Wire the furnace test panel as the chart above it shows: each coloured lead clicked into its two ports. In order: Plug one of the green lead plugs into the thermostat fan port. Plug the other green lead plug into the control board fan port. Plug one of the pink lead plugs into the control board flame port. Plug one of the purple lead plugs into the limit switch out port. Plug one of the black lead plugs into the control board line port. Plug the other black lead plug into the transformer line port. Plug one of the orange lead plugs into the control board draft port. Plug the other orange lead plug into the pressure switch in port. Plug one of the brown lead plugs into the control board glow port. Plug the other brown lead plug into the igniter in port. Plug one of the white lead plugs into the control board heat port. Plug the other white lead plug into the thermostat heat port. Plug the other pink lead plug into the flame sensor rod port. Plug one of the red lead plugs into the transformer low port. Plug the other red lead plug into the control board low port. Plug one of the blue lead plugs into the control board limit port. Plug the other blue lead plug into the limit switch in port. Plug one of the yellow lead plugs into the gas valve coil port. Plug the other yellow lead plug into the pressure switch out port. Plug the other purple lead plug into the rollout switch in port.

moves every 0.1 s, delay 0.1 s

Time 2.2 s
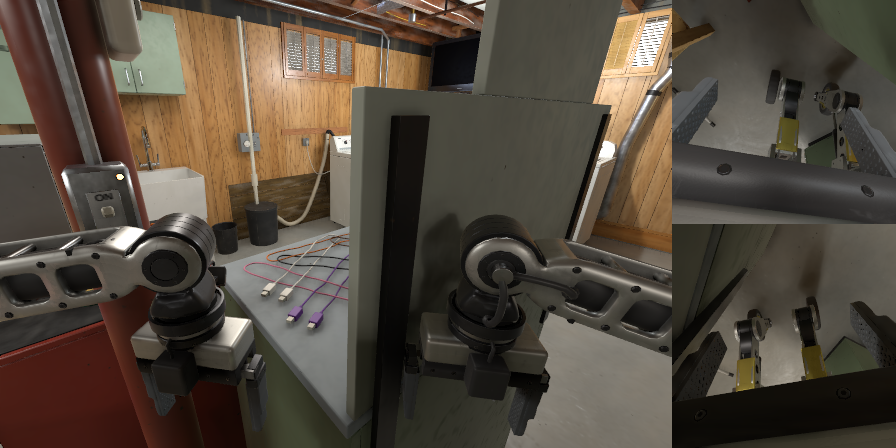C520 R537584312500600500599500486110e601544283 L463584312500600500599500486110e394537291 E509521

hold
E491502
E468506
E435512
E402518
E376523
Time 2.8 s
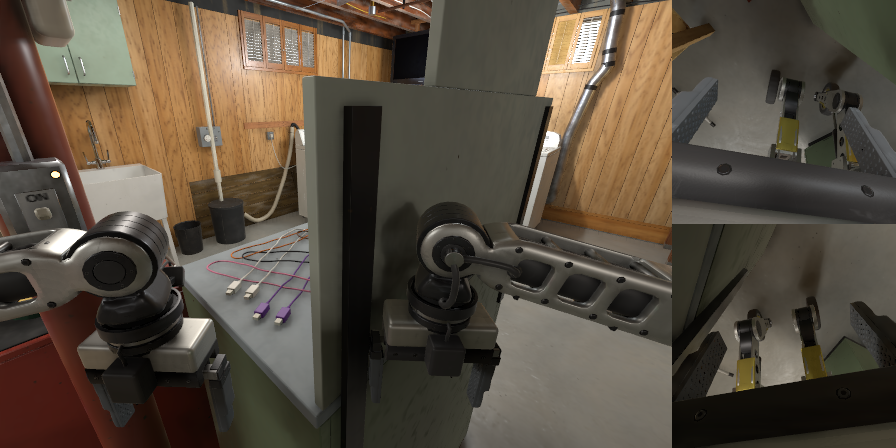C522 R523584317500600500600500502110e591544298 L450584305500600500600500502110e385536273 E500523

E362525
E363525
E378522
E405517
E441511
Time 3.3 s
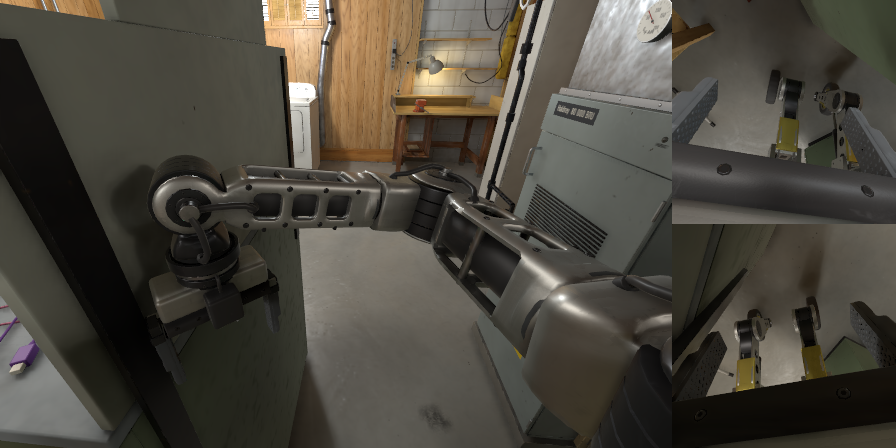C529 R461581311500600500576500566110e526541340 L413581255500600500576500566110e383533189 E460530

hold
hold
hold
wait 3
E499501
E484508
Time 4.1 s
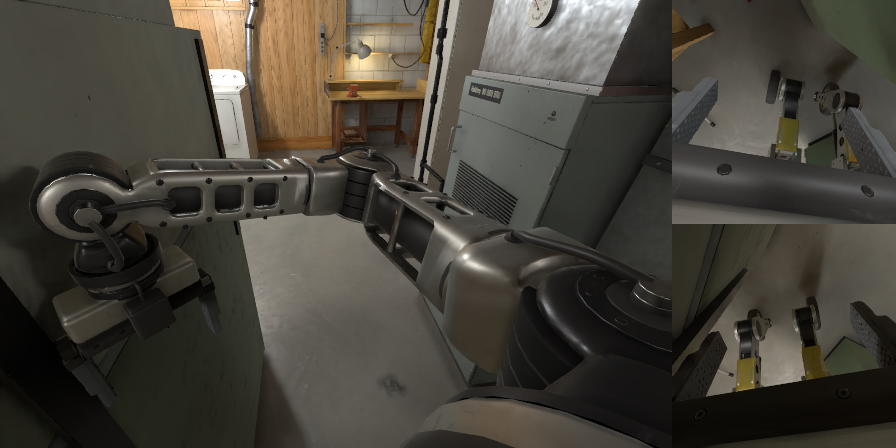C531 R449580305500600500565500576110e509540343 L410580242500600500565500576110e391533172 E451532

E455521
E423535
E402545
E401546
E421537
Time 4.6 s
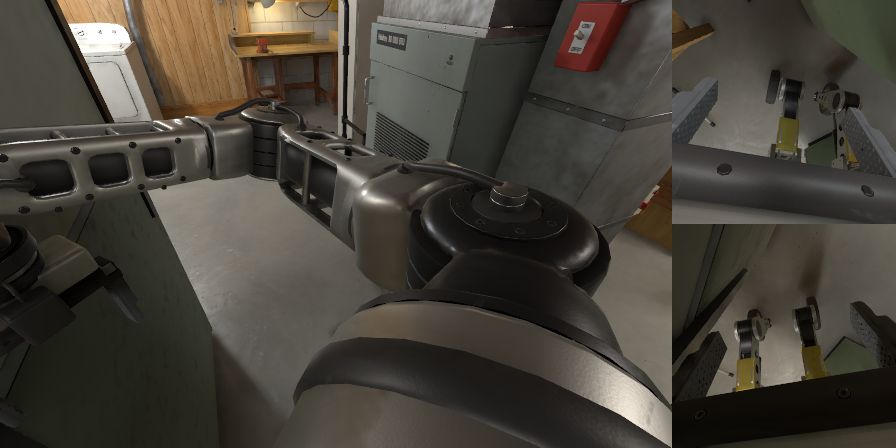C540 R429578286500600500538500593110e473538341 L410577214500600500538500593110e414530142 E433540

hold
hold
hold
hold
hold
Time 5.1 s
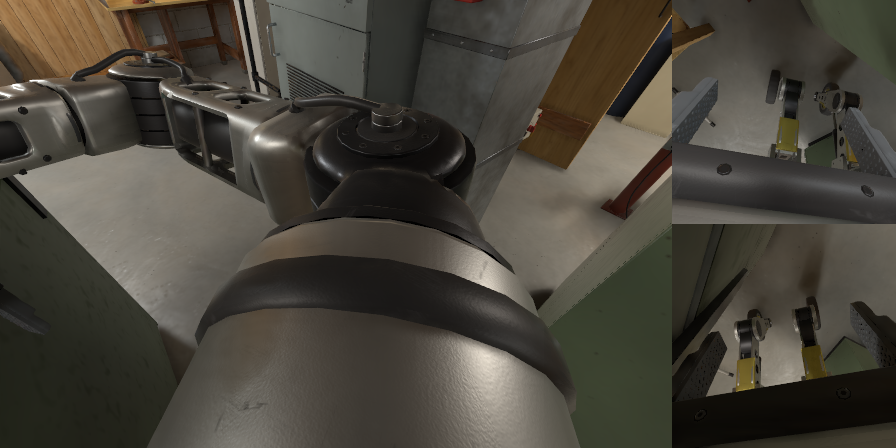C545 R418576270500600500517500599110e450536333 L416576196500600500517500599110e435528126 E421546

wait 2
E502499
E514498
E533495
E558491
E583488
E606484
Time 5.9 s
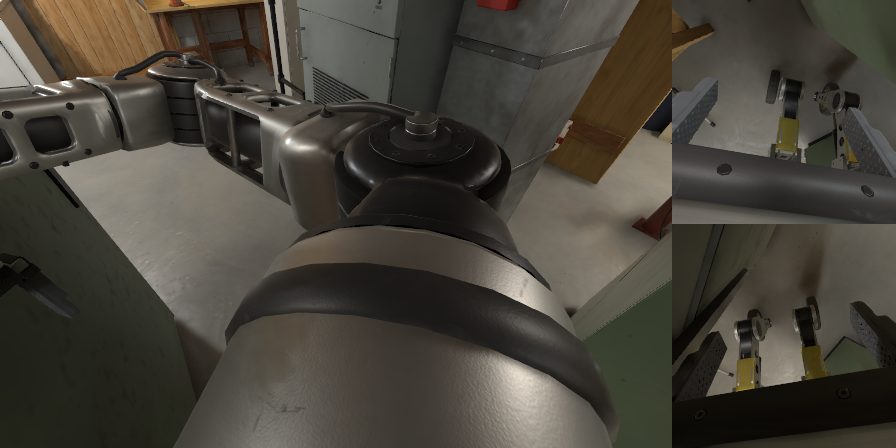C544 R423576279500600500528500596110e462536338 L413576205500600500528500596110e424528134 E427545

E627481
E646479
E661477
E672475
E678474
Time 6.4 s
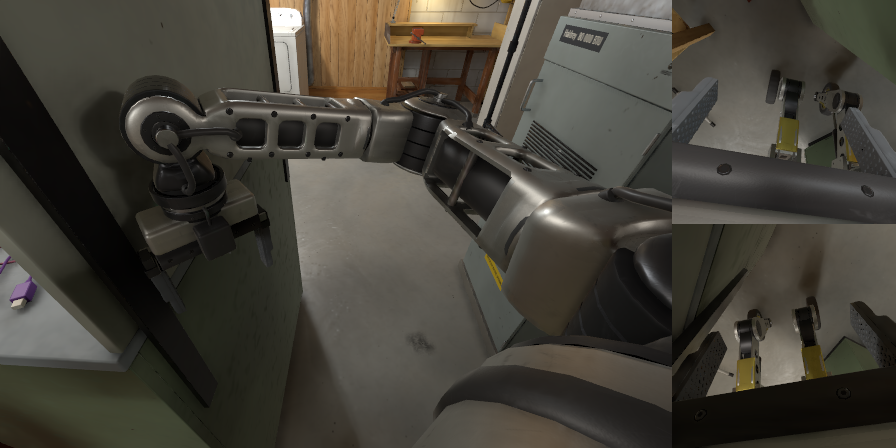C539 R471578317500600500583500556110e538538338 L416578266500600500583500556110e379530204 E466539

E680473
E679474
E673475
E663476
E648478
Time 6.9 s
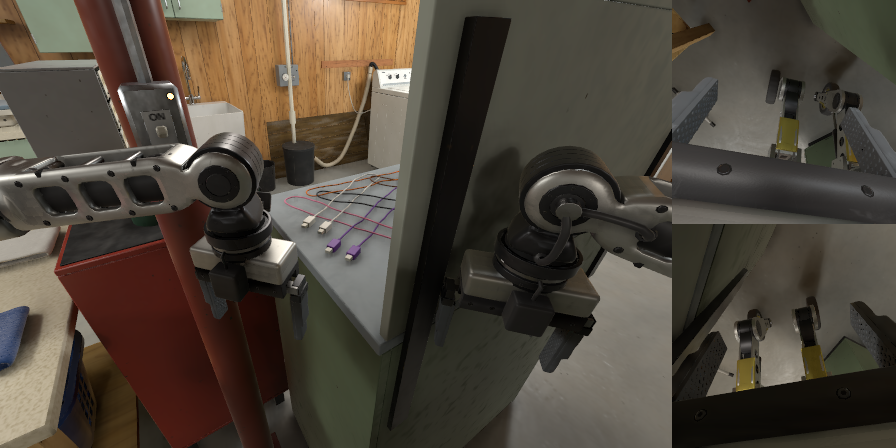C531 R555581303500600500593500464110e611541260 L482581320500600500593500464110e410533315 E522531

E631480
E610484
E587487
E561491
E536495
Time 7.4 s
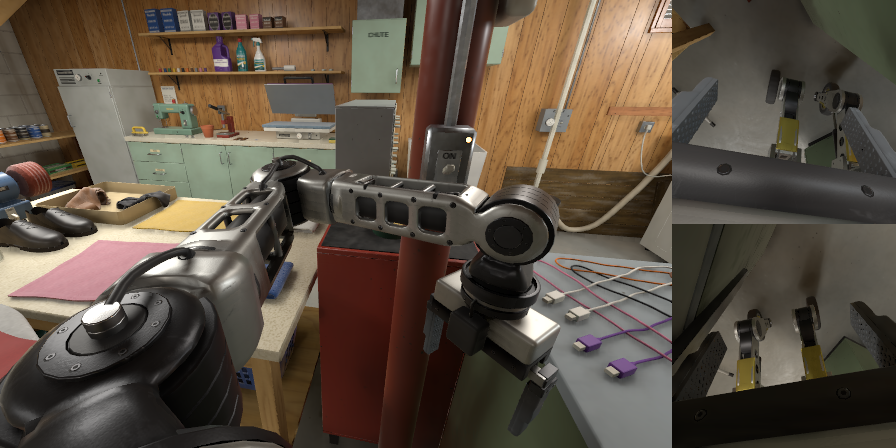C525 R590583251500600500549500413110e605543182 L545583310500600500549500413110e486535352 E562525

hold
hold
hold
hold
hold
hold
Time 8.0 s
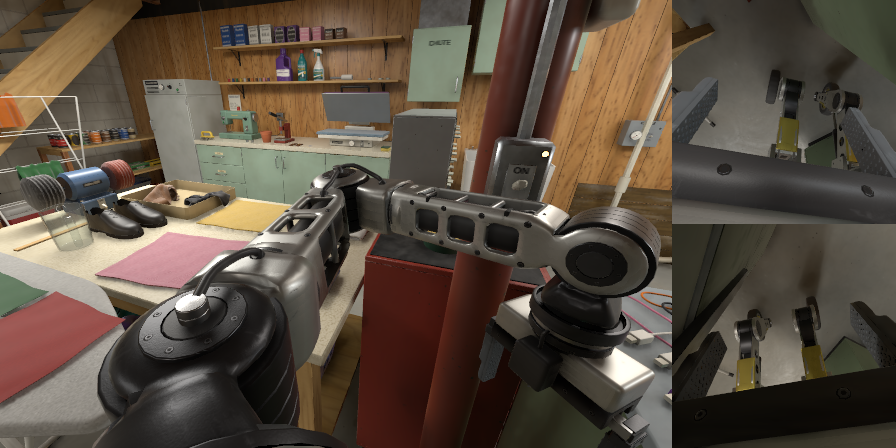C524 R592583240500600500537500407110e598543170 L554583304500600500537500407110e502535353 E569524

R499500494500500500473 L490504503500495500485
R497500488500500500460e498495487 L479509506500490500460
R496500486500500500464e498494485 L470513508500486500500
R497500487500500500460 L465516510500483500475
R497500486 L462517512500481500500
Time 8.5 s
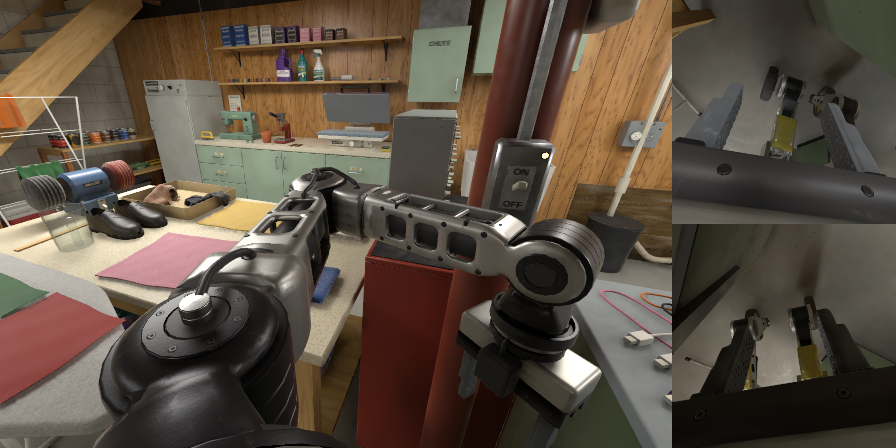C524 R591583235500600500537500407042e598541165 L545587307500600500552500415056e493536355 E569524

R497498487 L462516511500482500485
R498500492 L468514509500485501500
L477511508500488501500
R500501500 L488506506500493501500
L496502502
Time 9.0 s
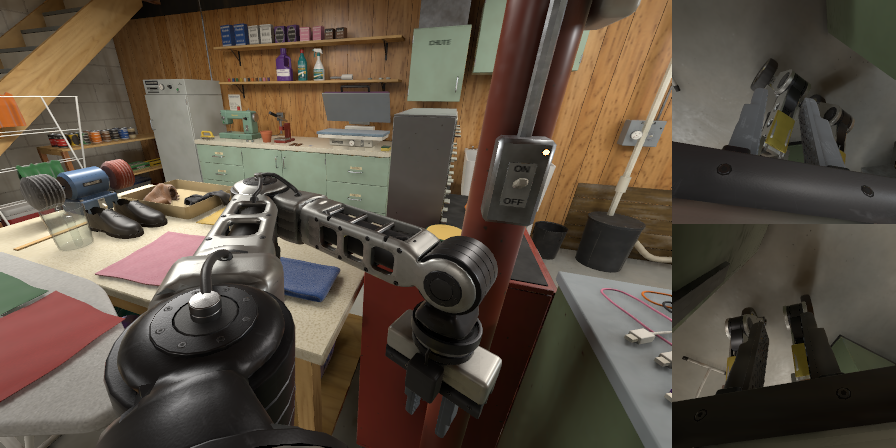C524 R590583231500600500537500407030e597541160 L528594312500600500574500432030e471539355 E569524

hold
hold
hold
hold
R500497500e500498500 L500498500e499495500
R500491500e500491500 L500491500e499489500
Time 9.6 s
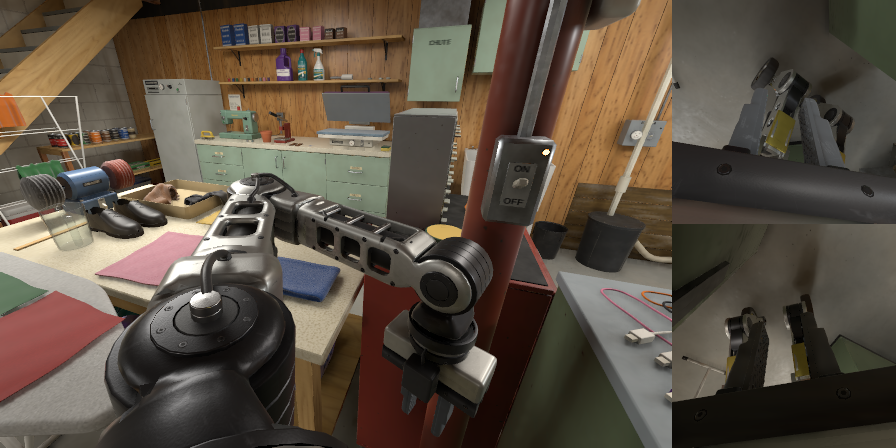C524 R590583231500600500537500407030e597542160 L528595312499600500574500433030e470539355 E569524

R500484500e500483500 L500483500e499482500
R500477500e500478500 L500477500e500478500
R500473500e500475500 L500473500e500476500
R500473500e500475500 L500473500e500476500
R500476500e500477500 L500476500e499477500
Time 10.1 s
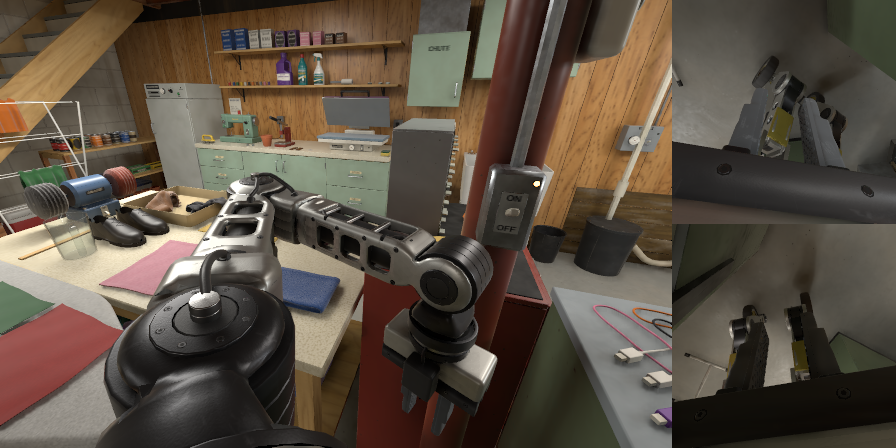C524 R590582231500600500537500407030e597543160 L528594312500600500574500433030e470540355 E569524

R500482500e500479500 L500482500e499478500
R500490500e500487499 L500491500e500485500
hold
hold
R500500500
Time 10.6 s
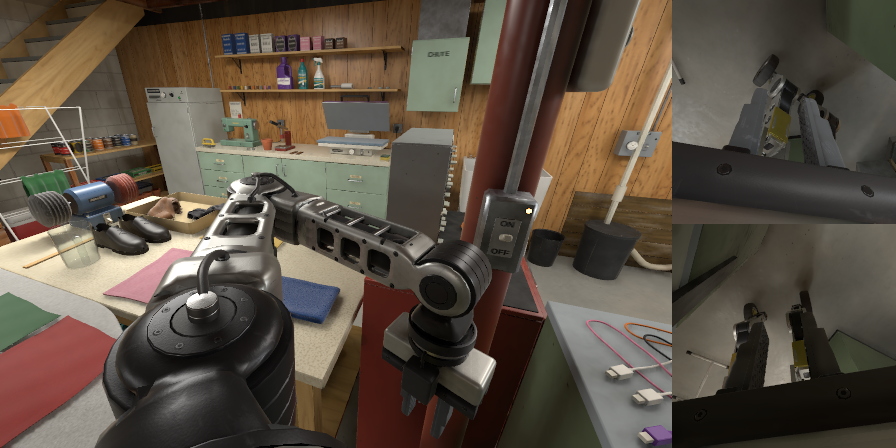C524 R590583231500600500537500407030e597542160 L528595312499600500574500433030e470538355 E569524

L500499500
hold
L500508500
L500522499
L500536499
L499547499
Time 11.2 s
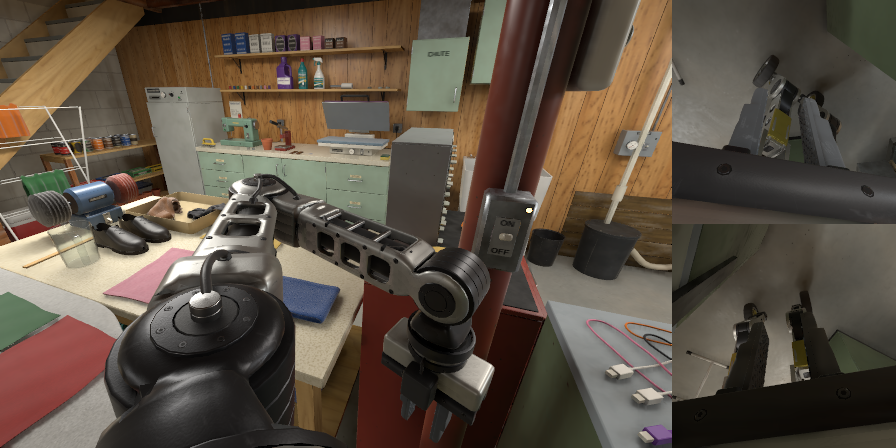C524 R590583231500600500537500407030e597542160 L528599312499600500574500433030e470539355 E569524

L497552497
L493553495500499499500
L487551492500498499500
L482549490500498499500
L478546487500497499500
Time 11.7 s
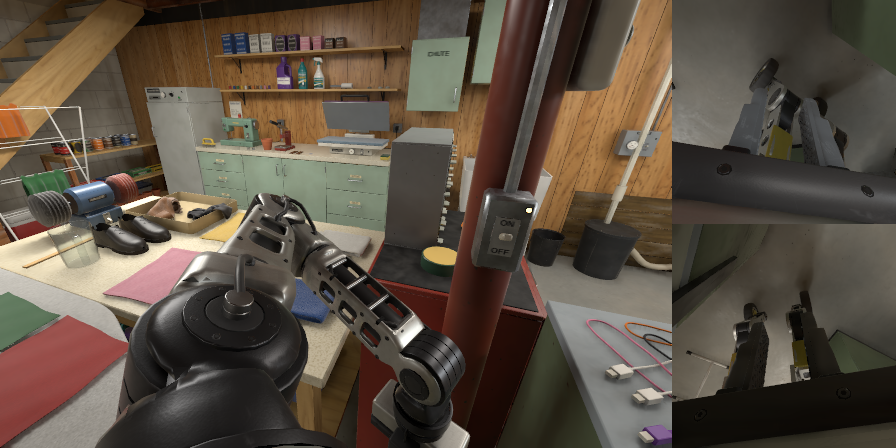C524 R590583231500600500537500407030e597542160 L525627310500600500575500434030e474547355 E569524

L474544484500496500500
L471542483500496500500e507519496
L470541483500496500500
L470541483500496500500
L470541483500495500500
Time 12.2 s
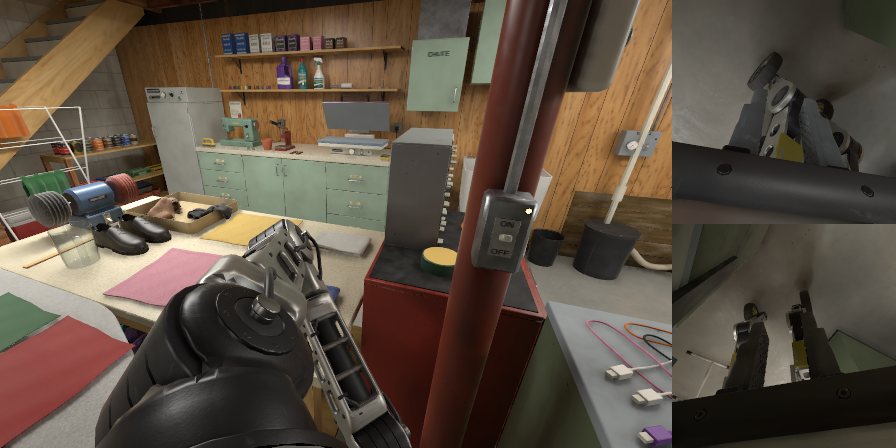C524 R590583231500600500537500407030e597542160 L511651301500600500579500439030e478558353 E569524

L473536485500496499500
L478529487500497499500
L485519492500498500500
hold
hold
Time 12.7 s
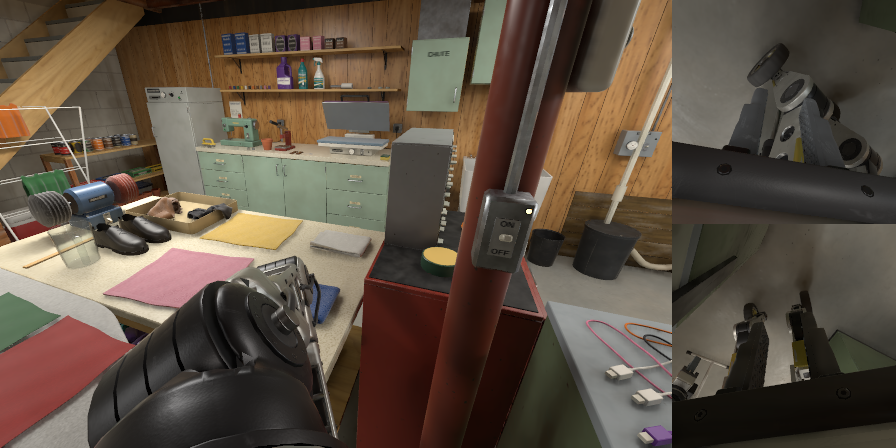C524 R590583231500600500537500407030e597542160 L498669293500600500583500445030e478571348 E569524

hold
L500500500
hold
Le493502499
Le484504497
Le479505495
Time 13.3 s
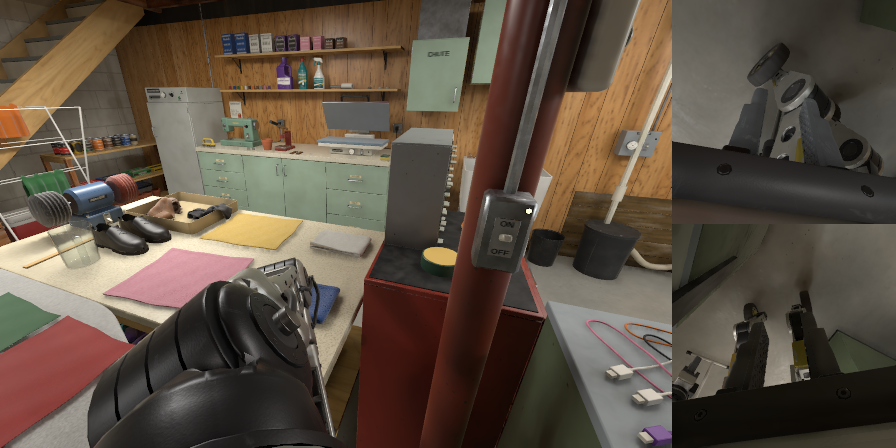C524 R590583231500600500537500407030e597542160 L498669293500600500583500445030e477571348 E569524

Le479505494
L500500500e480505494
Le481505493
Le481505492
Le481505492
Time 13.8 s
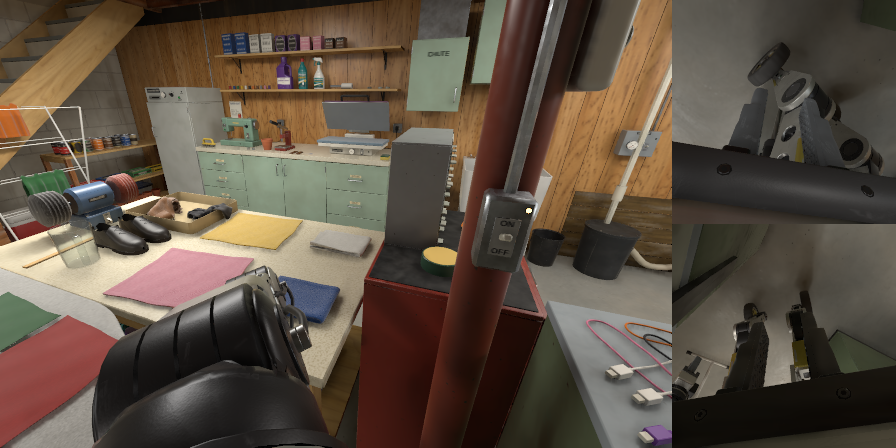C524 R590583231500600500537500407030e597542160 L498669293500600500583500445030e466574344 E569524

Le481506491
Le480506489
Le480506488
Le480506487
Le480506485
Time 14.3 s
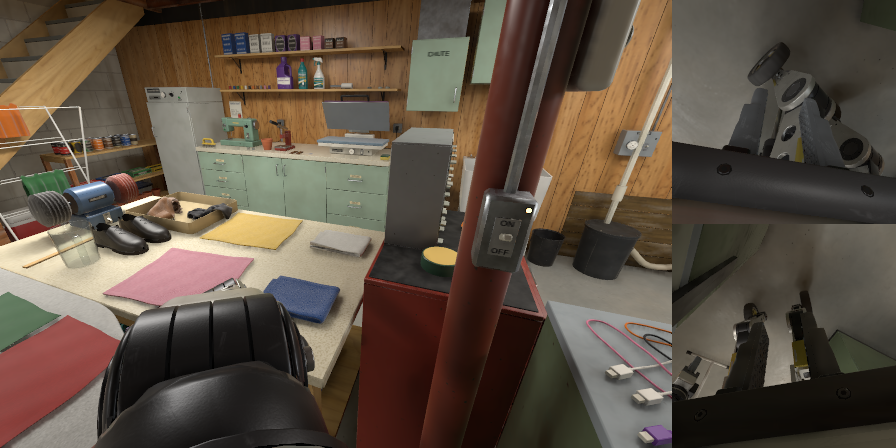C524 R590583231500600500537500407030e597542160 L498669293500600500583500445030e456577339 E569524

L501500499e479507483
Le479508481
Le478508479
Le478508476
Le478509472
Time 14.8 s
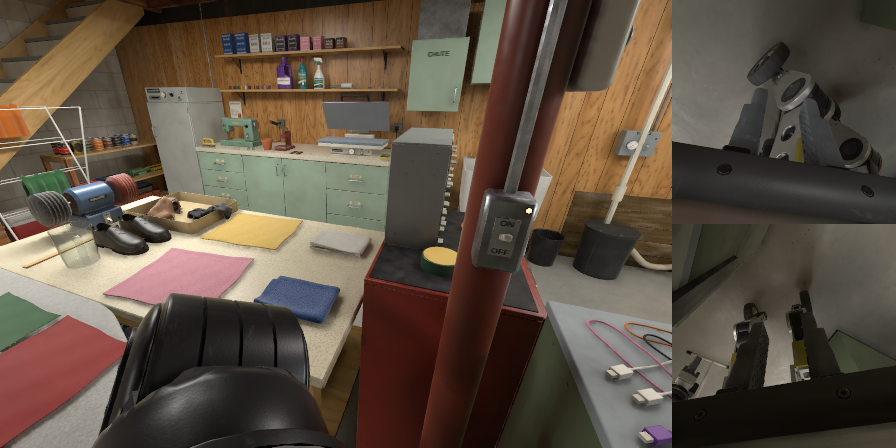C524 R590583231500600500537500407030e597542160 L498669293500600500583500445030e445581329 E569524

Le478509469
L500500500500500500500e480510465
Le481510462
Le484510459
Le487509457
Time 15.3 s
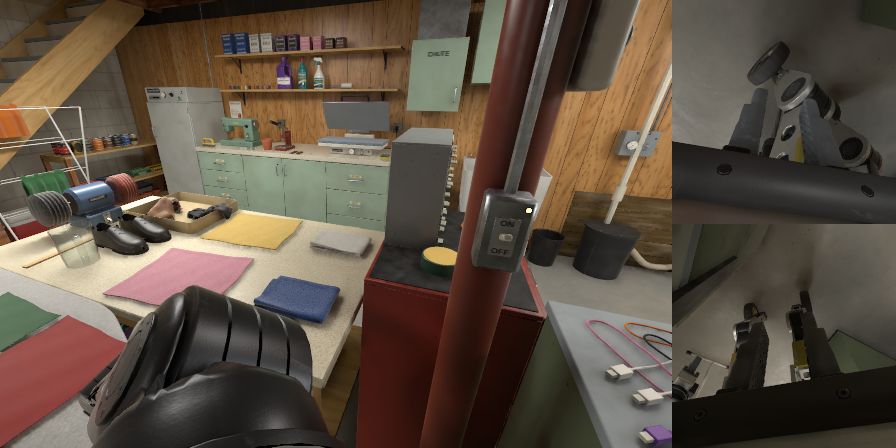C524 R590583231500600500537500407030e597542160 L498669293500600500583500445030e434585312 E569524

Le490509456
Le495506469
hold
hold
hold
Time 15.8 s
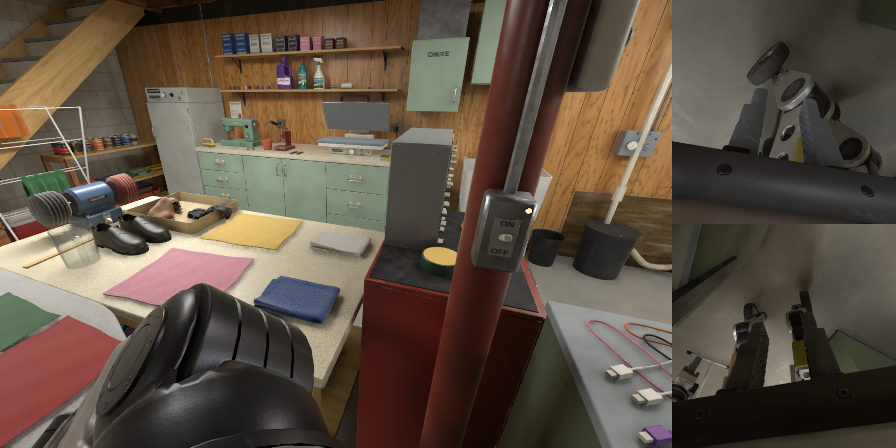C524 R590583231500600500537500407030e597542160 L498669294500600500583500445030e430589295 E569524

hold
hold
L502500500e500503491
L504500500500500499500e500505480
L505500500500500498500e501506471
L504500501e502506463
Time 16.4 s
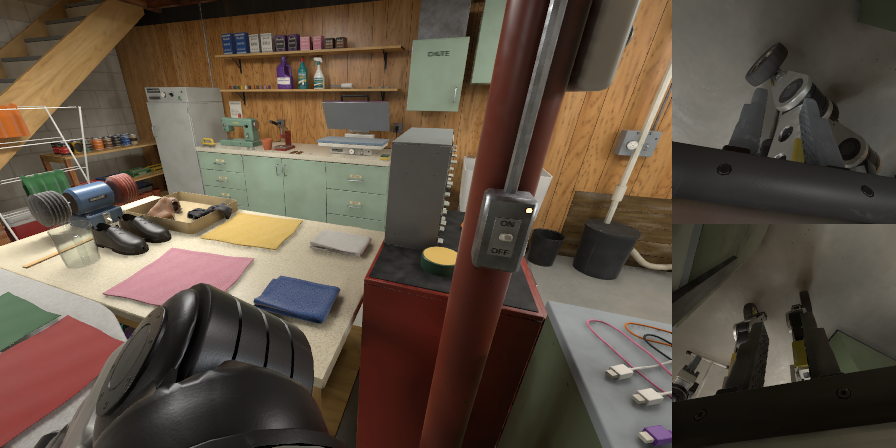C524 R590583231500600500537500407030e597542160 L499669293501600500583499445030e430590291 E569524

L501500501e505506459
L498500500501500501500e506504459
L495500499e507502464
L495501499500500501500e506501473
Le504501485
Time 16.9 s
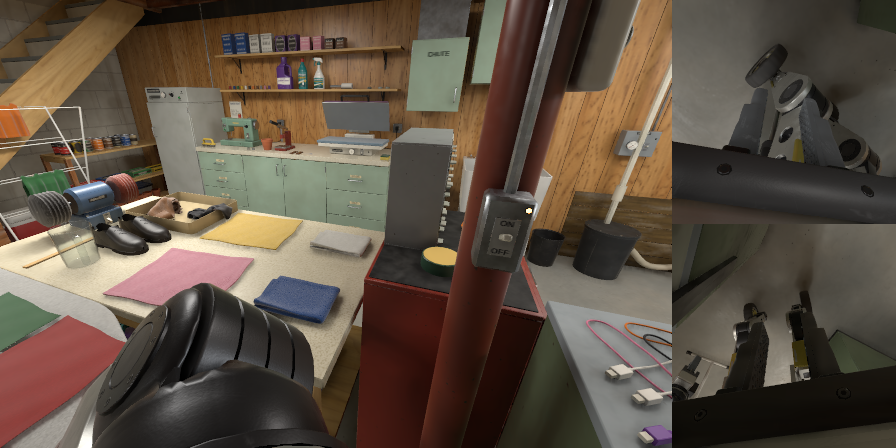C524 R590583231500600500537500407030e597542160 L499669294501600500583499445030e433592271 E569524

L499500500500500501500
hold
L500500500
hold
E496500
E480500
E451501
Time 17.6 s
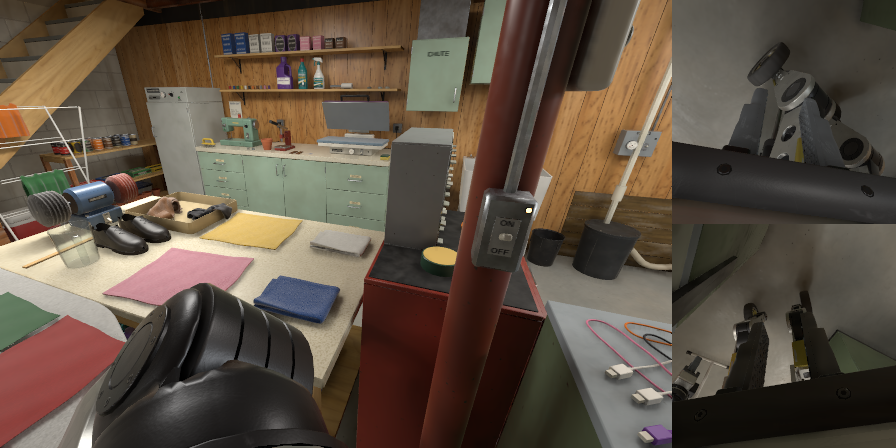C524 R590583231500600500538500407030e597542161 L498669293500600500583500445030e434593267 E569524

E418502
E388503
E366504
E355504
E356504
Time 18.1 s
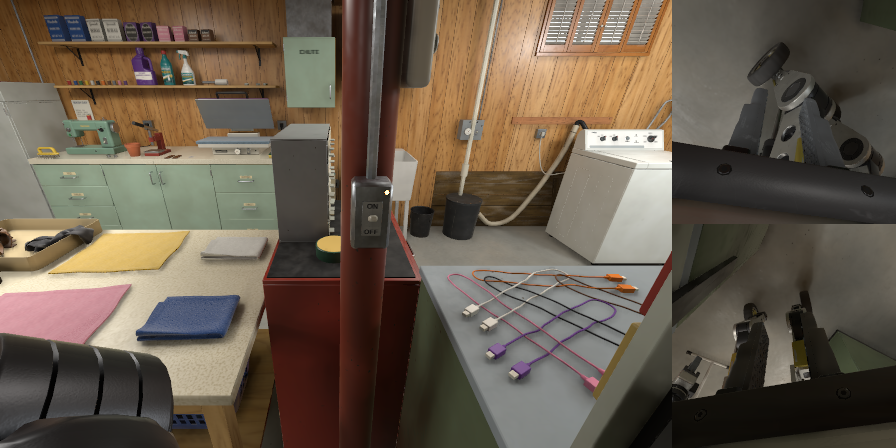C524 R580583268500600500573500432030e617542208 L471669286500600500599500485030e424592235 E544525

E370503
E395502
E429501
hold
hold
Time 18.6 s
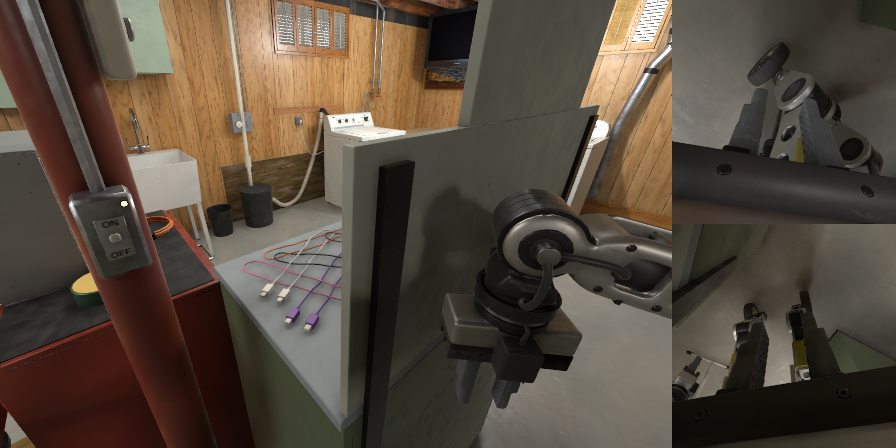C525 R540582309500600500600500491030e606541283 L442668256500600500587500549030e437592187 E506526

hold
hold
hold
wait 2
B500500498
B500500491
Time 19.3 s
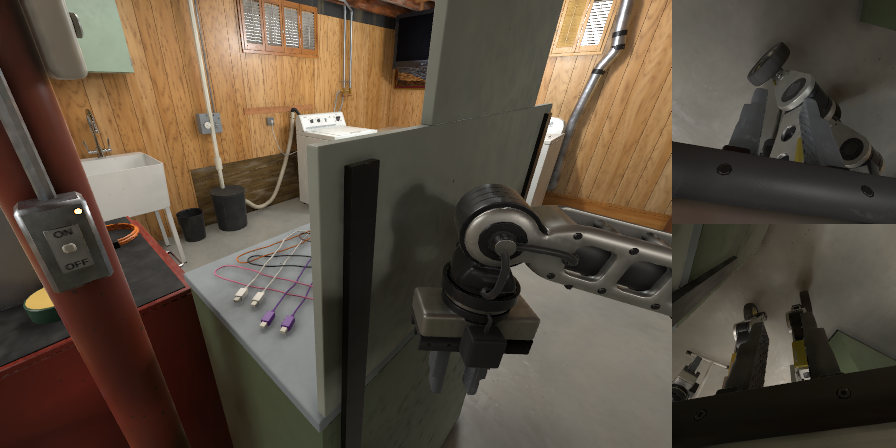C525 R535582311500600500600500497030e602541288 L441668252500600500585500553030e439592183 E503526

B500500480
B500500469
B500500460
R501500500 B500500451
B500500443
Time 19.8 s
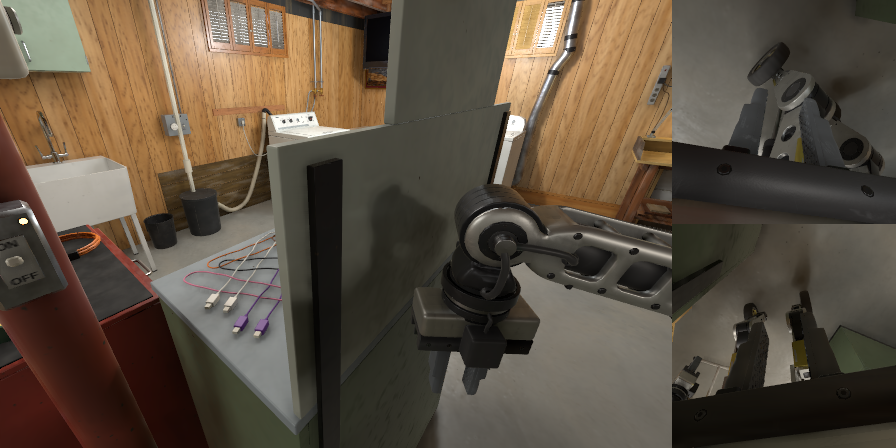C525 R535582311500600500600500497030e601541290 L441668252500600500585500553030e440592182 E503526

B500500435
B500500430
L501500501 B500500425
B500500422
B500500420
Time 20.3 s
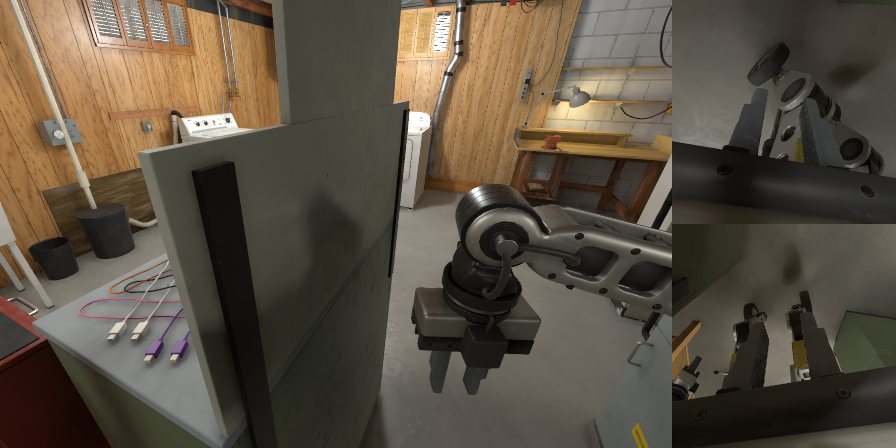C525 R536582311500600500600500497030e601541291 L441668252500600500585500553030e440592181 E503526

B500500420
B500500422
B500500424
B500500427
B500500432
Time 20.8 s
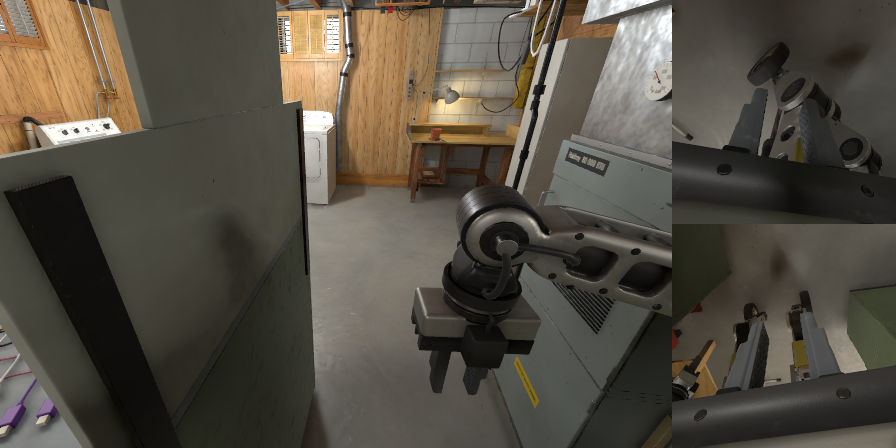C525 R535582311500600500600500497030e601541291 L441668252500600500584500553030e440592182 E503526

B500500439
B500500447
L499500499 B500500456
B500500465
B500500474
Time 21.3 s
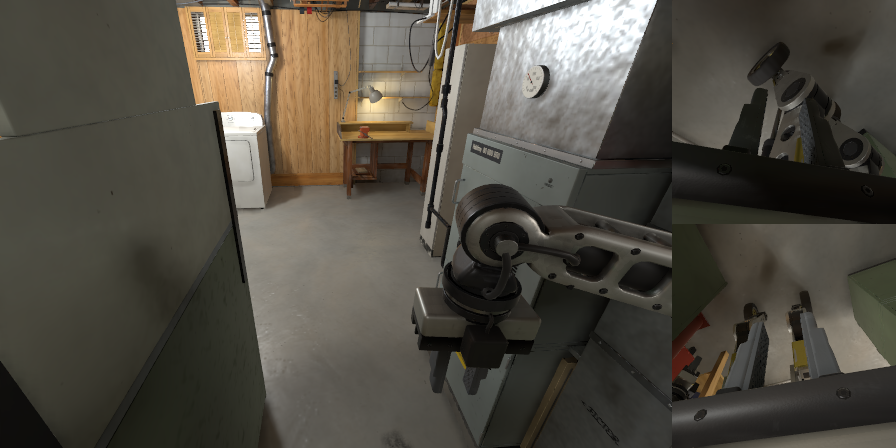C525 R535582311500600500600500497030e602541289 L441668252500600500584500553030e440592183 E503526

R499500500 B500500485
hold
hold
hold
hold
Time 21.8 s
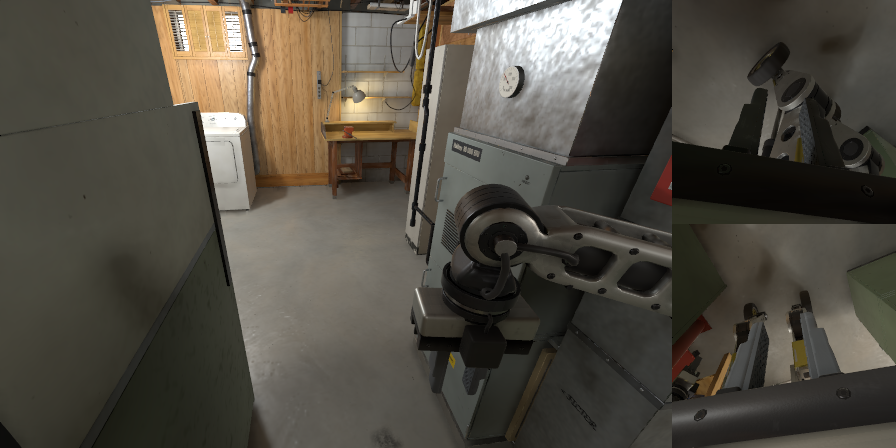C525 R535582311500600500600500497030e603541288 L441668252500600500585500553030e439592183 E503526

R491500507
R480500516
R471500524
R466500528
R463500530
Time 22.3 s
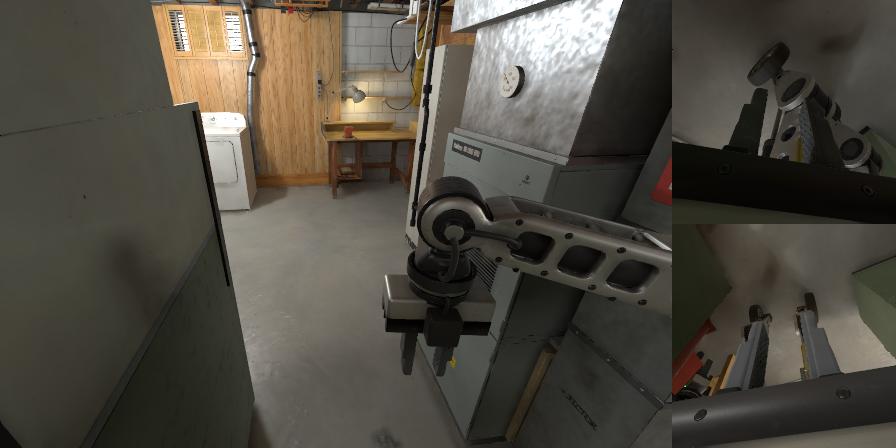C525 R526582318500600500600500497030e595541294 L441668252500600500585500553030e439592183 E503526

R463500531
R463500531
R464500529
R469500525
R476500520
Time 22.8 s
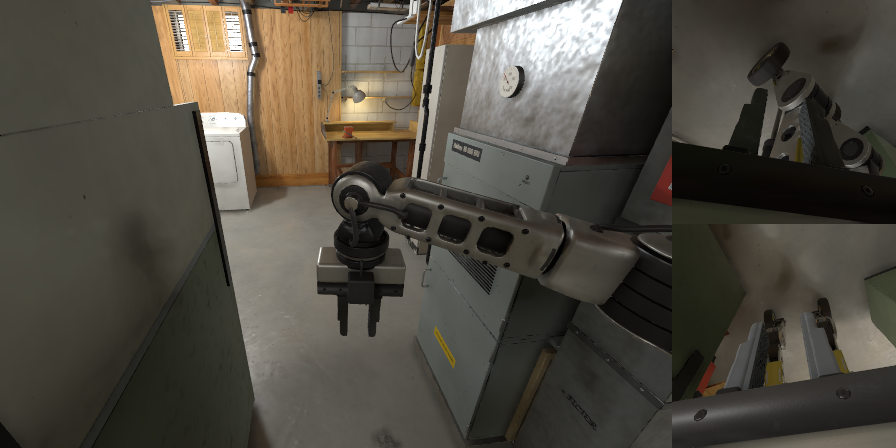C525 R506583334500600499600500497030e572539302 L441668252500600500585500553030e439592183 E503526

R487500511
hold
hold
hold
hold
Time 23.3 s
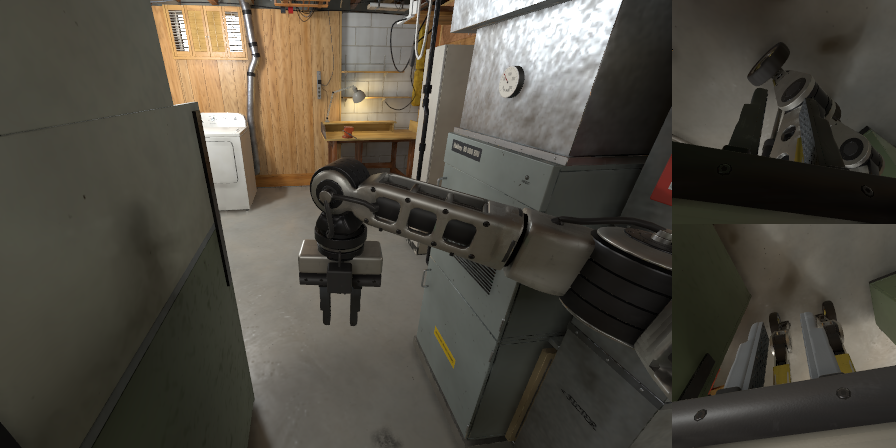C525 R501583337500600500600500497030e564538304 L441668252500600500584500553030e439592183 E503526

B502500492
R500500500 B505500478
B508500462
R501500501 B510499449
L500500501 B513499439
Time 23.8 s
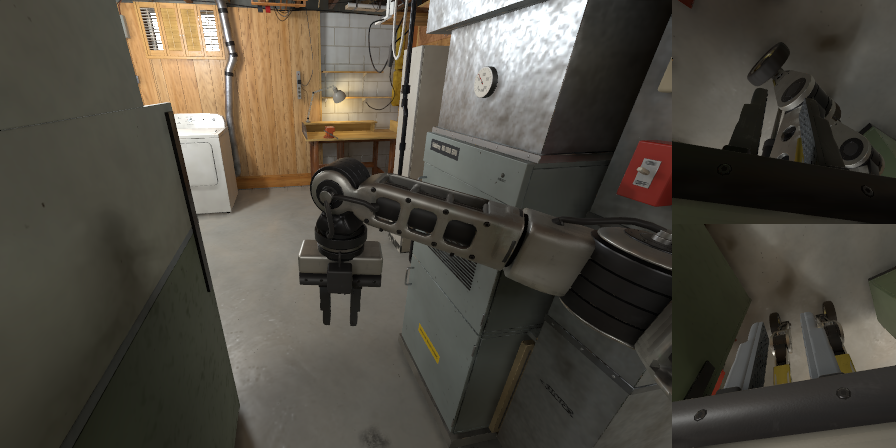C525 R501583337500600500600500497030e562538304 L441668252500600500585500553030e440592181 E503526

R501500500 B514499432
B515499429
R501500500 B514499430
B513499435
B512500443
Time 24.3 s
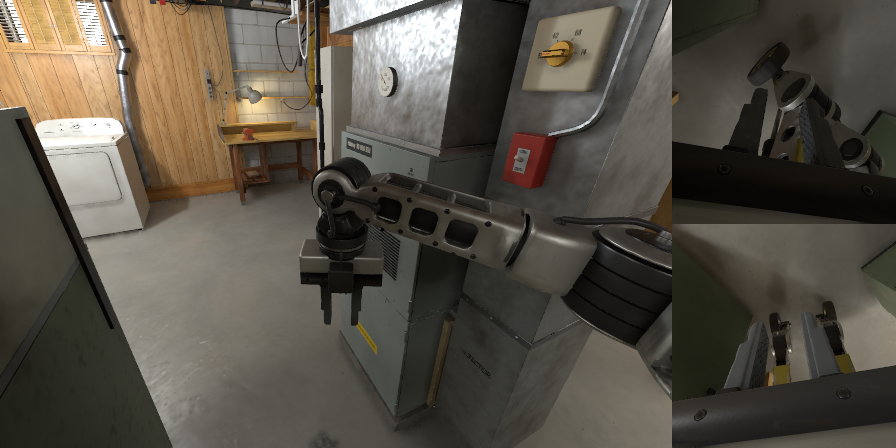C525 R502583338500600500600500496030e562538304 L441668252500600500584500553030e440592181 E503526

B509500455
R499500500 L500500500 B506500469
R499500499 B503500485
R498500499 L500500499 B504500498
B509500507
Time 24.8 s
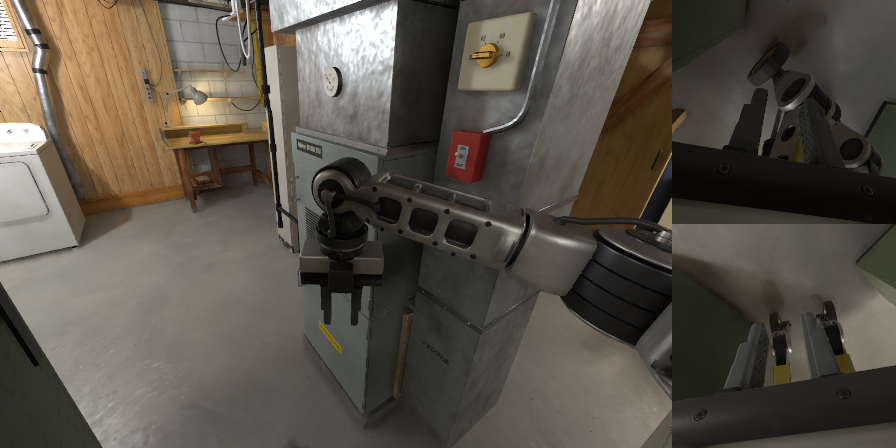C525 R501582338500600500600500497030e564538304 L441668252500600500584500553030e439592183 E503526

B517500513
B526500519
B534501524
B541501528
R499500501 B548501533
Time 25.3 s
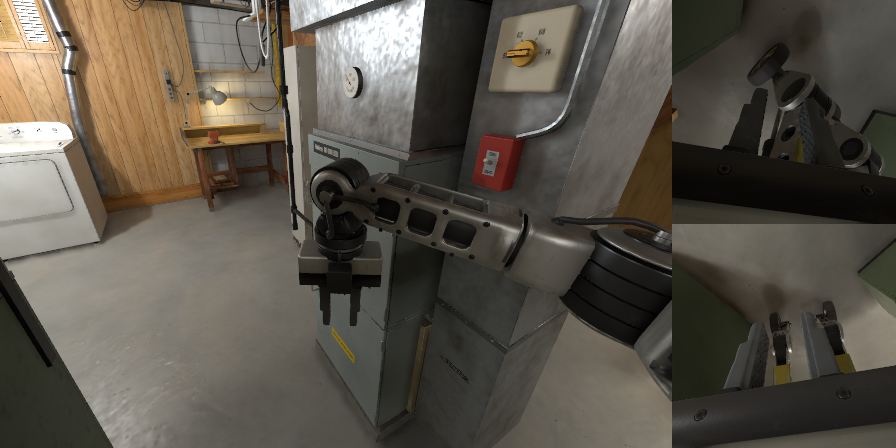C525 R501582338500600500600500497030e565538301 L441668252500600500584500553030e439592182 E503526

L500500500 B554502538
B559502541
B563503544
B566503547
B569503549
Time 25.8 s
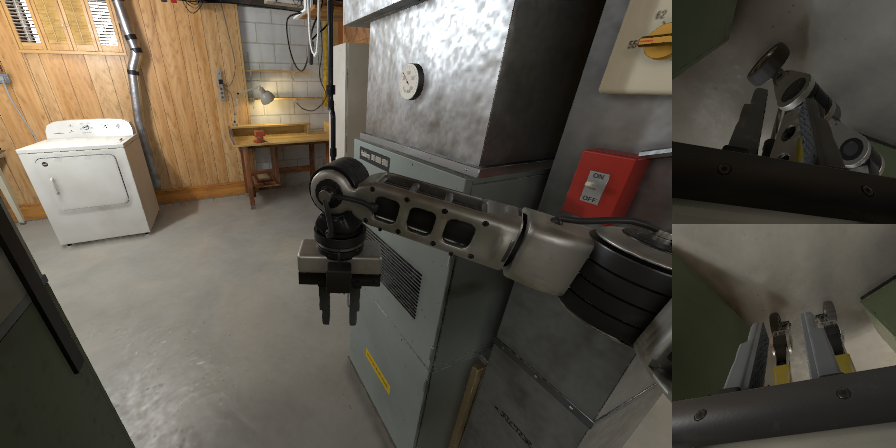C525 R501582338500600500600500497030e565538299 L441668252500600500584500553030e438592181 E503526

B570503549
B571503550
B570503550
R499500500 B569503549
B566503546
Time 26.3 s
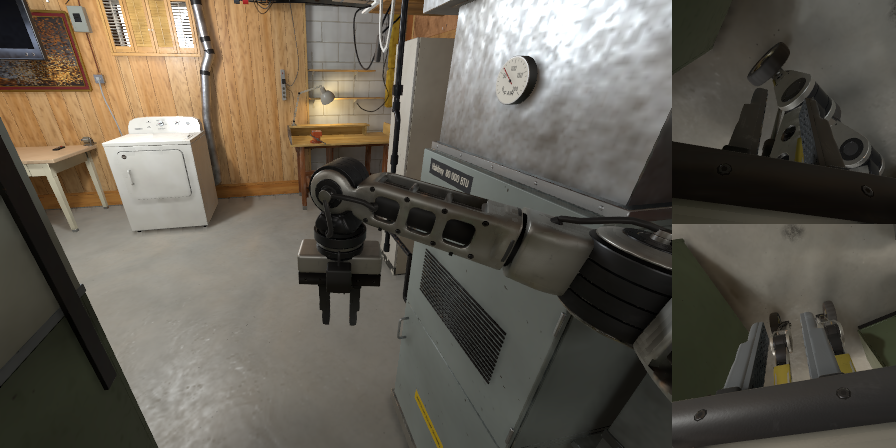C525 R501582338500600500600500497030e565538299 L441668252500600500584500553030e438592180 E503526

B563503544
B558503541
B553502538
B547501533
B541501529
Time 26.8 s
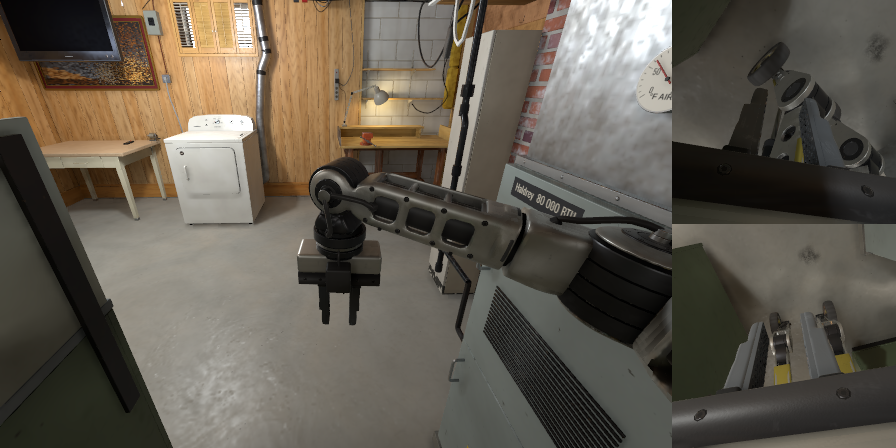C525 R501582338500600500600500497030e565538300 L441668252500600500585500553030e439592181 E503526

B534501524
R500500499 B526500518
R501500499 B517500512
B509500507
B504500502
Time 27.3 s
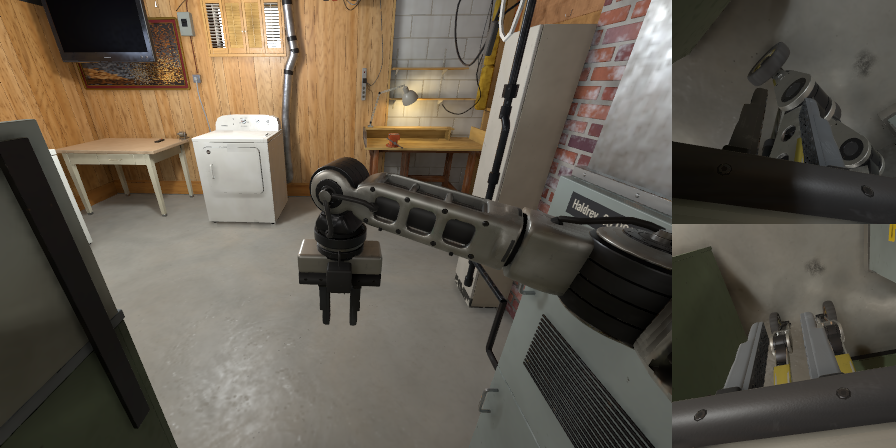C525 R501583338500600500600500496030e564538303 L441668252500600500585500553030e439592183 E503526

B506500500
B513500500
B521500500
B528500500
B535500500
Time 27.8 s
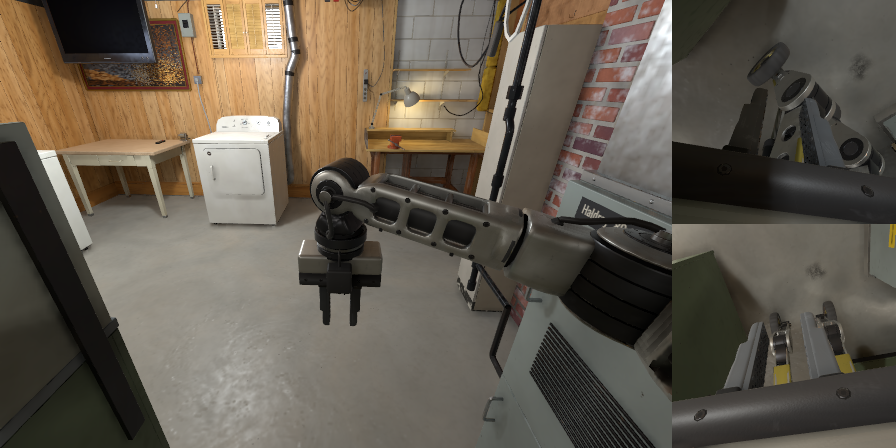C525 R501583338500600500600500497030e564538302 L441668252500600500585500553030e439592182 E503526

B541500500
B546500501
B551500501
B556500500
B561500500
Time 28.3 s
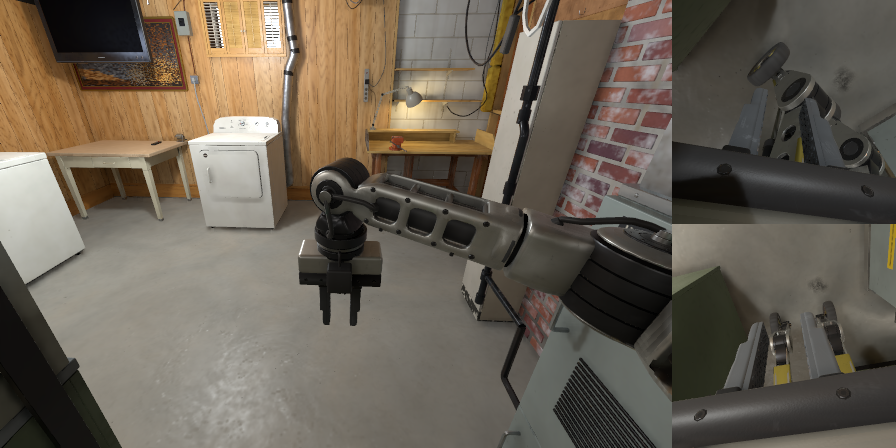C525 R501582338500600500600500497030e564538301 L441668252500600500585500553030e439592180 E503526

B564500501
B567500501
B570500500
B572500500
B572500500
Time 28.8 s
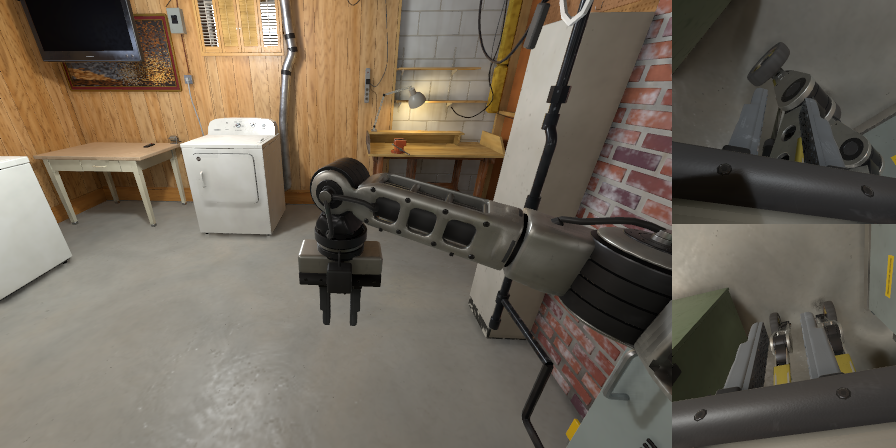C525 R501582338500600500600500497030e564538300 L441668252500600500584500553030e439592179 E503526

B572500501
B572500501
B571500501
B570500500
B567500500
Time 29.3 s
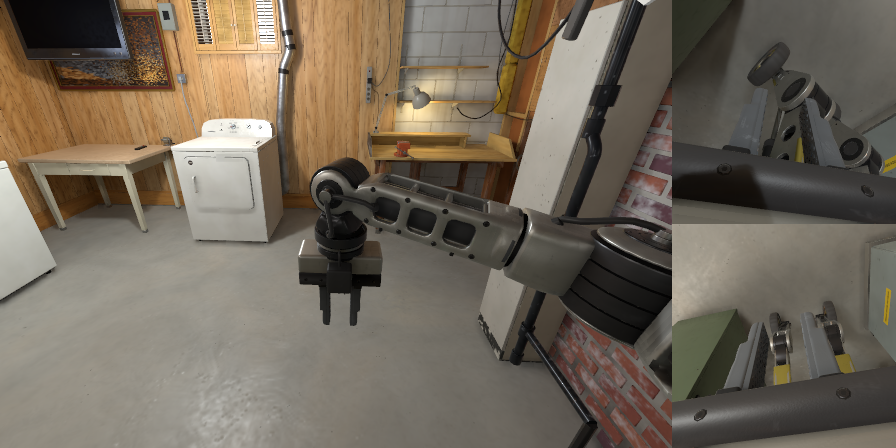C525 R501583338500600500600500497030e564538300 L441668252500600500585500553030e439592179 E503526

B564500500
B560500501
B556500501
B551500500
B546500500
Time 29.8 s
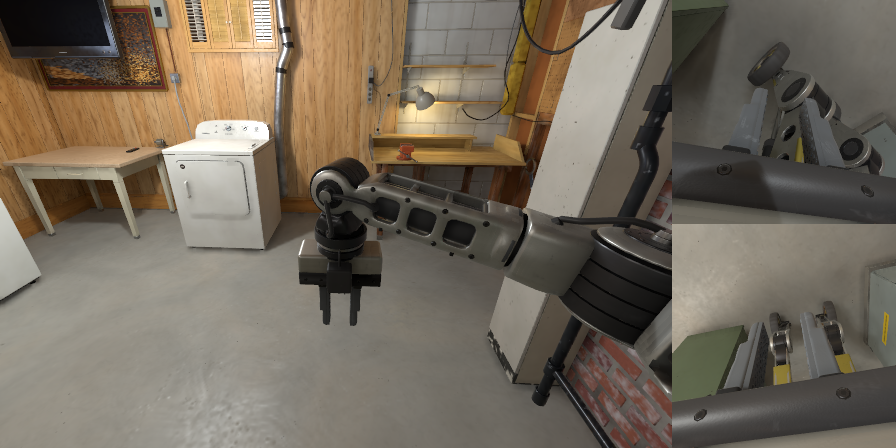C525 R501583338500600500600500497030e564538301 L441668252500600500585500553030e439592180 E503526

B540500500
B534500500
B527500500
B521500500
B514500500
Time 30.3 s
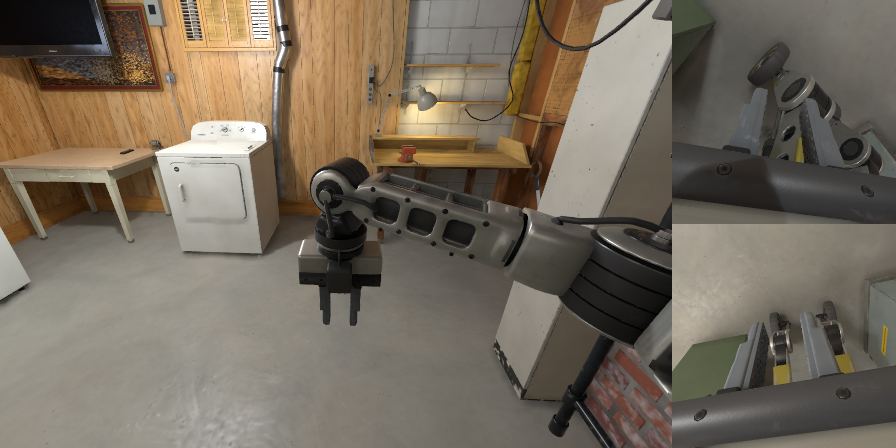C525 R501583337500600500600500497030e564538302 L441668252500600500585500553030e439592182 E503526

B507500500
B504500503
B510500510
B521501520
B532501529
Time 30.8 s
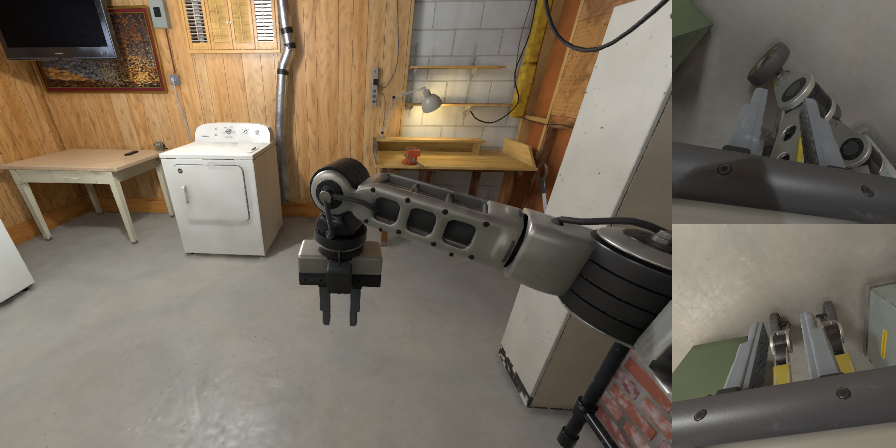C525 R501582338500600500600500497030e564538303 L441668253500600500584500553030e439592183 E503526

R499501502 B541501536
B549501543
B555502550
B561503555
B565504559
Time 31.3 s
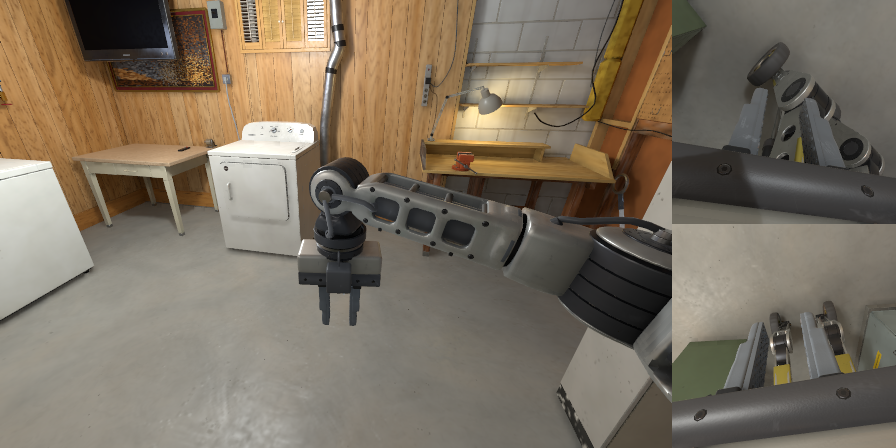C525 R501582338500600500600500497030e565538299 L441668252500600500584500554030e438592181 E503526

B567504561
B568504562
R499500500 B568504562
B566504560
B562504557
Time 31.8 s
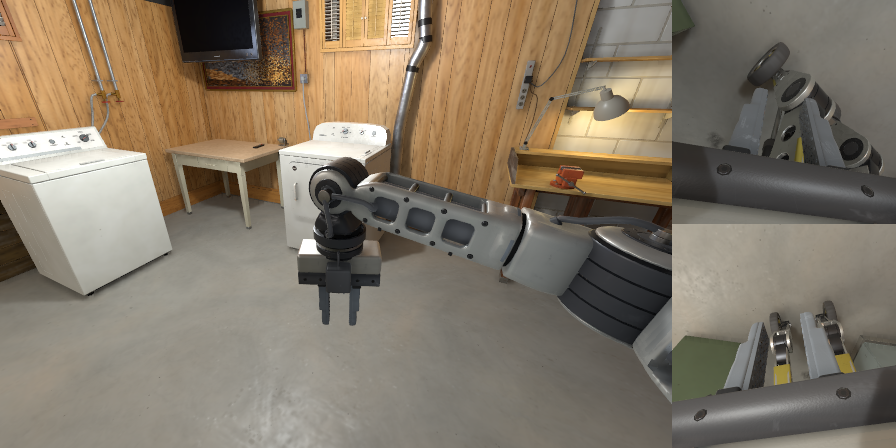C525 R501582338500600500600500497030e565538299 L441668252500600500584500553030e438592181 E503526

B557503553
B551502547
B544502540
B535501532
B526500524
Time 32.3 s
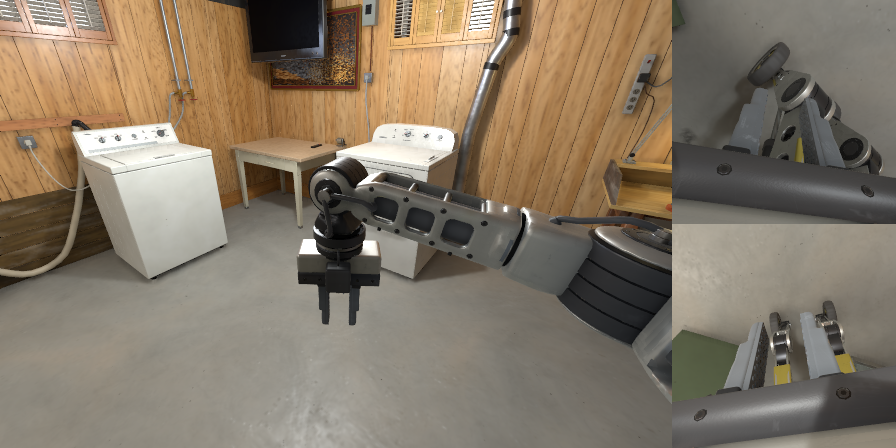C525 R501583338500600500600500497030e564538301 L441668252500600500585500553030e439592182 E503526

R501499498 B516500515
R502499499
hold
hold
hold
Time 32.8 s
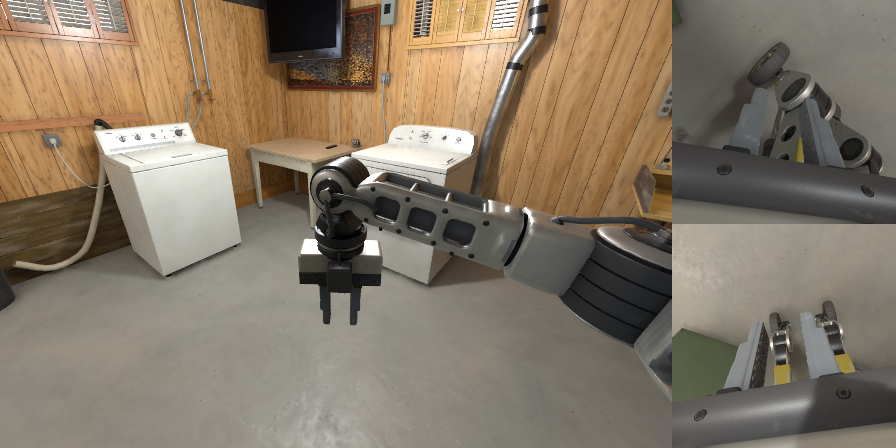C525 R501582338500600500600500497030e564538304 L441668252500600500585500553030e439592184 E503526

hold
hold
hold
E509501
E532502
E565504
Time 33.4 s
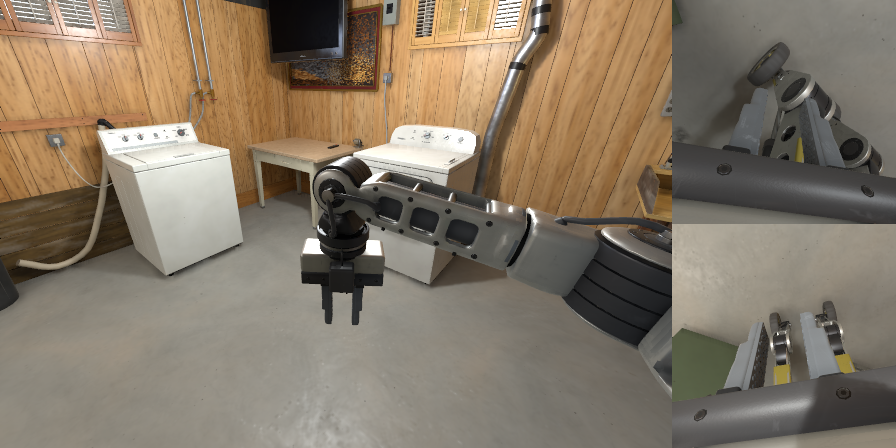C525 R503582338500600500600500495030e565538302 L441668253500600500585500552030e438592184 E504526

E597506
E619508
E625508
E614507
E587505
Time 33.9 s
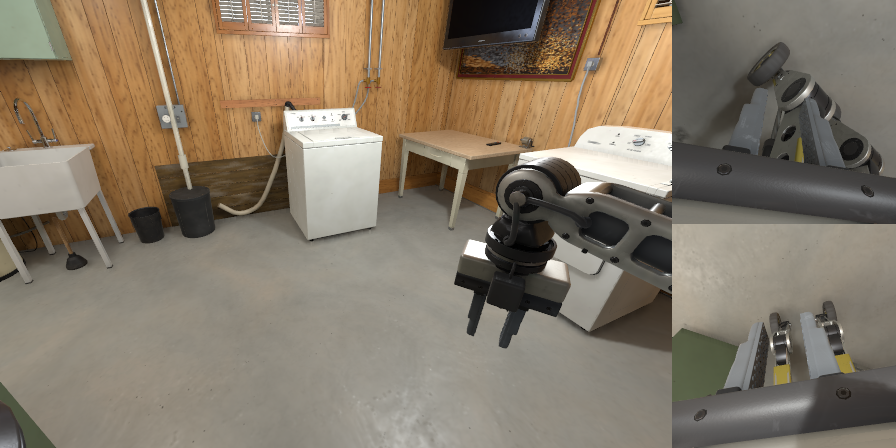C527 R559582321500600500583500444030e594537259 L462667281500600500600500500030e424591223 E535528

hold
hold
hold
hold
hold
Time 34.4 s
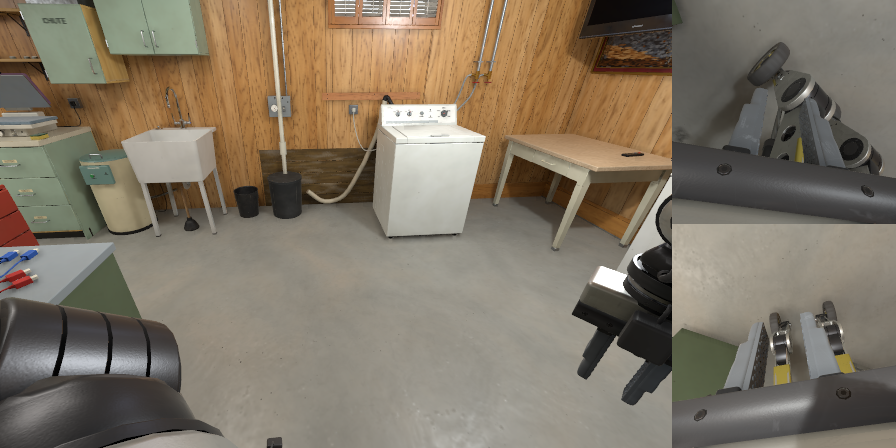C528 R579581305500600500567500426030e599537236 L476667289500600500597500477030e425591242 E549529

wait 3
R499500500501501501500
R498499501502503503500
R497497502503505507500
R495495503505507510500e506502492
R494492504506509513500e508501488
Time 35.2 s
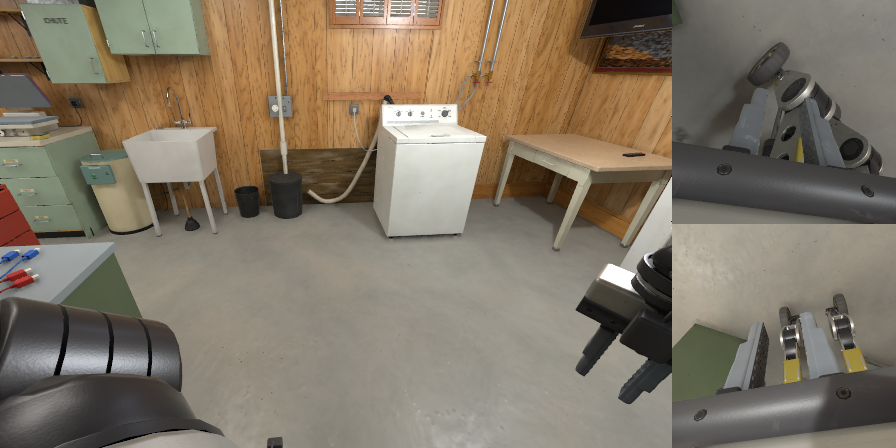C528 R578581306493600504563507423030e599538235 L476667289500600500597500477030e425591242 E549529

R492488505508512516500e509504487
R492484506509515520500e511507482
R493478506509517523500e512505479
R494470507510519526500e512507477
R496462507510521530500e512508475
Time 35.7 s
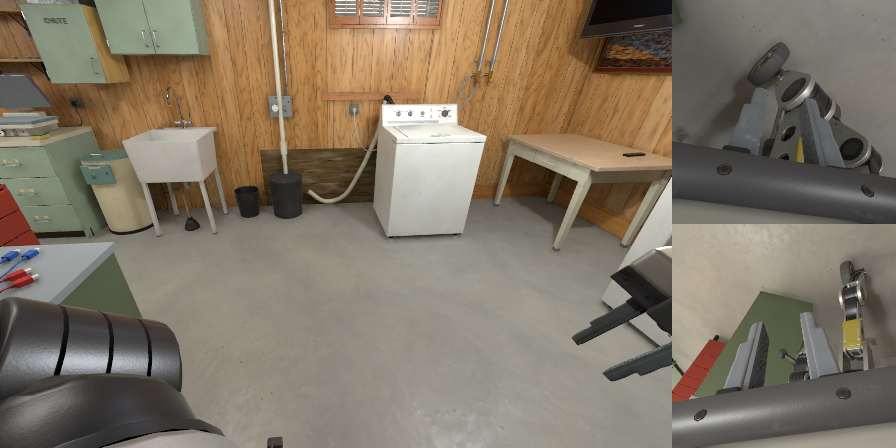C528 R574571309462589524532537413030e605540227 L476667289500600500597500477030e425591242 E549529

R501453505510523533500e512508473
R508444503510524536500e512507468
R515435500510524540500e511507466
R523428494509524543500e509509465
R533421487509523546500e507511463
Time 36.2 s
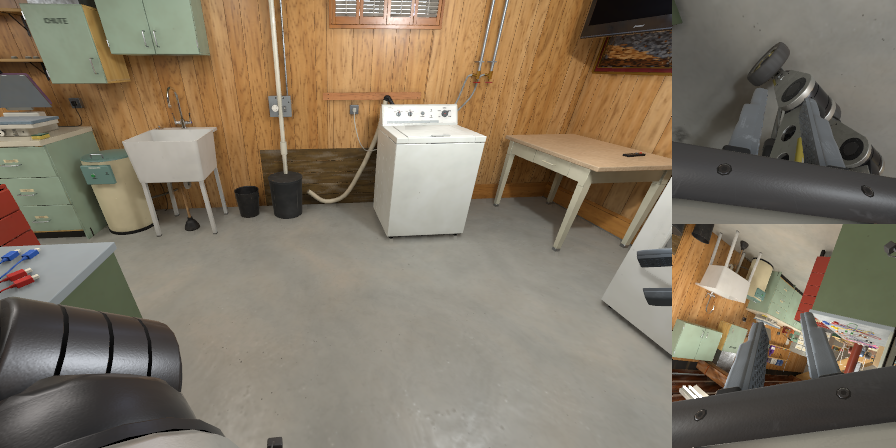C528 R578542310435545561462550422030e611543212 L476667289500600500597500477030e425591242 E549529

R543416478509521549500e506507460
R552414468509519551500e504505458
R559413456510517553500e501505456
R565416445511514554500e498505454
R568421434512510555500e495503453
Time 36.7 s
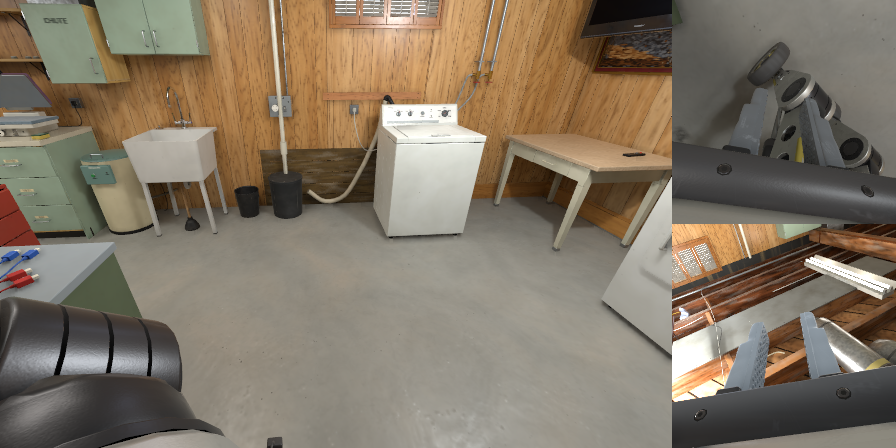C528 R605497293453476585413495450030e614547190 L476667289500600500597500477030e425591242 E549529

R567428425514506555500e492500452
R563436418516503554500
R557444415517500553500
R548453414518496551500
R538461417519494549500
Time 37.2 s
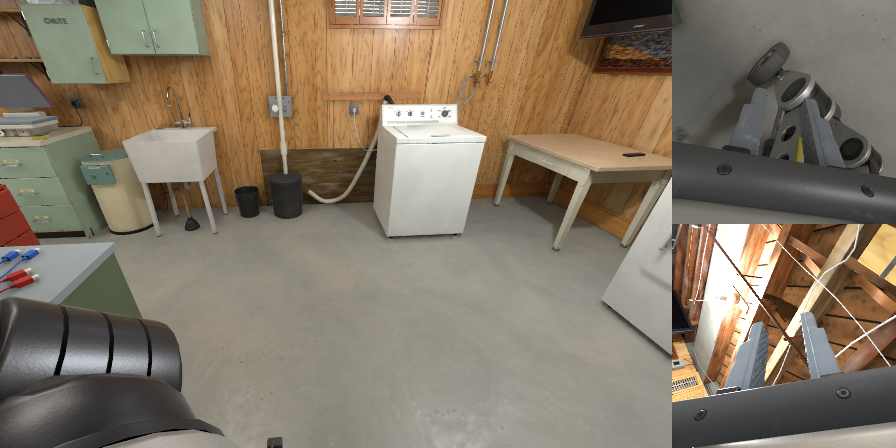C528 R639462252508434574451432445030e610545164 L476667289500600500597500477030e425591242 E549529

R527469423520492547500
R516477432520490545500
R505484444519489544500
R496491455517489542500
R488498467515490539500e471477473
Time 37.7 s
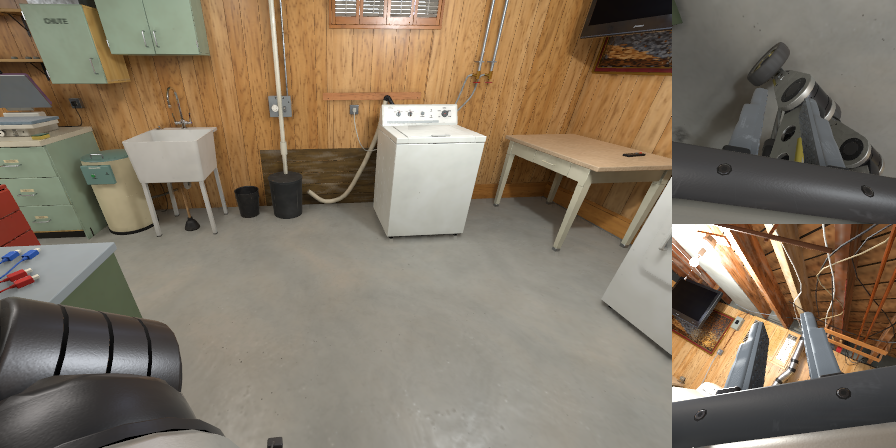C528 R649448215555439558522444420030e598536142 L476667289500600500597500477030e425591242 E549529

R483507479512492538500e470475476
R481516490509494537500e469470480
R480524499505496536500e468469483
R484529504501500533500e466466486
R489534506497503529500e466464491
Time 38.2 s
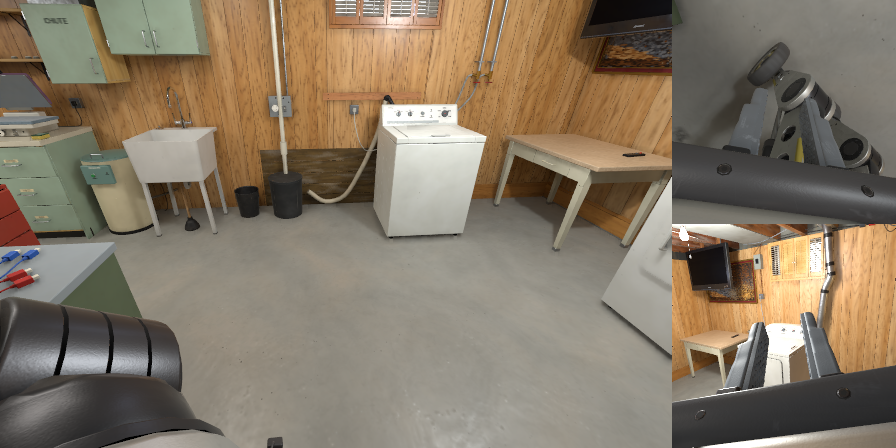C528 R640456207579477557556486418030e582522129 L476667289500600500597500477030e425591242 E549529

R494536506495505526500e469465496
R499536504494506523500e472467501
R503535501493507520500e474468504
R504532498493508518500e476469507
R504529497493508516500e479471510
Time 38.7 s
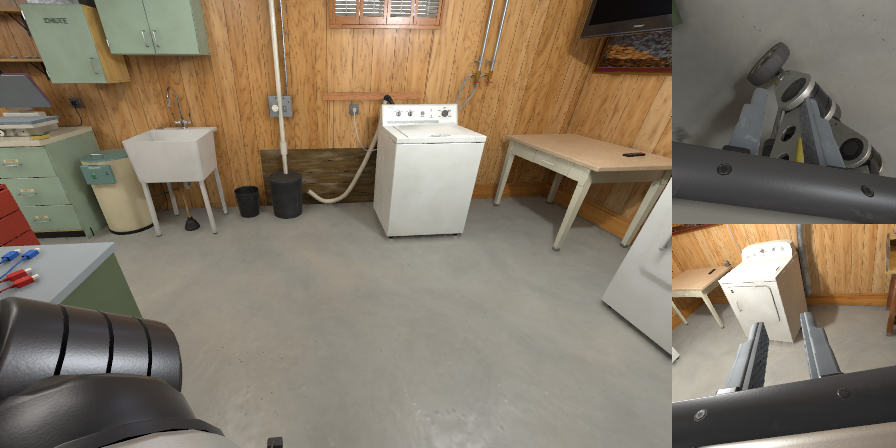C528 R638475209586520548549501413030e565504127 L476667289500600500597500477030e425591242 E549529

R503526496494508514500e481474511
R502523495494508512500e483476512
R501519495495507510500e485479512
R501516496496506509500e488482512
R500513496497506508500e490484511
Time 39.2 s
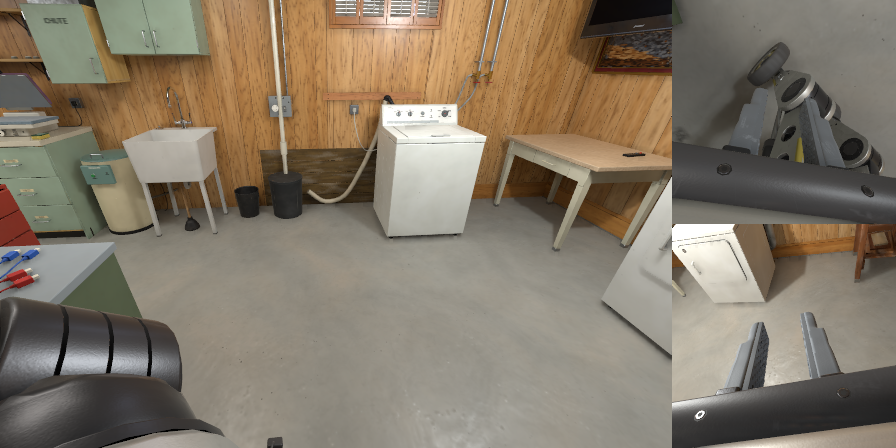C528 R639487207584544532535501406030e555490133 L476667289500600500597500477030e425591242 E549529

R500512496497505507500e491487510
R499509496498504505500e492490509
R499506497498503504500e494492507
R499504498499503503500
R500503499
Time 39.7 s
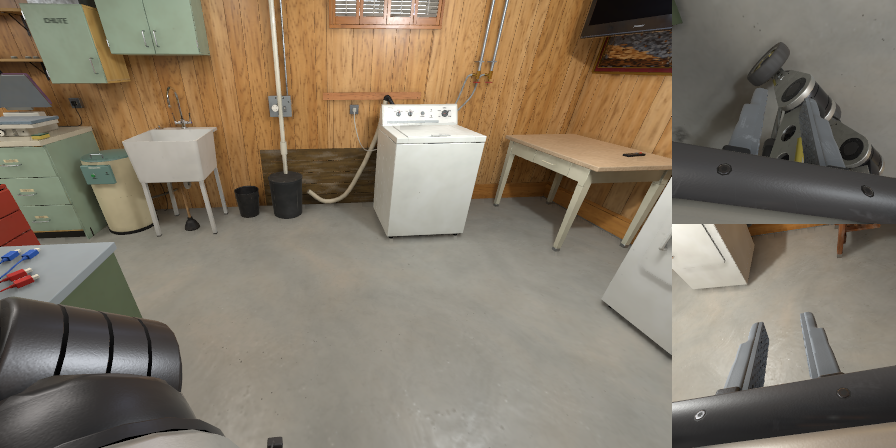C528 R639492205581554523528500404030e551483138 L476667289500600500597500477030e425591242 E549529

hold
hold
hold
B501500502
B505500508
B511500517
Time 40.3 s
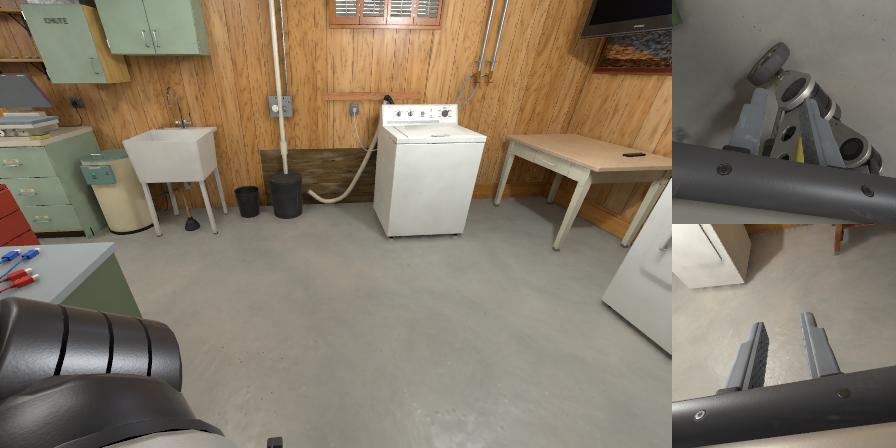C528 R639493205581554522526500404030e551483139 L476667289500600500597500477030e425591242 E549529

B518500526
R502501502 B524501536
R501501502 B530502544
B536502552
R500500502 B541502559
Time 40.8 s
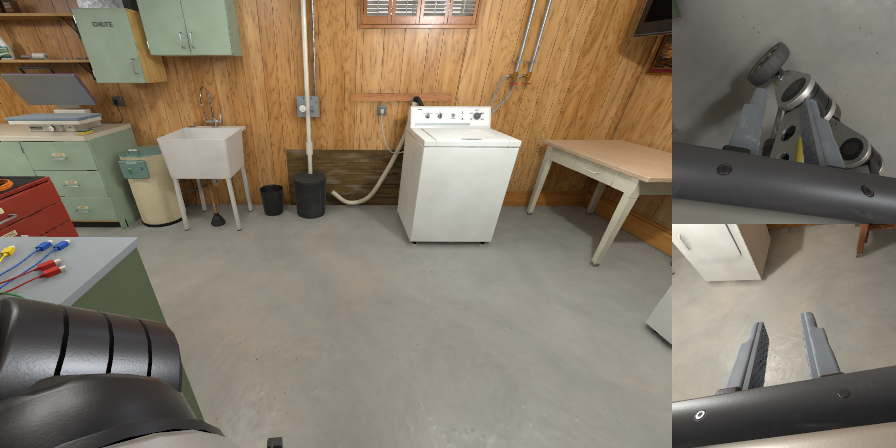C528 R639493205581554523527500404030e551483139 L476667289500600500597500477030e425591242 E549529

L500500500 B544502566
B547503571
R500499501 B550504575
B553504578
B554504581
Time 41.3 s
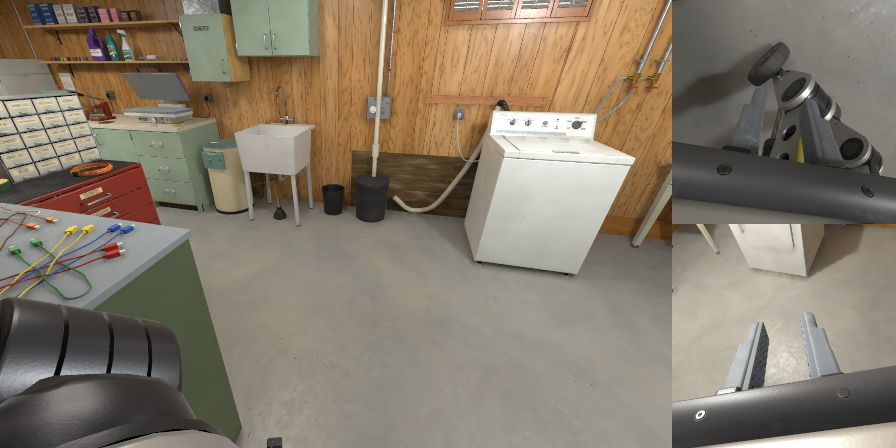C528 R639493206581554522526500404030e551482140 L476667289500600500597500477030e425591242 E549529

R500500501 B555504582
L499500500 B555504581
B553504579
B551504577
B549503573
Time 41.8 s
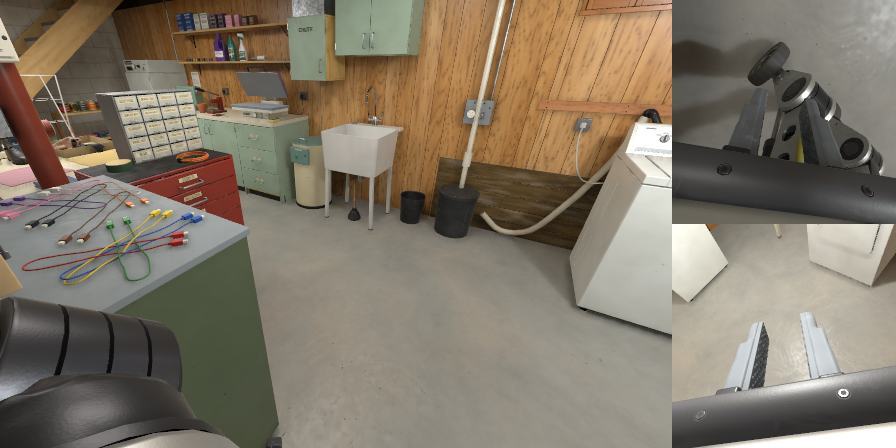C528 R639493206581554522526500404030e550482139 L475667289500600500597500477030e425591242 E549529

B546503568
B542503563
R499500499 B538502556
B533501548
B527501540
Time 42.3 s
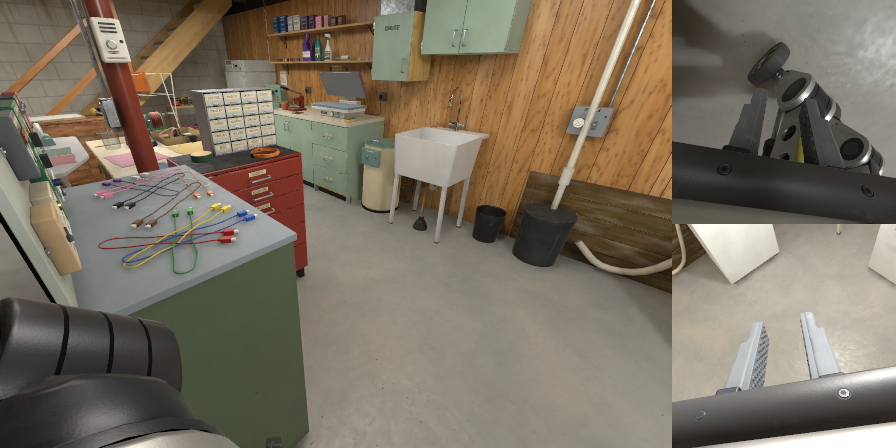C528 R639493206581554522526500404030e551482139 L475667288500600500597500477030e425591241 E549529

L500500500 B521501532
R498499499 B515500523
L500500500 B508500513
R499500497 B503500504
B505500501
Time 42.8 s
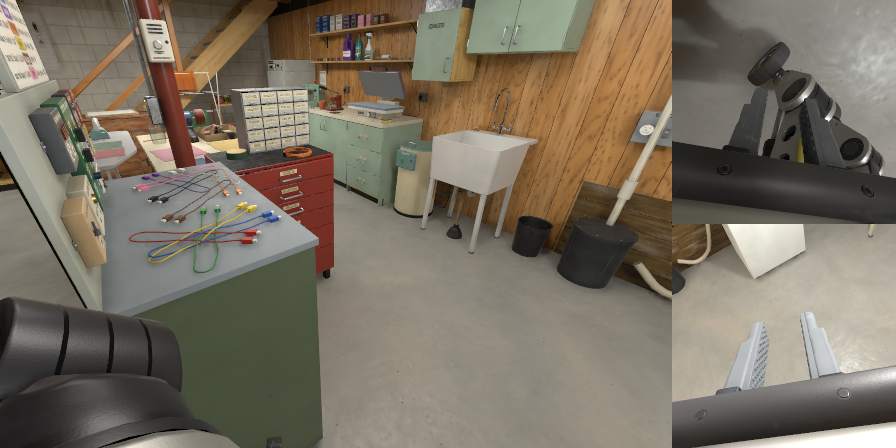C528 R639493206581554522526500404030e550482139 L475667289500600500597500477030e425591241 E549529

B512500502
B520500505
B527500507
L501500500 B533500508
B539500509
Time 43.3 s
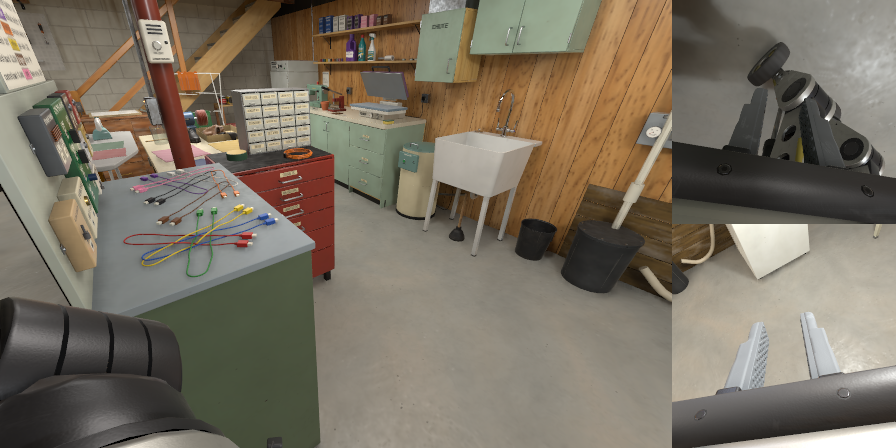C528 R639493205581554523527500404030e551483139 L476667289500600500597500477030e425591242 E549529

B545500511
B550501513
B555501514
B560501515
B564501516
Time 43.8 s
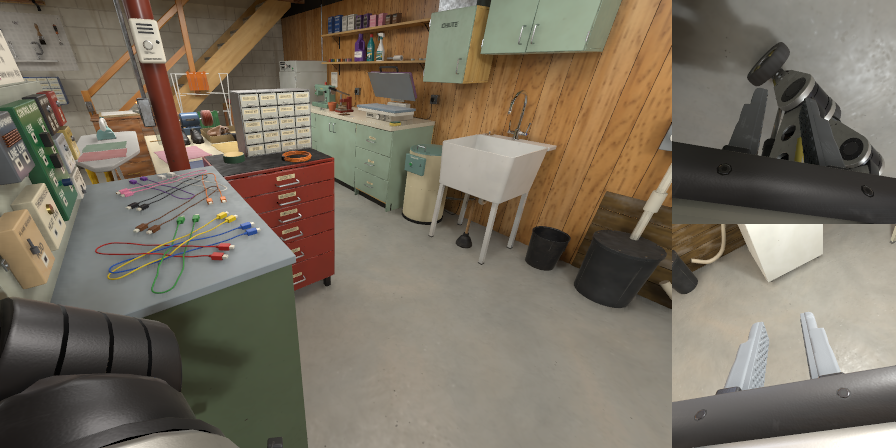C528 R639493205581554523527500404030e551483139 L476667289500600500597500477030e425591242 E549529

B567501516
B569501517
B570501517
B572501518
B573501518
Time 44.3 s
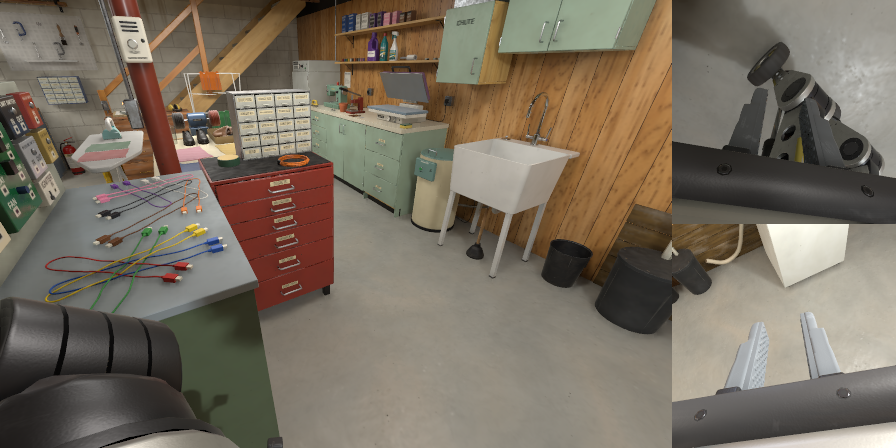C528 R639493205581554522527500404030e551483139 L476667289500600500597500477030e425591242 E549529

B572501518
B571501517
B570501517
B567501517
B564501516
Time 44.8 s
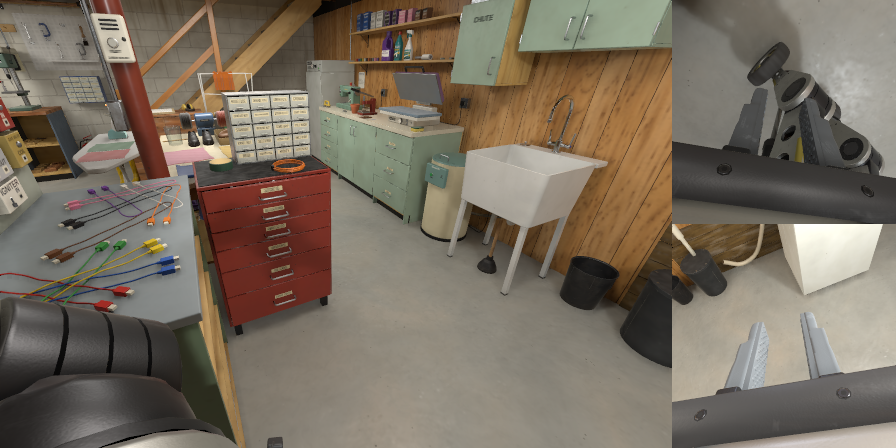C528 R639493205581554522527500404030e551483139 L476667289500600500597500477030e425591242 E549529

B561501515
B557501514
B552501513
B546501511
B540500510
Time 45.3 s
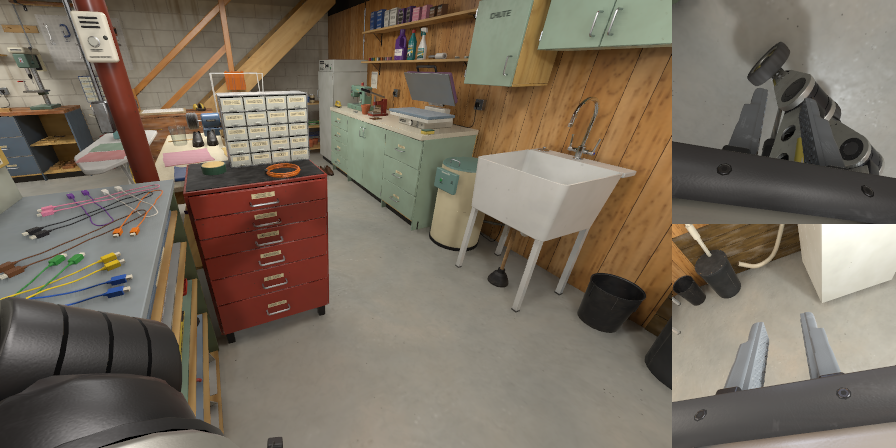C528 R639493205581554522527500404030e550483139 L476667289500600500597500477030e425591241 E549529

B534500509
B528500507
B522500505
B515500503
B507500502
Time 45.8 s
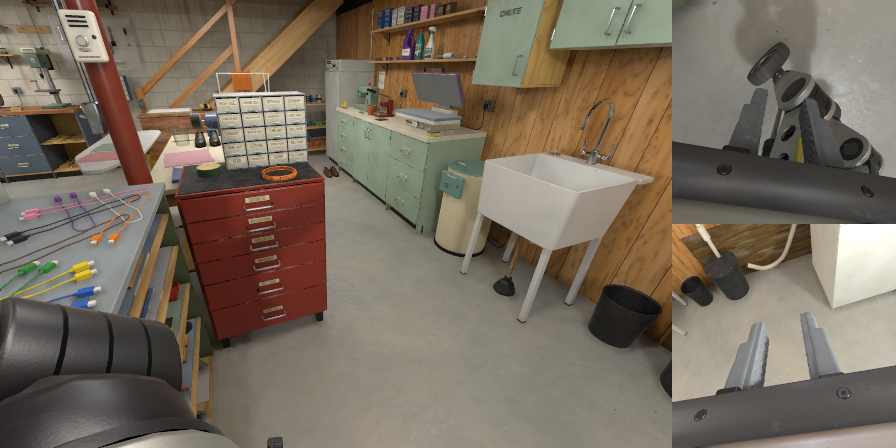C528 R639493205581554522527500404030e550483139 L476667289500600500597500477030e425591241 E549529

B503500502
B506500505
B514500510
B522500516
B529501521
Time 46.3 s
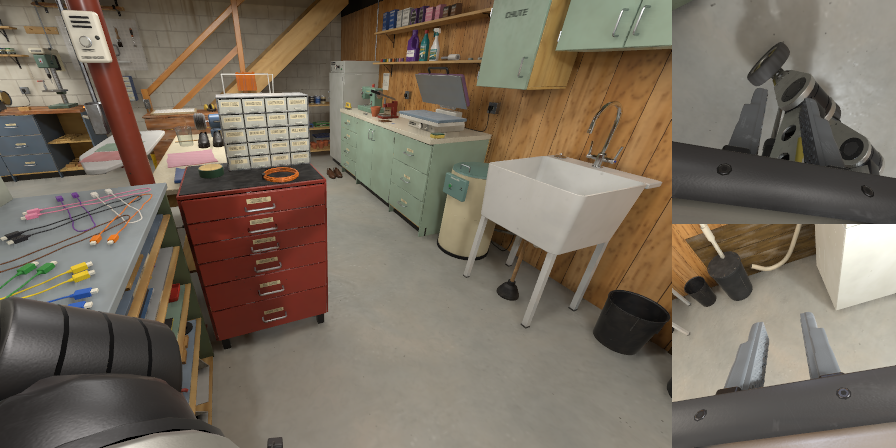C528 R639492205581554523526500404030e551483139 L476667289500600500597500477030e426591242 E549529

R501500501 B536501525
B542501529
R501501502 B547501534
B552502538
R500500501 B557502541
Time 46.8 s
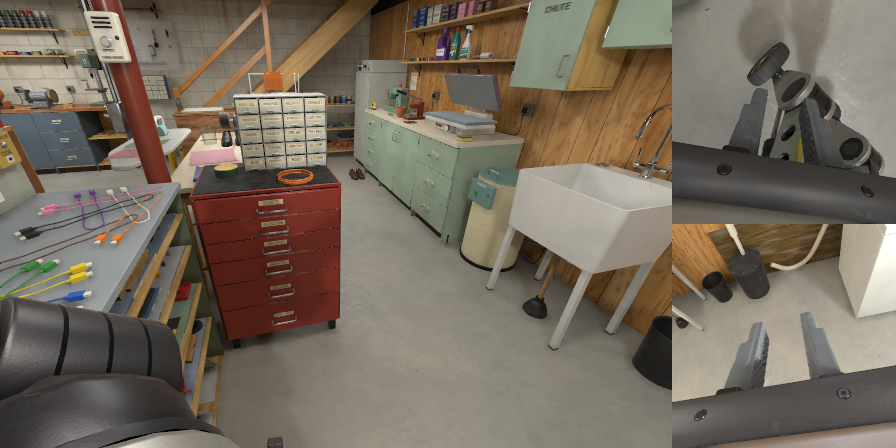C528 R639493205581554523527500404030e551483139 L476667289500600500597500477030e425591242 E549529

B561503544
B565503547
L499501500 B567503549
B570503551
R500500501 B571503552
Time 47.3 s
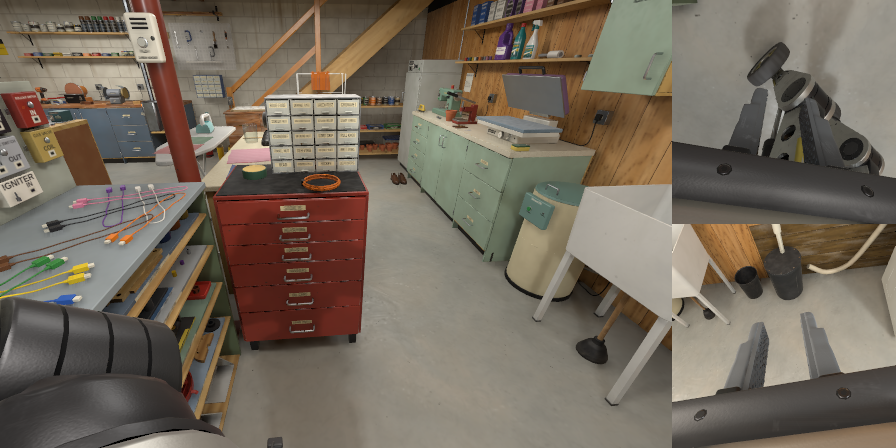C528 R639493205581554522527500404030e551482139 L476667289500600500597500477030e425591242 E549529

B572504552
B572504552
B572504552
B571503552
B569503550
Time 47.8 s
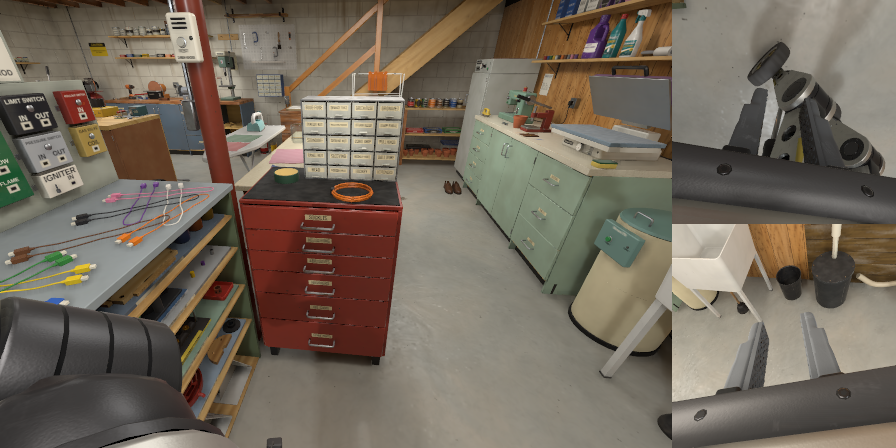C528 R639493206581554522526500404030e551482139 L476667289500600500597500477030e425591242 E549529

B566503548
B562503545
B558502542
B554502539
B549501536
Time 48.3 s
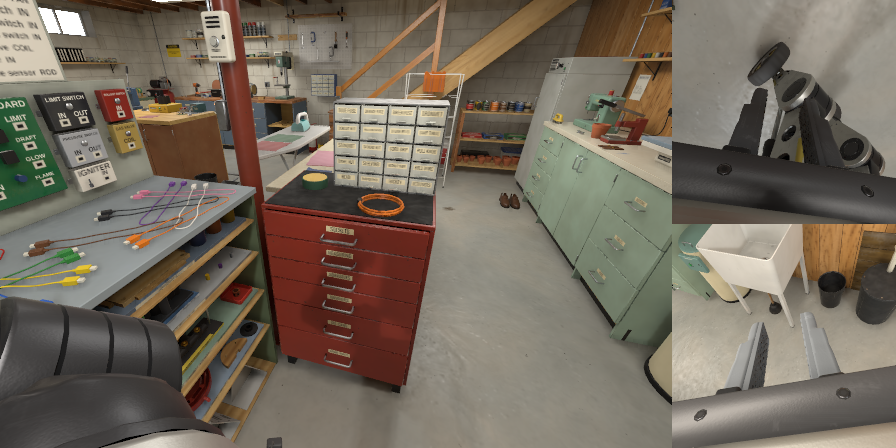C528 R639493206581554522526500404030e551482139 L475667289500600500597500477030e425591241 E549529

B543501532
R499499499 L500499500 B537501527
R499499498 B531501522
L500500500 B524500517
R499500498 B517500513
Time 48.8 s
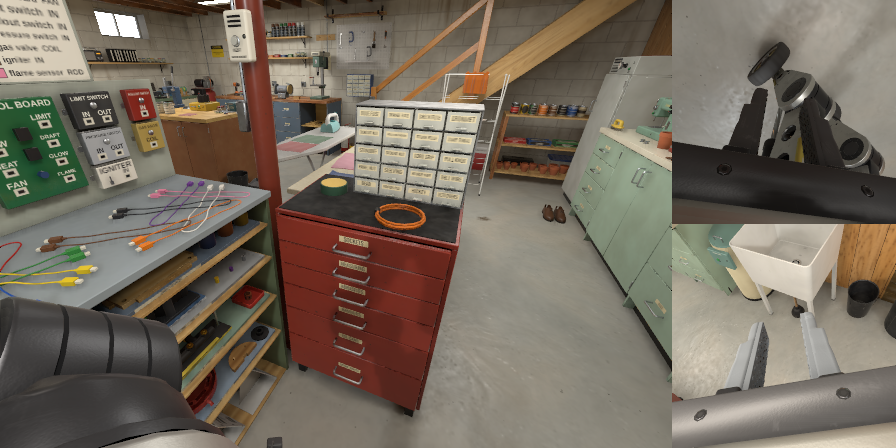C528 R639493206581554522526500404030e551482139 L476667289500600500597500477030e425591241 E549529

B510500508
L500500500 B504500504
B503500506
B506500514
B510500523
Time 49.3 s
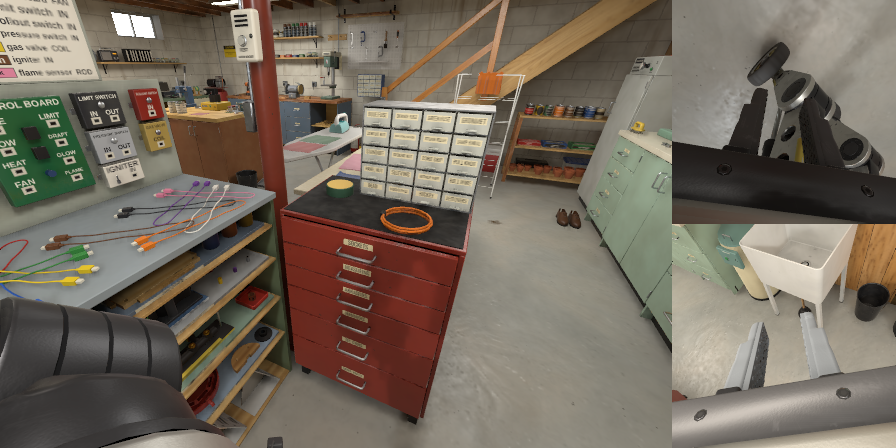C528 R639493205581554522526500404030e551483139 L476667289500600500597500477030e425591242 E549529

B515500533
R501500502 B519501541
L500500500 B522501549
B524501556
L499500500 B527502563
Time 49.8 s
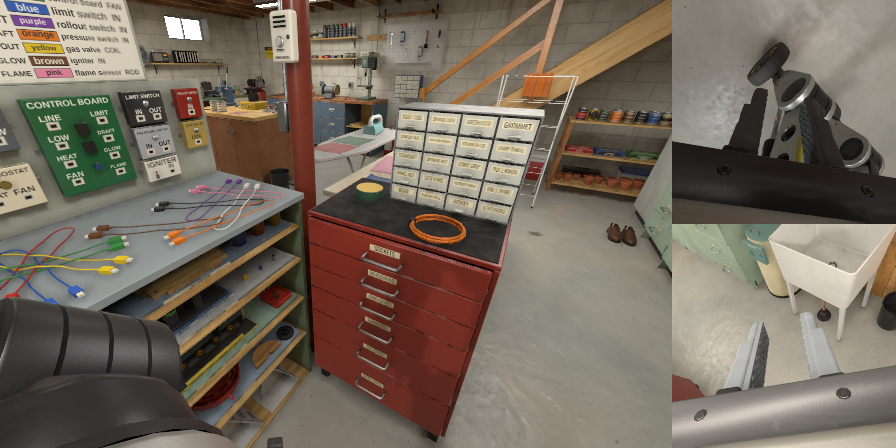C528 R639493206581554523527500404030e551482139 L476667289500600500597500477030e425591242 E549529

B529502568
R500500502 B531502573
B533502577
B535503579
B535503581
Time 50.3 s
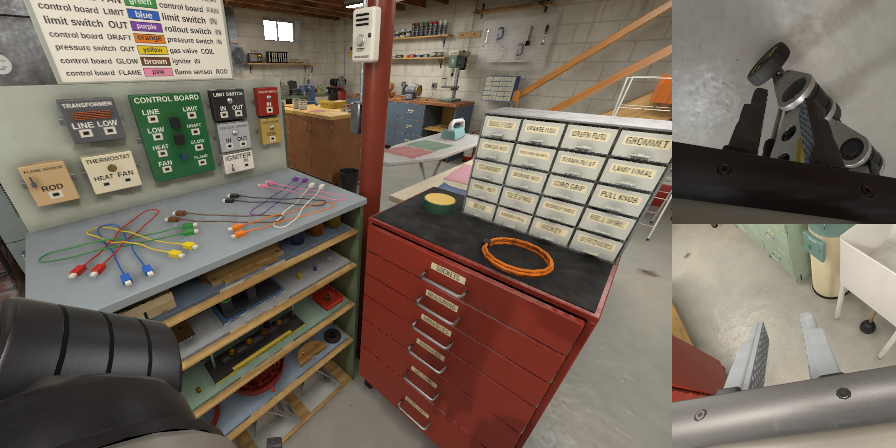C528 R639493206581554522526500404030e551482139 L476667289500600500597500477030e425591242 E549529

B535503582
B535502582
B535502580
B534502578
B532503574
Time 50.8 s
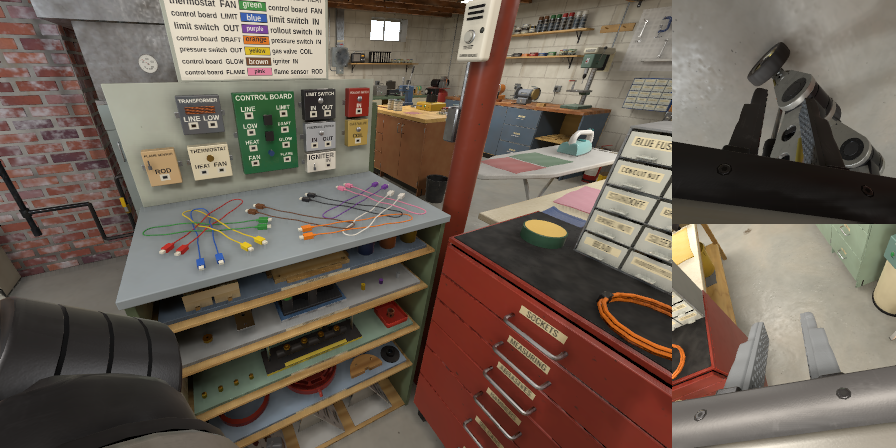C528 R639493206581554522526500404030e551482139 L475667289500600500597500477030e425591242 E549529

B530502570
B528502565
B525501559
B522501552
B519501544
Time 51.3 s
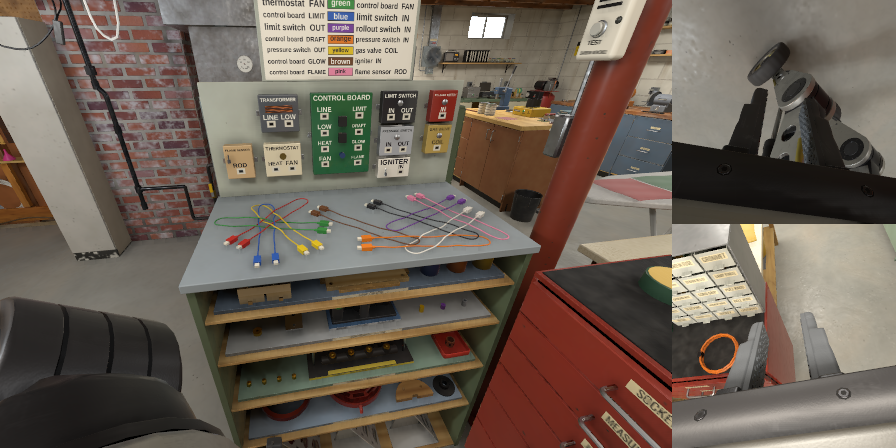C528 R639493206581554522526500404030e551482139 L475667289500600500597500477030e425591242 E549529

R499500499 B516501536
R499500499 B512500528
B508500519
R499500498 B504500509
R499500498 L501500500
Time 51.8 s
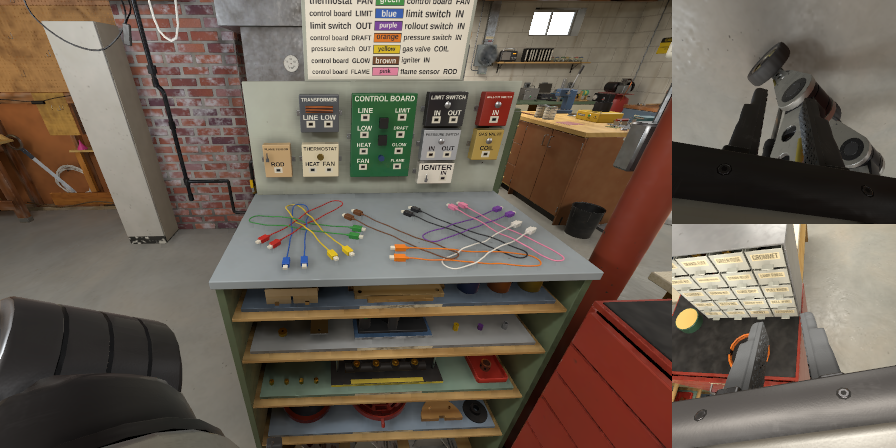C528 R639493206581554522526500404030e550482139 L475667289500600500597500477030e425591242 E549529

hold
hold
hold
hold
E494491
E478471
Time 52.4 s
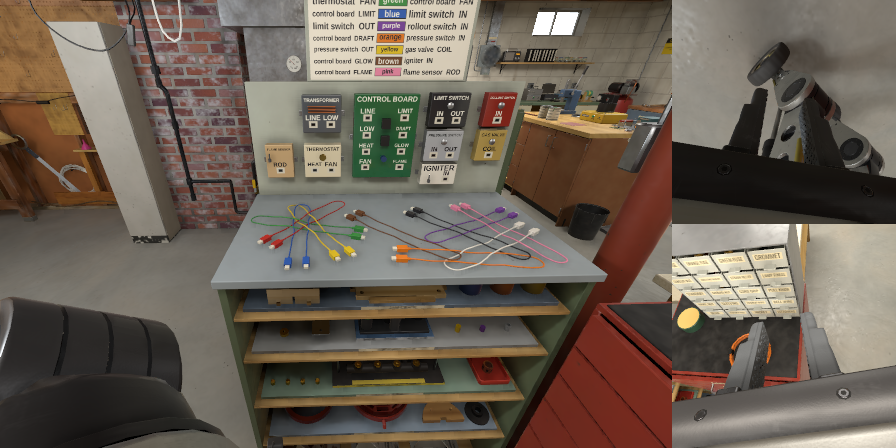C528 R639493205581554522527500404030e551483139 L476667289500600500597500477030e425591242 E549529

E462451
E458446
E470462
hold
hold
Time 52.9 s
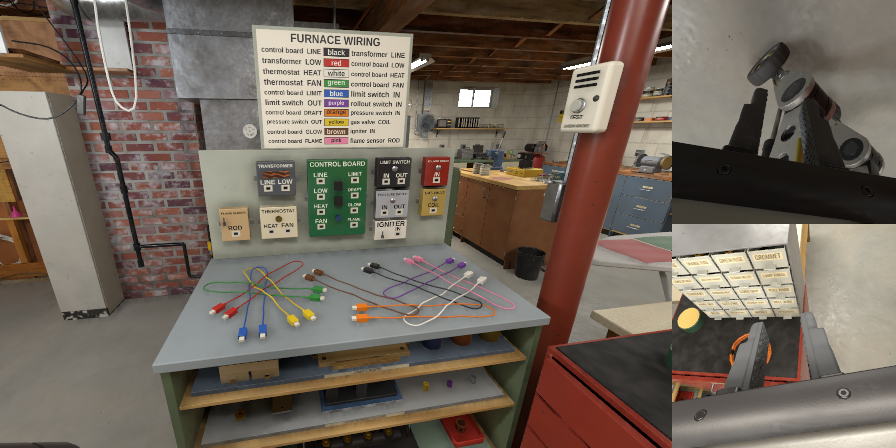C516 R641497226577554535541500409030e564487147 L467672283500600500600500492030e424596229 E540517

hold
hold
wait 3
B501500504
B504500511
B508500520
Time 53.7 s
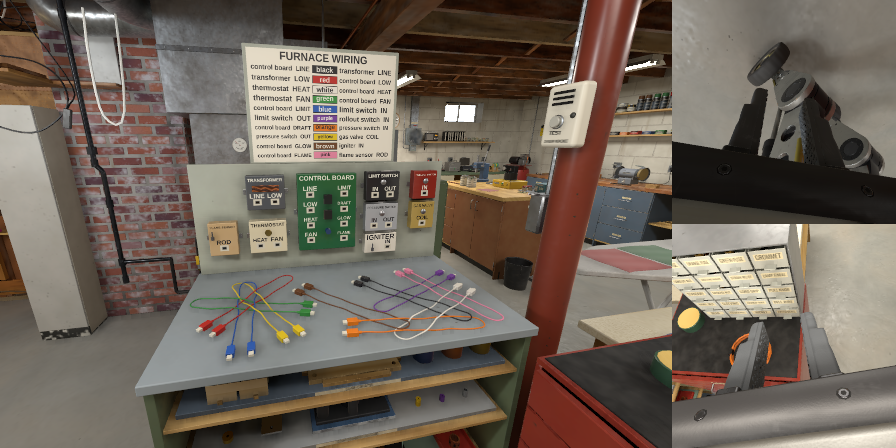C515 R641498229576554536543500410030e566488148 L466672283500600500600500494030e424596227 E538516

B511500528
B514501535
R500500501 B517501541
B519501548
L500500500 B521501554
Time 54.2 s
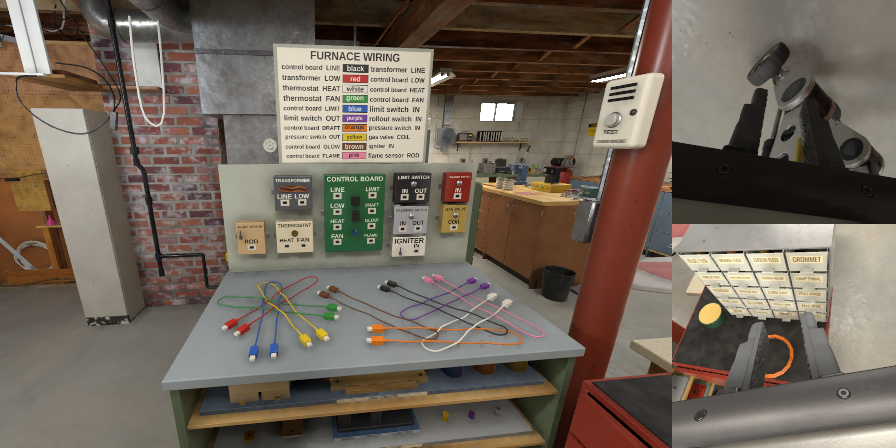C515 R641498229576554536543500410030e566487148 L466672283500600500600500494030e424596228 E538516

R500500501 B524501560
R500500501 L499500500 B526501565
B527502570
B529502574
B531502578
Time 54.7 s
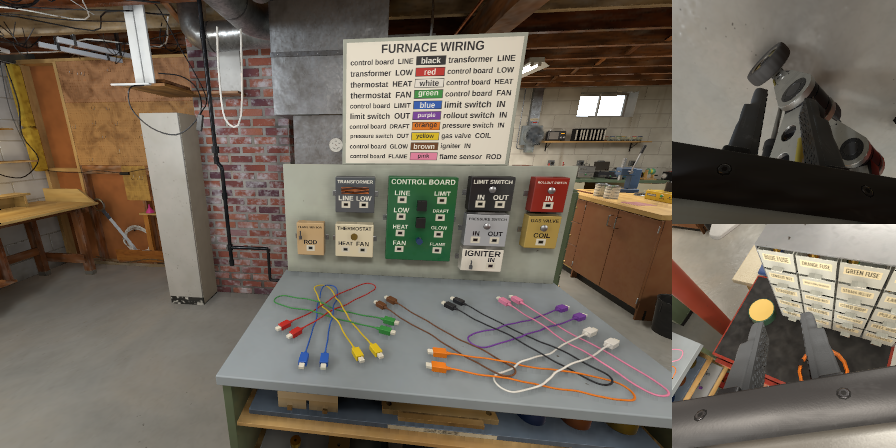C515 R641498229576554536543500410030e566487148 L465672283500600500600500494030e424596227 E538516

R500500501 B532502580
B532503582
B532503583
B533503584
B533502583
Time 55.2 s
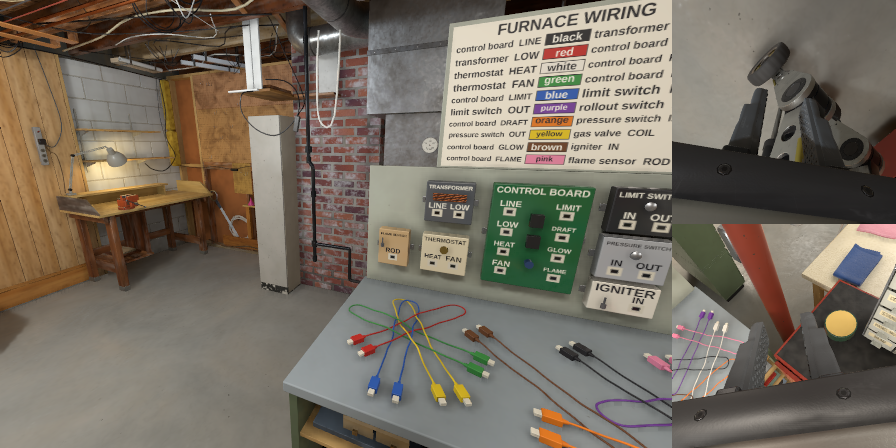C515 R641498230576554536543500410030e566487149 L465672283500600500600500494030e424596227 E538516

B532502582
B531502581
B531502579
B530502575
B528502571
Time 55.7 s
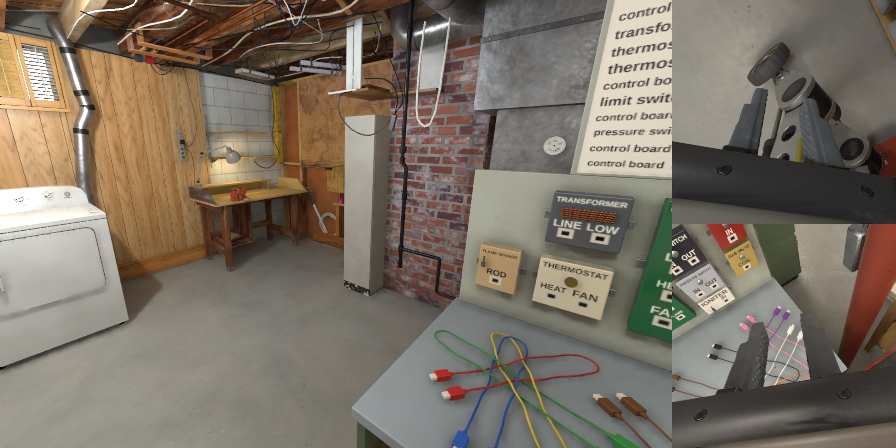C515 R641498230576554536543500410030e566487149 L466672283500600500600500494030e424596227 E538516

B526502567
B524502562
B522501556
B520501550
B517500544
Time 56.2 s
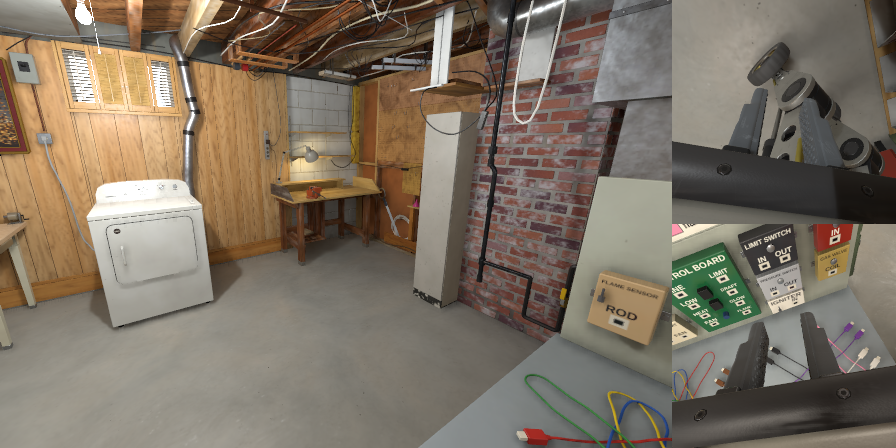C515 R641498230576554536543500410030e566487148 L465672282500600500600500494030e424596227 E538516

R499500499 B515500537
B512500529
B509501522
R500500499 B505500514
L501500500 B502500506
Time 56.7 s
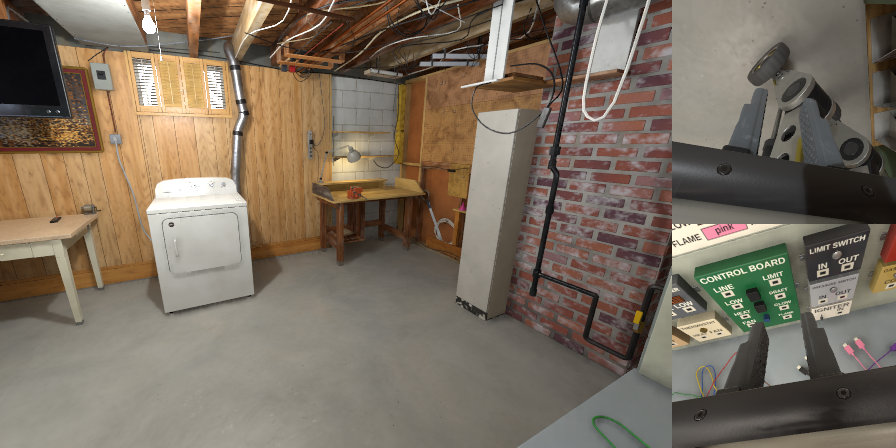C515 R641498229576554536543500410030e566487148 L465672282500600500600500494030e424596227 E538516

R500499498
hold
hold
hold
hold
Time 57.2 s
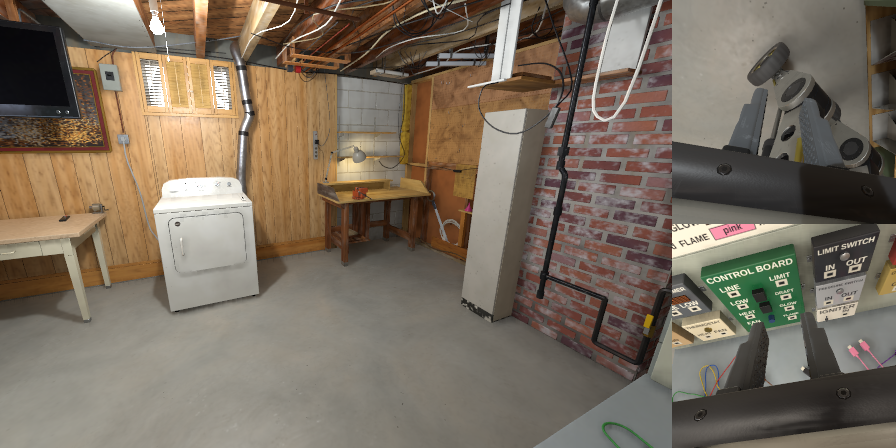C515 R641498229576554536543500410030e566487148 L466672282500600500600500494030e424596227 E538516

E496501
E480504
E452510
E420517
E389524
E365529
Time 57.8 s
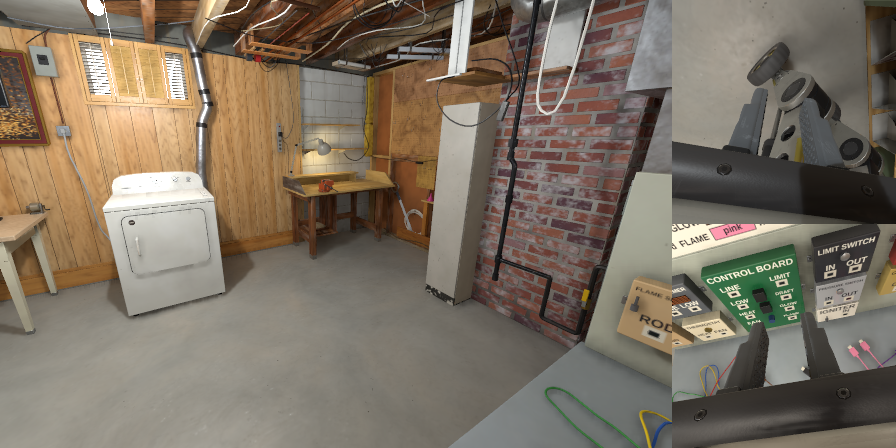C517 R639497252569554548557500418030e578487160 L457671276500600500599500511030e426595215 E529518

E349532
E343534
E346533
E358531
E380526
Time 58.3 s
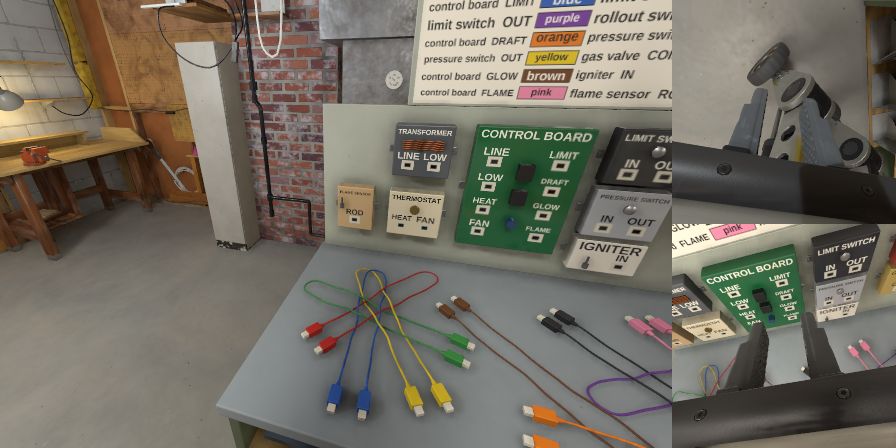C527 R582493343515554583598500482030e604483234 L437668232500600500563500578030e457592166 E484527

E409520
E444512
hold
hold
hold
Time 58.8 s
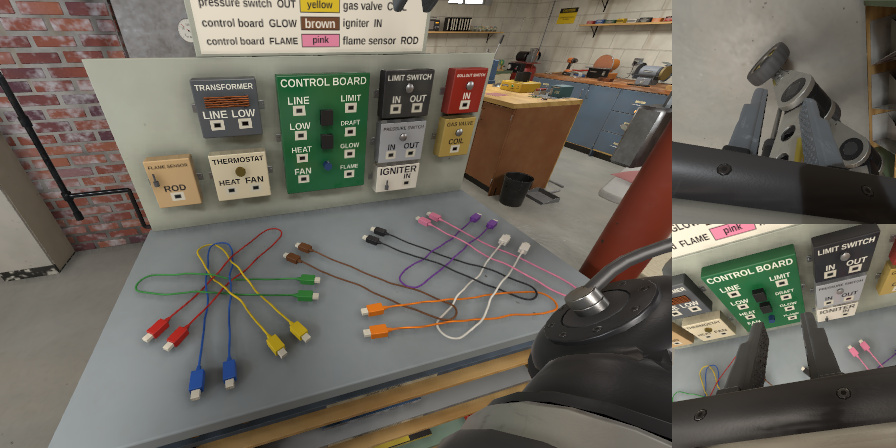C533 R522491368476554581596500529030e590481281 L442666203500600500521500598030e490590153 E457533

hold
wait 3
R501501500
R504503502499501501500
R510505504498502503500
R515509506497503505500e512514507
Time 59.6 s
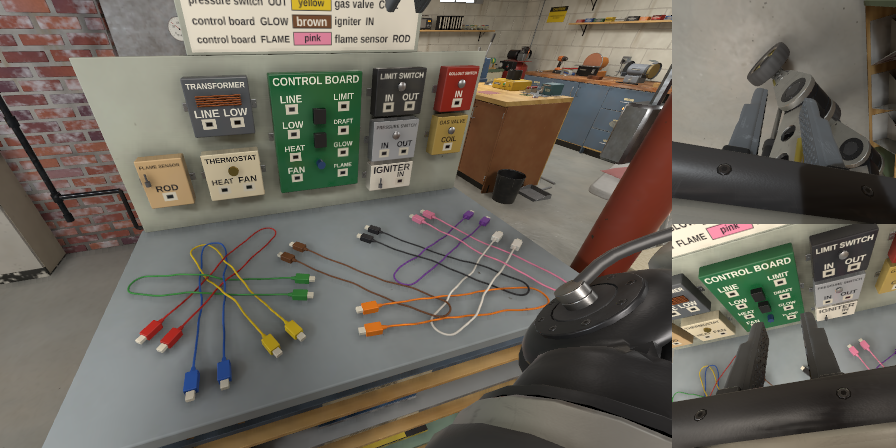C533 R521492369475555580596502529030e590481282 L443666202500600500520500598030e491589153 E456533

R518514507496504507500e516520511
R520520509494504508500e517524512
R520524510493504509500e517528514
R517529511492505510500e517532518
R512534511491504510500e515536522
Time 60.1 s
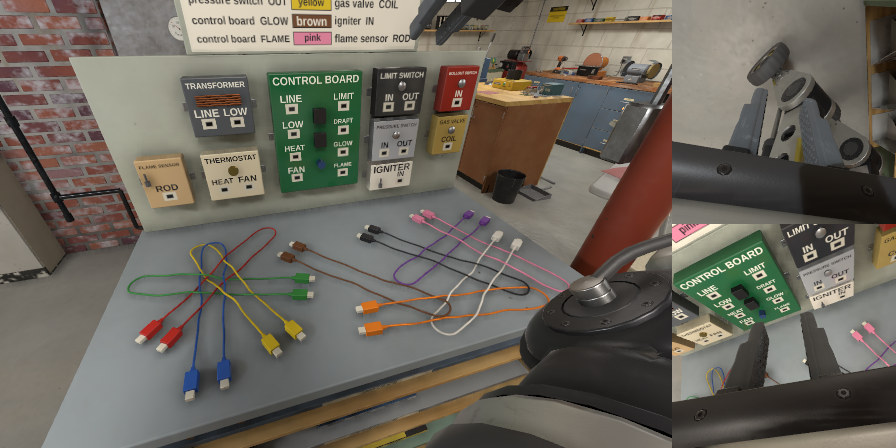C533 R531501373472559576596518521030e598493288 L443665202500600500520500598030e491589153 E456533

R506538510490503509500e512539525
R497541509489501509500e507541529
R487541507489500508500e502542533
R477543505489499506500e495540536
R469549504489498503500e488539538
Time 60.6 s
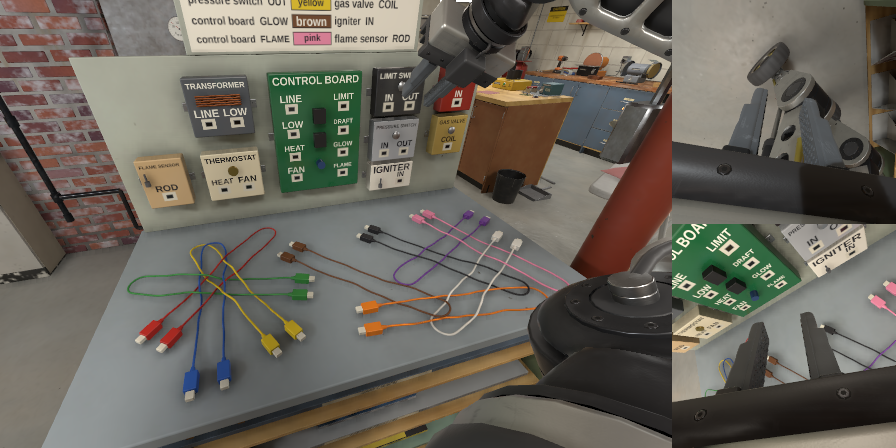C533 R530523378463567564592537513030e603514302 L443665202500600500520500598030e491590153 E456533

R464555501488498499500e482533538
R460554497489497495500e476528539
R457549492492496493500e473522536
R455541488495495492500e468519534
R456534486498494490500e465513532 Le500500500
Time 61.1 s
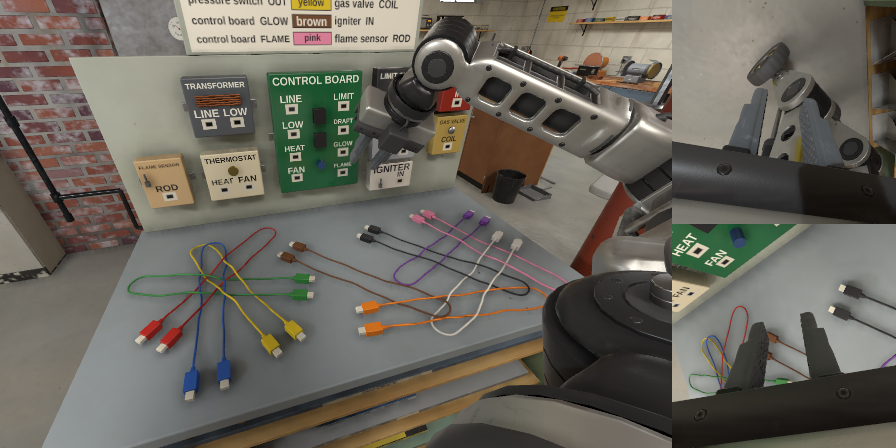C533 R509550376465580549593534512030e592531322 L443665202500600500520500598030e491590153 E456533

R457527485500494490500e464507529
R460520484503494490500e464500525 Le500499500
R465518483504495490500e466497520 Le500501500
R471510486506495491500e467495516
R475506488507496492500e471493513
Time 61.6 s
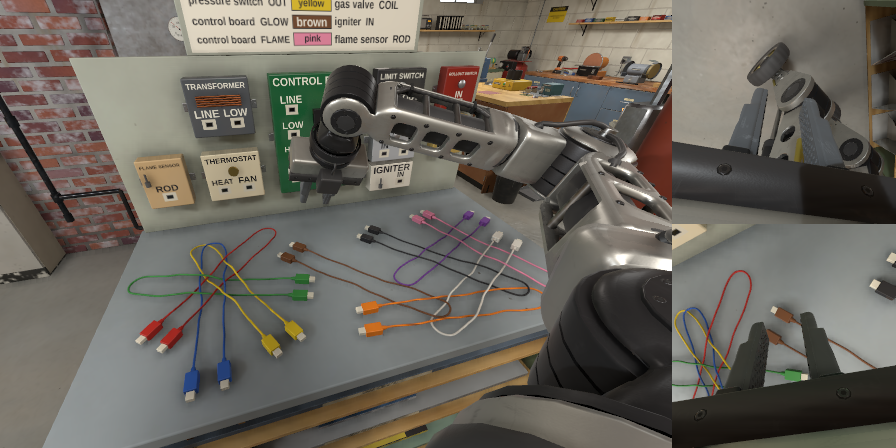C533 R488563368475584549596515522030e573534337 L443666202500600500520500598030e491589153 E456533

R479505490507496493500e475492510
R484503492507497494500e479491507
R488501494506498496500
R492500495504498497500
R495500497502499498500
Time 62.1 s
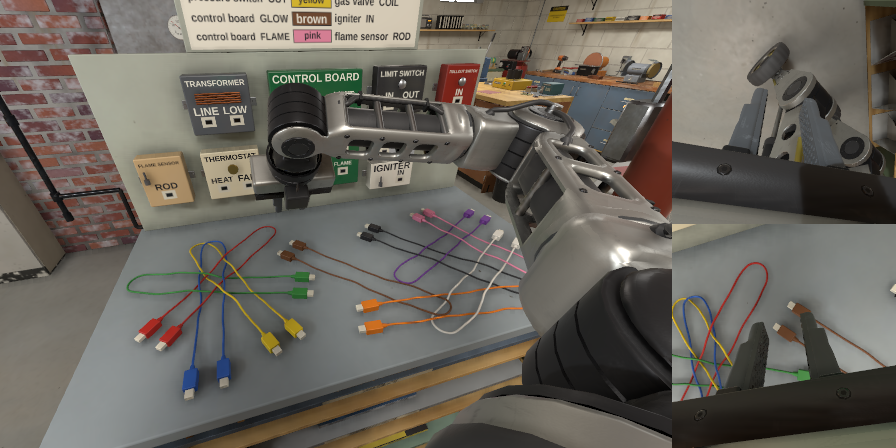C533 R478563363481579558596502529030e560529342 L443664202500600500520500598030e491589153 E456533

hold
hold
hold
R500501498498504500500
R500503495497509499500
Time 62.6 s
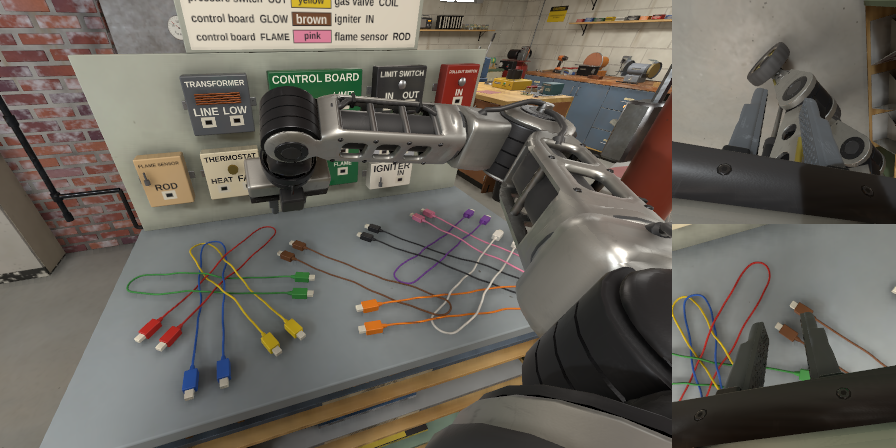C533 R478563363482579559596500529030e558529342 L443665202500600500520500598030e491589153 E456533

R499504492495513499500
R500505491494516499500
R500505491494518499500e480496504
R499505490494519500500e480495503
R499505490495519500500e481495502
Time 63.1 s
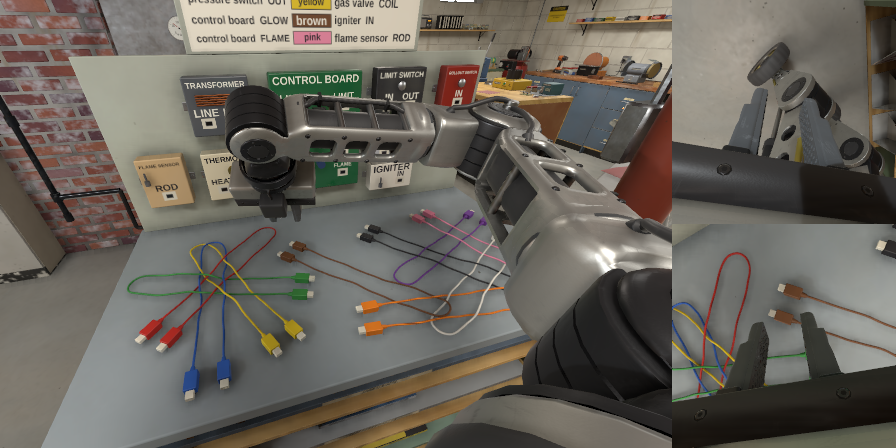C533 R478567358499585553600500501030e549529344 L443666202500600500520500598030e491590153 E456533

R499504490495518500500e484492501
R499503490496518501500e485484499
R499504489497519501500e485482498
R499504489497519501500e485482497
R499504490498519501500e485484497
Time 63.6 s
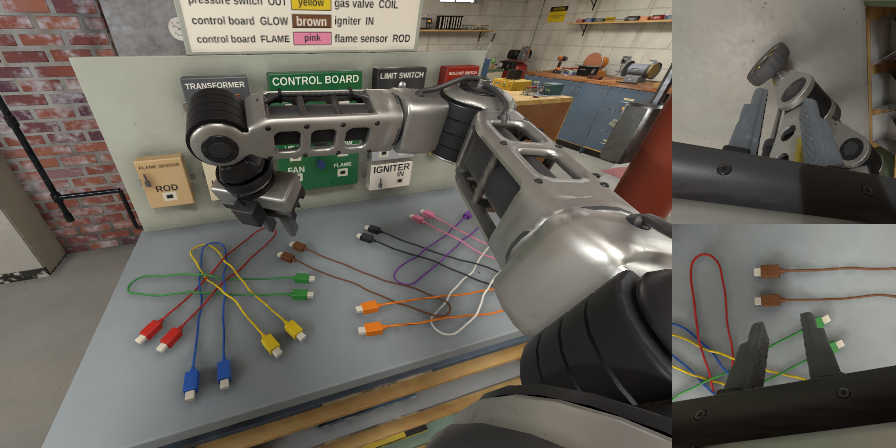C533 R477569352516589544594500466030e540523344 L443665202500600500520500598030e491589153 E456533

R499504490499519500500e484483496
R499504490500519500500e483483495
R498504490501519499500e482480493
R499504490501519499500e482483493
R499503490502519498500e482487493
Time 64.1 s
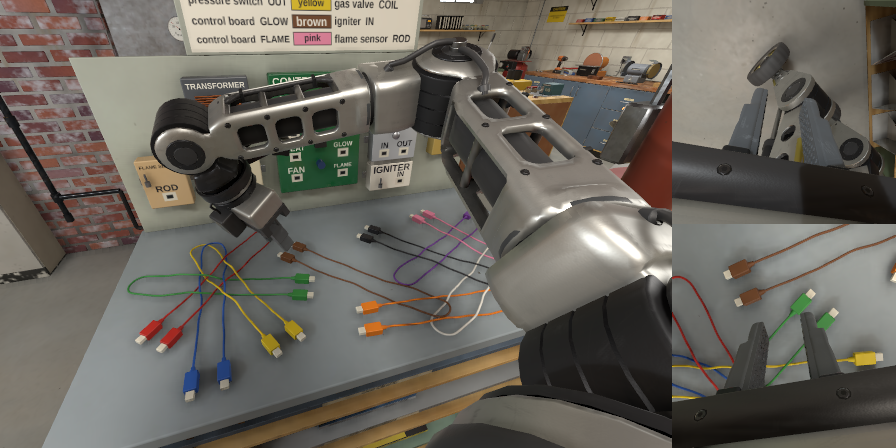C533 R476571347530588535576500435030e531513341 L443665202500600500520500598030e491589153 E456533

R500504490503519497503e481488493
R500505490503518497500e481493494
R500505490503518496500e481494493
R501507491502518495500e480494492
R502507491502518495500e482498494
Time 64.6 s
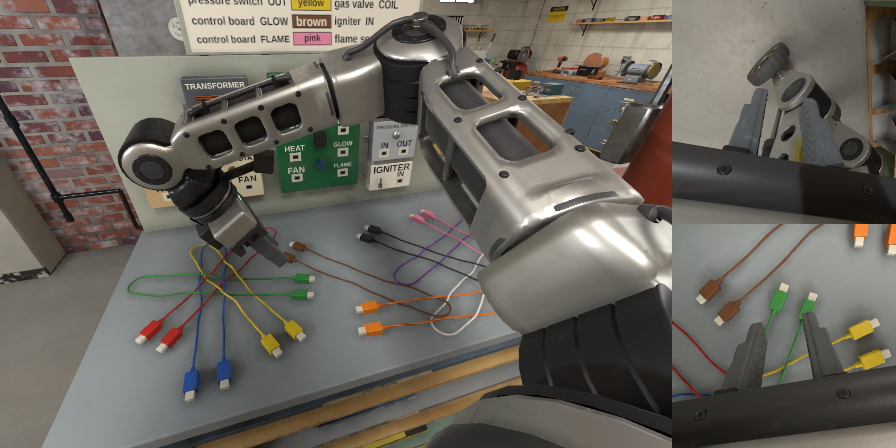C533 R477574342547584526549500413033e521508337 L442665202500600500520500598030e491589153 E456533

R504512491502517494500e484502496
R507518493502516494500e480490488
R510521497501511496500e483485486
R511519501501506499500e491490491
R508513501500503500500e496496496
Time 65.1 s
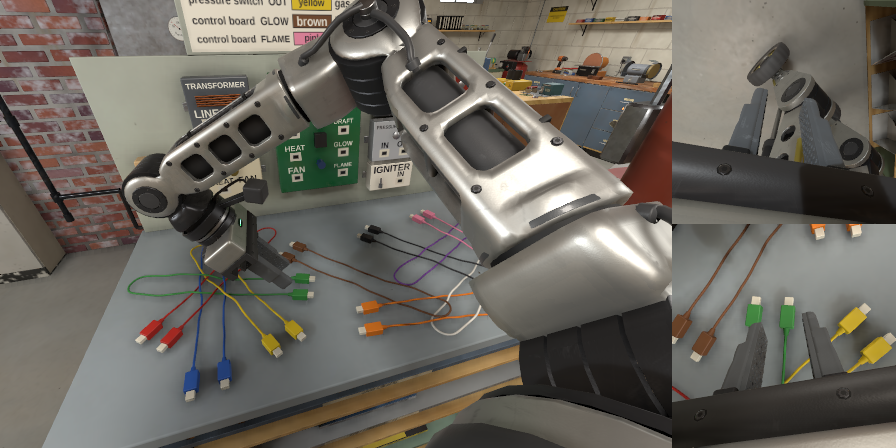C533 R480582339560579515524500403033e511504332 L443665202500600500520500598030e491589154 E457533

R502505501500501500500
hold
hold
R505508502501501498497e495502499
R509517503501503496500e490504497
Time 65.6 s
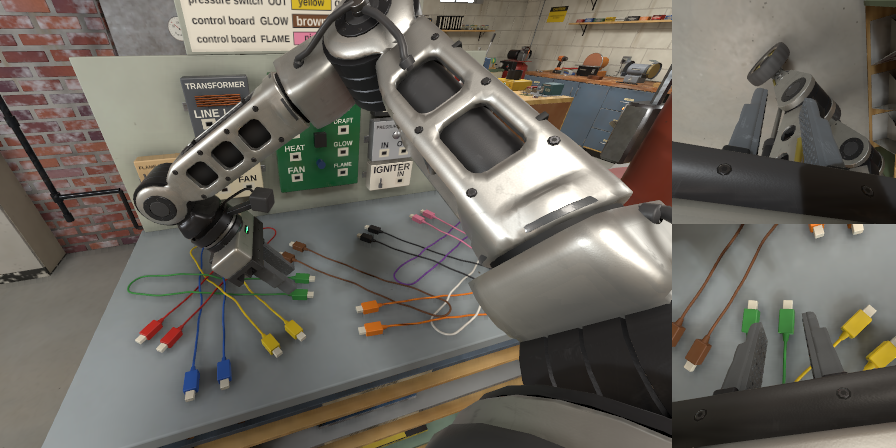C533 R481584339560579514522500403032e510503331 L443665202500600500520500598030e491589153 E457533

R507520502e488506497
R504517501500501499500e491505498
R502510500
hold
R500500500500500500500
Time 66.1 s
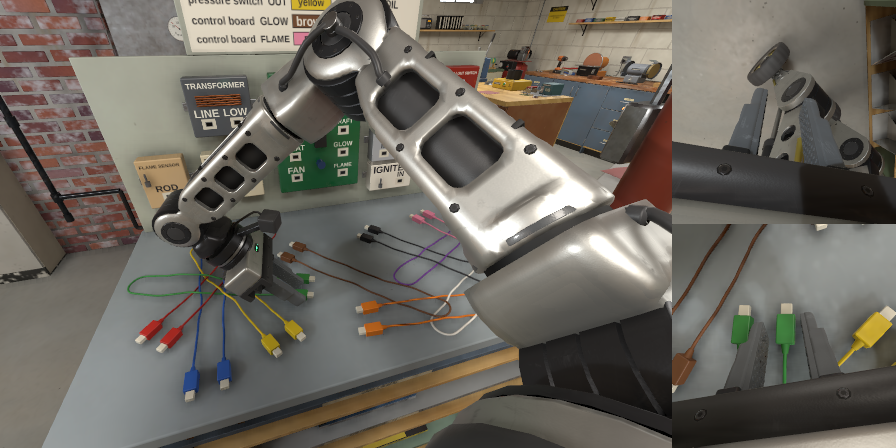C533 R484593340564576513519500402030e505505330 L443665202500600500520500598030e491589153 E456533

R500500500500500500470
hold
hold
hold
R500499500
R499495500
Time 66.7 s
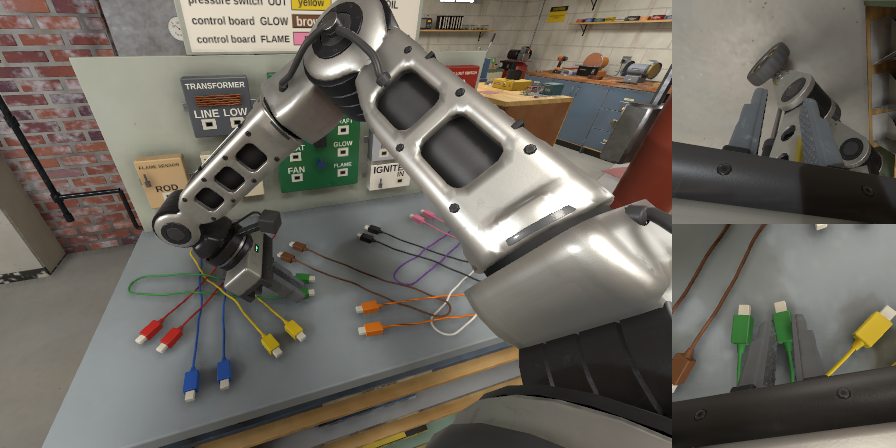C533 R484593340564576513519500402015e505505330 L443665202500600500520500598030e491589153 E456533

R498490499
R497487499
R498487500e504497501
R499492500
R500498500
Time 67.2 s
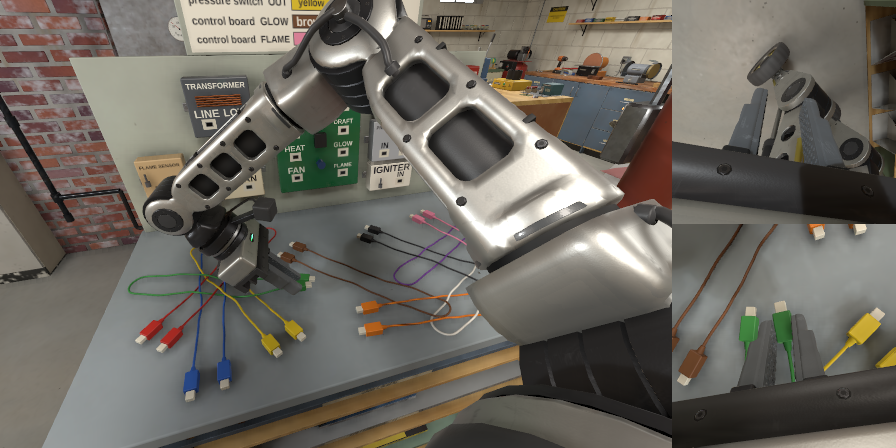C533 R483587340563576513519500402015e507503330 L443666202500600500520500598030e491590153 E457533

hold
hold
R500491499500496501500e508497502
R499482499499492503500e516493504
R496482503498488505500e517491503
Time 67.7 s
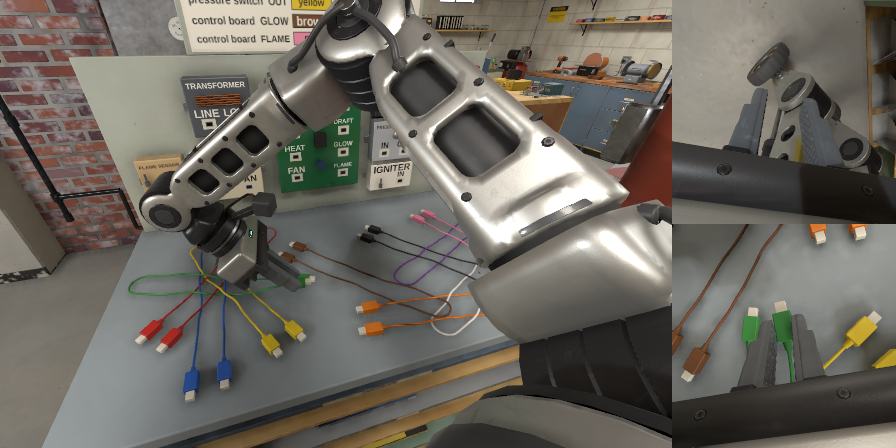C533 R483584339562577515523500403015e508503330 L443665202500600500520500598030e491589153 E457533

R493488509498484505500e514493502
R491493512498482505500e515501506
R490494513498482506500e516503508
R490496514497483505500e513504507
R489496514497483504500e514508508
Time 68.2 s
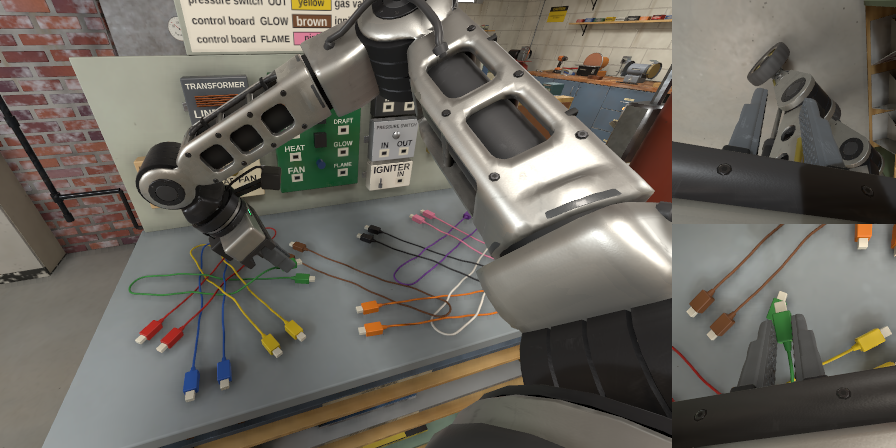C533 R479579344547584528551500414015e517501333 L443665202500600500520500598030e491590153 E457533

R489497515497482504500e513507507
R490496515498481503500e512503505
R490496514498481503500e510503504
R489497514498482502500e511508506
R489496515499482501500e509507505
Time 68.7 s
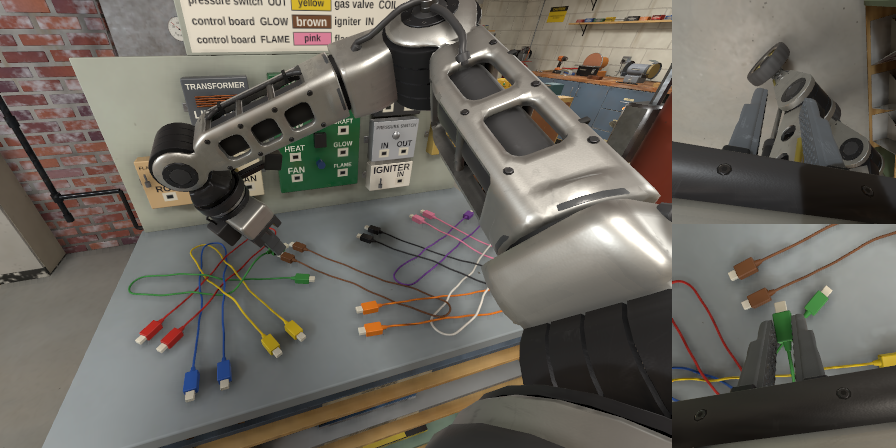C533 R473577352531588537577500437015e523504336 L443666202500600500520500598030e491589153 E456533

R490496515500482500500
R490496514501481500500
R490496514501481500500
R489495515502482500500
R489495515503482499500
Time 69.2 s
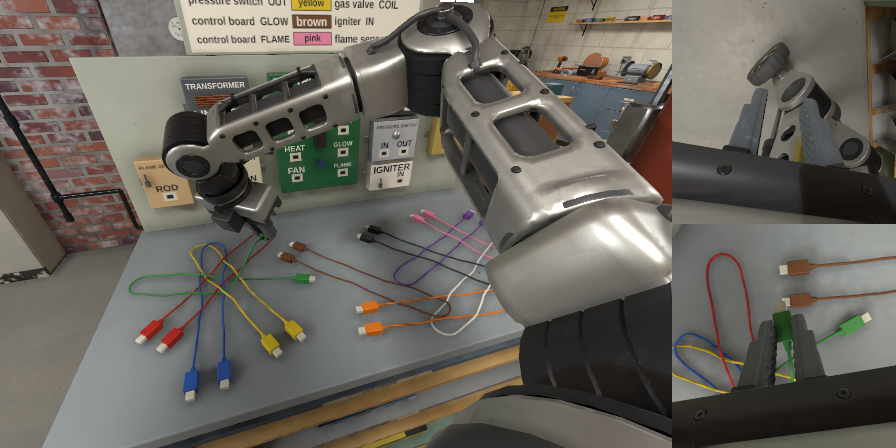C533 R467575360516587546594500467015e527506338 L443665202500600500520500598030e491589153 E456533

R490495514504482499500
R490495514504482499500
R489495515504482500500
R489495516505482500500
R488496517506482501500
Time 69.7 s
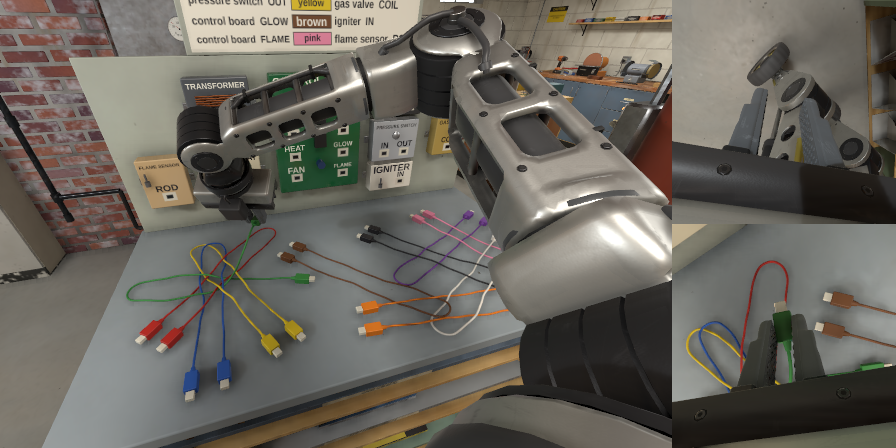C533 R461572368500584555600500500015e530506339 L443665202500600500520500598030e491589153 E456533

R487496519506483501500e510509504
R487496526506485501500
R486496532505487501500
R488498531503492501500
R492499525502496501500
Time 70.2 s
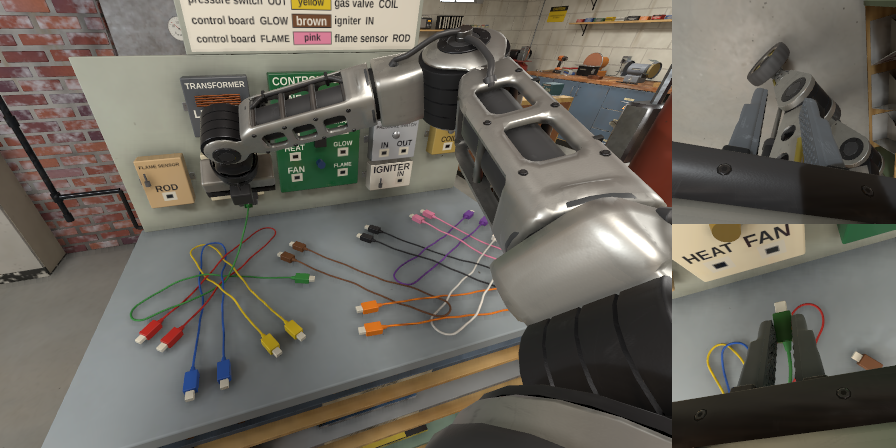C533 R454570381483578560596500528015e534510341 L443665202500600500520500598030e491589153 E456533

R495499514
hold
R500500500500500500500
hold
R500500501
R501500507
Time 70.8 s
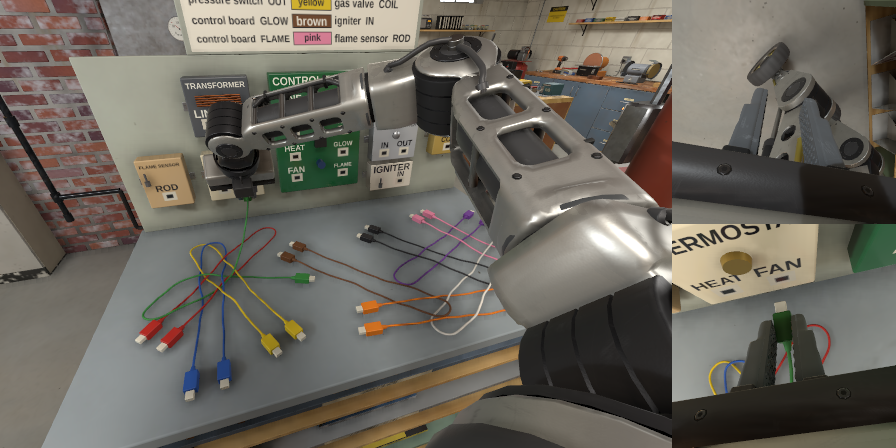C533 R452570387481577561595500530015e532512341 L443665202500600500520500598030e491589153 E456533

R501500513501501500500
R501500513
R498500510
R497500509
R497500509
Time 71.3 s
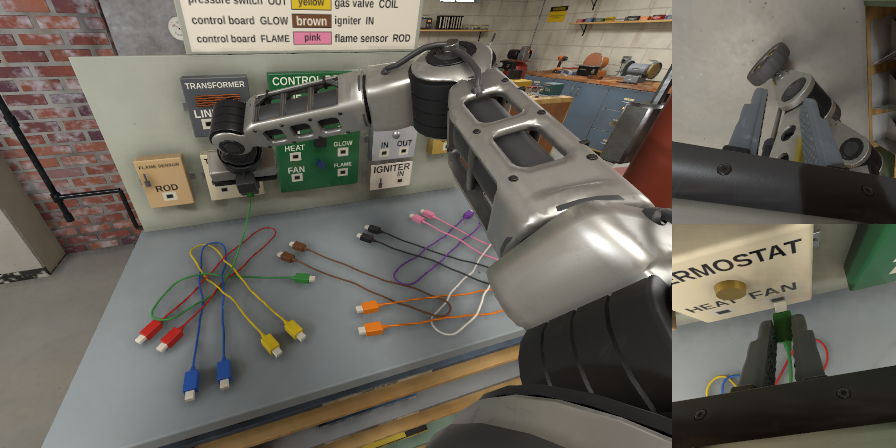C533 R452570392482576562596500529015e531513341 L443665202500600500520500598030e491589153 E456533

R497501512e494499499
R496503515
R497503514
hold
hold
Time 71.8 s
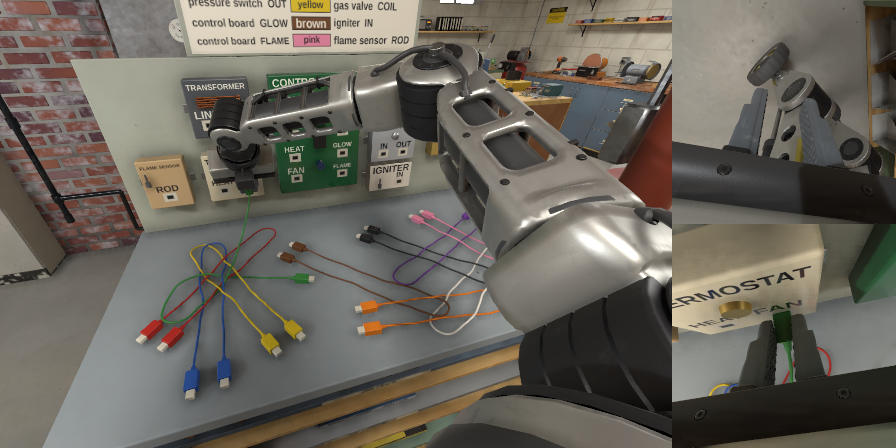C533 R451570395482577561596499529015e528514342 L442666203500600500520500598030e491590154 E456533

R500501504
R501500500
R501500499501500501500
R501500499
hold
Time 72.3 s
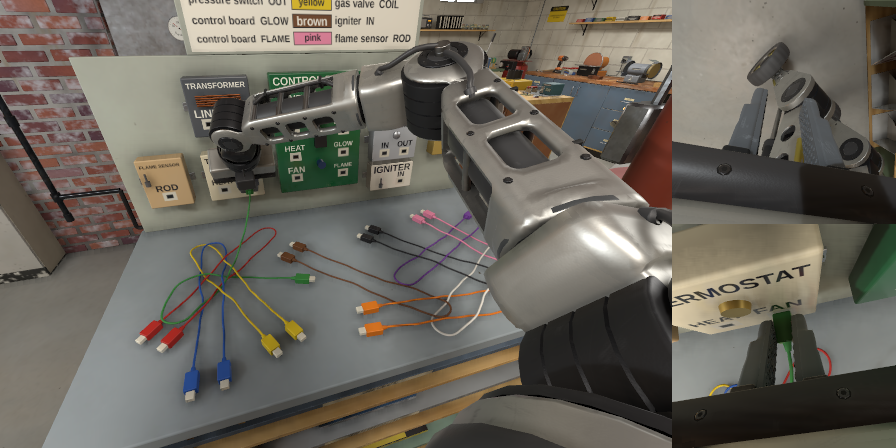C533 R451570394481577561596500530015e530513341 L443665202500600500520500598030e491589153 E457533

hold
R501500499500500500511
hold
hold
hold
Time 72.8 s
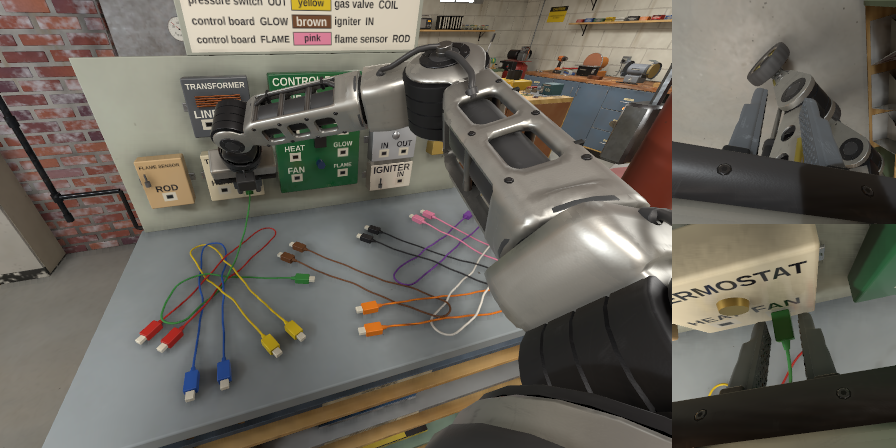C533 R452570394481576562595500530026e530513341 L443665202500600500520500598030e491590153 E456533

R502498493499501500500
R506495481498502499500
R511492468497505499504
R515491459495510499500e508486496
R517492459494514499500e503486495
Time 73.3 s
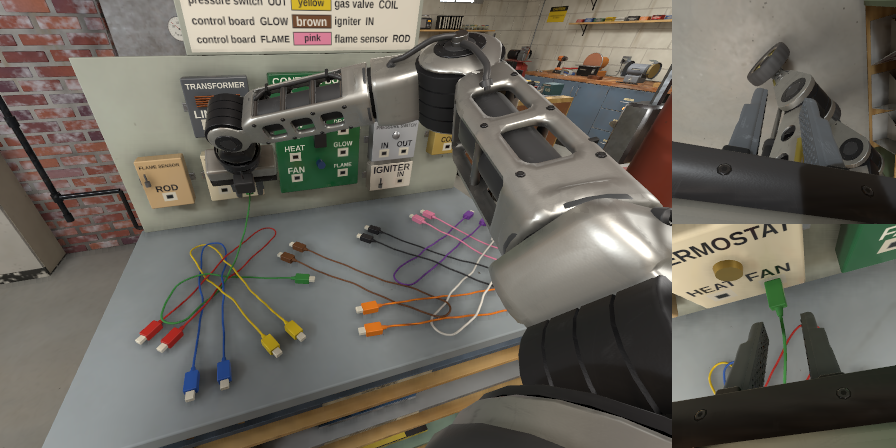C533 R455568384485579560597500524030e533511341 L443666202500600500520500598030e491590153 E456533

R516496465493516498500e499490496
R515499471492517499500e497493497
R514499475492518500500
R514499476493518500500
R514500477493518500500
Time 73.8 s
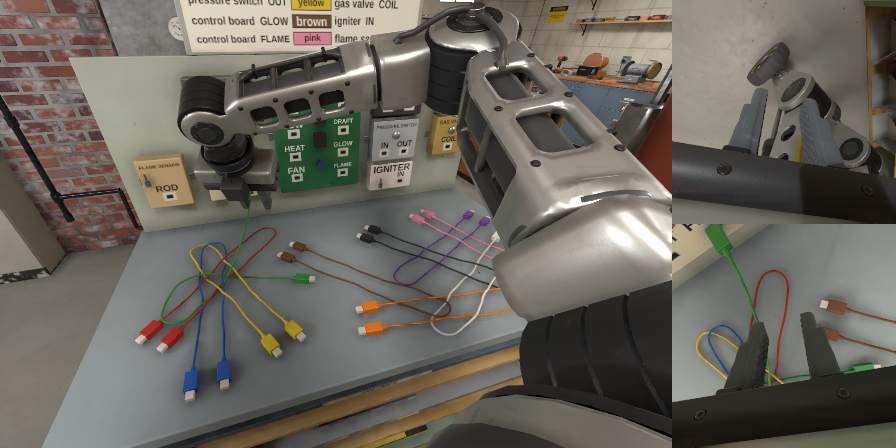C533 R464566368503586551600501494030e533506339 L443665202500600500520500598030e491589153 E456533

R513500477494518501500
R513500477494519501500
R513499478495519501500
R512499479496518501500e500495498
R511500481497518501500e499495498
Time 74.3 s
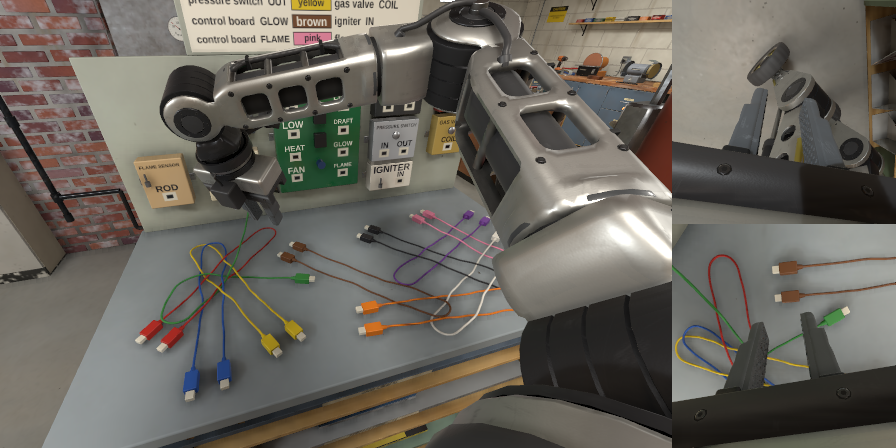C533 R471565355516591539592500460030e533505338 L443665202500600500520500598030e491589153 E456533

R509501484498519501500e497497498
R507501488499519500500
R506501491500519499500
R504502493501519499500
R503503495501519499500
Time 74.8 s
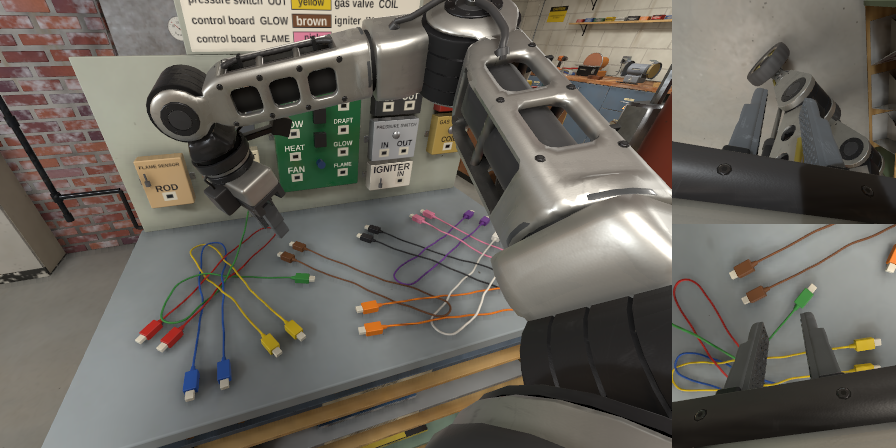C533 R475565348528591529572500431030e531503338 L443665202500600500520500598030e491589153 E456533

R502503498502519498500
R501502500502518497500
R500503501502518496500
R500504502502518495500
R500504504502518494500
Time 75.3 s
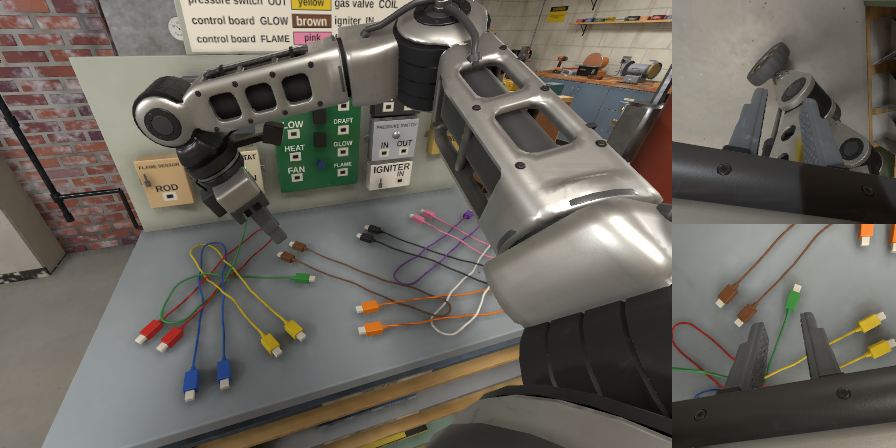C533 R476567348542589520544500410030e525504337 L443665202500600500520500598030e491589153 E456533

R500505504502517494500e482503497
R500507503502517494500
R501510502502517493500
R505517502501516493500
R509526501501514494500e491514502
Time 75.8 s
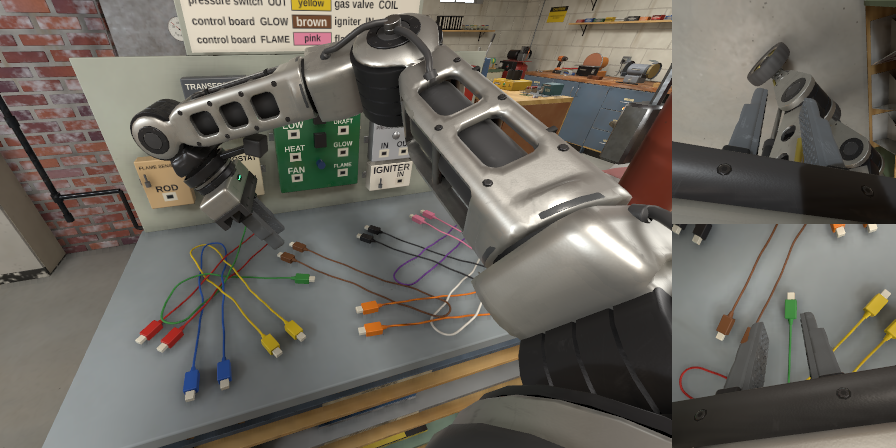C533 R476571349557582507512500401030e515508336 L443666202500600500520500598030e491589153 E456533

R510530500501511496500e492506499
R509528499500506498500e492500497
R507519499500503499500e495498497
R503509500e498498498
hold
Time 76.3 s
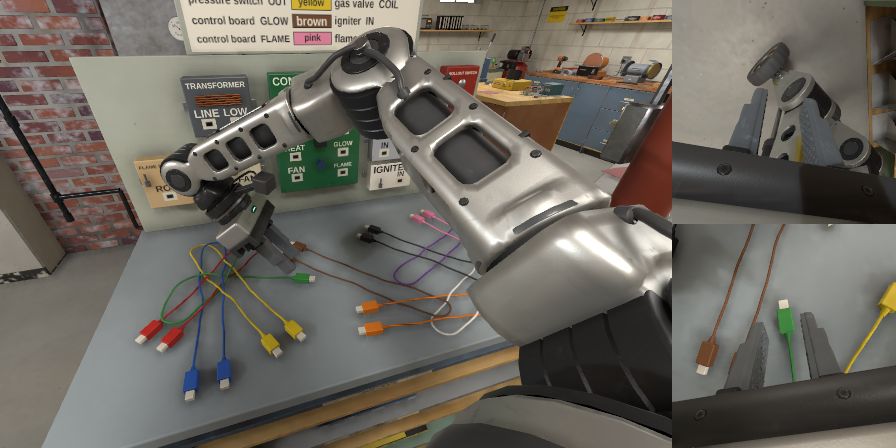C533 R481584349562579499498500400030e511511335 L443665202500600500520500598030e491589153 E456533

hold
hold
R505508500500502498500e497501499
R509516501500504497500e493504499
R507519501500503497500e493506499
R504517500e494507500
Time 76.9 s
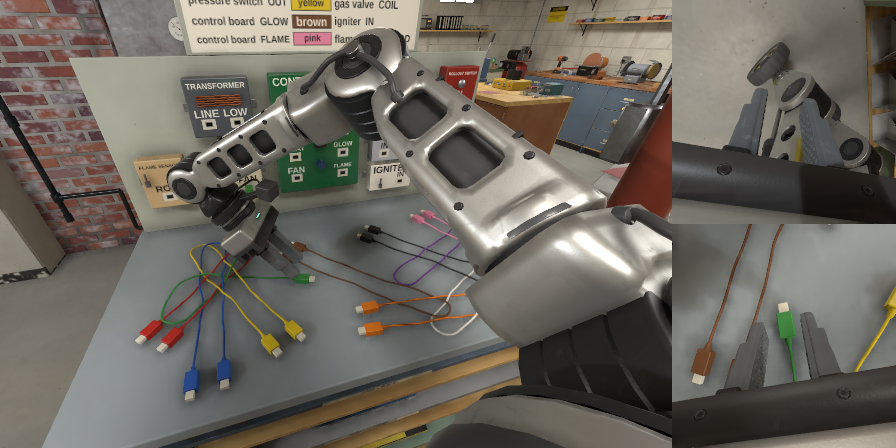C533 R483588350563577497495500400030e510512335 L443665202500600500520500598030e491589153 E456533

R502511499e497504500
Re499500499
hold
R500499500500500500470
hold
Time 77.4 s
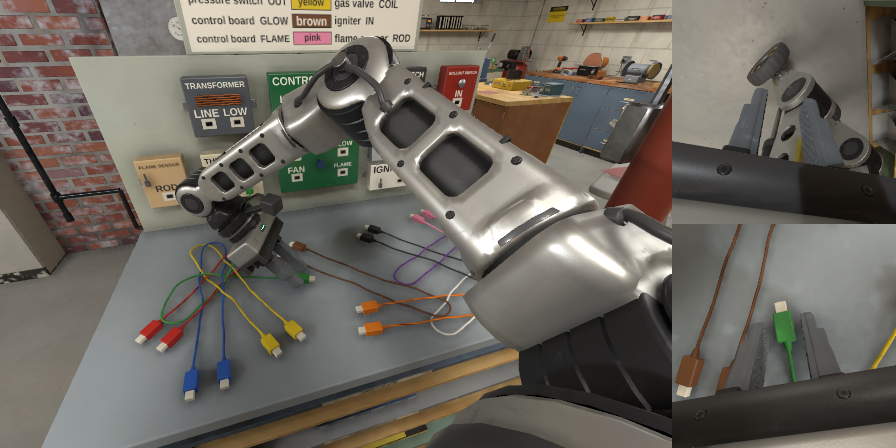C533 R484592349564576497494500400030e508513334 L443665202500600500520500598030e491589153 E456533

hold
hold
R500498500
R501487499500498501500
R501475497500494503500
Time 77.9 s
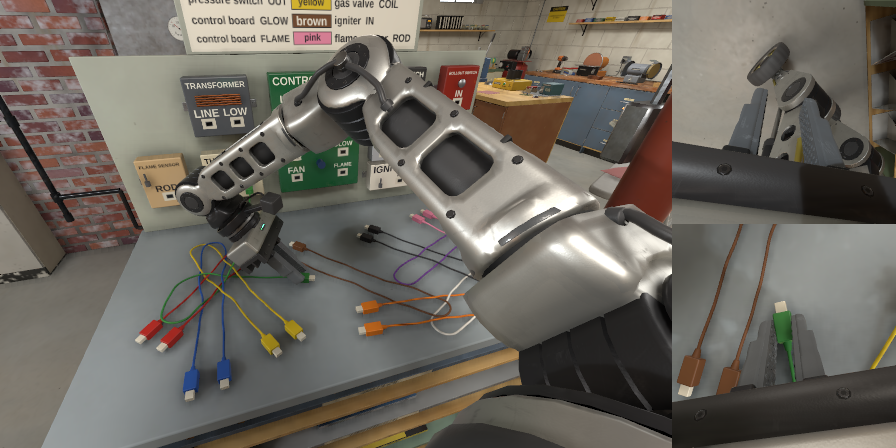C533 R484591349564576497495500400015e508513334 L443665202500600500520500598030e491589153 E456533

R502472497500489505500
R504476498499485506500
R505481500499483507500e528487504
R505486501499483507500
R505489501498483507500
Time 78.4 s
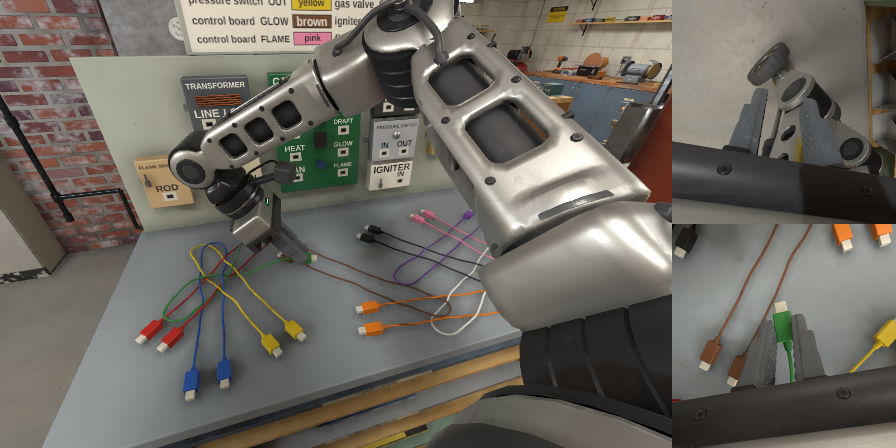C533 R486579349554583511519500402015e519503335 L443665202500600500520500598030e491590153 E457533

R504490501498482506500e526496503
R504491501498482505500e528503506
R505492502497483505500
R505492503497482504500
R504492503498482504500e523503502
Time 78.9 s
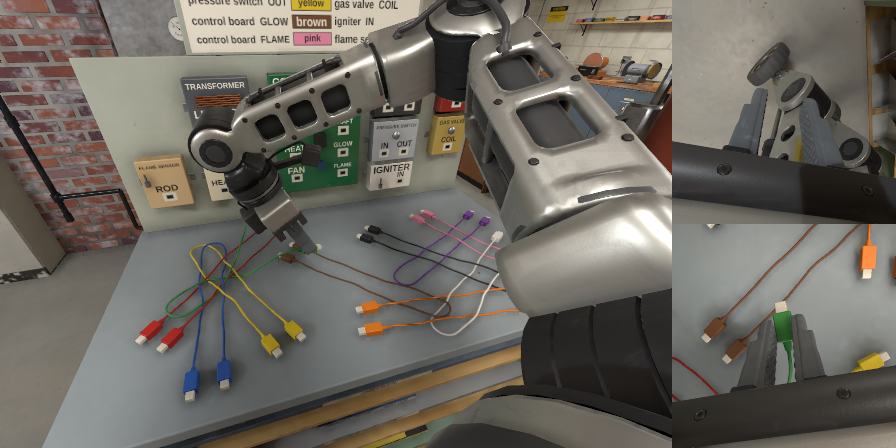C533 R488574349539589523550500414015e533502337 L443666202500600500520500598030e491589153 E456533

R503493504498482503500e522509504
R503494507498482502500
R502495509499481501500
R500495510500481500500
R500495512500481500500
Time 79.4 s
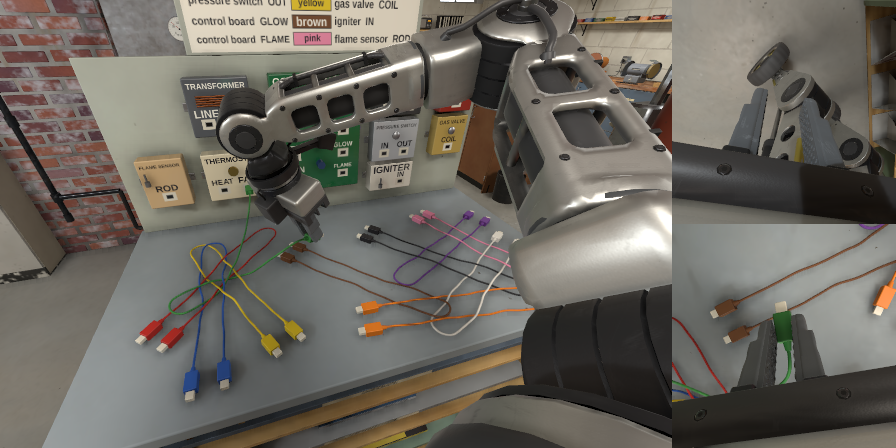C533 R490571353526591532577500437015e545504338 L443666202500600500520500598030e491590153 E456533

R499496514501481499500
R498497516502481499500e511509502
R497498518503482499500e511510502
R497499520504482499500e510508501
R496499521505482498500
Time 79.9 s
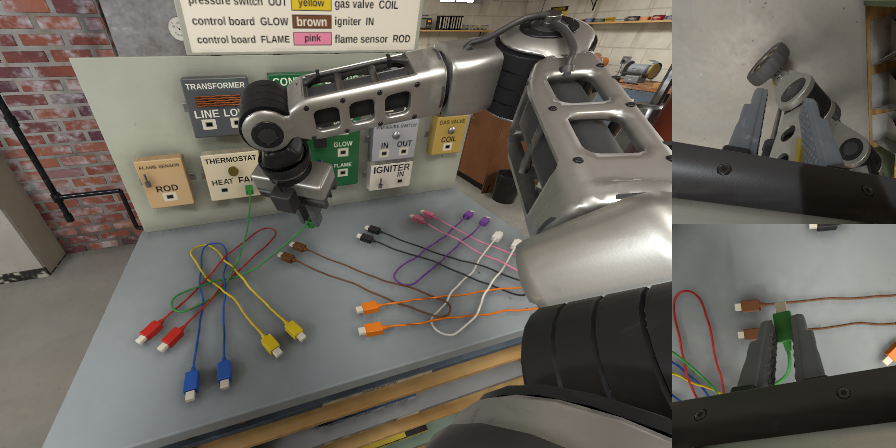C533 R488569361514590542594500467015e551507339 L443665202500600500520500598030e491589153 E456533

R495499521505482498500
R494499521506482499500
R495499521507482500500e513513501
R495500522507482500500e514515501
R494499524507483500500
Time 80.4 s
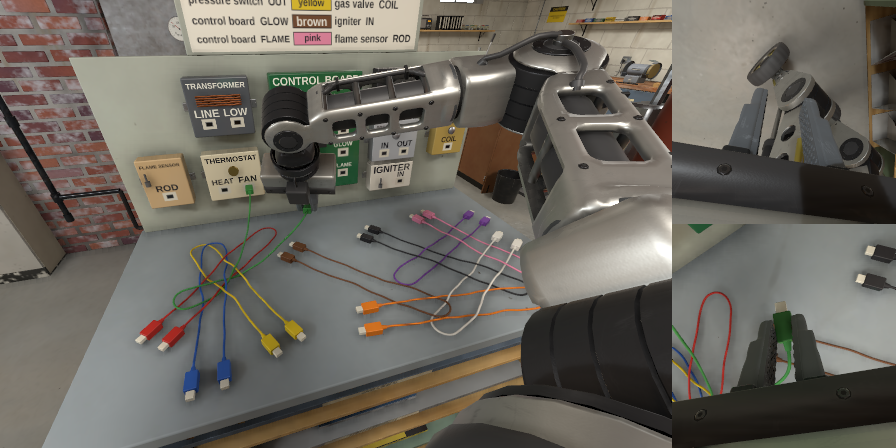C533 R486568373500584554600500501015e556512339 L443665202500600500520500598030e491589153 E457533

R492498526507483501500
R490499531507485502500
R489499536506487502500
R490499533504492501500
R492499526502496500500
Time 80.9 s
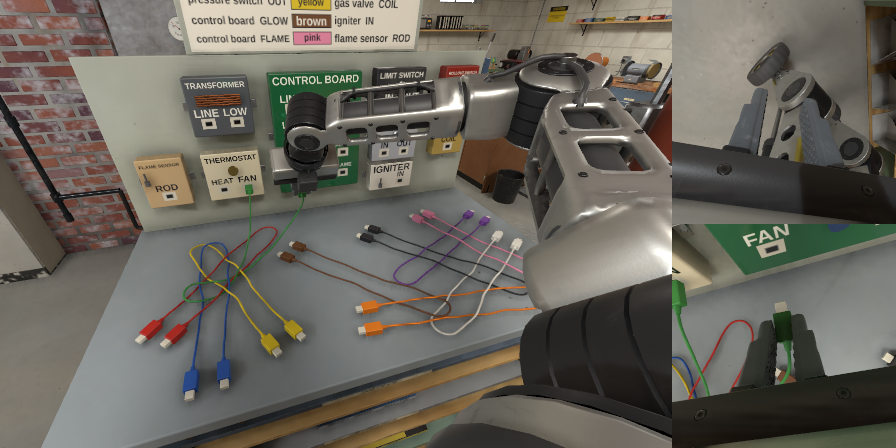C533 R480568389482577561596500528015e560516339 L443665202500600500520500598030e491589153 E456533

R495500514
hold
hold
R500499500
R500499501
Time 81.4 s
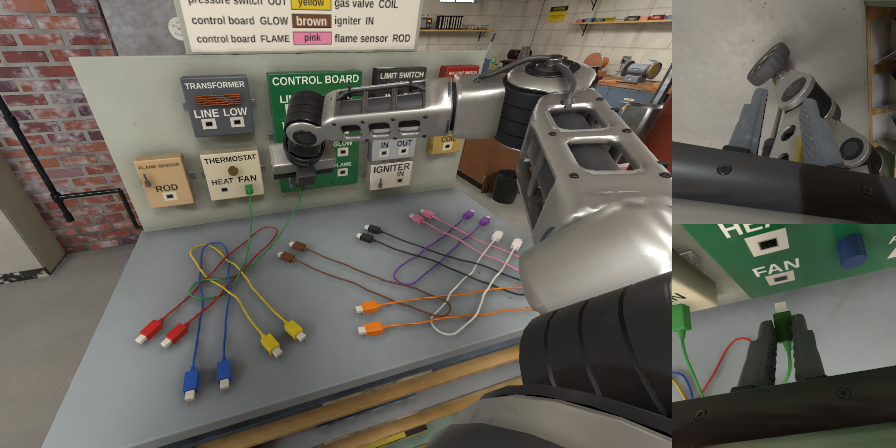C533 R479568395481577561595500530015e558517340 L443665202500600500520500598030e491589153 E456533

R500500507501500501500
R500500513e498497500
R499500513501500500500
R497499510
R497500509
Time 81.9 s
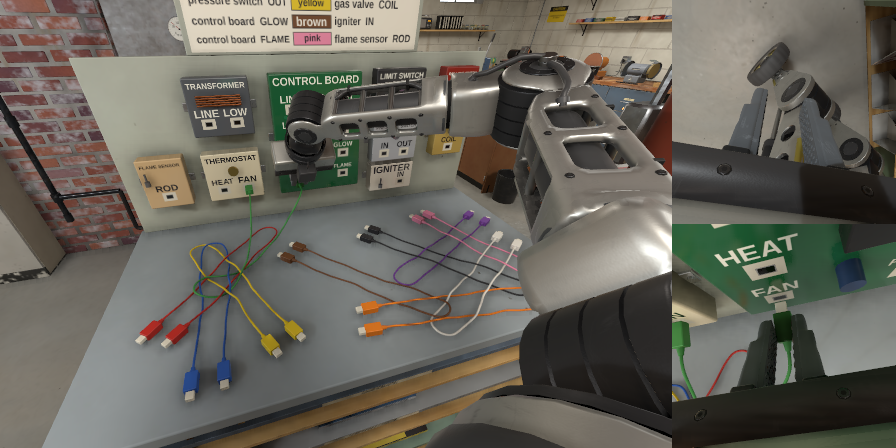C533 R478568399481576562595500530015e556516340 L443666202500600500520500598030e491589153 E456533

R498500510
R497501512
R496502515
R496503513
hold
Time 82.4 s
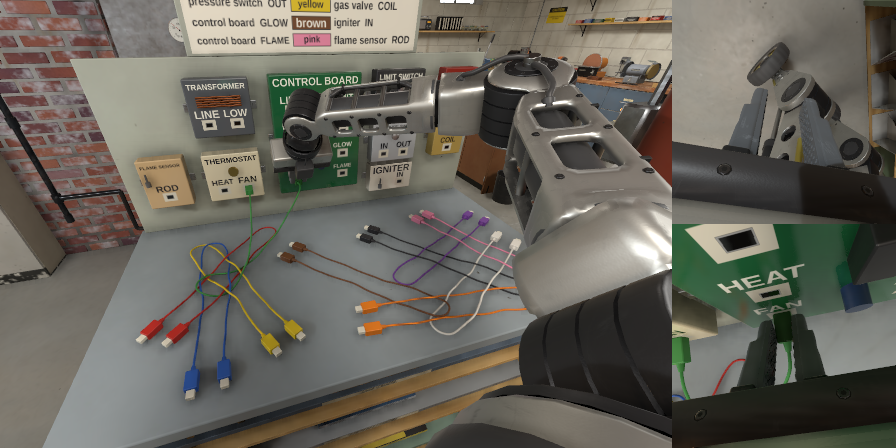C533 R477568403481577561595499530015e553517342 L442666203500600500520500598030e491590154 E456533

hold
R499501504
R500500500
R500499499
R500499499501500501500
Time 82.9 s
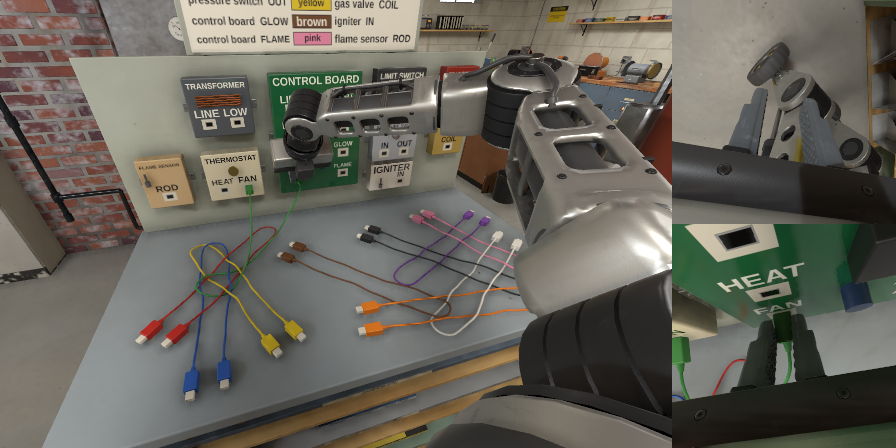C533 R477568402481576562595499530015e554517341 L443666202500600500520500598030e491589153 E457533

R500499499
hold
R500499499500500500511
hold
hold
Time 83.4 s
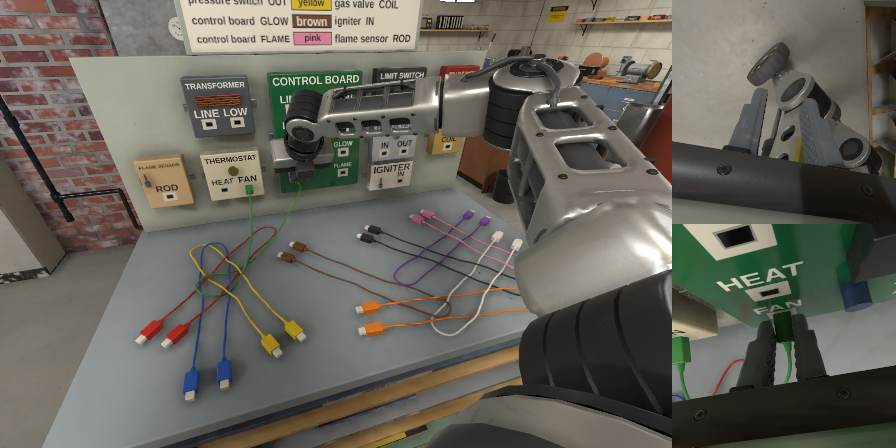C533 R477568402480576562595500530026e554517341 L443665202500600500520500598030e491589153 E456533

hold
R501500498
R504497488499500500500
R508494476498499500504
R517492467499498500500
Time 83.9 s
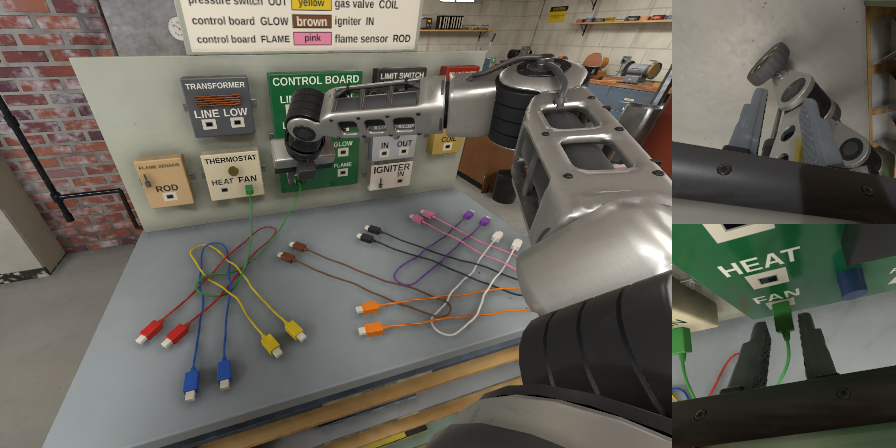C533 R479567399480576562595500530027e556517341 L443666202500600500520500598030e491589153 E456533

R526493465500497500500e537505488
R538496477500495500500
R546501491500494500500
R551505499500494499500
R551505502500493499500
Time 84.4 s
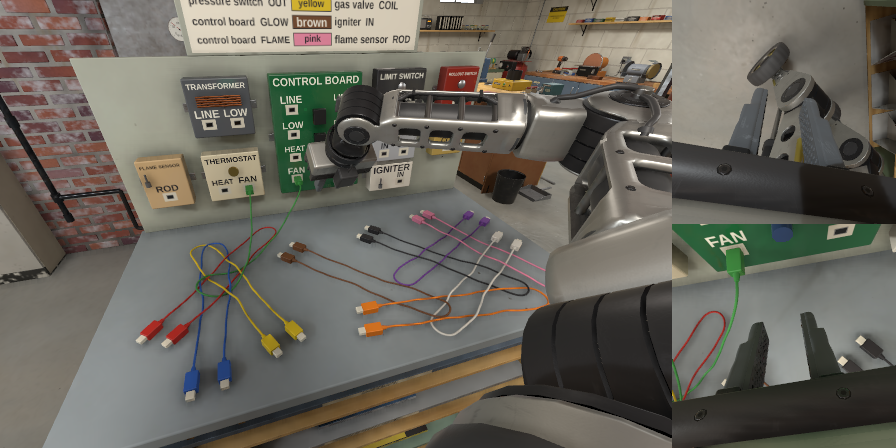C533 R497565387475576560592500538030e577524334 L443666202500600500520500598030e491590153 E456533

R550505502500493500500
R550504503500494500500
R551505503500494500500e526538467
R551505503500493500500e520536468
R550507505500492500500e514531471
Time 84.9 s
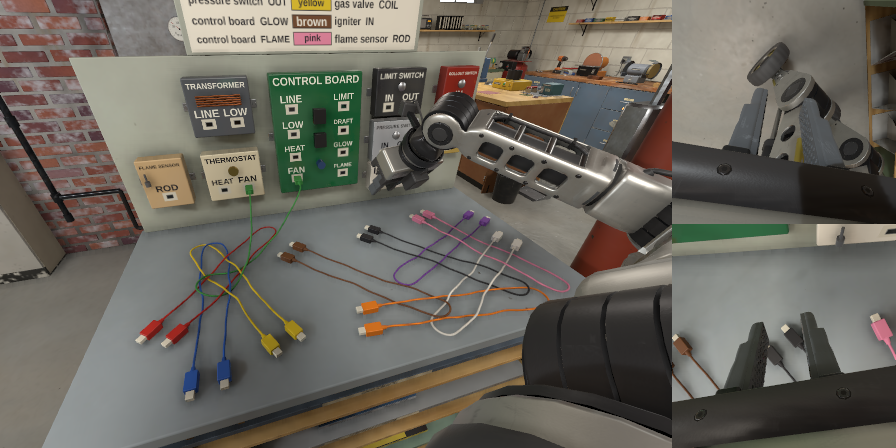C533 R525567389468576557587500549030e596543317 L443665202500600500520500598030e491589153 E457533

R549508507501491500500
R547511509501490500500
R544515511500490499500
R533522514500491499500e500508495
R520528516501492500500
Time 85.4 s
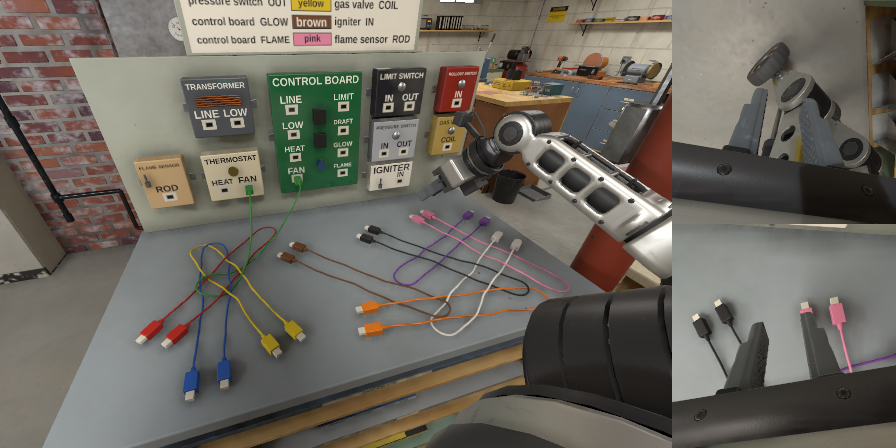C533 R550573394458575550577500564030e602555305 L442666202500600500520500598030e491590153 E456533

R506528514
R497523509500498499500
R495513504
hold
hold
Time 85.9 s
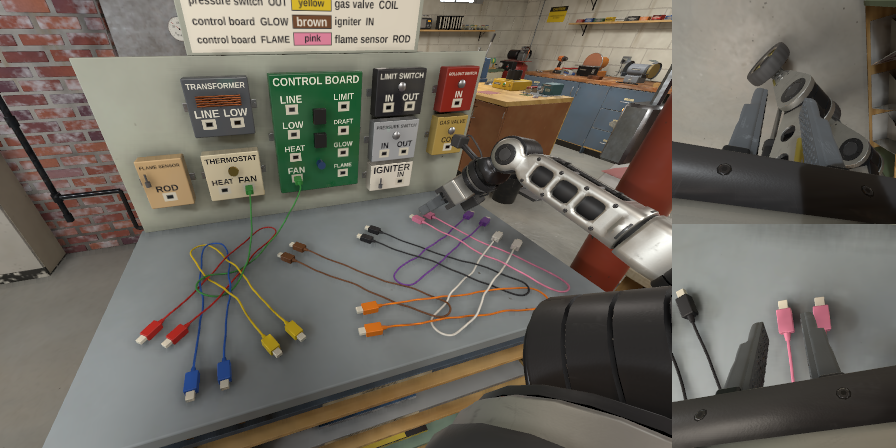C533 R551585399455575548573500569030e601556306 L443666202500600500520500598030e491590153 E456533

hold
R497508503499501500500
R494516505499502499500
R494518505499502499500
R497516503e498503502
R499509501
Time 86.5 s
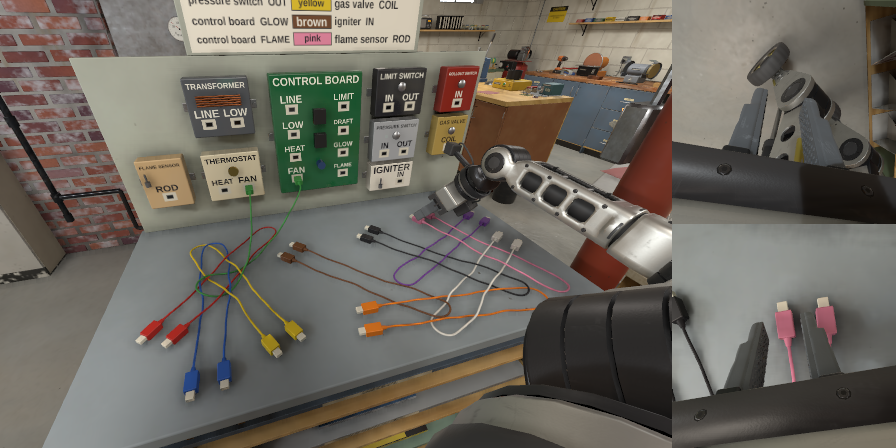C533 R549590400457577548574500567030e601554308 L443666202500600500520500598030e491590153 E456533

R500503500
hold
R500500500500500500470
hold
hold
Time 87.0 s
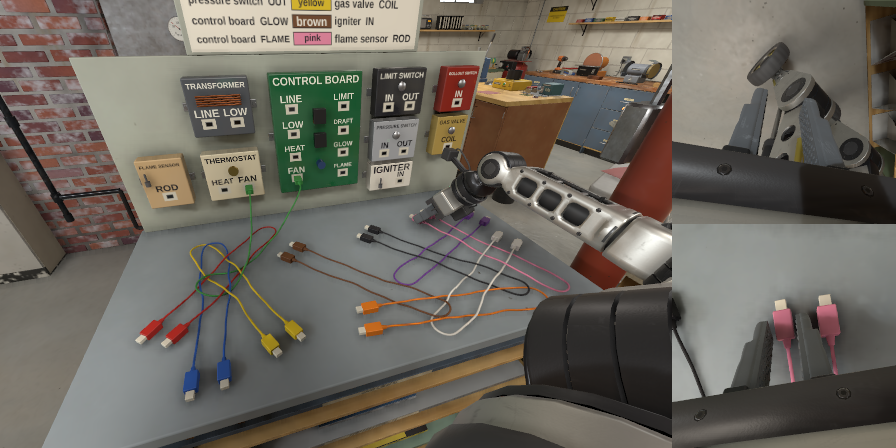C533 R549592401457576548574500567015e600555308 L443665202500600500520500598030e491589153 E456533

hold
R500498499
R501487498500501500500
R499474495500502500500
R489465489500505500500
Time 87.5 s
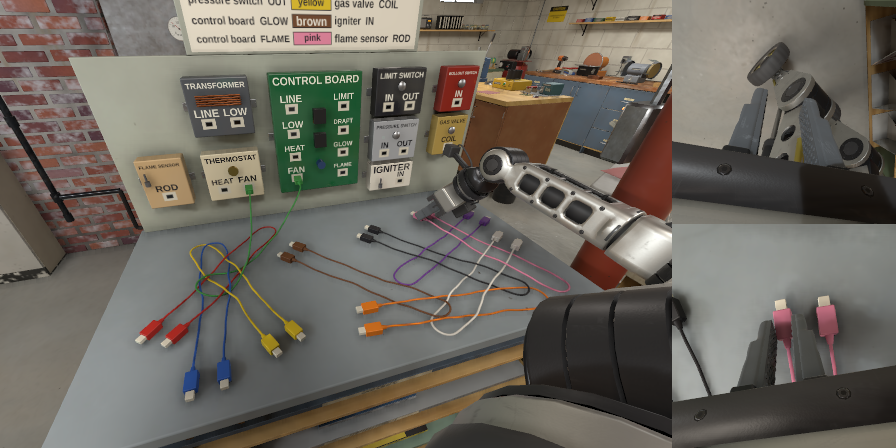C533 R549588400457576548575500566015e600555308 L443665202500600500520500598030e491589153 E456533

R478464483500508500500e501497500
R467470481500510500500e499496504
R459478482500512500500e495489513
R453483488500513500500
R450487493500514500500
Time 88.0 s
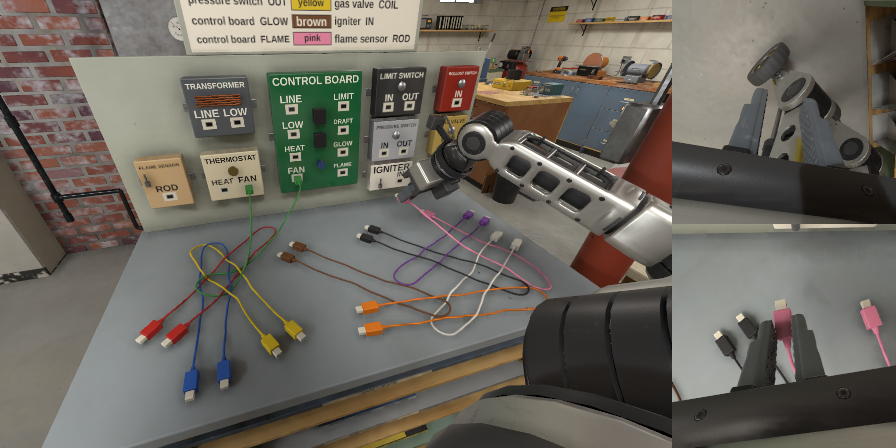C533 R534573391467576555585499552015e600552310 L442665202500600500520500598030e491589153 E456533

R450490498499514500500
R451492504499513501500
R459494516500510501500
R469496526500506501500
R481498528500503501500
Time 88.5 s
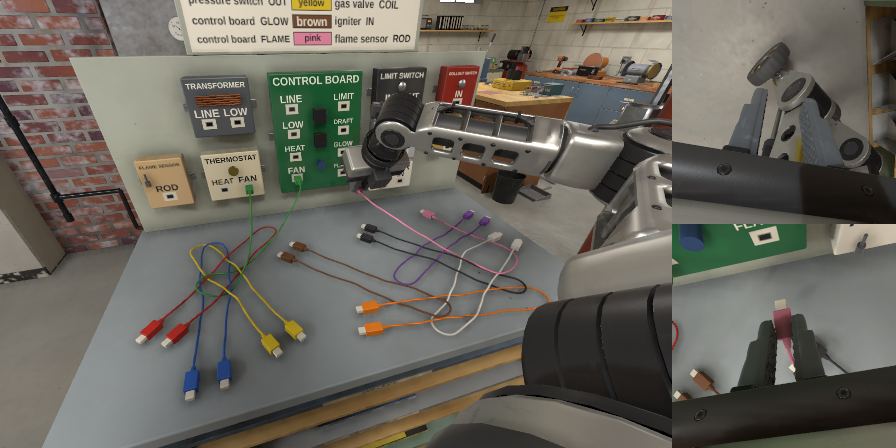C533 R509568394480577561595499532015e587532328 L443665202500600500520500598030e491589153 E456533

R490499524
R496499515
hold
hold
hold
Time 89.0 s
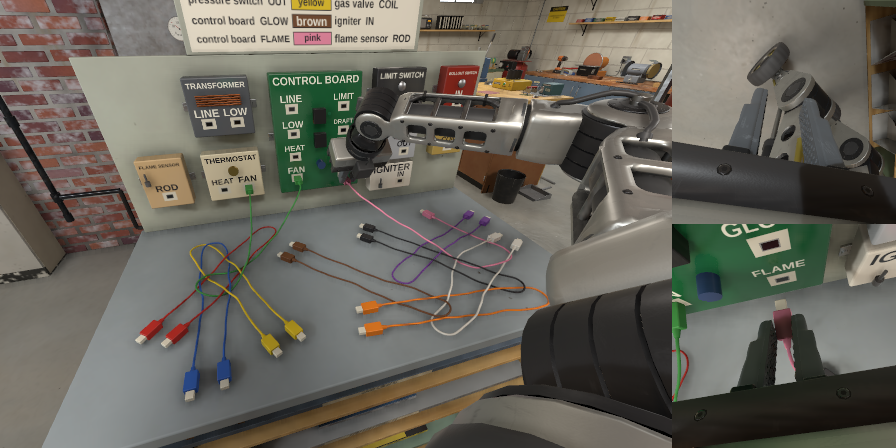C533 R505568403480577561595500530015e578525333 L443665202500600500520500598030e491589153 E456533

hold
R501500507498501499500
R502500513497502499500
R500500513
R499500510
R498500509
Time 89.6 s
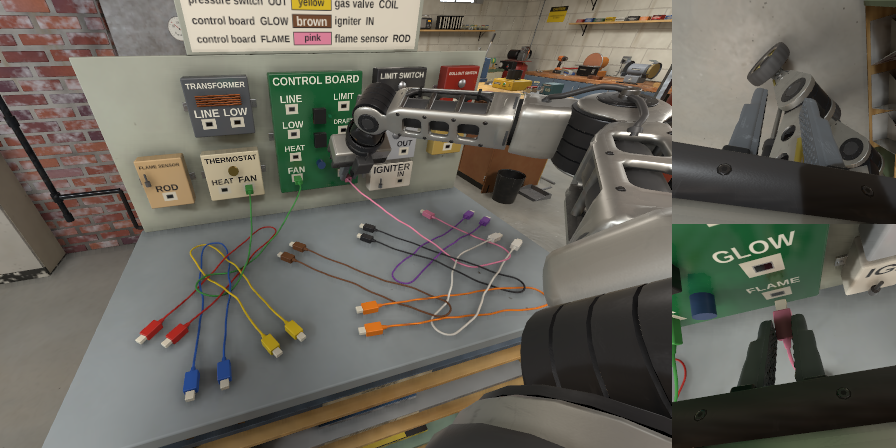C533 R505568407482578559596500529015e575524335 L443665202500600500520500598030e491589153 E457533

R497500510
R496501515
R494503519
R495504519
R496505515
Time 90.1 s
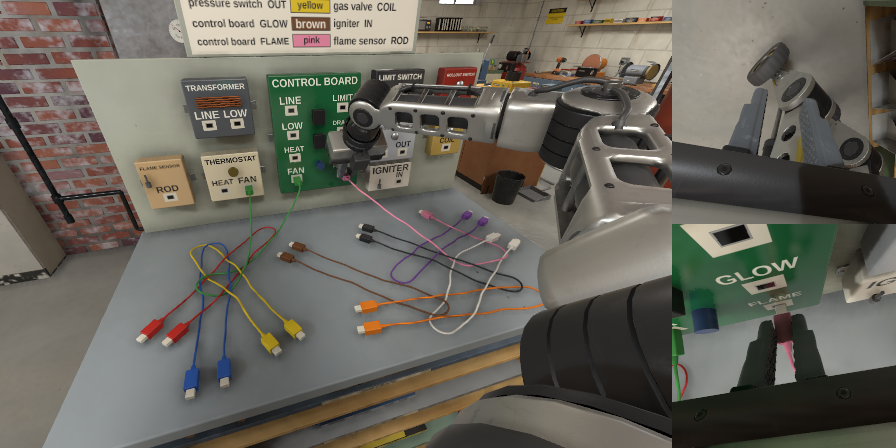C533 R504567411483580557596500529015e571522337 L442666203500600500520500598030e491590155 E456533

hold
hold
R499504505
R500502500
R500502499
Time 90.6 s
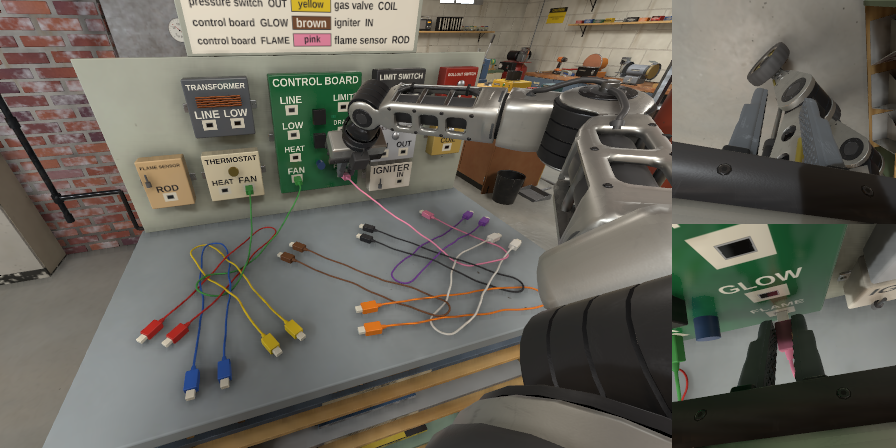C533 R504567411482579559596500529015e572522337 L442666202500600500520500598030e491590154 E456533

hold
hold
hold
R501500500
hold
R501500499
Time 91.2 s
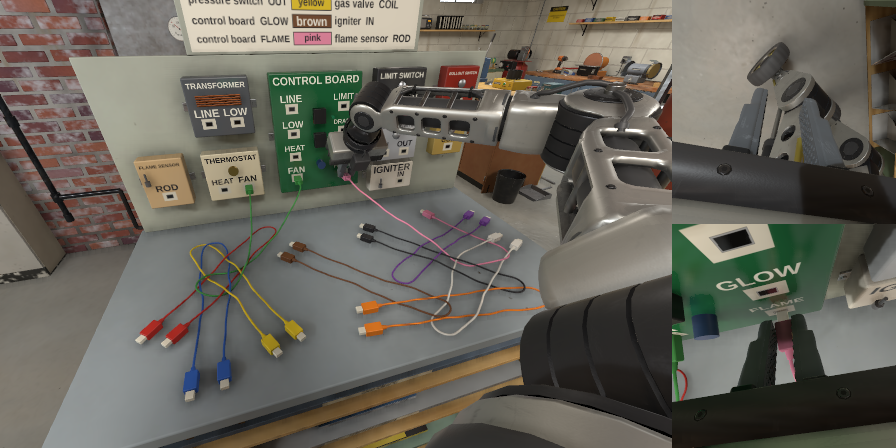C533 R504568410482578560596500529015e573523336 L443665202500600500520500598030e491589153 E456533

R501500496
R501500492
R500499486
R499499487
hold
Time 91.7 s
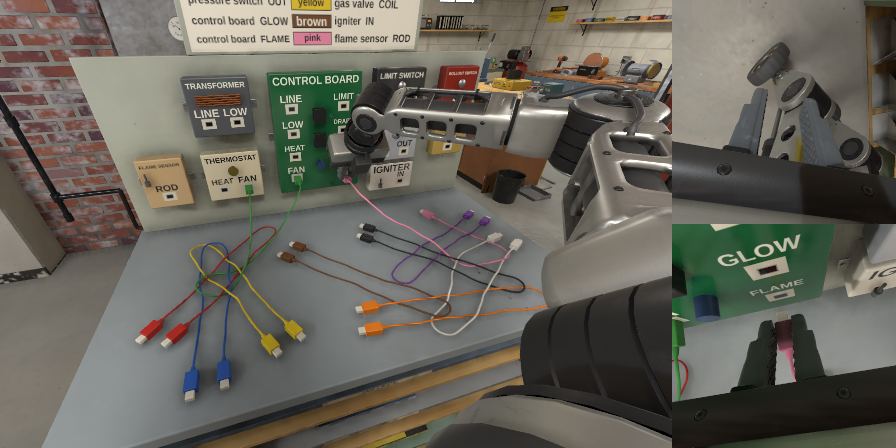C533 R504567406482578560596500529015e575524335 L443665202500600500520500598030e491589153 E456533

R499500499
hold
hold
R500500505506501502500
R501499511511501503500
R500500512509501502500
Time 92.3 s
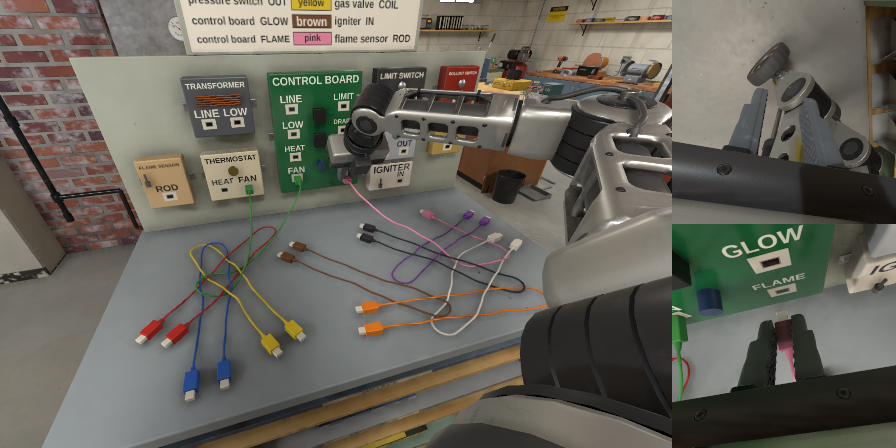C533 R504567406482576562596500528015e576525334 L443665202500600500520500598030e491589153 E456533

R498500509
R497500508
R498500508
hold
R499500504
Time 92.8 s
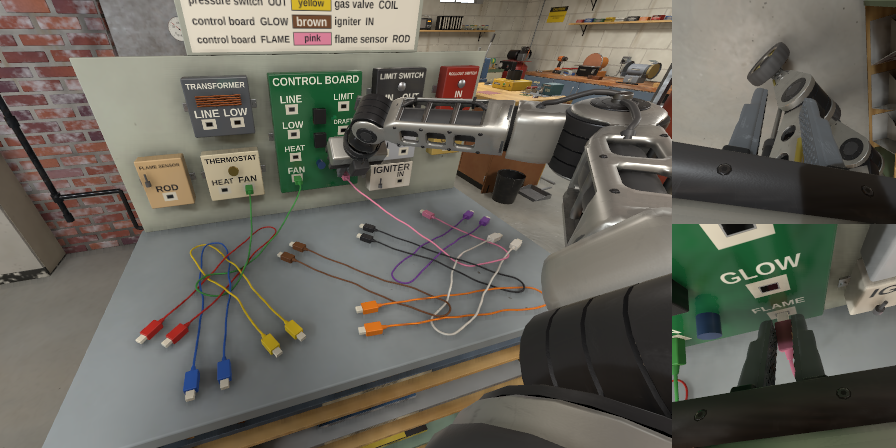C533 R503567411481571568596500527015e575525335 L442665202500600500520500598030e491590154 E456533

hold
hold
R498500505
R497500508
R497502511
R496503513
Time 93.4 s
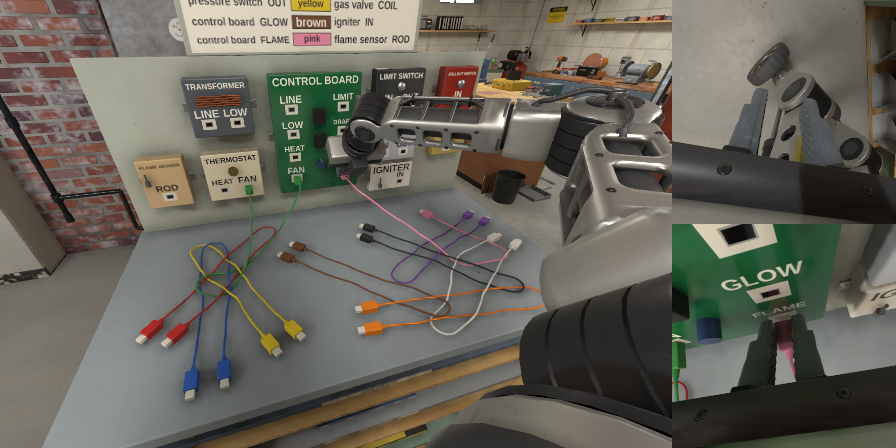C533 R503567412481571567596500527015e574525336 L442665203500600500520500598030e491590154 E456533

R497503510
hold
hold
R499502504
R500501500
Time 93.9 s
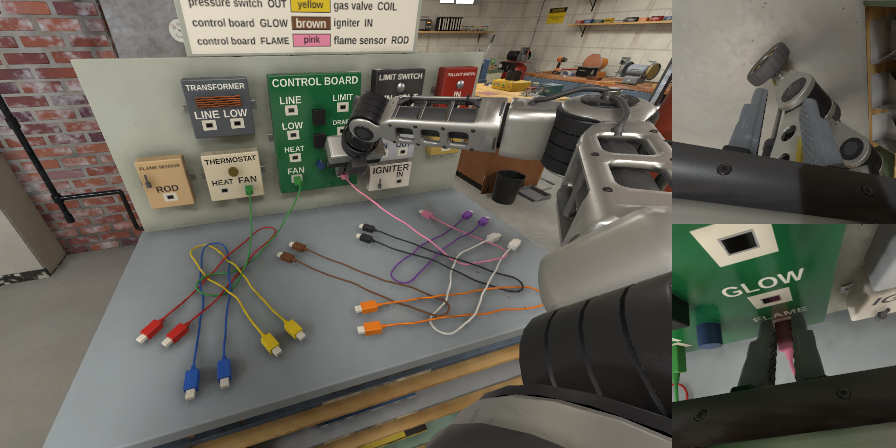C533 R503567413481571568596500528015e573524337 L442666203500600500520500598030e491590154 E456533

R500500499
hold
hold
R499500499500500500510
R500500499500500500506
R500500500
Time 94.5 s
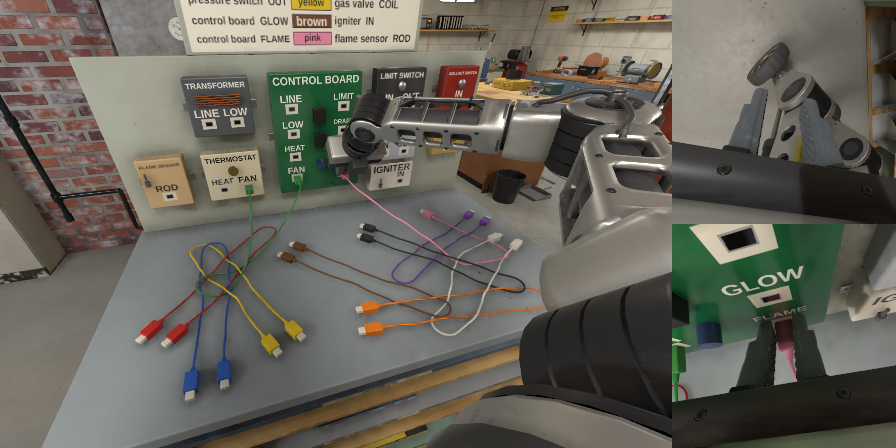C533 R503567412481570568596500527023e574525335 L443665202500600500520500598030e491589153 E456533

hold
R500500498
R501500494
R502500494
R502500497
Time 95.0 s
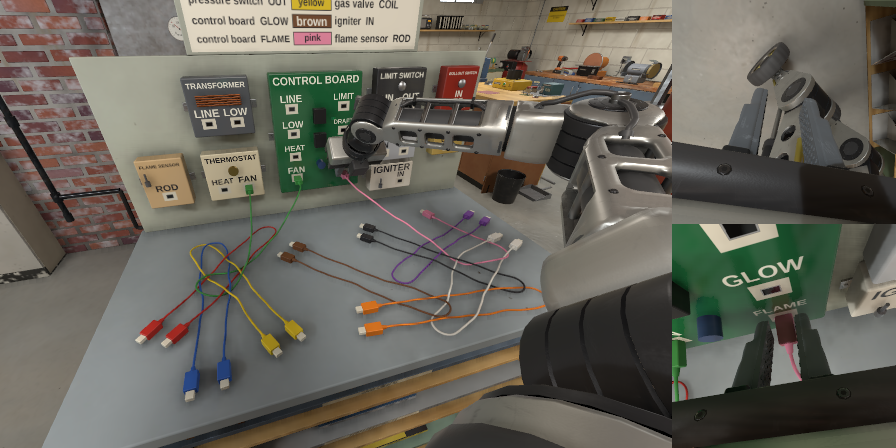C533 R503567411481570568596500527021e575525335 L443665202500600500520500598030e491589153 E456533

hold
hold
R500500500500500500479
hold
hold
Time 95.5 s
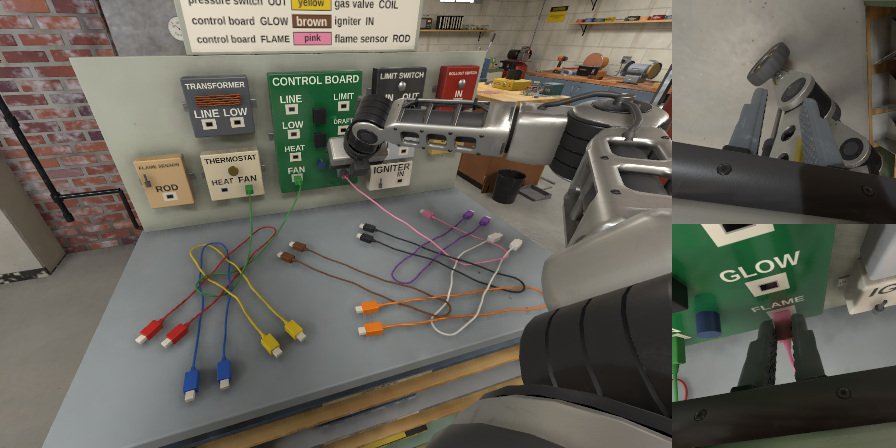C533 R504567410481570568596500527015e576526335 L443665202500600500520500598030e491589153 E456533

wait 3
R499501502
R499501504
R498502507
R497503509
hold
R498503509501500501500
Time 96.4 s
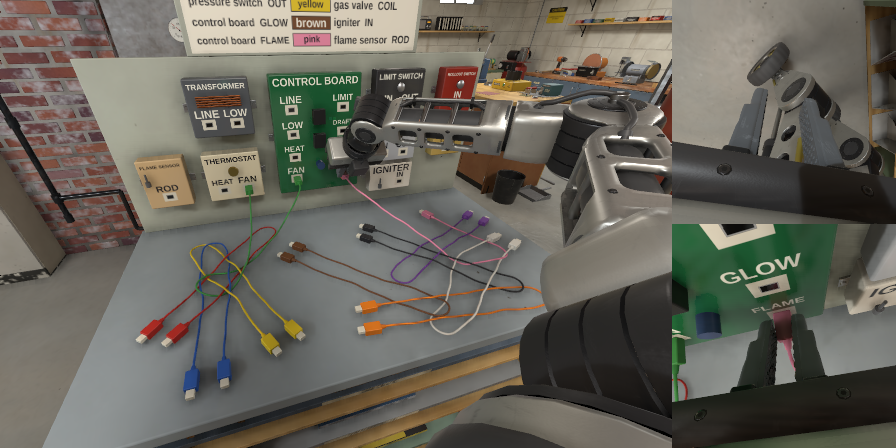C533 R503567411481571568596500527015e574525336 L442666203500600500520500598030e491590154 E456533

hold
hold
R499502504
R500500500
R500500499
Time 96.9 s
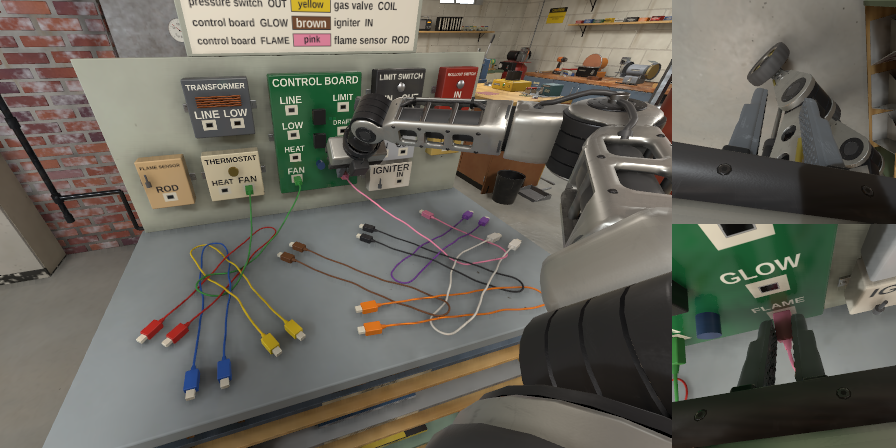C533 R504567411481571568596500527015e575525336 L442666203500600500520500598030e491590154 E456533

hold
hold
R500500499500500500511
hold
hold
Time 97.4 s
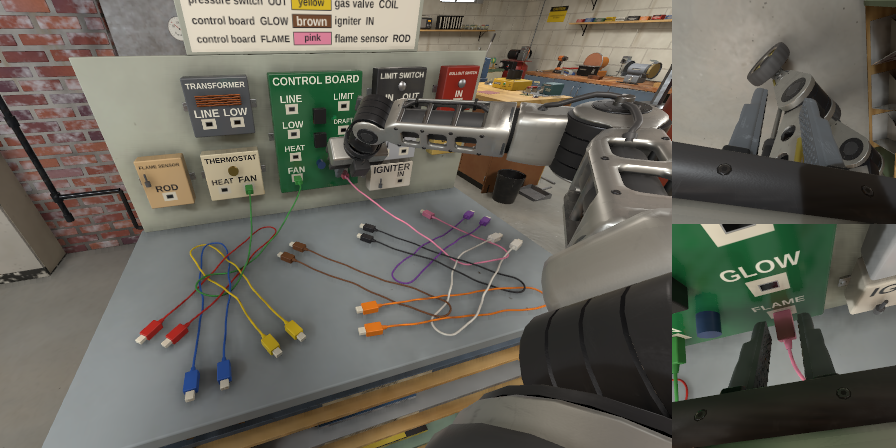C533 R504567410480570568596500527026e576526335 L443665202500600500520500598030e491589153 E456533

hold
R502499493497500499500
R506497480493499498500
R513494469492500498504
R521493463495504499500
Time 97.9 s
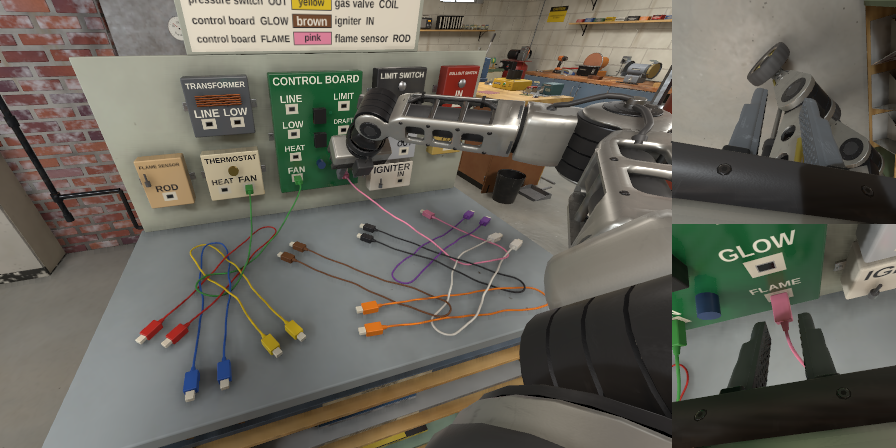C533 R506566404481575564596500528028e578526334 L443665202500600500520500598030e491589153 E456533

R532495468498509499500
R544499480499513499500
R552502490499515500500
R555504495499516500500
R555505497500517500500
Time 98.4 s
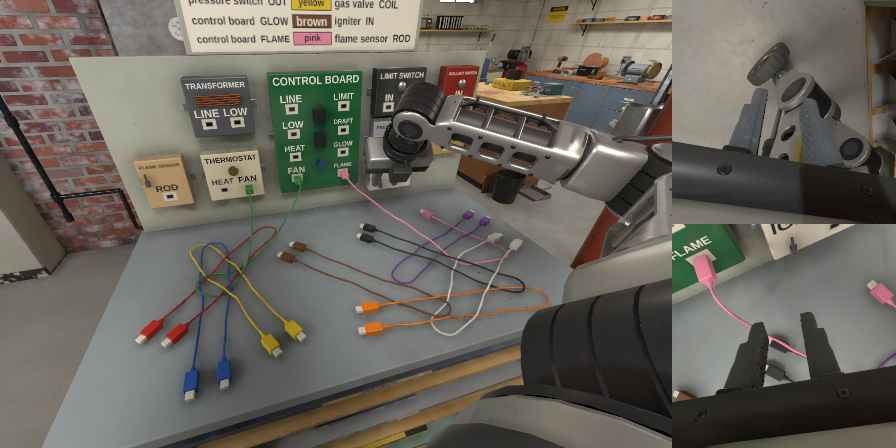C533 R527565393494577563600500508030e591535324 L443665202500600500520500598030e491589153 E457533

R555505497500517500500e515523479
R555505497500516499500
R554505497500516499500
R551505498500517499500
R547505499500518500500
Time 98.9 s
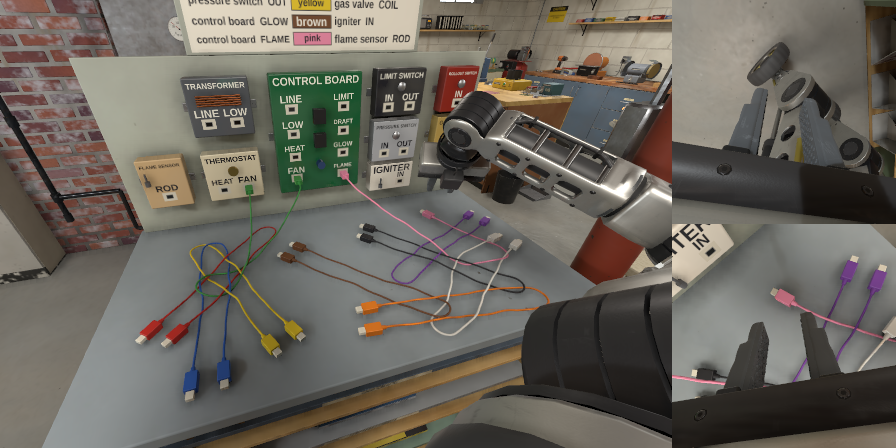C533 R556568391514577562598500478030e599547312 L443666202500600500520500598030e491589153 E456533

R541507500501519500500
R534508502501519499500
R528509503501518499500
R524510505501518499500e498500504
R523514506501517499500
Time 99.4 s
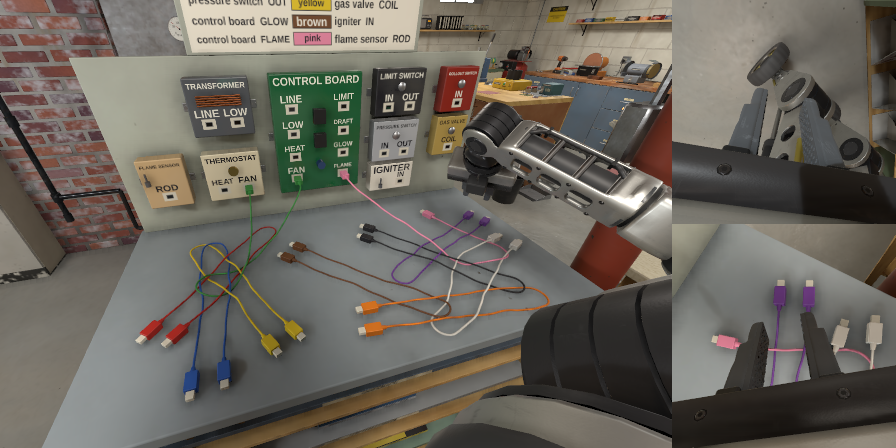C533 R576572392534576554584500446030e602548309 L443666202500600500520500598030e491589153 E456533

R522521509501515499500
R519526510501511499500
R514525508501507499500
R507517506
hold
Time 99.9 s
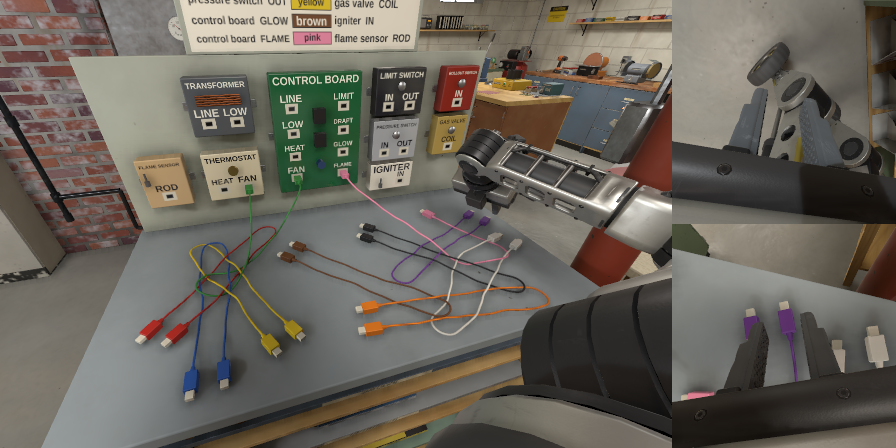C533 R586583397547575547571500429030e600547311 L443665202500600500520500598030e491589153 E456533

R500501500
hold
hold
R503509503
R505517505499499501500
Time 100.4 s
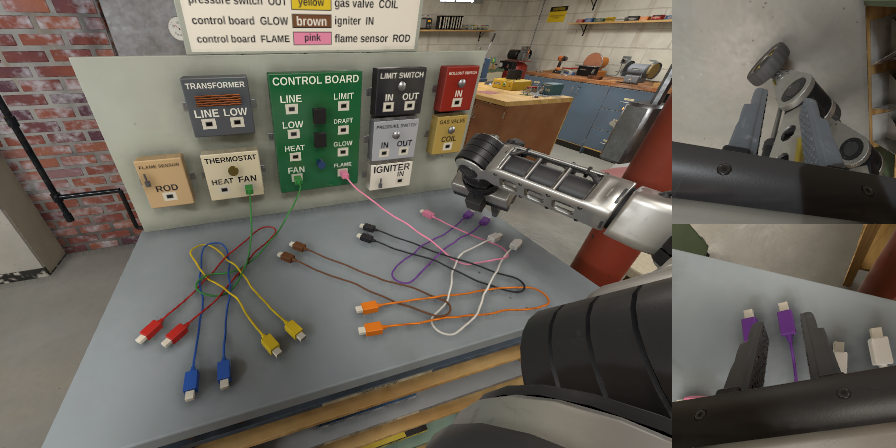C533 R586584397547575547571500430030e600546311 L443665202500600500520500598030e491589153 E456533

R504519505499498501500
R502516503
R501510501
hold
hold
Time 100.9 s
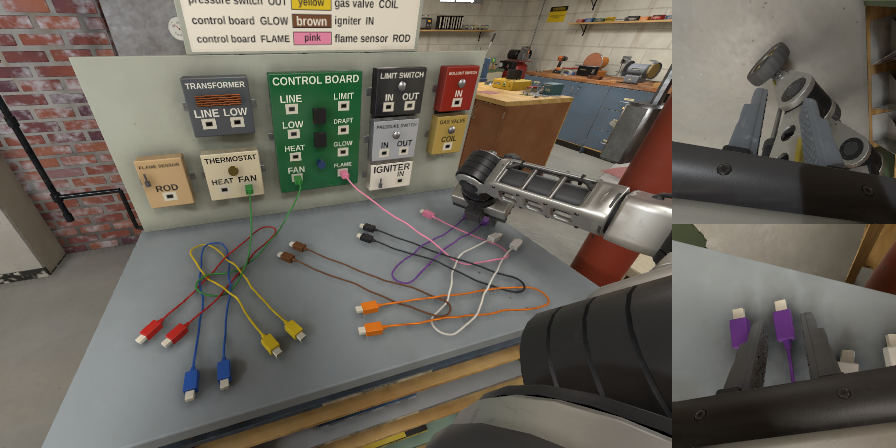C533 R588592399545576547572500431030e600546312 L443665202500600500520500598030e491589153 E456533

R500500500500500500470
hold
hold
hold
R500498500e499504500
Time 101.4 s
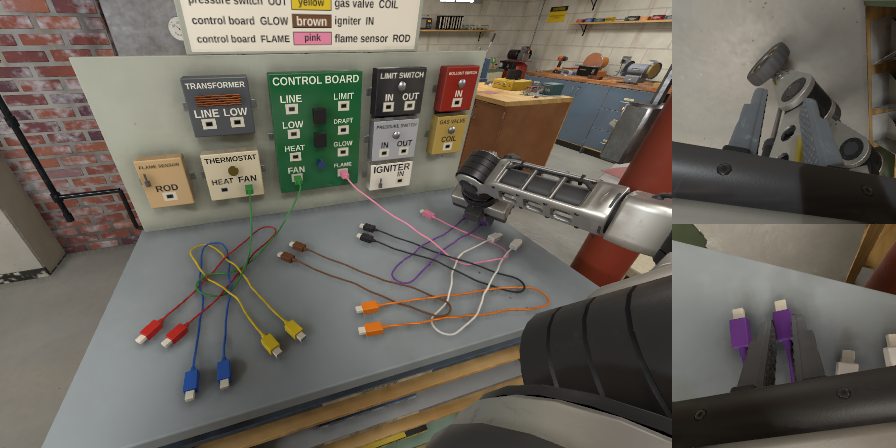C533 R588592399545576547572500431015e600546312 L443665202500600500520500598030e491589153 E456533

R500492501
R500483502
R502474505500499500500
R504466509500498500500
R504463511500496500500
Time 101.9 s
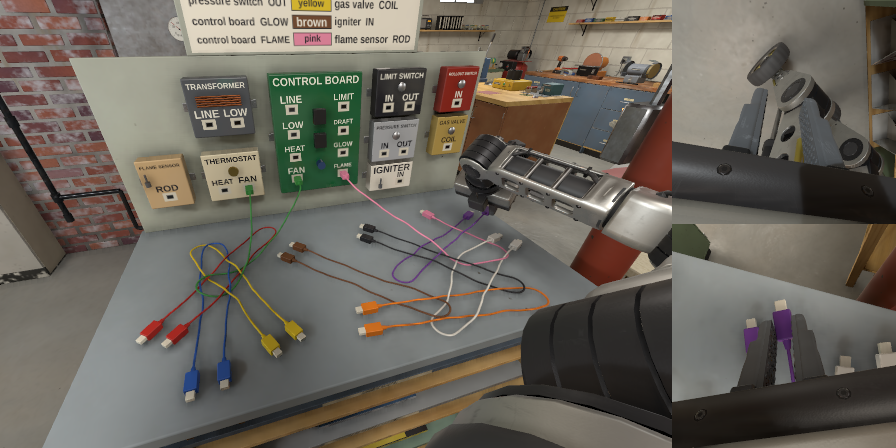C533 R588584401545576548573500432015e600547312 L443666202500600500520500598030e491590153 E456533

R501462511500494500500
R498459510500490500500
R494457509499487500500e496498506
R490457507499484500500
R487458507499483501500
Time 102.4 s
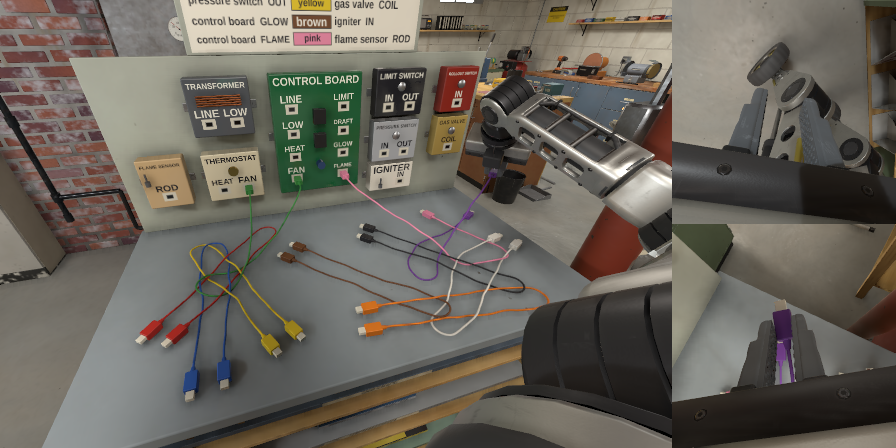C533 R587562406535576554584500446015e598544315 L443665202500600500520500598030e491589153 E456533

R486460506499482500500
R484461505500482500500
R481465502500482500500
R478469501500482500500
R473475499500482500500
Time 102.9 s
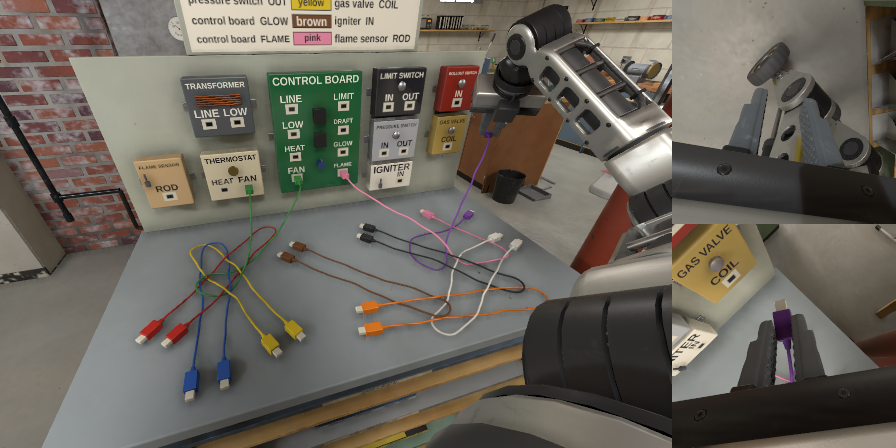C533 R578541408515577562597500477015e595539319 L443665202500600500520500598030e491589153 E456533

R469481496500482500500
R464487494500482500500
R460492492500482500500
R457495492500481500500
R457496495501482500500
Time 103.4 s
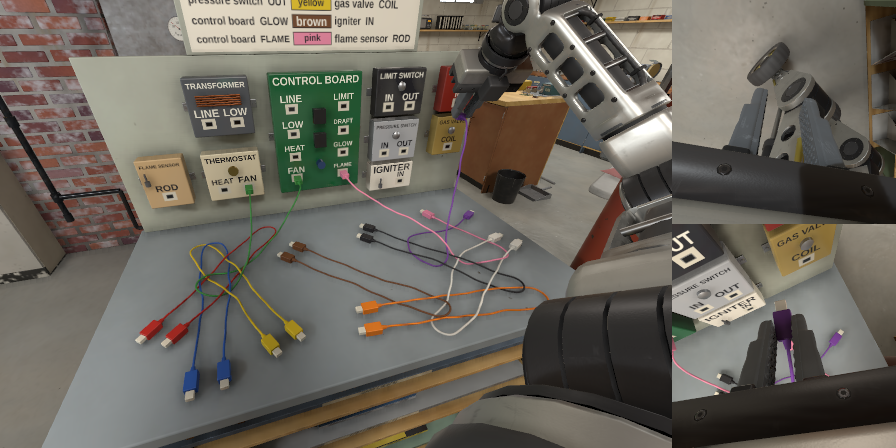C533 R559533405494577563599500511015e593536322 L443665202500600500520500598030e491589153 E456533

R462497507501486501500
R469499520500490501500
R480500526500495500500
R489500524
R496499514
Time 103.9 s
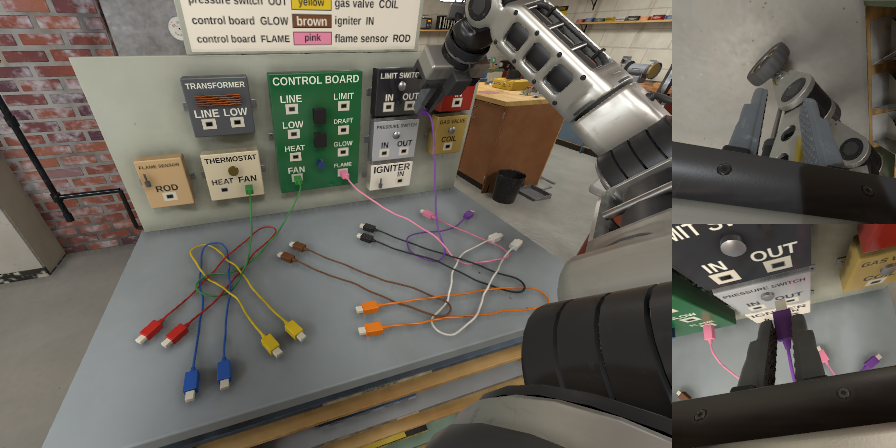C533 R543532412481577561595500530015e587529327 L443665202500600500520500598030e491589153 E456533

hold
hold
hold
hold
hold
R501500506
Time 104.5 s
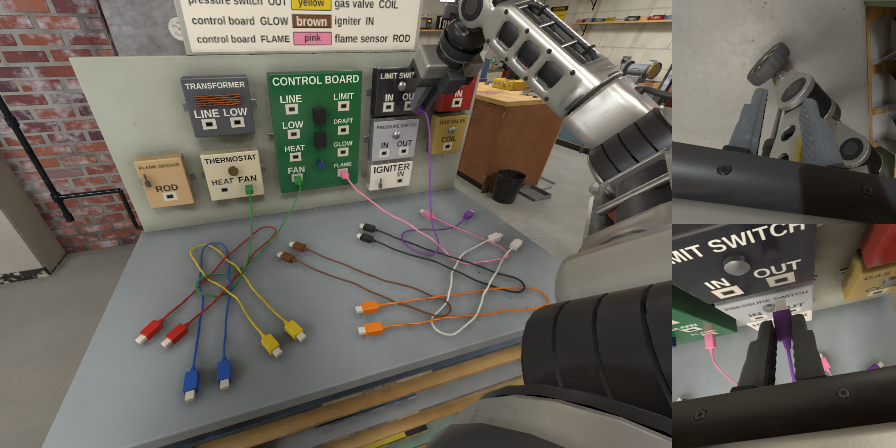C533 R542532414481576562596500530015e585528329 L443665202500600500520500598030e491589153 E456533

R501501512
R499501512
R498500510
R497500509
R497500510
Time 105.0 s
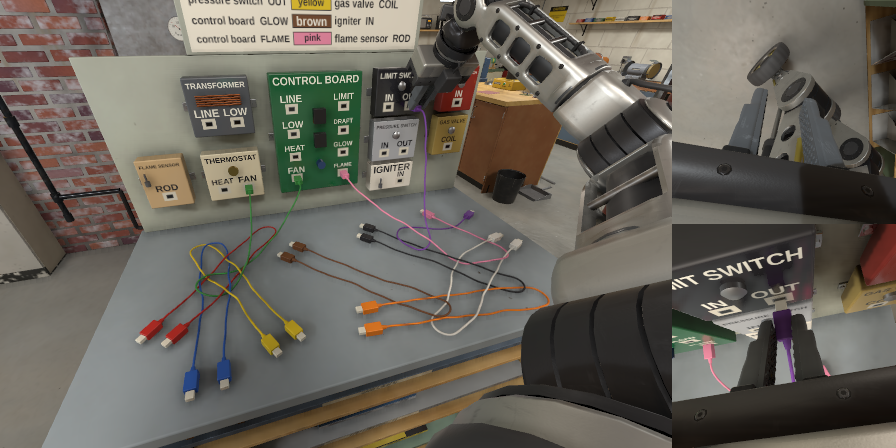C533 R542532420481577561595500530015e582526330 L443665202500600500520500598030e491589153 E456533

R497502512
R496503514
R497504513
hold
R498503509
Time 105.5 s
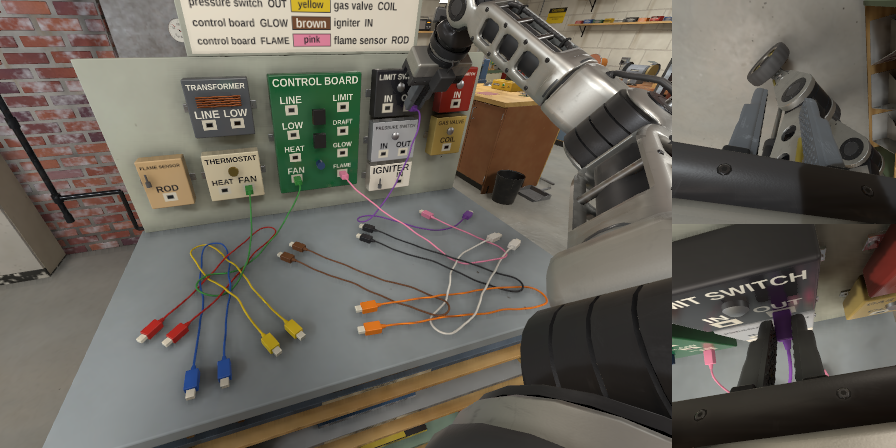C533 R541532423481577560595500530015e579524333 L442666203500600500520500598030e491590154 E456533

hold
hold
hold
hold
R499502504
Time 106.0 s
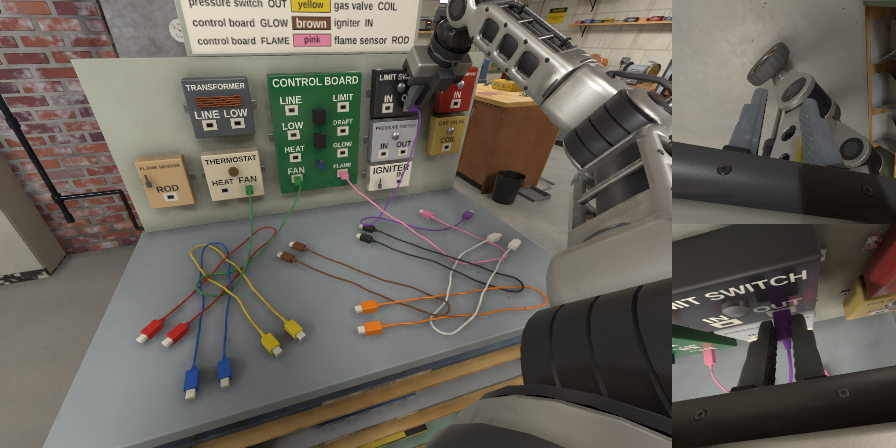C533 R541532423481578560595500530015e579524333 L442666203500600500520500598030e491590154 E456533

R500500500
R500500499
hold
hold
hold
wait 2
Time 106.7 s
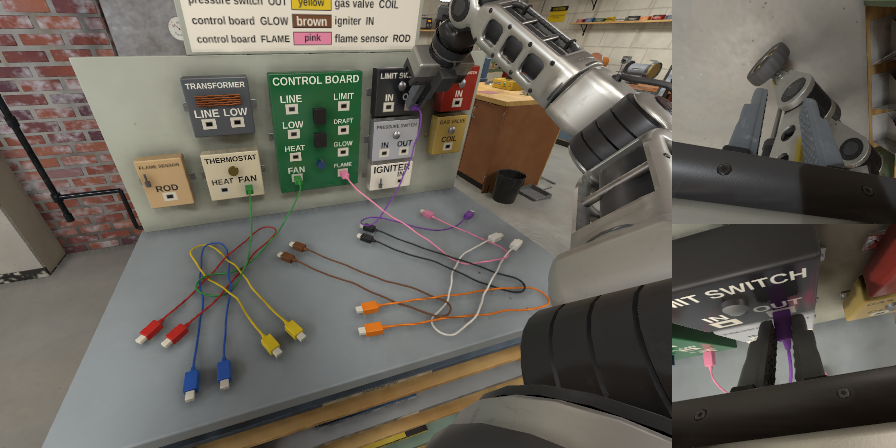C533 R541532422481576562596500530015e580525332 L443665202500600500520500598030e491589153 E456533

R501499498
hold
hold
R500499498499500500511
hold
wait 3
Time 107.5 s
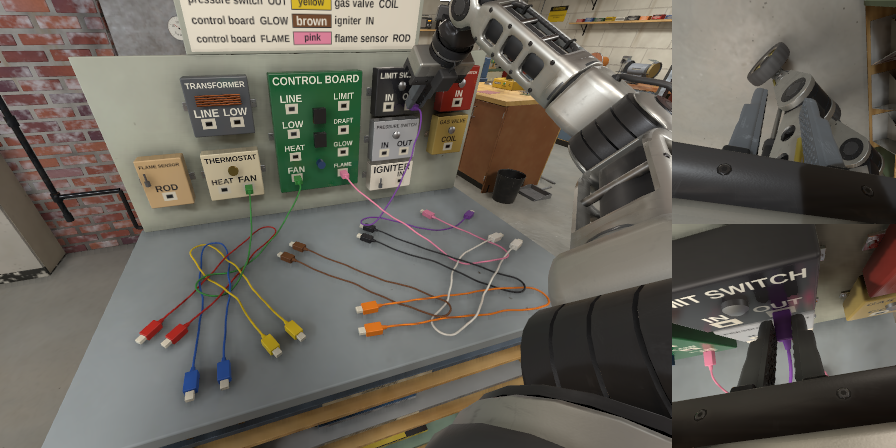C533 R541532422481577561596500530015e580525332 L443665202500600500520500598030e491589153 E456533

hold
R503499494500499500500
R506496483
R507495471500497500504
R506498460500495500500
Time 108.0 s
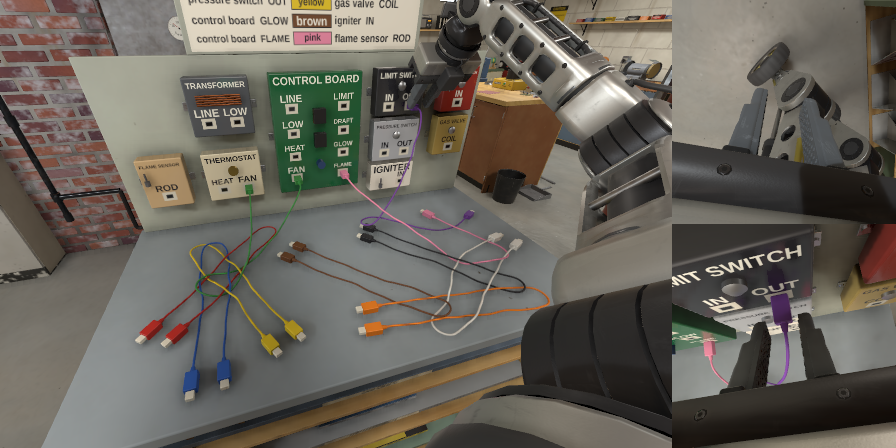C533 R543531416480577561595500531030e583526330 L443665202500600500520500598030e491589153 E456533

R501509459500491501500
R493523465501486501500
R485533471500483500500
R481538474500483500500
R481539476500483501500e513519482
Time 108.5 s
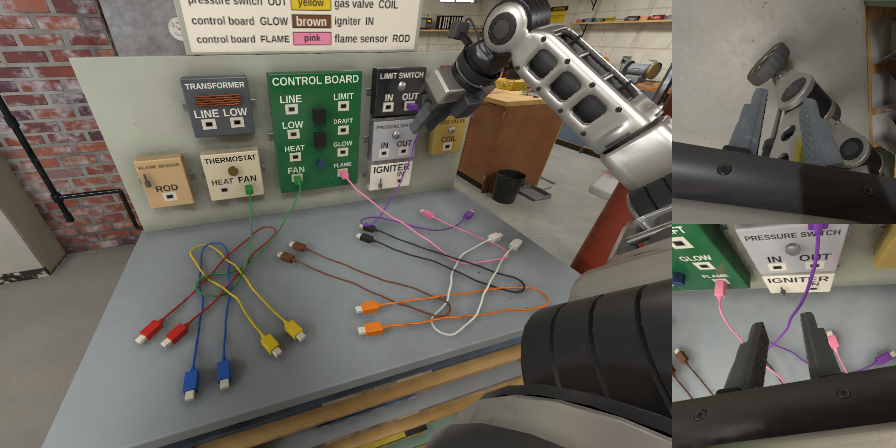C533 R540541398467576556586499551030e595537320 L443665202500600500520500598030e491589153 E456533

R482539476500482501500e511521482
R481538476500482501500
R481538476500482501500
R482539476500483501500
R482539477500483501500
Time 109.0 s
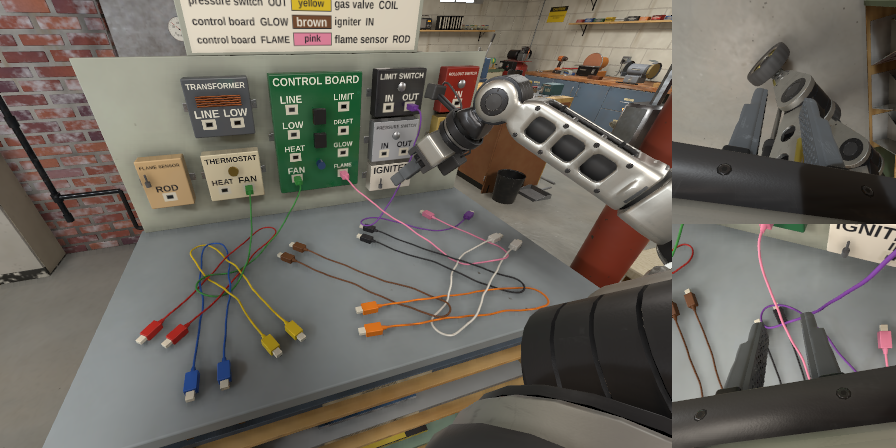C533 R530562385450575543565500576030e601546311 L443666202500600500520500598030e491590153 E456533

R482539482500485500500e503507493
R483538491500489500500e500504499
R485532498500493501500
R488526502500496501500
R492517503500498500500
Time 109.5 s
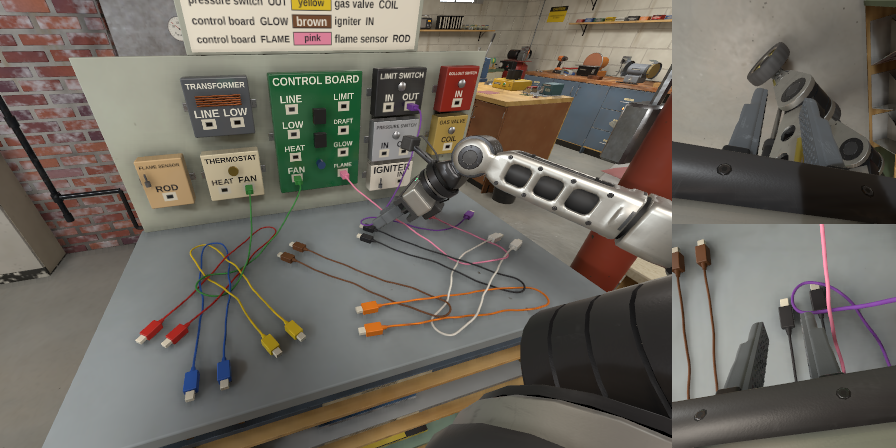C533 R521581379441574532548500588030e602548308 L443665202500600500520500598030e491589153 E456533

R496507502
hold
R501500500
hold
R498505501500501500500
R494513503500503500500
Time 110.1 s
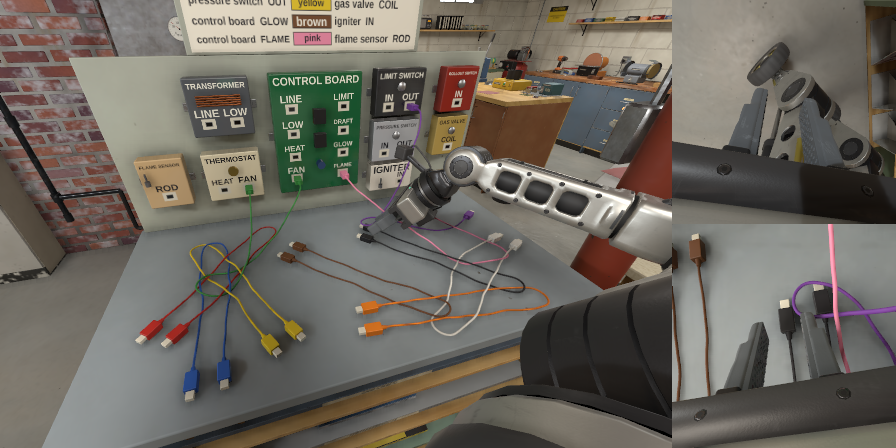C533 R519584379440574531547500588030e601547310 L443665202500600500520500598030e491589153 E456533

R492518504500504499500
R494518504
R498514502500501500500
hold
hold
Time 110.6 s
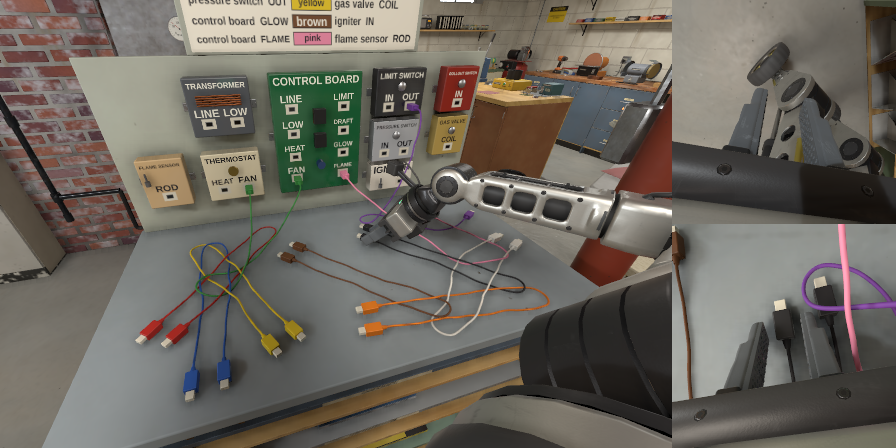C533 R517592381442574534550500586030e600545312 L443665202500600500520500598030e491589153 E456533

hold
R500500500500500500470
hold
hold
hold
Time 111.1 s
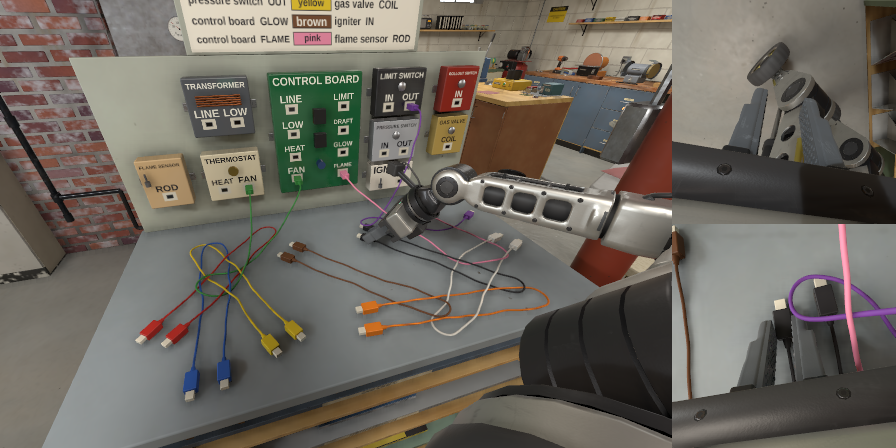C533 R517592381442574534550500586015e600545312 L443665202500600500520500598030e491589153 E456533

R499496500
R499488500
R495478500500501500500
R488471499
R482468499500503500500
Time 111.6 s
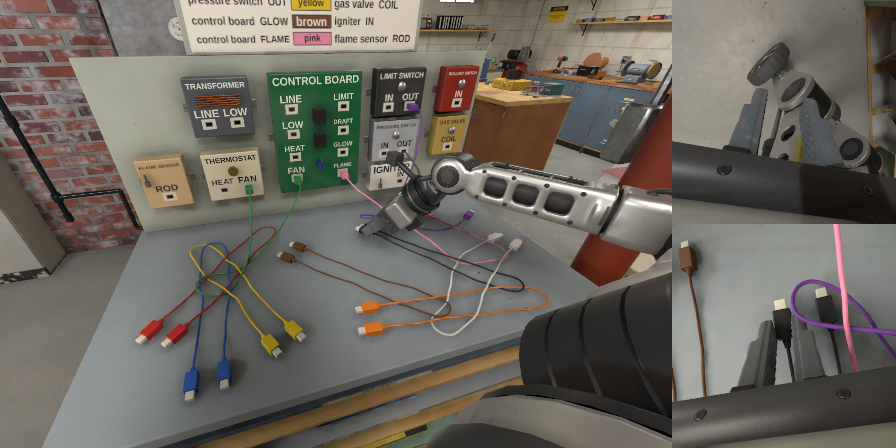C533 R515586381443574534551500586015e600545313 L442665202500600500520500598030e491590153 E456533

R479467499500504500500
R478467499500507500500
R476466498500510500500
R473466497500513499500
R472466497499515499500
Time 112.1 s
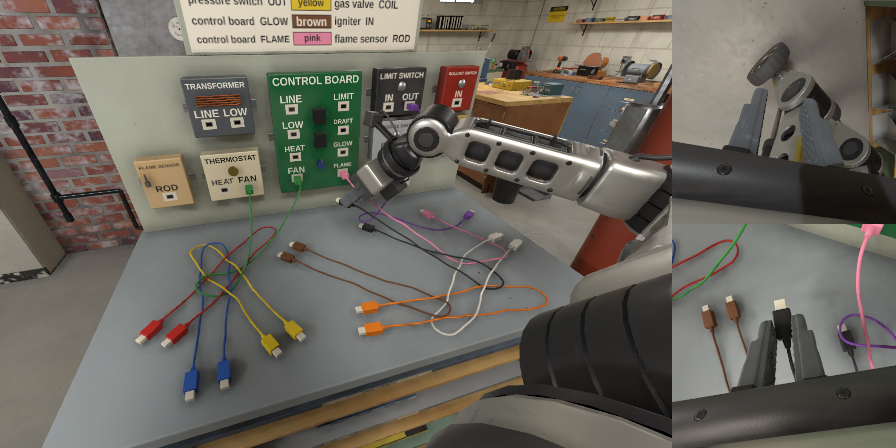C533 R503568380448575541562500579015e595539320 L442665202500600500520500598030e491589153 E456533

R472465497499517500500
R473464497500518500500
R474463499500518500500e466467521
R477462502499518500500
R481459505499518500500
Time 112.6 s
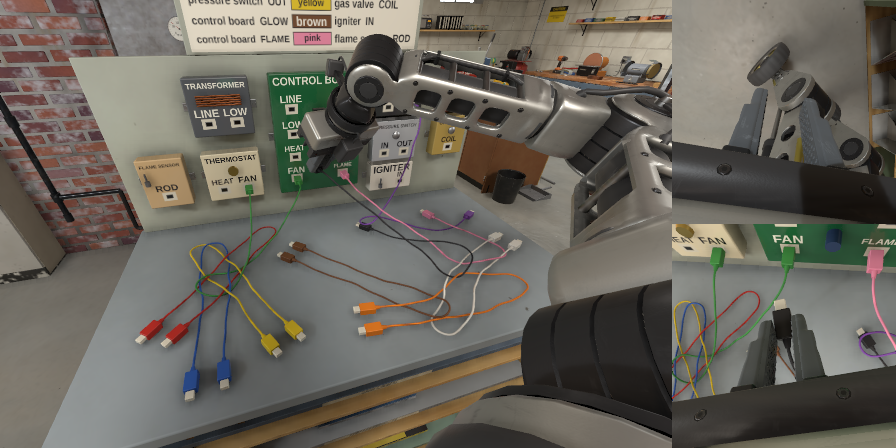C533 R489548378464576555583500555015e579525332 L443665202500600500520500598030e491589153 E456533

R485458509499518500500
R486463517500515500500
R487476527500511499500
R489488531500506499500e475486503
R491495528
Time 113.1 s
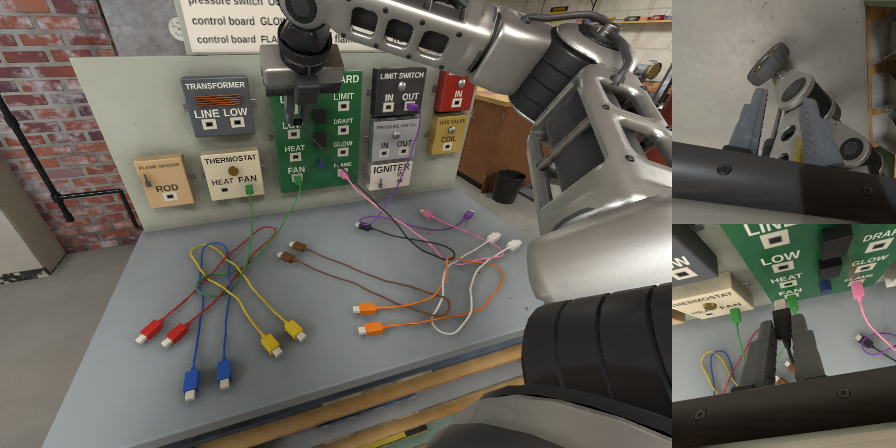C533 R481531388481577561595500531015e560509337 L443665202500600500520500598030e491589153 E456533

R494498519501500501500
R498500509
hold
hold
hold
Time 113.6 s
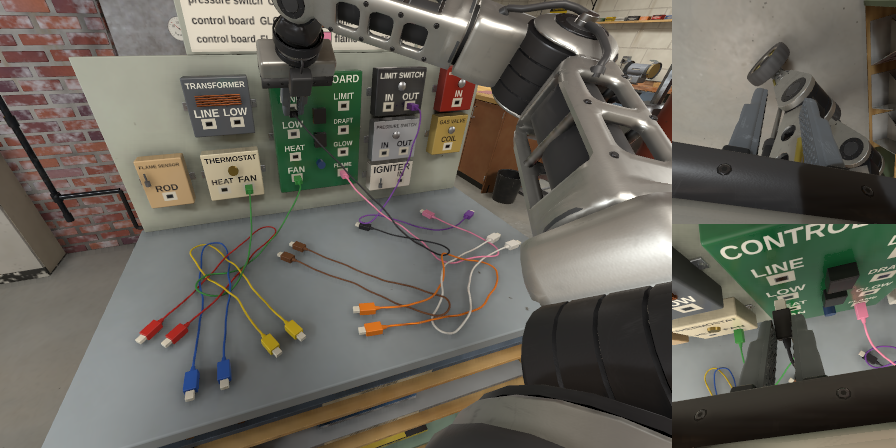C533 R479530394480576562595500530015e555507338 L443665202500600500520500598030e491589153 E456533

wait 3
R500501507502501500500
R500502513503501501500
R499502513503501501500
R499500510
R498500509
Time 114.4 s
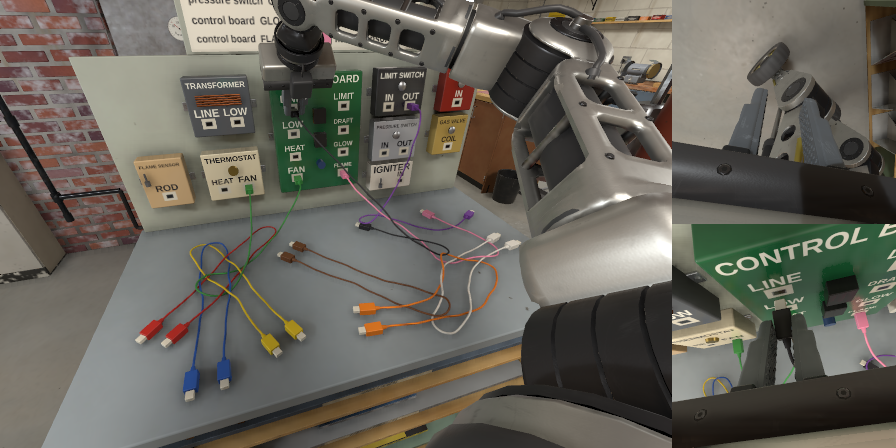C533 R479530398481574564596500529015e554508338 L443665202500600500520500598030e491589153 E457533

R497500510
R496502512
R496504515
R496504514
hold
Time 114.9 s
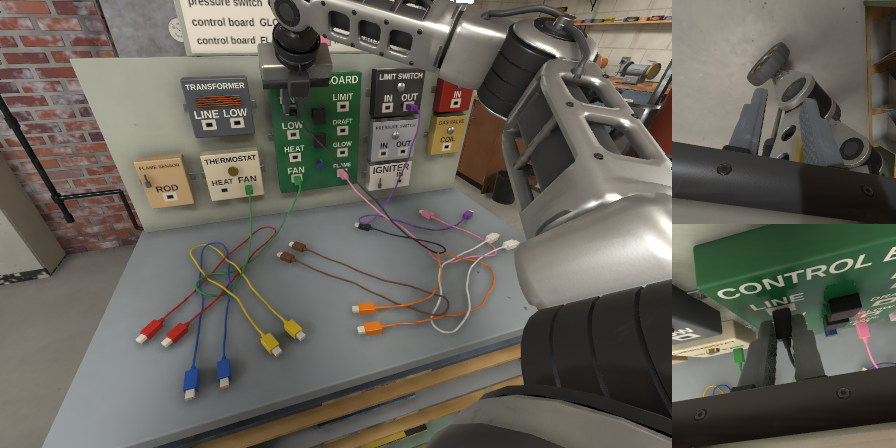C533 R477530403481575564596500529015e551508340 L442665203500600500520500598030e491590154 E456533

hold
hold
R499502504
R501501499
R501501497
hold
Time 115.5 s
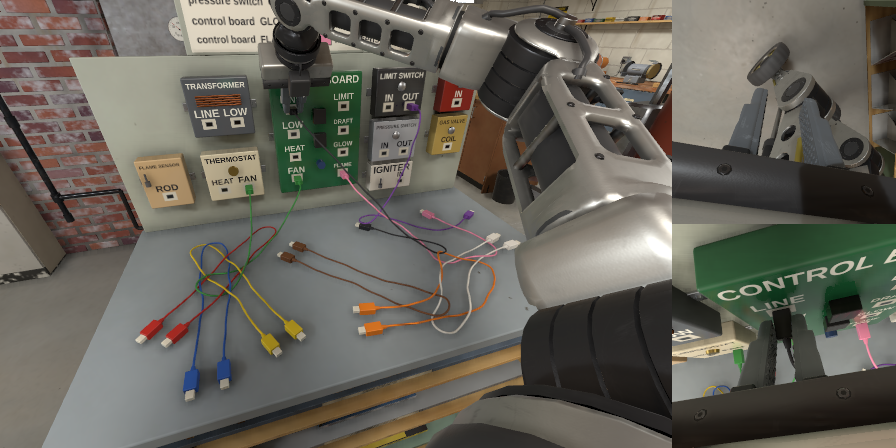C533 R478530402481574564596500529015e552508339 L443665202500600500520500598030e491589153 E456533

hold
R500500498499500500511
hold
hold
hold
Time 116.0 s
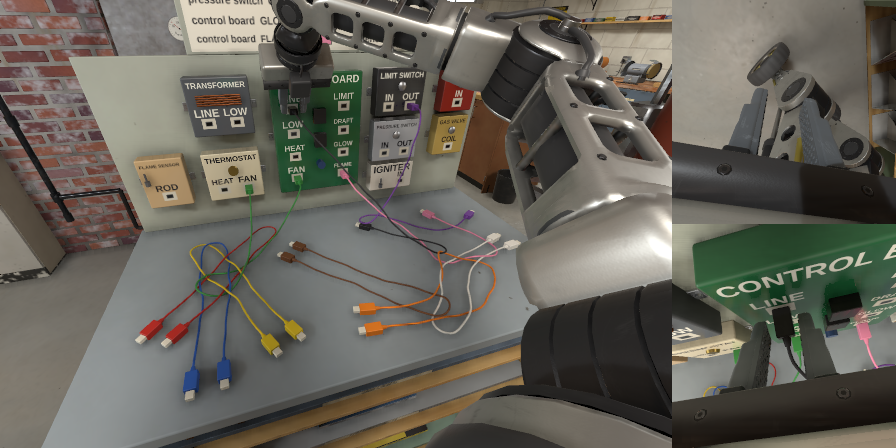C533 R478530401480574565596500529026e553509339 L443665202500600500520500598030e491589153 E456533

R501500498
R504497487498499499500
R508495474496498499500e513495495
R515495462497496499500
R523500458499495499481
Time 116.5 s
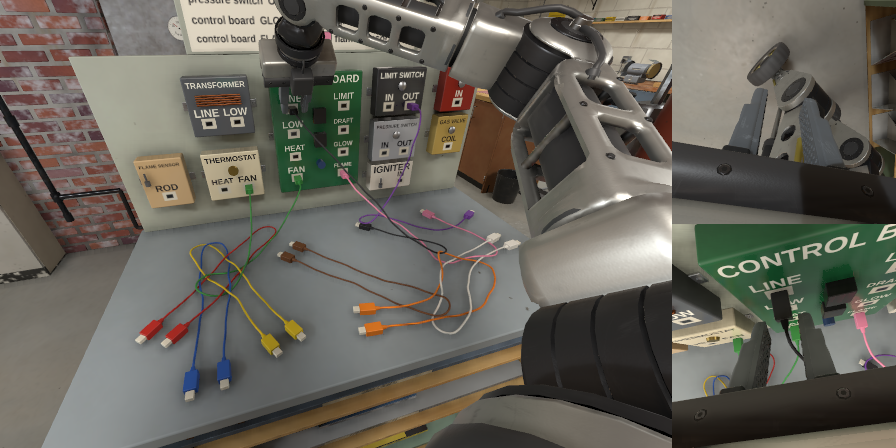C533 R479529396480576562595500530026e556508338 L443665202500600500520500598030e491589153 E456533

R532511464499492500500
R538522473499488500500
R540529478500487500500
R540530480500486500500
R540530481500486500500
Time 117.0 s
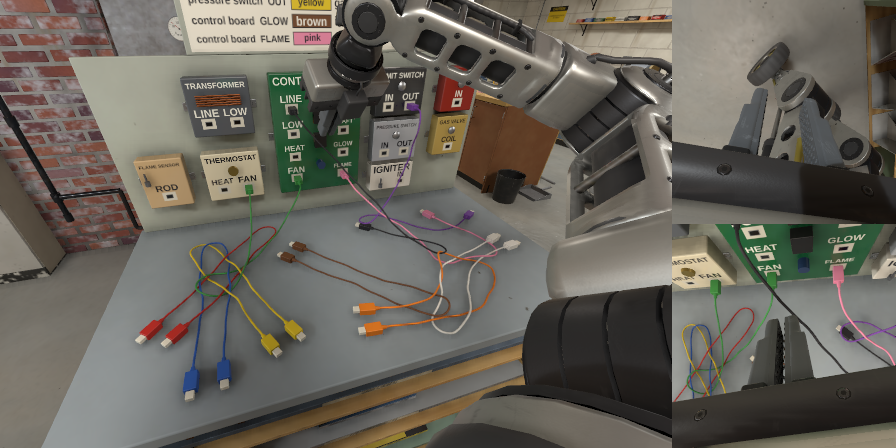C533 R497536378470576558589500546004e579521332 L442665202500600500520500598030e491589153 E456533

R539532481500485500500
R536536483500484500500e532549463
R534538486500483500500
R529540488500481500500
R525541491500481500500e514534462
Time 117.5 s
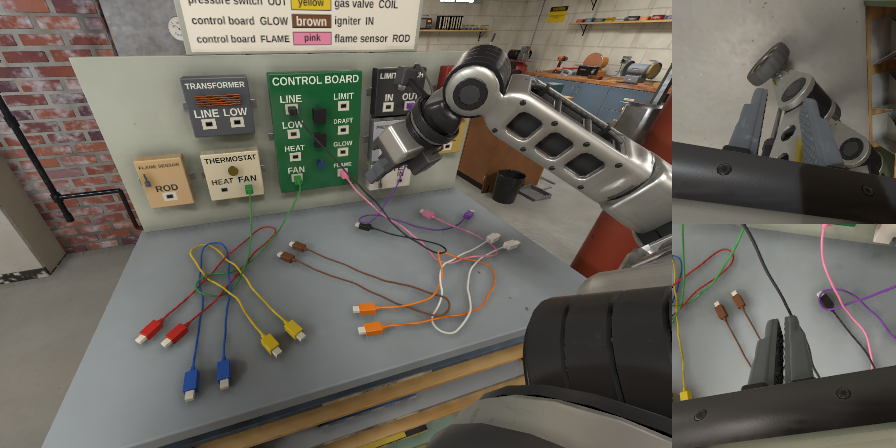C533 R517554369454575547572500570004e598547314 L442665202500600500520500598030e491589153 E456533

R521544494500482500500e509528467
R517546497500483500500e506521473
R511547503500487500500e503512484
R503544510500492500500e500505496
R496534521500496499500e496497512
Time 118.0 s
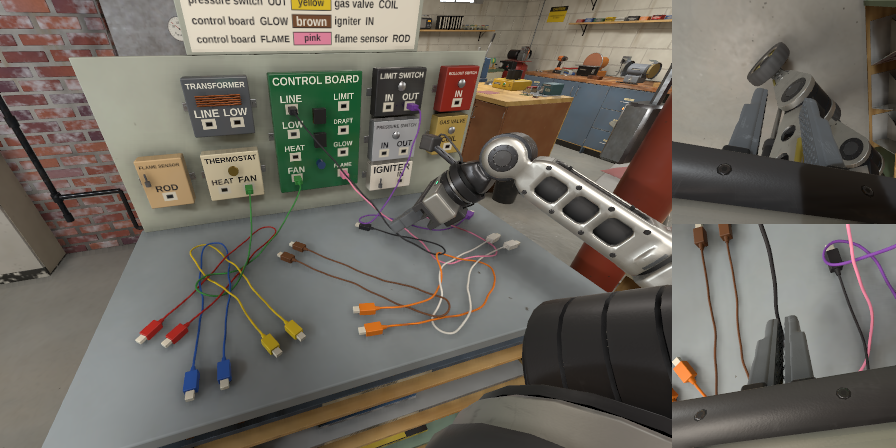C533 R527578367441575531547500588004e603560298 L442665202500600500520500598030e491589153 E456533

R491521532501497499500
R488510539e491474534
R488503540500499500526e489464537
R490499534e488465532
R492498527e488473525
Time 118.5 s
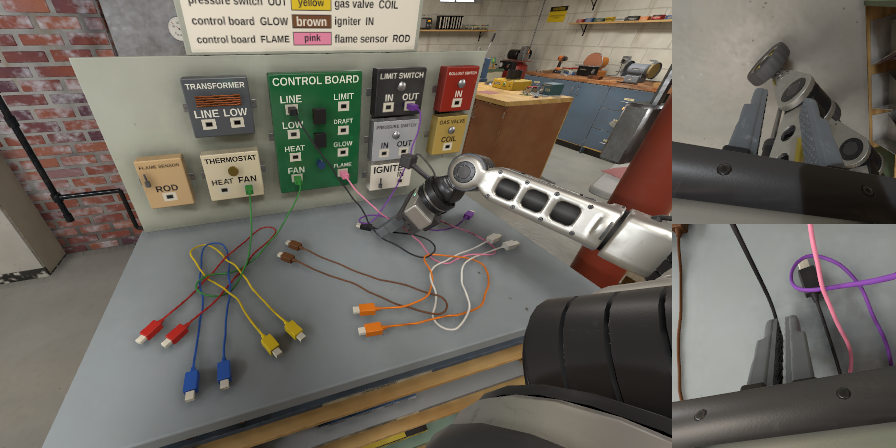C533 R522589383440575527541500591018e599551311 L443666202500600500520500598030e491589153 E456533

R495498515e493485513
R498499505
hold
hold
hold
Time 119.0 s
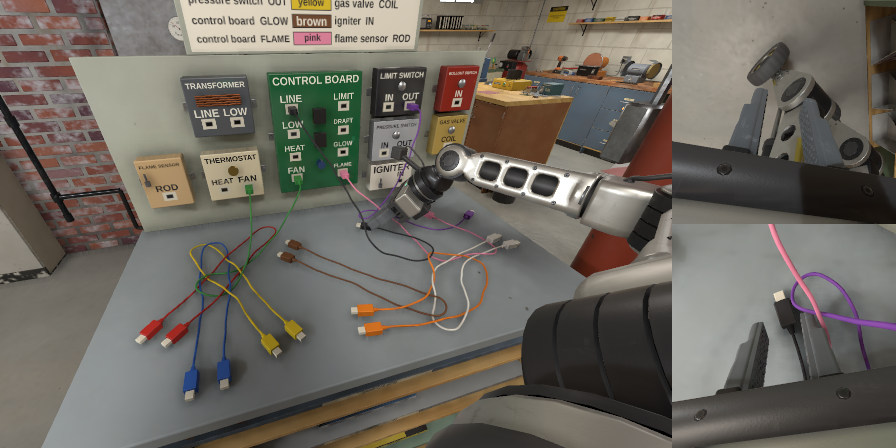C533 R520589391440575527541500591030e596543318 L443665202500600500520500598030e491589153 E456533

hold
hold
hold
hold
hold
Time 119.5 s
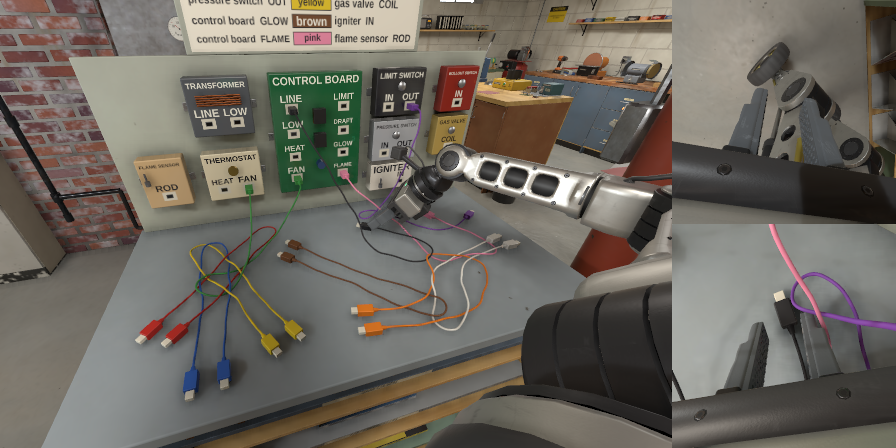C533 R520589391440575527541500591030e596543318 L443665202500600500520500598030e491589153 E456533

hold
hold
hold
hold
hold
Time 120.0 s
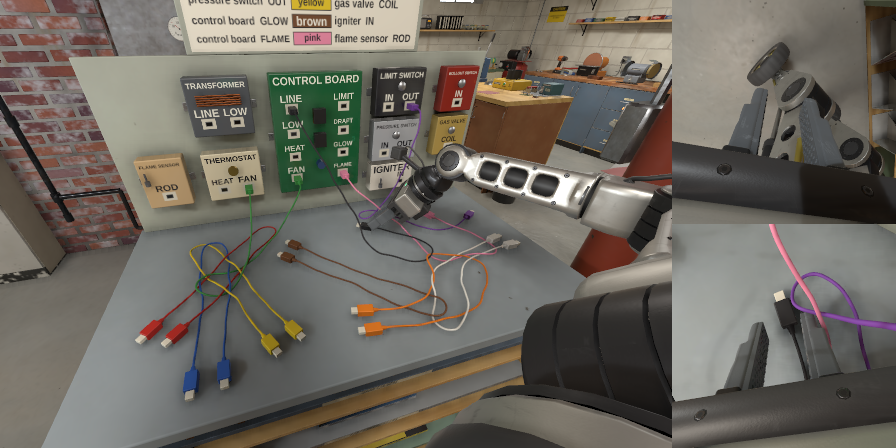C533 R520589391440575527541500591030e596543318 L443665202500600500520500598030e491589153 E456533

hold
hold
R499500501500499500500
R496501503499496499500
R493503505499492497500
R493505505499492497500
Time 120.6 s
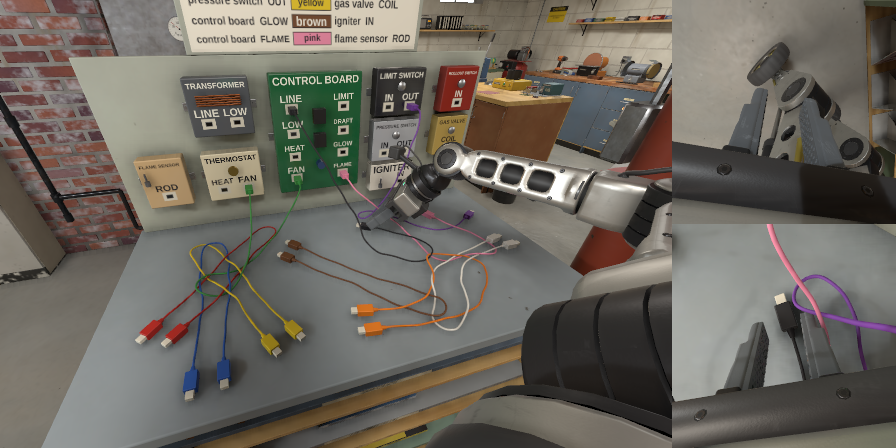C533 R519589392440576524538500593030e595542319 L442665202500600500520500598030e491589153 E456533

R494506504500495498500
R497506502
R499506500500499500500
hold
hold
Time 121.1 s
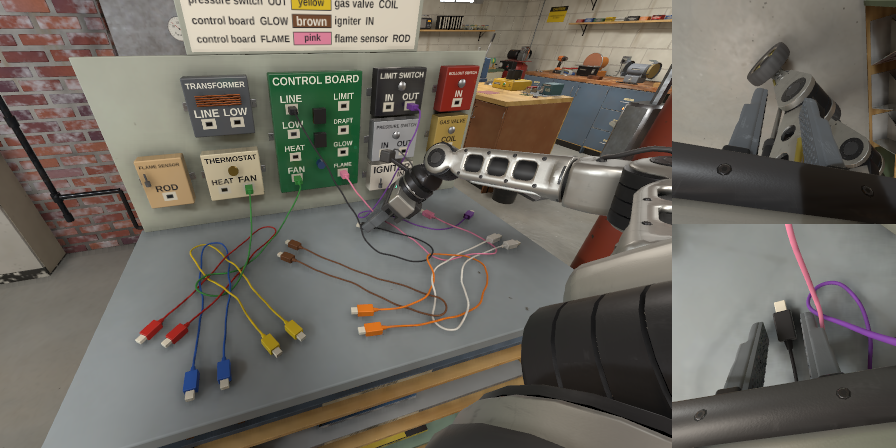C533 R517592393440577520531500595030e591538324 L443665202500600500520500598030e491589153 E456533

hold
R500500500500500500470
hold
hold
hold
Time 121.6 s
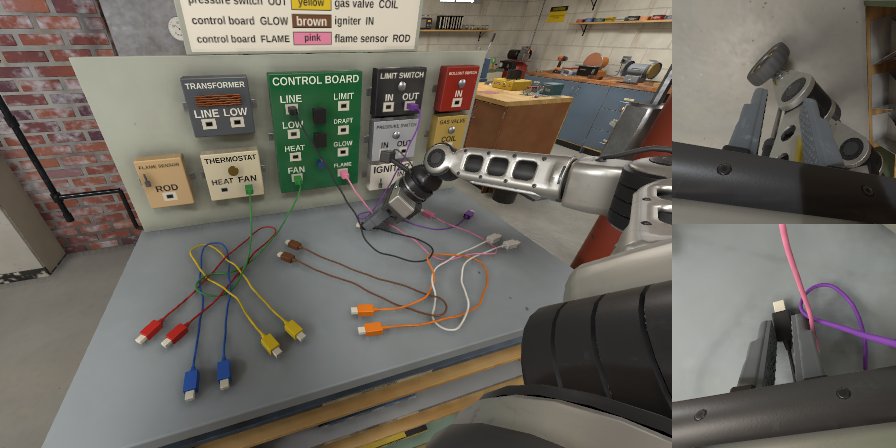C533 R517592393440577520531500595015e591538324 L443665202500600500520500598030e491589153 E456533

R504499499
R512498496e507502493 Le499500500
R517496494
R519496493
R514491495
R506486497
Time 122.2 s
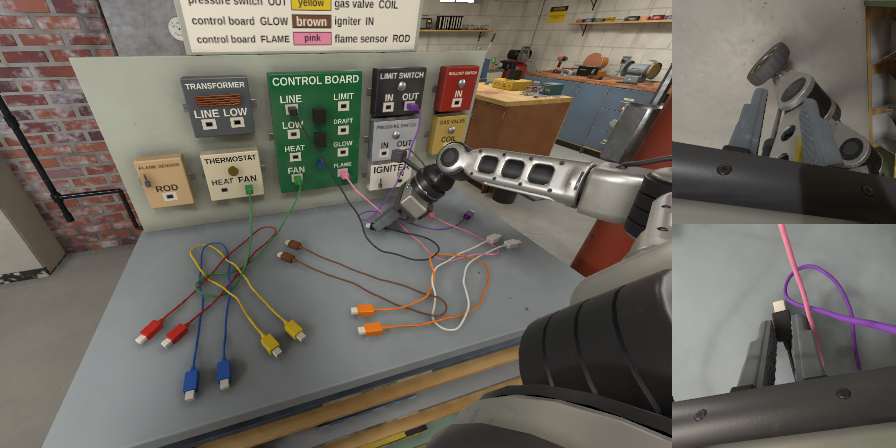C533 R523591391440577520531500595015e595539320 L443665202500600500520500598030e491589153 E456533

R500479493
R497474484500501500500
R496470477500502500500
R495469476500502500500
R492470477499503500500
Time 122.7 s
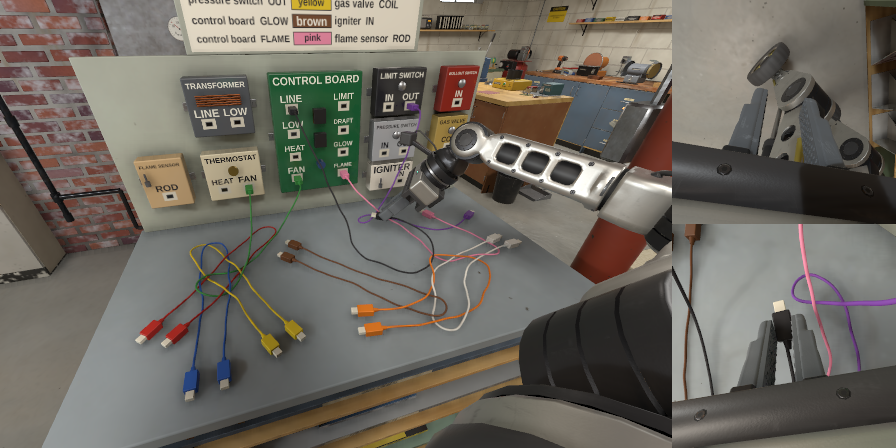C533 R524579384440577521533499595015e599542314 L442665202500600500520500598030e491589153 E456533

R488471478499504500500
R483470480500506500500
R476469482500508501500
R469470484500511501500
R464472486500513500500
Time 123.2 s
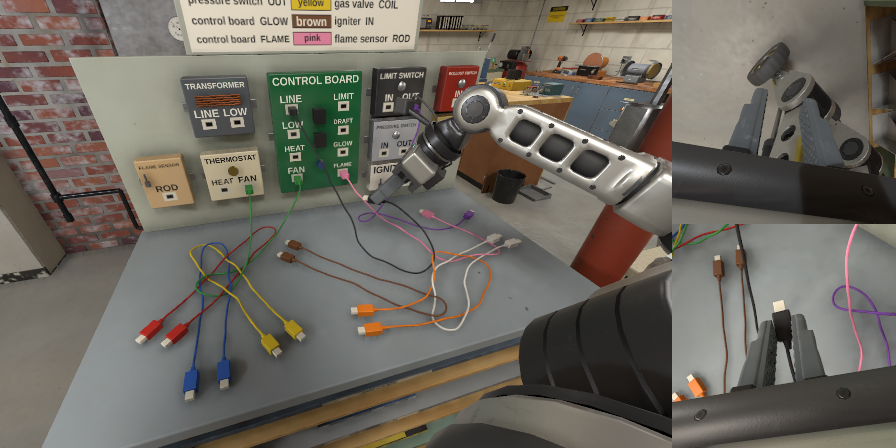C533 R516562373442577527542500591015e600542313 L442665202500600500520500598030e491589153 E456533

R462474488500513500500
R462474489500513501500
R462475490500514501500
R462475490500514501500
R459478493500514500500e461468527
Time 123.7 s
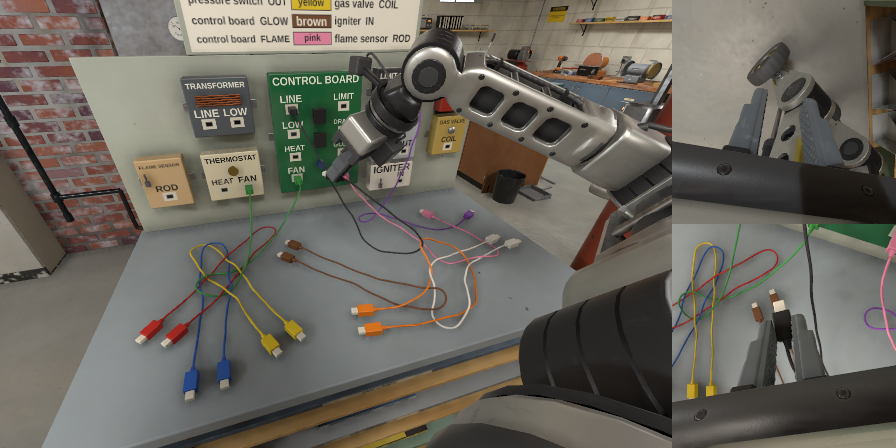C533 R497548366451577540563500578015e589532326 L442665202500600500520500598030e491589153 E456533

R457481497500515500500
R455483501500515501500
R452488504500515501500
R451491507500515501500
R450494508500515500500
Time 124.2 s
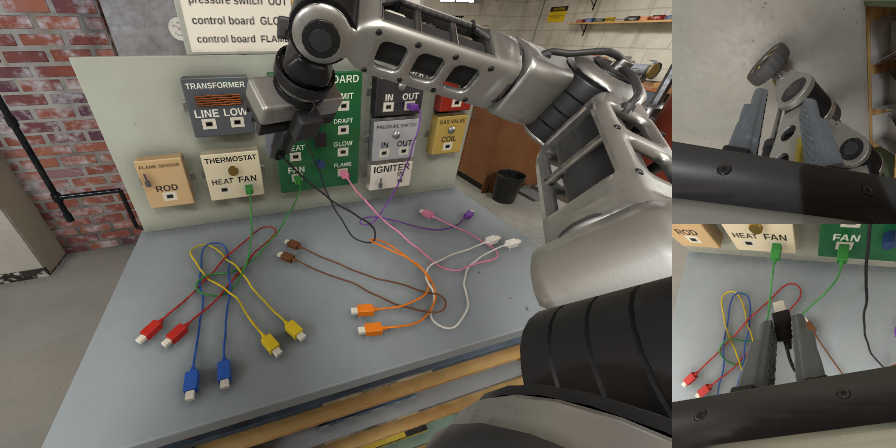C533 R473538364463577552582500558015e563515338 L442665202500600500520500598030e491589153 E456533

R451494510500515500500e437479502
R451494512501515500500e438482496
R457495518501512501500e445490494
R467497526501508501500e458498494
R479498531500504501500e472502496
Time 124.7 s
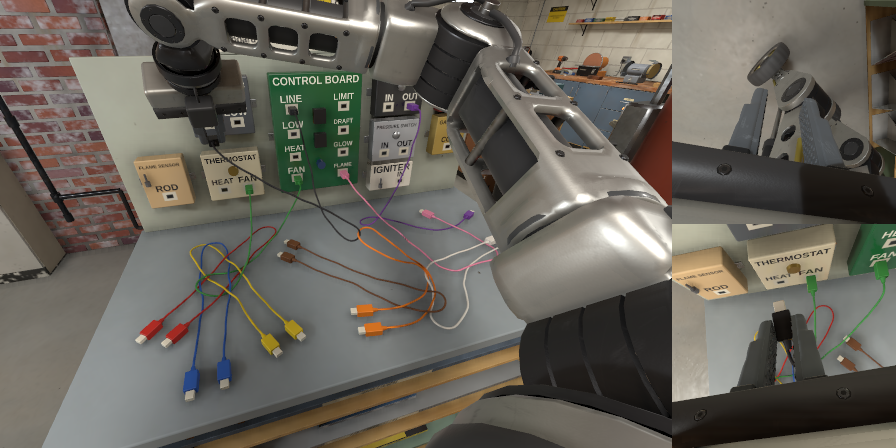C533 R447535370479577560594500533015e530505338 L443665202500600500520500598030e491589153 E456533

R488499529e482503498
R494500521
hold
hold
hold
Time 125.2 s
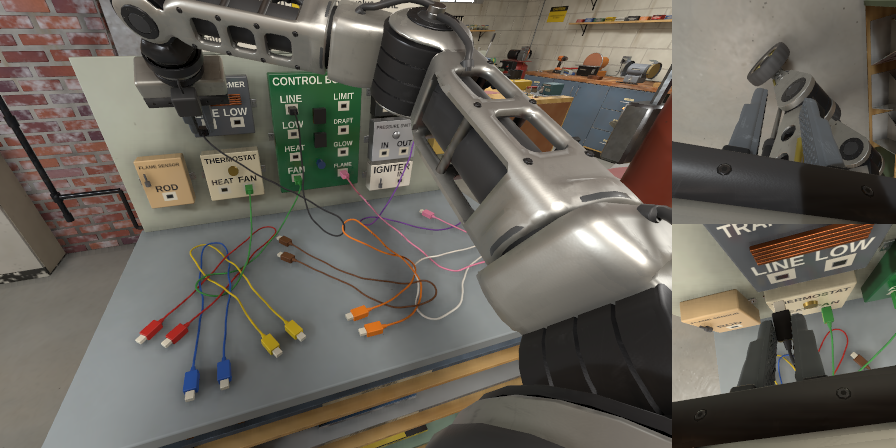C533 R440535382481577561595500530015e521506337 L443665202500600500520500598030e491589153 E456533

hold
hold
hold
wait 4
R500500508499502499500
R500500515497504499500
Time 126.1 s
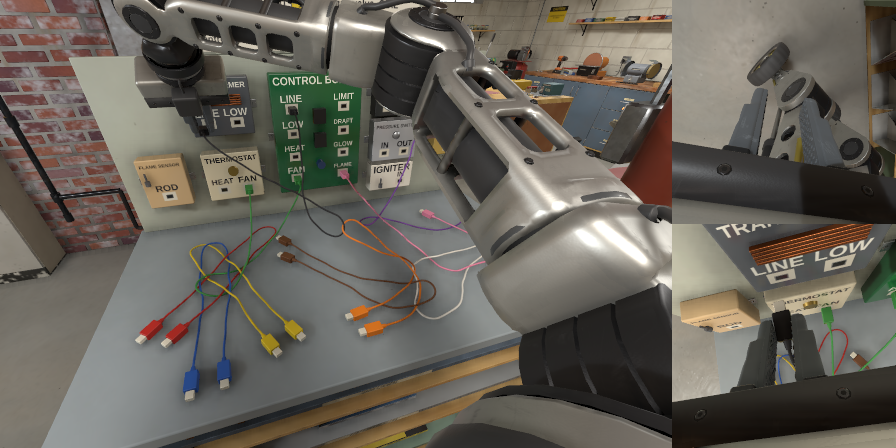C533 R440534382481577561595500530015e521506337 L442665202500600500520500598030e491589153 E457533

R499501514
R498501510
R498499509
R497499510
R496501512
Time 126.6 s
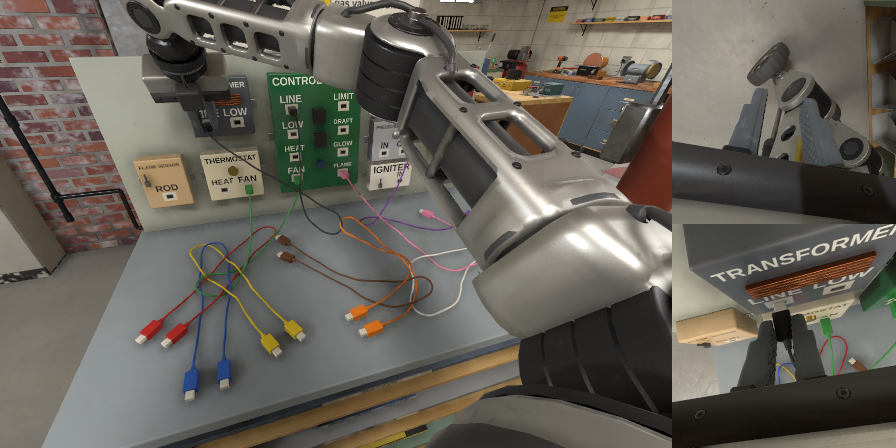C533 R439535389483579559596500527015e516507336 L442665202500600500520500598030e491589153 E456533

R496503515
R497503514
hold
hold
R499502503
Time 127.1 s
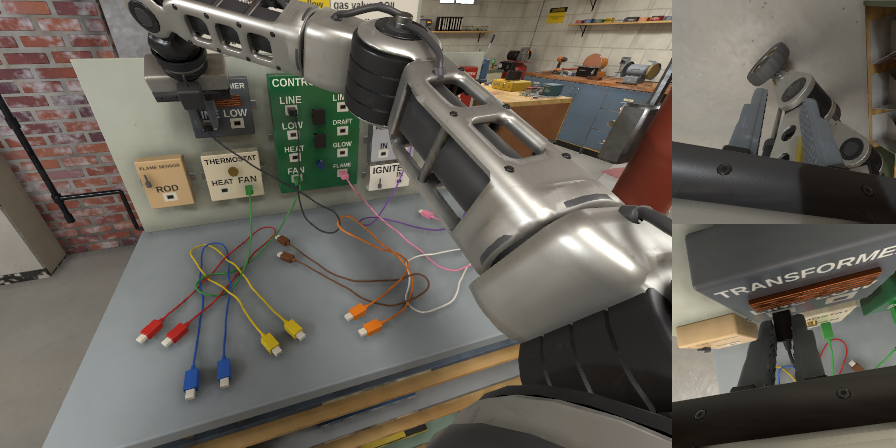C533 R438535391484580558596500527015e513508336 L442665203500600500520500598030e491590154 E456533

R501500498502501501500
R501500497
hold
hold
R501500498499500499511
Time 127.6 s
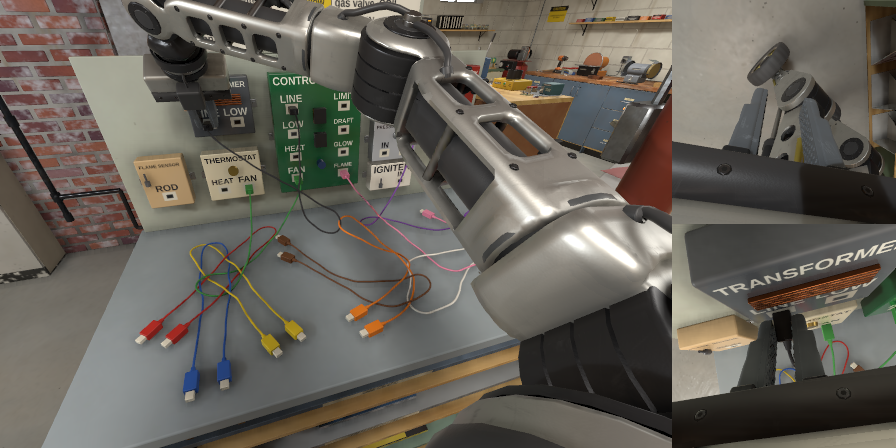C533 R439535390483578560596500526015e515508336 L443665202500600500520500598030e491589153 E456533

hold
hold
hold
R500499498
R503496488502497501500
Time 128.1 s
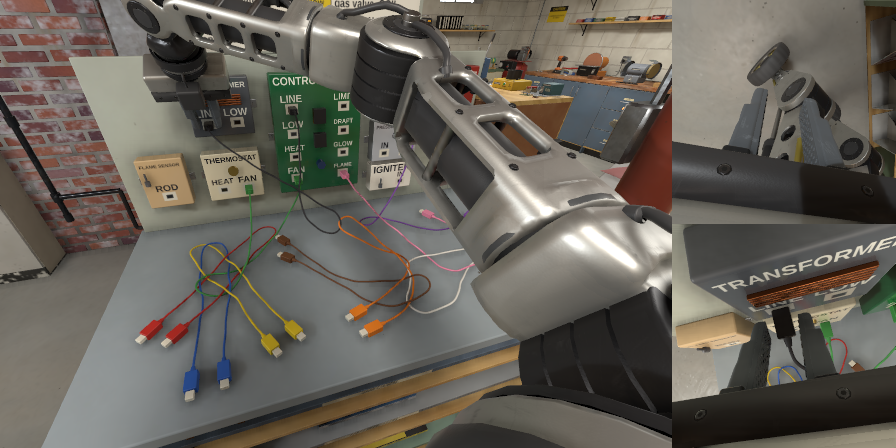C533 R439535390484579560596500526026e515508336 L443665202500600500520500598030e491589153 E456533

R507493475503495501500
R512493464501494500500e528490503
R516496456498494499500
R521504454496492499500
R525512456494489498500
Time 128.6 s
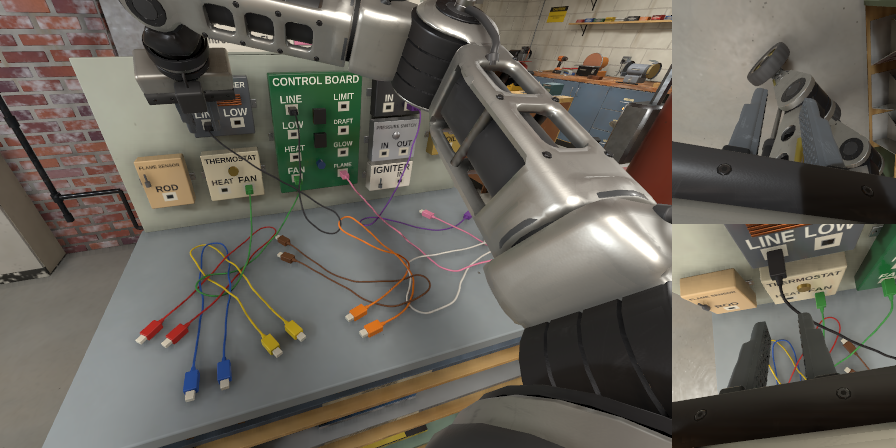C533 R445532373478578559593500536026e526505337 L443666202500600500520500598030e491589153 E456533

R529518460493486497500
R530520464493484496500e539511504
R530519470493483496500e538512502
R530517474494483496500e537512500
R530516478495482496500
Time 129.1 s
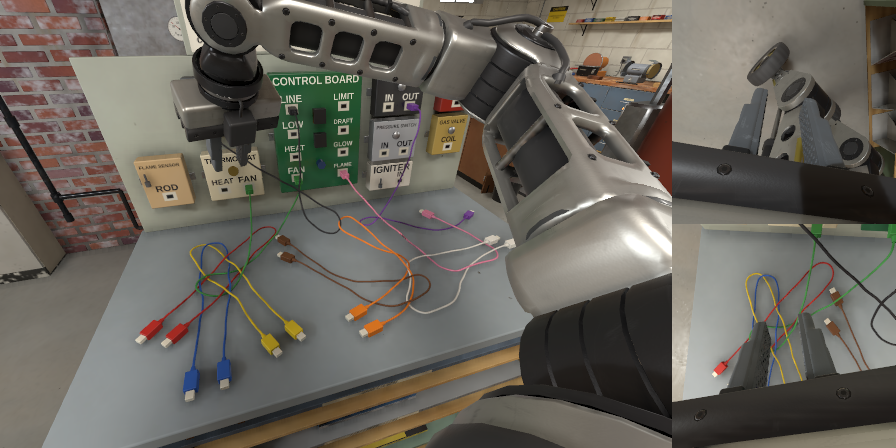C533 R461541354468585542580500560026e546510340 L443665202500600500520500598030e491590153 E456533

R530515481495482495500
R530515482495482495500
R530514481496482496500
R531514481498482497500
R531514482498482498500
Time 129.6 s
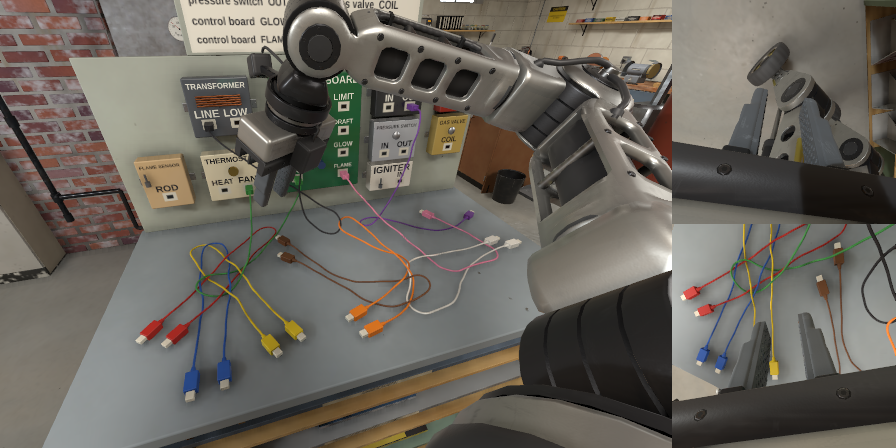C533 R477549343463590525555500583026e565518338 L443666202500600500520500598030e491590153 E456533

R531515482498482498500
R531515481499482498500
R531514481500482499500
R531514482500482500500
R531514482500482501500
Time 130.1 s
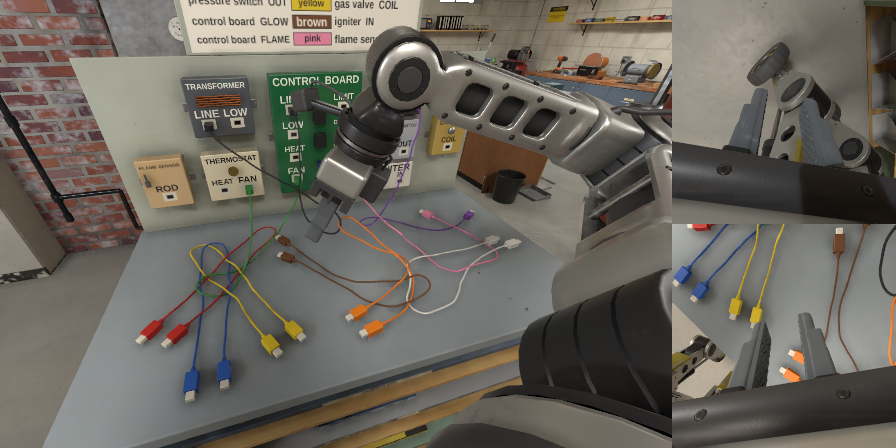C533 R494557333459591510524500597026e584529330 L443666202500600500520500598030e491590153 E456533

R530514482500482502500
R529514485500482503500e529525466
R528514488500482503500e524527467
R526515492500482504500
R523516496499482504500
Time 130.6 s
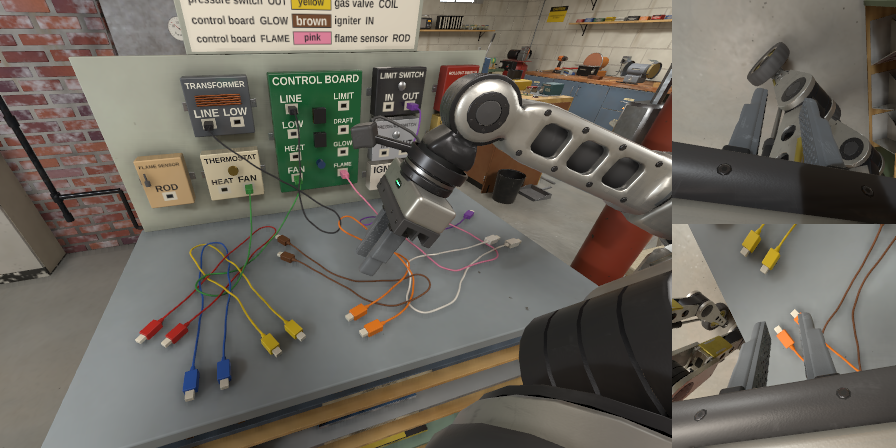C533 R510564326453588496491500600026e600541313 L442665202500600500520500598030e491589153 E456533

R522517500499482504500
R519519502499483505500
R512525500499485505500
R504530498499487504500
R497529496499491502500e500501499
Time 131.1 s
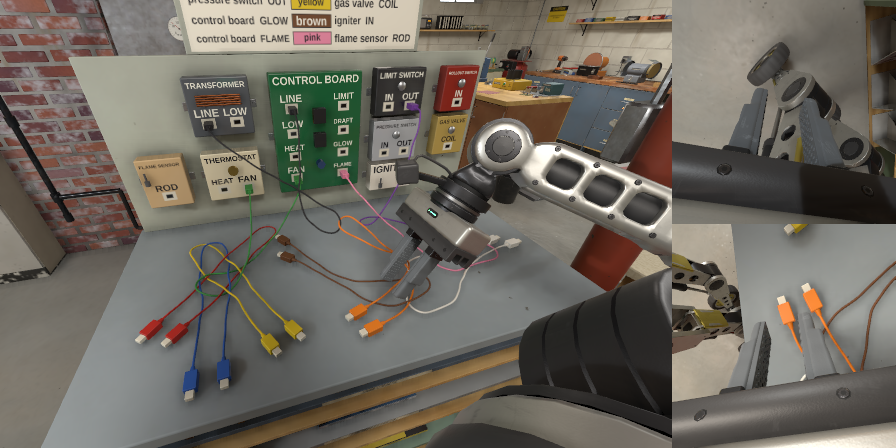C533 R519576325449583479461500592026e606548300 L442665202500600500520500598030e491589153 E456533

R493523496e499501502
R494512497500499500500
R498504499
hold
hold
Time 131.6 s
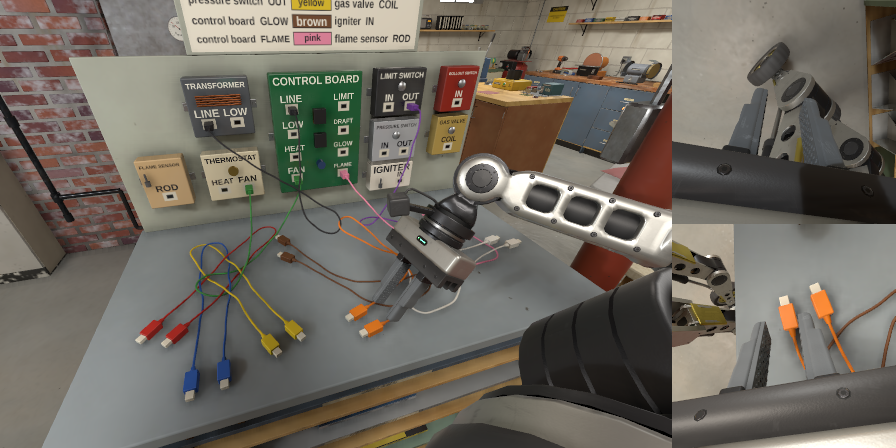C533 R518584324449582475456500590026e606548300 L443665202500600500520500598030e491589153 E456533

hold
hold
hold
R500500501
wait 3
R496508498498497504504
R492517496496494508500
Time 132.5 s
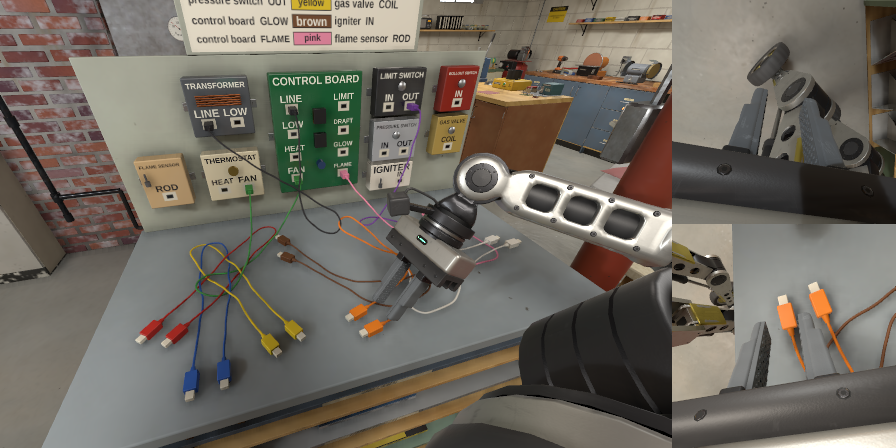C533 R518584324449582475456500590026e606548300 L443665202500600500520500598030e491589153 E456533

R493520496496495507500
R496517497
R499510498500499501500
hold
hold
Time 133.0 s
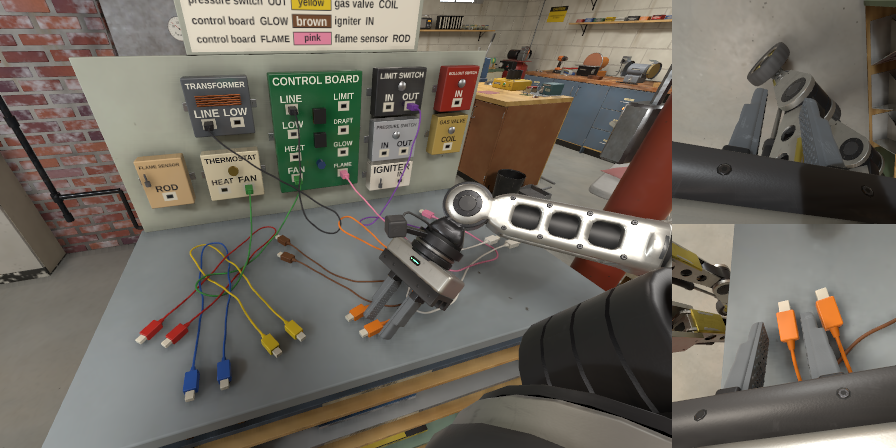C533 R515592322444577468450500587030e606548301 L443665202500600500520500598030e491589153 E456533

R500500500500500500470
hold
hold
hold
R500499501
R501492501500501500500
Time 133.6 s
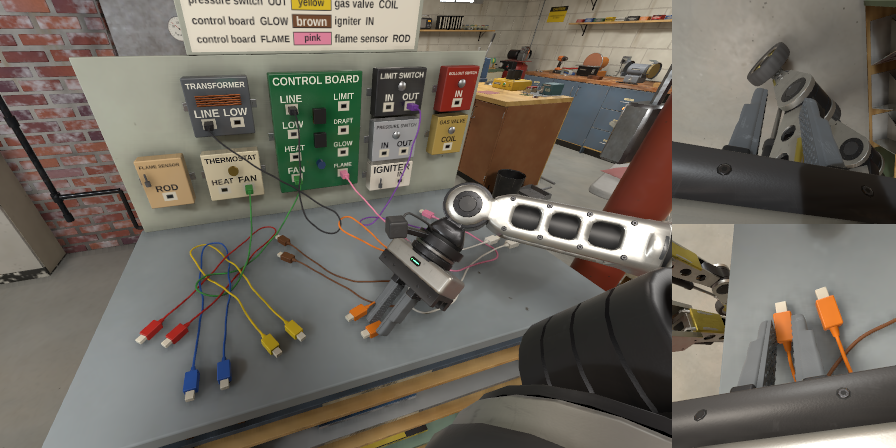C533 R515592322444576468450500586015e606548301 L443665202500600500520500598030e491589153 E456533

R503483503
R511477509500502499500e501506495
R518474516501503499500
R521473520501505498500
R521473521501507497500
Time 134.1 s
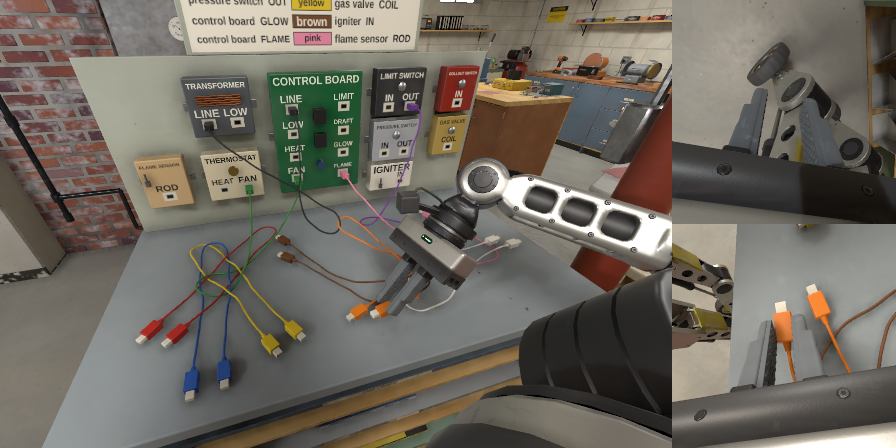C533 R519583327444577470453499588015e606550299 L443665202500600500520500598030e491589153 E457533

R520474523501511496500
R518475524502515495500
R515477524502516494500e499499504
R513479523501517493500
R511481523501518494500
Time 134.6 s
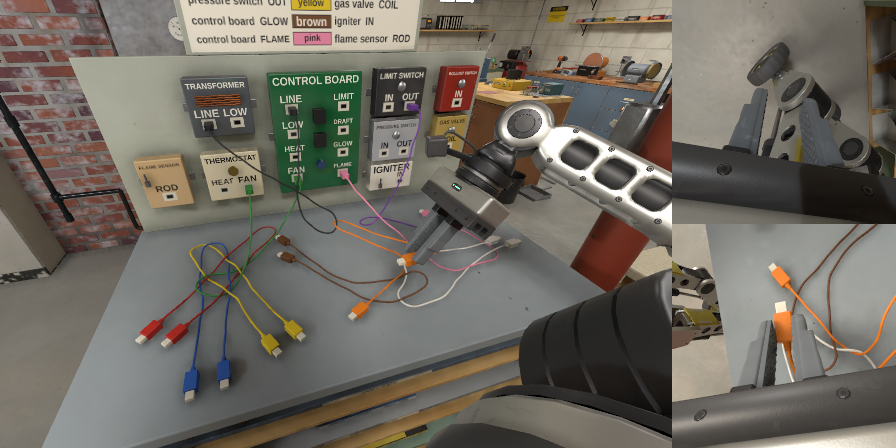C533 R529569339445582485473500596015e607549299 L442665202500600500520500598030e491589153 E456533

R510482521501518494500
R508483521501518495500
R505484521500518495500
R502486521499518496500
R499487521500518497500
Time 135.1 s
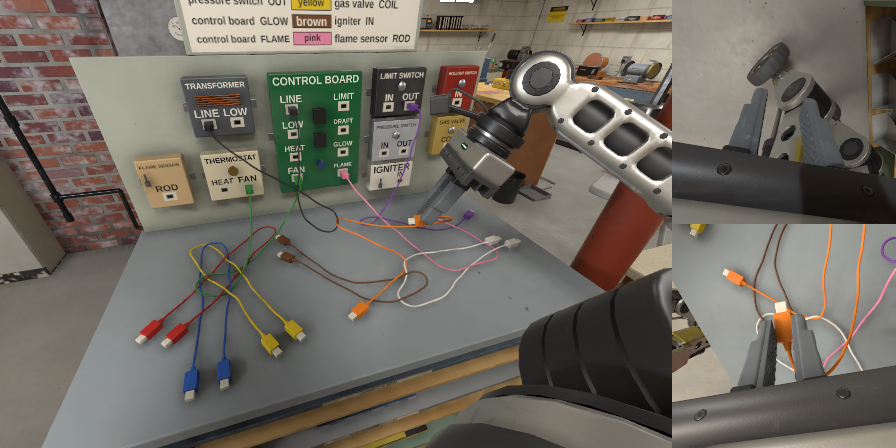C533 R534559351452588503507500600015e605545304 L443665202500600500520500598030e491589153 E456533

R497487521500519498500
R494488521500519499500
R491489521500519500500
R488490521501519501500
R484491521501518502500
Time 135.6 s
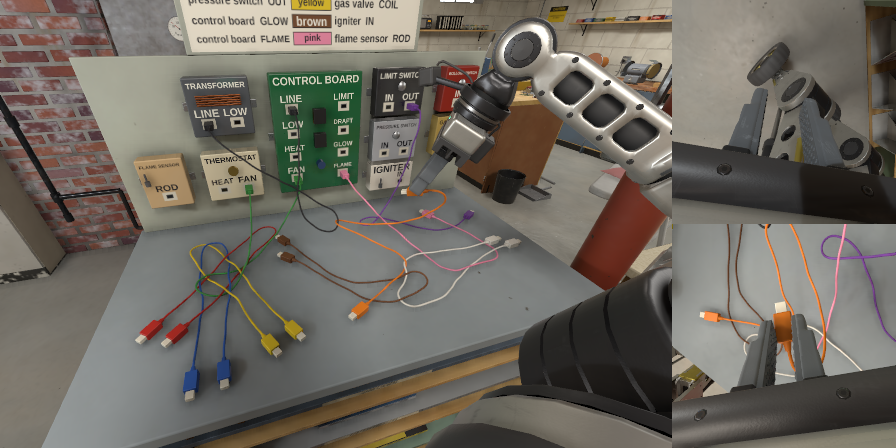C533 R532553362459589518541500591015e601540311 L443665202500600500520500598030e491589153 E456533

R483493521502518502500
R482493521502519503500
R482493521503518503500
R482493521504518503500
R482493521505518504500
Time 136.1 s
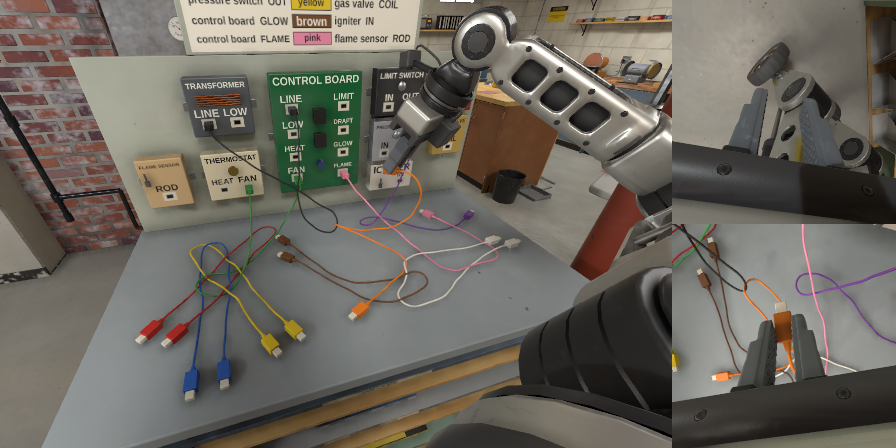C533 R522548374464587534570500572015e595535320 L443665202500600500520500598030e491589153 E456533

R482492521505518504500
R483492521505518504500
R483492523506517503500
R483493525507517503500
R483494531506514502500e477490516
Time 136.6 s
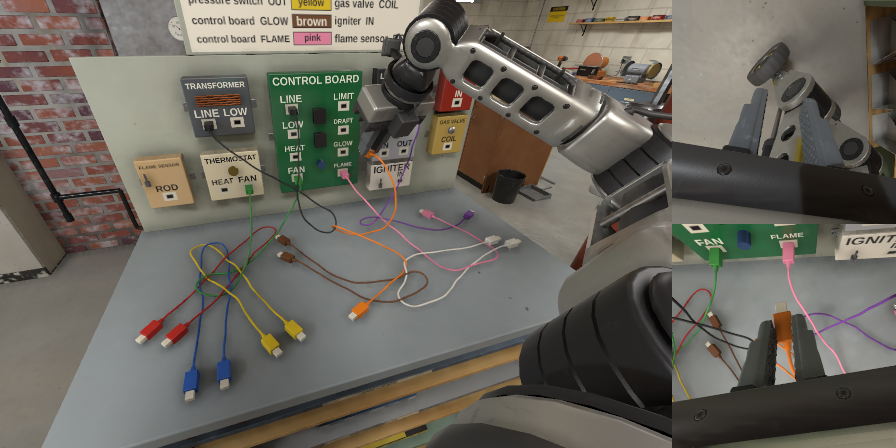C533 R513544385474581552589500545015e586531328 L443665202500600500520500598030e491589153 E456533

R484496536504510501500e475488516
R487497533503505501500
R491499525
R497500514500500500500
hold
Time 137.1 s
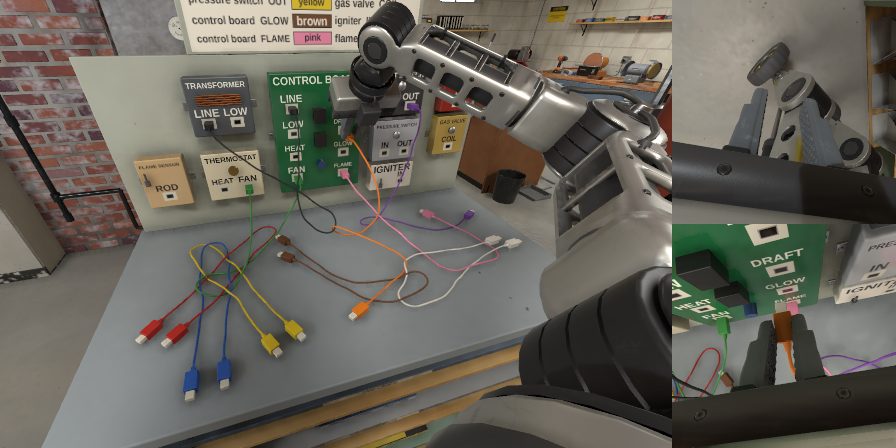C533 R505542401481577561595500530015e575526335 L443665202500600500520500598030e491589153 E457533

R500500500
hold
hold
R500500507
R501500514
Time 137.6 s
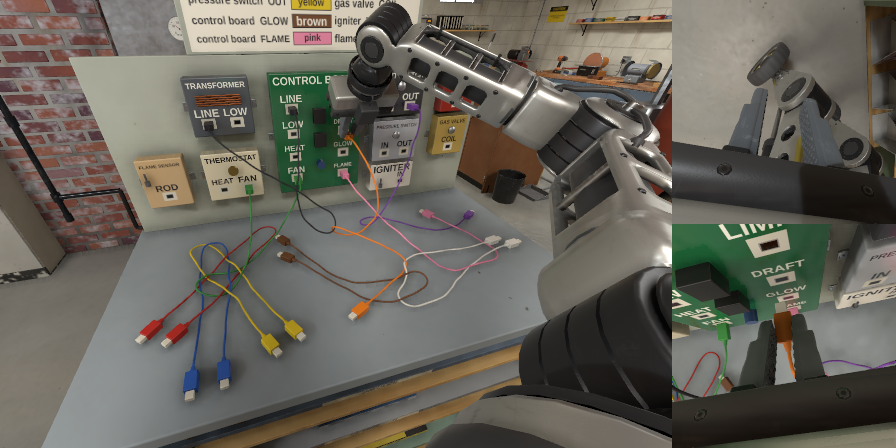C533 R505542403481577561595500530015e574526336 L443665202500600500520500598030e491589153 E456533

R500501514
R498500511
R497500509
R497500509
R497502512
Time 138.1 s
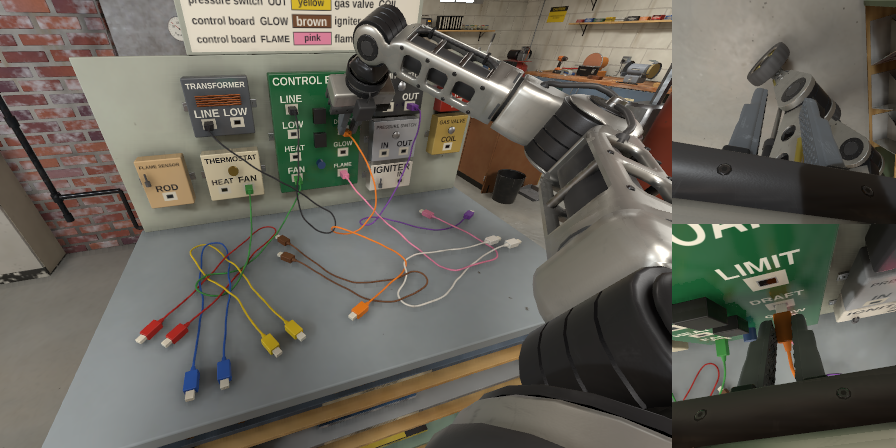C533 R504542409481577561595500530015e571526338 L443665202500600500520500598030e491589153 E456533

R496503515
R496504513
hold
hold
R499502504
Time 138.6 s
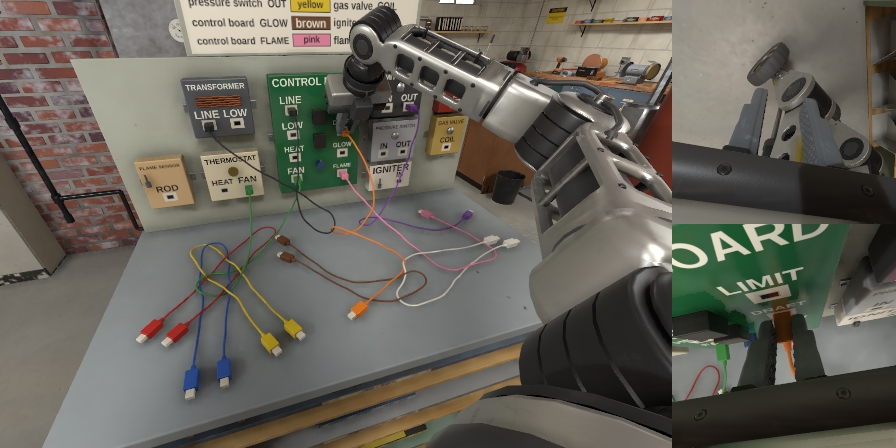C533 R503543412481578560595500530015e568525339 L442665203500600500520500598030e491590154 E456533

R500501500
R500500499
R500500499
hold
hold
R500500499500500500511
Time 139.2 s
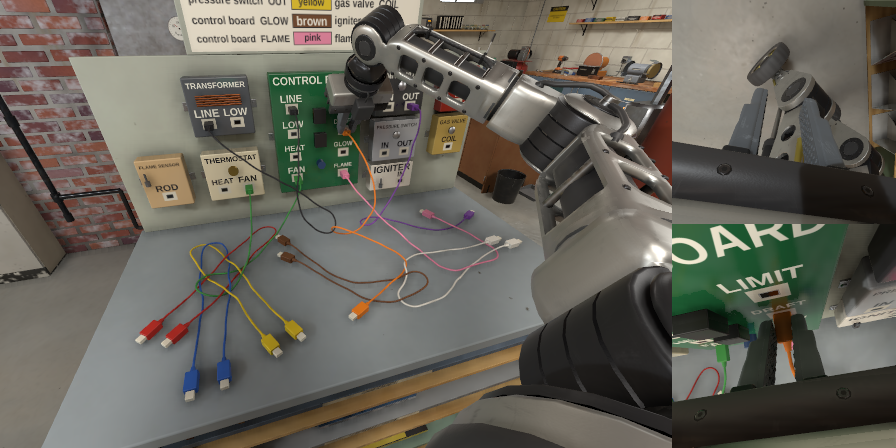C533 R504543411481577561595500530015e569526338 L443665202500600500520500598030e491589153 E456533

hold
hold
hold
R502498493500499500500
R505495481499498500500
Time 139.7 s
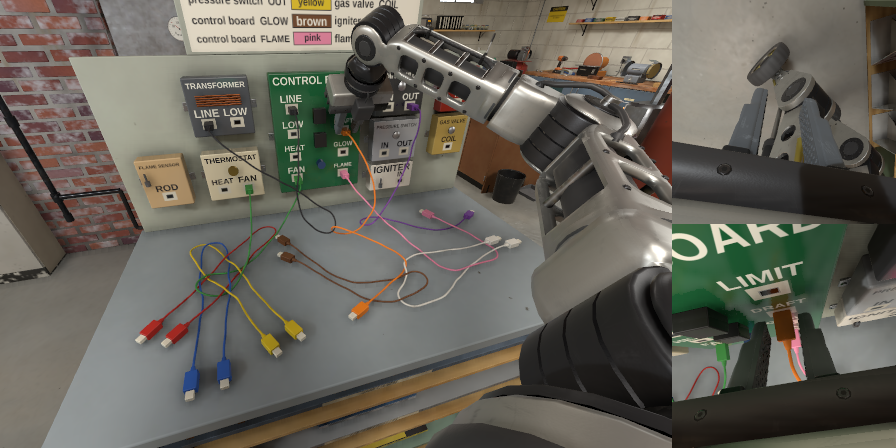C533 R504543410481577561595500530026e569526338 L443665202500600500520500598030e491589153 E456533

R509493467497495499504
R511495455495490498500
R510499451494486498500
R507505455493484497500
R505510460492483496500
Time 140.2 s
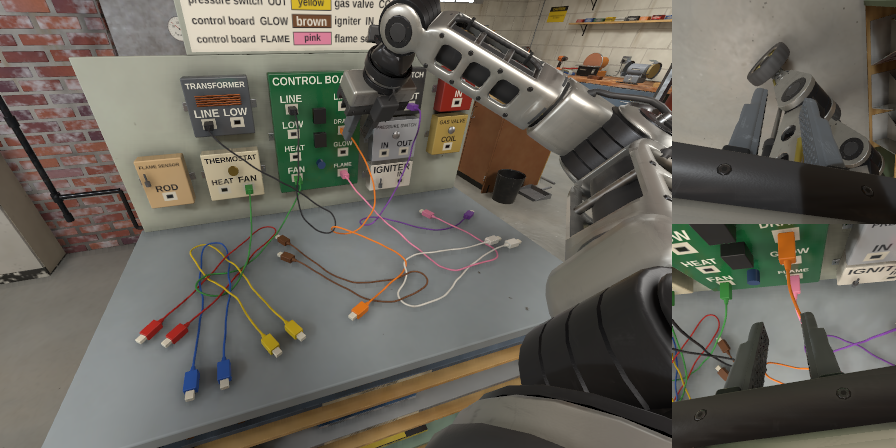C533 R509541390473581552589500545030e580528333 L443665202500600500520500598030e491589153 E456533

R504513463492482495500
R504514464493482495500
R504513464494482495500
R504512463495482495500
R504513463495482495500
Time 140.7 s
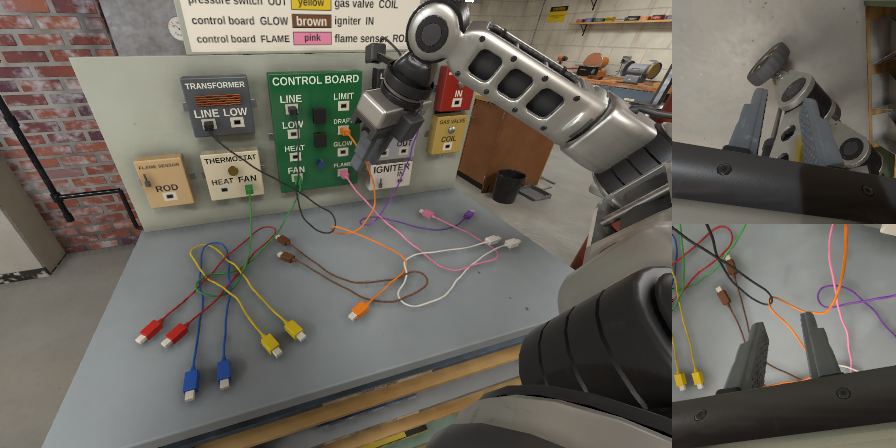C533 R511547370467589532570500572030e587531327 L443665202500600500520500598030e491589153 E456533

R504513463496481495500
R505513464496481496500
R505513466497481497500
R504512470498481497500
R503511476499481498500
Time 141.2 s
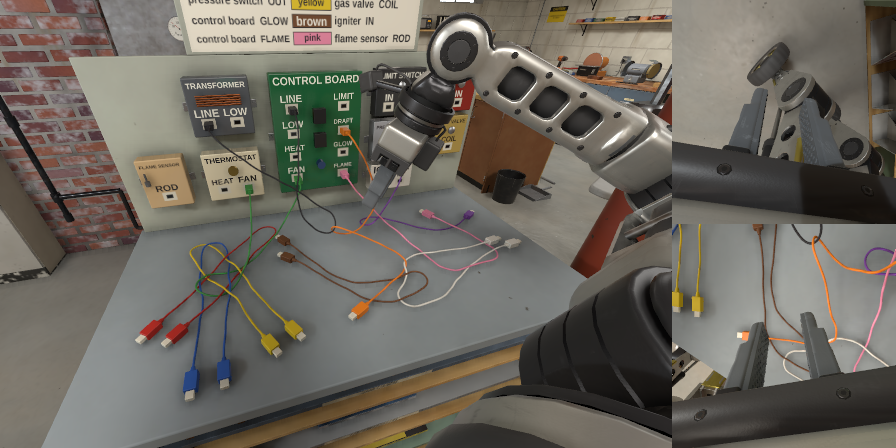C533 R514554351466593515540500592030e593534321 L443665202500600500520500598030e491589153 E456533

R503510481499481499500e505507494 Le499500500
R502510485500481499500
R501509489500481500500
R501510492499481502500
R501509494500481503500
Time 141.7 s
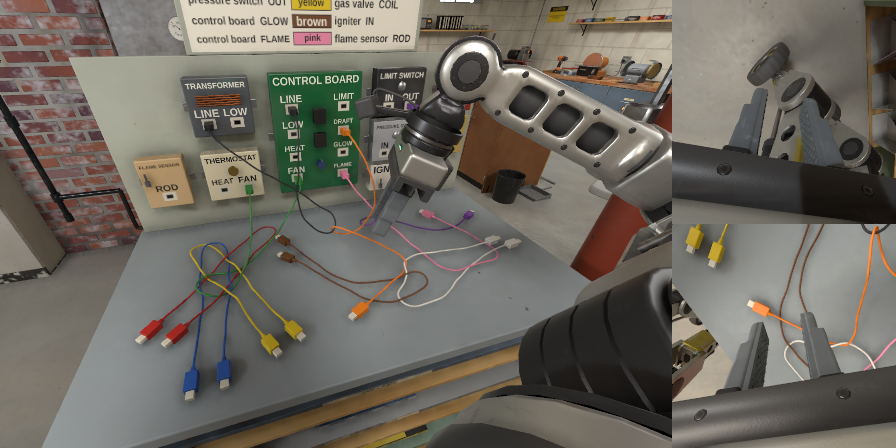C533 R515560342464593502505500600030e597537318 L443665202500600500520500598030e491589153 E456533

R501509495500482504500
R501508497499482504500
R500507498499481505500
R500508498499482506500
R500509497498482506500
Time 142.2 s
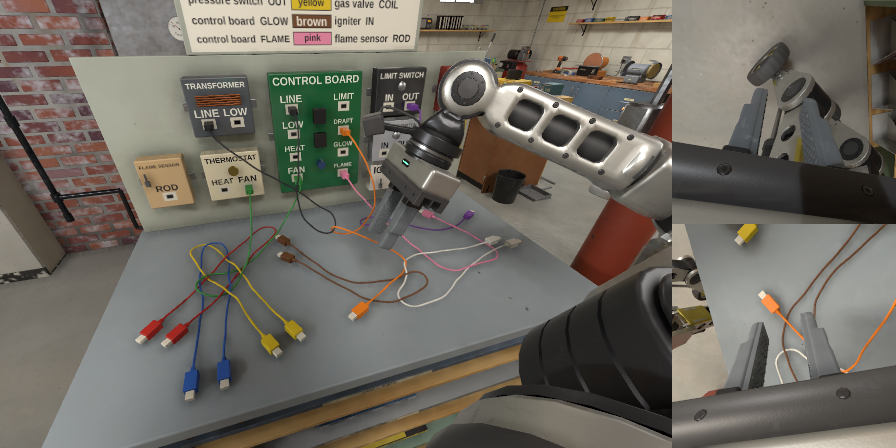C533 R515564340459590487471500596030e599538315 L443665202500600500520500598030e491589153 E456533

R500510497497482506500
R499512497497482506500
R499514496497483506500
R497519494496484506500
R495527492496485505500
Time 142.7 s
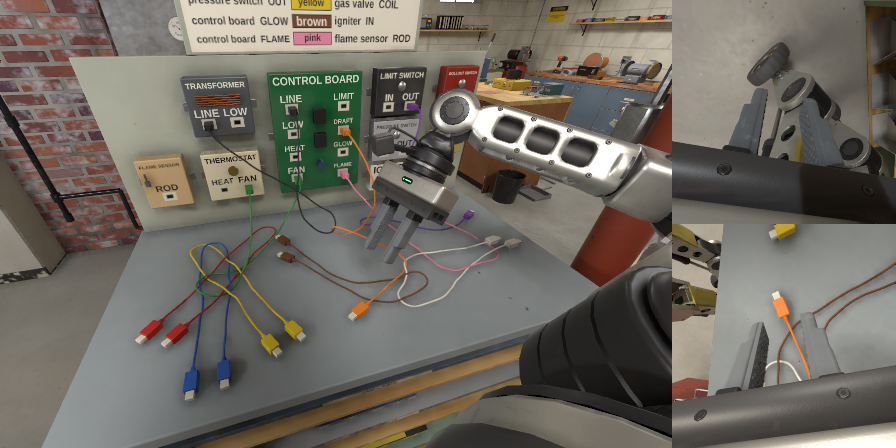C533 R515571338456584468441500581030e598538315 L443665202500600500520500598030e491589153 E456533

R494531491497489504500
R494529492498493503500
R495520494
hold
hold
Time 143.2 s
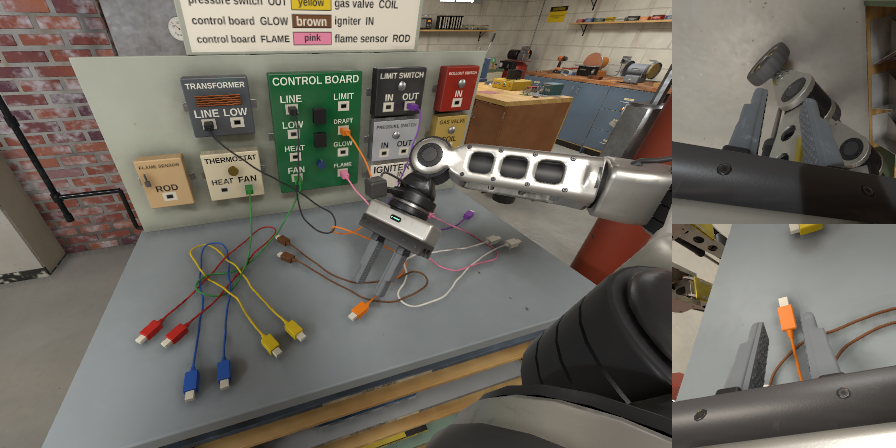C533 R512584334457580457430500571030e596537318 L443665202500600500520500598030e491589153 E456533

hold
R500500500
R499501499
R495507496498499502500
R491514493496498504500
R494519495496499504500
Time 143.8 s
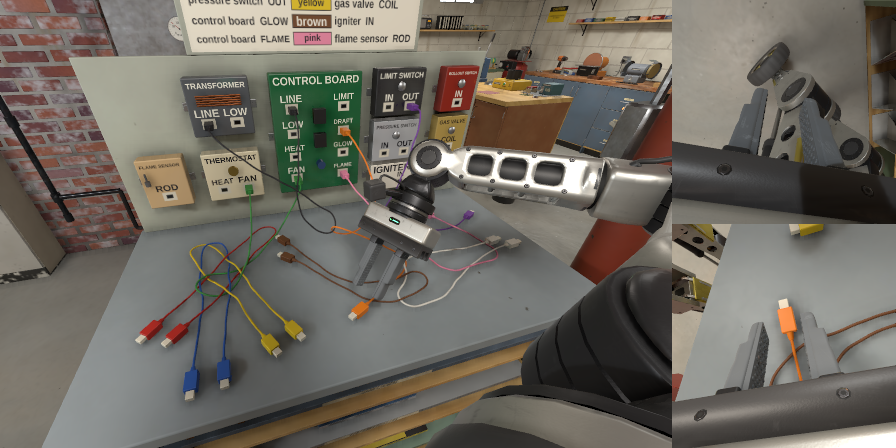C533 R511585333456579457430500571030e596537318 L443665202500600500520500598030e491589153 E456533

R499519499
R501512500500500500500
R500504500
R500501500
R500500500500500500470
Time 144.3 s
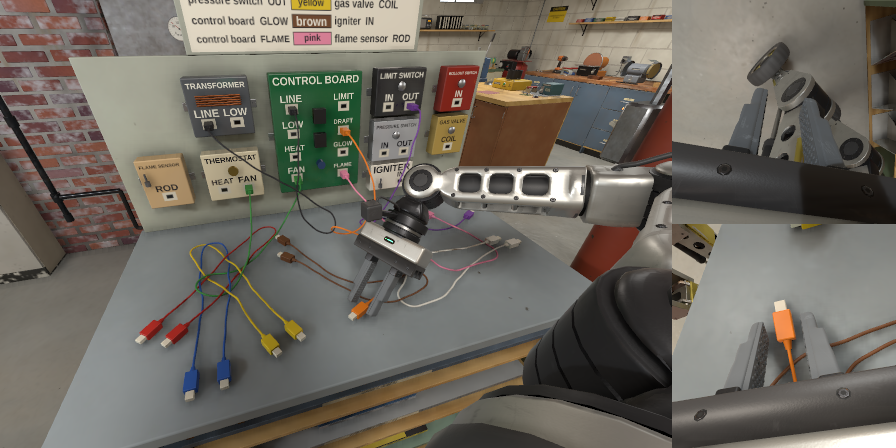C533 R510592332454576454429500570030e595536320 L443665202500600500520500598030e491589153 E456533

hold
R500500500
hold
R501499500
R501491501
R503482502500501500500e503504494
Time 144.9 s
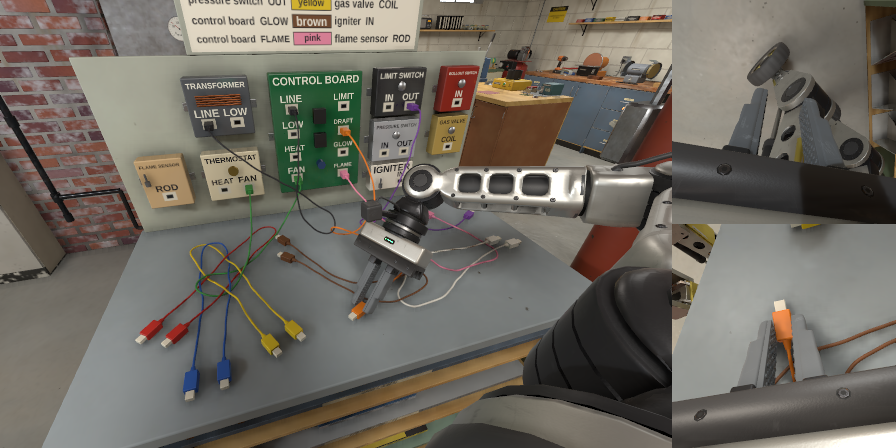C533 R510592332454576454429500570015e595536320 L443665202500600500520500598030e491589153 E456533

R511475506501503499500
R518471511502505498500
R521471516503509496500
R521475518504513495500
R518480519504516494500
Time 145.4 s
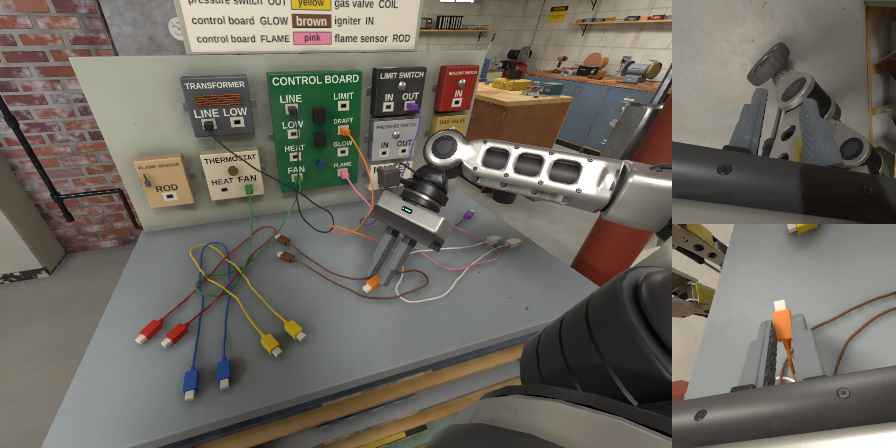C533 R517579337453579460435500576015e599538314 L443665202500600500520500598030e491589153 E456533

R515484519504517493500
R513487518504518493500
R512489517503518493500e502504496
R512490517502518494500
R511491518502518494500
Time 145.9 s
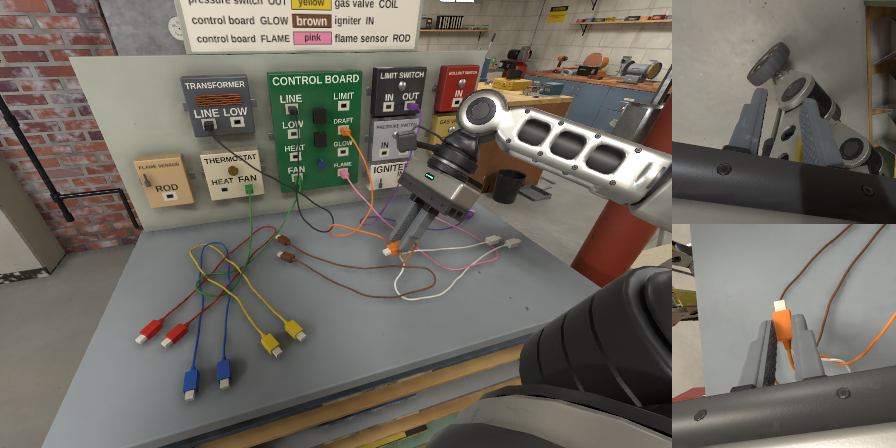C533 R525570347454587481462500593015e602540310 L443665202500600500520500598030e491589153 E456533

R511492517501518494500
R511492516501518494500
R510492517501519495500
R509492518500519496500
R509492518500519497500
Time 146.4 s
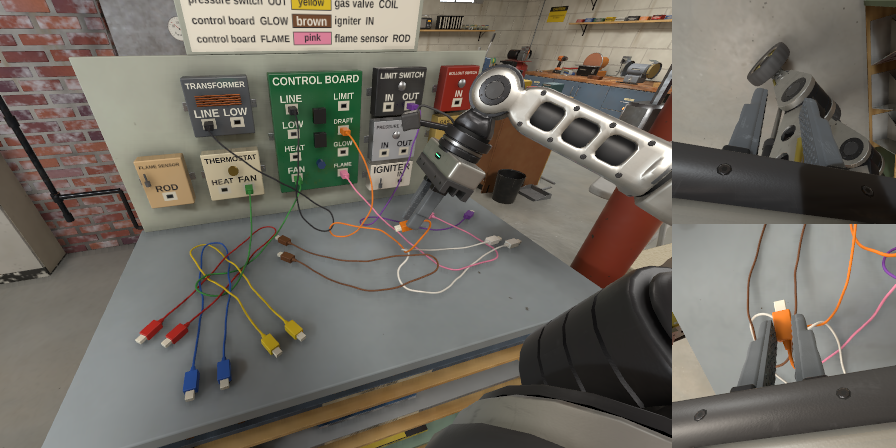C533 R531566356460591499496500600015e602539310 L443665202500600500520500598030e491589153 E456533

R508493518500519498500
R506494519500519499500
R505494519500519500500
R504495520501519501500
R503495520502519502500
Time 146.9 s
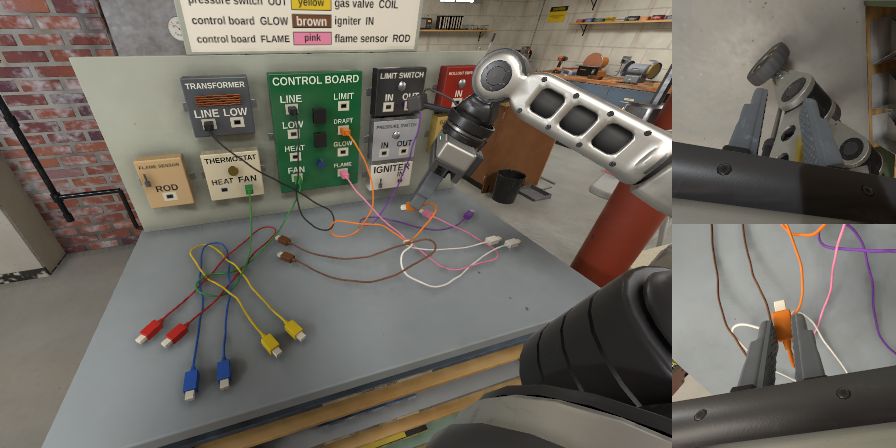C533 R534562366464593512532500595015e601538312 L443665202500600500520500598030e491589153 E456533

R502496521502519503500
R501497521502519504500e497503503
R500497521503518504500
R499497522504518504500
R498498522505518504500
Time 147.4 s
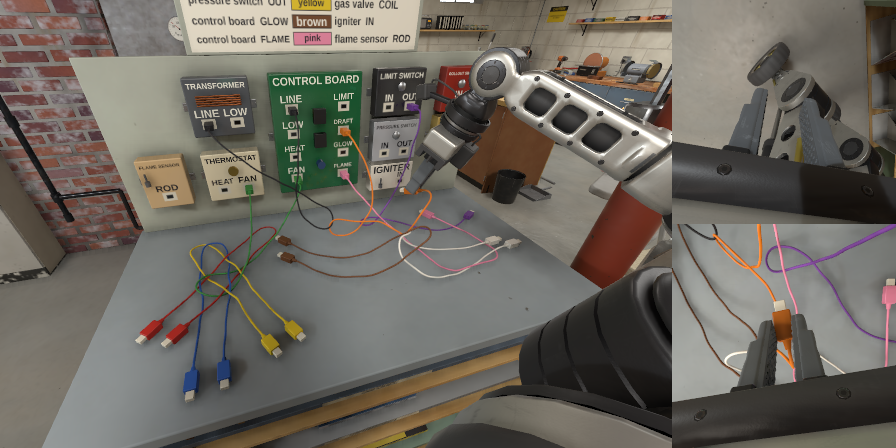C533 R535560377466590527563500578015e600538314 L443665202500600500520500598030e491589153 E456533

R498498522506518505500
R498498522506518505500
R498498522506518504500
R498499524507517504500
R497498527508517504500
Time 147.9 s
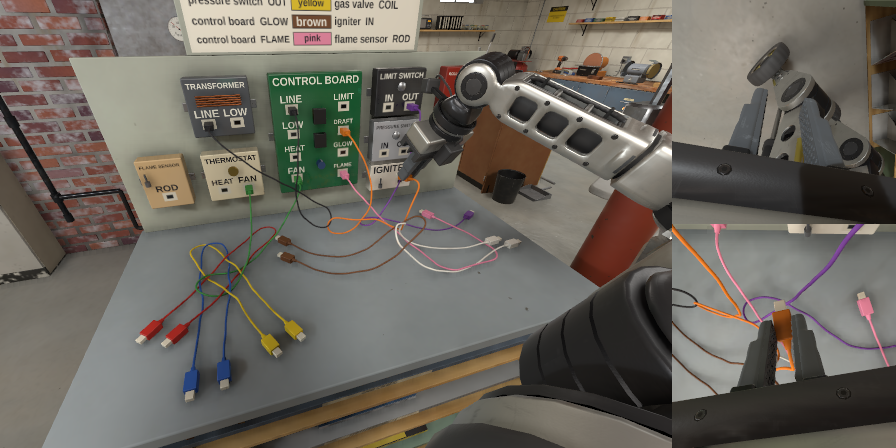C533 R534559389472584547585500552015e598537316 L443666202500600500520500598030e491589153 E456533

R495498533507515503500
R492498537505512502500
R492499534503507501500
R493500527
R496500515
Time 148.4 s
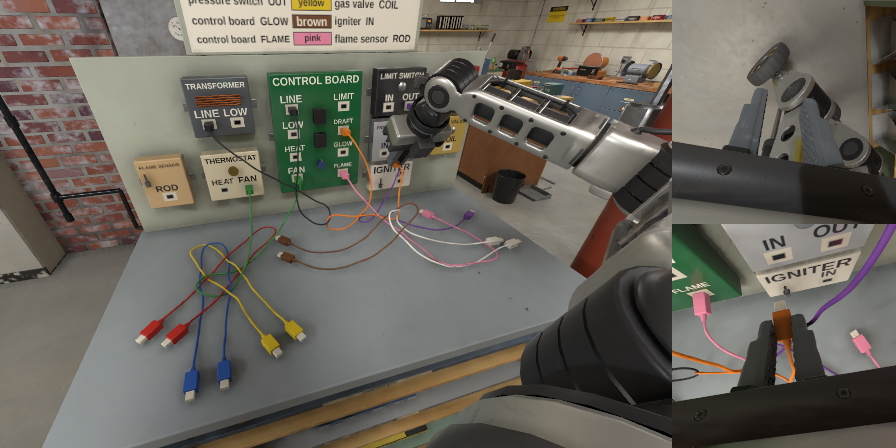C533 R531558407480577561595500530015e591534324 L443666202500600500520500598030e491589153 E456533

hold
hold
hold
hold
hold
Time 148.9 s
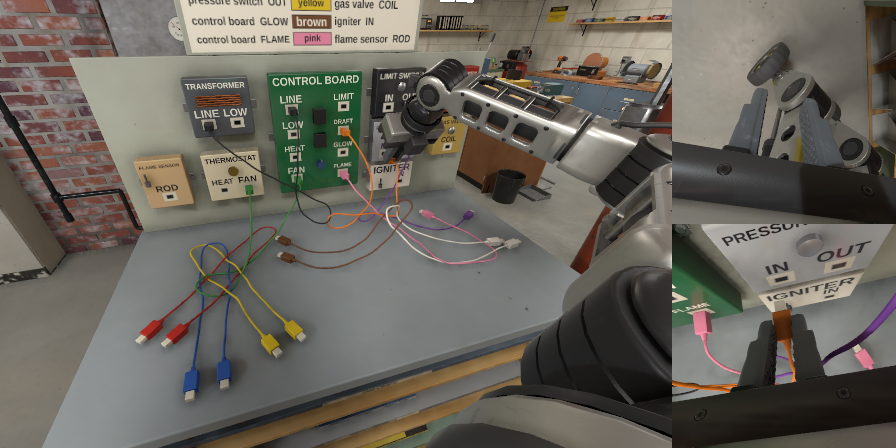C533 R530559410481577561595500530015e589533326 L443666202500600500520500598030e491589153 E456533

hold
hold
hold
hold
hold
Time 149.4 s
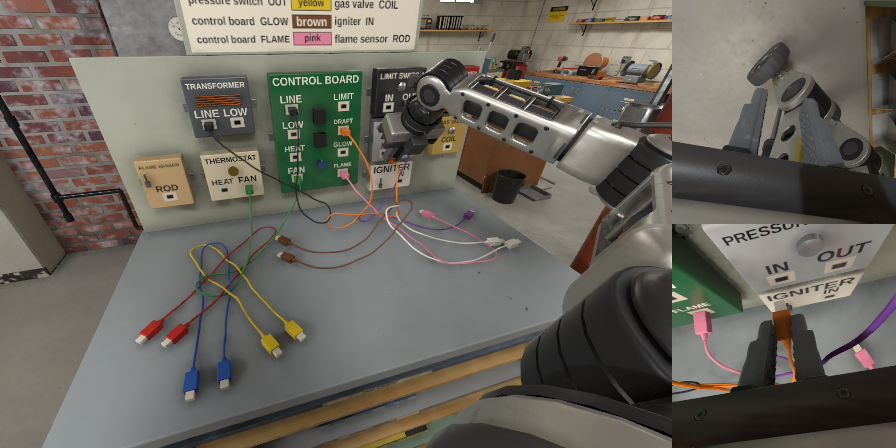C533 R530559410481577561595500530015e589533326 L443666202500600500520500598030e491589153 E456533

hold
R501500506500501500500
R501500512500502500500
R499500512
R498500510
R498500509
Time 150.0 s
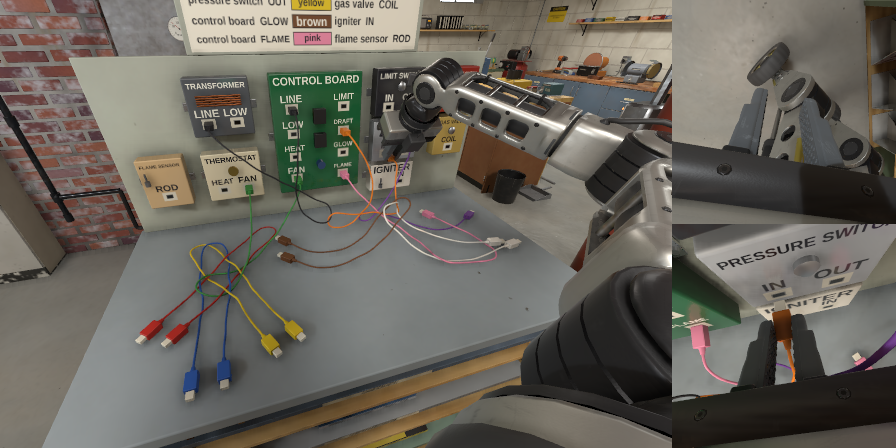C533 R530559415482577561596500528015e587533328 L443666202500600500520500598030e491589153 E456533

R497500509
R496501511
R496503514
R497503512
R498503508
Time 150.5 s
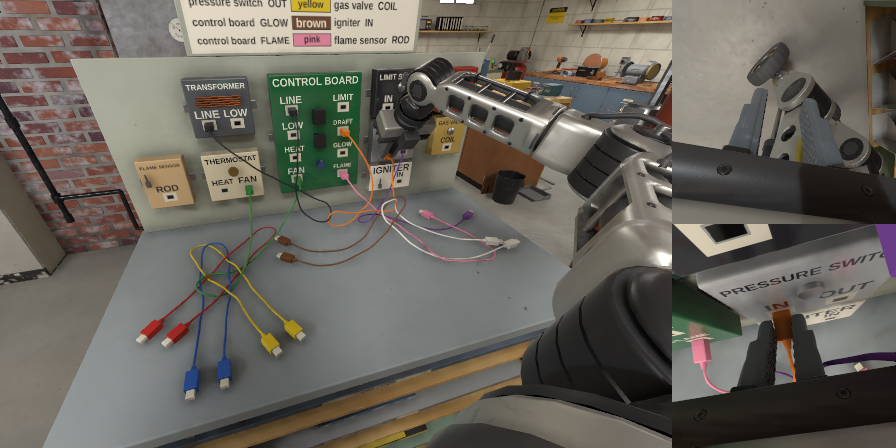C533 R528559419482578560596500528015e583532332 L442666203500600500520500598030e491590154 E456533

hold
hold
hold
hold
hold
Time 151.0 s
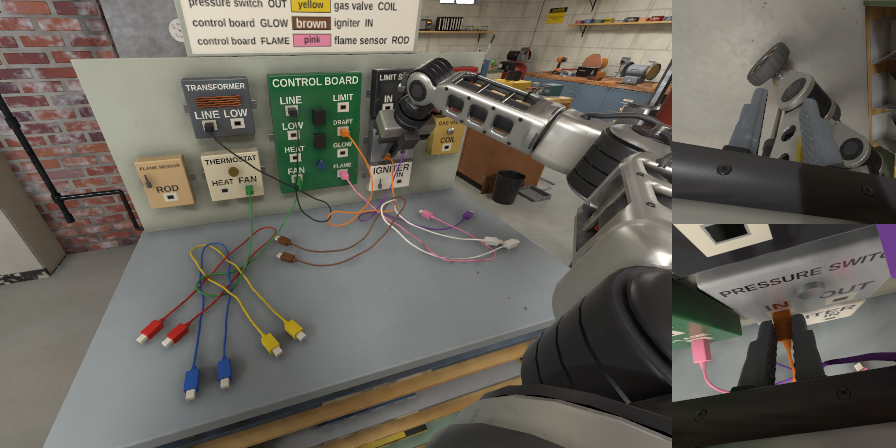C533 R528559419482578560596500529015e582532332 L442666203500600500520500598030e491590154 E456533

R499501504
R500500500
R500499499
hold
hold
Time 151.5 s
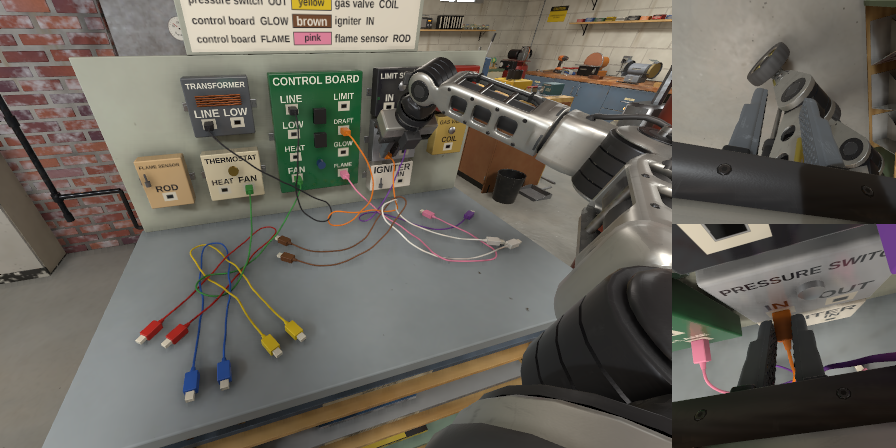C533 R529559418482577561596500528015e584532330 L443665202500600500520500598030e491589153 E456533

R500499499500500500511
hold
hold
R500500500
R502499494
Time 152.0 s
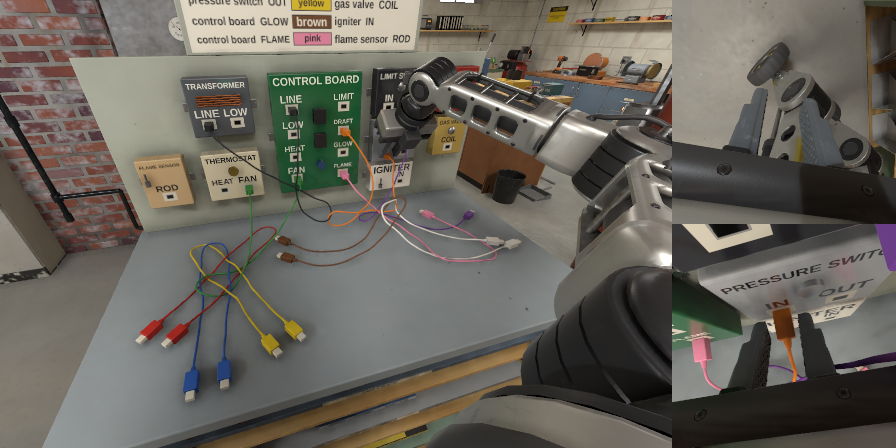C533 R529558418482577561596500528026e584532330 L443666202500600500520500598030e491589153 E456533

R505495482500498500500
R508492468501497500500
R509492457501497500500
R507495451500497500481
R502499448499495500500e522511473
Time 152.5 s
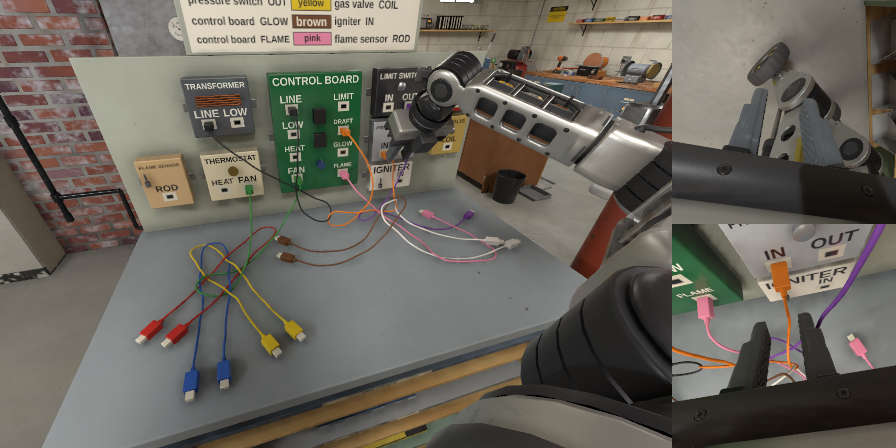C533 R532555403479576562595500532026e592534323 L443666202500600500520500598030e491589153 E456533

R492503450500492500500e518511476
R480507454500489500500e511508484
R466509462500486501500e503503495
R455509472500484501500
R450508479500483500500
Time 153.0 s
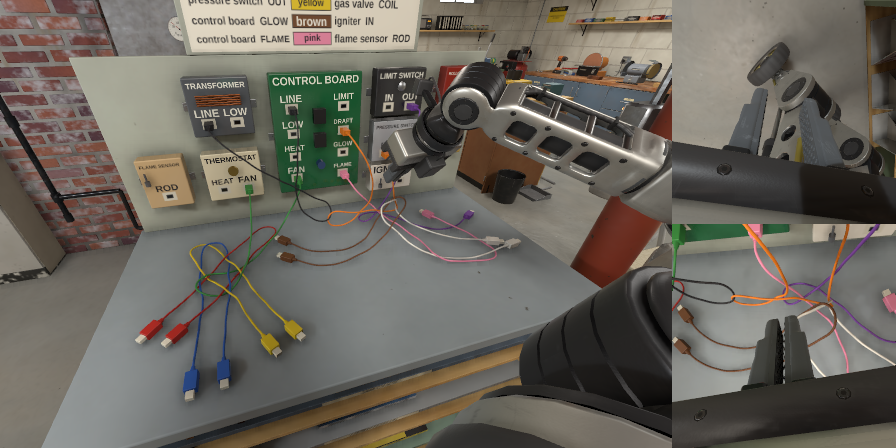C533 R522557379468575558587500549004e600538313 L442665202500600500520500598030e491589153 E456533

R448508482500483501500
R448508483500483501500
R448509482501483501500
R452512478501483501500
R459517472501484501500
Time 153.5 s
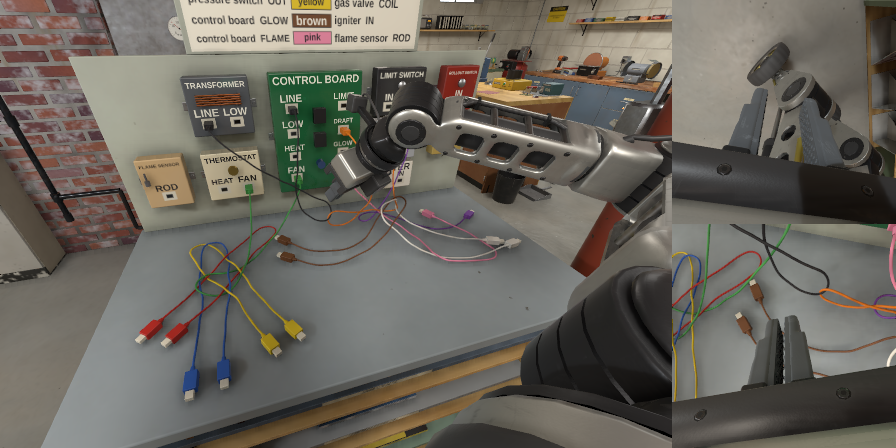C533 R495562369451574545567500574004e591534324 L443665202500600500520500598030e491589153 E456533

R470524468500487501500
R481532467500490501500
R489538476500493501500
R493542492500495501500
R494538509500496501500
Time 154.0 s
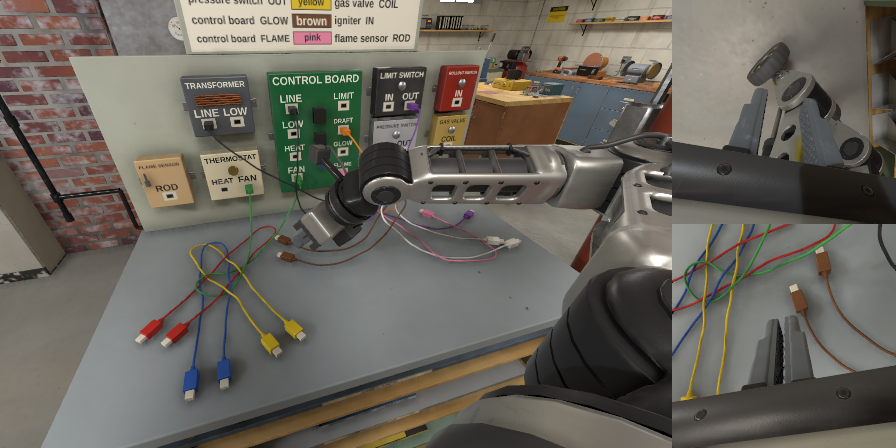C533 R482578354442573535552500586004e586534328 L443665202500600500520500598030e491589153 E456533

R492527524500497500500
R490515534e484498513
R489506538500499500500e483496513
R490501536501499500526e483498512
R492500530e486500510
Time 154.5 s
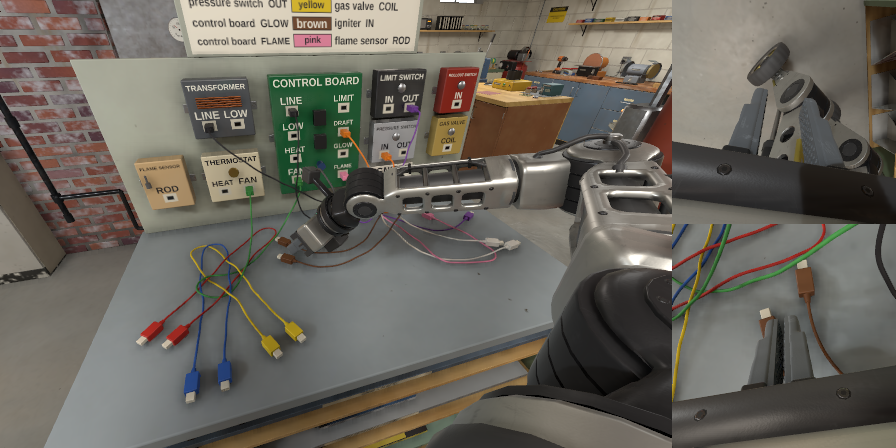C533 R477590369440573533548500588006e580536333 L443666202500600500520500598030e491590153 E456533

R494499520e490499506
R497499509
hold
hold
hold
hold
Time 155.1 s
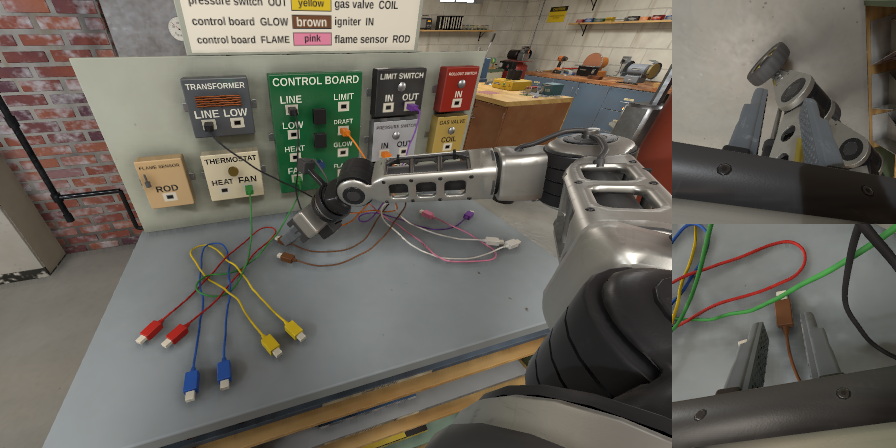C533 R475589376440573533548500588030e575535336 L443666202500600500520500598030e491589153 E456533

hold
R495502503499502499500
R491504505498503497500
R491505505498502497500
R494505503499501498500
R497505502
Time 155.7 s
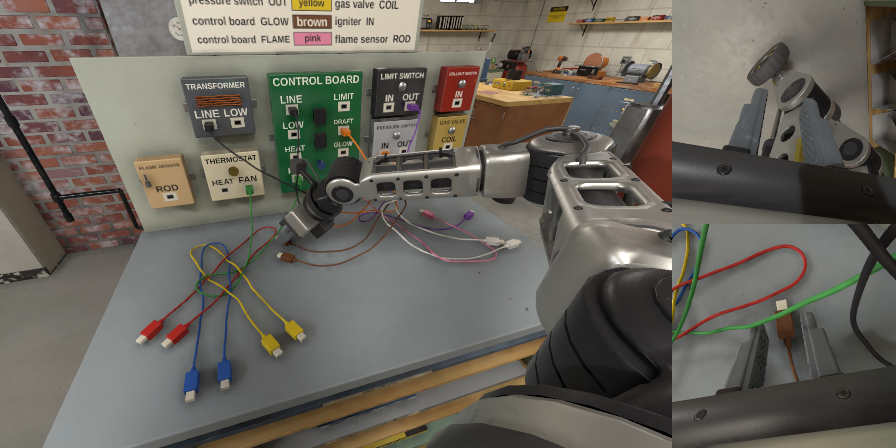C533 R472591378444576533550500586030e571535338 L443666202500600500520500598030e491589153 E457533

R499505501
R500504500
hold
hold
R500500500500500500470
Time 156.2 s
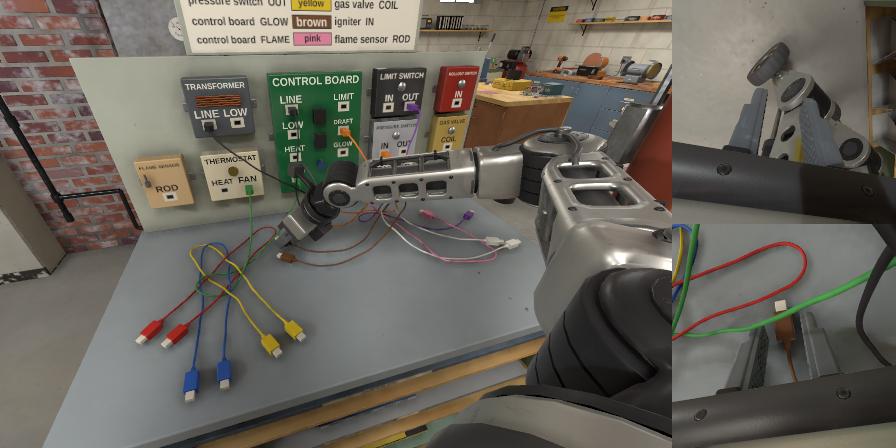C533 R471593378444576533551500586030e569535339 L443666202500600500520500598030e491589153 E456533

hold
hold
hold
R501499499
R507498495
R514496492
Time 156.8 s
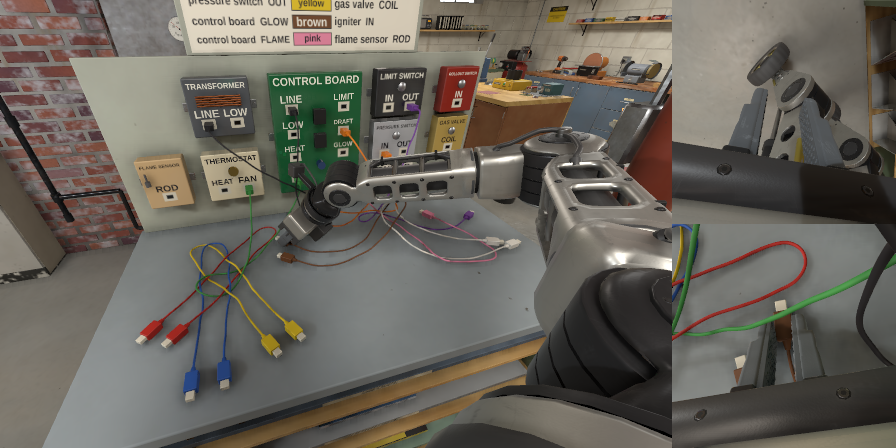C533 R472592378444576533550500586015e569535338 L443666202500600500520500598030e491589153 E456533

R517496490
R516495490
R510490494
R505483496499501500500
R507477492499502500500
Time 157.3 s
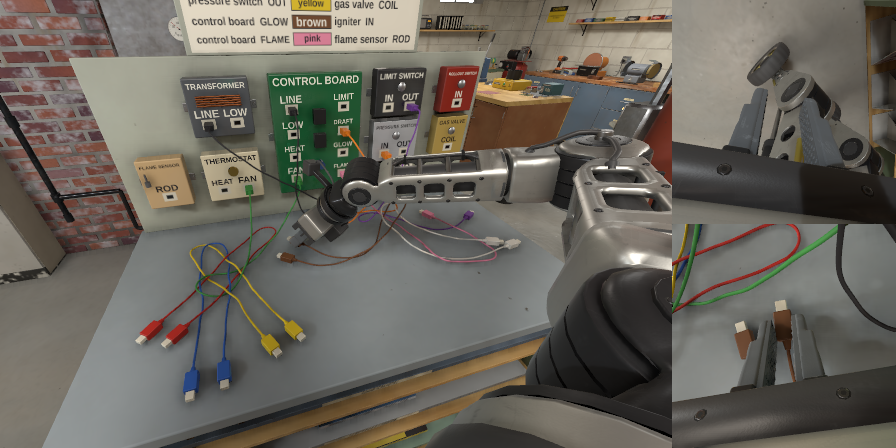C533 R479588374444576533551500586015e577535334 L442666202500600500520500598030e491590153 E456533

R511473486500503500500
R515470485500504500500
R516470487500506500500
R517470495500510500500
R518472503500514500500
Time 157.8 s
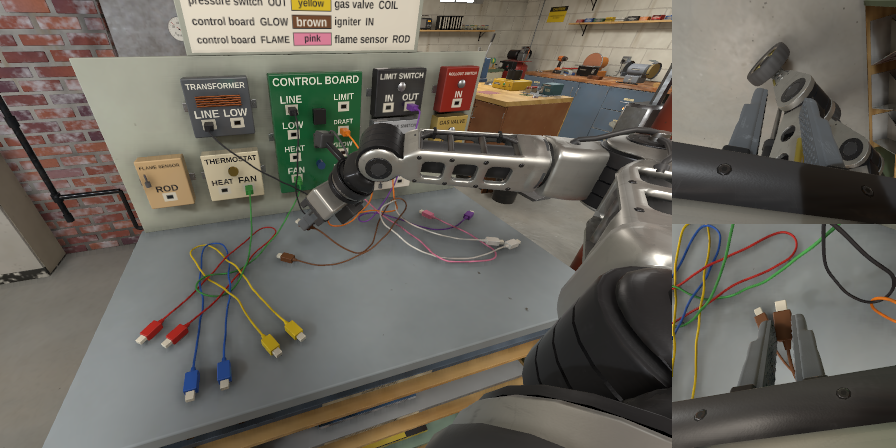C533 R486573367447576538558500581015e585534329 L443666202500600500520500598030e491589153 E456533

R517476511500516500500
R516480517500517499500
R514484521499518499500
R512486523499518500500
R512488524500518500500
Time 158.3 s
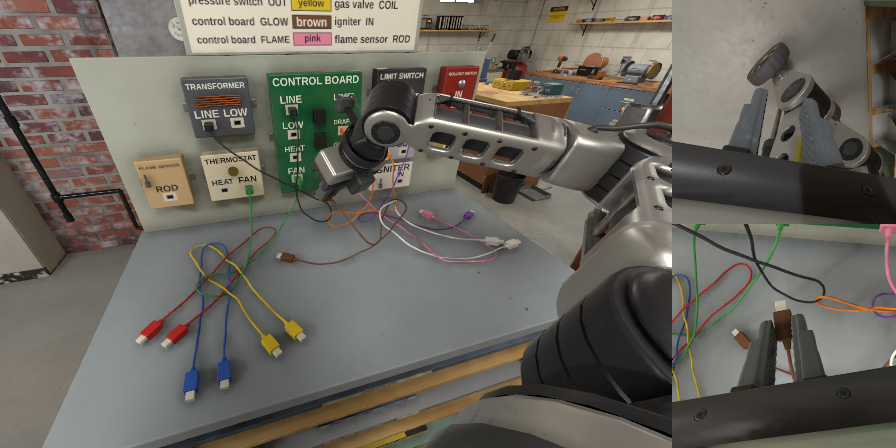C533 R495562375461577551580500560015e585533329 L443666202500600500520500598030e491589153 E456533

R512488524501517500500
R510488528500516500500
R507489533500515500500e483492510
R500493537500511499500e480490512
R496496537501506499500
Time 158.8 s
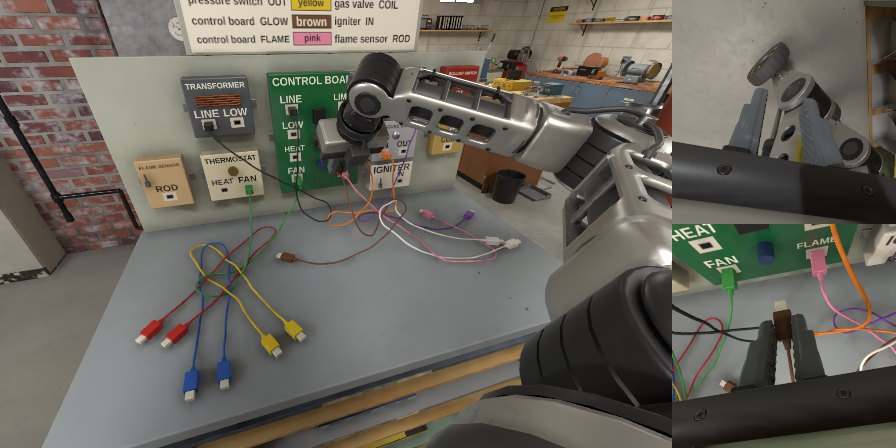C533 R499555391478577560594500533015e579530333 L443665202500600500520500598030e491589153 E456533

R502500529
R512501519
R517500510500500501500
R515500505
R509500502
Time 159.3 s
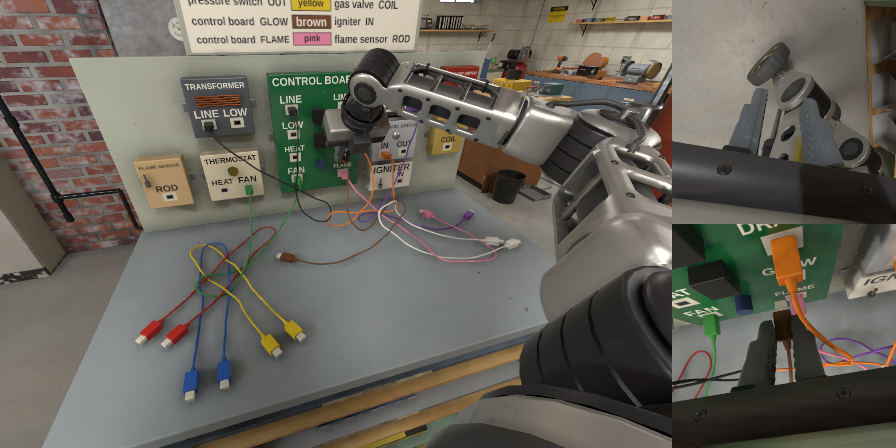C533 R503555402480577561595500530015e575529335 L442666202500600500520500598030e491589153 E456533

hold
hold
hold
R501501506
R501501511
R499501512
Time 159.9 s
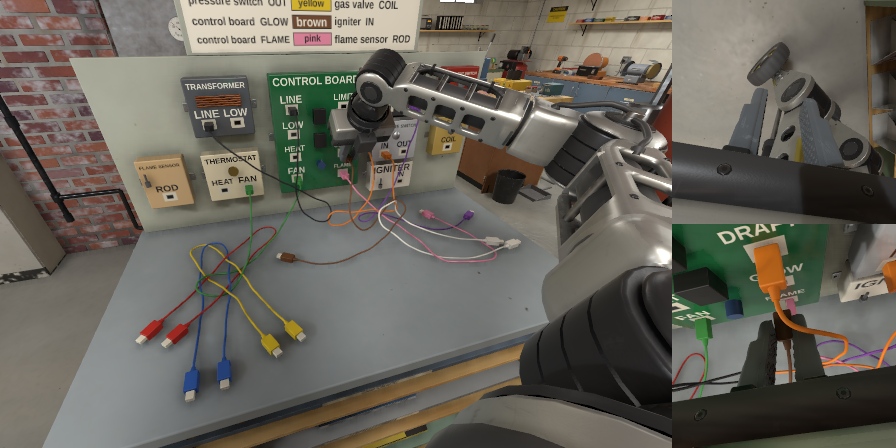C533 R505555404481577561595500530015e576529335 L443666202500600500520500598030e491589153 E456533

R498500510
R497500509
R497500510
R496502511
R496503514
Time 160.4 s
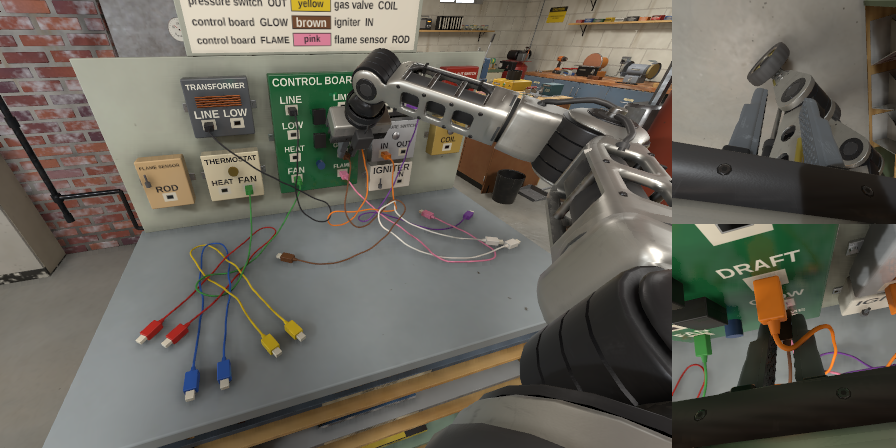C533 R504555410481577561595500530015e573529337 L442666203500600500520500598030e491590154 E456533

R496504513
hold
hold
hold
R499502504
R500501500
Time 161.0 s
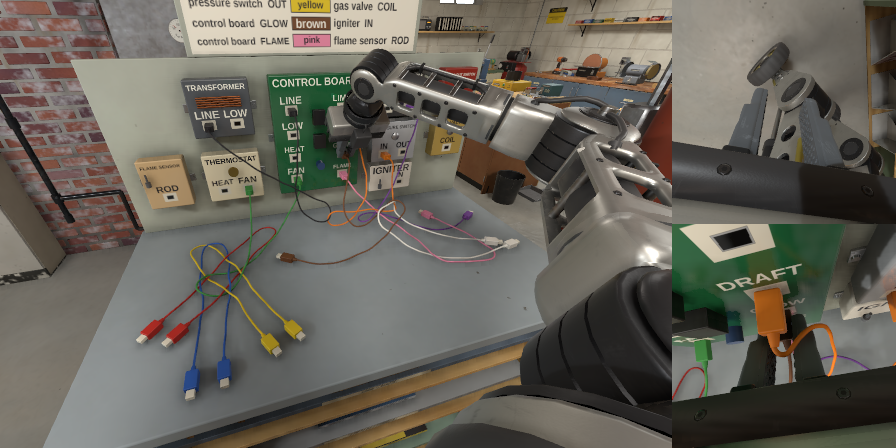C533 R503555411480577561595500530015e571529338 L442666203500600500520500598030e491590154 E456533

R500500499
hold
R499500499
hold
R499500499500500499511
hold
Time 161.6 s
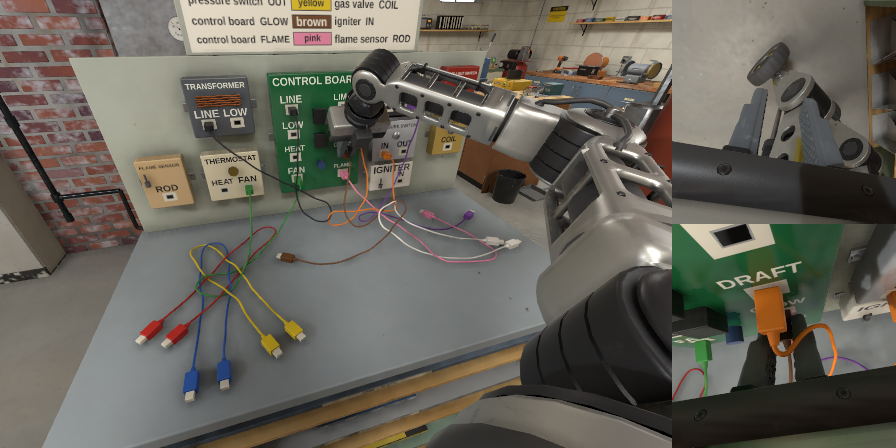C533 R504555410480576562595500530015e573529337 L442666202500600500520500598030e491589153 E456533

hold
hold
R501499498
R504497488
R508494476500499501504
R510492463500498501500
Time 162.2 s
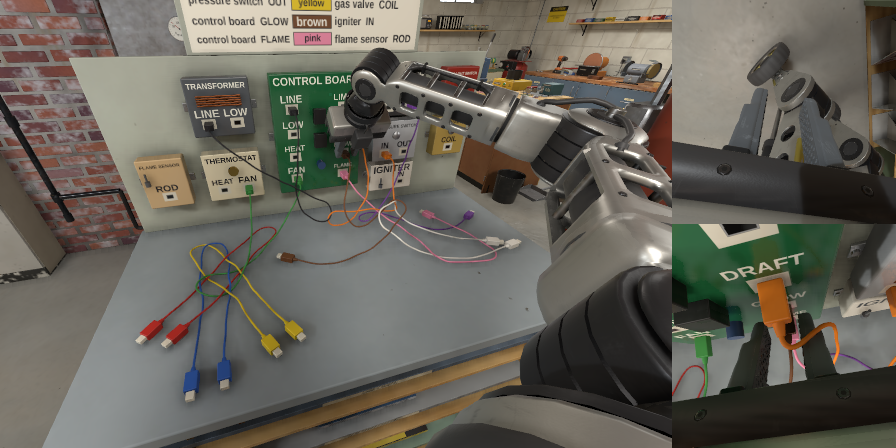C533 R504555408481577561595500530026e574529336 L443666202500600500520500598030e491589153 E456533

R511493453500497500500
R508498449500494499500
R504504449500491500500
R494508455500487500500
R486510463499484500500
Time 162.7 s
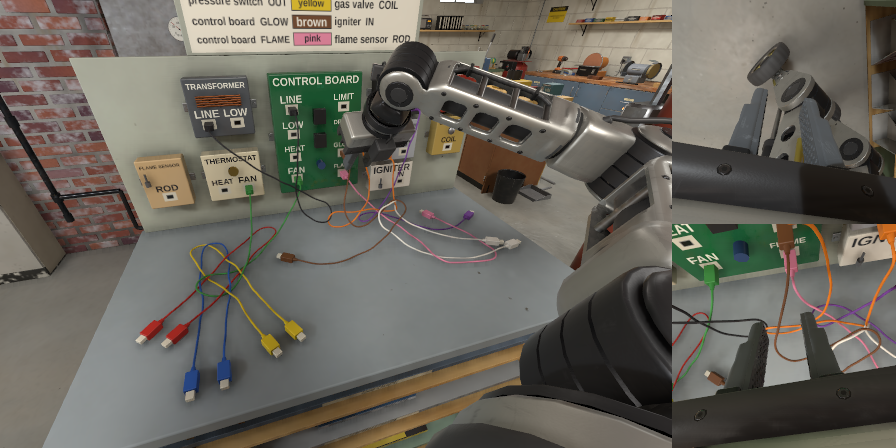C533 R509553384475576560592500539030e587532327 L443666202500600500520500598030e491589153 E456533

R479510472499482500500
R477510480500481500500
R475510485501481501500
R474509488500482501500
R475509489500482501500
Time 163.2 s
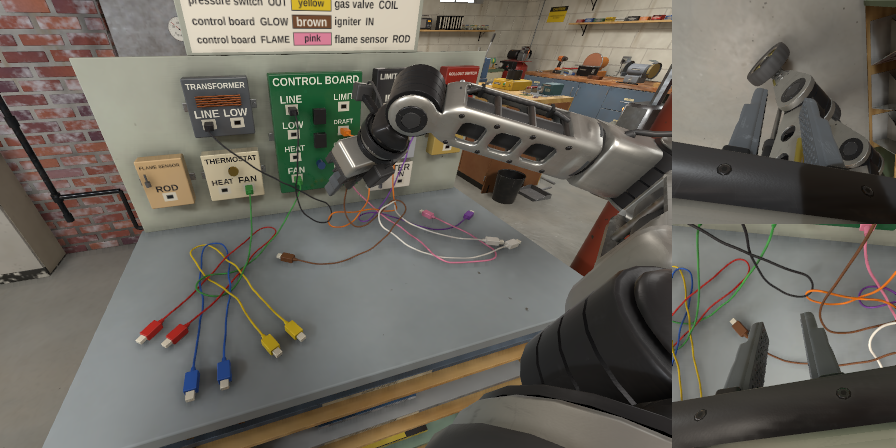C533 R499558370457575550575500566030e590534325 L443666202500600500520500598030e491589153 E456533

R476510489501481501500
R478512489501481501500
R480514491500482501500
R486520493500482501500
R490526494500482501500
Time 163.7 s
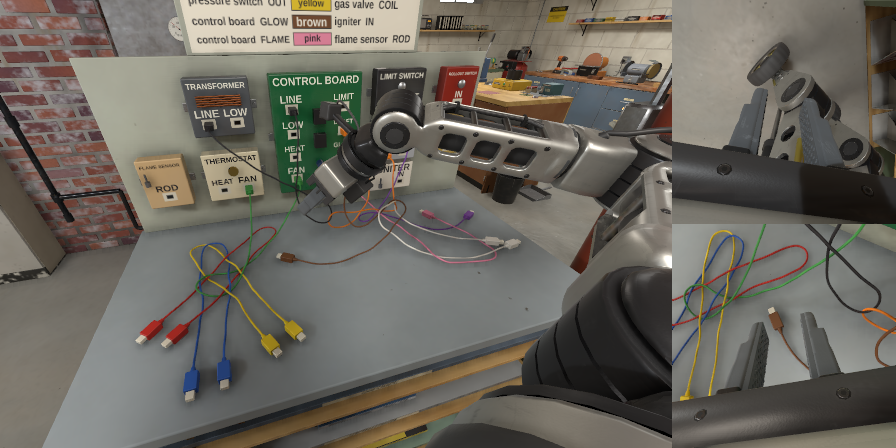C533 R486564364441574532548500588030e587533327 L443666202500600500520500598030e491589153 E456533

R491533498500485501500
R489537501500489501500
R488533502501494500500
R490524502501497500500
R494512502e494498505 Le500500499
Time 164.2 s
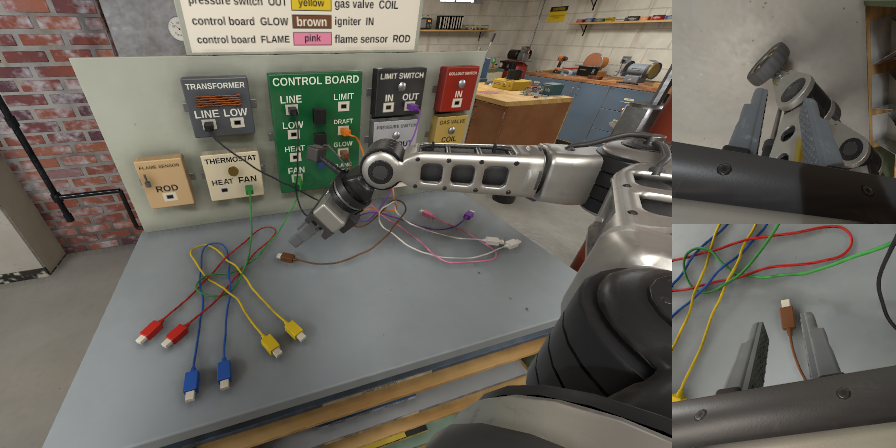C533 R480581363434573518526500597030e584535330 L443666202500600500520500598030e491589153 E457533

R498504501
hold
hold
R496509501499503499500
R492517502499505497500
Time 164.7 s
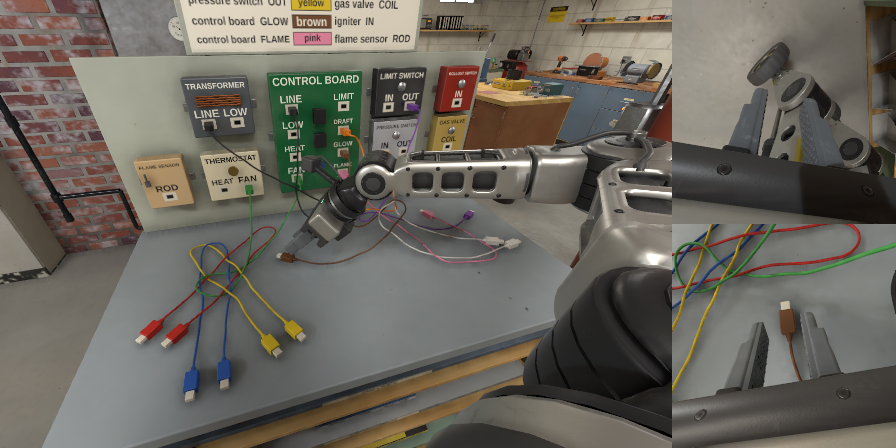C533 R478584363434573517525500597030e583534331 L443665202500600500520500598030e491589153 E456533

R492520502
R495517502
R498510501
R500504500
hold
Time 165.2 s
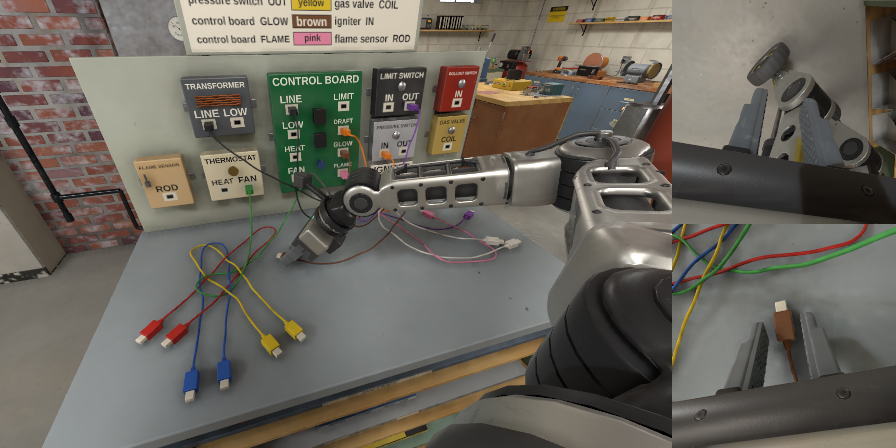C533 R475592364437575519529500596030e578535334 L443665202500600500520500598030e491589153 E456533

R500500500500500500470
hold
hold
hold
R500498500
R501491499
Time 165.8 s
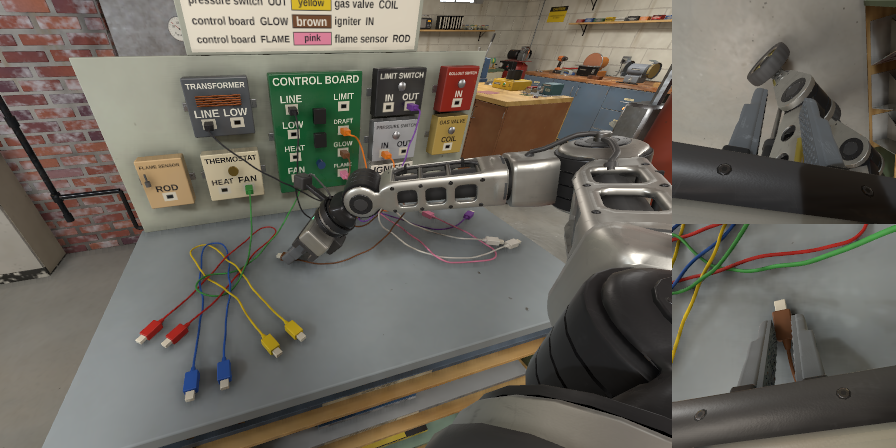C533 R475593364437575519529500596015e578535334 L443665202500600500520500598030e491589153 E456533

R502483498500501500500
R506475495
R511469492500502500500
R517467491499503500500
R522469493499504499500
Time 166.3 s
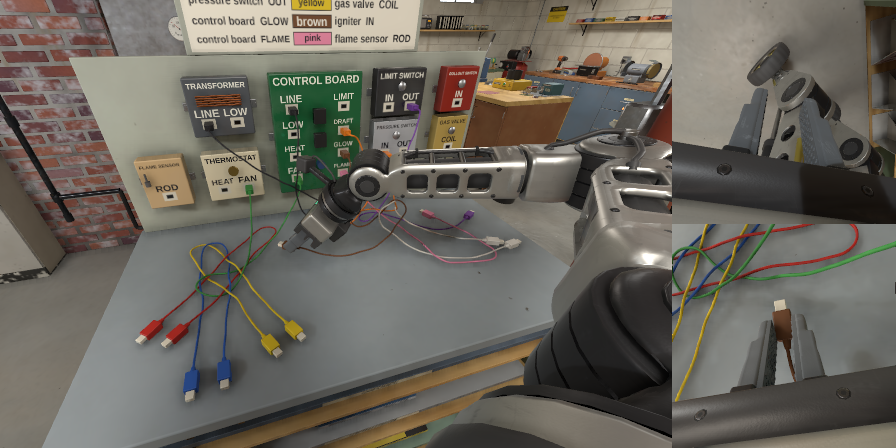C533 R478582362437575521531500595015e582534331 L443665202500600500520500598030e491589153 E456533

R530474498500507499500
R537478504500510500500
R542482508500512500500
R545486511500513500500e522510472
R546489512500514500500e521511472
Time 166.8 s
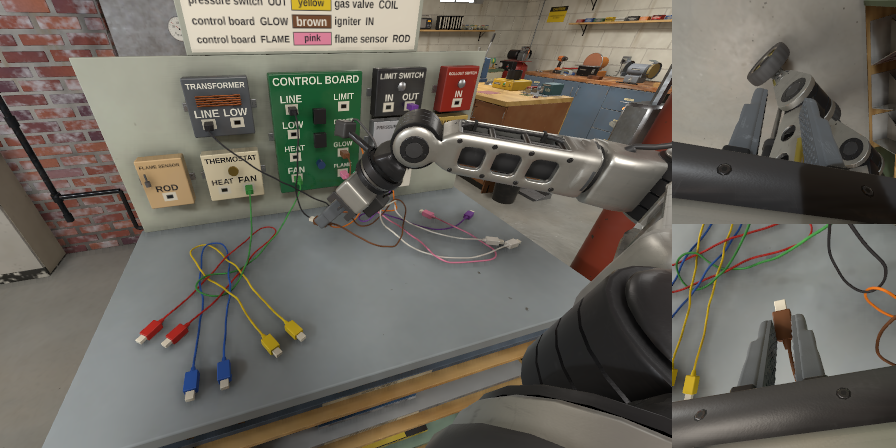C533 R495569362441575530545500589015e595535320 L443665202500600500520500598030e491589153 E456533

R546489512499514500500e517511474
R546489512499514499500e516509475
R546491513500514499500e512509477
R546495517500515499500
R544498522500516500500
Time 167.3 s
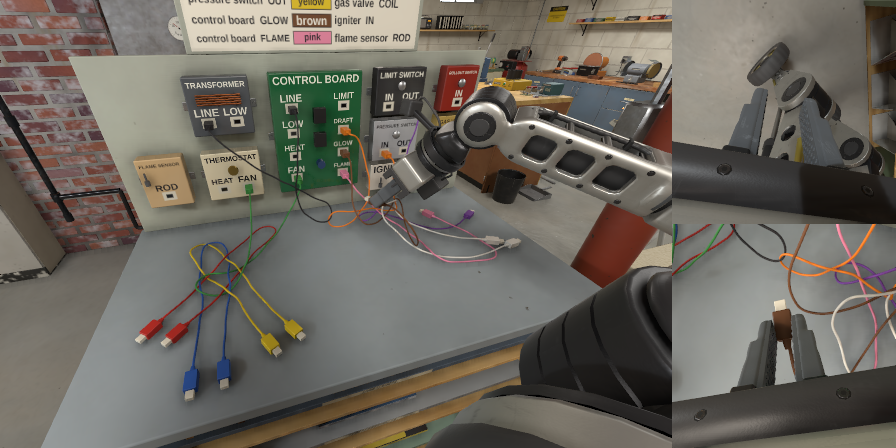C533 R521563369451576543566500575015e604541306 L443665202500600500520500598030e491589153 E456533

R541507529500517500500
R536514535500517499500
R531520539500516499500e496499508
R526523540500516500500
R523524541500515500500
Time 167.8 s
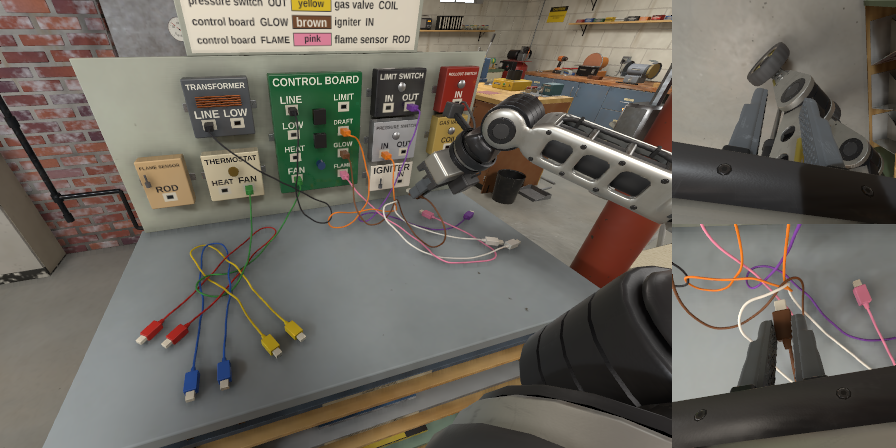C533 R541568386467576555586500551015e606541303 L442666202500600500520500598030e491590153 E456533

R520523542500514499500
R512518543500511499500
R502512541501507500500
R491505536501504500500
R484501528
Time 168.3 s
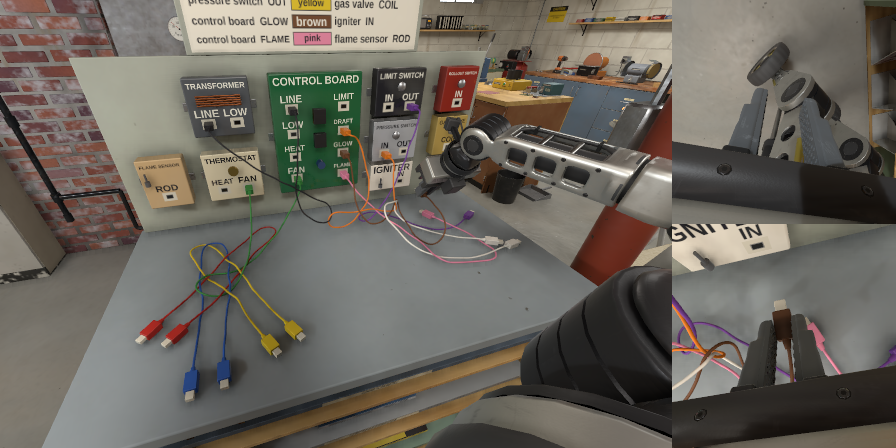C533 R549578408480577561595500531015e599538314 L443665202500600500520500598030e491589153 E456533

R482499513
R484500501
R490499497
hold
hold
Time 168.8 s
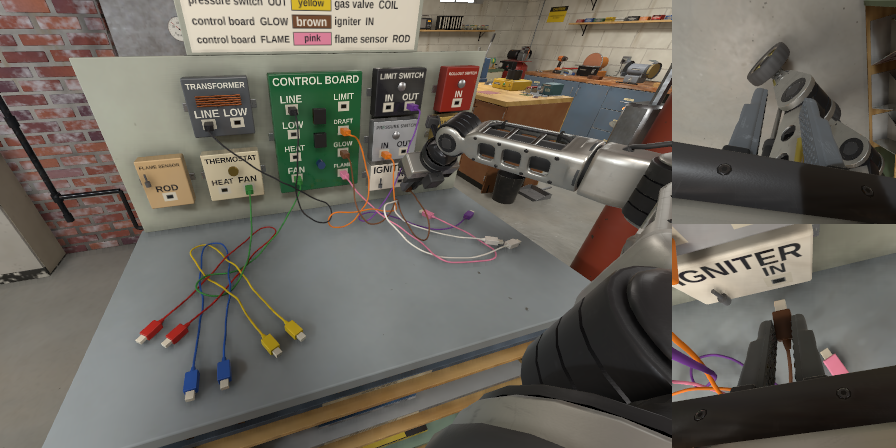C533 R542578415481576562596500530015e594536321 L443666202500600500520500598030e491589153 E456533

hold
hold
R500500500
R500500503
R501501508
R501501510501500500500
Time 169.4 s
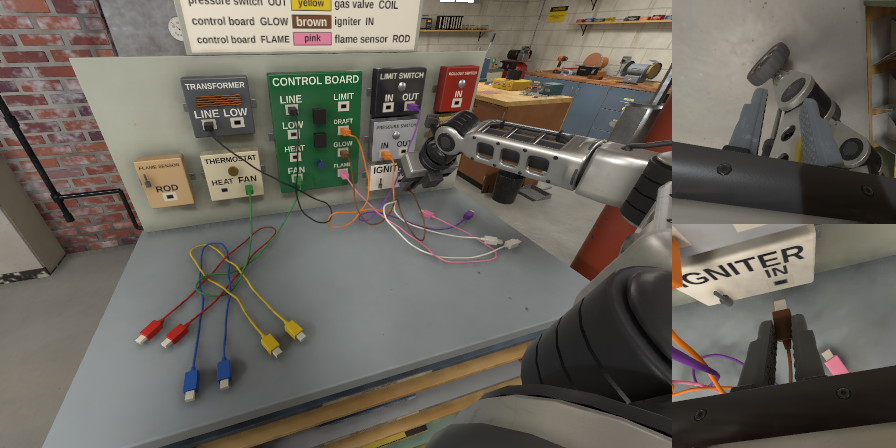C533 R542578416481576562595500530015e593536322 L443666202500600500520500598030e491589153 E456533

R500500509
R498500509
R497500510
R496501510
R496502512
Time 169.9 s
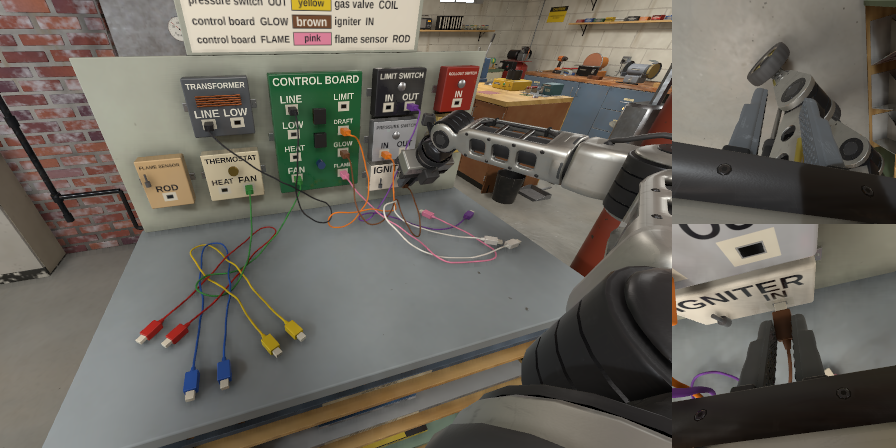C533 R541578421481576562595500530015e590535325 L443666202500600500520500598030e491589153 E457533

R496503513
hold
hold
hold
hold
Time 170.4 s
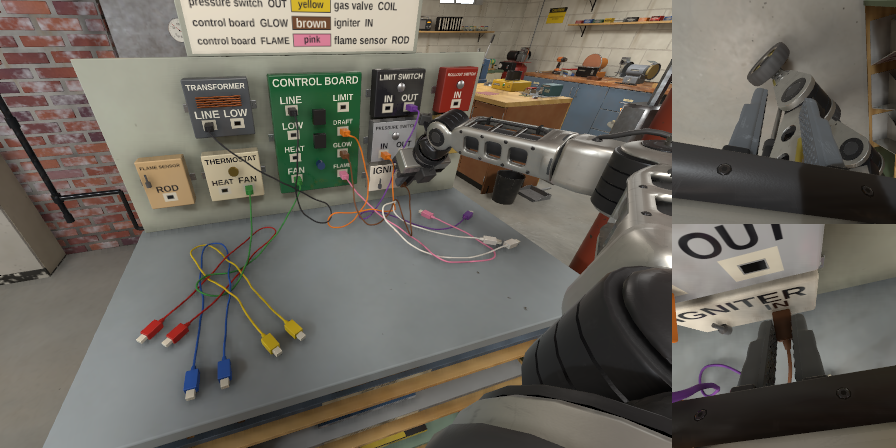C533 R541579423481577561595500530015e588535328 L442666203500600500520500598030e491590154 E456533

hold
R499501503
R500500500
R500500499
hold
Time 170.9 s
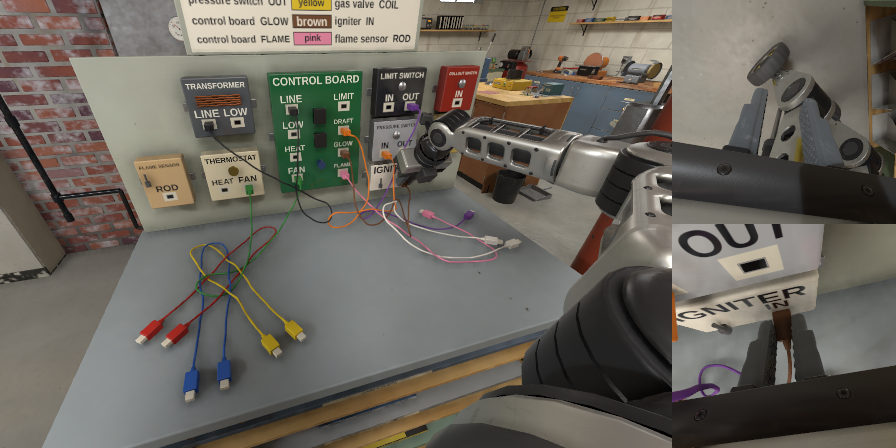C533 R541579422481576562596499530015e589535326 L443665202500600500520500598030e491589153 E456533

hold
R499499500500500500511
hold
hold
hold
R503499493499501500500
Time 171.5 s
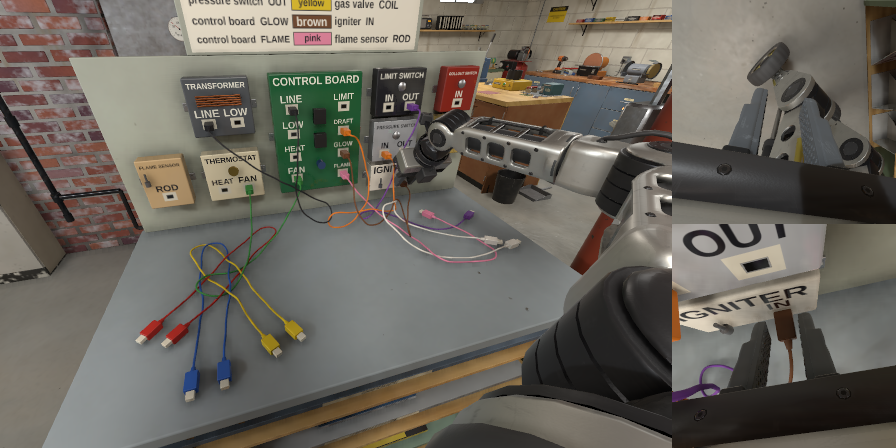C533 R541578422481576562596500530026e589535326 L443666202500600500520500598030e491589153 E456533

R507496480498503500500
R512492468496506500504
R517490459494510499500e519508477
R519490460493514499500
R520492466492516499500
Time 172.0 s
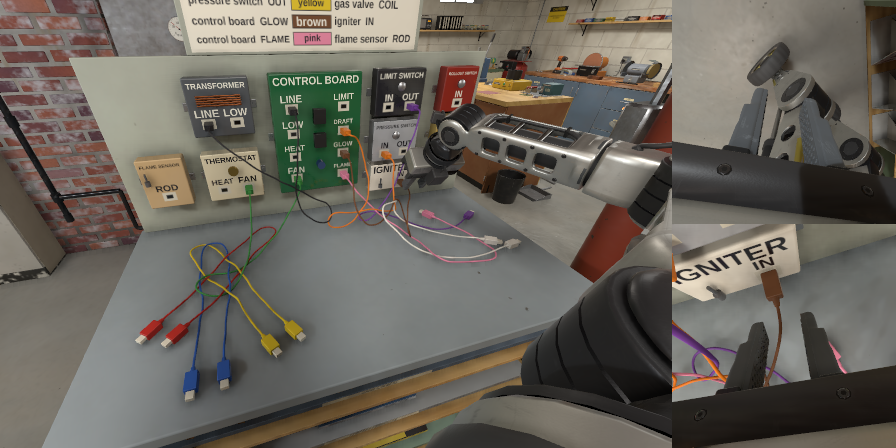C533 R546575410487579560598500521030e596536319 L443665202500600500520500598030e491589153 E456533

R520493473491517499500
R519494478491518500500
R519494479492518500500
R519494479492518501500
R519494479492518501500
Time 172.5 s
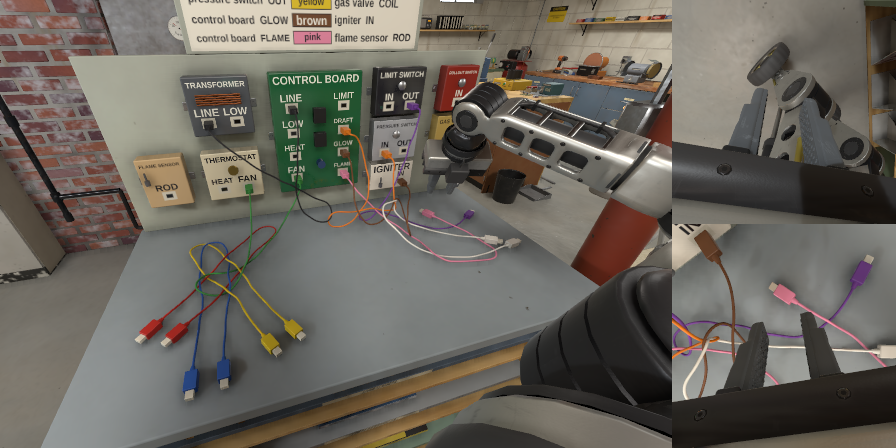C533 R556571395505587549599500490030e599537314 L443665202500600500520500598030e491589153 E456533

R518494479493518501500e502504496
R517494479494518502500
R517494480495519502500
R515495483496519502500
R513497486497519501500
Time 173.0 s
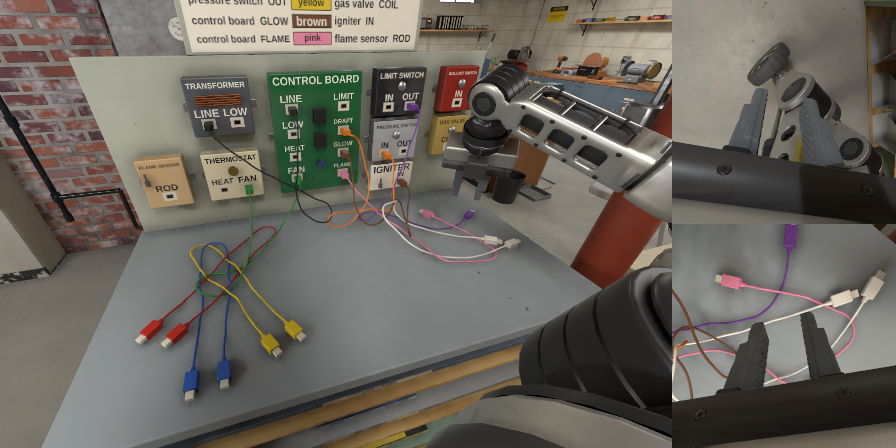C533 R566568384516593534590500457030e601539312 L443665202500600500520500598030e491589153 E456533

R511498490498519501500
R509498493499519501500
R507499496499519500500
R506500498500519499500
R504501500501519499500
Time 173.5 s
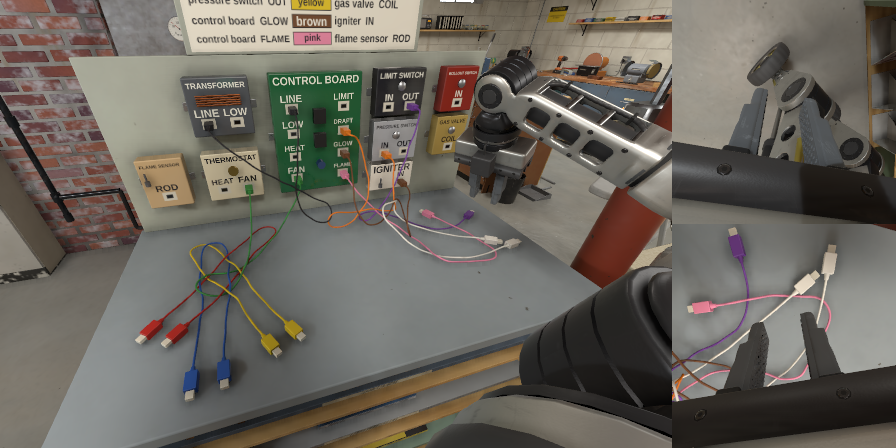C533 R572566379525594524569500428030e601538312 L442665202500600500520500598030e491589153 E456533

R504501501501519498500
R503501502501519497500
R502501504502518496500
R502502504502518495500
R502503505502518494500
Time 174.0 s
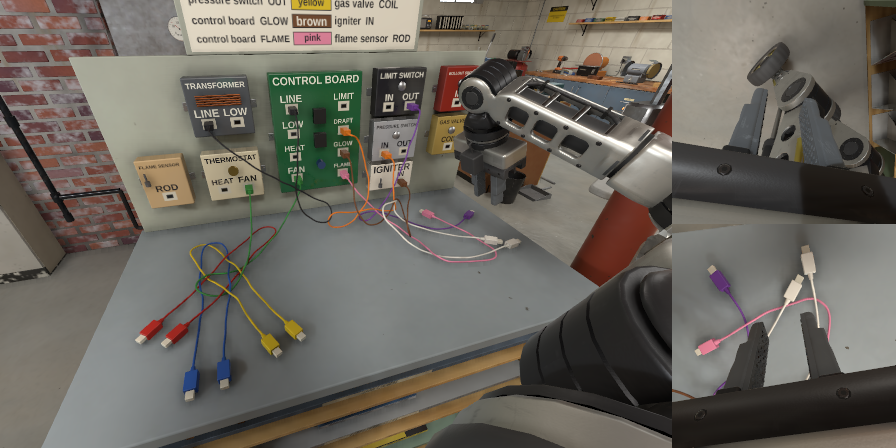C533 R574567379536592515539500408030e597536317 L443665202500600500520500598030e491589153 E456533

R501502504502515495500
R501501503501509496500
R501501501500506497500
R500501501500505498500e497494503 Le499500500
R500501501500504499500
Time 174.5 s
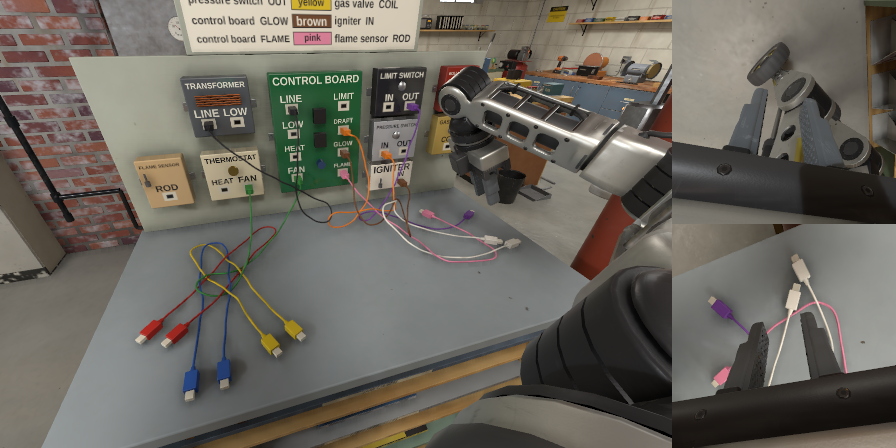C533 R575568381546588508517500401030e593535322 L443665202500600500520500598030e491589153 E456533

R500501501500504498500e497495502
R500500502501505498500
R500501502501505498500e496500503
R501502501500504498500e497494502 Le500502500
R501501500500503498500
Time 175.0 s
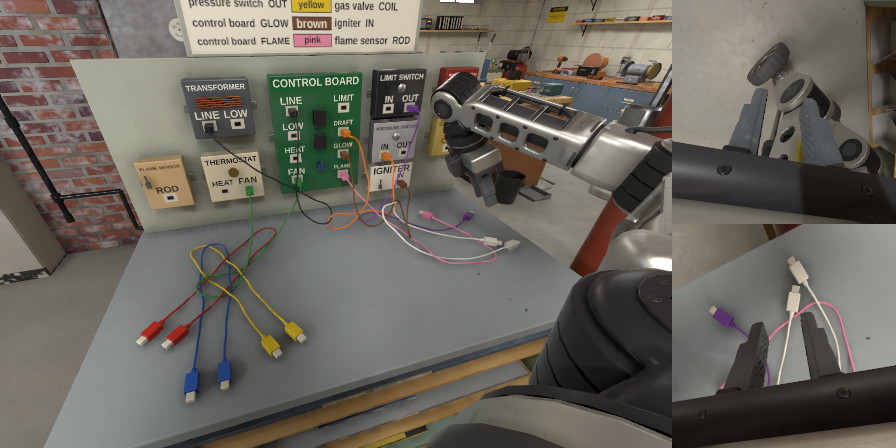C533 R575569382549587504508500400030e591533324 L443666202500600500520500598030e491590153 E456533

R501501500500504498500e496496503
R500501501500505498500e496491504 Le500501500
R500502501499505498500e496491504 Le501501500
R500501501500505498500e495491504
R500501502500505497500
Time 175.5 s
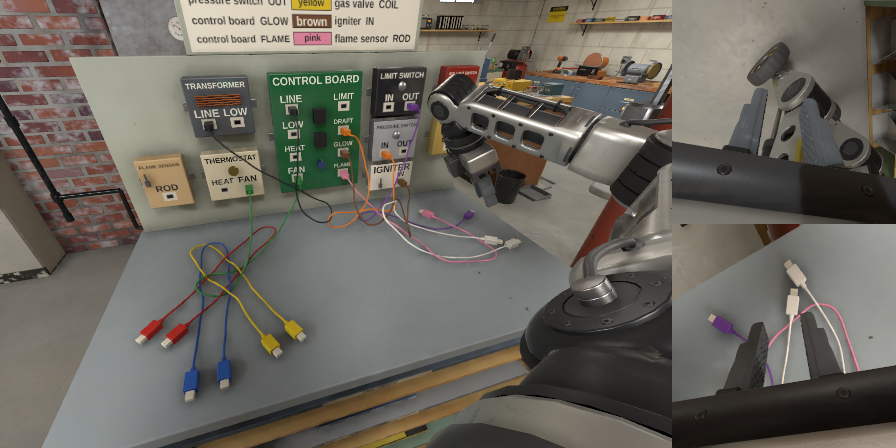C533 R576569382552586501502500400030e590531324 L443665202500600500520500598030e491589153 E457533

R499502502500505497500
R499503502500505497500e494489504
R501504501499508496500
R503508501499513494500e480467510
R505516501499515493500e474468513
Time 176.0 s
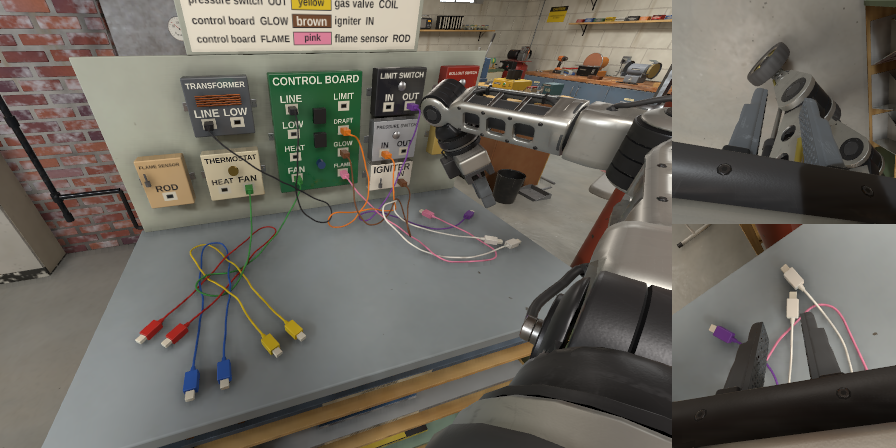C533 R576570383556583495491500400030e587524327 L443665202500600500520500598030e491589153 E457533

R508525499499514493500e476483513
R510529497499510495500
R510526497499506497500
R506517498500503499500
R502507499
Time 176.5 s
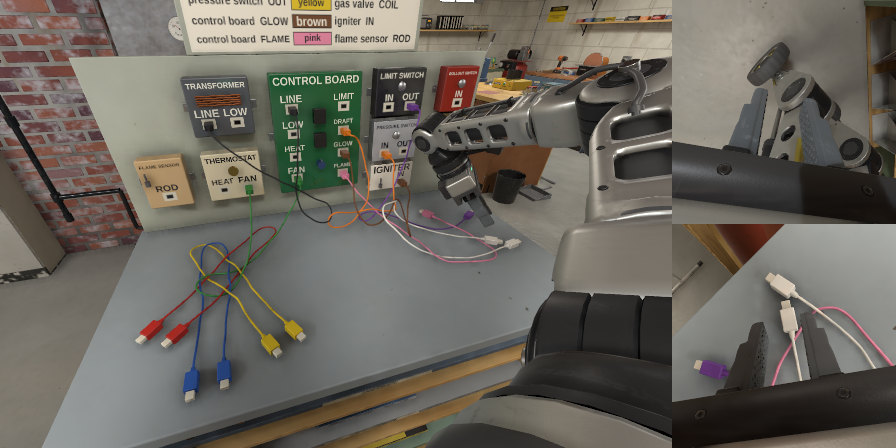C533 R580582382562576480470500405030e577517332 L443665202500600500520500598030e491589153 E456533

hold
hold
R505508498501500503500
R509516497502499506500
R508519497501499505500
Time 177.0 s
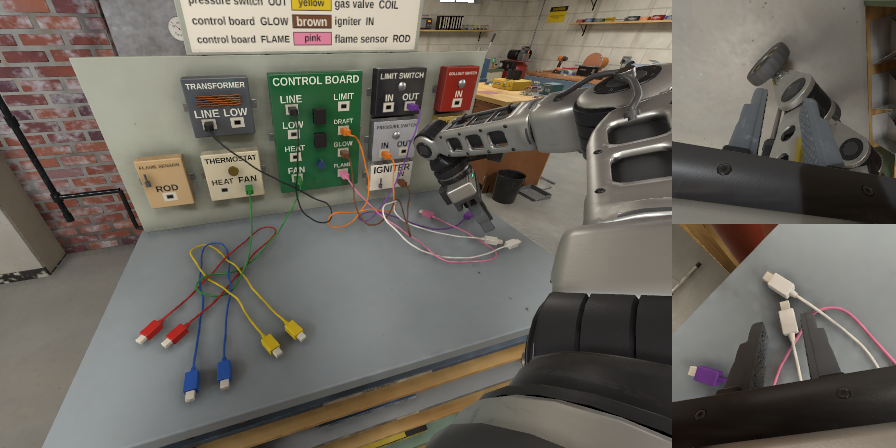C533 R581585382561577481469500405030e579519332 L443666202500600500520500598030e491589153 E456533

R504516498
R501510499
hold
hold
R500499500501500501470
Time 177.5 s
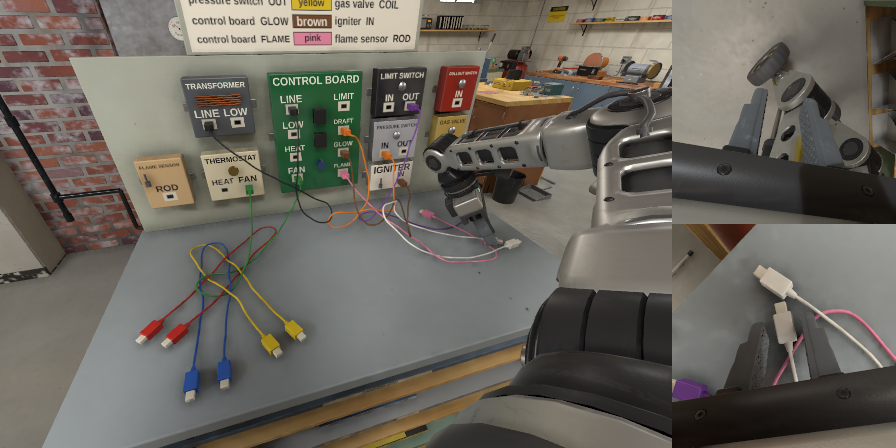C533 R583592381558580482470500405030e582523330 L443665202500600500520500598030e491589153 E457533

hold
R500500500500500500500
hold
R500499501
R499495500
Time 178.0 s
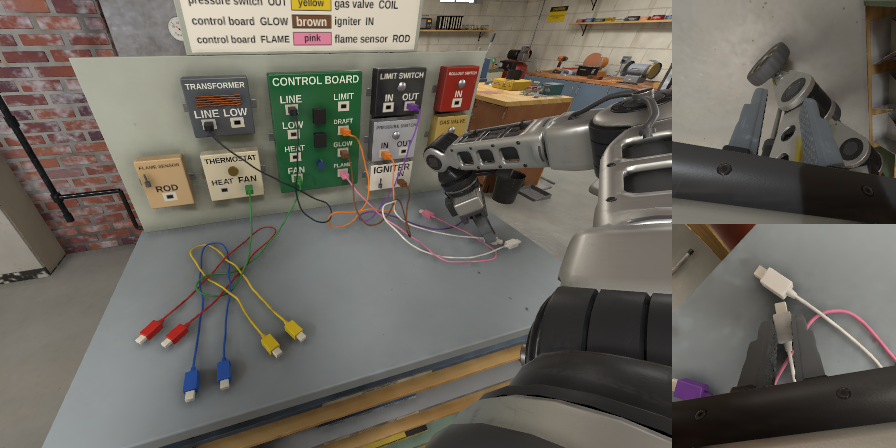C533 R583592381557580482470500405015e582523330 L443665202500600500520500598030e491589153 E456533

R498490500
R498488501
R498488501
R499492500
hold
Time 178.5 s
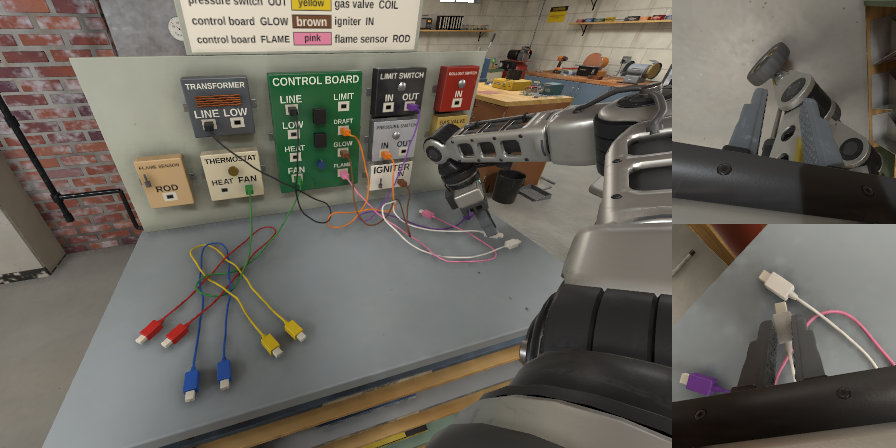C533 R582587381557580482470500405015e582522330 L443665202500600500520500598030e491589153 E456533

hold
hold
R499492500
R496483499500499500500e500490497
R489475494500497501500e499479495
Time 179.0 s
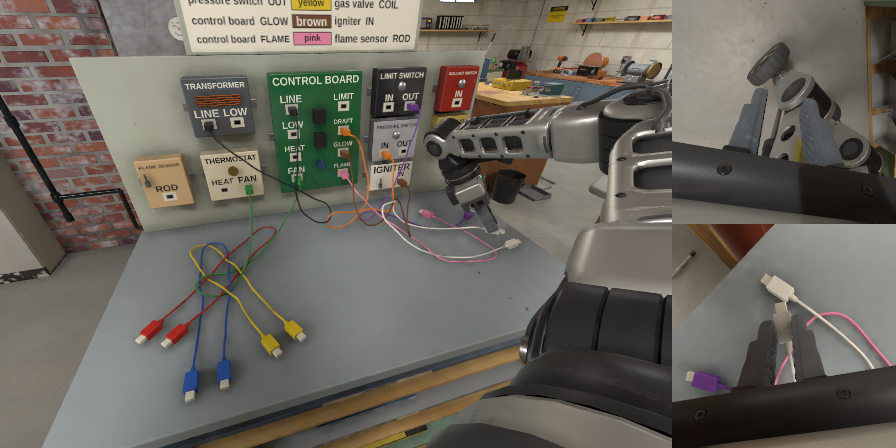C533 R582584381557580482470500405015e583521329 L442665202500600500520500598030e491589153 E456533

R482471489500496502500e498470492
R476472488501493504500e497466489
R473476489501489506500e499471488
R473481491501486507500
R473486494501484508500
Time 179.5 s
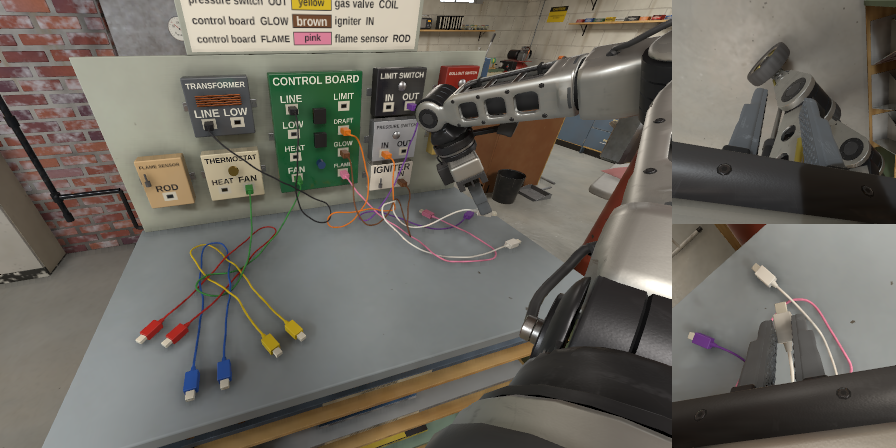C533 R571570376554584492485500401015e582507325 L443665202500600500520500598030e491590153 E456533

R474489496500483508500
R475490496500483508500
R475492496499483508500
R475493496499483507500
R476492497499483506500
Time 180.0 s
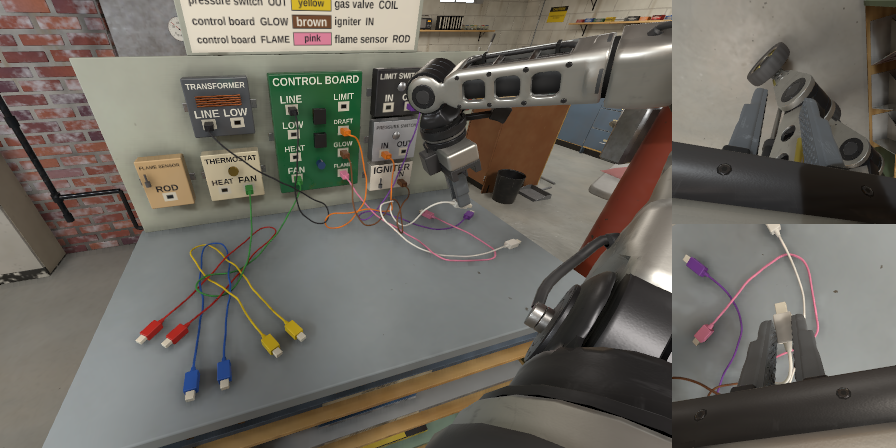C533 R557565373541591507516500401015e586505320 L443666202500600500520500598030e491589153 E456533

R476492496498483506500
R475492496498482505500
R475492496498482505500
R475492495498482504500
R475492496498482503500
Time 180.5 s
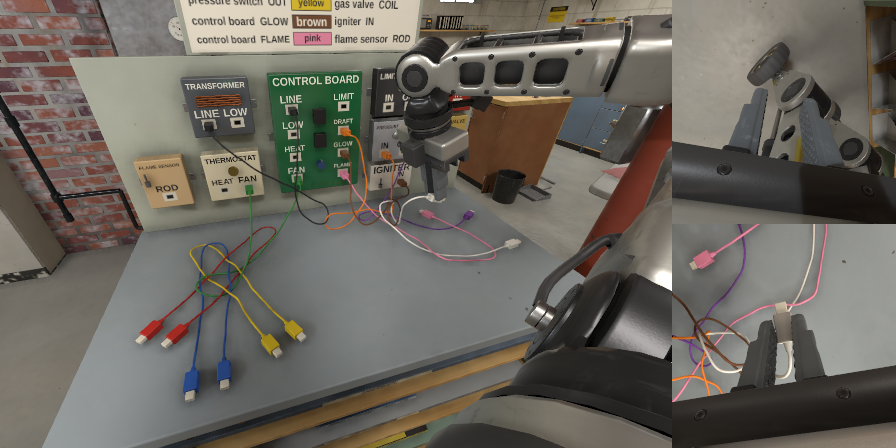C533 R544561370528595515548500412015e587505320 L443666202500600500520500598030e491589153 E456533

R475493497499482502500
R475493498499482501500
R475493499500481501500
R475494501500481500500
R475496503501481499500
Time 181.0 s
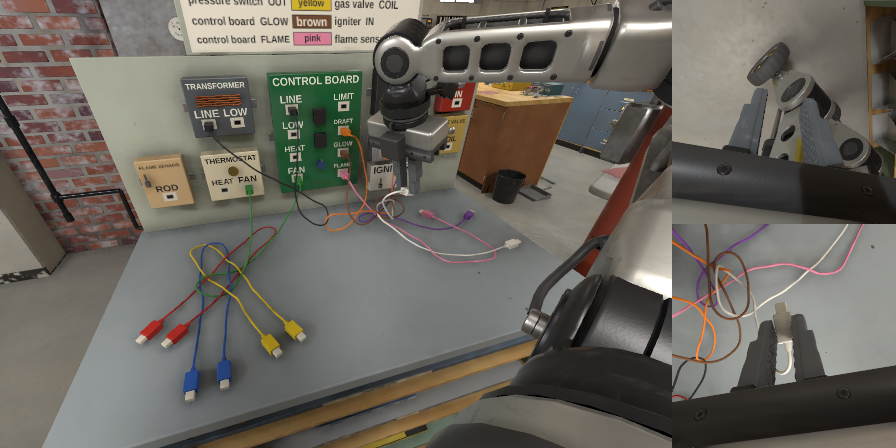C533 R530557369520596522575500434015e583502321 L443666202500600500520500598030e491589153 E457533

R476497505502482499500
R476497506503482499500
R476497508504482499500
R476499510504482498500
R476500511505482498500
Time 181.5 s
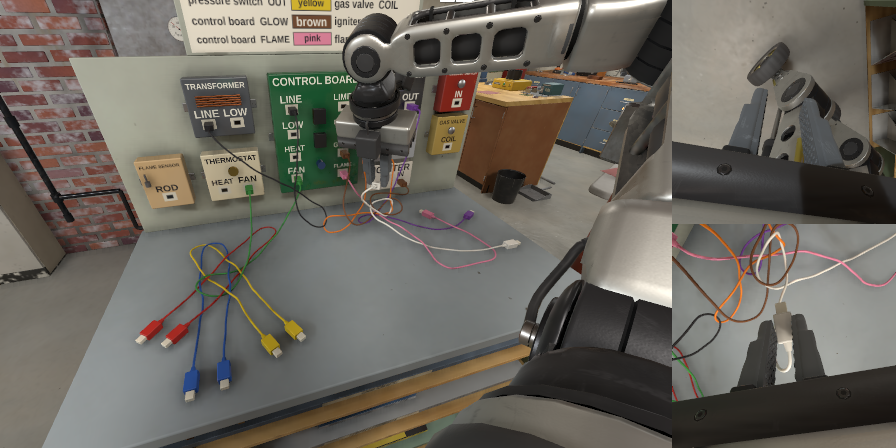C533 R517555372513594533593500463015e576497324 L443666202500600500520500598030e491589153 E456533

R476500512506482499500
R477500512507483500500
R477500513507483500500
R476500512508483500500
R476500512508483500500
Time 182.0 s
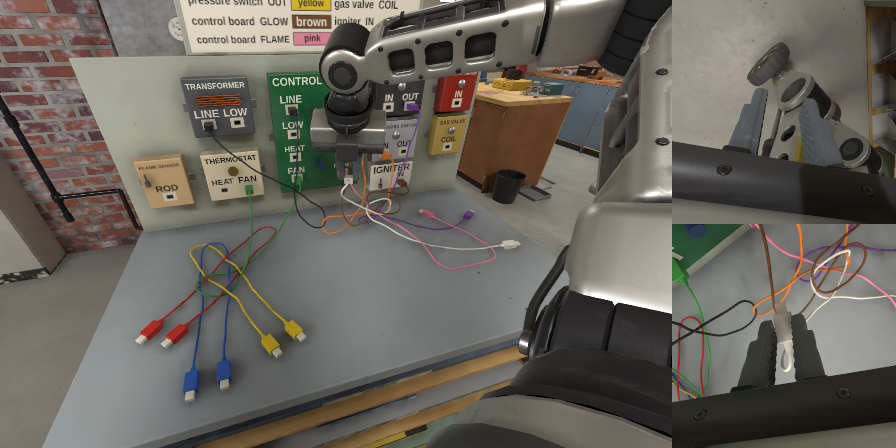C533 R504555378502589546600500495015e569495326 L443666202500600500520500598030e491589153 E456533

R476499513508483500500
R476499517508483501500
R475500521508484502500
R477500529506488502500
R480500534504493501500
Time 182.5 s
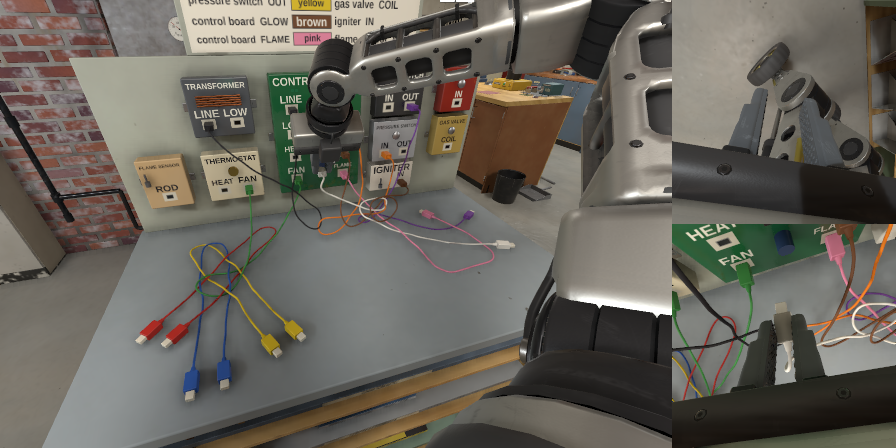C533 R490555388485581556597500525015e565496329 L442666202500600500520500598030e491589153 E456533

R480500526502497501500
R478500513
R480499502
R484499496
R491499496
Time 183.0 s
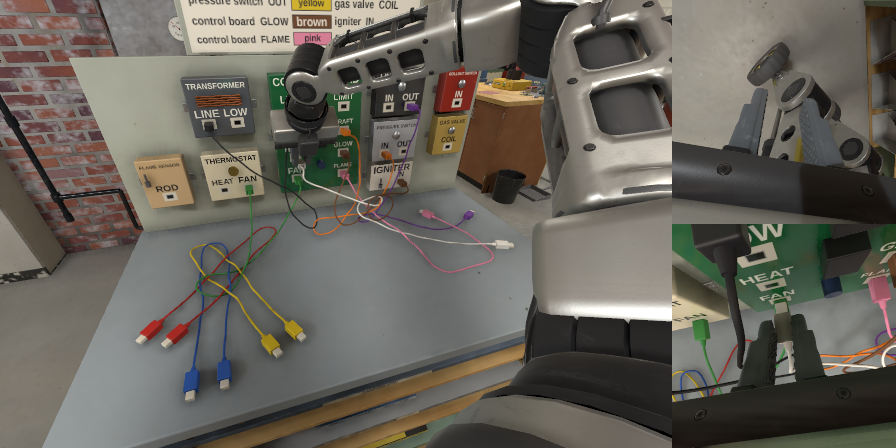C533 R480555396482580558596500530015e553496333 L443666202500600500520500598030e491589153 E456533

hold
R500501500500499500500
hold
hold
hold
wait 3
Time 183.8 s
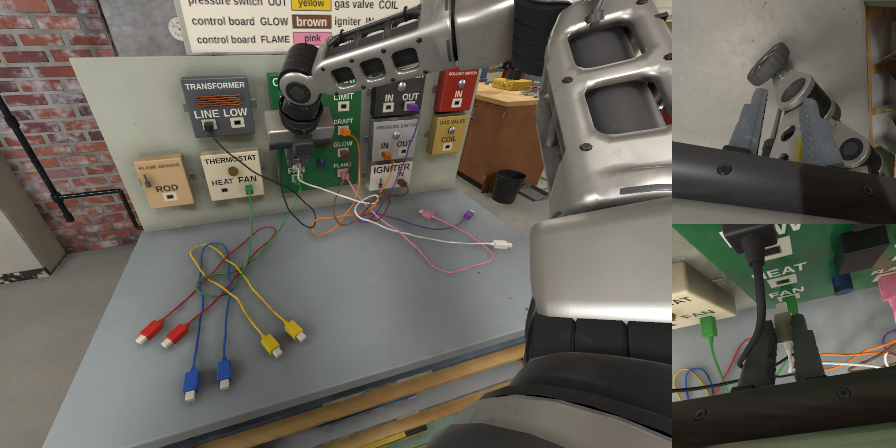C533 R478555395482580558595500530015e551495333 L443666202500600500520500598030e491589153 E456533

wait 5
R501499507501500500500
R502499513
R500500513501500501500
R498500510
R498500508
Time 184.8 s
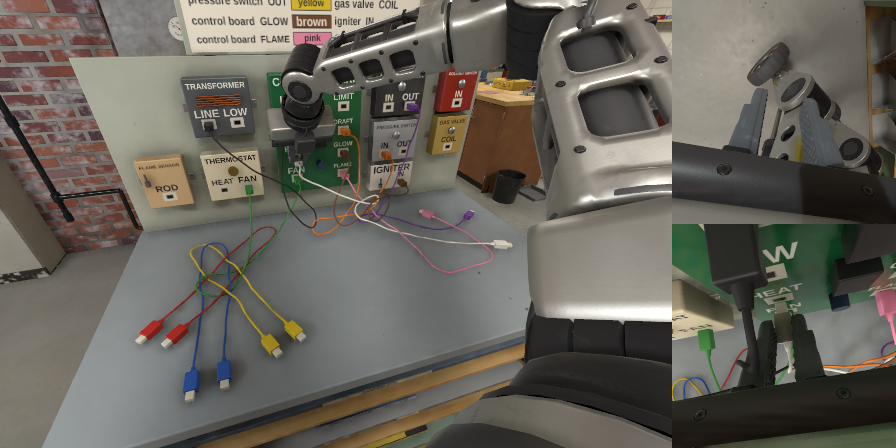C533 R478555400481579559595500530015e550496333 L443666202500600500520500598030e491589153 E456533

R498500507
R498500507
hold
hold
R500500502
R500500499
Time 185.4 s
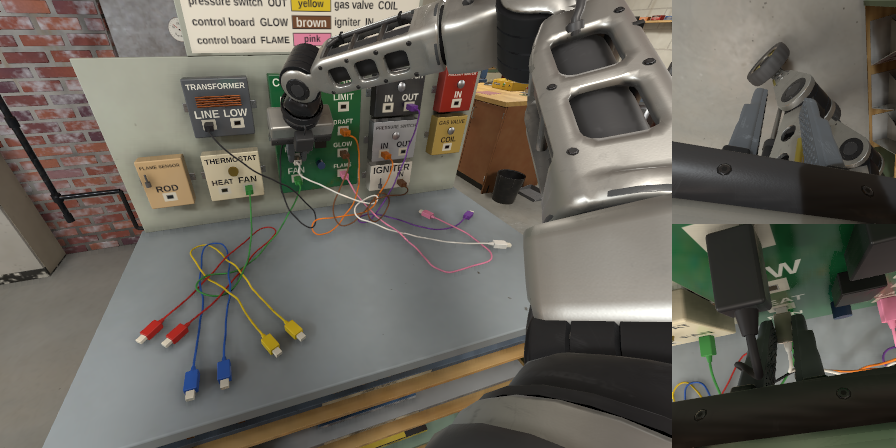C533 R478555402481579558595500530015e549497334 L442666202500600500520500598030e491590153 E456533

R501500490
R501500480
R500500483
hold
hold
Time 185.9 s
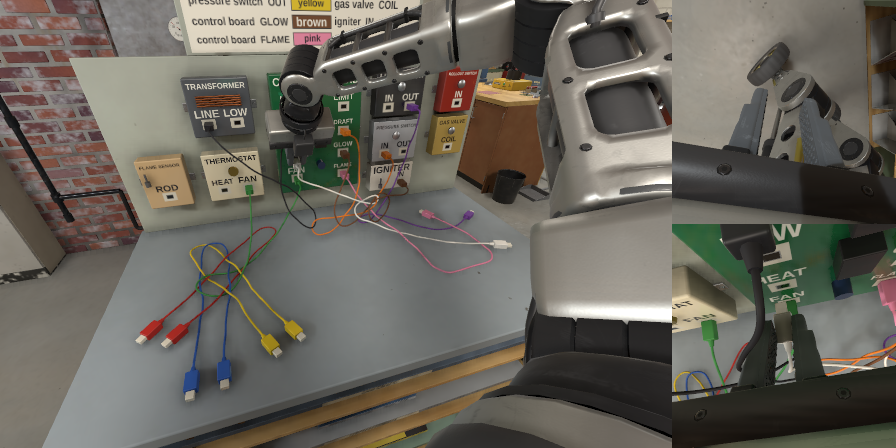C533 R478555396481578559595500530015e551495333 L442666202500600500520500598030e491590153 E456533

hold
hold
hold
hold
hold
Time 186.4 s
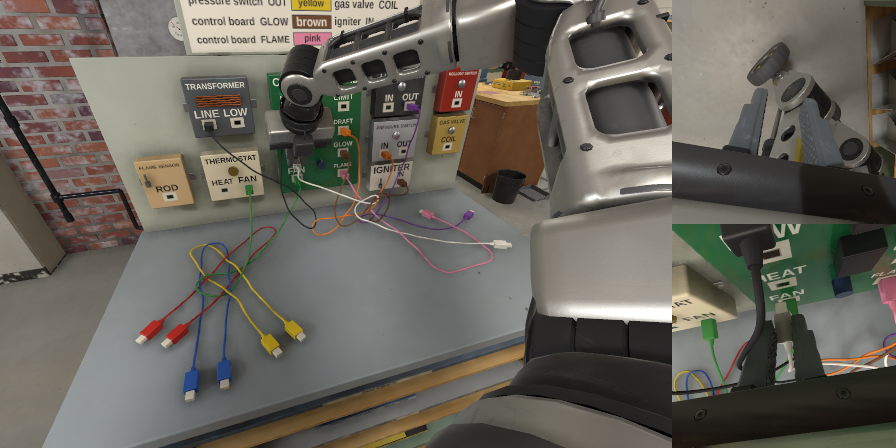C533 R478555396481579559595500530015e551495333 L443666202500600500520500598030e491589153 E456533

hold
R501500506498500499500
R502500512497500499500
R500501512498500499500
R498500510
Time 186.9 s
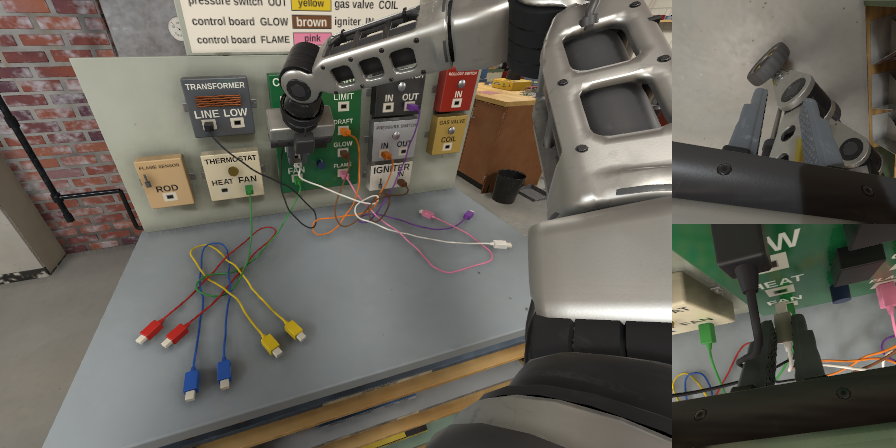C533 R478555398482580557595500530015e550496333 L443666202500600500520500598030e491589153 E456533

R497499508
R498499508
R498500509
hold
hold
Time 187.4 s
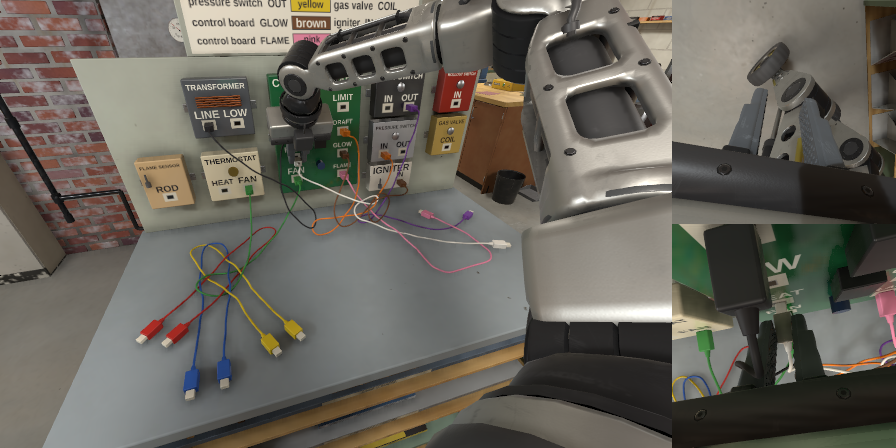C533 R478555401483582555595500530015e548497335 L442666203500600500520500598030e491590154 E456533

R498500507
R499500504
R499500494
R500500485
R501500486
R500499494
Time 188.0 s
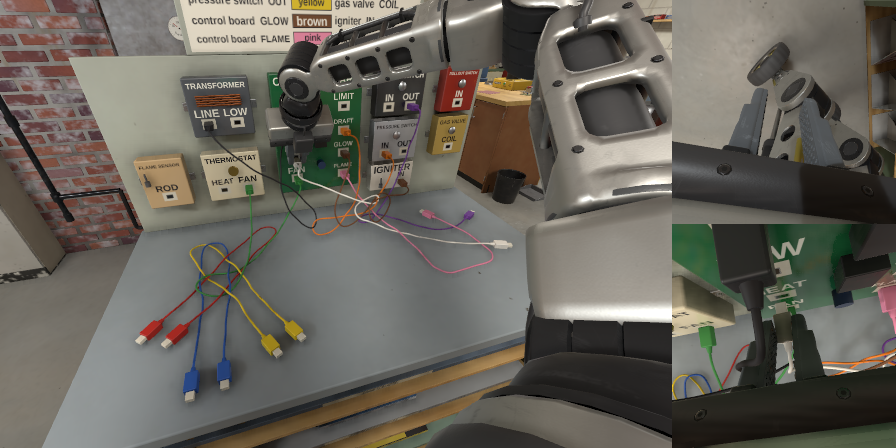C533 R478555397482580557595500530015e550496333 L443666202500600500520500598030e491589153 E457533

hold
hold
hold
hold
R501498504
R502497508
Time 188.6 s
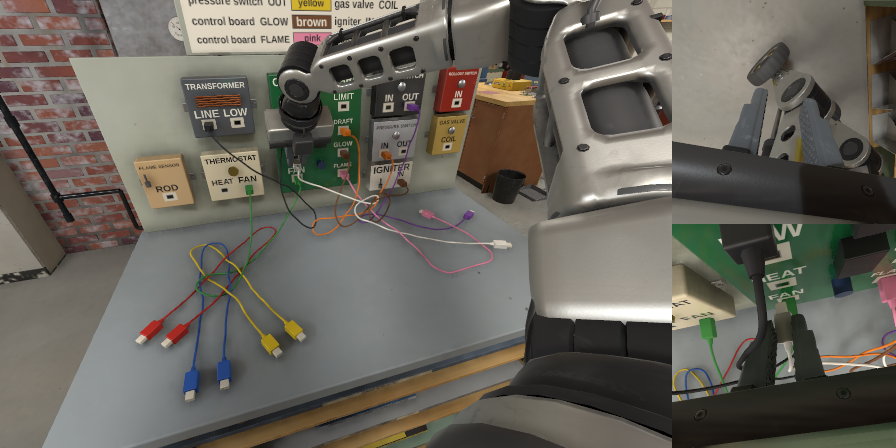C533 R478555396482581557595500530015e550495333 L443666202500600500520500598030e491589153 E456533

R501498509
R499500508
R497500508
R497499508
R499499505
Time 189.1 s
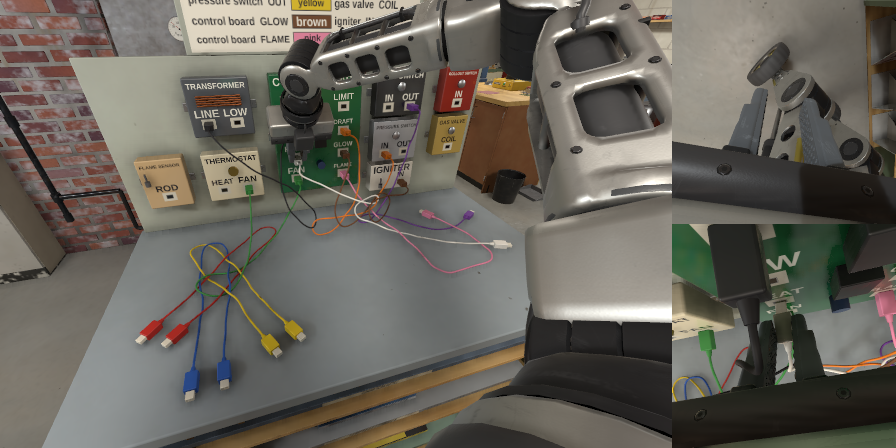C533 R478555400482581556595500530015e549496334 L443666202500600500520500598030e491589153 E456533

hold
hold
R498499506
R498500508
R497501510
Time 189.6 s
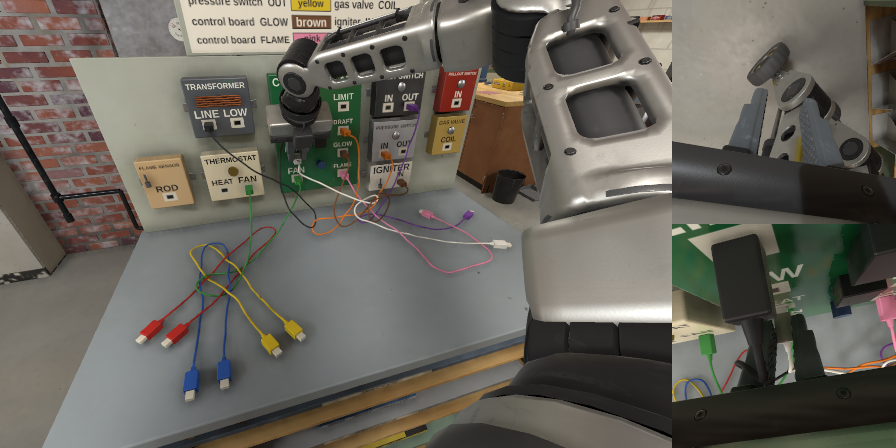C533 R477555402483581556595500530015e547497334 L442666202500600500520500598030e491590153 E456533

R496502513
hold
hold
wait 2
R499501504
R500499500
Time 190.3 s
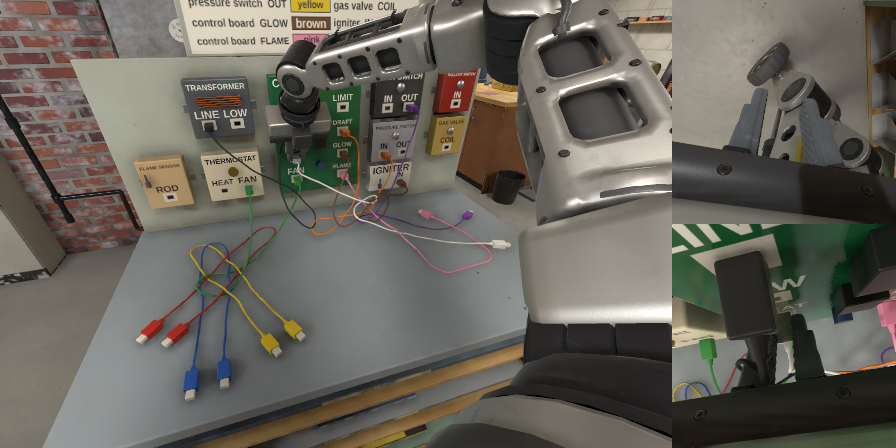C533 R477555403483581556595500530015e546497335 L442666203500600500520500598030e491590154 E456533

R500499499
R500499499
R500499499
hold
R500499499499500500511
hold
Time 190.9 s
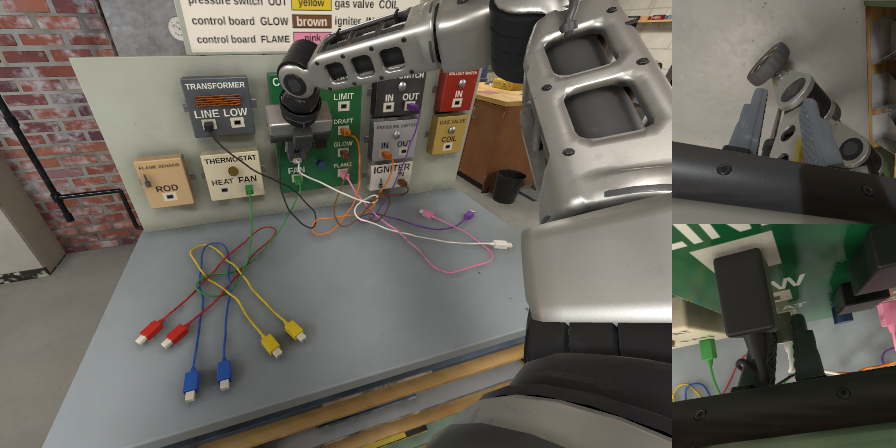C533 R477555403482580557595500530015e547497334 L443665202500600500520500598030e491589153 E456533

hold
hold
R501500498500500500506
R504497488501501500500
R509493475501502500509
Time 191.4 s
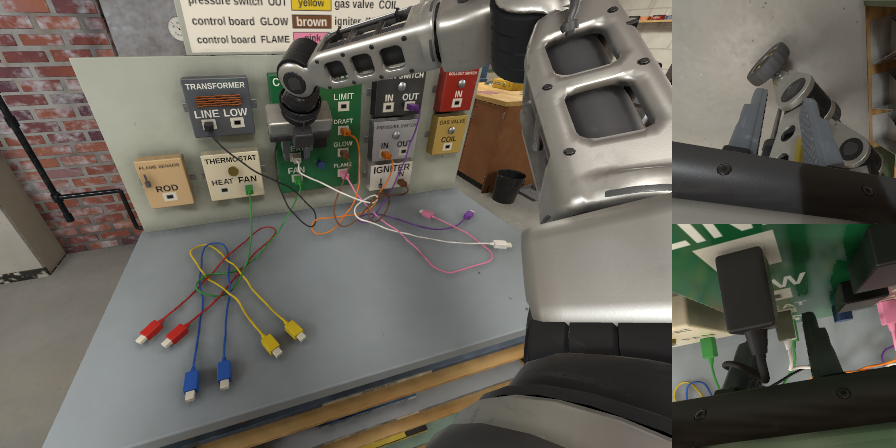C533 R477554402482581556595500530032e548497334 L443666202500600500520500598030e491589153 E456533

R515491463500503500500
R521493456499505500500
R529499455497509500500
R536504459496512499500e532502488
R542508466495515499500
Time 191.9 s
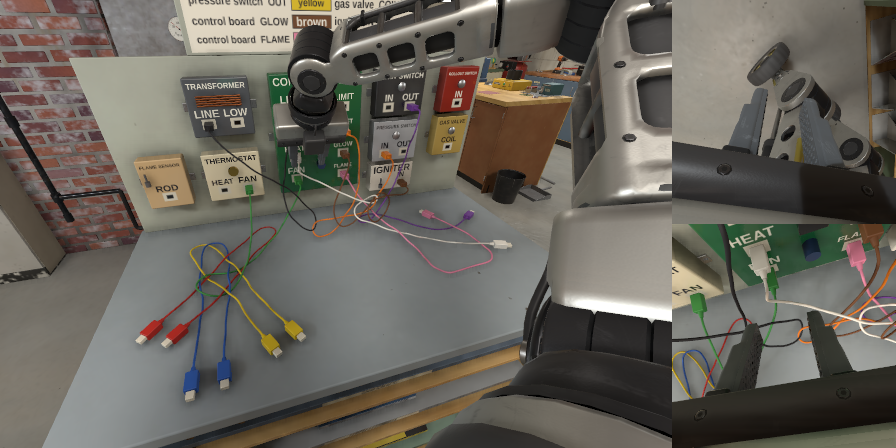C533 R487551383487581557598501522041e561492328 L443666202500600500520500598030e491589153 E456533

R546509474495517499500
R547509484494518499500
R547508493494519500500
R547508499495520500500
R546508502496520500500
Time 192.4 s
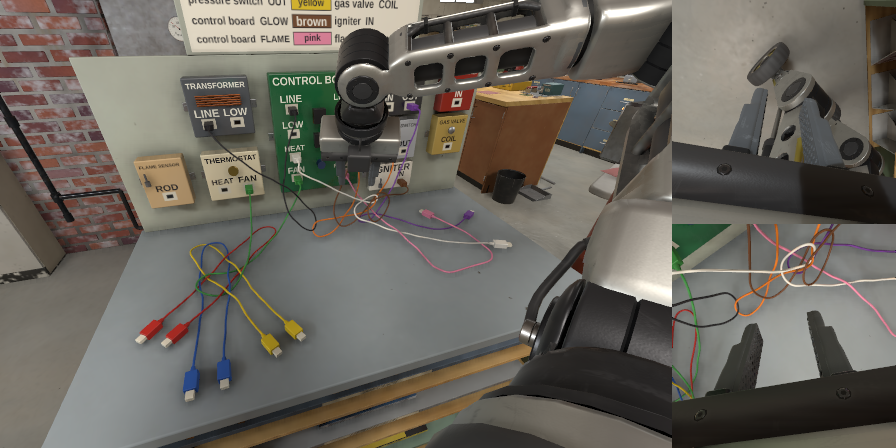C533 R511555371503586551600501492041e578499323 L443665202500600500520500598030e491589153 E456533

R546507502497519500500
R546507502498519499500
R546507503499520499500
R547507503500520499500e516504485
R547506503501520499500
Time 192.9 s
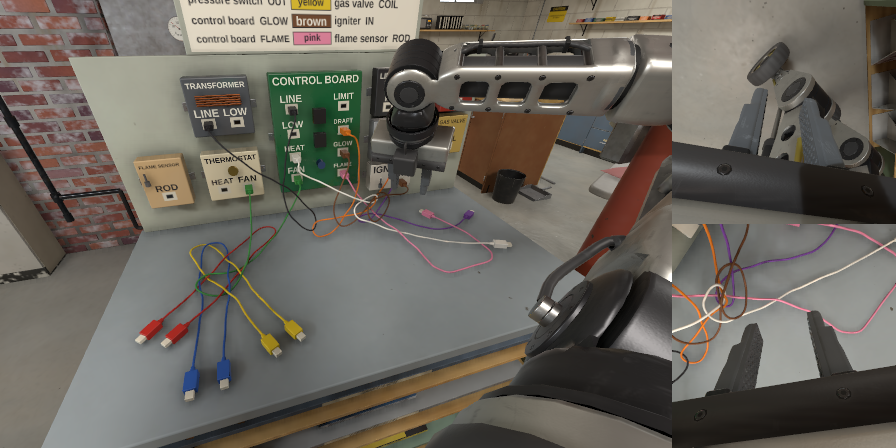C533 R535559373520588543591501458041e590511319 L443665202500600500520500598030e491589153 E456533

R547505502501520498500
R546506502502519498500
R545506502503519497500
R542506502503519496500
R537508502503519495500
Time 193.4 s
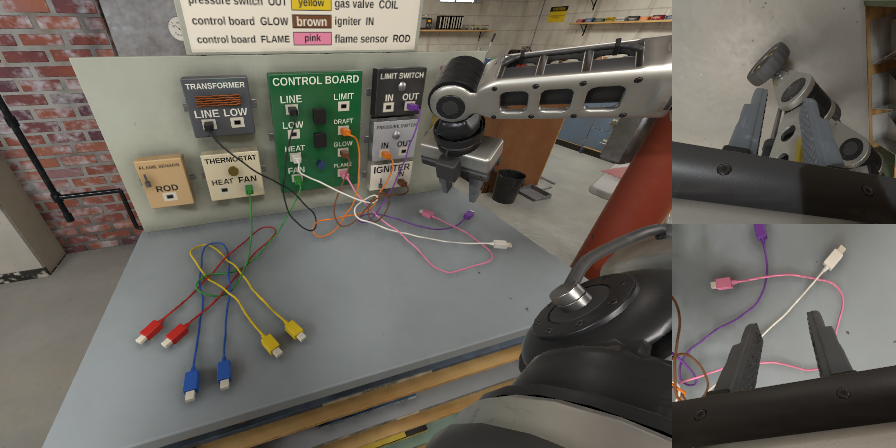C533 R560562374536586536570501429041e595505310 L443666202500600500520500598030e491589153 E456533

R531511502503518495500
R525514501503518495500
R519517501503518494500
R515520501503517493500
R516526502502515494500
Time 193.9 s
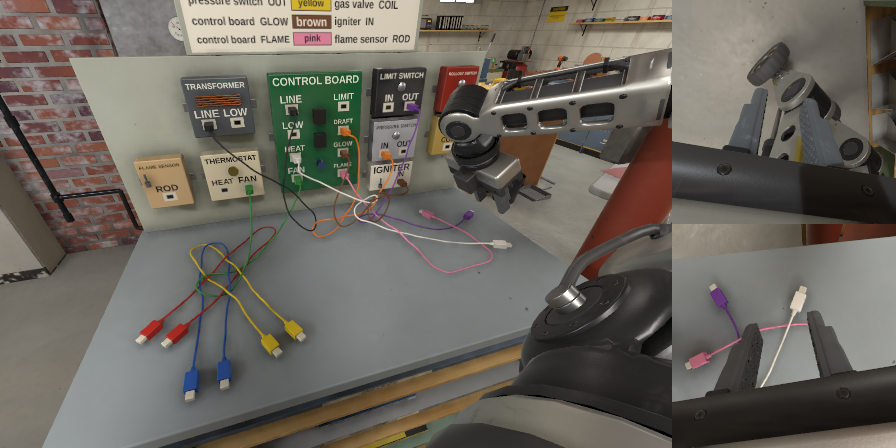C533 R575569375555580525541500409041e594506312 L442666202500600500520500598030e491589153 E456533

R518531502501513495500
R516529502501508496500
R512523502501503498500
R506513501
R502504501
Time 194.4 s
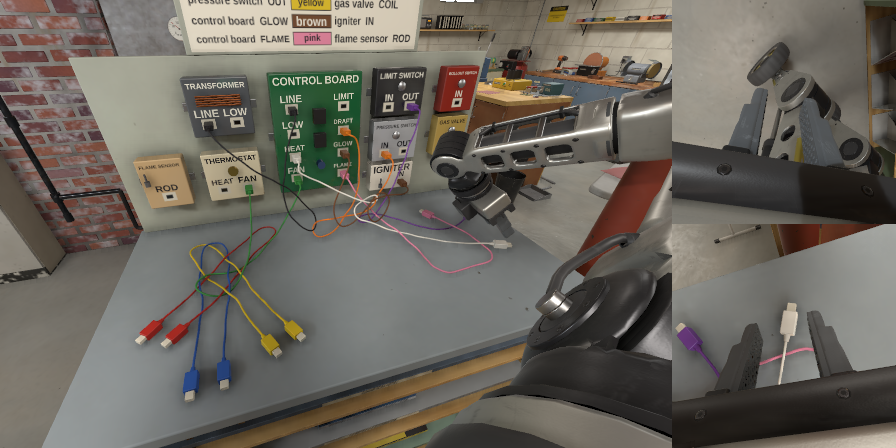C533 R584583376565574515523500403041e592514318 L443665202500600500520500598030e491589153 E456533

hold
R500500500
R500501500
R504509501500498501500
R508517502499497502500
R508519502499497502500
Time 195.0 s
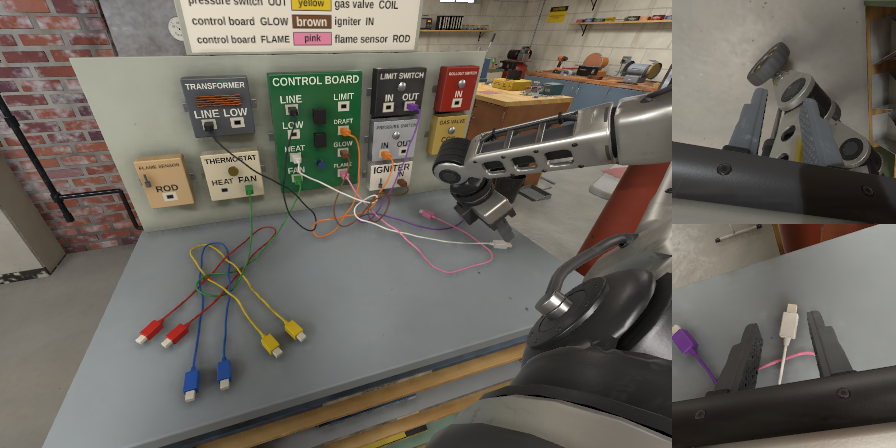C533 R585586377564575516524500403041e592514319 L443666202500600500520500598030e491589153 E456533

R504517501
R501510500
hold
R500500500
R500500500500500500460
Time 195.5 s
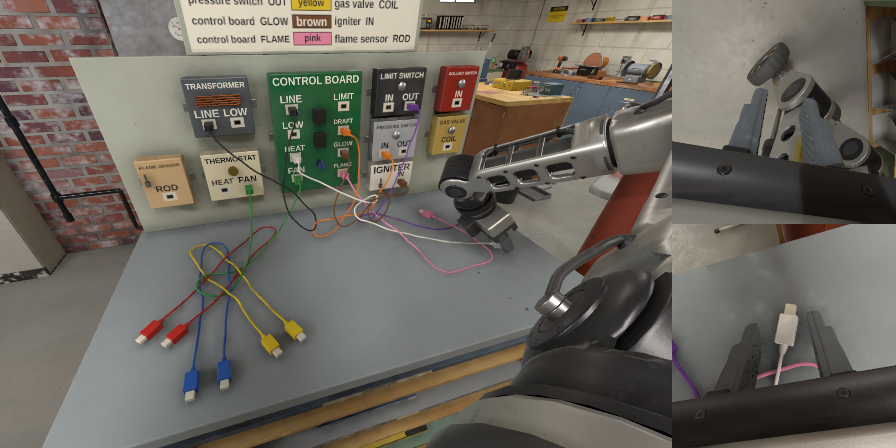C533 R587593377563576517527500404041e592515319 L443666202500600500520500598030e491589153 E456533

hold
hold
hold
hold
R499495500
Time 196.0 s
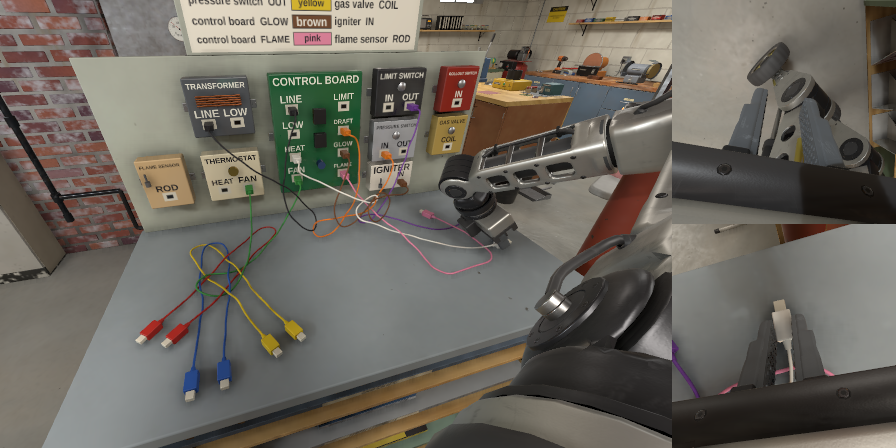C533 R587593377563576517527500404015e592515319 L443666202500600500520500598030e491589153 E456533

R498490500
R498487500
R498488499
R499492499
hold
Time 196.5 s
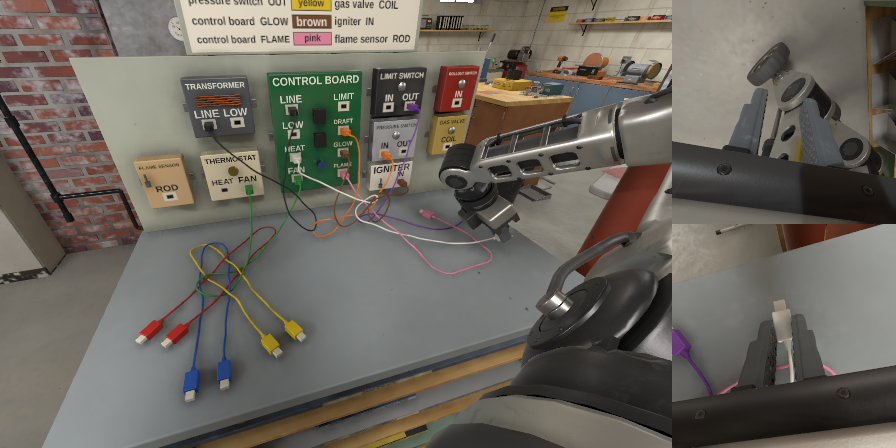C533 R586587377563576517527500404015e593513318 L443666202500600500520500598030e491589153 E456533

hold
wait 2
Re504509499
Re508515497
Re507514497
Re506515498
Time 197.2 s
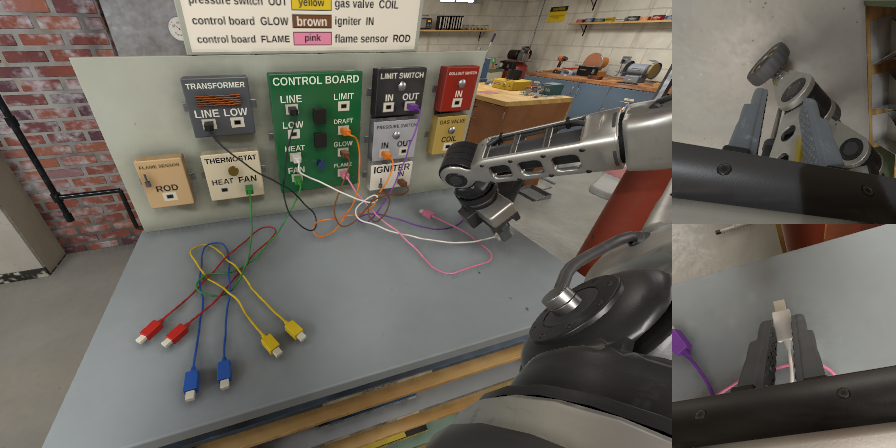C533 R586587377563576517527500404015e594516317 L443665202500600500520500598030e491589153 E457533

Re505513498
Re504513499
Re504511498
Re503512499
hold
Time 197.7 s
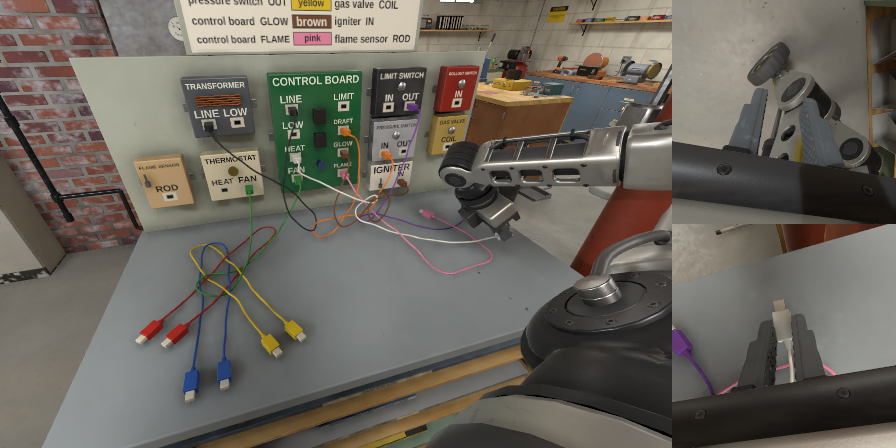C533 R586587377563576517527500404015e597523316 L443665202500600500520500598030e491589153 E456533

Re503508498
Re503510498
Re502510499
R498499501500497501500
R495497501500493502500
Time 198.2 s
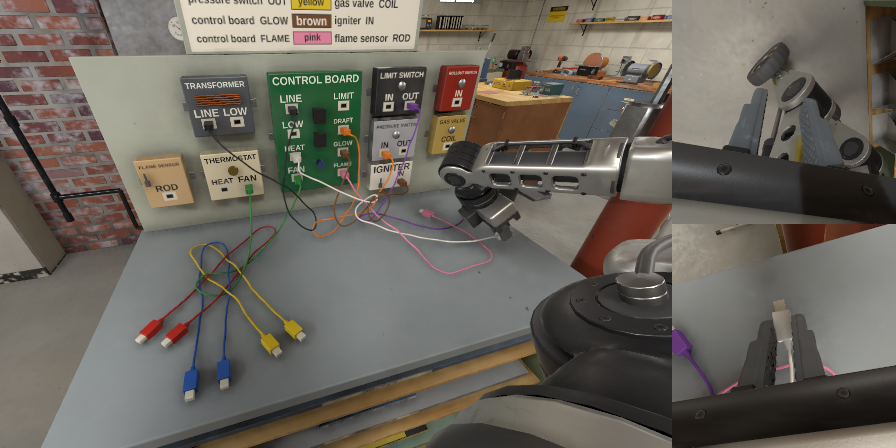C533 R586587377563576517527500404015e598528315 L443665202500600500520500598030e491589153 E456533

R492495500499488504500e507498490
R490493501498484505500
R489492501497483506500
R488492501497482506500
R487492501497482505500
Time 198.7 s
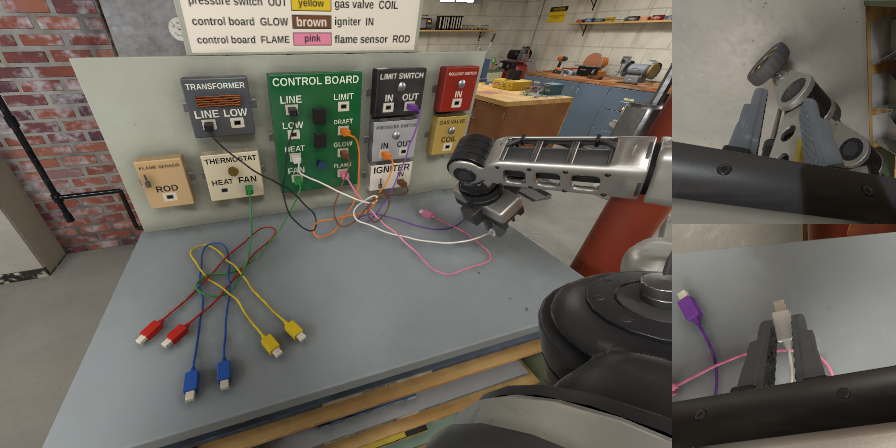C533 R582584378552581528548500412015e602527310 L443666202500600500520500598030e491589153 E456533

R487492500497482504500
R488492500497481503500
R488491500497481503500
R487491500498481502500
R487491500499481502500
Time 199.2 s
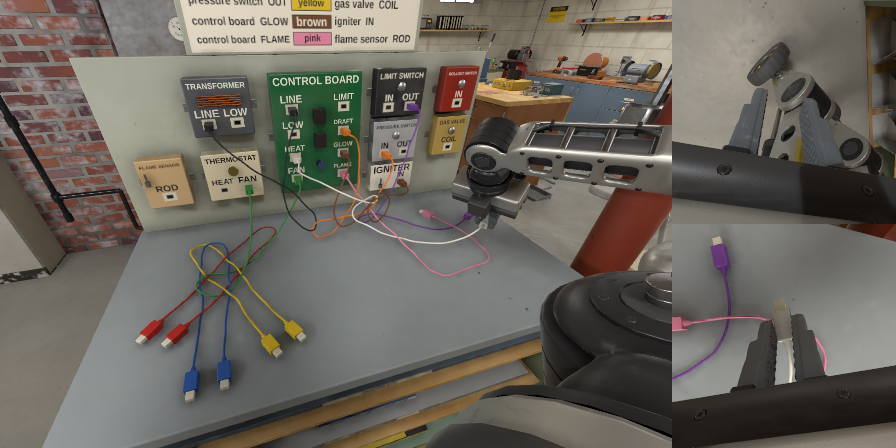C533 R575580378534586538575500434015e605524304 L443666202500600500520500598030e491589153 E456533

R487491500499481501500
R486491499499482500500
R485490499500482500500
R484490499502481500500e503502492
R481489499503481499500e503504494
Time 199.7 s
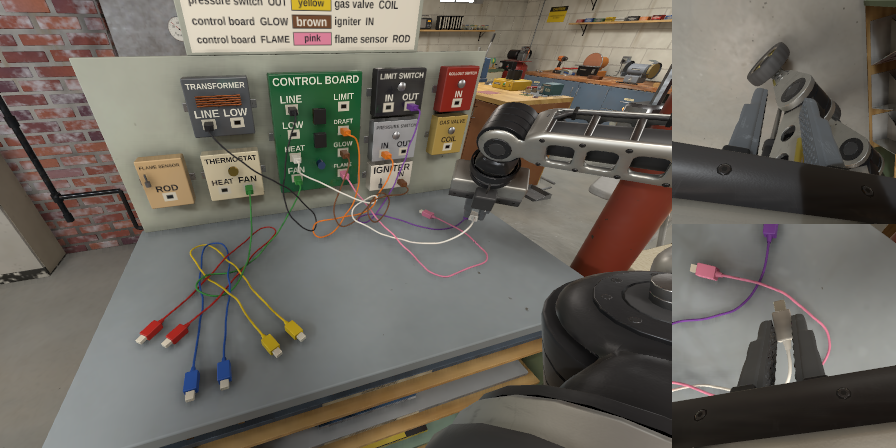C533 R568575377518587546593500465015e607523299 L443666202500600500520500598030e491589153 E456533

R478489498503481499500
R472487497504482500500
R465486495504483500500
R456486493504486500500
R450486491503490500500
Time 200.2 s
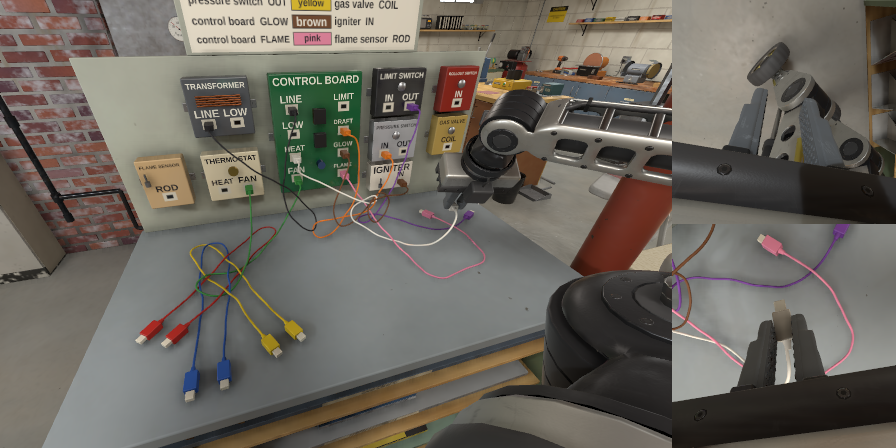C533 R554568376501583555600500498015e608524298 L443666202500600500520500598030e491589153 E456533

R448486490502492500500
R447486490502492500500
R447487490502493501500
R447487489502493501500
R447487490502493500500
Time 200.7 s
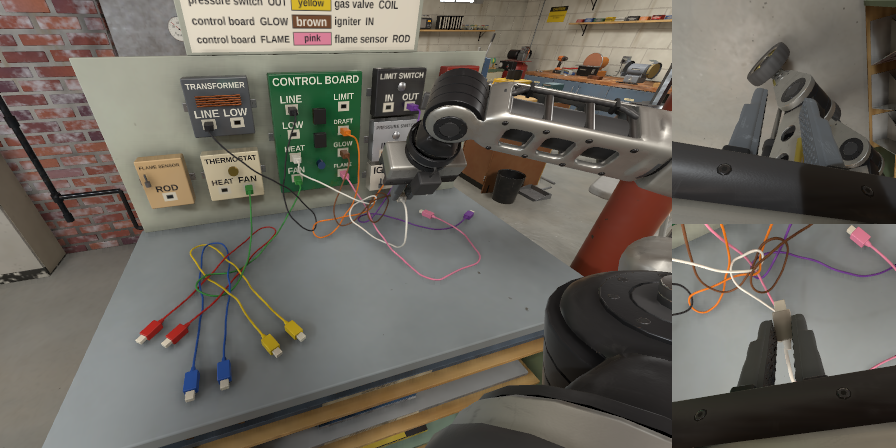C533 R526560370491581558599500515015e598529315 L443666202500600500520500598030e491589153 E456533

R447488491502493500500
R446491493502494501500
R445496495502495501500e449511533
R445501498502496500500e447510528
R446506500501497500500
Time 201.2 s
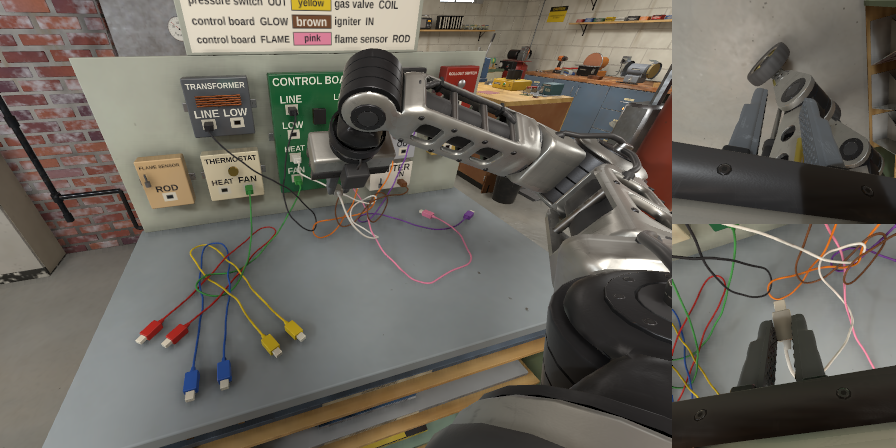C533 R497556365484579560596500526015e573538336 L443666202500600500520500598030e491589153 E456533

R447511503501498501500
R448514506
R449518506e455505507
R449518507500499500500e457502504
R449518508
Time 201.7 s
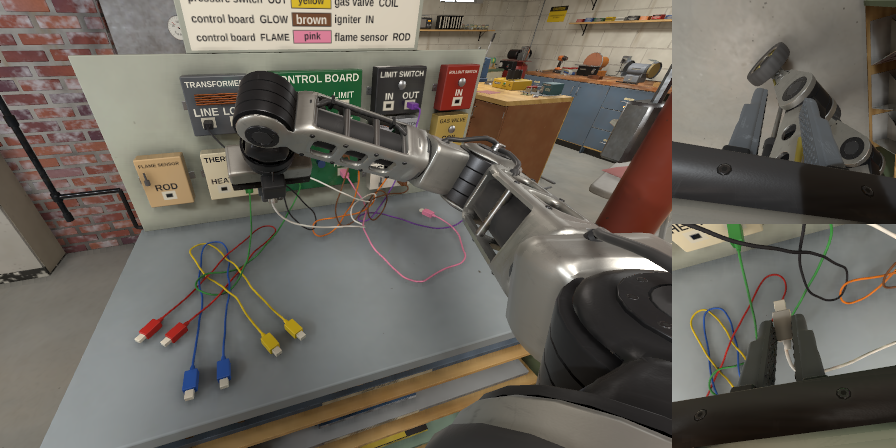C533 R468561366482578560596500529015e546541344 L443665202500600500520500598030e491589153 E456533

R449518510
R456516517
R466510527
R478505531
R488502529
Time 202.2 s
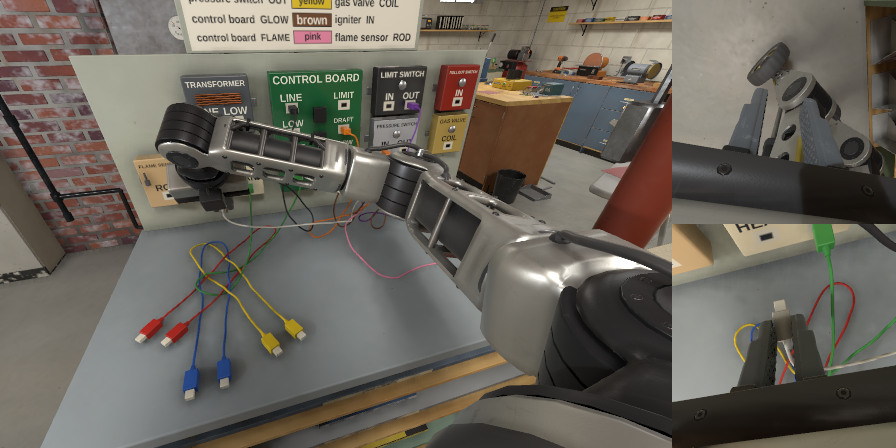C533 R444569374482578560596500530015e524543343 L443665202500600500520500598030e491589153 E457533

R495500520
R499500510
hold
hold
hold
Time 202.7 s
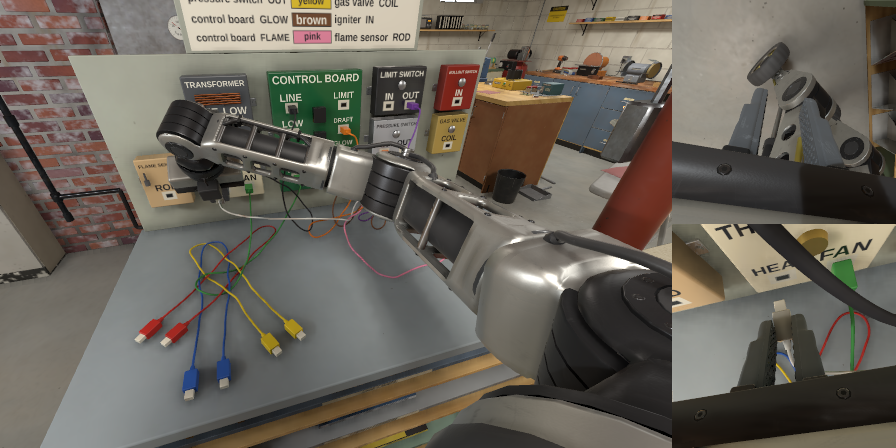C533 R440569382481578560595500530015e520543342 L443665202500600500520500598030e491589153 E456533

hold
R501500507501500500500
R502499514502500501500
R501499514502500501500
R499500510
R497500509
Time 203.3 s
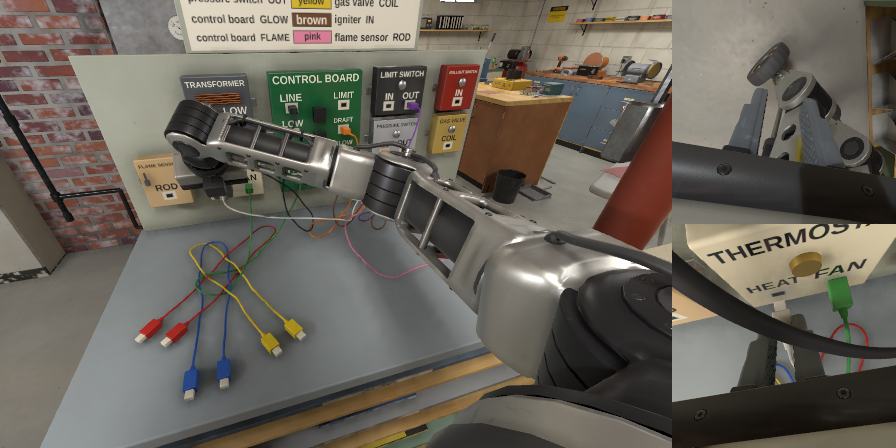C533 R440569387481576562595500530015e521543342 L443665202500600500520500598030e491589153 E456533

R496500510
R496501512
R496502514
R496503514
hold
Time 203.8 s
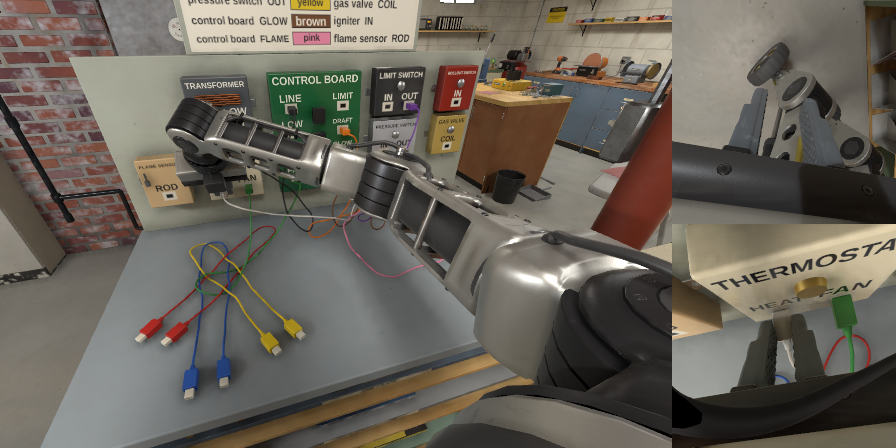C533 R439569391481577561595500530015e517543342 L442665203500600500520500598030e491589153 E456533

hold
R499501504
R501500500
R501500499
hold
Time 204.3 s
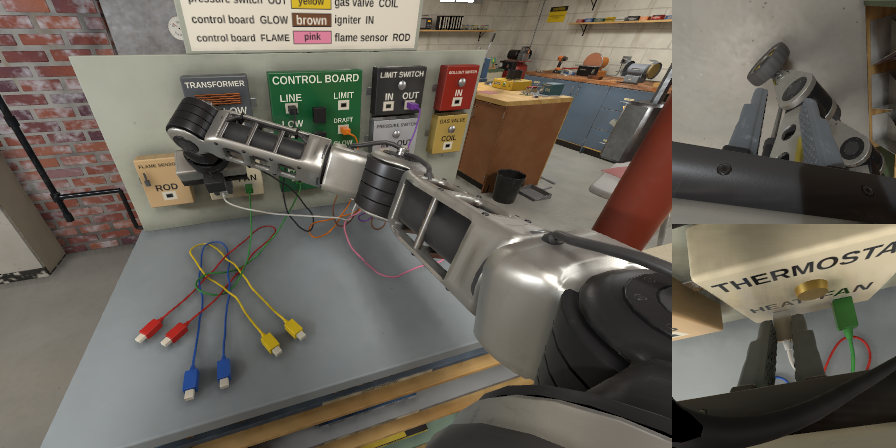C533 R439569390481577561595500530015e519543341 L443665202500600500520500598030e491589153 E456533

hold
R500500499500500500511
hold
hold
hold
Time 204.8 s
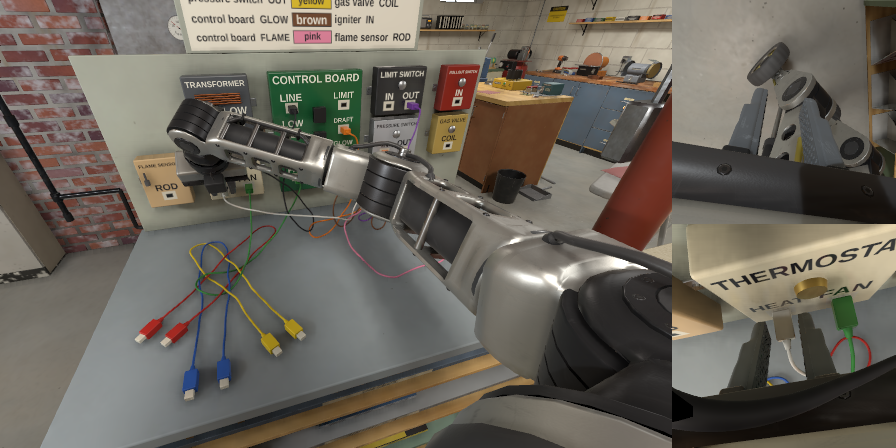C533 R439569390480576562595500530026e519543342 L443665202500600500520500598030e491589153 E456533

R501499498
R504497487499500499500
R508494475498500499504
R514491463
R521489458499499500500
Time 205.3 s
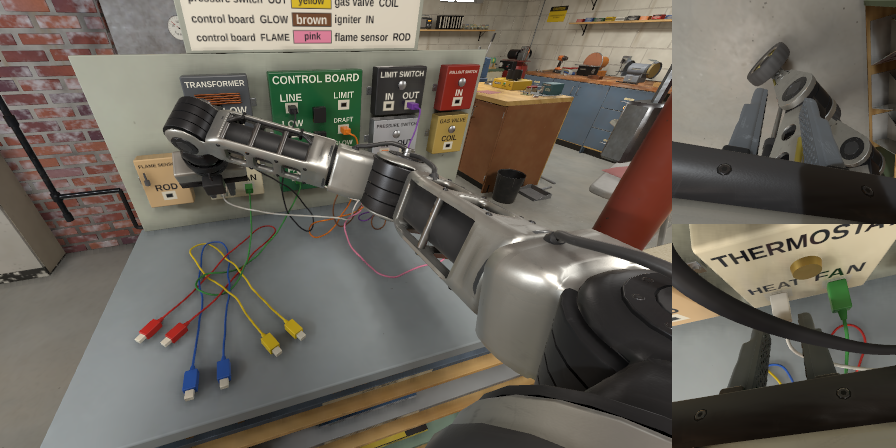C533 R441568384481577561595500530030e521543342 L443665202500600500520500598030e491589153 E456533

R530490459500498500500
R538493464500497500500e537499504
R544495472500497500500
R548496480500497500500
R551498492500496499500
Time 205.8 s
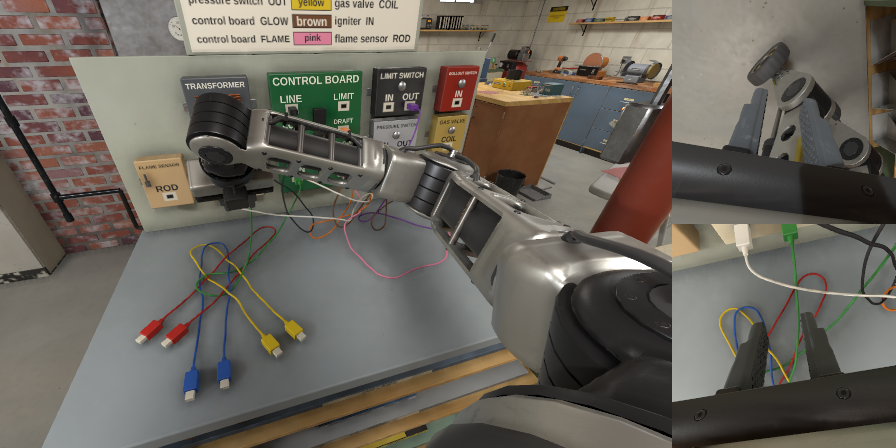C533 R458564365478577560594500534030e538544344 L443665202500600500520500598030e491589153 E456533

R552498504500496499500
R552499511500496500500
R551500514500496500500
R551500515500496500500
R551500515500496500500
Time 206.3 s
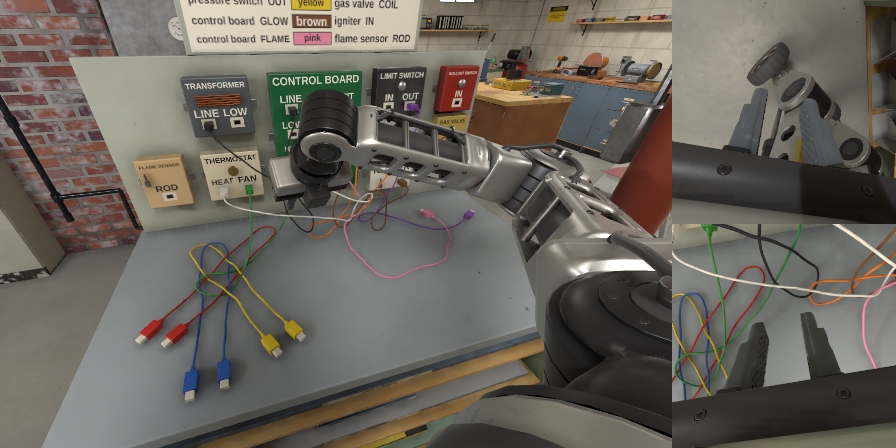C533 R486563367474576559591500541030e570541338 L442665202500600500520500598030e491589153 E456533

R551500515500495500500
R551499515500495500500
R551499516501496500500e539476456
R551500516501496500500e532482457
R551500515500496501500
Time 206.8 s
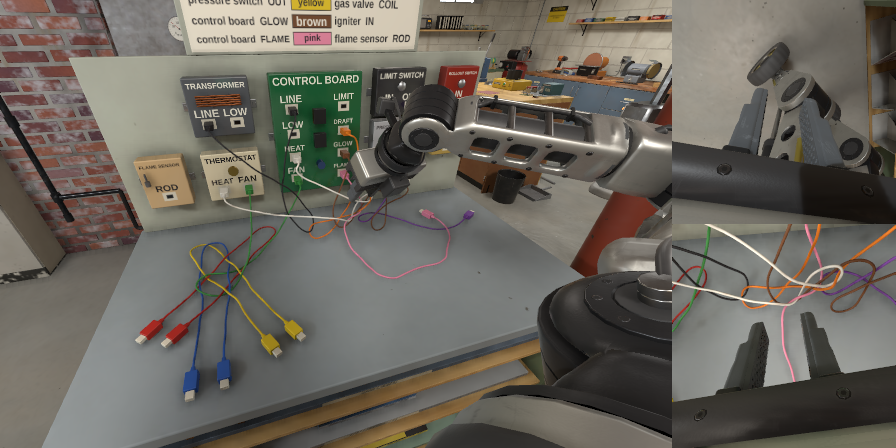C533 R513563375469576557587500549030e597529317 L443665202500600500520500598030e491589153 E456533

R551500515500496501500
R551500515501496500500
R550501516501496500500
R548506520500495500500
R545511524500495500500e503509496
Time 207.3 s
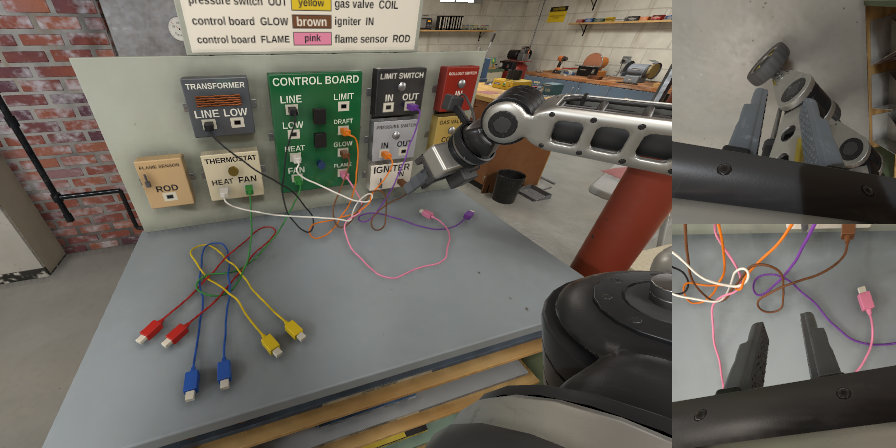C533 R541563384463575555583500555030e607523299 L443666202500600500520500598030e491589153 E456533

R539518528501494500500
R532524530501494499500
R521531529501496499500
R510534525501497500500
R500530518
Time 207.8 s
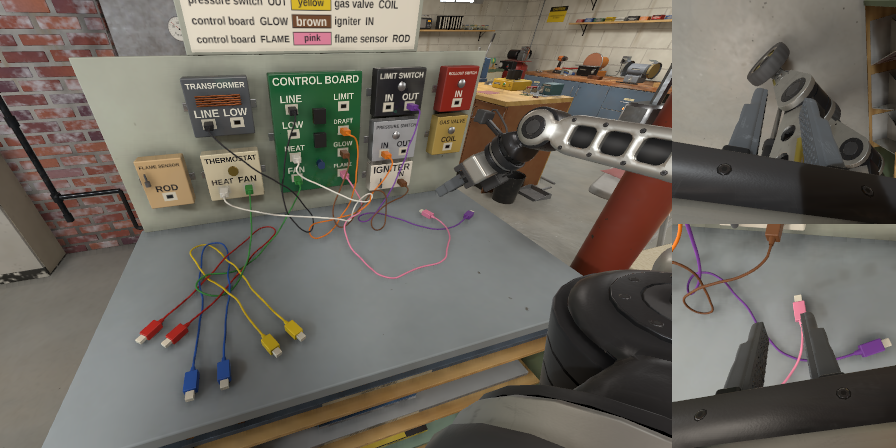C533 R559574399458574552578500563030e606528303 L442665202500600500520500598030e491589153 E456533

R495523511500499499500
R495513505
R498505501
hold
hold
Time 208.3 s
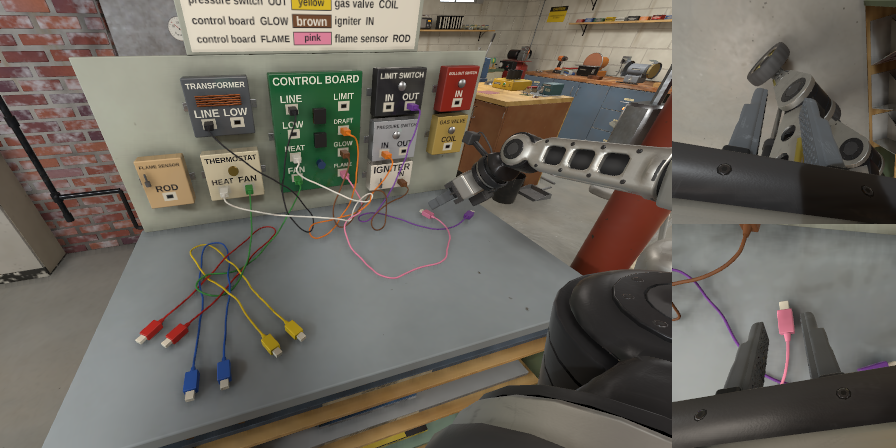C533 R558584405457574551576500565030e603531309 L443665202500600500520500598030e491589153 E456533

R497508503498502499500
R494516506497504498500
R494518505498504498500
R497516503
R499509501
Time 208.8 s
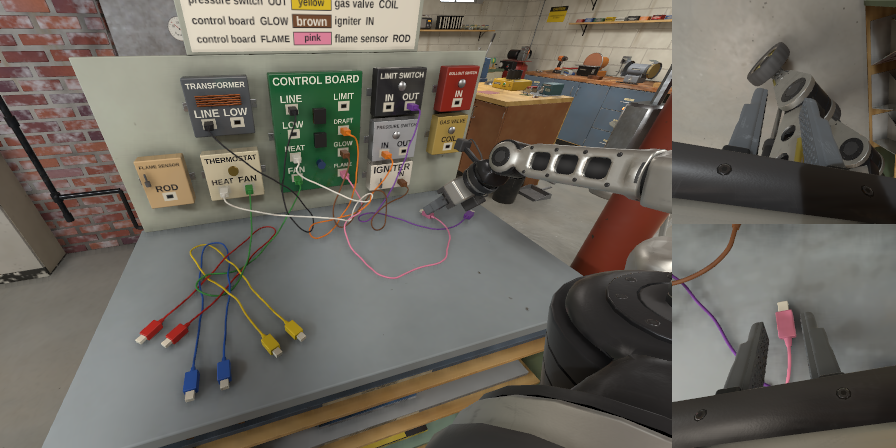C533 R557590406461577551579500561030e601531312 L443665202500600500520500598030e491589153 E456533

hold
hold
R500500500500500500470
hold
hold
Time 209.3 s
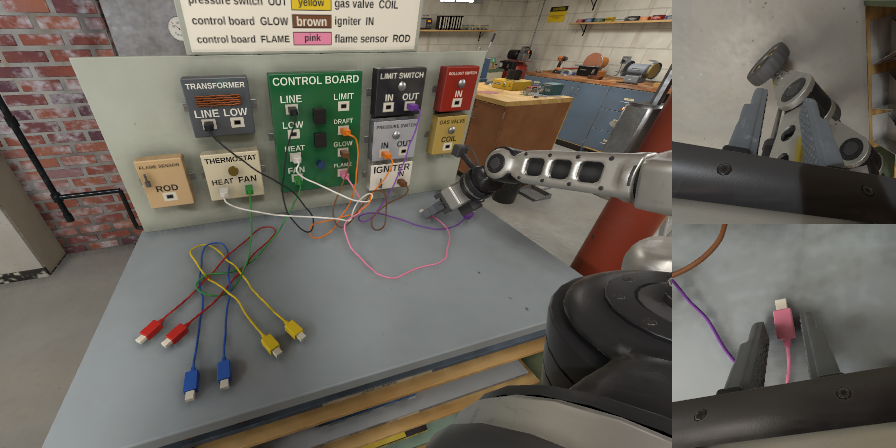C533 R556592407461577551579500561016e600531313 L443665202500600500520500598030e491589153 E456533

hold
R500499500
R500492499
R499482496
R497474488
R494469481
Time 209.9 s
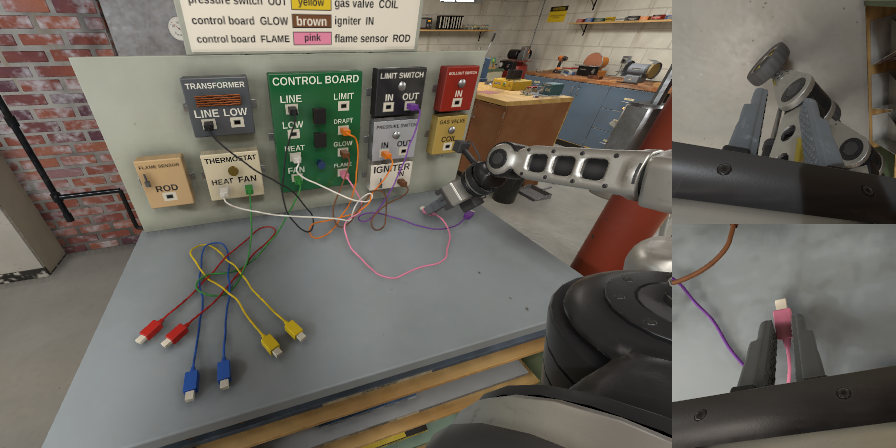C533 R556588406461577551579500561015e601530311 L443665202500600500520500598030e491589153 E456533

R493467477
R492467476
R489468477499501500500e507497485
R486469478e506496486
R480470478500501500500e503494491
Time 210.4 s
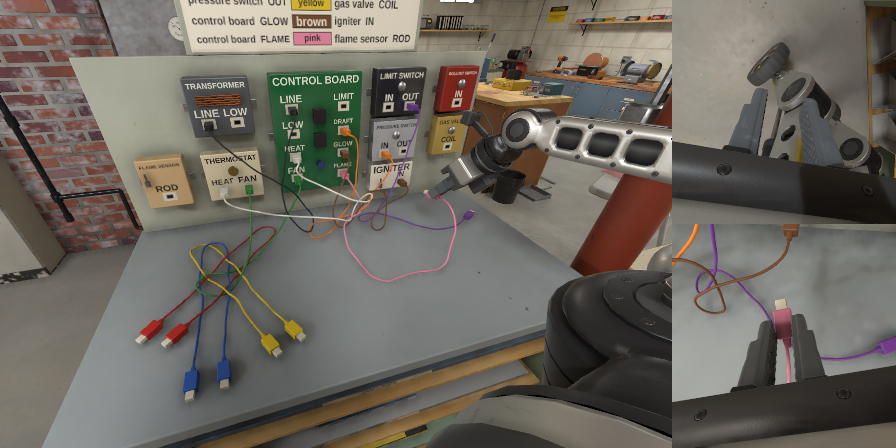C533 R552571394462577551580500560015e606527302 L443665202500600500520500598030e491589153 E456533

R474471477500501500500e501496496
R468472479500502500500
R463474481500503501500
R460477482500503501500
R459477482500503500500
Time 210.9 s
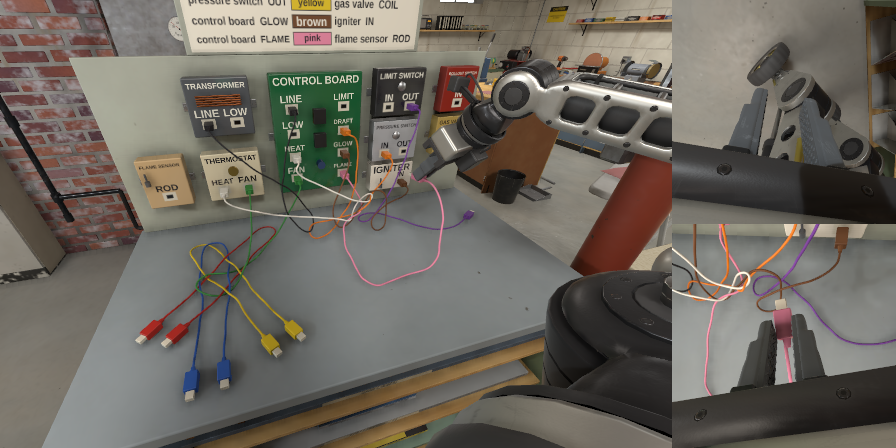C533 R538555382464577553582500557015e606524301 L443665202500600500520500598030e491589153 E456533

R459478482500503500500
R459478483500503500500
R458480483500503500500
R457483484499503501500
R455487485500503501500
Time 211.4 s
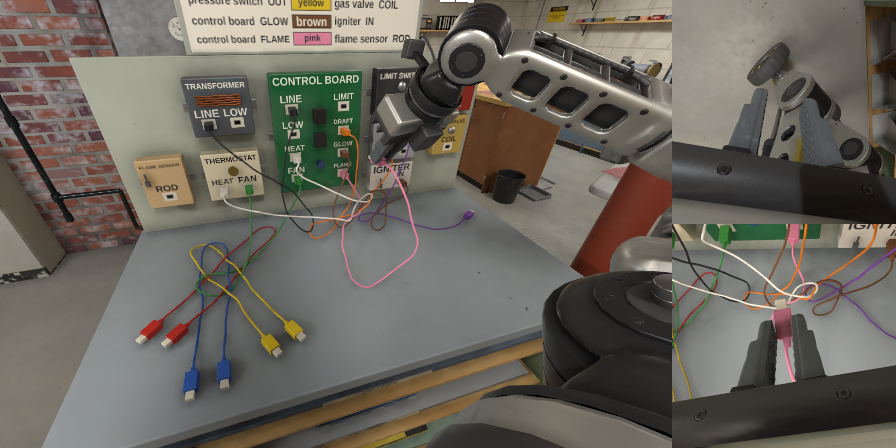C533 R516543372467577555585499552015e596529318 L443665202500600500520500598030e491589153 E456533

R453491486500503500500e445518545
R451497488500503500500e443512538
R451501489500503500500e442509530
R451504490500503500500e444505523
R451505490500503500500e450497517
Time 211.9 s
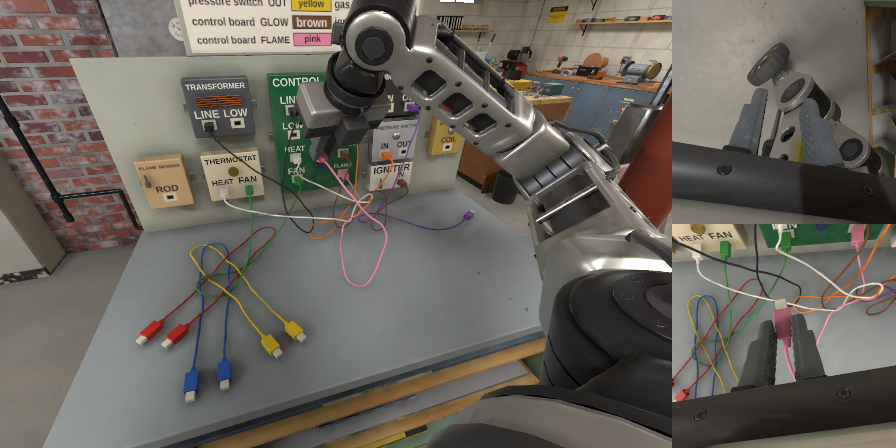C533 R491540365470577556588500547015e567537339 L443666202500600500520500598030e491590153 E456533

R451505490501503500500e454489512
R452504490501502500500e456485507 Le500500500
R452504490500502500500e458484504
R452505491500503501500e456482500
R451507492500503501500e457488498
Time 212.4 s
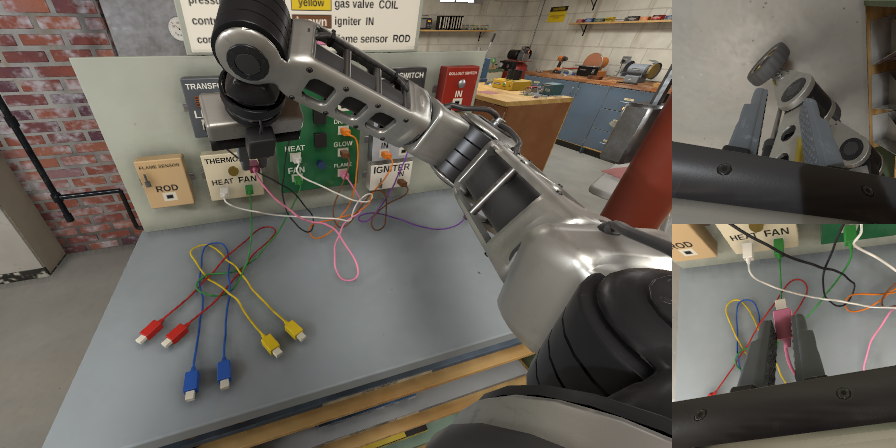C533 R464542359474577558591499542015e541532345 L443666202500600500520500598030e491589153 E456533

R452510493500503500500e454495495
R453516496500503500500e456501493
R454523500500503501500
R457530505500503501500
R460536509500503500500
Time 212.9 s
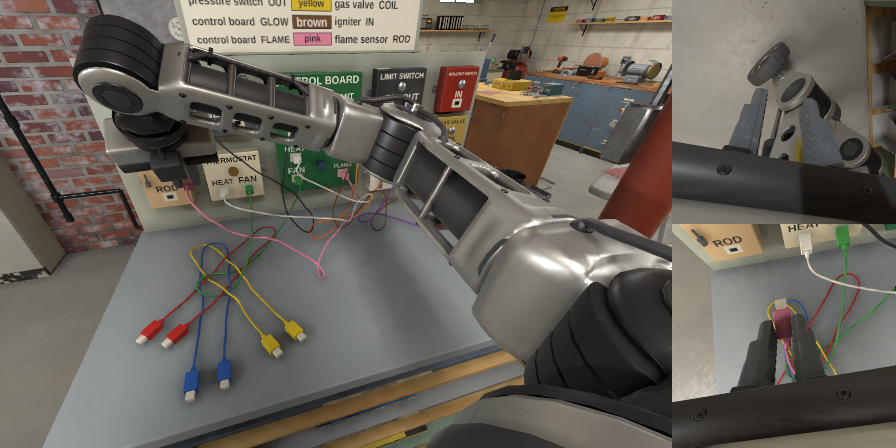C533 R439550356477577560593500535015e517529341 L443666202500600500520500598030e491589153 E456533

R463538512500503500500
R465537515500502501500
R470529524500501501500
R477519531500501500500
R485509532
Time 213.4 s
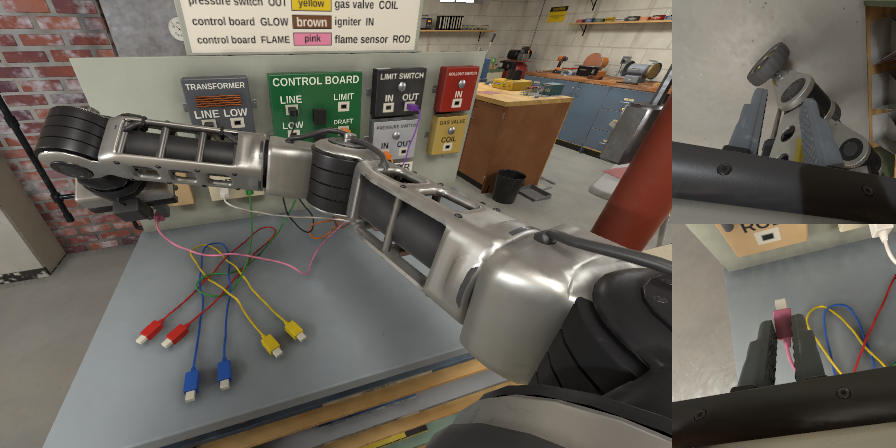C533 R419568364481577561595500530015e500537334 L443666202500600500520500598030e491590153 E456533

R491503527
R497500516
hold
hold
R500501501
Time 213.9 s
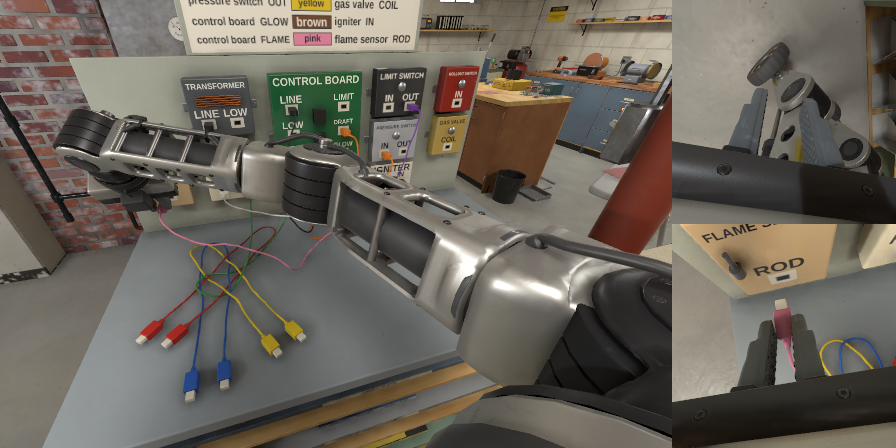C533 R414570374481577561595500530015e495537330 L443666202500600500520500598030e491589153 E456533

hold
R500500500
hold
R501500501
R501499507501500501500
R501499513
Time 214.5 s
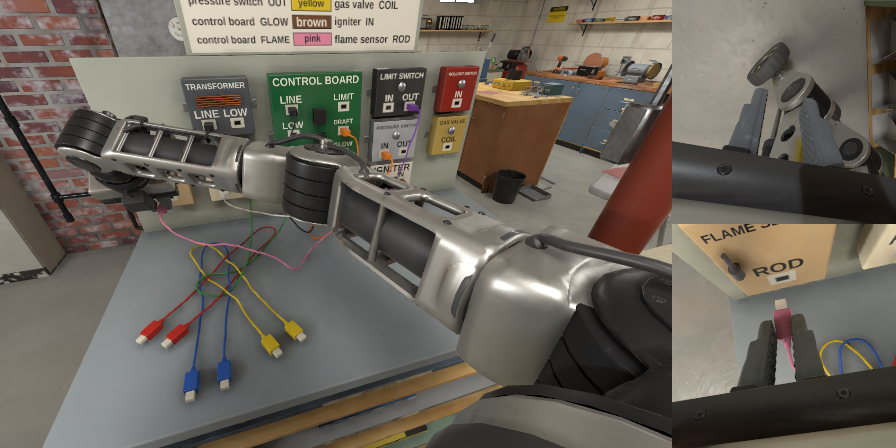C533 R414570374481577561595500530015e495537330 L443666202500600500520500598030e491589153 E456533

R501500514
R498500510
R497499509
R497499510
R496501514
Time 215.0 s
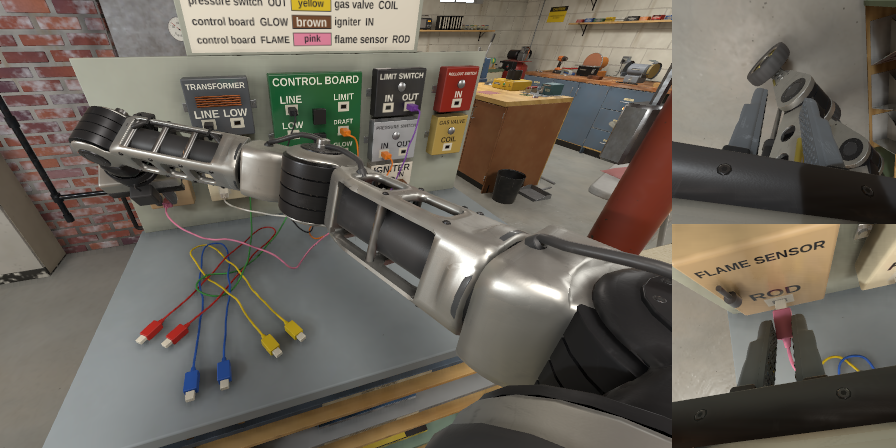C533 R414570380480577561595500530015e494536330 L442666202500600500520500598030e491590153 E456533

R496502516
R497503514
hold
hold
R499502505
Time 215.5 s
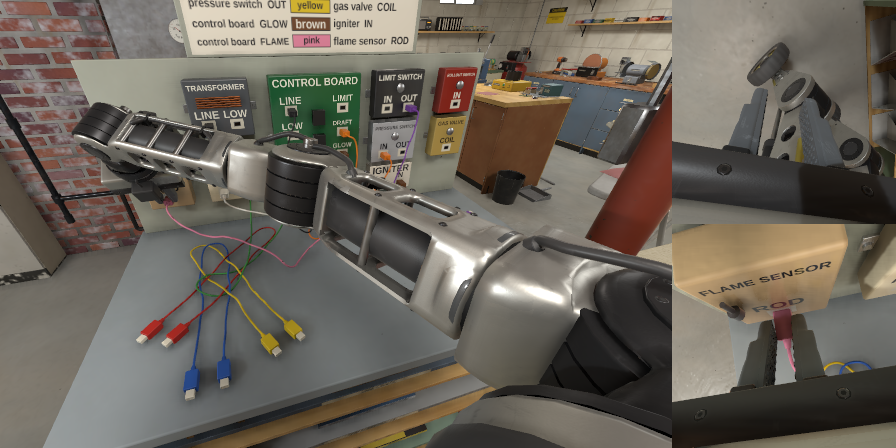C533 R412570383481578560595500530015e490536328 L442666203500600500520500598030e490590154 E456533

R501501500
R501501499
R501501499501500500500
hold
hold
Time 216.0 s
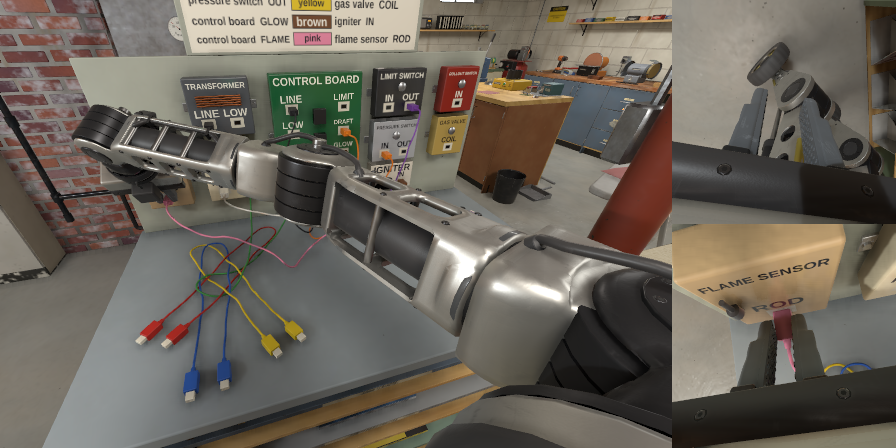C533 R413570382480576562595500530015e493536329 L443666202500600500520500598030e491589153 E456533

R501500499500500500511
hold
hold
hold
R501498493499499499500
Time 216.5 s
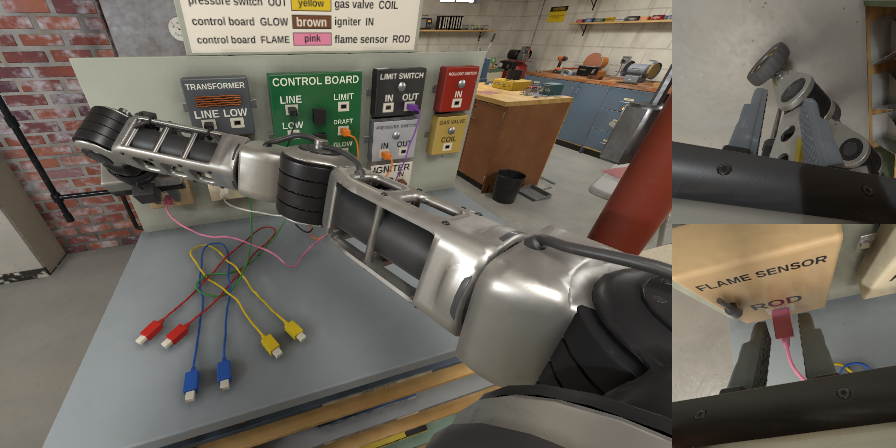C533 R413570382480576562595500530026e494537329 L442666202500600500520500598030e491590153 E456533

R505495481497497499500
R509493468495494499504
R512493459494490498500e522498515
R511494458493487496500
R510495464492485495500
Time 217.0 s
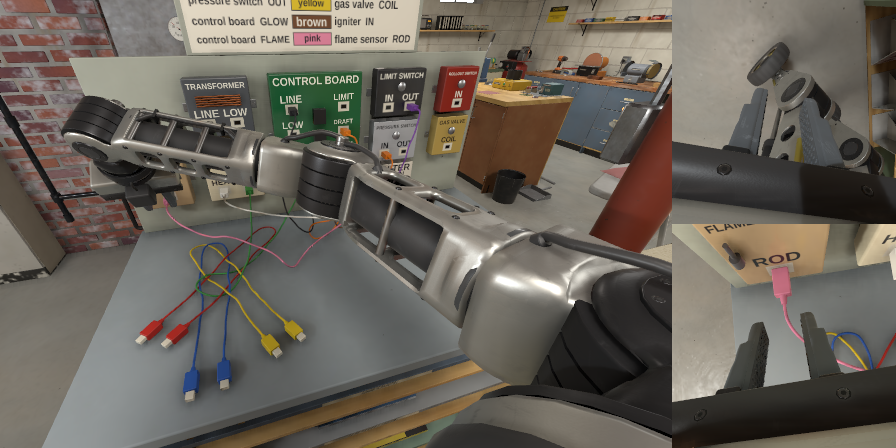C533 R417567369476580555592500539030e501536334 L443665202500600500520500598030e491589153 E456533

R508498470491483495500
R507500475491483495500
R507501476492483494500
R507500476493483494500
R508500477494483494500
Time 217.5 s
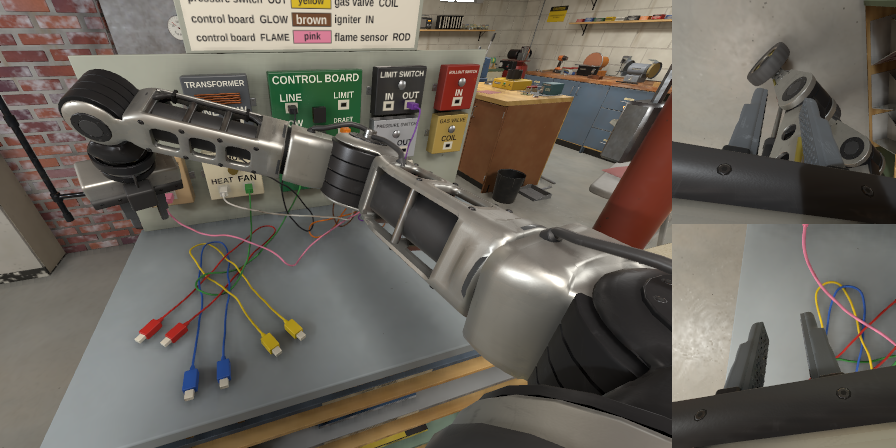C533 R421565353470589535576500565030e507536337 L443665202500600500520500598030e491589153 E456533

R508499477495483494500
R507500477495483495500
R507500478495483495500
R508500481496482494500
R507500483498482494500
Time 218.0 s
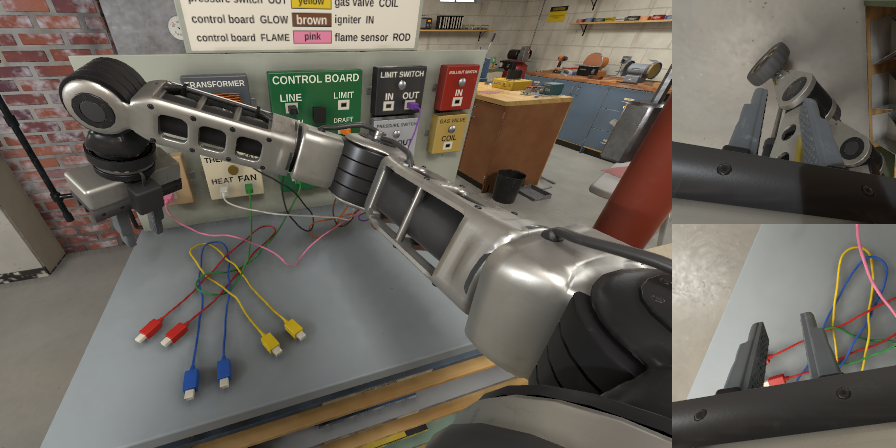C533 R426565341471594517552500586030e509536339 L443665202500600500520500598030e491589153 E456533

R506500485498482496500
R505500487498482496500
R505501490499482497500e502497501
R504502492500481498500
R504502494500481499500
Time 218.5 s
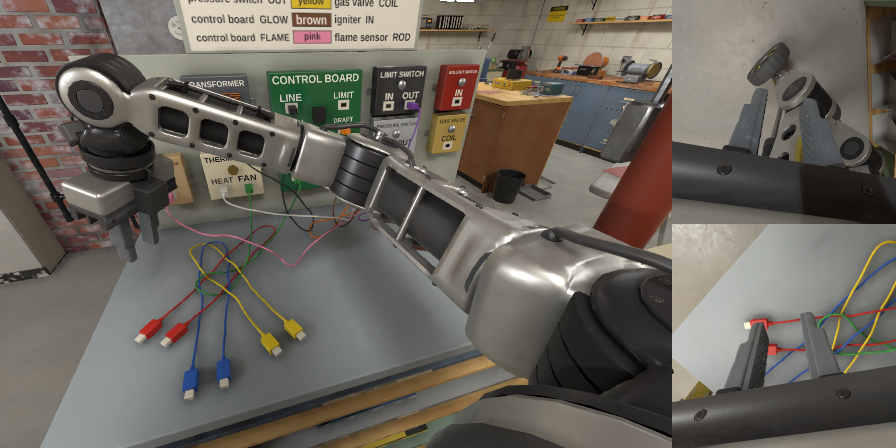C533 R429565333476597505520500598030e510536339 L443665202500600500520500598030e491589153 E456533

R504502495500482499500
R503501496500482500500
R503502497499481501500
R502502498499481502500
R502502499499482503500
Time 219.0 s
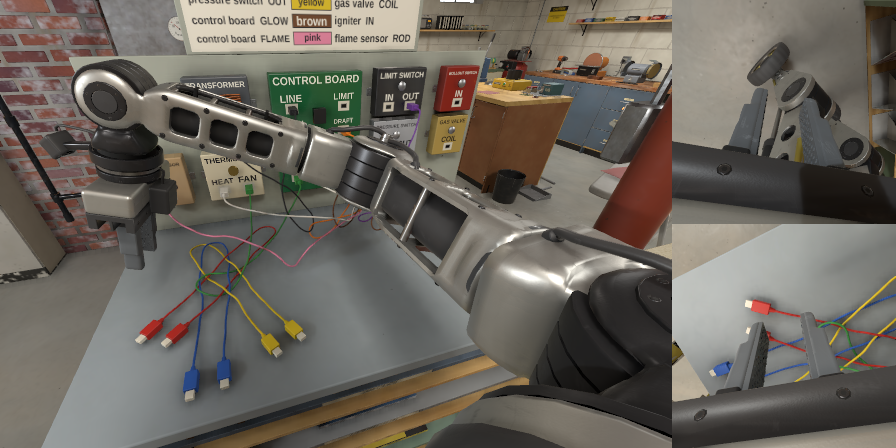C533 R431566331476597496484500599030e512538340 L443665202500600500520500598030e491589153 E456533

R501502499499482504500
R501502499498482505500
R501502500498482505500
R501503499497482505500
R501503499496483506500
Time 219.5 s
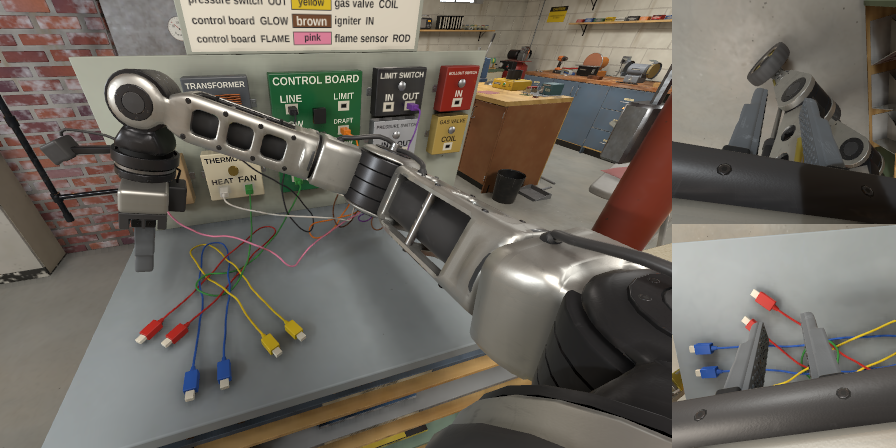C533 R432567330472595484452500588030e515541340 L443665202500600500520500598030e491589153 E456533

R501504499496483506500
R501504498495483506500
R501505497495483506500
R501507497494483505500
R501509496494483505500
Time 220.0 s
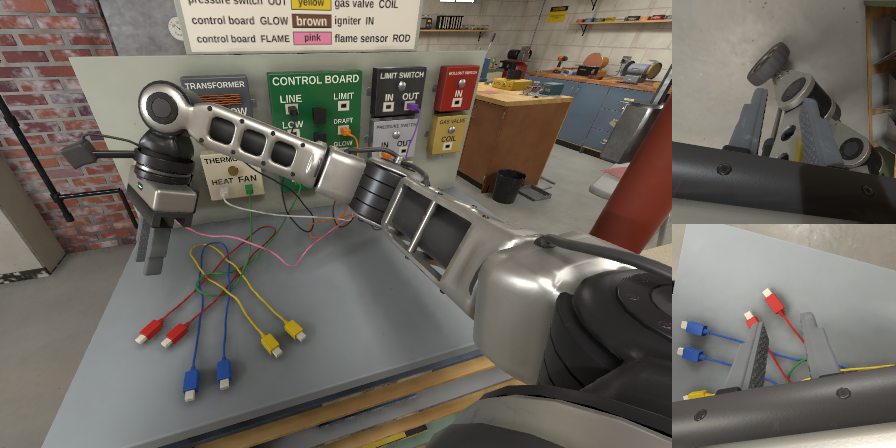C533 R432569329469589467426500568030e516545340 L443665202500600500520500598030e491589153 E456533

R500514494494484505500
R498522491494486504500e496512496
R497528490495489503500e496512496
R497527491497493502500
R498519493498496501500
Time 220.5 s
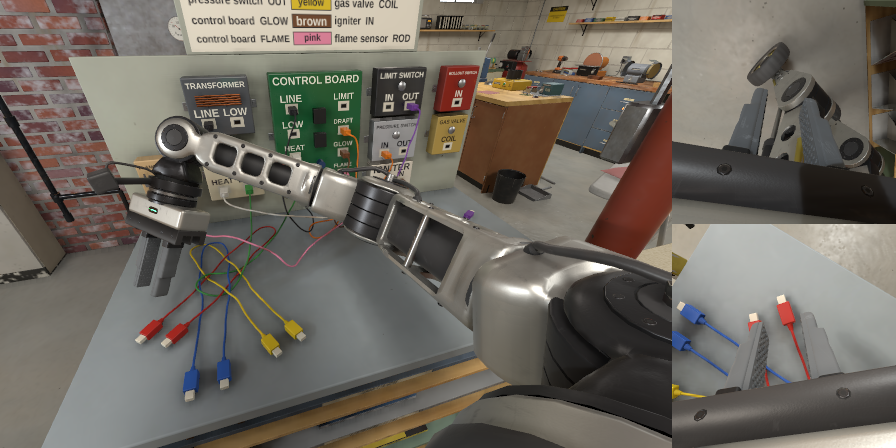C533 R432579325474582450411500545030e514551339 L443665202500600500520500598030e491589153 E456533

R499508497
hold
hold
R498509497496497501500
R495517494493494503500
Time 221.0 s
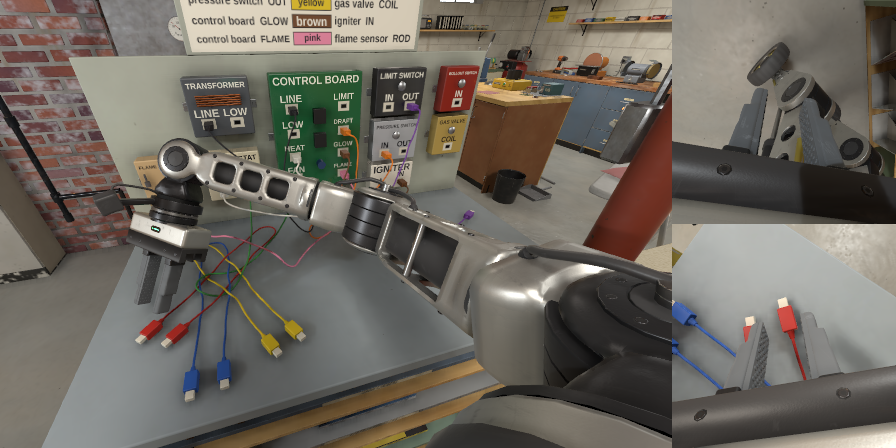C533 R431584324475581447409500542030e514554338 L443665202500600500520500598030e491589153 E456533

R496521494494495503500
R498517496497498501500
R500510498
hold
R500501500
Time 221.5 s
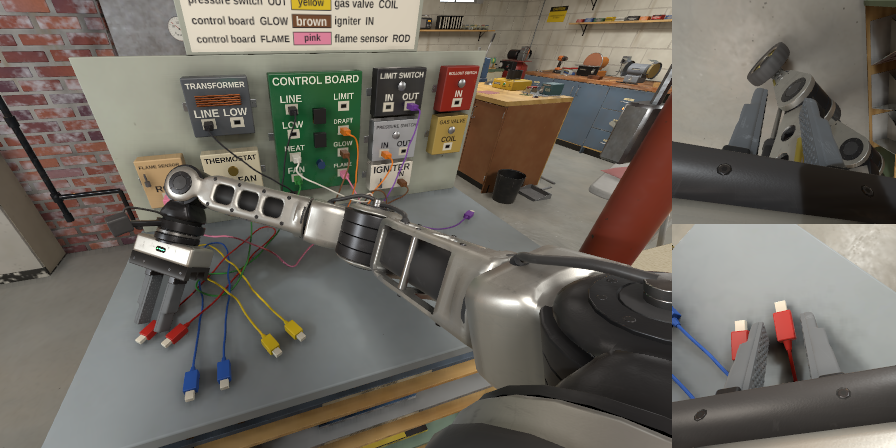C533 R430592321477576439407500536030e512559335 L443665202500600500520500598030e491589153 E456533

R500500500500500500470
R500500500
hold
hold
R500499500
R500492501
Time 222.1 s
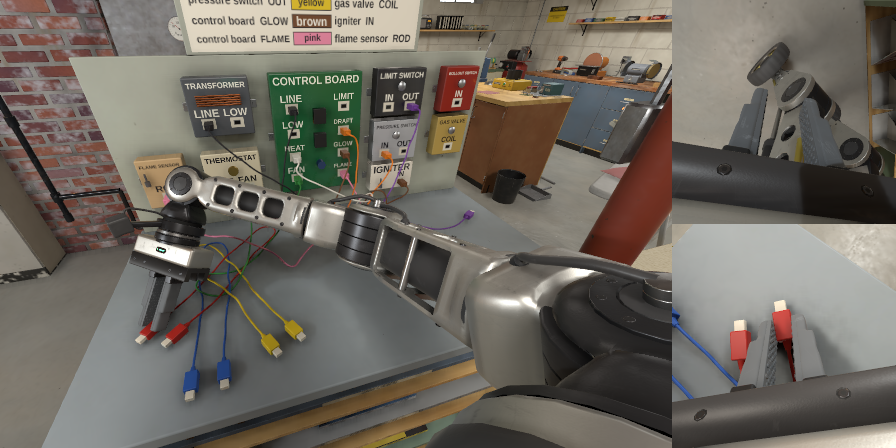C533 R430592321477576439407500536015e512559335 L443665202500600500520500598030e491589153 E456533

R501482502501501500500
R503472505502503500500
R505466509503506499500
R507464513504509497500
R508466513505511497500
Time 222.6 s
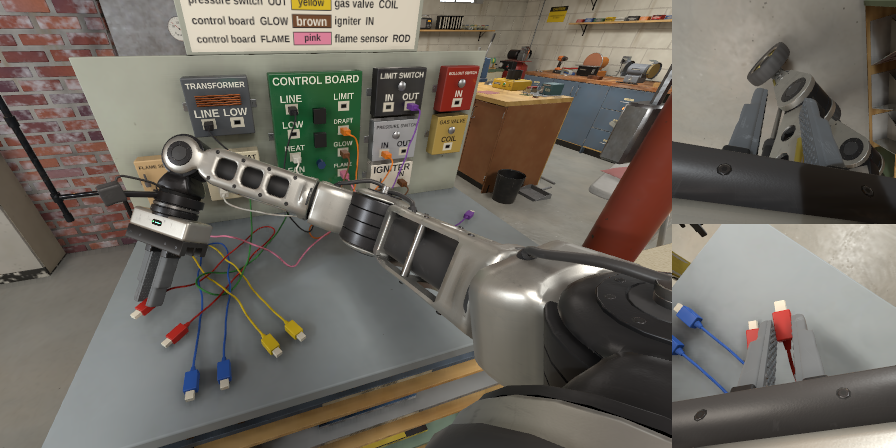C533 R431580324474578444409500542015e513555337 L443665202500600500520500598030e491589153 E456533

R507472513507514496500
R506477513507515495500e511481507
R505481512507516495500
R506484512507517495500
R506486511506516494500
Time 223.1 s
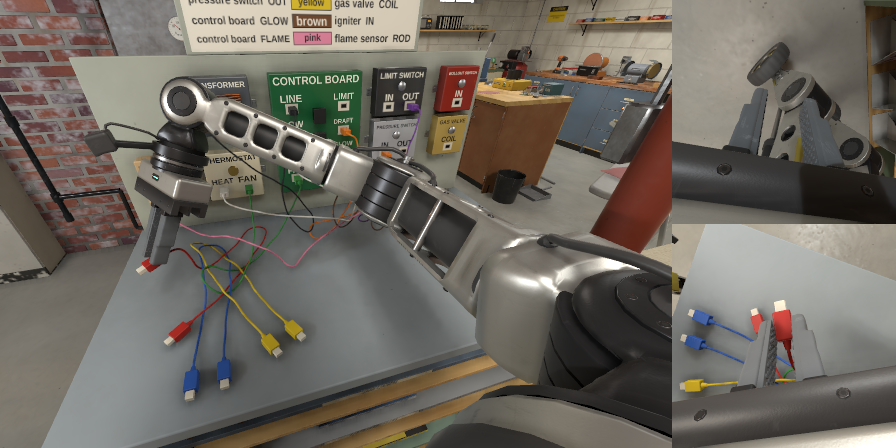C533 R435566331468587462424500565015e519545341 L443665202500600500520500598030e491589153 E456533

R506487511505516494500
R505487510505517494500
R506488510504517494500
R506488510503517494500
R506488510503517494500
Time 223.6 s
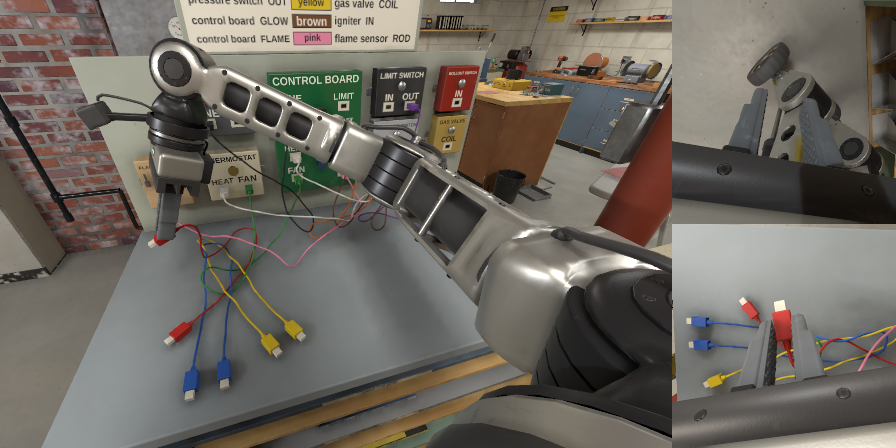C533 R438559337469593481448500585015e521539342 L443665202500600500520500598030e491589153 E456533

R506489509503518495500
R506489509502518496500
R507488510501518496500
R506488510501518496500
R506489509500518497500
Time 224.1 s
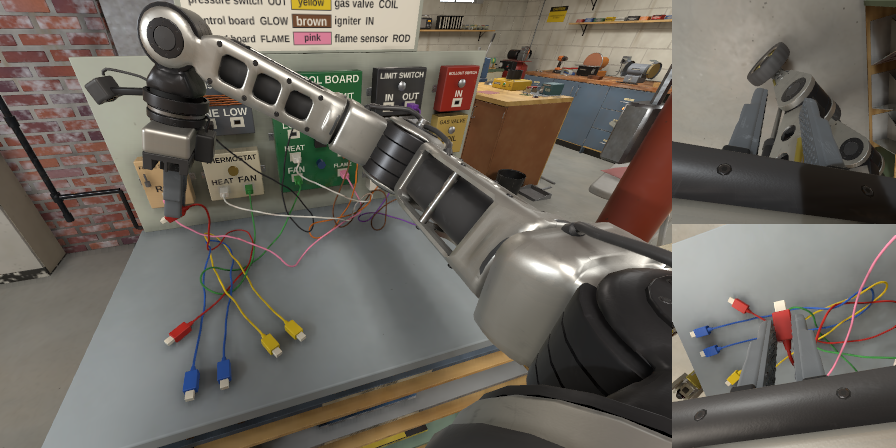C533 R441553342473596494480500598015e521533343 L443665202500600500520500598030e491589153 E456533

R506489509500518498500
R506489511500519499500
R506489511500519500500e506491500
R506490511500518501500
R506490511501518502500
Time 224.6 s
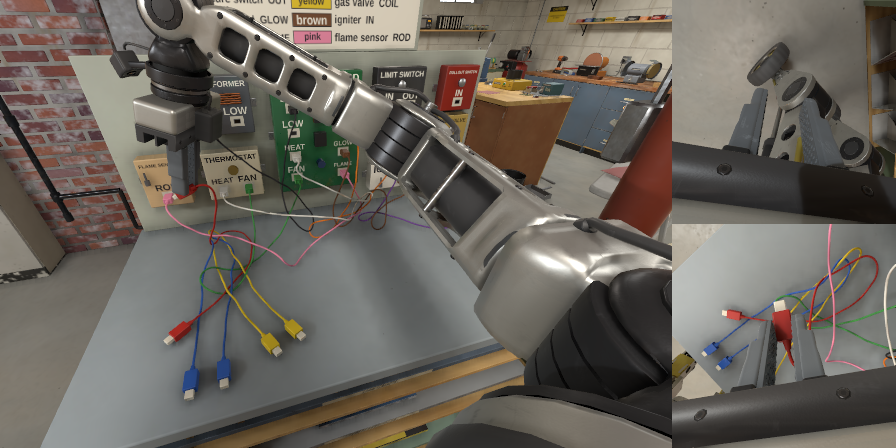C533 R445546348474597504514500599015e522528342 L443665202500600500520500598030e491589153 E457533

R506491512501518503500
R506492512501518504500
R506492512502518504500
R506492512503517504500
R506492513503517505500
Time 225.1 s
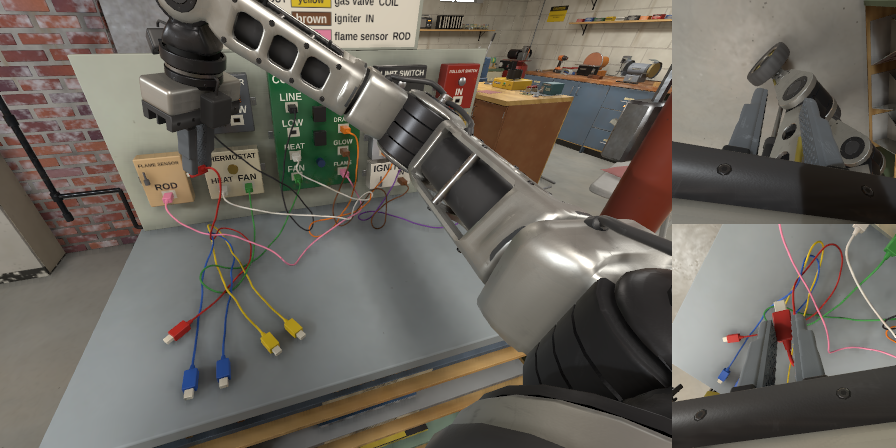C533 R448541354471595515547500588015e525526343 L443664202500600500520500598030e491589153 E456533

R506493514504517506500
R506494514504517505500
R506494514505517505500
R506494515506517505500
R506495515506517505500
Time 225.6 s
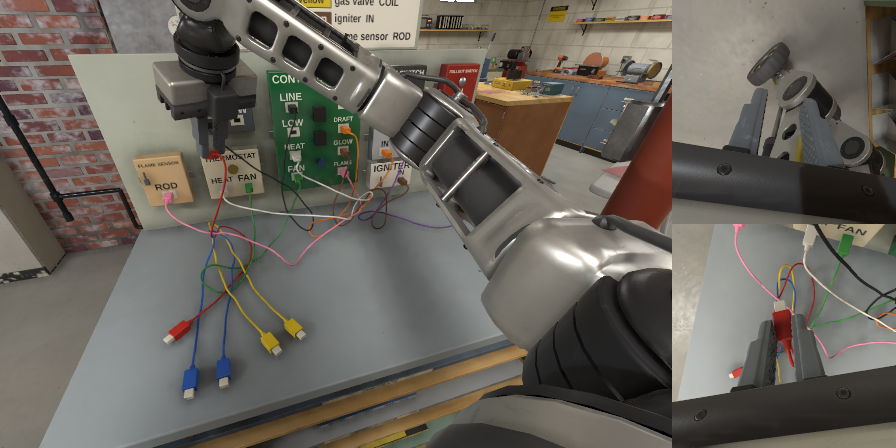C533 R451538362470590532572500569015e529525344 L443664202500600500520500598030e491589153 E456533

R507495515506517505500
R507495516507516505500
R506494518508516504500e503495500
R505495521508516504500
R502495527508514503500
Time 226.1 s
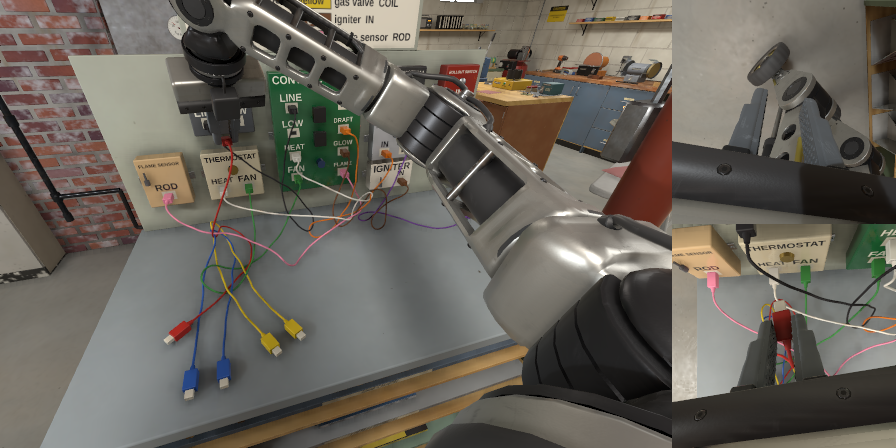C533 R454535371475582552590500543015e532525344 L442665202500600500520500598030e491590153 E456533

R499497533506511502500
R495497531504507501500
R494499525
R496499514
hold
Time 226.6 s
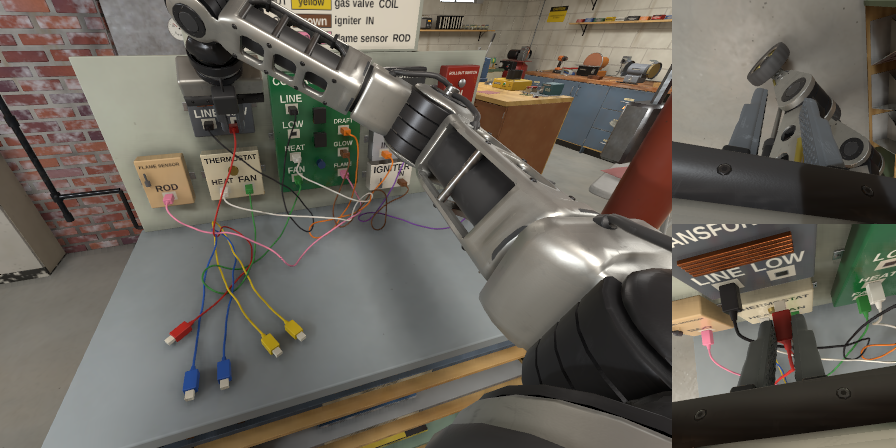C533 R453534386481577561595500530015e527524343 L443665202500600500520500598030e491589153 E456533

hold
hold
R500501506499502500500
R501501512498503500500
R500500513
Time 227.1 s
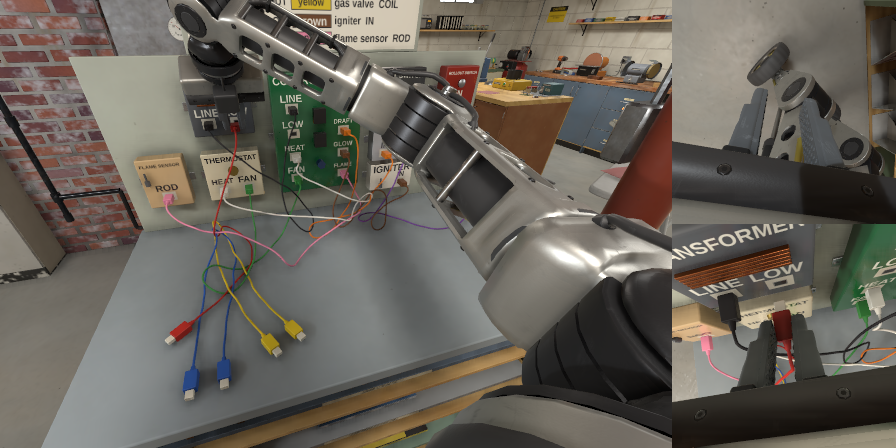C533 R453535388482577561596500528015e527524343 L443665202500600500520500598030e491589153 E456533

R498500510
R497500509
R497500509
R497502512
R496503515
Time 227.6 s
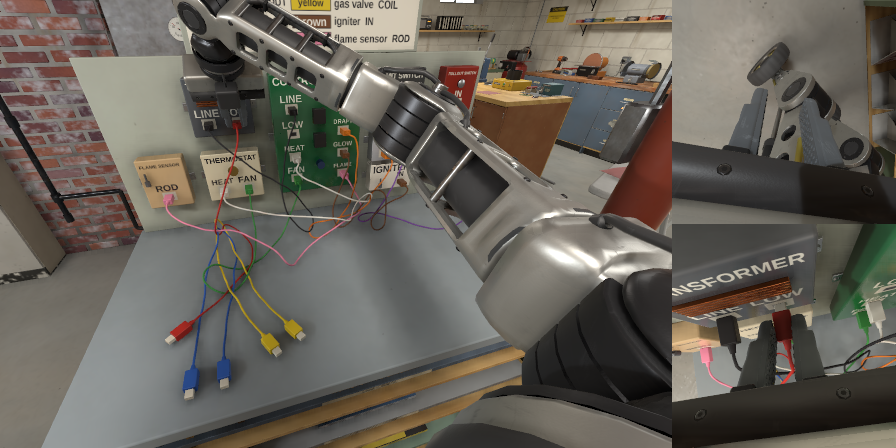C533 R452534393483578560596500528015e524523343 L442665202500600500520500598030e491589153 E456533

R496504513
hold
hold
R499502504
R500501499
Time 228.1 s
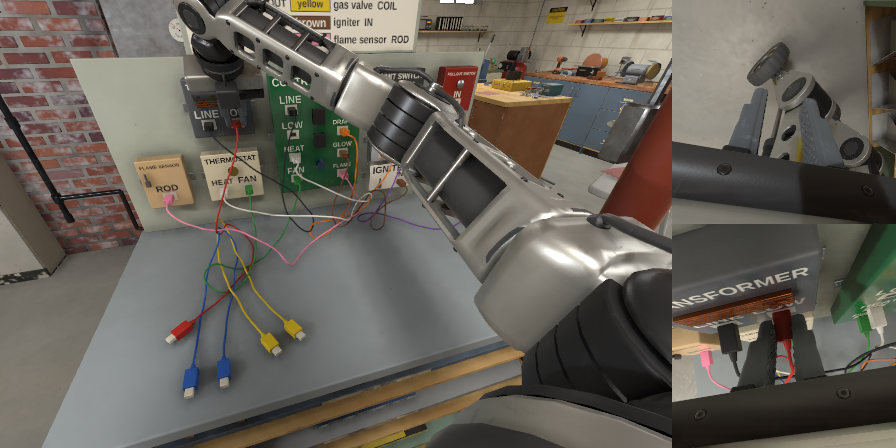C533 R451535395483578560596500528015e522523343 L442665203500600500520500598030e491589154 E456533

R500500499
R500500499
R500500499
hold
R500500499500500500511
hold
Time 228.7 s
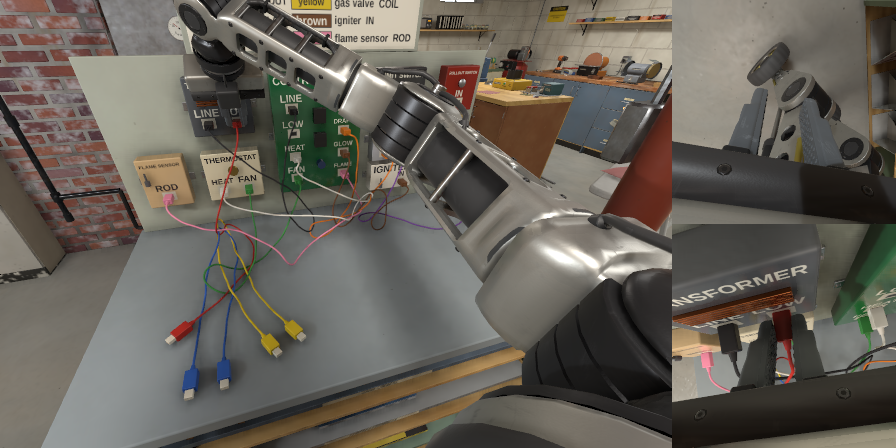C533 R451535394482577561596500528015e523523342 L443665202500600500520500598030e491589153 E456533

hold
hold
R501499498
R503496487500498500500
R506493474500495500504e517497502
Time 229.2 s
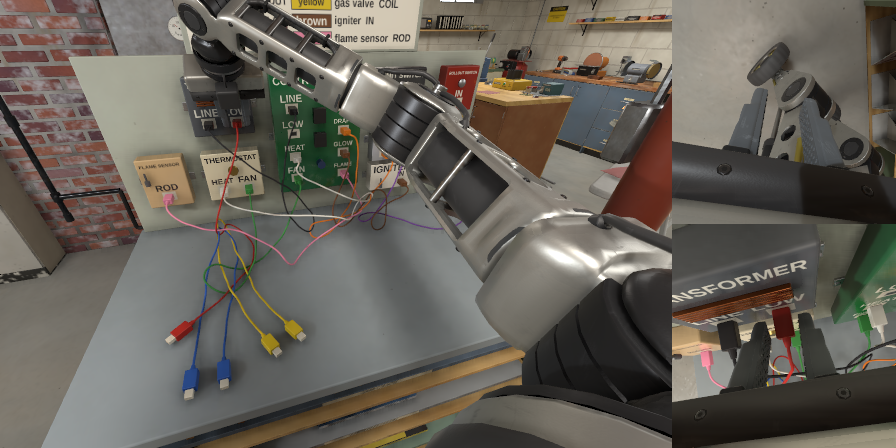C533 R452534393482577561596500528026e524523342 L443665202500600500520500598030e491589153 E456533

R510494460499493499500
R512497451496492498500
R509506449494489498500
R506514453492485497500
R503517461491483495500
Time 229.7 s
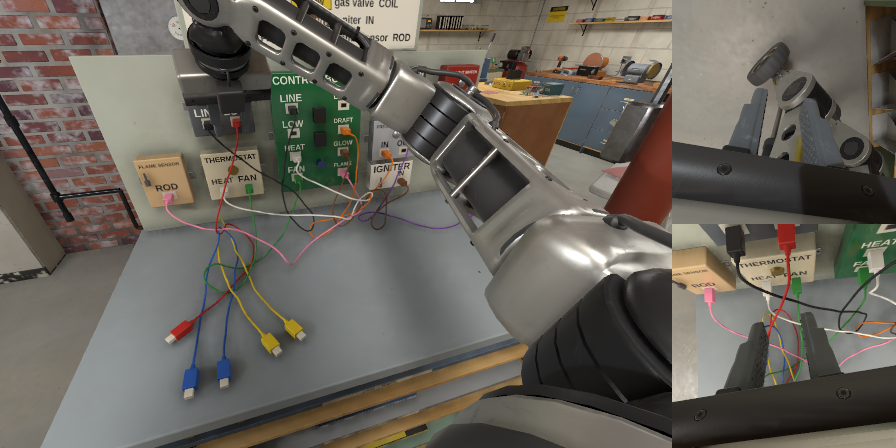C533 R457534370474581553590500544030e533524344 L443665202500600500520500598030e491589153 E456533

R500516468491483495500
R498515474492483495500
R497513479493482495500
R496513482494482494500
R495513483495483494500
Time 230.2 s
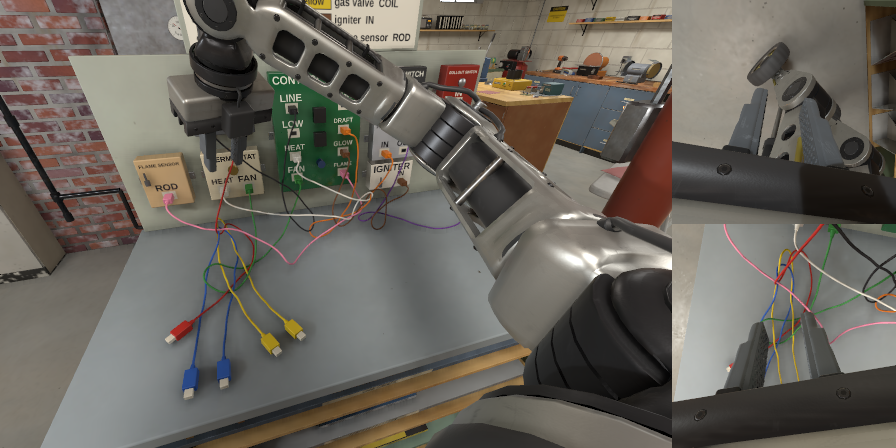C533 R457541355469589532571500570030e536528344 L443665202500600500520500598030e491589153 E456533

R495512485495483495500
R495511486496482495500
R495511487497481495500e496502500
R494512488498481496500e497502500
R494512488498482497500
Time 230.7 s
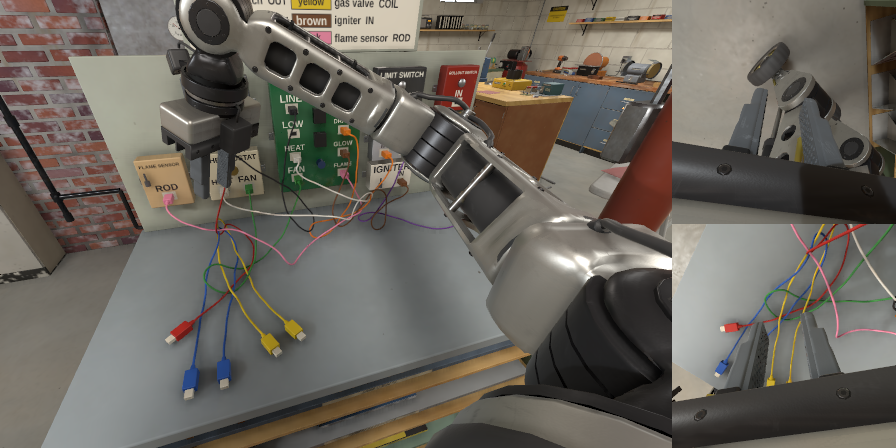C533 R454548347470594515544500590030e534530345 L443665202500600500520500598030e491590153 E456533

R495512488498482497500
R494511488499481498500
R494511488500481499500
R494511488500481500500
R494511488500481501500
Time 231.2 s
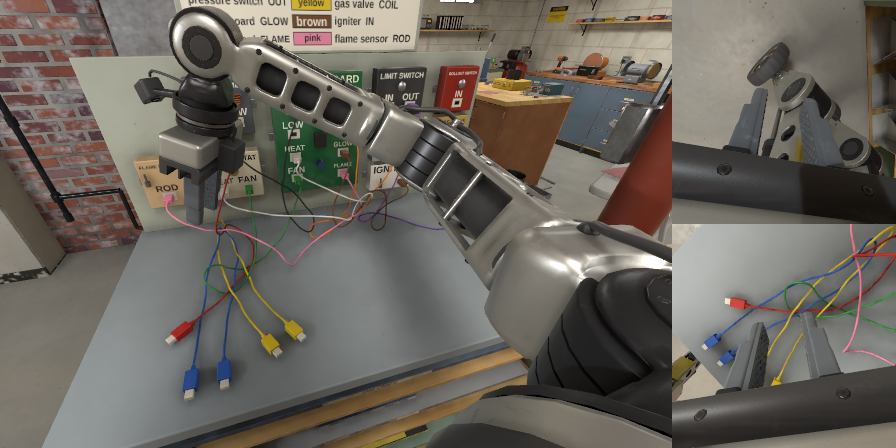C533 R451555340471596503510500600030e532533344 L443665202500600500520500598030e491589153 E456533

R494511488500481502500
R494511489500481503500
R494511489499482504500
R495511489499482504500
R495511490499482505500
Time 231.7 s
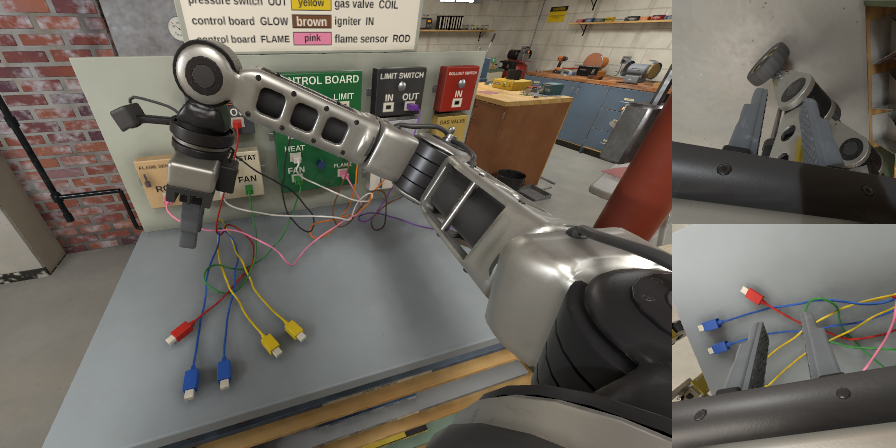C533 R448561334467594491475500597030e531538344 L443665202500600500520500598030e491589153 E456533

R496511491498482505500
R497511492497482506500
R497511493496483506500
R499512494496483506500
R500512495496483506500e505509499
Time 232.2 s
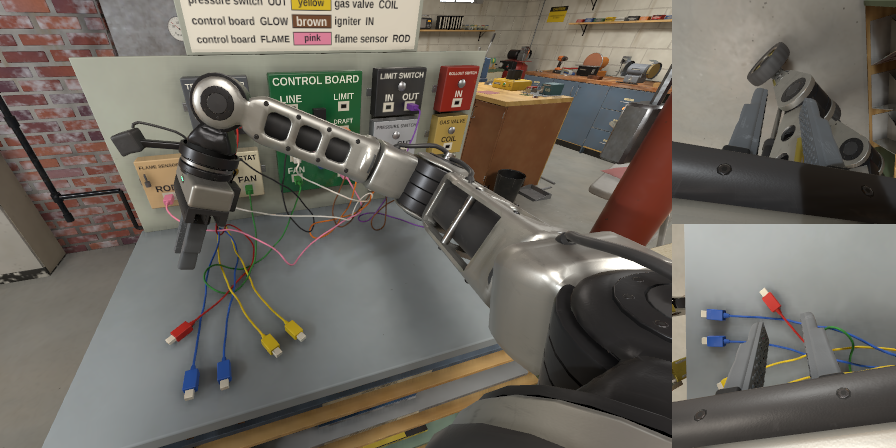C533 R446567330463589475444500583030e533545344 L443665202500600500520500598030e491589153 E456533

R501513496495483506500
R500516496494483506500
R498522493494484506500
R496527490495486505500
R495527489497490503500
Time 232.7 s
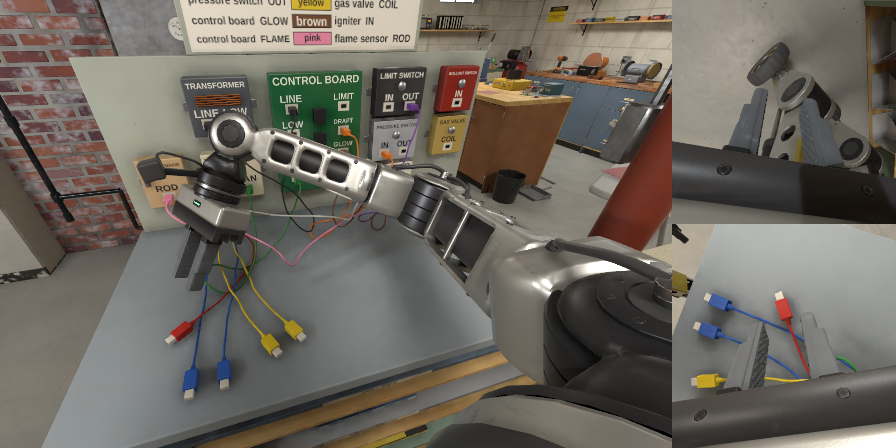C533 R446576326464582455421500562030e534551343 L443665202500600500520500598030e491589153 E456533

R494523490498495501500
R496514494
hold
hold
hold
R496506495498498502500
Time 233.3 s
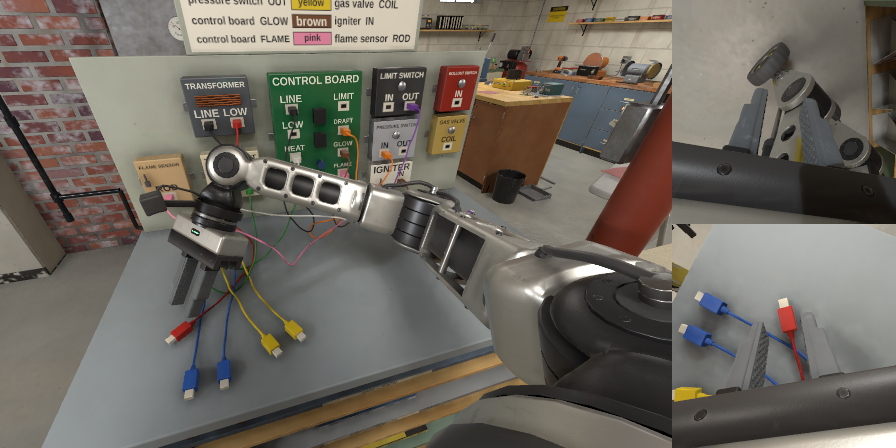C533 R444584323466580450417500556030e532557341 L443665202500600500520500598030e491589153 E456533

R493514491495497504500
R495520493496498503500
R499519499
R500512501
hold
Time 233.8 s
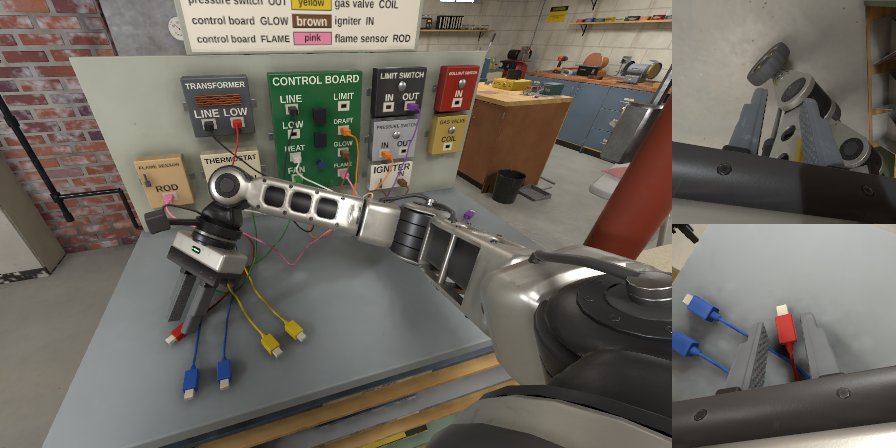C533 R442591321465576445416500554030e531561339 L443665202500600500520500598030e491589153 E456533

R500501500
R501500500500499500470
hold
hold
hold
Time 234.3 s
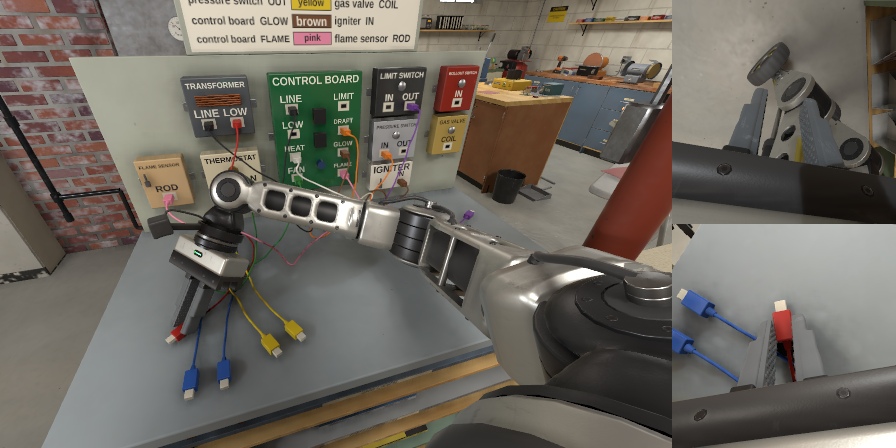C533 R442592321465576445415500553015e531562339 L443665202500600500520500598030e491589153 E456533

R500499500
R500491501500501500500
R500482502
R502473509501503499500e501484506
R504466515502505498500
R506464519503508497500
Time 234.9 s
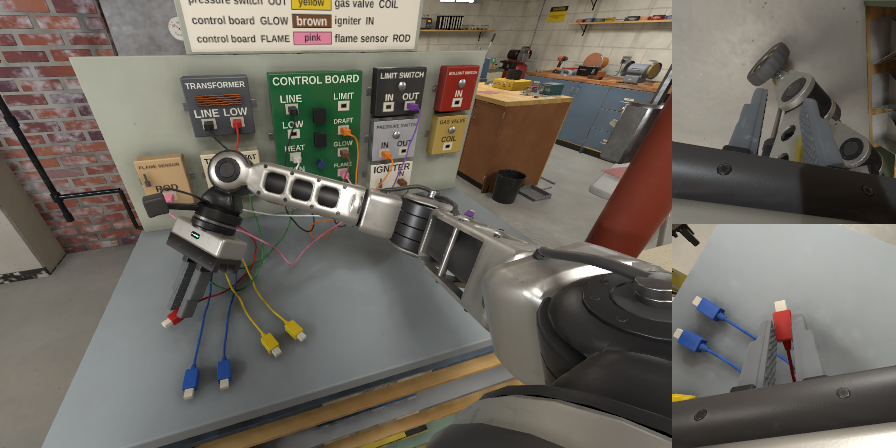C533 R442583324464577447417500556015e531558341 L443665202500600500520500598030e491589153 E456533

R508466520504510496500
R509471521506514495500
R510476519506516495500
R511481517506517494500
R511483517505517493500
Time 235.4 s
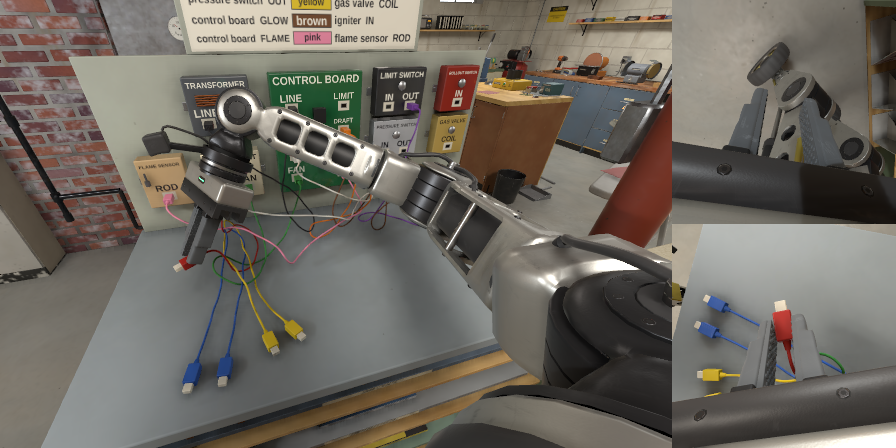C533 R447567334460584464433500574015e535548344 L443665202500600500520500598030e491589153 E456533

R511485516505517493500
R511487515504518493500
R511487514503518494500
R512487514503518494500
R512488514502518494500
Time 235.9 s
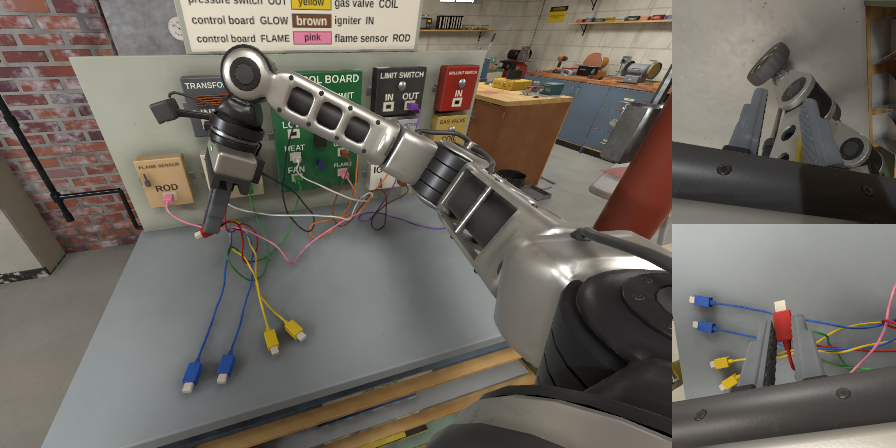C533 R453559342462591484461500592015e538541345 L443665202500600500520500598030e491589153 E456533

R512488514501518494500
R512488515501519495500e506486501
R513488515501519496500e507488501
R514489514501519497500
R513490515500519498500
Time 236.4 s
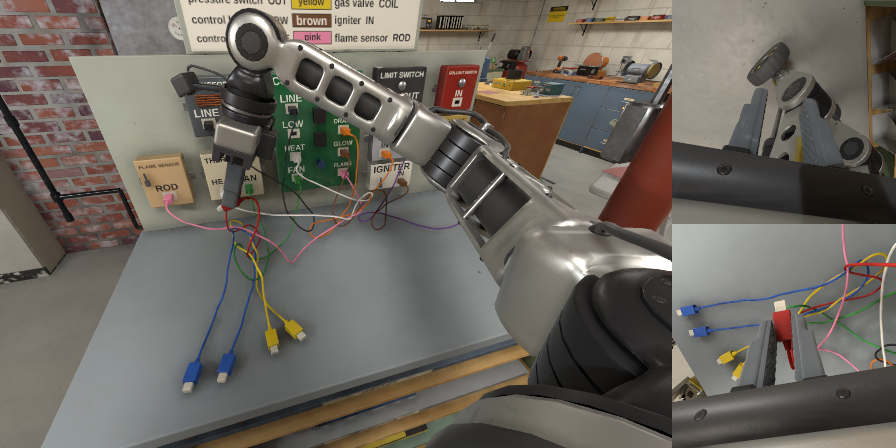C533 R460553350467595498495500600015e541535345 L443665202500600500520500598030e491590153 E456533

R513491515500519499500
R514491515500519500500
R514492515501519501500
R514493516501519502500
R514494516501519503500
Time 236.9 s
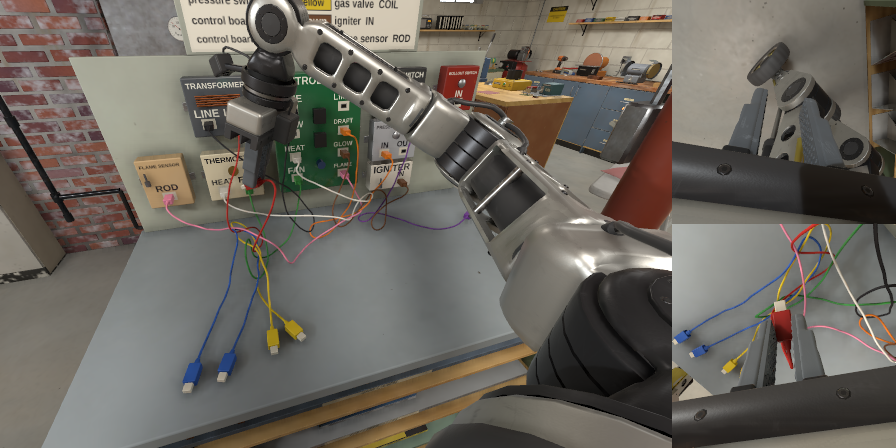C533 R467549359469595511531500595015e545532345 L443665202500600500520500598030e491589153 E456533

R515494517502519504500
R515495516503518504500
R515496516503518504500
R515497517503518505500
R515497517504518505500
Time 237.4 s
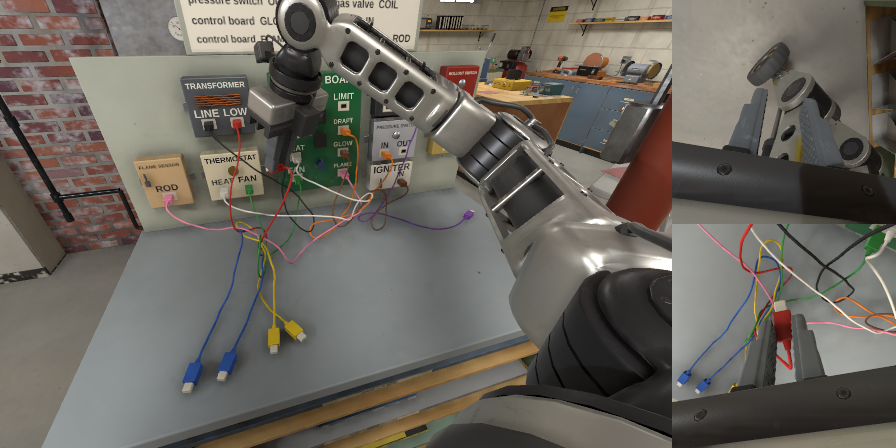C533 R475546368468591525562500579015e553532344 L443665202500600500520500598030e491589153 E456533

R515497517506518505500
R515497516506517505500
R515497516506517505500
R515496518507517505500
R514496520508517504500e509499497
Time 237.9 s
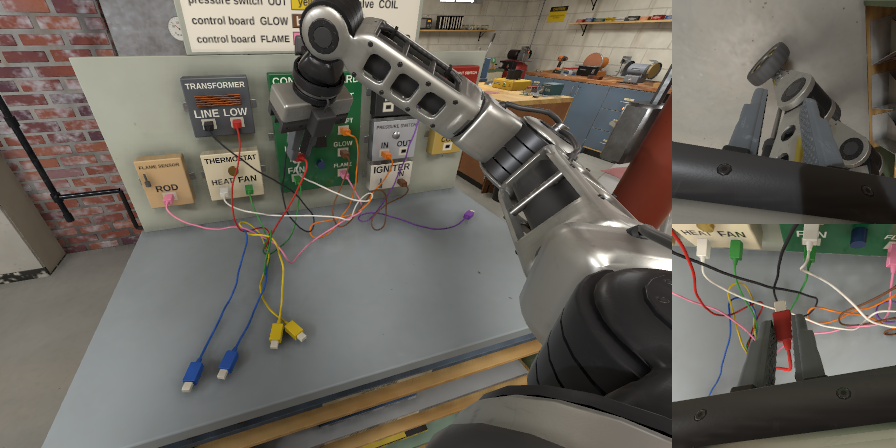C533 R483544377471585545584500554015e560533342 L443665202500600500520500598030e491589153 E456533

R513496523508517503500e506498498
R508497531507514502500
R500498537505510502500
R489499530503506501500
R481500518
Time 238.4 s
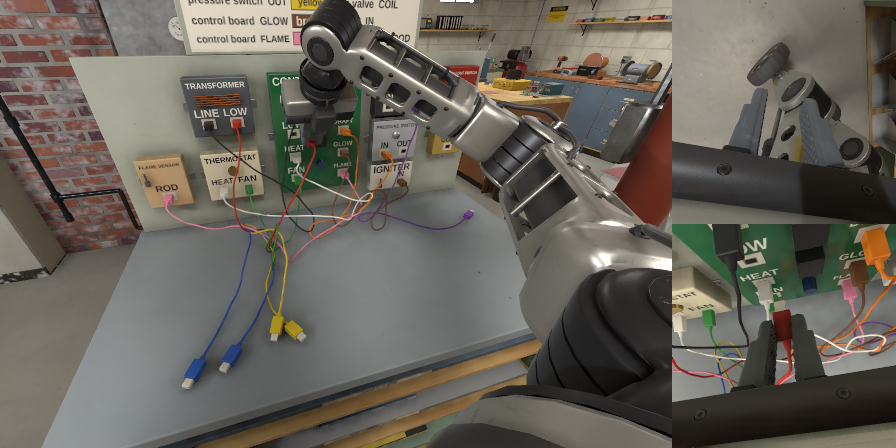C533 R486543393480577560595500531015e560533342 L442665202500600500520500598030e491589153 E456533

R479499506
R483499498
R491500496
hold
hold
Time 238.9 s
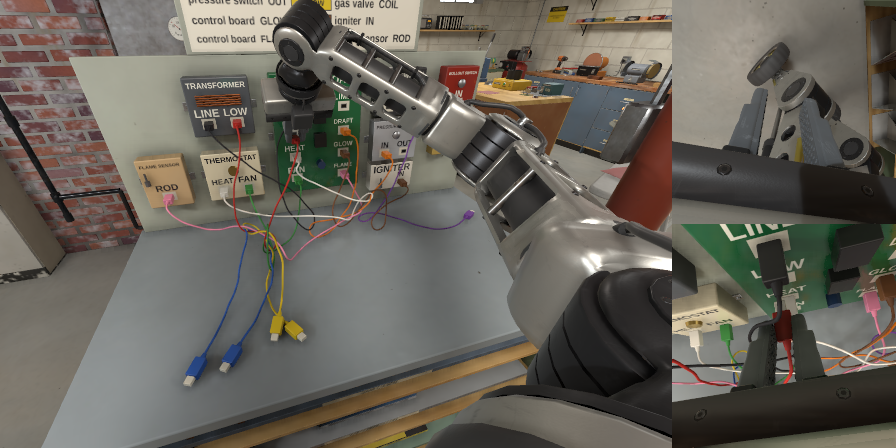C533 R478542395481577561595500530015e551532344 L443665202500600500520500598030e491589153 E456533

hold
R501500506502501501500
R501501512503502501500
R500501513502501501500
R498500510
R497500509501500500500
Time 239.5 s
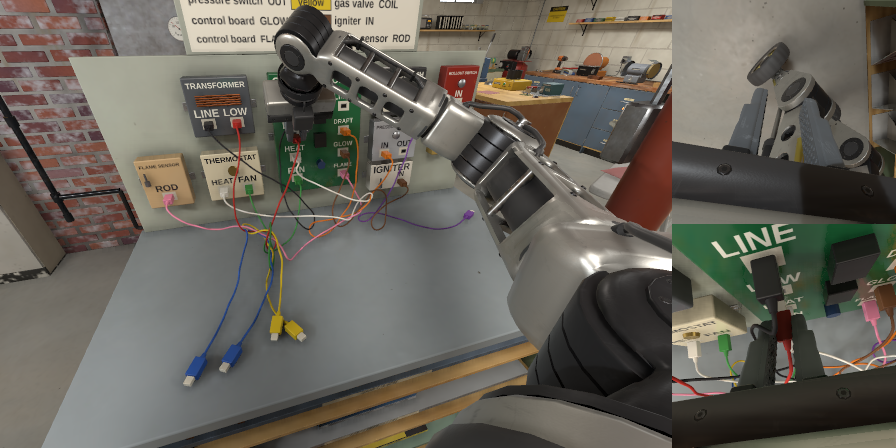C533 R479543398481575563596500529015e551533344 L443665202500600500520500598030e491589153 E456533

R497500510
R497501512
R496502514
R496503513
hold
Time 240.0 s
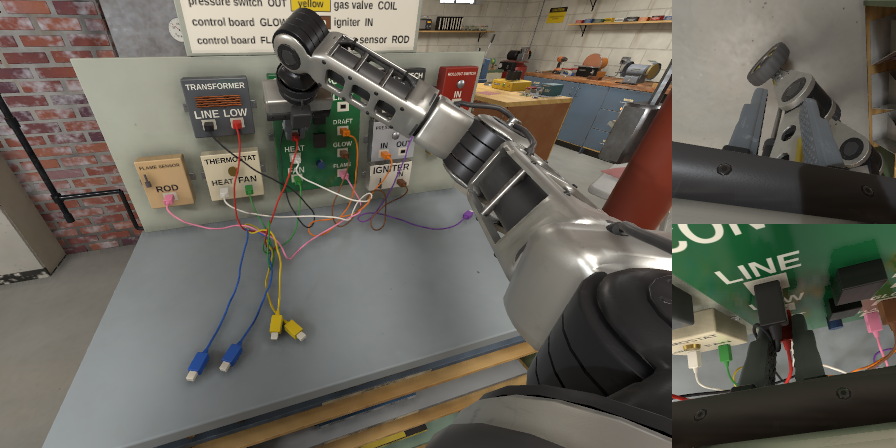C533 R477543403481575563596500529015e548533345 L442665203500600500520500598030e491589154 E456533

hold
hold
R499502504
R500500500
R500500499
hold
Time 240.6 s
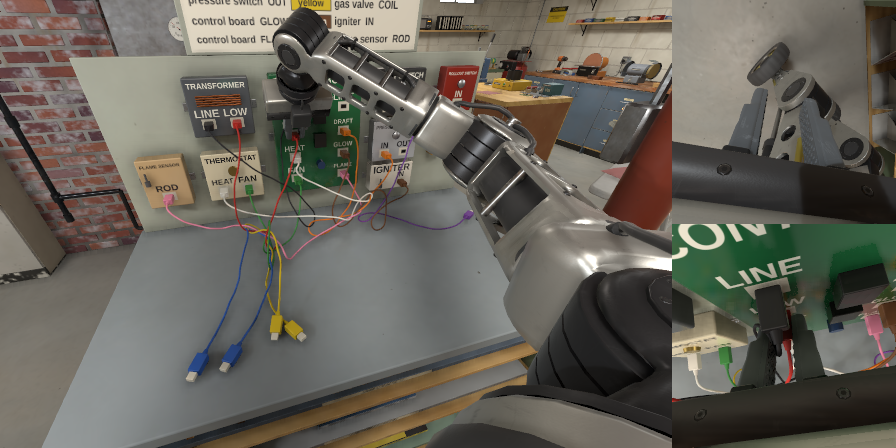C533 R477543402481575564596500529015e549533344 L443665202500600500520500598030e491589153 E456533

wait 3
R500500498
hold
hold
R500499498499500500511
hold
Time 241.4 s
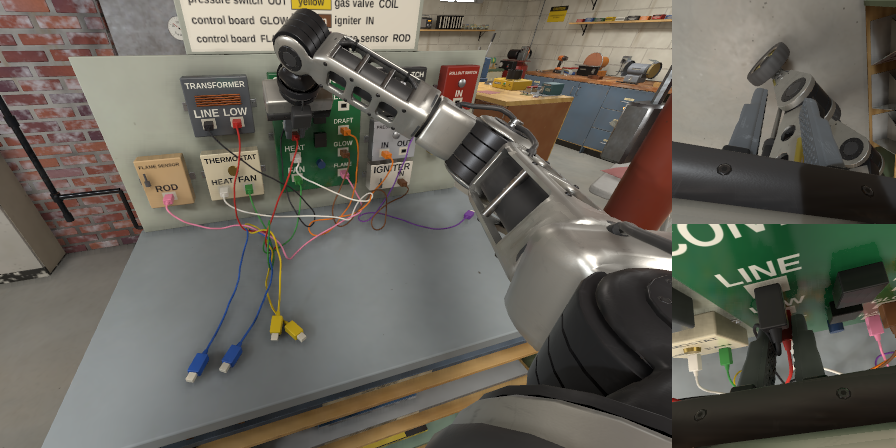C533 R477543402481574564596500529019e549533344 L443665202500600500520500598030e491589153 E456533

R501499497
R503498488498498499500
R507495475495496499500e511496498
R509493460494494499500e516495497
R510496452494492498500e518497496
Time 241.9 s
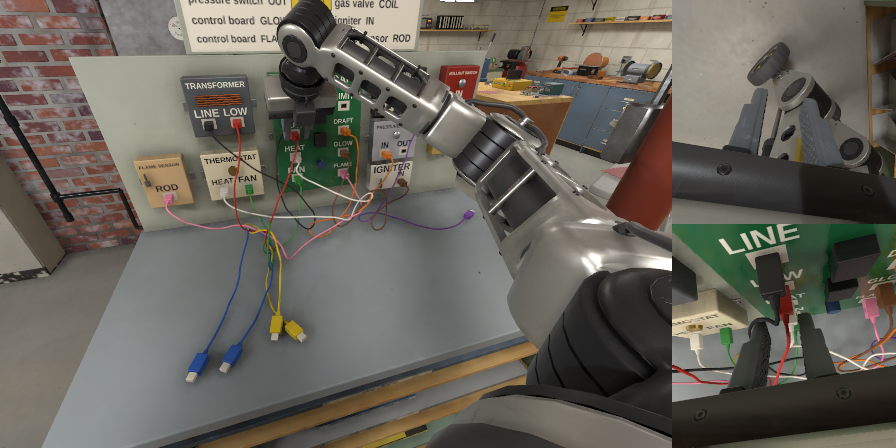C533 R480541394479577560595500533026e551532344 L443665202500600500520500598030e491589153 E456533

R507503452493489496500e516498496
R503508456492486496500
R499510462491484496500
R497511467491483495500
R495510472491483494500
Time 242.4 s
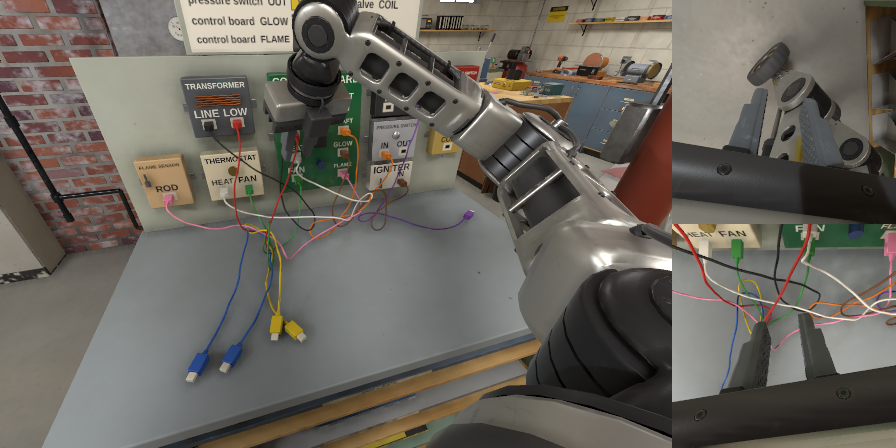C533 R482544371472586543584500554026e559532342 L442665202500600500520500598030e491589153 E456533

R495509475492484494500
R494509478493484494500
R493508480494484494500
R493507482494483494500
R493507482495483494500
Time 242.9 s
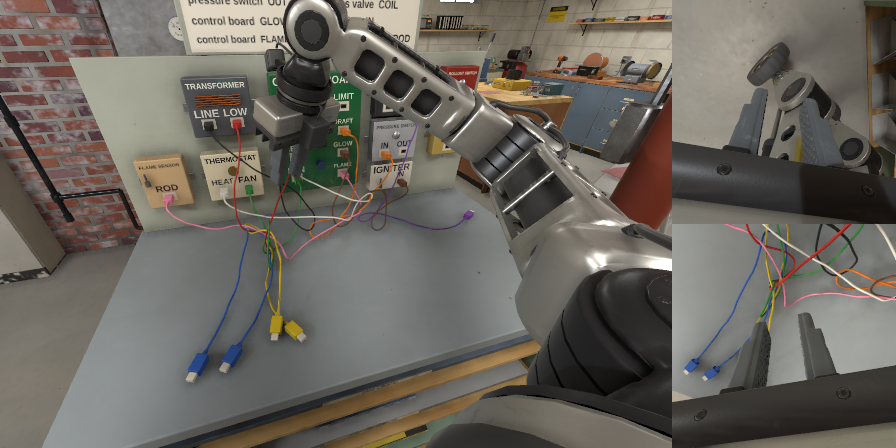C533 R479548358472593523564500577026e557533343 L443665202500600500520500598030e491589153 E456533

R492507483496483494500
R492508484496483494500
R492508484497483494500
R492507484498483494500
R492506484498483495500e490494501
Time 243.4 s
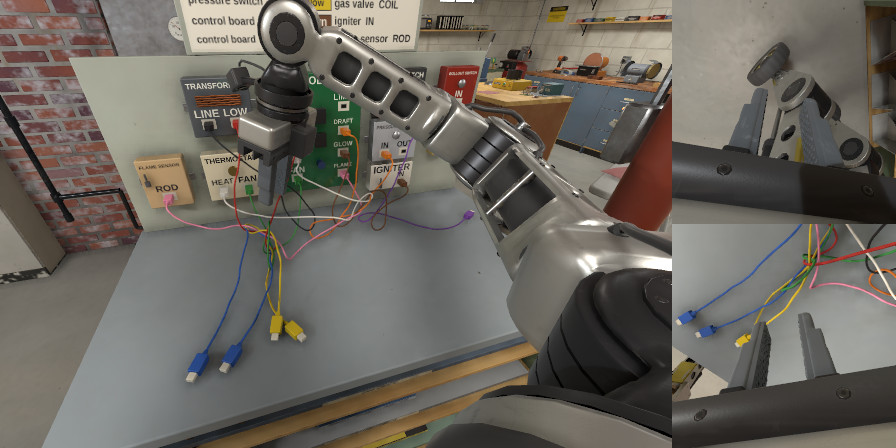C533 R475552349478597509536500593026e551533344 L443665202500600500520500598030e491589153 E456533

R491507485498482496500e491492501
R491506485499482497500e490496501
R491507485500482497500e489499501
R491507485500482498500
R491506484500482499500
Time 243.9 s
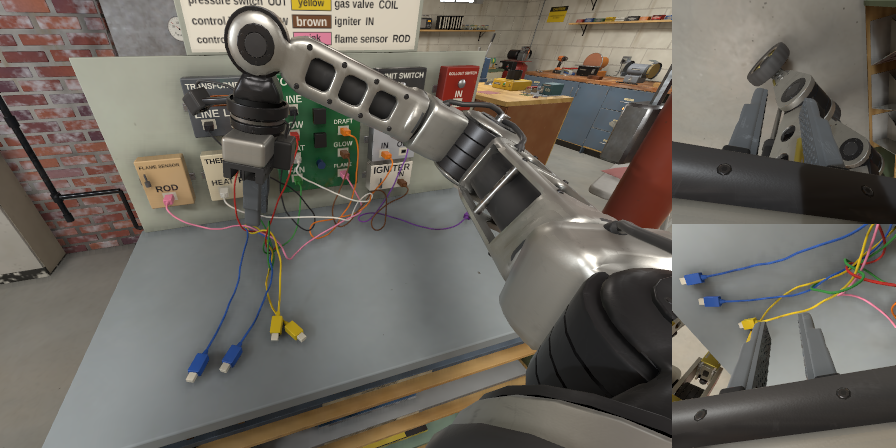C533 R470556341484599501503500600026e545531345 L443665202500600500520500598030e491589153 E456533

R491506484500481500500
R490507485500481501500
R490507485499482501500
R490507484499482502500
R490506484499482503500
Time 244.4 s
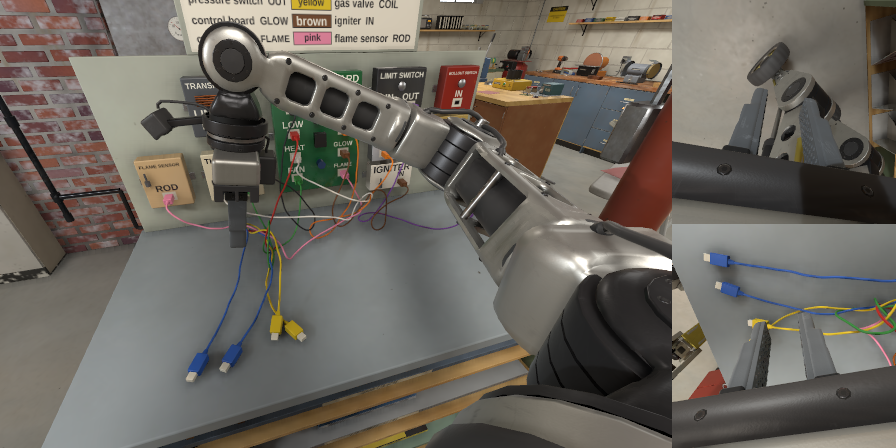C533 R465559332484599494468500595026e540533345 L443665202500600500520500598030e491589153 E456533

R491507485499482504500
R491507486498482504500
R491507486497483504500
R491506487496483505500
R492507488496483505500
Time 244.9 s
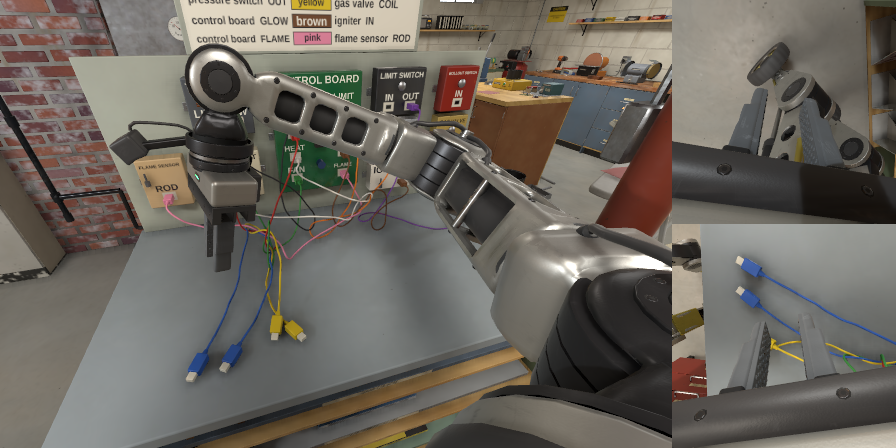C533 R460563324480597485439500579026e537537345 L443665202500600500520500598030e491589153 E456533

R493508489495483505500
R494508490494483505500
R494508492494483505500
R495509493494483505500e497507499
R496509494493484505500
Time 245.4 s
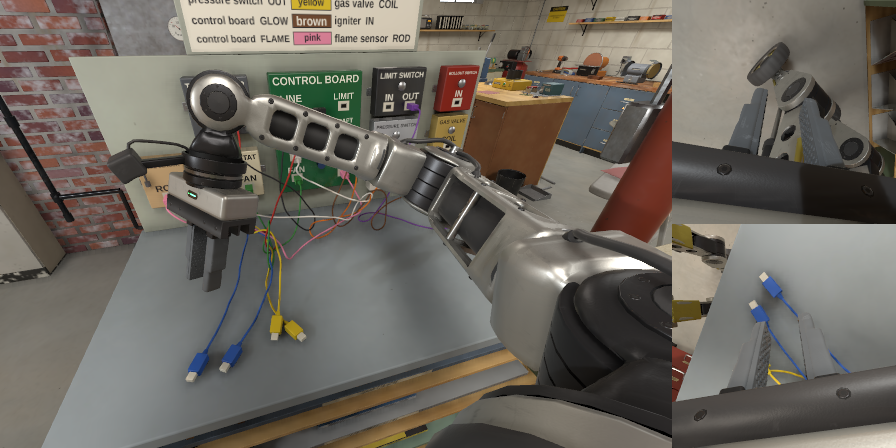C533 R456567319479593468417500555026e535543344 L443665202500600500520500598030e491589153 E456533

R497510495493484504500
R498511495492484503500
R498514494492484503500
R498519491492485503500
R497524488493487502500
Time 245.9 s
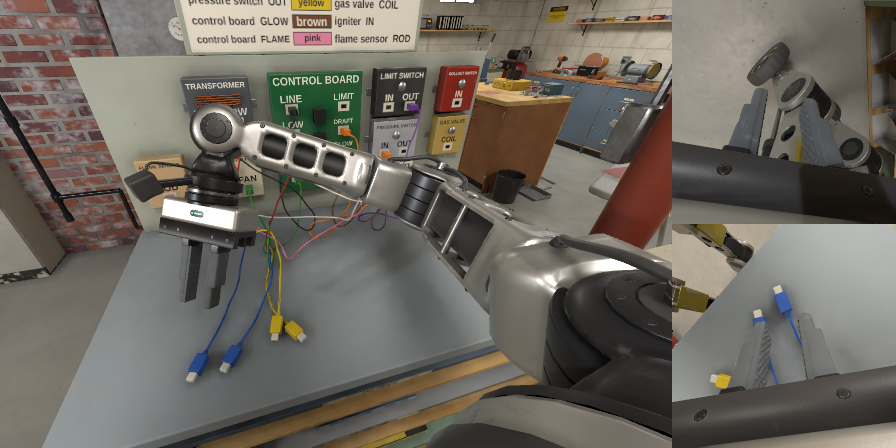C533 R455574316485585450404500528026e532548343 L443665202500600500520500598030e491589153 E456533

R497525487495491501500
R498522488498495501500
R500513493
R500504498500500500500
hold
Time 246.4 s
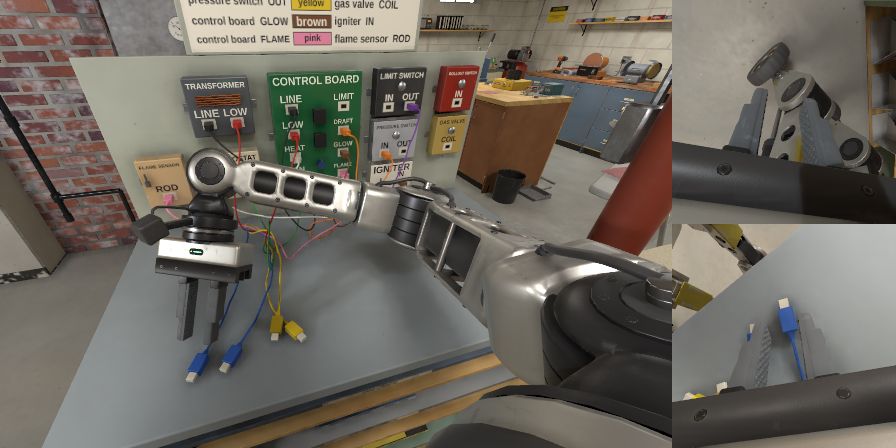C533 R454584310491582443401500516026e530555341 L443665202500600500520500598030e491589153 E456533

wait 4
R500500501
hold
hold
hold
R499509496495498501500
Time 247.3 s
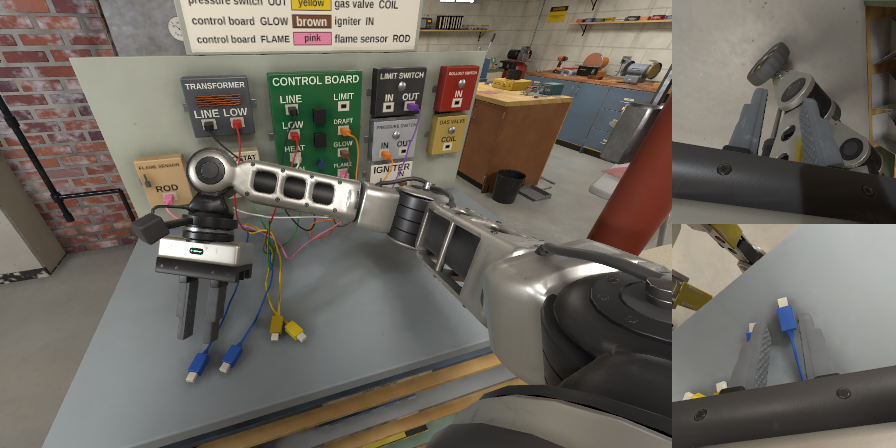C533 R454584311491582443401500516026e530555341 L443665202500600500520500598030e491589153 E456533

R498518493491496501500
R499521493493496501500
R499517495497498501500
R500510498
R500504500
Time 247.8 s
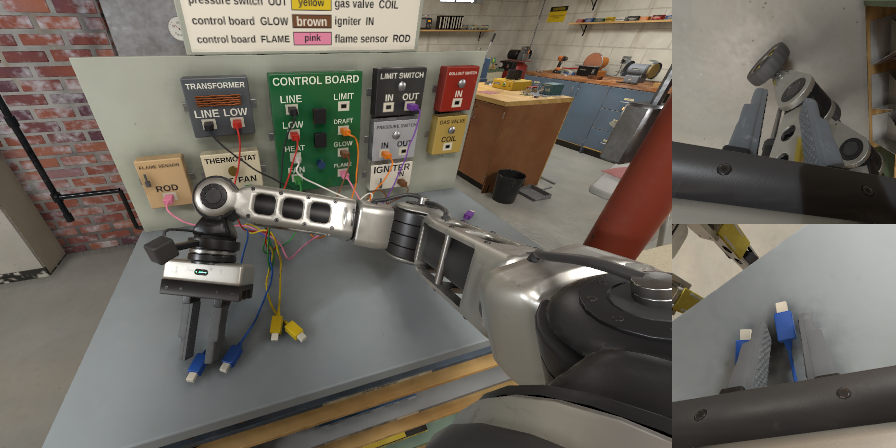C533 R454592308492576435401500512026e529560340 L443665202500600500520500598030e491589153 E456533

hold
R500500500500500500474
hold
hold
hold
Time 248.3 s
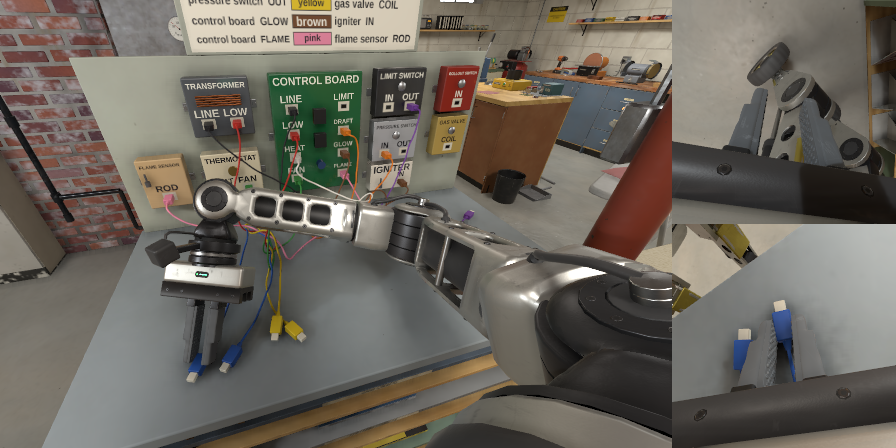C533 R454593308492576435401500512015e529561339 L443665202500600500520500598030e491589153 E456533

R500498500
R500491501e500492503
R501482502500501500500
R502473506501502499500
R503466511502504499500
R505463515504507499500
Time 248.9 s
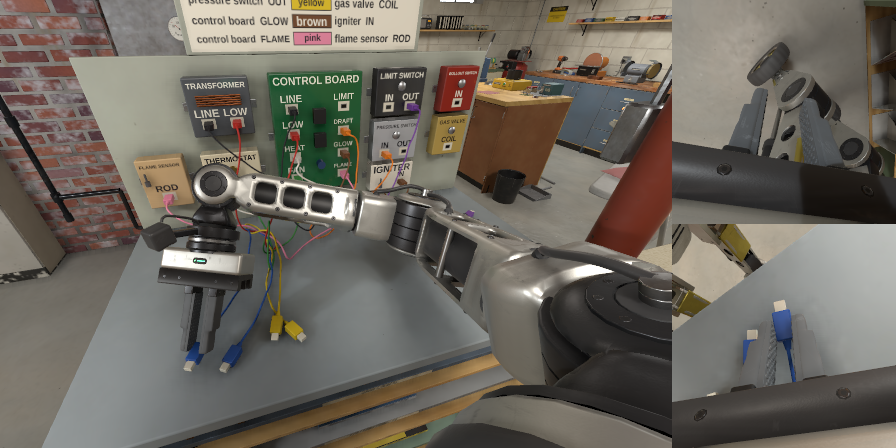C533 R454585309492576436401500513015e529557341 L443665202500600500520500598030e491589153 E456533

R506465517505509499500
R507470518507512498500
R509474519508515497500
R510479518508516497500
R509483518508516497500
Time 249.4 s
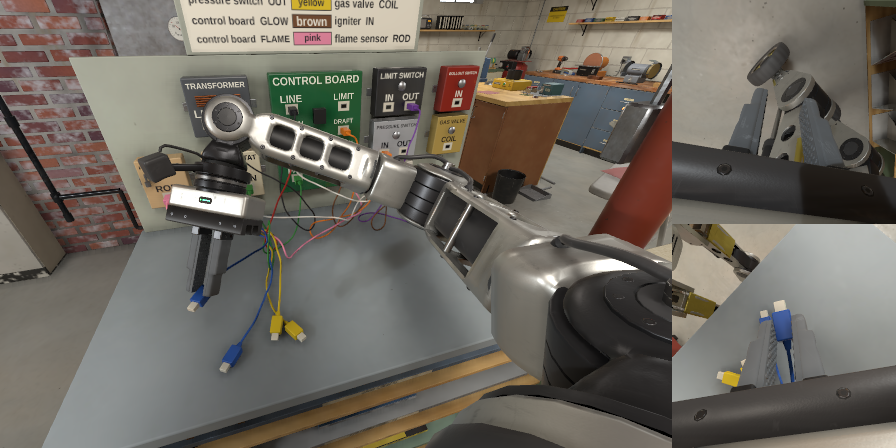C533 R457568318482583448405500532015e535547344 L443665202500600500520500598030e491589153 E456533

R509486517508516496500
R510487517508517495500
R510488517507517495500
R510488516506517495500e510485501
R511488516506517495500 Le501500501
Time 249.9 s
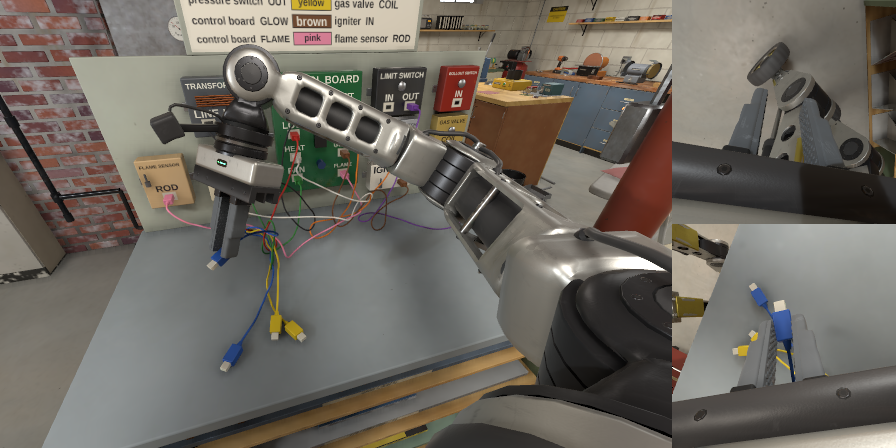C533 R462560328475591467420500560015e542540345 L443665202500600500520500598030e491589153 E456533

R511488516505517495500e508488500
R511488517504517495500e504492501
R511489517504518494500
R511487516503518495500
R512487516503518495500
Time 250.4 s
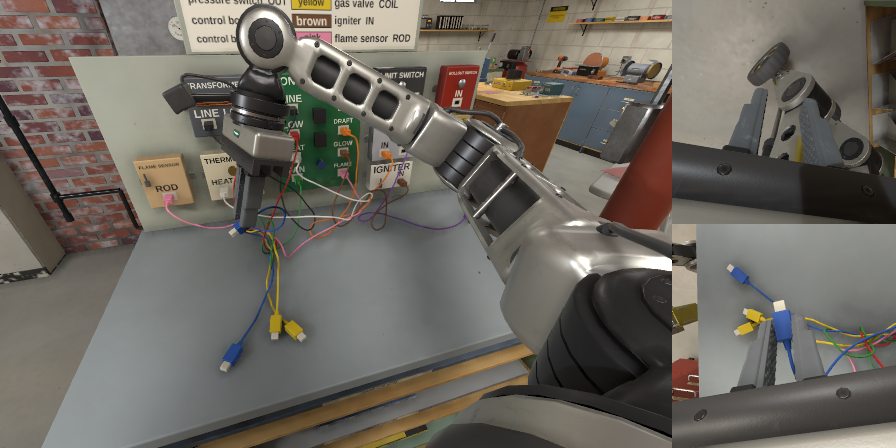C533 R468553337476596484444500583015e546534344 L443665202500600500520500598030e491589153 E456533

R513487517502518496500
R513488517501519497500e509487498
R513489516501519498500e512484497
R512488516501518498500
R513489517500518499500
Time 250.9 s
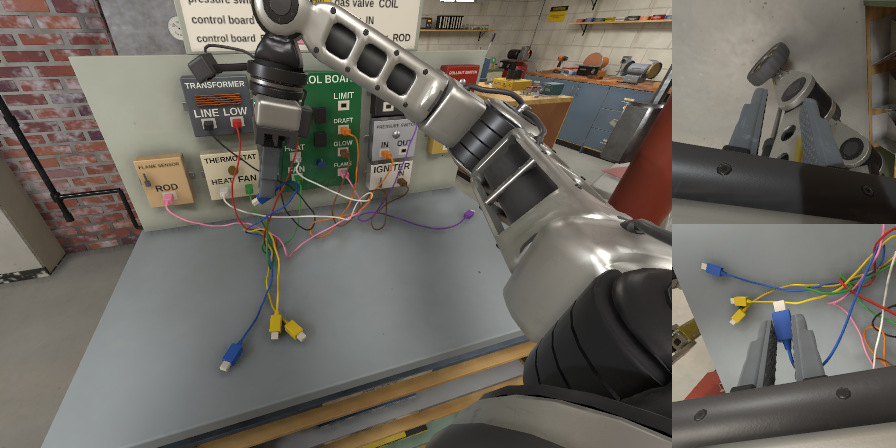C533 R475546346479598495476500597015e550527344 L443665202500600500520500598030e491589153 E456533

R513491518500519500500
R514491518500519501500
R514491517500519501500
R514492517501519502500
R513493517501518503500
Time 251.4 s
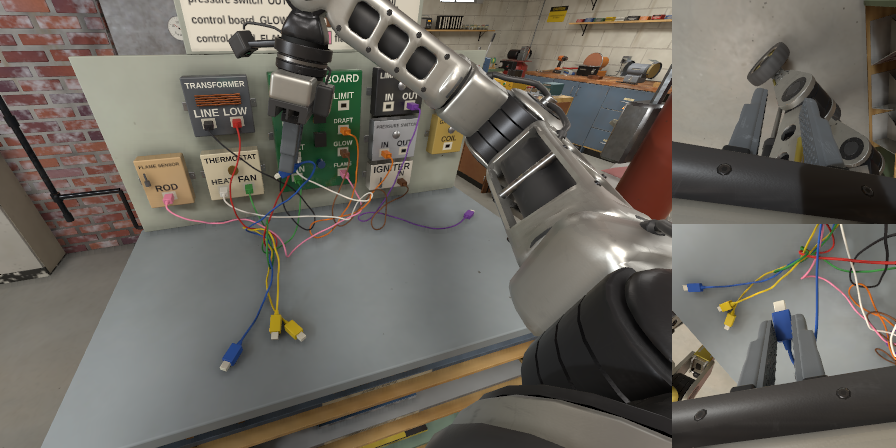C533 R482541355478598502511500599015e554525343 L443665202500600500520500598030e491589153 E456533

R514493518501518504500
R514494518502518505500
R514494518503518505500
R514494518503518505500
R514494518503518506500
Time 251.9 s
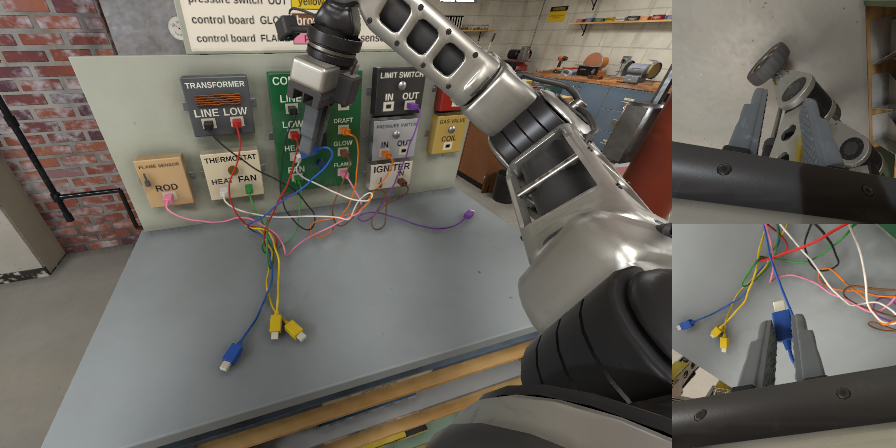C533 R489538365473595513544500590015e561526341 L443665202500600500520500598030e491589153 E456533

R514495518504517506500
R514495518505517505500
R513494518506517505500
R514494518506517506500
R514494518507517506500
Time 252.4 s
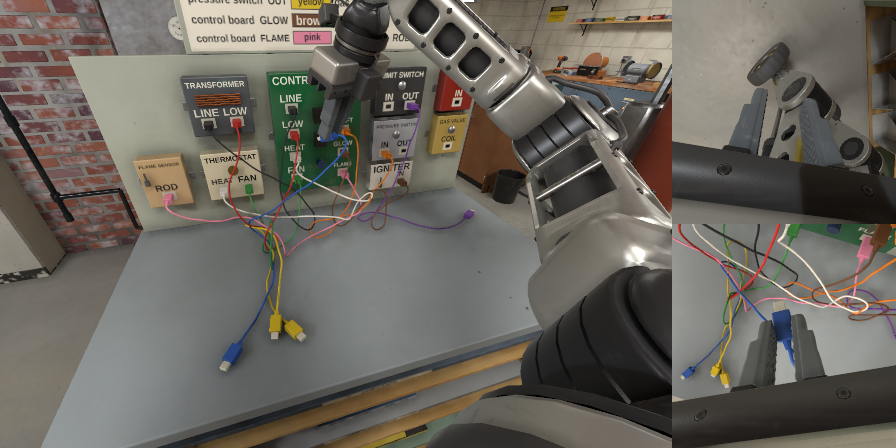C533 R497535375471591530571500571015e568527339 L443665202500600500520500598030e491589153 E456533

R515495518507516505500
R514494518508516505500
R514494520508517504500
R512494523508516504500e503497498
R508495530507514503500
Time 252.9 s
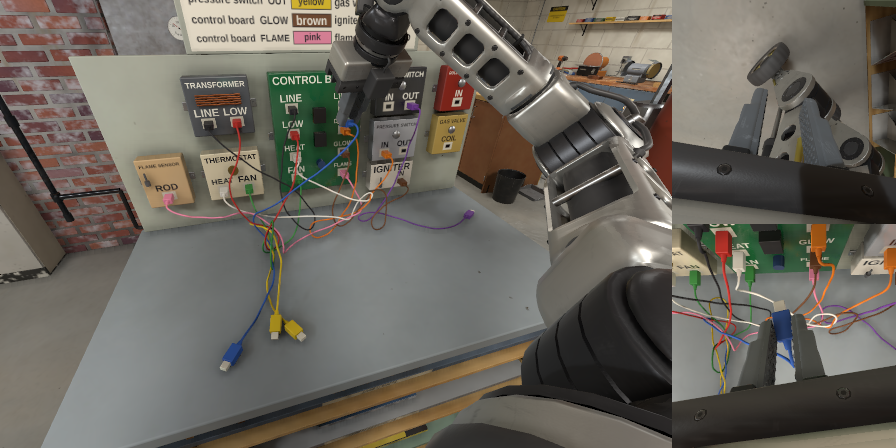C533 R504531385474582551589500545015e573528336 L442665202500600500520500598030e491589153 E456533

R503496535506511502500
R497499533504506501500
R494499527
R496500515
hold
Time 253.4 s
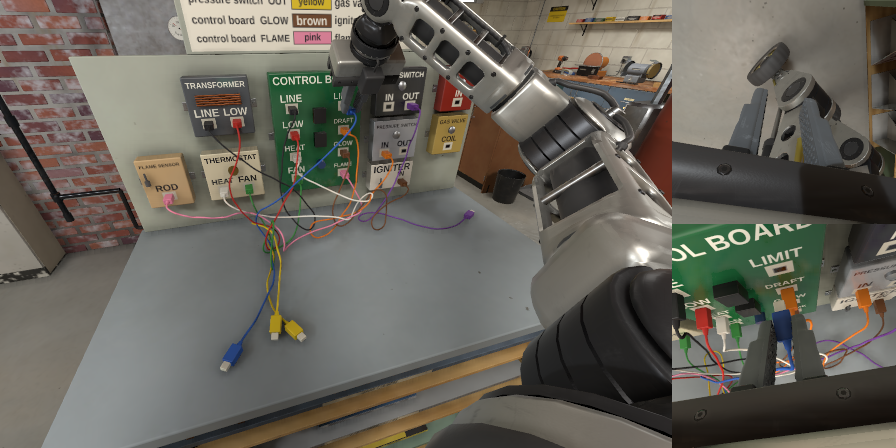C533 R505530402481577561595500530015e569527338 L443665202500600500520500598030e491589153 E457533

hold
hold
hold
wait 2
R501500506502502500500
R501500512503504501500
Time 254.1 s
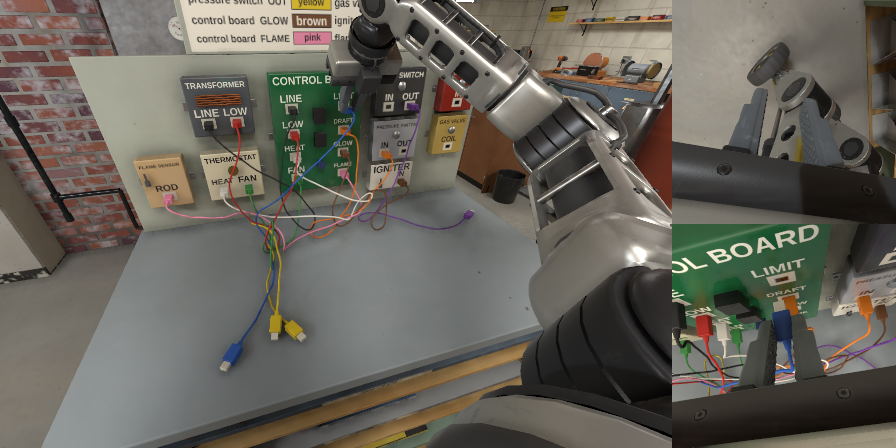C533 R505530403480577561595500530015e568527339 L443665202500600500520500598030e491589153 E456533

R499500512
R498500510
R498500509
R498500510
R497501511501500500500
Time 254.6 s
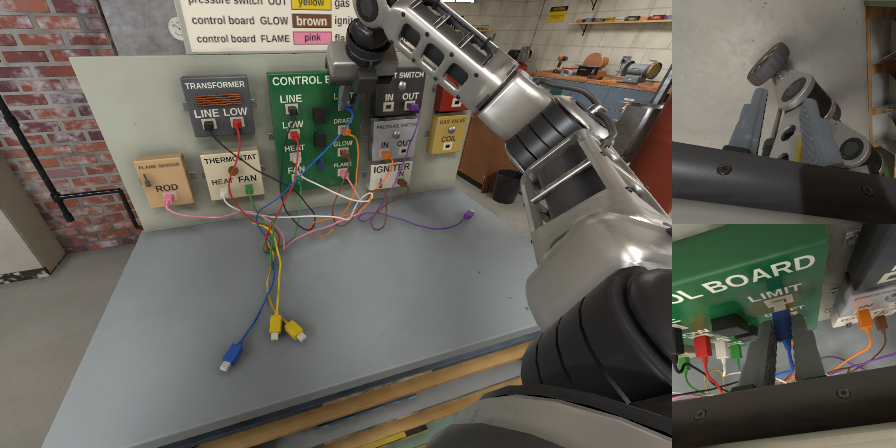C533 R504530408482575564596500527015e565527340 L443665202500600500520500598030e491589153 E456533

R496502514
R496503512
hold
R498503508
hold
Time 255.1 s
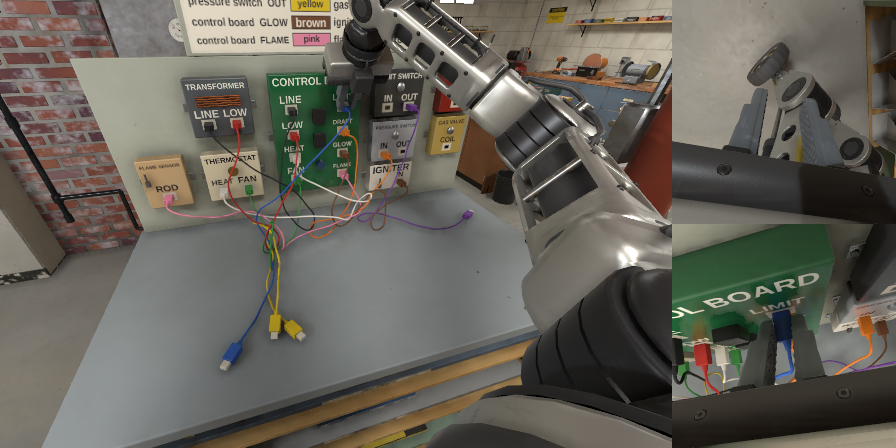C533 R503530411482576563596500527015e563527341 L442665203500600500520500598030e491589154 E456533

R498502508
R499501504
R500500500
R500499499
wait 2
R500499499500500500511
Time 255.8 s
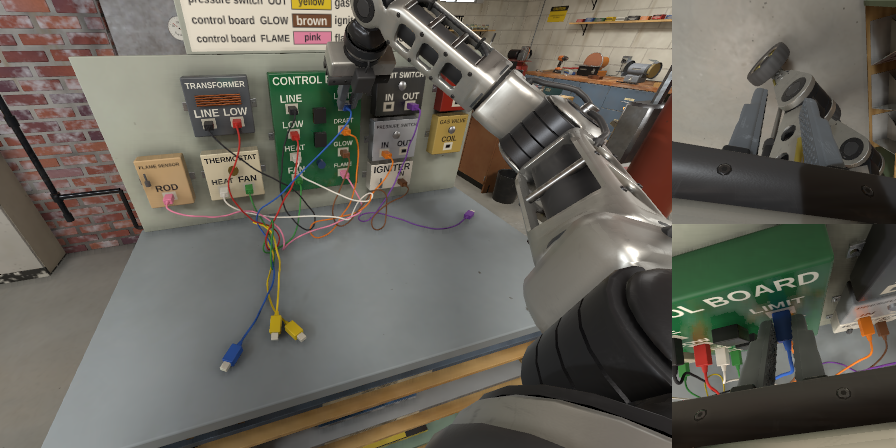C533 R504530410482575564596500527015e564527340 L443665202500600500520500598030e491589153 E456533

hold
hold
R500500500
R502499493499499500500
R505496480497496499500
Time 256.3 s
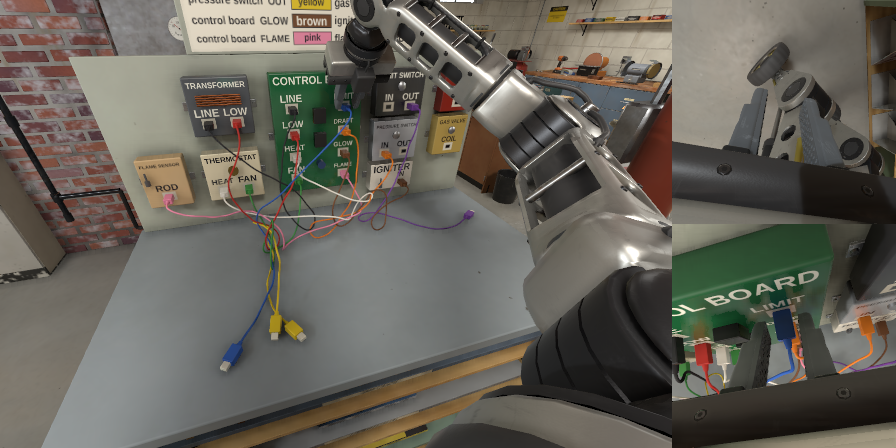C533 R504530410482575564596500527026e564527340 L443665202500600500520500598030e491589153 E456533

R508494465496494499504
R509496453495492498500
R506502449493489497500
R501511451491486497500
R497516457491484496500
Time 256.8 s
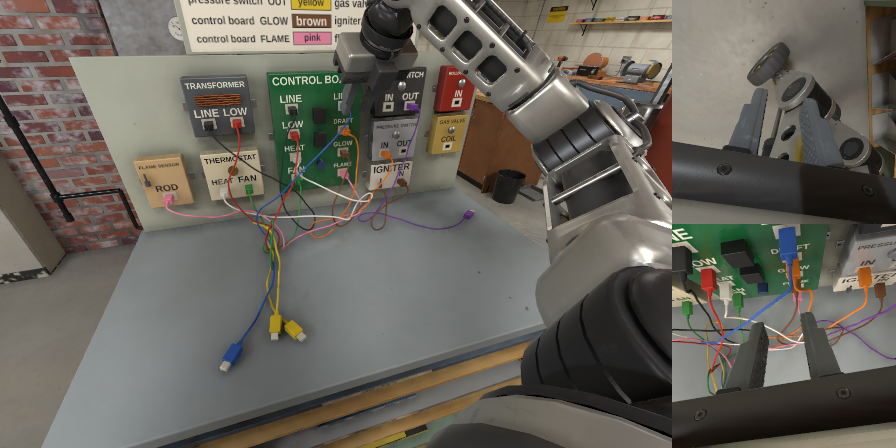C533 R507529388476581554591500542030e573528337 L443665202500600500520500598030e491589153 E456533

R494517462491483495500
R492516467491483494500e505500497
R490516471491483494500e500499500
R489514474492483494500e497500502
R488513476493483494500e495499503
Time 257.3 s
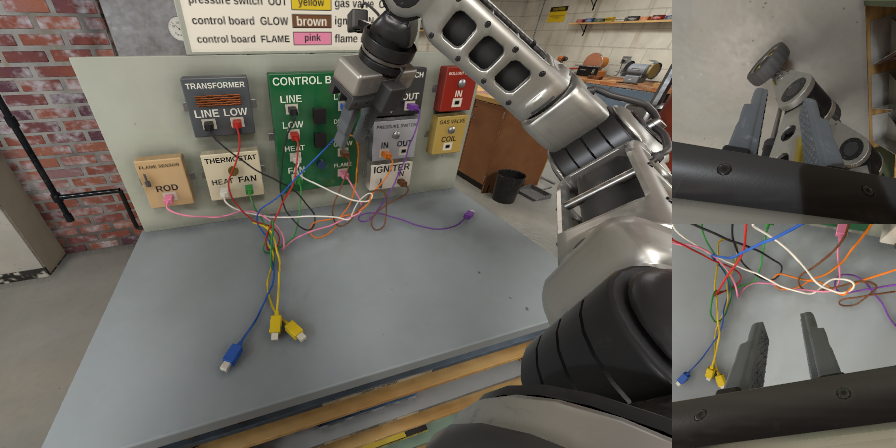C533 R504538370471590532574500568030e577529334 L443665202500600500520500598030e491589153 E456533

R487512478494482494500e491499505
R487511480495482494500
R487512481496482494500
R487512481496482494500
R487511481497482494500
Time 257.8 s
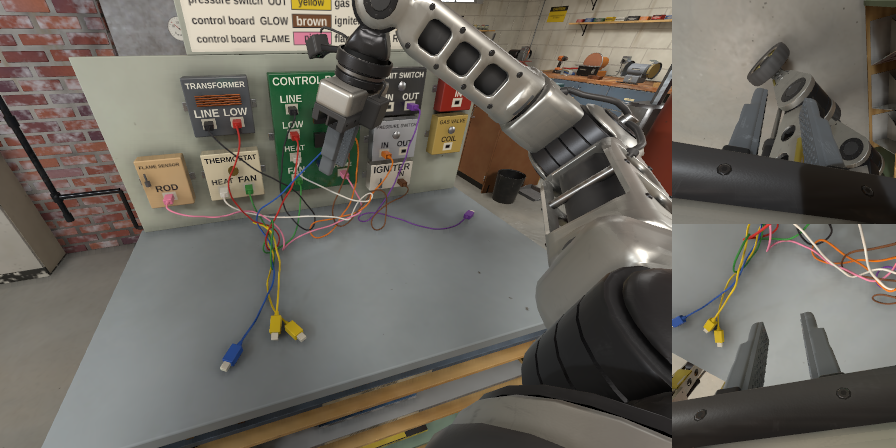C533 R497544358474596514547500588030e572529337 L443665202500600500520500598030e491589153 E456533

R486511482498482495500
R486511482498482496500
R486511481498481496500
R485511481499481497500
R485512481500481498500
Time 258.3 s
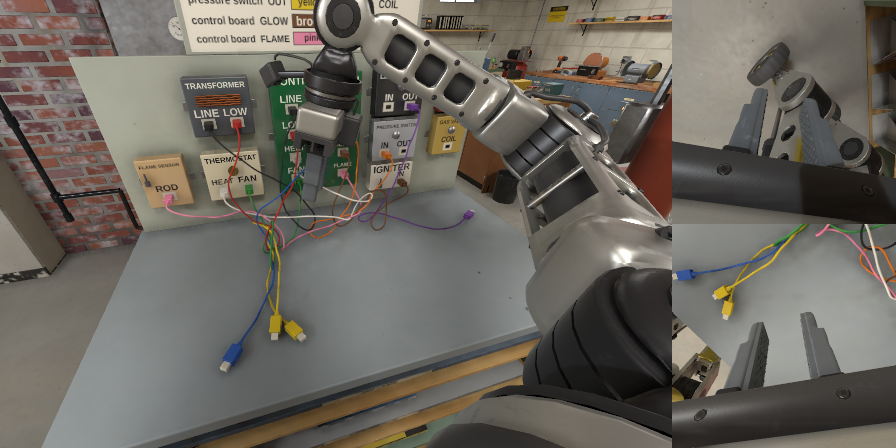C533 R490550348480598503514500599030e565529340 L443665202500600500520500598030e491589153 E456533

R485512481500481500500
R485511481500481501500
R485511481500481501500e490501503
R485511481500481502500e490502503
R485511481499481503500e492502502
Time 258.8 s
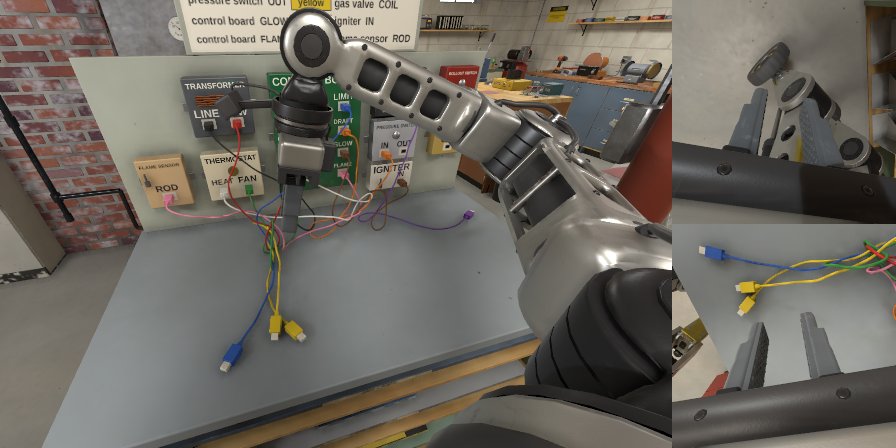C533 R482557338480598496478500598030e559531342 L443666202500600500520500598030e491590153 E456533

R485511481498481504500
R485510482498482504500
R486510483498482505500
R487511484497482505500
R489511486496482505500
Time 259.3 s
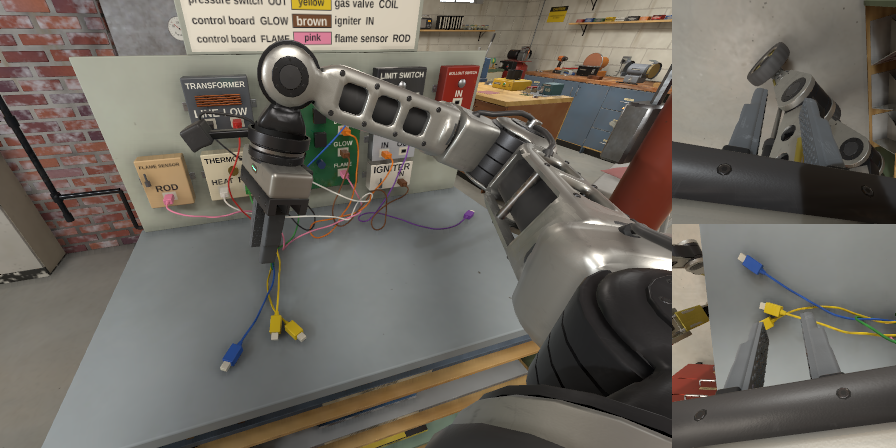C533 R474562328476596485446500584030e555533343 L443665202500600500520500598030e491589153 E457533

R490510488495482506500
R491510490495483506500
R492511492495483505500
R493511494494483505500
R495511494493483505500
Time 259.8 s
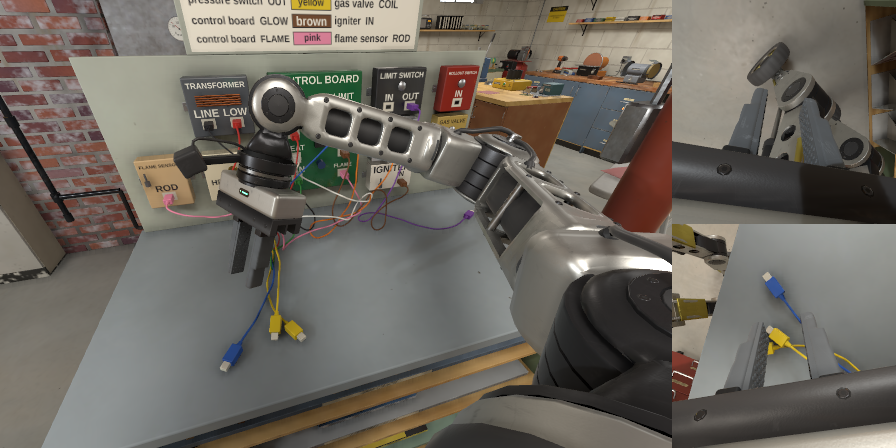C533 R469568322475591468421500562030e552538344 L443665202500600500520500598030e491589153 E456533

R496512494492483505500
R495517493492483505500
R494523489493484504500
R495526487495488502500
R496525487497493501500
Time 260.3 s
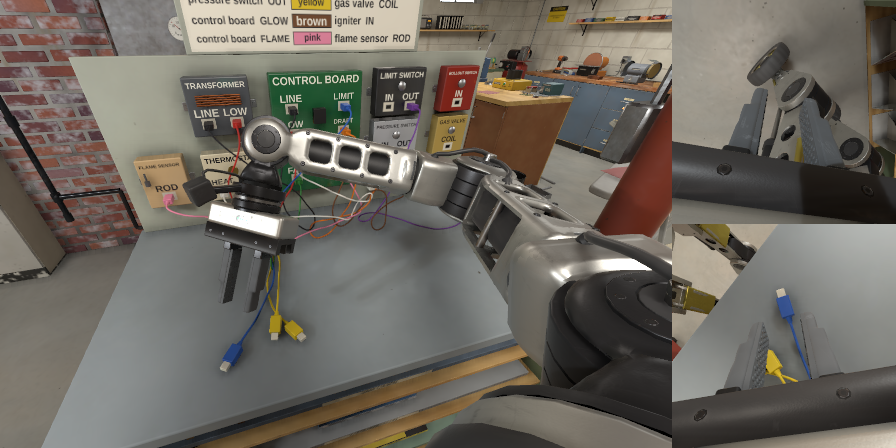C533 R466578317481584449406500535030e548545343 L443665202500600500520500598030e491589153 E456533

R497519491e498506499
R499509496
hold
hold
R498508496495498502500
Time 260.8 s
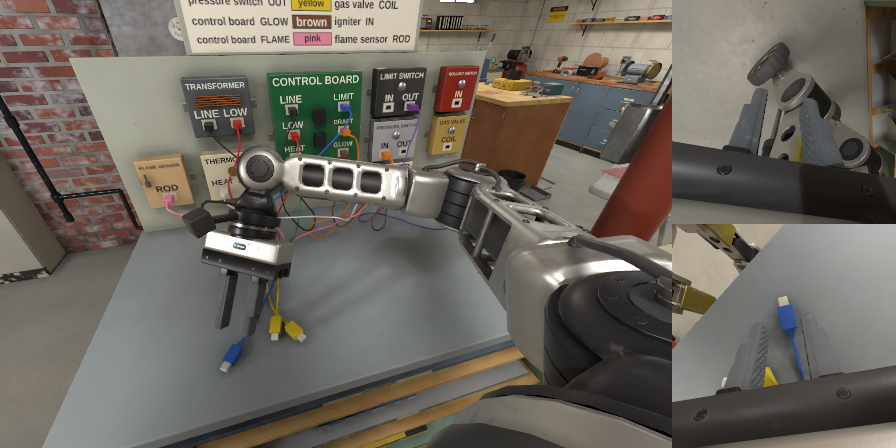C533 R465584314483583447405500531030e546549343 L443666202500600500520500598030e491589153 E456533

R496517493490496503500
R497521494492496502500
R499518496496498501500
R500511498
hold
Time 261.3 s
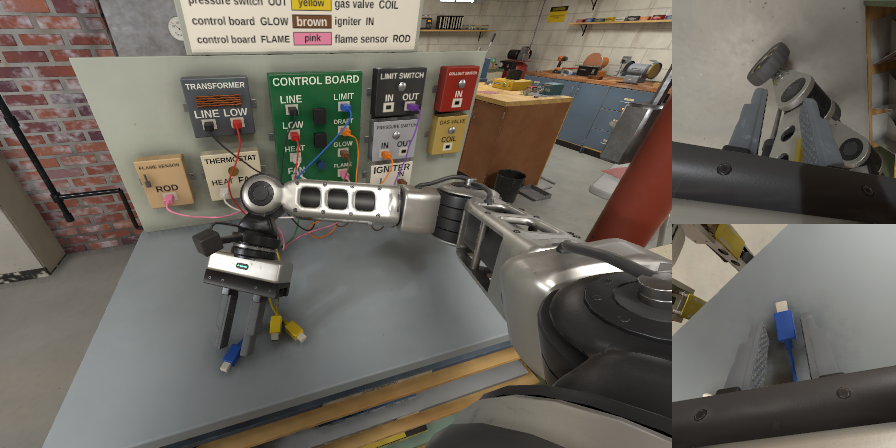C533 R464592312483576437404501527030e546554342 L443666202500600500520500598030e491590153 E456533

hold
R500500500500500500470
hold
hold
hold
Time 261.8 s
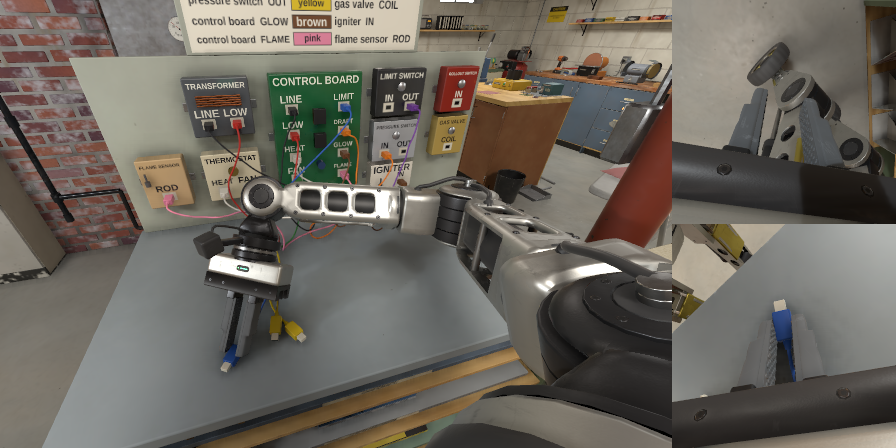C533 R464593312483576437404500527015e546554342 L443666202500600500520500598030e491590153 E456533

R500498500
R500491501
R500482502501501500500
R502473507502502500500
R504466513502503500500
R506464517502506499500e508481503
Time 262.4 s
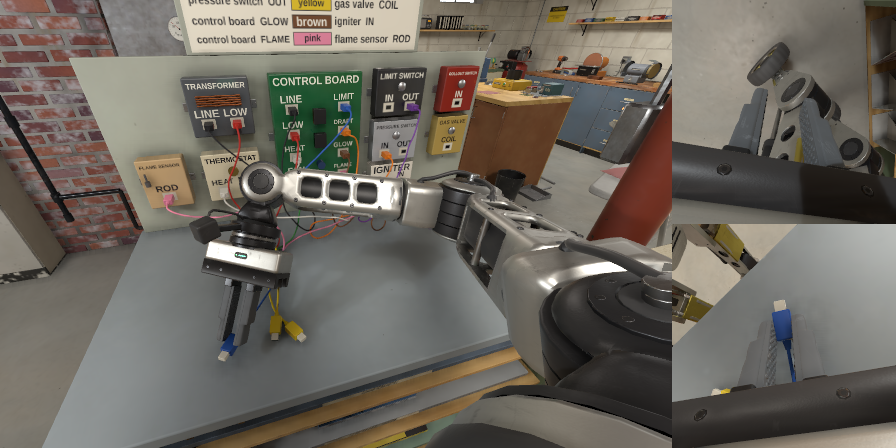C533 R465586313482577439404500528015e546552343 L443666202500600500520500598030e491590153 E456533

R507466519504508498500e508478503
R510469520506511497500e513481501
R512473521507514496500
R514478521508516496500
R514483520508516495500
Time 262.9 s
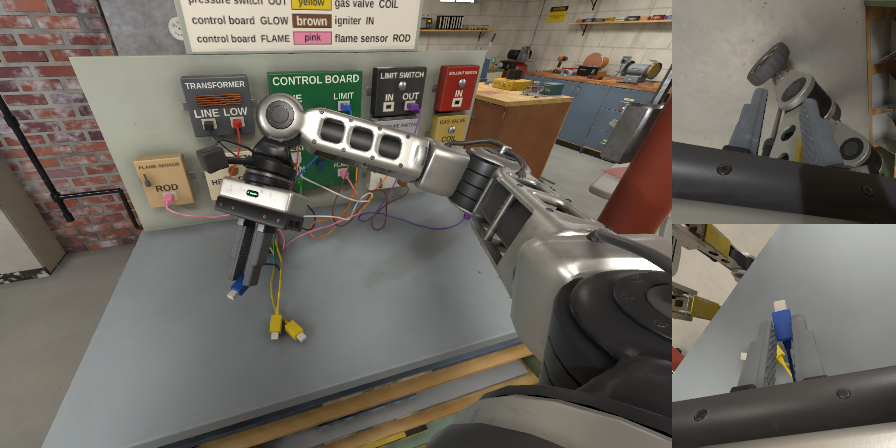C533 R469568323475583450411500545015e552542343 L443665202500600500520500598030e491589153 E457533

R514486519507517495500
R514487518507517495500
R515488518506517494500
R515488518505517494500
R515488518505517494500
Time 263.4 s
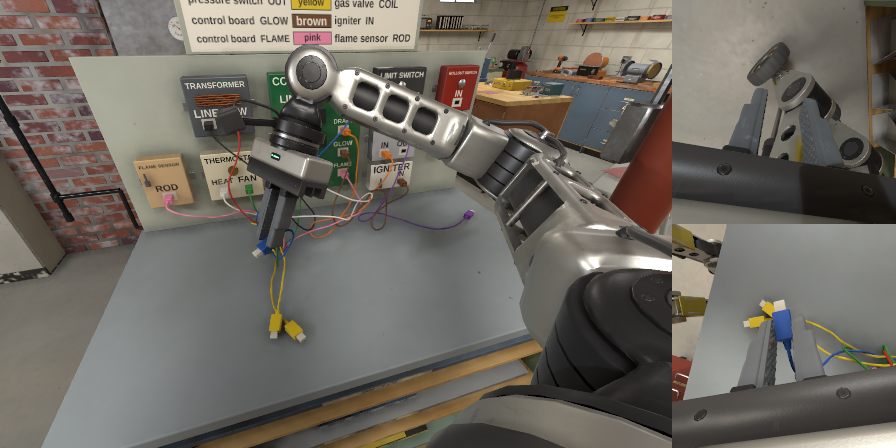C533 R477560334470591470429500571015e560536342 L443665202500600500520500598030e491589153 E456533

R516488518505517494500
R516488518504517494500
R516487518503518495500
R516487517502518495500
R517487518502518495500
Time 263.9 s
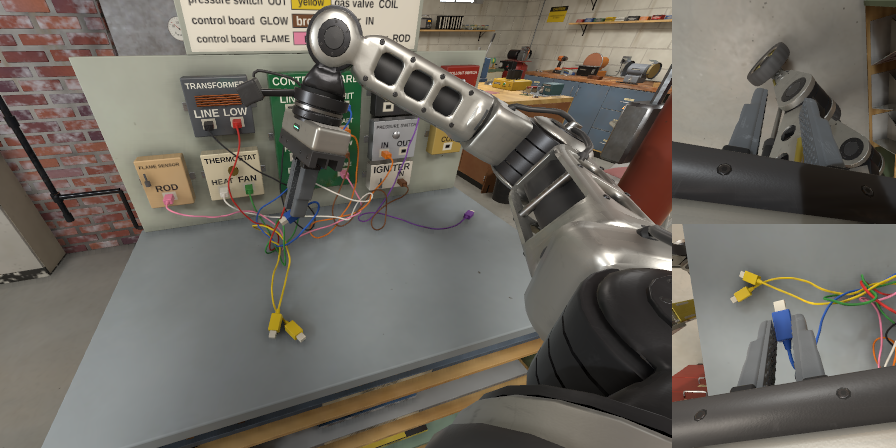C533 R485553344473595487456500590015e564532341 L443665202500600500520500598030e491589153 E456533

R517487518501518496500
R517488518501519497500
R517489518500519498500
R518489519500518499500
R518490519500519500500e510494495
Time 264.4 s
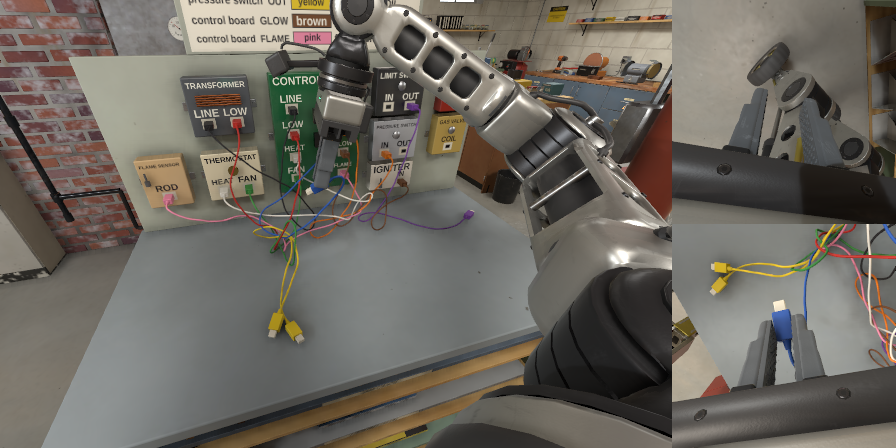C533 R494546354477597497489500599015e567530339 L443665202500600500520500598030e491589153 E456533

R518491519500519501500
R518492519501519501500
R518492520501518502500
R518493520501518503500
R518494520502518504500
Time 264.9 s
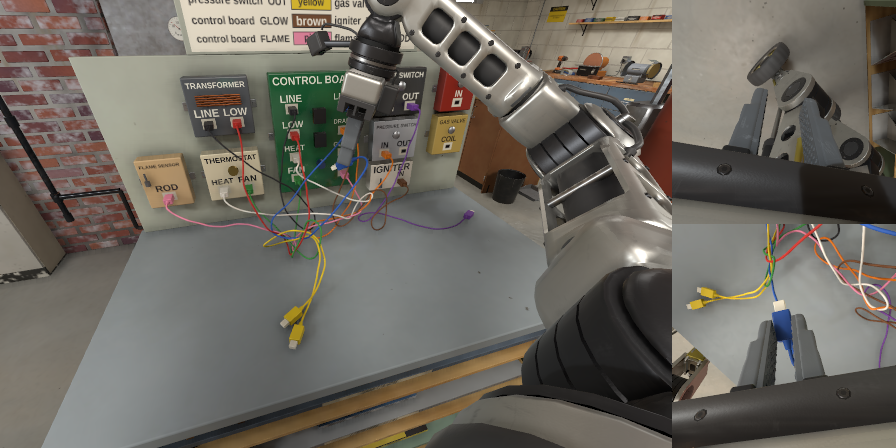C533 R504541364475597506524500597015e572528337 L443665202500600500520500598030e491589153 E456533

R518494520503518505500
R518494519503518505500
R518495519503518505500
R517495520504518505500
R517495520505518506500
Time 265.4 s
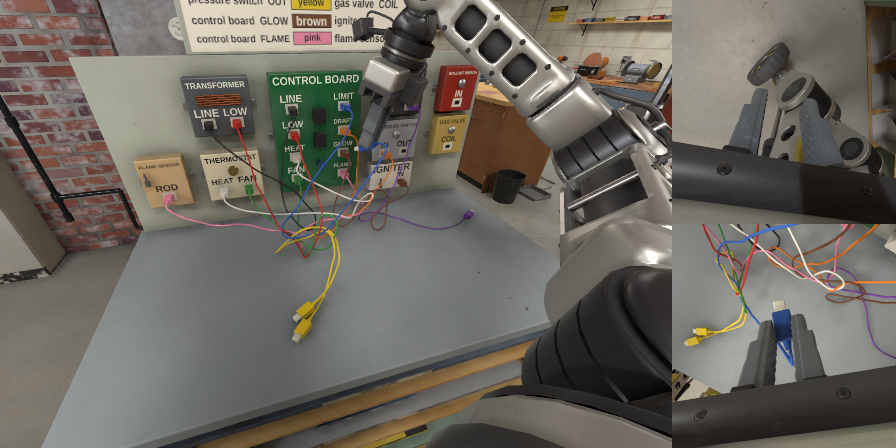C533 R513538375471594519555500583015e579529333 L443665202500600500520500598030e491589153 E456533

R518494520506517506500
R518494519506517505500
R518494519506517505500
R517495520507516505500
R517494520508516505500
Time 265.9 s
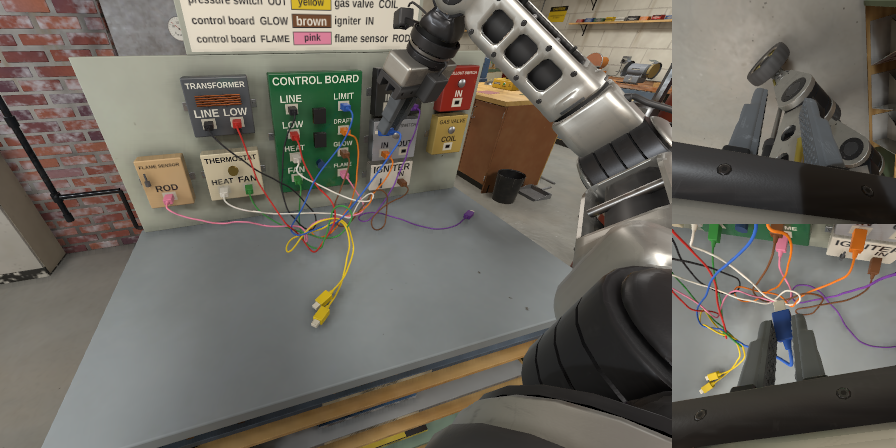C533 R523535386471588538579500561015e584531329 L443665202500600500520500598030e491589153 E456533

R518494521509517504500
R516494524509516504500
R511495531507514503500
R505496537505511502500
R498498534504506501500
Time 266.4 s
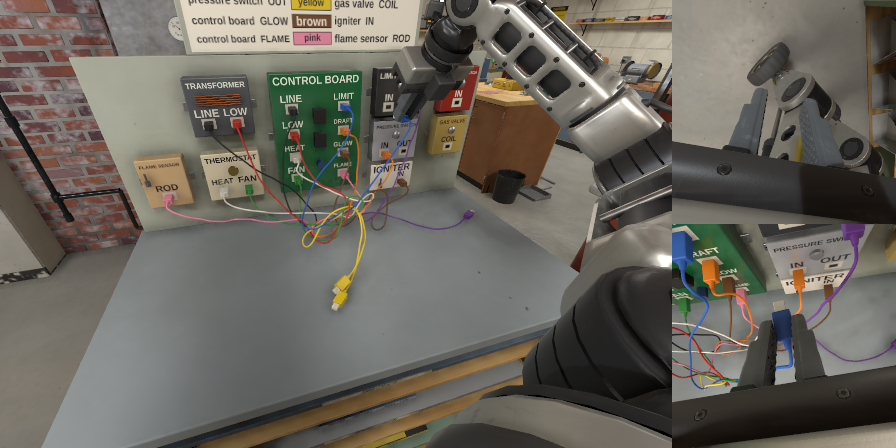C533 R531532399478579558594500535015e586531328 L442665202500600500520500598030e491589153 E456533

R494500526
R495500514
hold
hold
hold
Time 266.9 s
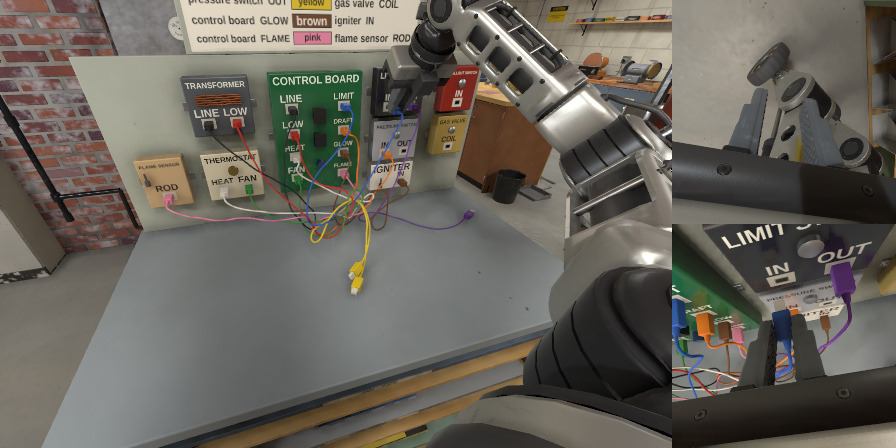C533 R530532411481576562595500530015e580530332 L443665202500600500520500598030e491589153 E456533

R501501506500501500500
R502501512501503500500
R500501512
R499500509
R497500509e495496502
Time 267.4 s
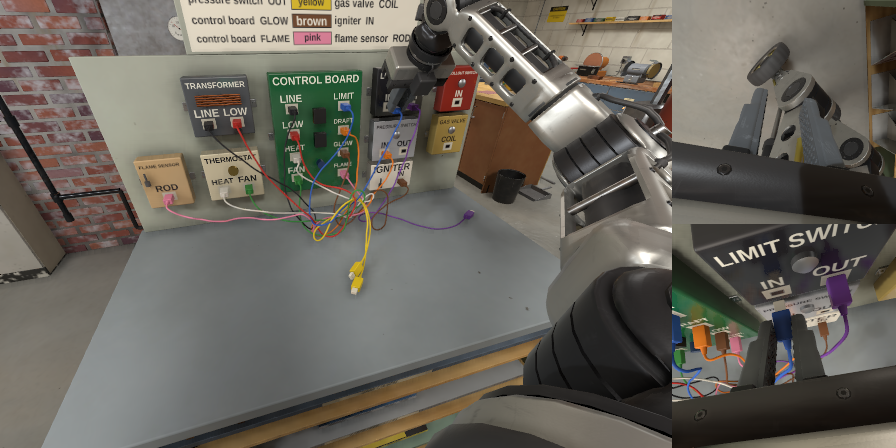C533 R530532414482576563596500527015e578530334 L443665202500600500520500598030e491589153 E456533

R497500510
R497501511
R496503514
hold
R498503508
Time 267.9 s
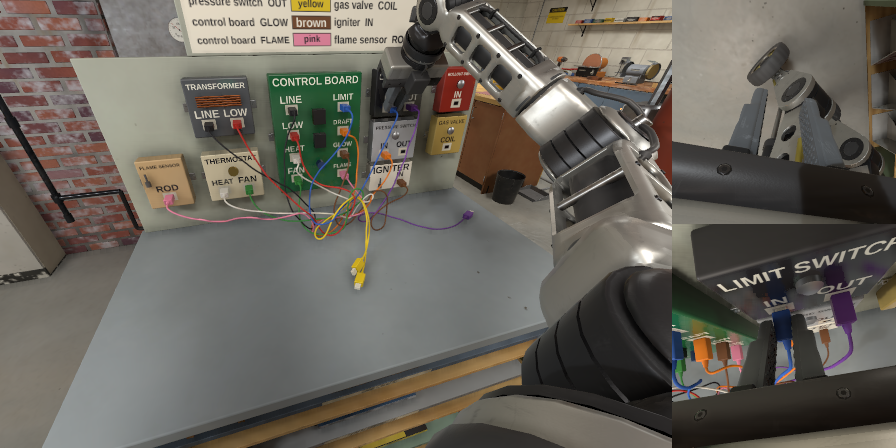C533 R528532419482576562596500528015e574529336 L442665203500600500520500598030e491590154 E456533

hold
hold
R499501503
R500500500
R500500499
hold
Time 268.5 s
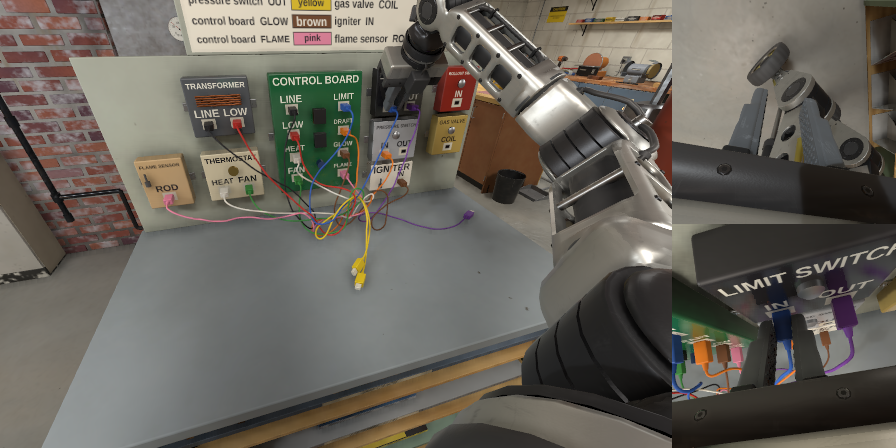C533 R529532418482576562596500528015e575529335 L442665202500600500520500598030e491589153 E456533

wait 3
R500499499
hold
hold
R500500498500500500511
hold
hold
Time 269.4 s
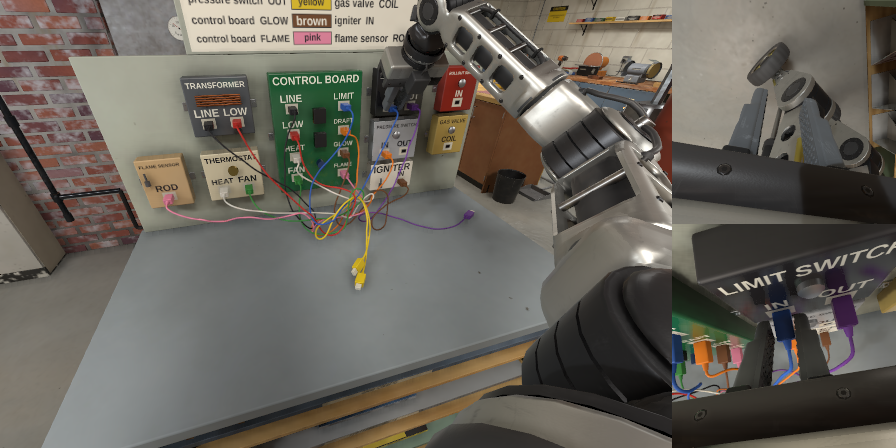C533 R529532418482576563596500528026e576529335 L443665202500600500520500598030e491589153 E456533

hold
R502498494499499500500
R505495481498497500500
R509494467497494499497
R511495455496492499500
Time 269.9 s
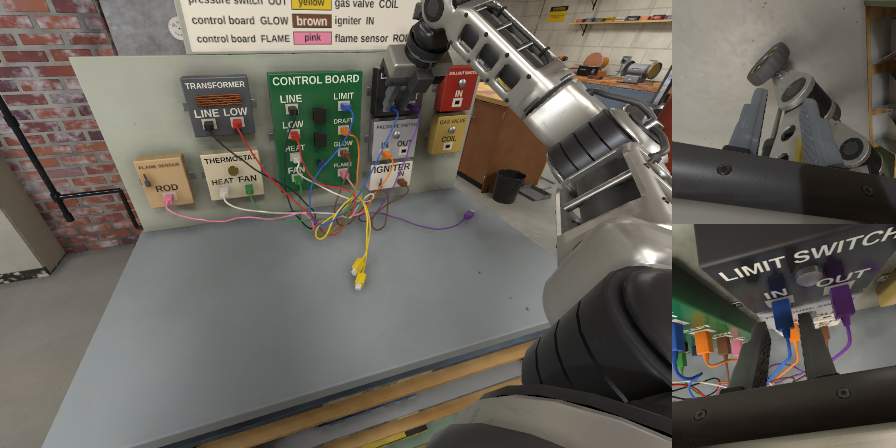C533 R530531414481577561596500530026e578529334 L443665202500600500520500598030e491589153 E456533

R509500451494489498500
R506509453492486497500
R503514460491484496500
R500515467491484495500
R497515474492484495500
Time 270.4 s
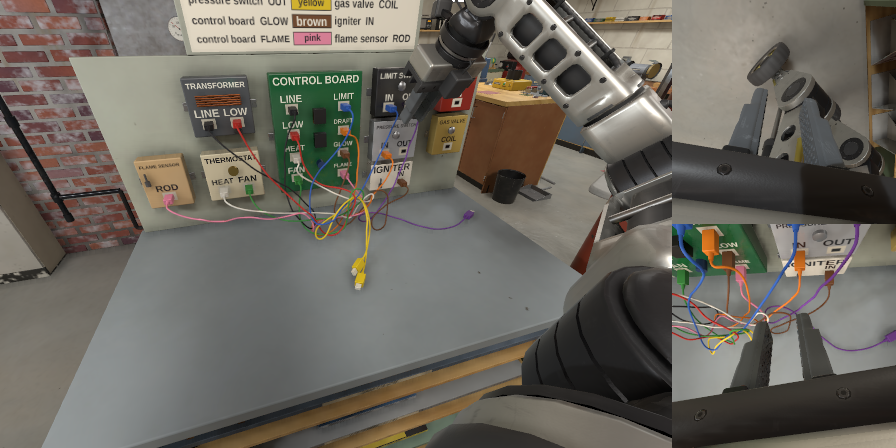C533 R534533391473583548587500549023e590532325 L443665202500600500520500598030e491589153 E456533

R496514479492483495500
R495513483492483494500
R495512485493483494500
R494511487494483494500
R494511489495483494500
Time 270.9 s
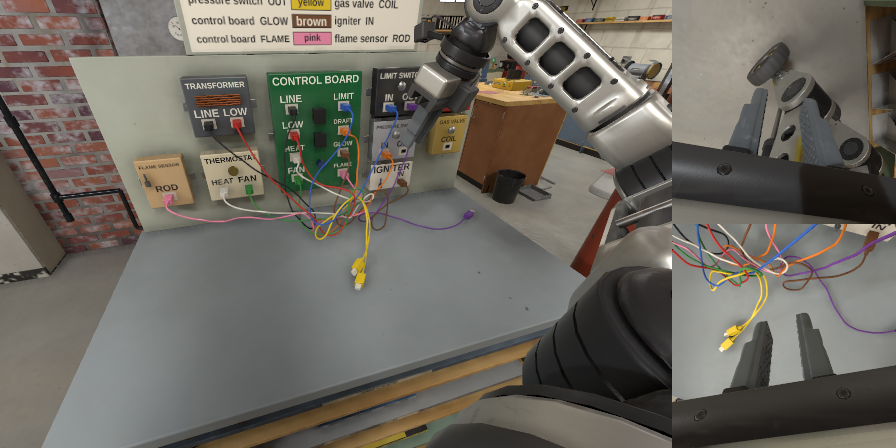C533 R532541379471592527568500574023e591532324 L443665202500600500520500598030e491589153 E456533

R493511490496483495500
R493511491497483495500
R493510492497482495500
R493510492498482495500
R492510493498482496500
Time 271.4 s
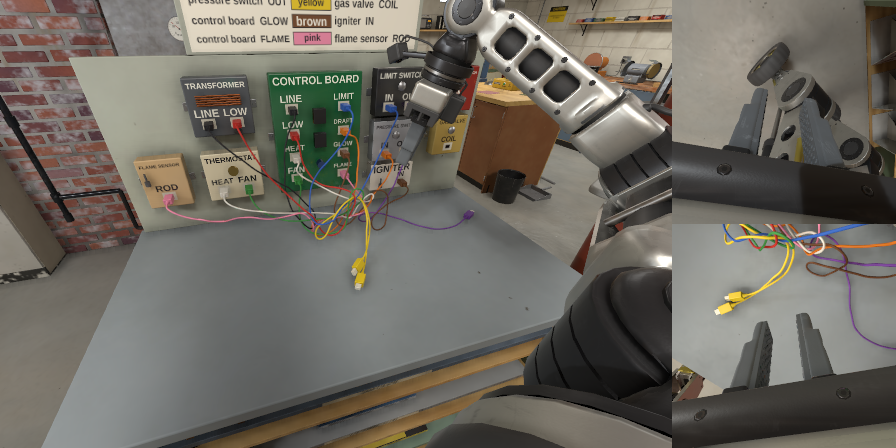C533 R528546374474596511540500592023e588532327 L443665202500600500520500598030e491589153 E456533

R492510493499482496500
R492510493499482497500
R492510492500482498500
R492510493500481499500
R492510493500481500500
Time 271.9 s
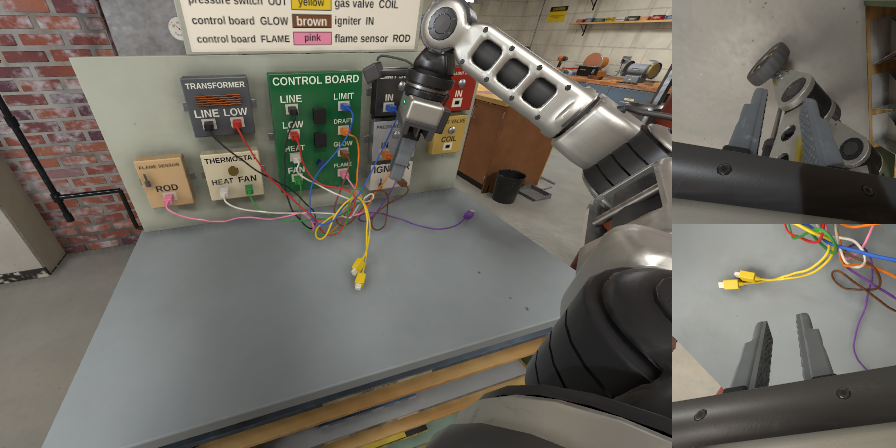C533 R524552370478598502507500600023e586532329 L443665202500600500520500598030e491589153 E456533

R491510493500482501500
R491510493500482502500
R491510493499482502500
R492510493499482503500
R492510494499482504500
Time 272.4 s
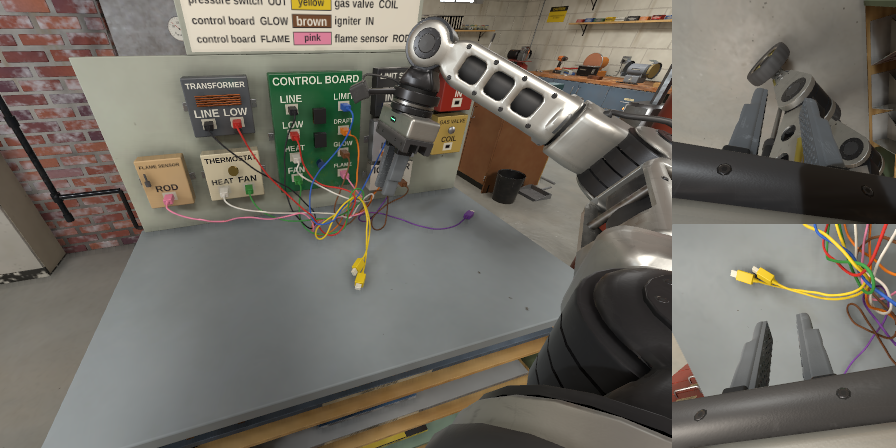C533 R520557366477597493472500596023e585533329 L443665202500600500520500598030e491589153 E456533

R493510493498482505500
R492510493497482505500
R493509494497483505500
R494509494496483505500
R494510494495483506500
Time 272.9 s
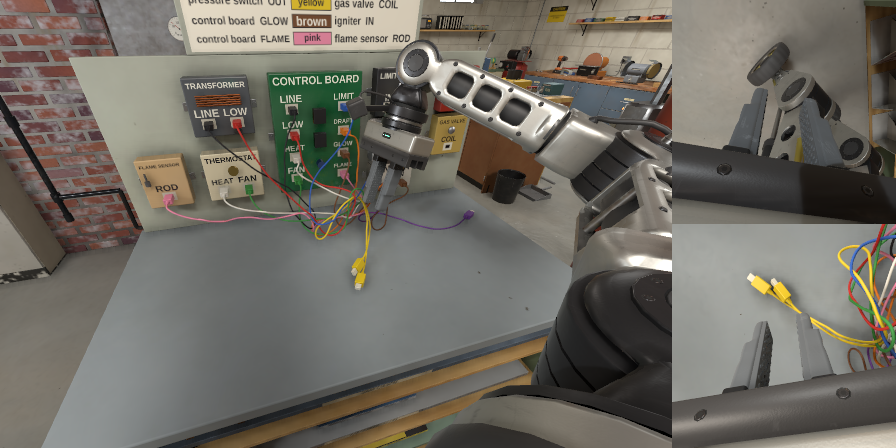C533 R516563362473595481442500581023e584534330 L443665202500600500520500598030e491589153 E456533

R495510495495483506500e495500504
R496510495495483505500e494499504 Le500499501
R497510495494484505500
R498510496493484505500
R499511496492484505500
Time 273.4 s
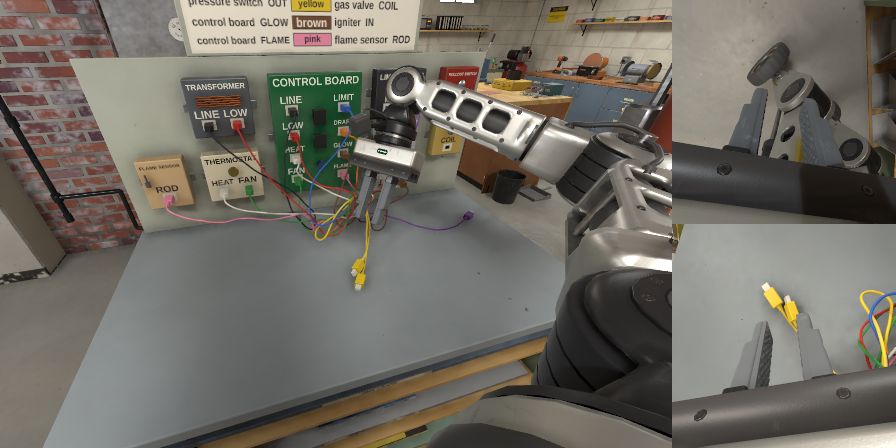C533 R513568359473589463419500559023e580535332 L443666202500600500520500598030e491590154 E456533

R499513496492483504500
R499517493492484504500
R499523489493486503500
R498526488494489502500
R497524488497493501500
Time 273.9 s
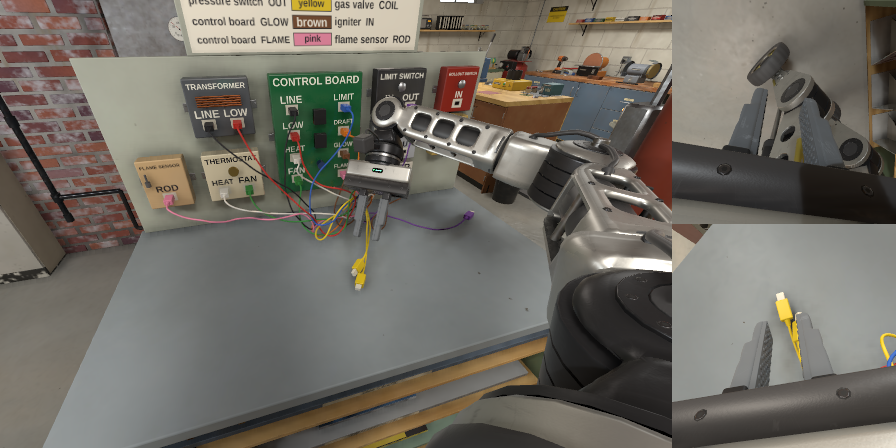C533 R513577356481580443405500532023e574538336 L443666202500600500520500598030e491590153 E457533

R498518491499497501500
R500508495
hold
hold
hold
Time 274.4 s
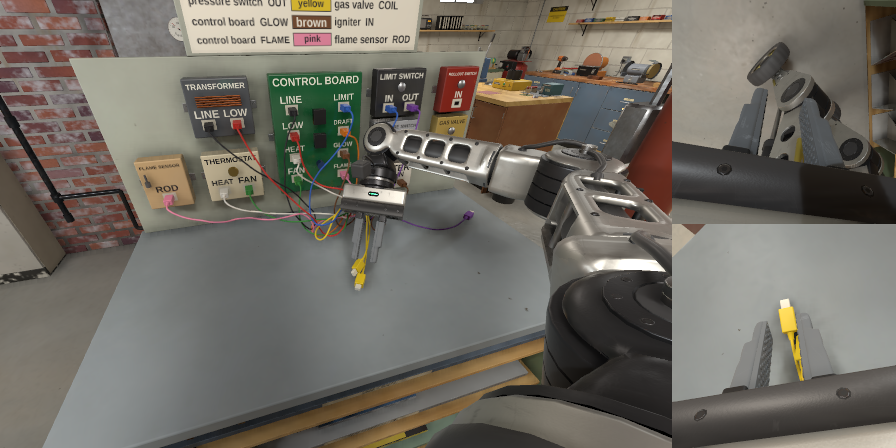C533 R512585352483578440404500526023e574540336 L443666202500600500520500598030e491590153 E456533

hold
hold
R499500501
hold
R500500501
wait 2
R497507489498500500500
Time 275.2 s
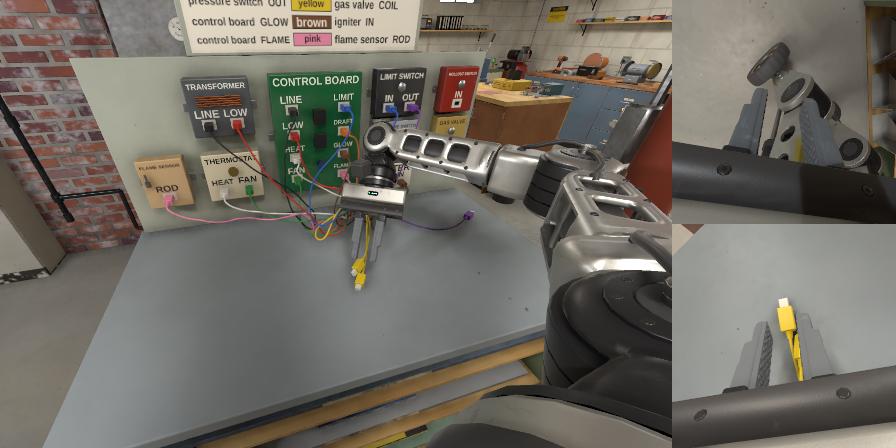C533 R512585352483578440404500526023e574540336 L443666202500600500520500598030e491590153 E456533

R494514480497500500500
R495518484
R498518494
R501512504
R503505511
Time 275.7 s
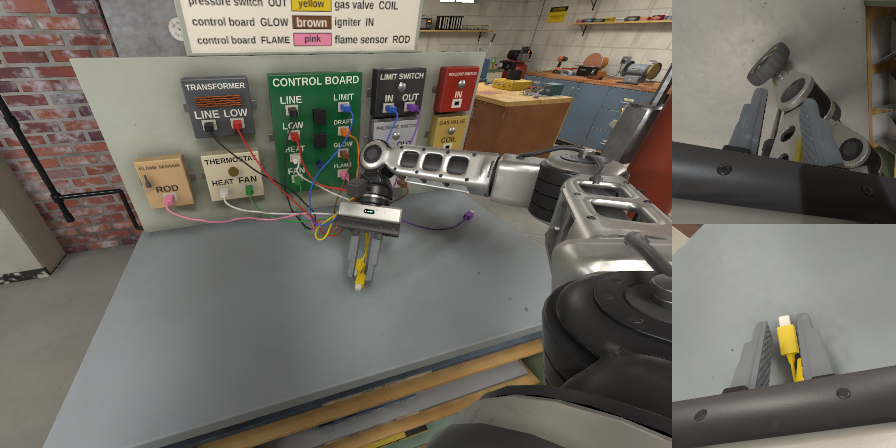C533 R510591346483576438404500526023e575541335 L443666202500600500520500598030e491590153 E456533

R502501509
hold
R500500500
R500500500500500500477
hold
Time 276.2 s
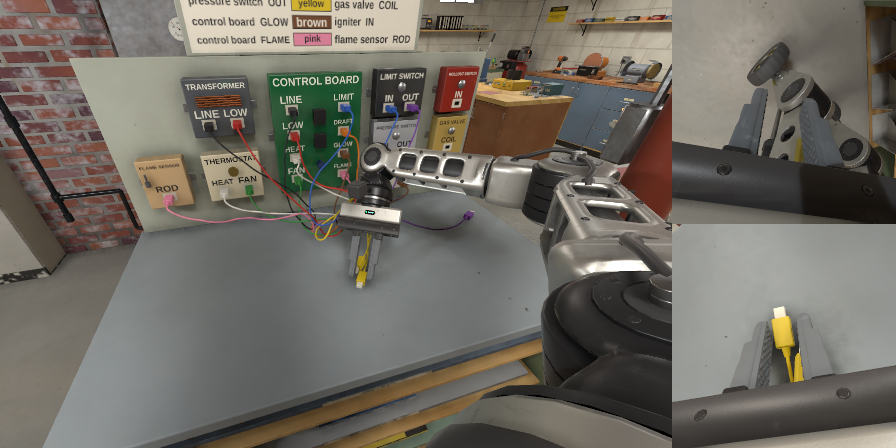C533 R511593349483576438404500526023e573542336 L443666202500600500520500598030e491590153 E456533

hold
hold
R500499500
R501495501
R501490501
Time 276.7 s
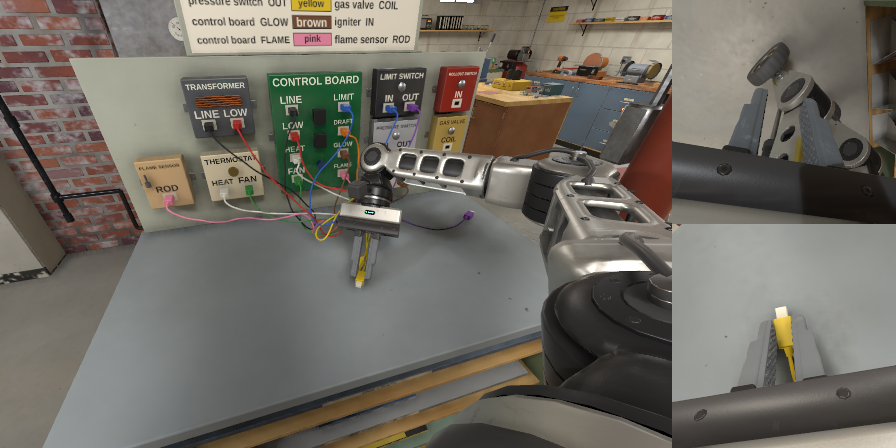C533 R511593349483576438404500526015e573542336 L443666202500600500520500598030e491590153 E456533

R501487502
R500488502e500493501
R500493501e499496501
R500497501e500499500
R500500500499500500500
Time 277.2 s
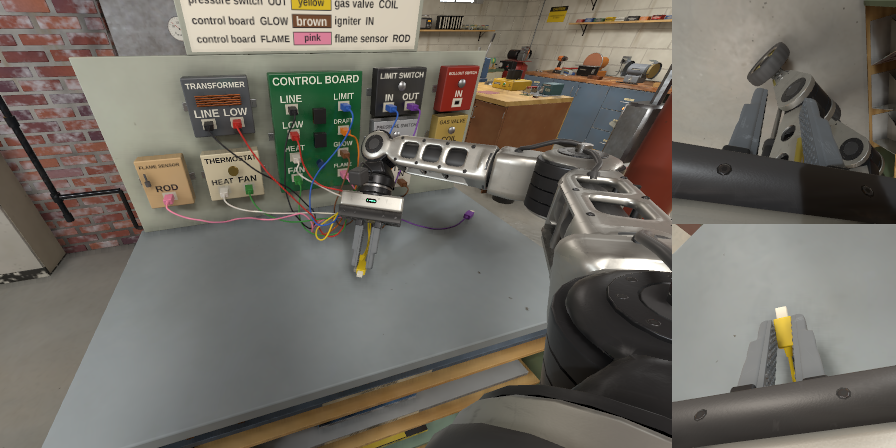C533 R511587350483576438404500526015e574540336 L443665202500600500520500598030e491589153 E456533

hold
hold
R502491500
R505482501501501500500
R513475504502503500500
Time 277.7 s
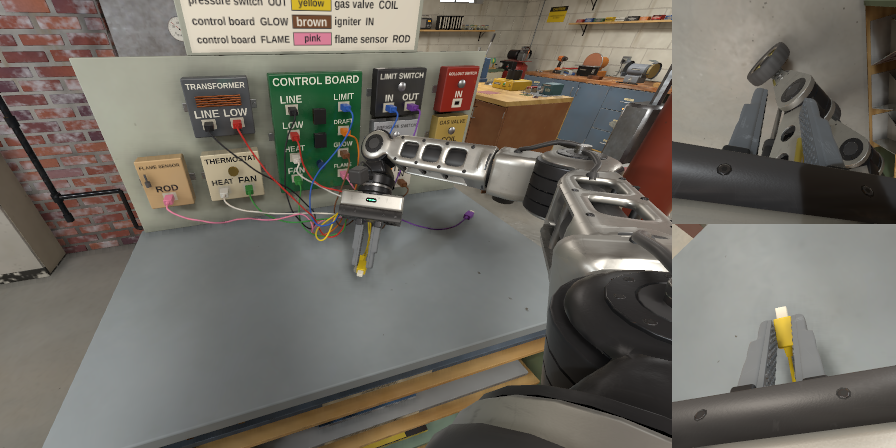C533 R511586350483576437404500526015e574540336 L443666202500600500520500598030e491590153 E456533

R521472507503505499500
R525474510505510498500
R526478511507513497500
R523483512508515496500
R520488512508516496500
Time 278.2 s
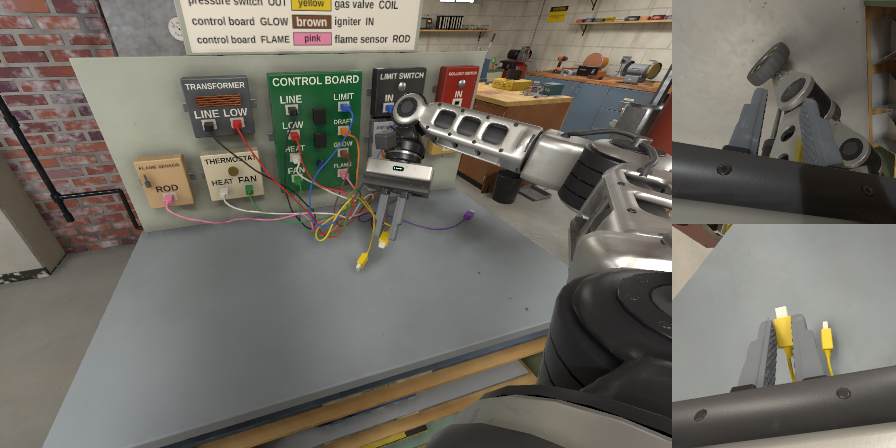C533 R522572354477581446408500540015e583535331 L443666202500600500520500598030e491590153 E456533

R518492512507517495500
R518493512507517494500
R517494512507517494500
R517495511507517494500
R517495511506517494500
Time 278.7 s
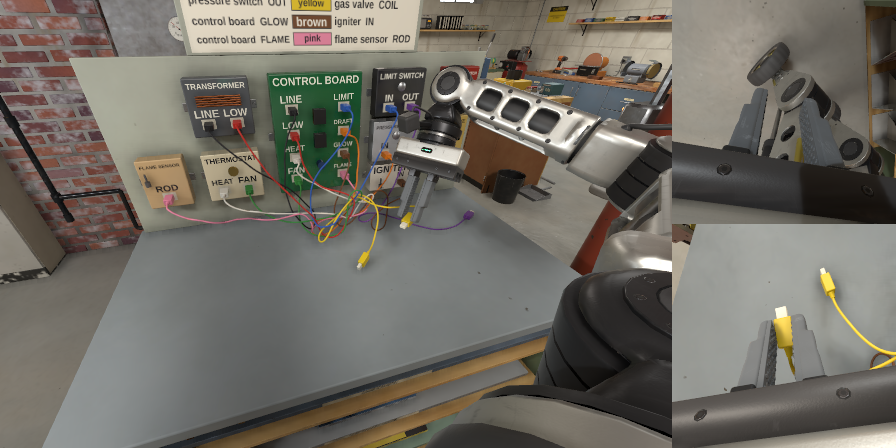C533 R532568361471590467425500566015e591533324 L443666202500600500520500598030e491590153 E456533

R517495511505517494500
R517496512504518494500
R517495511504518494500
R518495511503518495500
R518495511502519495500e505502495
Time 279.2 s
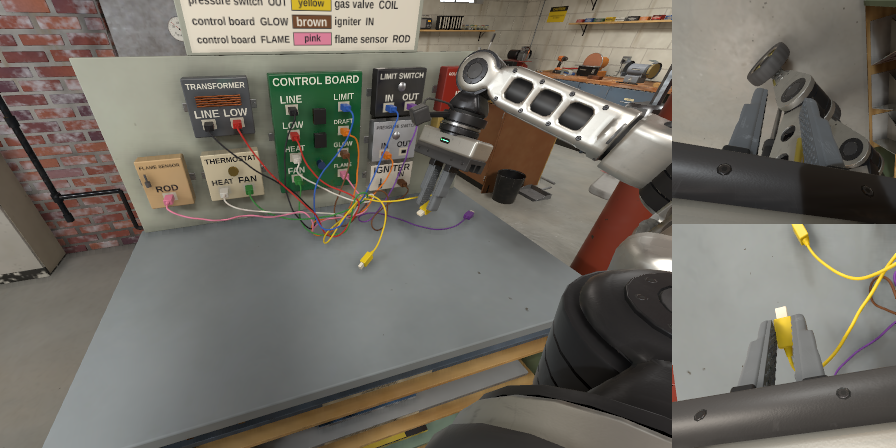C533 R541565367474595485451500587015e596532319 L443666202500600500520500598030e491590153 E456533

R518495511502519496500e504503496
R518495511501519496500
R518495511500519497500
R517495511500519498500
R517495512501519499500
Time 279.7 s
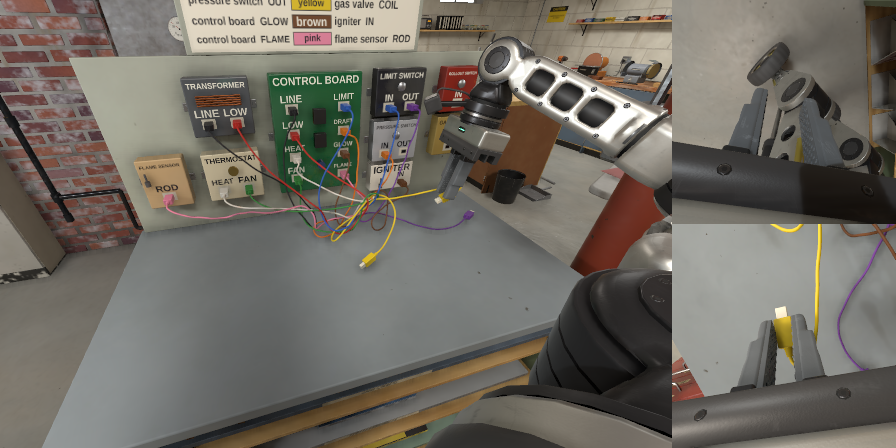C533 R551562374477597496485500599015e597532317 L443665202500600500520500598030e491589153 E456533

R516496512501519499500
R515497513500519501500
R514497514500519502500
R514497515501519503500
R513497516502519503500
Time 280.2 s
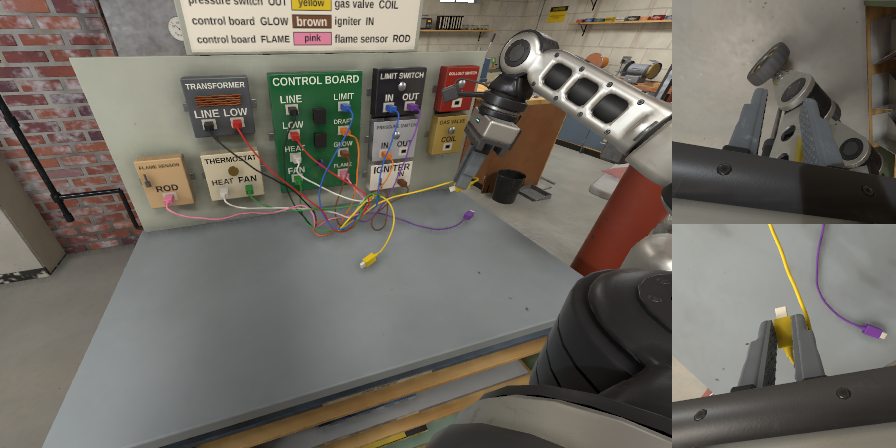C533 R559560380477597505521500598015e598532316 L443665202500600500520500598030e491589153 E456533

R512498516502519504500
R511499517502518505500
R510499518503518505500
R509499518504518505500
R509499519505518505500
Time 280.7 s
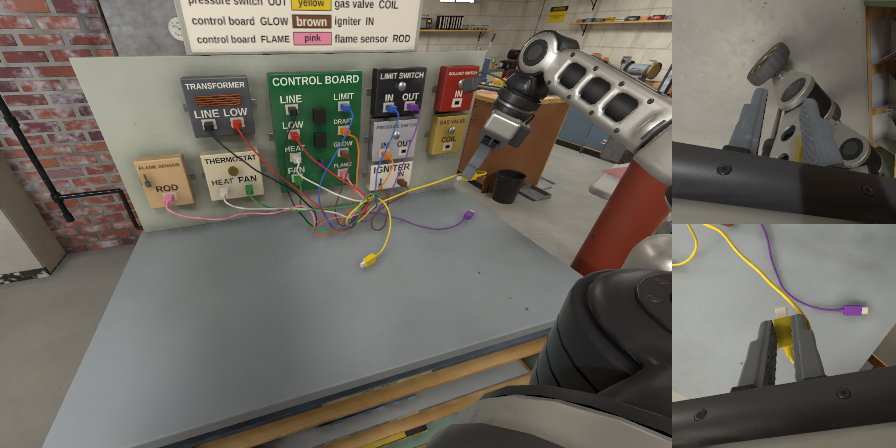C533 R565559390473595517553500585015e599532315 L443665202500600500520500598030e491589153 E456533

R509500519506518506500
R509500519506518506500
R509499520507517506500
R508499520507517505500
R509500520507517505500
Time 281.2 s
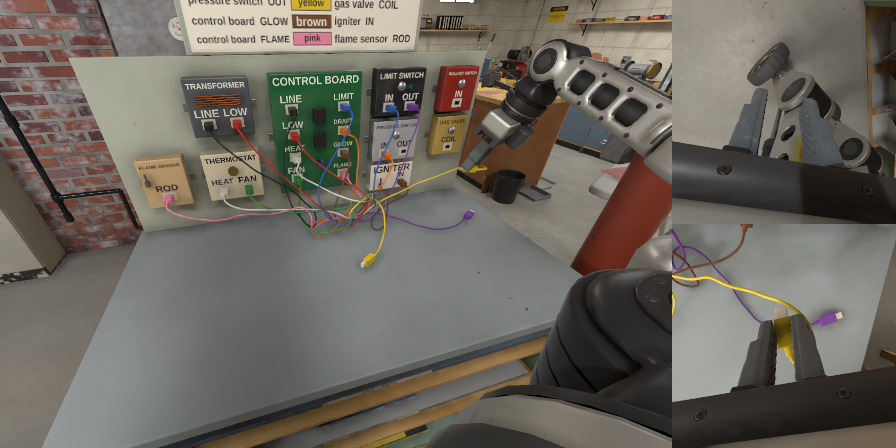C533 R570559400471589536578500563015e600532313 L443665202500600500520500598030e491589153 E456533

R508500522508517504500
R508499525509517504500
R503499531508515503500
R500499537507512502500
R495500535504507501500
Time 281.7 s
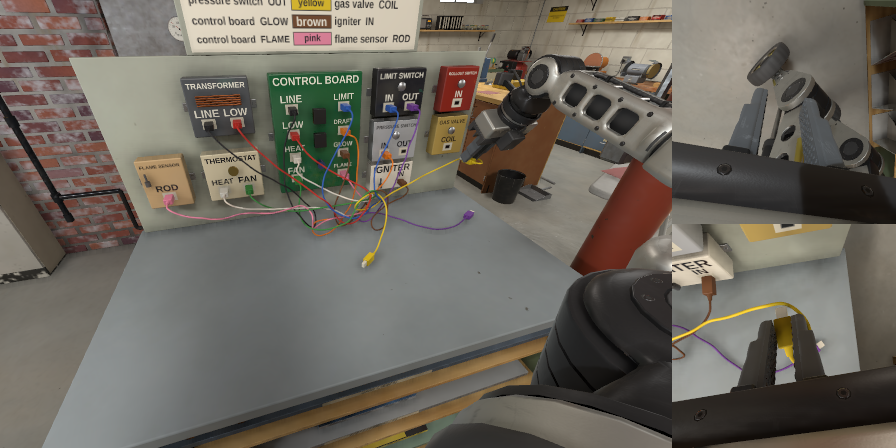C533 R573558414479580555593500536015e599532315 L442665202500600500520500598030e491589154 E457533

R494500527
R496500515
hold
R500499500
hold
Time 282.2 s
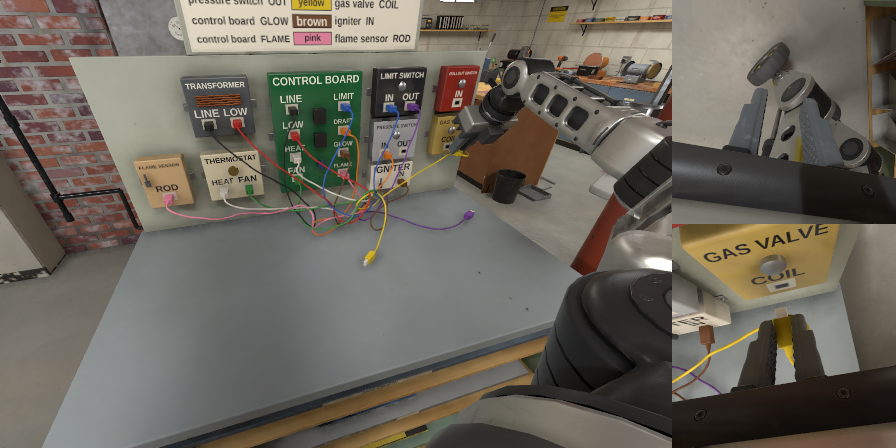C533 R571559425481578559595500530015e592533323 L443665202500600500520500598030e491589153 E457533

R500500501
R500500506501501500500
R500501511502502501500
R499501511501502500500
R498500509
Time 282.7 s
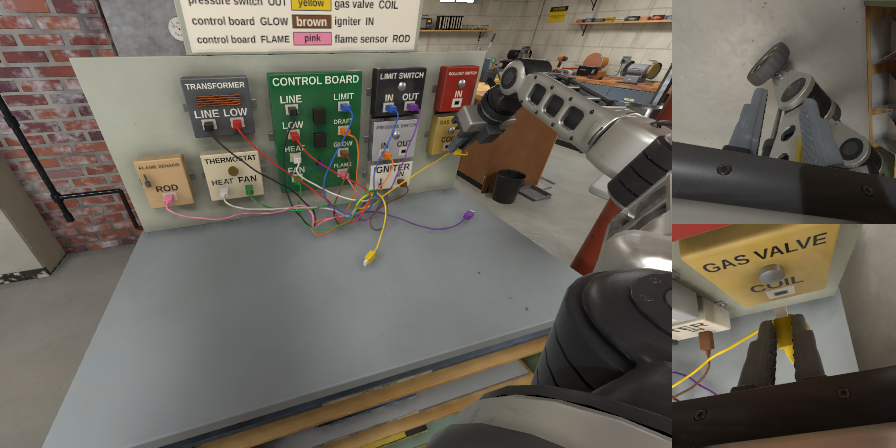C533 R571559428482577561596500529015e590533325 L443665202500600500520500598030e491589153 E456533

R498499509
R498500508
R499500505
hold
hold
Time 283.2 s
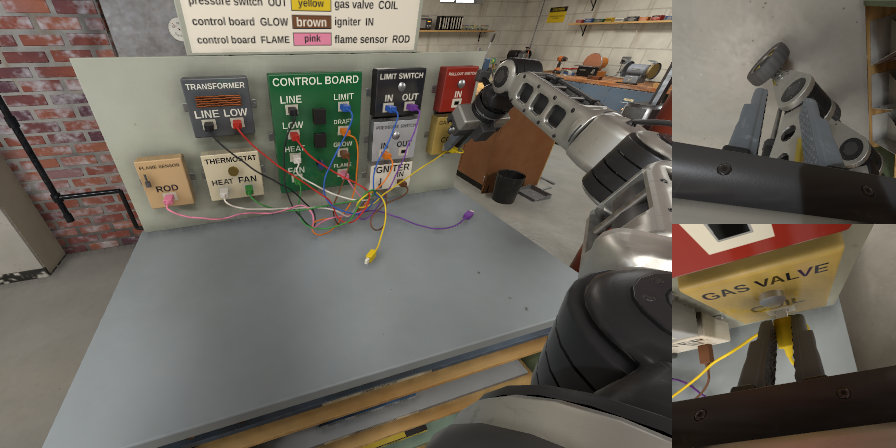C533 R570558431483578560596500528015e586533329 L443666202500600500520500598030e491590154 E456533

hold
hold
R498501505
R497501508
R496502510
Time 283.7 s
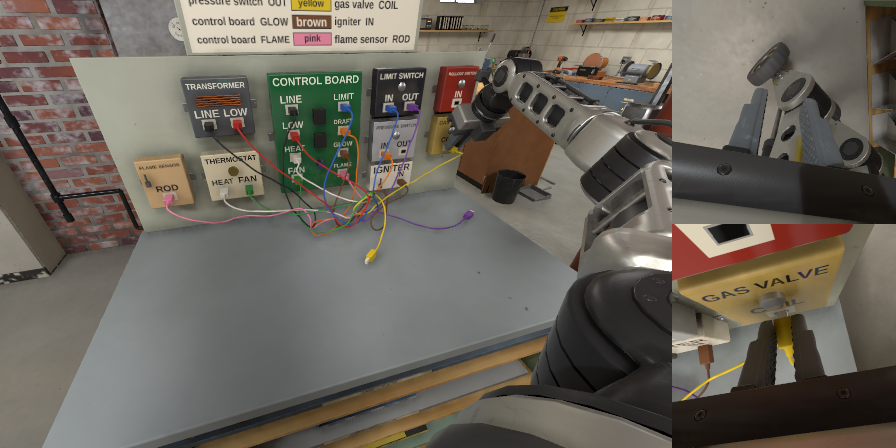C533 R570558432483578560596500528015e585533329 L443666202500600500520500598030e491590154 E456533

R496503512
R496504511
hold
hold
hold
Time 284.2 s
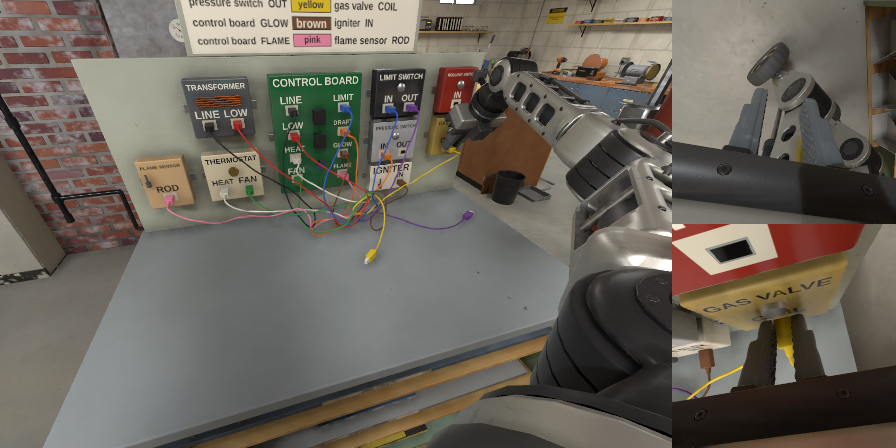C533 R570559434483578560596500528015e583533332 L442666203500600500520500598030e491590154 E456533

R499502504
R500501500
R500500500
R499500500
R499500500
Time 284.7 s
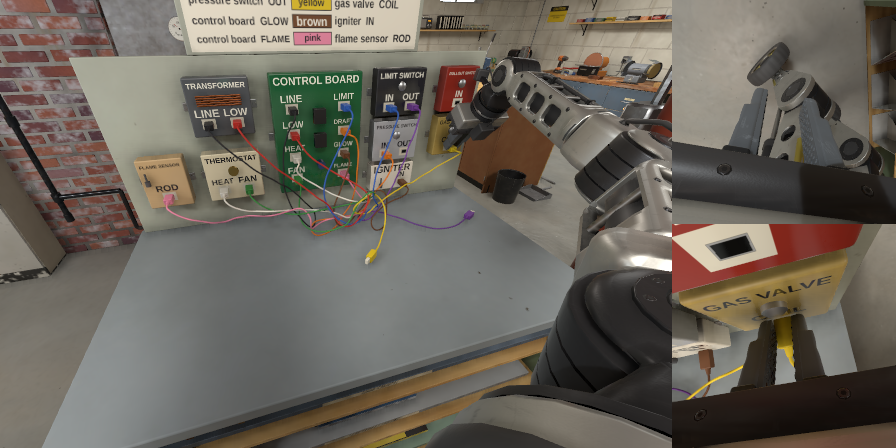C533 R570558433483577561596500528015e585533329 L442665202500600500520500598030e491589153 E456533

hold
R499500500500500501511
hold
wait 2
R501500498
R504497487499498499500
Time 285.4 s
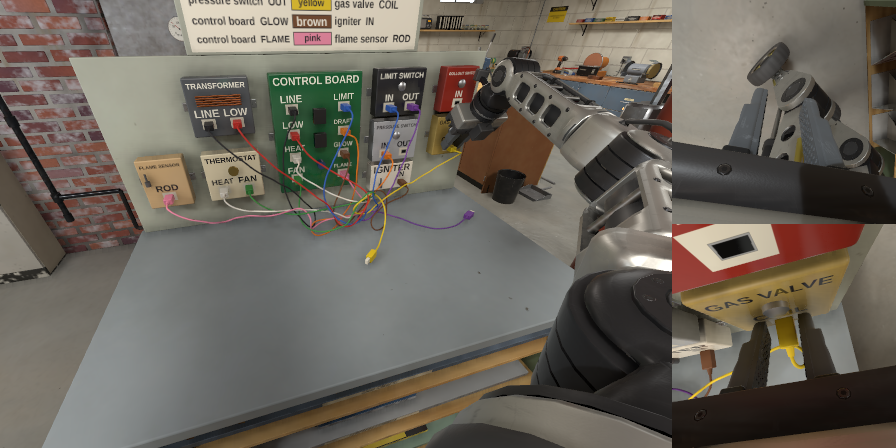C533 R570558433482577561596500528026e585533329 L443665202500600500520500598030e491589153 E456533

R507494474498496499500
R509492461497494499500
R509493452496492499500e532499466
R504497448494489498500e527501467
R499502449493486498500
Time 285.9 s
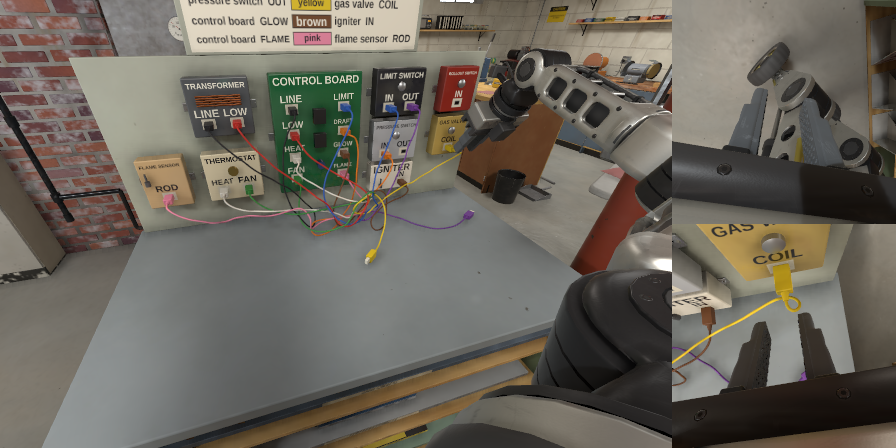C533 R574556417479580556593499536026e596532318 L443665202500600500520500598030e491589153 E456533

R494505456492484497500
R491505464492483496500
R488505472492482495500
R486505477493482495500
R484504483494482495500
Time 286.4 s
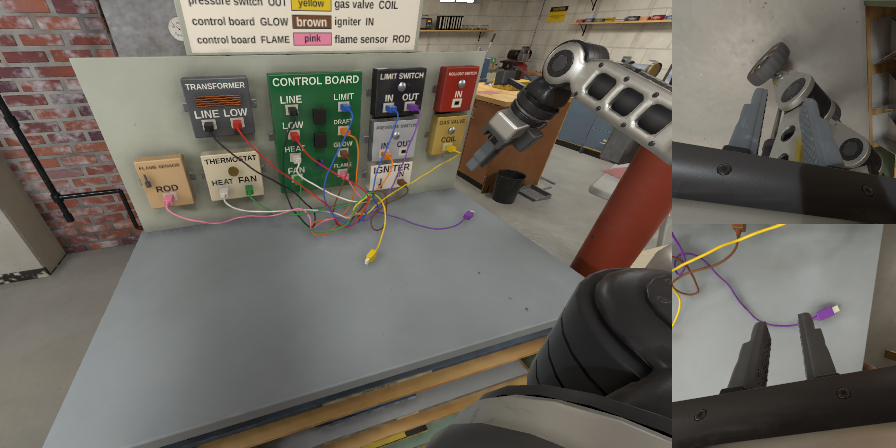C533 R571558395471588538579500561026e603532308 L443666202500600500520500598030e491590153 E456533

R483503486495483495500
R482504488495483495500
R481504490496482496500
R481503491496482496500
R481503492497482496500
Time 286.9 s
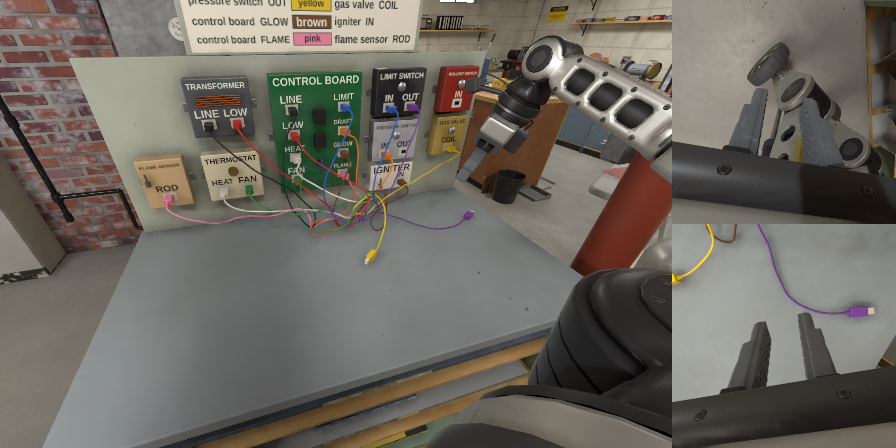C533 R562560387470593520555500583026e601532312 L443666202500600500520500598030e491590153 E456533

R480503492498482496500
R480503492499482497500
R480503492499482498500
R480503492500482499500
R480503492500482500500
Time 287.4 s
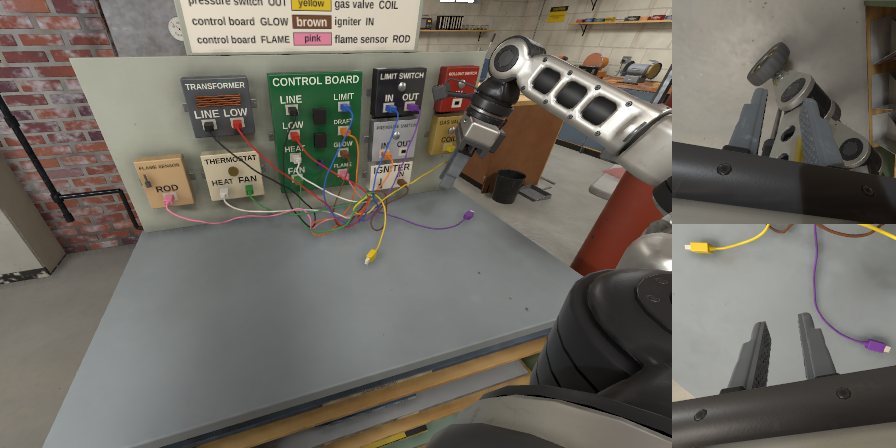C533 R551561383472596507524500597026e597532318 L443666202500600500520500598030e491590153 E456533

R480503492500482500500
R480503492500482501500
R480503492500481502500
R480503491499482503500
R480503491499482504500
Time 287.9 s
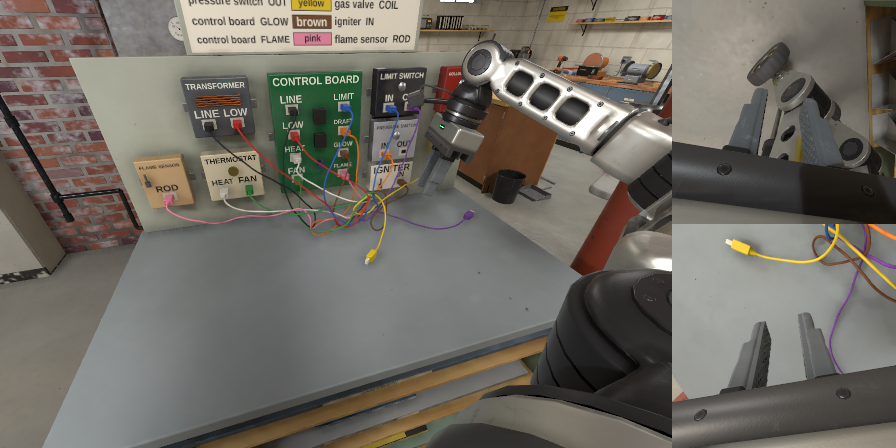C533 R540563378470595497490500599026e593532322 L443666202500600500520500598030e491590153 E457533

R481503492499482505500
R482504493498482505500
R484505493498483506500
R485506493497483506500
R487506494497483506500
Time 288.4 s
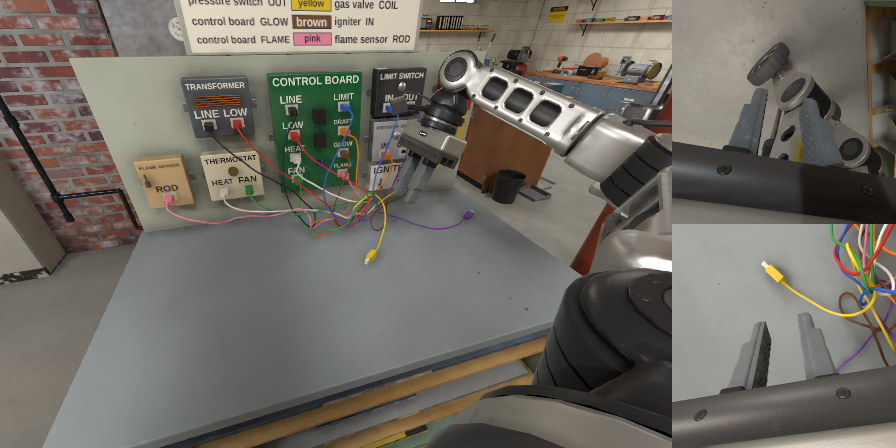C533 R530565374465592483457500591026e589533326 L443666202500600500520500598030e491590153 E456533

R489507495496483506500
R491509495495484506500
R493511495495484506500
R495513495495484506500
R495516495494484506500
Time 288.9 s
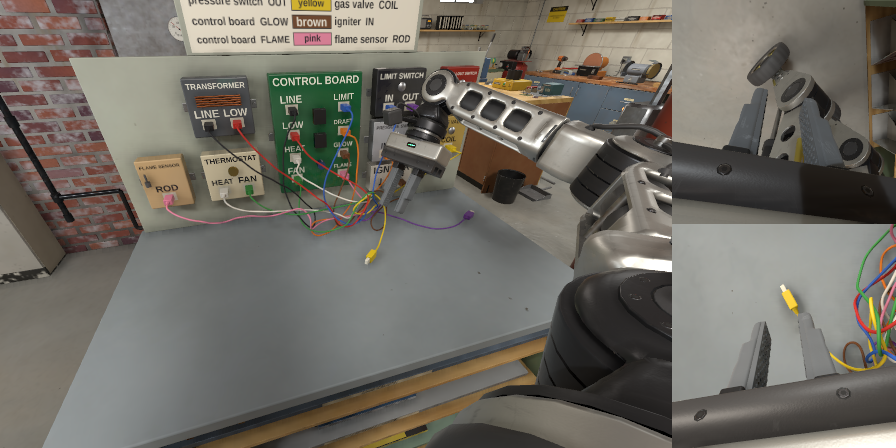C533 R525569371463586465431500573026e583535330 L443666202500600500520500598030e491590153 E456533

R492521496493485505500
R490526497494486504500
R490527498496491503500
R491523500498496501500e491504504
R495513500
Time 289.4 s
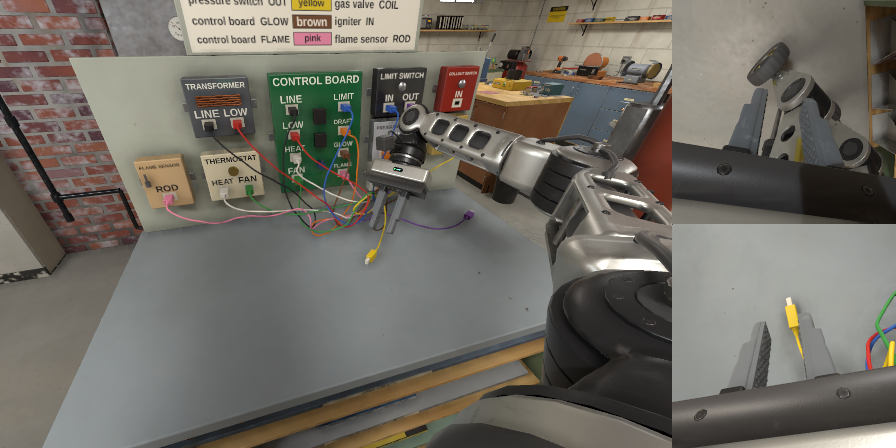C533 R520581369467578447415500553026e575539336 L443666202500600500520500598030e491589153 E456533

hold
R500501500501500500500
hold
hold
R498508496499500501500
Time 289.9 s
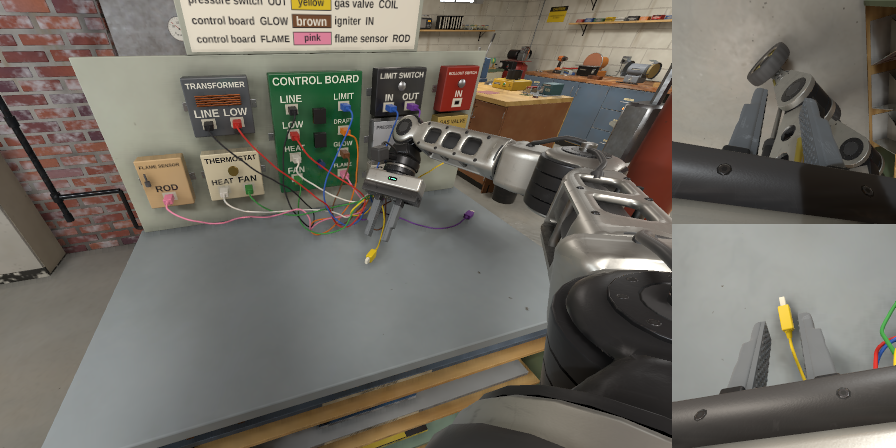C533 R519584369467578446415500552026e574539336 L443665202500600500520500598030e491589153 E456533

R495516492498500501500
R496519493
R497517496
R499510499
hold
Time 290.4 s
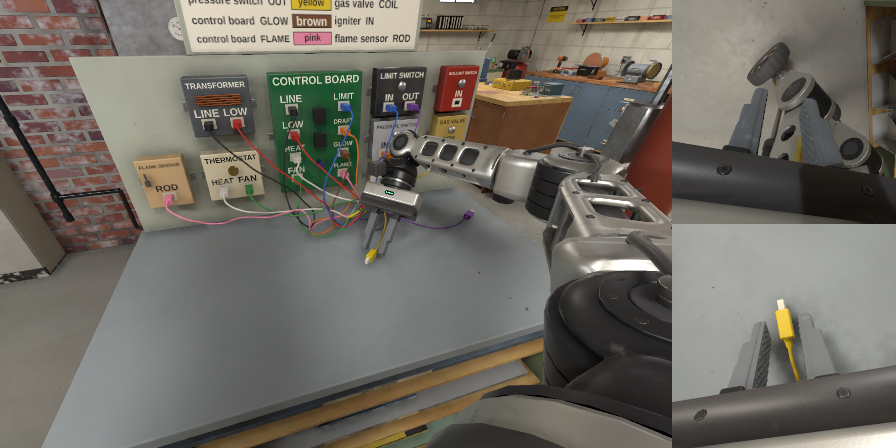C533 R518591366467577445415500552026e574541336 L443665202500600500520500598030e491589153 E456533

hold
R500500500500500500474
hold
hold
hold
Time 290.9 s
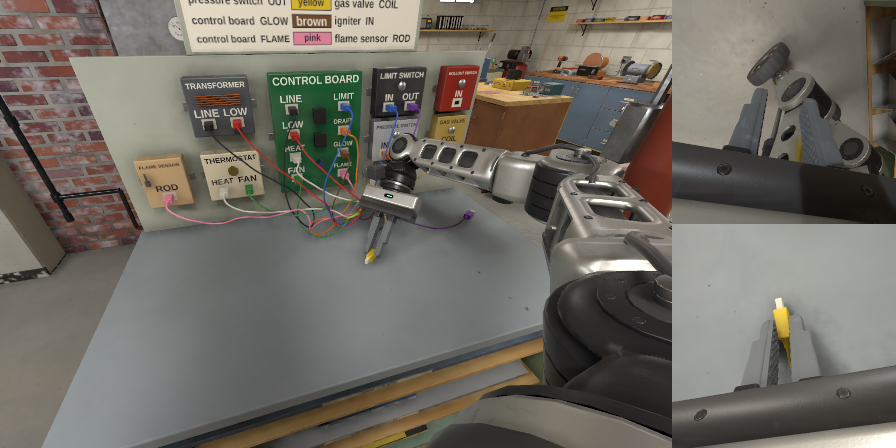C533 R517592366467577445415500552011e574541336 L443665202500600500520500598030e491589153 E456533

R500499500
R500492499
R500482499500501501500
R501471497501503502500
R502464495502505503500
R504463496504509505500
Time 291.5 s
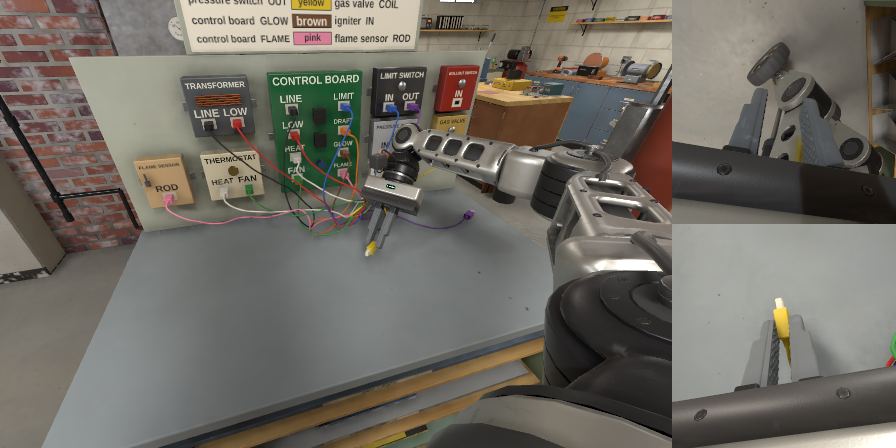C533 R518585366465577446416499554011e576539335 L443665202500600500520500598030e491589153 E456533

R505466499505512507500
R507473502506514508500
R507479505507515508500
R508483507507516508500
R508484507508516507500
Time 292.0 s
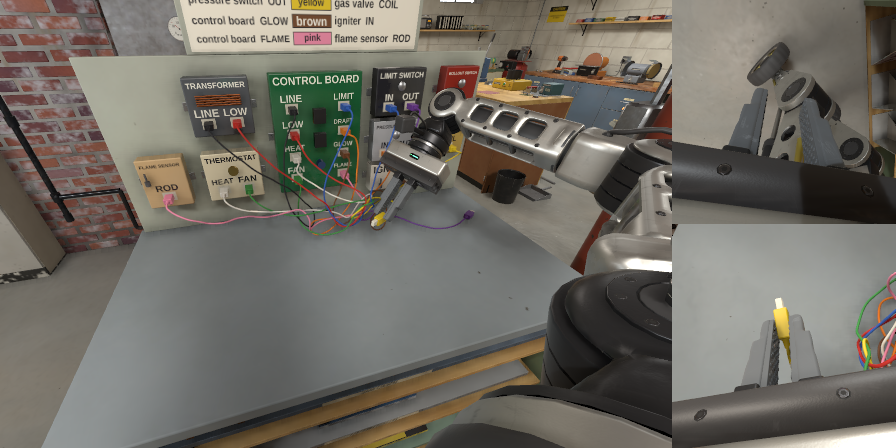C533 R521569366445576464431483570011e590534325 L443665202500600500520500598030e491589153 E456533

R508486508509516506500
R508487508509515506500e519496476
R509489509509515506500
R510489509510516505500
R510489509510516504500
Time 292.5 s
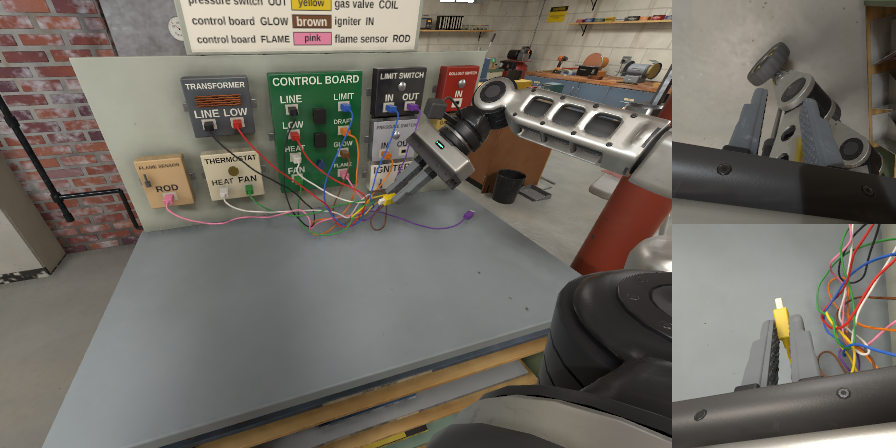C533 R525561370430571495457463582011e601530312 L443665202500600500520500598030e491589153 E456533

R510489509510515504500
R511491509510515503500
R511491509510516503500
R510492510511516502500
R510493510511516501500
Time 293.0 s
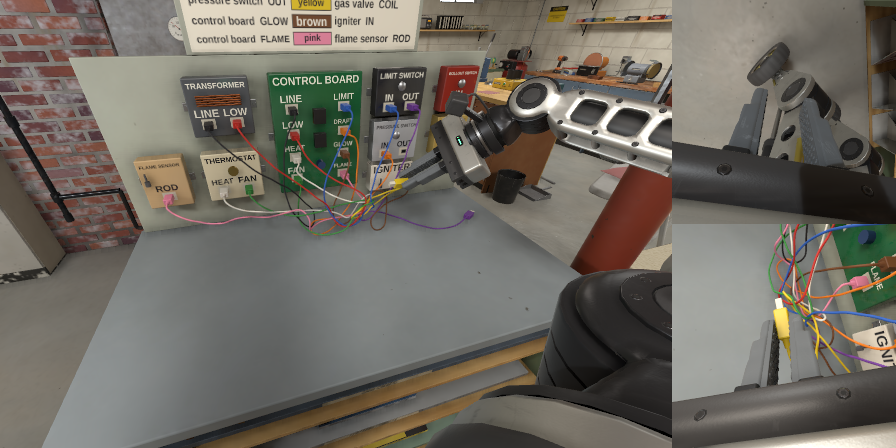C533 R530556375429564529485446583011e608528298 L443665202500600500520500598030e491589153 E456533

R511494510511516500500
R511494511511516500500
R510495511510516499500
R510496511510515498500e498478491
R509498510510514498500e497480494
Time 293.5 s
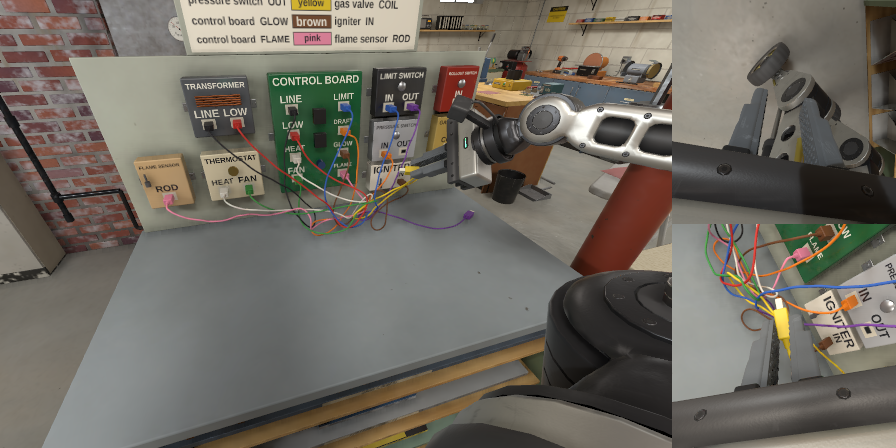C533 R536553381442555561508430571011e610521289 L442665202500600500520500598030e491589153 E456533

R509498509509514498500e499495498
R509499509509514497500e503515502
R510500511510515497500
R510501513510516496500
R509501513510517495500
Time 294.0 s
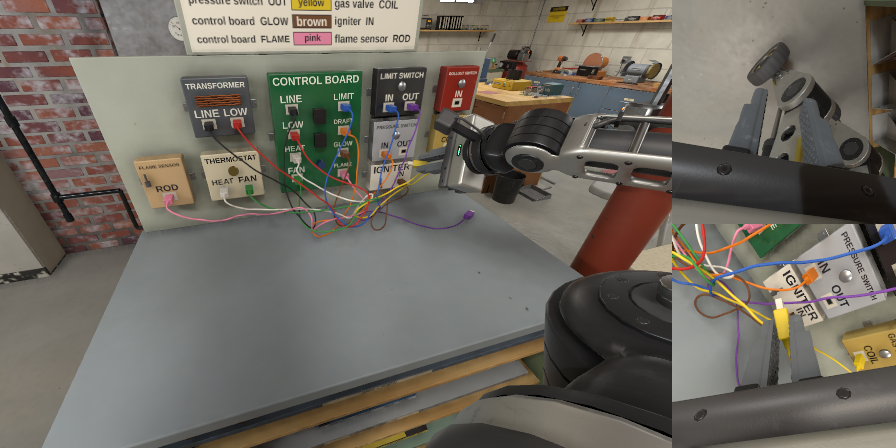C533 R541552386463544582521418553011e610523289 L443665202500600500520500598030e491589153 E456533

R508502512510517494500
R509503512510516494500
R508504512509516493500
R508505512508516493500
R507507511508516492500
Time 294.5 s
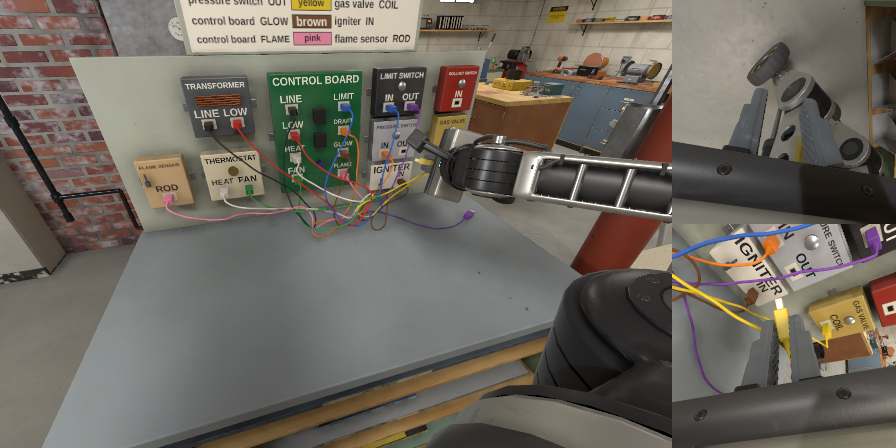C533 R545554393494530595525408531011e608531300 L442665202500600500520500598030e491589153 E456533

R507507511508516492500
R507507511507516492500
R507507511506516491500
R507507511506516490500
R506507512505516490500
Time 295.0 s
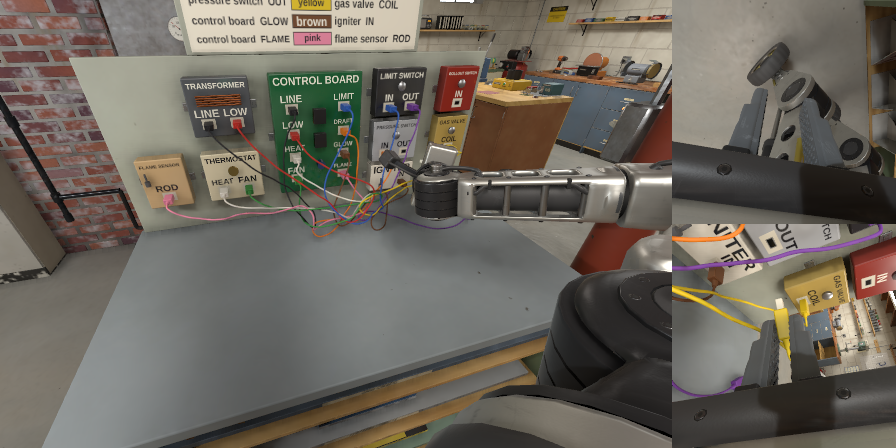C533 R549557399526515595516402511011e598533316 L443665202500600500520500598030e491589153 E456533

R504508517504516491500
R502508522504516491500
R495505526503511493500
R487502527501505496500
R484500518500502499500
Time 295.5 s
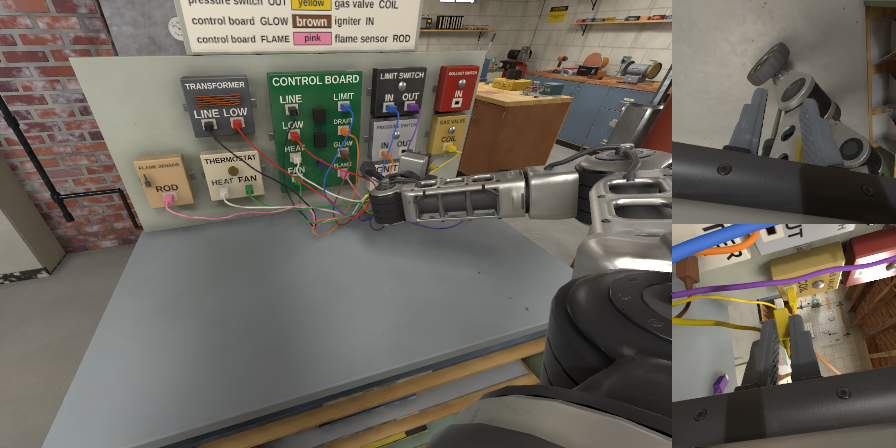C533 R550561409552501585501400500011e582538331 L443665202500600500520500598030e491589153 E456533

R485500504
R490499497
hold
R499500500
R500500500500500499500
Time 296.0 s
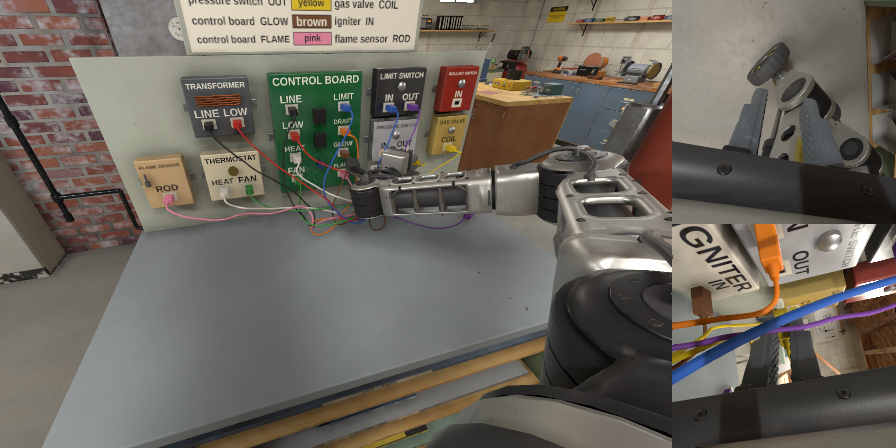C533 R544561413554500584501400500011e575540335 L443665202500600500520500598030e491589153 E456533

R500500500
hold
hold
R498498507
R495496515500499500500
R494496517
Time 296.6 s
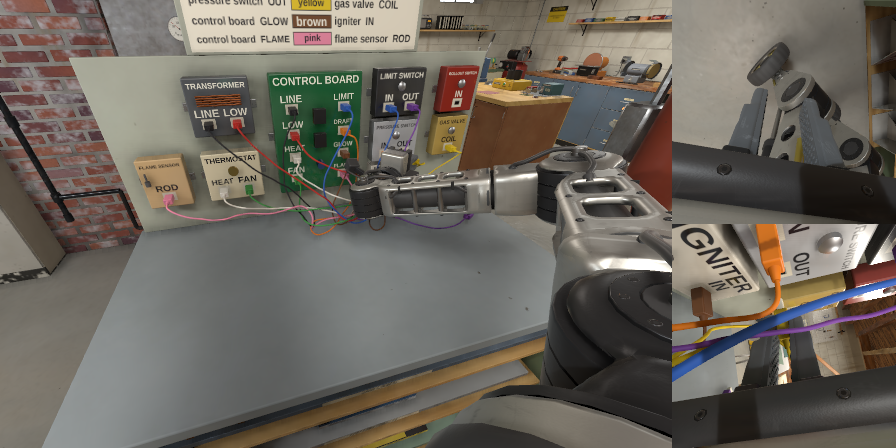C533 R543561414554500584500400500011e575540336 L442665202500600500520500598030e491589153 E456533

R496498513
R497499509
R497499508
R497501507e496498502
R499501505e499495501
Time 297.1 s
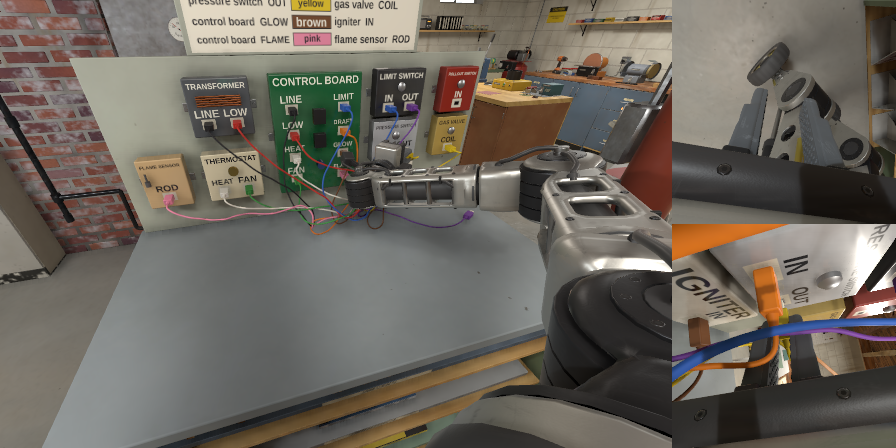C533 R541559420554500584500400500011e571541338 L442666202500600500520500598030e491590154 E456533

Re500498500
R500501503500499501500
hold
hold
R499501505
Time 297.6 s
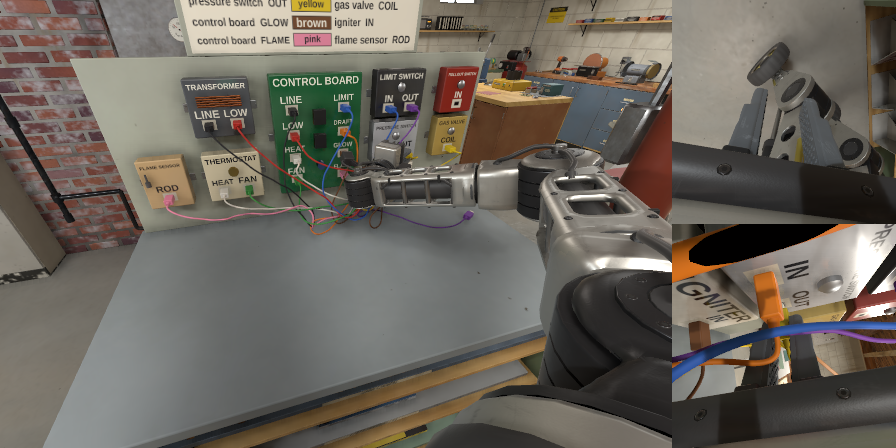C533 R541560421553500585500400499011e570540338 L443666202500600500520500598030e491590154 E456533

R498501508
R498501511
R499501514
R500501513
hold
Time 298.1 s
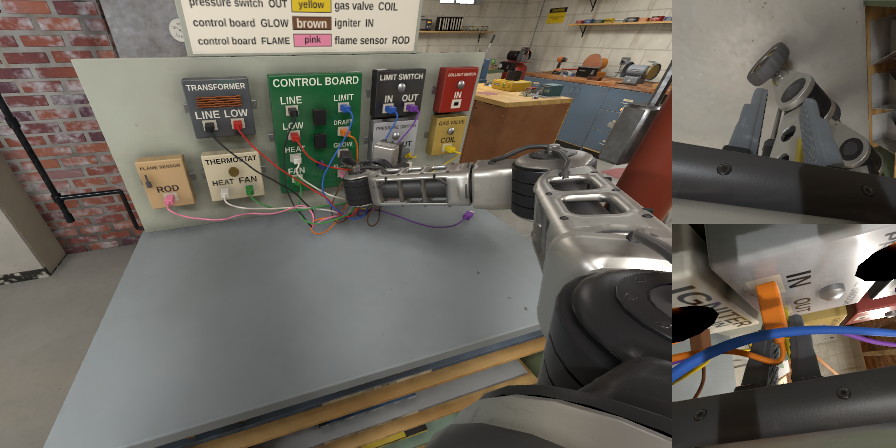C533 R540560423554500584500400500011e569541339 L443666203500600500520500598030e491590154 E456533

hold
hold
R501501505
R501501500
R501501499
hold
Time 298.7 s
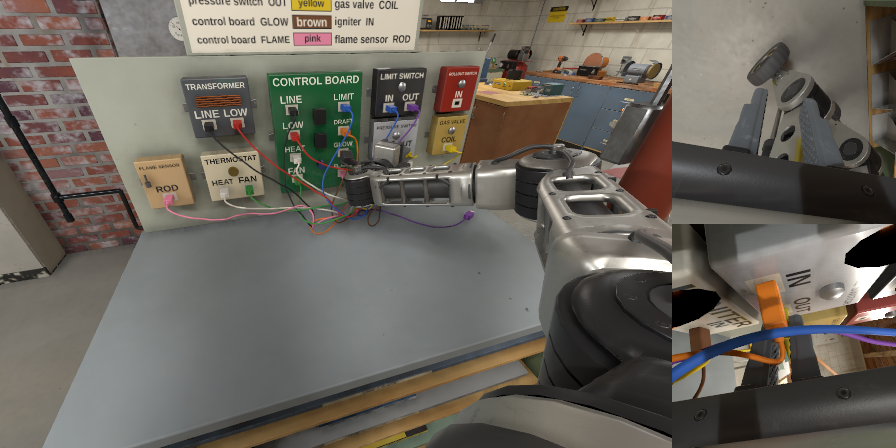C533 R541560421553499585500400499011e570540338 L443666202500600500520500598030e491590153 E456533

hold
R500501500500500500511
hold
hold
hold
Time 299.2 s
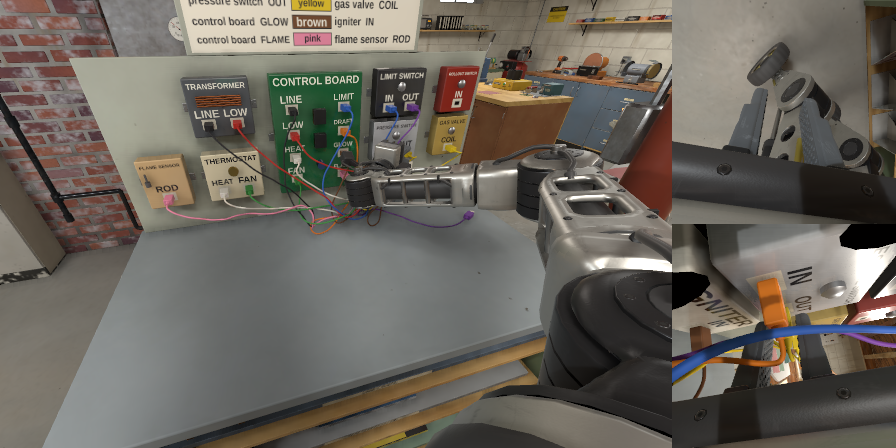C533 R541560422553499585500400499022e570541338 L443666202500600500520500598030e491590153 E456533

R499500498499500500503
R497500487499501500500
R496500477500502501500
R497500482
R499500493e502509498
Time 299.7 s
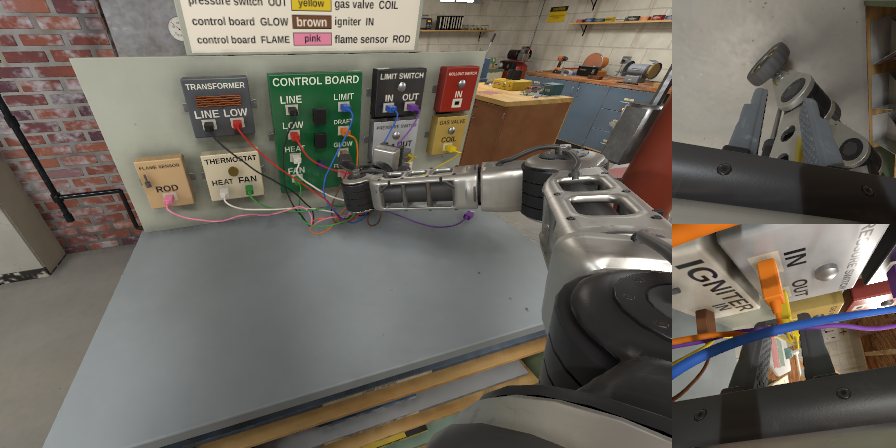C533 R539560415554500584501400500025e571540337 L443666202500600500520500598030e491590153 E456533

Re501514498
Re502514497
R500499500500500500500e500513498
Re500512498
Re501512497
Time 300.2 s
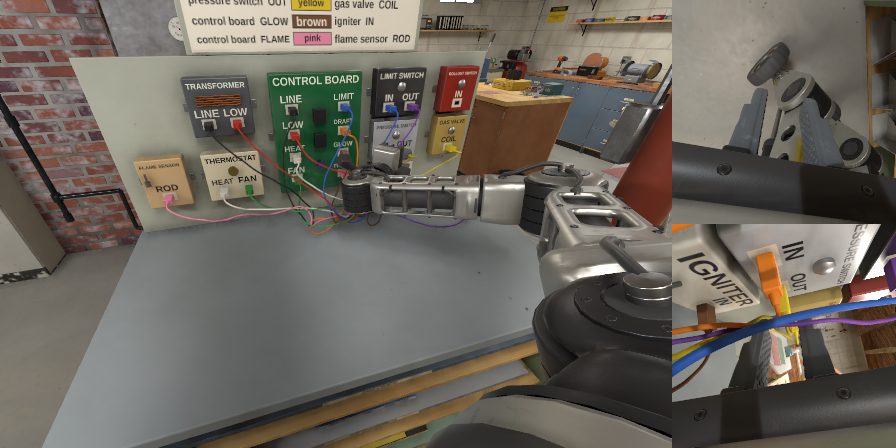C533 R539560415554501584501400500025e573546336 L443665202500600500520500598030e491589153 E456533

Re500513497
Re500516496
Re499516496
Re498516496
Re498518495
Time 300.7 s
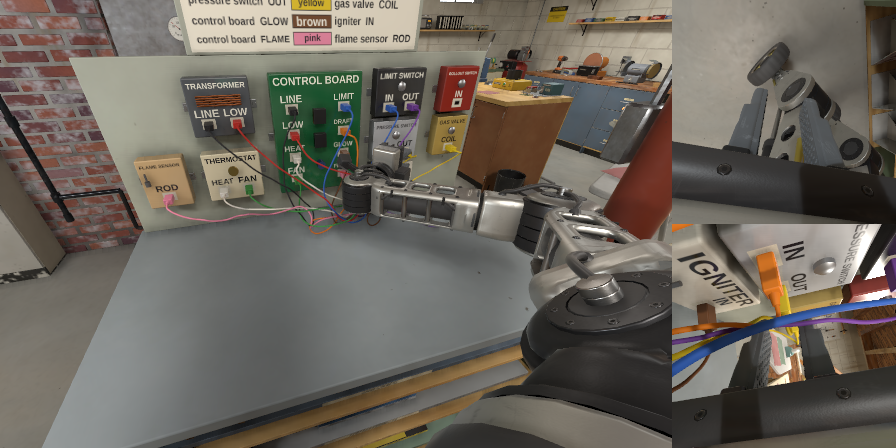C533 R539560415554501584501400500025e573554334 L443666202500600500520500598030e491590153 E456533

Re497519495
R499500500e495521494
Re494523493
Re492524492
Re490525491
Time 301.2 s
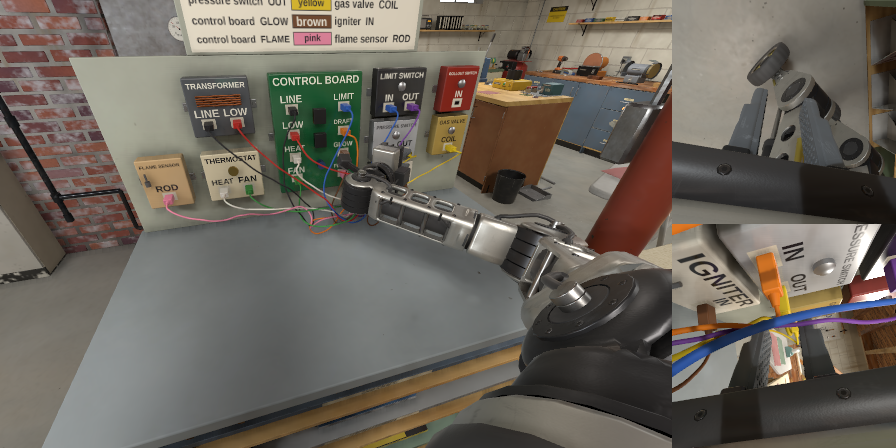C533 R539560415554501584501400500025e571564331 L443665202500600500520500598030e491589153 E456533

Re488526490
Re486527489
Re483527489
Re480526488
Re478525487
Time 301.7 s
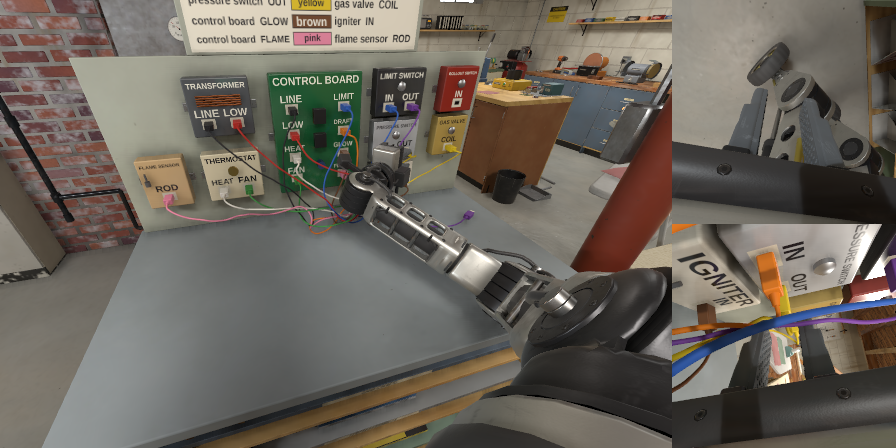C533 R539560415554501584501400500025e564578325 L442665202500600500520500598030e491589153 E456533

R499501500
R501500501
hold
hold
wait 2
Re507491504
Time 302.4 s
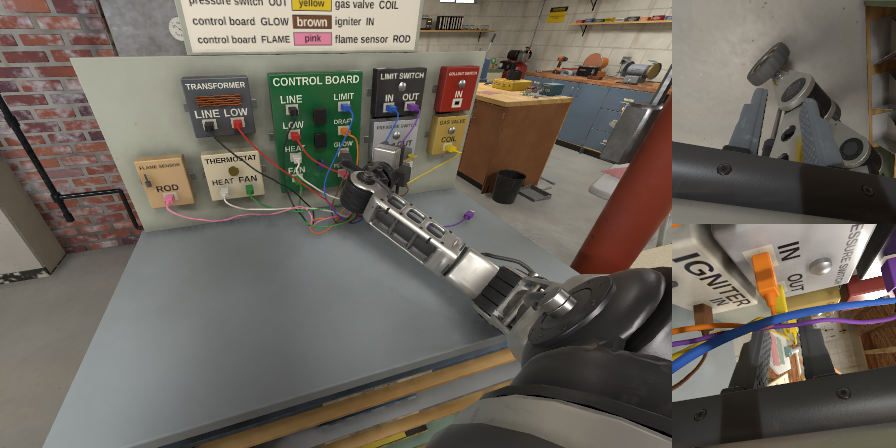C533 R540559415554501584501400500025e563580325 L443666202500600500520500598030e491590154 E456533

Re514480509
R500499500e516473512
Re514472511
Re512472510
Re510473509
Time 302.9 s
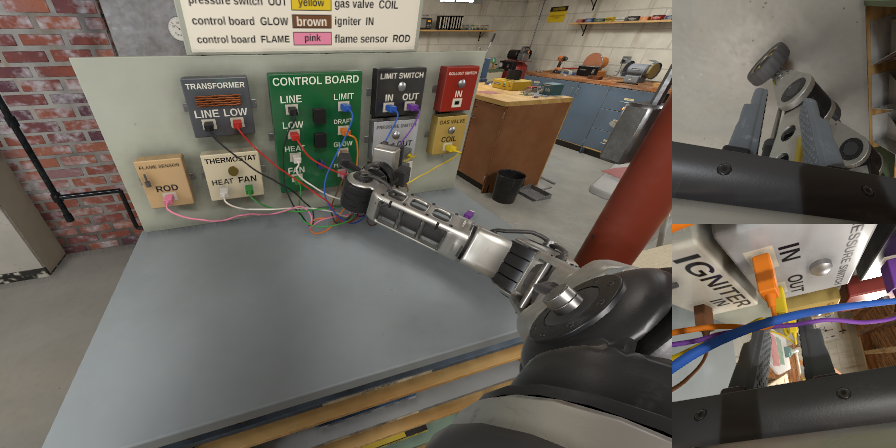C533 R539559415554500584501400500025e569570329 L443666202500600500520500598030e491590153 E456533

Re508476508
Re506477507
Re504479506
Re502480506
Re502482505
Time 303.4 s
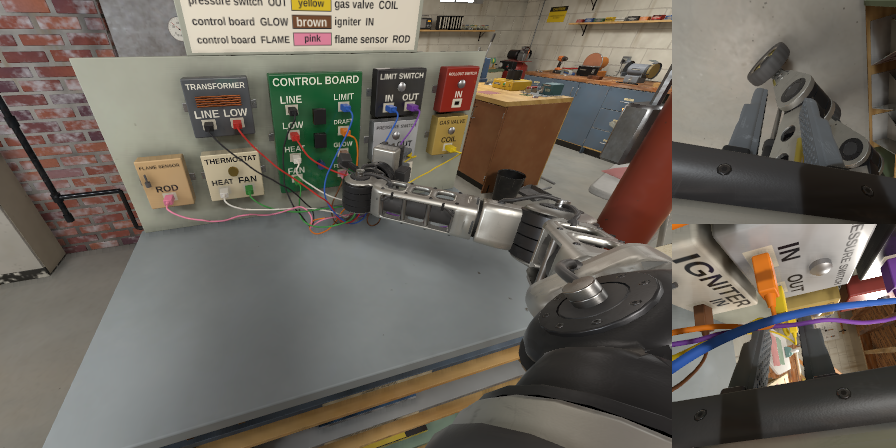C533 R540559415554500584501400500025e573557333 L443666202500600500520500598030e491590153 E456533

Re502483504
Re500485504
Re499486504
Re500486503
Re499487503
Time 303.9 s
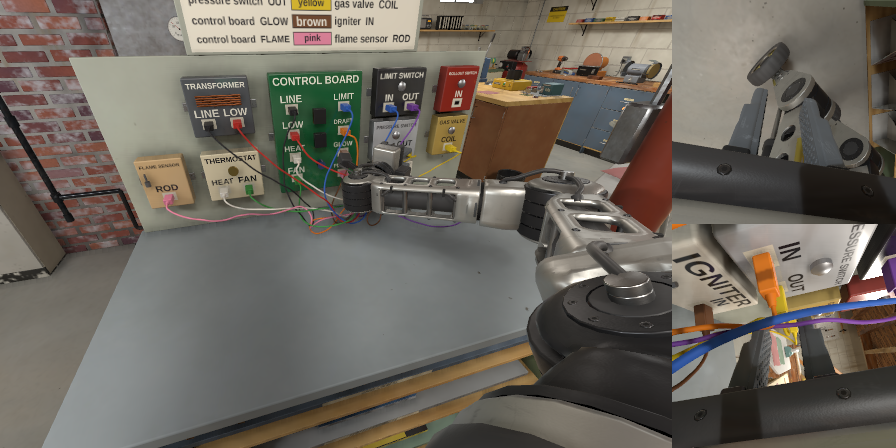C533 R540559415554500584501400500025e573548335 L443665202500600500520500598030e491589153 E456533

Re498488503
Re498487503
Re497489503
Re498492502
hold
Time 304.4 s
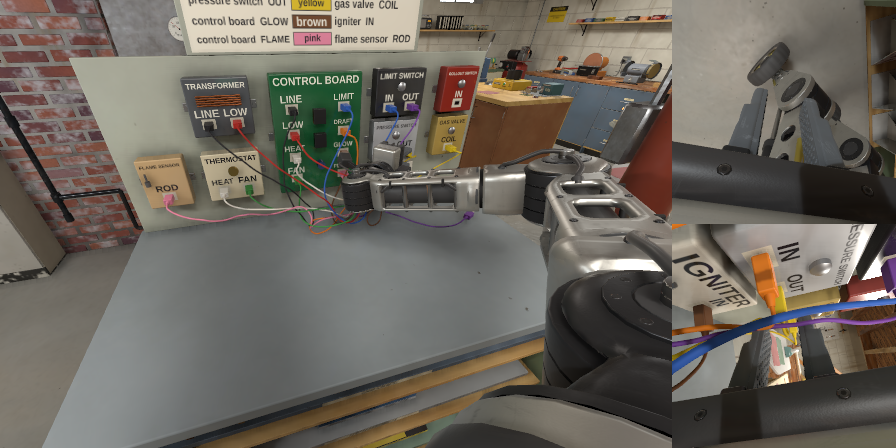C533 R540559415554500584501400500025e572542337 L443666202500600500520500598030e491590153 E456533

R500500500
hold
hold
R500500499500499500505
R500500494499494502500
R500500487498488504500
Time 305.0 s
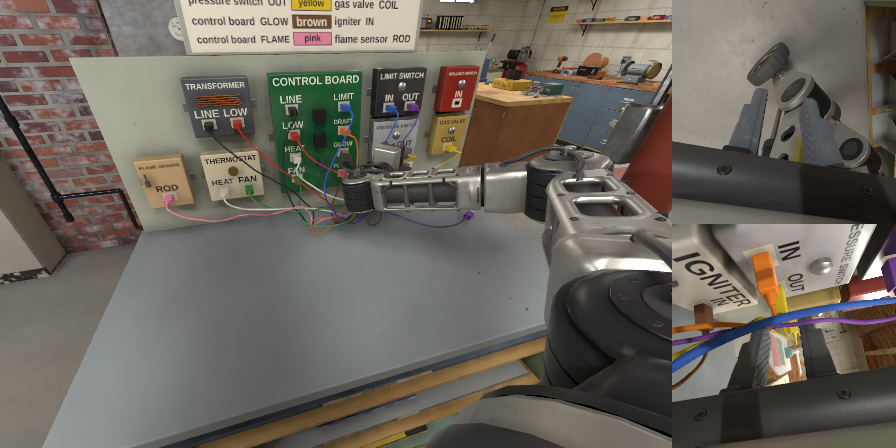C533 R540559414553501585501400500030e573541337 L443666202500600500520500598030e491590153 E456533

R500499483498485505500
R500499483498484505500
R499500484497484505500
R499500484497486505500
R502500488496492507500
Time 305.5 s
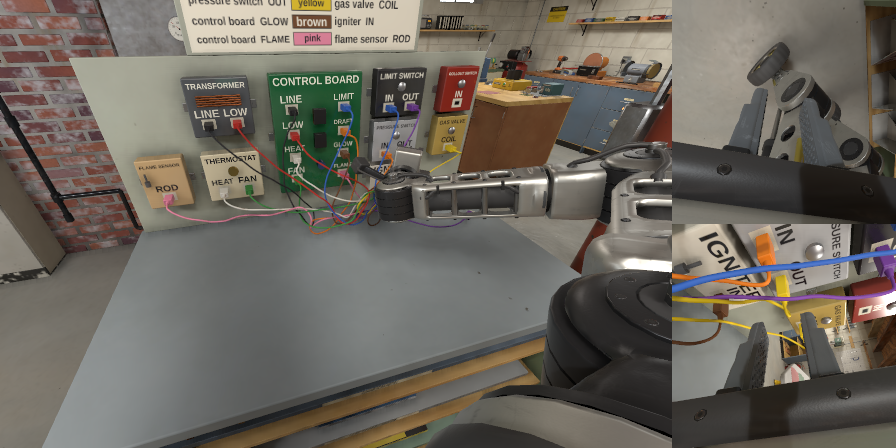C533 R539559405527509596509401507030e588536327 L443666202500600500520500598030e491590153 E456533

R505501494494499509500
R508501496491503512500
R510501495490504514500
R511501494490505515500
R510501494490505516500
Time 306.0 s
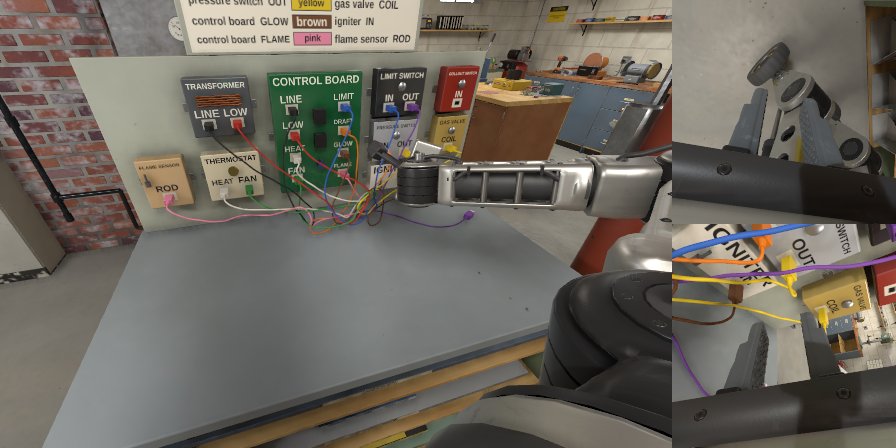C533 R543559402523528593530407520030e595534320 L443666202500600500520500598030e491590153 E457533

R509502494490504516500
R509502494491504516500e509502490
R509501494491505516500
R510501494491505516500
R509501493491504516500
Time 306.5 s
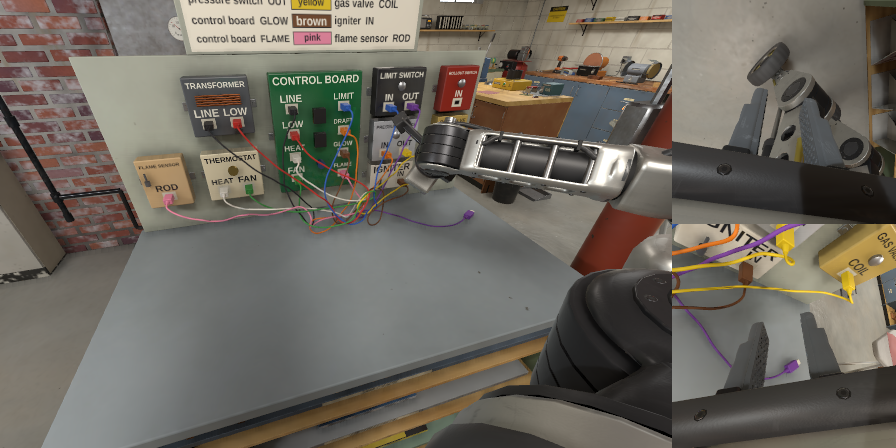C533 R548560398519550584558425532030e599533315 L443665202500600500520500598030e491589153 E456533

R509500493492504517500
R509500494492505517500
R508500494492505517500
R508500494492504516500
R508499494493504517500
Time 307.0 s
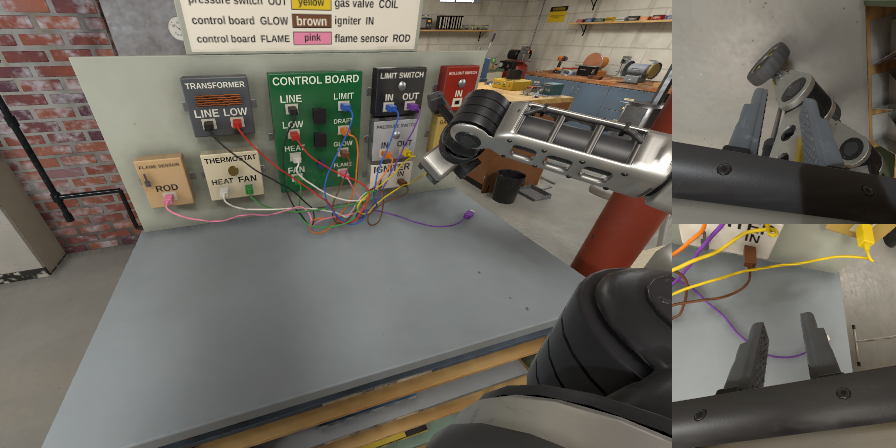C533 R553560395507567574580452536030e603533309 L443665202500600500520500598030e491589153 E456533

R508499494493505517500e507506488
R508500494493505517500e505507489
R508499494494504517500e506508487
R507499494494504517500
R506499495495504515500
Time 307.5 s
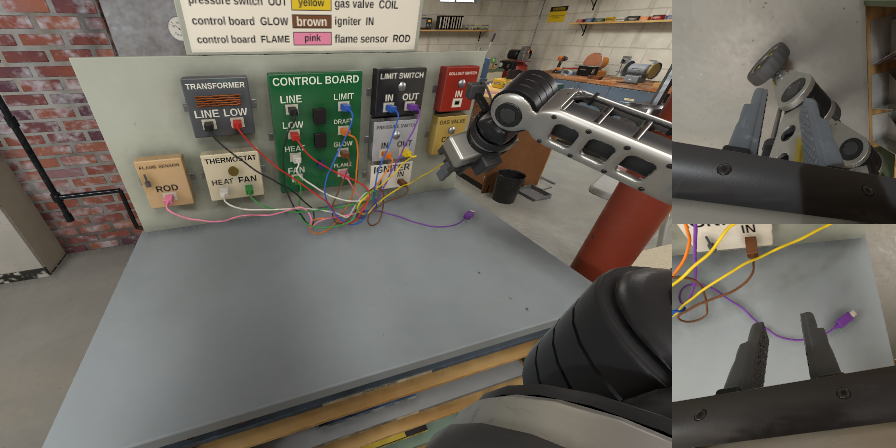C533 R557560392490576565593485533030e606537302 L443666202500600500520500598030e491590153 E456533

R505499497497504511500
R506502500498506506500
R506505503499509502500
R508507505500514500500
R509508506500517500500
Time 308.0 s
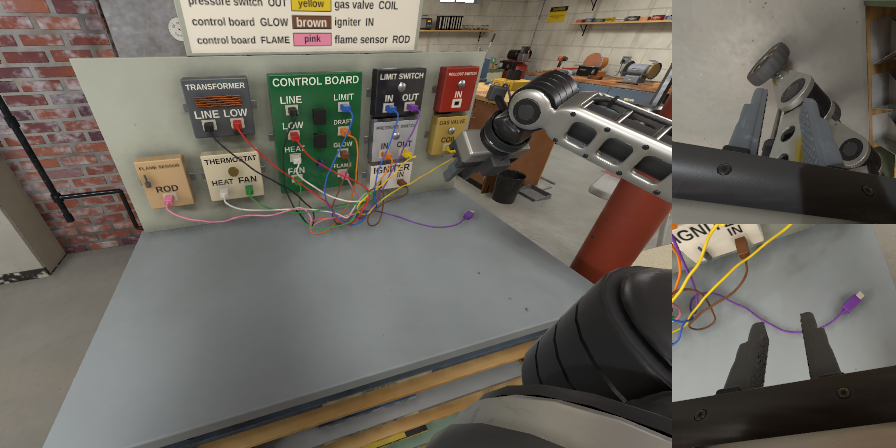C533 R561561391487577563598500521030e608538300 L443666202500600500520500598030e491590153 E456533

R510509507500518500500
R511510507500518500500
R511509507500519500500
R511509507500519500500
R510509506500518500500
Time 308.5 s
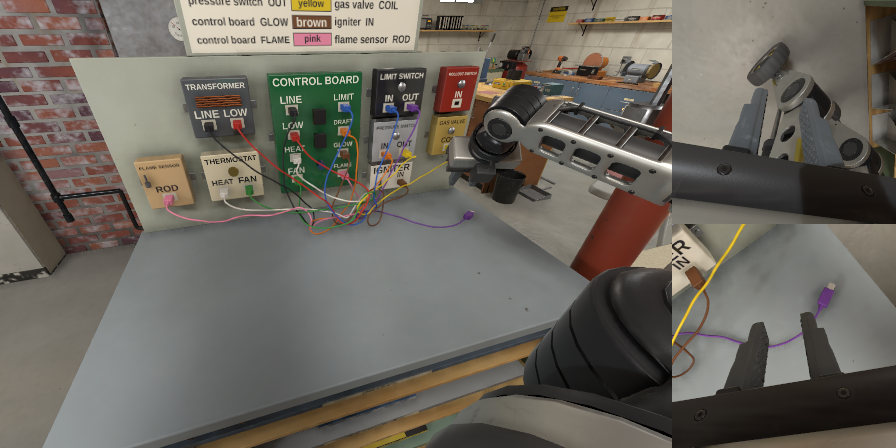C533 R566566395509577564599500486030e606536304 L443666202500600500520500598030e491590153 E456533

R510509506500518499500
R510509506500518499500
R511510506501518500500
R512511506501518500500
R512513507501518499500
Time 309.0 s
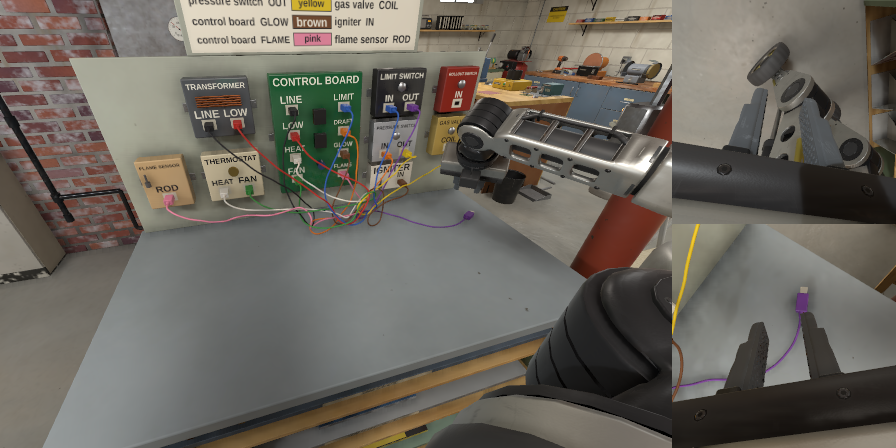C533 R572571399530576557589500454030e602534311 L443666202500600500520500598030e491590153 E457533

R512519509501517499500
R513524510501515499500
R512525510500510500500
R510522508500505500500
R505513504
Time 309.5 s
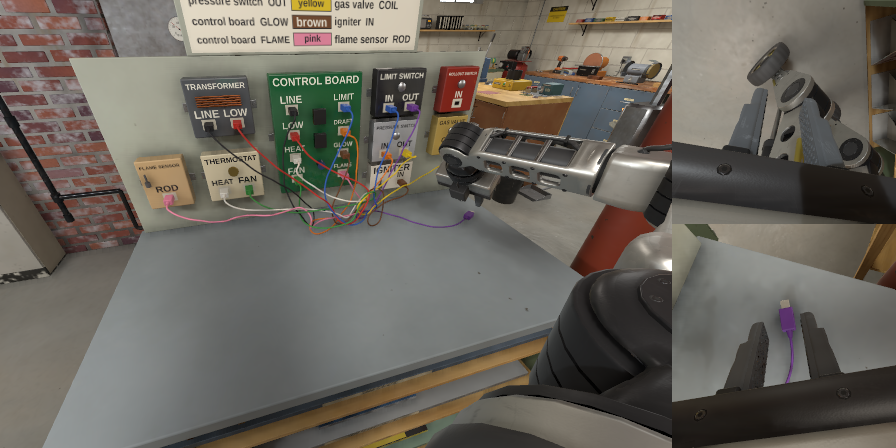C533 R578582404544576548574500433030e596534318 L443666202500600500520500598030e491590153 E456533

hold
hold
R500500500
R501501501
R502508503
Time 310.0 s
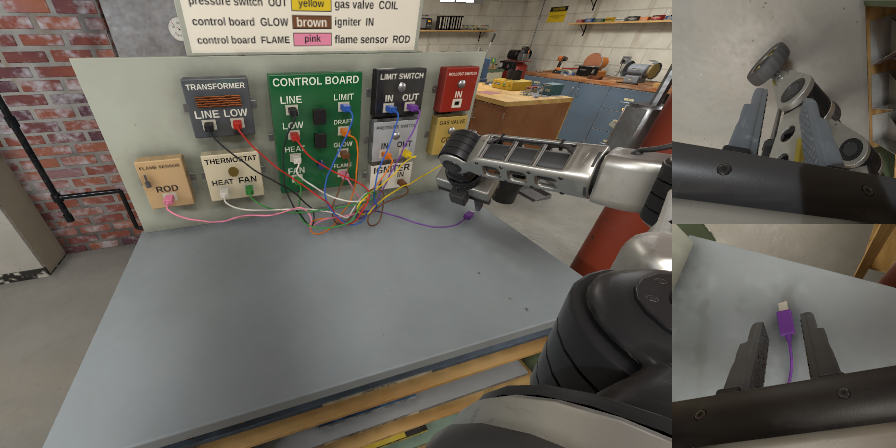C533 R579585404545575548574500432030e596534319 L443666202500600500520500598030e491590153 E456533

R503516505500501500500
R504519505
R503517503
R501510501
hold
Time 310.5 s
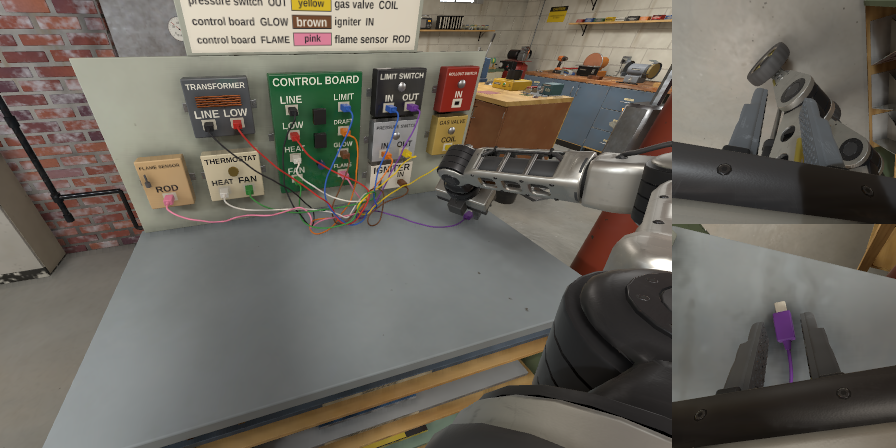C533 R581592406545575548573499431030e594535321 L443666202500600500520500598030e491590153 E456533

hold
R500500500500500500470
hold
hold
hold
R500498500
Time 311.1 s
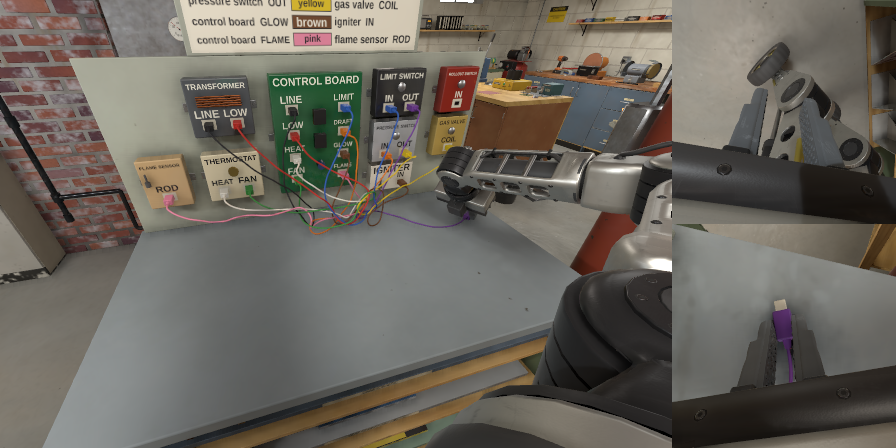C533 R581593406545575548573500432015e594535321 L443666202500600500520500598030e491590153 E456533

R500491500
R501482498500499501500
R501472494500497501500e509501491
R503464491500496500500e512501486
R503460491499494500500e512501486
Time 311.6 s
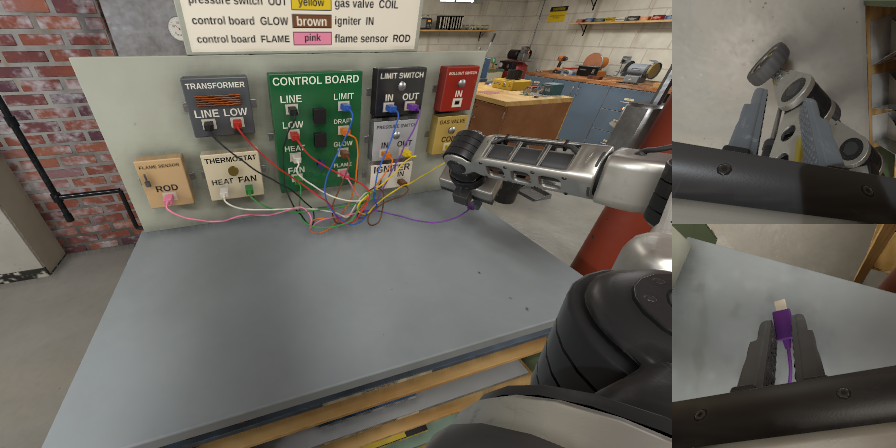C533 R581583405543576549575500434015e596534319 L443665202500600500520500598030e491589153 E456533

R502460492499492500500e509500487
R500462496499488500500e508502489
R498463501499484500500
R497466504499482500500
R497470506500481500500
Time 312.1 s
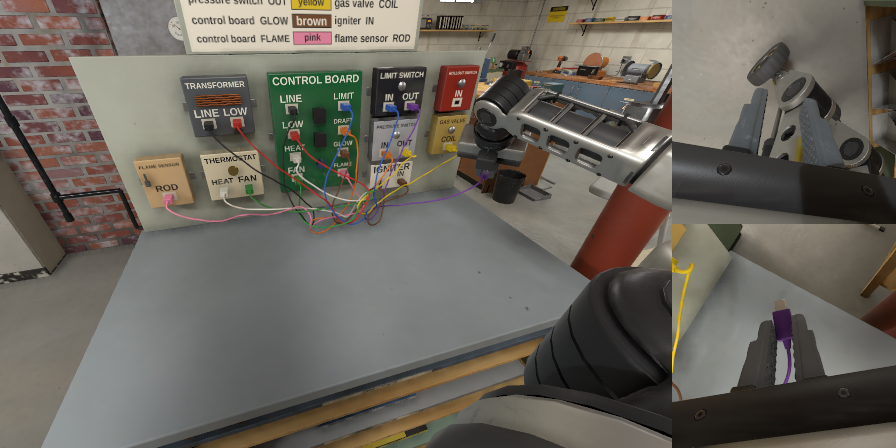C533 R581562403531577556588499452015e601535312 L443665202500600500520500598030e491589153 E456533

R496473507500481500500
R496475507500481500500
R495476508500481500500
R495476508500481500500
R495476507500481500500
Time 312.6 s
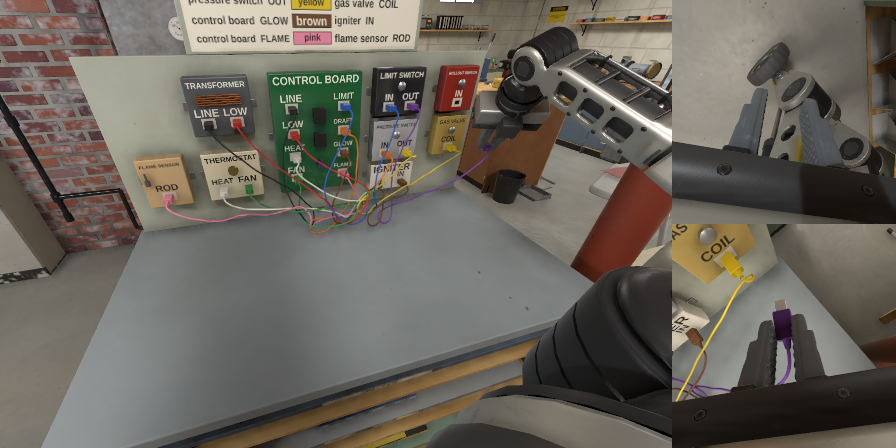C533 R579548406509577563599500486015e601535311 L443665202500600500520500598030e491589153 E456533

R495476507500481500500
R495476509501481500500
R494477512501481500500
R492480521501484499500
R490484529501488499500
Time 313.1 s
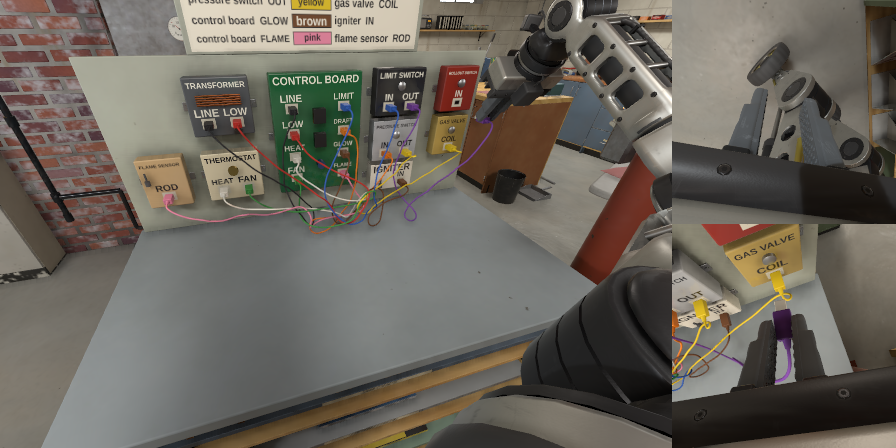C533 R576535412486577563598500521015e597534317 L442665202500600500520500598030e491589153 E456533

R489492530500493500500
R492498526
R496500515
hold
hold
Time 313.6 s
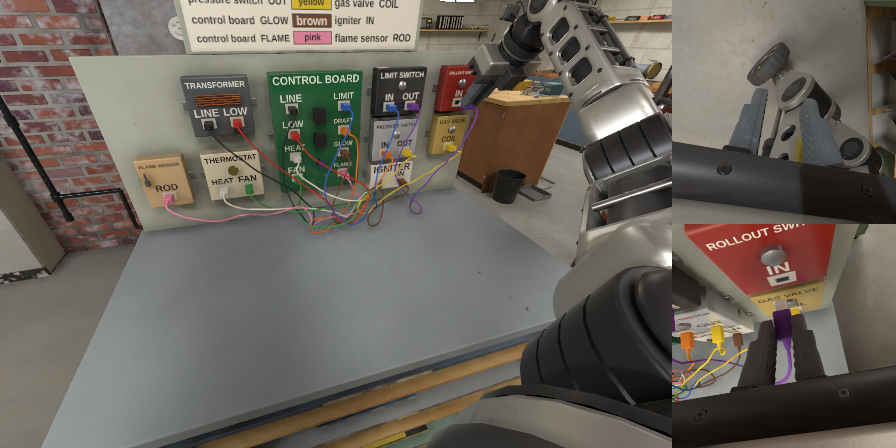C533 R571532423481577561596500530015e584529329 L443665202500600500520500598030e491589153 E456533

R501500500
hold
R500500501
R500501506
R501501512501500500500
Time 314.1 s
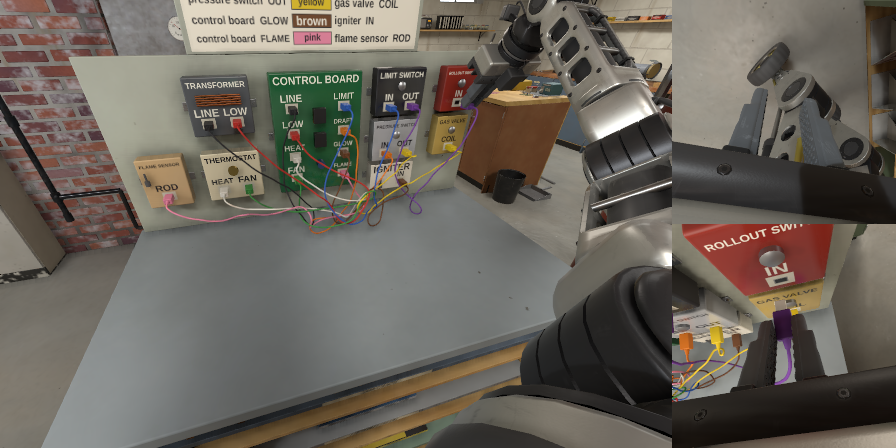C533 R572532424481576562596500529015e584529330 L443665202500600500520500598030e491589153 E456533

R500501513
R498500510
R497499509e491494505
R497500510e491492504
R496502513
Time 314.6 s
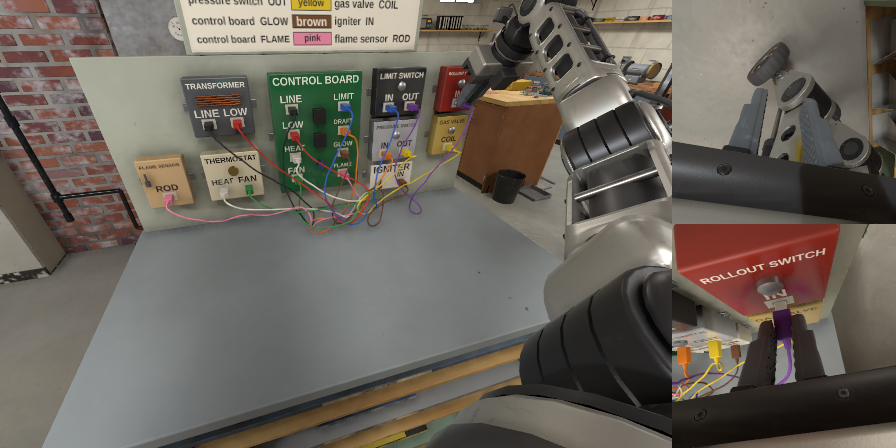C533 R571532430481576562596500529015e579527333 L443666202500600500520500598030e491590154 E456533

R496503515
R496504514
hold
hold
R499502504
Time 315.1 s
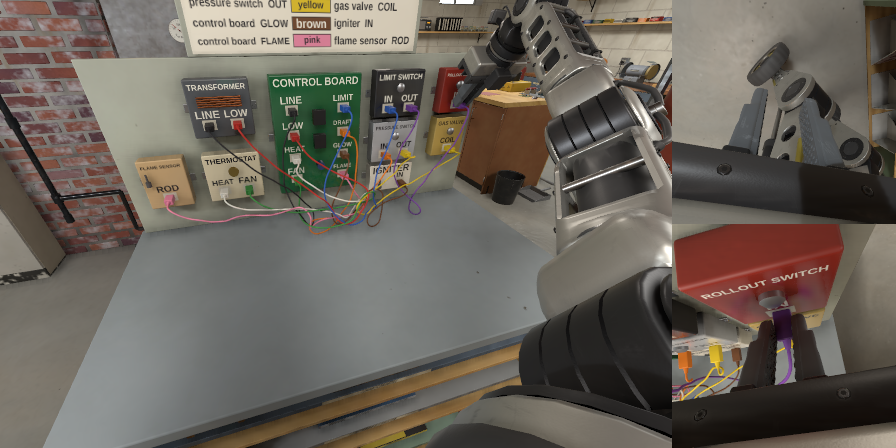C533 R570532432481577561596500530015e574524336 L442666203500600500520500598030e491590154 E456533

R500501499
R500500498
hold
hold
R500500499500500500511
hold
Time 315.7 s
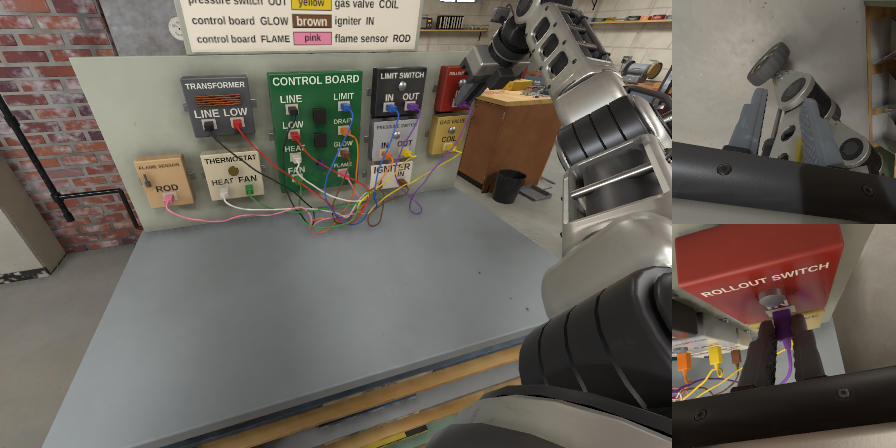C533 R571532431481576562596499529015e577526334 L443665202500600500520500598030e491589153 E456533

hold
hold
R501500498
R503498488499500500500
R507495476
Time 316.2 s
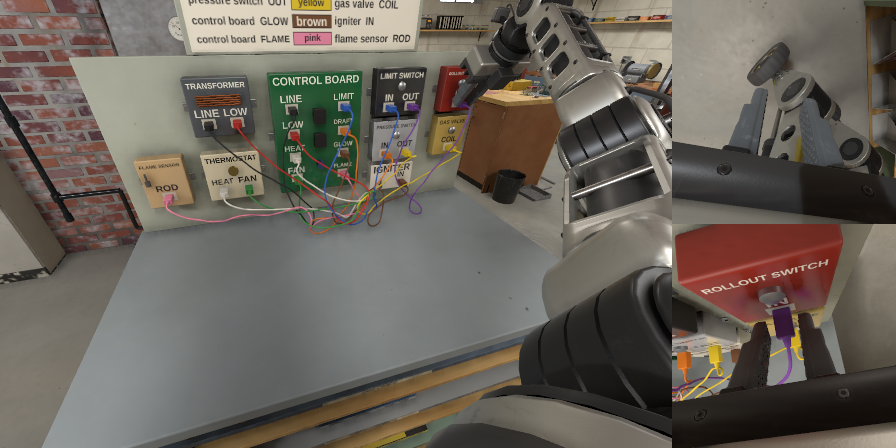C533 R571532430481576562596499529026e578526333 L443665202500600500520500598030e491589153 E456533

R511492465
R513491457500499500517
R513493453
R513496452499500500525
R512498452
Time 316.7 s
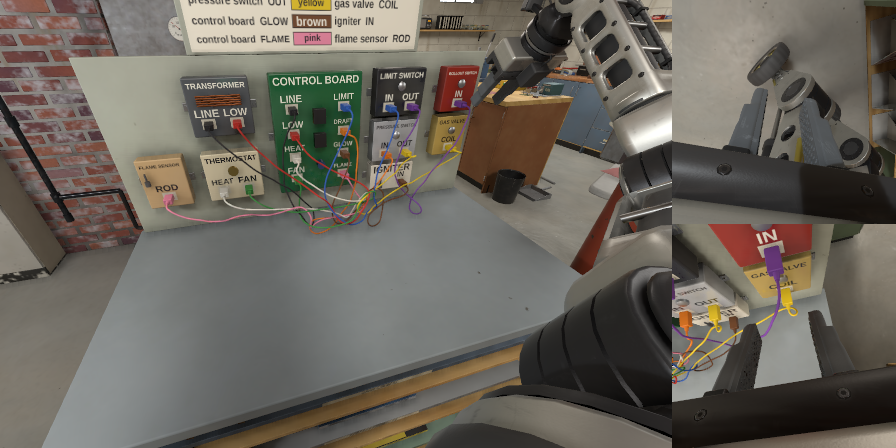C533 R577529412482576562596499530043e593532322 L443665202500600500520500598030e491590153 E456533

R512499453499499500514
R510500460
R508500469e510511482
R504500483
hold
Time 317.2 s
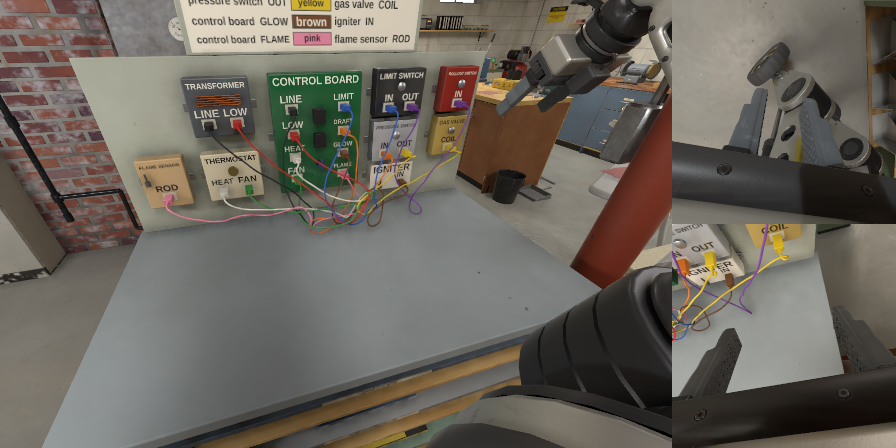C533 R583528389482576562595499530081e604538307 L442665202500600500520500598030e491589154 E456533

hold
hold
hold
hold
hold
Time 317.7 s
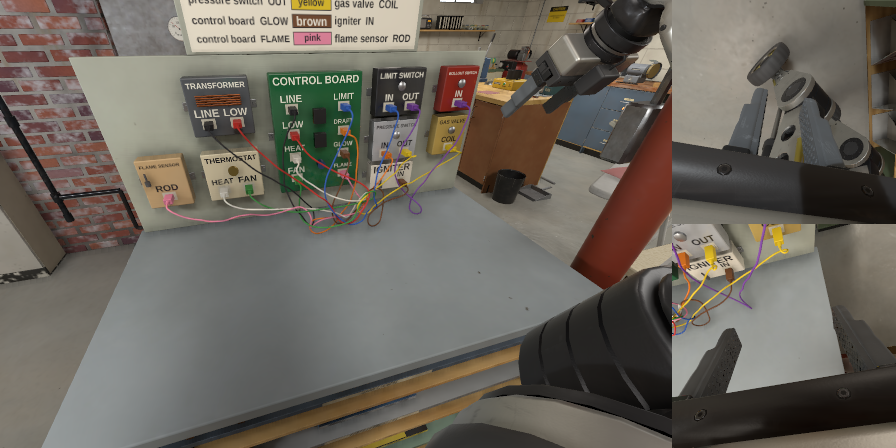C533 R583528388481577561595499530081e604539307 L443665202500600500520500598030e491589153 E456533

hold
hold
hold
hold
hold
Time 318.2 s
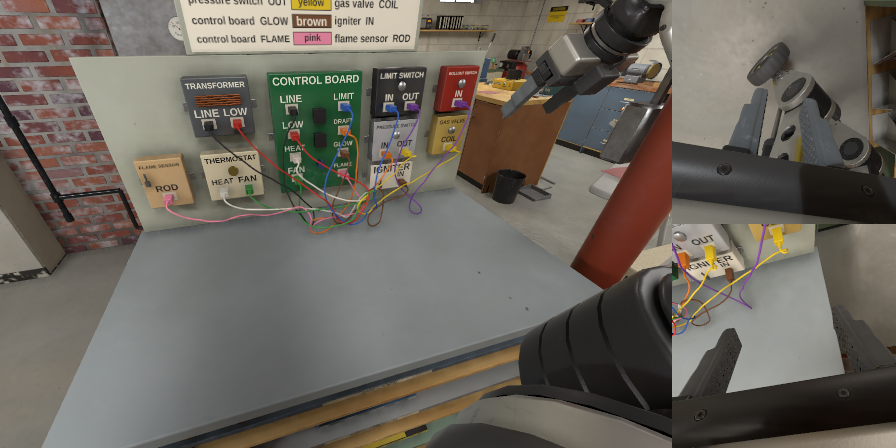C533 R583528388481577561595499530081e604539307 L443665202500600500520500598030e491589153 E456533

done
